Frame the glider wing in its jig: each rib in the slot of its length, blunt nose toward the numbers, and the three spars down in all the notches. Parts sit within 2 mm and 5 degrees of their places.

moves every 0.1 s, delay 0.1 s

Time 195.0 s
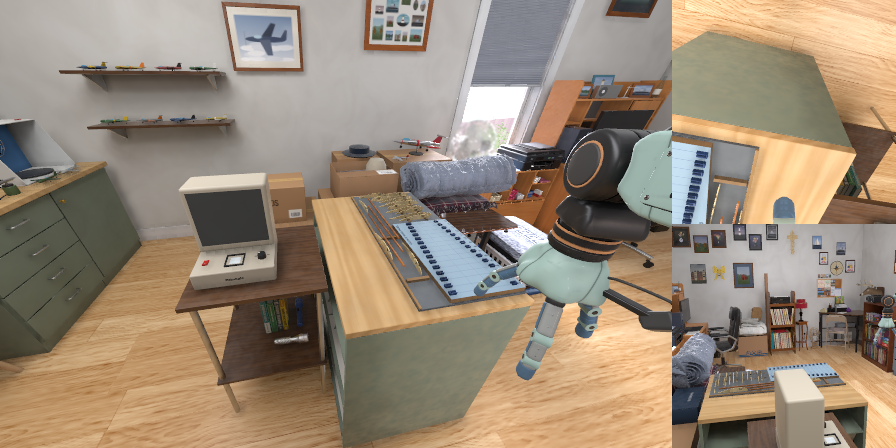C530 R574581312500600500401500510142t500418647i571541647m429541647e550513228 E506531

hold
E491502
E469507
E437515
E404523
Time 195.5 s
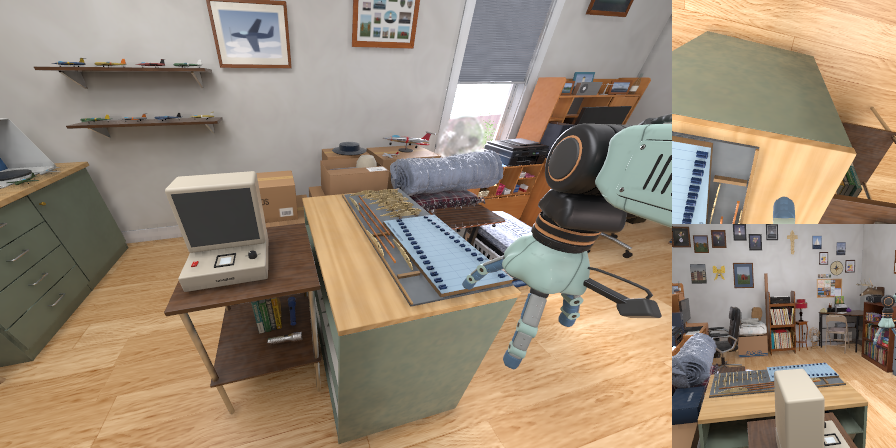C531 R568581317500600500400500503142t500418647i571541647m429541647e550513232 E502531

E377529
E362533
E361533
E372531
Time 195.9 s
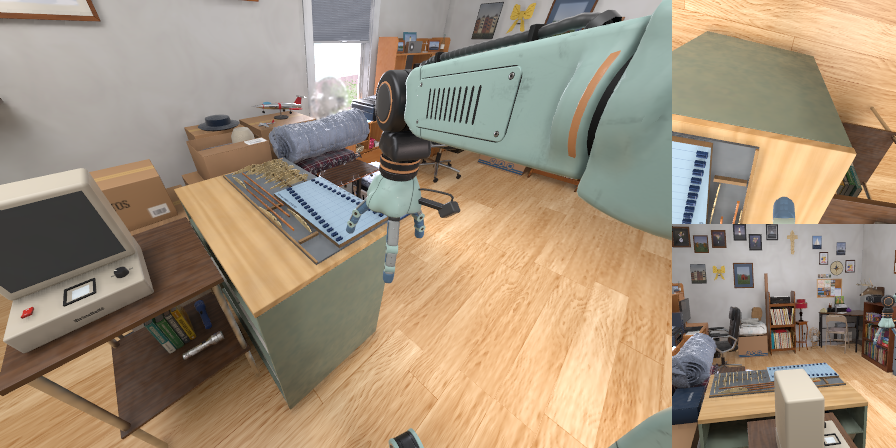C538 R515578340500600500412500453142t500418647i571541647m429541647e542510258 E472539

E395525
E428517
hold
hold
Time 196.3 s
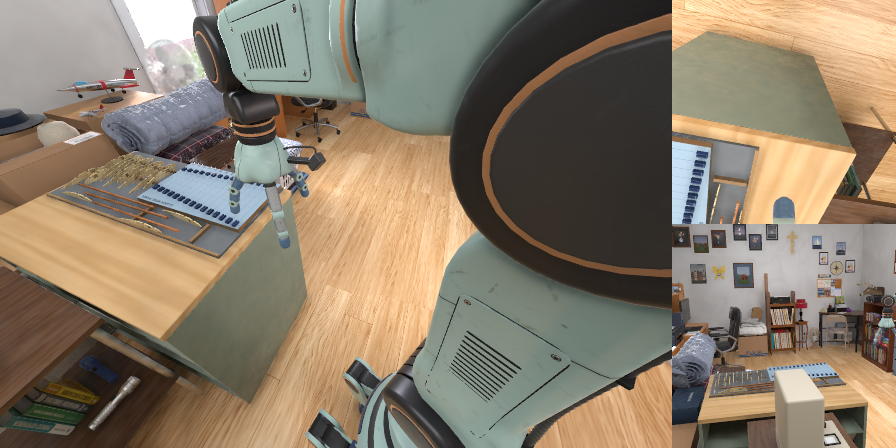C544 R467576338500600500440500420142t500418647i571541647m429541647e527508274 E447545

hold
hold
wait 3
Rt500512500i490494500m510494500
hold
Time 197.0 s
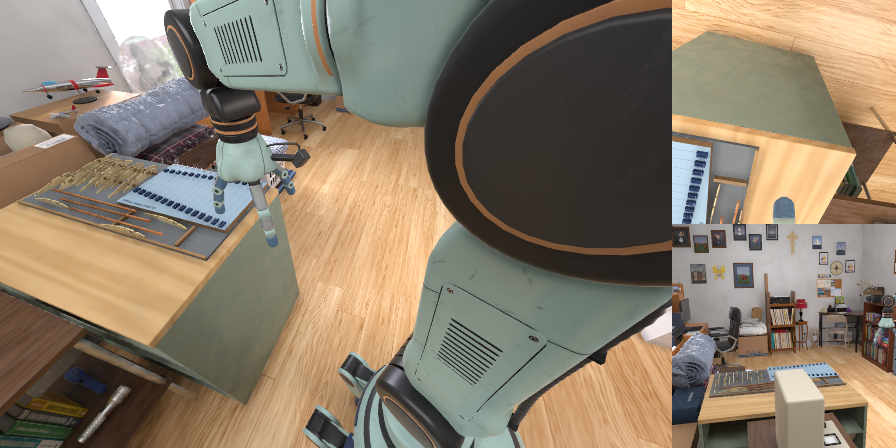C545 R464576337500600500443500418142t500419647i570540647m430540647e525508275 E445545

Rt500510499i491495499m509495499
Rt500506499i491495499m509495499
Rt500506500i490495500m510495500
Rt500506500i490494500m510494500
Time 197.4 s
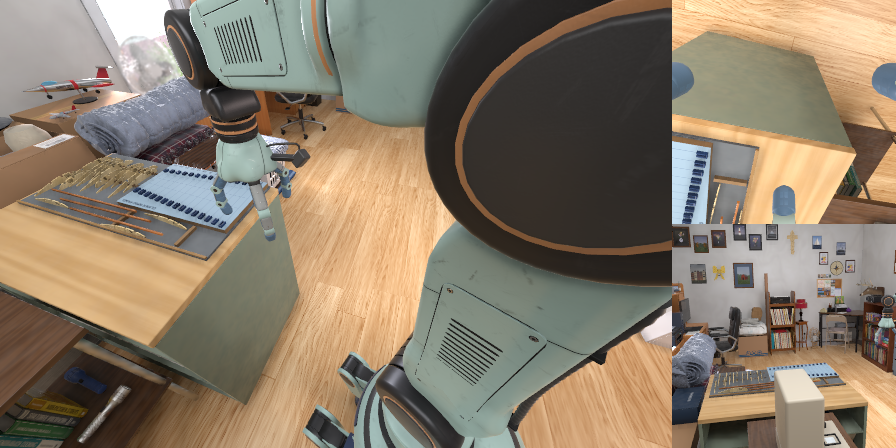C545 R464576337500600500443500418115t500433646i556532646m444532646e525508275 E445545

Rt500506500i489494500m511494500
Rt500507500i490494500m510494500
Rt500508500i490494500m510494500
Rt500509500i490494500m510494500
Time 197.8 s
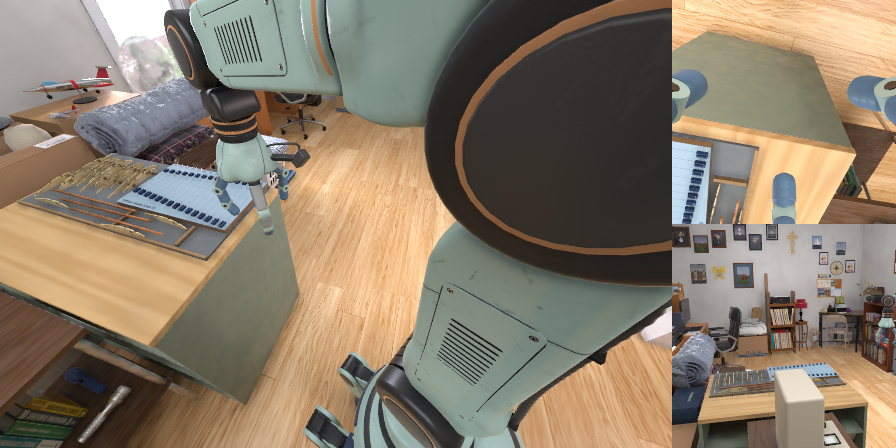C545 R464576337500600500443500418090t500442647i543525647m457525647e525508275 E445545

Rt500509500i490494500m510494500
Rt500509500i490494500m510494500
Rt500511500i490494500m510494500
Rt500512500i489494500m511494500
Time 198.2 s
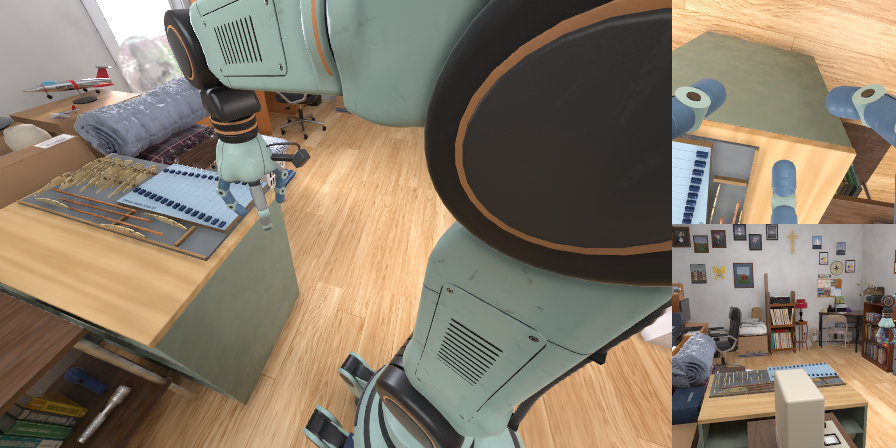C545 R464576337500600500443500418064t500453647i532518647m468518647e525508275 E445545

Rt500512500i489494500m511494500
Rt500512500i489494500m511494500
Rt500512500i491494500m509494500
Rt500512500i495497500m505497500
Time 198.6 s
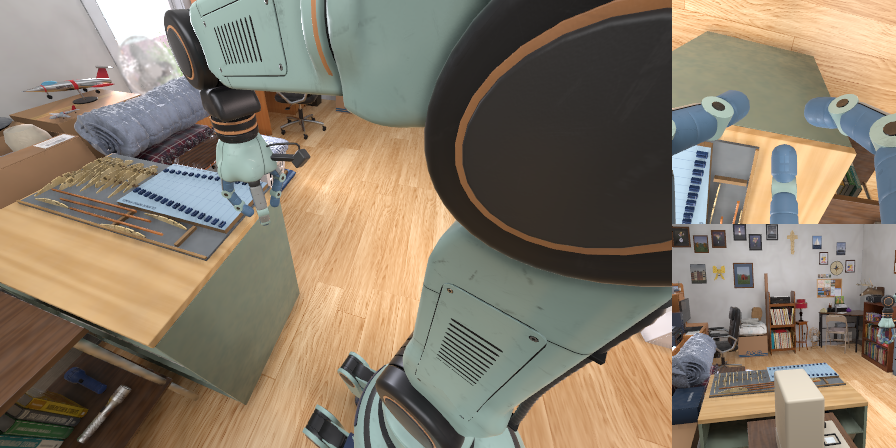C545 R464576337500600500443500418034t500469647i519511647m481511647e525508275 E445545

Rt500512500i497498500m503498500
Rt500503499i494497498m506497498
Rt500508495i485492492m515492492
Rt500503499i496498498m504498498
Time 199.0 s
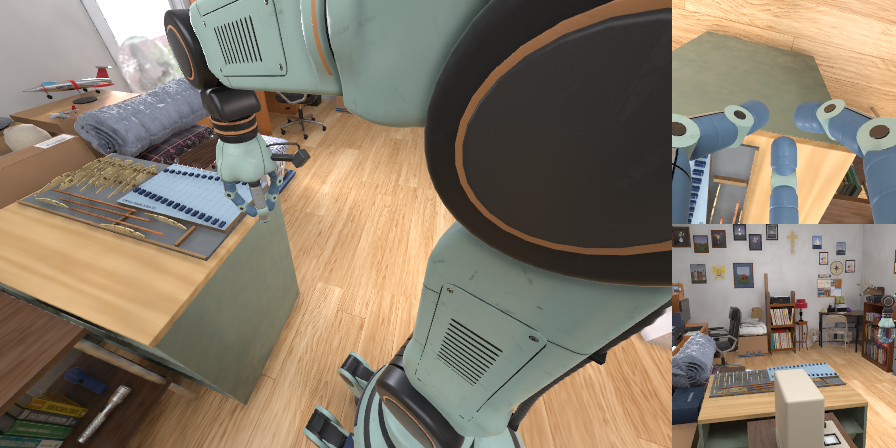C545 R464576337500600500443500418016t500480646i512507646m488507646e525508275 E445545

Rt500509498i493496496m507496496
Rt500513495i488493492m512493492
Rt500499502i507504503m493504503
Rt500494504
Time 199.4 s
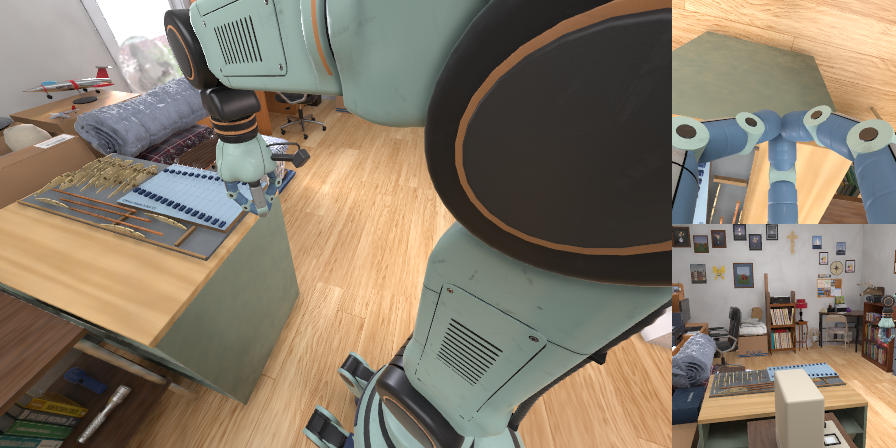C545 R464576337500600500443500418000t500490643i506502642m494502642e525508275 E445545

hold
R500498500
R500492500i501501501m499501501e501492500
R500484500e501483500
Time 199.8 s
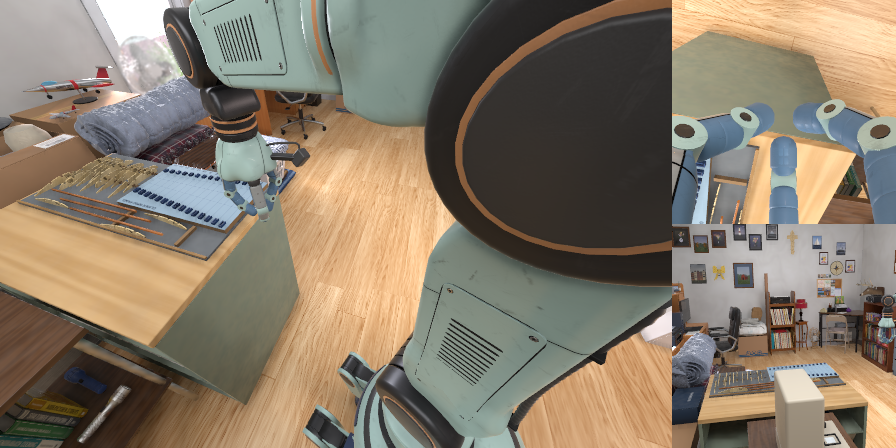C545 R464576337500600500443500418016t500484647i514508646m486508646e525508275 E445545

R500477500e501478500
R500474500e501479500
R500473500e501480500
R500478500e500481500
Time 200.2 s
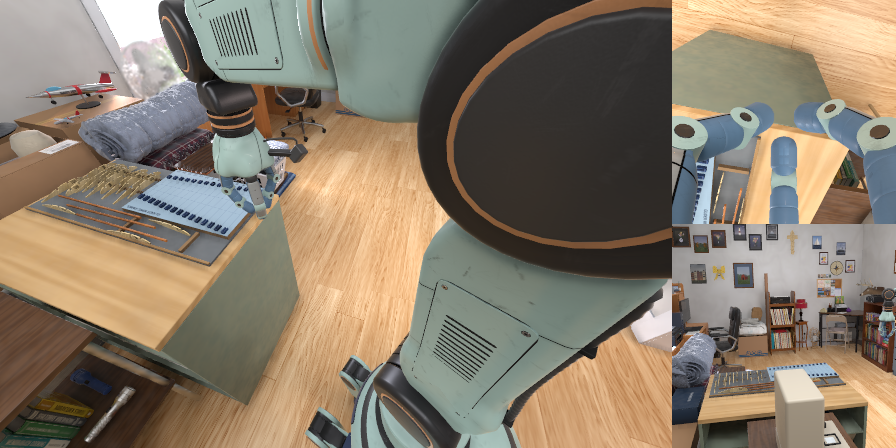C545 R463574337500600500443500418016t500484647i514508647m486508647e524509276 E445545

R499481500e500481500
R499481500e500480500
R500481501e500479500
R500487501e500479500
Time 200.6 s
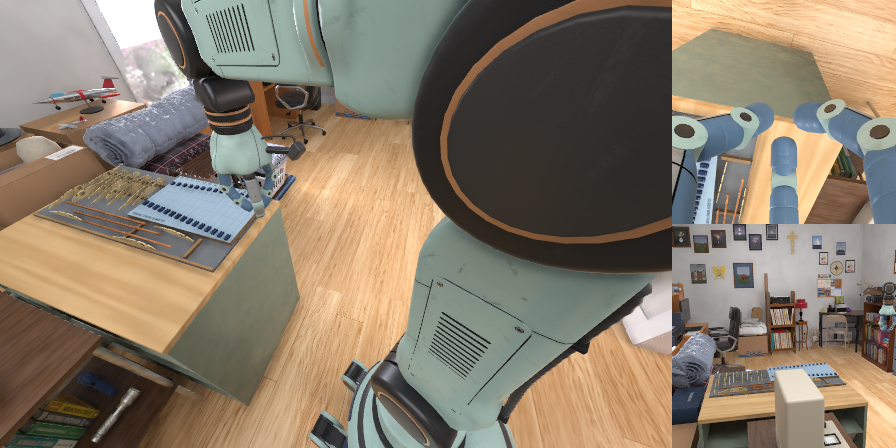C545 R462574338500600500443500418016t500484647i514508647m486508647e524509276 E445545

R500495500
hold
hold
hold
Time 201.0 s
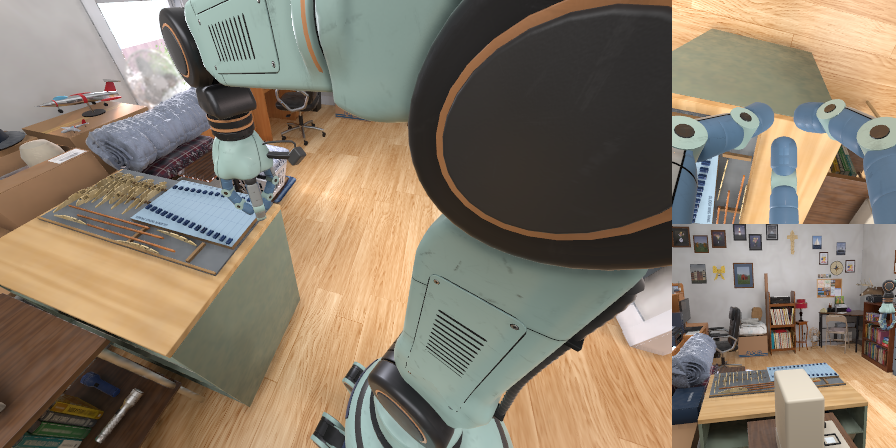C545 R462576338500600499443500418016t500484647i514508647m486508647e524508277 E445545

hold
hold
B501499501
B501497502
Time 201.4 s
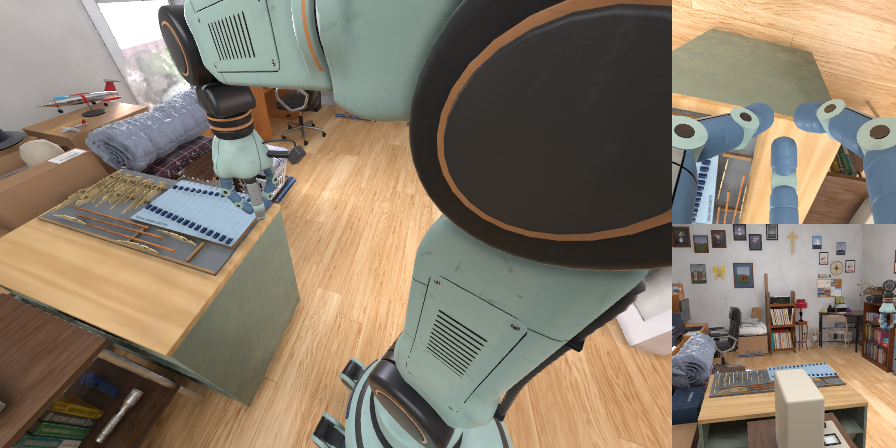C545 R462576338500600500443500418016t500484647i514508647m486508647e524508277 E445545

B502494504
B503491506
B504489508
B505487509
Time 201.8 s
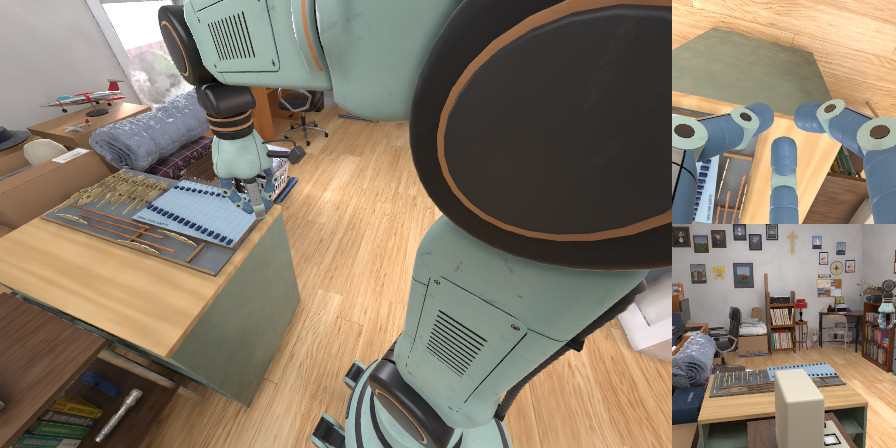C545 R462575338500600500443500418016t500484647i514508647m486508647e524508276 E445545

B506485511
B507483512
B507481514
B508478515
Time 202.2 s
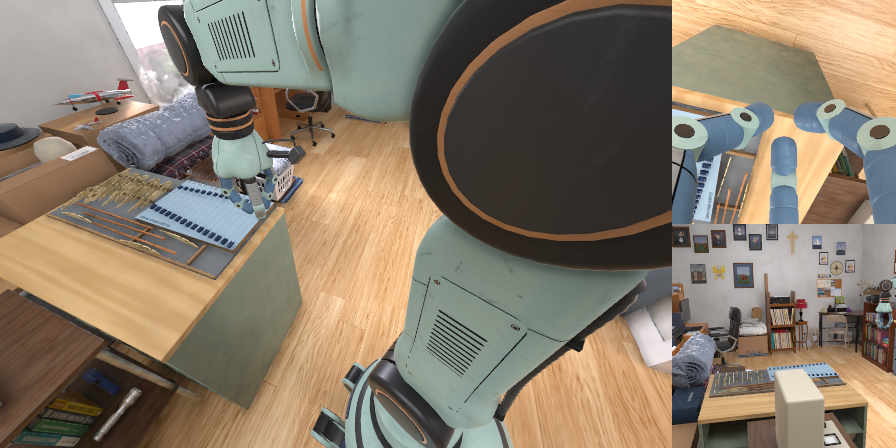C545 R462575338500600500443500418016t500484647i514508647m486508647e524508276 E445545

B509476517
B510475518
B511473519
B511471520
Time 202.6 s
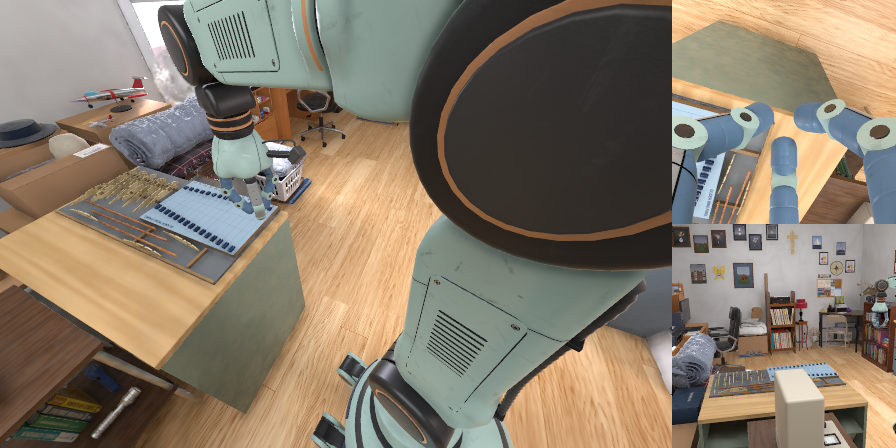C545 R462575338500600500443500418016t500484647i514508647m486508647e523508275 E445545

B512470522
B512468523
B513467524
B514466525
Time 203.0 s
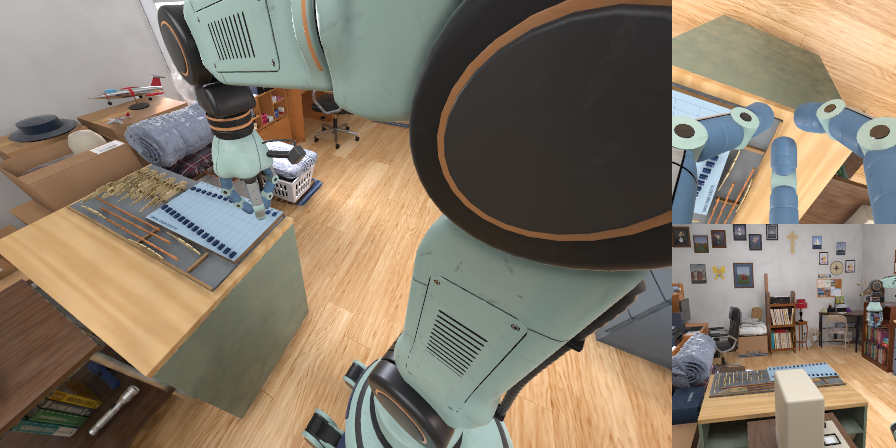C545 R462575338500600500443500418016t500484647i514508647m486508647e523508275 E445545

B515464526
B514463526
B514462527
B515462528
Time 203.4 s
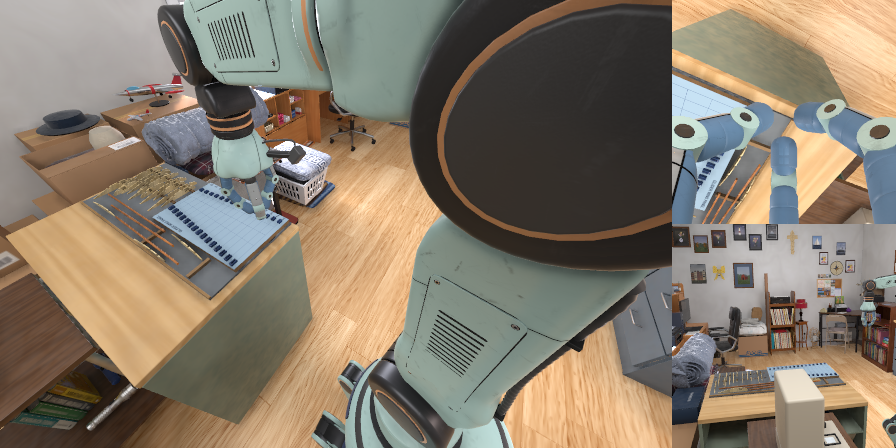C545 R462575338500600500443500418016t500484647i514508647m486508647e523508275 E445545

B516461528
B516460528
B516460529
B516460529
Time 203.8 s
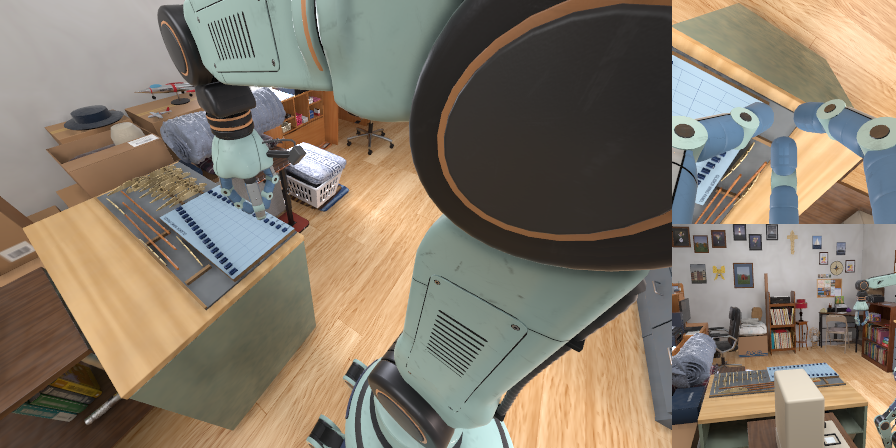C545 R462575338500600500443500418016t500484647i514508647m486508647e523508274 E445545

B516461528
B516461528
B516460528
B515461528
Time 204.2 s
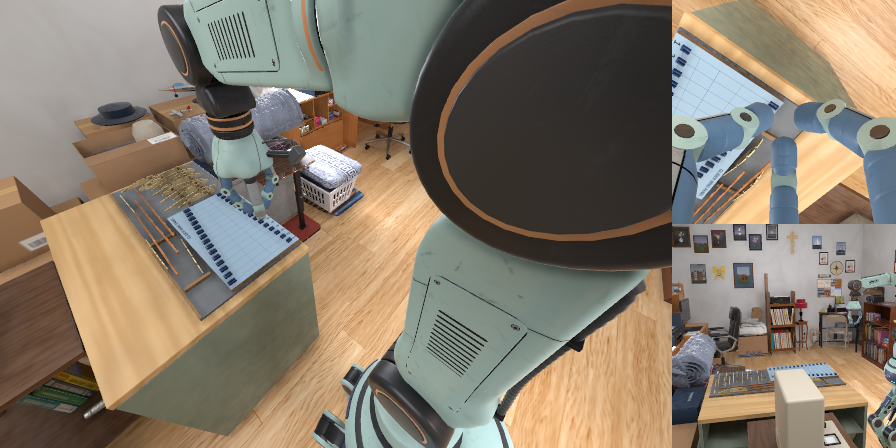C545 R462575338500600500443500418016t500484647i514508647m486508647e523508275 E445545

B515462528
B515463527
B514463526
B514463526
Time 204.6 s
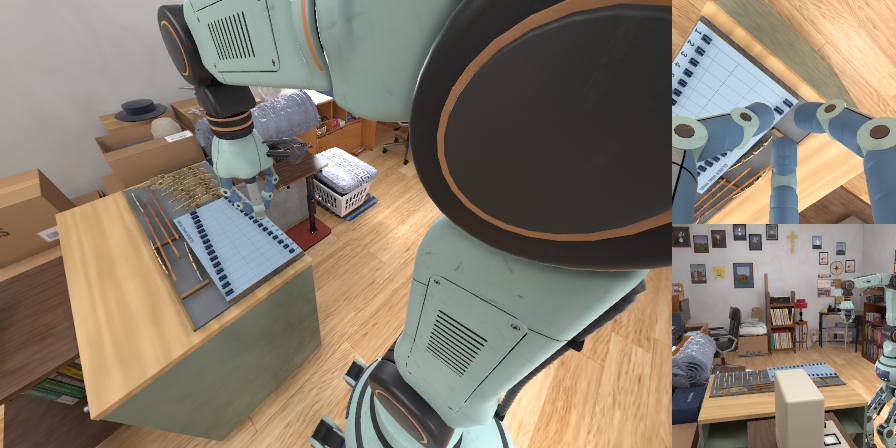C545 R462575338500600500443500418016t500484647i514508647m486508647e523508275 E445545

B514465525
B514467524
B513468523
B512468523
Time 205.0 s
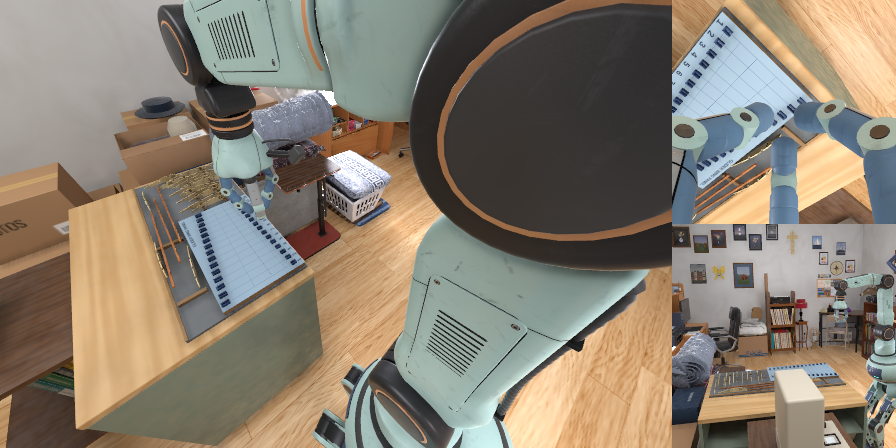C545 R462575338500600500443500418016t500484647i514508647m486508647e523508275 E445545

B511471521
B511472520
B510474518
B509476517
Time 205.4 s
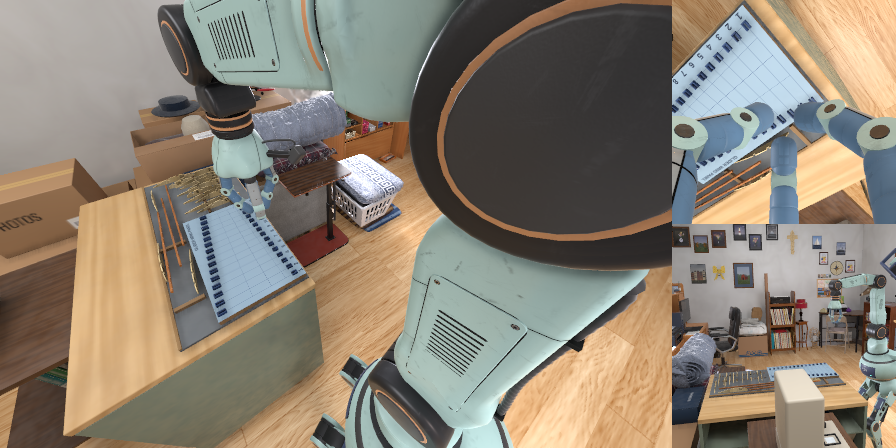C545 R462575338500600500443500418016t500484647i514508647m486508647e523508275 E445545

B509478516
B508479515
B507481513
B506484512
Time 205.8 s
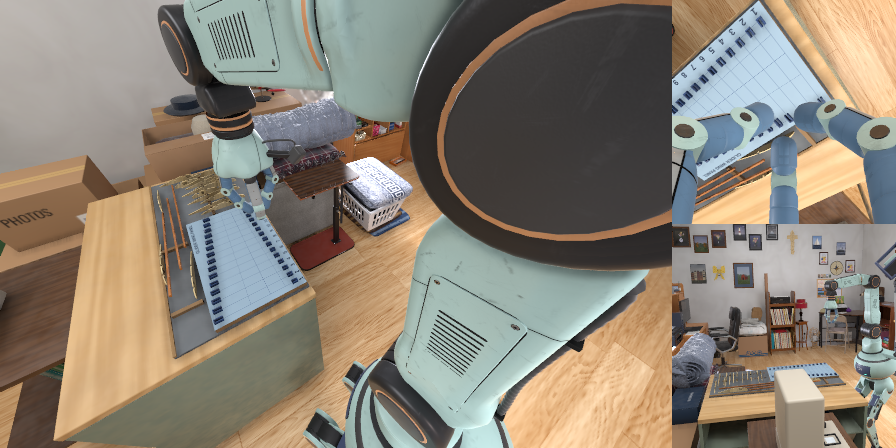C545 R462575338500600500443500418016t500484647i514508647m486508647e524508276 E445545

B505487510
B504489508
B503491506
B503493505
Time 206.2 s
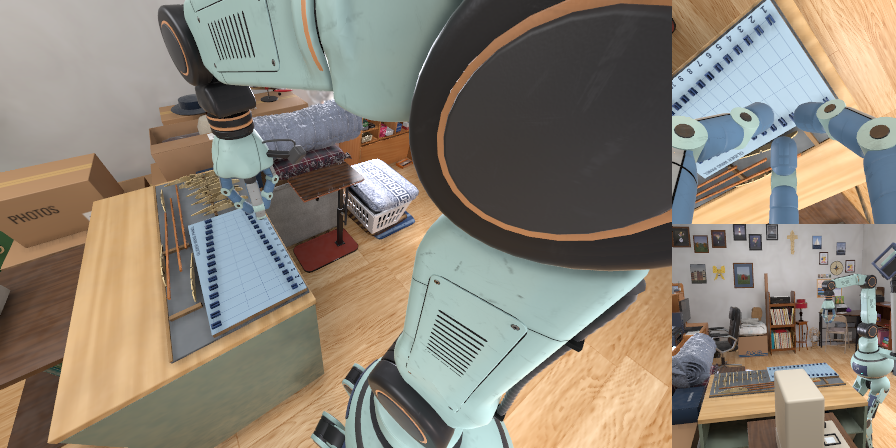C545 R462575338500600500443500418016t500484647i514508647m486508647e524508276 E445545

B502495503
hold
B500499501
B500499502
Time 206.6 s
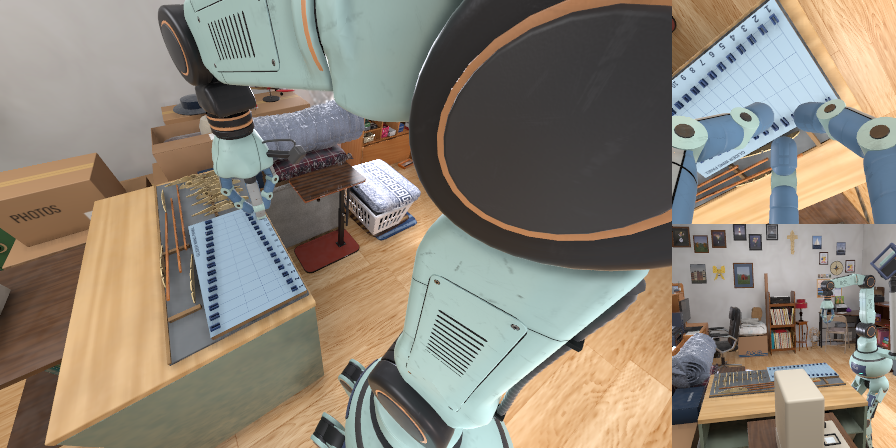C545 R462575338500600499443500418016t500484647i514508647m486508647e524508276 E445545

B500498503
B500497504
B500495505
B499494506
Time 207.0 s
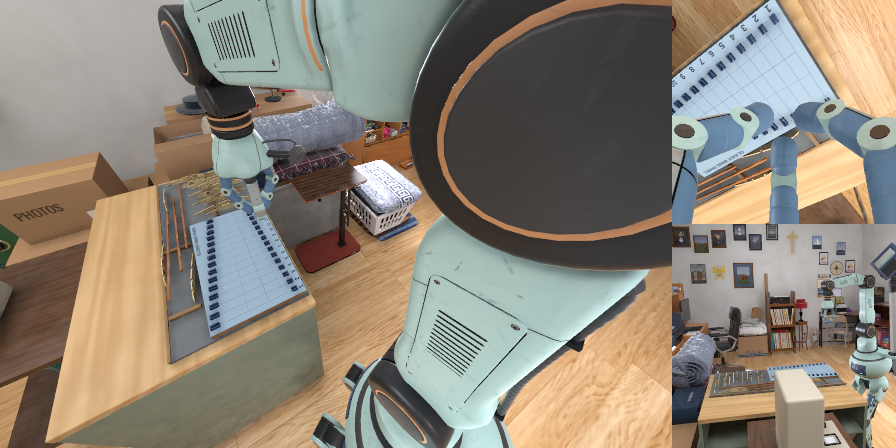C545 R462575338500600500443500418016t500484647i514508647m486508647e524508276 E445545

B499494508
B500493509
B500492510
B500491510
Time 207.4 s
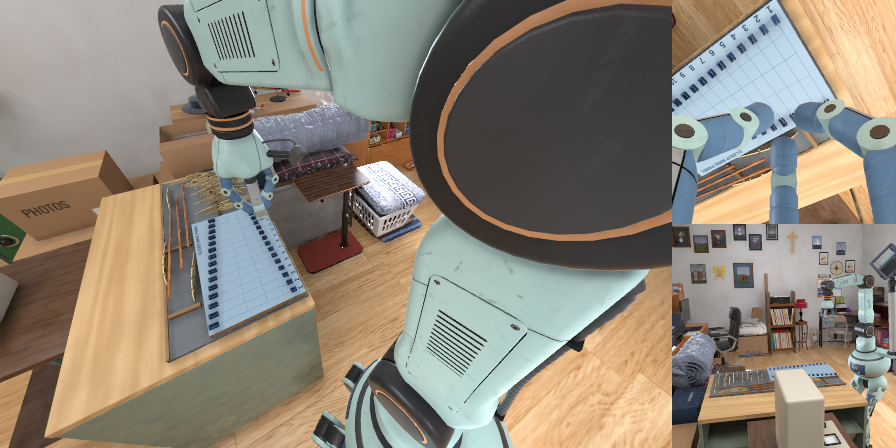C545 R462575338500600500443500418016t500484647i514508647m486508647e524508277 E445545

B499491510
B499490511
B499490512
B500490513
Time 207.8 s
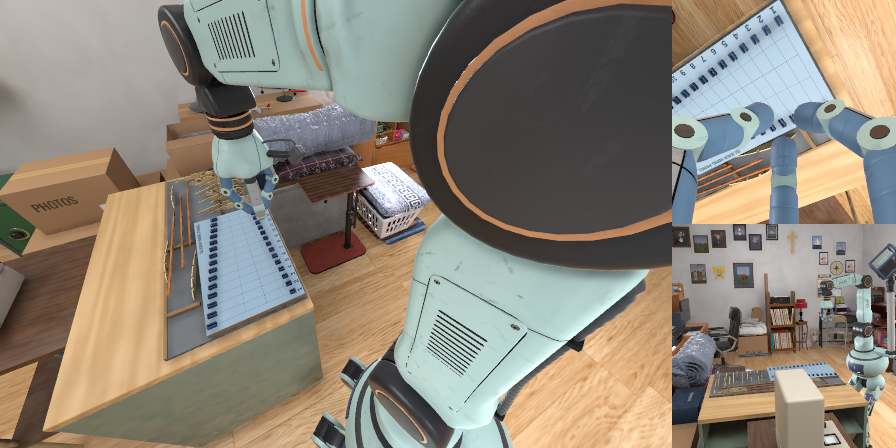C545 R462575338500600500443500418016t500484647i514508647m486508647e523508276 E445545

B500489513
B499489512
B499489512
B500490513
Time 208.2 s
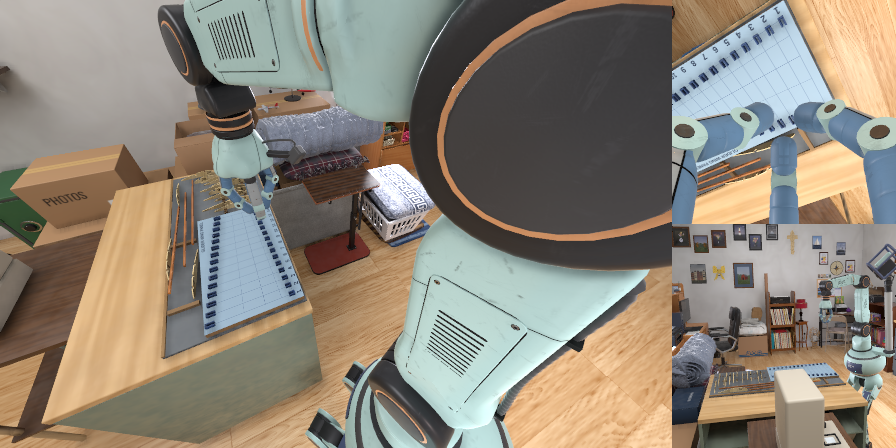C545 R462575338500600500443500418016t500484647i514508647m486508647e523508276 E445545

B500490513
B499490512
B499491511
B500491510
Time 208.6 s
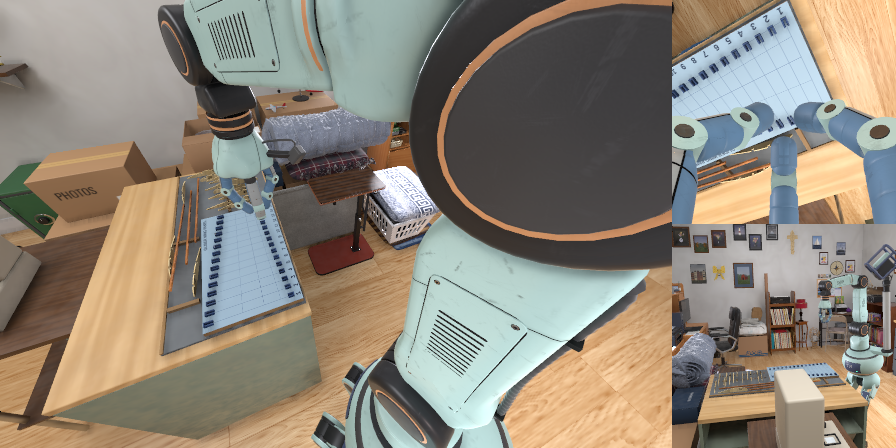C545 R462575338500600500443500418016t500484647i514508647m486508647e524508276 E445545

B500492510
B500492509
B499493508
B499494507
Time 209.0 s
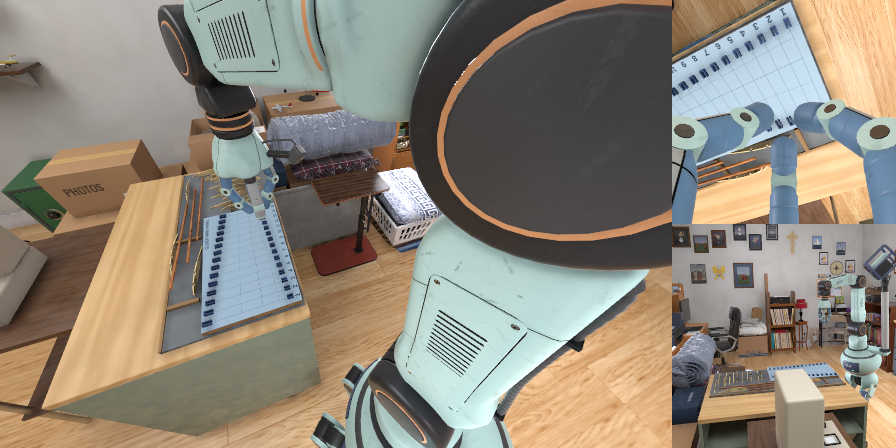C545 R462575338500600500443500418016t500484647i514508647m486508647e524508276 E445545

B500496505
B500497504
B500497503
B500498502
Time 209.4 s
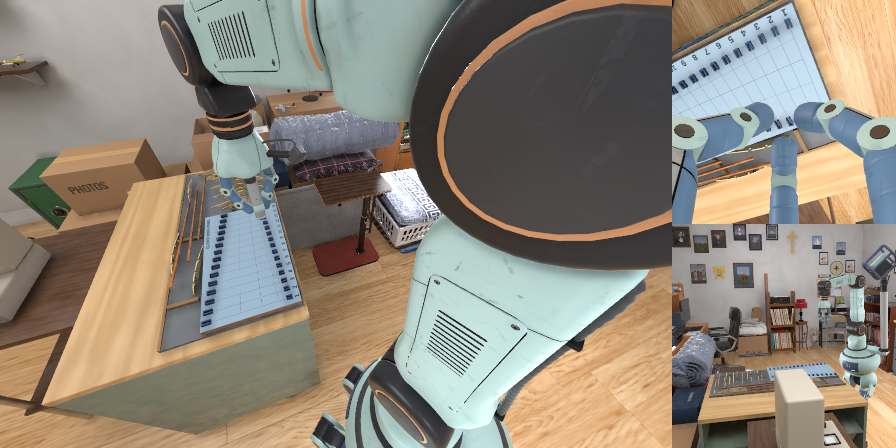C545 R462575338500600500443500418016t500484647i514508647m486508647e524508277 E445545

hold
hold
hold
hold
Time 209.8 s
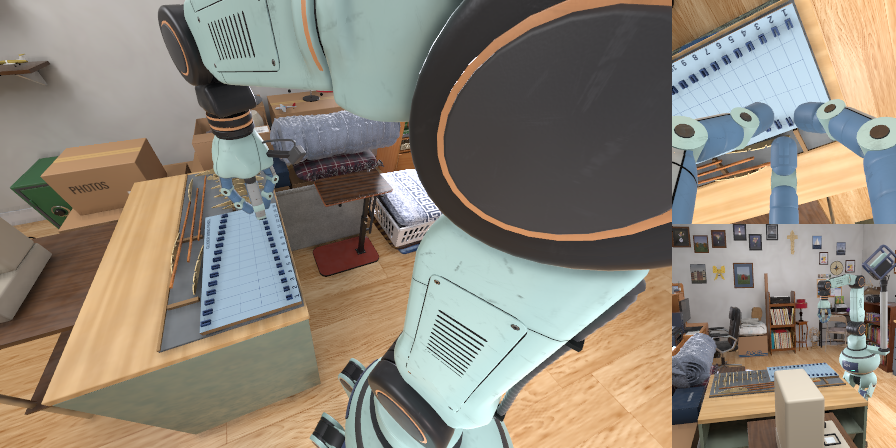C545 R462575338500600500443500418016t500484647i514508647m486508647e524508277 E445545

hold
hold
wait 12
B499498502
B497494507
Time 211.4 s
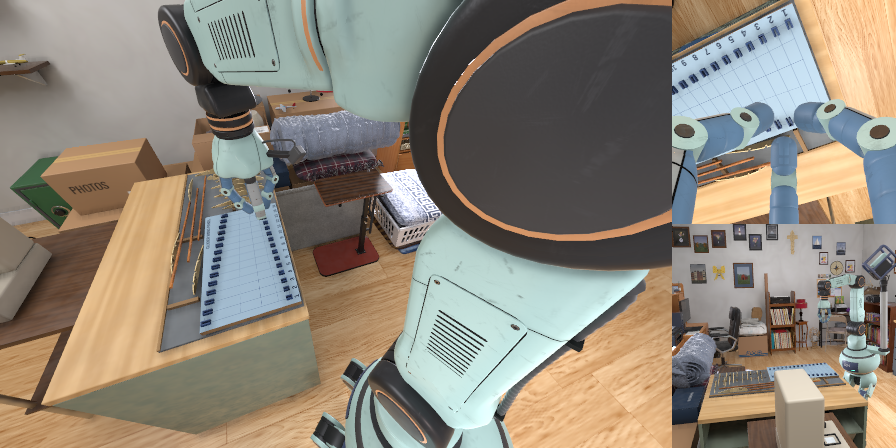C545 R462575338500600500443500418016t500484647i514508647m486508647e524508277 E445545

B494489514
B491483521
B489477528
B487473533
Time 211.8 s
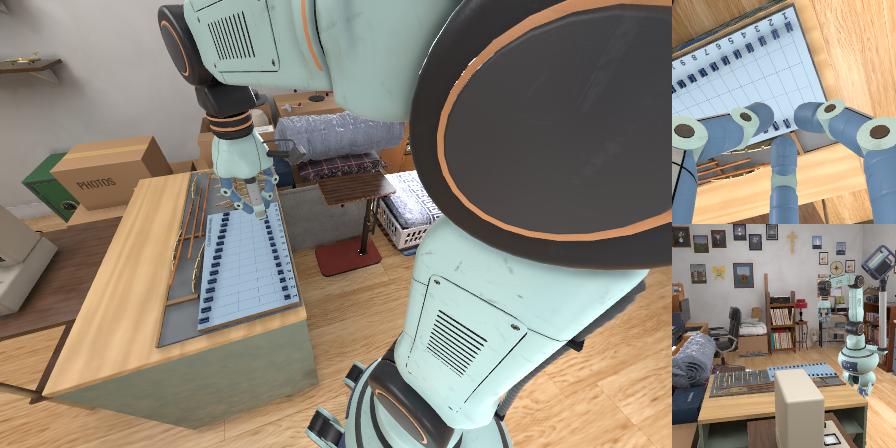C545 R462575338500600500443500418016t500484647i514508647m486508647e524508277 E445545

B485469537
B483466540
B483465542
B482464545
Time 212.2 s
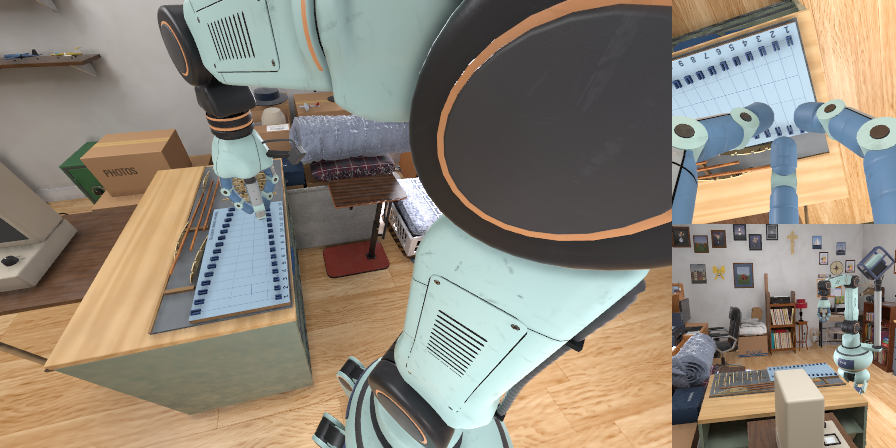C545 R462575338500600500443500418016t500484647i514508647m486508647e524508277 E445545

B482464545
B483464543
B484466540
B485469537
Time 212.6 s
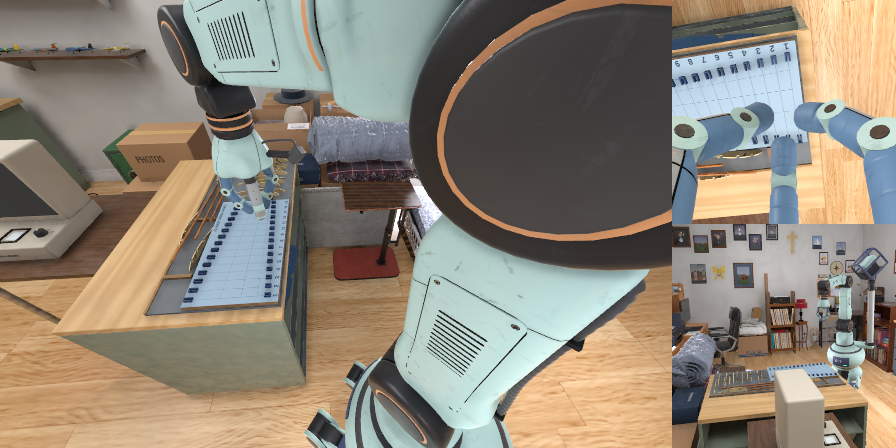C545 R462575338500600500443500418016t500484647i514508647m486508647e523508277 E445545

B487474533
B489477528
B491482522
B493488515
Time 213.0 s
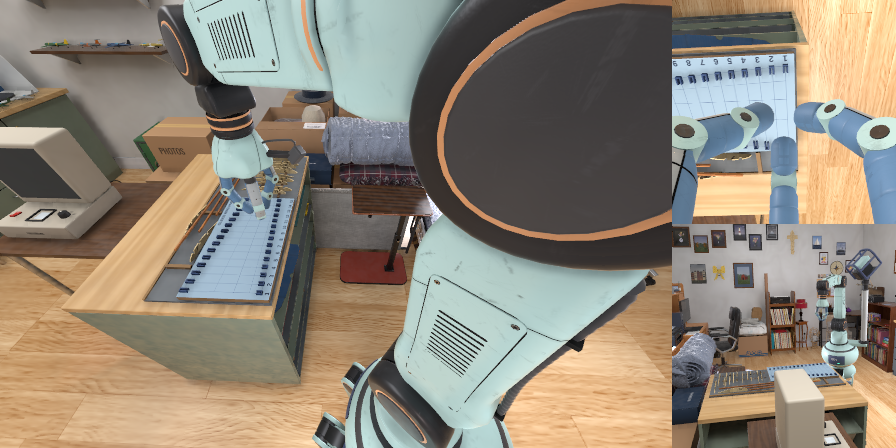C545 R462575338500600500443500418016t500484647i514508647m486508647e524508277 E445545

B496494508
B499498503
B501498502
B503495503
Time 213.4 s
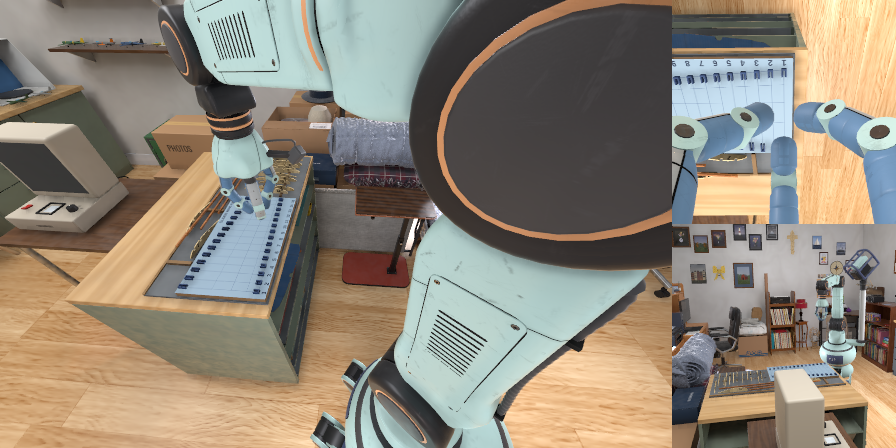C545 R462575338500600500443500418016t500484647i514508647m486508647e524508277 E445545

B503491504
B504489506
B505486508
B506484510
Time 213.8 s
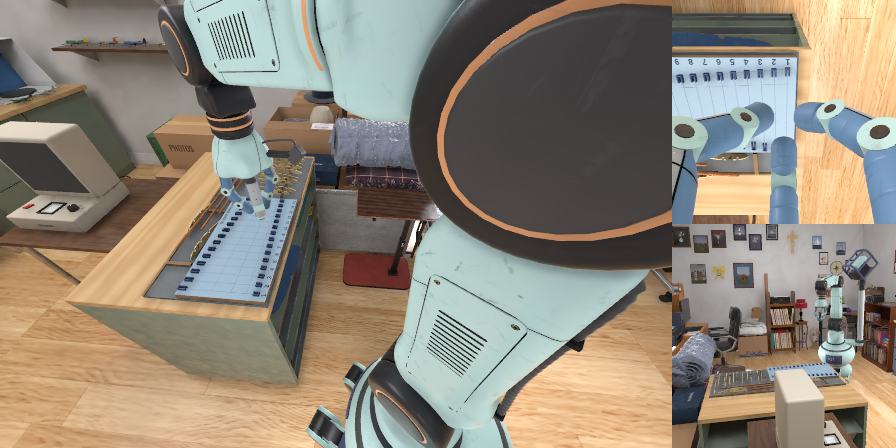C545 R462575338500600500443500418016t500484647i514508647m486508647e524508277 E445545

B507481511
B508479512
B508477513
B509475515
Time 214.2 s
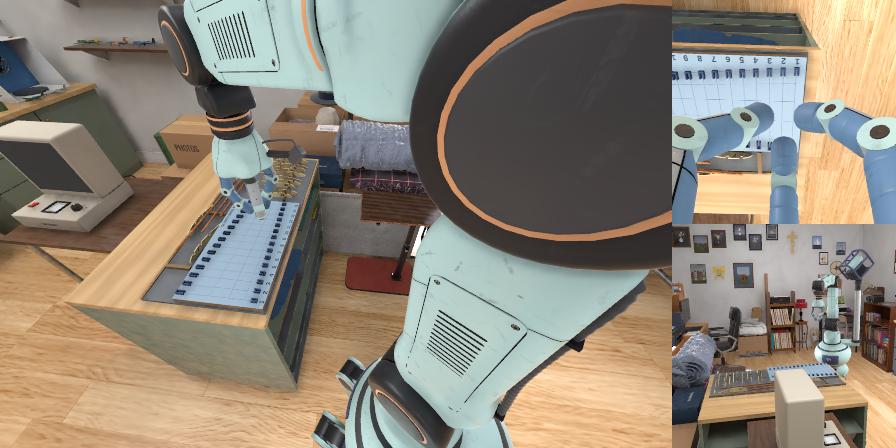C545 R462575338500600500443500418016t500484647i514508647m486508647e524508277 E445545

B511473516
B512471517
B512469518
B512467519
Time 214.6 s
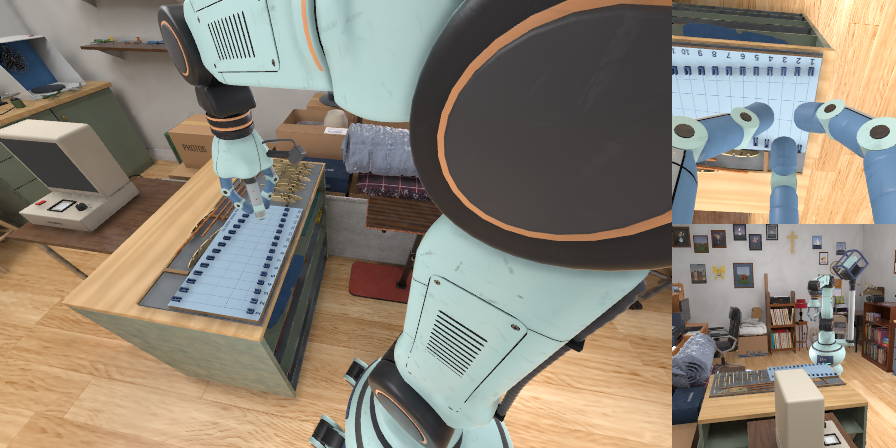C545 R462575338500600500443500418016t500484647i514508647m486508647e524508277 E445545

B513466520
B514465521
B514463522
B514462522
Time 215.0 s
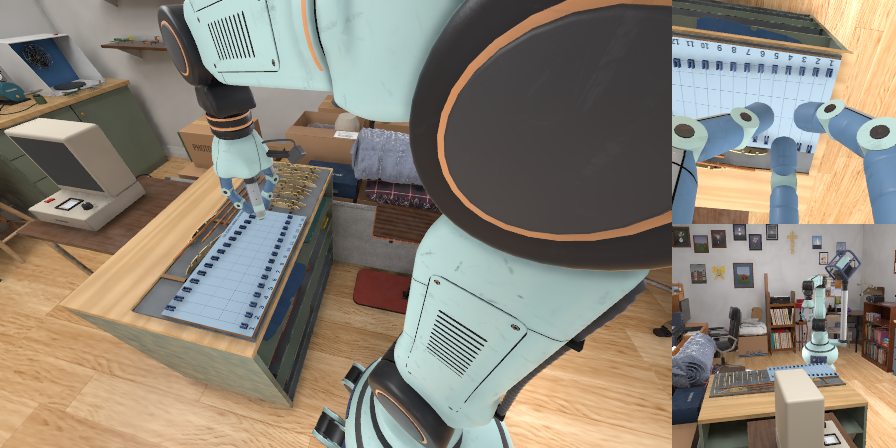C545 R462575338500600500443500418016t500484647i514508647m486508647e524508277 E445545

B515462522
B516461523
B516461523
B515460523
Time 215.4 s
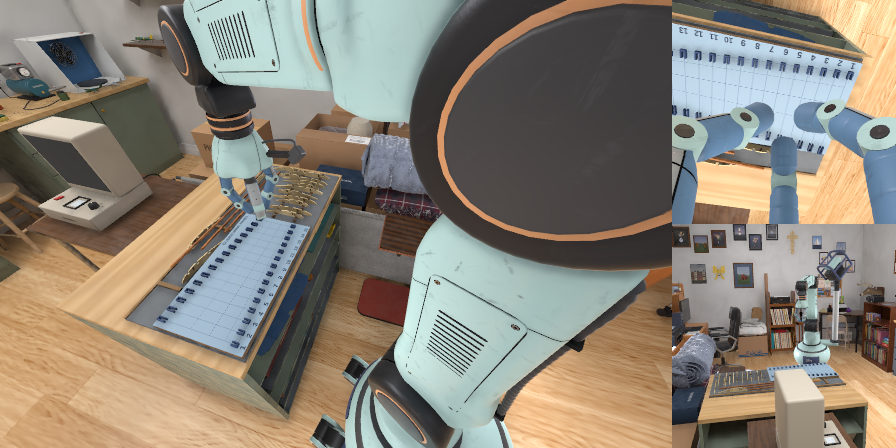C545 R462575338500600500443500418016t500484647i514508647m486508647e524508277 E445545

B515460523
B515460523
B515461523
B515462523
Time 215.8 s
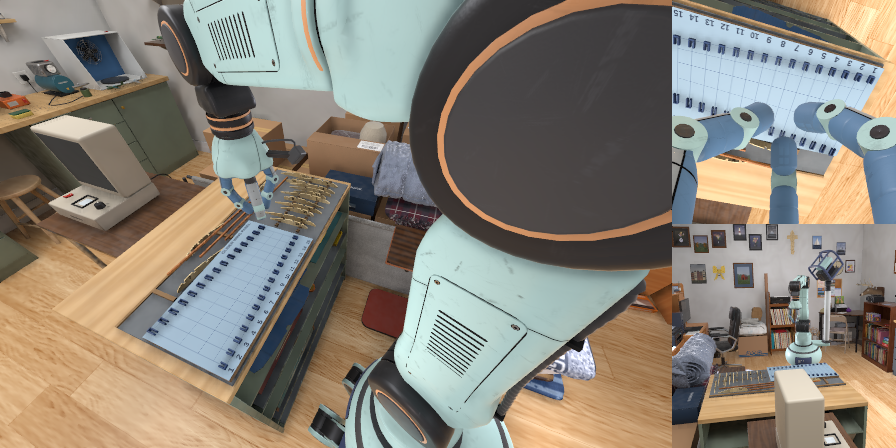C545 R462575338500600500443500418016t500484647i514508647m486508647e524508277 E445545

B515463522
B515464521
B514465521
B513465521
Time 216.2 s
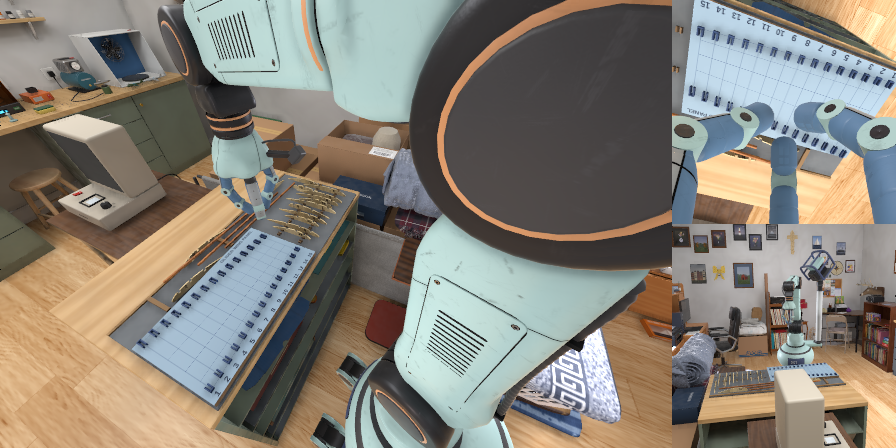C545 R462575338500600500443500418016t500484647i514508647m486508647e524508277 E445545

B512467519
B512469518
B512470517
B511472516
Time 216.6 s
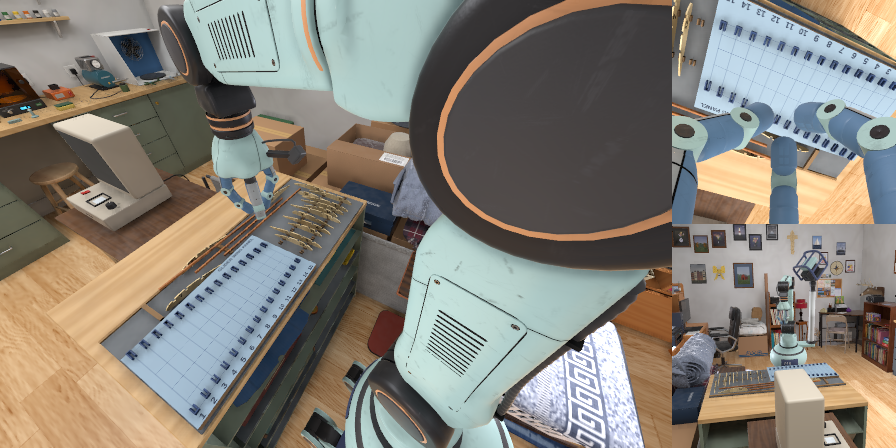C545 R462575338500600500443500418016t500484647i514508647m486508647e524508277 E445545

B510475515
B509477514
B508479513
B507482511
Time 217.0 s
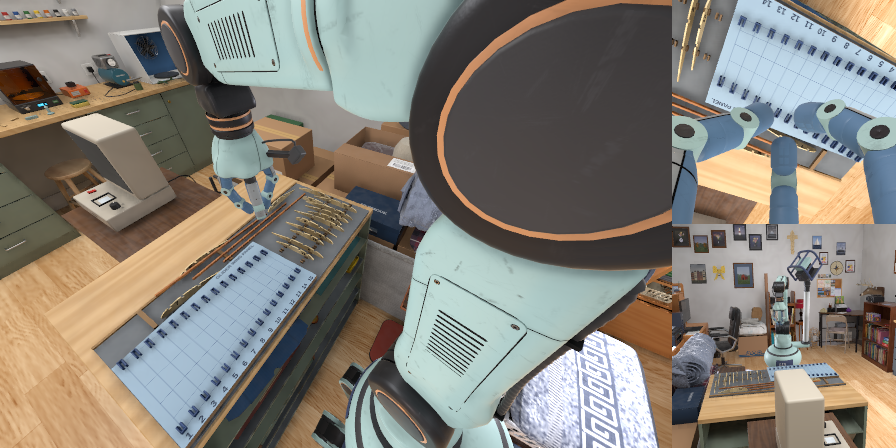C545 R462575338500600500443500418016t500484647i514508647m486508647e524508277 E445545

B506484509
B505486508
B504489506
B503492505
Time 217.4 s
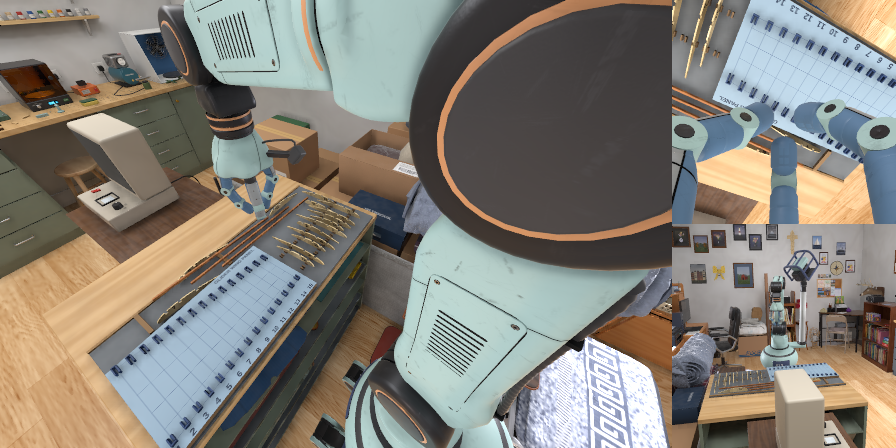C545 R462575338500600500443500418016t500484647i514508647m486508647e524508277 E445545

B502494503
hold
hold
hold
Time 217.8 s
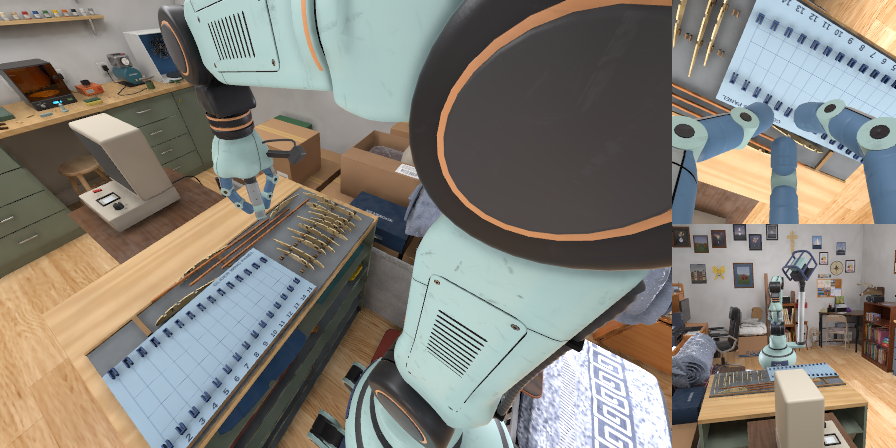C545 R462575338500600499443500418016t500484647i514508647m486508647e524508276 E445545

hold
hold
hold
E511505
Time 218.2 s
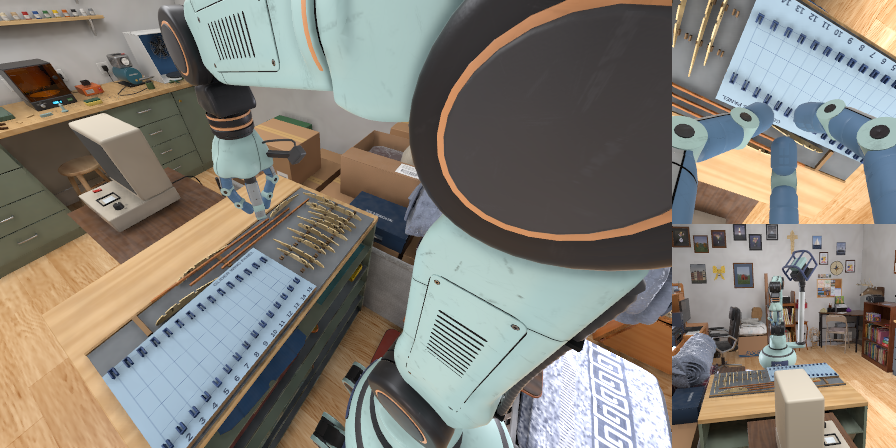C545 R462575338500600500443500418016t500484647i514508647m486508647e524508277 E445545

E536518
E567534
E592546
E599549
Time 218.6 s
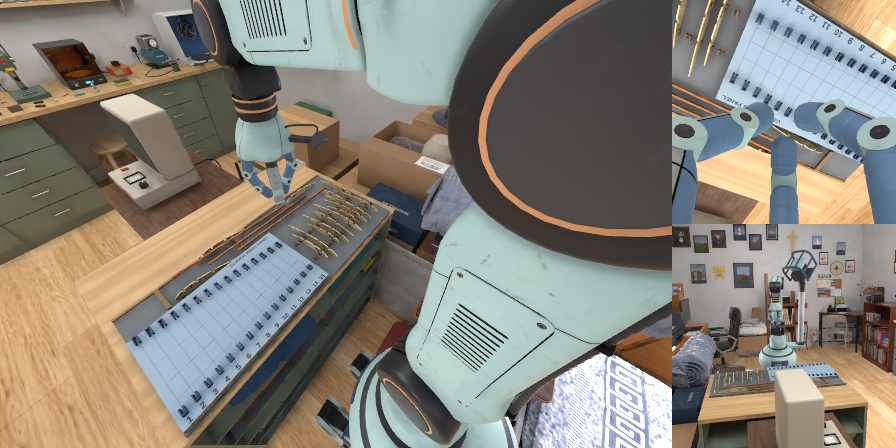C548 R475574342500600500433500426016t500484647i514508647m486508647e529507274 E452549

E584542
E552526
hold
hold
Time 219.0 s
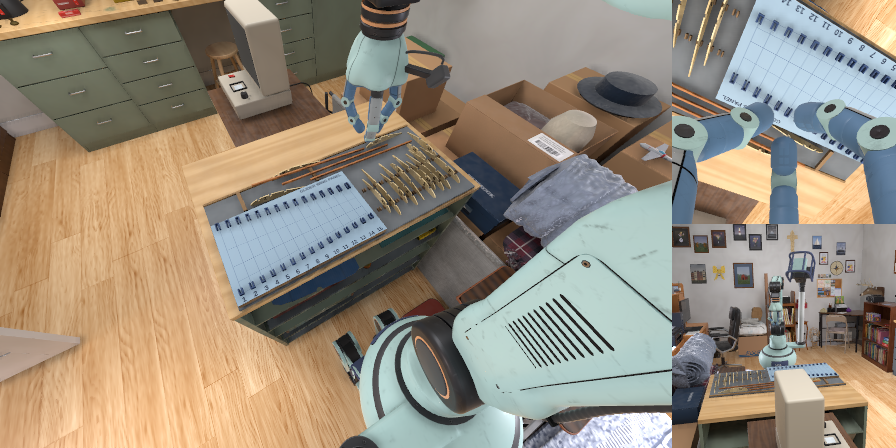C559 R517571346500600500411500455016t500484647i514508647m486508647e542504263 E473559

hold
hold
hold
hold
R507505505
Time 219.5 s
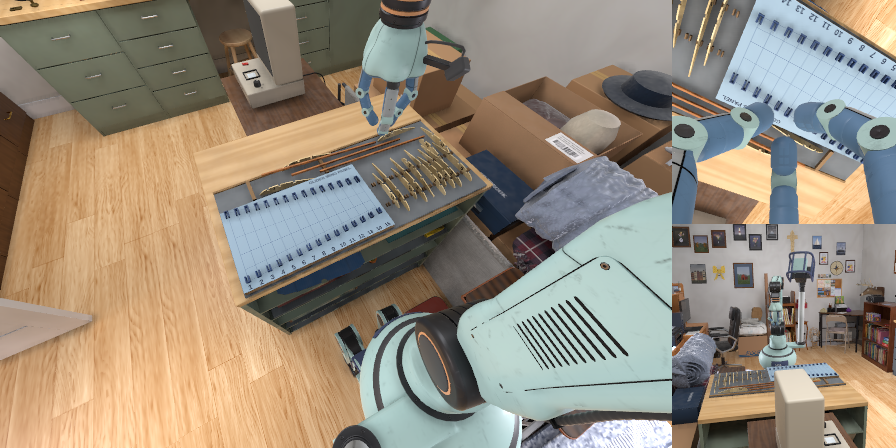C560 R520571346500600500409500458016t500484647i514508647m486508647e543503262 E475560

R515512511
R524520518
R532526523
R537530526
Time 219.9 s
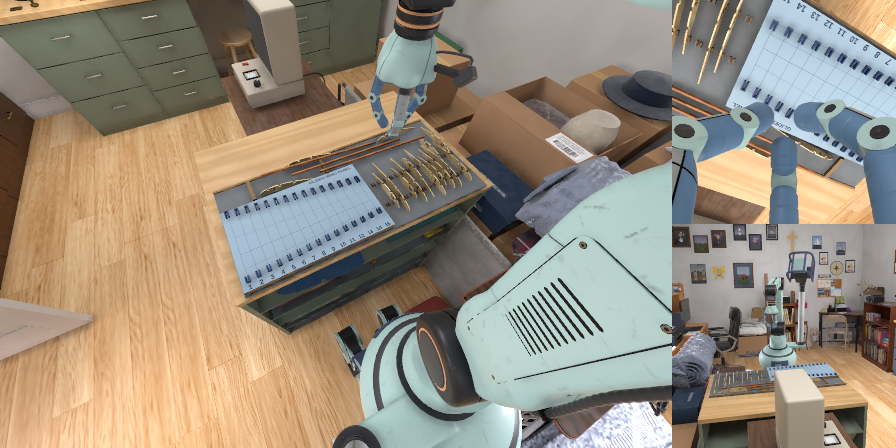C560 R528577352499600499409499458016t500484647i514508647m486508647e542504265 E475560

R538531528
R538531529501499499500
R538530528
R538531527
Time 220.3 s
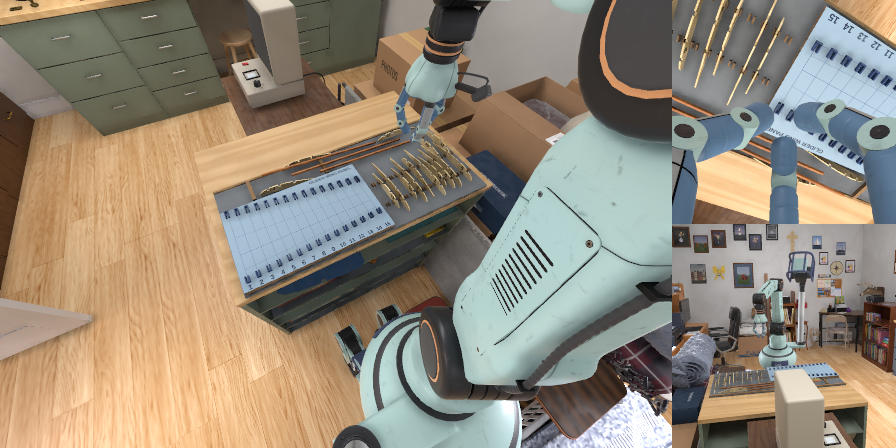C560 R545591364499600499410499457016t500484647i514508647m486508647e542506278 E475560

R539531528
R538530528
R538531528
R538531528501499499500
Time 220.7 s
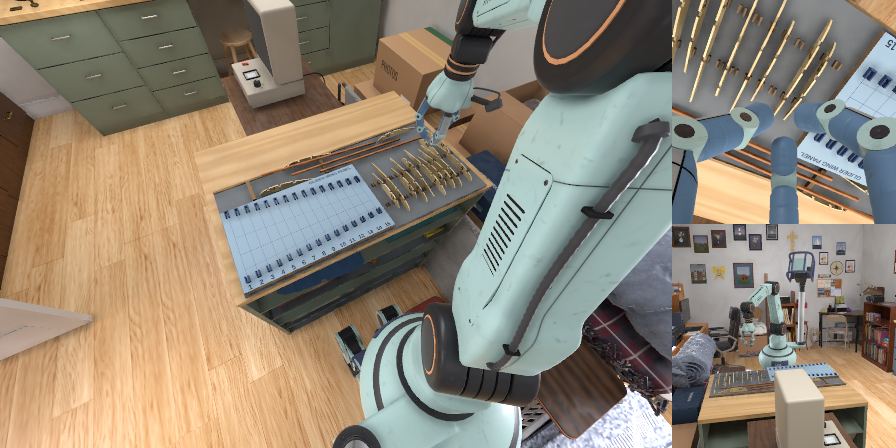C560 R561604376499600499410499457016t500484647i514508647m486508647e546511293 E475560

R539532529
R539531529
R538531528
R538531528
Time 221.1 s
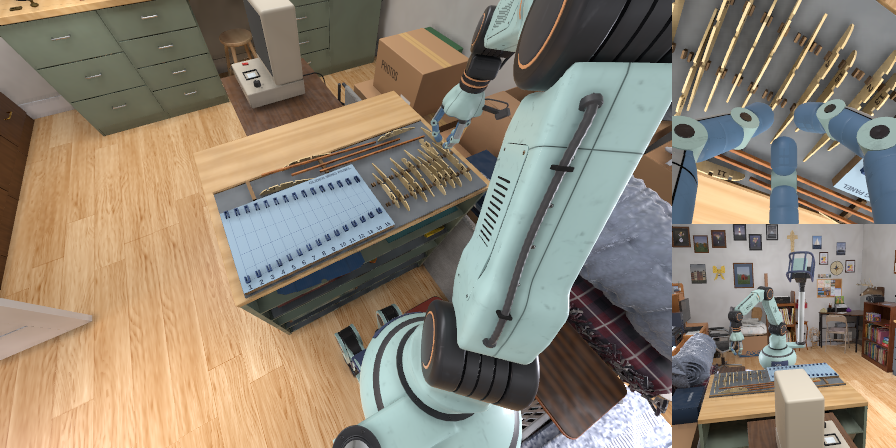C560 R578618388499600499410499456016t500484647i514508647m486508647e554520309 E475560

R538531528
R538531529
R537532528501499500500
R530531523
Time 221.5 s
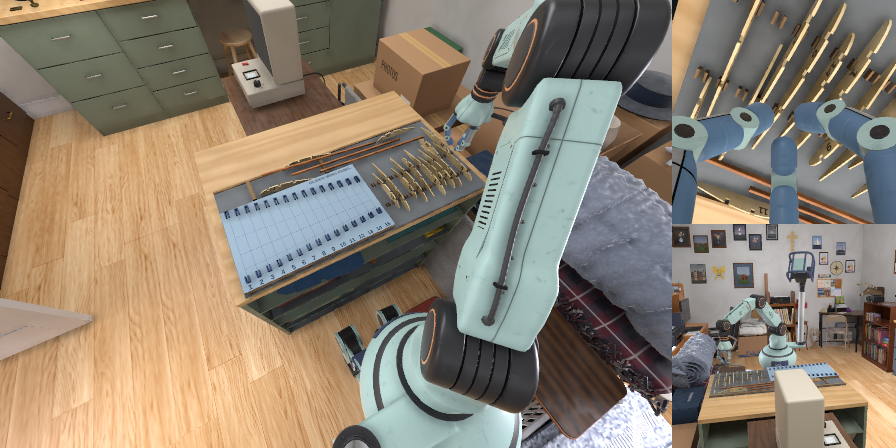C560 R595632400499600499410499456016t500484647i514508647m486508647e564534323 E475560

R522530517
R512526510
R504521504501500499500
R500511501
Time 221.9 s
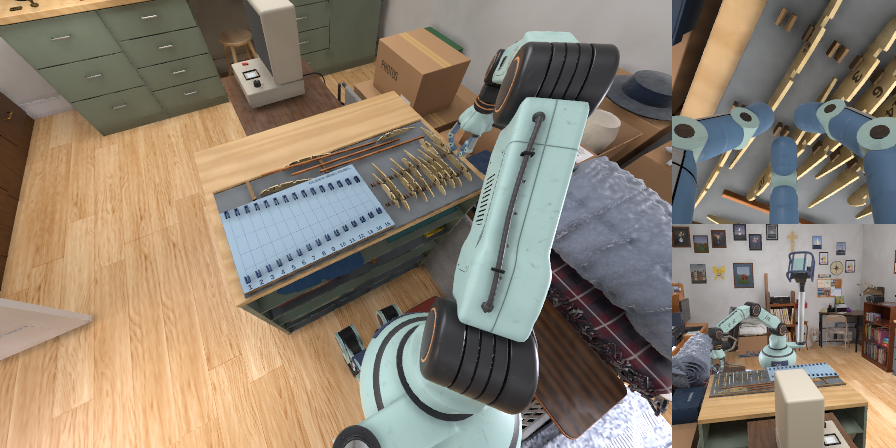C560 R603644406499600499410499456016t500484647i514508647m486508647e571548331 E475560

hold
hold
hold
hold
R499506501
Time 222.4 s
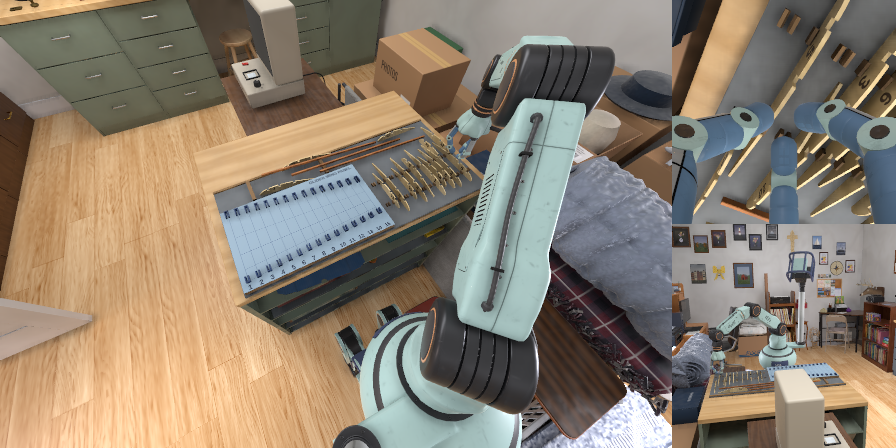C560 R603646406500600500410500455016t500484647i514508647m486508647e571549332 E475560

R498511502
R499513502500500499500
R500513501
R500513500
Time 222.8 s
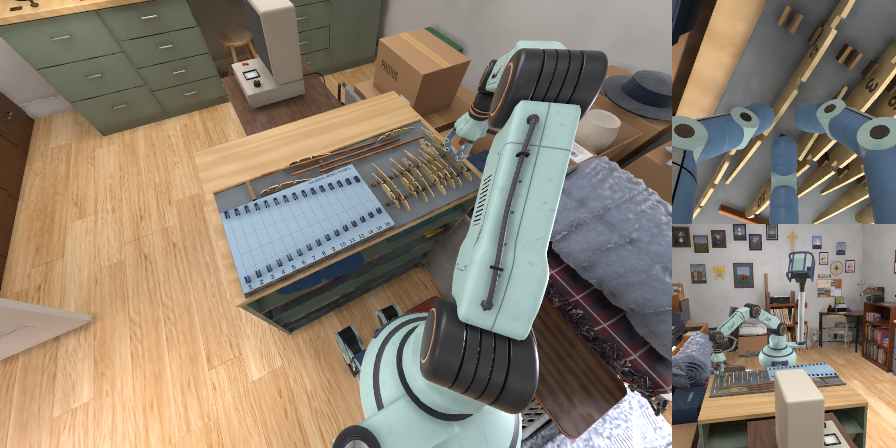C560 R603649406500600500410500455016t500484647i514508647m486508647e571550333 E475560

R500511500
R500507500
hold
hold
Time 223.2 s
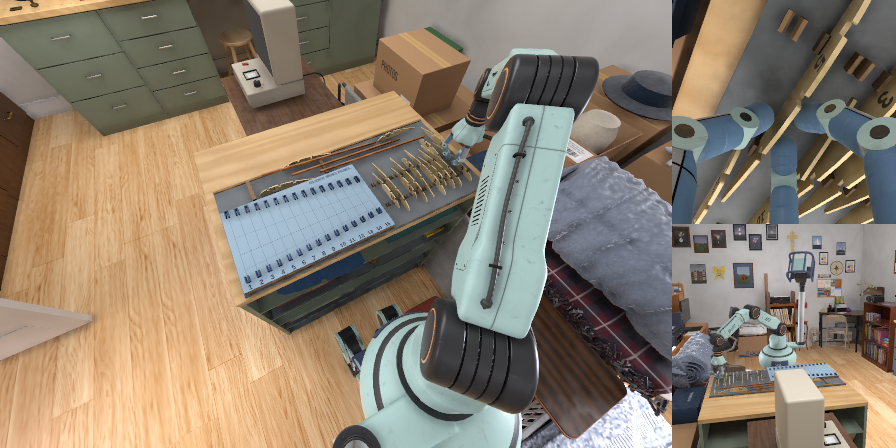C560 R603654406501600500410501455016t500484647i514508647m486508647e572552334 E475560

Rt500505500i496498500m504498500
hold
Rt500505500i496497500m504497500
Rt500505500i495497500m505497500
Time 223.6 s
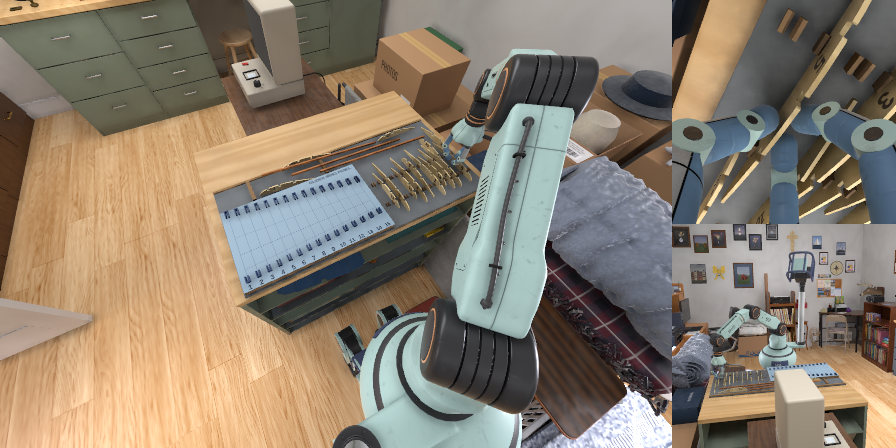C560 R603654406501600500410501455009t500488647i511506647m489506647e572552334 E475560

Rt500501500
Ri495497499m500500499
Rt500506497i494496497m506496497
Rt500516491i485490489m516490489
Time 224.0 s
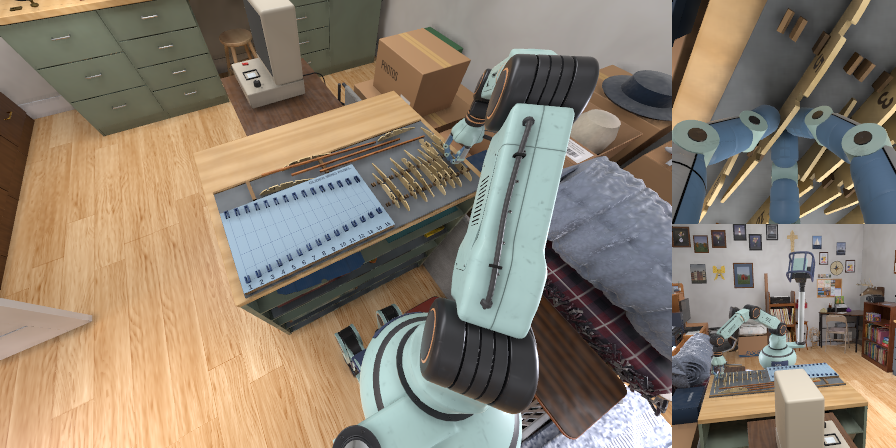C560 R603654406501600500410501455004t500488647i507505647m492505647e572552334 E475560

Rt500524486i475485479m526484480
Rt500525483i473483475m527483476
Rt500524484i473484476
hold
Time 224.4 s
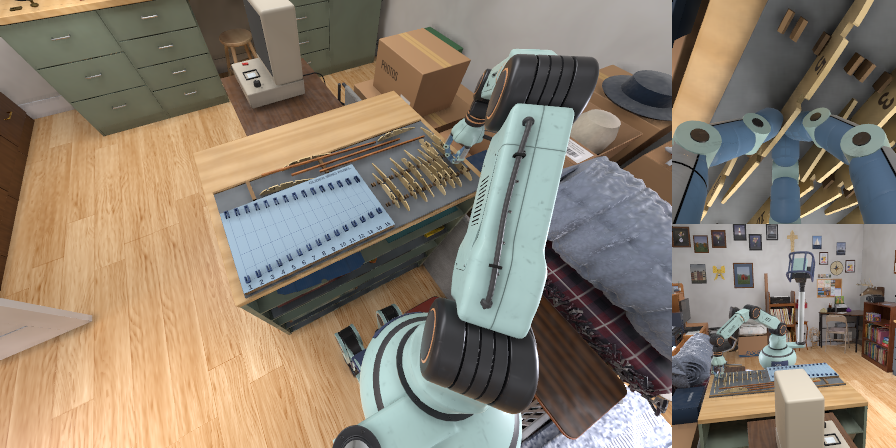C560 R603654406501600500410501455000t500491646i505504646m495504645e572552334 E475560

Rm526484477
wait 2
R499490500
R499480500
R499473500
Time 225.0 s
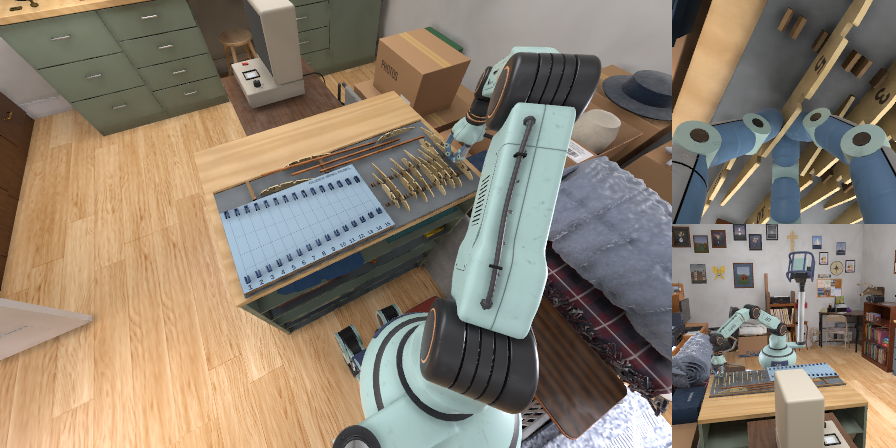C560 R602651406501600500410501455000t500491646i505504646m495504645e572552334 E475560

R498472499
R491475495
R480481489
R464489482
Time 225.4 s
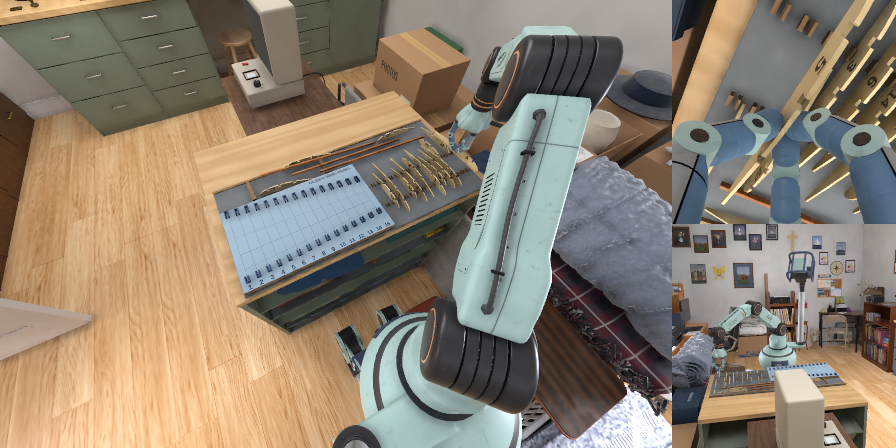C560 R600640405501600500410501456000t500491646i505504646m495504645e569545331 E475560

R452497477
R446500474
R445500473
R446499474
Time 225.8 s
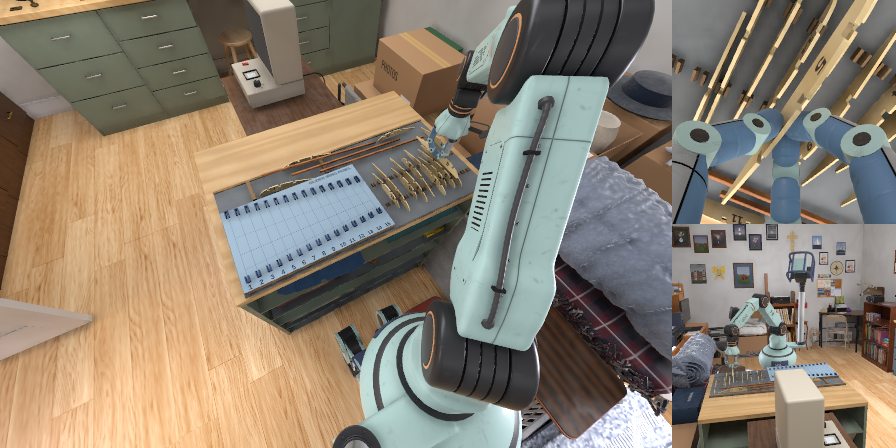C560 R579638395501600501410501456000t500491646i505504646m495504645e559533323 E475560

R446500474499500501500
R446500473
R447500474
R446500473
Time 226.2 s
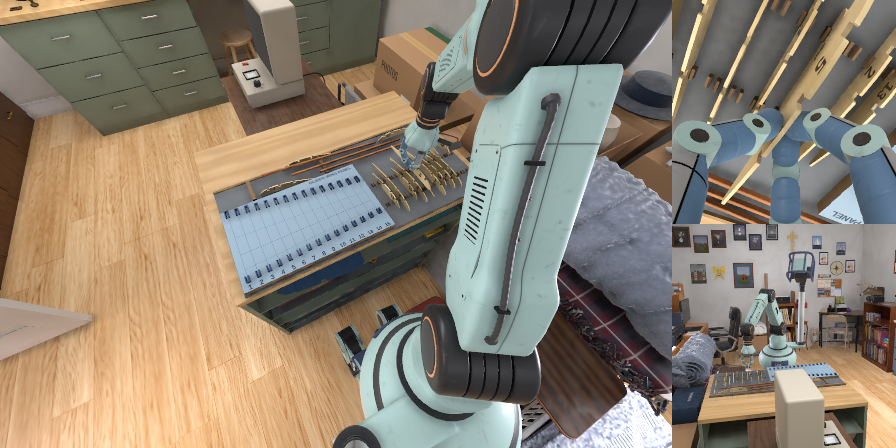C560 R555638383501600500410501456000t500491646i505504646m495504645e547524314 E475560

R445500473
R446500474t500524485
R446500474
R445500474
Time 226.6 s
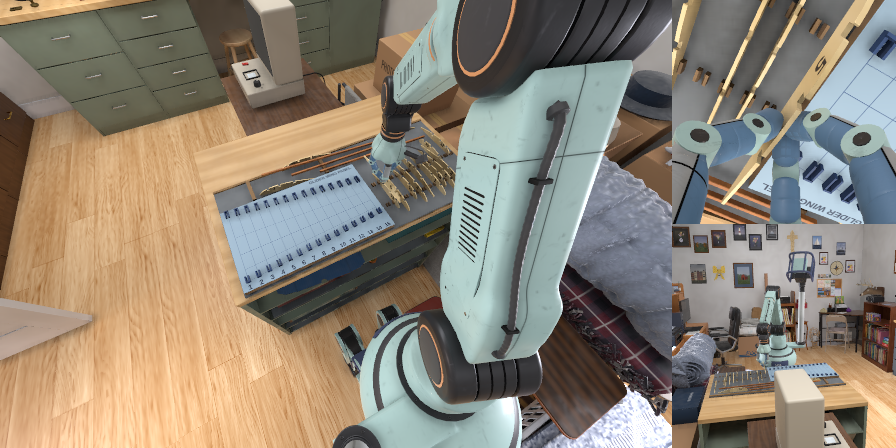C560 R532638371501600500410501456000t500492646i505504646m495505645e538519306 E475560

R445500473
R446501474
R446500474
R445500474
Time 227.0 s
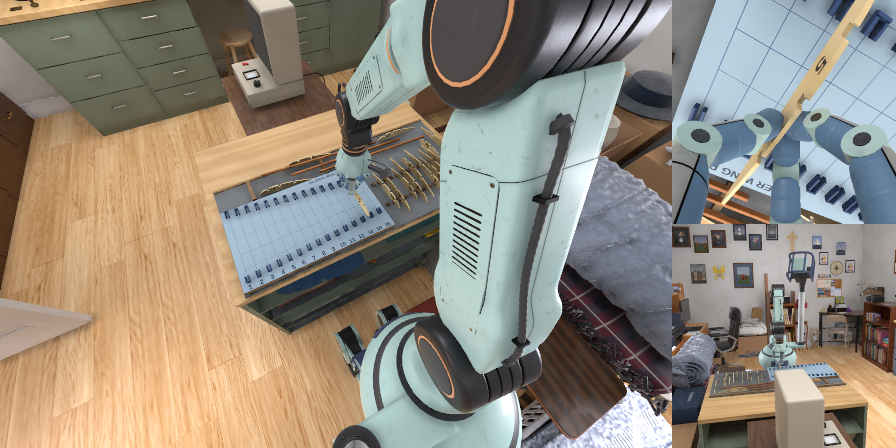C560 R508638360501600500410501456000t500492646i505505646m495505645e531516300 E475560

R446500474
R446500474
R446500474
R446501474
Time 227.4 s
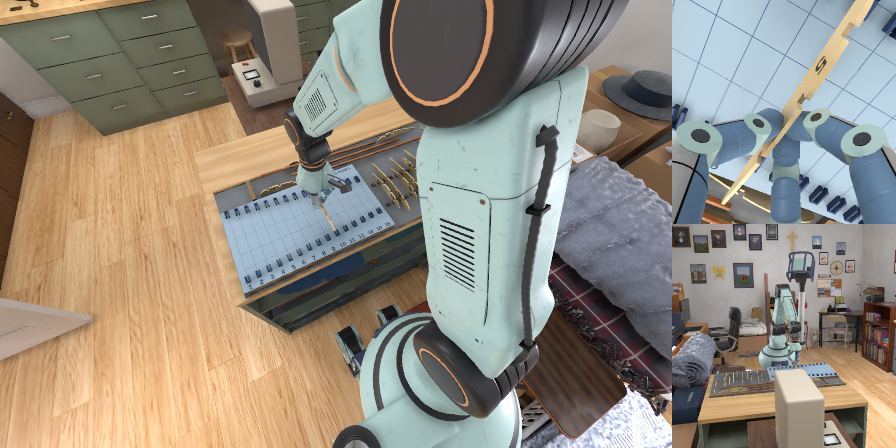C560 R484638348502600500410501456000t500492646i505505646m495505645e523516297 E475560

R446501475
R450503476
R455505478
R470512486
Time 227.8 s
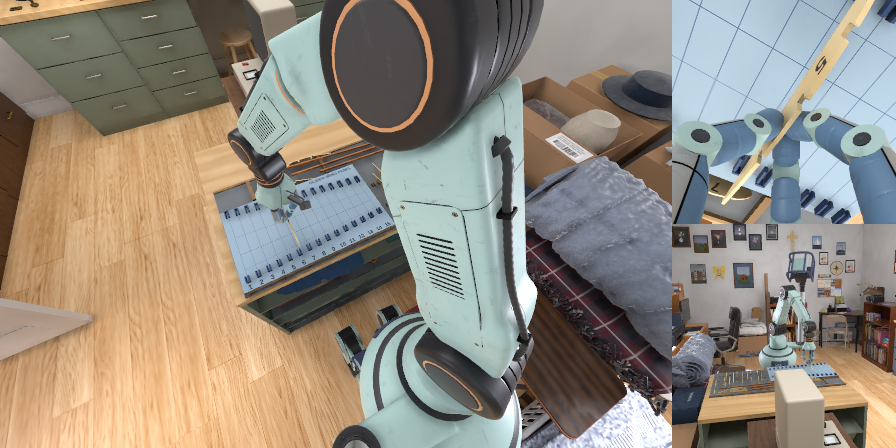C560 R462639337502600500410501456000t500492646i505505646m495505645e514519295 E475560

R486516494
R496512499
R500504500500500501500
hold
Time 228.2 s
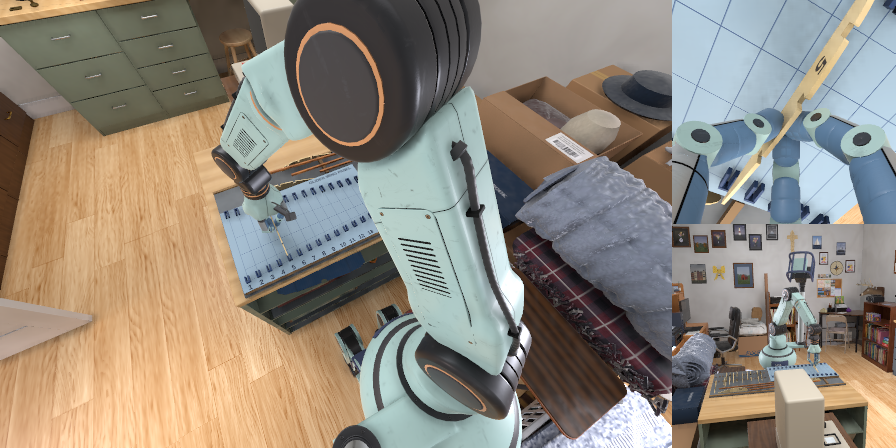C560 R456644334501600500410501456000t500492646i505505646m495505645e508523296 E475560

R500500500500500501500
hold
hold
R501503500500500499500
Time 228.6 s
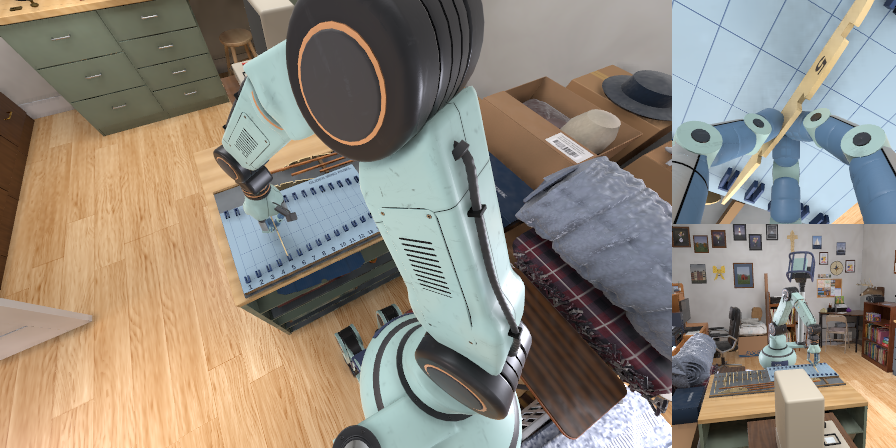C560 R456644334500600500410500456000t500492646i505505646m495505645e508523296 E475560

R502506499
R502508499501500499500
R501508500
R500508500
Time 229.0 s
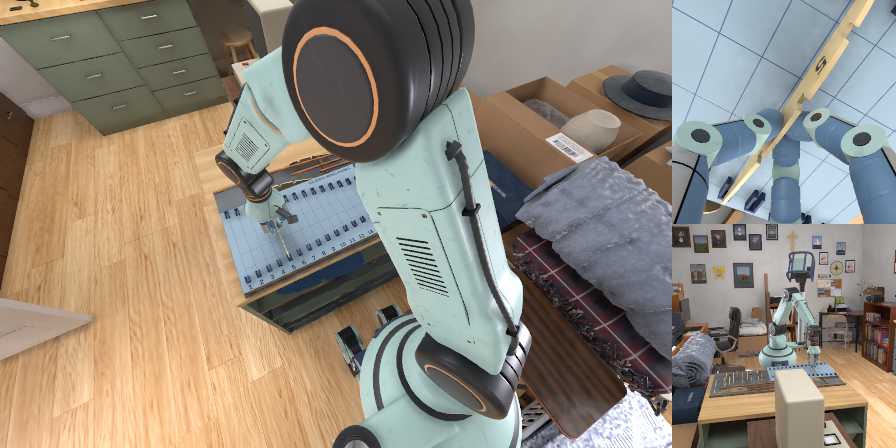C560 R457647334502600500410502456000t500492646i505505646m495505645e507523297 E475560

R500508500
hold
R500503500i474483477
hold
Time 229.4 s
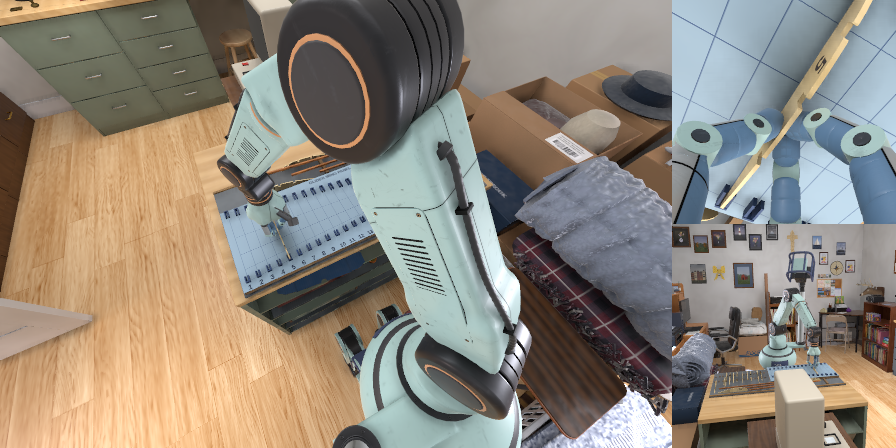C560 R456649334501600501410502456000t500492646i505505646m495505645e506524298 E475560

hold
Rt500518489i479487484m520487484
Rt500506497i492495496m507495496
Rt500499500i501500500m499500500
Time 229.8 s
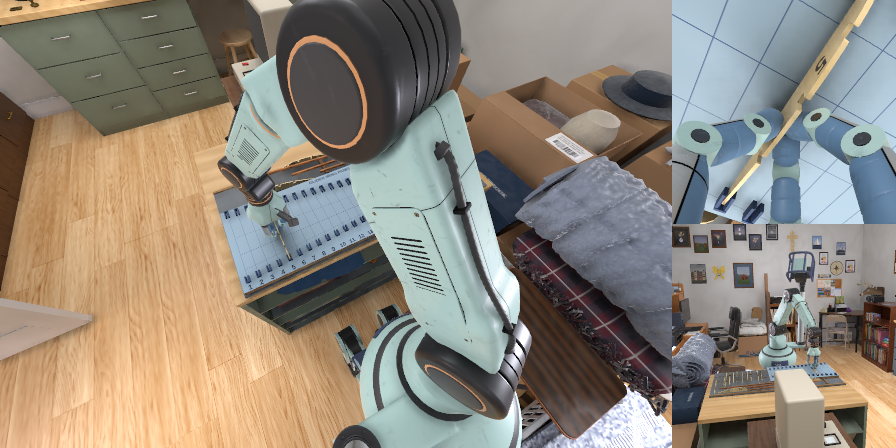C560 R457649334502600501410502456000t500491646i505505646m495505645e506525298 E475560

Rt500497500i503501500m498501500
Rt500496499i504502499m496502499
Rt500494499i506502500m495502500
Rt500495500m494502501
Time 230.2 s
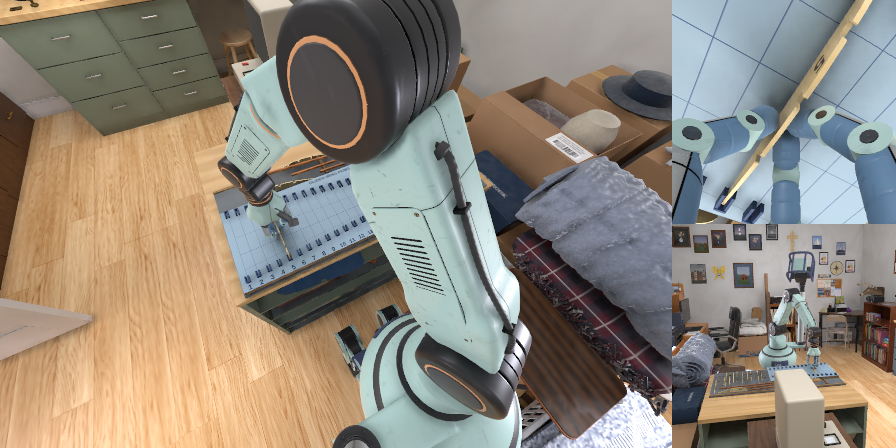C560 R457649334502600501410502456007t500487646i509506646m492506645e506525298 E475560

Rt500498501
R500498500i502501501
R500491500
R501483500i501500500
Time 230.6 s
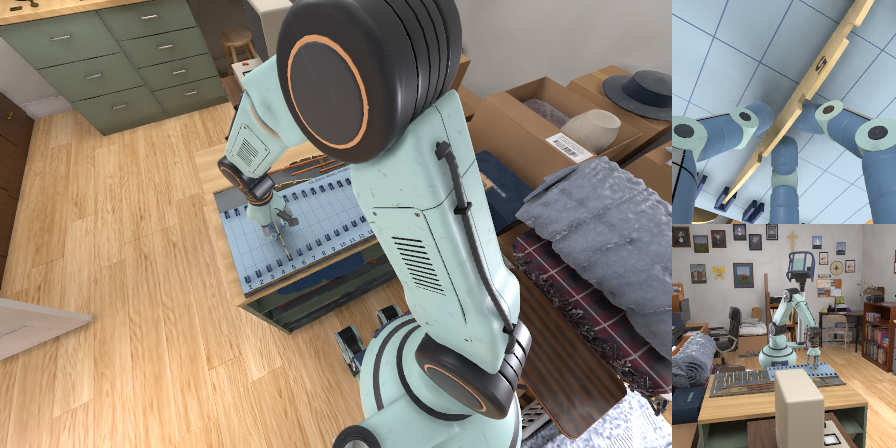C560 R457649334502600501410502456015t500484647i513508647m487508646e506525298 E475560

R503477501
R508477504
R522483511m499500500
R536491517
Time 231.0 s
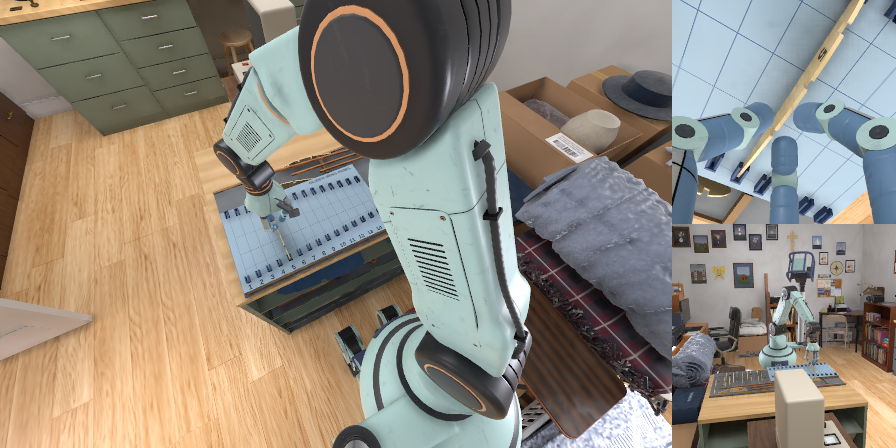C560 R459639335501600501410501456016t500484647i514508646m487508646e510520295 E475560

R545497521
R549499523
R551500525
R551500525
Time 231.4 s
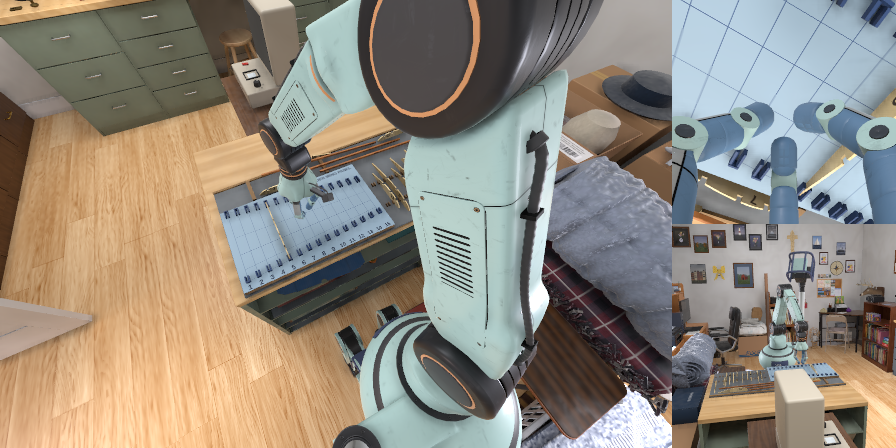C560 R479638344501600500410501456016t500484647i514508646m486508646e519517295 E475560

R552500525
R552500524
R551500524
R551500524500500499500
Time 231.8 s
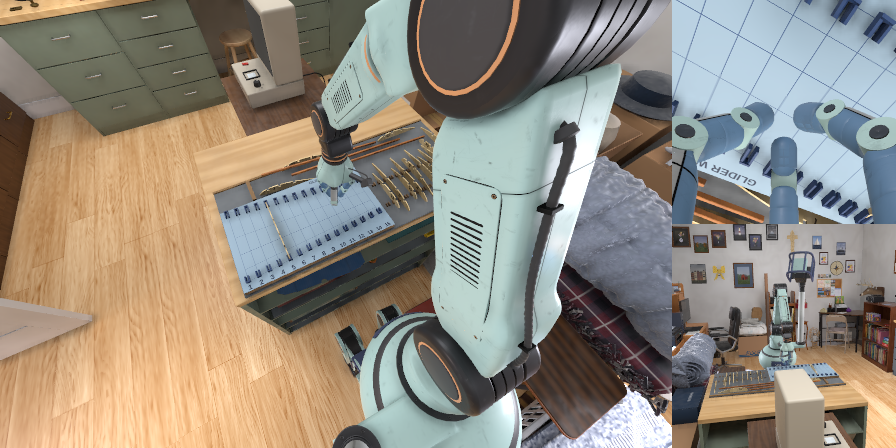C560 R502638355500600500410500456016t500484647i514508646m486508646e528516297 E475560

R551500525
R551501525
R551501524
R551500524
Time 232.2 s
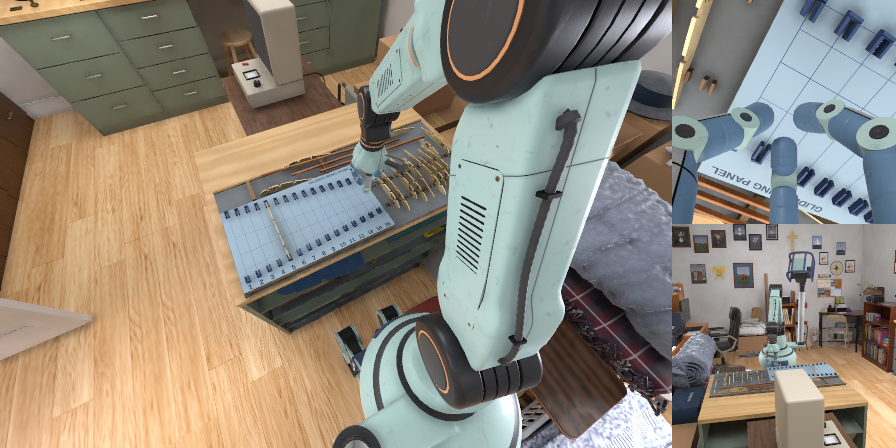C560 R524638366500600500410500456016t500484647i514508646m486508646e534517302 E475560

R552500525500500500500
R551500525
R550500525
R548502523
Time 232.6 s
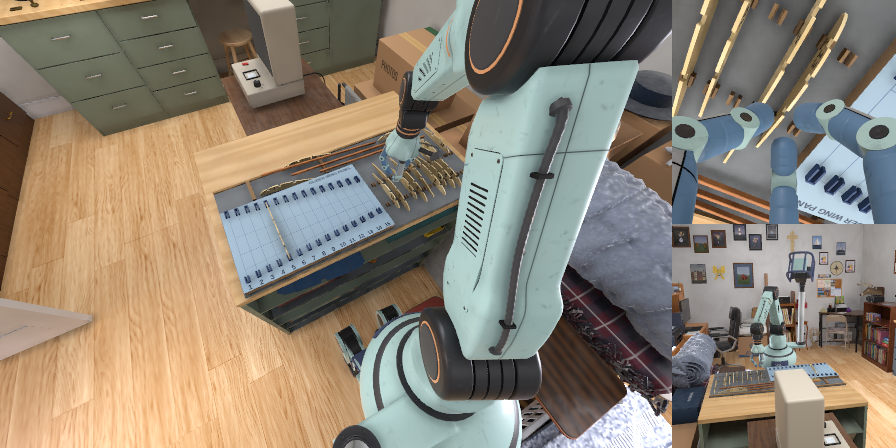C560 R546638377500600499410499456016t500484647i514508646m486508646e542520308 E475560

R537510518
R524518512
R511521506
R503519501
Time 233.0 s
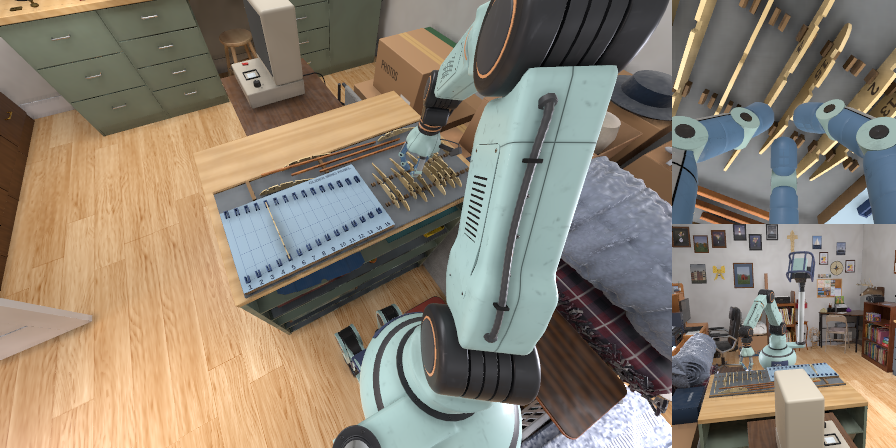C560 R561643384500600499410499456016t500484647i514508646m486508646e549526316 E475560

R500512499
R500504500
hold
hold
R500506500
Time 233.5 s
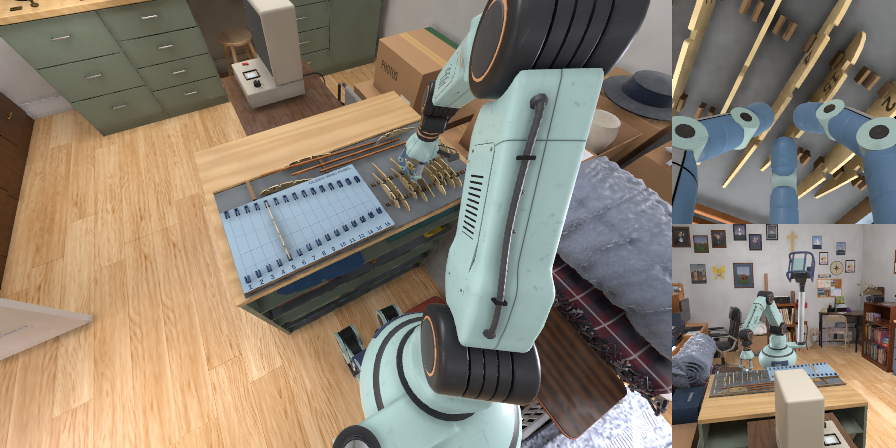C560 R561648384500600500410500456016t500484647i514508646m486508646e549528319 E475560

R501511499
R501513500
R500512500t500506500i496498500m504498500
R500508500
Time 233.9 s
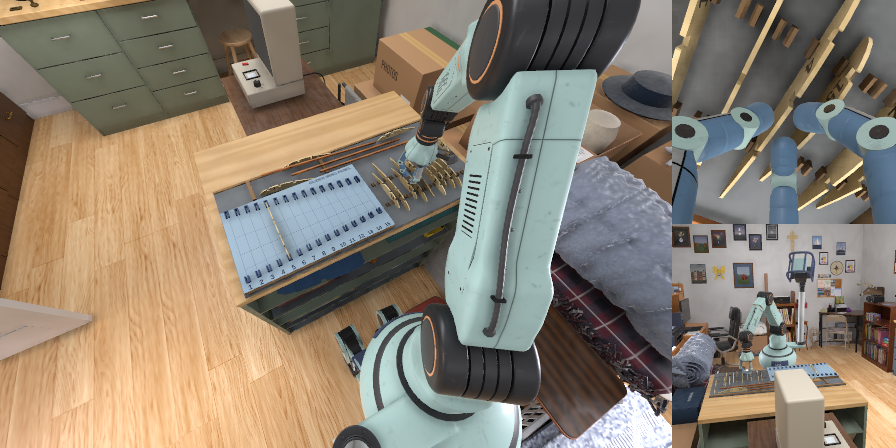C560 R561651384500600500410500456016t500484647i514508646m486508646e550530321 E475560

Rt500506500i496498500m504498500
R500500500t500506500i496497500m504498500
Rt500501499i500499500m504497500
Rm504497500
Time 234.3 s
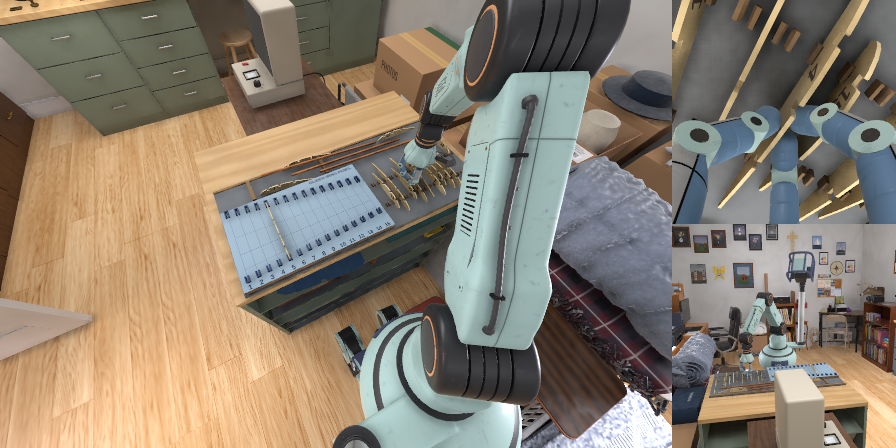C560 R561653384500600500410500456007t500490648i510506647m490507647e550531322 E475560

Rm505496499
Rt500506498i494496497m505496497
Rt500516492i483490489m515490489
Rt500523486i474485481m524485480
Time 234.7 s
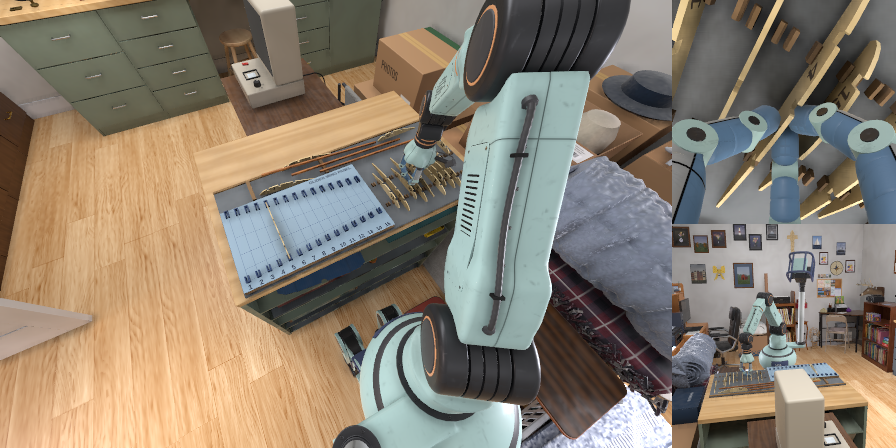C560 R561653384500600500410500456004t500489647i509505647m494505647e550531322 E475560

R500498500t500525484i473484478m526483476
R500490500i474484478
R500481500
R499475499
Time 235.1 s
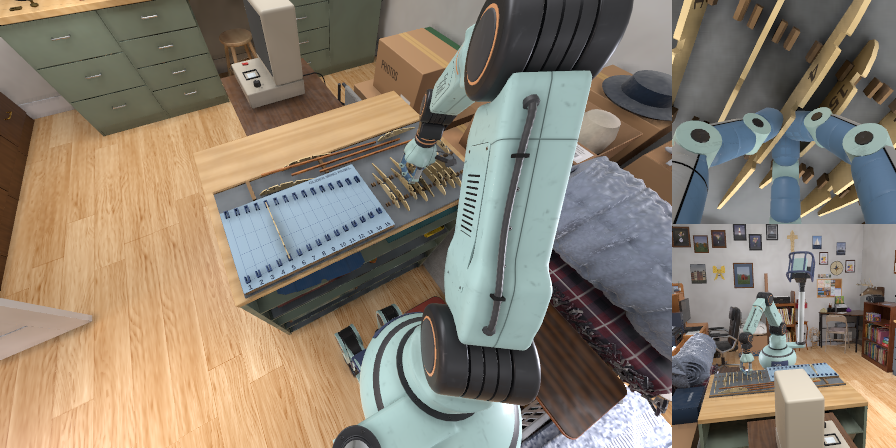C560 R561652384500600500410500456000t500491646i505504645m495504646e550530321 E475560

R497473498
R489475495
R477481489
R462490481
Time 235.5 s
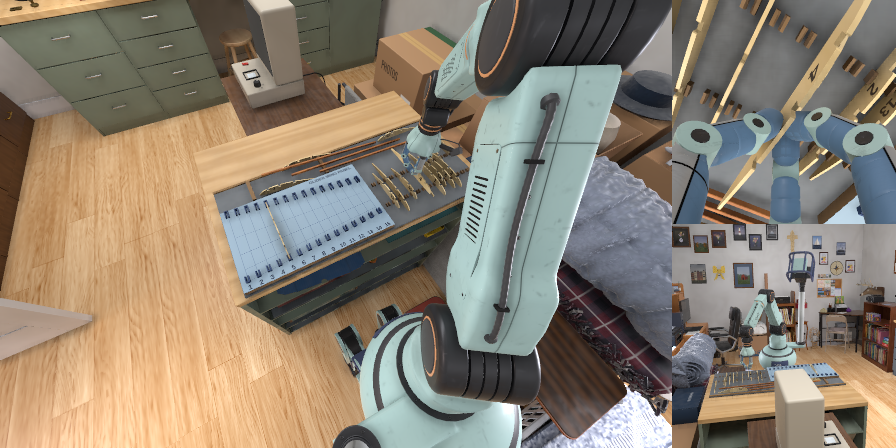C560 R559641383500600500410500456000t500491646i505504645m495504646e548524315 E475560

R451497476
R446500474
R445501473
R445500473500500500500
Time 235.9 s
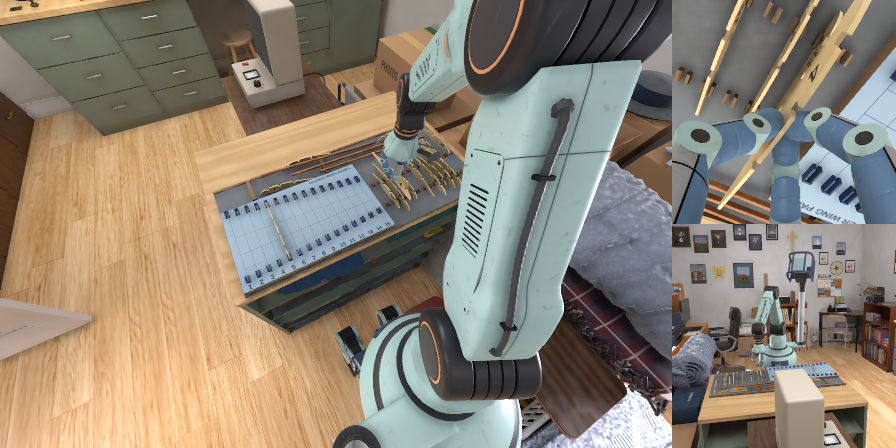C560 R540638373501600500410501456000t500491646i505504645m495504646e540519307 E475560

R445500473
R446500473
R445500473
R445500473
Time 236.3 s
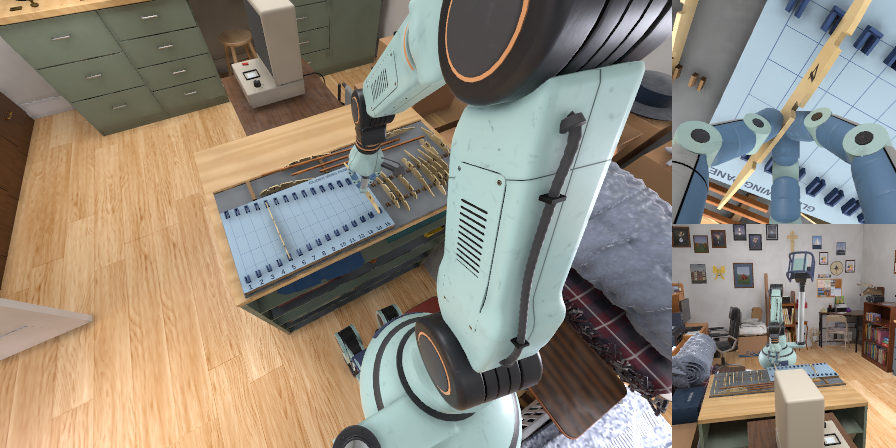C560 R516638361502600501410502456000t500491646i505504645m495504646e533516300 E475560

R446500473
R445500474
R445500474
R444501473
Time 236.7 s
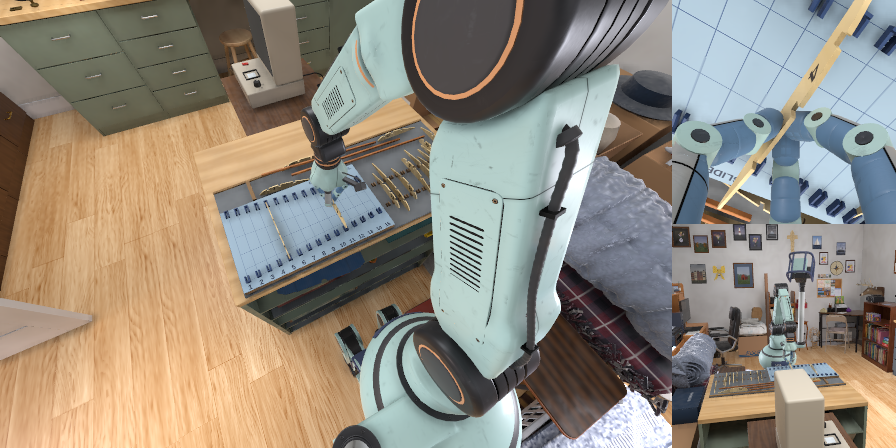C560 R492638350502600501410502456000t500491646i505504645m495504646e525515296 E475560

R445501473
R445500473
R446501474
R451505477
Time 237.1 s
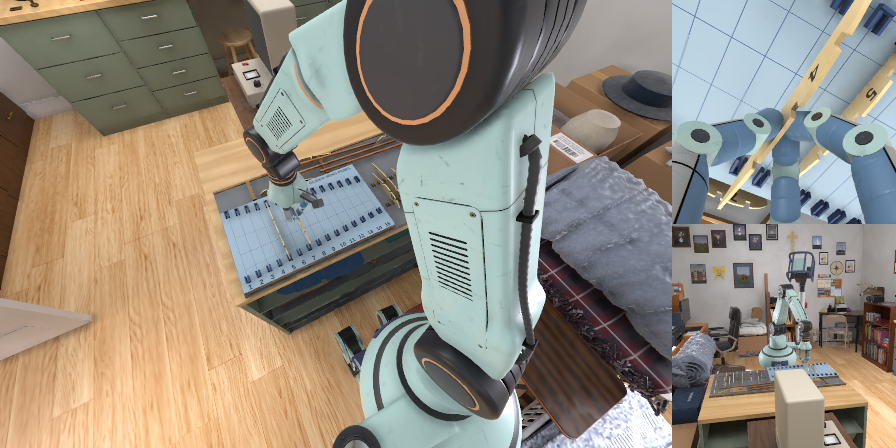C560 R468638338502600501410502456000t500491646i505504645m495504646e516517294 E475560

R458509480
R474515488
R490518496
R498513500
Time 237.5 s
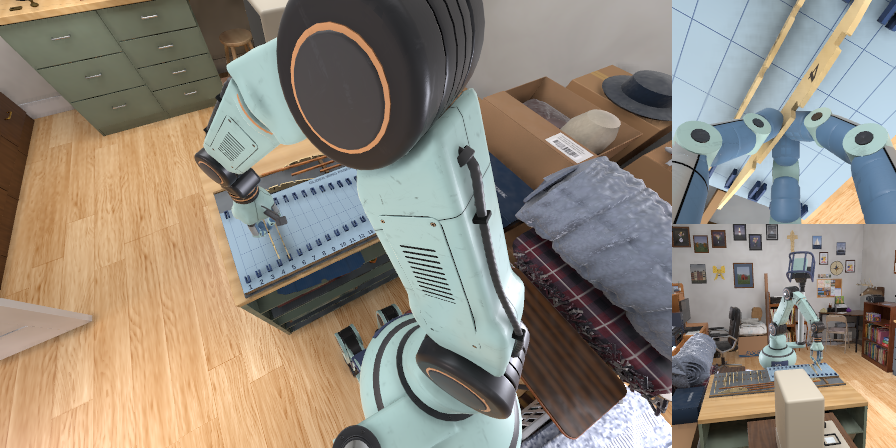C560 R451642329502600500410502456000t500491646i505504645m495504646e506522294 E475560

hold
hold
hold
R500504499500500499500
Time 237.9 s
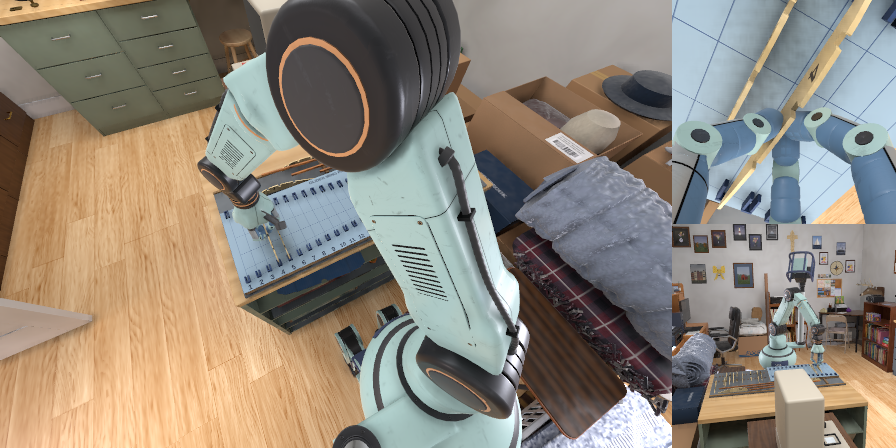C560 R451645329501600500410501456000t500491646i505504645m495504646e505524295 E475560

R500508499
R500509500
R500508500
R500505500
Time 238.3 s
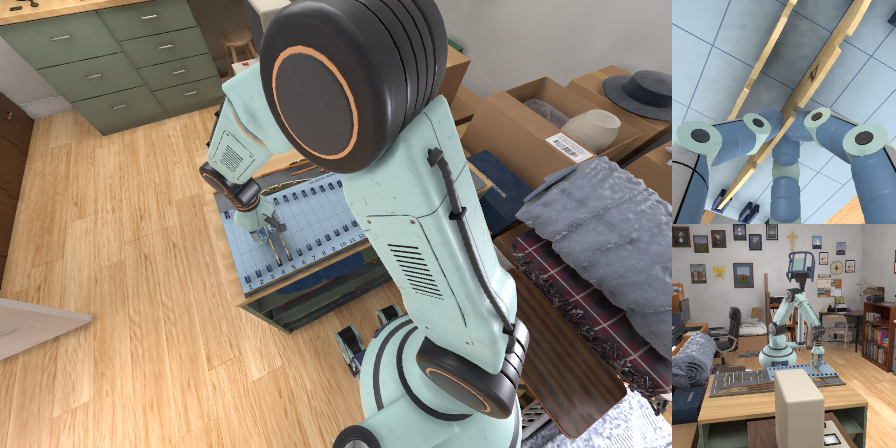C560 R451648329502600500410502456000t500491646i505504645m495504646e503525295 E475560

R500502500
hold
hold
Rt500518489i480488485m520487484
Rt500506497i493495496m507495496
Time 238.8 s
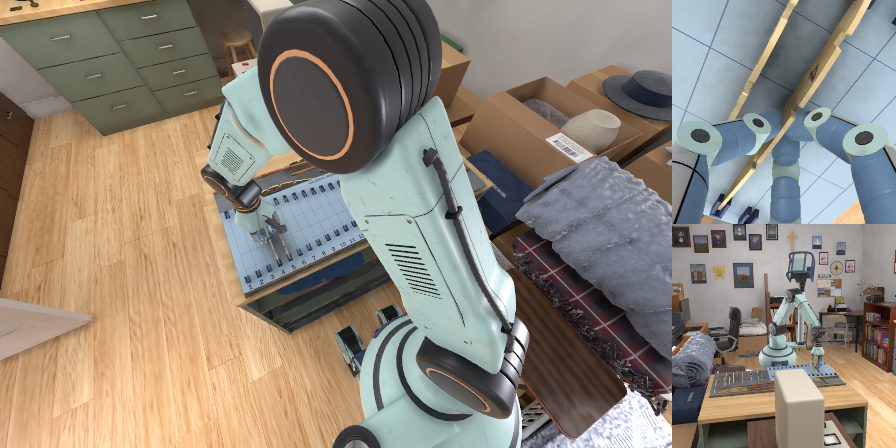C560 R451649329502600500410502456000t500491646i505504645m495504646e503525296 E475560

Rt500499500i501500500m499500500
Rt500497500i503501500m498501500
Rt500496499i504502499m496502499
Rt500495499i505502500m494503500
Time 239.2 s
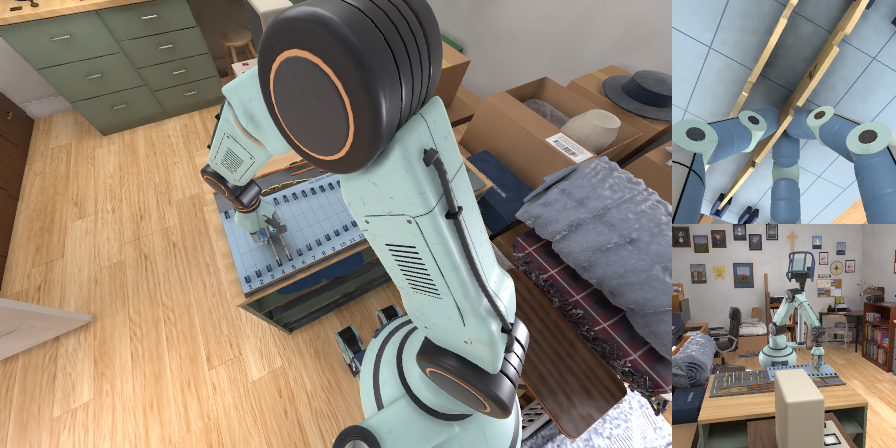C560 R451649329502600500410502456004t500488647i508506645m493506646e503525296 E475560

Ri505502501m494503501
hold
R500499500m497500500
R500491500
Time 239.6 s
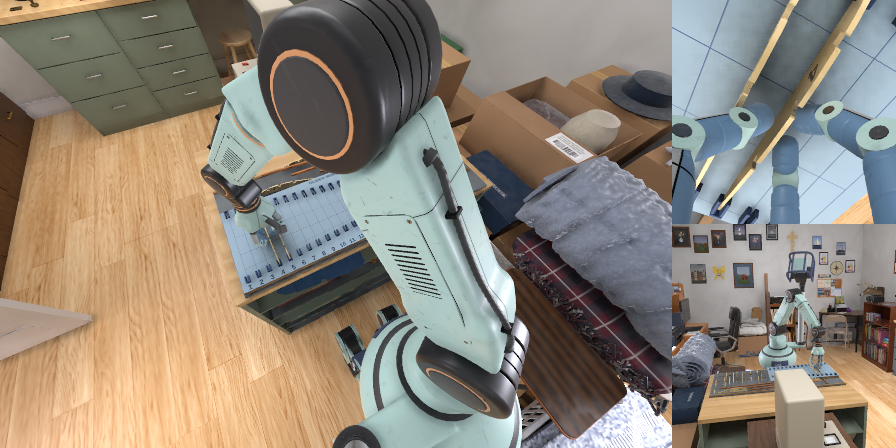C560 R451649329502600500410502456015t500484646i513508646m487508646e503525296 E475560

R501482500i501500501m499500500
R504477501t500500501
R509477504
R523484512
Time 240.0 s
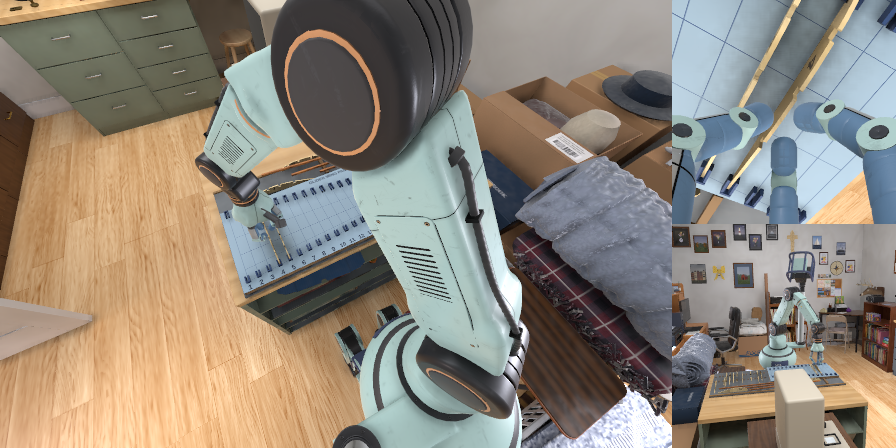C560 R452641329502600500410502456016t500483647i514508647m486508646e506522294 E475560

R537492519
R547497524
R550500525
R551500525
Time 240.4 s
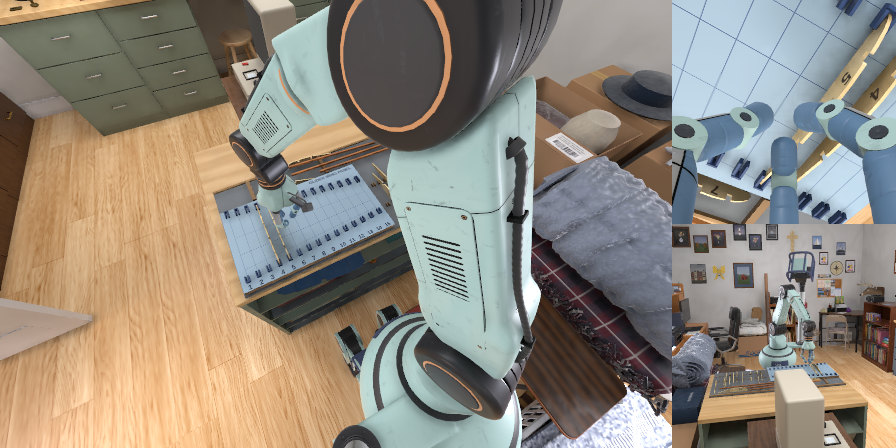C560 R469638338502600500410501456016t500484647i514508647m486508646e515518294 E475560

R551500524
R551500525
R552500526500500500500
R552500526
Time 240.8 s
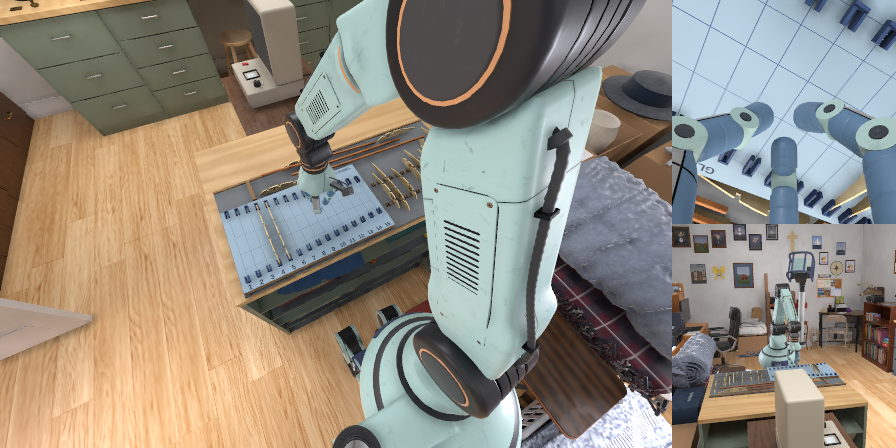C560 R491638349501600500410501456016t500484647i514508647m486508646e524516295 E475560

R552500526
R551500525
R550500525
R551500526
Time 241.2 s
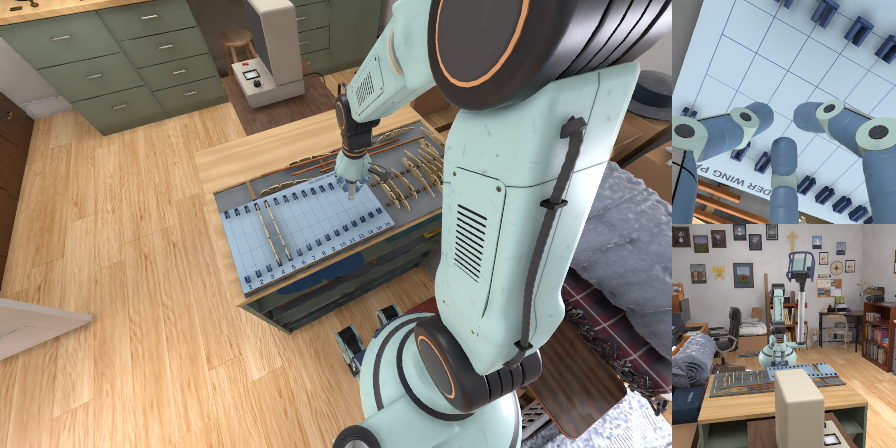C560 R513638360500600499410500456016t500484647i514508647m486508646e531515299 E475560

R552500526
R552500526
R550500526500500500500
R551501525
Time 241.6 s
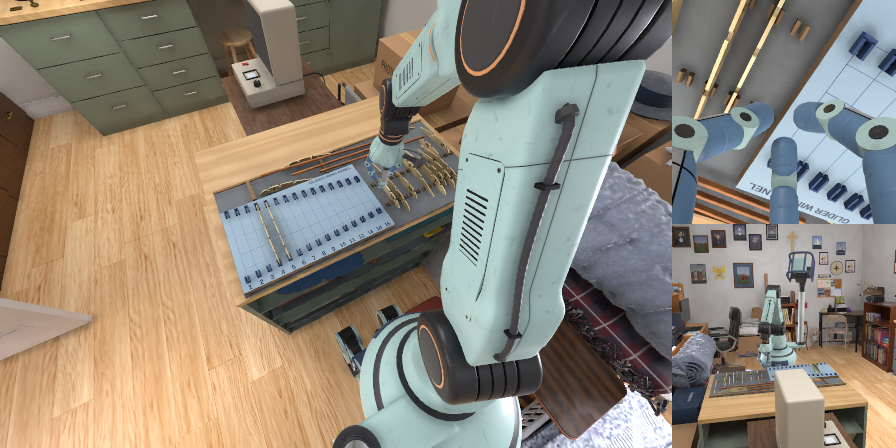C560 R536638371500600499410500456016t500484647i514508647m486508646e538518304 E475560

R549502524
R537509519
R525518513
R513522507
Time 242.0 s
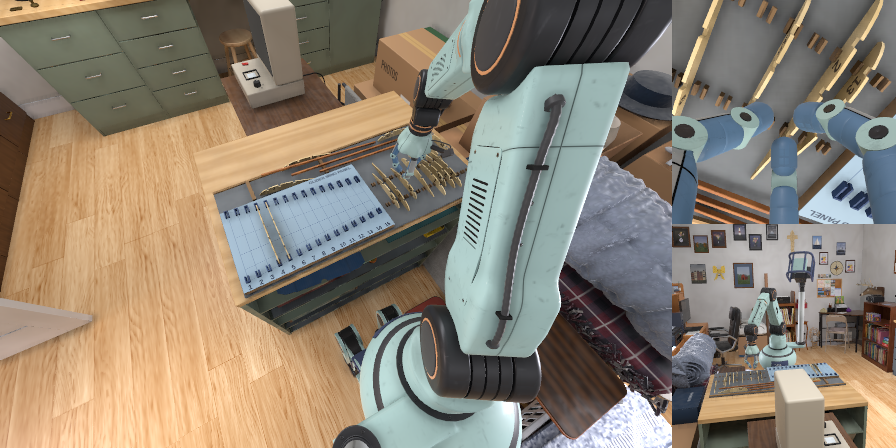C560 R554641380500600499410499456016t500484647i514508647m486508646e545522312 E475560

R503520502
R500512500
hold
hold
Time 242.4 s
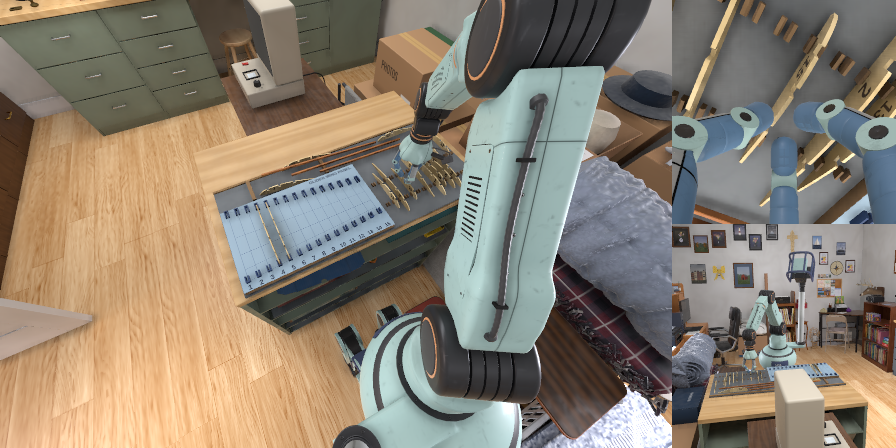C560 R556648381500600499410500456016t500484647i514508647m486508646e547527317 E475560

hold
R499506500
R499512499501500500500
R500515499
R500513500
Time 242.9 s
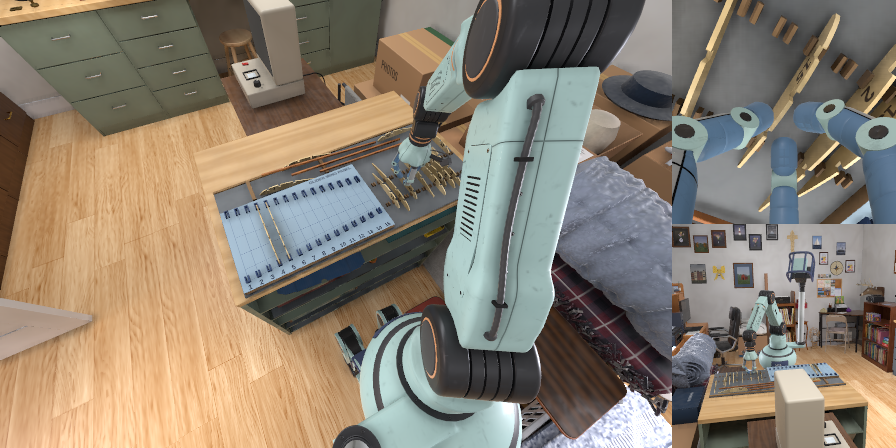C560 R556650381500600500410500456016t500484647i514508647m486508646e547527318 E475560

R500508500
hold
R500500500
Rt500506500i495497500m504498500
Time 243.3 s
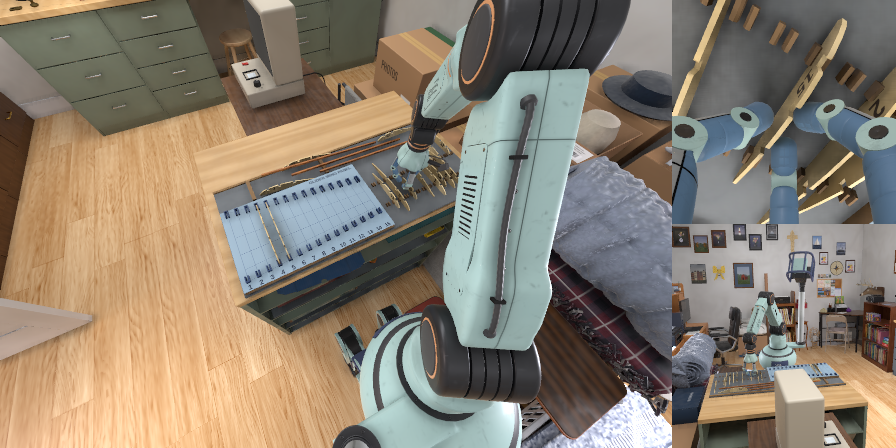C560 R556654381500600500410500456016t500484647i514508647m486508646e547529320 E475560

hold
Rt500506499i495497499m504498500
Rt500506499i495497499m504497500
Rt500501499i499499499m504497500
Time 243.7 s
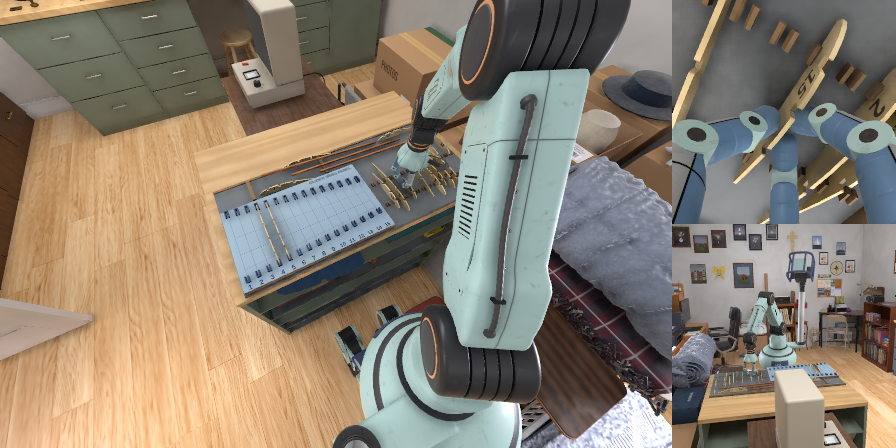C560 R556654381500600500410500456007t500489647i510506647m490506647e547529320 E475560

Rm505497500
Rt500500499m505497499
Rt500506497i494496497m505496496
Rt500516492i483490489m515490488
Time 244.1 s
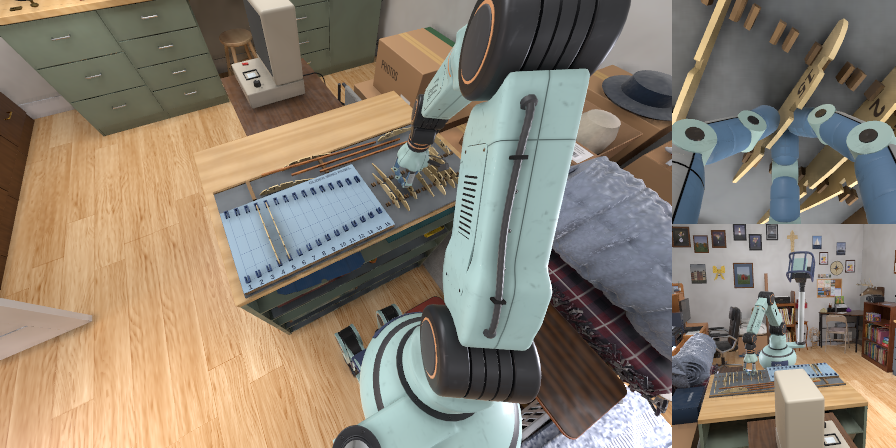C560 R556654381500600500410500456004t500488647i509505646m494505647e547529320 E475560

Rt500523486i474485480m523485480
R500498500t500525484i473484477m526484477
R499491500t500523485m526484477
R499483500
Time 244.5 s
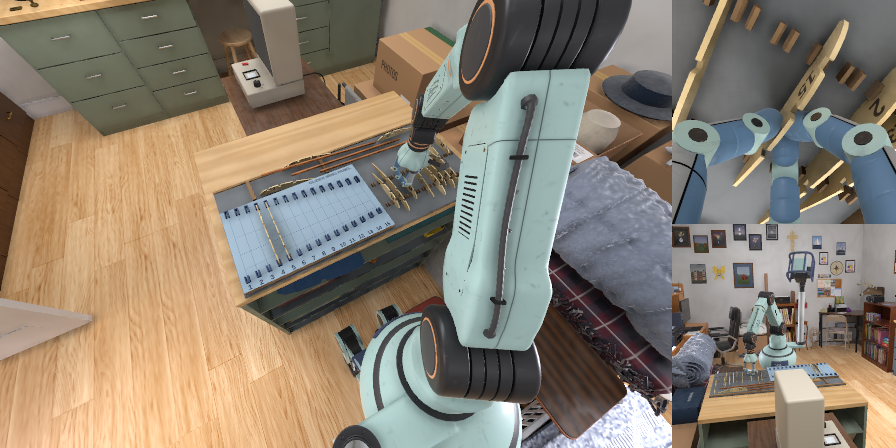C560 R556653381500600500410500456000t500491646i505504645m495504645e547529320 E475560

R500477500
R499475499i475484478
R494476497
R486479493
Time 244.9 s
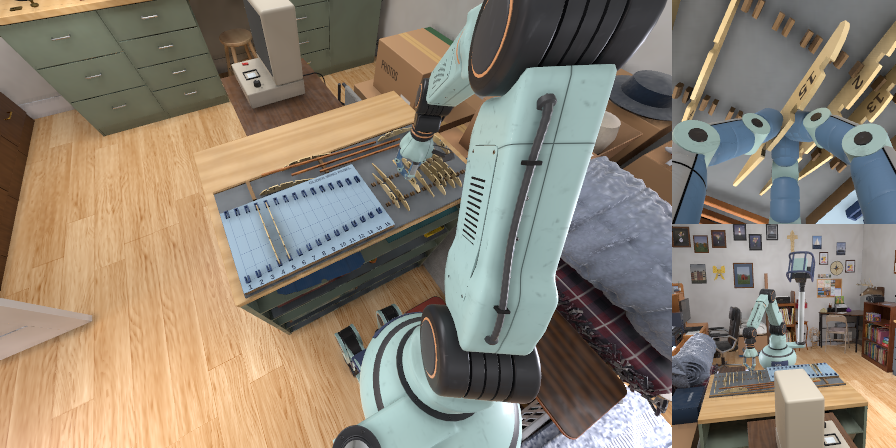C560 R555643381500600500410500456000t500491646i505504645m495504645e547525315 E475560

R472487487
R460495481
R453499477500500499500
R452501477
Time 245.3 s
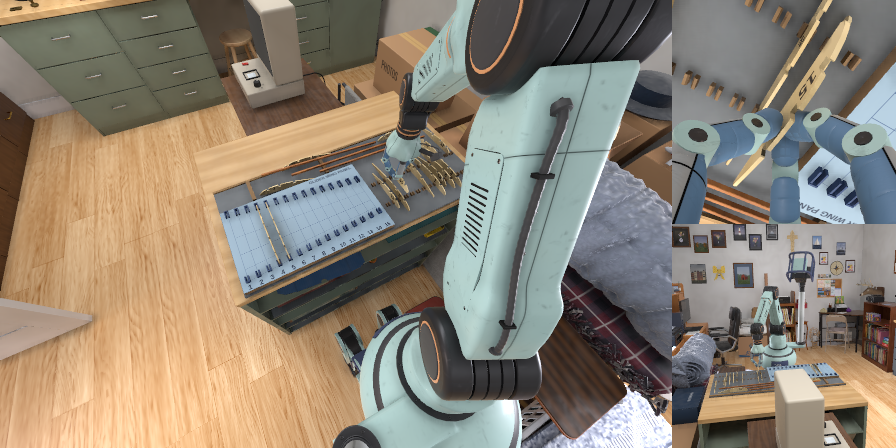C560 R542638374501600500410501456000t500491646i505504645m495504645e542520308 E475560

R458506480
R467511484
R481515491
R492516497
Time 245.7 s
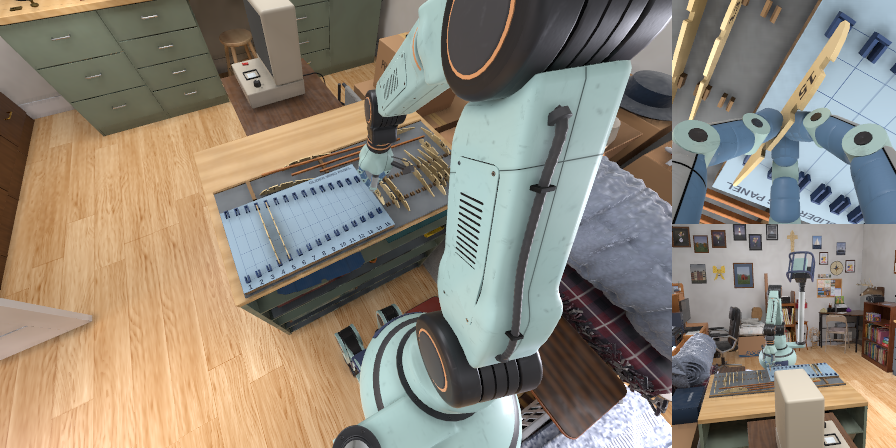C560 R525642366502600501410502456000t500491646i505504645m495504645e535518304 E475560

R498511499
R500504500
hold
hold
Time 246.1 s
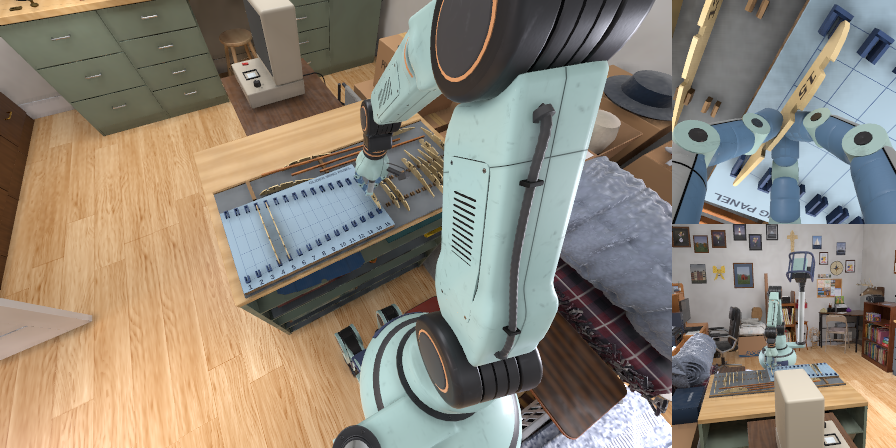C560 R524646366501600500410502456000t500491646i505504645m495504645e534519306 E475560

R500504500
R501509500499500500500
R501510500
R500509500
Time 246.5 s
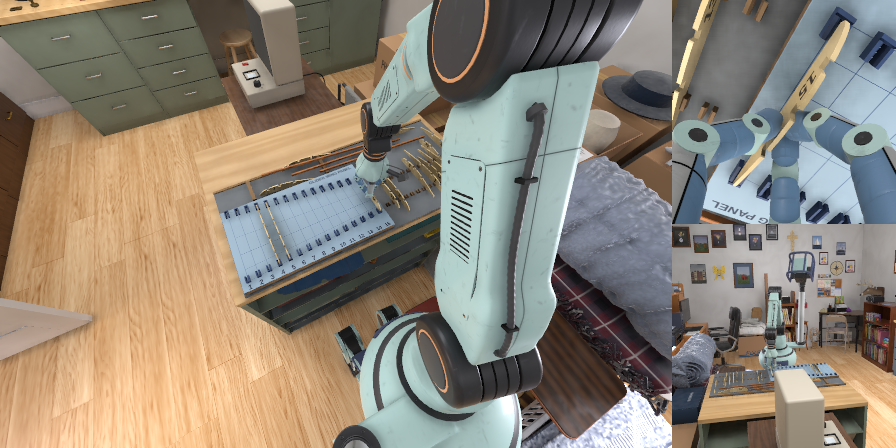C560 R525648366501600499410501456000t500491646i505504645m495504645e534520308 E475560

R500506500
R500502500
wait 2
Rt500512493i486491490m514491490
Rt500501500i499500500m501500500
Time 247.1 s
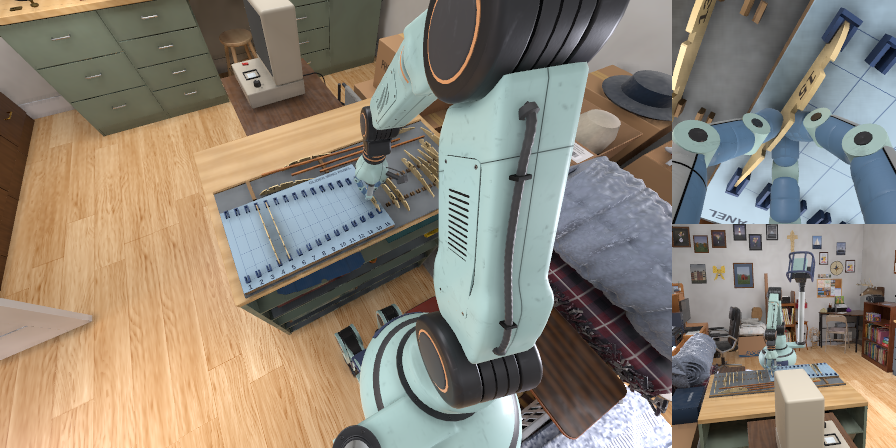C560 R524650366501600500410501456000t500491646i505504645m495504645e534522309 E475560

Rt500498500i502501500m498501500
Rt500496500i503502500m497502500
Rt500495500i505502500m495502500
Rt500494500i505502501m494502500
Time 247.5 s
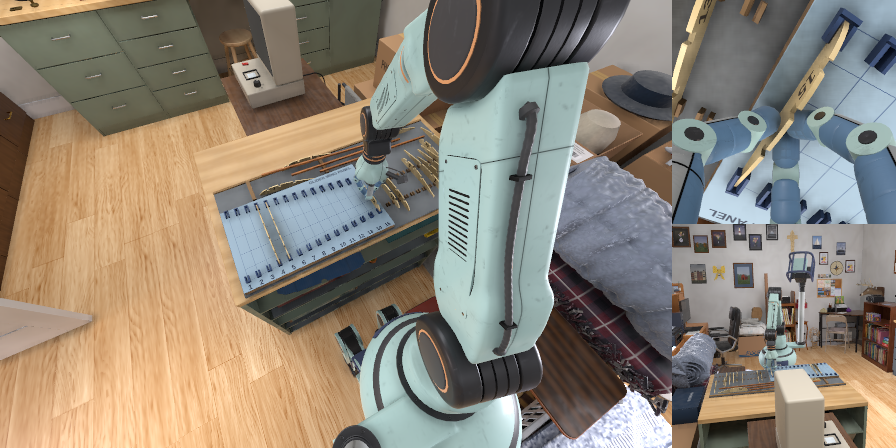C560 R524650366501600500410501456005t500488646i507506645m492506646e534522309 E475560

Rt500497500i505501501
Ri503501501
R500496500t500501500
R500488500i501500500
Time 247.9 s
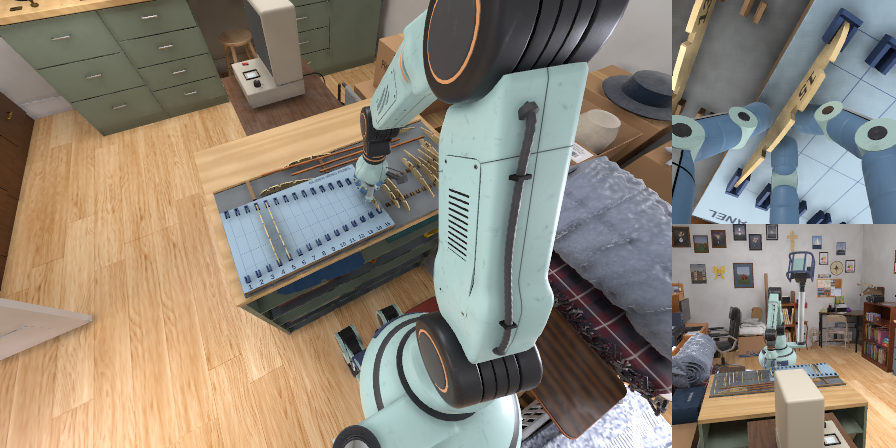C560 R524650366501600499410501456015t500483646i513508646m487508646e534522309 E475560

R501481500i501500500
R502477501
R510478505
R522485510500500501500
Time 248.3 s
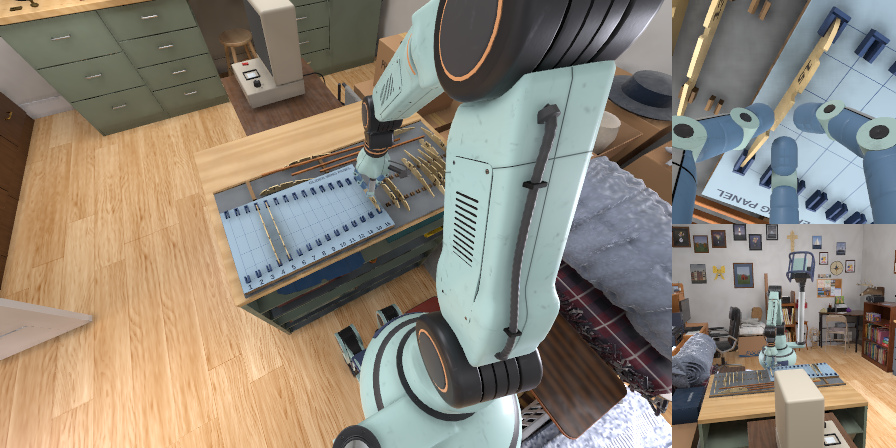C560 R525642366501600500410501456015t500484646i514508646m487508646e535518305 E475560

R533492516
R541498519
R538506518
R527516513500500500500
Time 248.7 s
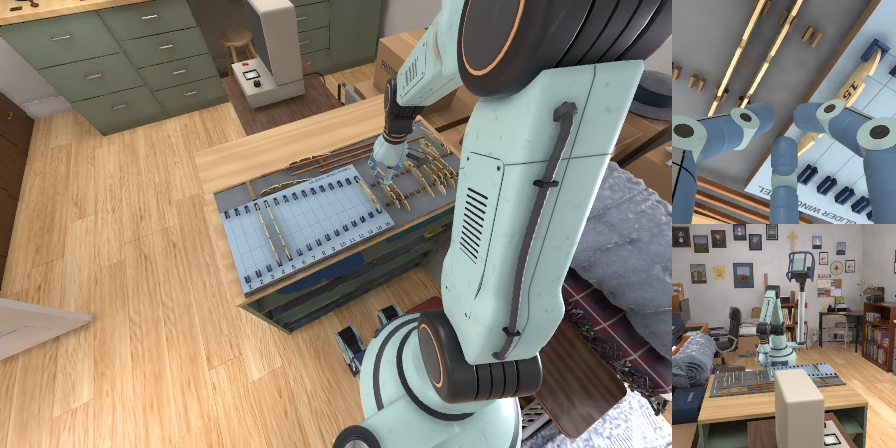C560 R538638372500600500410500456016t500484646i514508646m487508646e540518306 E475560

R513521507
R505520502
R501514500
R500507500
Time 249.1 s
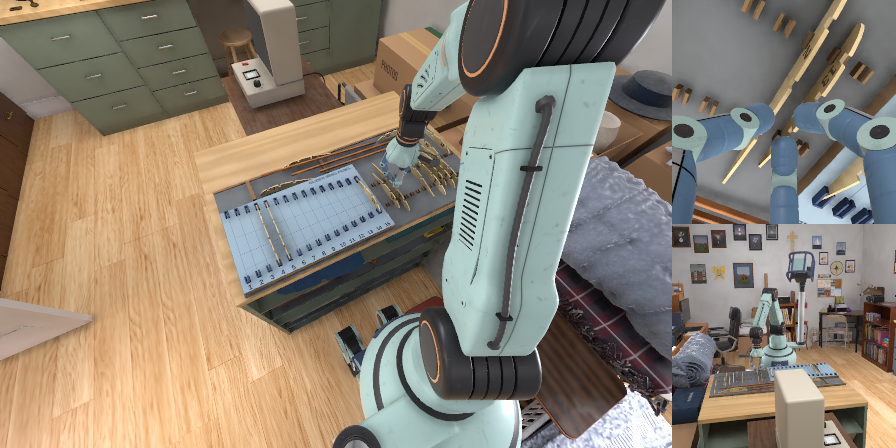C560 R545646376500600499410499456016t500484646i514508646m487508646e543523313 E475560

hold
hold
hold
R500505500
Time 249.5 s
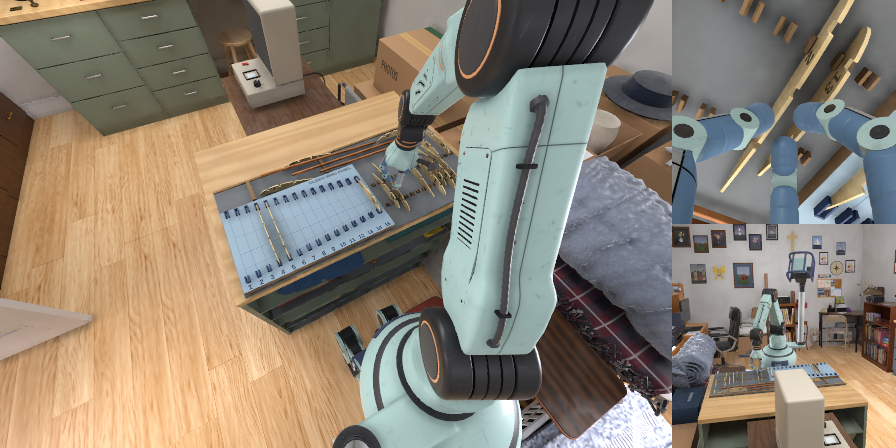C560 R546648376500600500410500456016t500484646i514508646m487508646e543524314 E475560

R499511500
R499513500500500499500
R500512500t500504500i496498500m503498500
R500507499
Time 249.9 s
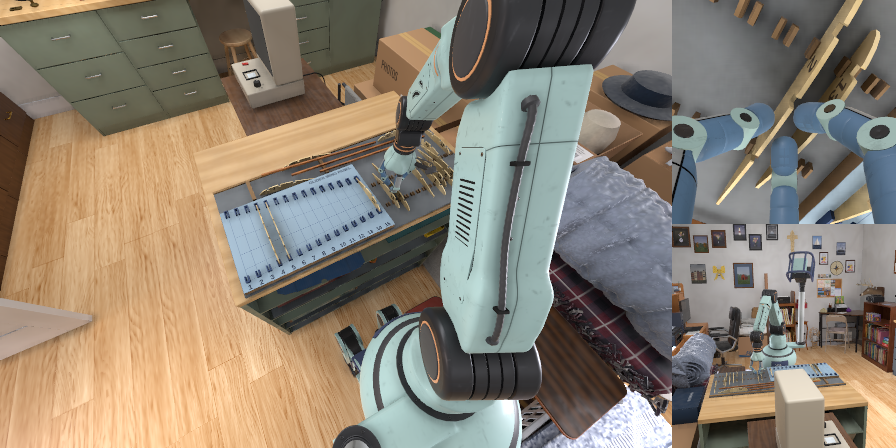C560 R545652376501600500410501456015t500484646i514508646m487508646e542525316 E475560

Rt500504500i496498500
R500500500t500504500i496497500m503498500
Rt500504500i496497500m503498500
Rt500499500i495497500m503498500
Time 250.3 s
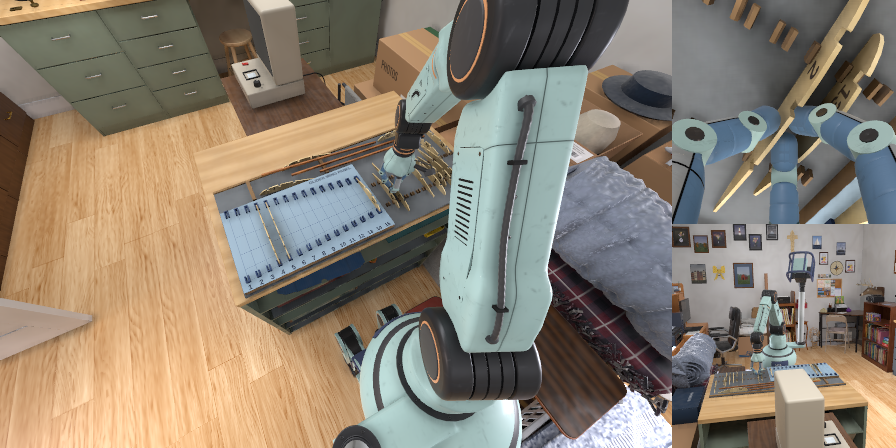C560 R545653376501600500410501456006t500489647i509506647m490506646e542526317 E475560

Ri495497499m504497500
Ri497498499m504497500
Ri500499499m504497500
Rt500507497i492495495m506496496
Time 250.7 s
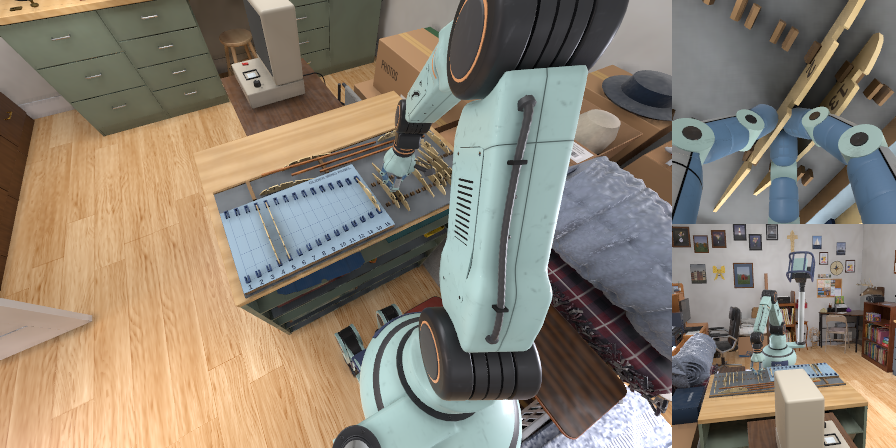C560 R545653376501600500410501456004t500487647i507504647m493504647e542526317 E475560

Rt500516492i481489487m517490487
Rt500523486i472484477m526485477
R500498500t500523485i471483474m527484475
R500491500m527485476
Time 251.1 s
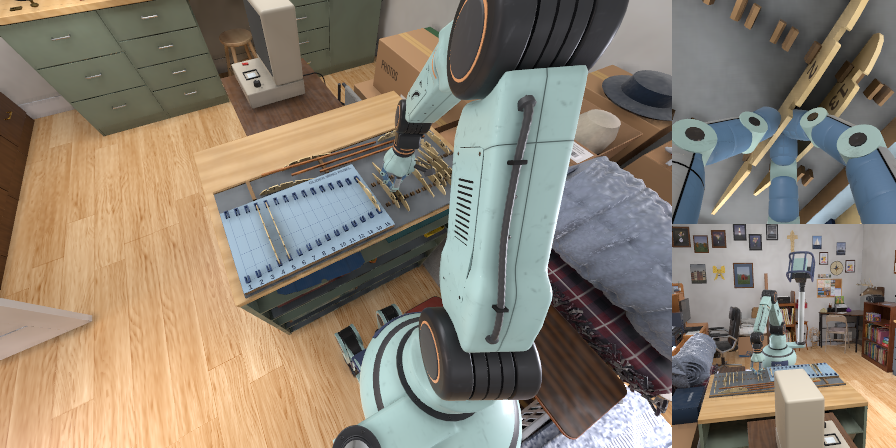C560 R545653376501600500410501456000t500490646i505503646m494503646e542526317 E475560

R500482500
R500475500
R498472499
R489476494
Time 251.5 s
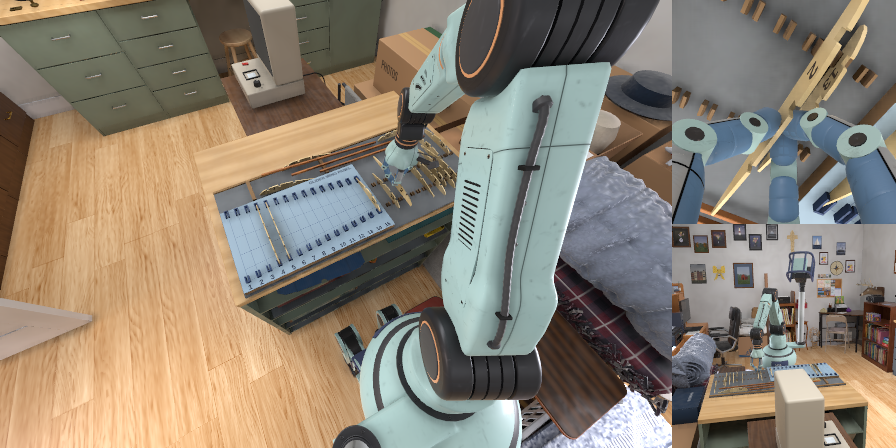C560 R545645376501600500410501456000t500490646i505503646m495503646e542523313 E475560

R478482489
R464490483
R452496477
R447500474
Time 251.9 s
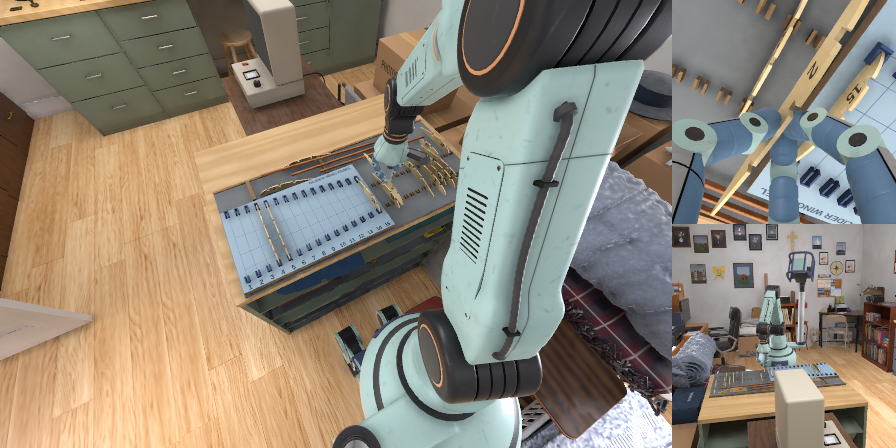C560 R533638370501600500410501456000t500490646i505503646m495503646e539518305 E475560

R447501474
R447500474
R447500474
R446500473
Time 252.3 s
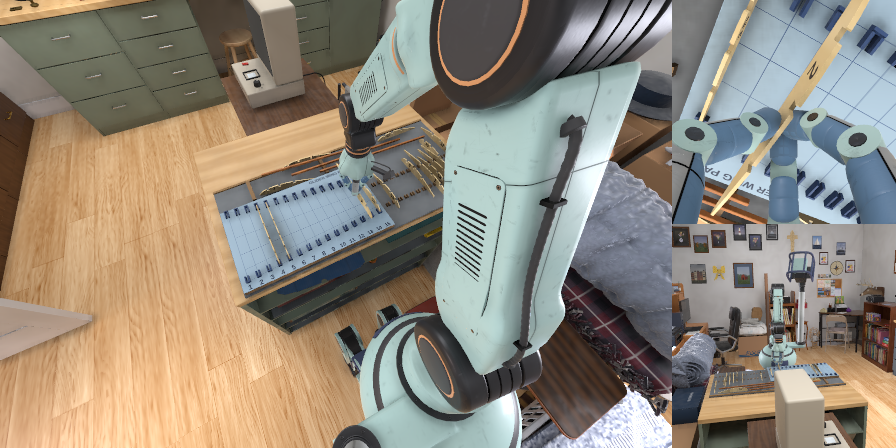C560 R510638358502600500410502456000t500490646i505503646m495503646e532516299 E475560

R446500474
R446500474
R446501474
R446501473
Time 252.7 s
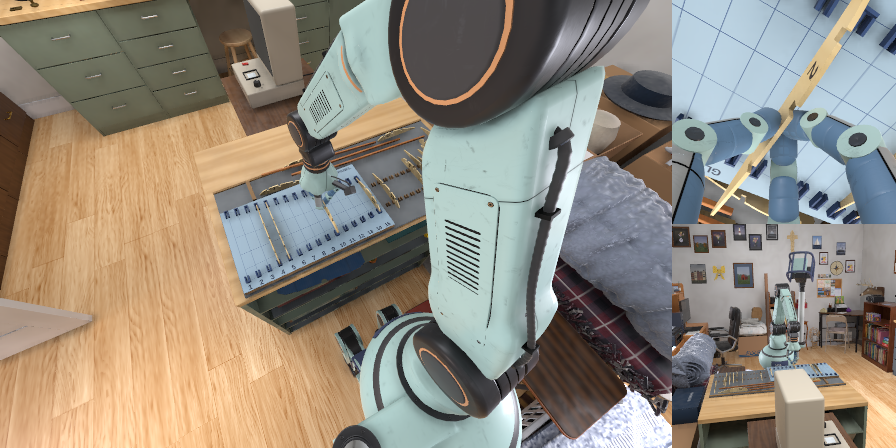C560 R486638347502600500410502456000t500490646i505503646m495503646e524515295 E475560

R447500474
R446500474
R446500474
R446501474500500500500
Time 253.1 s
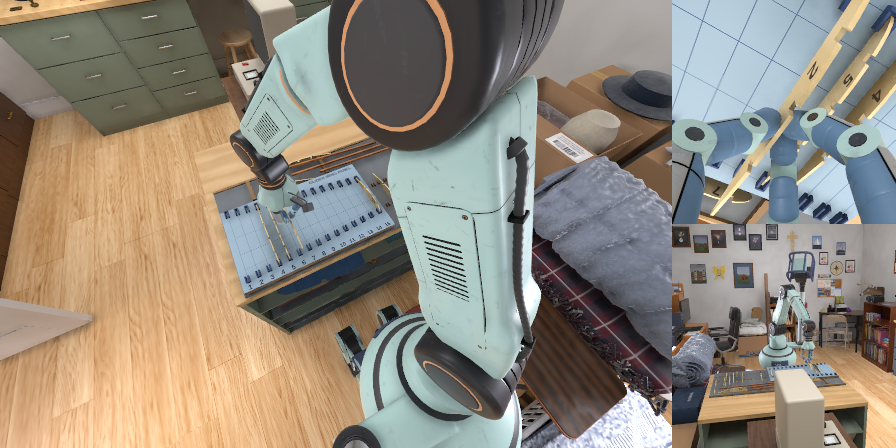C560 R463638335502600500410502456000t500490646i505503646m495503646e515518294 E475560

R447502474
R451505476
R460509480
R475515488
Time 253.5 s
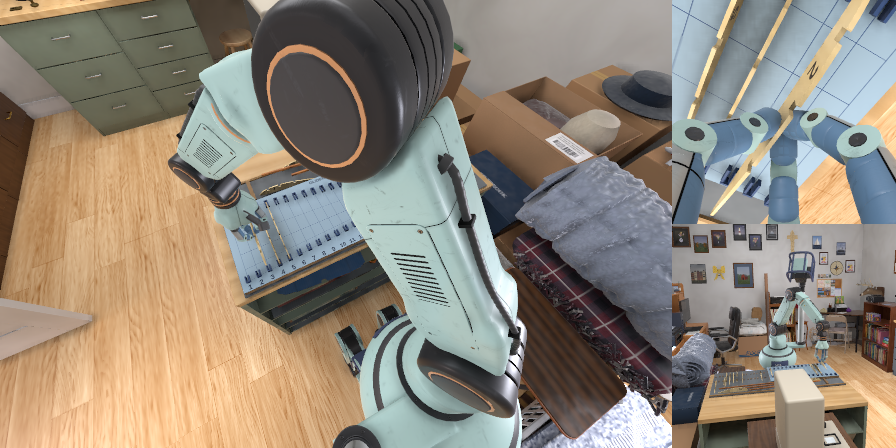C560 R442640324503600501410503456000t500490646i505503646m495503646e503523292 E475560

R490518496
R498512500
hold
hold
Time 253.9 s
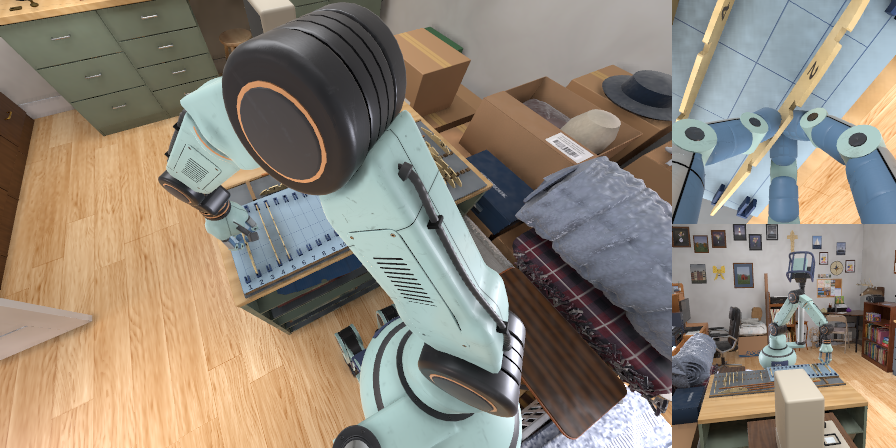C560 R437645322502600500410502456000t500490646i505503646m495503646e497528293 E475560

hold
R501501500499500501500
R501503500498499501500
R500505500498499500500
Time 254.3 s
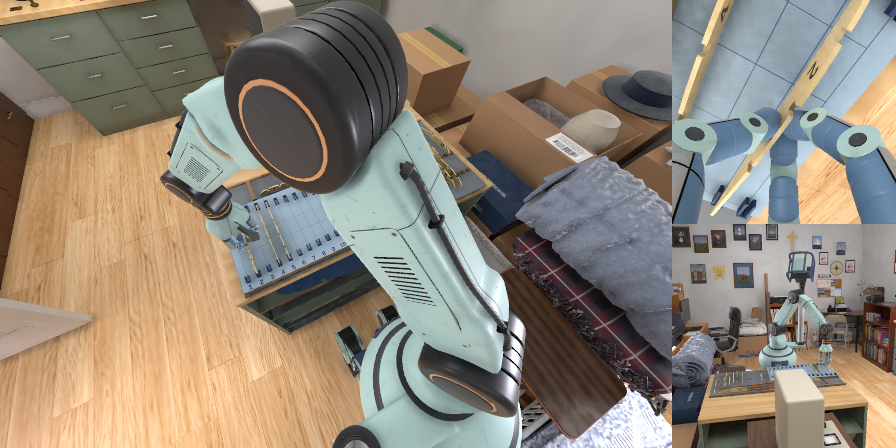C560 R437645322501600499410501456000t500490646i505503646m495503646e497527293 E475560

R500506500498499500500
R500507500
R500508500
hold
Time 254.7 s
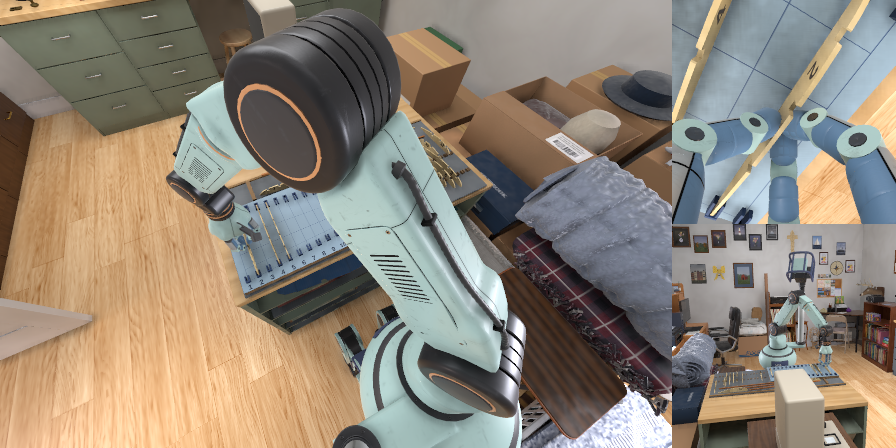C560 R437648322501600497411500454000t500490646i505503646m495503646e496529294 E475560

R500502500
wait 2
Rt500517490i478487482m521488483
Rt500506497i492495495m508496495
Rt500499500i501500500m499500500
Rt500497500i503501500m498501500
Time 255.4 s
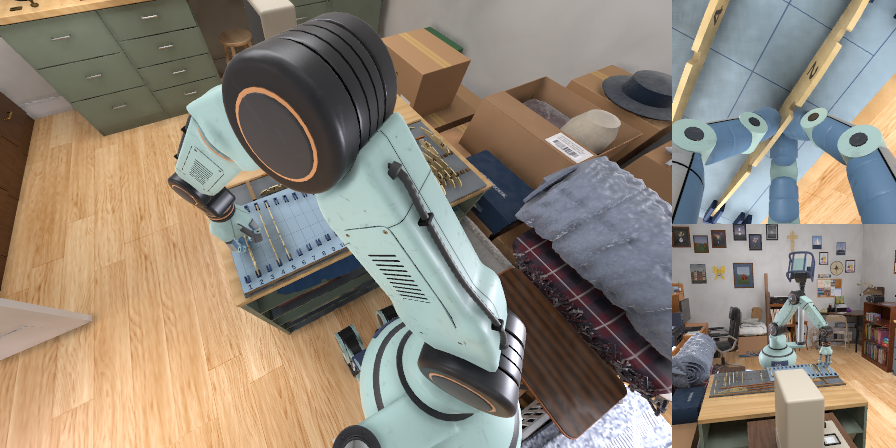C560 R437649322501600497411500454000t500489646i505504646m494504646e496529294 E475560

Rt500496500i504502500m496502500
Rt500494500i507504500m494503500
Ri507503500
Rt500500501i505502500m496502500
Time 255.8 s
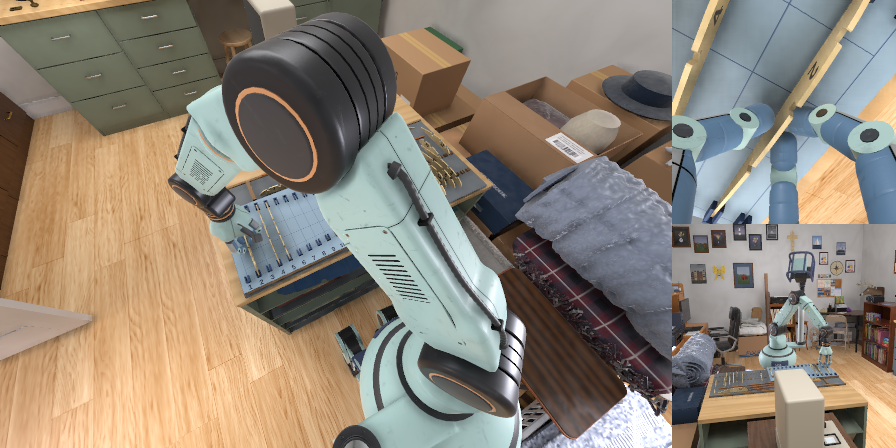C560 R437649322501600497411500454012t500483646i511507646m489506646e496529294 E475560

R500498500
R500490500
R501481500
R505476502
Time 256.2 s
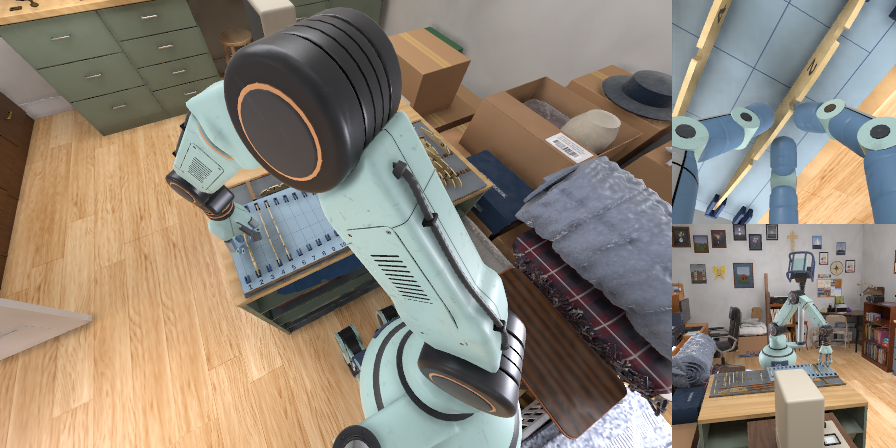C560 R437646322501600497411500454016t500484647i514508646m486508646e496529294 E475560

R512476506
R528485514
R543494521
R551498526
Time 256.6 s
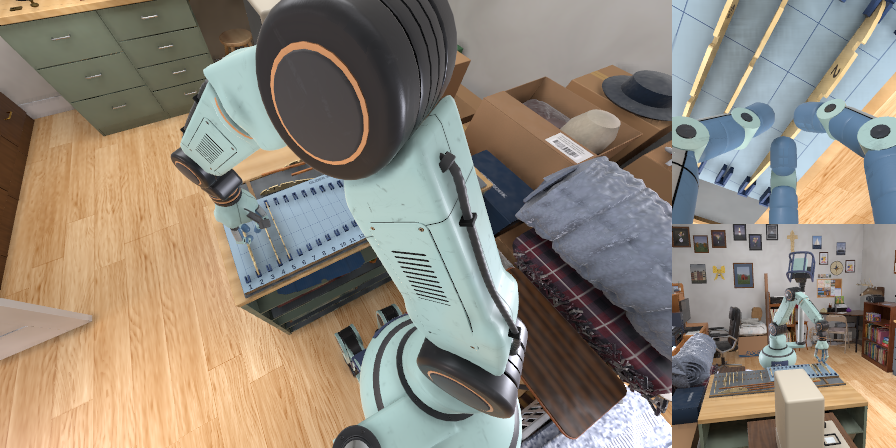C560 R446638326501600497411500454016t500484647i514508646m486508646e504523293 E475560

R555499528501501500500
R555500527
R554500527
R554500527
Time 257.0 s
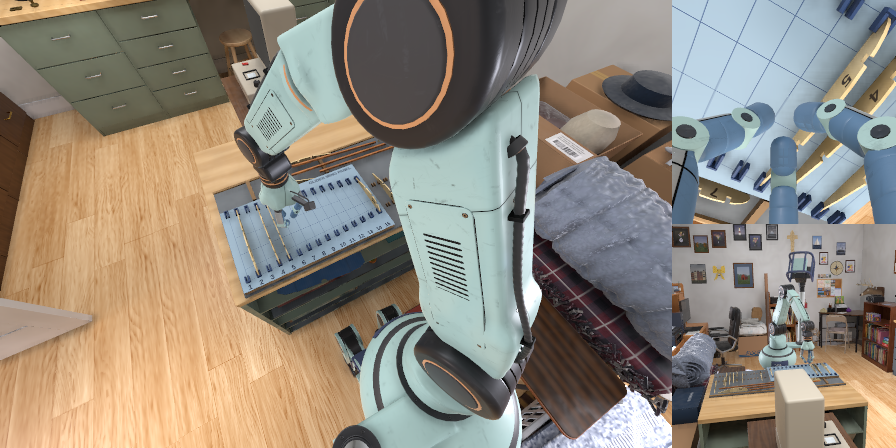C560 R469638338500600498411499455016t500484647i514508646m486508646e515518294 E475560

R555500527
R555500528501500499500
R555500528
R555500528
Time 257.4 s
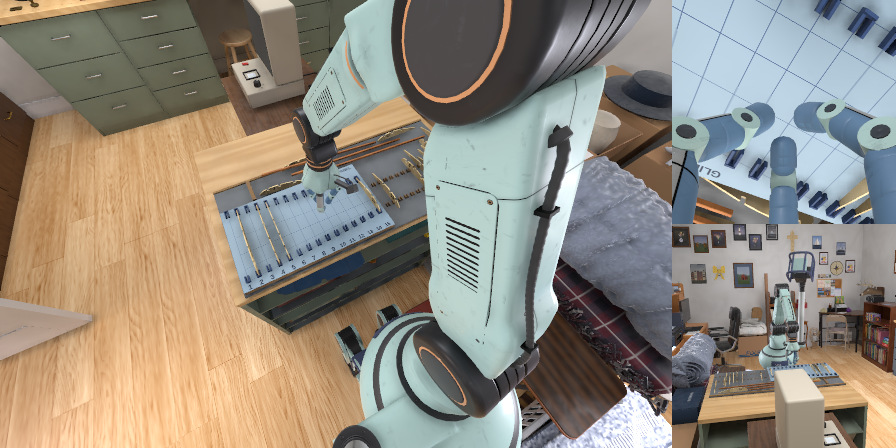C560 R493638350500600498411499455016t500484647i514508646m486508646e525516296 E475560

R554500527
R554500527501501499500
R555500528
R554501528
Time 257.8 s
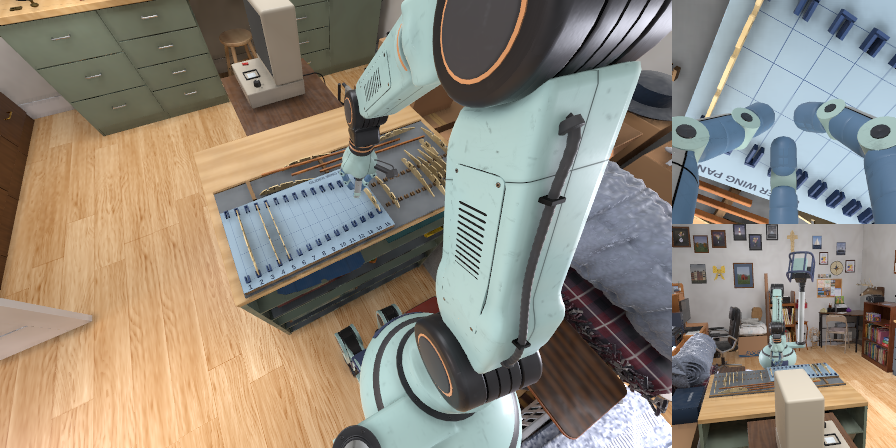C560 R517638362500600498410499456016t500484647i514508646m486508646e532516300 E475560

R552502527
R542509522501500500500
R531517516
R516522508
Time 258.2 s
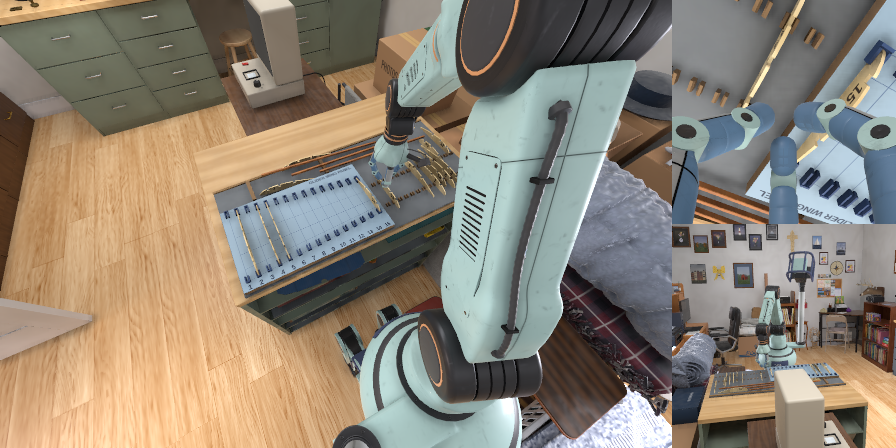C560 R537641372499600499410499456016t500484647i514508646m486508646e539519307 E475560

R505521503
R500513500
hold
hold
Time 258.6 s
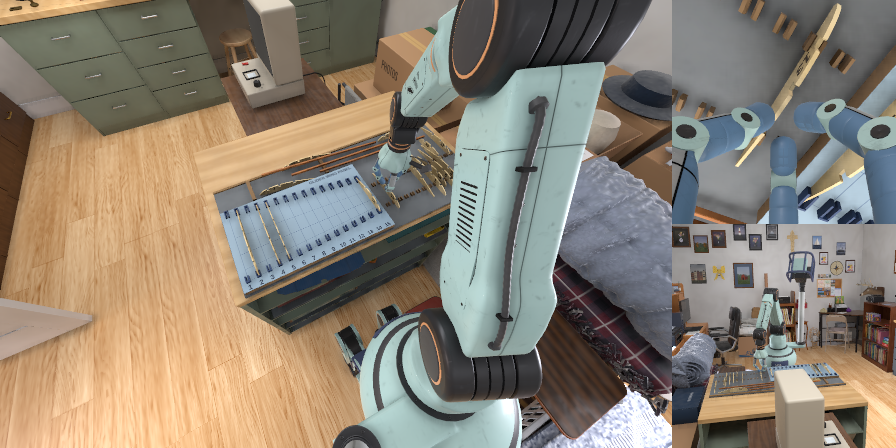C560 R540648373499600499410499456016t500484647i514508646m486508646e540523312 E475560

hold
R500506501501500499500
R500512501
R500514500500500499500
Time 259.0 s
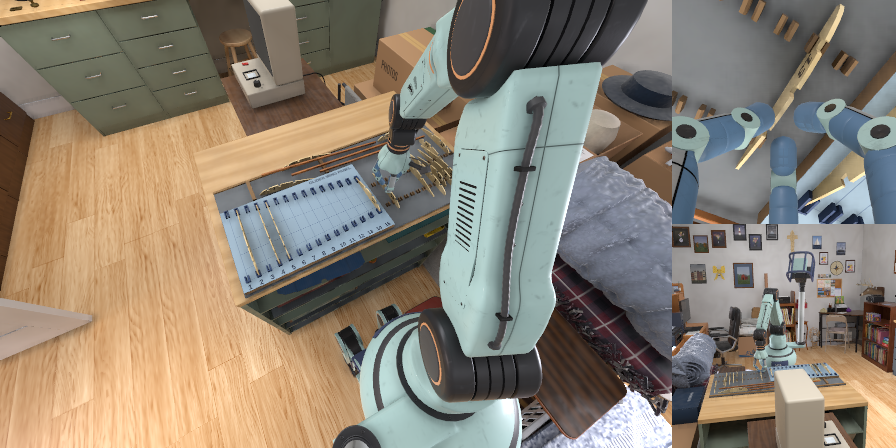C560 R540649374500600500410500456016t500484647i514508646m486508646e540523313 E475560

R500513500t500506499i496498500m503498500
R500508500
Rt500505500i496498500m504498500
Ri496498500m504498500
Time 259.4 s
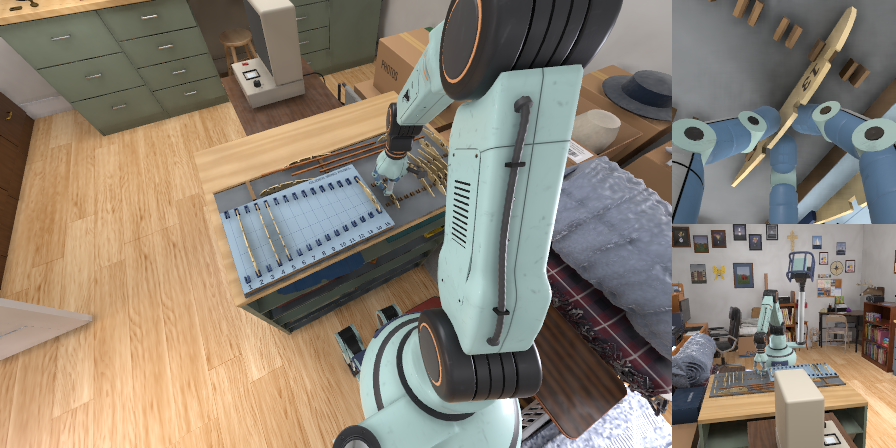C560 R540654373501600500410501456009t500489646i511507647m488506646e540526316 E475560

Rt500499500i496497500m499501500
Ri495497500
Ri495497499
Rt500506498i495496497m505497498
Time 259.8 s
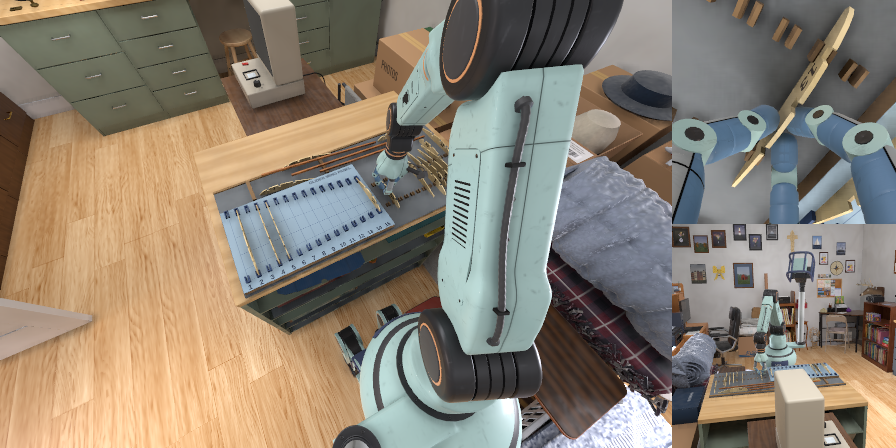C560 R540654373501600500410501456007t500488647i507505647m488507646e540526316 E475560

Rt500515492i485490489m517490490
Rt500523486i477485480m526485481
R500499500t500524485i475483477m525485479
R500490500
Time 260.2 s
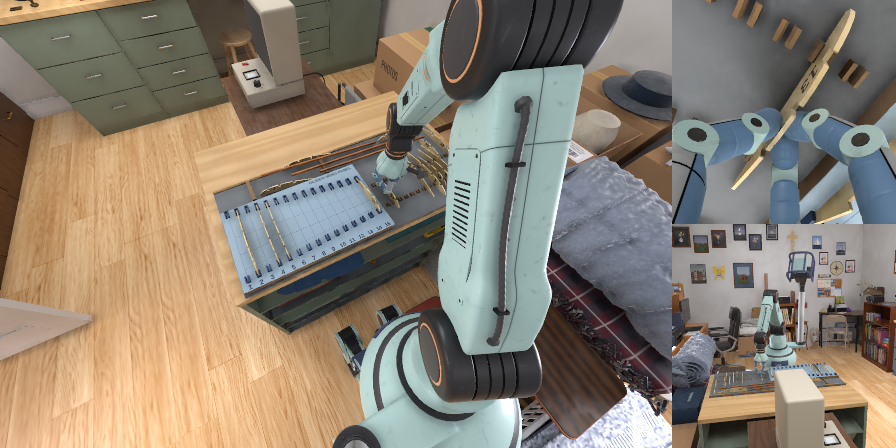C560 R540654373501600500410501456000t500491646i504504645m494504644e540526316 E475560

R500481500
R499474500t500522486i475484477
R497472498
R486477493
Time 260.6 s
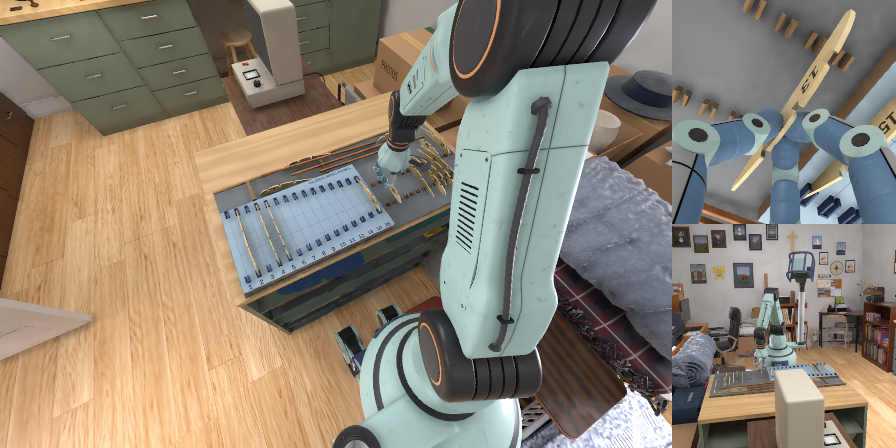C560 R540645373501600500410501456000t500491646i504504645m494505644e540522311 E475560

R473483488
R459491481
R450498476
R449504476
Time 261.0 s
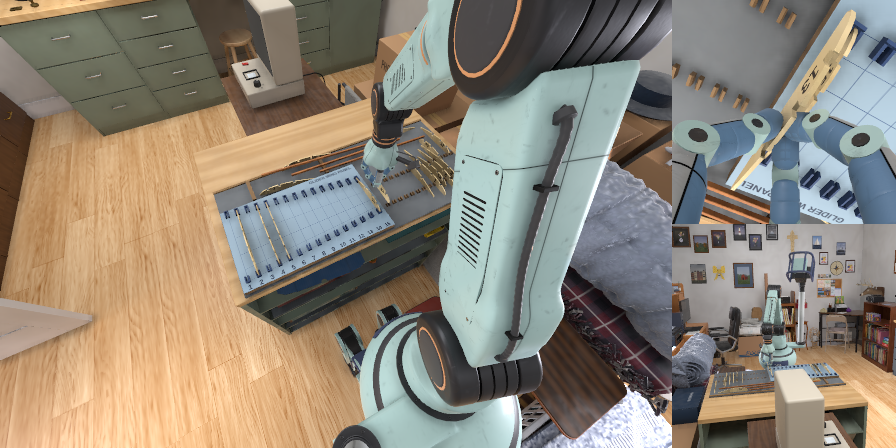C560 R526639367501600500410501456000t500491646i504504645m494505644e537517304 E475560

R456509479
R473515487
R489518495
R498513499
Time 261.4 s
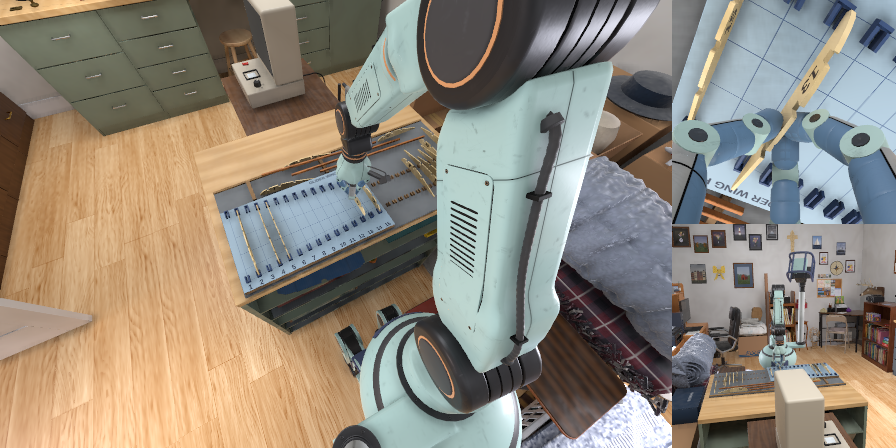C560 R511643360502600500410502456000t500491646i504504645m494505644e530517302 E475560

R500505500
hold
hold
R501501500499499500500
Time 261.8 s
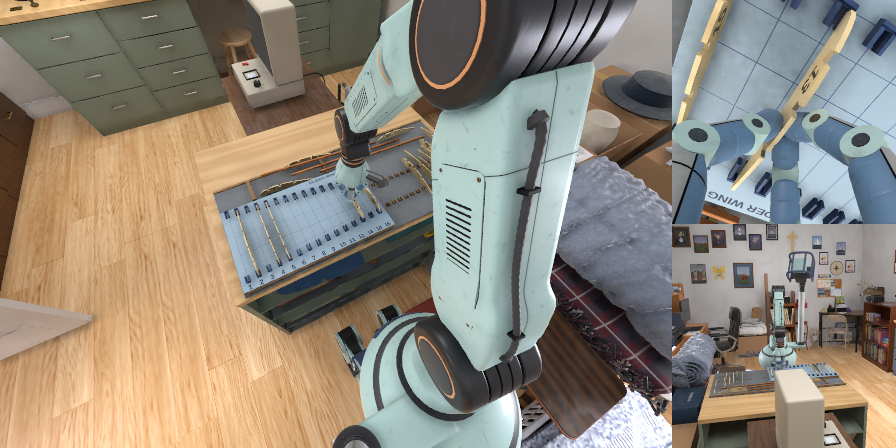C560 R511646359501600500410501456000t500491646i504504645m494505644e529519304 E475560

R501502500498499499500
R501505500
R500507500
R500507500
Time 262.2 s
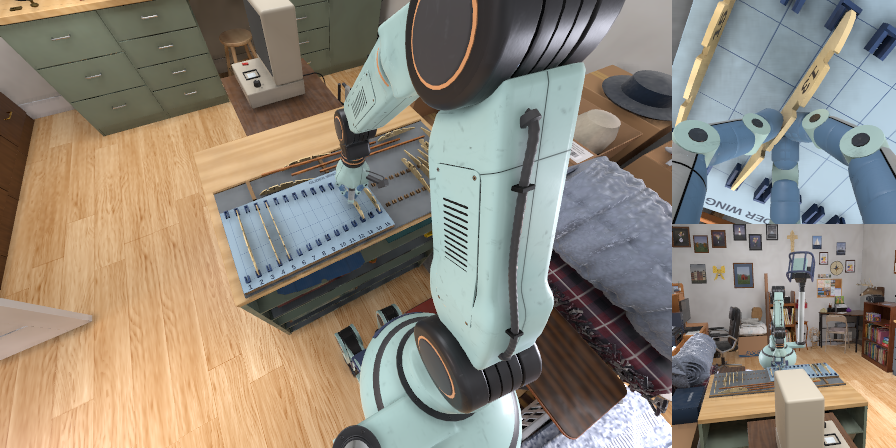C560 R511647359502600498411501455000t500491646i504504645m494505644e529520305 E475560

R500506500
R500504500
hold
hold
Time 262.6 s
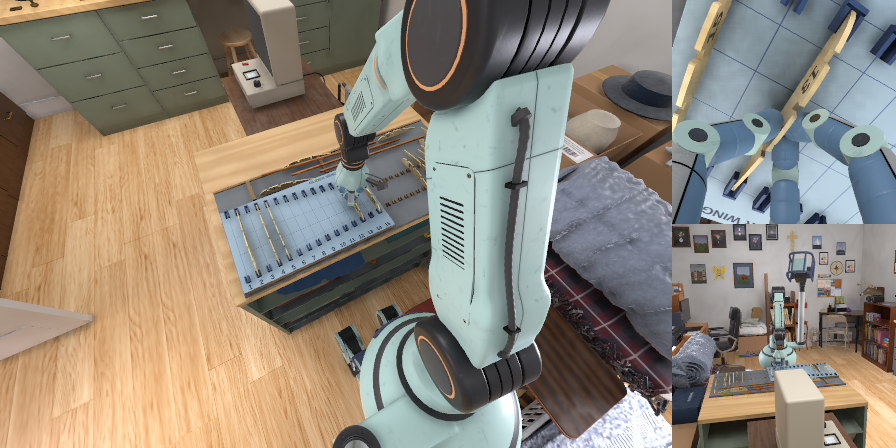C560 R511649359502600498411501455000t500491646i504504645m494505644e528521306 E475560

hold
Rt500512494i486491490m513492492
Rt500501500i499500500m501500500
Rt500498500i502501500m498501500
Rt500496499i503502499m497502499
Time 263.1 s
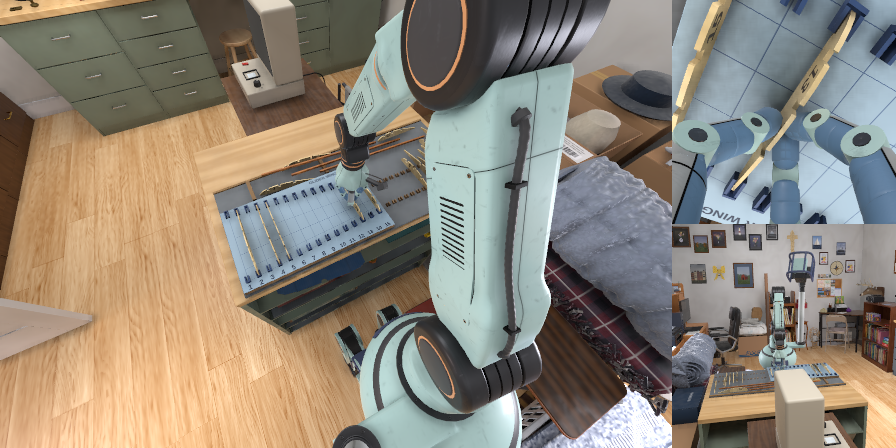C560 R511649359502600498411501455002t500490647i505505646m493506645e528521306 E475560

Rt500496499i503501499m498500499
Rm499500500
Ri505502501m498500501
Rt500499501i505502501m497501502
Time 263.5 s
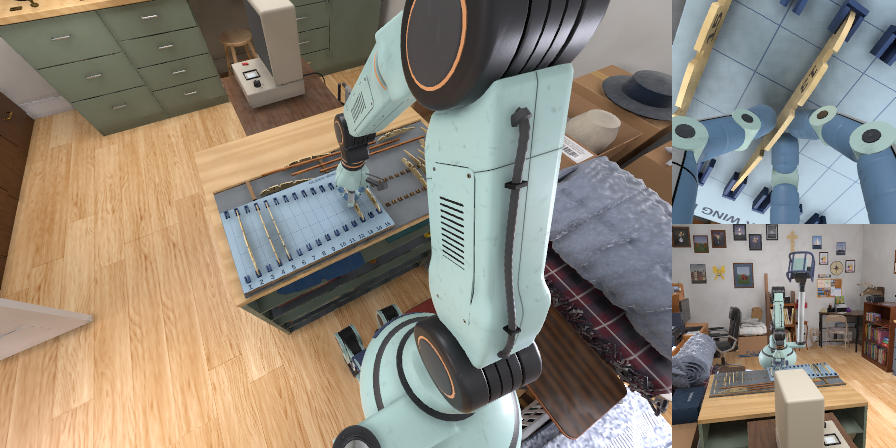C560 R511649359502600498411501455008t500486646i508507645m491506644e528521306 E475560

R500495500t500499501m496501502
R500486500t500499501i503500501m497501502
R502478501t500499500m498501501
R505475504
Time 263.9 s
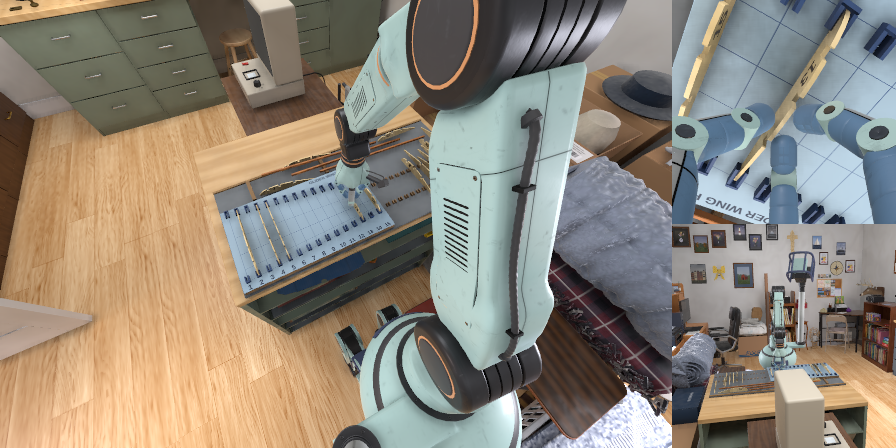C560 R511645359502600498411501455015t500484647i513508646m487507646e529519305 E475560

R514480513501500500500
R527489525
R538496534501500501500
R543499539502500501500
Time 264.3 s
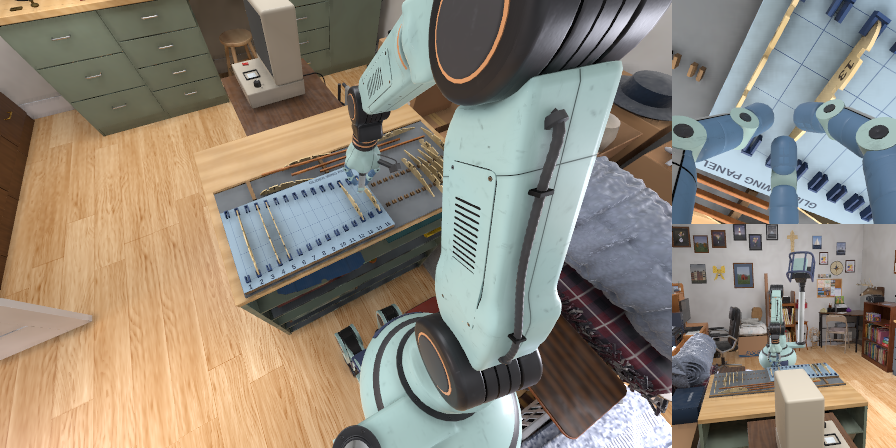C560 R519638367502600499411501455016t500484646i514508647m486508647e533517303 E475560

R545500540503500501500
R544500539503500501500
R544500538503500501500
R544500539503500501500
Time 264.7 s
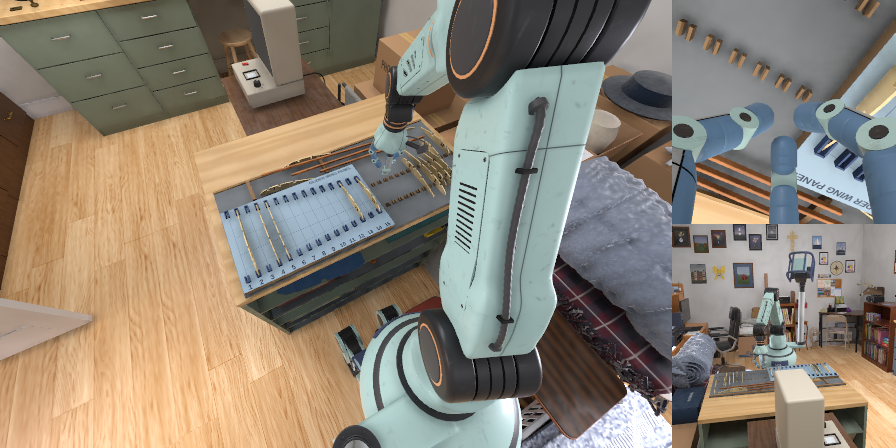C560 R539638384499600502411500455016t500484646i514508647m486508647e539522312 E475560

R545500540
R545500540503501500500
R544501540503501501500
R544500539503500501500
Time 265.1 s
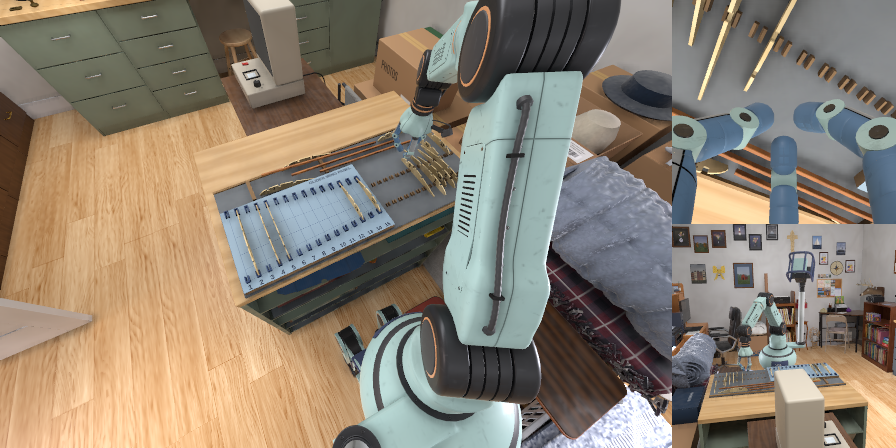C560 R558638402497600505410500456016t500484646i514508647m486508647e548531322 E475560

R543500539503500501500
R544500540503500501500
R544501539503500500500
R545500540503500501500
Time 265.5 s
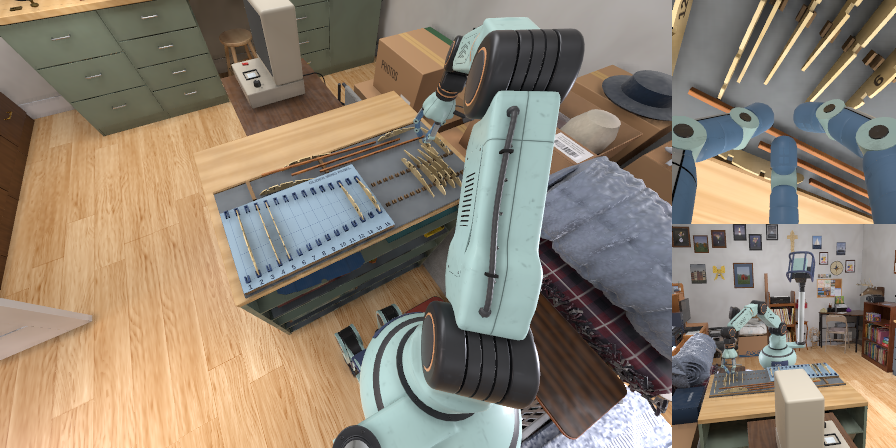C560 R577638419495600508411500455016t500484646i514508647m486508647e559544332 E475560

R538505535503501501500
R529514526
R518521516502500500500
R506523507
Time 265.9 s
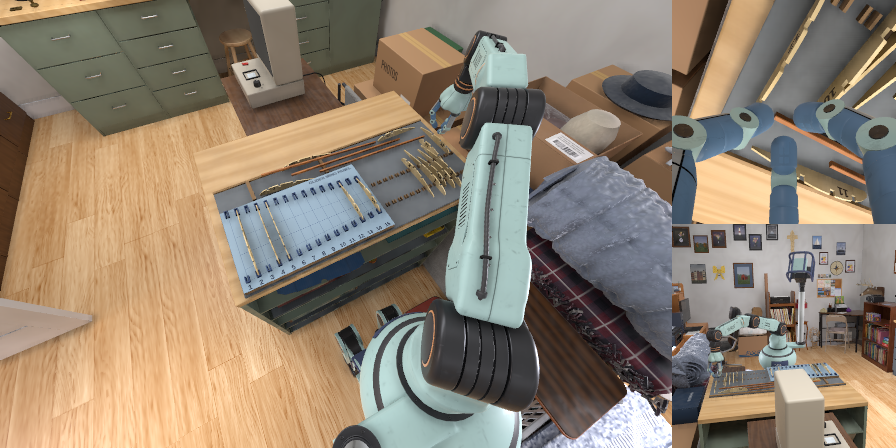C560 R592642432494599511410500456016t500484646i514508647m486508647e570568342 E475560

R501517502
hold
hold
hold
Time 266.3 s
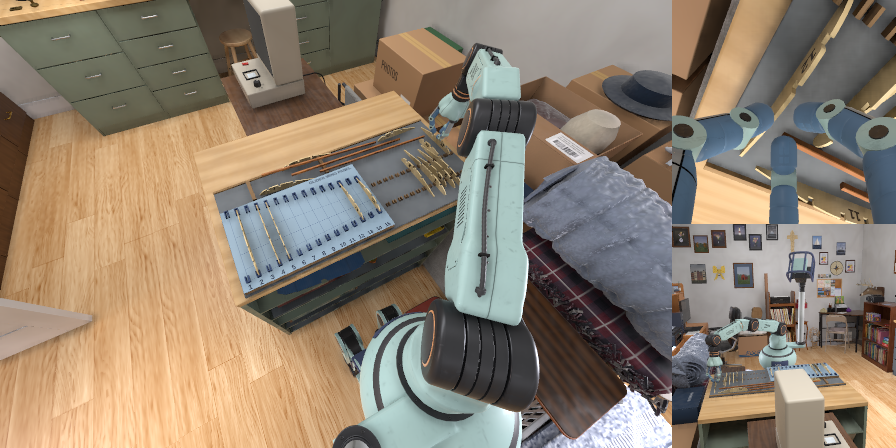C560 R593648433494599512410500456016t500484646i514508647m486508647e572574343 E475560

hold
R499507501
R499513501
R500515500
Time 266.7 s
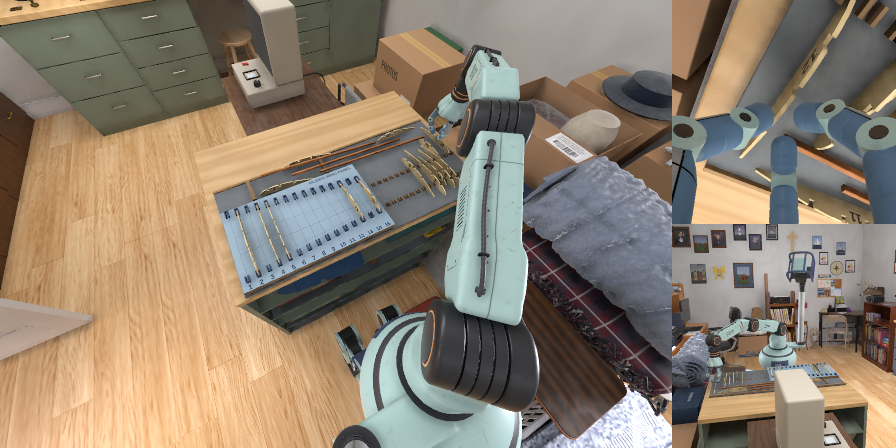C560 R593650433494599512410500456016t500484646i514508647m486508647e572574343 E475560

R500513500t500505500i495497500m504498500
R500508500
R500503500t500505500i495497500m505497500
Rt500505500i495497500m505497500
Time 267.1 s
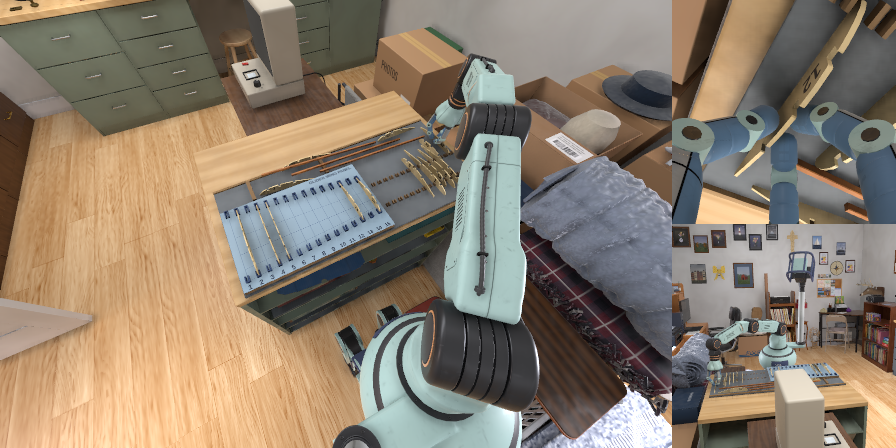C560 R593654433494599512410500456008t500488646i510506647m489506647e572576344 E475560

Rt500499500i499499500m505497500
Rm505496499
Rt500507497i492495495m506495496
Rt500517492i480489487m517490487
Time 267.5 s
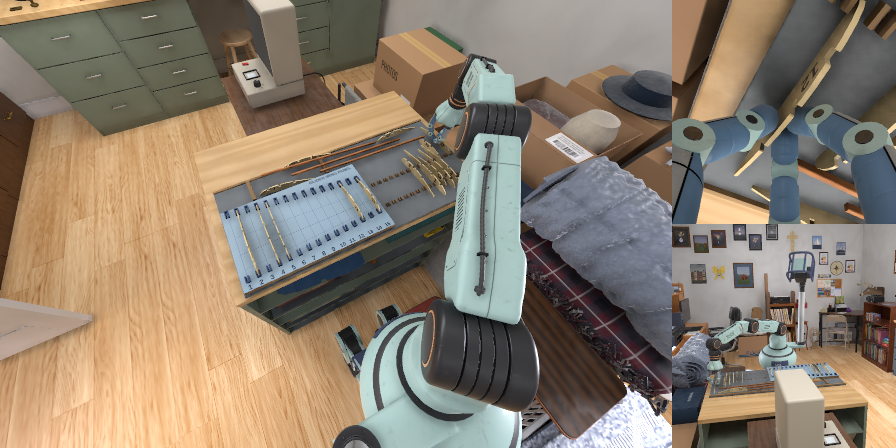C560 R593654433494599512410500456004t500487647i509505647m494504647e572576344 E475560

Rt500524485i472484477m525485477
Rt500524484i472483475m527484475
R500499500m526484476
R500491500t500523485
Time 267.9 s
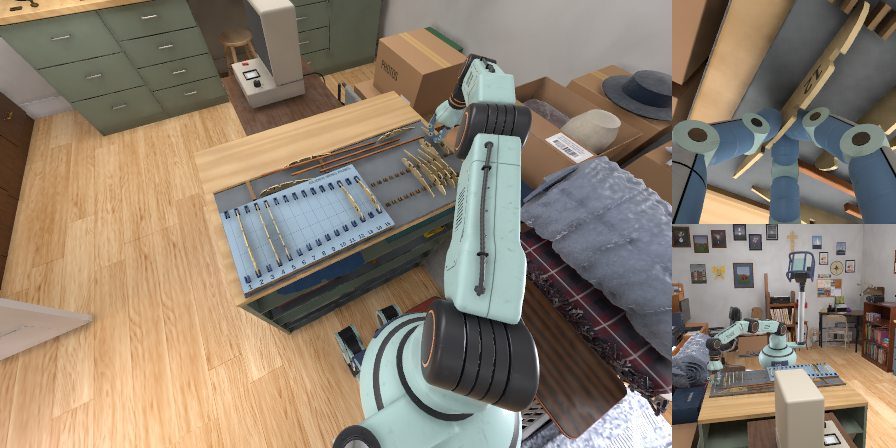C560 R593654433494599512410500456000t500491646i505504646m495504646e572576344 E475560

R500482500
R500475500
R498473499
R492475493
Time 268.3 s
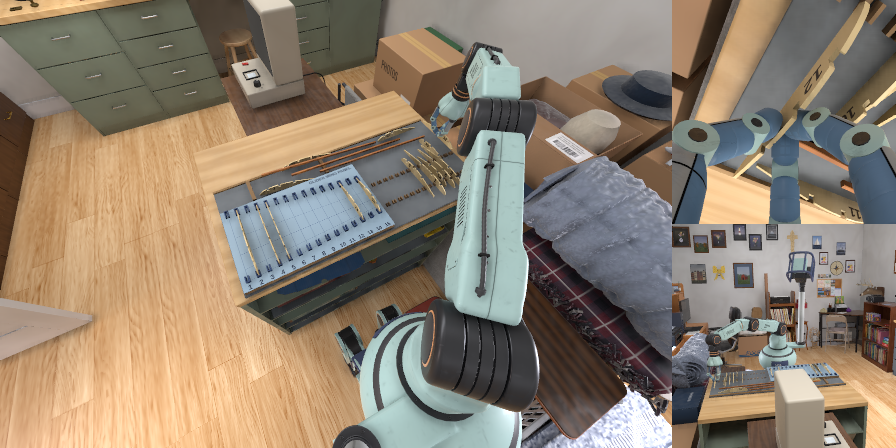C560 R593646433494599512410500456000t500491646i505504646m495504646e572573343 E475560

R484481485
R471488475
R460496467
R456499462
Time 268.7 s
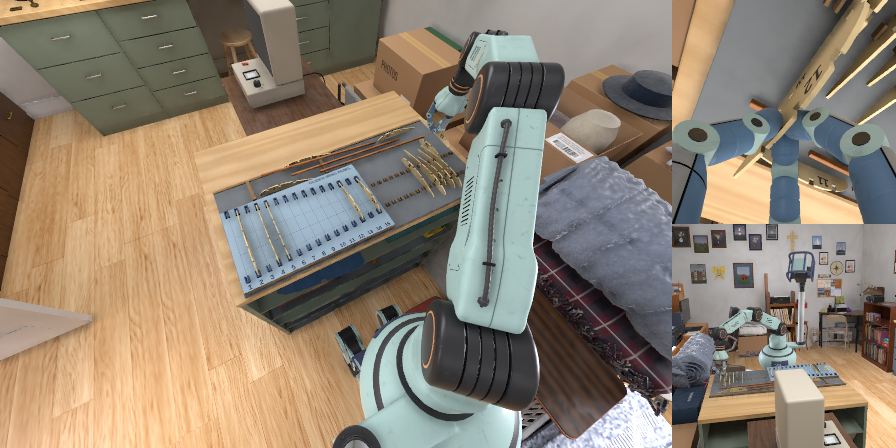C560 R583639425494599513410500456000t500491646i505504646m495504646e566556338 E475560

R455500460
R455500460
R456500461
R456500462
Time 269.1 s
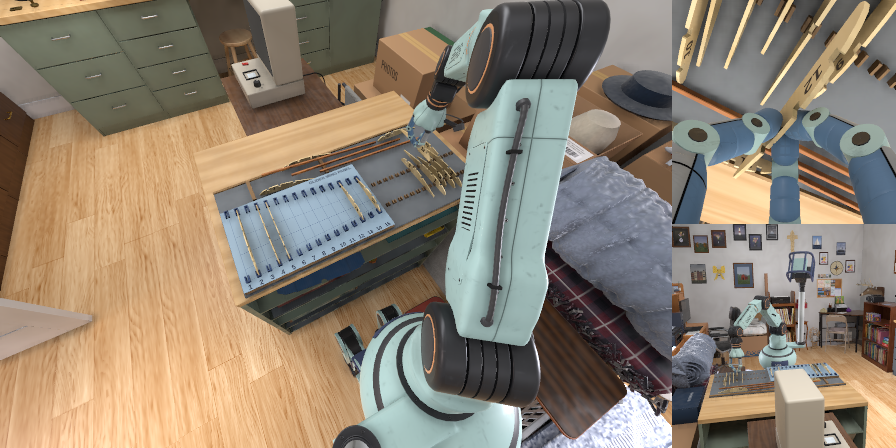C560 R564639408495599513410501456000t500491646i505504646m495504646e554536327 E475560

R455500461499500500500
R455500461
R457500462
R456501461
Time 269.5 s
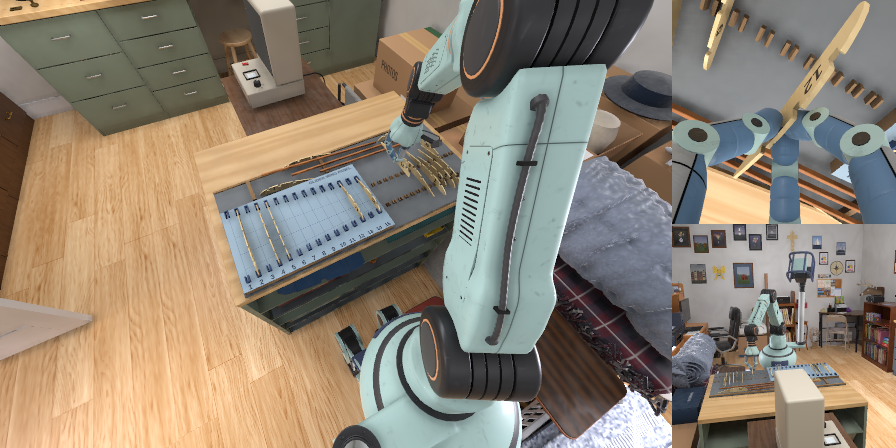C560 R545639392495599513410501456000t500491646i505504646m495504646e545525315 E475560

R455500461
R456500462
R456500462
R456500462
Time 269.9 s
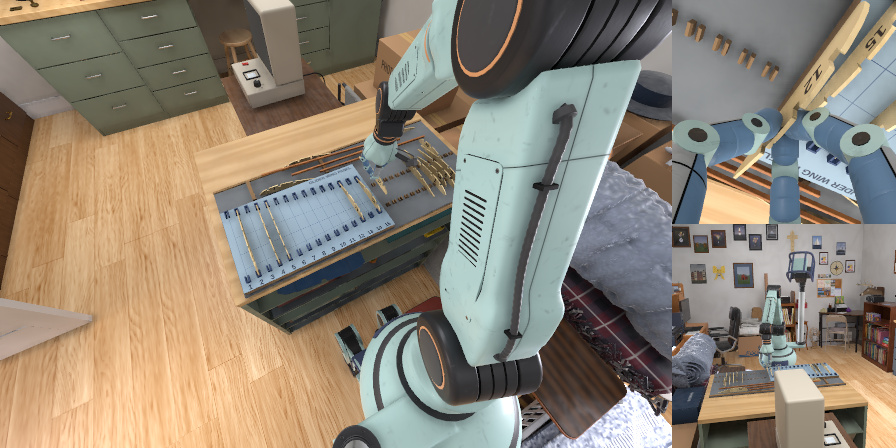C560 R525639375495599513410501456000t500491646i505504646m495504646e537518304 E475560

R457501463
R460505466499500500500
R467509472
R480515483
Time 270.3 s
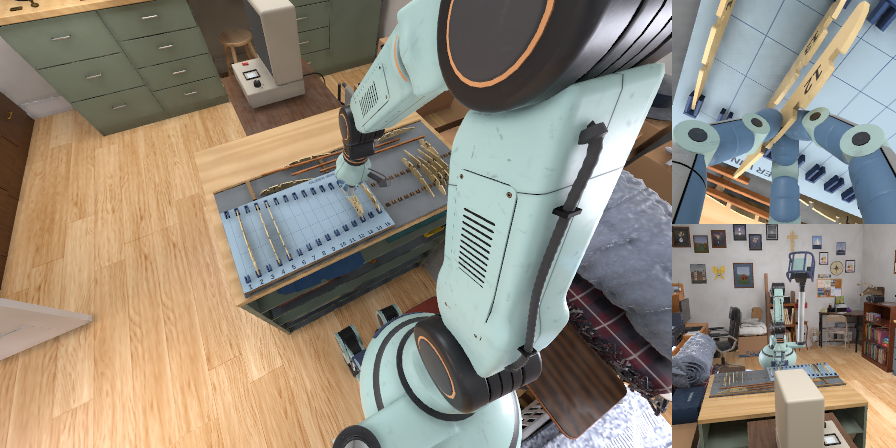C560 R507640359496599512410502456000t500491646i505504646m495504646e532514296 E475560

R493518494
R499512499
hold
hold
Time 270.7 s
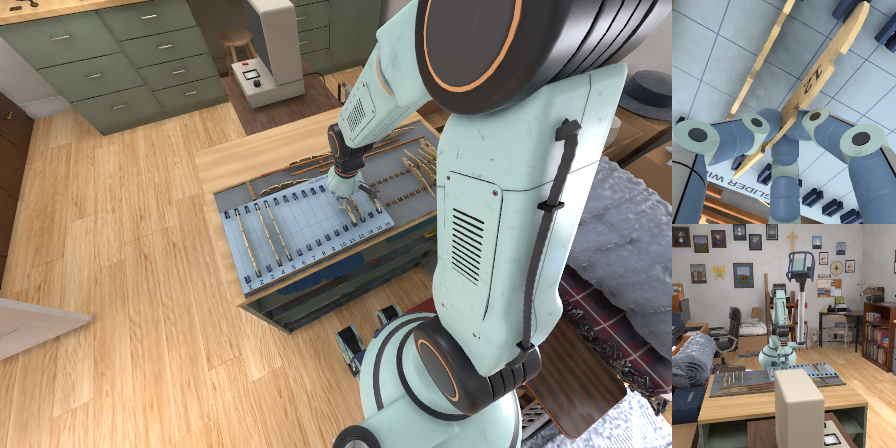C560 R504646356496599512410501456000t500491646i505504646m495504646e529516298 E475560

R500503501499499500500
R500507501
R500509501499499500500
R500509500
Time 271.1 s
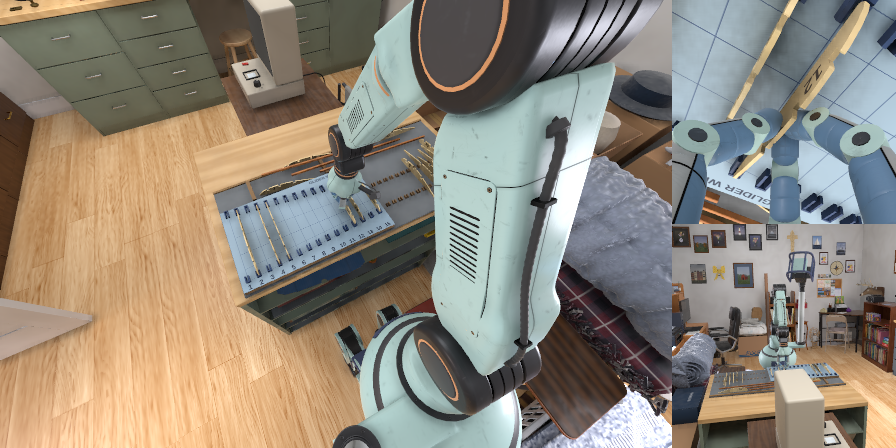C560 R504648356495599511411501455000t500491646i505504646m495504646e529516299 E475560

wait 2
Ri473484476
hold
Rt500518490i479487484m521487484
Rt500506497i492495495m508495495
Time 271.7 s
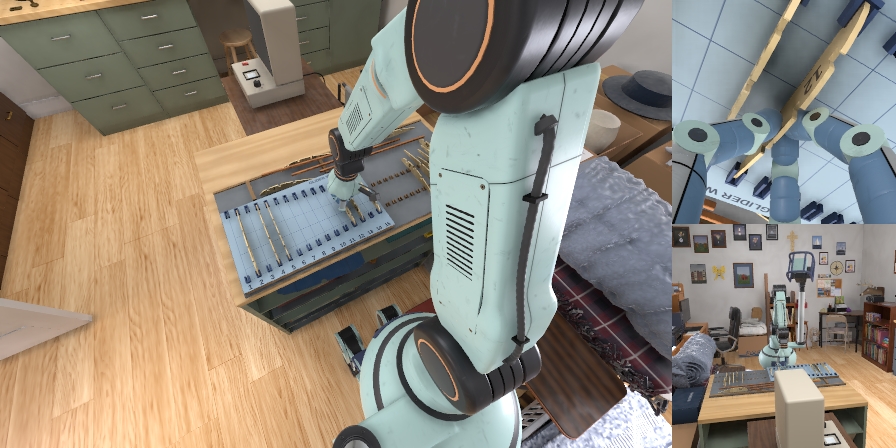C560 R504649356495599510411501455000t500491646i505504646m495504646e528517301 E475560

Rt500499500i501500500m499500500
Rt500497500i503501500m498501500
Rt500496499i504502499m496502499
Rt500494500i506503500m494503500
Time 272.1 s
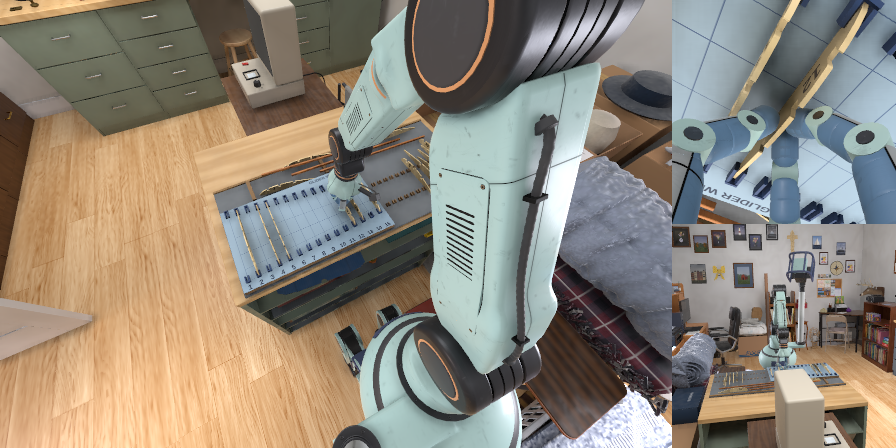C560 R504649356495599510411501455004t500487647i508505646m493505646e528517301 E475560

Rt500495500m494503501
Rt500499500i504502501
R500499500t500501500
R500491500
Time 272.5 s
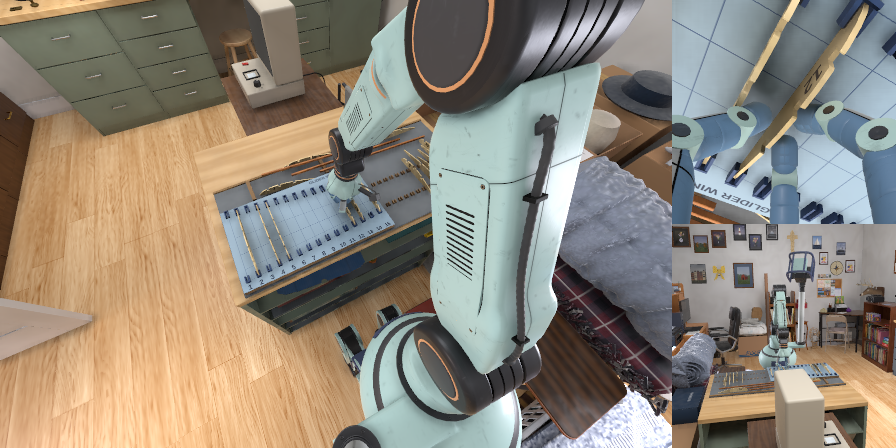C560 R504649356495599510411501455015t500483646i513508646m487508647e528517301 E475560

R501482500m499500500
R504476502
R510476505
R525484514499500499500
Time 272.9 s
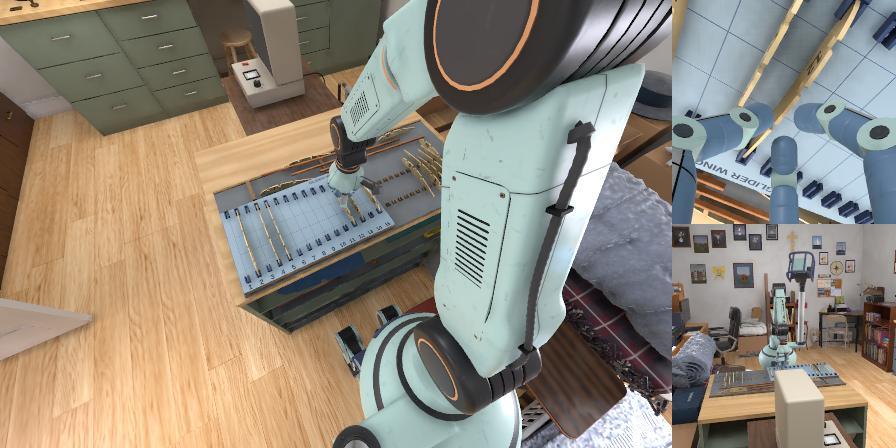C560 R505641357495599511411501455016t500484646i513508646m486508647e530515297 E475560

R540492522498500499500
R549498526497500499500
R552500528497501498500
R553501528498501498500
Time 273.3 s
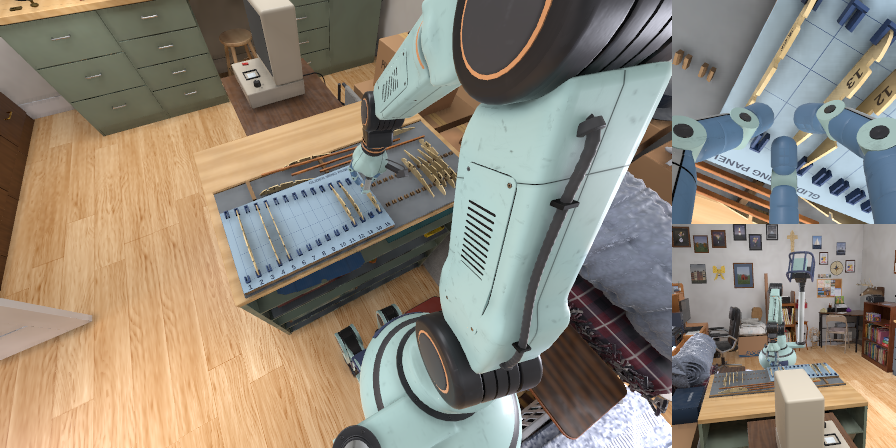C560 R523638366496600507411500455016t500484646i514508646m486508647e535515298 E475560

R553500528498500498500
R553500528497500498500
R552500527
R552500528498501498500
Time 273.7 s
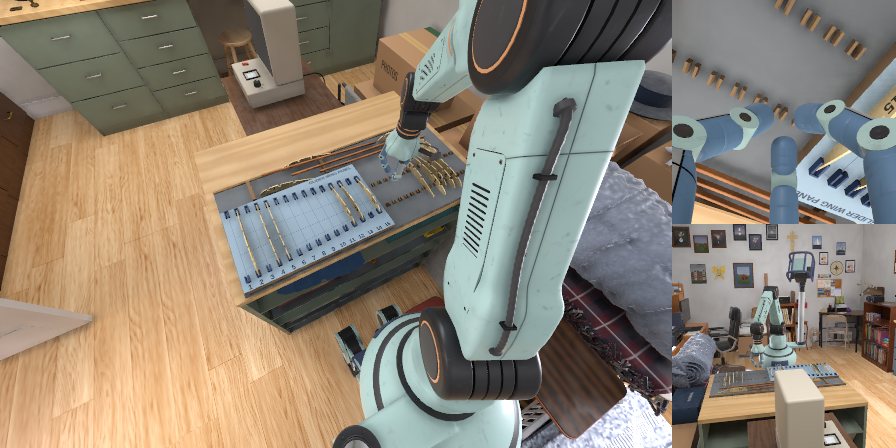C560 R546638378498600503411499455016t500484646i514508646m486508647e542519308 E475560

R551502527498500498500
R541510522498500498500
R528517515
R514521507
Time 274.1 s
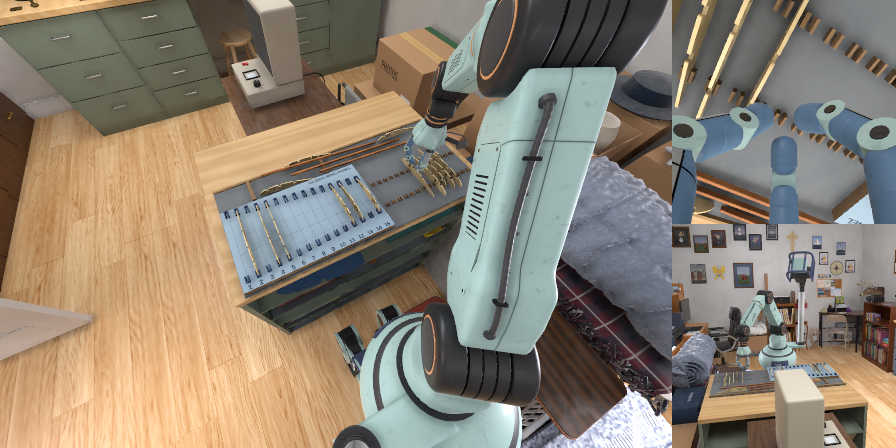C560 R565641388499600499410499455016t500484646i514508646m486508647e550527318 E475560

R504520502
R500513500
hold
hold
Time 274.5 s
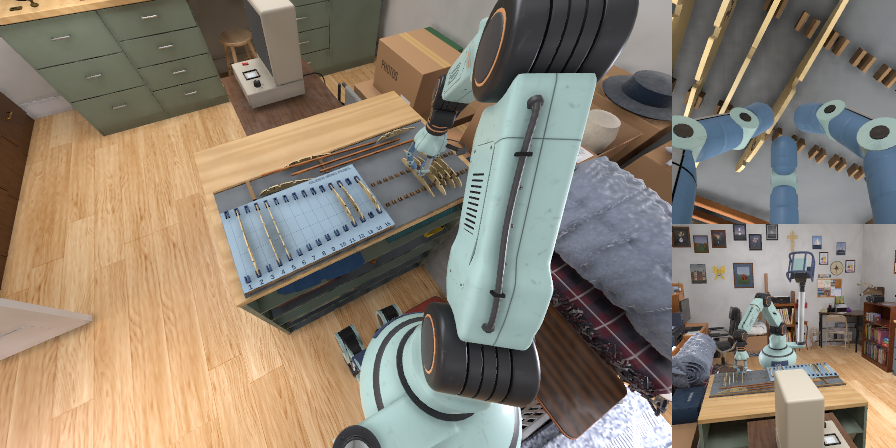C560 R568648390500600500410500456016t500484646i514508646m486508647e553531322 E475560

hold
R499506500
R499512500
R500515500
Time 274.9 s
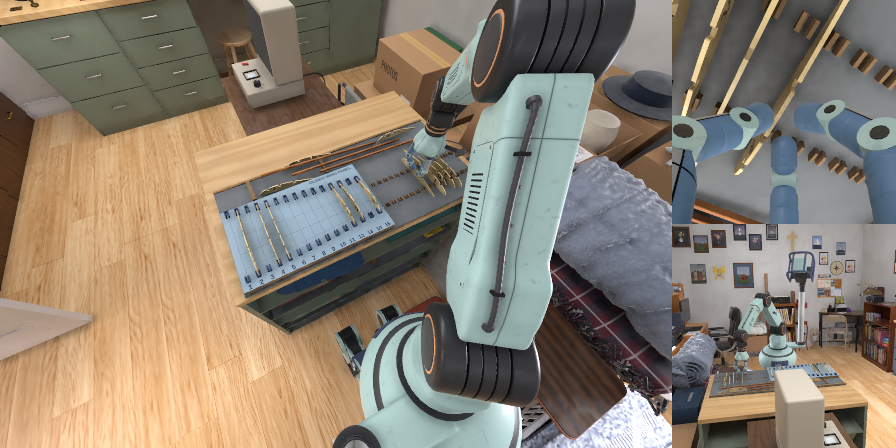C560 R568649390500600500410500456016t500484646i514508646m486508647e553532323 E475560

R500513500t500505500i496497500m504497500
R500508500
R500502500500500499500t500505500i496497500m505497500
Rt500505500i496497500m505497500
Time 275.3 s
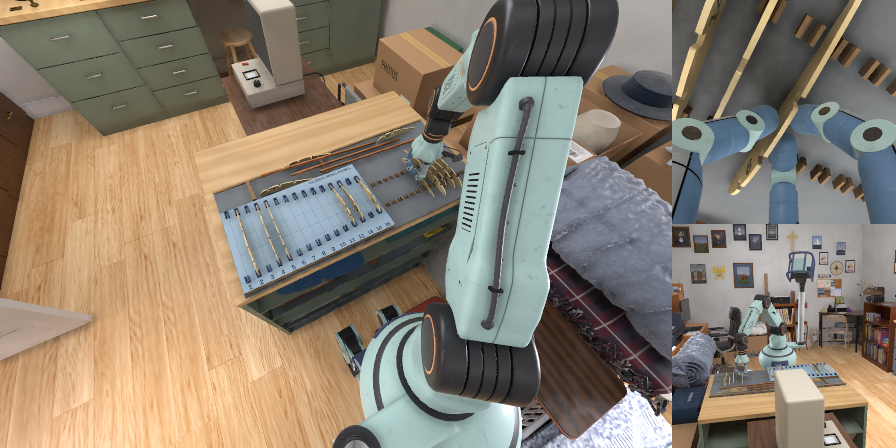C560 R568654389500600500410500456008t500488647i511506647m489506647e553534325 E475560

Rt500499500i495497500m505497500
Rm500500499
Rt500503499i498499499m503498499
Rt500513494i488493491m513492491
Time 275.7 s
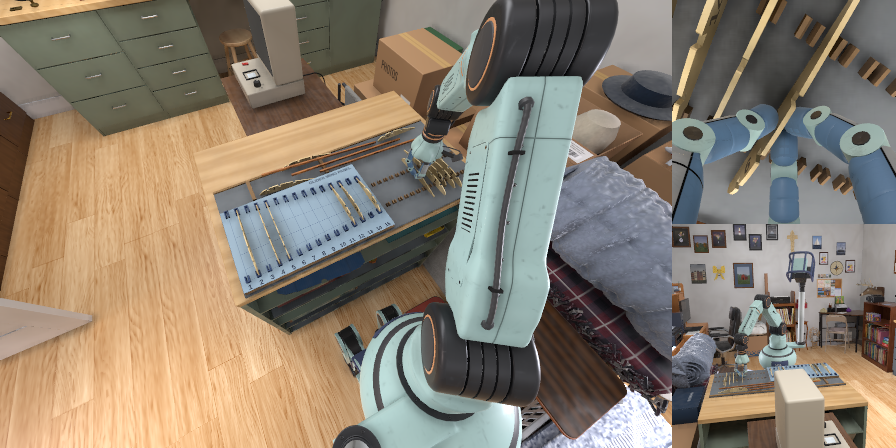C560 R568654389501600500410501456004t500487647i507504647m492505647e553534325 E475560

Rt500521488i478487482m524486482
Rt500525484i472483475m529483475
R500498500i473484477
R500491500i474484477
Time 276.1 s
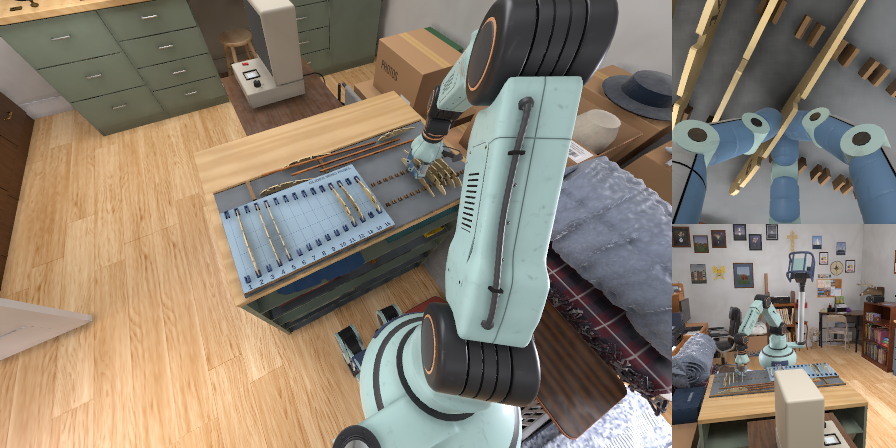C560 R568654389501600500410501456000t500491646i505504645m495504646e553534325 E475560

R500482500
R500475500
R498473499499502500500
R492475496499509500500
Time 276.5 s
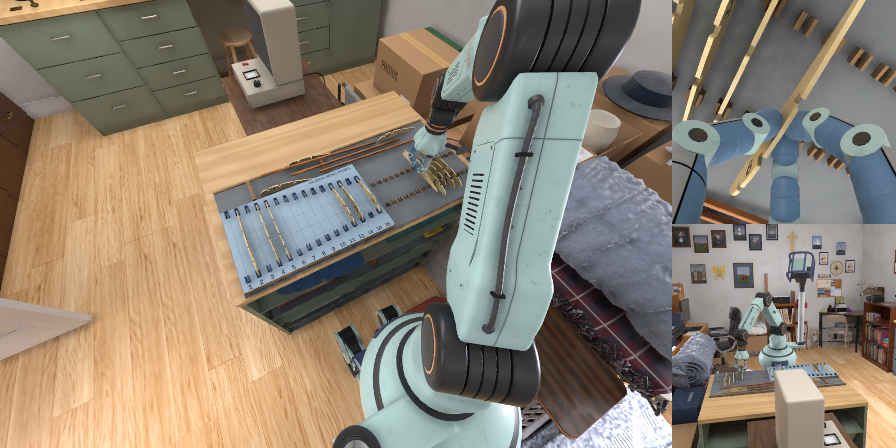C560 R568645389501600500410501456000t500491646i505504645m495504646e552531322 E475560

R484481492500517501500
R474490487500527501500
R467497483500535500500
R464500482500539500500
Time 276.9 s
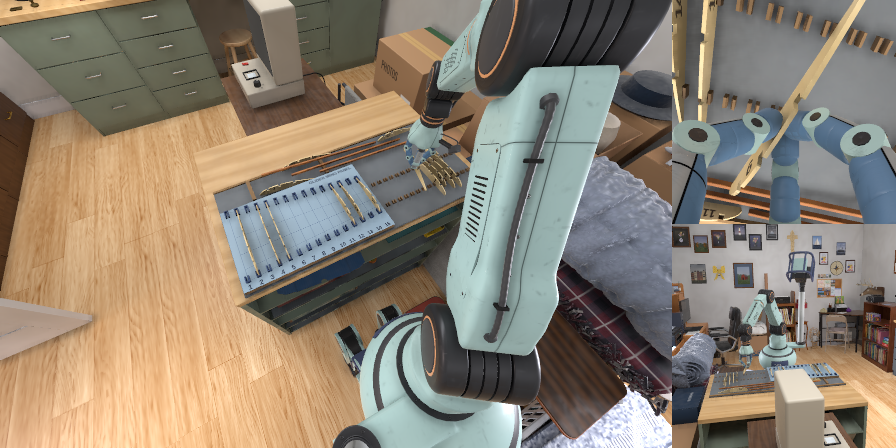C560 R559638385500600500401500486000t500491646i505504645m495504646e549525316 E475560

R463500482500540500500
R463500481500541501500
R464500482500540501500
R464500482500540501500
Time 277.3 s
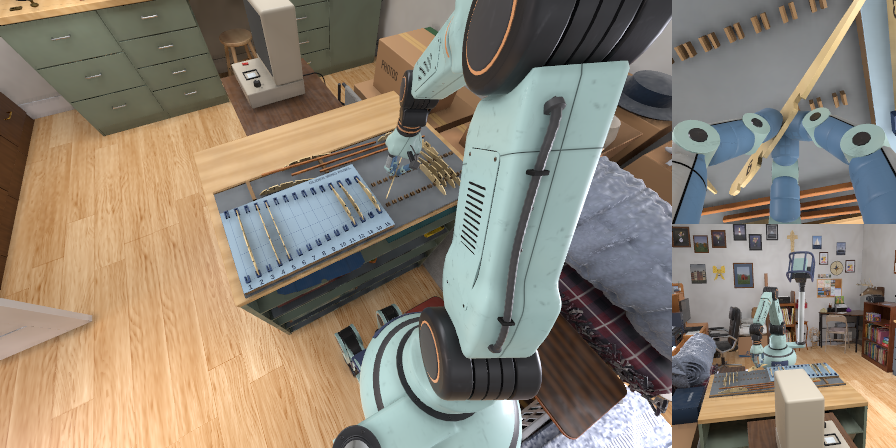C560 R543639377500600500411500545000t500491646i505504645m495504646e542521310 E475560

R463500482499540501500
R463500482499540501500
R463500481500541501500
R463500481500541501500
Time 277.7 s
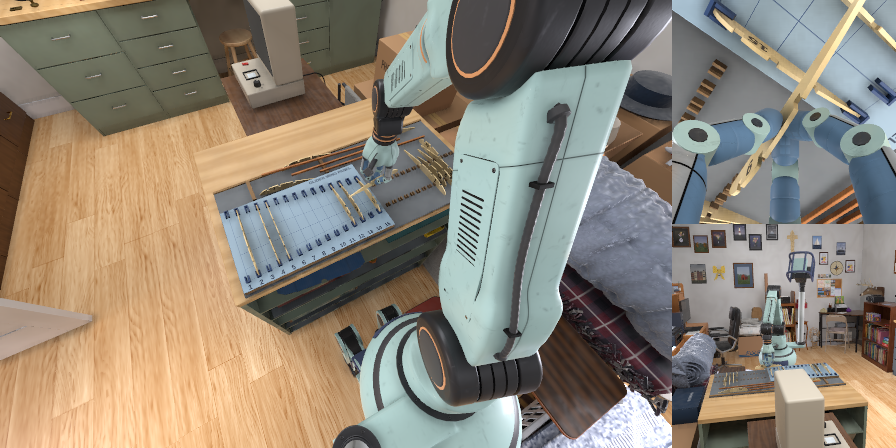C560 R527639369500600499453501588000t500491646i505504645m495504646e537518305 E475560

R464500482500540501500
R464500482500540501500
R463500482499540501500
R463500481499540501500
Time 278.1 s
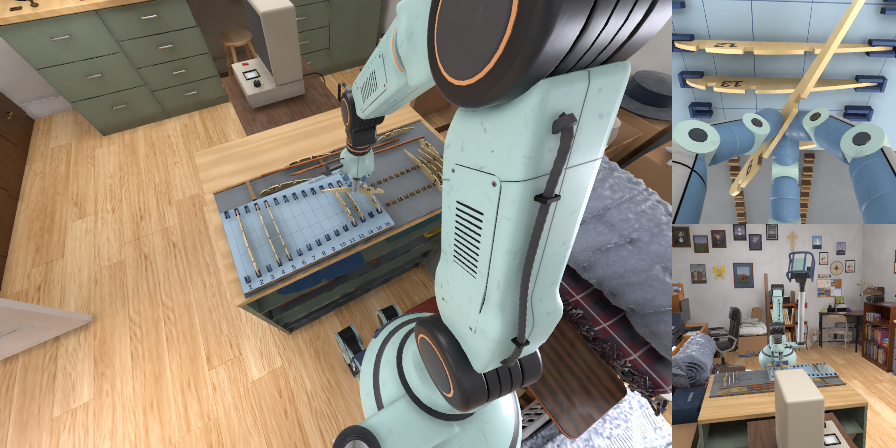C560 R511638361500600500511500599000t500491646i505504645m495504646e532516301 E475560

R463500481500541501500
R463500481500541501500
R464501482499540501500
R467504484499537501500
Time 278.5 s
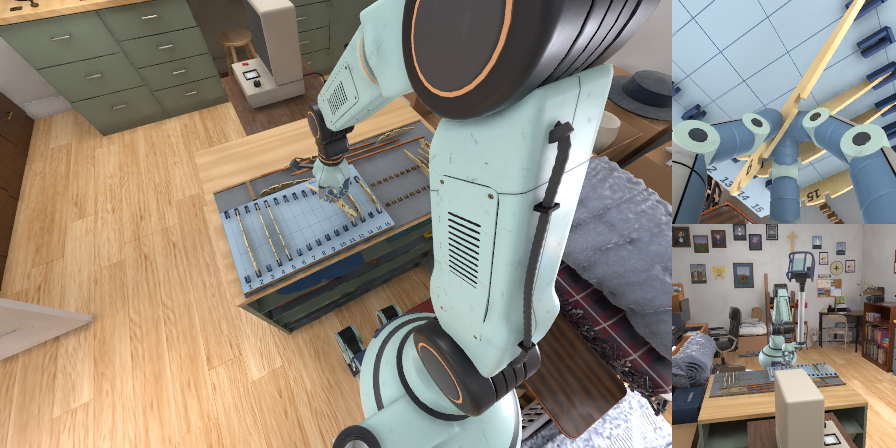C560 R495639353500600500566500575000t500491646i505504645m495504646e527516298 E475560

R472509486500531501500
R482515491500520501500
R493518496
R499512500500502500500
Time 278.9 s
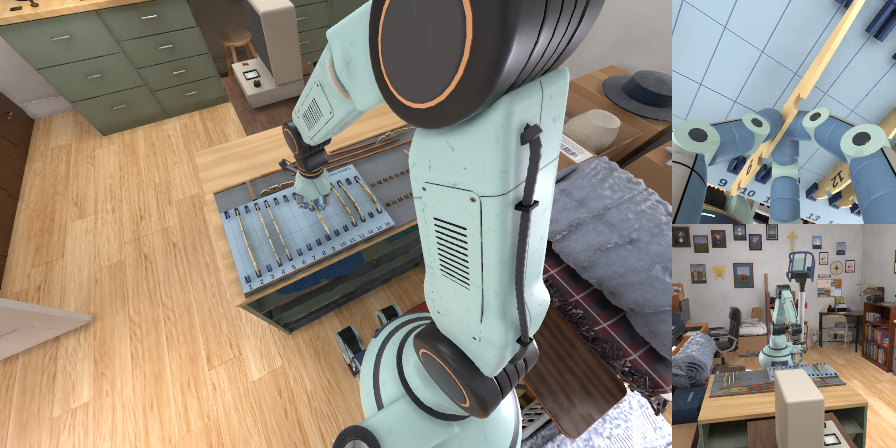C560 R485643348499600500589501545000t500491646i505504645m495504646e522518298 E475560

hold
hold
hold
R501502499499500501500
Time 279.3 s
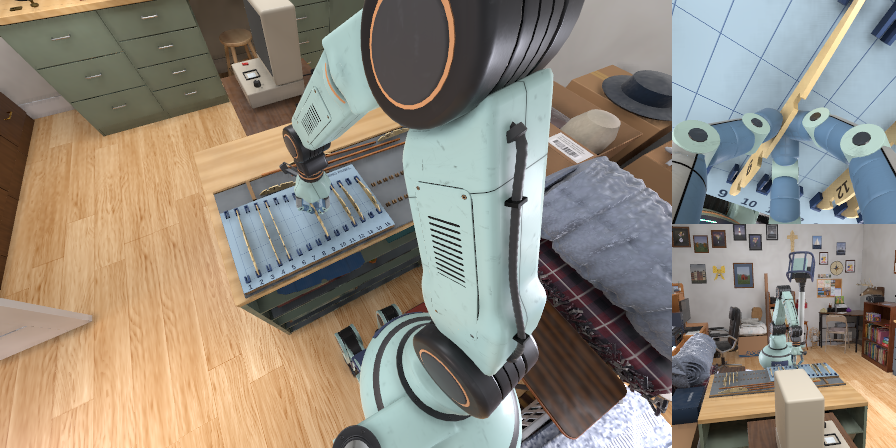C560 R485645348499600500590501545000t500491646i505504645m495504646e520519300 E475560

R501504499498500501500
R501506500
R501507500499500500500
R500507500
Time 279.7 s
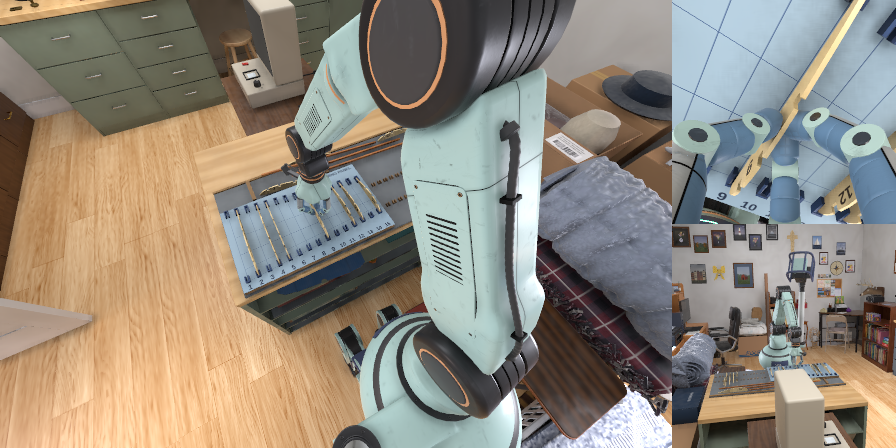C560 R485647347499600498590502544000t500491646i505504645m495504646e520520301 E475560

R500507500
hold
R500502499
hold
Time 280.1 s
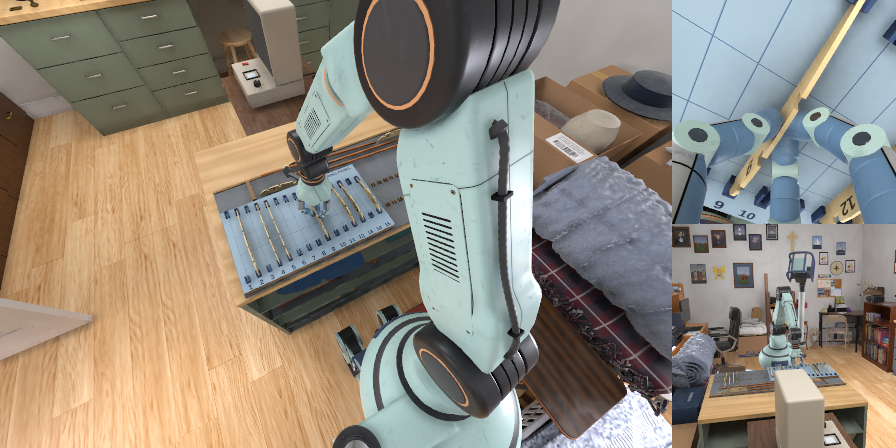C560 R485649347498600498590502544000t500491646i505504645m495504646e519521302 E475560

hold
Rt500518490i479487484m521487484
Rt500506497i492495495m508495495
Rt500499500i501500500m499500500
Rt500497500i503501500m497501500
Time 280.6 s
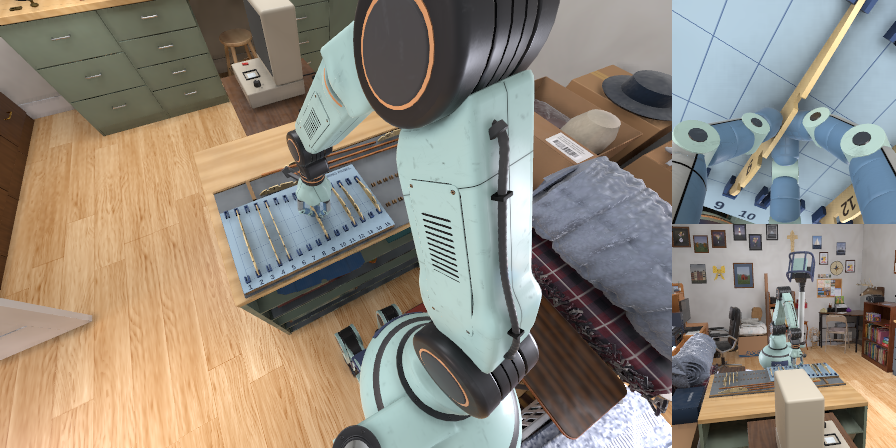C560 R485649347498600498590502544000t500490646i506504646m495504646e519521302 E475560

Rt500496500i504502500m496502500
Rt500494500i506503500m494503500
Ri506503501m494503501
Rt500499500
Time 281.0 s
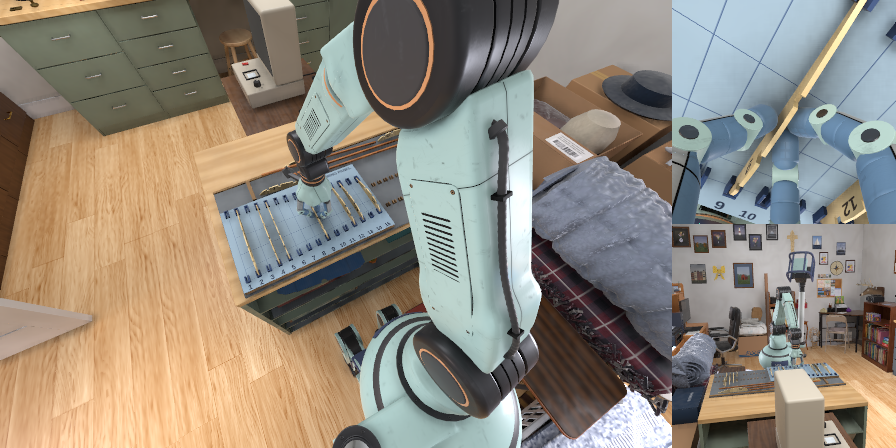C560 R485650347499600497590502544009t500485646i510506646m491507646e519521302 E475560

R500498500
R500491500t500501500i501500500m499500500
R501483500
R503477501
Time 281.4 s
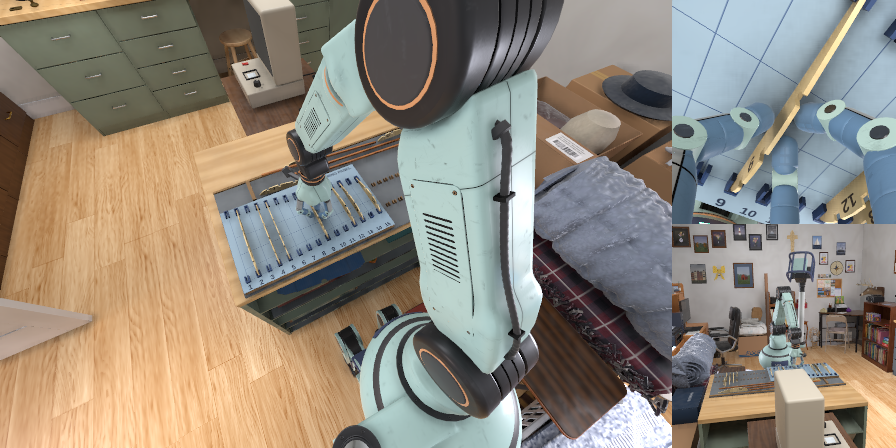C560 R485648347499600498590502544016t500484646i514508647m487508647e520520301 E475560

R507476504
R521483511
R535491518
R545496521
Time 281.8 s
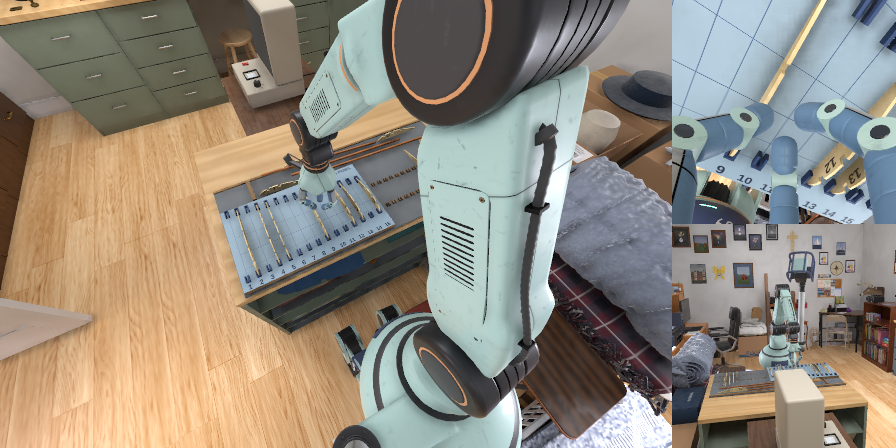C560 R490639349498600498590503544016t500484647i514508647m486508647e525516297 E475560

R550499523
R552500524501500499500
R551500525
R551500525
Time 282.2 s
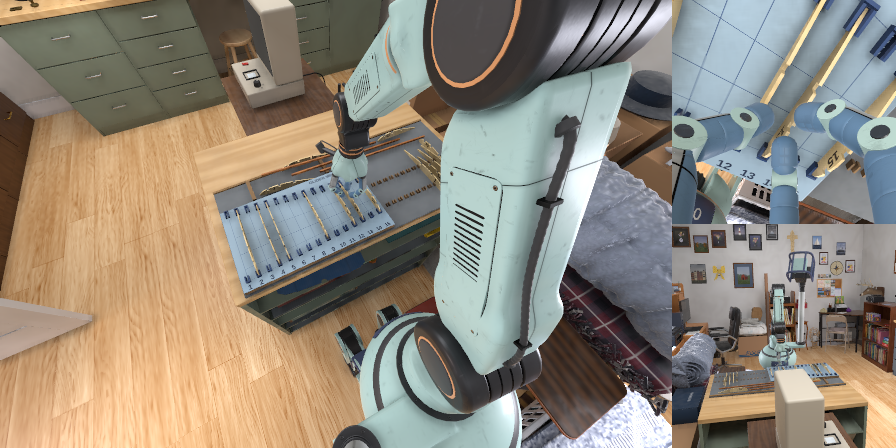C560 R510638359498600498590503544016t500484647i514508647m486508647e531516300 E475560

R551501525
R551500524501500499500
R552500524
R552500525
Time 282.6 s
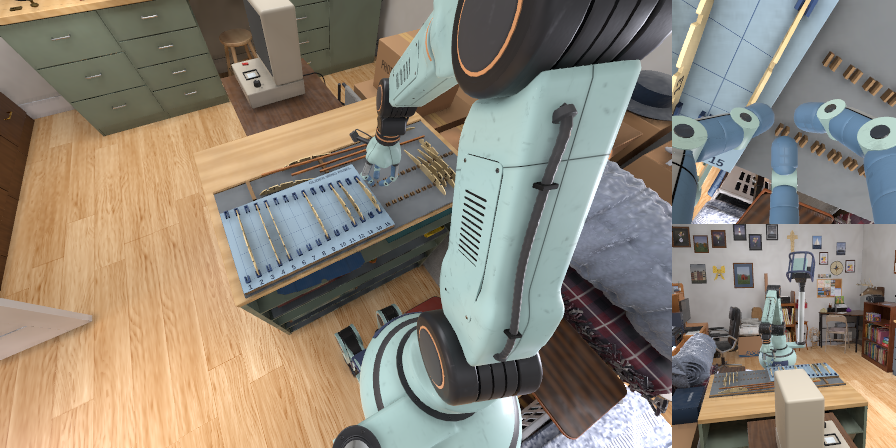C560 R533638370498600498590503544016t500484647i514508647m486508647e538518305 E475560

R552501525
R551500525501500499500
R551500524
R551500524
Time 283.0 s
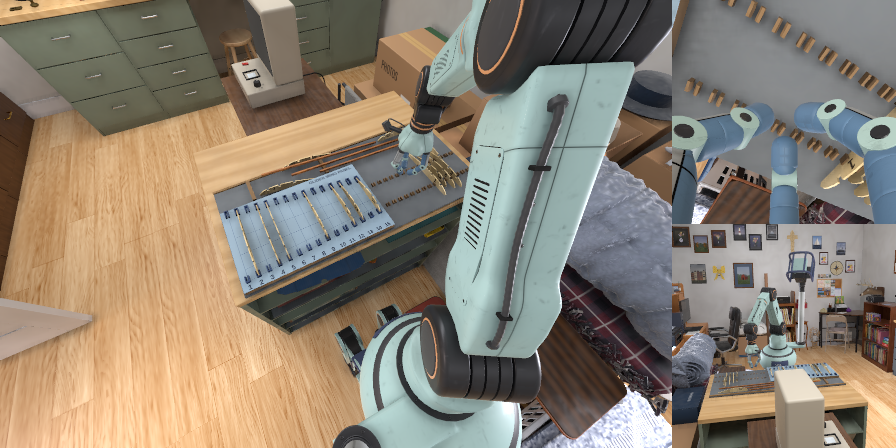C560 R555638381498600499590502544016t500484647i514508647m486508647e547523313 E475560

R550502523
R538510518501500499500
R525518512
R512521506
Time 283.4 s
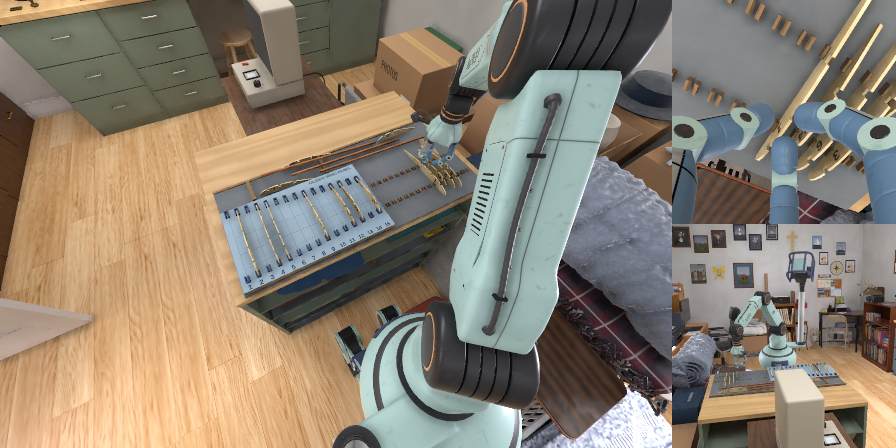C560 R575640390498600499590502544016t500484647i514508647m486508647e556530320 E475560

R504520502
R500512500
hold
R500500500
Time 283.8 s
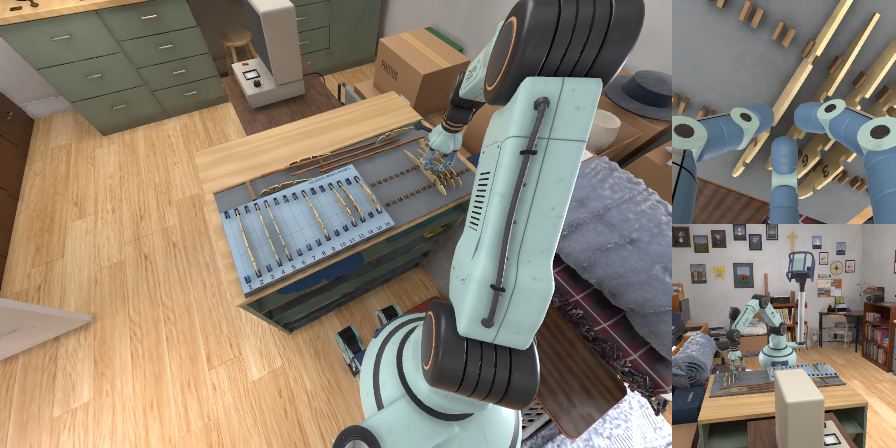C560 R579648392499600500590501544016t500484647i514508647m486508647e558534324 E475560

hold
R500501500
R500505501
R500510501
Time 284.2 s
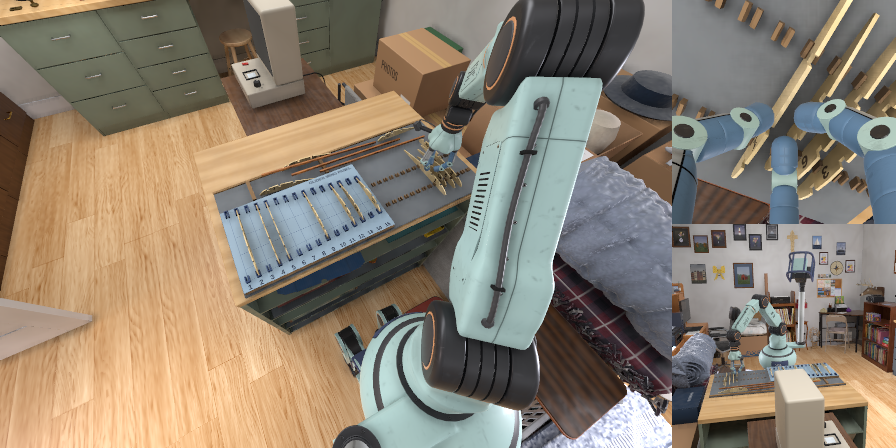C560 R579648392499600500590501544016t500484647i514508647m486508647e558534324 E475560

R500513501
R500512501t500505500i496498500m504497500
R500507501
R500502500t500505500i496497500m505497500
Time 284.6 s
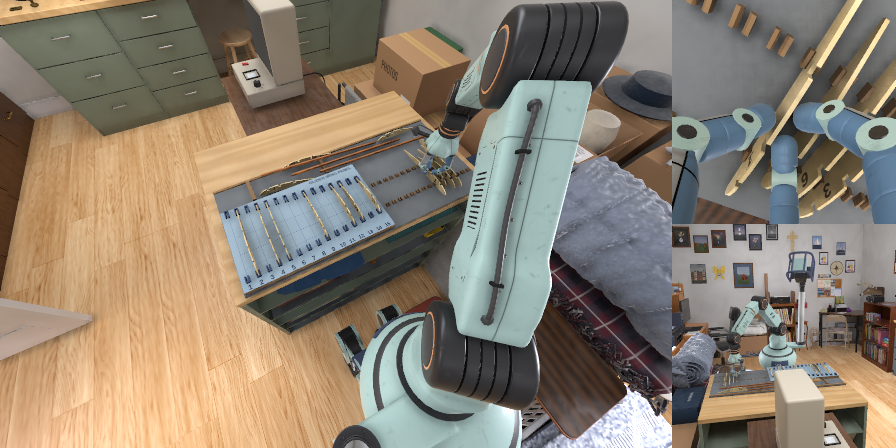C560 R579653392499600500590501544012t500487647i513507647m488507647e559537326 E475560

Rt500505500i496497500m505497500
Rt500500499i496497500m505497500
Rt500499499i495497499m506496499
hold
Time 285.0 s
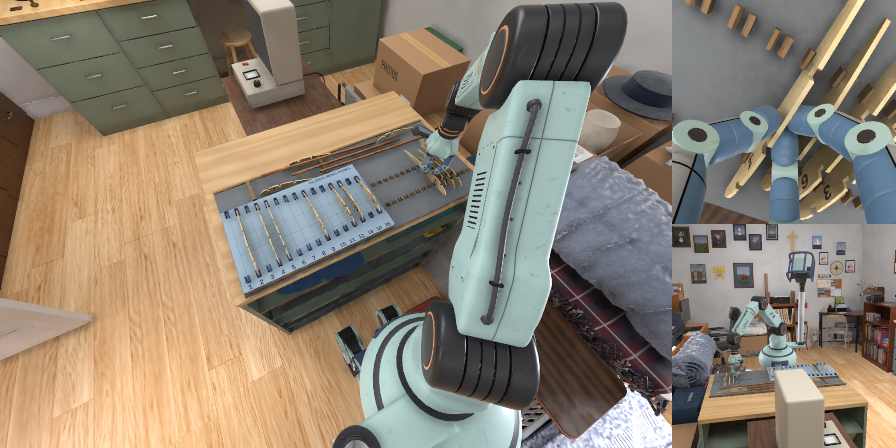C560 R579653392499600500590501544004t500488647i509505647m493505648e559537326 E475560

Rt500511495i489493493m511493492
Rt500521490i479488484m522487483
Rt500526485i472484475m528483474
R500498500
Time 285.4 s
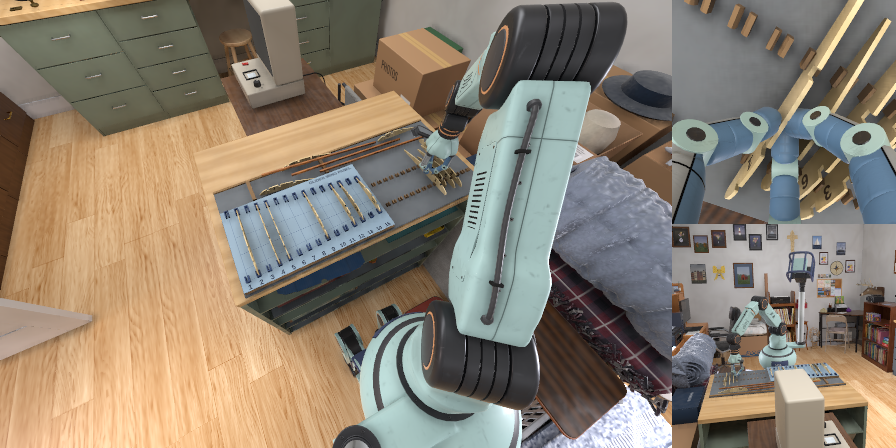C560 R579653392499600500590501544000t500490646i506504646m495504647e559537326 E475560

R500490500
R500481500i473484477m527483475
R500475500
R498472498
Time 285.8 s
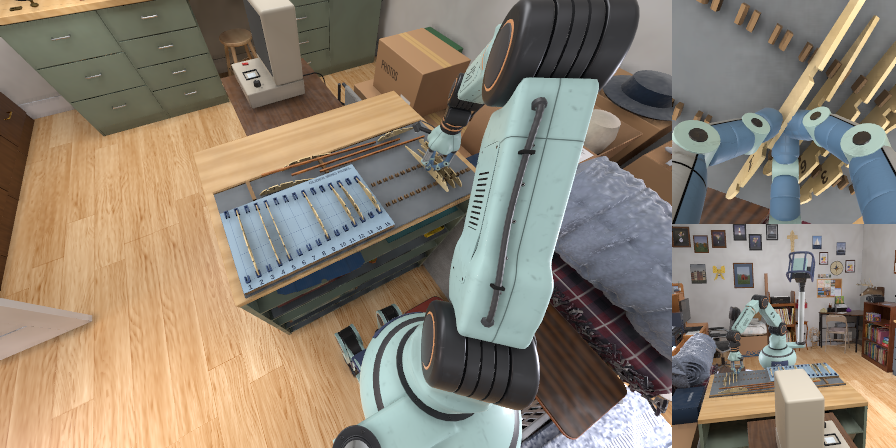C560 R579647392499600500590501544000t500491646i506504646m496504646e558535325 E475560

R488476494
R476482488
R462490481
R451497476
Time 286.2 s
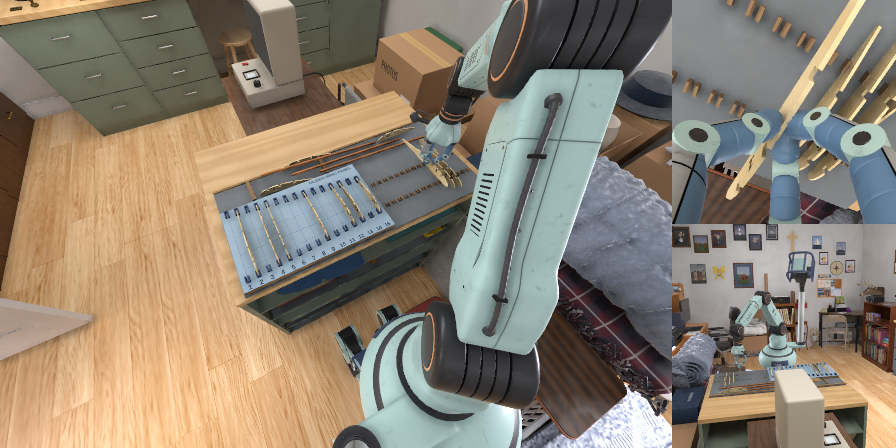C560 R571638388499600500590501544000t500491646i506504646m496504646e555528319 E475560

R446500474
R445500473
R446500473
R446500473
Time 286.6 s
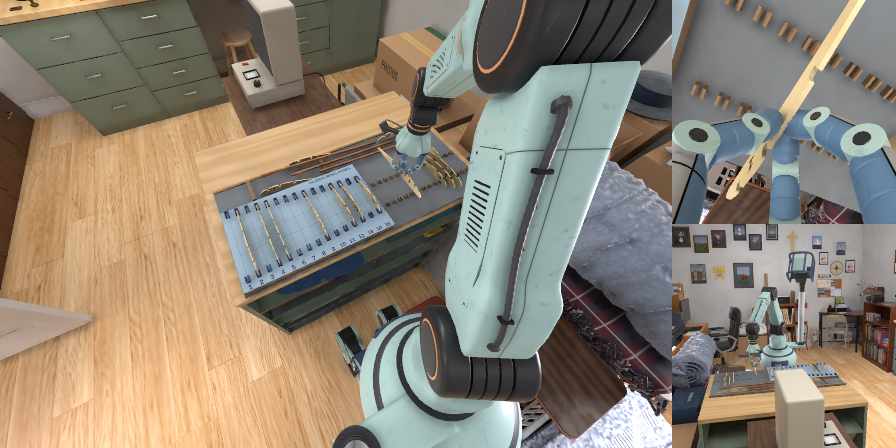C560 R548638377500600500590500544000t500491646i506504646m496504646e545521310 E475560

R445500472
R446500473
R446500473
R446500474
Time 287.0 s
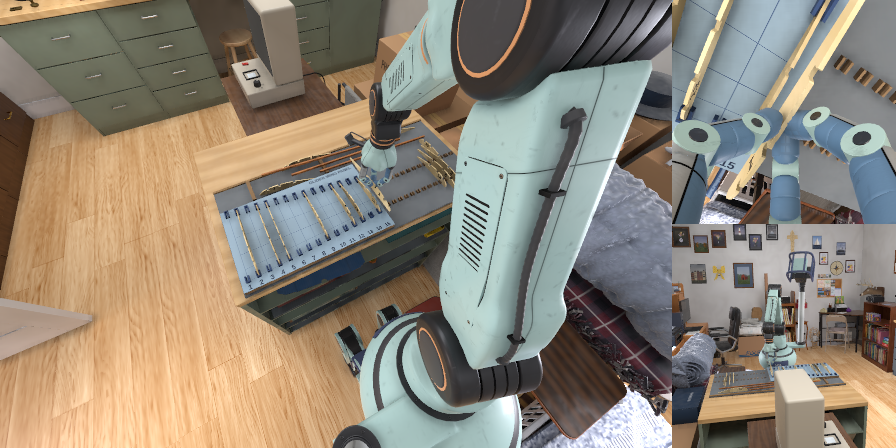C560 R524638365500600500590500544000t500491646i506504646m496504646e536516302 E475560

R445501473
R446500473
R446500474
R446500474
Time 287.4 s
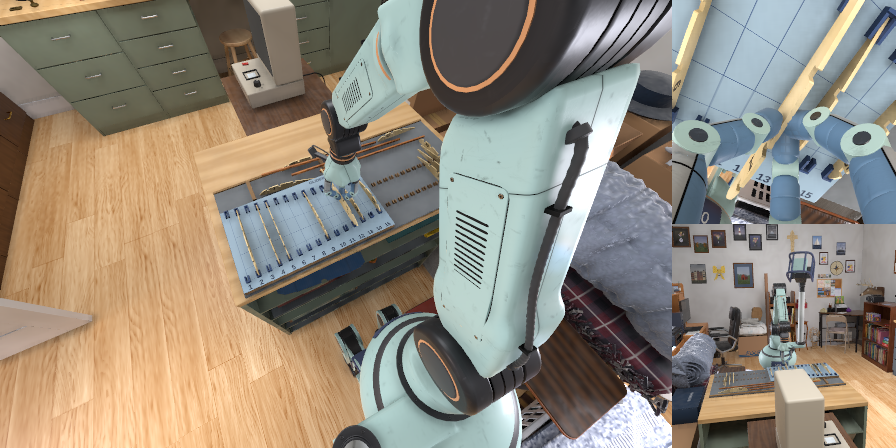C560 R500638353500600500590500544000t500491646i506504646m496504646e529515297 E475560

R446500474
R445500473499500502500
R445500473
R445500473
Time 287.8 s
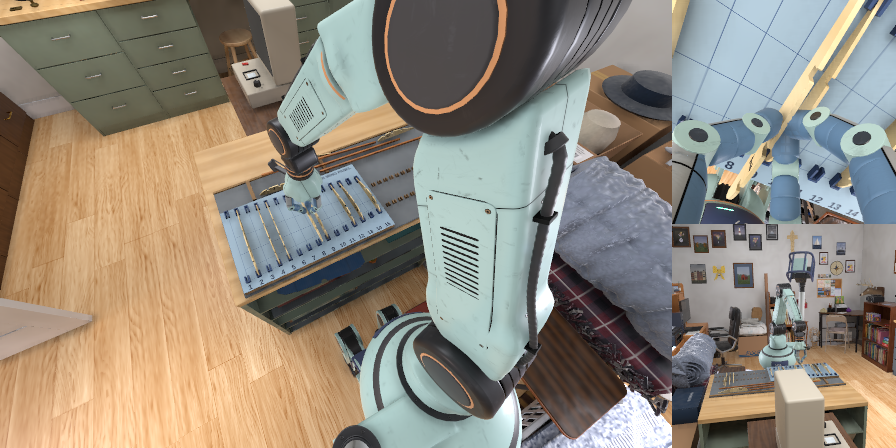C560 R477638341499600500590501544000t500491646i506504646m496504646e522516294 E475560

R445501474
R444501474
R444500473
R447501474
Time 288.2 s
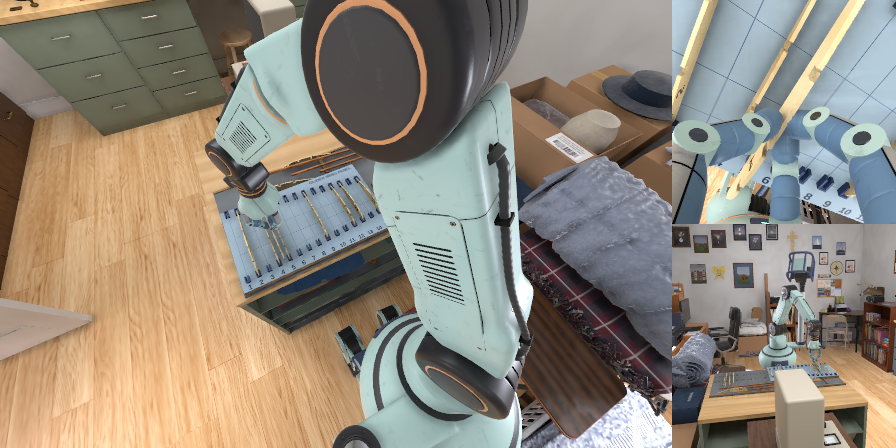C560 R453638329499600500590501544000t500491646i506504646m496504646e511519292 E475560

R451504475
R458509480
R474515488
R490519495
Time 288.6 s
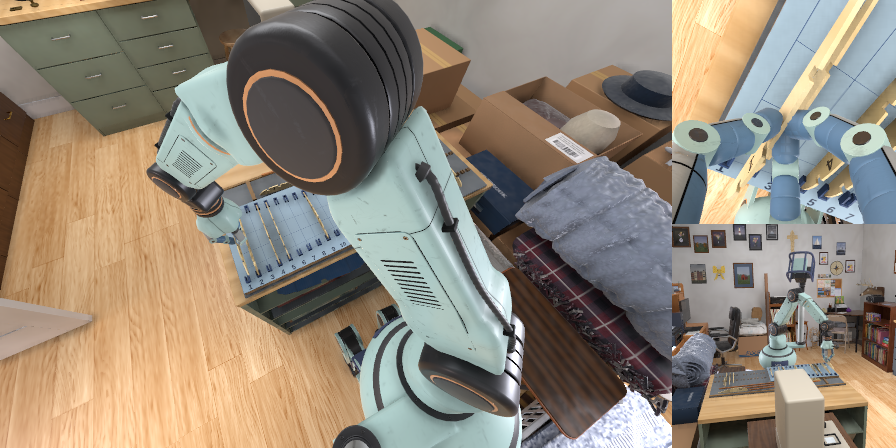C560 R433640319499600500590501544000t500491646i506504646m496504646e499525291 E475560

R498513499
hold
hold
hold
R501503502500501500500
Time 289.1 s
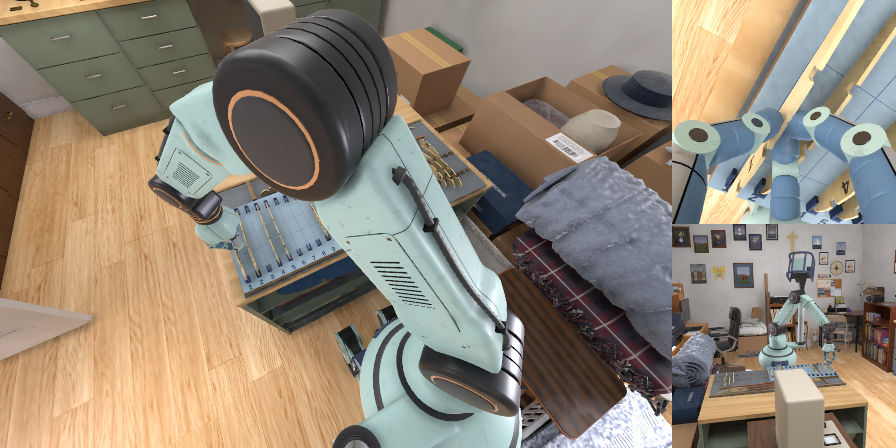C560 R432645319499600499590501544000t500491646i506504646m496504646e495528292 E475560

R501507502
R500509502501501500500
R500509501
R500505500
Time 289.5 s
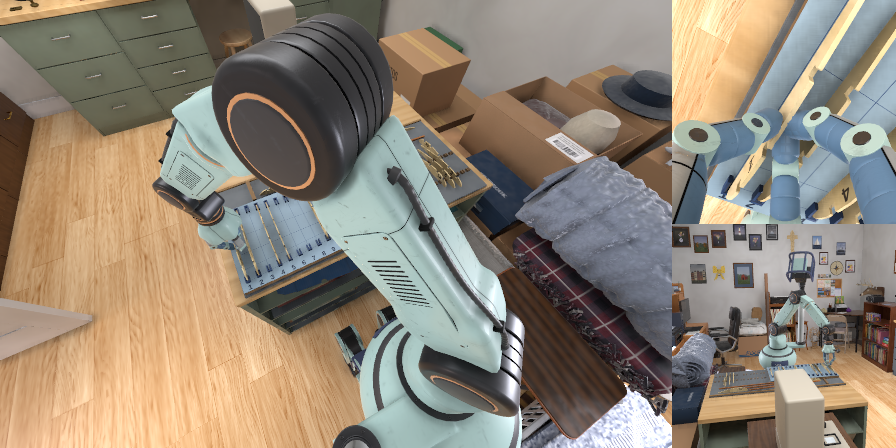C560 R432647319499600500590501543000t500491646i506504646m496504646e495529292 E475560

hold
R500500500
hold
Rt500518490i479487484m521487483
Rt500506497i492495495m508495495
Rt500499500i501500500m499500500
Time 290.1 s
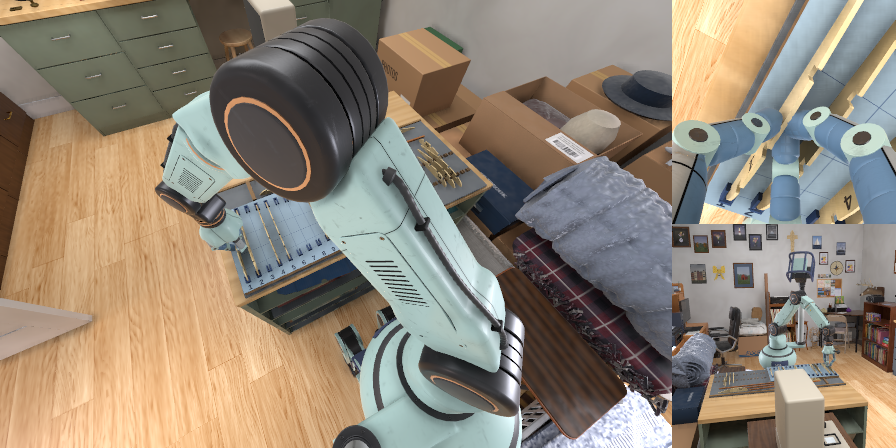C560 R432649319499600500590501543000t500491646i506504646m496504646e494530292 E475560

Rt500497500i503501500m498501500
Rt500496500i504502500m496502500
Rt500494500i505503500m493503500
Rt500494500i505502500m493503500
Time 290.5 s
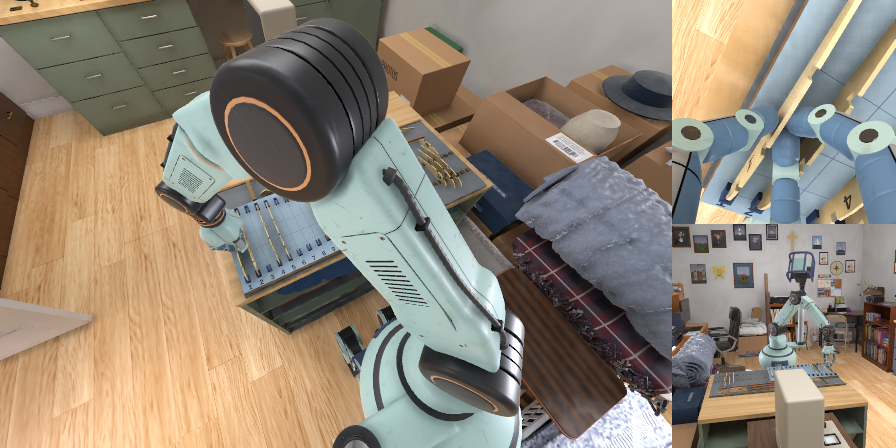C560 R432649319499600500590501543007t500486647i509506646m492506647e494530292 E475560

Rt500499500m495502500
R500499500t500501500i502501500
R500490500
R501481501
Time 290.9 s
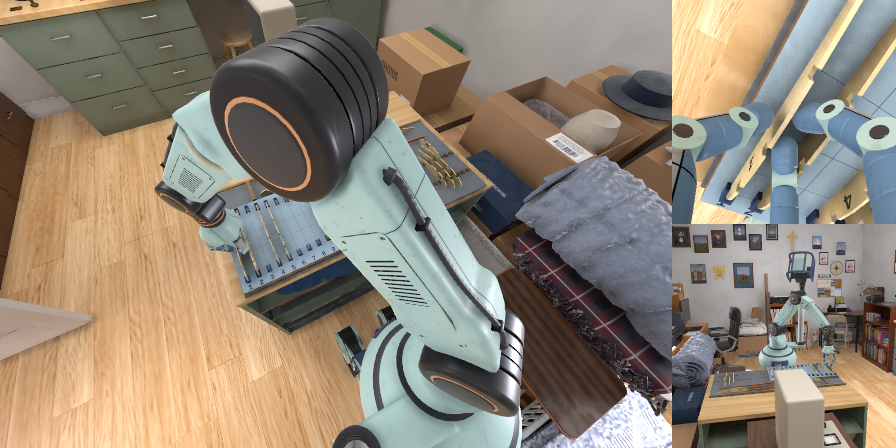C560 R432648319499600500590501543016t500484647i514508646m486508647e494530292 E475560

R506477503
R515478507
R531485515
R545494522
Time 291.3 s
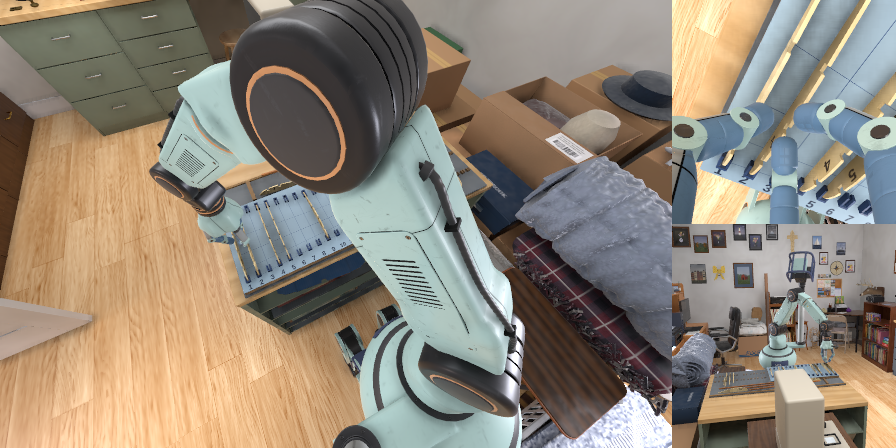C560 R437639322498600501590501543016t500484647i514508646m486508647e500525291 E475560

R552499526
R555500528
R554500527500500499500
R555500527
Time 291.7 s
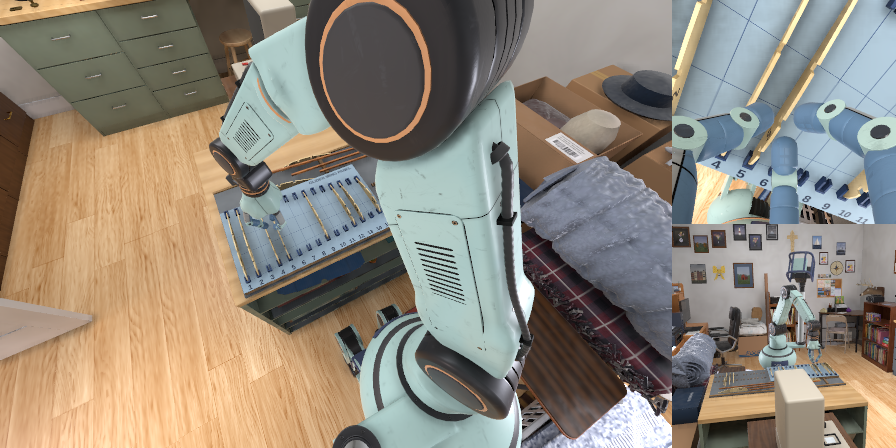C560 R459638333498600500590502543016t500484647i514508646m486508647e512519293 E475560

R555500528
R555501528
R555500527
R554500527
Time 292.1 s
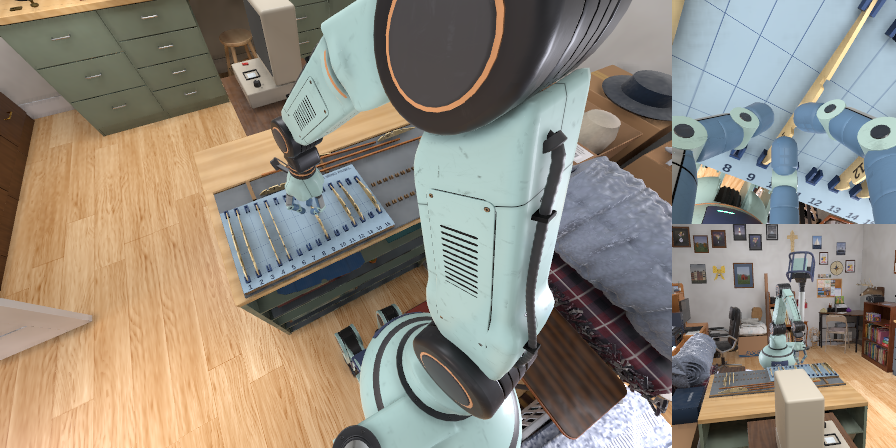C560 R483638345498600500590502543016t500484647i514508646m486508647e522516294 E475560

R555500528500499498500
R555500528
R554500527
R555500528
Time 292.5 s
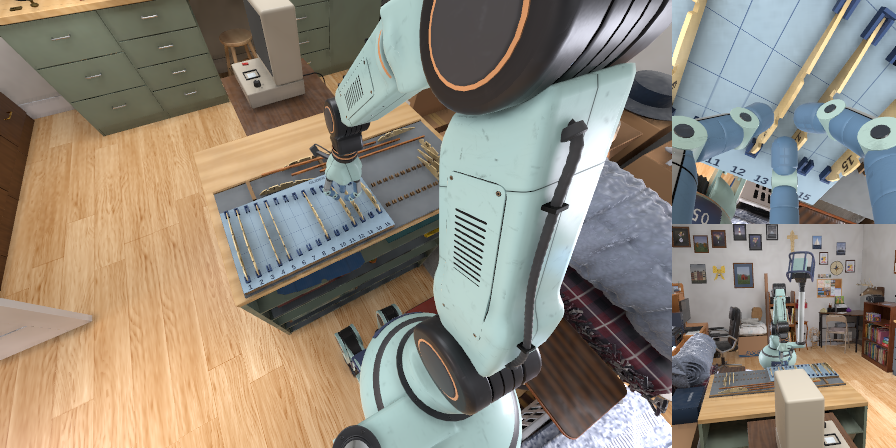C560 R507638357499600499590501544016t500484647i514508646m486508647e530515297 E475560

R555500528
R554500527
R554500527
R555500528
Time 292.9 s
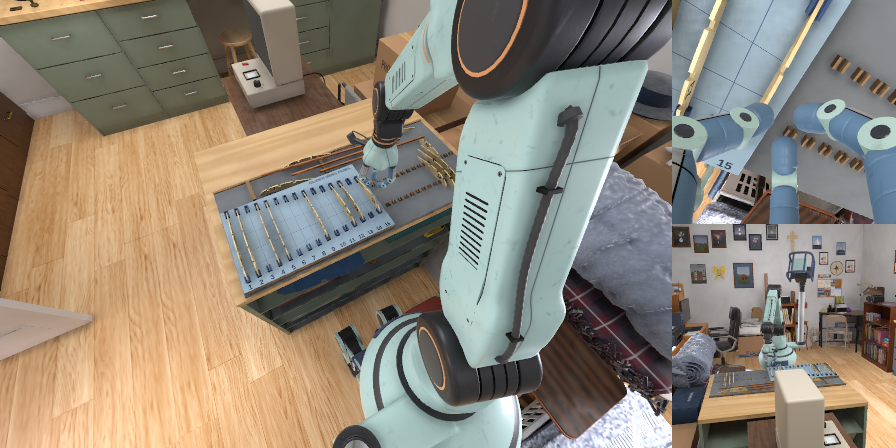C560 R531638369499600499590501544016t500484647i514508646m486508647e537517303 E475560

R555501528
R554501528
R553500528
R554500528
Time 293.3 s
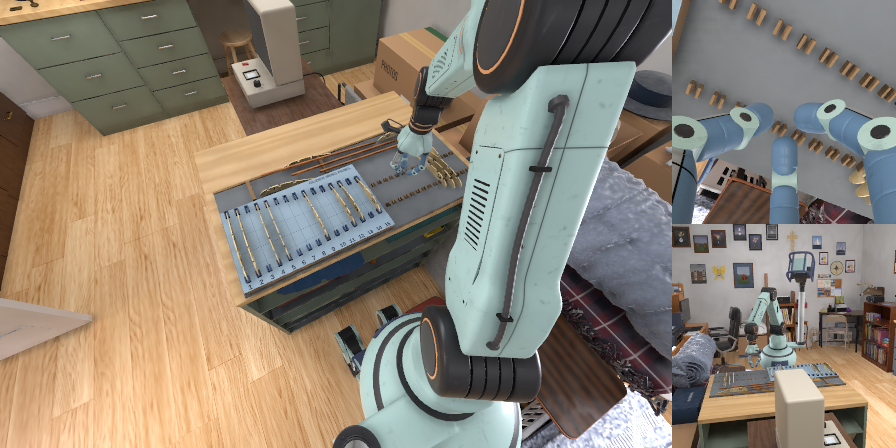C560 R555638381499600499590501544016t500484647i514508646m486508647e545522311 E475560

R554500527
R552501526
R542509521
R531517516
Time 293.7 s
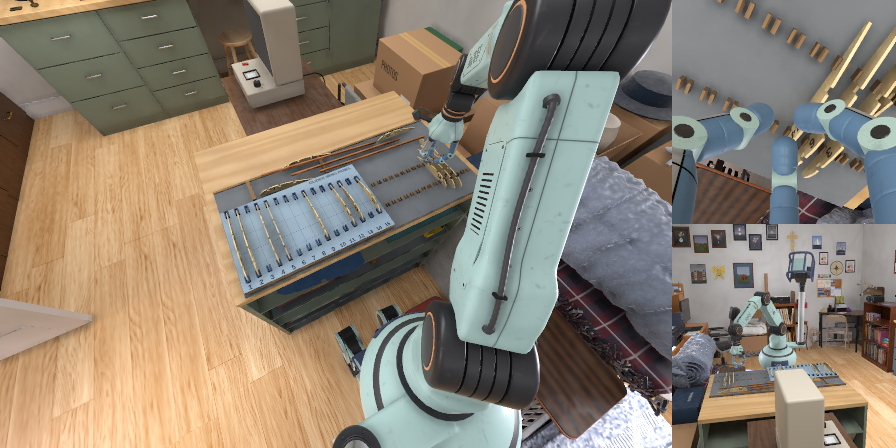C560 R578639392499600499590501544016t500484647i514508646m486508647e556529320 E475560

R515521509
R505521503
R500513500
hold
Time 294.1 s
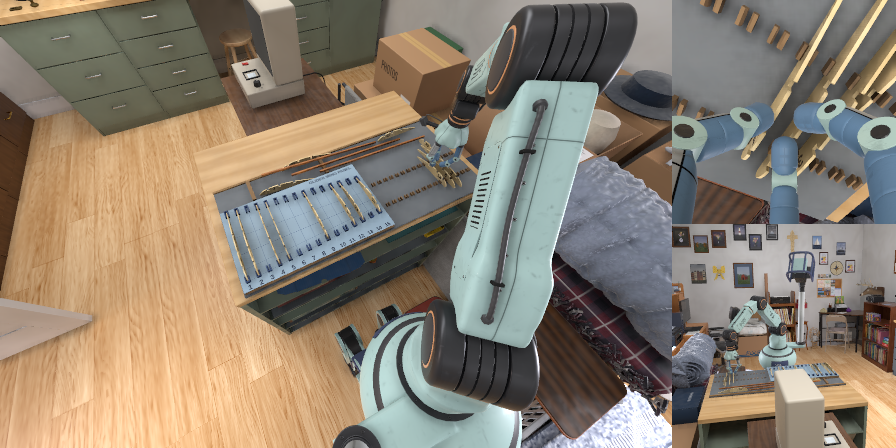C560 R584647395499600499590501544016t500484647i514508646m486508647e561537326 E475560

hold
R500500500
R500502500
R500507500500499500500
R501511500
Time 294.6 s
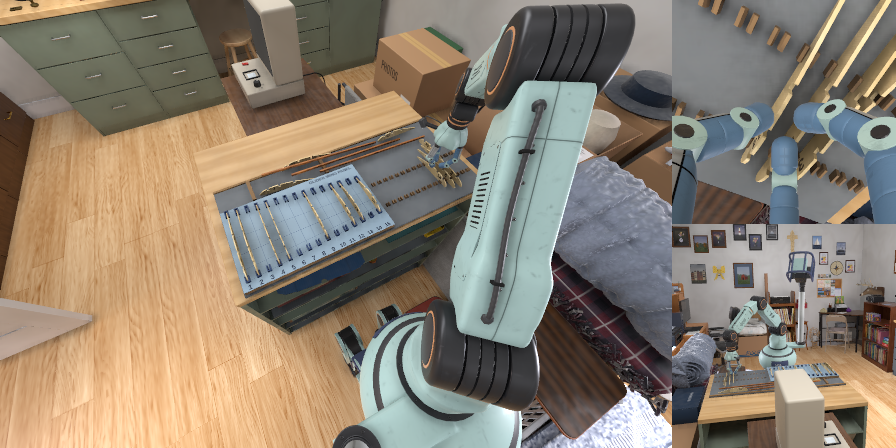C560 R584648395499600500590501544016t500484647i514508646m486508647e561537326 E475560

R501513500
R500512500
R500507500
hold
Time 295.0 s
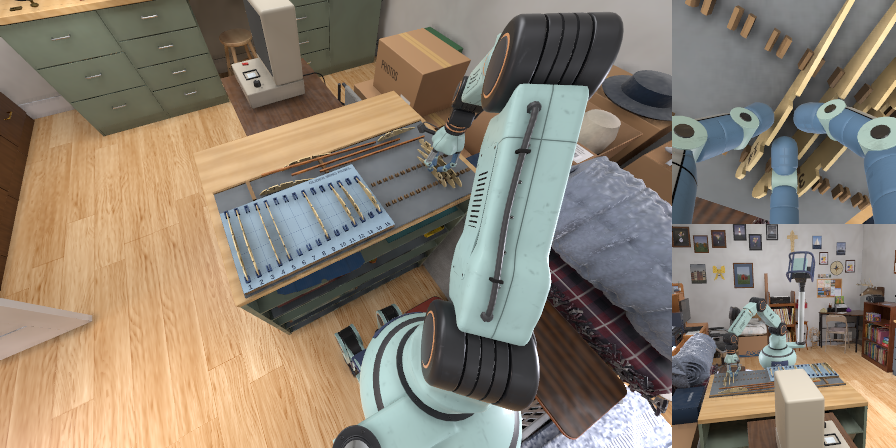C560 R584653395499600500590501545016t500484647i514508646m486508647e561539328 E475560

R500501500
Rt500505500i497498500m504498500
hold
R500500500t500505500i496498500m504498500
Rt500505500i496498500m504498500
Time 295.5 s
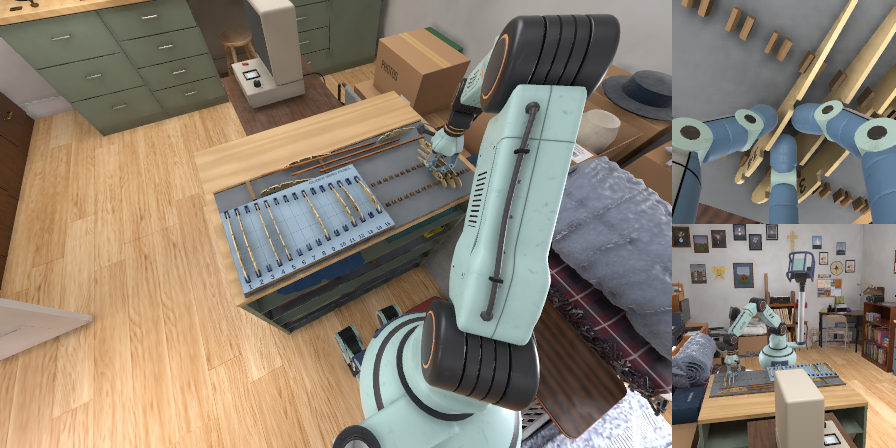C560 R584654395499600500590501544010t500487647i512507646m489506647e561540328 E475560

Rt500501500i496498500m505497500
Rt500500499i496497500m500500499
Ri496497500m499500499
Ri495497499
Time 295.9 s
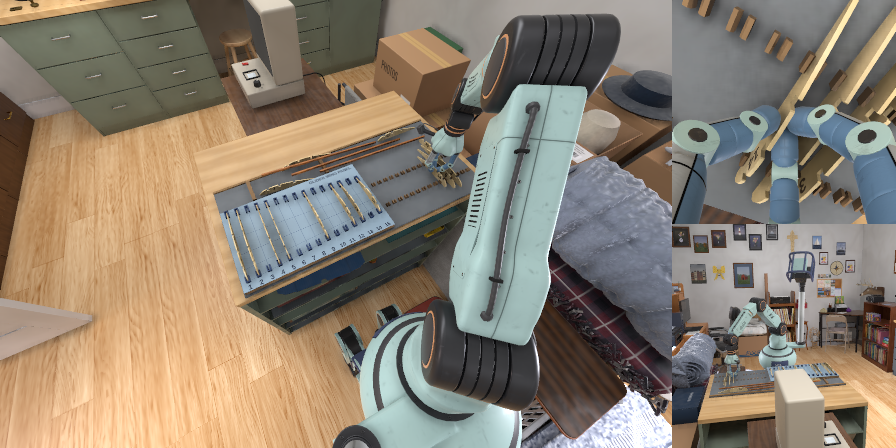C560 R584653395499600500590501545005t500488647i508505647m492505647e561540328 E475560

Rt500510495i490494493m512493494
Rt500519490i481488484m523487485
Rt500525484i474484476m529483476
Rt500523485m527484477
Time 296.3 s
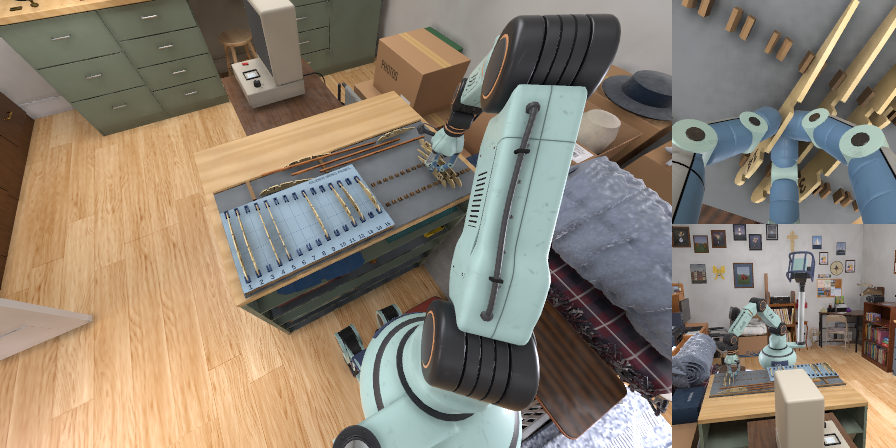C560 R584653395499600500590501545000t500490646i505504646m494504645e561540328 E475560

R500495500
R500487500
R500480500
R500475500t500522486
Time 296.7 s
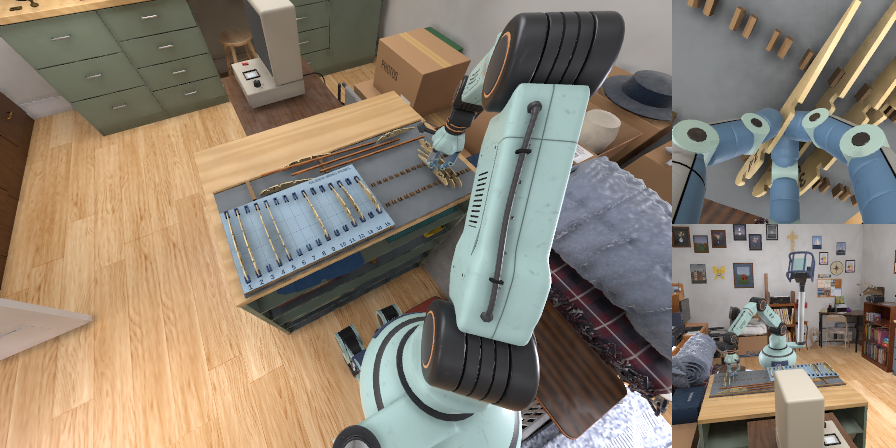C560 R584651395499600500590501545000t500491646i505504645m495504645e561538327 E475560

R497474498
R491476495
R478483489
R464492483
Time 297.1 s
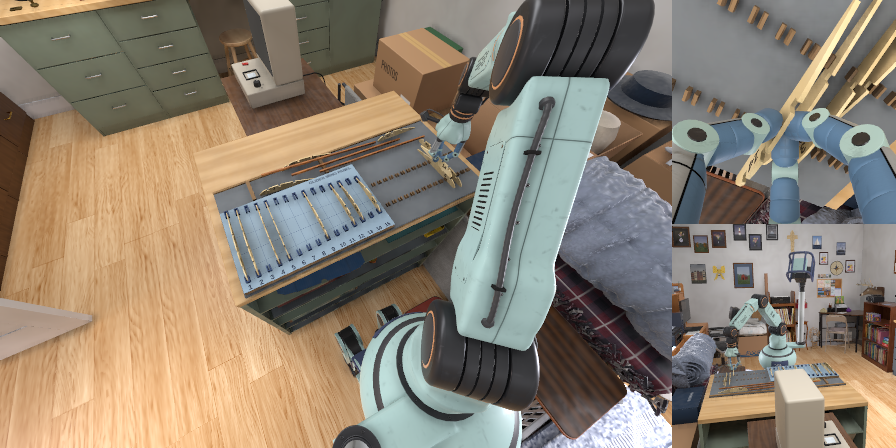C560 R582640394499600500590501545000t500491646i505504645m495504645e559533323 E475560

R455498478
R451500476
R450500475
R450500475
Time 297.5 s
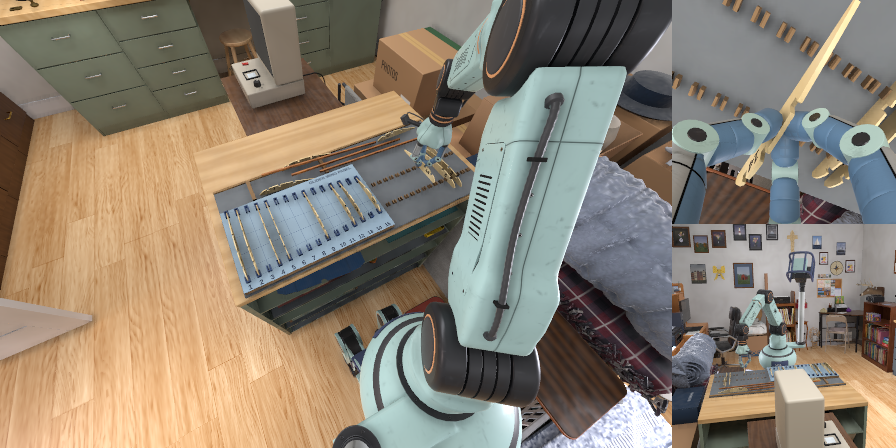C560 R564638385500600500590500545000t500491646i505504645m495504645e550525315 E475560

R450500476
R450500476
R450500475499500502500
R450500475
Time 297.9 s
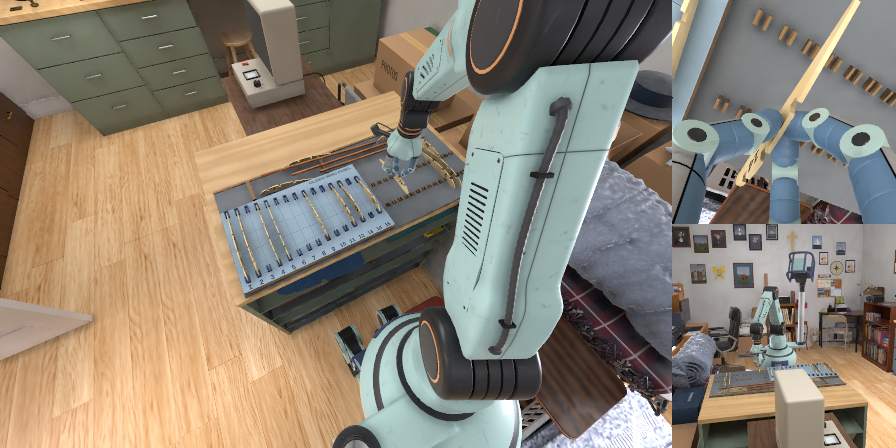C560 R542638375500600500590500545000t500491646i505504645m495504645e541519308 E475560

R455502478
R461507482
R473513487
R486518493
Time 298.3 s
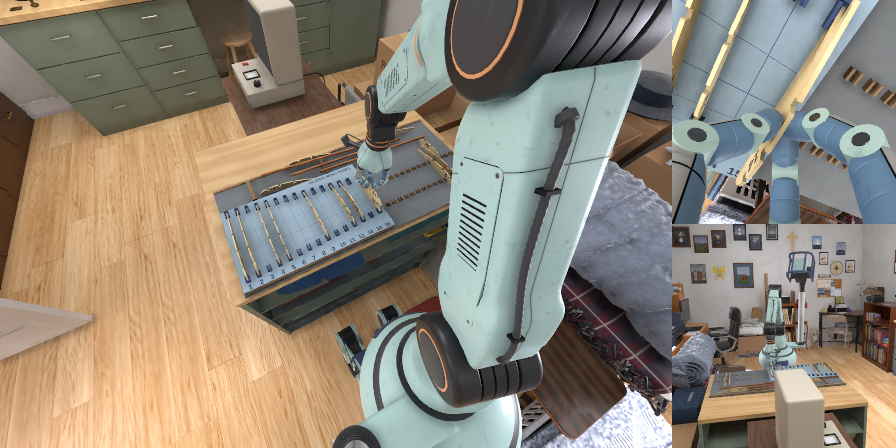C560 R522640365499600500590501545000t500491646i505504645m495504645e535517303 E475560

R496515498
hold
hold
R500500500
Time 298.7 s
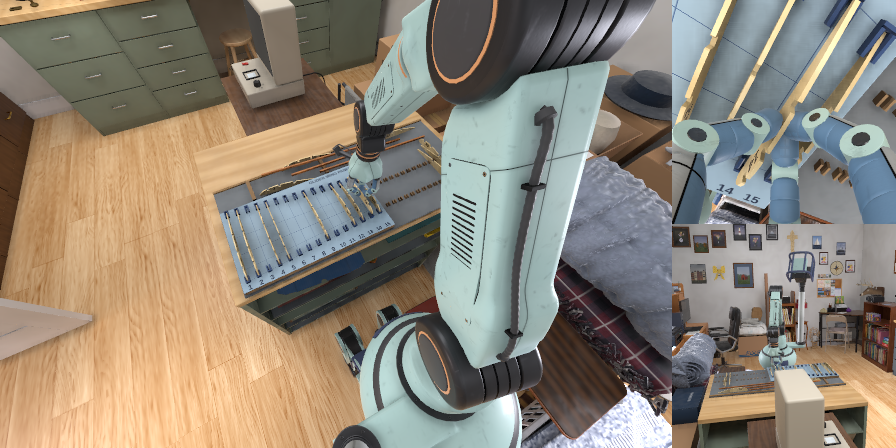C560 R519645363499600499590502544000t500491646i505504645m495504645e533519305 E475560

hold
R500503501
R501507501499501499500
R501509501
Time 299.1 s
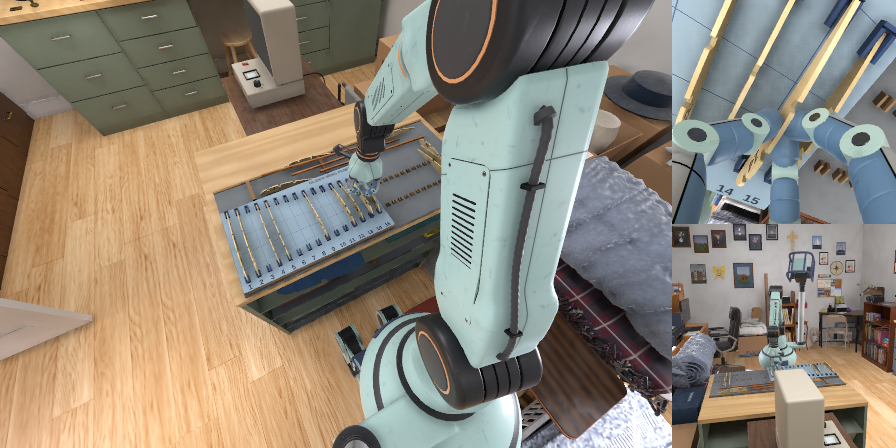C560 R519646363498600499590502544000t500491646i505504645m495504645e533519305 E475560

R500510500
R500508500
R500504500
hold
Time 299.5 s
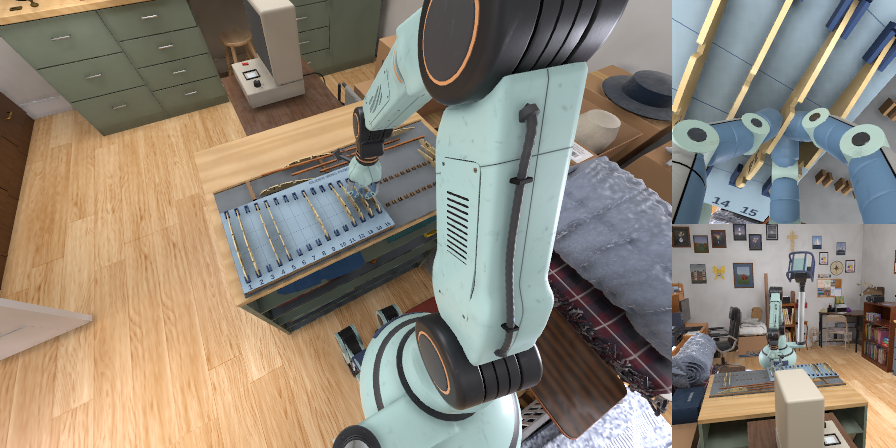C560 R519649363499600499590501544000t500491646i505504645m495504645e532521308 E475560

hold
Rt500517490i480488484m520487484
Rt500506497i493495495m508495495
Rt500499500i501500500m499500500
Rt500497500i502501500m497501500
Rt500496500i504502500m496502500
Rt500495500i506503500m495502500
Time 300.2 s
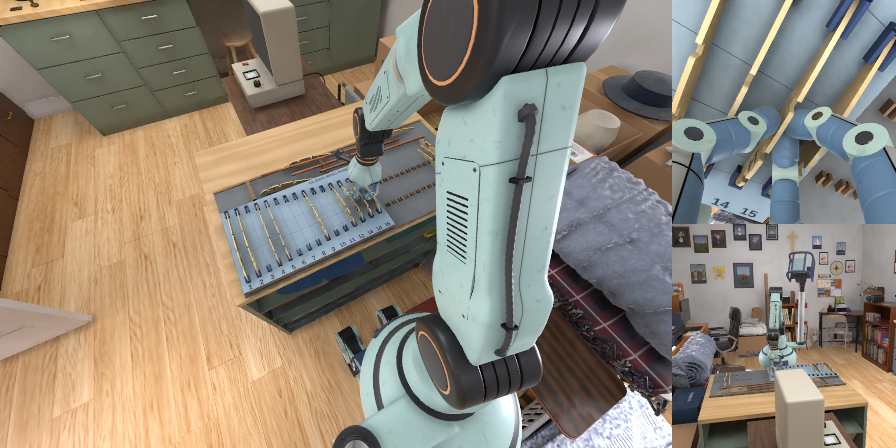C560 R519649363499600499590501544003t500488646i507505646m493505646e532521308 E475560

Rt500495500i506503501m495502501
Rt500498500
R500498500
R500491500
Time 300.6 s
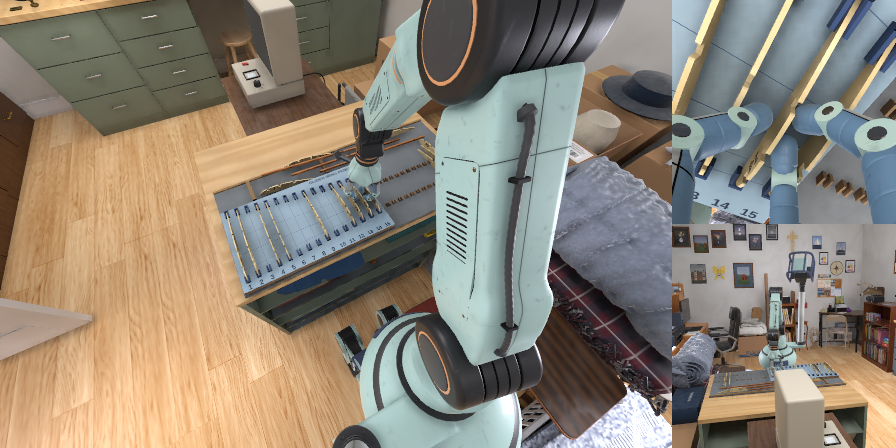C560 R519650363499600498590501544015t500483646i513508646m488507646e532521308 E475560

R500483500i501500500m499501500
R503477501
R508476504
R521483511
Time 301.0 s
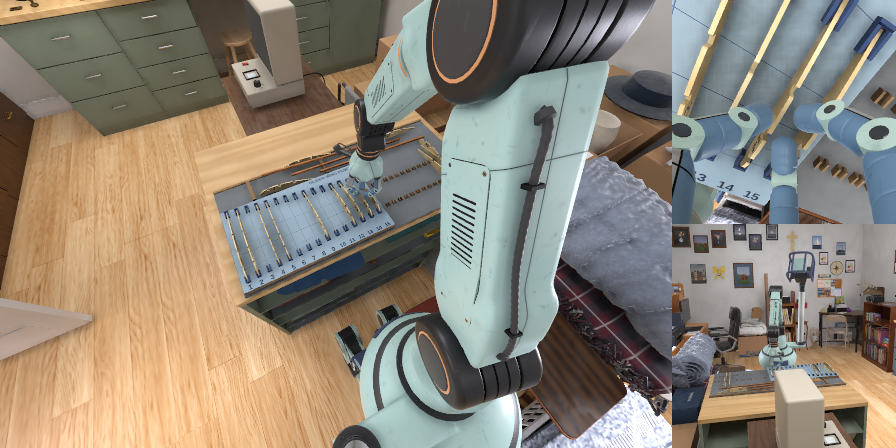C560 R519643364499600499590501544016t500483646i514508647m487508646e533518304 E475560

R535492517
R545497522
R549499524
R551500525501500499500
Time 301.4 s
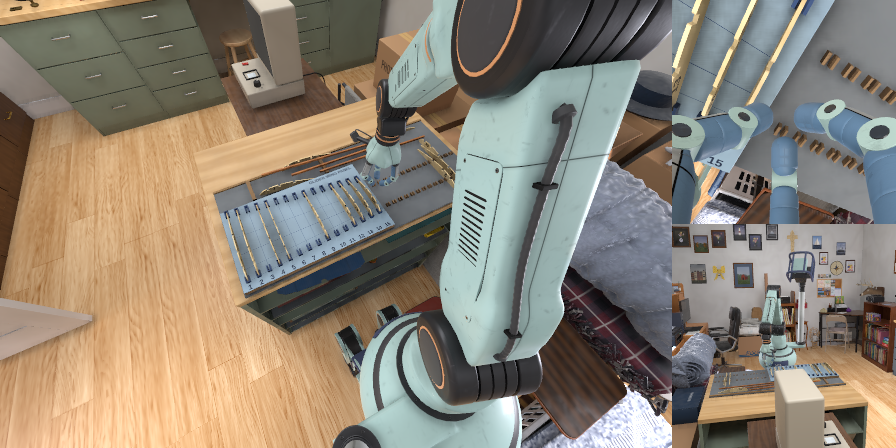C560 R533638370499600498590502544016t500483646i514508647m486508646e538518305 E475560

R551501525
R552500525
R551500525
R551500525501499499500
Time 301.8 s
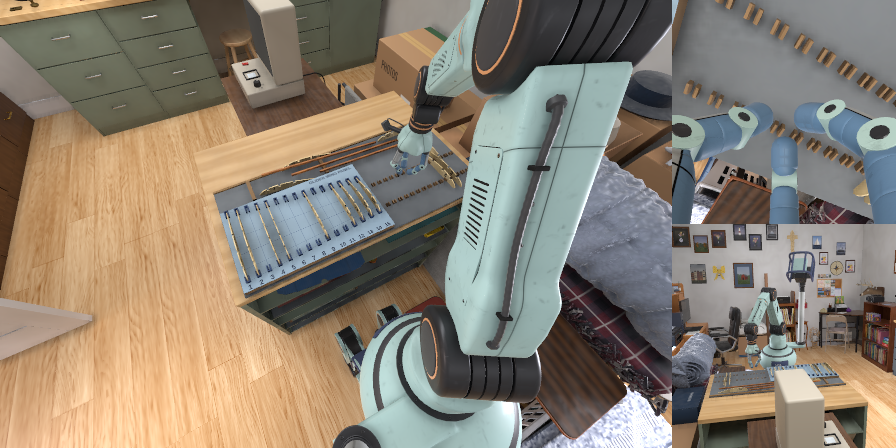C560 R555638381499600499590502544016t500483646i514508647m486508646e547523313 E475560

R551500525
R549500525
R548502524
R537510518
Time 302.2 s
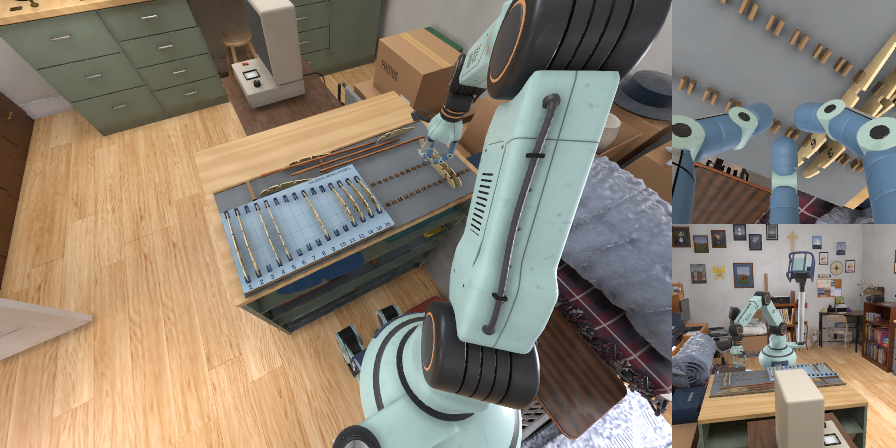C560 R577638392499600499590501544016t500483646i514508647m486508646e557530321 E475560

R524518512
R512522506
R503520502
R500511500
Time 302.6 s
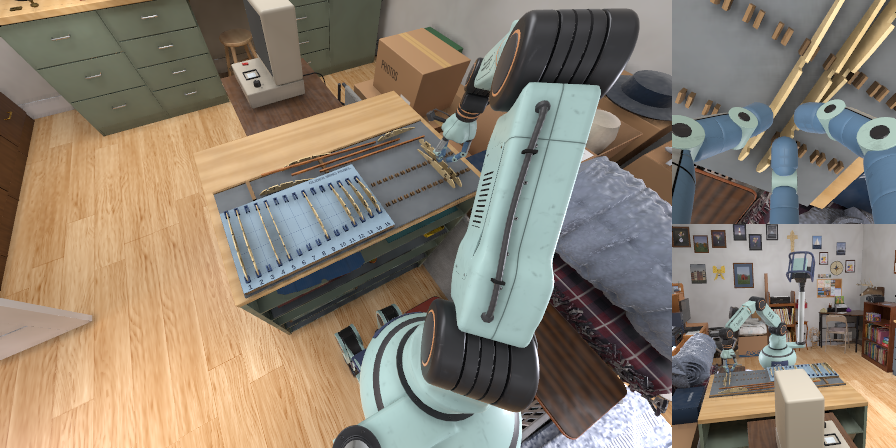C560 R589645398499600499590501544016t500483646i514508647m486508646e563539327 E475560

hold
R500500500
hold
R500501500
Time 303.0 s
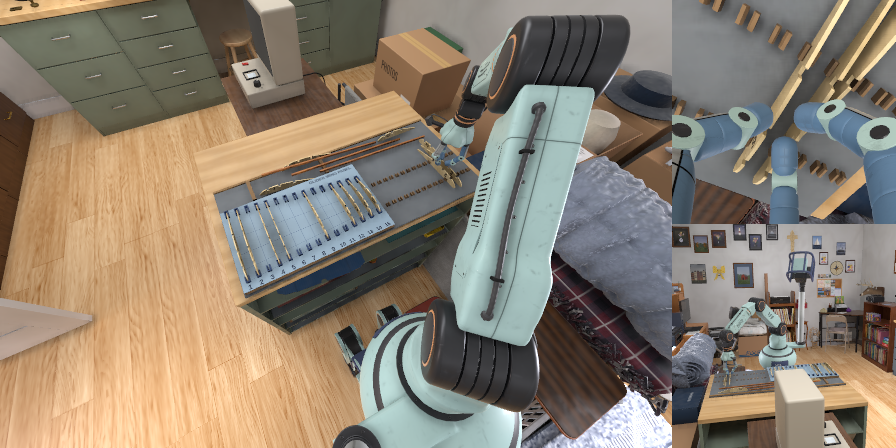C560 R589648398500600500590500544016t500483646i514508647m486508646e564540328 E475560

R500506500501500500500
R499511500501500501500
R499513499
R500512500t500504500i496497500m503498500
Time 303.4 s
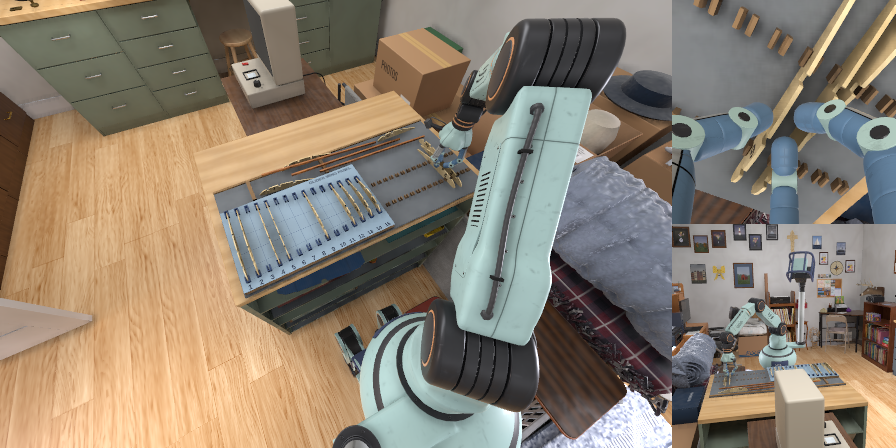C560 R589651398499600500590501545016t500483646i514508647m486508646e564541329 E475560

R500508500
Rt500504500i496497500m503498500
Rt500504501i495497500m504498501
Rt500504501i495498500
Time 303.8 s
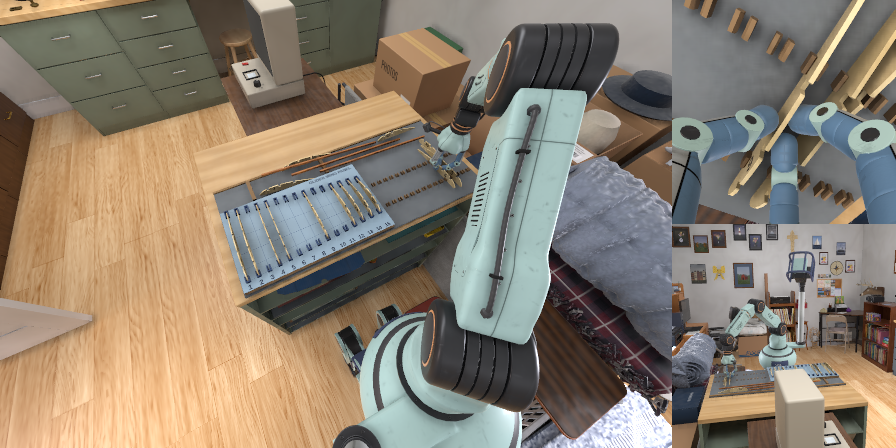C560 R589654398499600501590501545008t500488646i510506647m489506646e564542330 E475560

Rt500499500i497498500m504497500
Rt500499499i500499499m505496499
Rt500508497i493495496m506496496
Rt500518491i482489487m517490487
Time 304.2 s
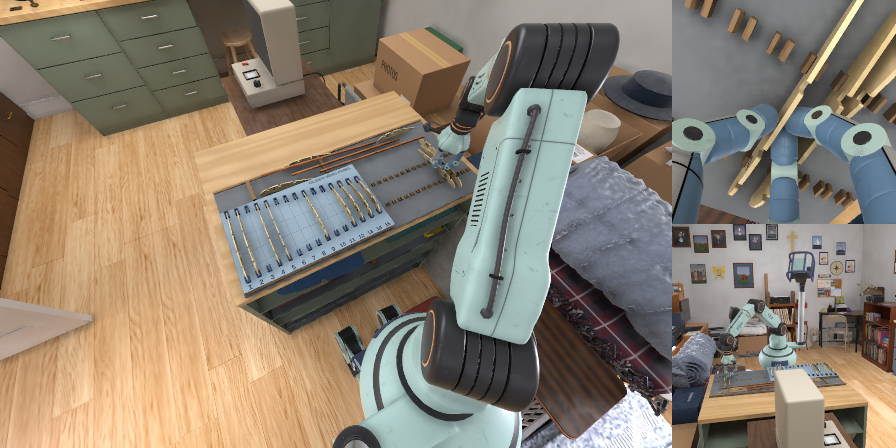C560 R589654398499600501590501544004t500487647i508505647m493504647e564542330 E475560

Rt500525486i472484478m525485478
R500498500t500525484i471483475m527483476
R500490500
R500481500m526484477
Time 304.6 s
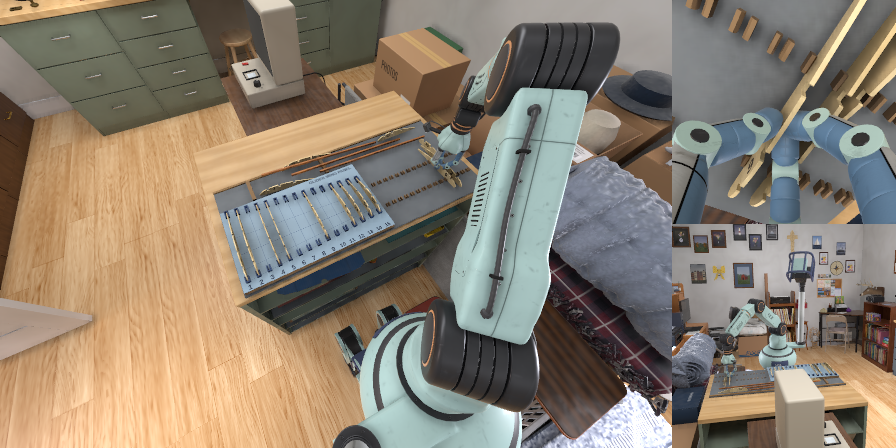C560 R589653398499600501590501544000t500491646i505504646m495504645e564542329 E475560

R500475500i473483476
R498472499
R488476494
R475482487
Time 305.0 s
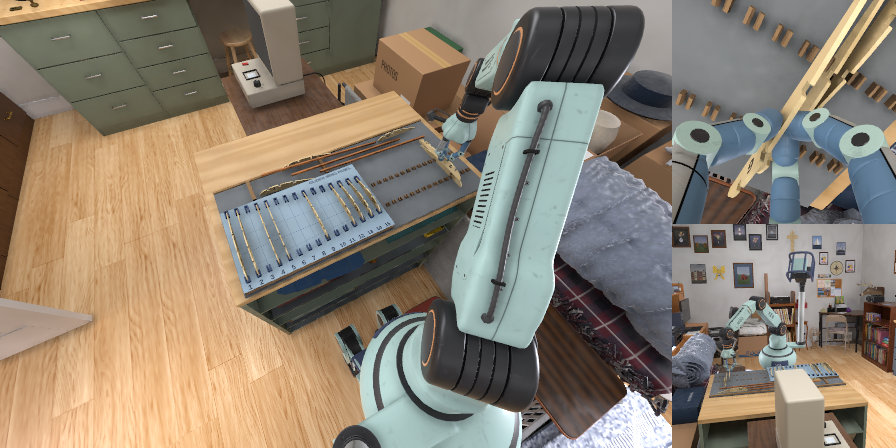C560 R588642397499600501590501544000t500491646i505504646m495504645e563537326 E475560

R461491481
R451497476
R446500474
R445500472
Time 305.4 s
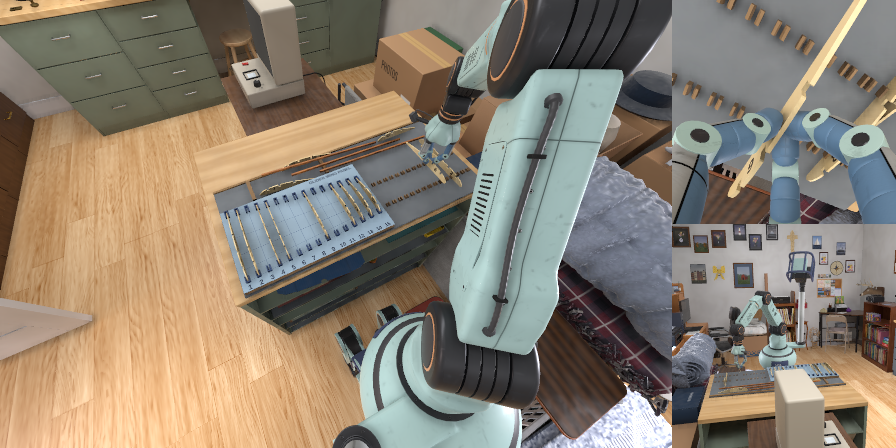C560 R570638388499600501590500544000t500491646i505504646m495504645e555528319 E475560

R445500472
R445500473
R446500474
R446500473499500501500
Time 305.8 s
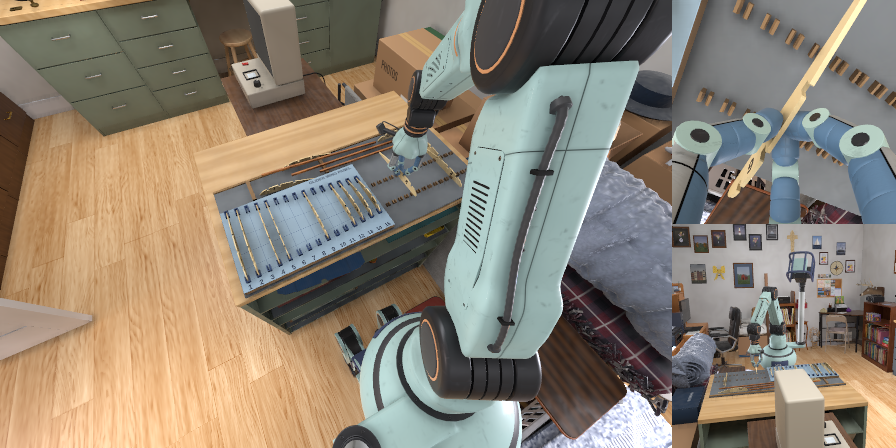C560 R546638377500600501590500544000t500491646i505504646m495504645e544521310 E475560

R445500472
R446500473
R446500474
R445500473
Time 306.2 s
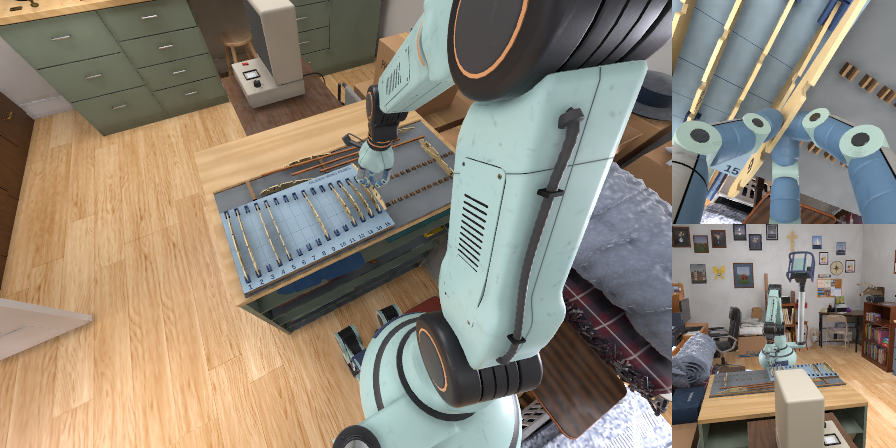C560 R522638364500600501590500544000t500491646i505504646m495504645e536517302 E475560

R445500473
R444500473499500501500
R444500473
R446500474
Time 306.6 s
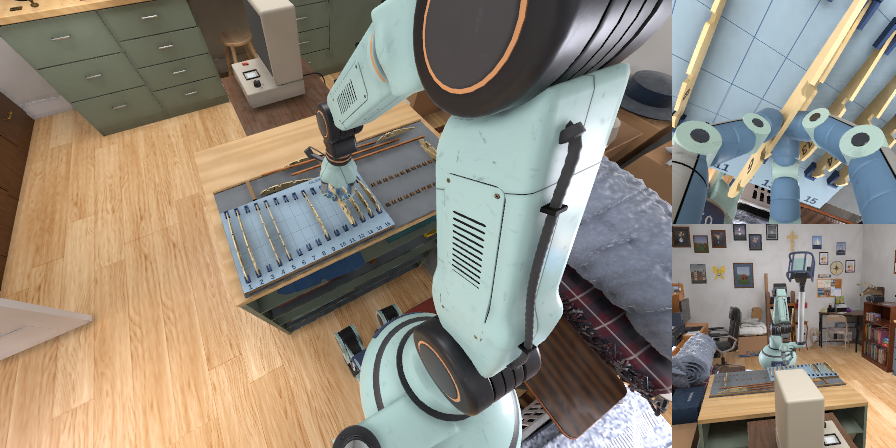C560 R498638353500600500590500545000t500491646i505504646m495504645e528515297 E475560

R445500473
R446500474
R450504476499500501500
R459509480
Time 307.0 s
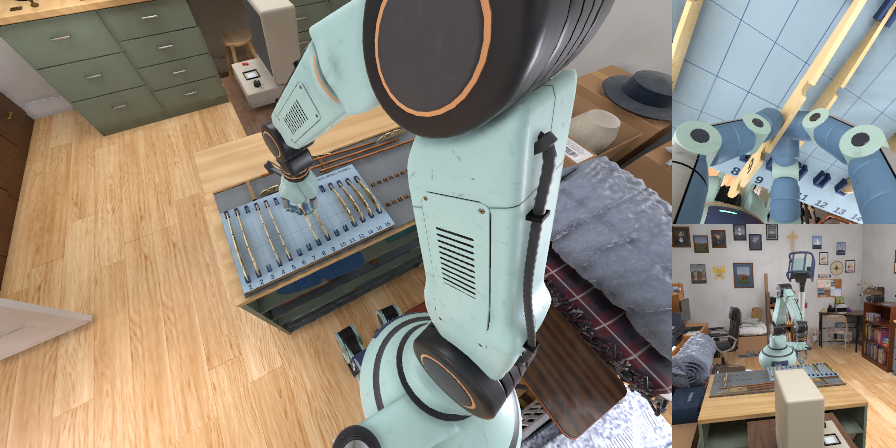C560 R475638341500600500590500545000t500491646i505504646m495504645e520516294 E475560

R474515488
R489518496
R498513500
R500504500
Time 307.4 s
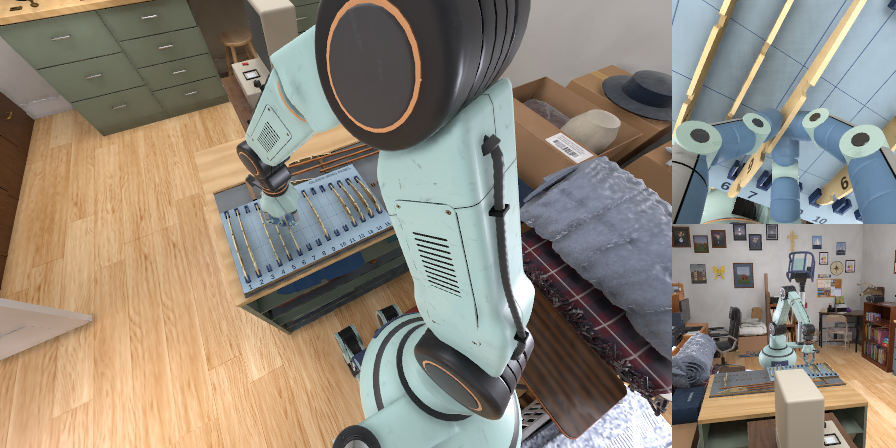C560 R465645336499600499590501544000t500491646i505504646m495504645e513520296 E475560

hold
hold
R500502501500500501500
R501503501500500502500
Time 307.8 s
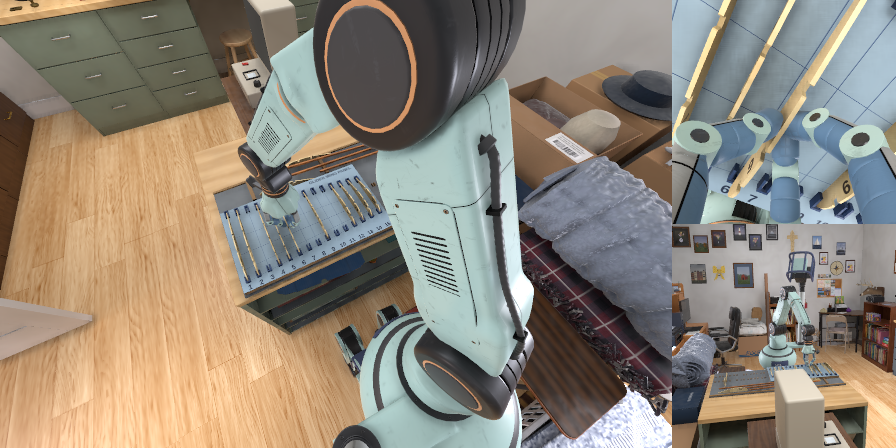C560 R465645336499600499590501544000t500491646i505504646m495504645e512520296 E475560

R501505501500500502500
R500506501
R500507500
R500507500
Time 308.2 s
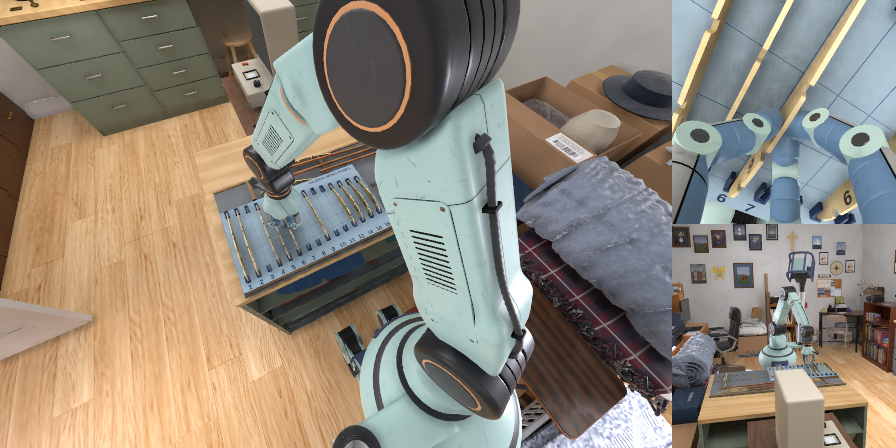C560 R465648337497600499590503544000t500491646i505504646m495504645e512521297 E475560

R500505500
hold
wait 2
Rt500517490i480487484m519488485
Rt500503496i496496495m504497495
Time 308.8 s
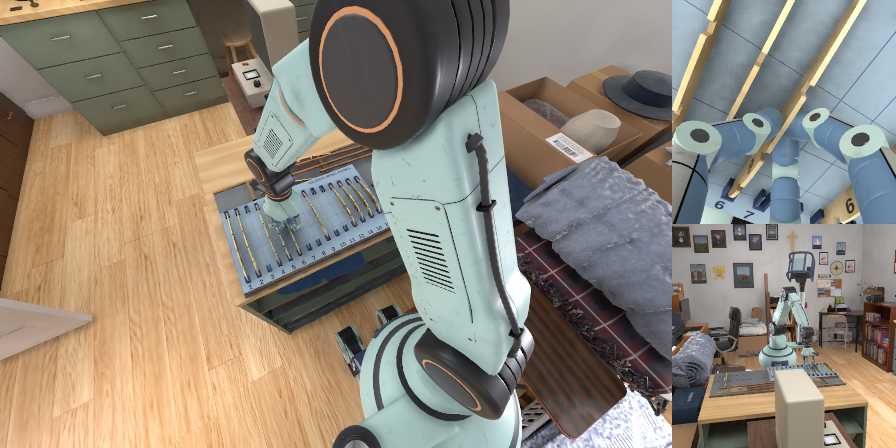C560 R465649336497600499590503544000t500491646i505504646m495504645e511522298 E475560

Rt500494500i508503500m493503501
Rt500493500i509504501m492504501
Rt500494501
Ri504502501m496502501
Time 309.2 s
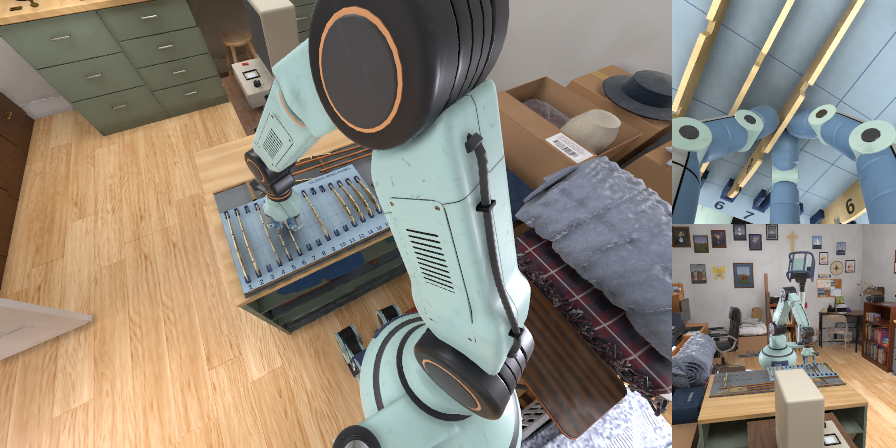C560 R465649336497600499590503544009t500486646i510506646m490506646e511522298 E475560

Rt500499500
R500499500t500501500
R500491500
R500482500
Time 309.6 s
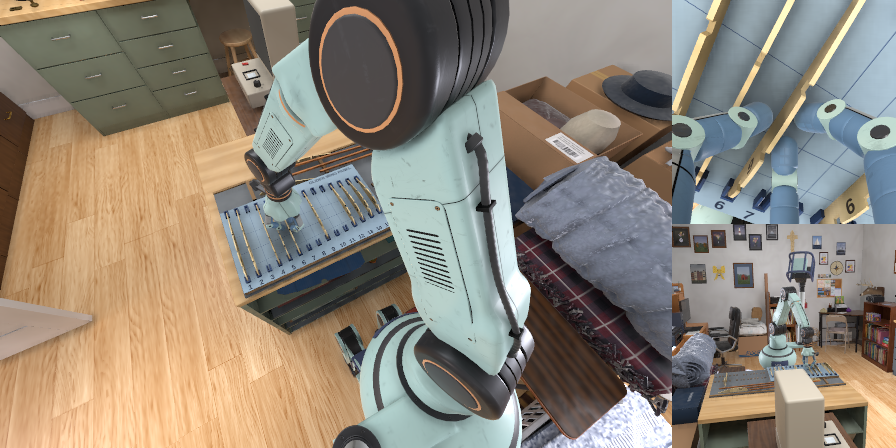C560 R465649336497600499590503544017t500483646i514508647m487508646e512522298 E475560

R503477501
R510477504
R524483510
R539492516
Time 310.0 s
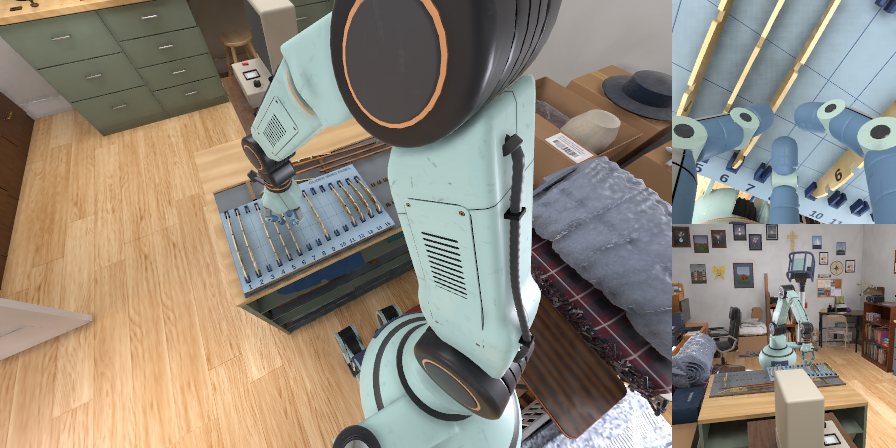C560 R467640337496600500590503544016t500484647i514508647m487508646e516518294 E475560

R549498520
R552499522501500499500
R553500523
R554500523
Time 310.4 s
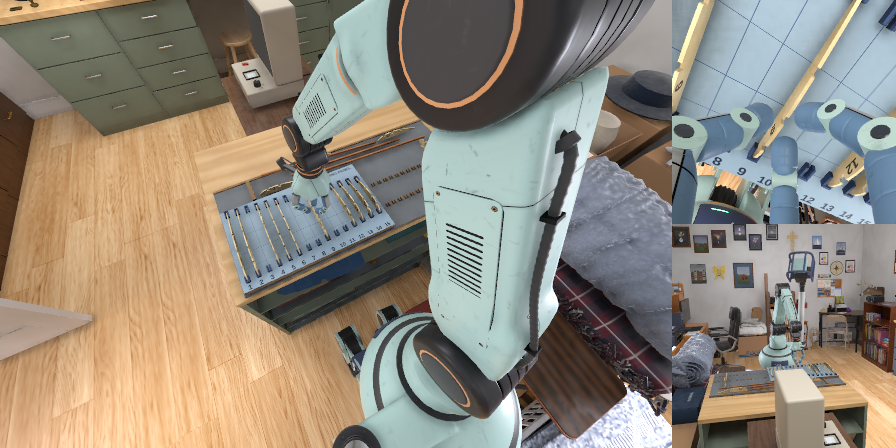C560 R486638345496600500590504544016t500484647i514508647m487508646e525515294 E475560

R553500522500500499500
R554500522
R554500523500500498500
R554500523
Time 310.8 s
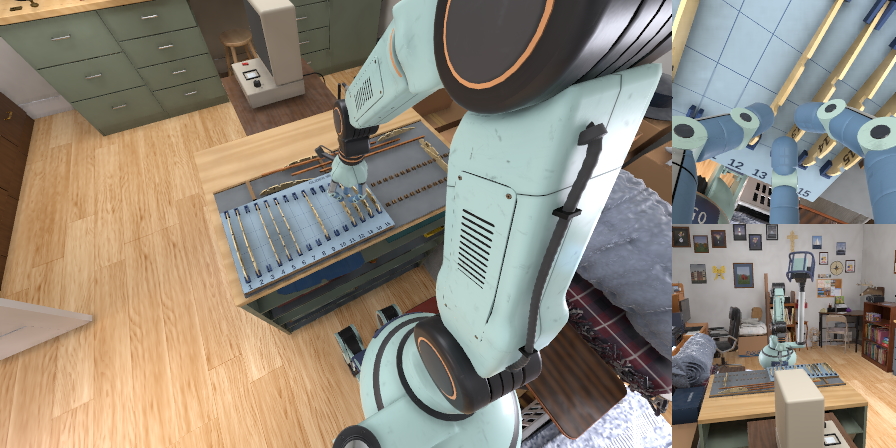C560 R510638355496600500590504544016t500484647i514508647m487508646e532514296 E475560

R553500523
R553501522
R554500523
R553500522501500498500
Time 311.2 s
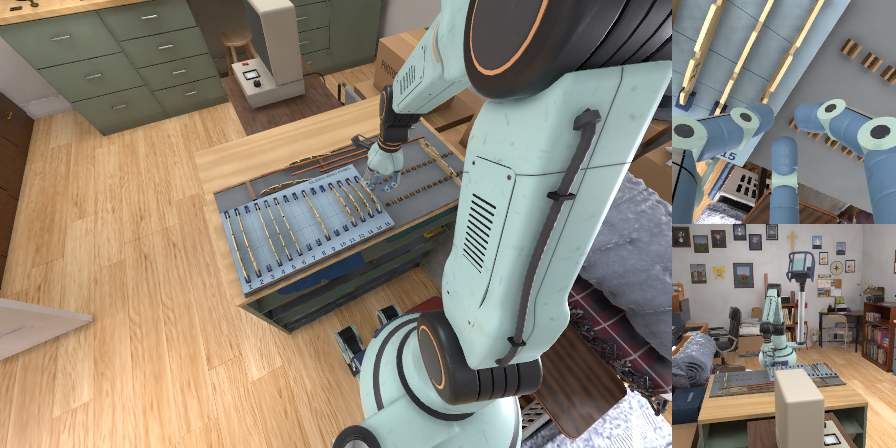C560 R533638365497600500590503544016t500484647i514508647m487508646e539516301 E475560

R553500522
R554501523
R553501523
R553500522
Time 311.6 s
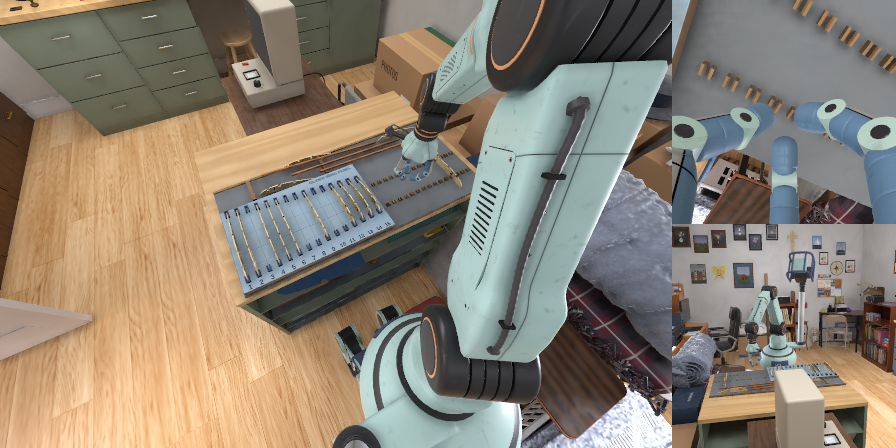C560 R557638375498600500590502545016t500484647i514508647m487508646e547520308 E475560

R553500522
R552500522500500498500
R553500523
R550501521
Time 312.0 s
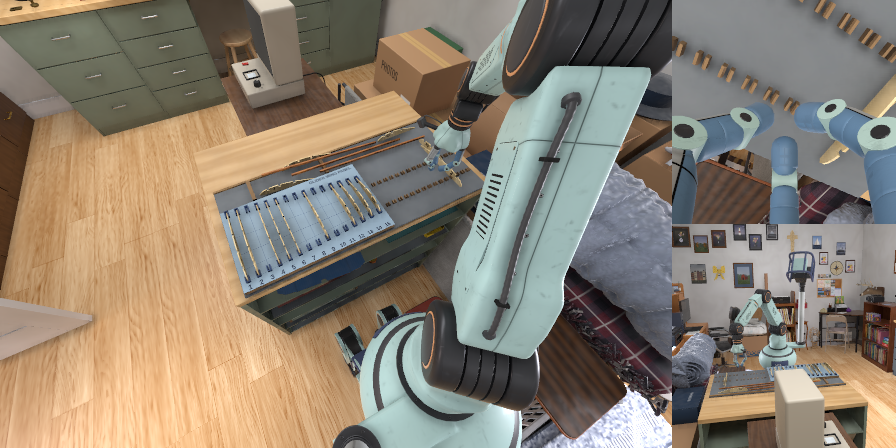C560 R580638384499600500589501545016t500484647i514508647m487508646e557526316 E475560

R540510516
R527518511
R513522506
R504520502
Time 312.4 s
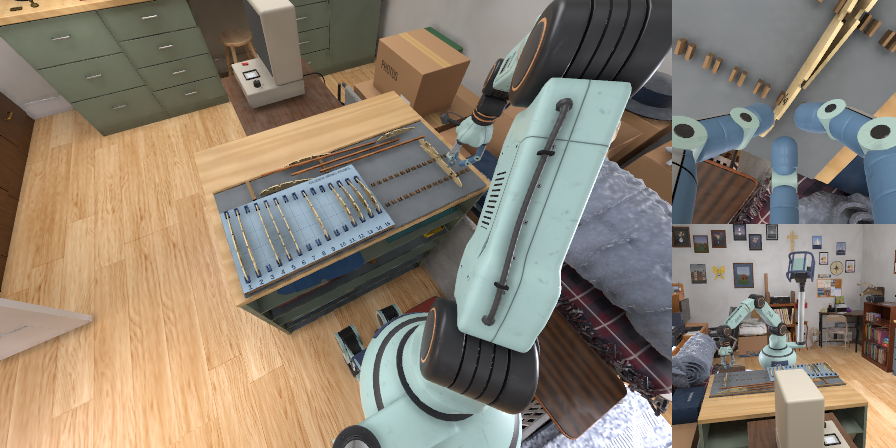C560 R597642392499600500589501545016t500484647i514508647m487508646e566535323 E475560

R500512500
R499504500
hold
hold
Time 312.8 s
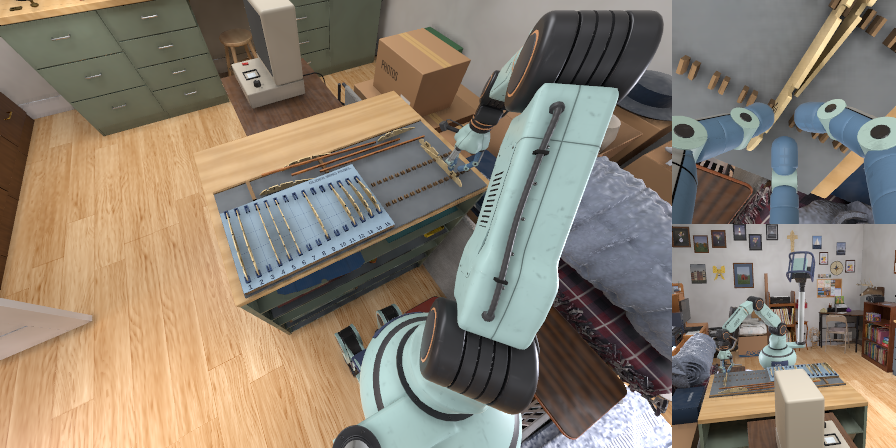C560 R598648392499600500590501545016t500484647i514508647m487508646e568538325 E475560

R500505500
R500511500500501500500
R500514501
R500513501t500505500i496498500m504497500
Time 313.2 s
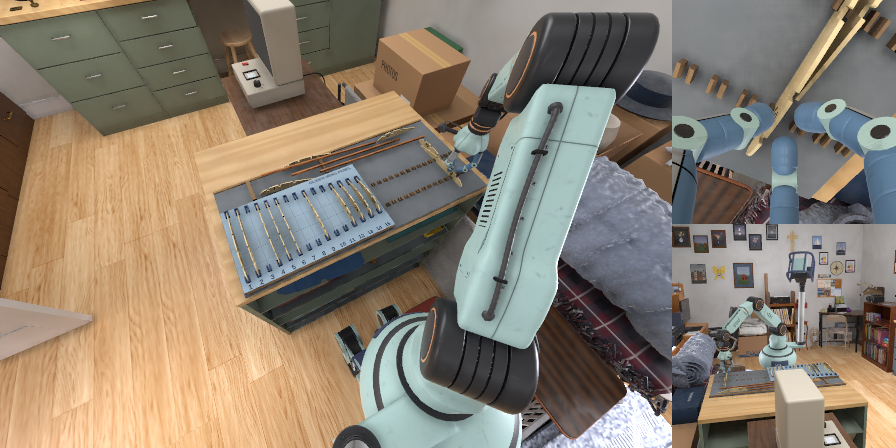C560 R598650392500600500590500544016t500484647i514508647m487508646e568539326 E475560

R500507500
Rt500505500i496497500m504497500
Rt500505500i495497500m504497500
Rt500501500m505497500
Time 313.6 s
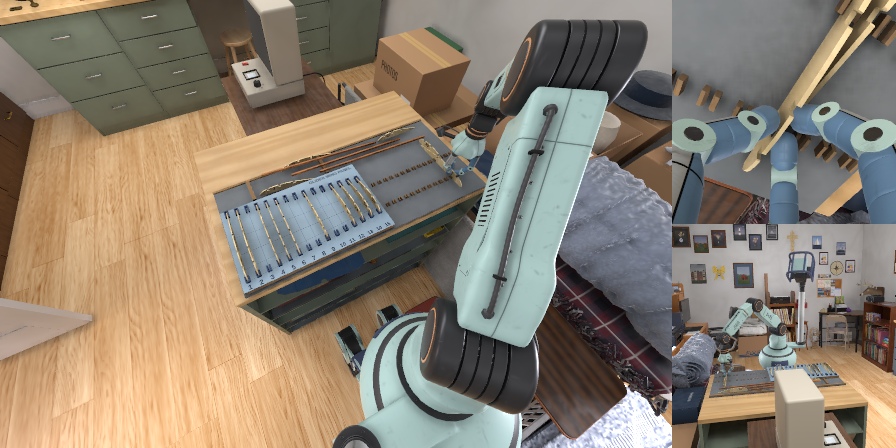C560 R598653392499600500590500544008t500488647i511506647m490506647e568540327 E475560

Ri495497500m505497500
Rt500503499i498498499m502498499
Rt500513494i488493492m512492492
Rt500521488i478487482m522487482
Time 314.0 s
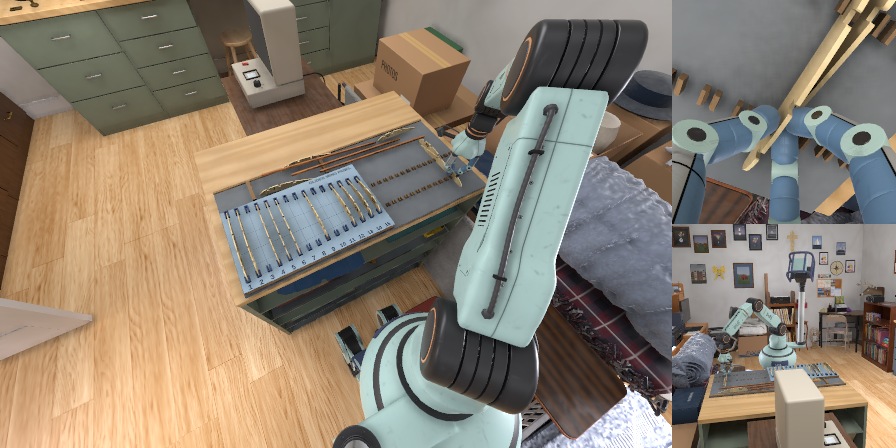C560 R598653392500600500590500544003t500488647i508505648m493505648e568540327 E475560

Rt500526483i473483476m528483475
R500499500
R500491500
R500482500t500524485
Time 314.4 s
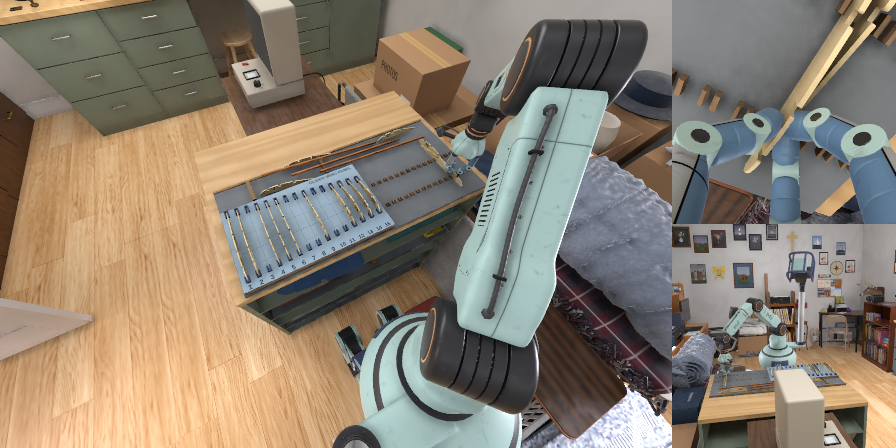C560 R598653392499600500590500544000t500491646i505504645m495504646e568540327 E475560

R500475500
R498473499i474483477
R491476495
R481481491
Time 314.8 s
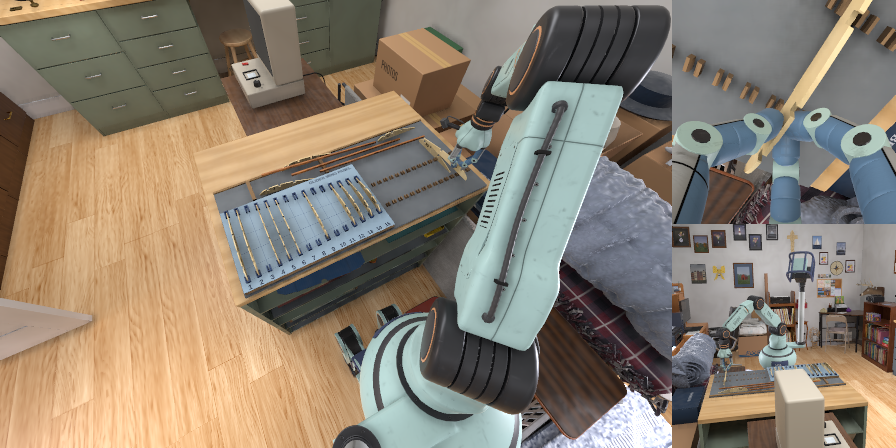C560 R598644392500600500590500544000t500492646i505505646m495505646e567536324 E475560

R467489484
R454496478
R449500474
R448500474
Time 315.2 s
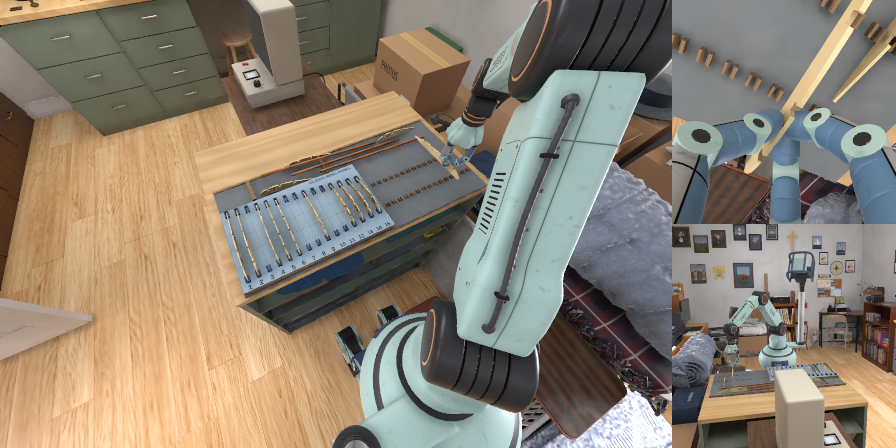C560 R585638386500600501590500544000t500492646i505505646m495505646e559527317 E475560

R448500474
R448500474
R449500475
R448500474499500502500
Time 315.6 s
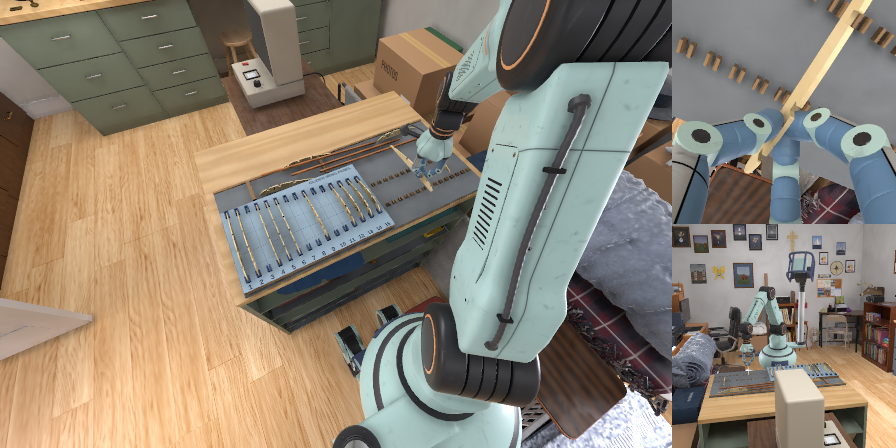C560 R562638374500600501590500544000t500492646i505505646m495505646e548519308 E475560

R448500474
R448500474
R449500475
R448500475
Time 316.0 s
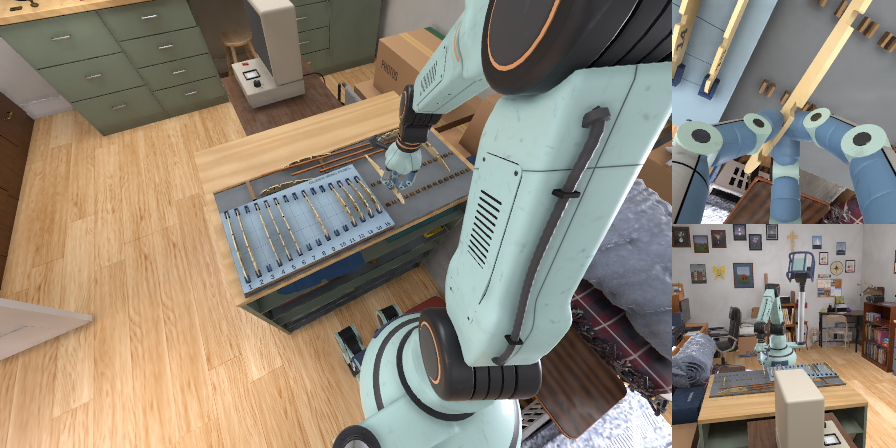C560 R539638363499600500590501544000t500492646i505505646m495505646e540515300 E475560

R447500474
R448500475
R448500475
R448500475
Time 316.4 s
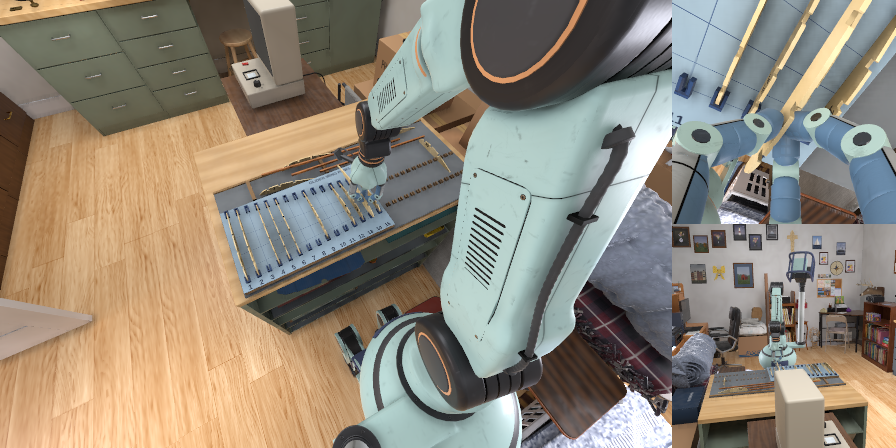C560 R517638351500600500590500544000t500492646i505505646m495505646e534512294 E475560

R448500475
R449500475
R448500475
R448500475
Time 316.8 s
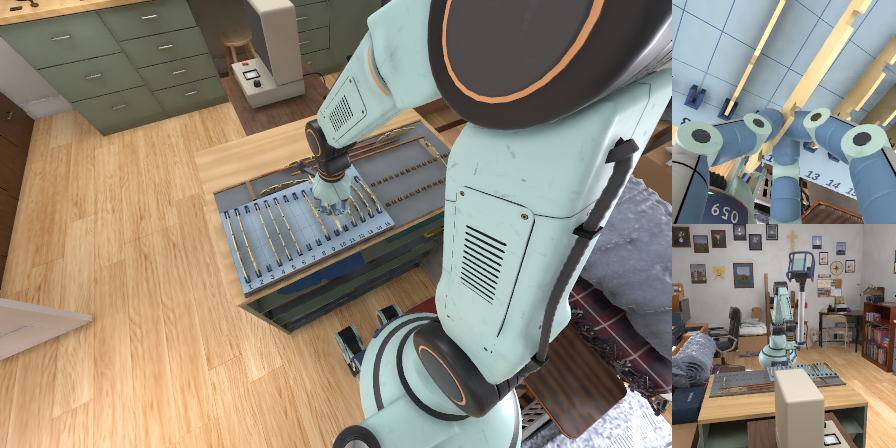C560 R494638340500600500590500544000t500492646i505505646m495505646e528512290 E475560

R448501475
R448501475
R447500475
R448500475
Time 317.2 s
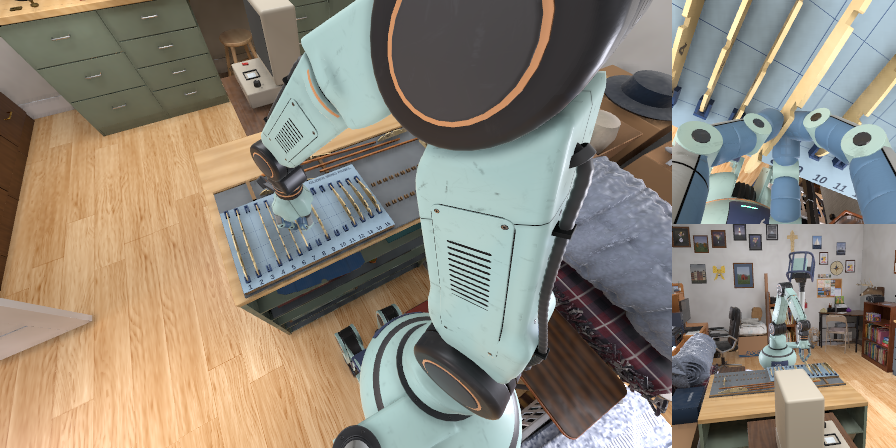C560 R472638329500600500590500544000t500492646i505505646m495505646e520514289 E475560

R453505478
R461510482499500502500
R477516489
R491518496
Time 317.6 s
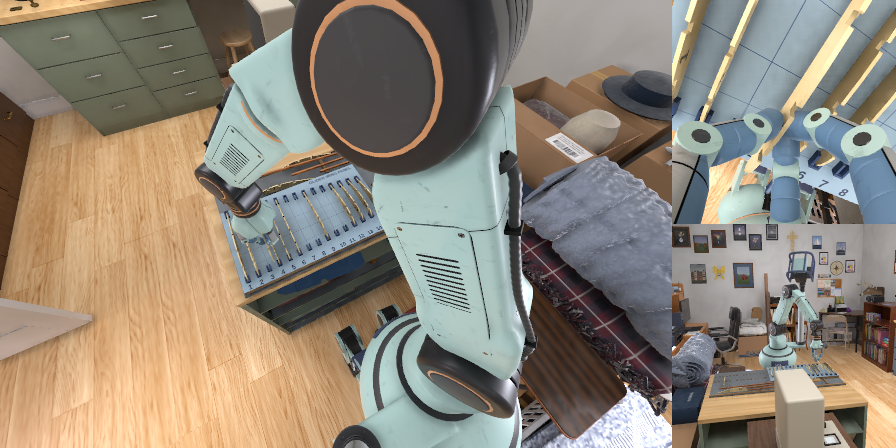C560 R452640319499600500590501544000t500492646i505505646m495505646e509518289 E475560

R498512500
hold
hold
hold
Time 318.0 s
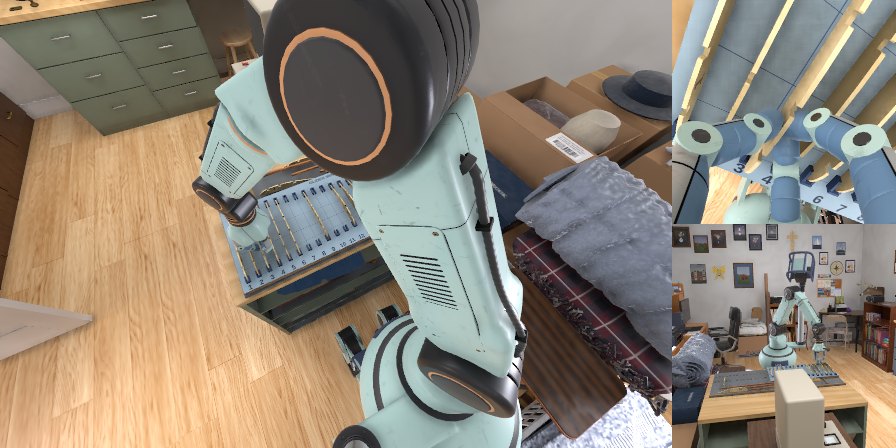C560 R449645318498600499590502544000t500492646i505505646m495505646e506521290 E475560

R500503500
R500506499501500500500
R500508499
R500508500
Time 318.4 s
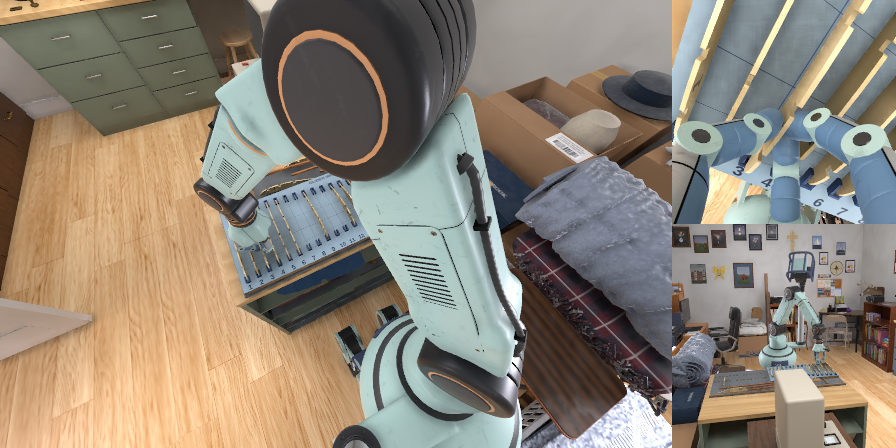C560 R449647318498600500590502544000t500492646i505505646m495505646e505521291 E475560

R500505501
R500502500
hold
hold
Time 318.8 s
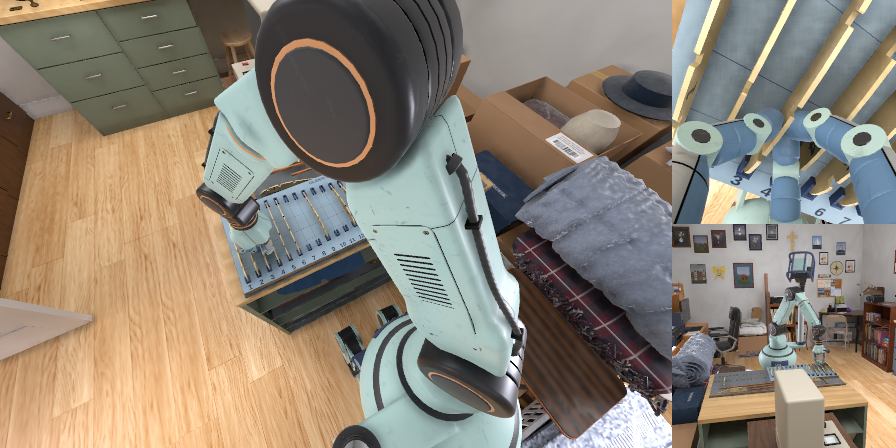C560 R449649318498600500590502544000t500492646i505505646m495505646e504522291 E475560

Rt500518489i479487484m521487483
Rt500506497i492495496m508495496
Rt500499500i501500500m499500500
Rt500497500i503501500m497501500
Rt500496499i504502499m496502499
Rt500494499i506502500m494503500
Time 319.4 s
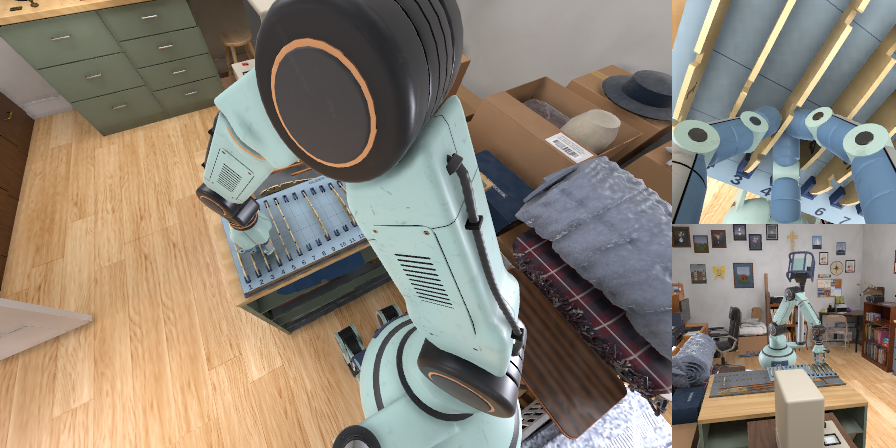C560 R449649318498600500590502544004t500489647i507506646m493506647e504522291 E475560

Rm494502501
Rt500498501i504501501m496501501
R500498500m498500500
R500491500
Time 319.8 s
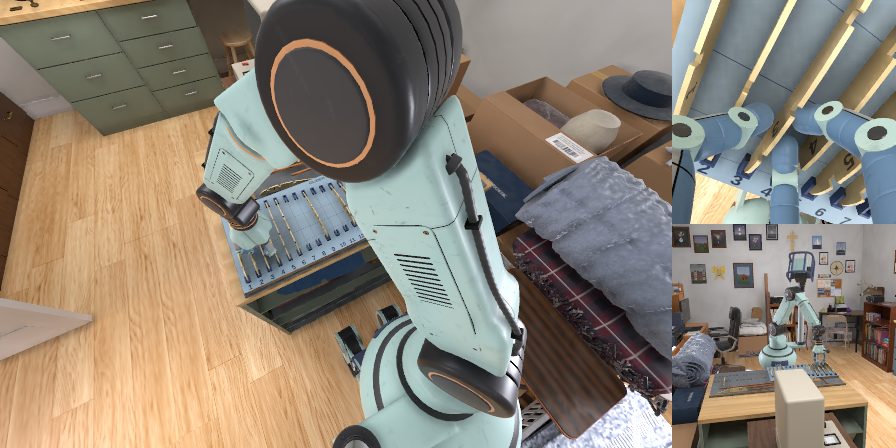C560 R449649318498600500590502544015t500483646i513508646m487508647e504522291 E475560

R501482500
R504477503
R510477507
R523486516
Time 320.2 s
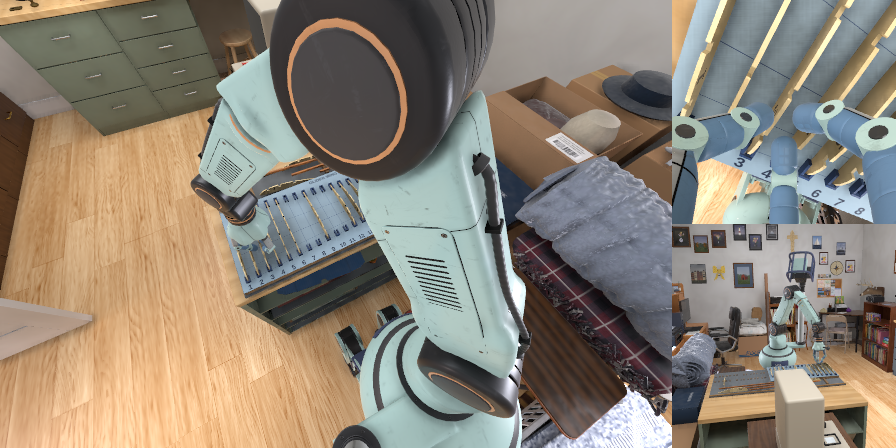C560 R450642318498600500590502544015t500484647i513508646m486508646e508519289 E475560

R536493526
R543498531
R546500533
R547500533
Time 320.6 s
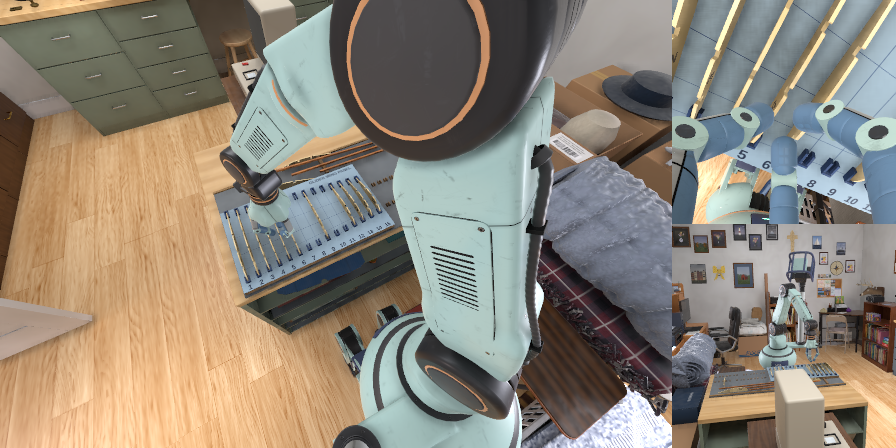C560 R464638328497600500590502544015t500484647i513508646m486508646e516516290 E475560

R547500534
R548500534
R547500533
R547500533
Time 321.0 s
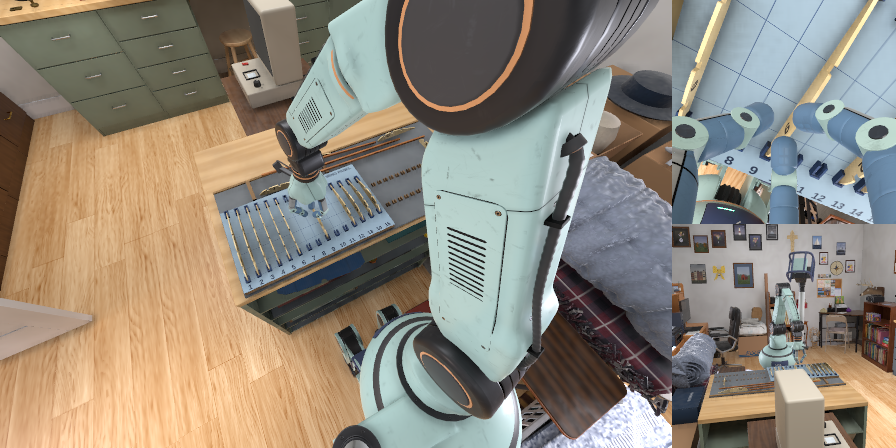C560 R485638343497600500590503544015t500484647i513508646m486508646e524514293 E475560

R548501534501500498500
R547501534
R547500534
R548500534
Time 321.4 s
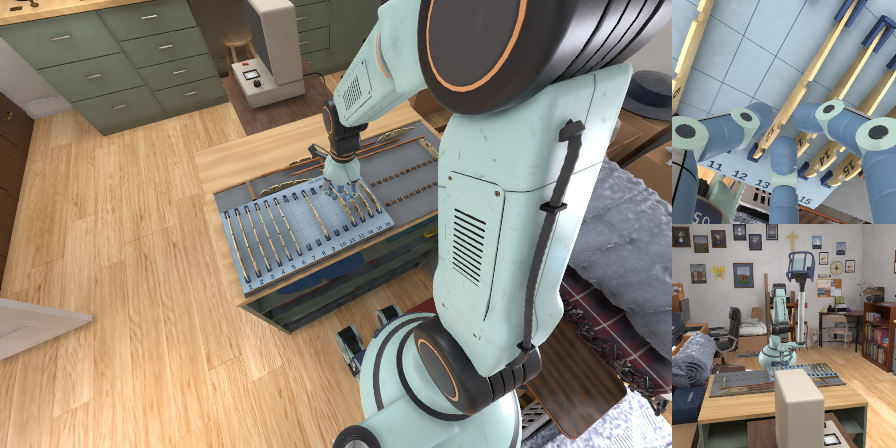C560 R505638358498600500590502544015t500484647i513508646m486508646e530516298 E475560

R548500534
R547500534
R547500534
R547500534
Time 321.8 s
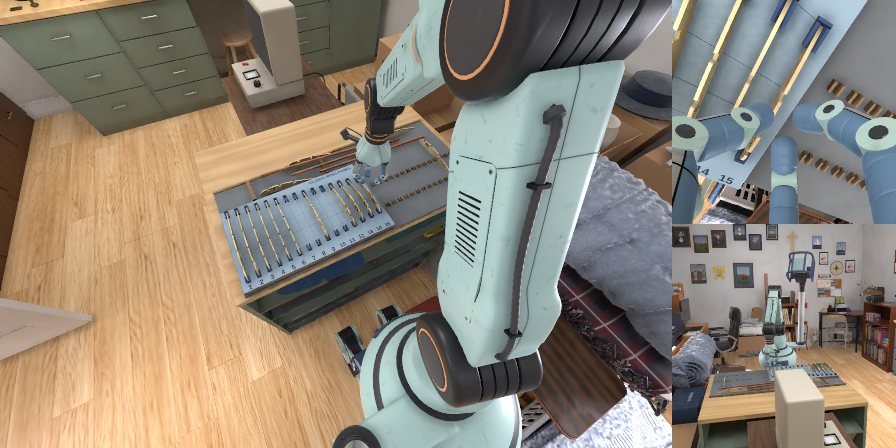C560 R526638372498600500590502544015t500484647i513508646m486508646e536519306 E475560

R547500533
R547500534
R547500534
R547500534500500498500
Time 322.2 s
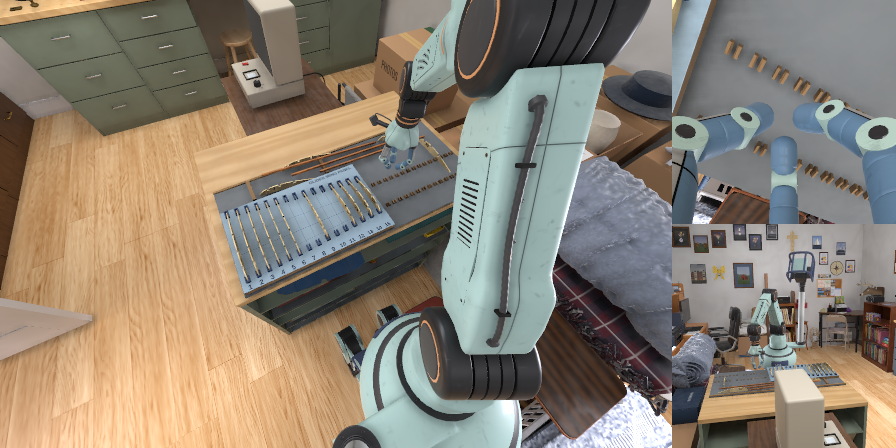C560 R546638387498600500590502544015t500484647i513508646m486508646e544525316 E475560

R548500533
R548501534
R548501534
R546500533
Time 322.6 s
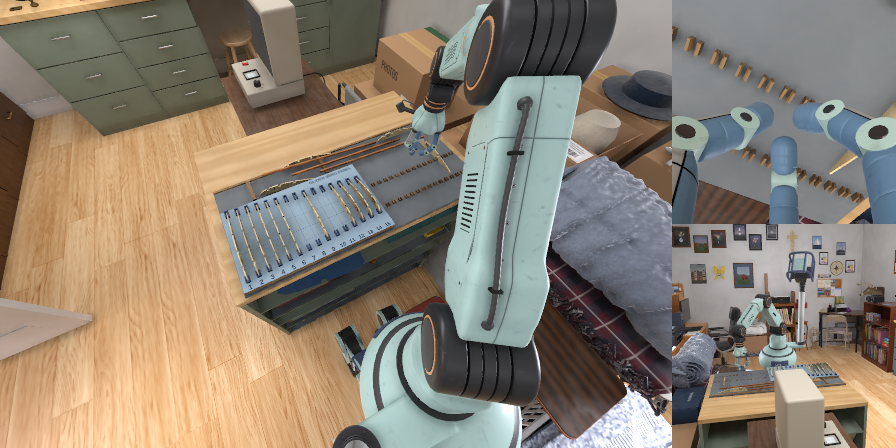C560 R568638402499600499590501544015t500484647i513508646m486508646e553535326 E475560

R545501532
R535510525
R524519517
R511522509
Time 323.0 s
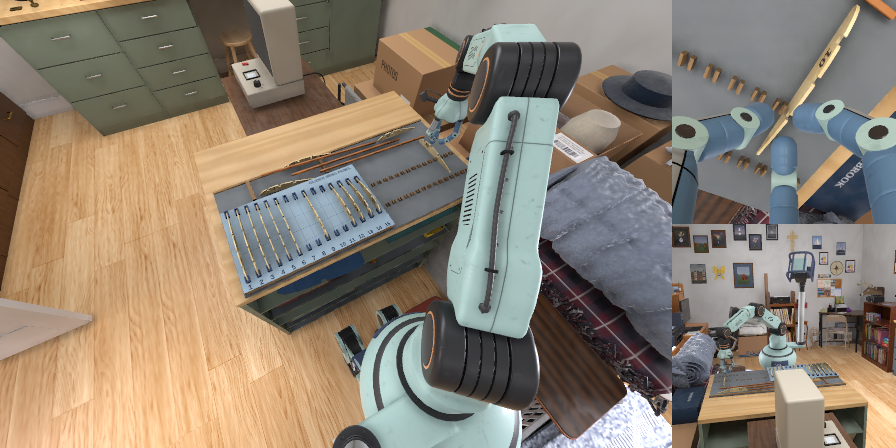C560 R586640415499600499590501544015t500484647i513508646m486508646e564550335 E475560

R503520503
R500511500
hold
R500501500
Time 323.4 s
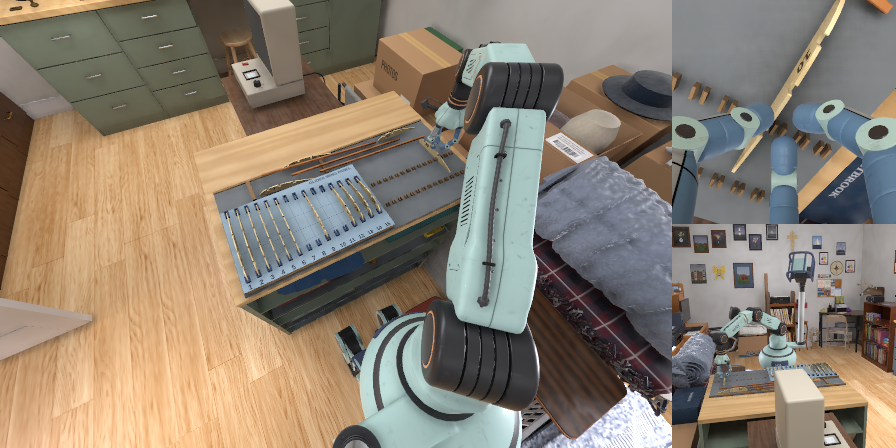C560 R589648417499600500590501544015t500484647i513508646m486508646e566556338 E475560

hold
R500501500
R499505500
R499511500500499500500
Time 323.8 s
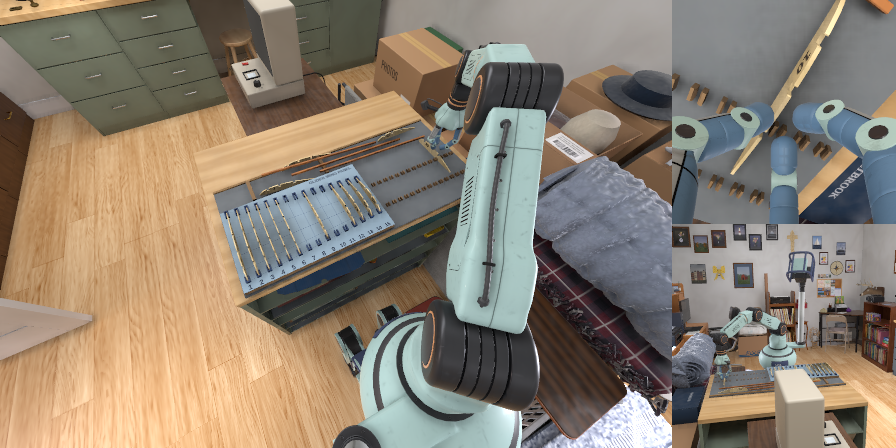C560 R589648417500600500590500544015t500484647i513508646m486508646e566556338 E475560

R499514500
R500513500t500506499i496498500m504498500
R500507500
R500502500t500506500i496498500m504497500
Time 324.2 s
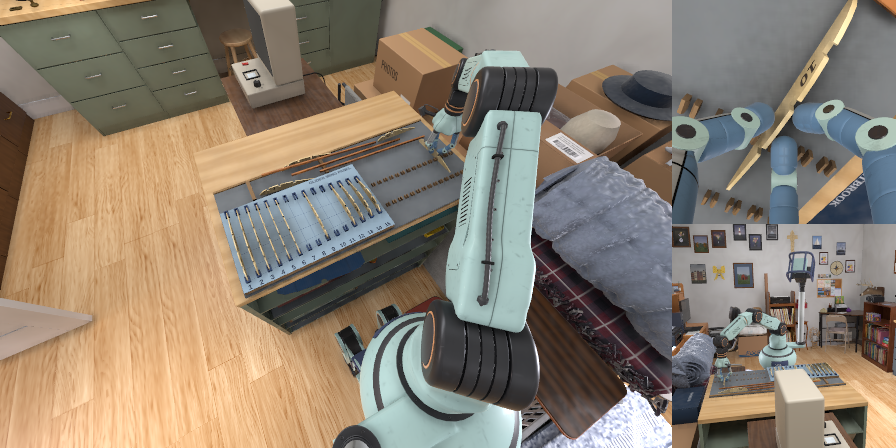C560 R589653417500600500589500545014t500485647i513507647m487508647e566559339 E475560

Rt500504500i496497500m504497500
Rt500499500i500499500m505497500
Rm505497499
Rt500502499i498498499m502498499
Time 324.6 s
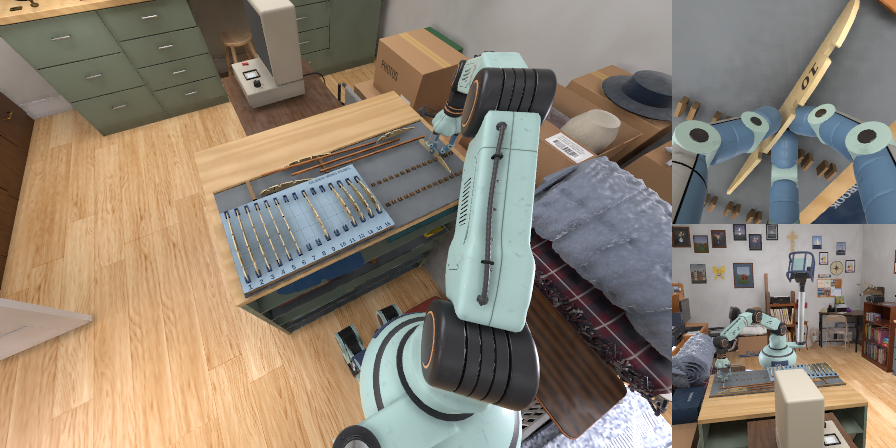C560 R589654417500600500589500545006t500489647i509506647m491506648e566559339 E475560

Rt500512495i487492493m511493492
Rt500521489i476487483m521487483
Rt500525484i472483476m527483475
R500499500m526483477
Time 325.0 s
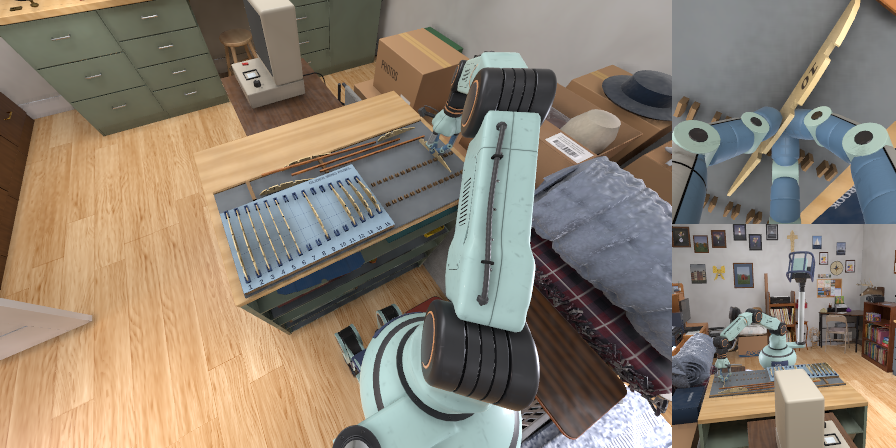C560 R589654417500600500589500545000t500491647i506504646m495504646e566559339 E475560

R500491500i474484477
R499481500
R499474500
R498473499500498501500
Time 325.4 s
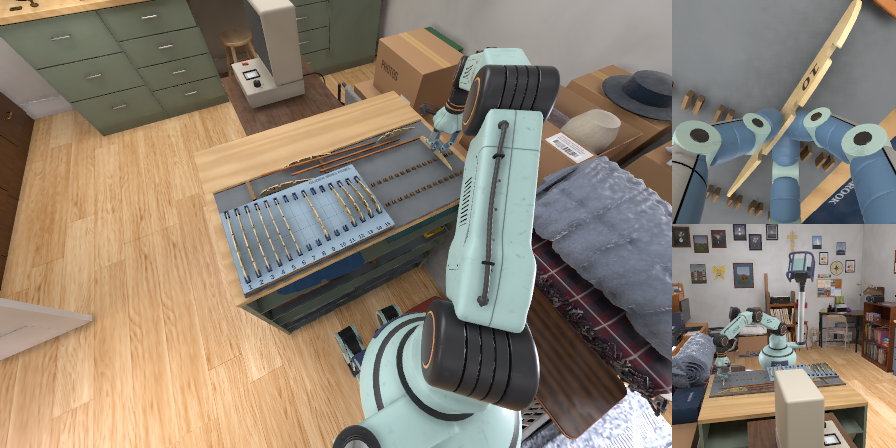C560 R589650417500600500589500545000t500491646i505504645m495504645e566557338 E475560

R491476494500492500500
R482481487500484500500
R470489479500473500500
R461496473500464499500
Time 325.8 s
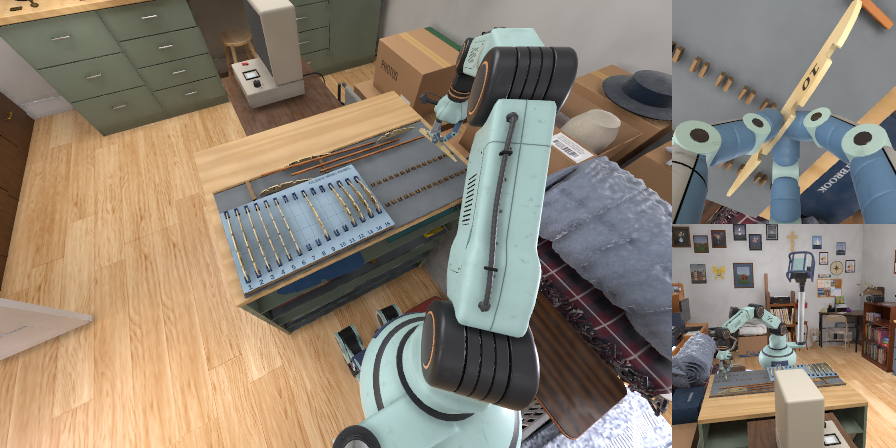C560 R584639414499600501583500555000t500491646i505504645m495504645e563549334 E475560

R457500470500460499500
R457500470499460500500
R457500470499460500500
R456500470499460499500
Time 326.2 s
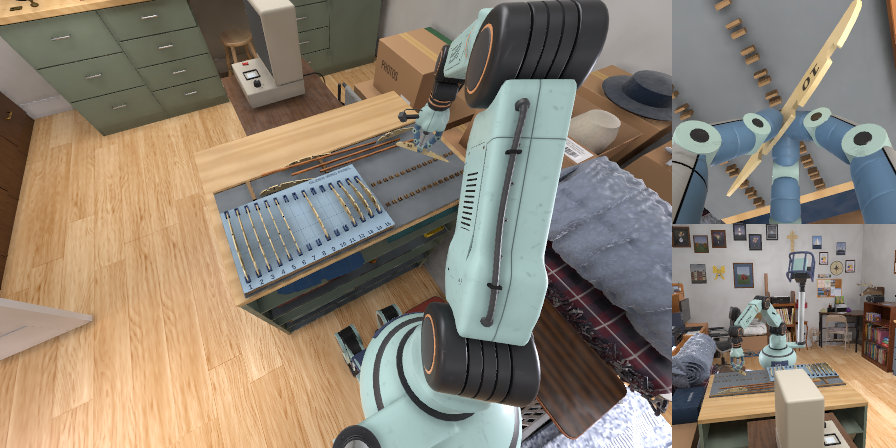C560 R567639402500600501540499592000t500491646i505504645m495504645e553535326 E475560

R456500470499460499500
R457500470499460500500
R457500470499461500500
R457499470499461500500
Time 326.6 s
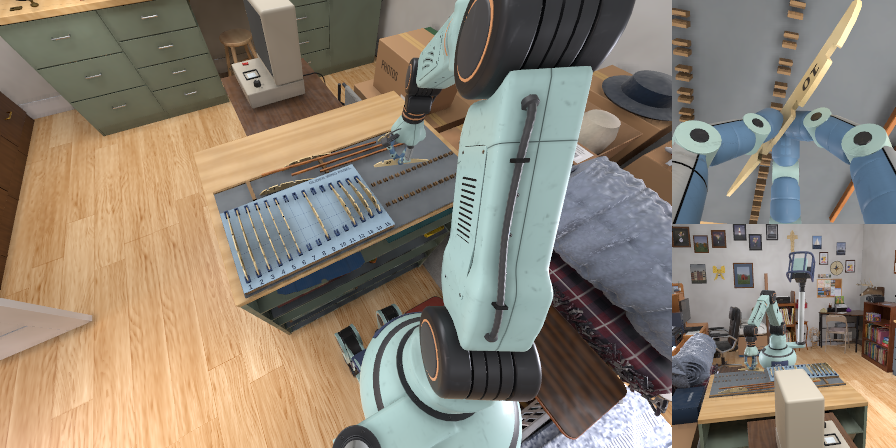C560 R548639389501600501480499598000t500491646i505504645m495504645e544526317 E475560

R457499470499460500500
R457500470499460500500
R456500470499460500500
R456500470499460499500
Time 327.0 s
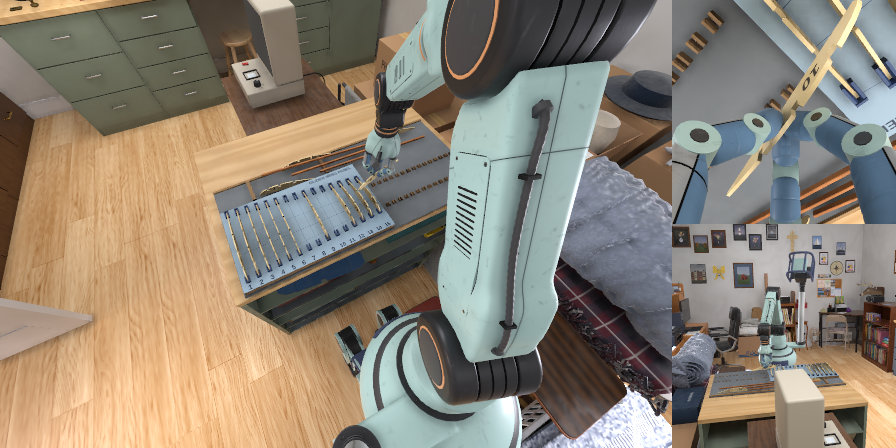C560 R529638375501600501428500569000t500491646i505504645m495504645e536520308 E475560

R456500470498460499500
R456500470498460500500
R457500471499460500500
R458501471499461500500
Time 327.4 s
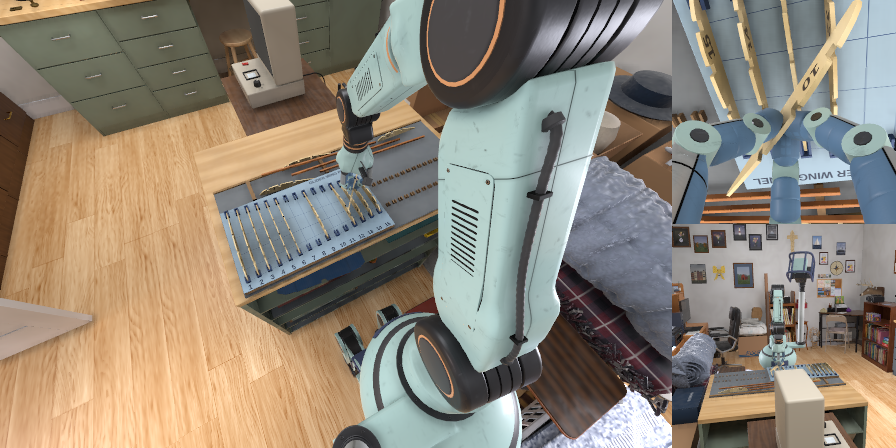C560 R510638362502600500401502515000t500491646i505504645m495504645e530517301 E475560

R461504473498464500500
R467509477498470500500
R479515486499481501500
R493518495500493501500
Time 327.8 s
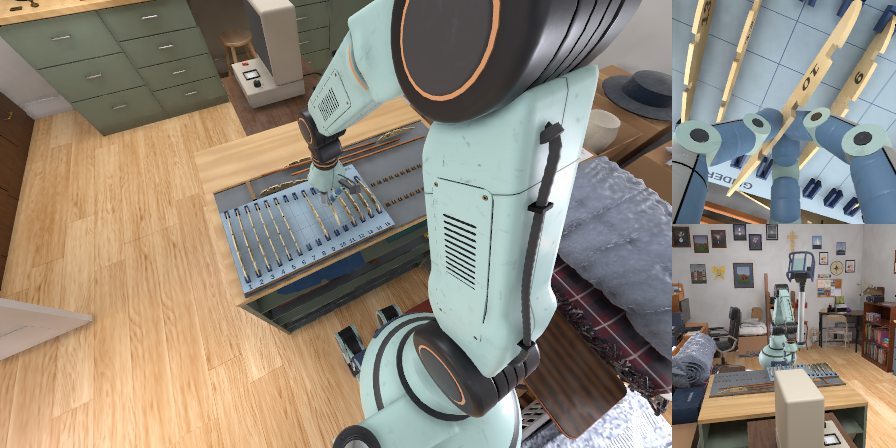C560 R493640350503600500408503462000t500491646i505504645m495504645e524517298 E475560

R499513499
hold
R500500500
hold
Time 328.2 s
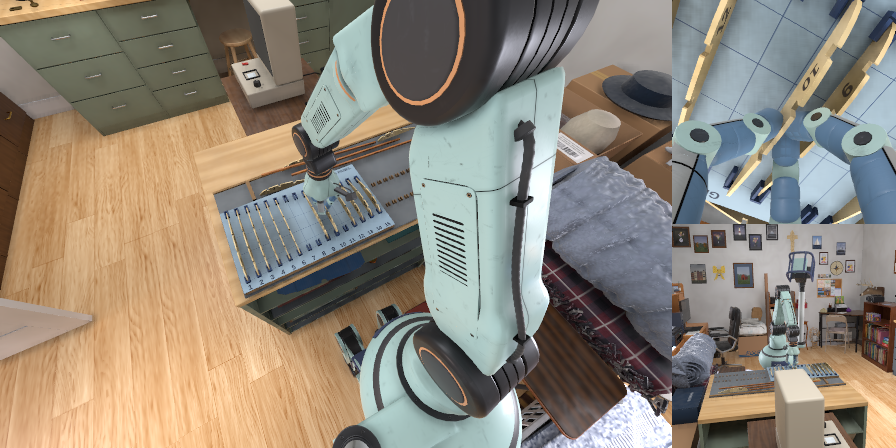C560 R491645349502600500410502456000t500491646i505504645m495504645e522518300 E475560

hold
R500503500499500500500
R501506500
R501508500
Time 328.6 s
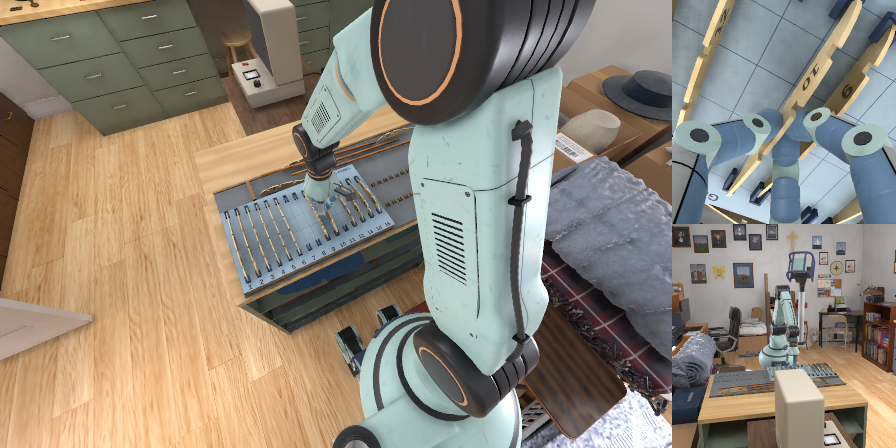C560 R491646349502600499410502456000t500491646i505504645m495504645e522519300 E475560

R500508499
R500506500
R500502500
hold
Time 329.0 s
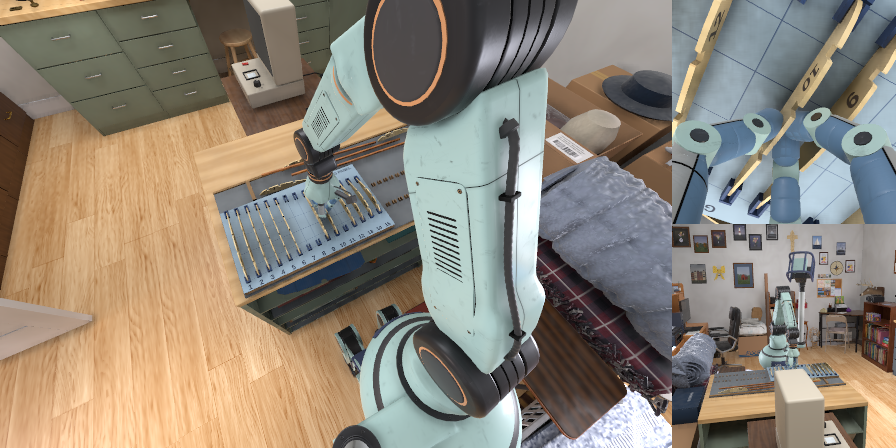C560 R491649349502600499410502456000t500491646i505504645m495504645e521520302 E475560

hold
Rt500512493i486491490m514491490
Rt500500499i499500500m501500500
Rt500498500i502501500m498501500
Rt500497500i503502500m497502500
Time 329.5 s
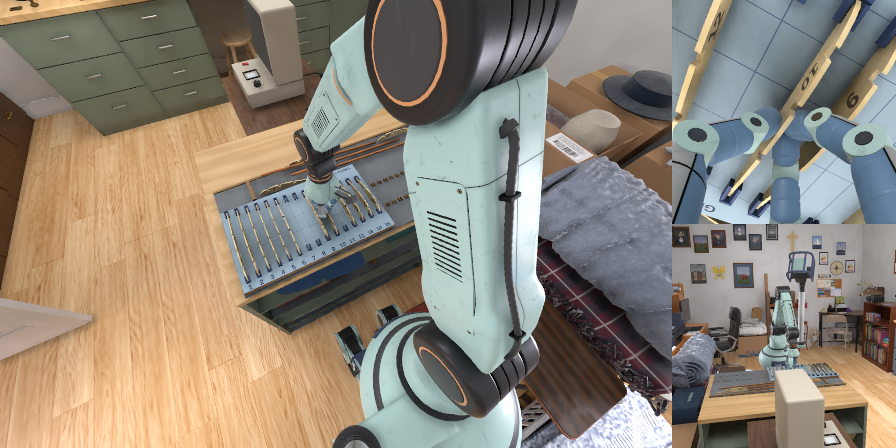C560 R491649349502600499410502456002t500489646i506505646m494505646e521520302 E475560

Rt500495500i505502500m494503500
Rt500494500i505502500
Rt500497500i505502501m495501501
Ri503501501
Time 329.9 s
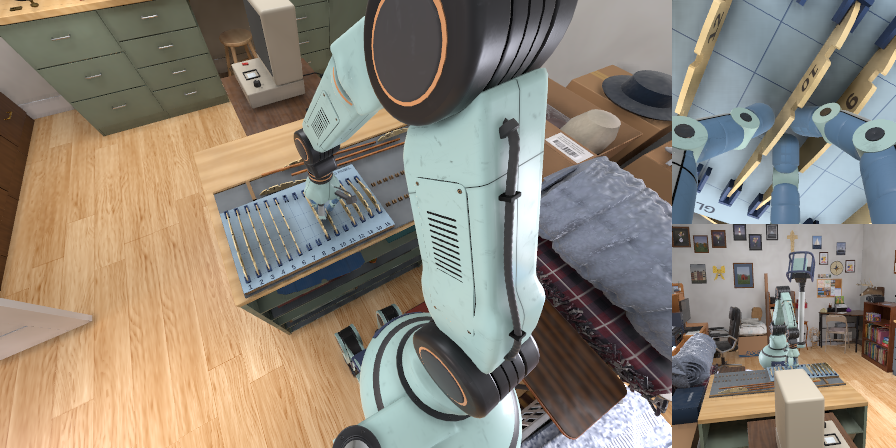C560 R491649349502600499410502456013t500483646i511507646m489508646e521520302 E475560

R500495500m498500500
R500486500
R498479501500502500500i501500500
R495476503500505500500
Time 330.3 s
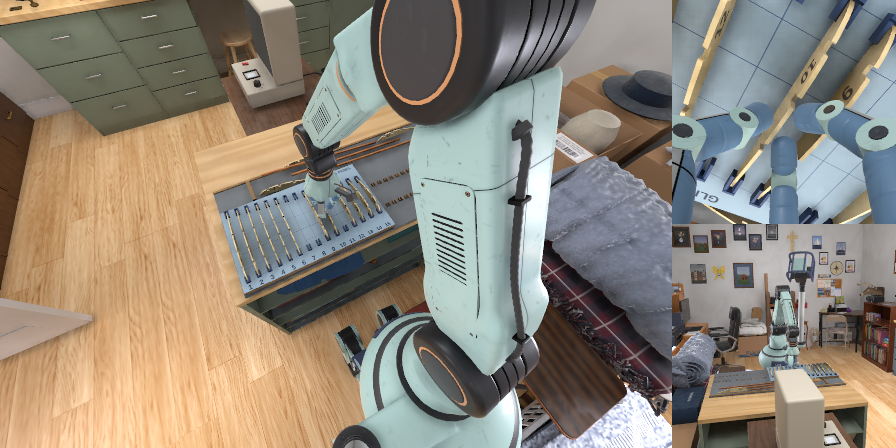C560 R491645349502600499410502456016t500483646i513508647m486508646e522519300 E475560

R487480508500514500500
R477490514500525500500
R470497519500533500500
R467500522501538501500
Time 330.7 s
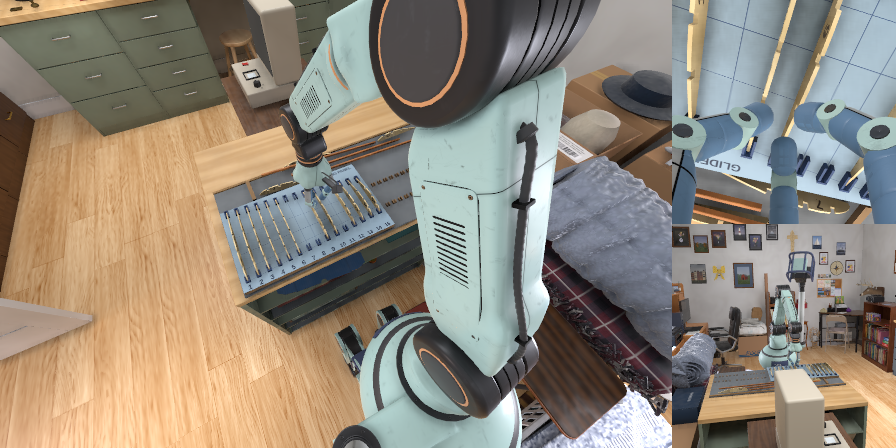C560 R484638353502600499402502482016t500483646i514508647m486508646e522518299 E475560

R466501522501539501500
R466501521501539501500
R466501522501539501500
R466500522501539501500
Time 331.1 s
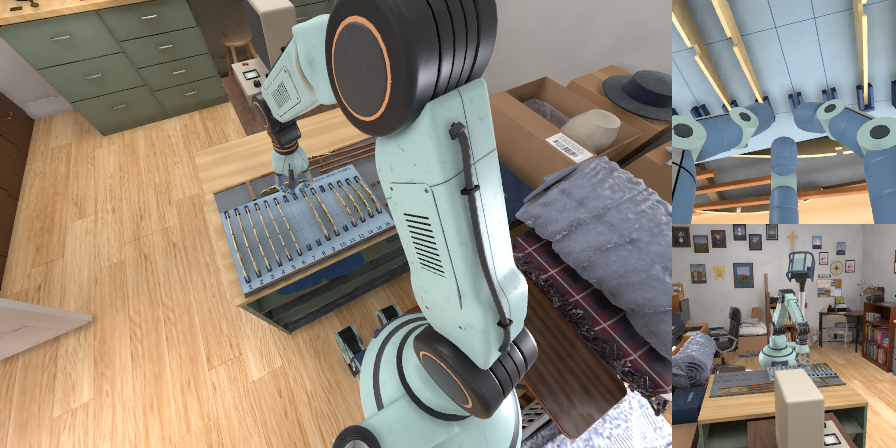C560 R469638363501600499408501540016t500483646i514508647m486508646e514526306 E475560

R465500522501540501500
R466501522501539501500
R471506519500534501500
R478514514500526501500
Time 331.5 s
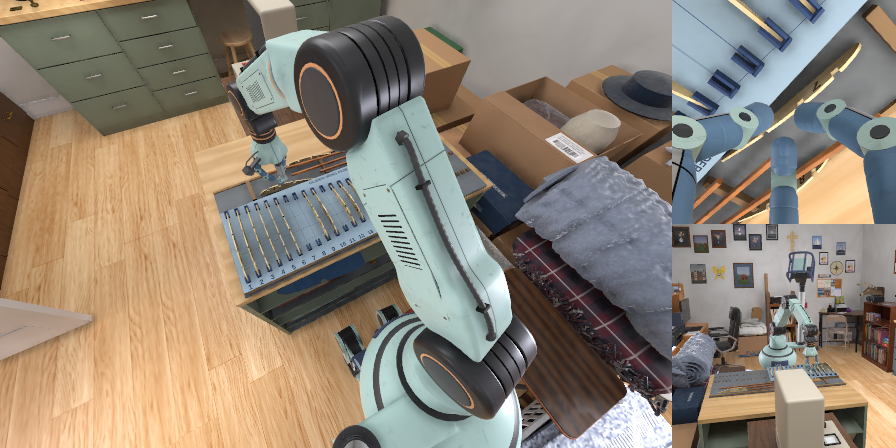C560 R454639372501600499446501584016t500483646i514508647m486508646e505536313 E475560

R486520509501516501500
R494522504
R499516500501501500500
R500507500
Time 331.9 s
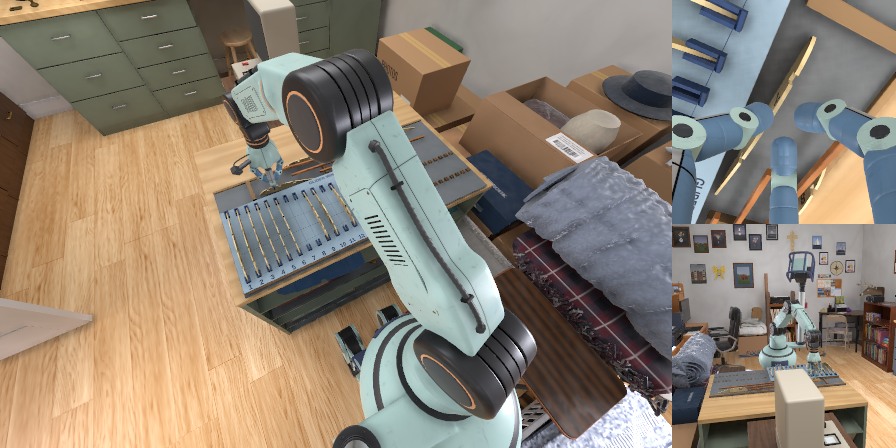C560 R449647376500600499464501593016t500483646i514508647m486508646e500545317 E475560

hold
R501500500
hold
R500503499499500500500
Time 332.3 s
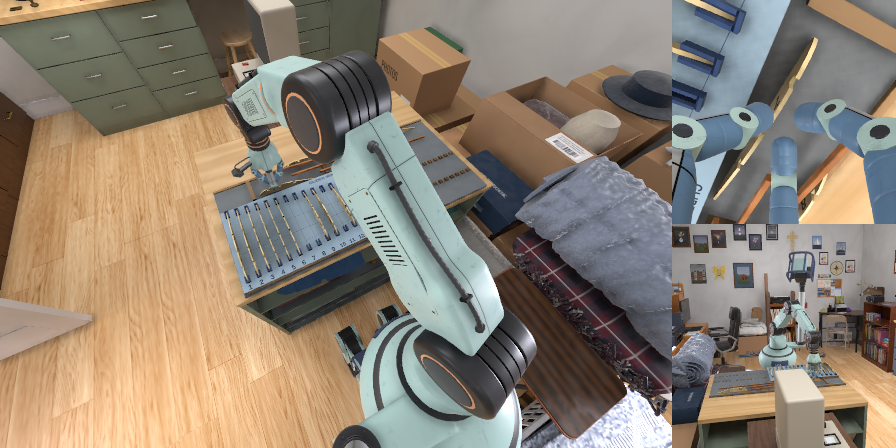C560 R449648376500600500464500593016t500483646i514508647m486508646e500545317 E475560

R500508498
R500511499499500500500
R500512499
R500510500t500505500i496498500m504498500
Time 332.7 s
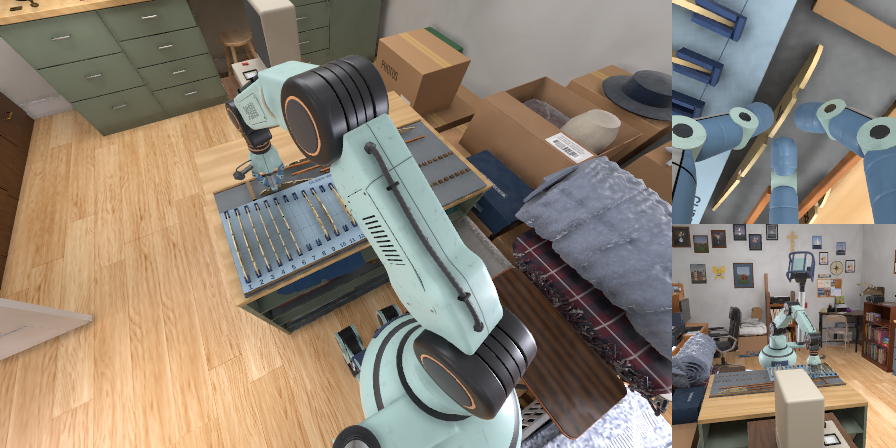C560 R449651375500600498464502593016t500483646i514508647m486508646e499547318 E475560

hold
Rt500505500i496497500m504498500
Rt500505500i495497500m504498500
Rt500505500i495497500m504498500
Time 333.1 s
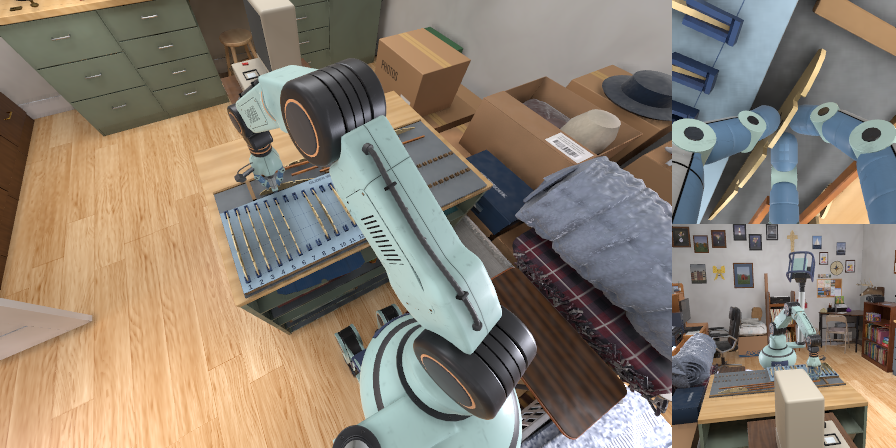C560 R449653375500600498464502593008t500489647i510506647m490506647e499548319 E475560

Rt500499500i500500499m504497500
Rt500499499i501500499m505496500
Rt500504499i497497499m501498499
Rt500514494i486491492m511493491
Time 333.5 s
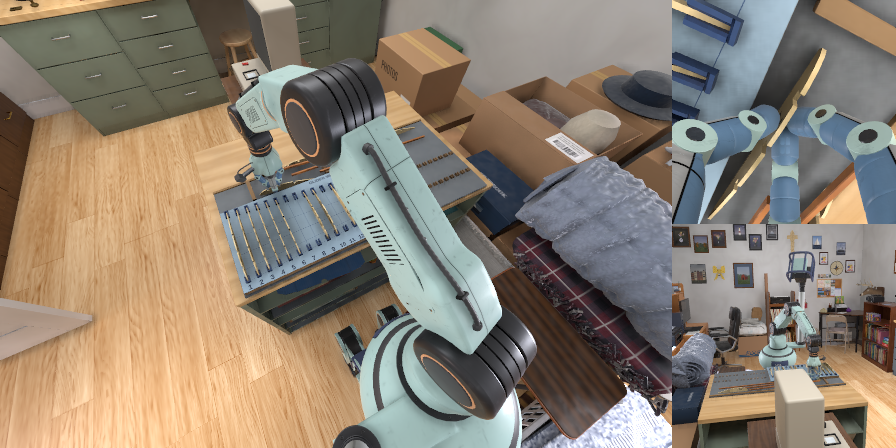C560 R449653375500600498464502593004t500488647i509506647m494505648e499548319 E475560

Rt500522488i476486483m521487482
Rt500526483i472482475m528483475
Ri472483476m527483477
R500495500t500524484m526483477
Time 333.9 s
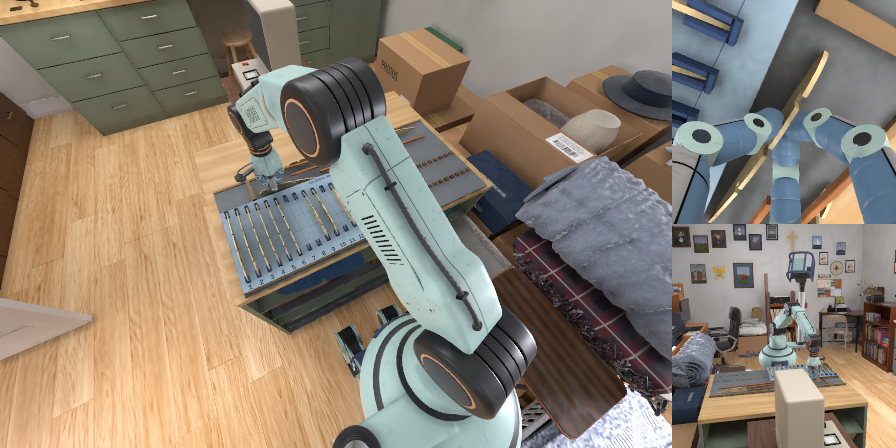C560 R449653375500600498464502593000t500492647i505505646m495505645e499548319 E475560

R500486500
R500477500
R500472499
R503474495500495500500
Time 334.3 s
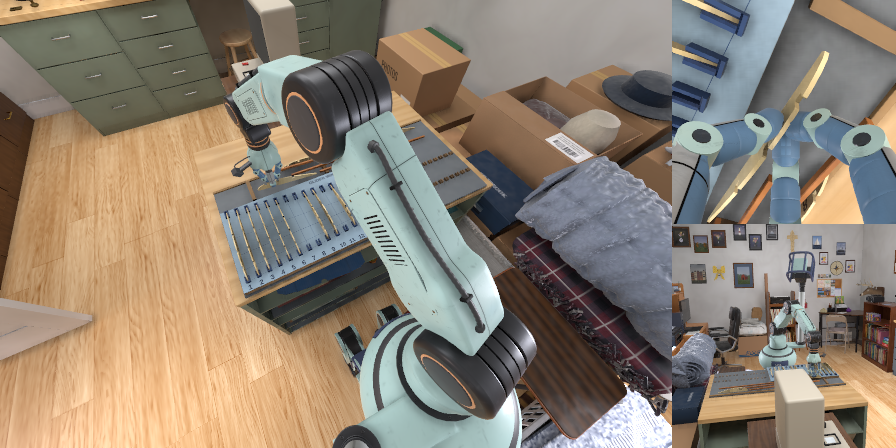C560 R449646375500600499464501593000t500492646i505505646m495505646e500545317 E475560

R507478488500487500500
R513485478500476500500
R518494469500467500500
R521498464500462499500
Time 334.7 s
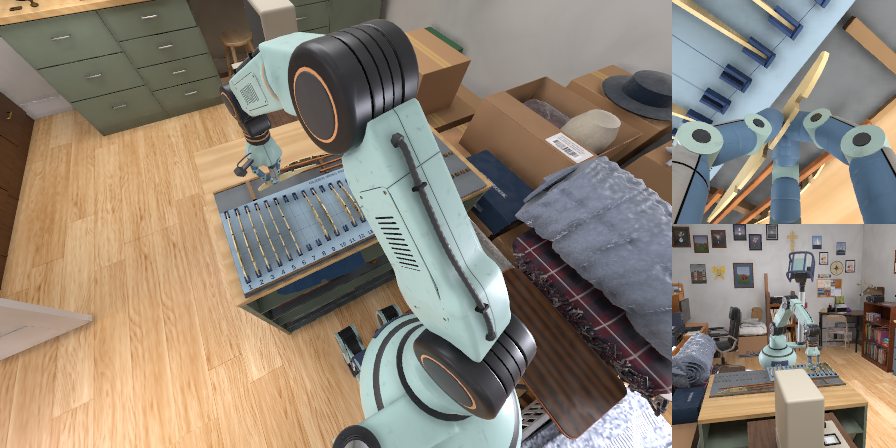C560 R453638368500600499441501580000t500492646i505505646m495505646e504536312 E475560

R522499462500459499500
R521500462499459499500
R522500462499459499500
R522500462499460499500
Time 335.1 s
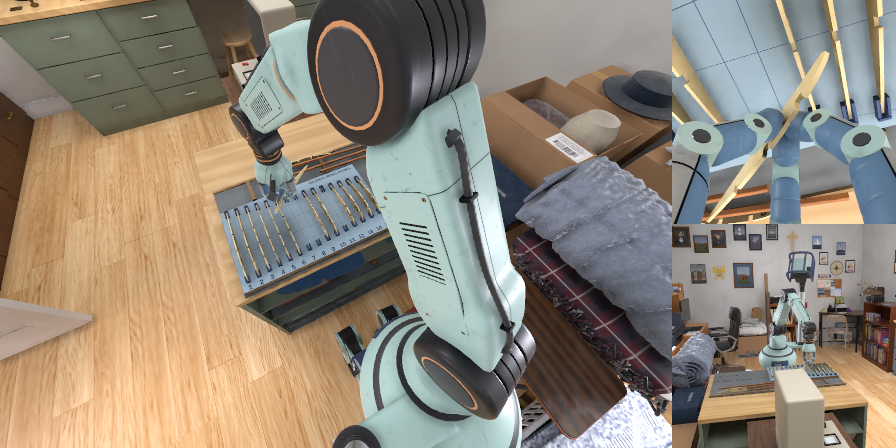C560 R463638351501600500405501531000t500492646i505505646m495505646e511525302 E475560

R521499463499460499500
R520501464499461499500
R519506467499464499500
R514512476499474499500
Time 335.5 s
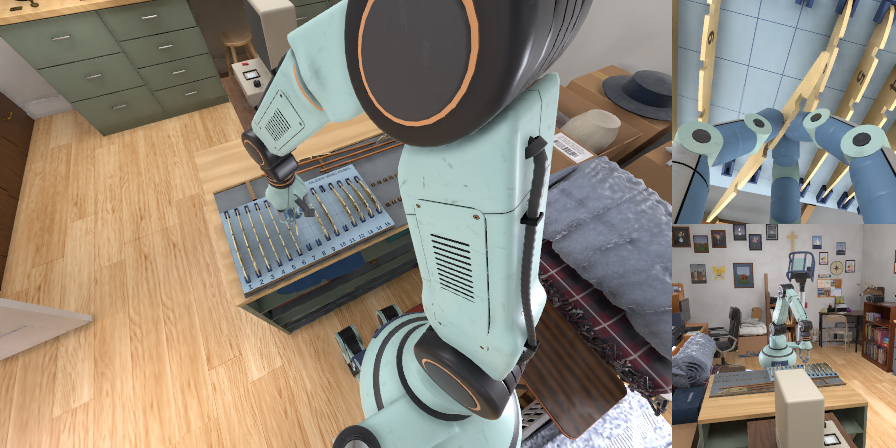C560 R472638336502600500404502473000t500492646i505505646m495505646e517517293 E475560

R508518488499487499500
R502516497500496500500
R500508499
hold
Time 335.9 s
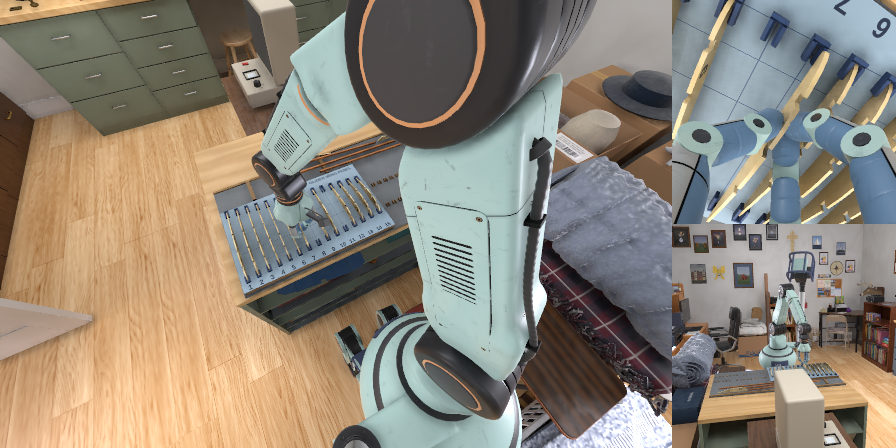C560 R475645330502600500410502455000t500492646i505505646m495505646e518516292 E475560

hold
R500500501
hold
hold
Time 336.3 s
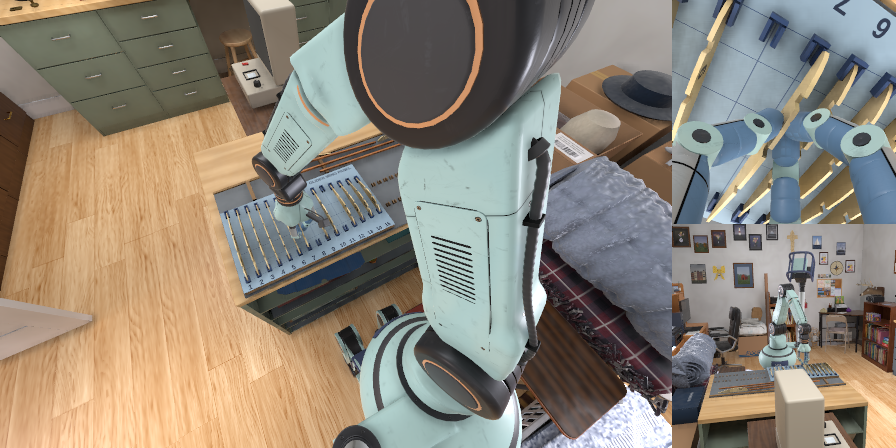C560 R475645331502600500410502456000t500492646i505505646m495505646e517516292 E475560

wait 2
R500503501499499499500
R500505502499498498500
R500507501
R500508500
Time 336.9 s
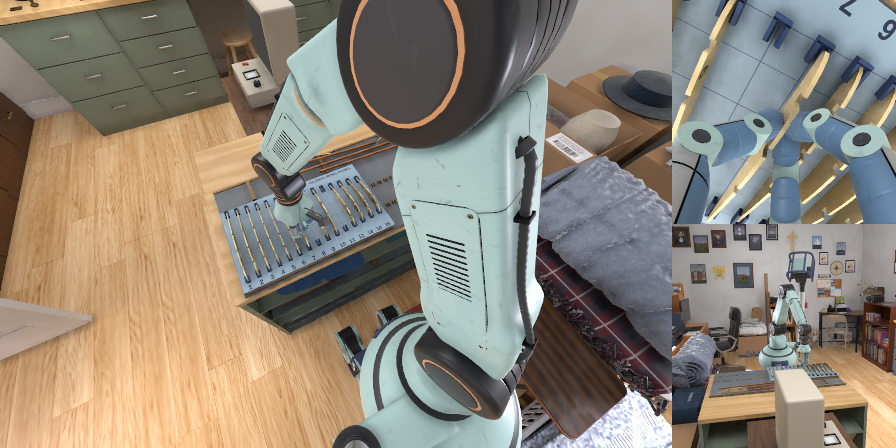C560 R475646331504600499411503454000t500492646i505505646m495505646e516517293 E475560

R500507500
R500506500
R501504500
hold
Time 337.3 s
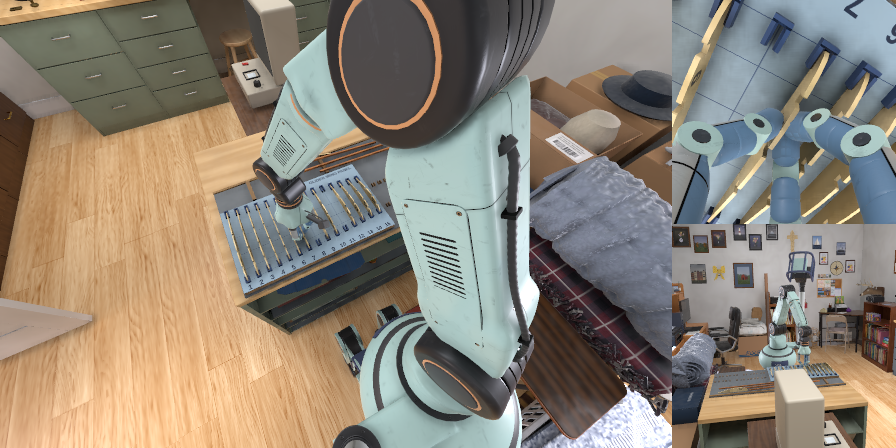C560 R475649331504600499411503454000t500492646i505505646m495505646e515519295 E475560

R500501500
hold
Rt500518489i479486484m521487484
Rt500506497i492495496m508495496
Rt500499500i501501500m499500500
Rt500497500i502501500m497501500
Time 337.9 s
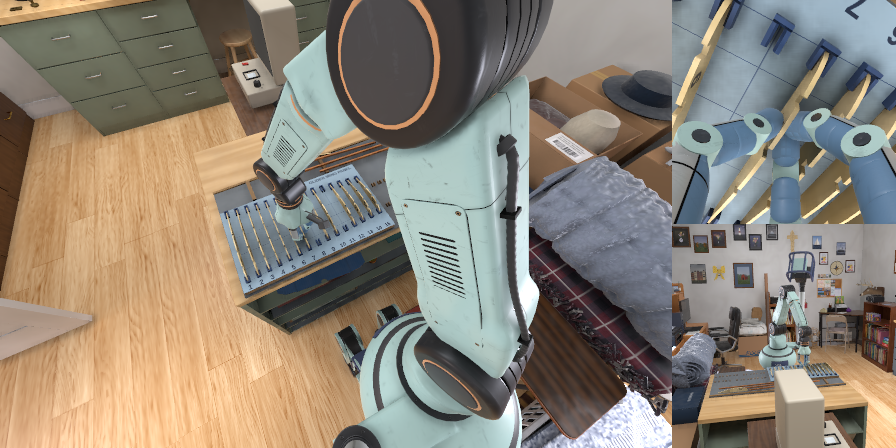C560 R475649331504600500411503454000t500491647i505505646m494505646e515519295 E475560

R500501500t500496499i504502499m496502499
Rt500494499i506502500m495502500
Rt500495500m495502501
Rt500498501i504501501m496501501
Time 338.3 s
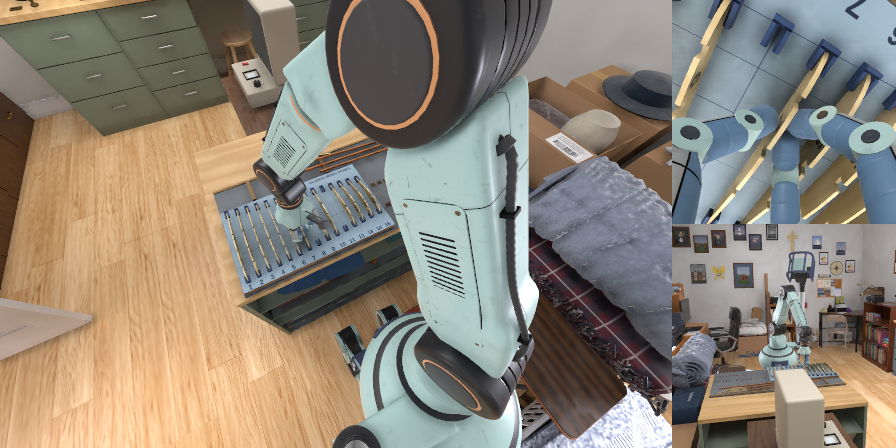C560 R475649331504600499411503454009t500486646i509507646m490507646e515519295 E475560

R500499500
R500491500i502500500
R500482500
R502477503500501500500
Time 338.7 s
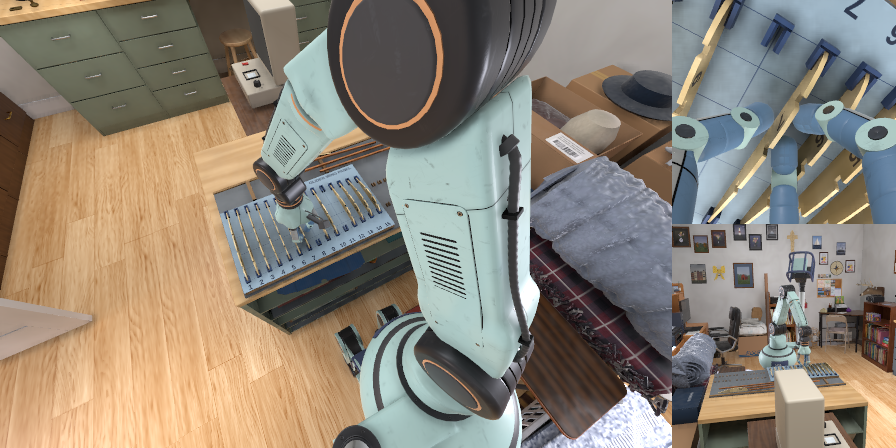C560 R475648331504600500411503454015t500484647i513508646m487508647e515518294 E475560

R506477509501503500500
R515484522501509499500
R523492534501515498500
R529498543502518497500
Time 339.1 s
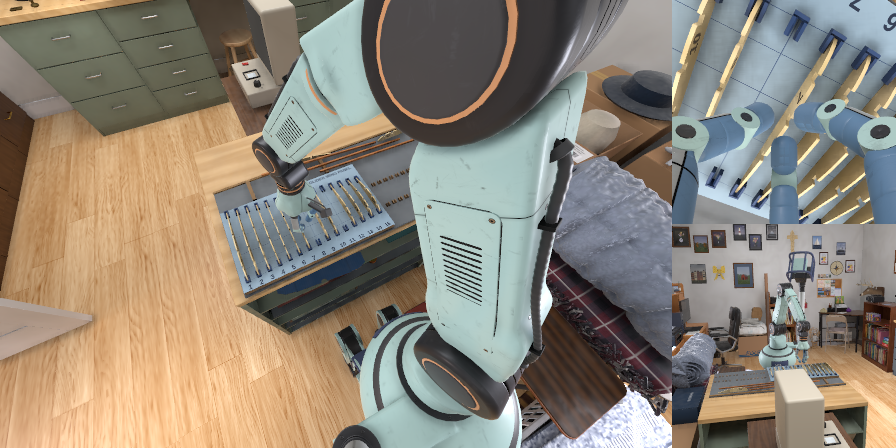C560 R478639336504600500408504460016t500484647i514508646m487508647e520515292 E475560

R531500546503519497500
R531500547503520498500
R532500548504520498500
R532500548504520497500
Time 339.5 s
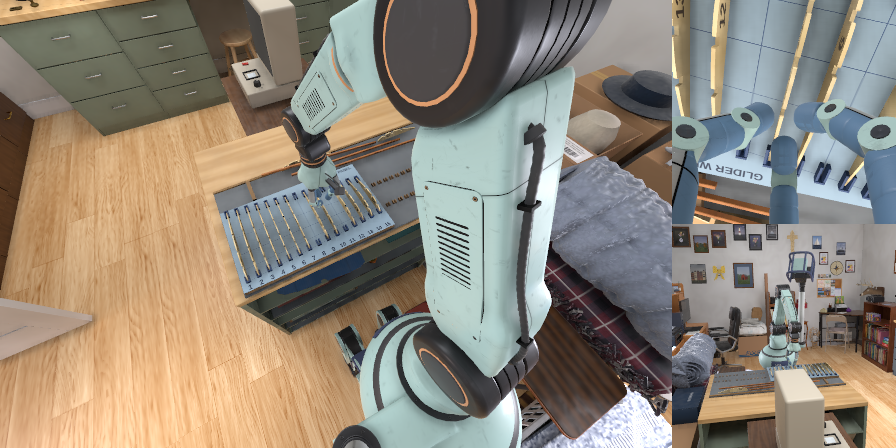C560 R491638355507600501401507488016t500484647i514508646m487508647e523518299 E475560

R532500548504520497500
R532500547505519498500
R533500547505520498500
R531500547505520498500
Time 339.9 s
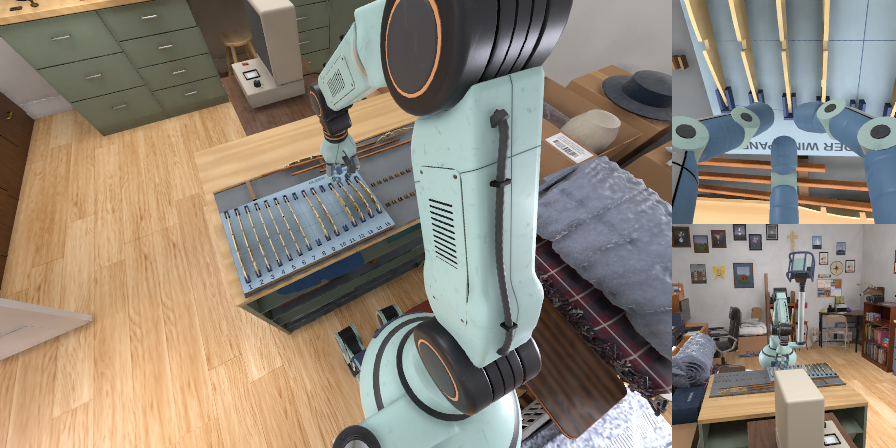C560 R505638376511599504402510518016t500484647i514508646m487508647e525523309 E475560

R531501547505519498500
R531501547505519498500
R532500547506519499500
R532500547506519499500
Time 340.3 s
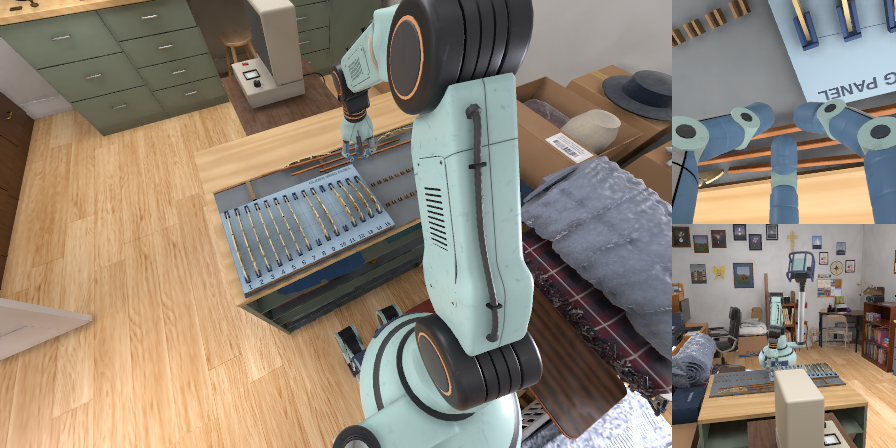C560 R519638397515599506412511547016t500484647i514508646m487508647e529532320 E475560

R532500547506519499500
R531501547506519499500
R532500548506520499500
R531500547506519499500
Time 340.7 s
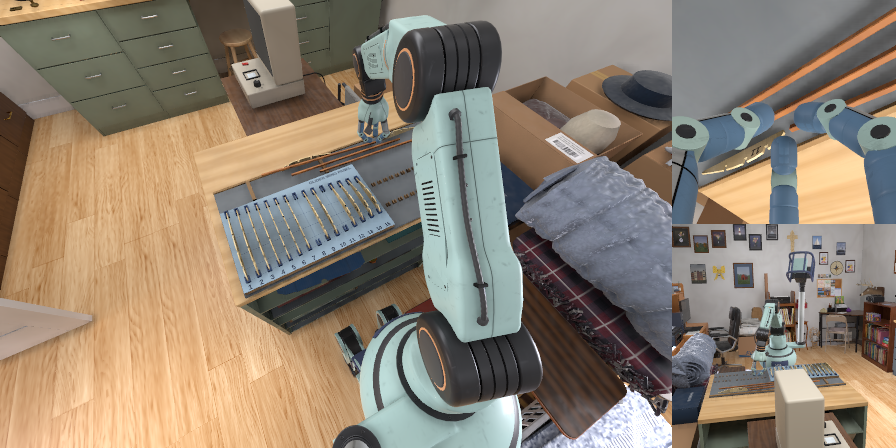C560 R533638418518598508430507571016t500484647i514508646m487508647e534545332 E475560

R529502545506518499500
R524511535505514499500
R516519523504509499500
R507521512503505499500
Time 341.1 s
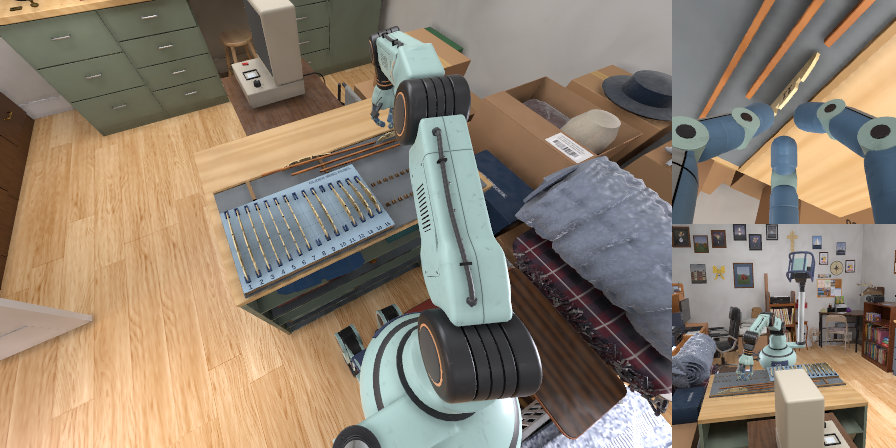C560 R546640436522597510451502587016t500484647i514508646m487508647e539566343 E475560

R502520505
R500512501
R499504500
hold
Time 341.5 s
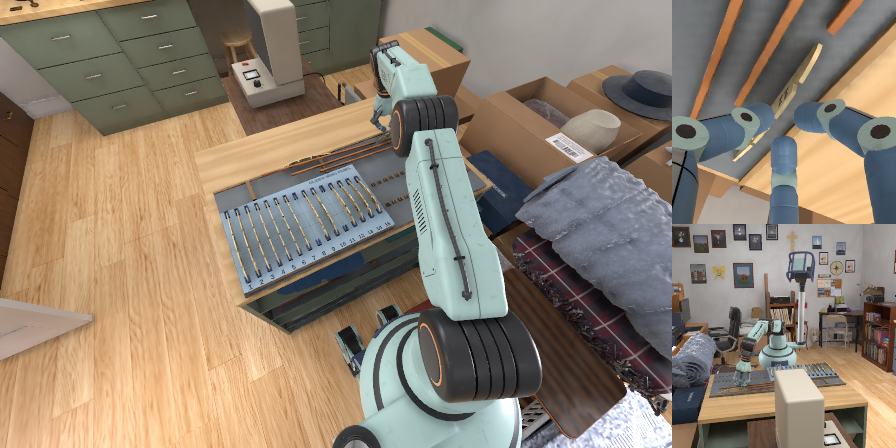C560 R548648439523597511455501589016t500484647i514508646m487508647e540574346 E475560

R500500500
hold
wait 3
R500500499
hold
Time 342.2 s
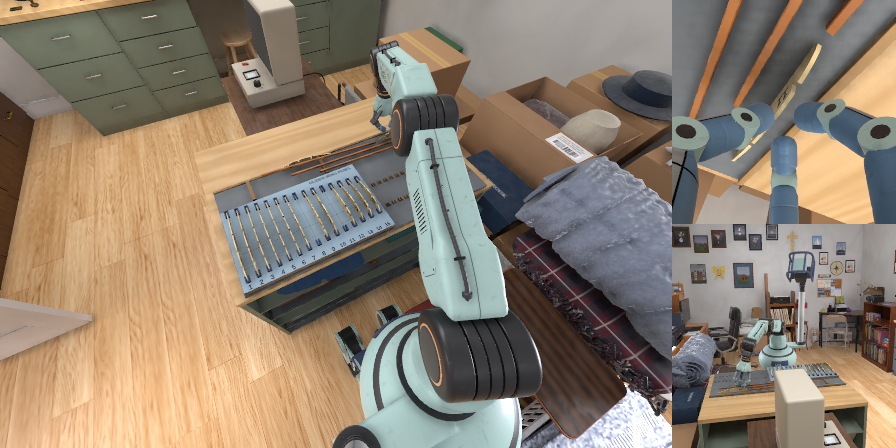C560 R548648439523597511455501589016t500484647i514508646m487508647e540574346 E475560

hold
hold
R500506500500500501500
R500512500500499501500
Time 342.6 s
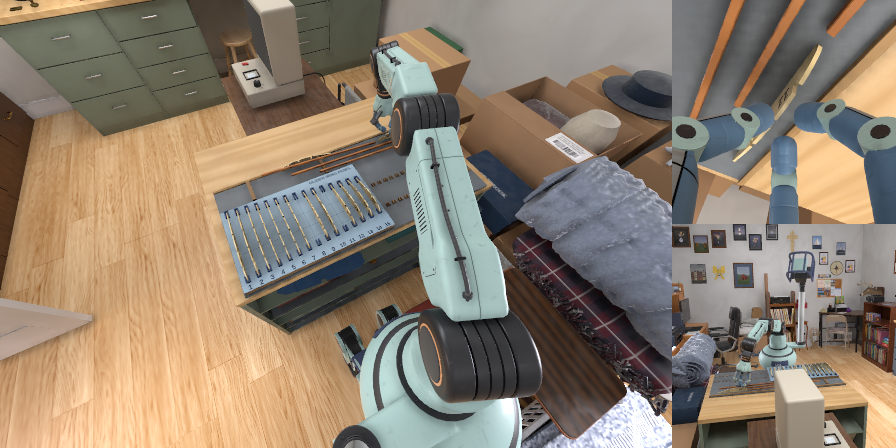C560 R548648439523597511455501589016t500484647i514508646m487508647e540573346 E475560

R500515500
R499514500t500506499i496498500m504497500
R499508500
Rt500506500i496498500m505497500
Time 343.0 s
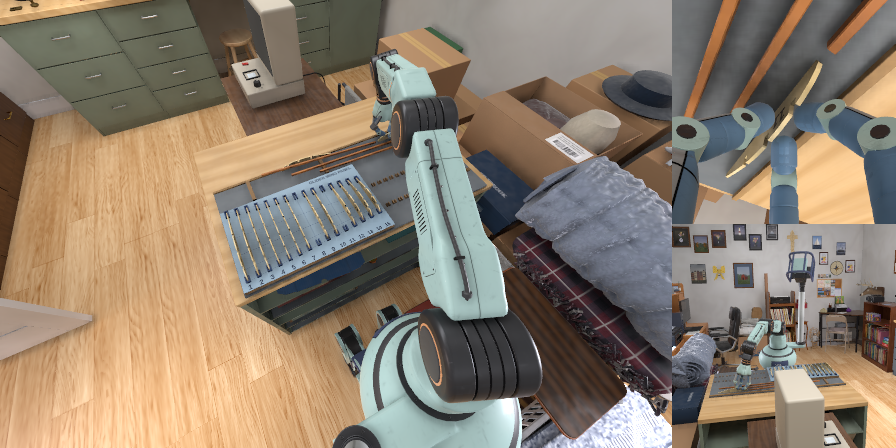C560 R548653439522597511454500589014t500485647i513508646m487507647e540575346 E475560

Rt500502500i496498500m505497500
Rt500499500i496497500m500500499
Ri495497500
Ri495497499
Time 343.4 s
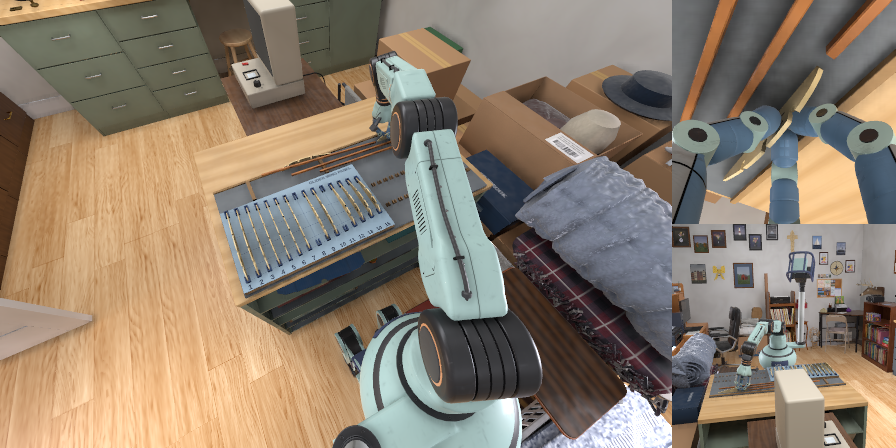C560 R548654439522597511454500589006t500489647i509506647m491505647e540575346 E475560

Rt500506498i495496497m506496498
Rt500515492i485491489m517490490
Rt500523486i477486480m526485481
R500499500t500524484i474484477m527484477
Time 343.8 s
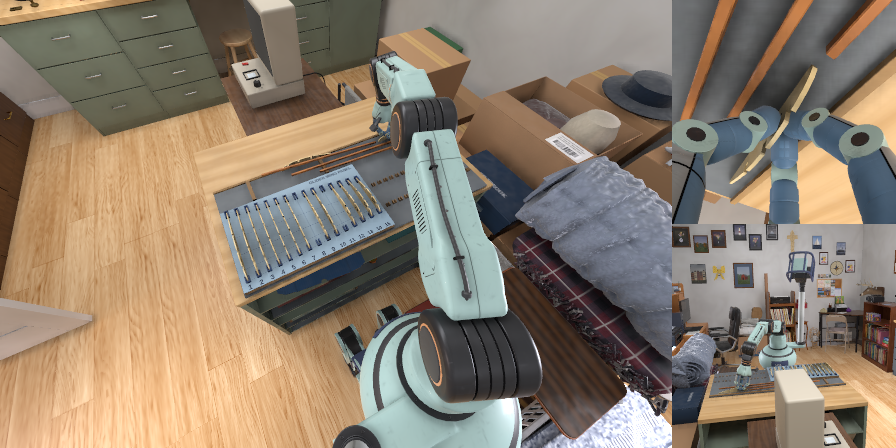C560 R548654439522597511454500589001t500489647i505504646m493504646e540575346 E475560

R500491500t500523485i474484476
R500482500i474484477
R500475500
R499472498
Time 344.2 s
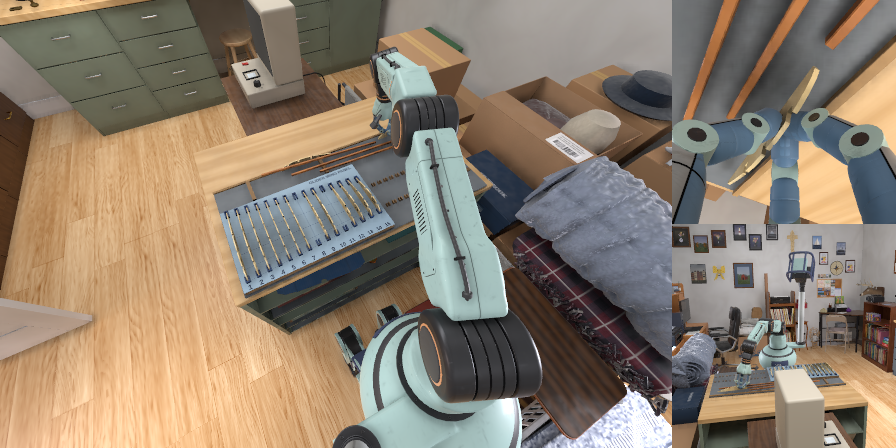C560 R548650439522597512454500589000t500491646i505503645m494504645e540574346 E475560

R496475490499496501500
R491480480498491501500
R483488465498484501500
R477496453497478502500
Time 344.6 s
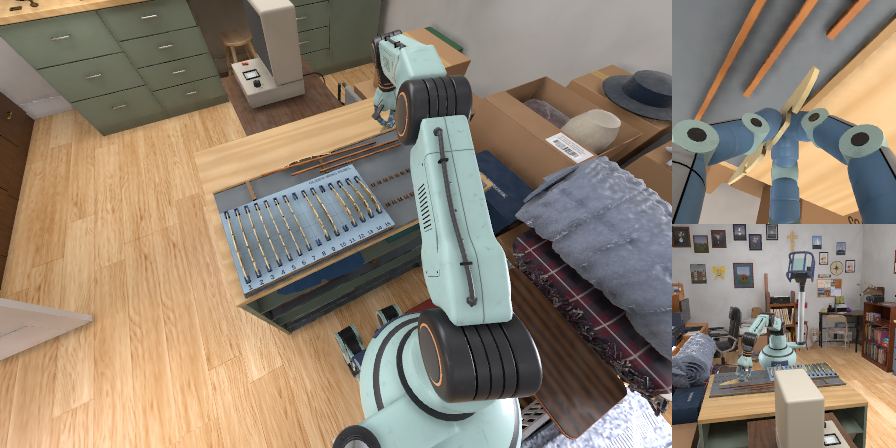C560 R546640434521597512448501585000t500491646i505503645m494504645e539561342 E475560

R475499447497475502500
R475500447497475501500
R475500446497476501500
R475500446498476501500
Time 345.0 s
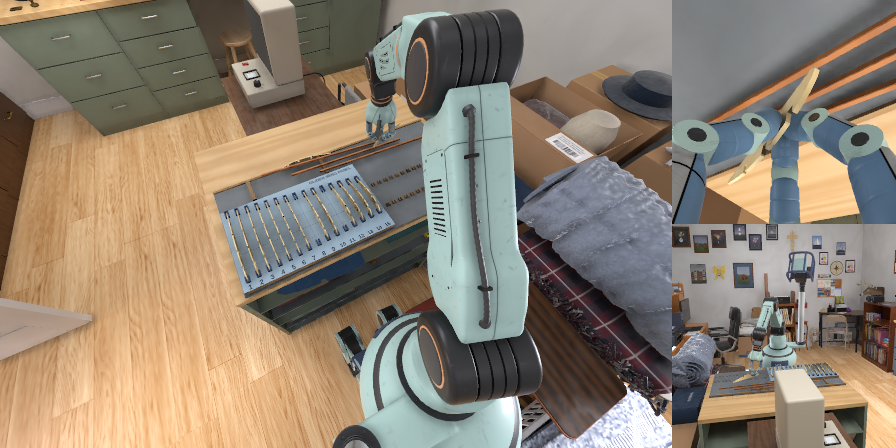C560 R535638413514598516421501562000t500491646i505503645m494504645e536537326 E475560

R475501446499475501500
R475501446499475501500
R474500446499475501500
R475500447499475501500
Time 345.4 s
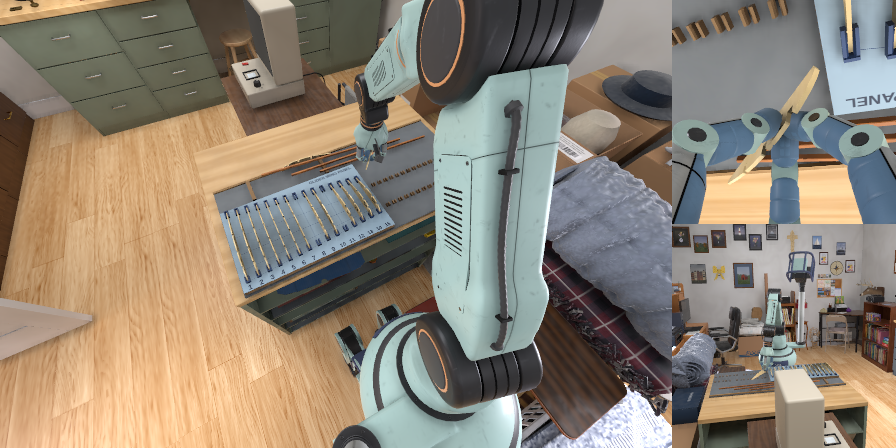C560 R524638390506598519404501529000t500491646i505503645m494504645e533523311 E475560

R475500446500475500500
R475500447501476500500
R475500447501475500500
R475501448502475500500
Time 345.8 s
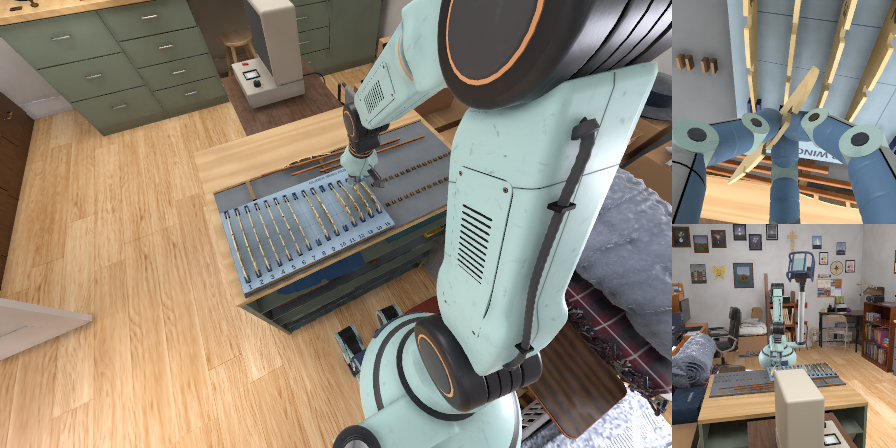C560 R513638367499598521400501492000t500491646i505503645m494504645e533514296 E475560

R477505453502478500500
R481510461501482500500
R488515477501489500500
R495518491
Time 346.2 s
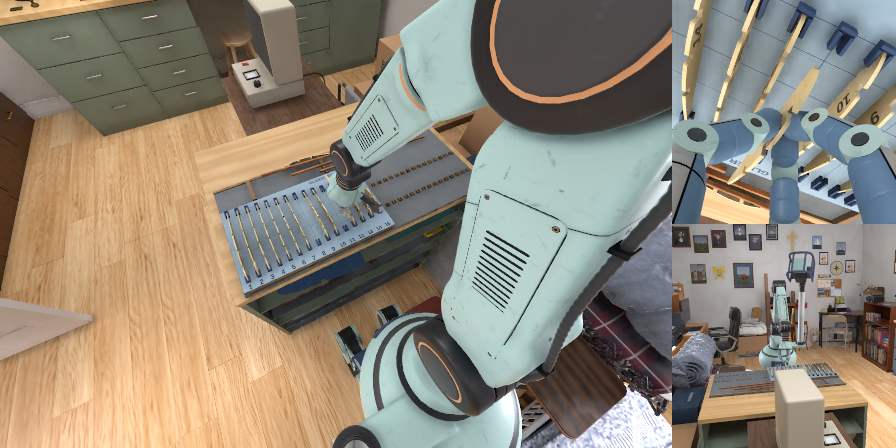C560 R503640346492597524409502460000t500491646i505503645m494504645e533509286 E475560

R499513498499499500500
hold
hold
hold
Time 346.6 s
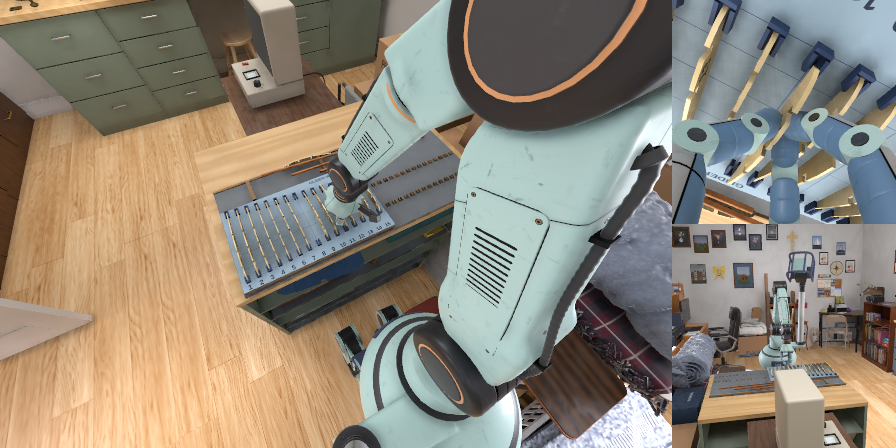C560 R502645344491597523410502456000t500491646i505503645m494504645e531511288 E475560

R499502500500501501500
R499504499500502502500
R500506499500502502500
R500507500
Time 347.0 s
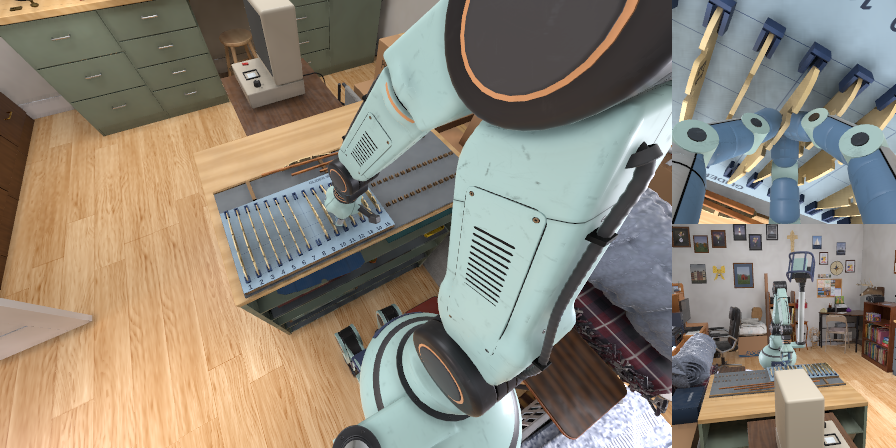C560 R502646344490597523410501457000t500491646i505503645m494504645e531511289 E475560

R500508500
R500507500
hold
hold
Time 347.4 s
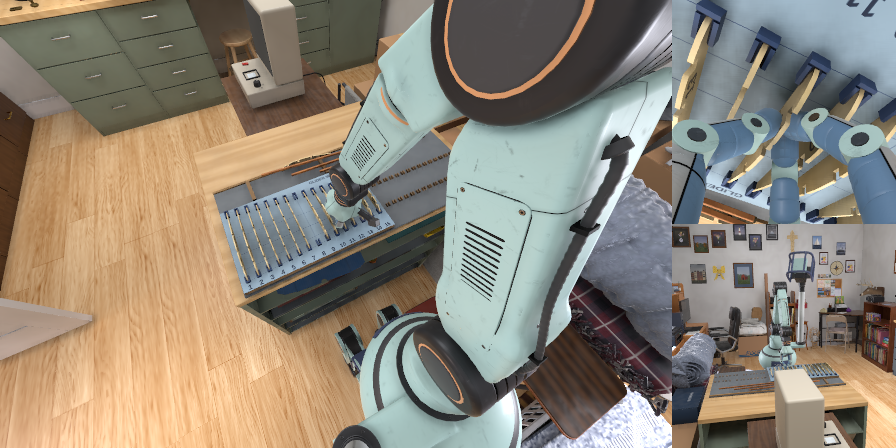C560 R502649344489597523409500458000t500491646i505503645m494504645e529512292 E475560

hold
Rt500517490i480488484m520488485
Rt500506497i493495496m507496496
Rt500499500i501500500m499500500
R500501500t500497500i502501500m497501500
Rt500496500i504502500m496502500
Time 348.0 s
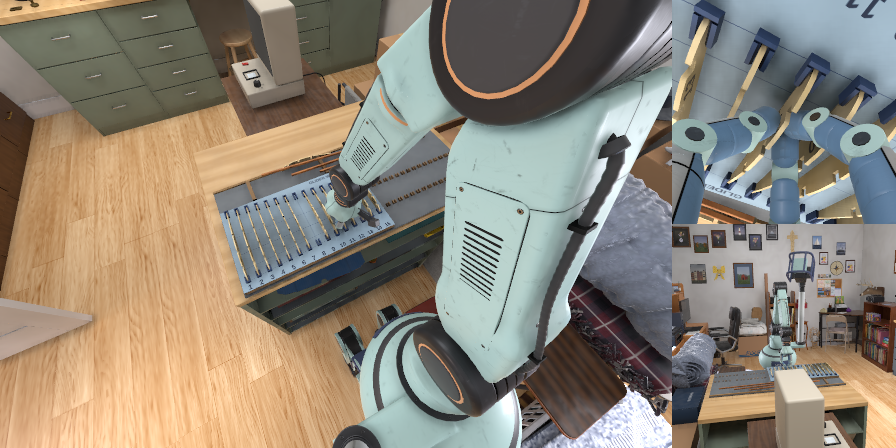C560 R502649344489597523409500458002t500488646i506504646m493505646e529512292 E475560

Rt500495500i506503500m495502500
Rt500495500i507503500m495502501
Rt500499500i505502501
R500498500m498501501
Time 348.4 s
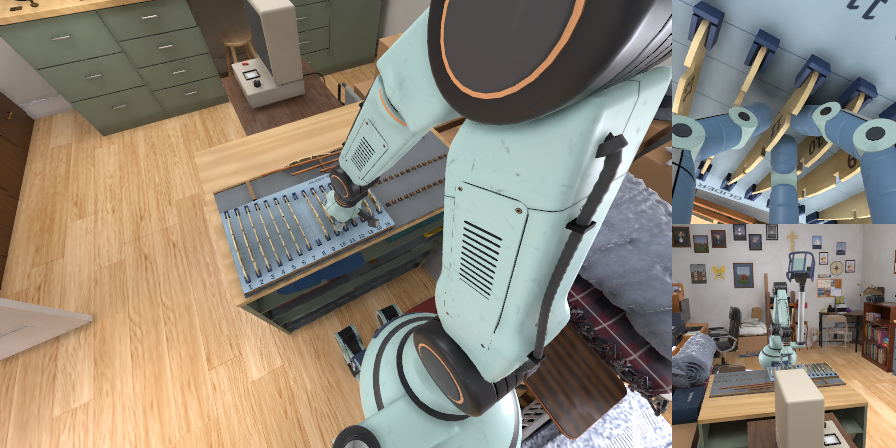C560 R502650344489597523409500458014t500483646i512507646m488507646e529513292 E475560

R500491500
R499482500500501500500t500499500i501501500m498501500
R497476502499502500500
R493475506498506501500m499501500
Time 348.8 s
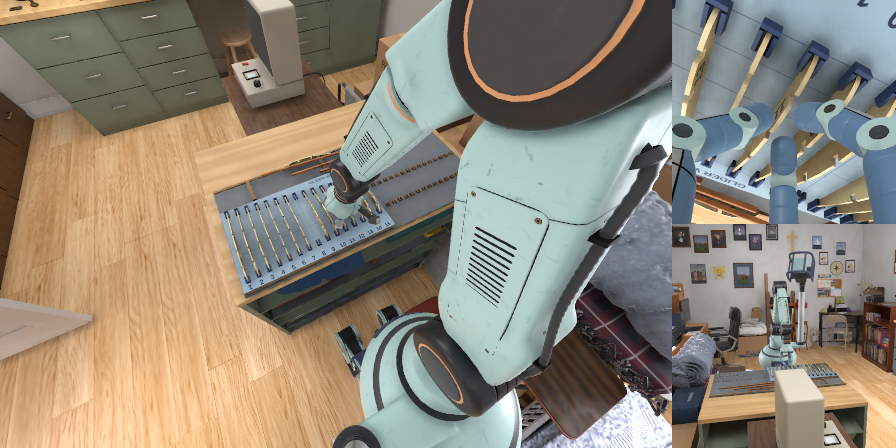C560 R501644344490597523409500459017t500483646i514508647m486508646e531511289 E475560

R481483517496515503500
R468493528493525505500
R460498536491531505500
R456500539491535505500
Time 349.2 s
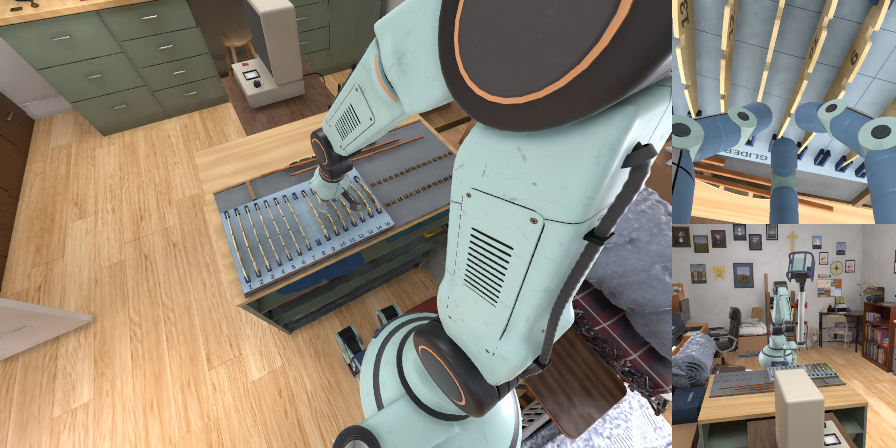C560 R491638352491598518401493486018t500483646i514509647m485509646e530511289 E475560

R456500539491536504500
R456500538491536504500
R456500539492536503500
R456500540492536502500
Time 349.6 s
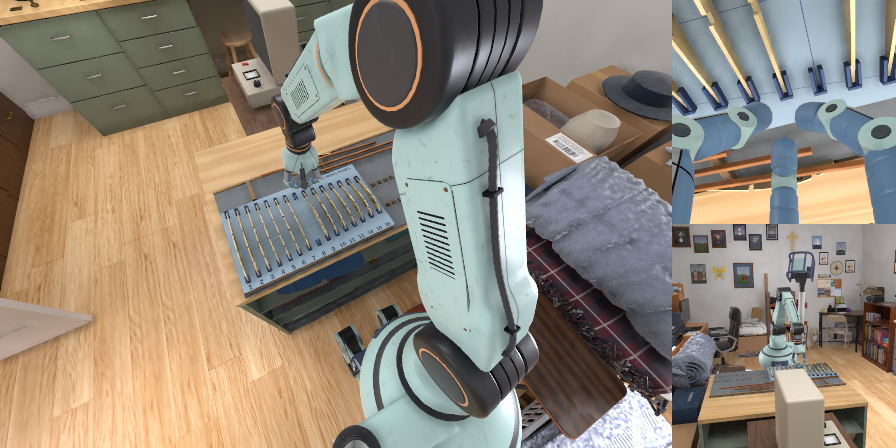C560 R472638369493599509409491540018t500483646i514509647m485509646e518522304 E475560

R455500540492536502500
R457502538493535501500
R462506534494531500500
R469512528496525500500
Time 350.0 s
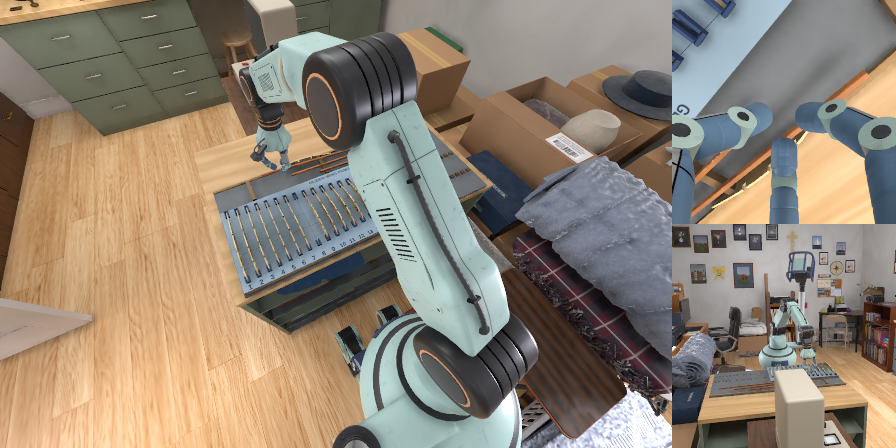C560 R454639385495600499442498581018t500483646i514509647m485509646e506541318 E475560

R482517516498515500500
R494518506
R499511502501501501500
hold
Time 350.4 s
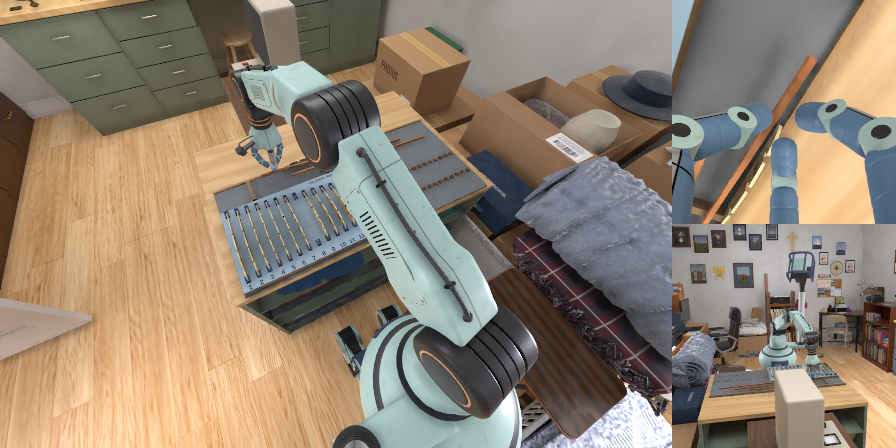C560 R447646391496600496458502591018t500483646i514509647m485509646e500558326 E475560

R500500500
hold
R500501500
R500506500
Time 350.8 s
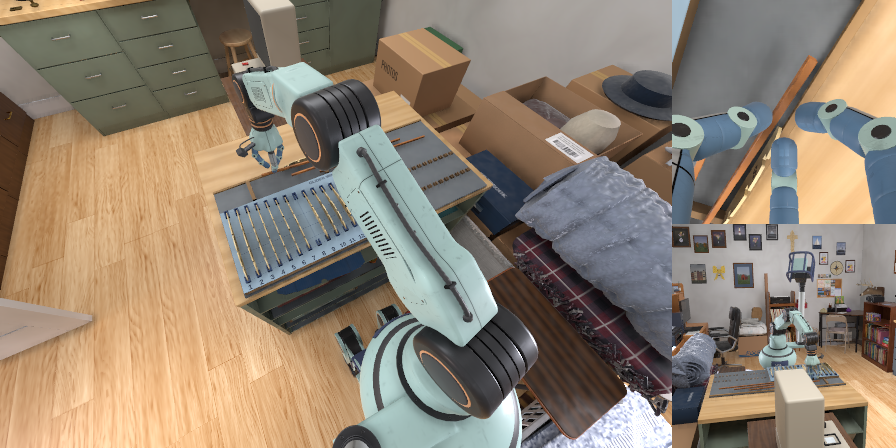C560 R447646391495600497458501591018t500483646i514509647m485509646e500558326 E475560

R500511501
R500513501
R500511500
R500507500
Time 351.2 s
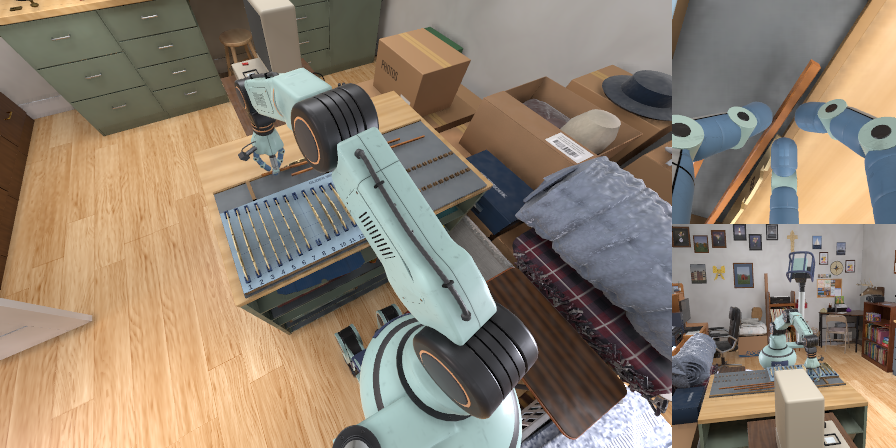C560 R447650391495600497458501591018t500483646i514509647m485509646e499559326 E475560

hold
hold
Rt500504500i496497500m504498500
hold
Rt500504500i496497500m504497500
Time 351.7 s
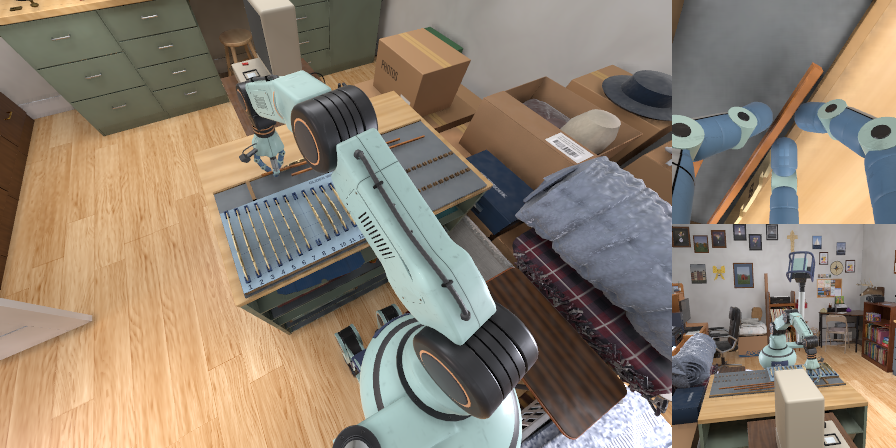C560 R447652391495600497458501591016t500484646i514508647m486508647e499560327 E475560

Rt500504500i495497500m504497500
Rt500499500i499500500m504497500
Rt500499500m505497500
Rm505497499
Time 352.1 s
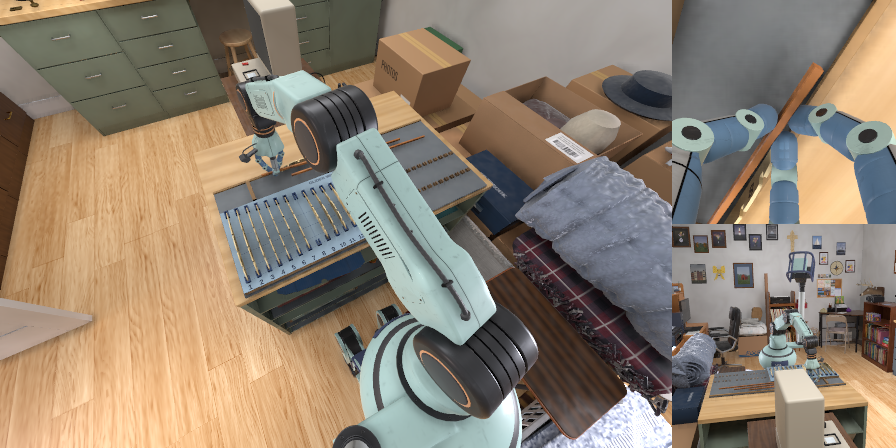C560 R447652391495600497458501591008t500486647i510506647m490506647e499560327 E475560

Rt500502499i498498499m502498499
Rt500506498i493496497m505496496
Rt500510496i489493494m509494494
R500500499t500511495i488493493m511493492
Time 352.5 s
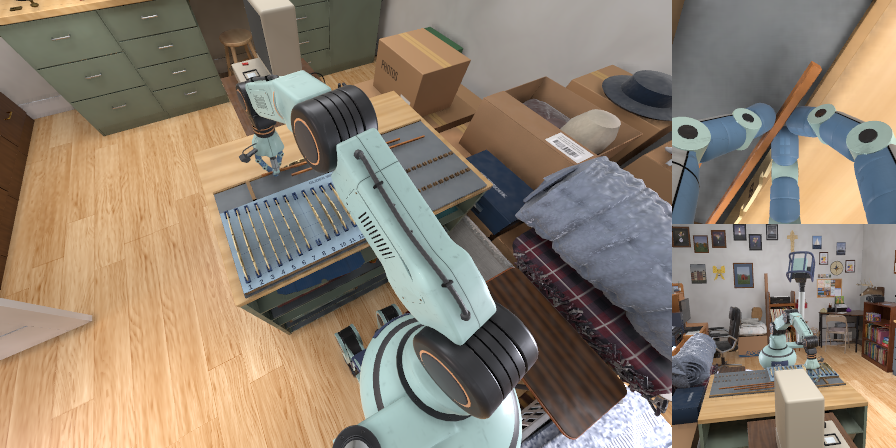C560 R447652391495600497458501591005t500486647i508505646m494504647e499560327 E475560

R501500497500499500500
R502500495500497500500t500510495m511493493
R503500493500497500500
R503500493500497500500
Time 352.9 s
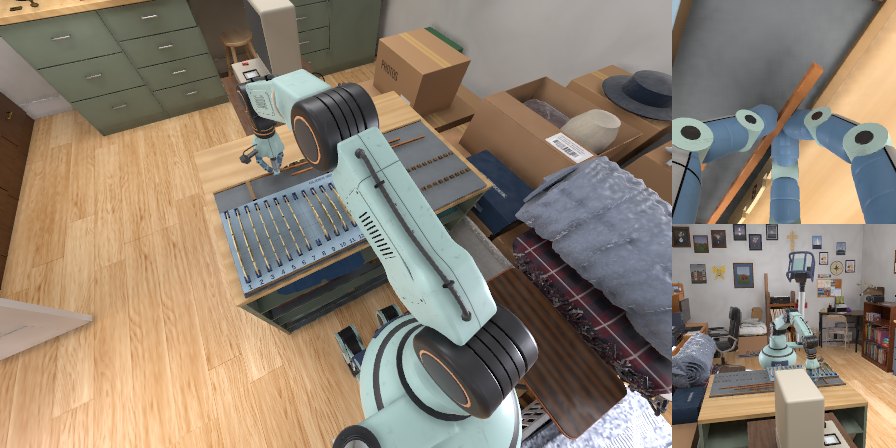C560 R448652390495600497456501590002t500487647i506504646m495504646e499559326 E475560

R503500494500497500500
R503500494500498500500
hold
hold
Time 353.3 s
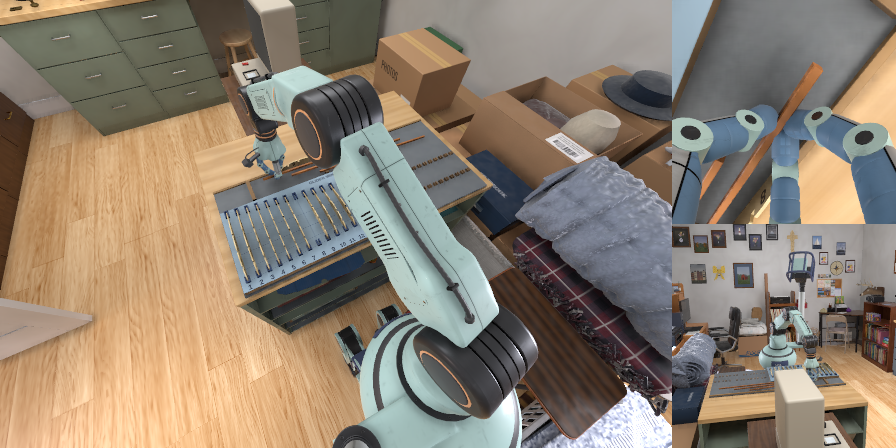C560 R449652387495600497453501588002t500487646i506504646m495504646e500555325 E475560

hold
Rt500508497i492495495m508494495
Rt500503499i497498499m503498499
Rt500499500i501501500m499501500
Rt500497500i503502500m497501500
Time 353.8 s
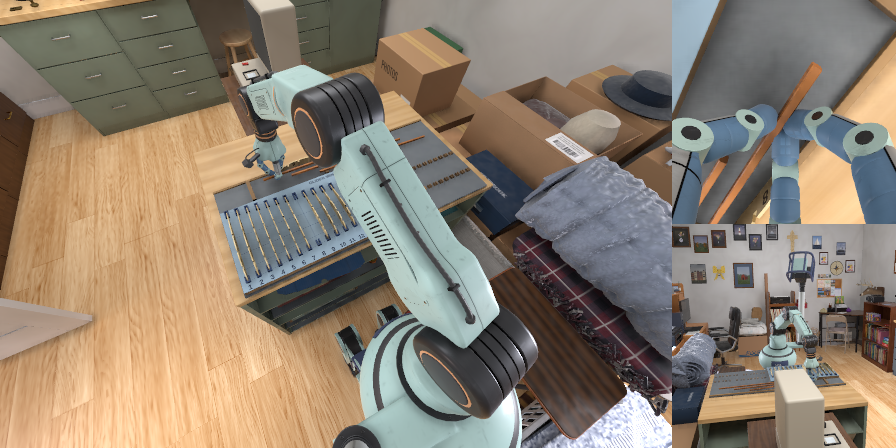C560 R449652387495600497453501588003t500487647i507505646m494505646e500555324 E475560

Rt500496499i504502499m497502499
hold
Rt500499500i503501500m495502500
Rt500501500i503501501
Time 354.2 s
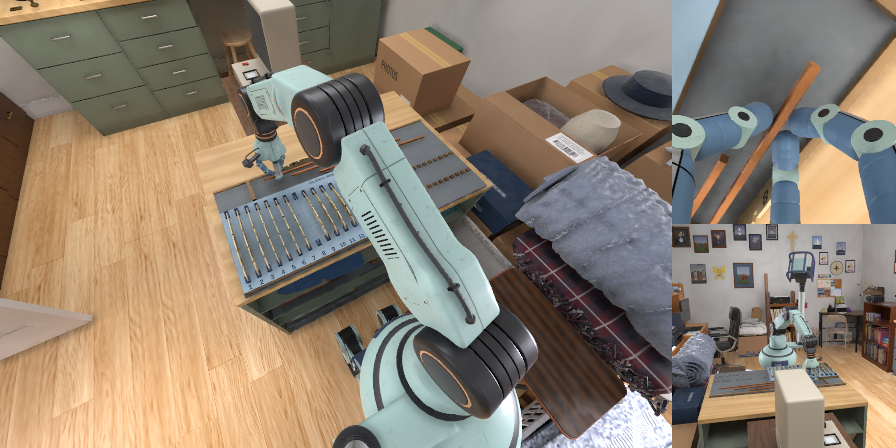C560 R449652387495600497453501588011t500482646i510507645m491506646e500555324 E475560

R500499500i503501501m496501501
R500491500
R500481500
R501475501
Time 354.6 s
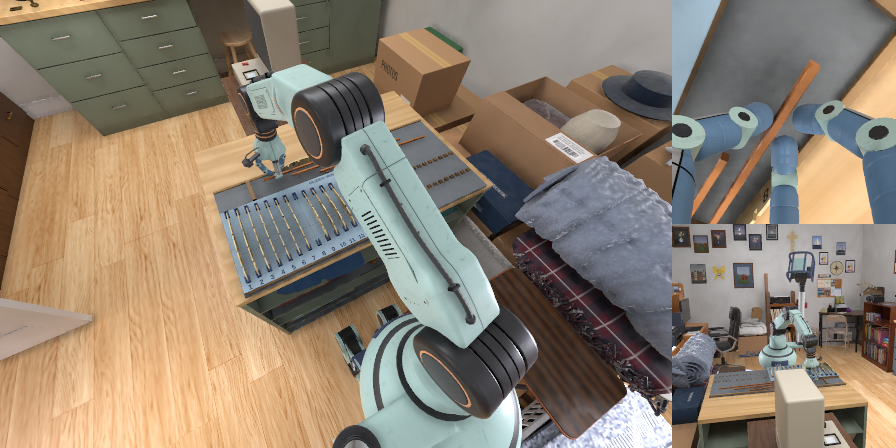C560 R449650387495600497453501588015t500483646i513508646m487508646e501554324 E475560

R504474504m501499500
R515480514500500499500t500504499i496497498m505497498
R527488524500501498500t500501500i501500500m500499500
R537495533501502497500t500503499i496498498m504498498
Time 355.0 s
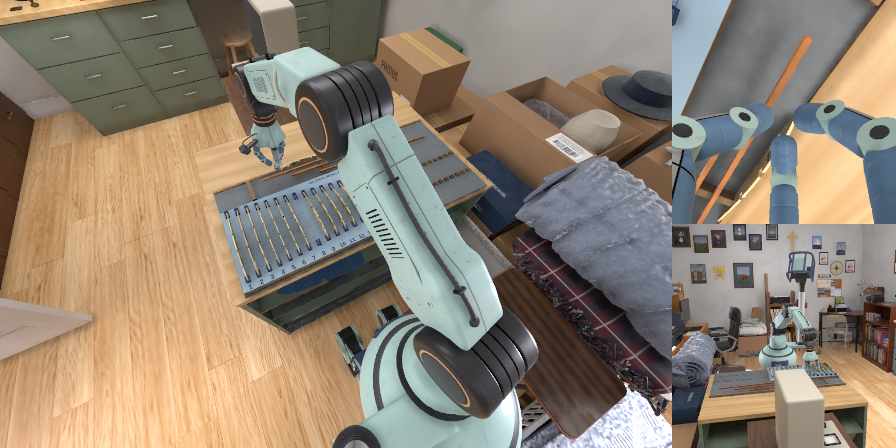C560 R452640389496600497453501588013t500484646i513507646m488507646e503551324 E475560

R540500537501502497500t500500501i501501501m498501501
R534509532501501498500
R524517522501501498500
R512521511
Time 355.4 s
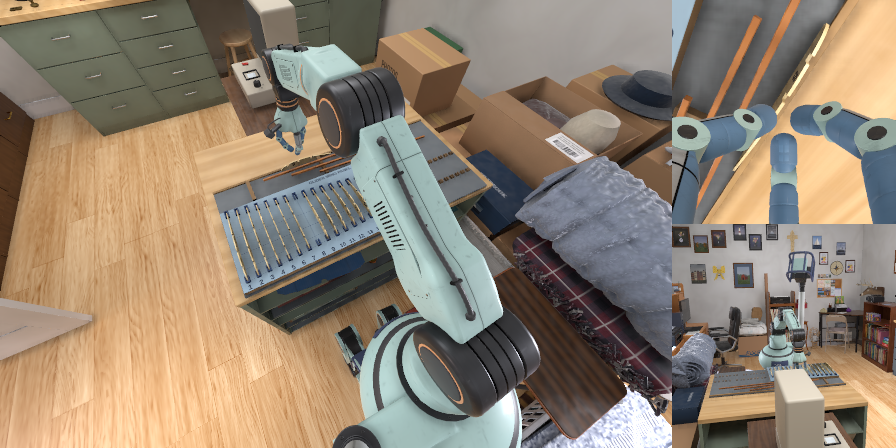C560 R468640404499600498455501589012t500486647i512507646m488507646e509557330 E475560

R504521504
R500513500
R500504500
hold
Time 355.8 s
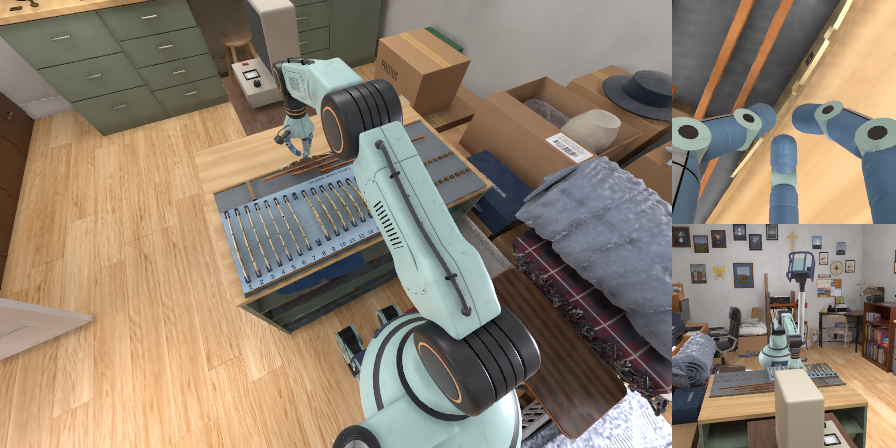C560 R471648406500600498456502590013t500485647i513507646m488507647e509561333 E475560

hold
R499505500
R498511500
R499513500
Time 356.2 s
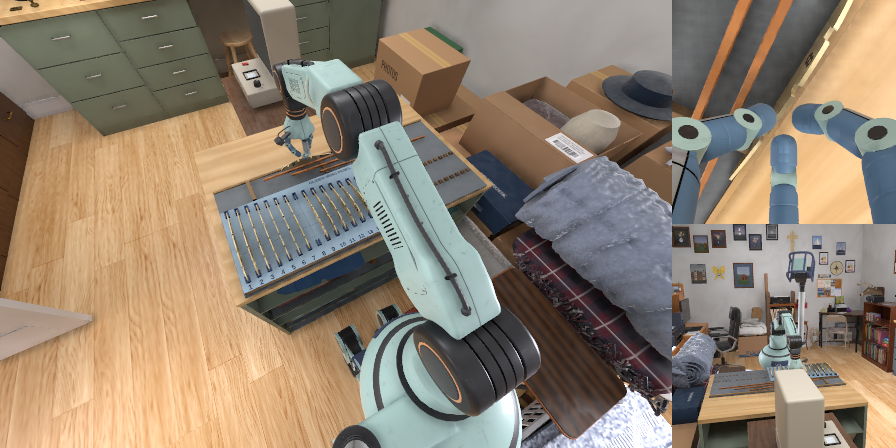C560 R471649407500600499456501590013t500485647i513507646m488507647e509561333 E475560

R500512500t500506500i496498500m504498500
hold
R500502500t500506500i496498500m505497500
Rt500500499i496497500m500499500
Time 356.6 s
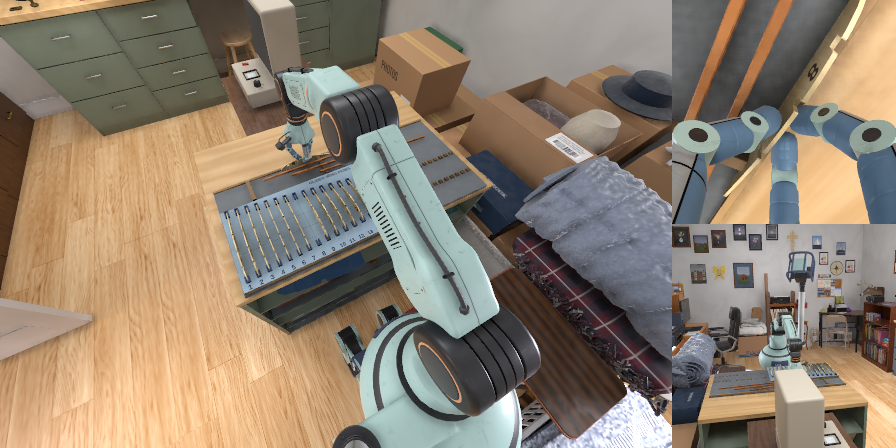C560 R471653407500600499456501590007t500490647i510506647m490506647e509564334 E475560

Rt500506497i494496497m506496496
Rt500515491i484490488m517489488
Rt500524485i476485479m526485479
Rt500525484i476484478m525484478
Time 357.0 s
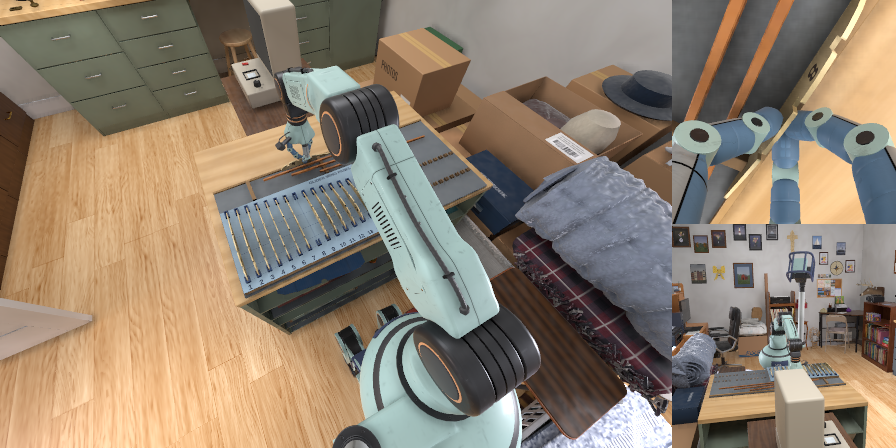C560 R471653407500600499456501590000t500491646i506505645m494505645e509564334 E475560

R500498500
R500490500t500523485
R500481500
R500475500
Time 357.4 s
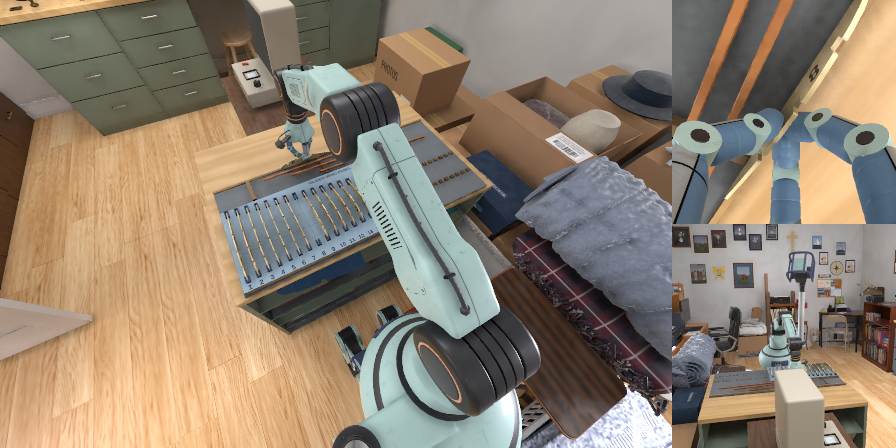C560 R471650406500600499456501590000t500492646i505505644m495505644e509563333 E475560

R500474498500498500500
R501475490500492500500
R502481478500485500500
R503488462500474500500
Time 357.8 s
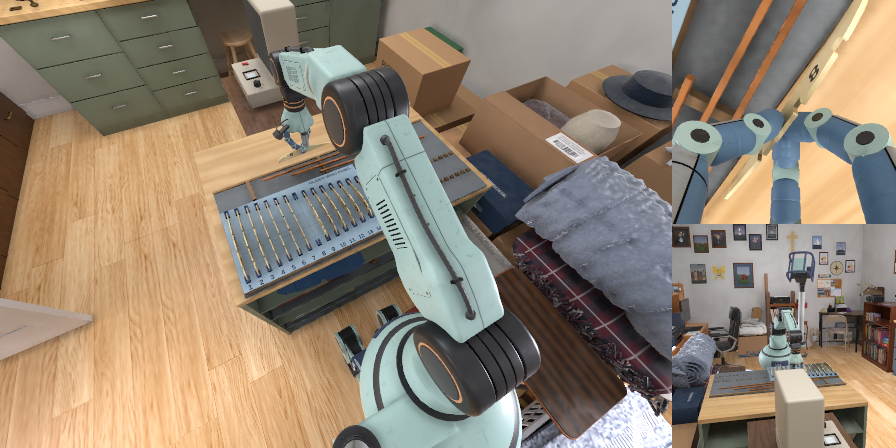C560 R471640403500600499448501586000t500492646i505505644m495505644e510556331 E475560

R505496450499466499500
R506499445499462499500
R506499444500461500500
R506499444499460500500
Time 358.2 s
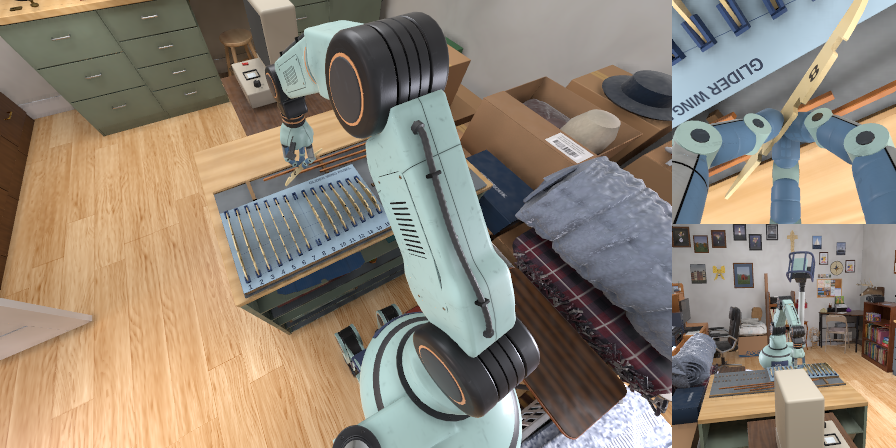C560 R473638382501600500413501549000t500492646i505505644m495505644e513537318 E475560

R506500443499460499500
R505500444499461499500
R506500445499461499500
R506504451499465499500
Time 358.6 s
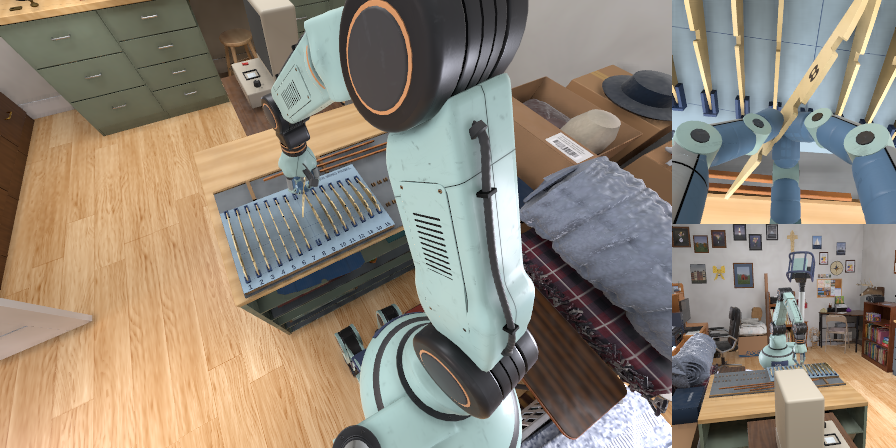C560 R476638358501600500400501491000t500492646i505505644m495505644e517523304 E475560

R504509458499470499500
R502515475499482499500
R501518490499493499500
R500513498
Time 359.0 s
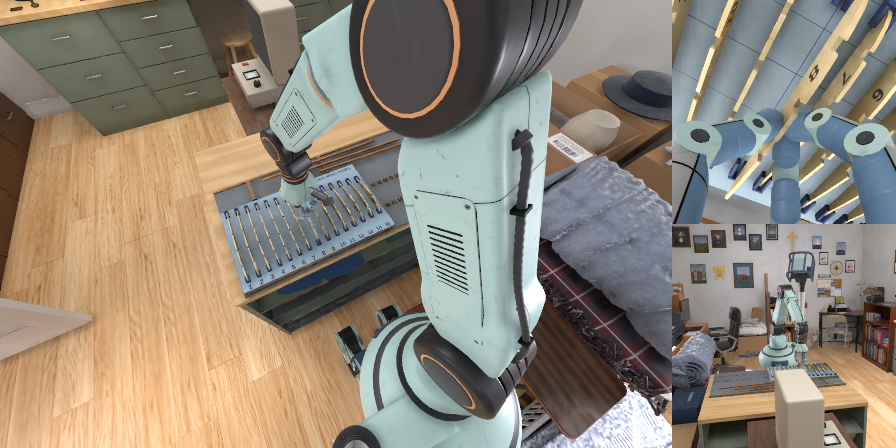C560 R477643343502600501410502456000t500492646i505505644m495505644e518518297 E475560

R500504500499500500500
hold
hold
R500504501
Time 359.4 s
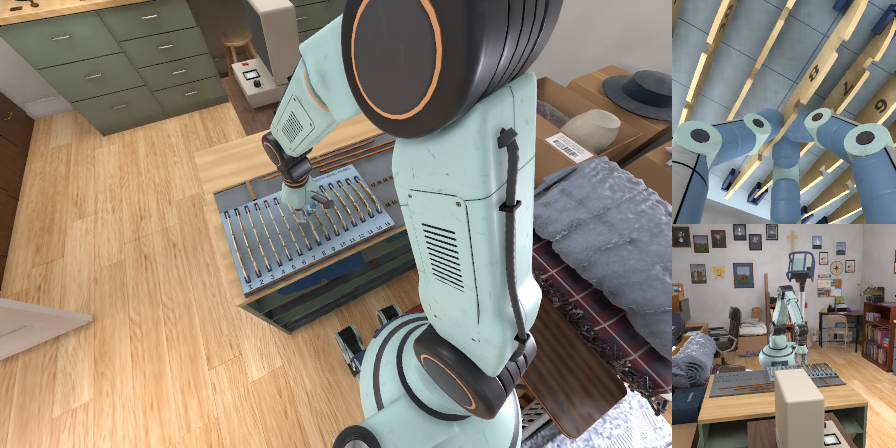C560 R477645343502600500410502456000t500492646i505505644m495505644e517519298 E475560

R500509501500500501500
R500510501
R500509500
hold
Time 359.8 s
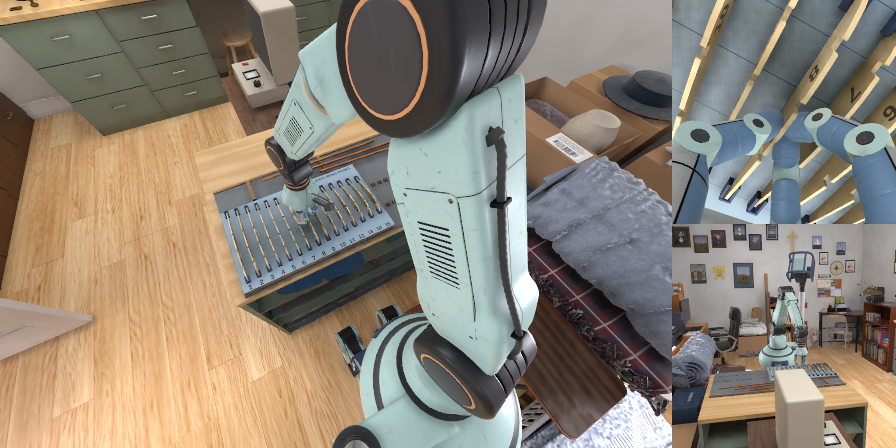C560 R477648343501600500410501456000t500492646i505505644m495505644e516520299 E475560

R500502500
Ri477485480
hold
Rt500518489i482488485m519488485
Rt500506497i493496496m507495496
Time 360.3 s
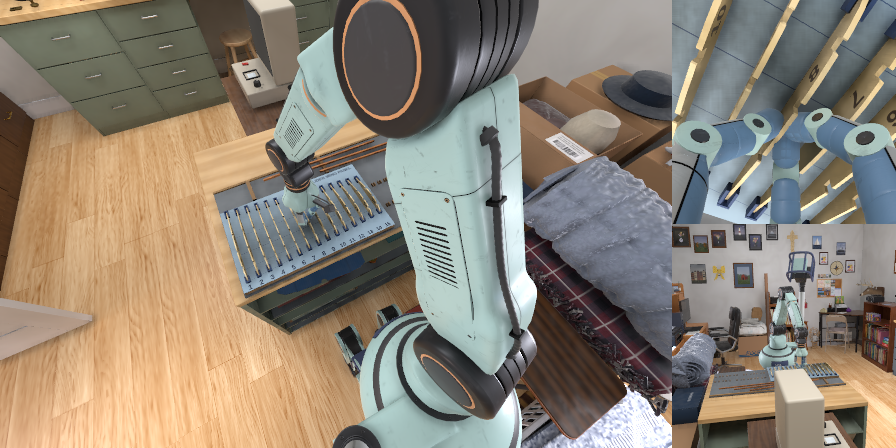C560 R477649343501600500410501456000t500492646i505505644m495505644e516521300 E475560

Rt500499500i501500500m499500500
Rt500497500i502501500m497501500
Rt500496500i504502500m496502500
Ri502501500
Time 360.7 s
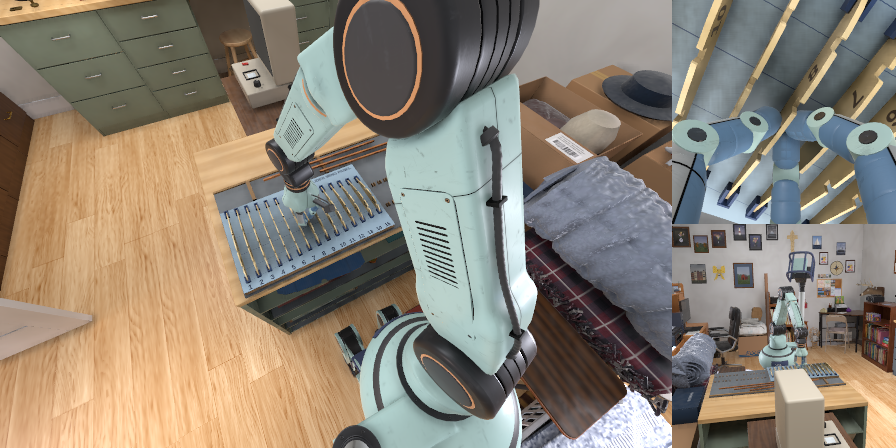C560 R477649343501600500410501456004t500489647i507506645m493506645e516521300 E475560

Ri502501500
Rt500498500i503501501m498501501
R500498500t500498500i504501501m497501501
R500490500t500498500m497501501
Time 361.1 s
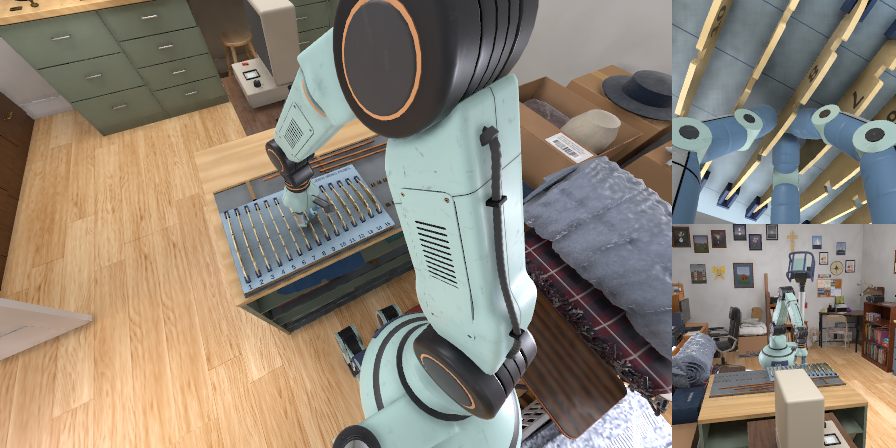C560 R477649343501600500410501456010t500486647i510507645m490507645e516521300 E475560

R500481500i503500501m497500501
R500477500i502500501
R500479500
R500487500
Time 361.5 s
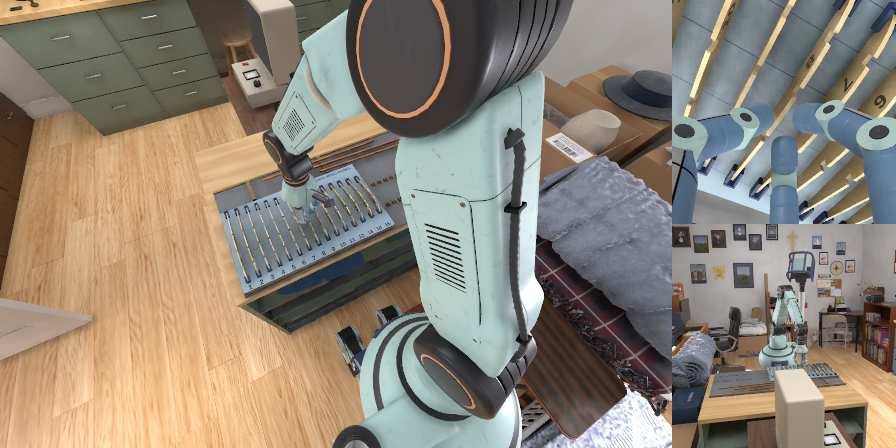C560 R477642343501600500410501456015t500484647i513508646m487508646e518518297 E475560

hold
hold
hold
Rt500496501i503502501m497502501
Rt500481505i517510505m483510505
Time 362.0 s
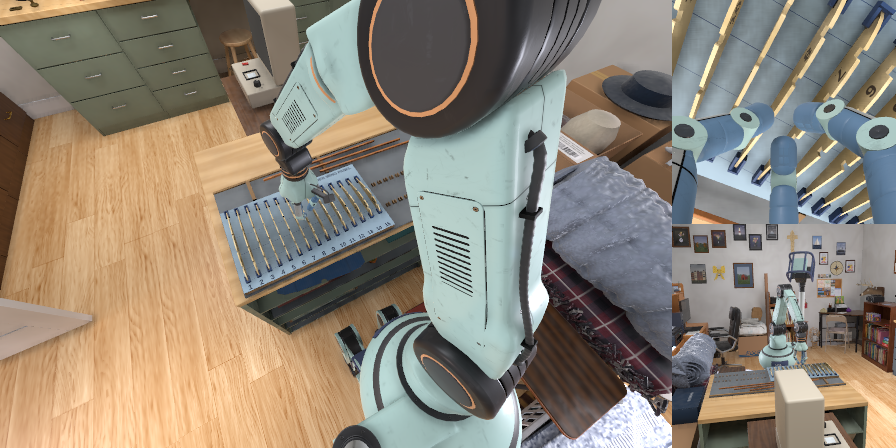C560 R477639343501600500410501456015t500484647i514508647m486508646e519517295 E475560

Rt500458506i537521506m463522506
Rt500448501i548528500m452528500
Rt500458495i540523494m459523494
Rt500474494
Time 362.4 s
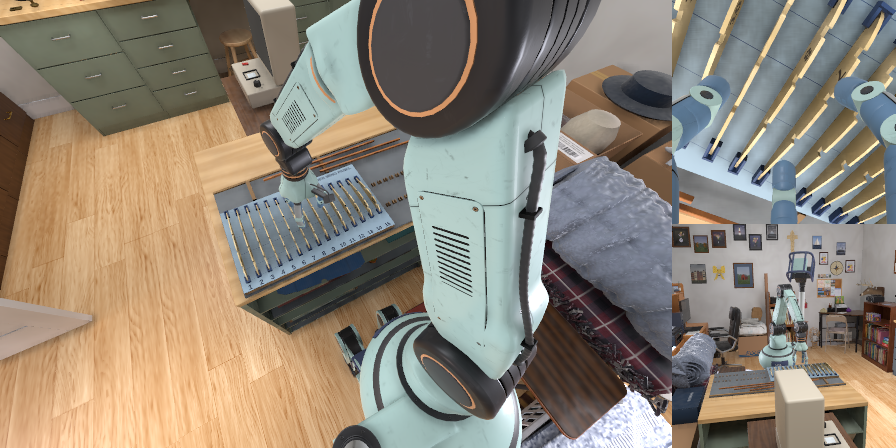C560 R477639343501600500410501456095t500443653i547527653m453527653e519517295 E475560

Rt500487496i510506496m490506496
hold
hold
R506500508500505500500t500513500i490494500m510494500
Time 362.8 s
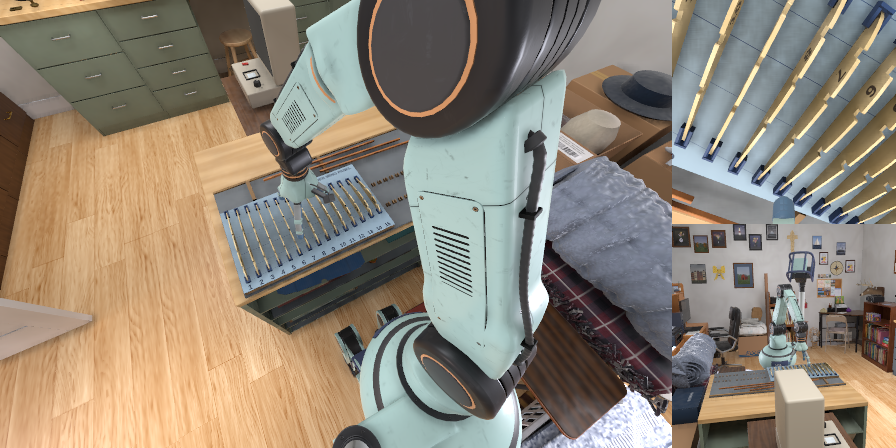C560 R477639343501600500410501456142t500417647i570540647m430540647e519517295 E475560

R512501515500509500500
R516501520500512500500t500511499i490495499m509495499
R518500522500513500500t500507499i491495499m509495499
R518500522500514501500t500506500i490494500m510494500
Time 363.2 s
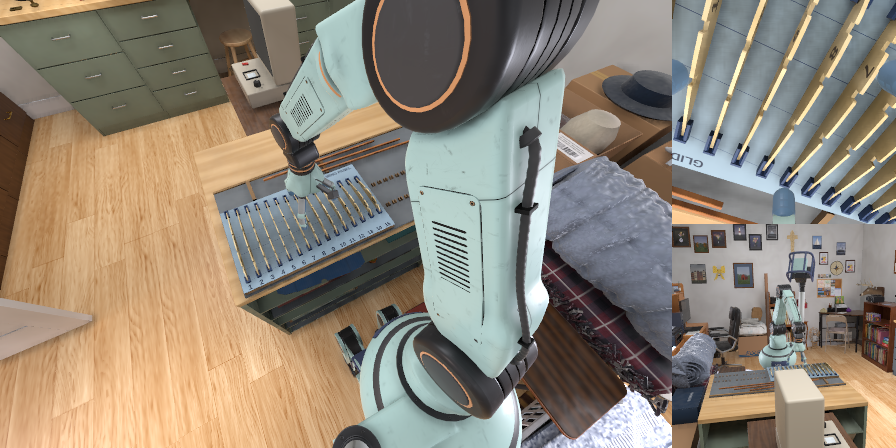C560 R482639348501600499406501466123t500430647i560534647m440535647e521518298 E475560

R518501522500514500500t500506500i489494500m511494500
R518501522500513500500t500506500i489494500m511494500
R518501523501514500500t500507500i489494500m511494500
R519500523501514500500t500508500i489494498m511494498
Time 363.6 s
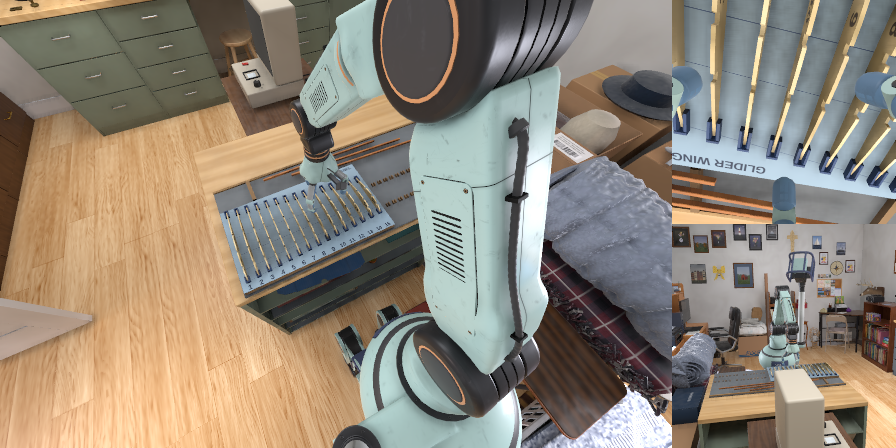C560 R490639358500600499401500486098t500438647i547527646m453527646e523519302 E475560

R518500523500513500500t500509500i490494494m510494494
R518501523500513500500t500509500i490494490m510494490
R518501523500514500500t500509500i489493489m511493489
R518500522500514500500t500511495i490494492m510494492
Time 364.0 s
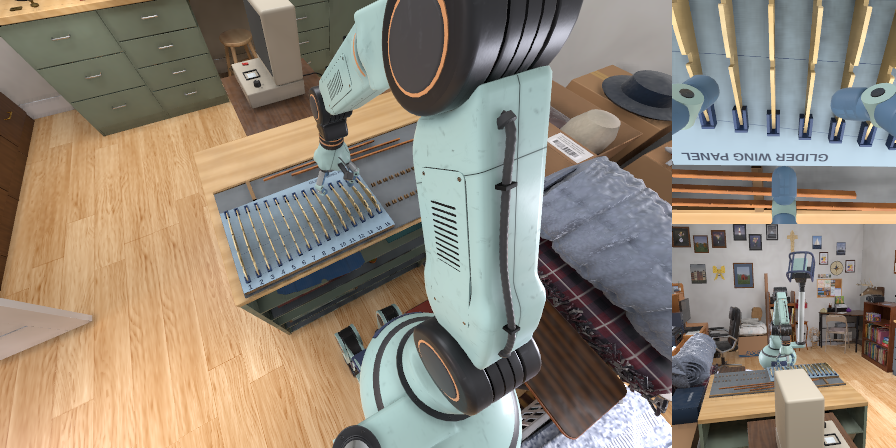C560 R498640368500600499400500507069t500449647i533519640m467519640e525522307 E475560

R519501522500514500500t500512491i491495496m509495496
R518501523500513500500t500512489i492496499m508495499
R518501523500513500500t500513491i495497500m505497500
R518500522500514500500t500510495i495497500m505497500
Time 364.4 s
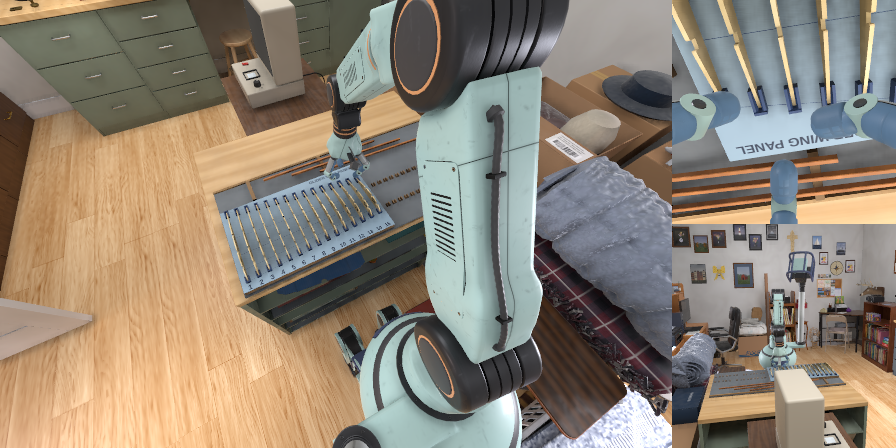C560 R506640378499600498404500528041t500464638i521513633m478512633e528525312 E475560

R518500523501514500500t500507498m504498500
R519501523501513500500t500505499
R519501522500514500500t500504500
R518500522500514500500t500503499i499499499m501499499
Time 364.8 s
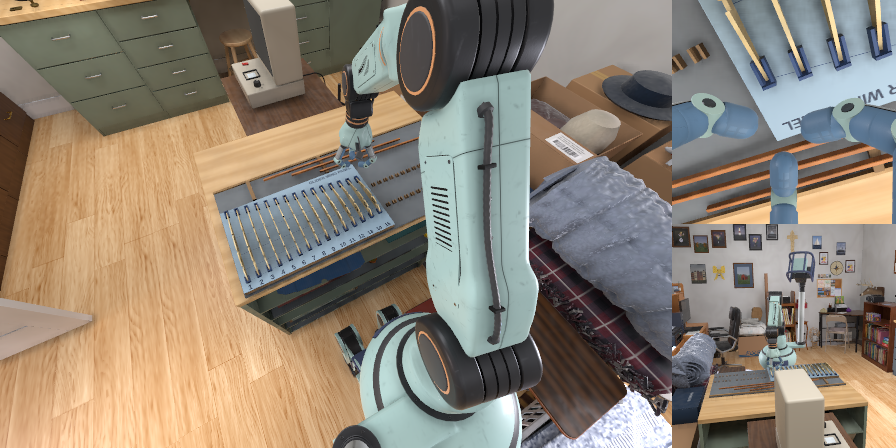C560 R514640388499600499412500547027t500475633i517510633m483510633e531529318 E475560

R518501522500513500500t500505498i496497497m504497497
R518501523500513500500t500504500i499500500m500500499
R518501523500514500500t500502499i497498498m503498498
R518501523500514500500t500501501i502501501m498501501
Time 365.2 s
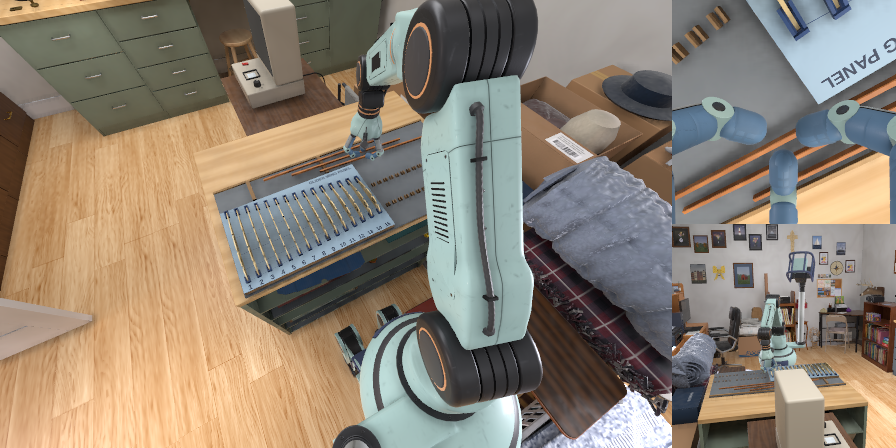C560 R522640398498600498423500564019t500480632i514508631m486508631e534535324 E475560

R518500523500514500500
R519500523500514500500
R518501522500513500500m499501501
R518501522500513500500
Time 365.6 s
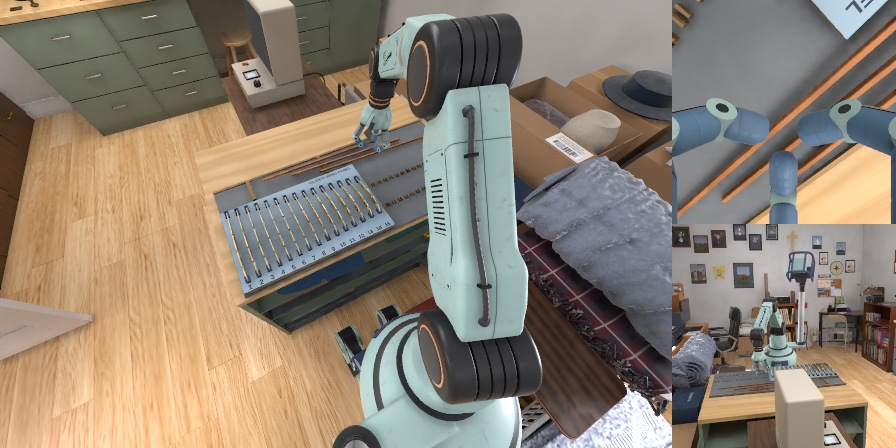C560 R530640408498600498439500579021t500481633i516509632m484509632e538541330 E475560

R517501521500513500500
R514503517500511500500
R509506511500507500500
R504508506
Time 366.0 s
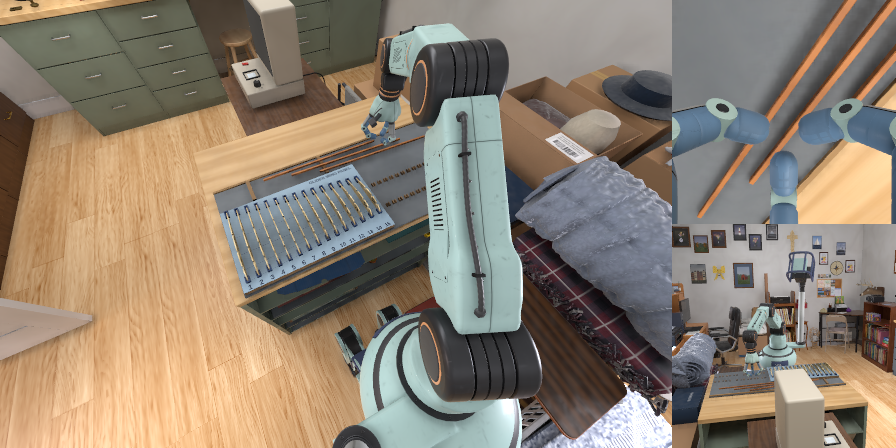C560 R537641417497600497455501589021t500481633i516509632m484509632e541550336 E475560

R501509502
R500509500
R500509500
R500509500
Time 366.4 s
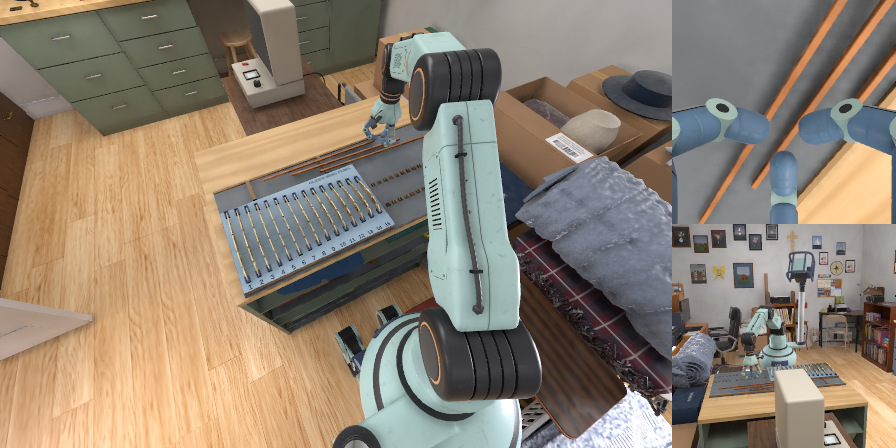C560 R538645418497600498457501590021t500481633i516509632m484509632e542553338 E475560

R500509500
R500509500
R500509500
R500509500
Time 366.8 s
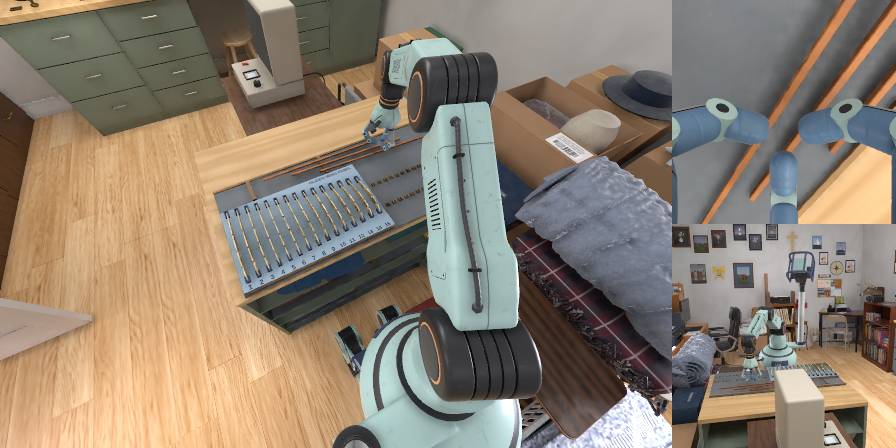C560 R538649418497600498457501590021t500481633i516509632m484509632e542554339 E475560

R500507500
R500504500
hold
hold
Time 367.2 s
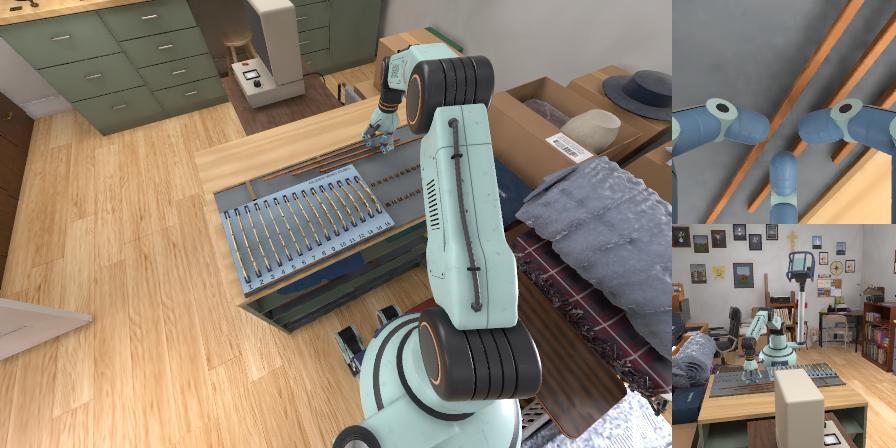C560 R538652418497600498457501590021t500481633i516509632m484509632e542555339 E475560

hold
R500506500
R500512500
R500514501
R500512501
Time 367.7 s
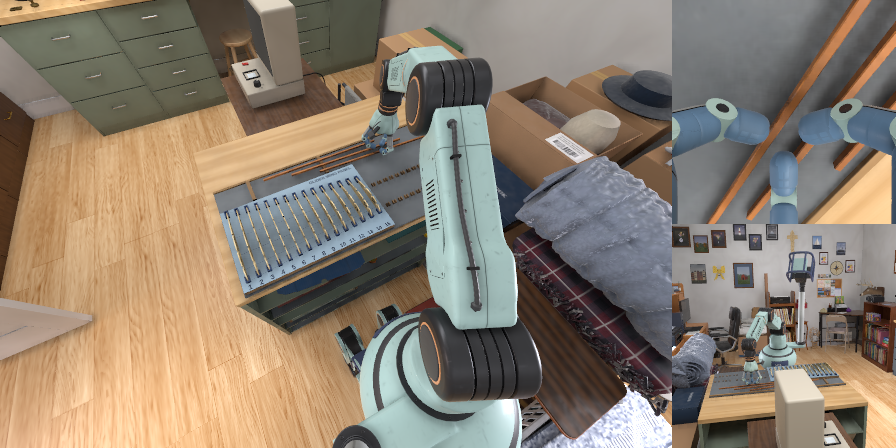C560 R538654418497600498457501590021t500481633i516509632m484509632e542557340 E475560

R500507500
hold
hold
Rt500505500i496498500m504498500
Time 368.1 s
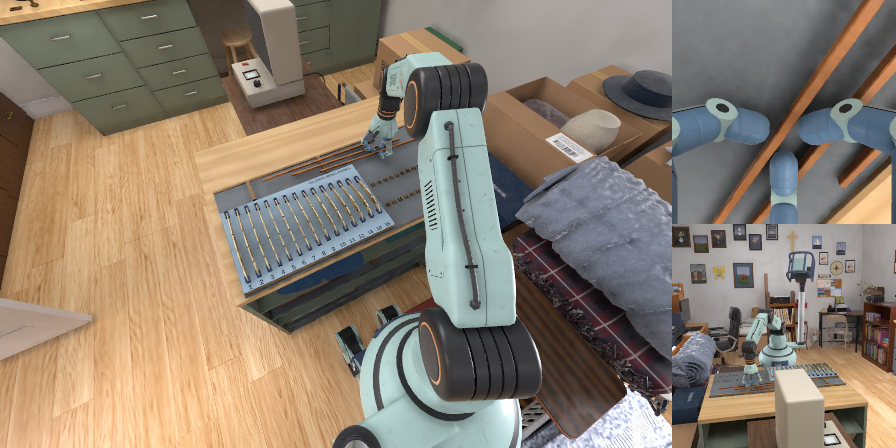C560 R538658418497600498457501590021t500481633i516509632m484509632e542558341 E475560

hold
Rt500505500i496498500m504498500
Rt500504500i496498500m504497500
Rt500504500i496498500m504497500
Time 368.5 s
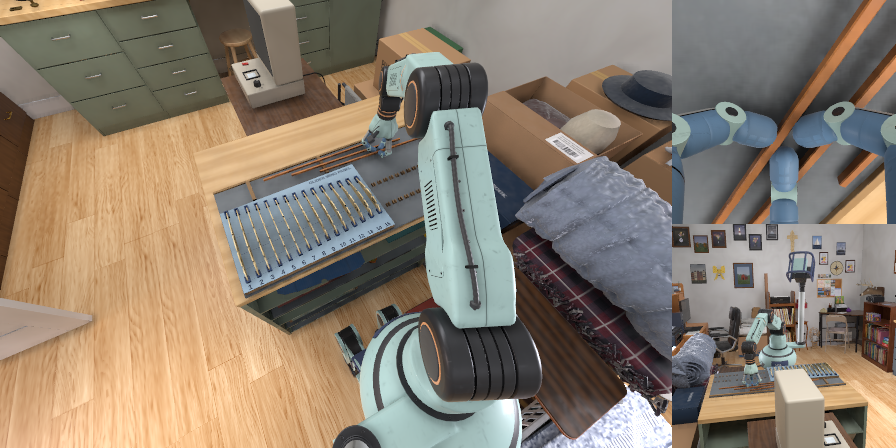C560 R538658418497600498457501590012t500487633i512507632m488507633e542558341 E475560

Rt500499500i496498500m505497500
Ri496497500m505497499
Ri496497500m505496499
Ri496497500m505497499
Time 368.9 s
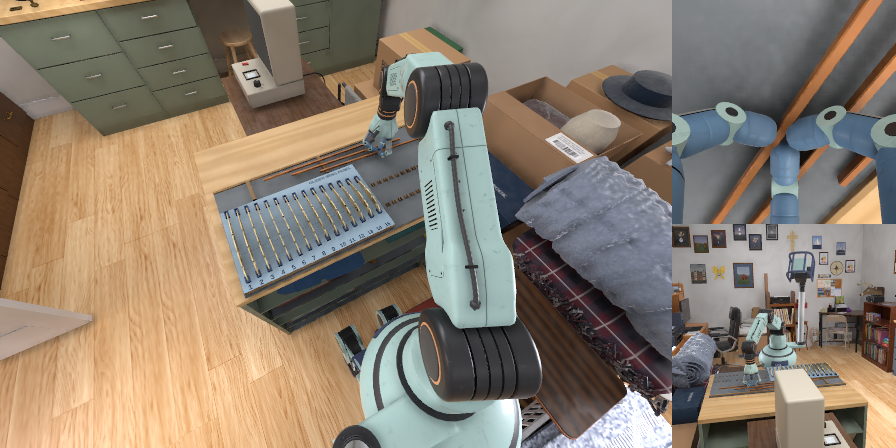C560 R538658418497600498457501590006t500486633i508505633m492505633e542558341 E475560

Rt500502499i499499499m501499499
Rt500504497i497498496m504497496
Rt500507496i494496494m506496494
Rt500507496i492495494m508495493
hold
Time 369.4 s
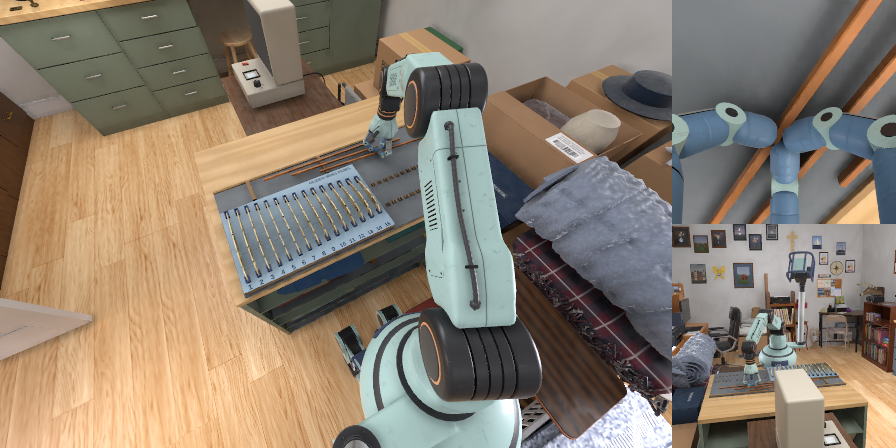C560 R538658418497600498457501590003t500486632i507505632m494504632e542558341 E475560

hold
R500491500
R500481500
R500474500
R499472499
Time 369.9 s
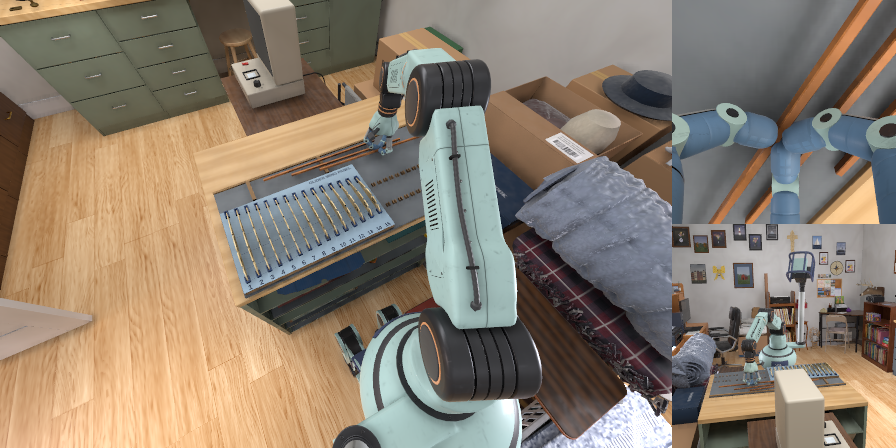C560 R538654418497600498457501590003t500487632i506505632m494504632e542556340 E475560

R496473496
R491476490
R479485477500501500500
R468494465
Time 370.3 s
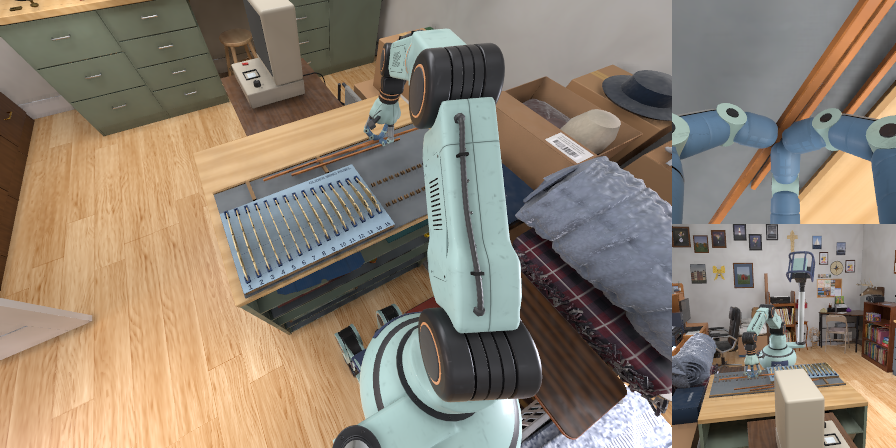C560 R536642416497600498457501590003t500487632i506505632m494504632e541549336 E475560

R462498458500501499500
R461500457
R460500456
R460500456
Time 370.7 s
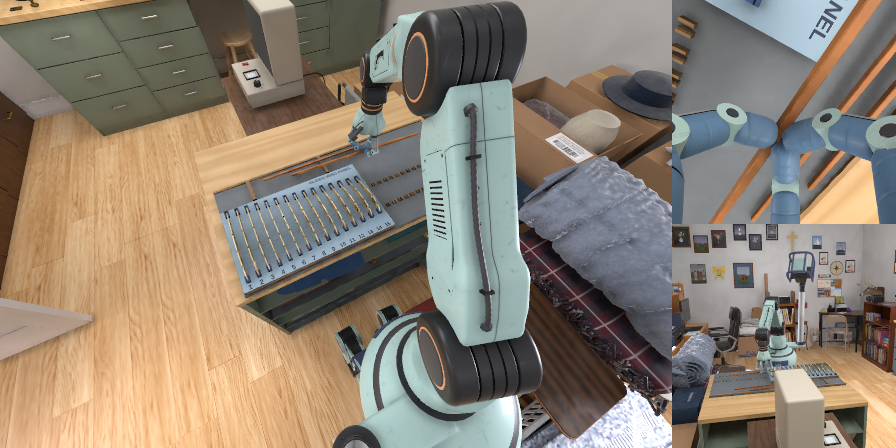C560 R521641400498600499458500591003t500487632i506505632m494504632e534536325 E475560

R460500456500501500500
R460500456
R460499456
R460499456499501499500
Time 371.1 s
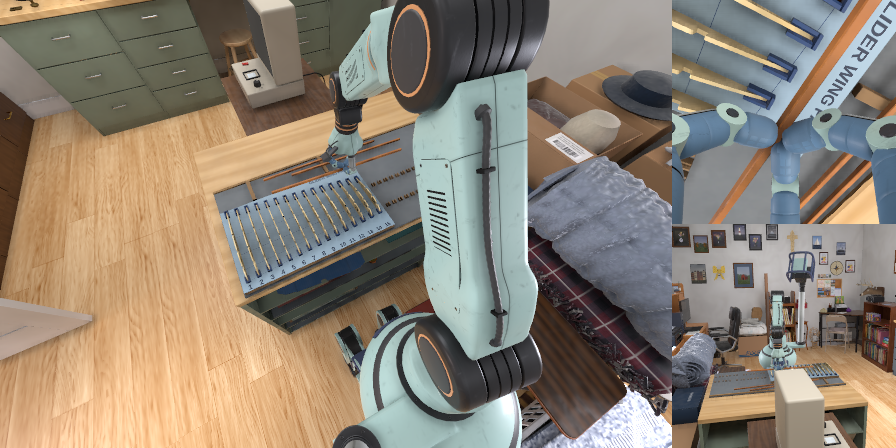C560 R503641380499600500459500591003t500487632i506505632m494504632e527527314 E475560

R460500456
R462501458
R465504461
R471509468500501500500
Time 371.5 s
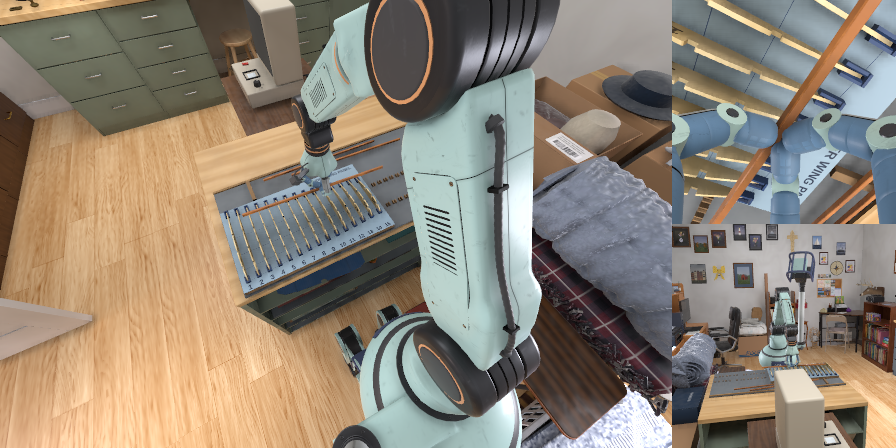C560 R486641361500600499460501592003t500487632i506505632m494504632e521522304 E475560

R481515480
R493518493
R499512498
R500504500
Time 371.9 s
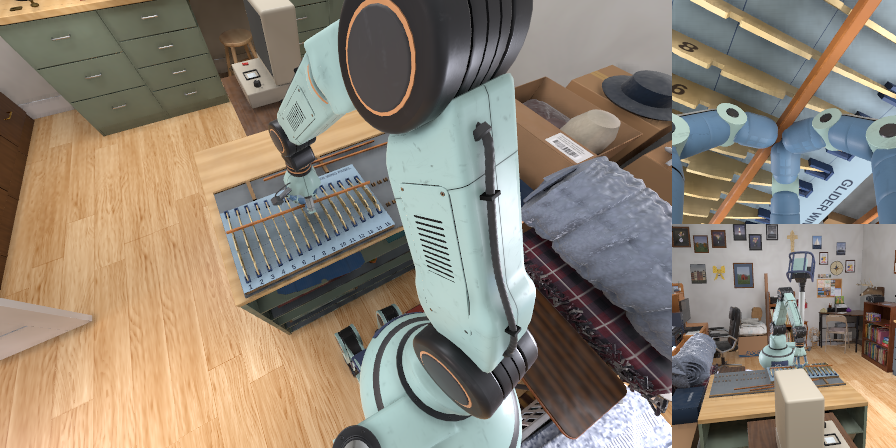C560 R478647352501600500461501592003t500487632i506505632m494504632e516523303 E475560

R500500500
hold
hold
R500500500501500501500
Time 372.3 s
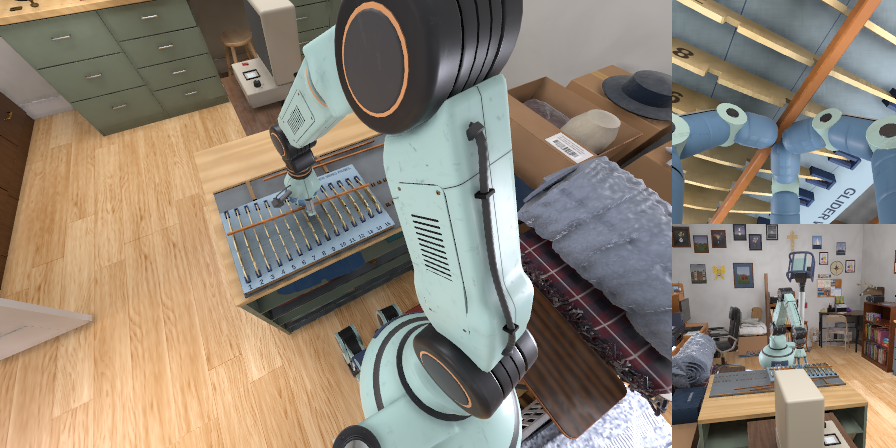C560 R478648352500600499461501592003t500487632i506505632m494504632e516523304 E475560

R500501500502499502500
R500501500503499502500
R500501500503500501500
R500501500502500501500
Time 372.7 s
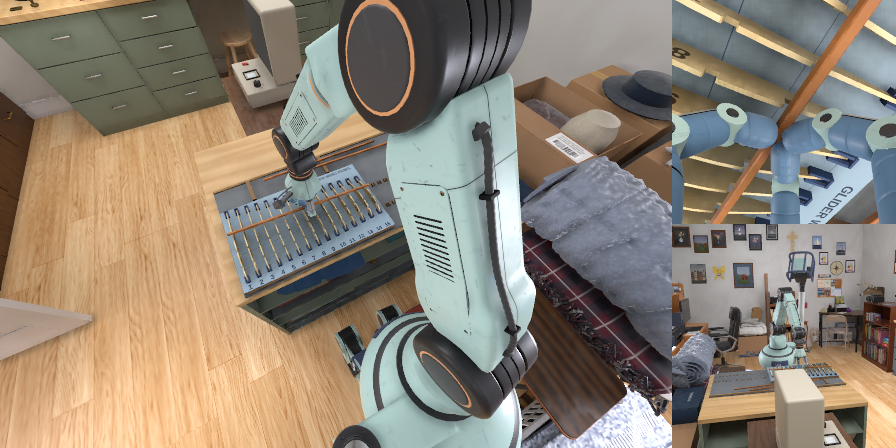C560 R478648352498600503460497592003t500487632i506505632m494504632e516522303 E475560

R500501500502500501500
R500501500503500502500
R500501500503500502500
R500500500503500501500
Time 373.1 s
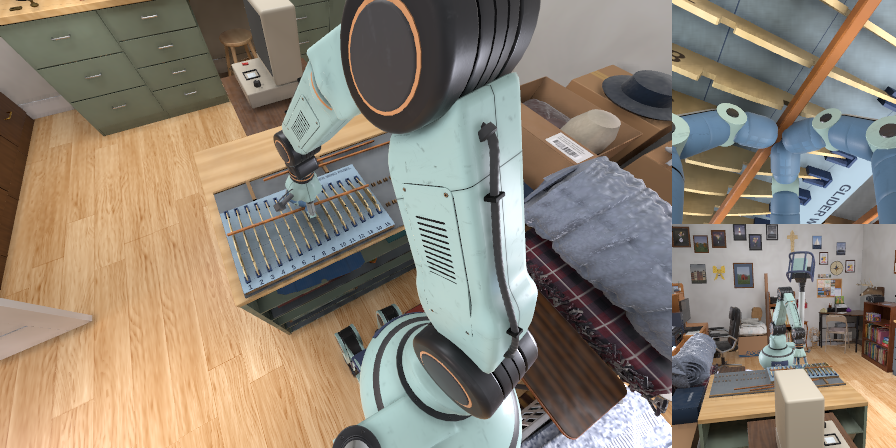C560 R477649352496600506460492591003t500487632i506505632m494504632e517522302 E475560

R500501500502500501500
R500502500501500501500
R500503501
R500504500
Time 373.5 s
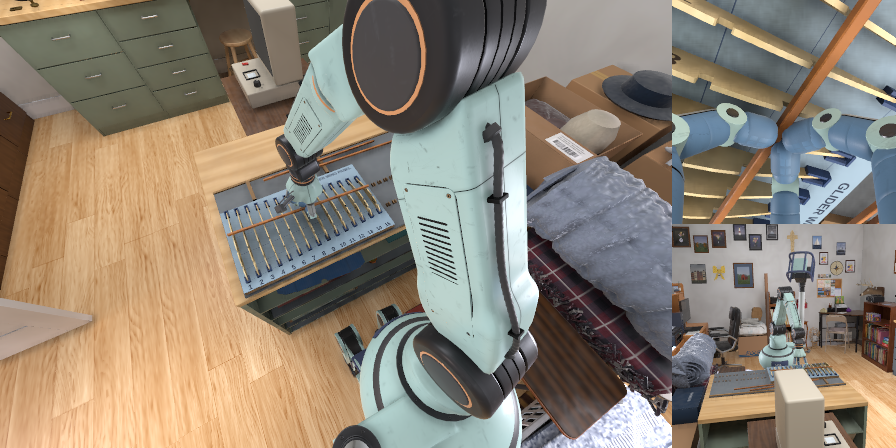C560 R477649352495599509460490591003t500487632i506505632m494504632e517521301 E475560

R501504499
R501503499
R500502500
hold
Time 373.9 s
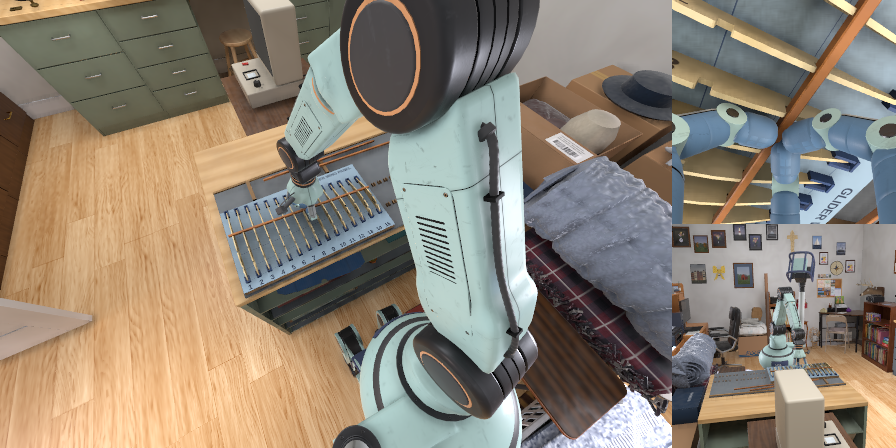C560 R478651352495599509460490591003t500487632i506505632m494505632e517522302 E475560

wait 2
R500499500i495496495m506495494
R500498500t500502498i500499498m500499497
R500498500t500498500i506502500m494502500
Rt500497500i508503501m492503500
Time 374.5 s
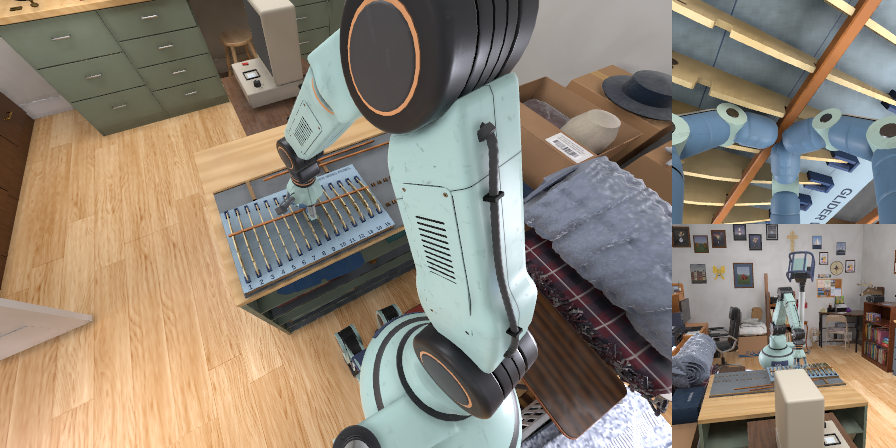C560 R478650352495599509460490591003t500487632i506505632m494505632e517522302 E475560

R500496500m493503501
R500493500m496502501
R500494500
hold
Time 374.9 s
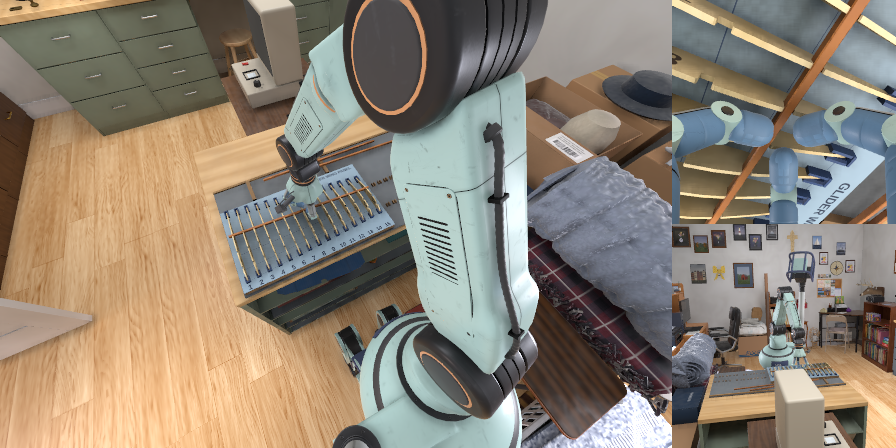C560 R478649352495599509460490591016t500484632i514508632m486508632e517521301 E475560

hold
hold
R500492501
R502484504t500498500i502501500m498501500
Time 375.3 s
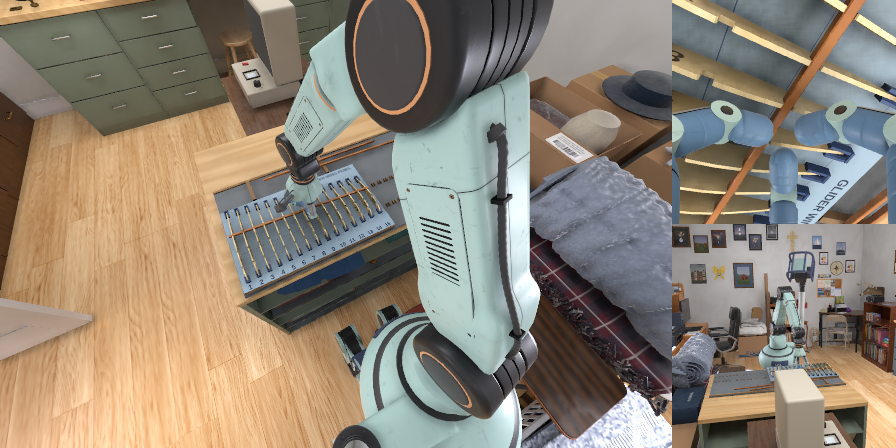C560 R478648352495599509460490591016t500484632i514508633m486508633e518521301 E475560

R508483514500499500500
R515487525499499500500
R522493537498499499500
R527498545497499499500
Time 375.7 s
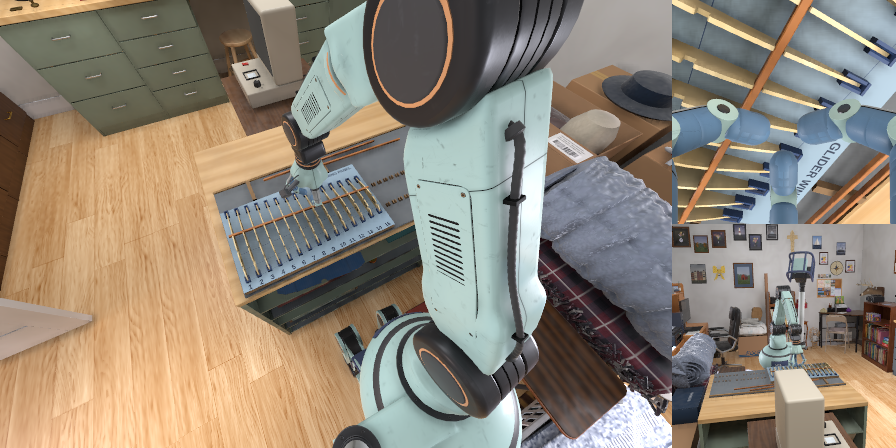C560 R482641360494600508459490591020t500482632i516509633m484509633e521519300 E475560

R528500549497499499500
R528501548498499499500
R528501548498499499500
R528500549498499499500
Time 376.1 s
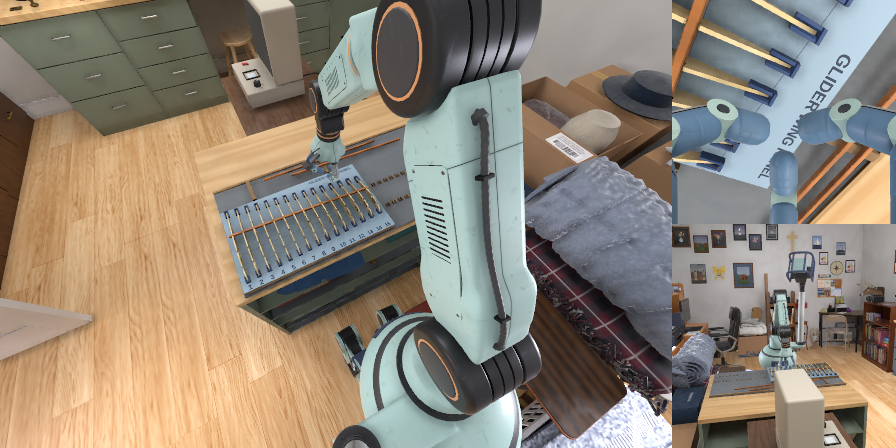C560 R494641381495600503458495591020t500482632i516509633m484509633e524526312 E475560

R528500549498499500500
R528500548499499500500
R528501546499499499500
R526503544498499499500
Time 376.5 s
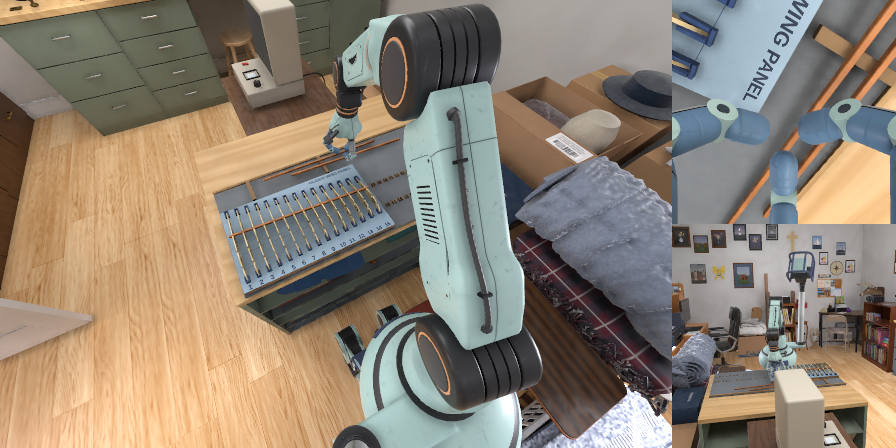C560 R507641401496600499456498590020t500482632i516509633m484509633e528537325 E475560

R519512534
R511521520
R505522508
R501519502
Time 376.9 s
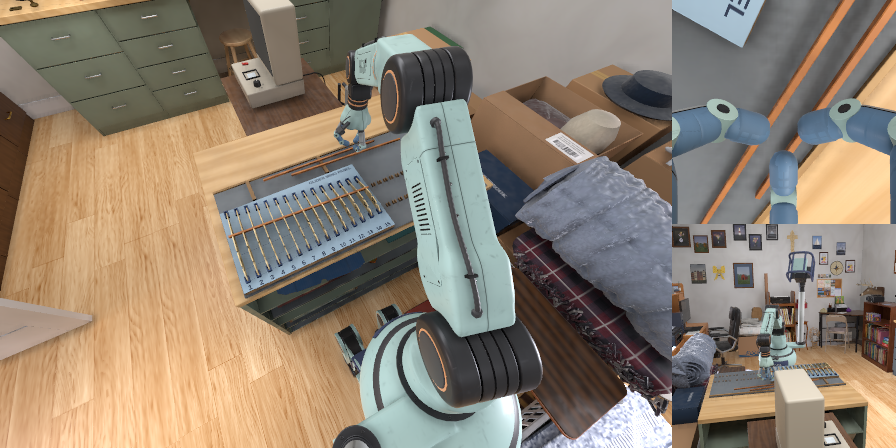C560 R514647414496600497456501590020t500482632i516509633m484509633e531551335 E475560

R499512500
R499504500500500500500
R500500500
hold
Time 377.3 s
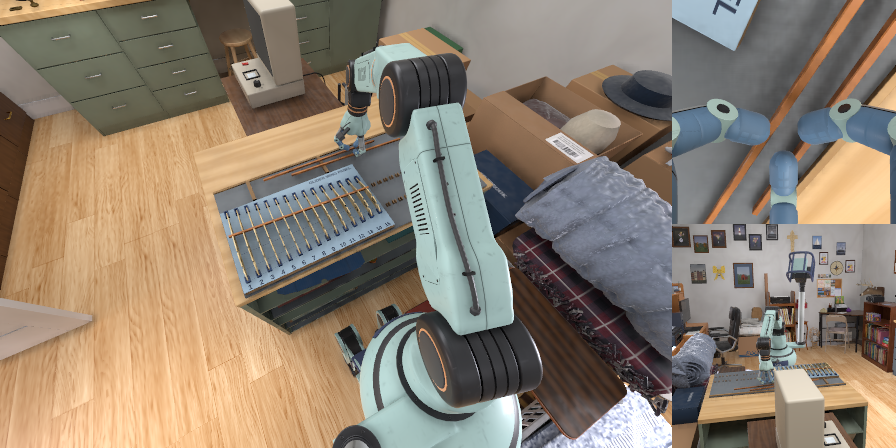C560 R514651414496600497456501590020t500482632i516509633m484509633e531554337 E475560

R500501500
R500506500
R500512500
R500513500
R499511500
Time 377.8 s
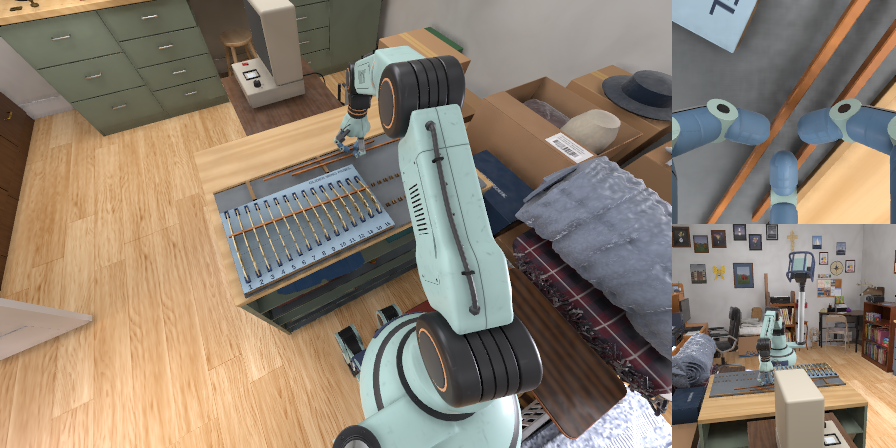C560 R514654414496600497456501590020t500482632i516509633m484509633e531555338 E475560

R499507500
R500503500
hold
Rt500505500i495498500m504498500
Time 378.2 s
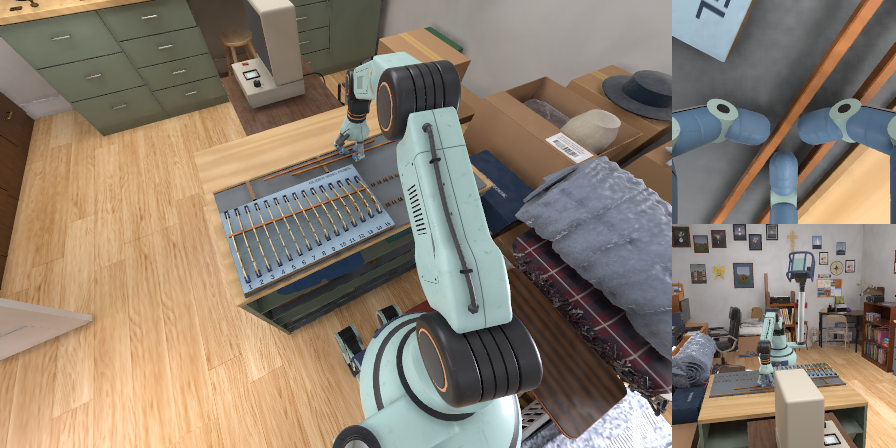C560 R514657414496600497456501590020t500482632i516509633m484509633e530557338 E475560

hold
Rt500505500i495498500m504498500
Rt500504500i496497500m505498500
Rt500504500i496497500m504497500
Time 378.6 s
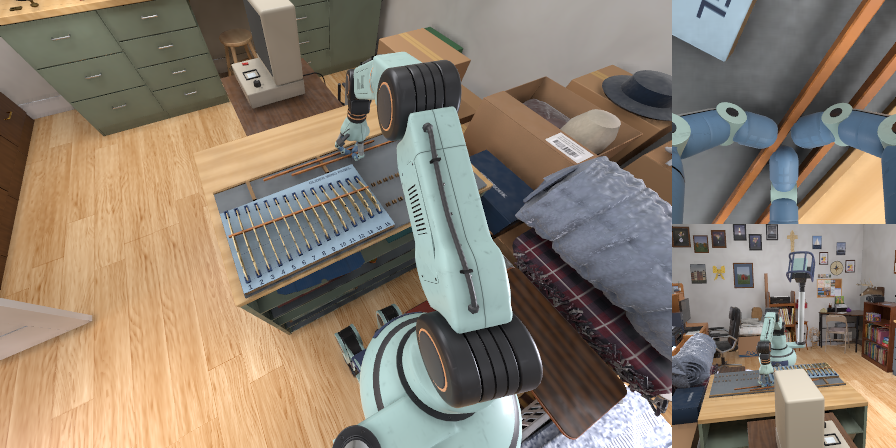C560 R514657414496600497456501590011t500487632i511507633m488507633e531557338 E475560

Rt500498500i495497500m504497500
Ri499499499m505497499
Rm505496499
Rt500501500i499498499m501499499
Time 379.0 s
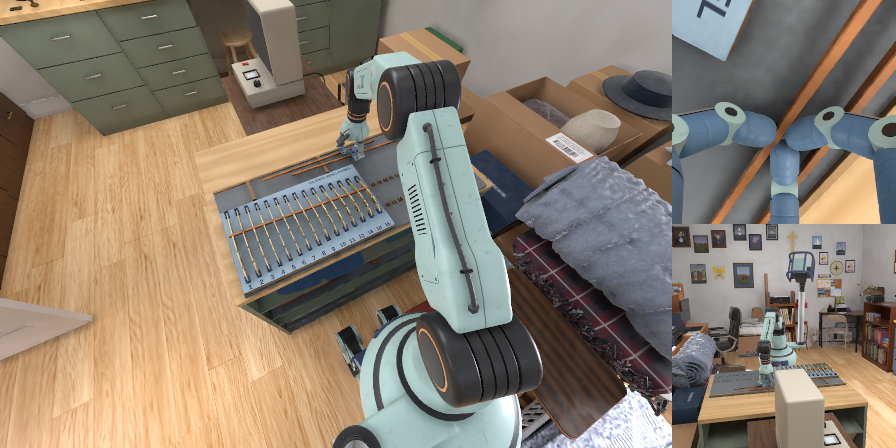C560 R514657414496600497456501590006t500485633i508505633m493505633e531557338 E475560

Rt500504498i495497497m502498497
Rt500506497i492495495m505496495
Rt500507496i491495494m507495494
hold
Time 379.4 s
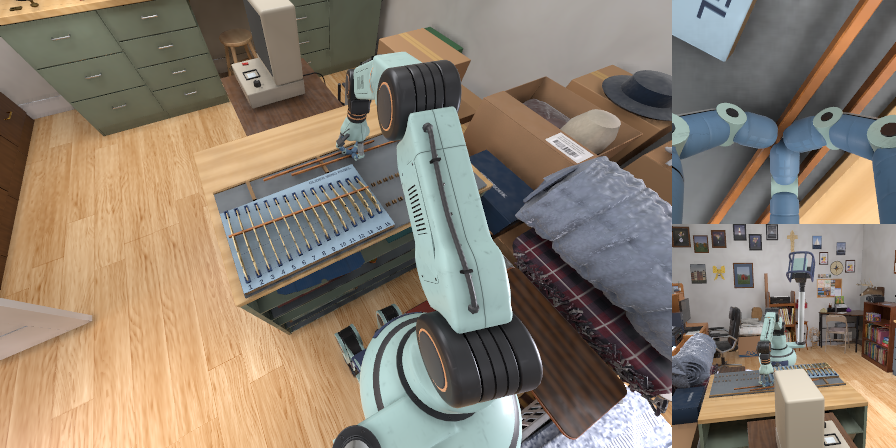C560 R514657414496600497456501590004t500487632i507505632m493504632e530557338 E475560

hold
R500491500m508495494
R500481500
R500474500
R500472499
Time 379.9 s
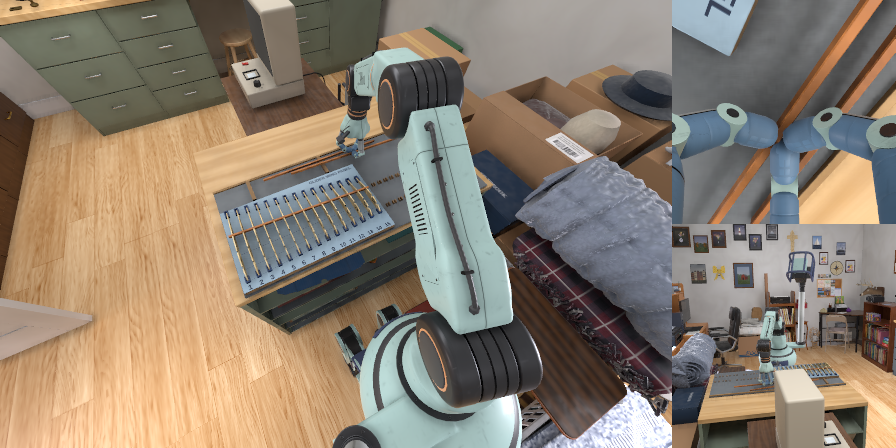C560 R514653414496600498456501590004t500487632i507505633m493505633e531555337 E475560

R497474494
R494477485500500499500
R487486469
R481495456
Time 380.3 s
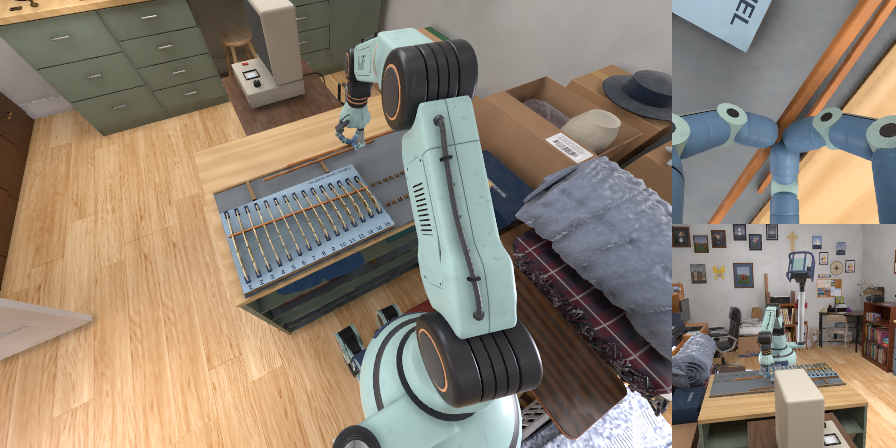C560 R513642411497600498456500590004t500487632i507505633m493505633e530547333 E475560

R477499448499500499500
R477499445
R477499445499500499500
R477500445499500499500
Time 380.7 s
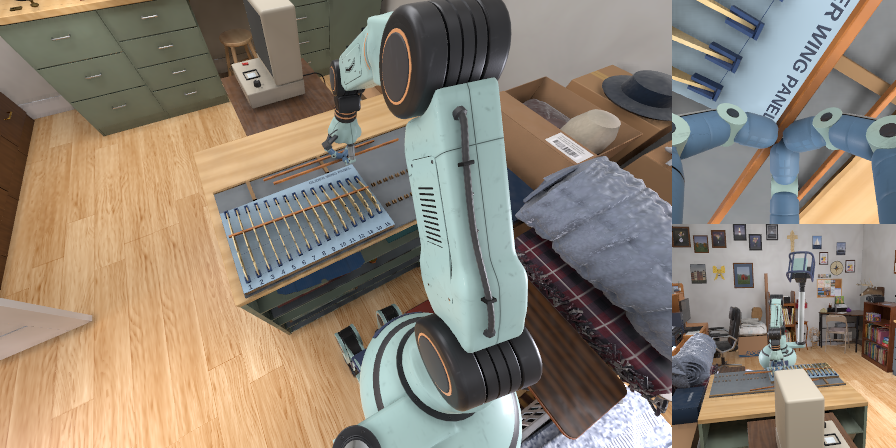C560 R504641390498600498456501590004t500487632i507505633m493505633e527532320 E475560

R477500446499500499500
R477500447499500499500
R476500446
R476500446499500499500
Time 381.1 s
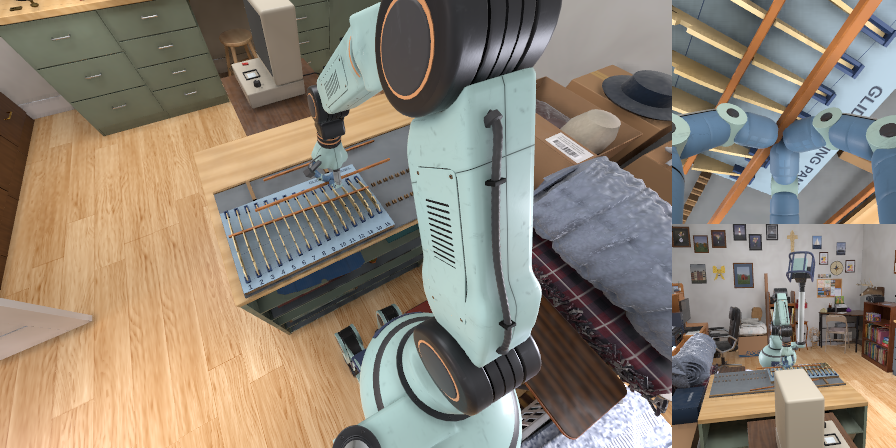C560 R494641366500600498456502590004t500487632i507505633m493505633e524523307 E475560

R478502449
R481505456
R488511471498500500500
R495516488
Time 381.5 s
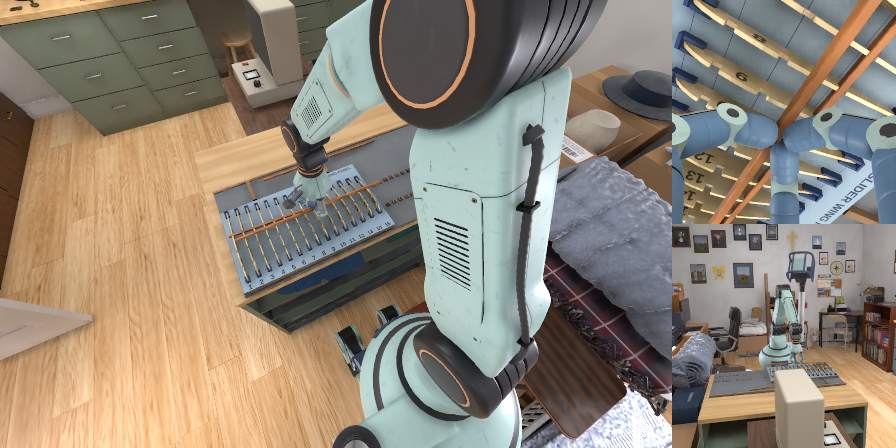C560 R484642344501600498456502590004t500487632i507505633m493505633e521517297 E475560

R498512497499500500500
hold
hold
hold
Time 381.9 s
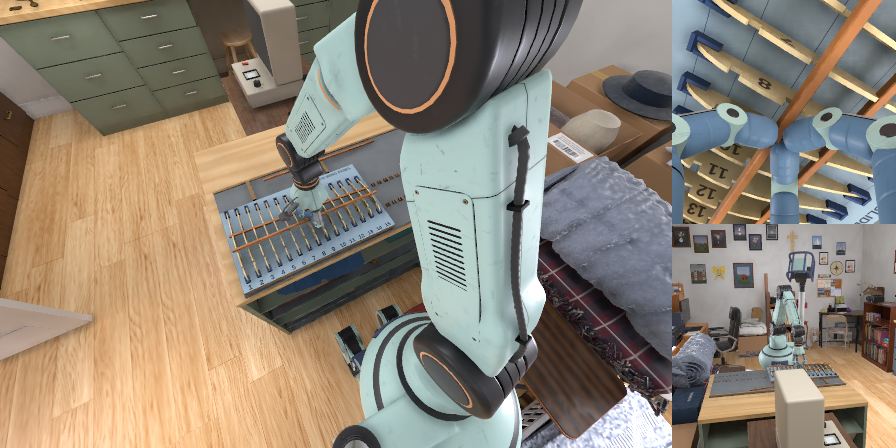C560 R483646341501600496456504590004t500487632i507505633m493505633e519518298 E475560

R500500500501500501500
R500501500502500501500
R500501500502499502500
R500500500503499502500
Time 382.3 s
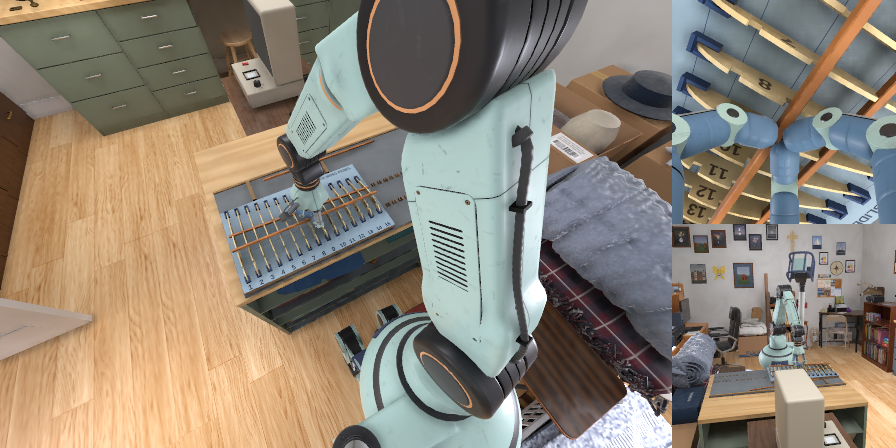C560 R483646341500600498456502590004t500487632i507505633m493505633e520518298 E475560

R501500500503500501500
R500501500502500501500
R500501500502500502500
R500500500503500502500
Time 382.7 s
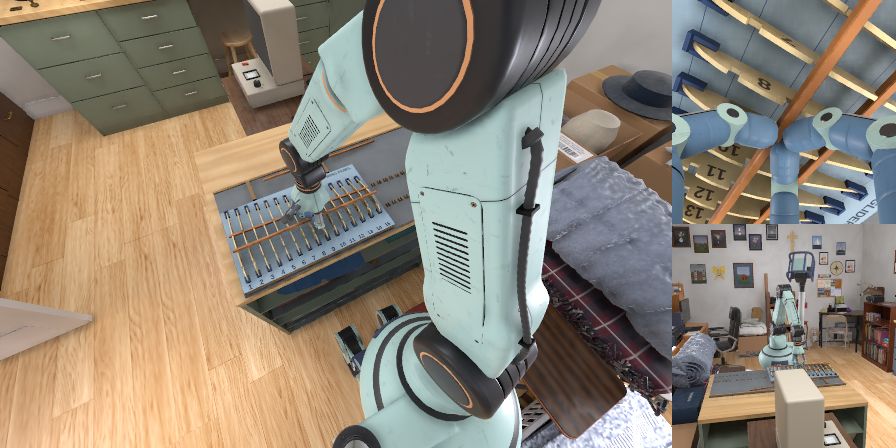C560 R483647341498600502455498589004t500487632i507505633m493505633e520517297 E475560

R500500500503500502500
R500500499502499502500
R500500500502499502500
R500500500503500501500
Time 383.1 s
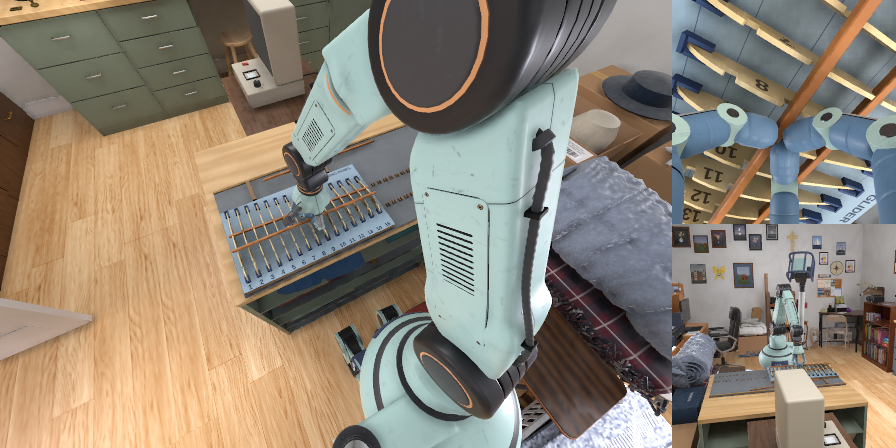C560 R483647341495600505455493589004t500487632i507505633m493505633e521516295 E475560

R500501500503500501500
R500501499502500502500
R500501500502500502500
R501500500503500501500
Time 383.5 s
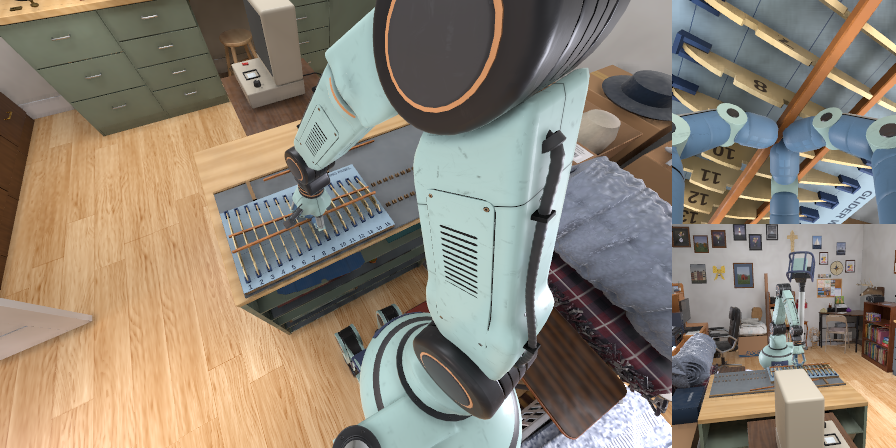C560 R483647341493599509455489588004t500487632i507505633m493505633e522516294 E475560

R500500500503500501500
R500500500503499502500
R500501500502499502500
R500501500502500501500
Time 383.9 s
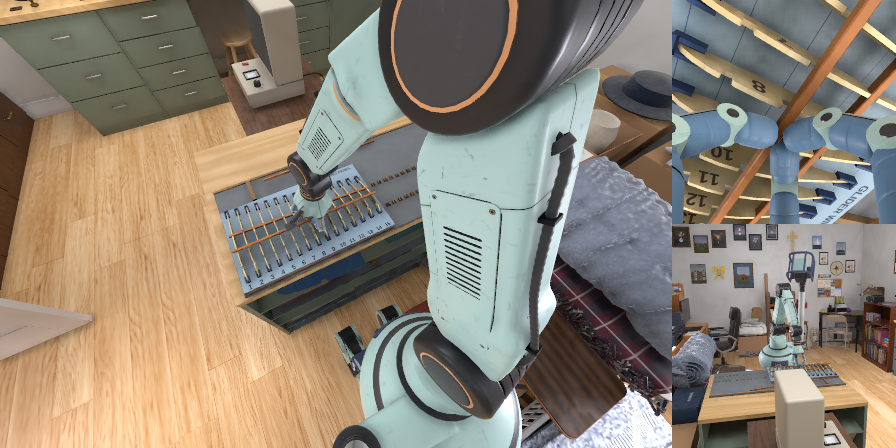C560 R483647341490599513455484588004t500487632i507505633m493505633e523515293 E475560

R500502501
R500503501
R500503499
R500503498
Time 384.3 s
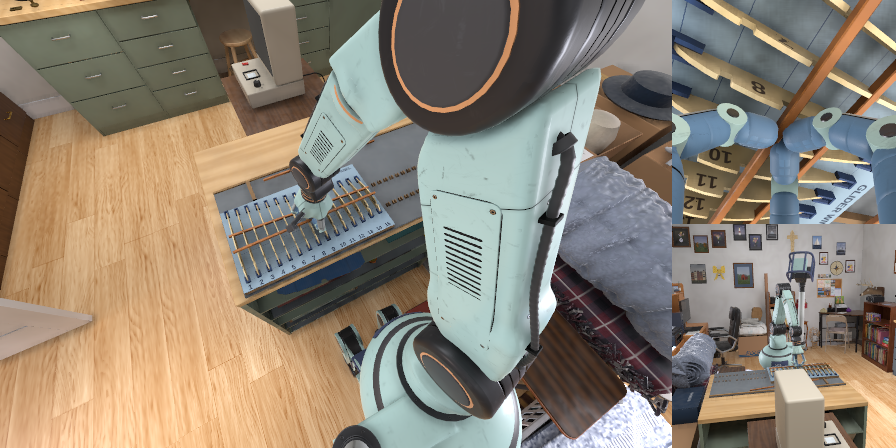C560 R483648341490598515455482587004t500487632i507505633m493505633e522515294 E475560

R500503499
R500502501
hold
hold
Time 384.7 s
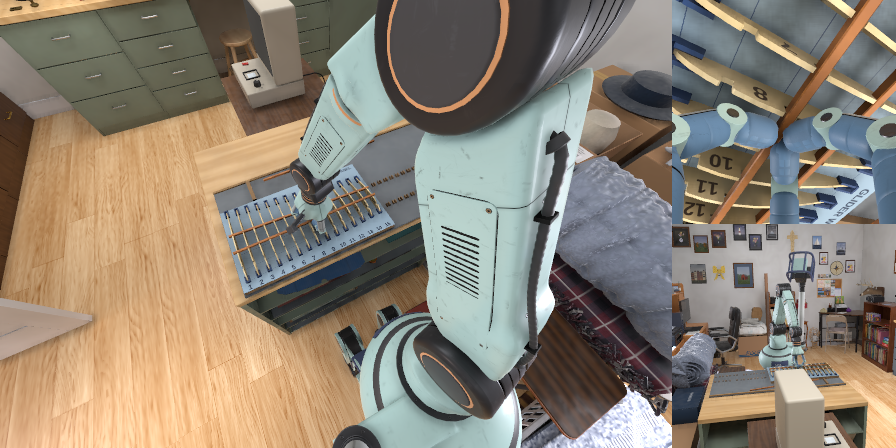C560 R483649341489598515455482587004t500487632i507505633m493505633e522516294 E475560

hold
Rt500503499i496497497m504497497
R500499500t500499500i499500500m501500500
Rt500498500i502501500m498501500
R500499500t500496500i504502500m496502500
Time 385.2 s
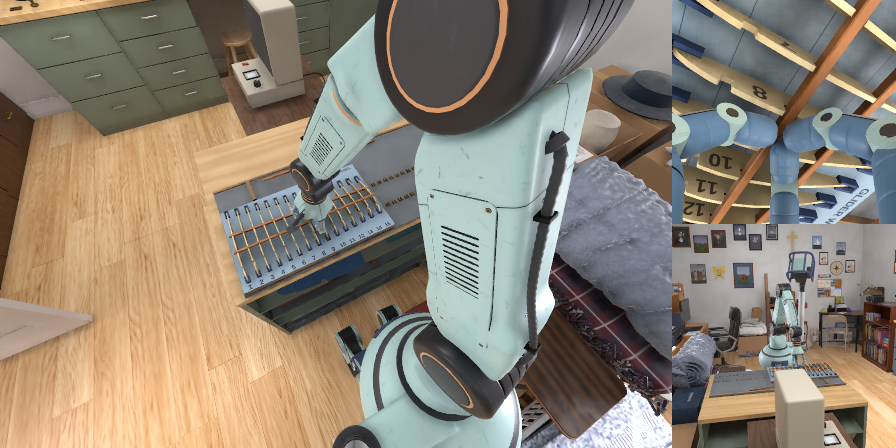C560 R483649341490598515455482587004t500486633i507505633m493505633e522516294 E475560

R500496500i507504500m493504500
R500493500t500499500i506503500
R500495500
R500498500m499500500
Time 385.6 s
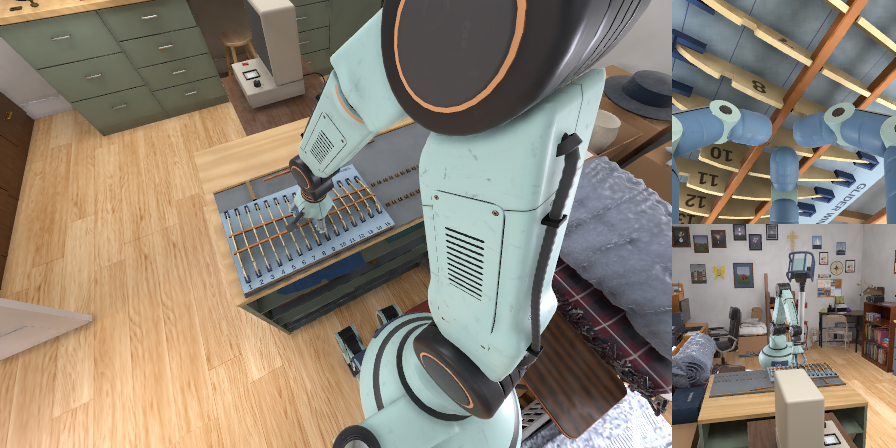C560 R483647341489598515455482587016t500483633i513508633m487508633e523515293 E475560

hold
hold
R500492502t500498500i502501500m498501500
R501484508
R503486523498500500500
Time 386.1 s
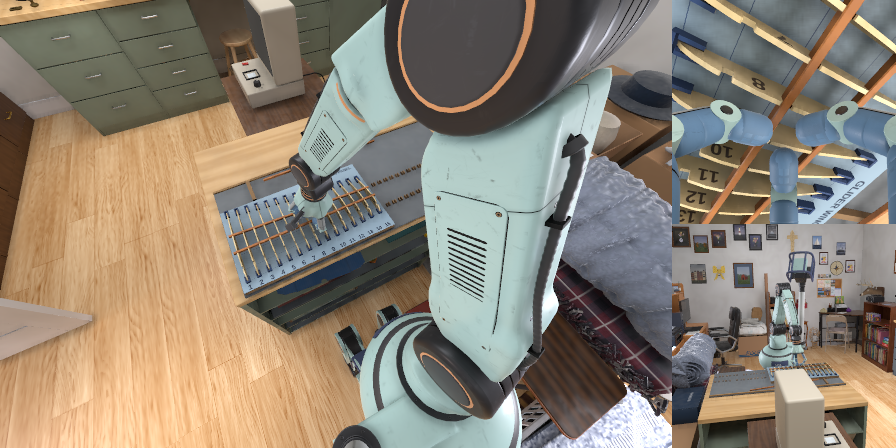C560 R483645342490598515455482587017t500483633i514509633m486508633e524514292 E475560

R505492539497499499500
R505497553496499498500
R506499558495499498500
R507500558496499499500
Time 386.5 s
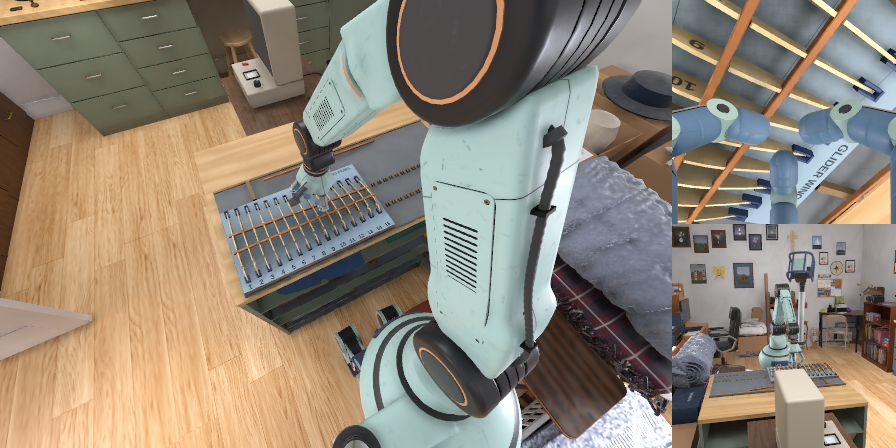C560 R484641357491599511454486587021t500482633i516510633m484509633e524517298 E475560

R507500558496500499500
R506501559496500498500
R506501560496499498500
R506500559497499498500
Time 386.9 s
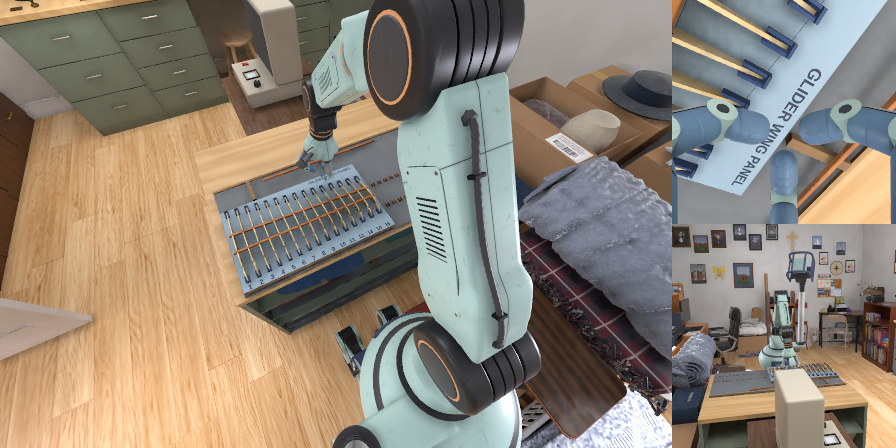C560 R487641382493600503453494588021t500482633i516510633m484509633e521529315 E475560

R507501557497499498500
R505509545498500499500
R503518532499500500500
R501521516
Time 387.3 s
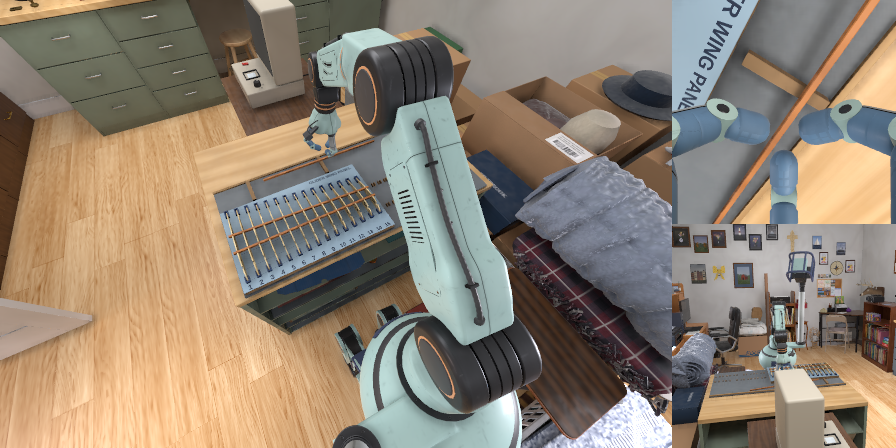C560 R490643405495600497451501587021t500482633i516510633m484509633e521548331 E475560

R500520506
R500512501501500500500
hold
hold
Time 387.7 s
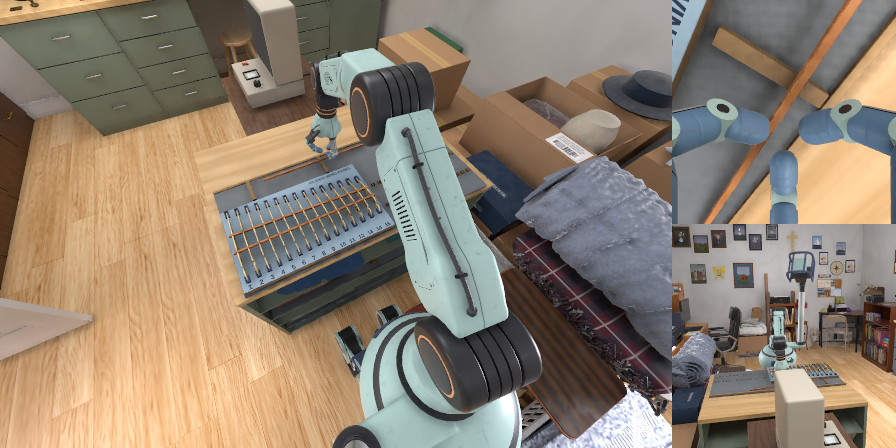C560 R491651410495600496451501587021t500482633i516510633m484509633e520556335 E475560

hold
R499506500
R499511500
R500513500
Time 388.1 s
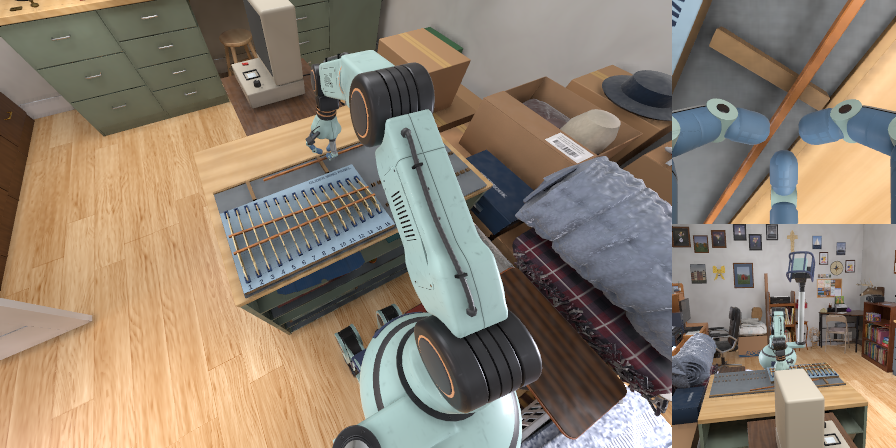C560 R490652410495600497451501587021t500482633i516510633m484509633e520556335 E475560

R500511500
R500507500
hold
hold
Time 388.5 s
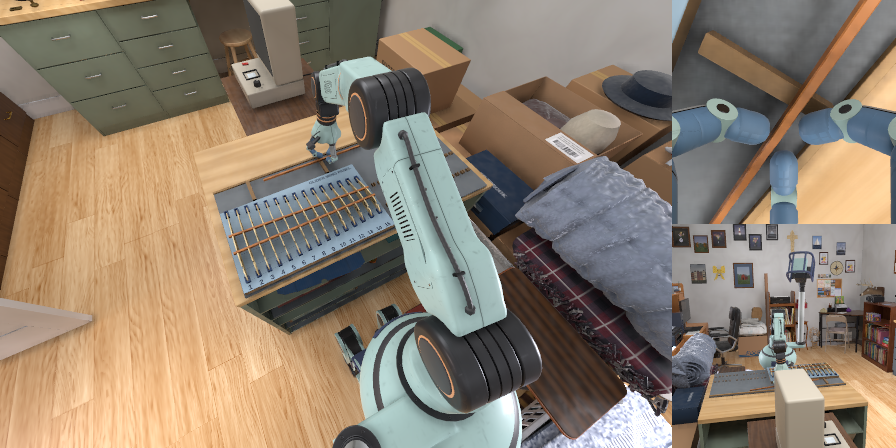C560 R490656410495600497451501587021t500482633i516510633m484509633e520559336 E475560

Rt500506500i496497500m505497500
hold
Rt500505500i495497500m505497500
Rt500504500i495497500m505497500
Rt500499500i495497500m505497500
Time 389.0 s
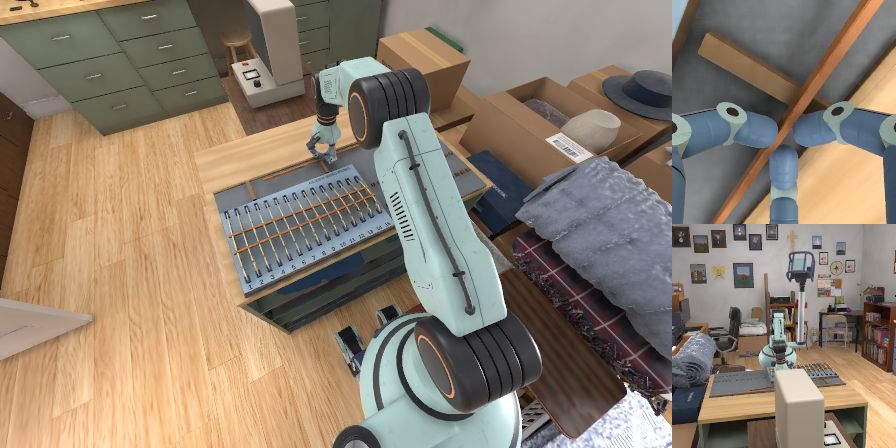C560 R490656410495600497451501587011t500487633i512507633m488507633e520559336 E475560

Ri495497499m505497499
Rt500499499i495497499m506496499
Rt500502499i499499499m502498498
Rt500505497i496497496m504497495
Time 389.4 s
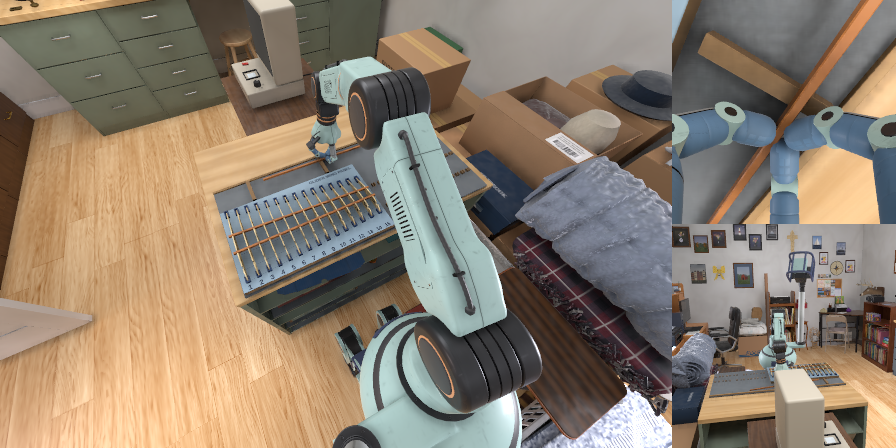C560 R490656410495600497451501587005t500485633i507505633m493504634e520559336 E475560

Rt500507496i493496494m507496493
Rt500507496i492495494m508495493
hold
hold
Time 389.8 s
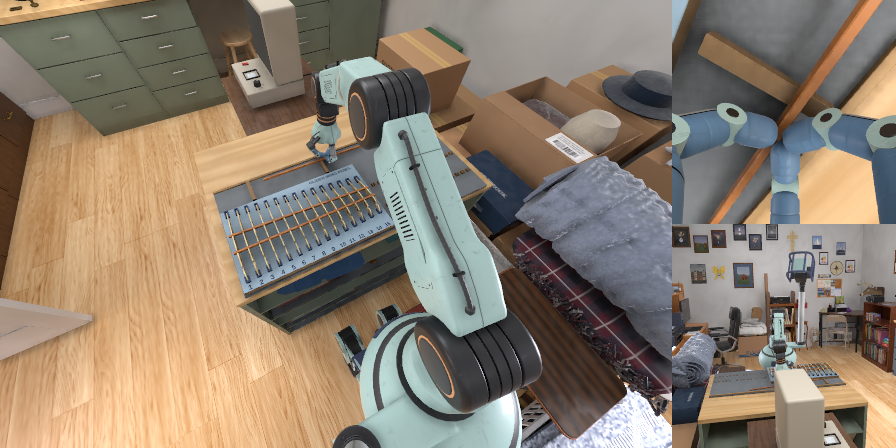C560 R490656410495600497451501587003t500487633i506505632m494505632e520559336 E475560

R500491500t500507496
R500481500
R500475500
R500474498500500499500
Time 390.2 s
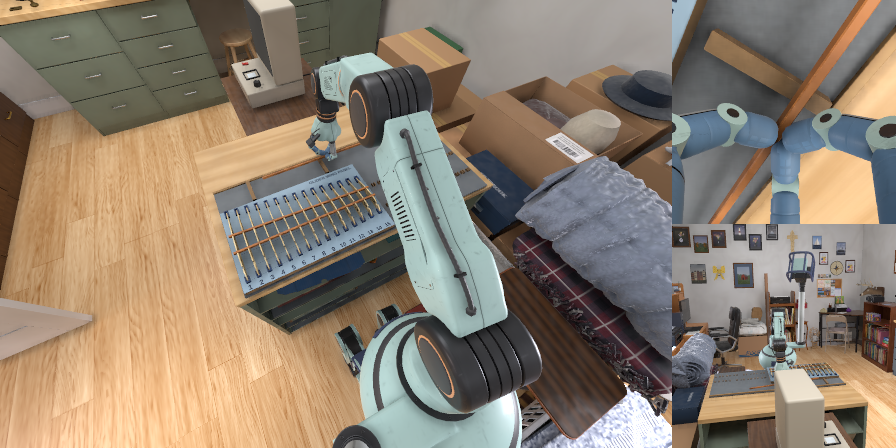C560 R490652410495600497451500587003t500487633i506505632m494505632e520557335 E475560

R500475492
R499479481
R498487465499500499500
R498496451
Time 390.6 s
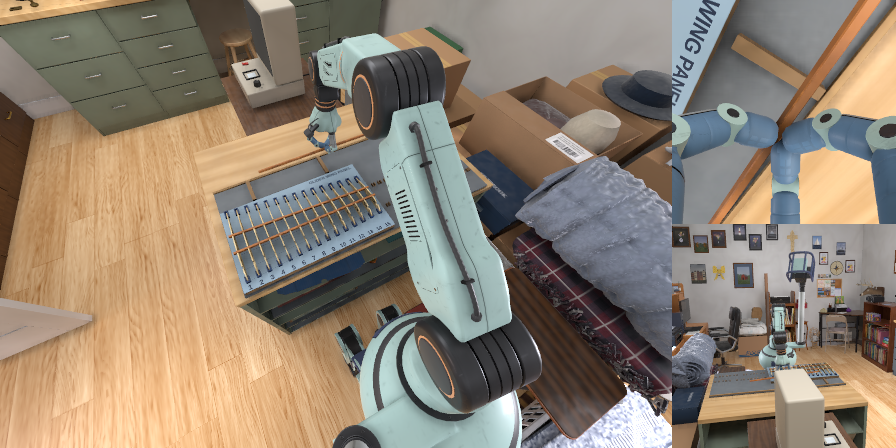C560 R490642406496600497451501587003t500487633i506505632m494505632e521548331 E475560

R498500445499500498500
R497499443
R497499443498500498500
R497500443
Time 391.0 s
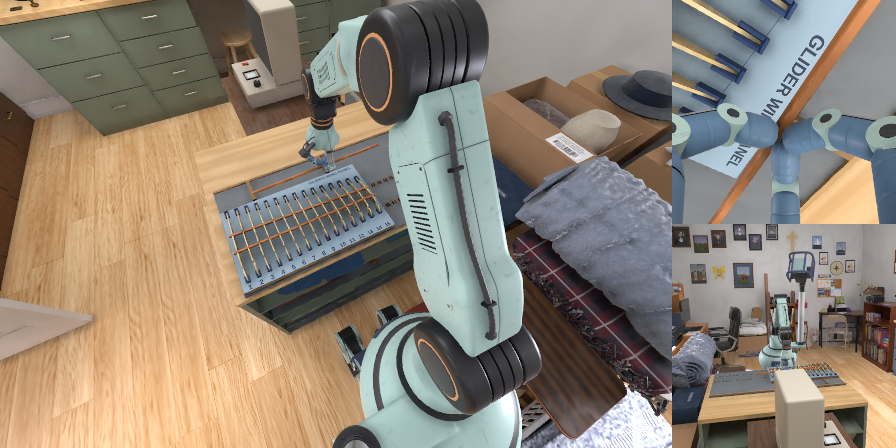C560 R489641383498600497451502587003t500487633i506505632m494505632e521532317 E475560

R497500443498501498500
R498500443
R498500442499500498500
R497500444
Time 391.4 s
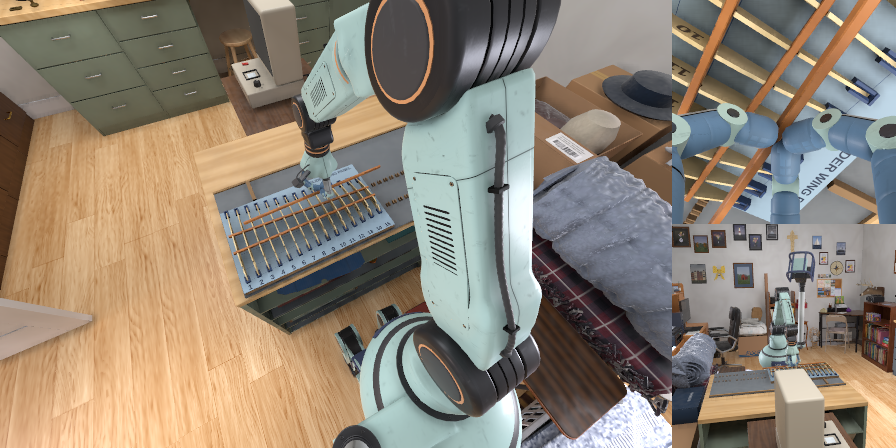C560 R488641357500600495452504588003t500487633i506505632m494505632e522521304 E475560

R497504449498500499500
R498508458498500499500
R499514475
R499517489
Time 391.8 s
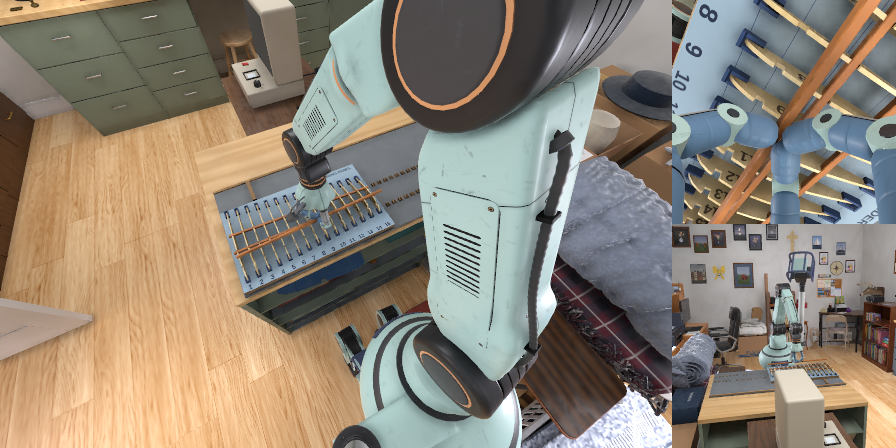C560 R487642335502600494452506588003t500487633i506505632m494505632e523515294 E475560

R499511497
R500504500
hold
hold
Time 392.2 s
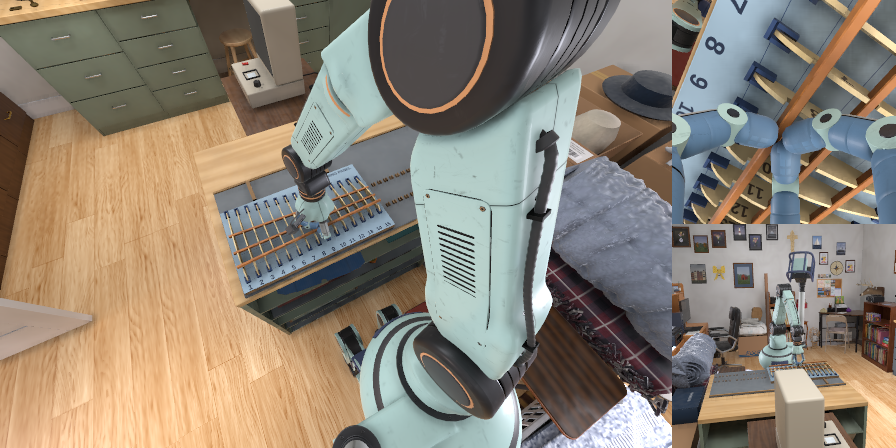C560 R487647332503600494452507587003t500487633i506505632m494505632e521516295 E475560

hold
R500500500502500501500
R500500500503500501500
R500500499503500501500
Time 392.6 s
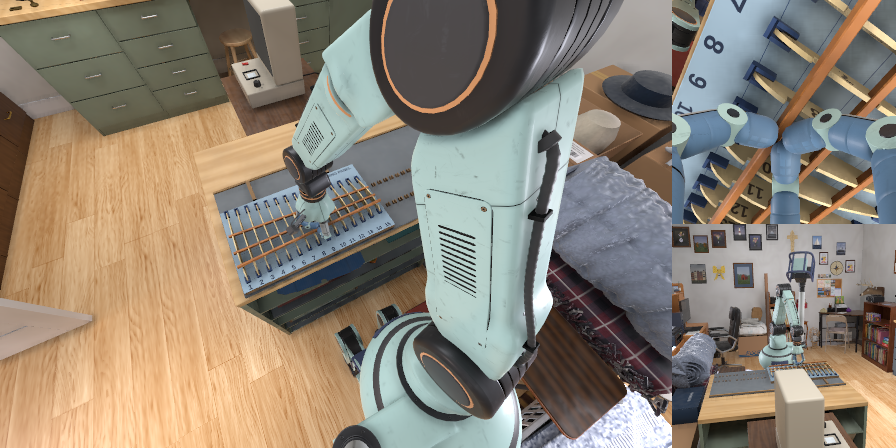C560 R487647332502600495452505588003t500487633i506505632m494505632e521516295 E475560

R500500500502500502500
R500500500502500502500
R500500500503500501500
R500500500503500501500
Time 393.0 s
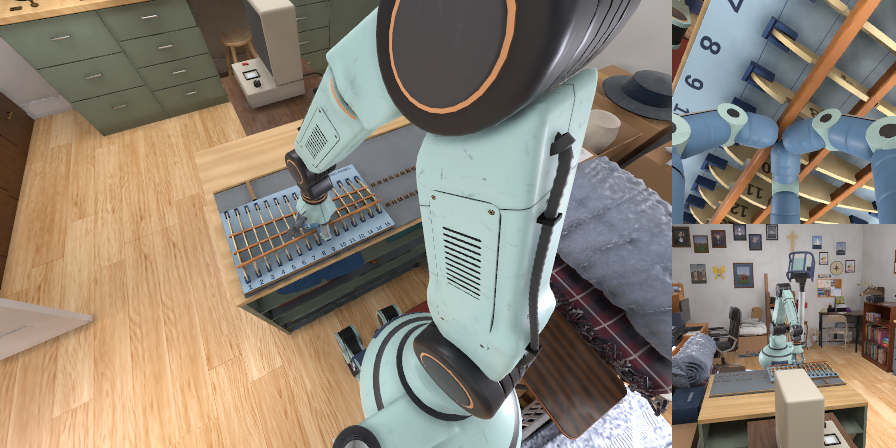C560 R487647332500600499452501588003t500487633i506505632m494505632e522515293 E475560

R500500500503500502500
hold
R500500500502500501500
R500500500503500501500
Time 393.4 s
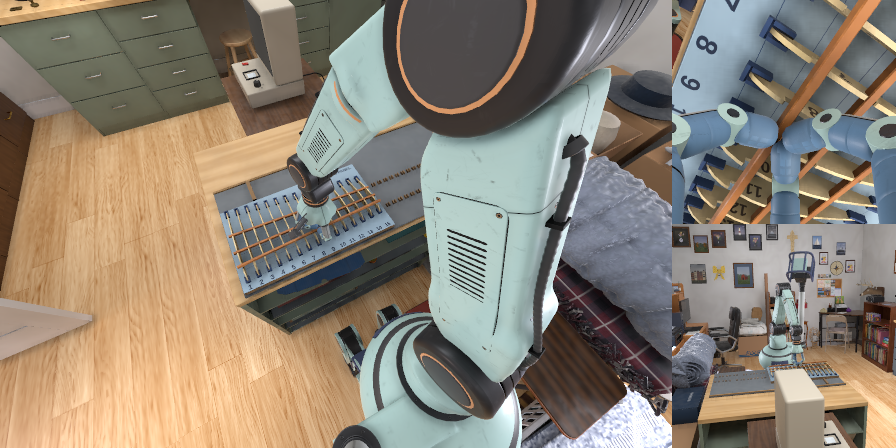C560 R487647333498600503452497588003t500487633i506505632m494505632e523514292 E475560

R500500499503500502500
R500501499502500502500
R500500500503500501500
R500500500503500501500
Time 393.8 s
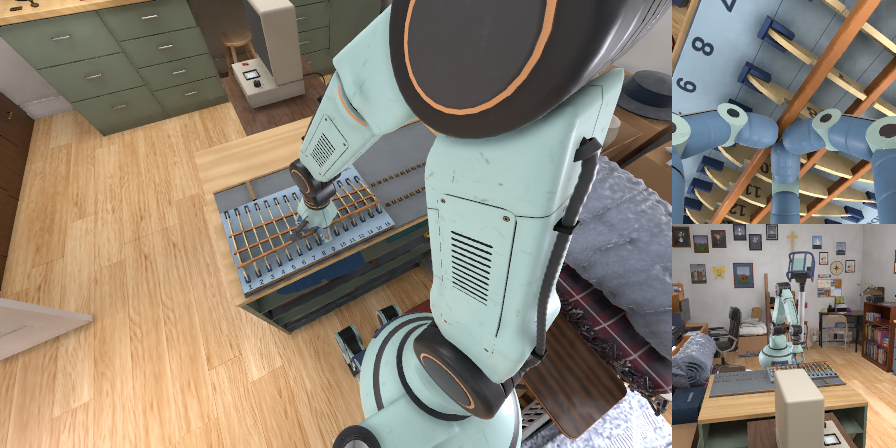C560 R487648333495600507452492587003t500487633i506505632m494505632e524514291 E475560

R500500500502500502500
R500501500502500502500
R500500500503500501500
R500500499503500501500
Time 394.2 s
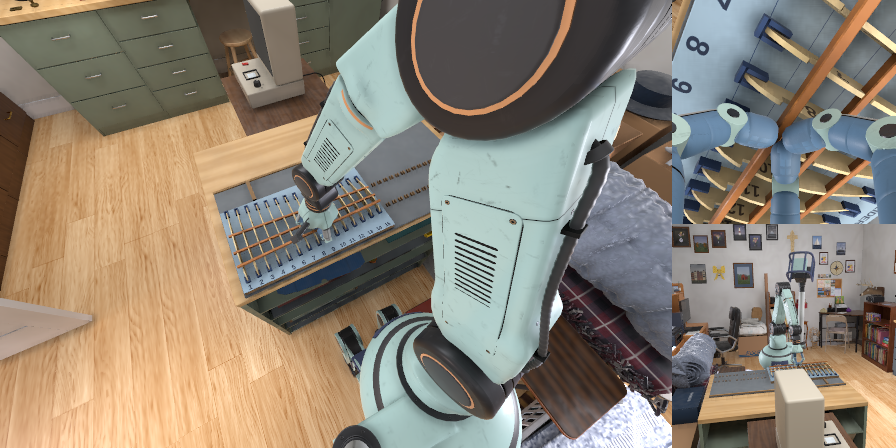C560 R487648333493599511452487587003t500487633i506505632m494505632e524513290 E475560

R500500499502500501500
R500500500502500501500
R500500500503500502500
R500501500503500502500
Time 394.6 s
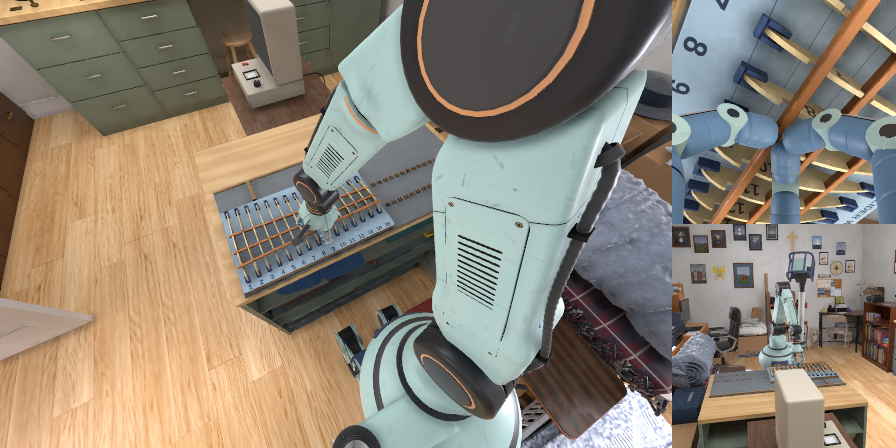C560 R487648333492599514453483586003t500487633i506505632m494505632e525513289 E475560

R500500500502500501500
R500500500502500501500
R500500500503500502500
hold
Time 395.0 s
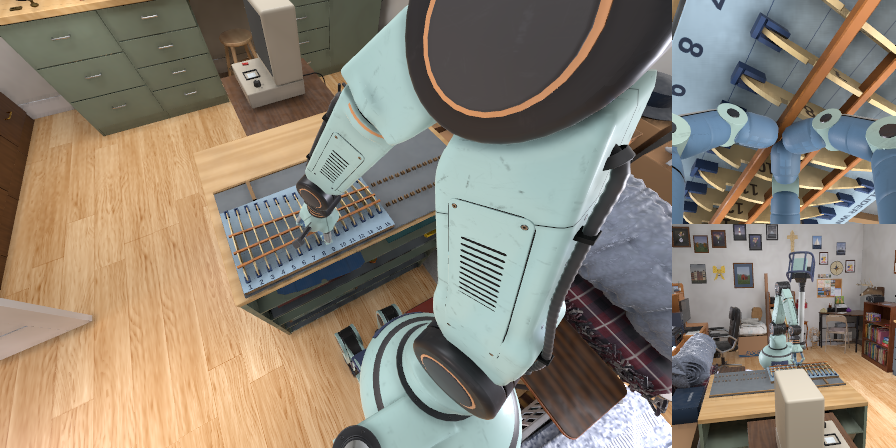C560 R487648333489598518453479586003t500487633i506505632m494505632e525512288 E475560

R500502500501500501500
R500504501501500500500
R501503500
R501502498
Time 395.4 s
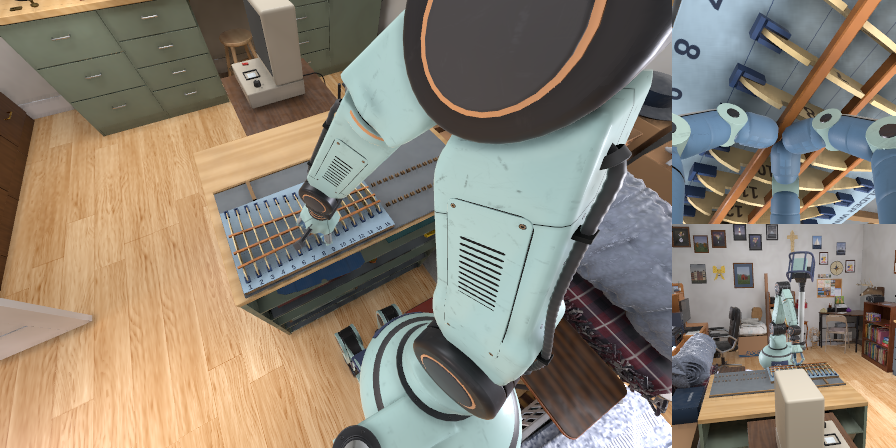C560 R487649333488597520453477585003t500487633i506505632m494505632e525512289 E475560

R500502499
R500502501
hold
hold
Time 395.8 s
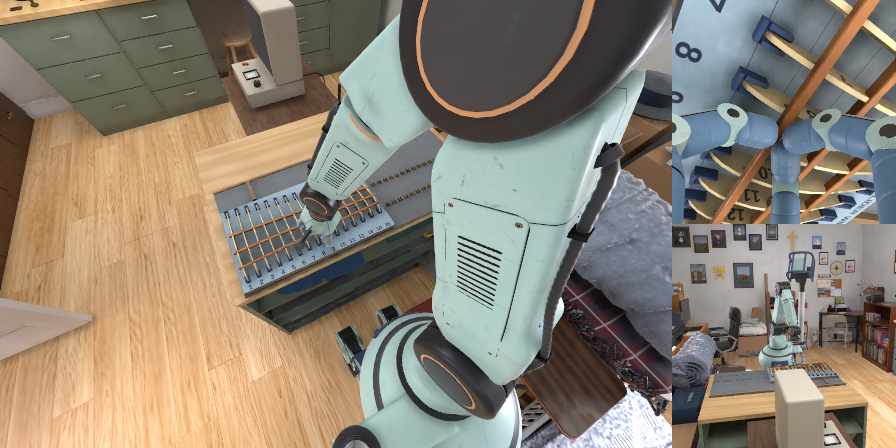C560 R487649333489597520453477585003t500487633i506505632m494505632e525513289 E475560

hold
R499499500t500506496i495496495m506495494
R499498500t500502498i500499498m500498497
Rt500498500i506502500m494502500
R500499500t500497500i508503501m492503501
R500496500t500497500
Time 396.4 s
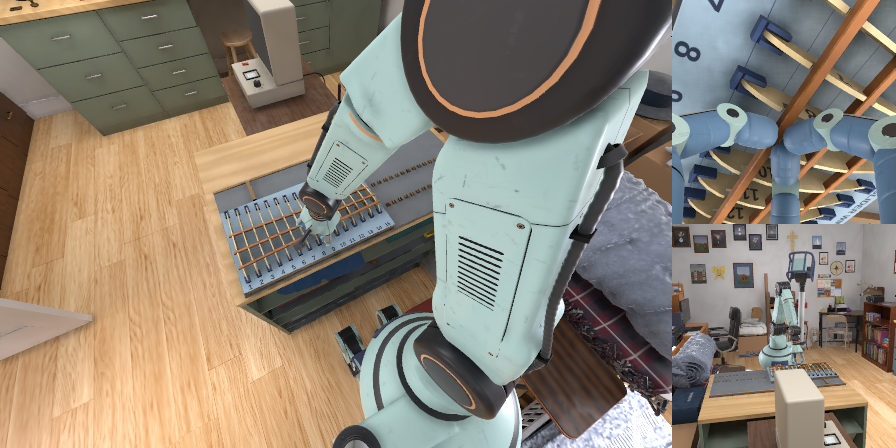C560 R487649333488597520453477585005t500487632i507505631m492505632e525512289 E475560

R500493499t500498500
R500495499
hold
hold
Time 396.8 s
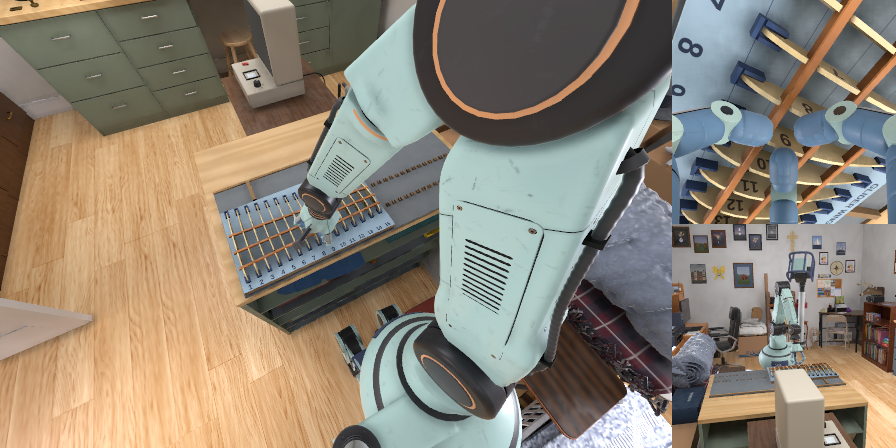C560 R487647333488597520453477585016t500484632i514508633m486508633e526511287 E475560

R500491501
R501482501t500495500i505503500m495503499
R504476502t500484501i515509501m485509501
R508474505499500500500i514508501
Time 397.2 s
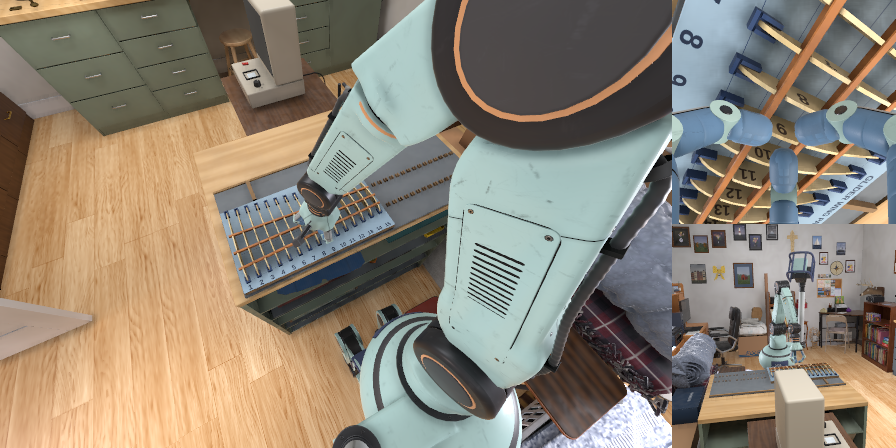C560 R487643333488597520453477585019t500482632i515509633m485508633e528510285 E475560

R520476513497500498500t500490501
R532479520496500497500
R539482525495500497500
R542483527495500497500
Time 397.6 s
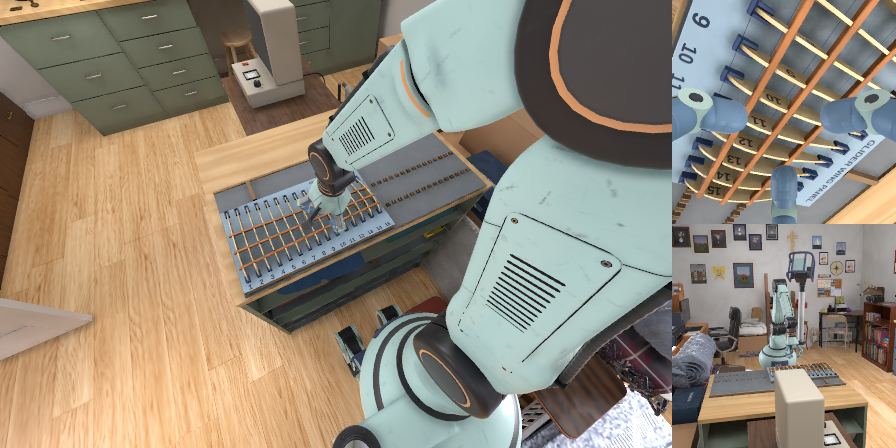C560 R495633338490598517453481586050t500467634i528516634m472517634e535507279 E475560

R543485527495500497500
R543485527495500496500
R544485527495500496500
R544485527495500496500
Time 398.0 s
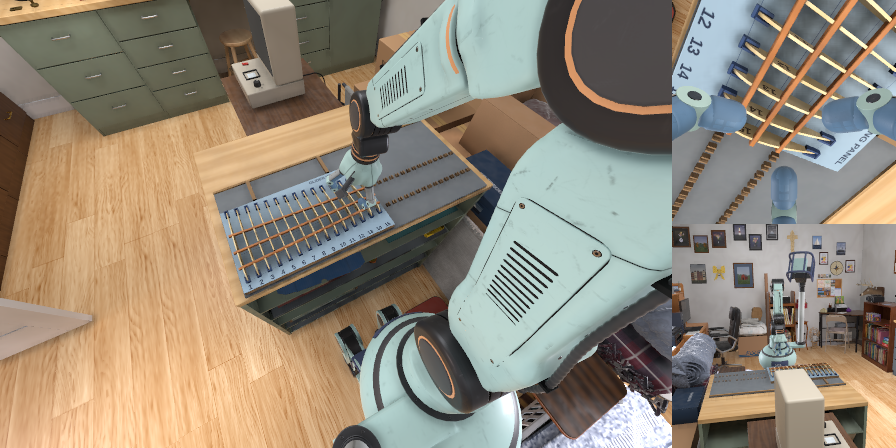C560 R514625349493599509452489587050t500467634i529517634m471517634e538507280 E475560

R542485527495501496500
R540486526495501496500
R531490520497500496500
R520494513498500497500
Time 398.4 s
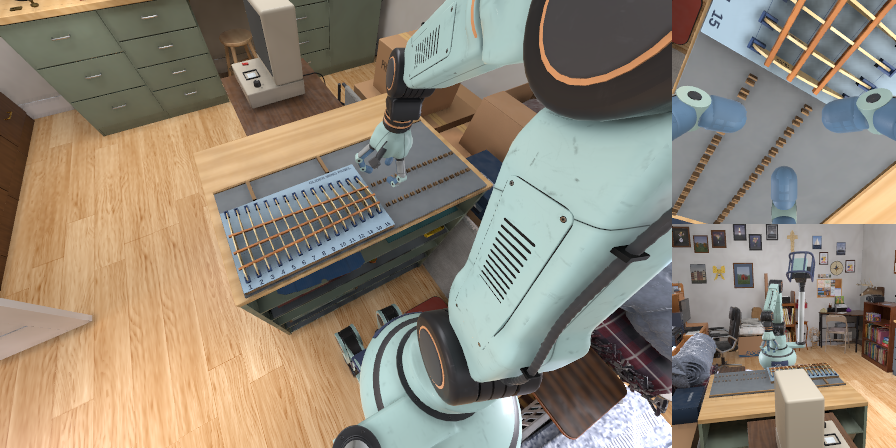C560 R532619360497600501452498588050t500467634i529517634m471517634e540509286 E475560

R509497505
hold
R501500500
hold
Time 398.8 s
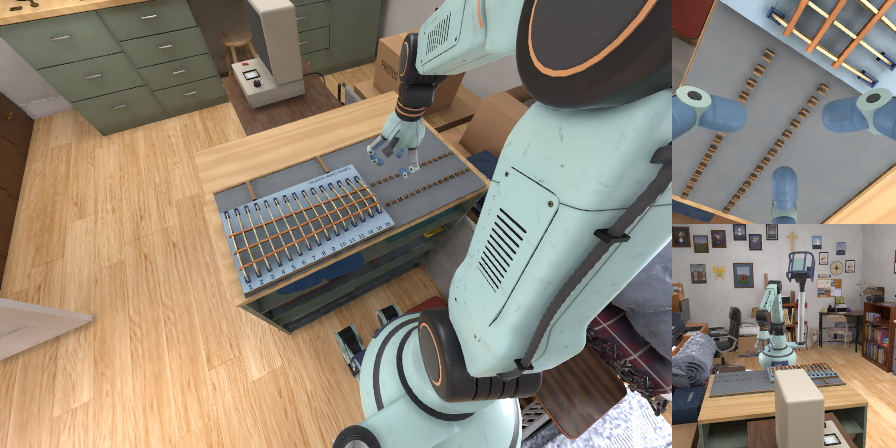C560 R537617364499600499452500588050t500467634i529517634m471517634e541510289 E475560

hold
hold
hold
hold
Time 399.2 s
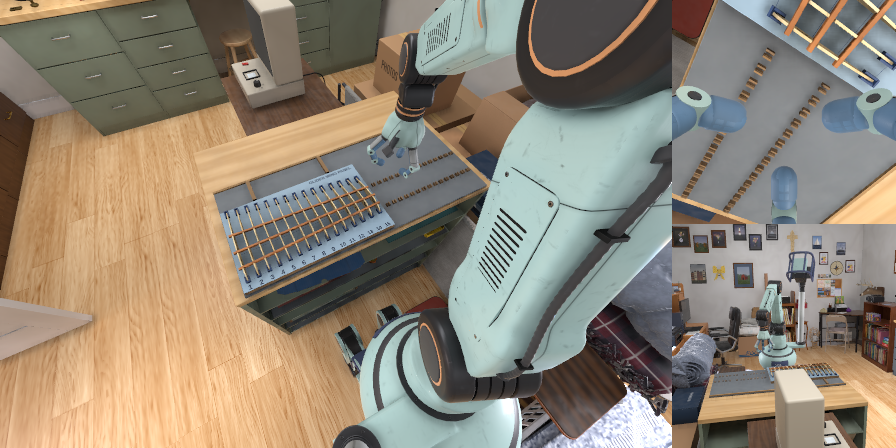C560 R537617364500600499452500588050t500467634i529517634m471517634e541510289 E475560

hold
hold
hold
hold
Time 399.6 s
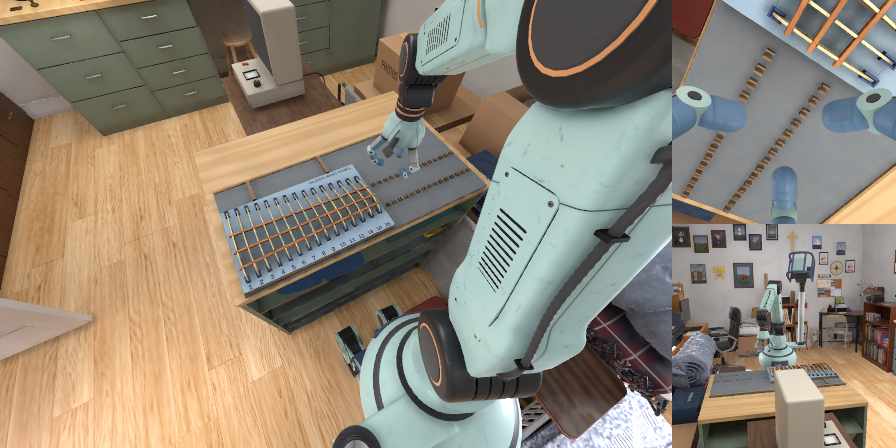C560 R537617364500600499452500588050t500467634i529517634m471517634e541510289 E475560

done
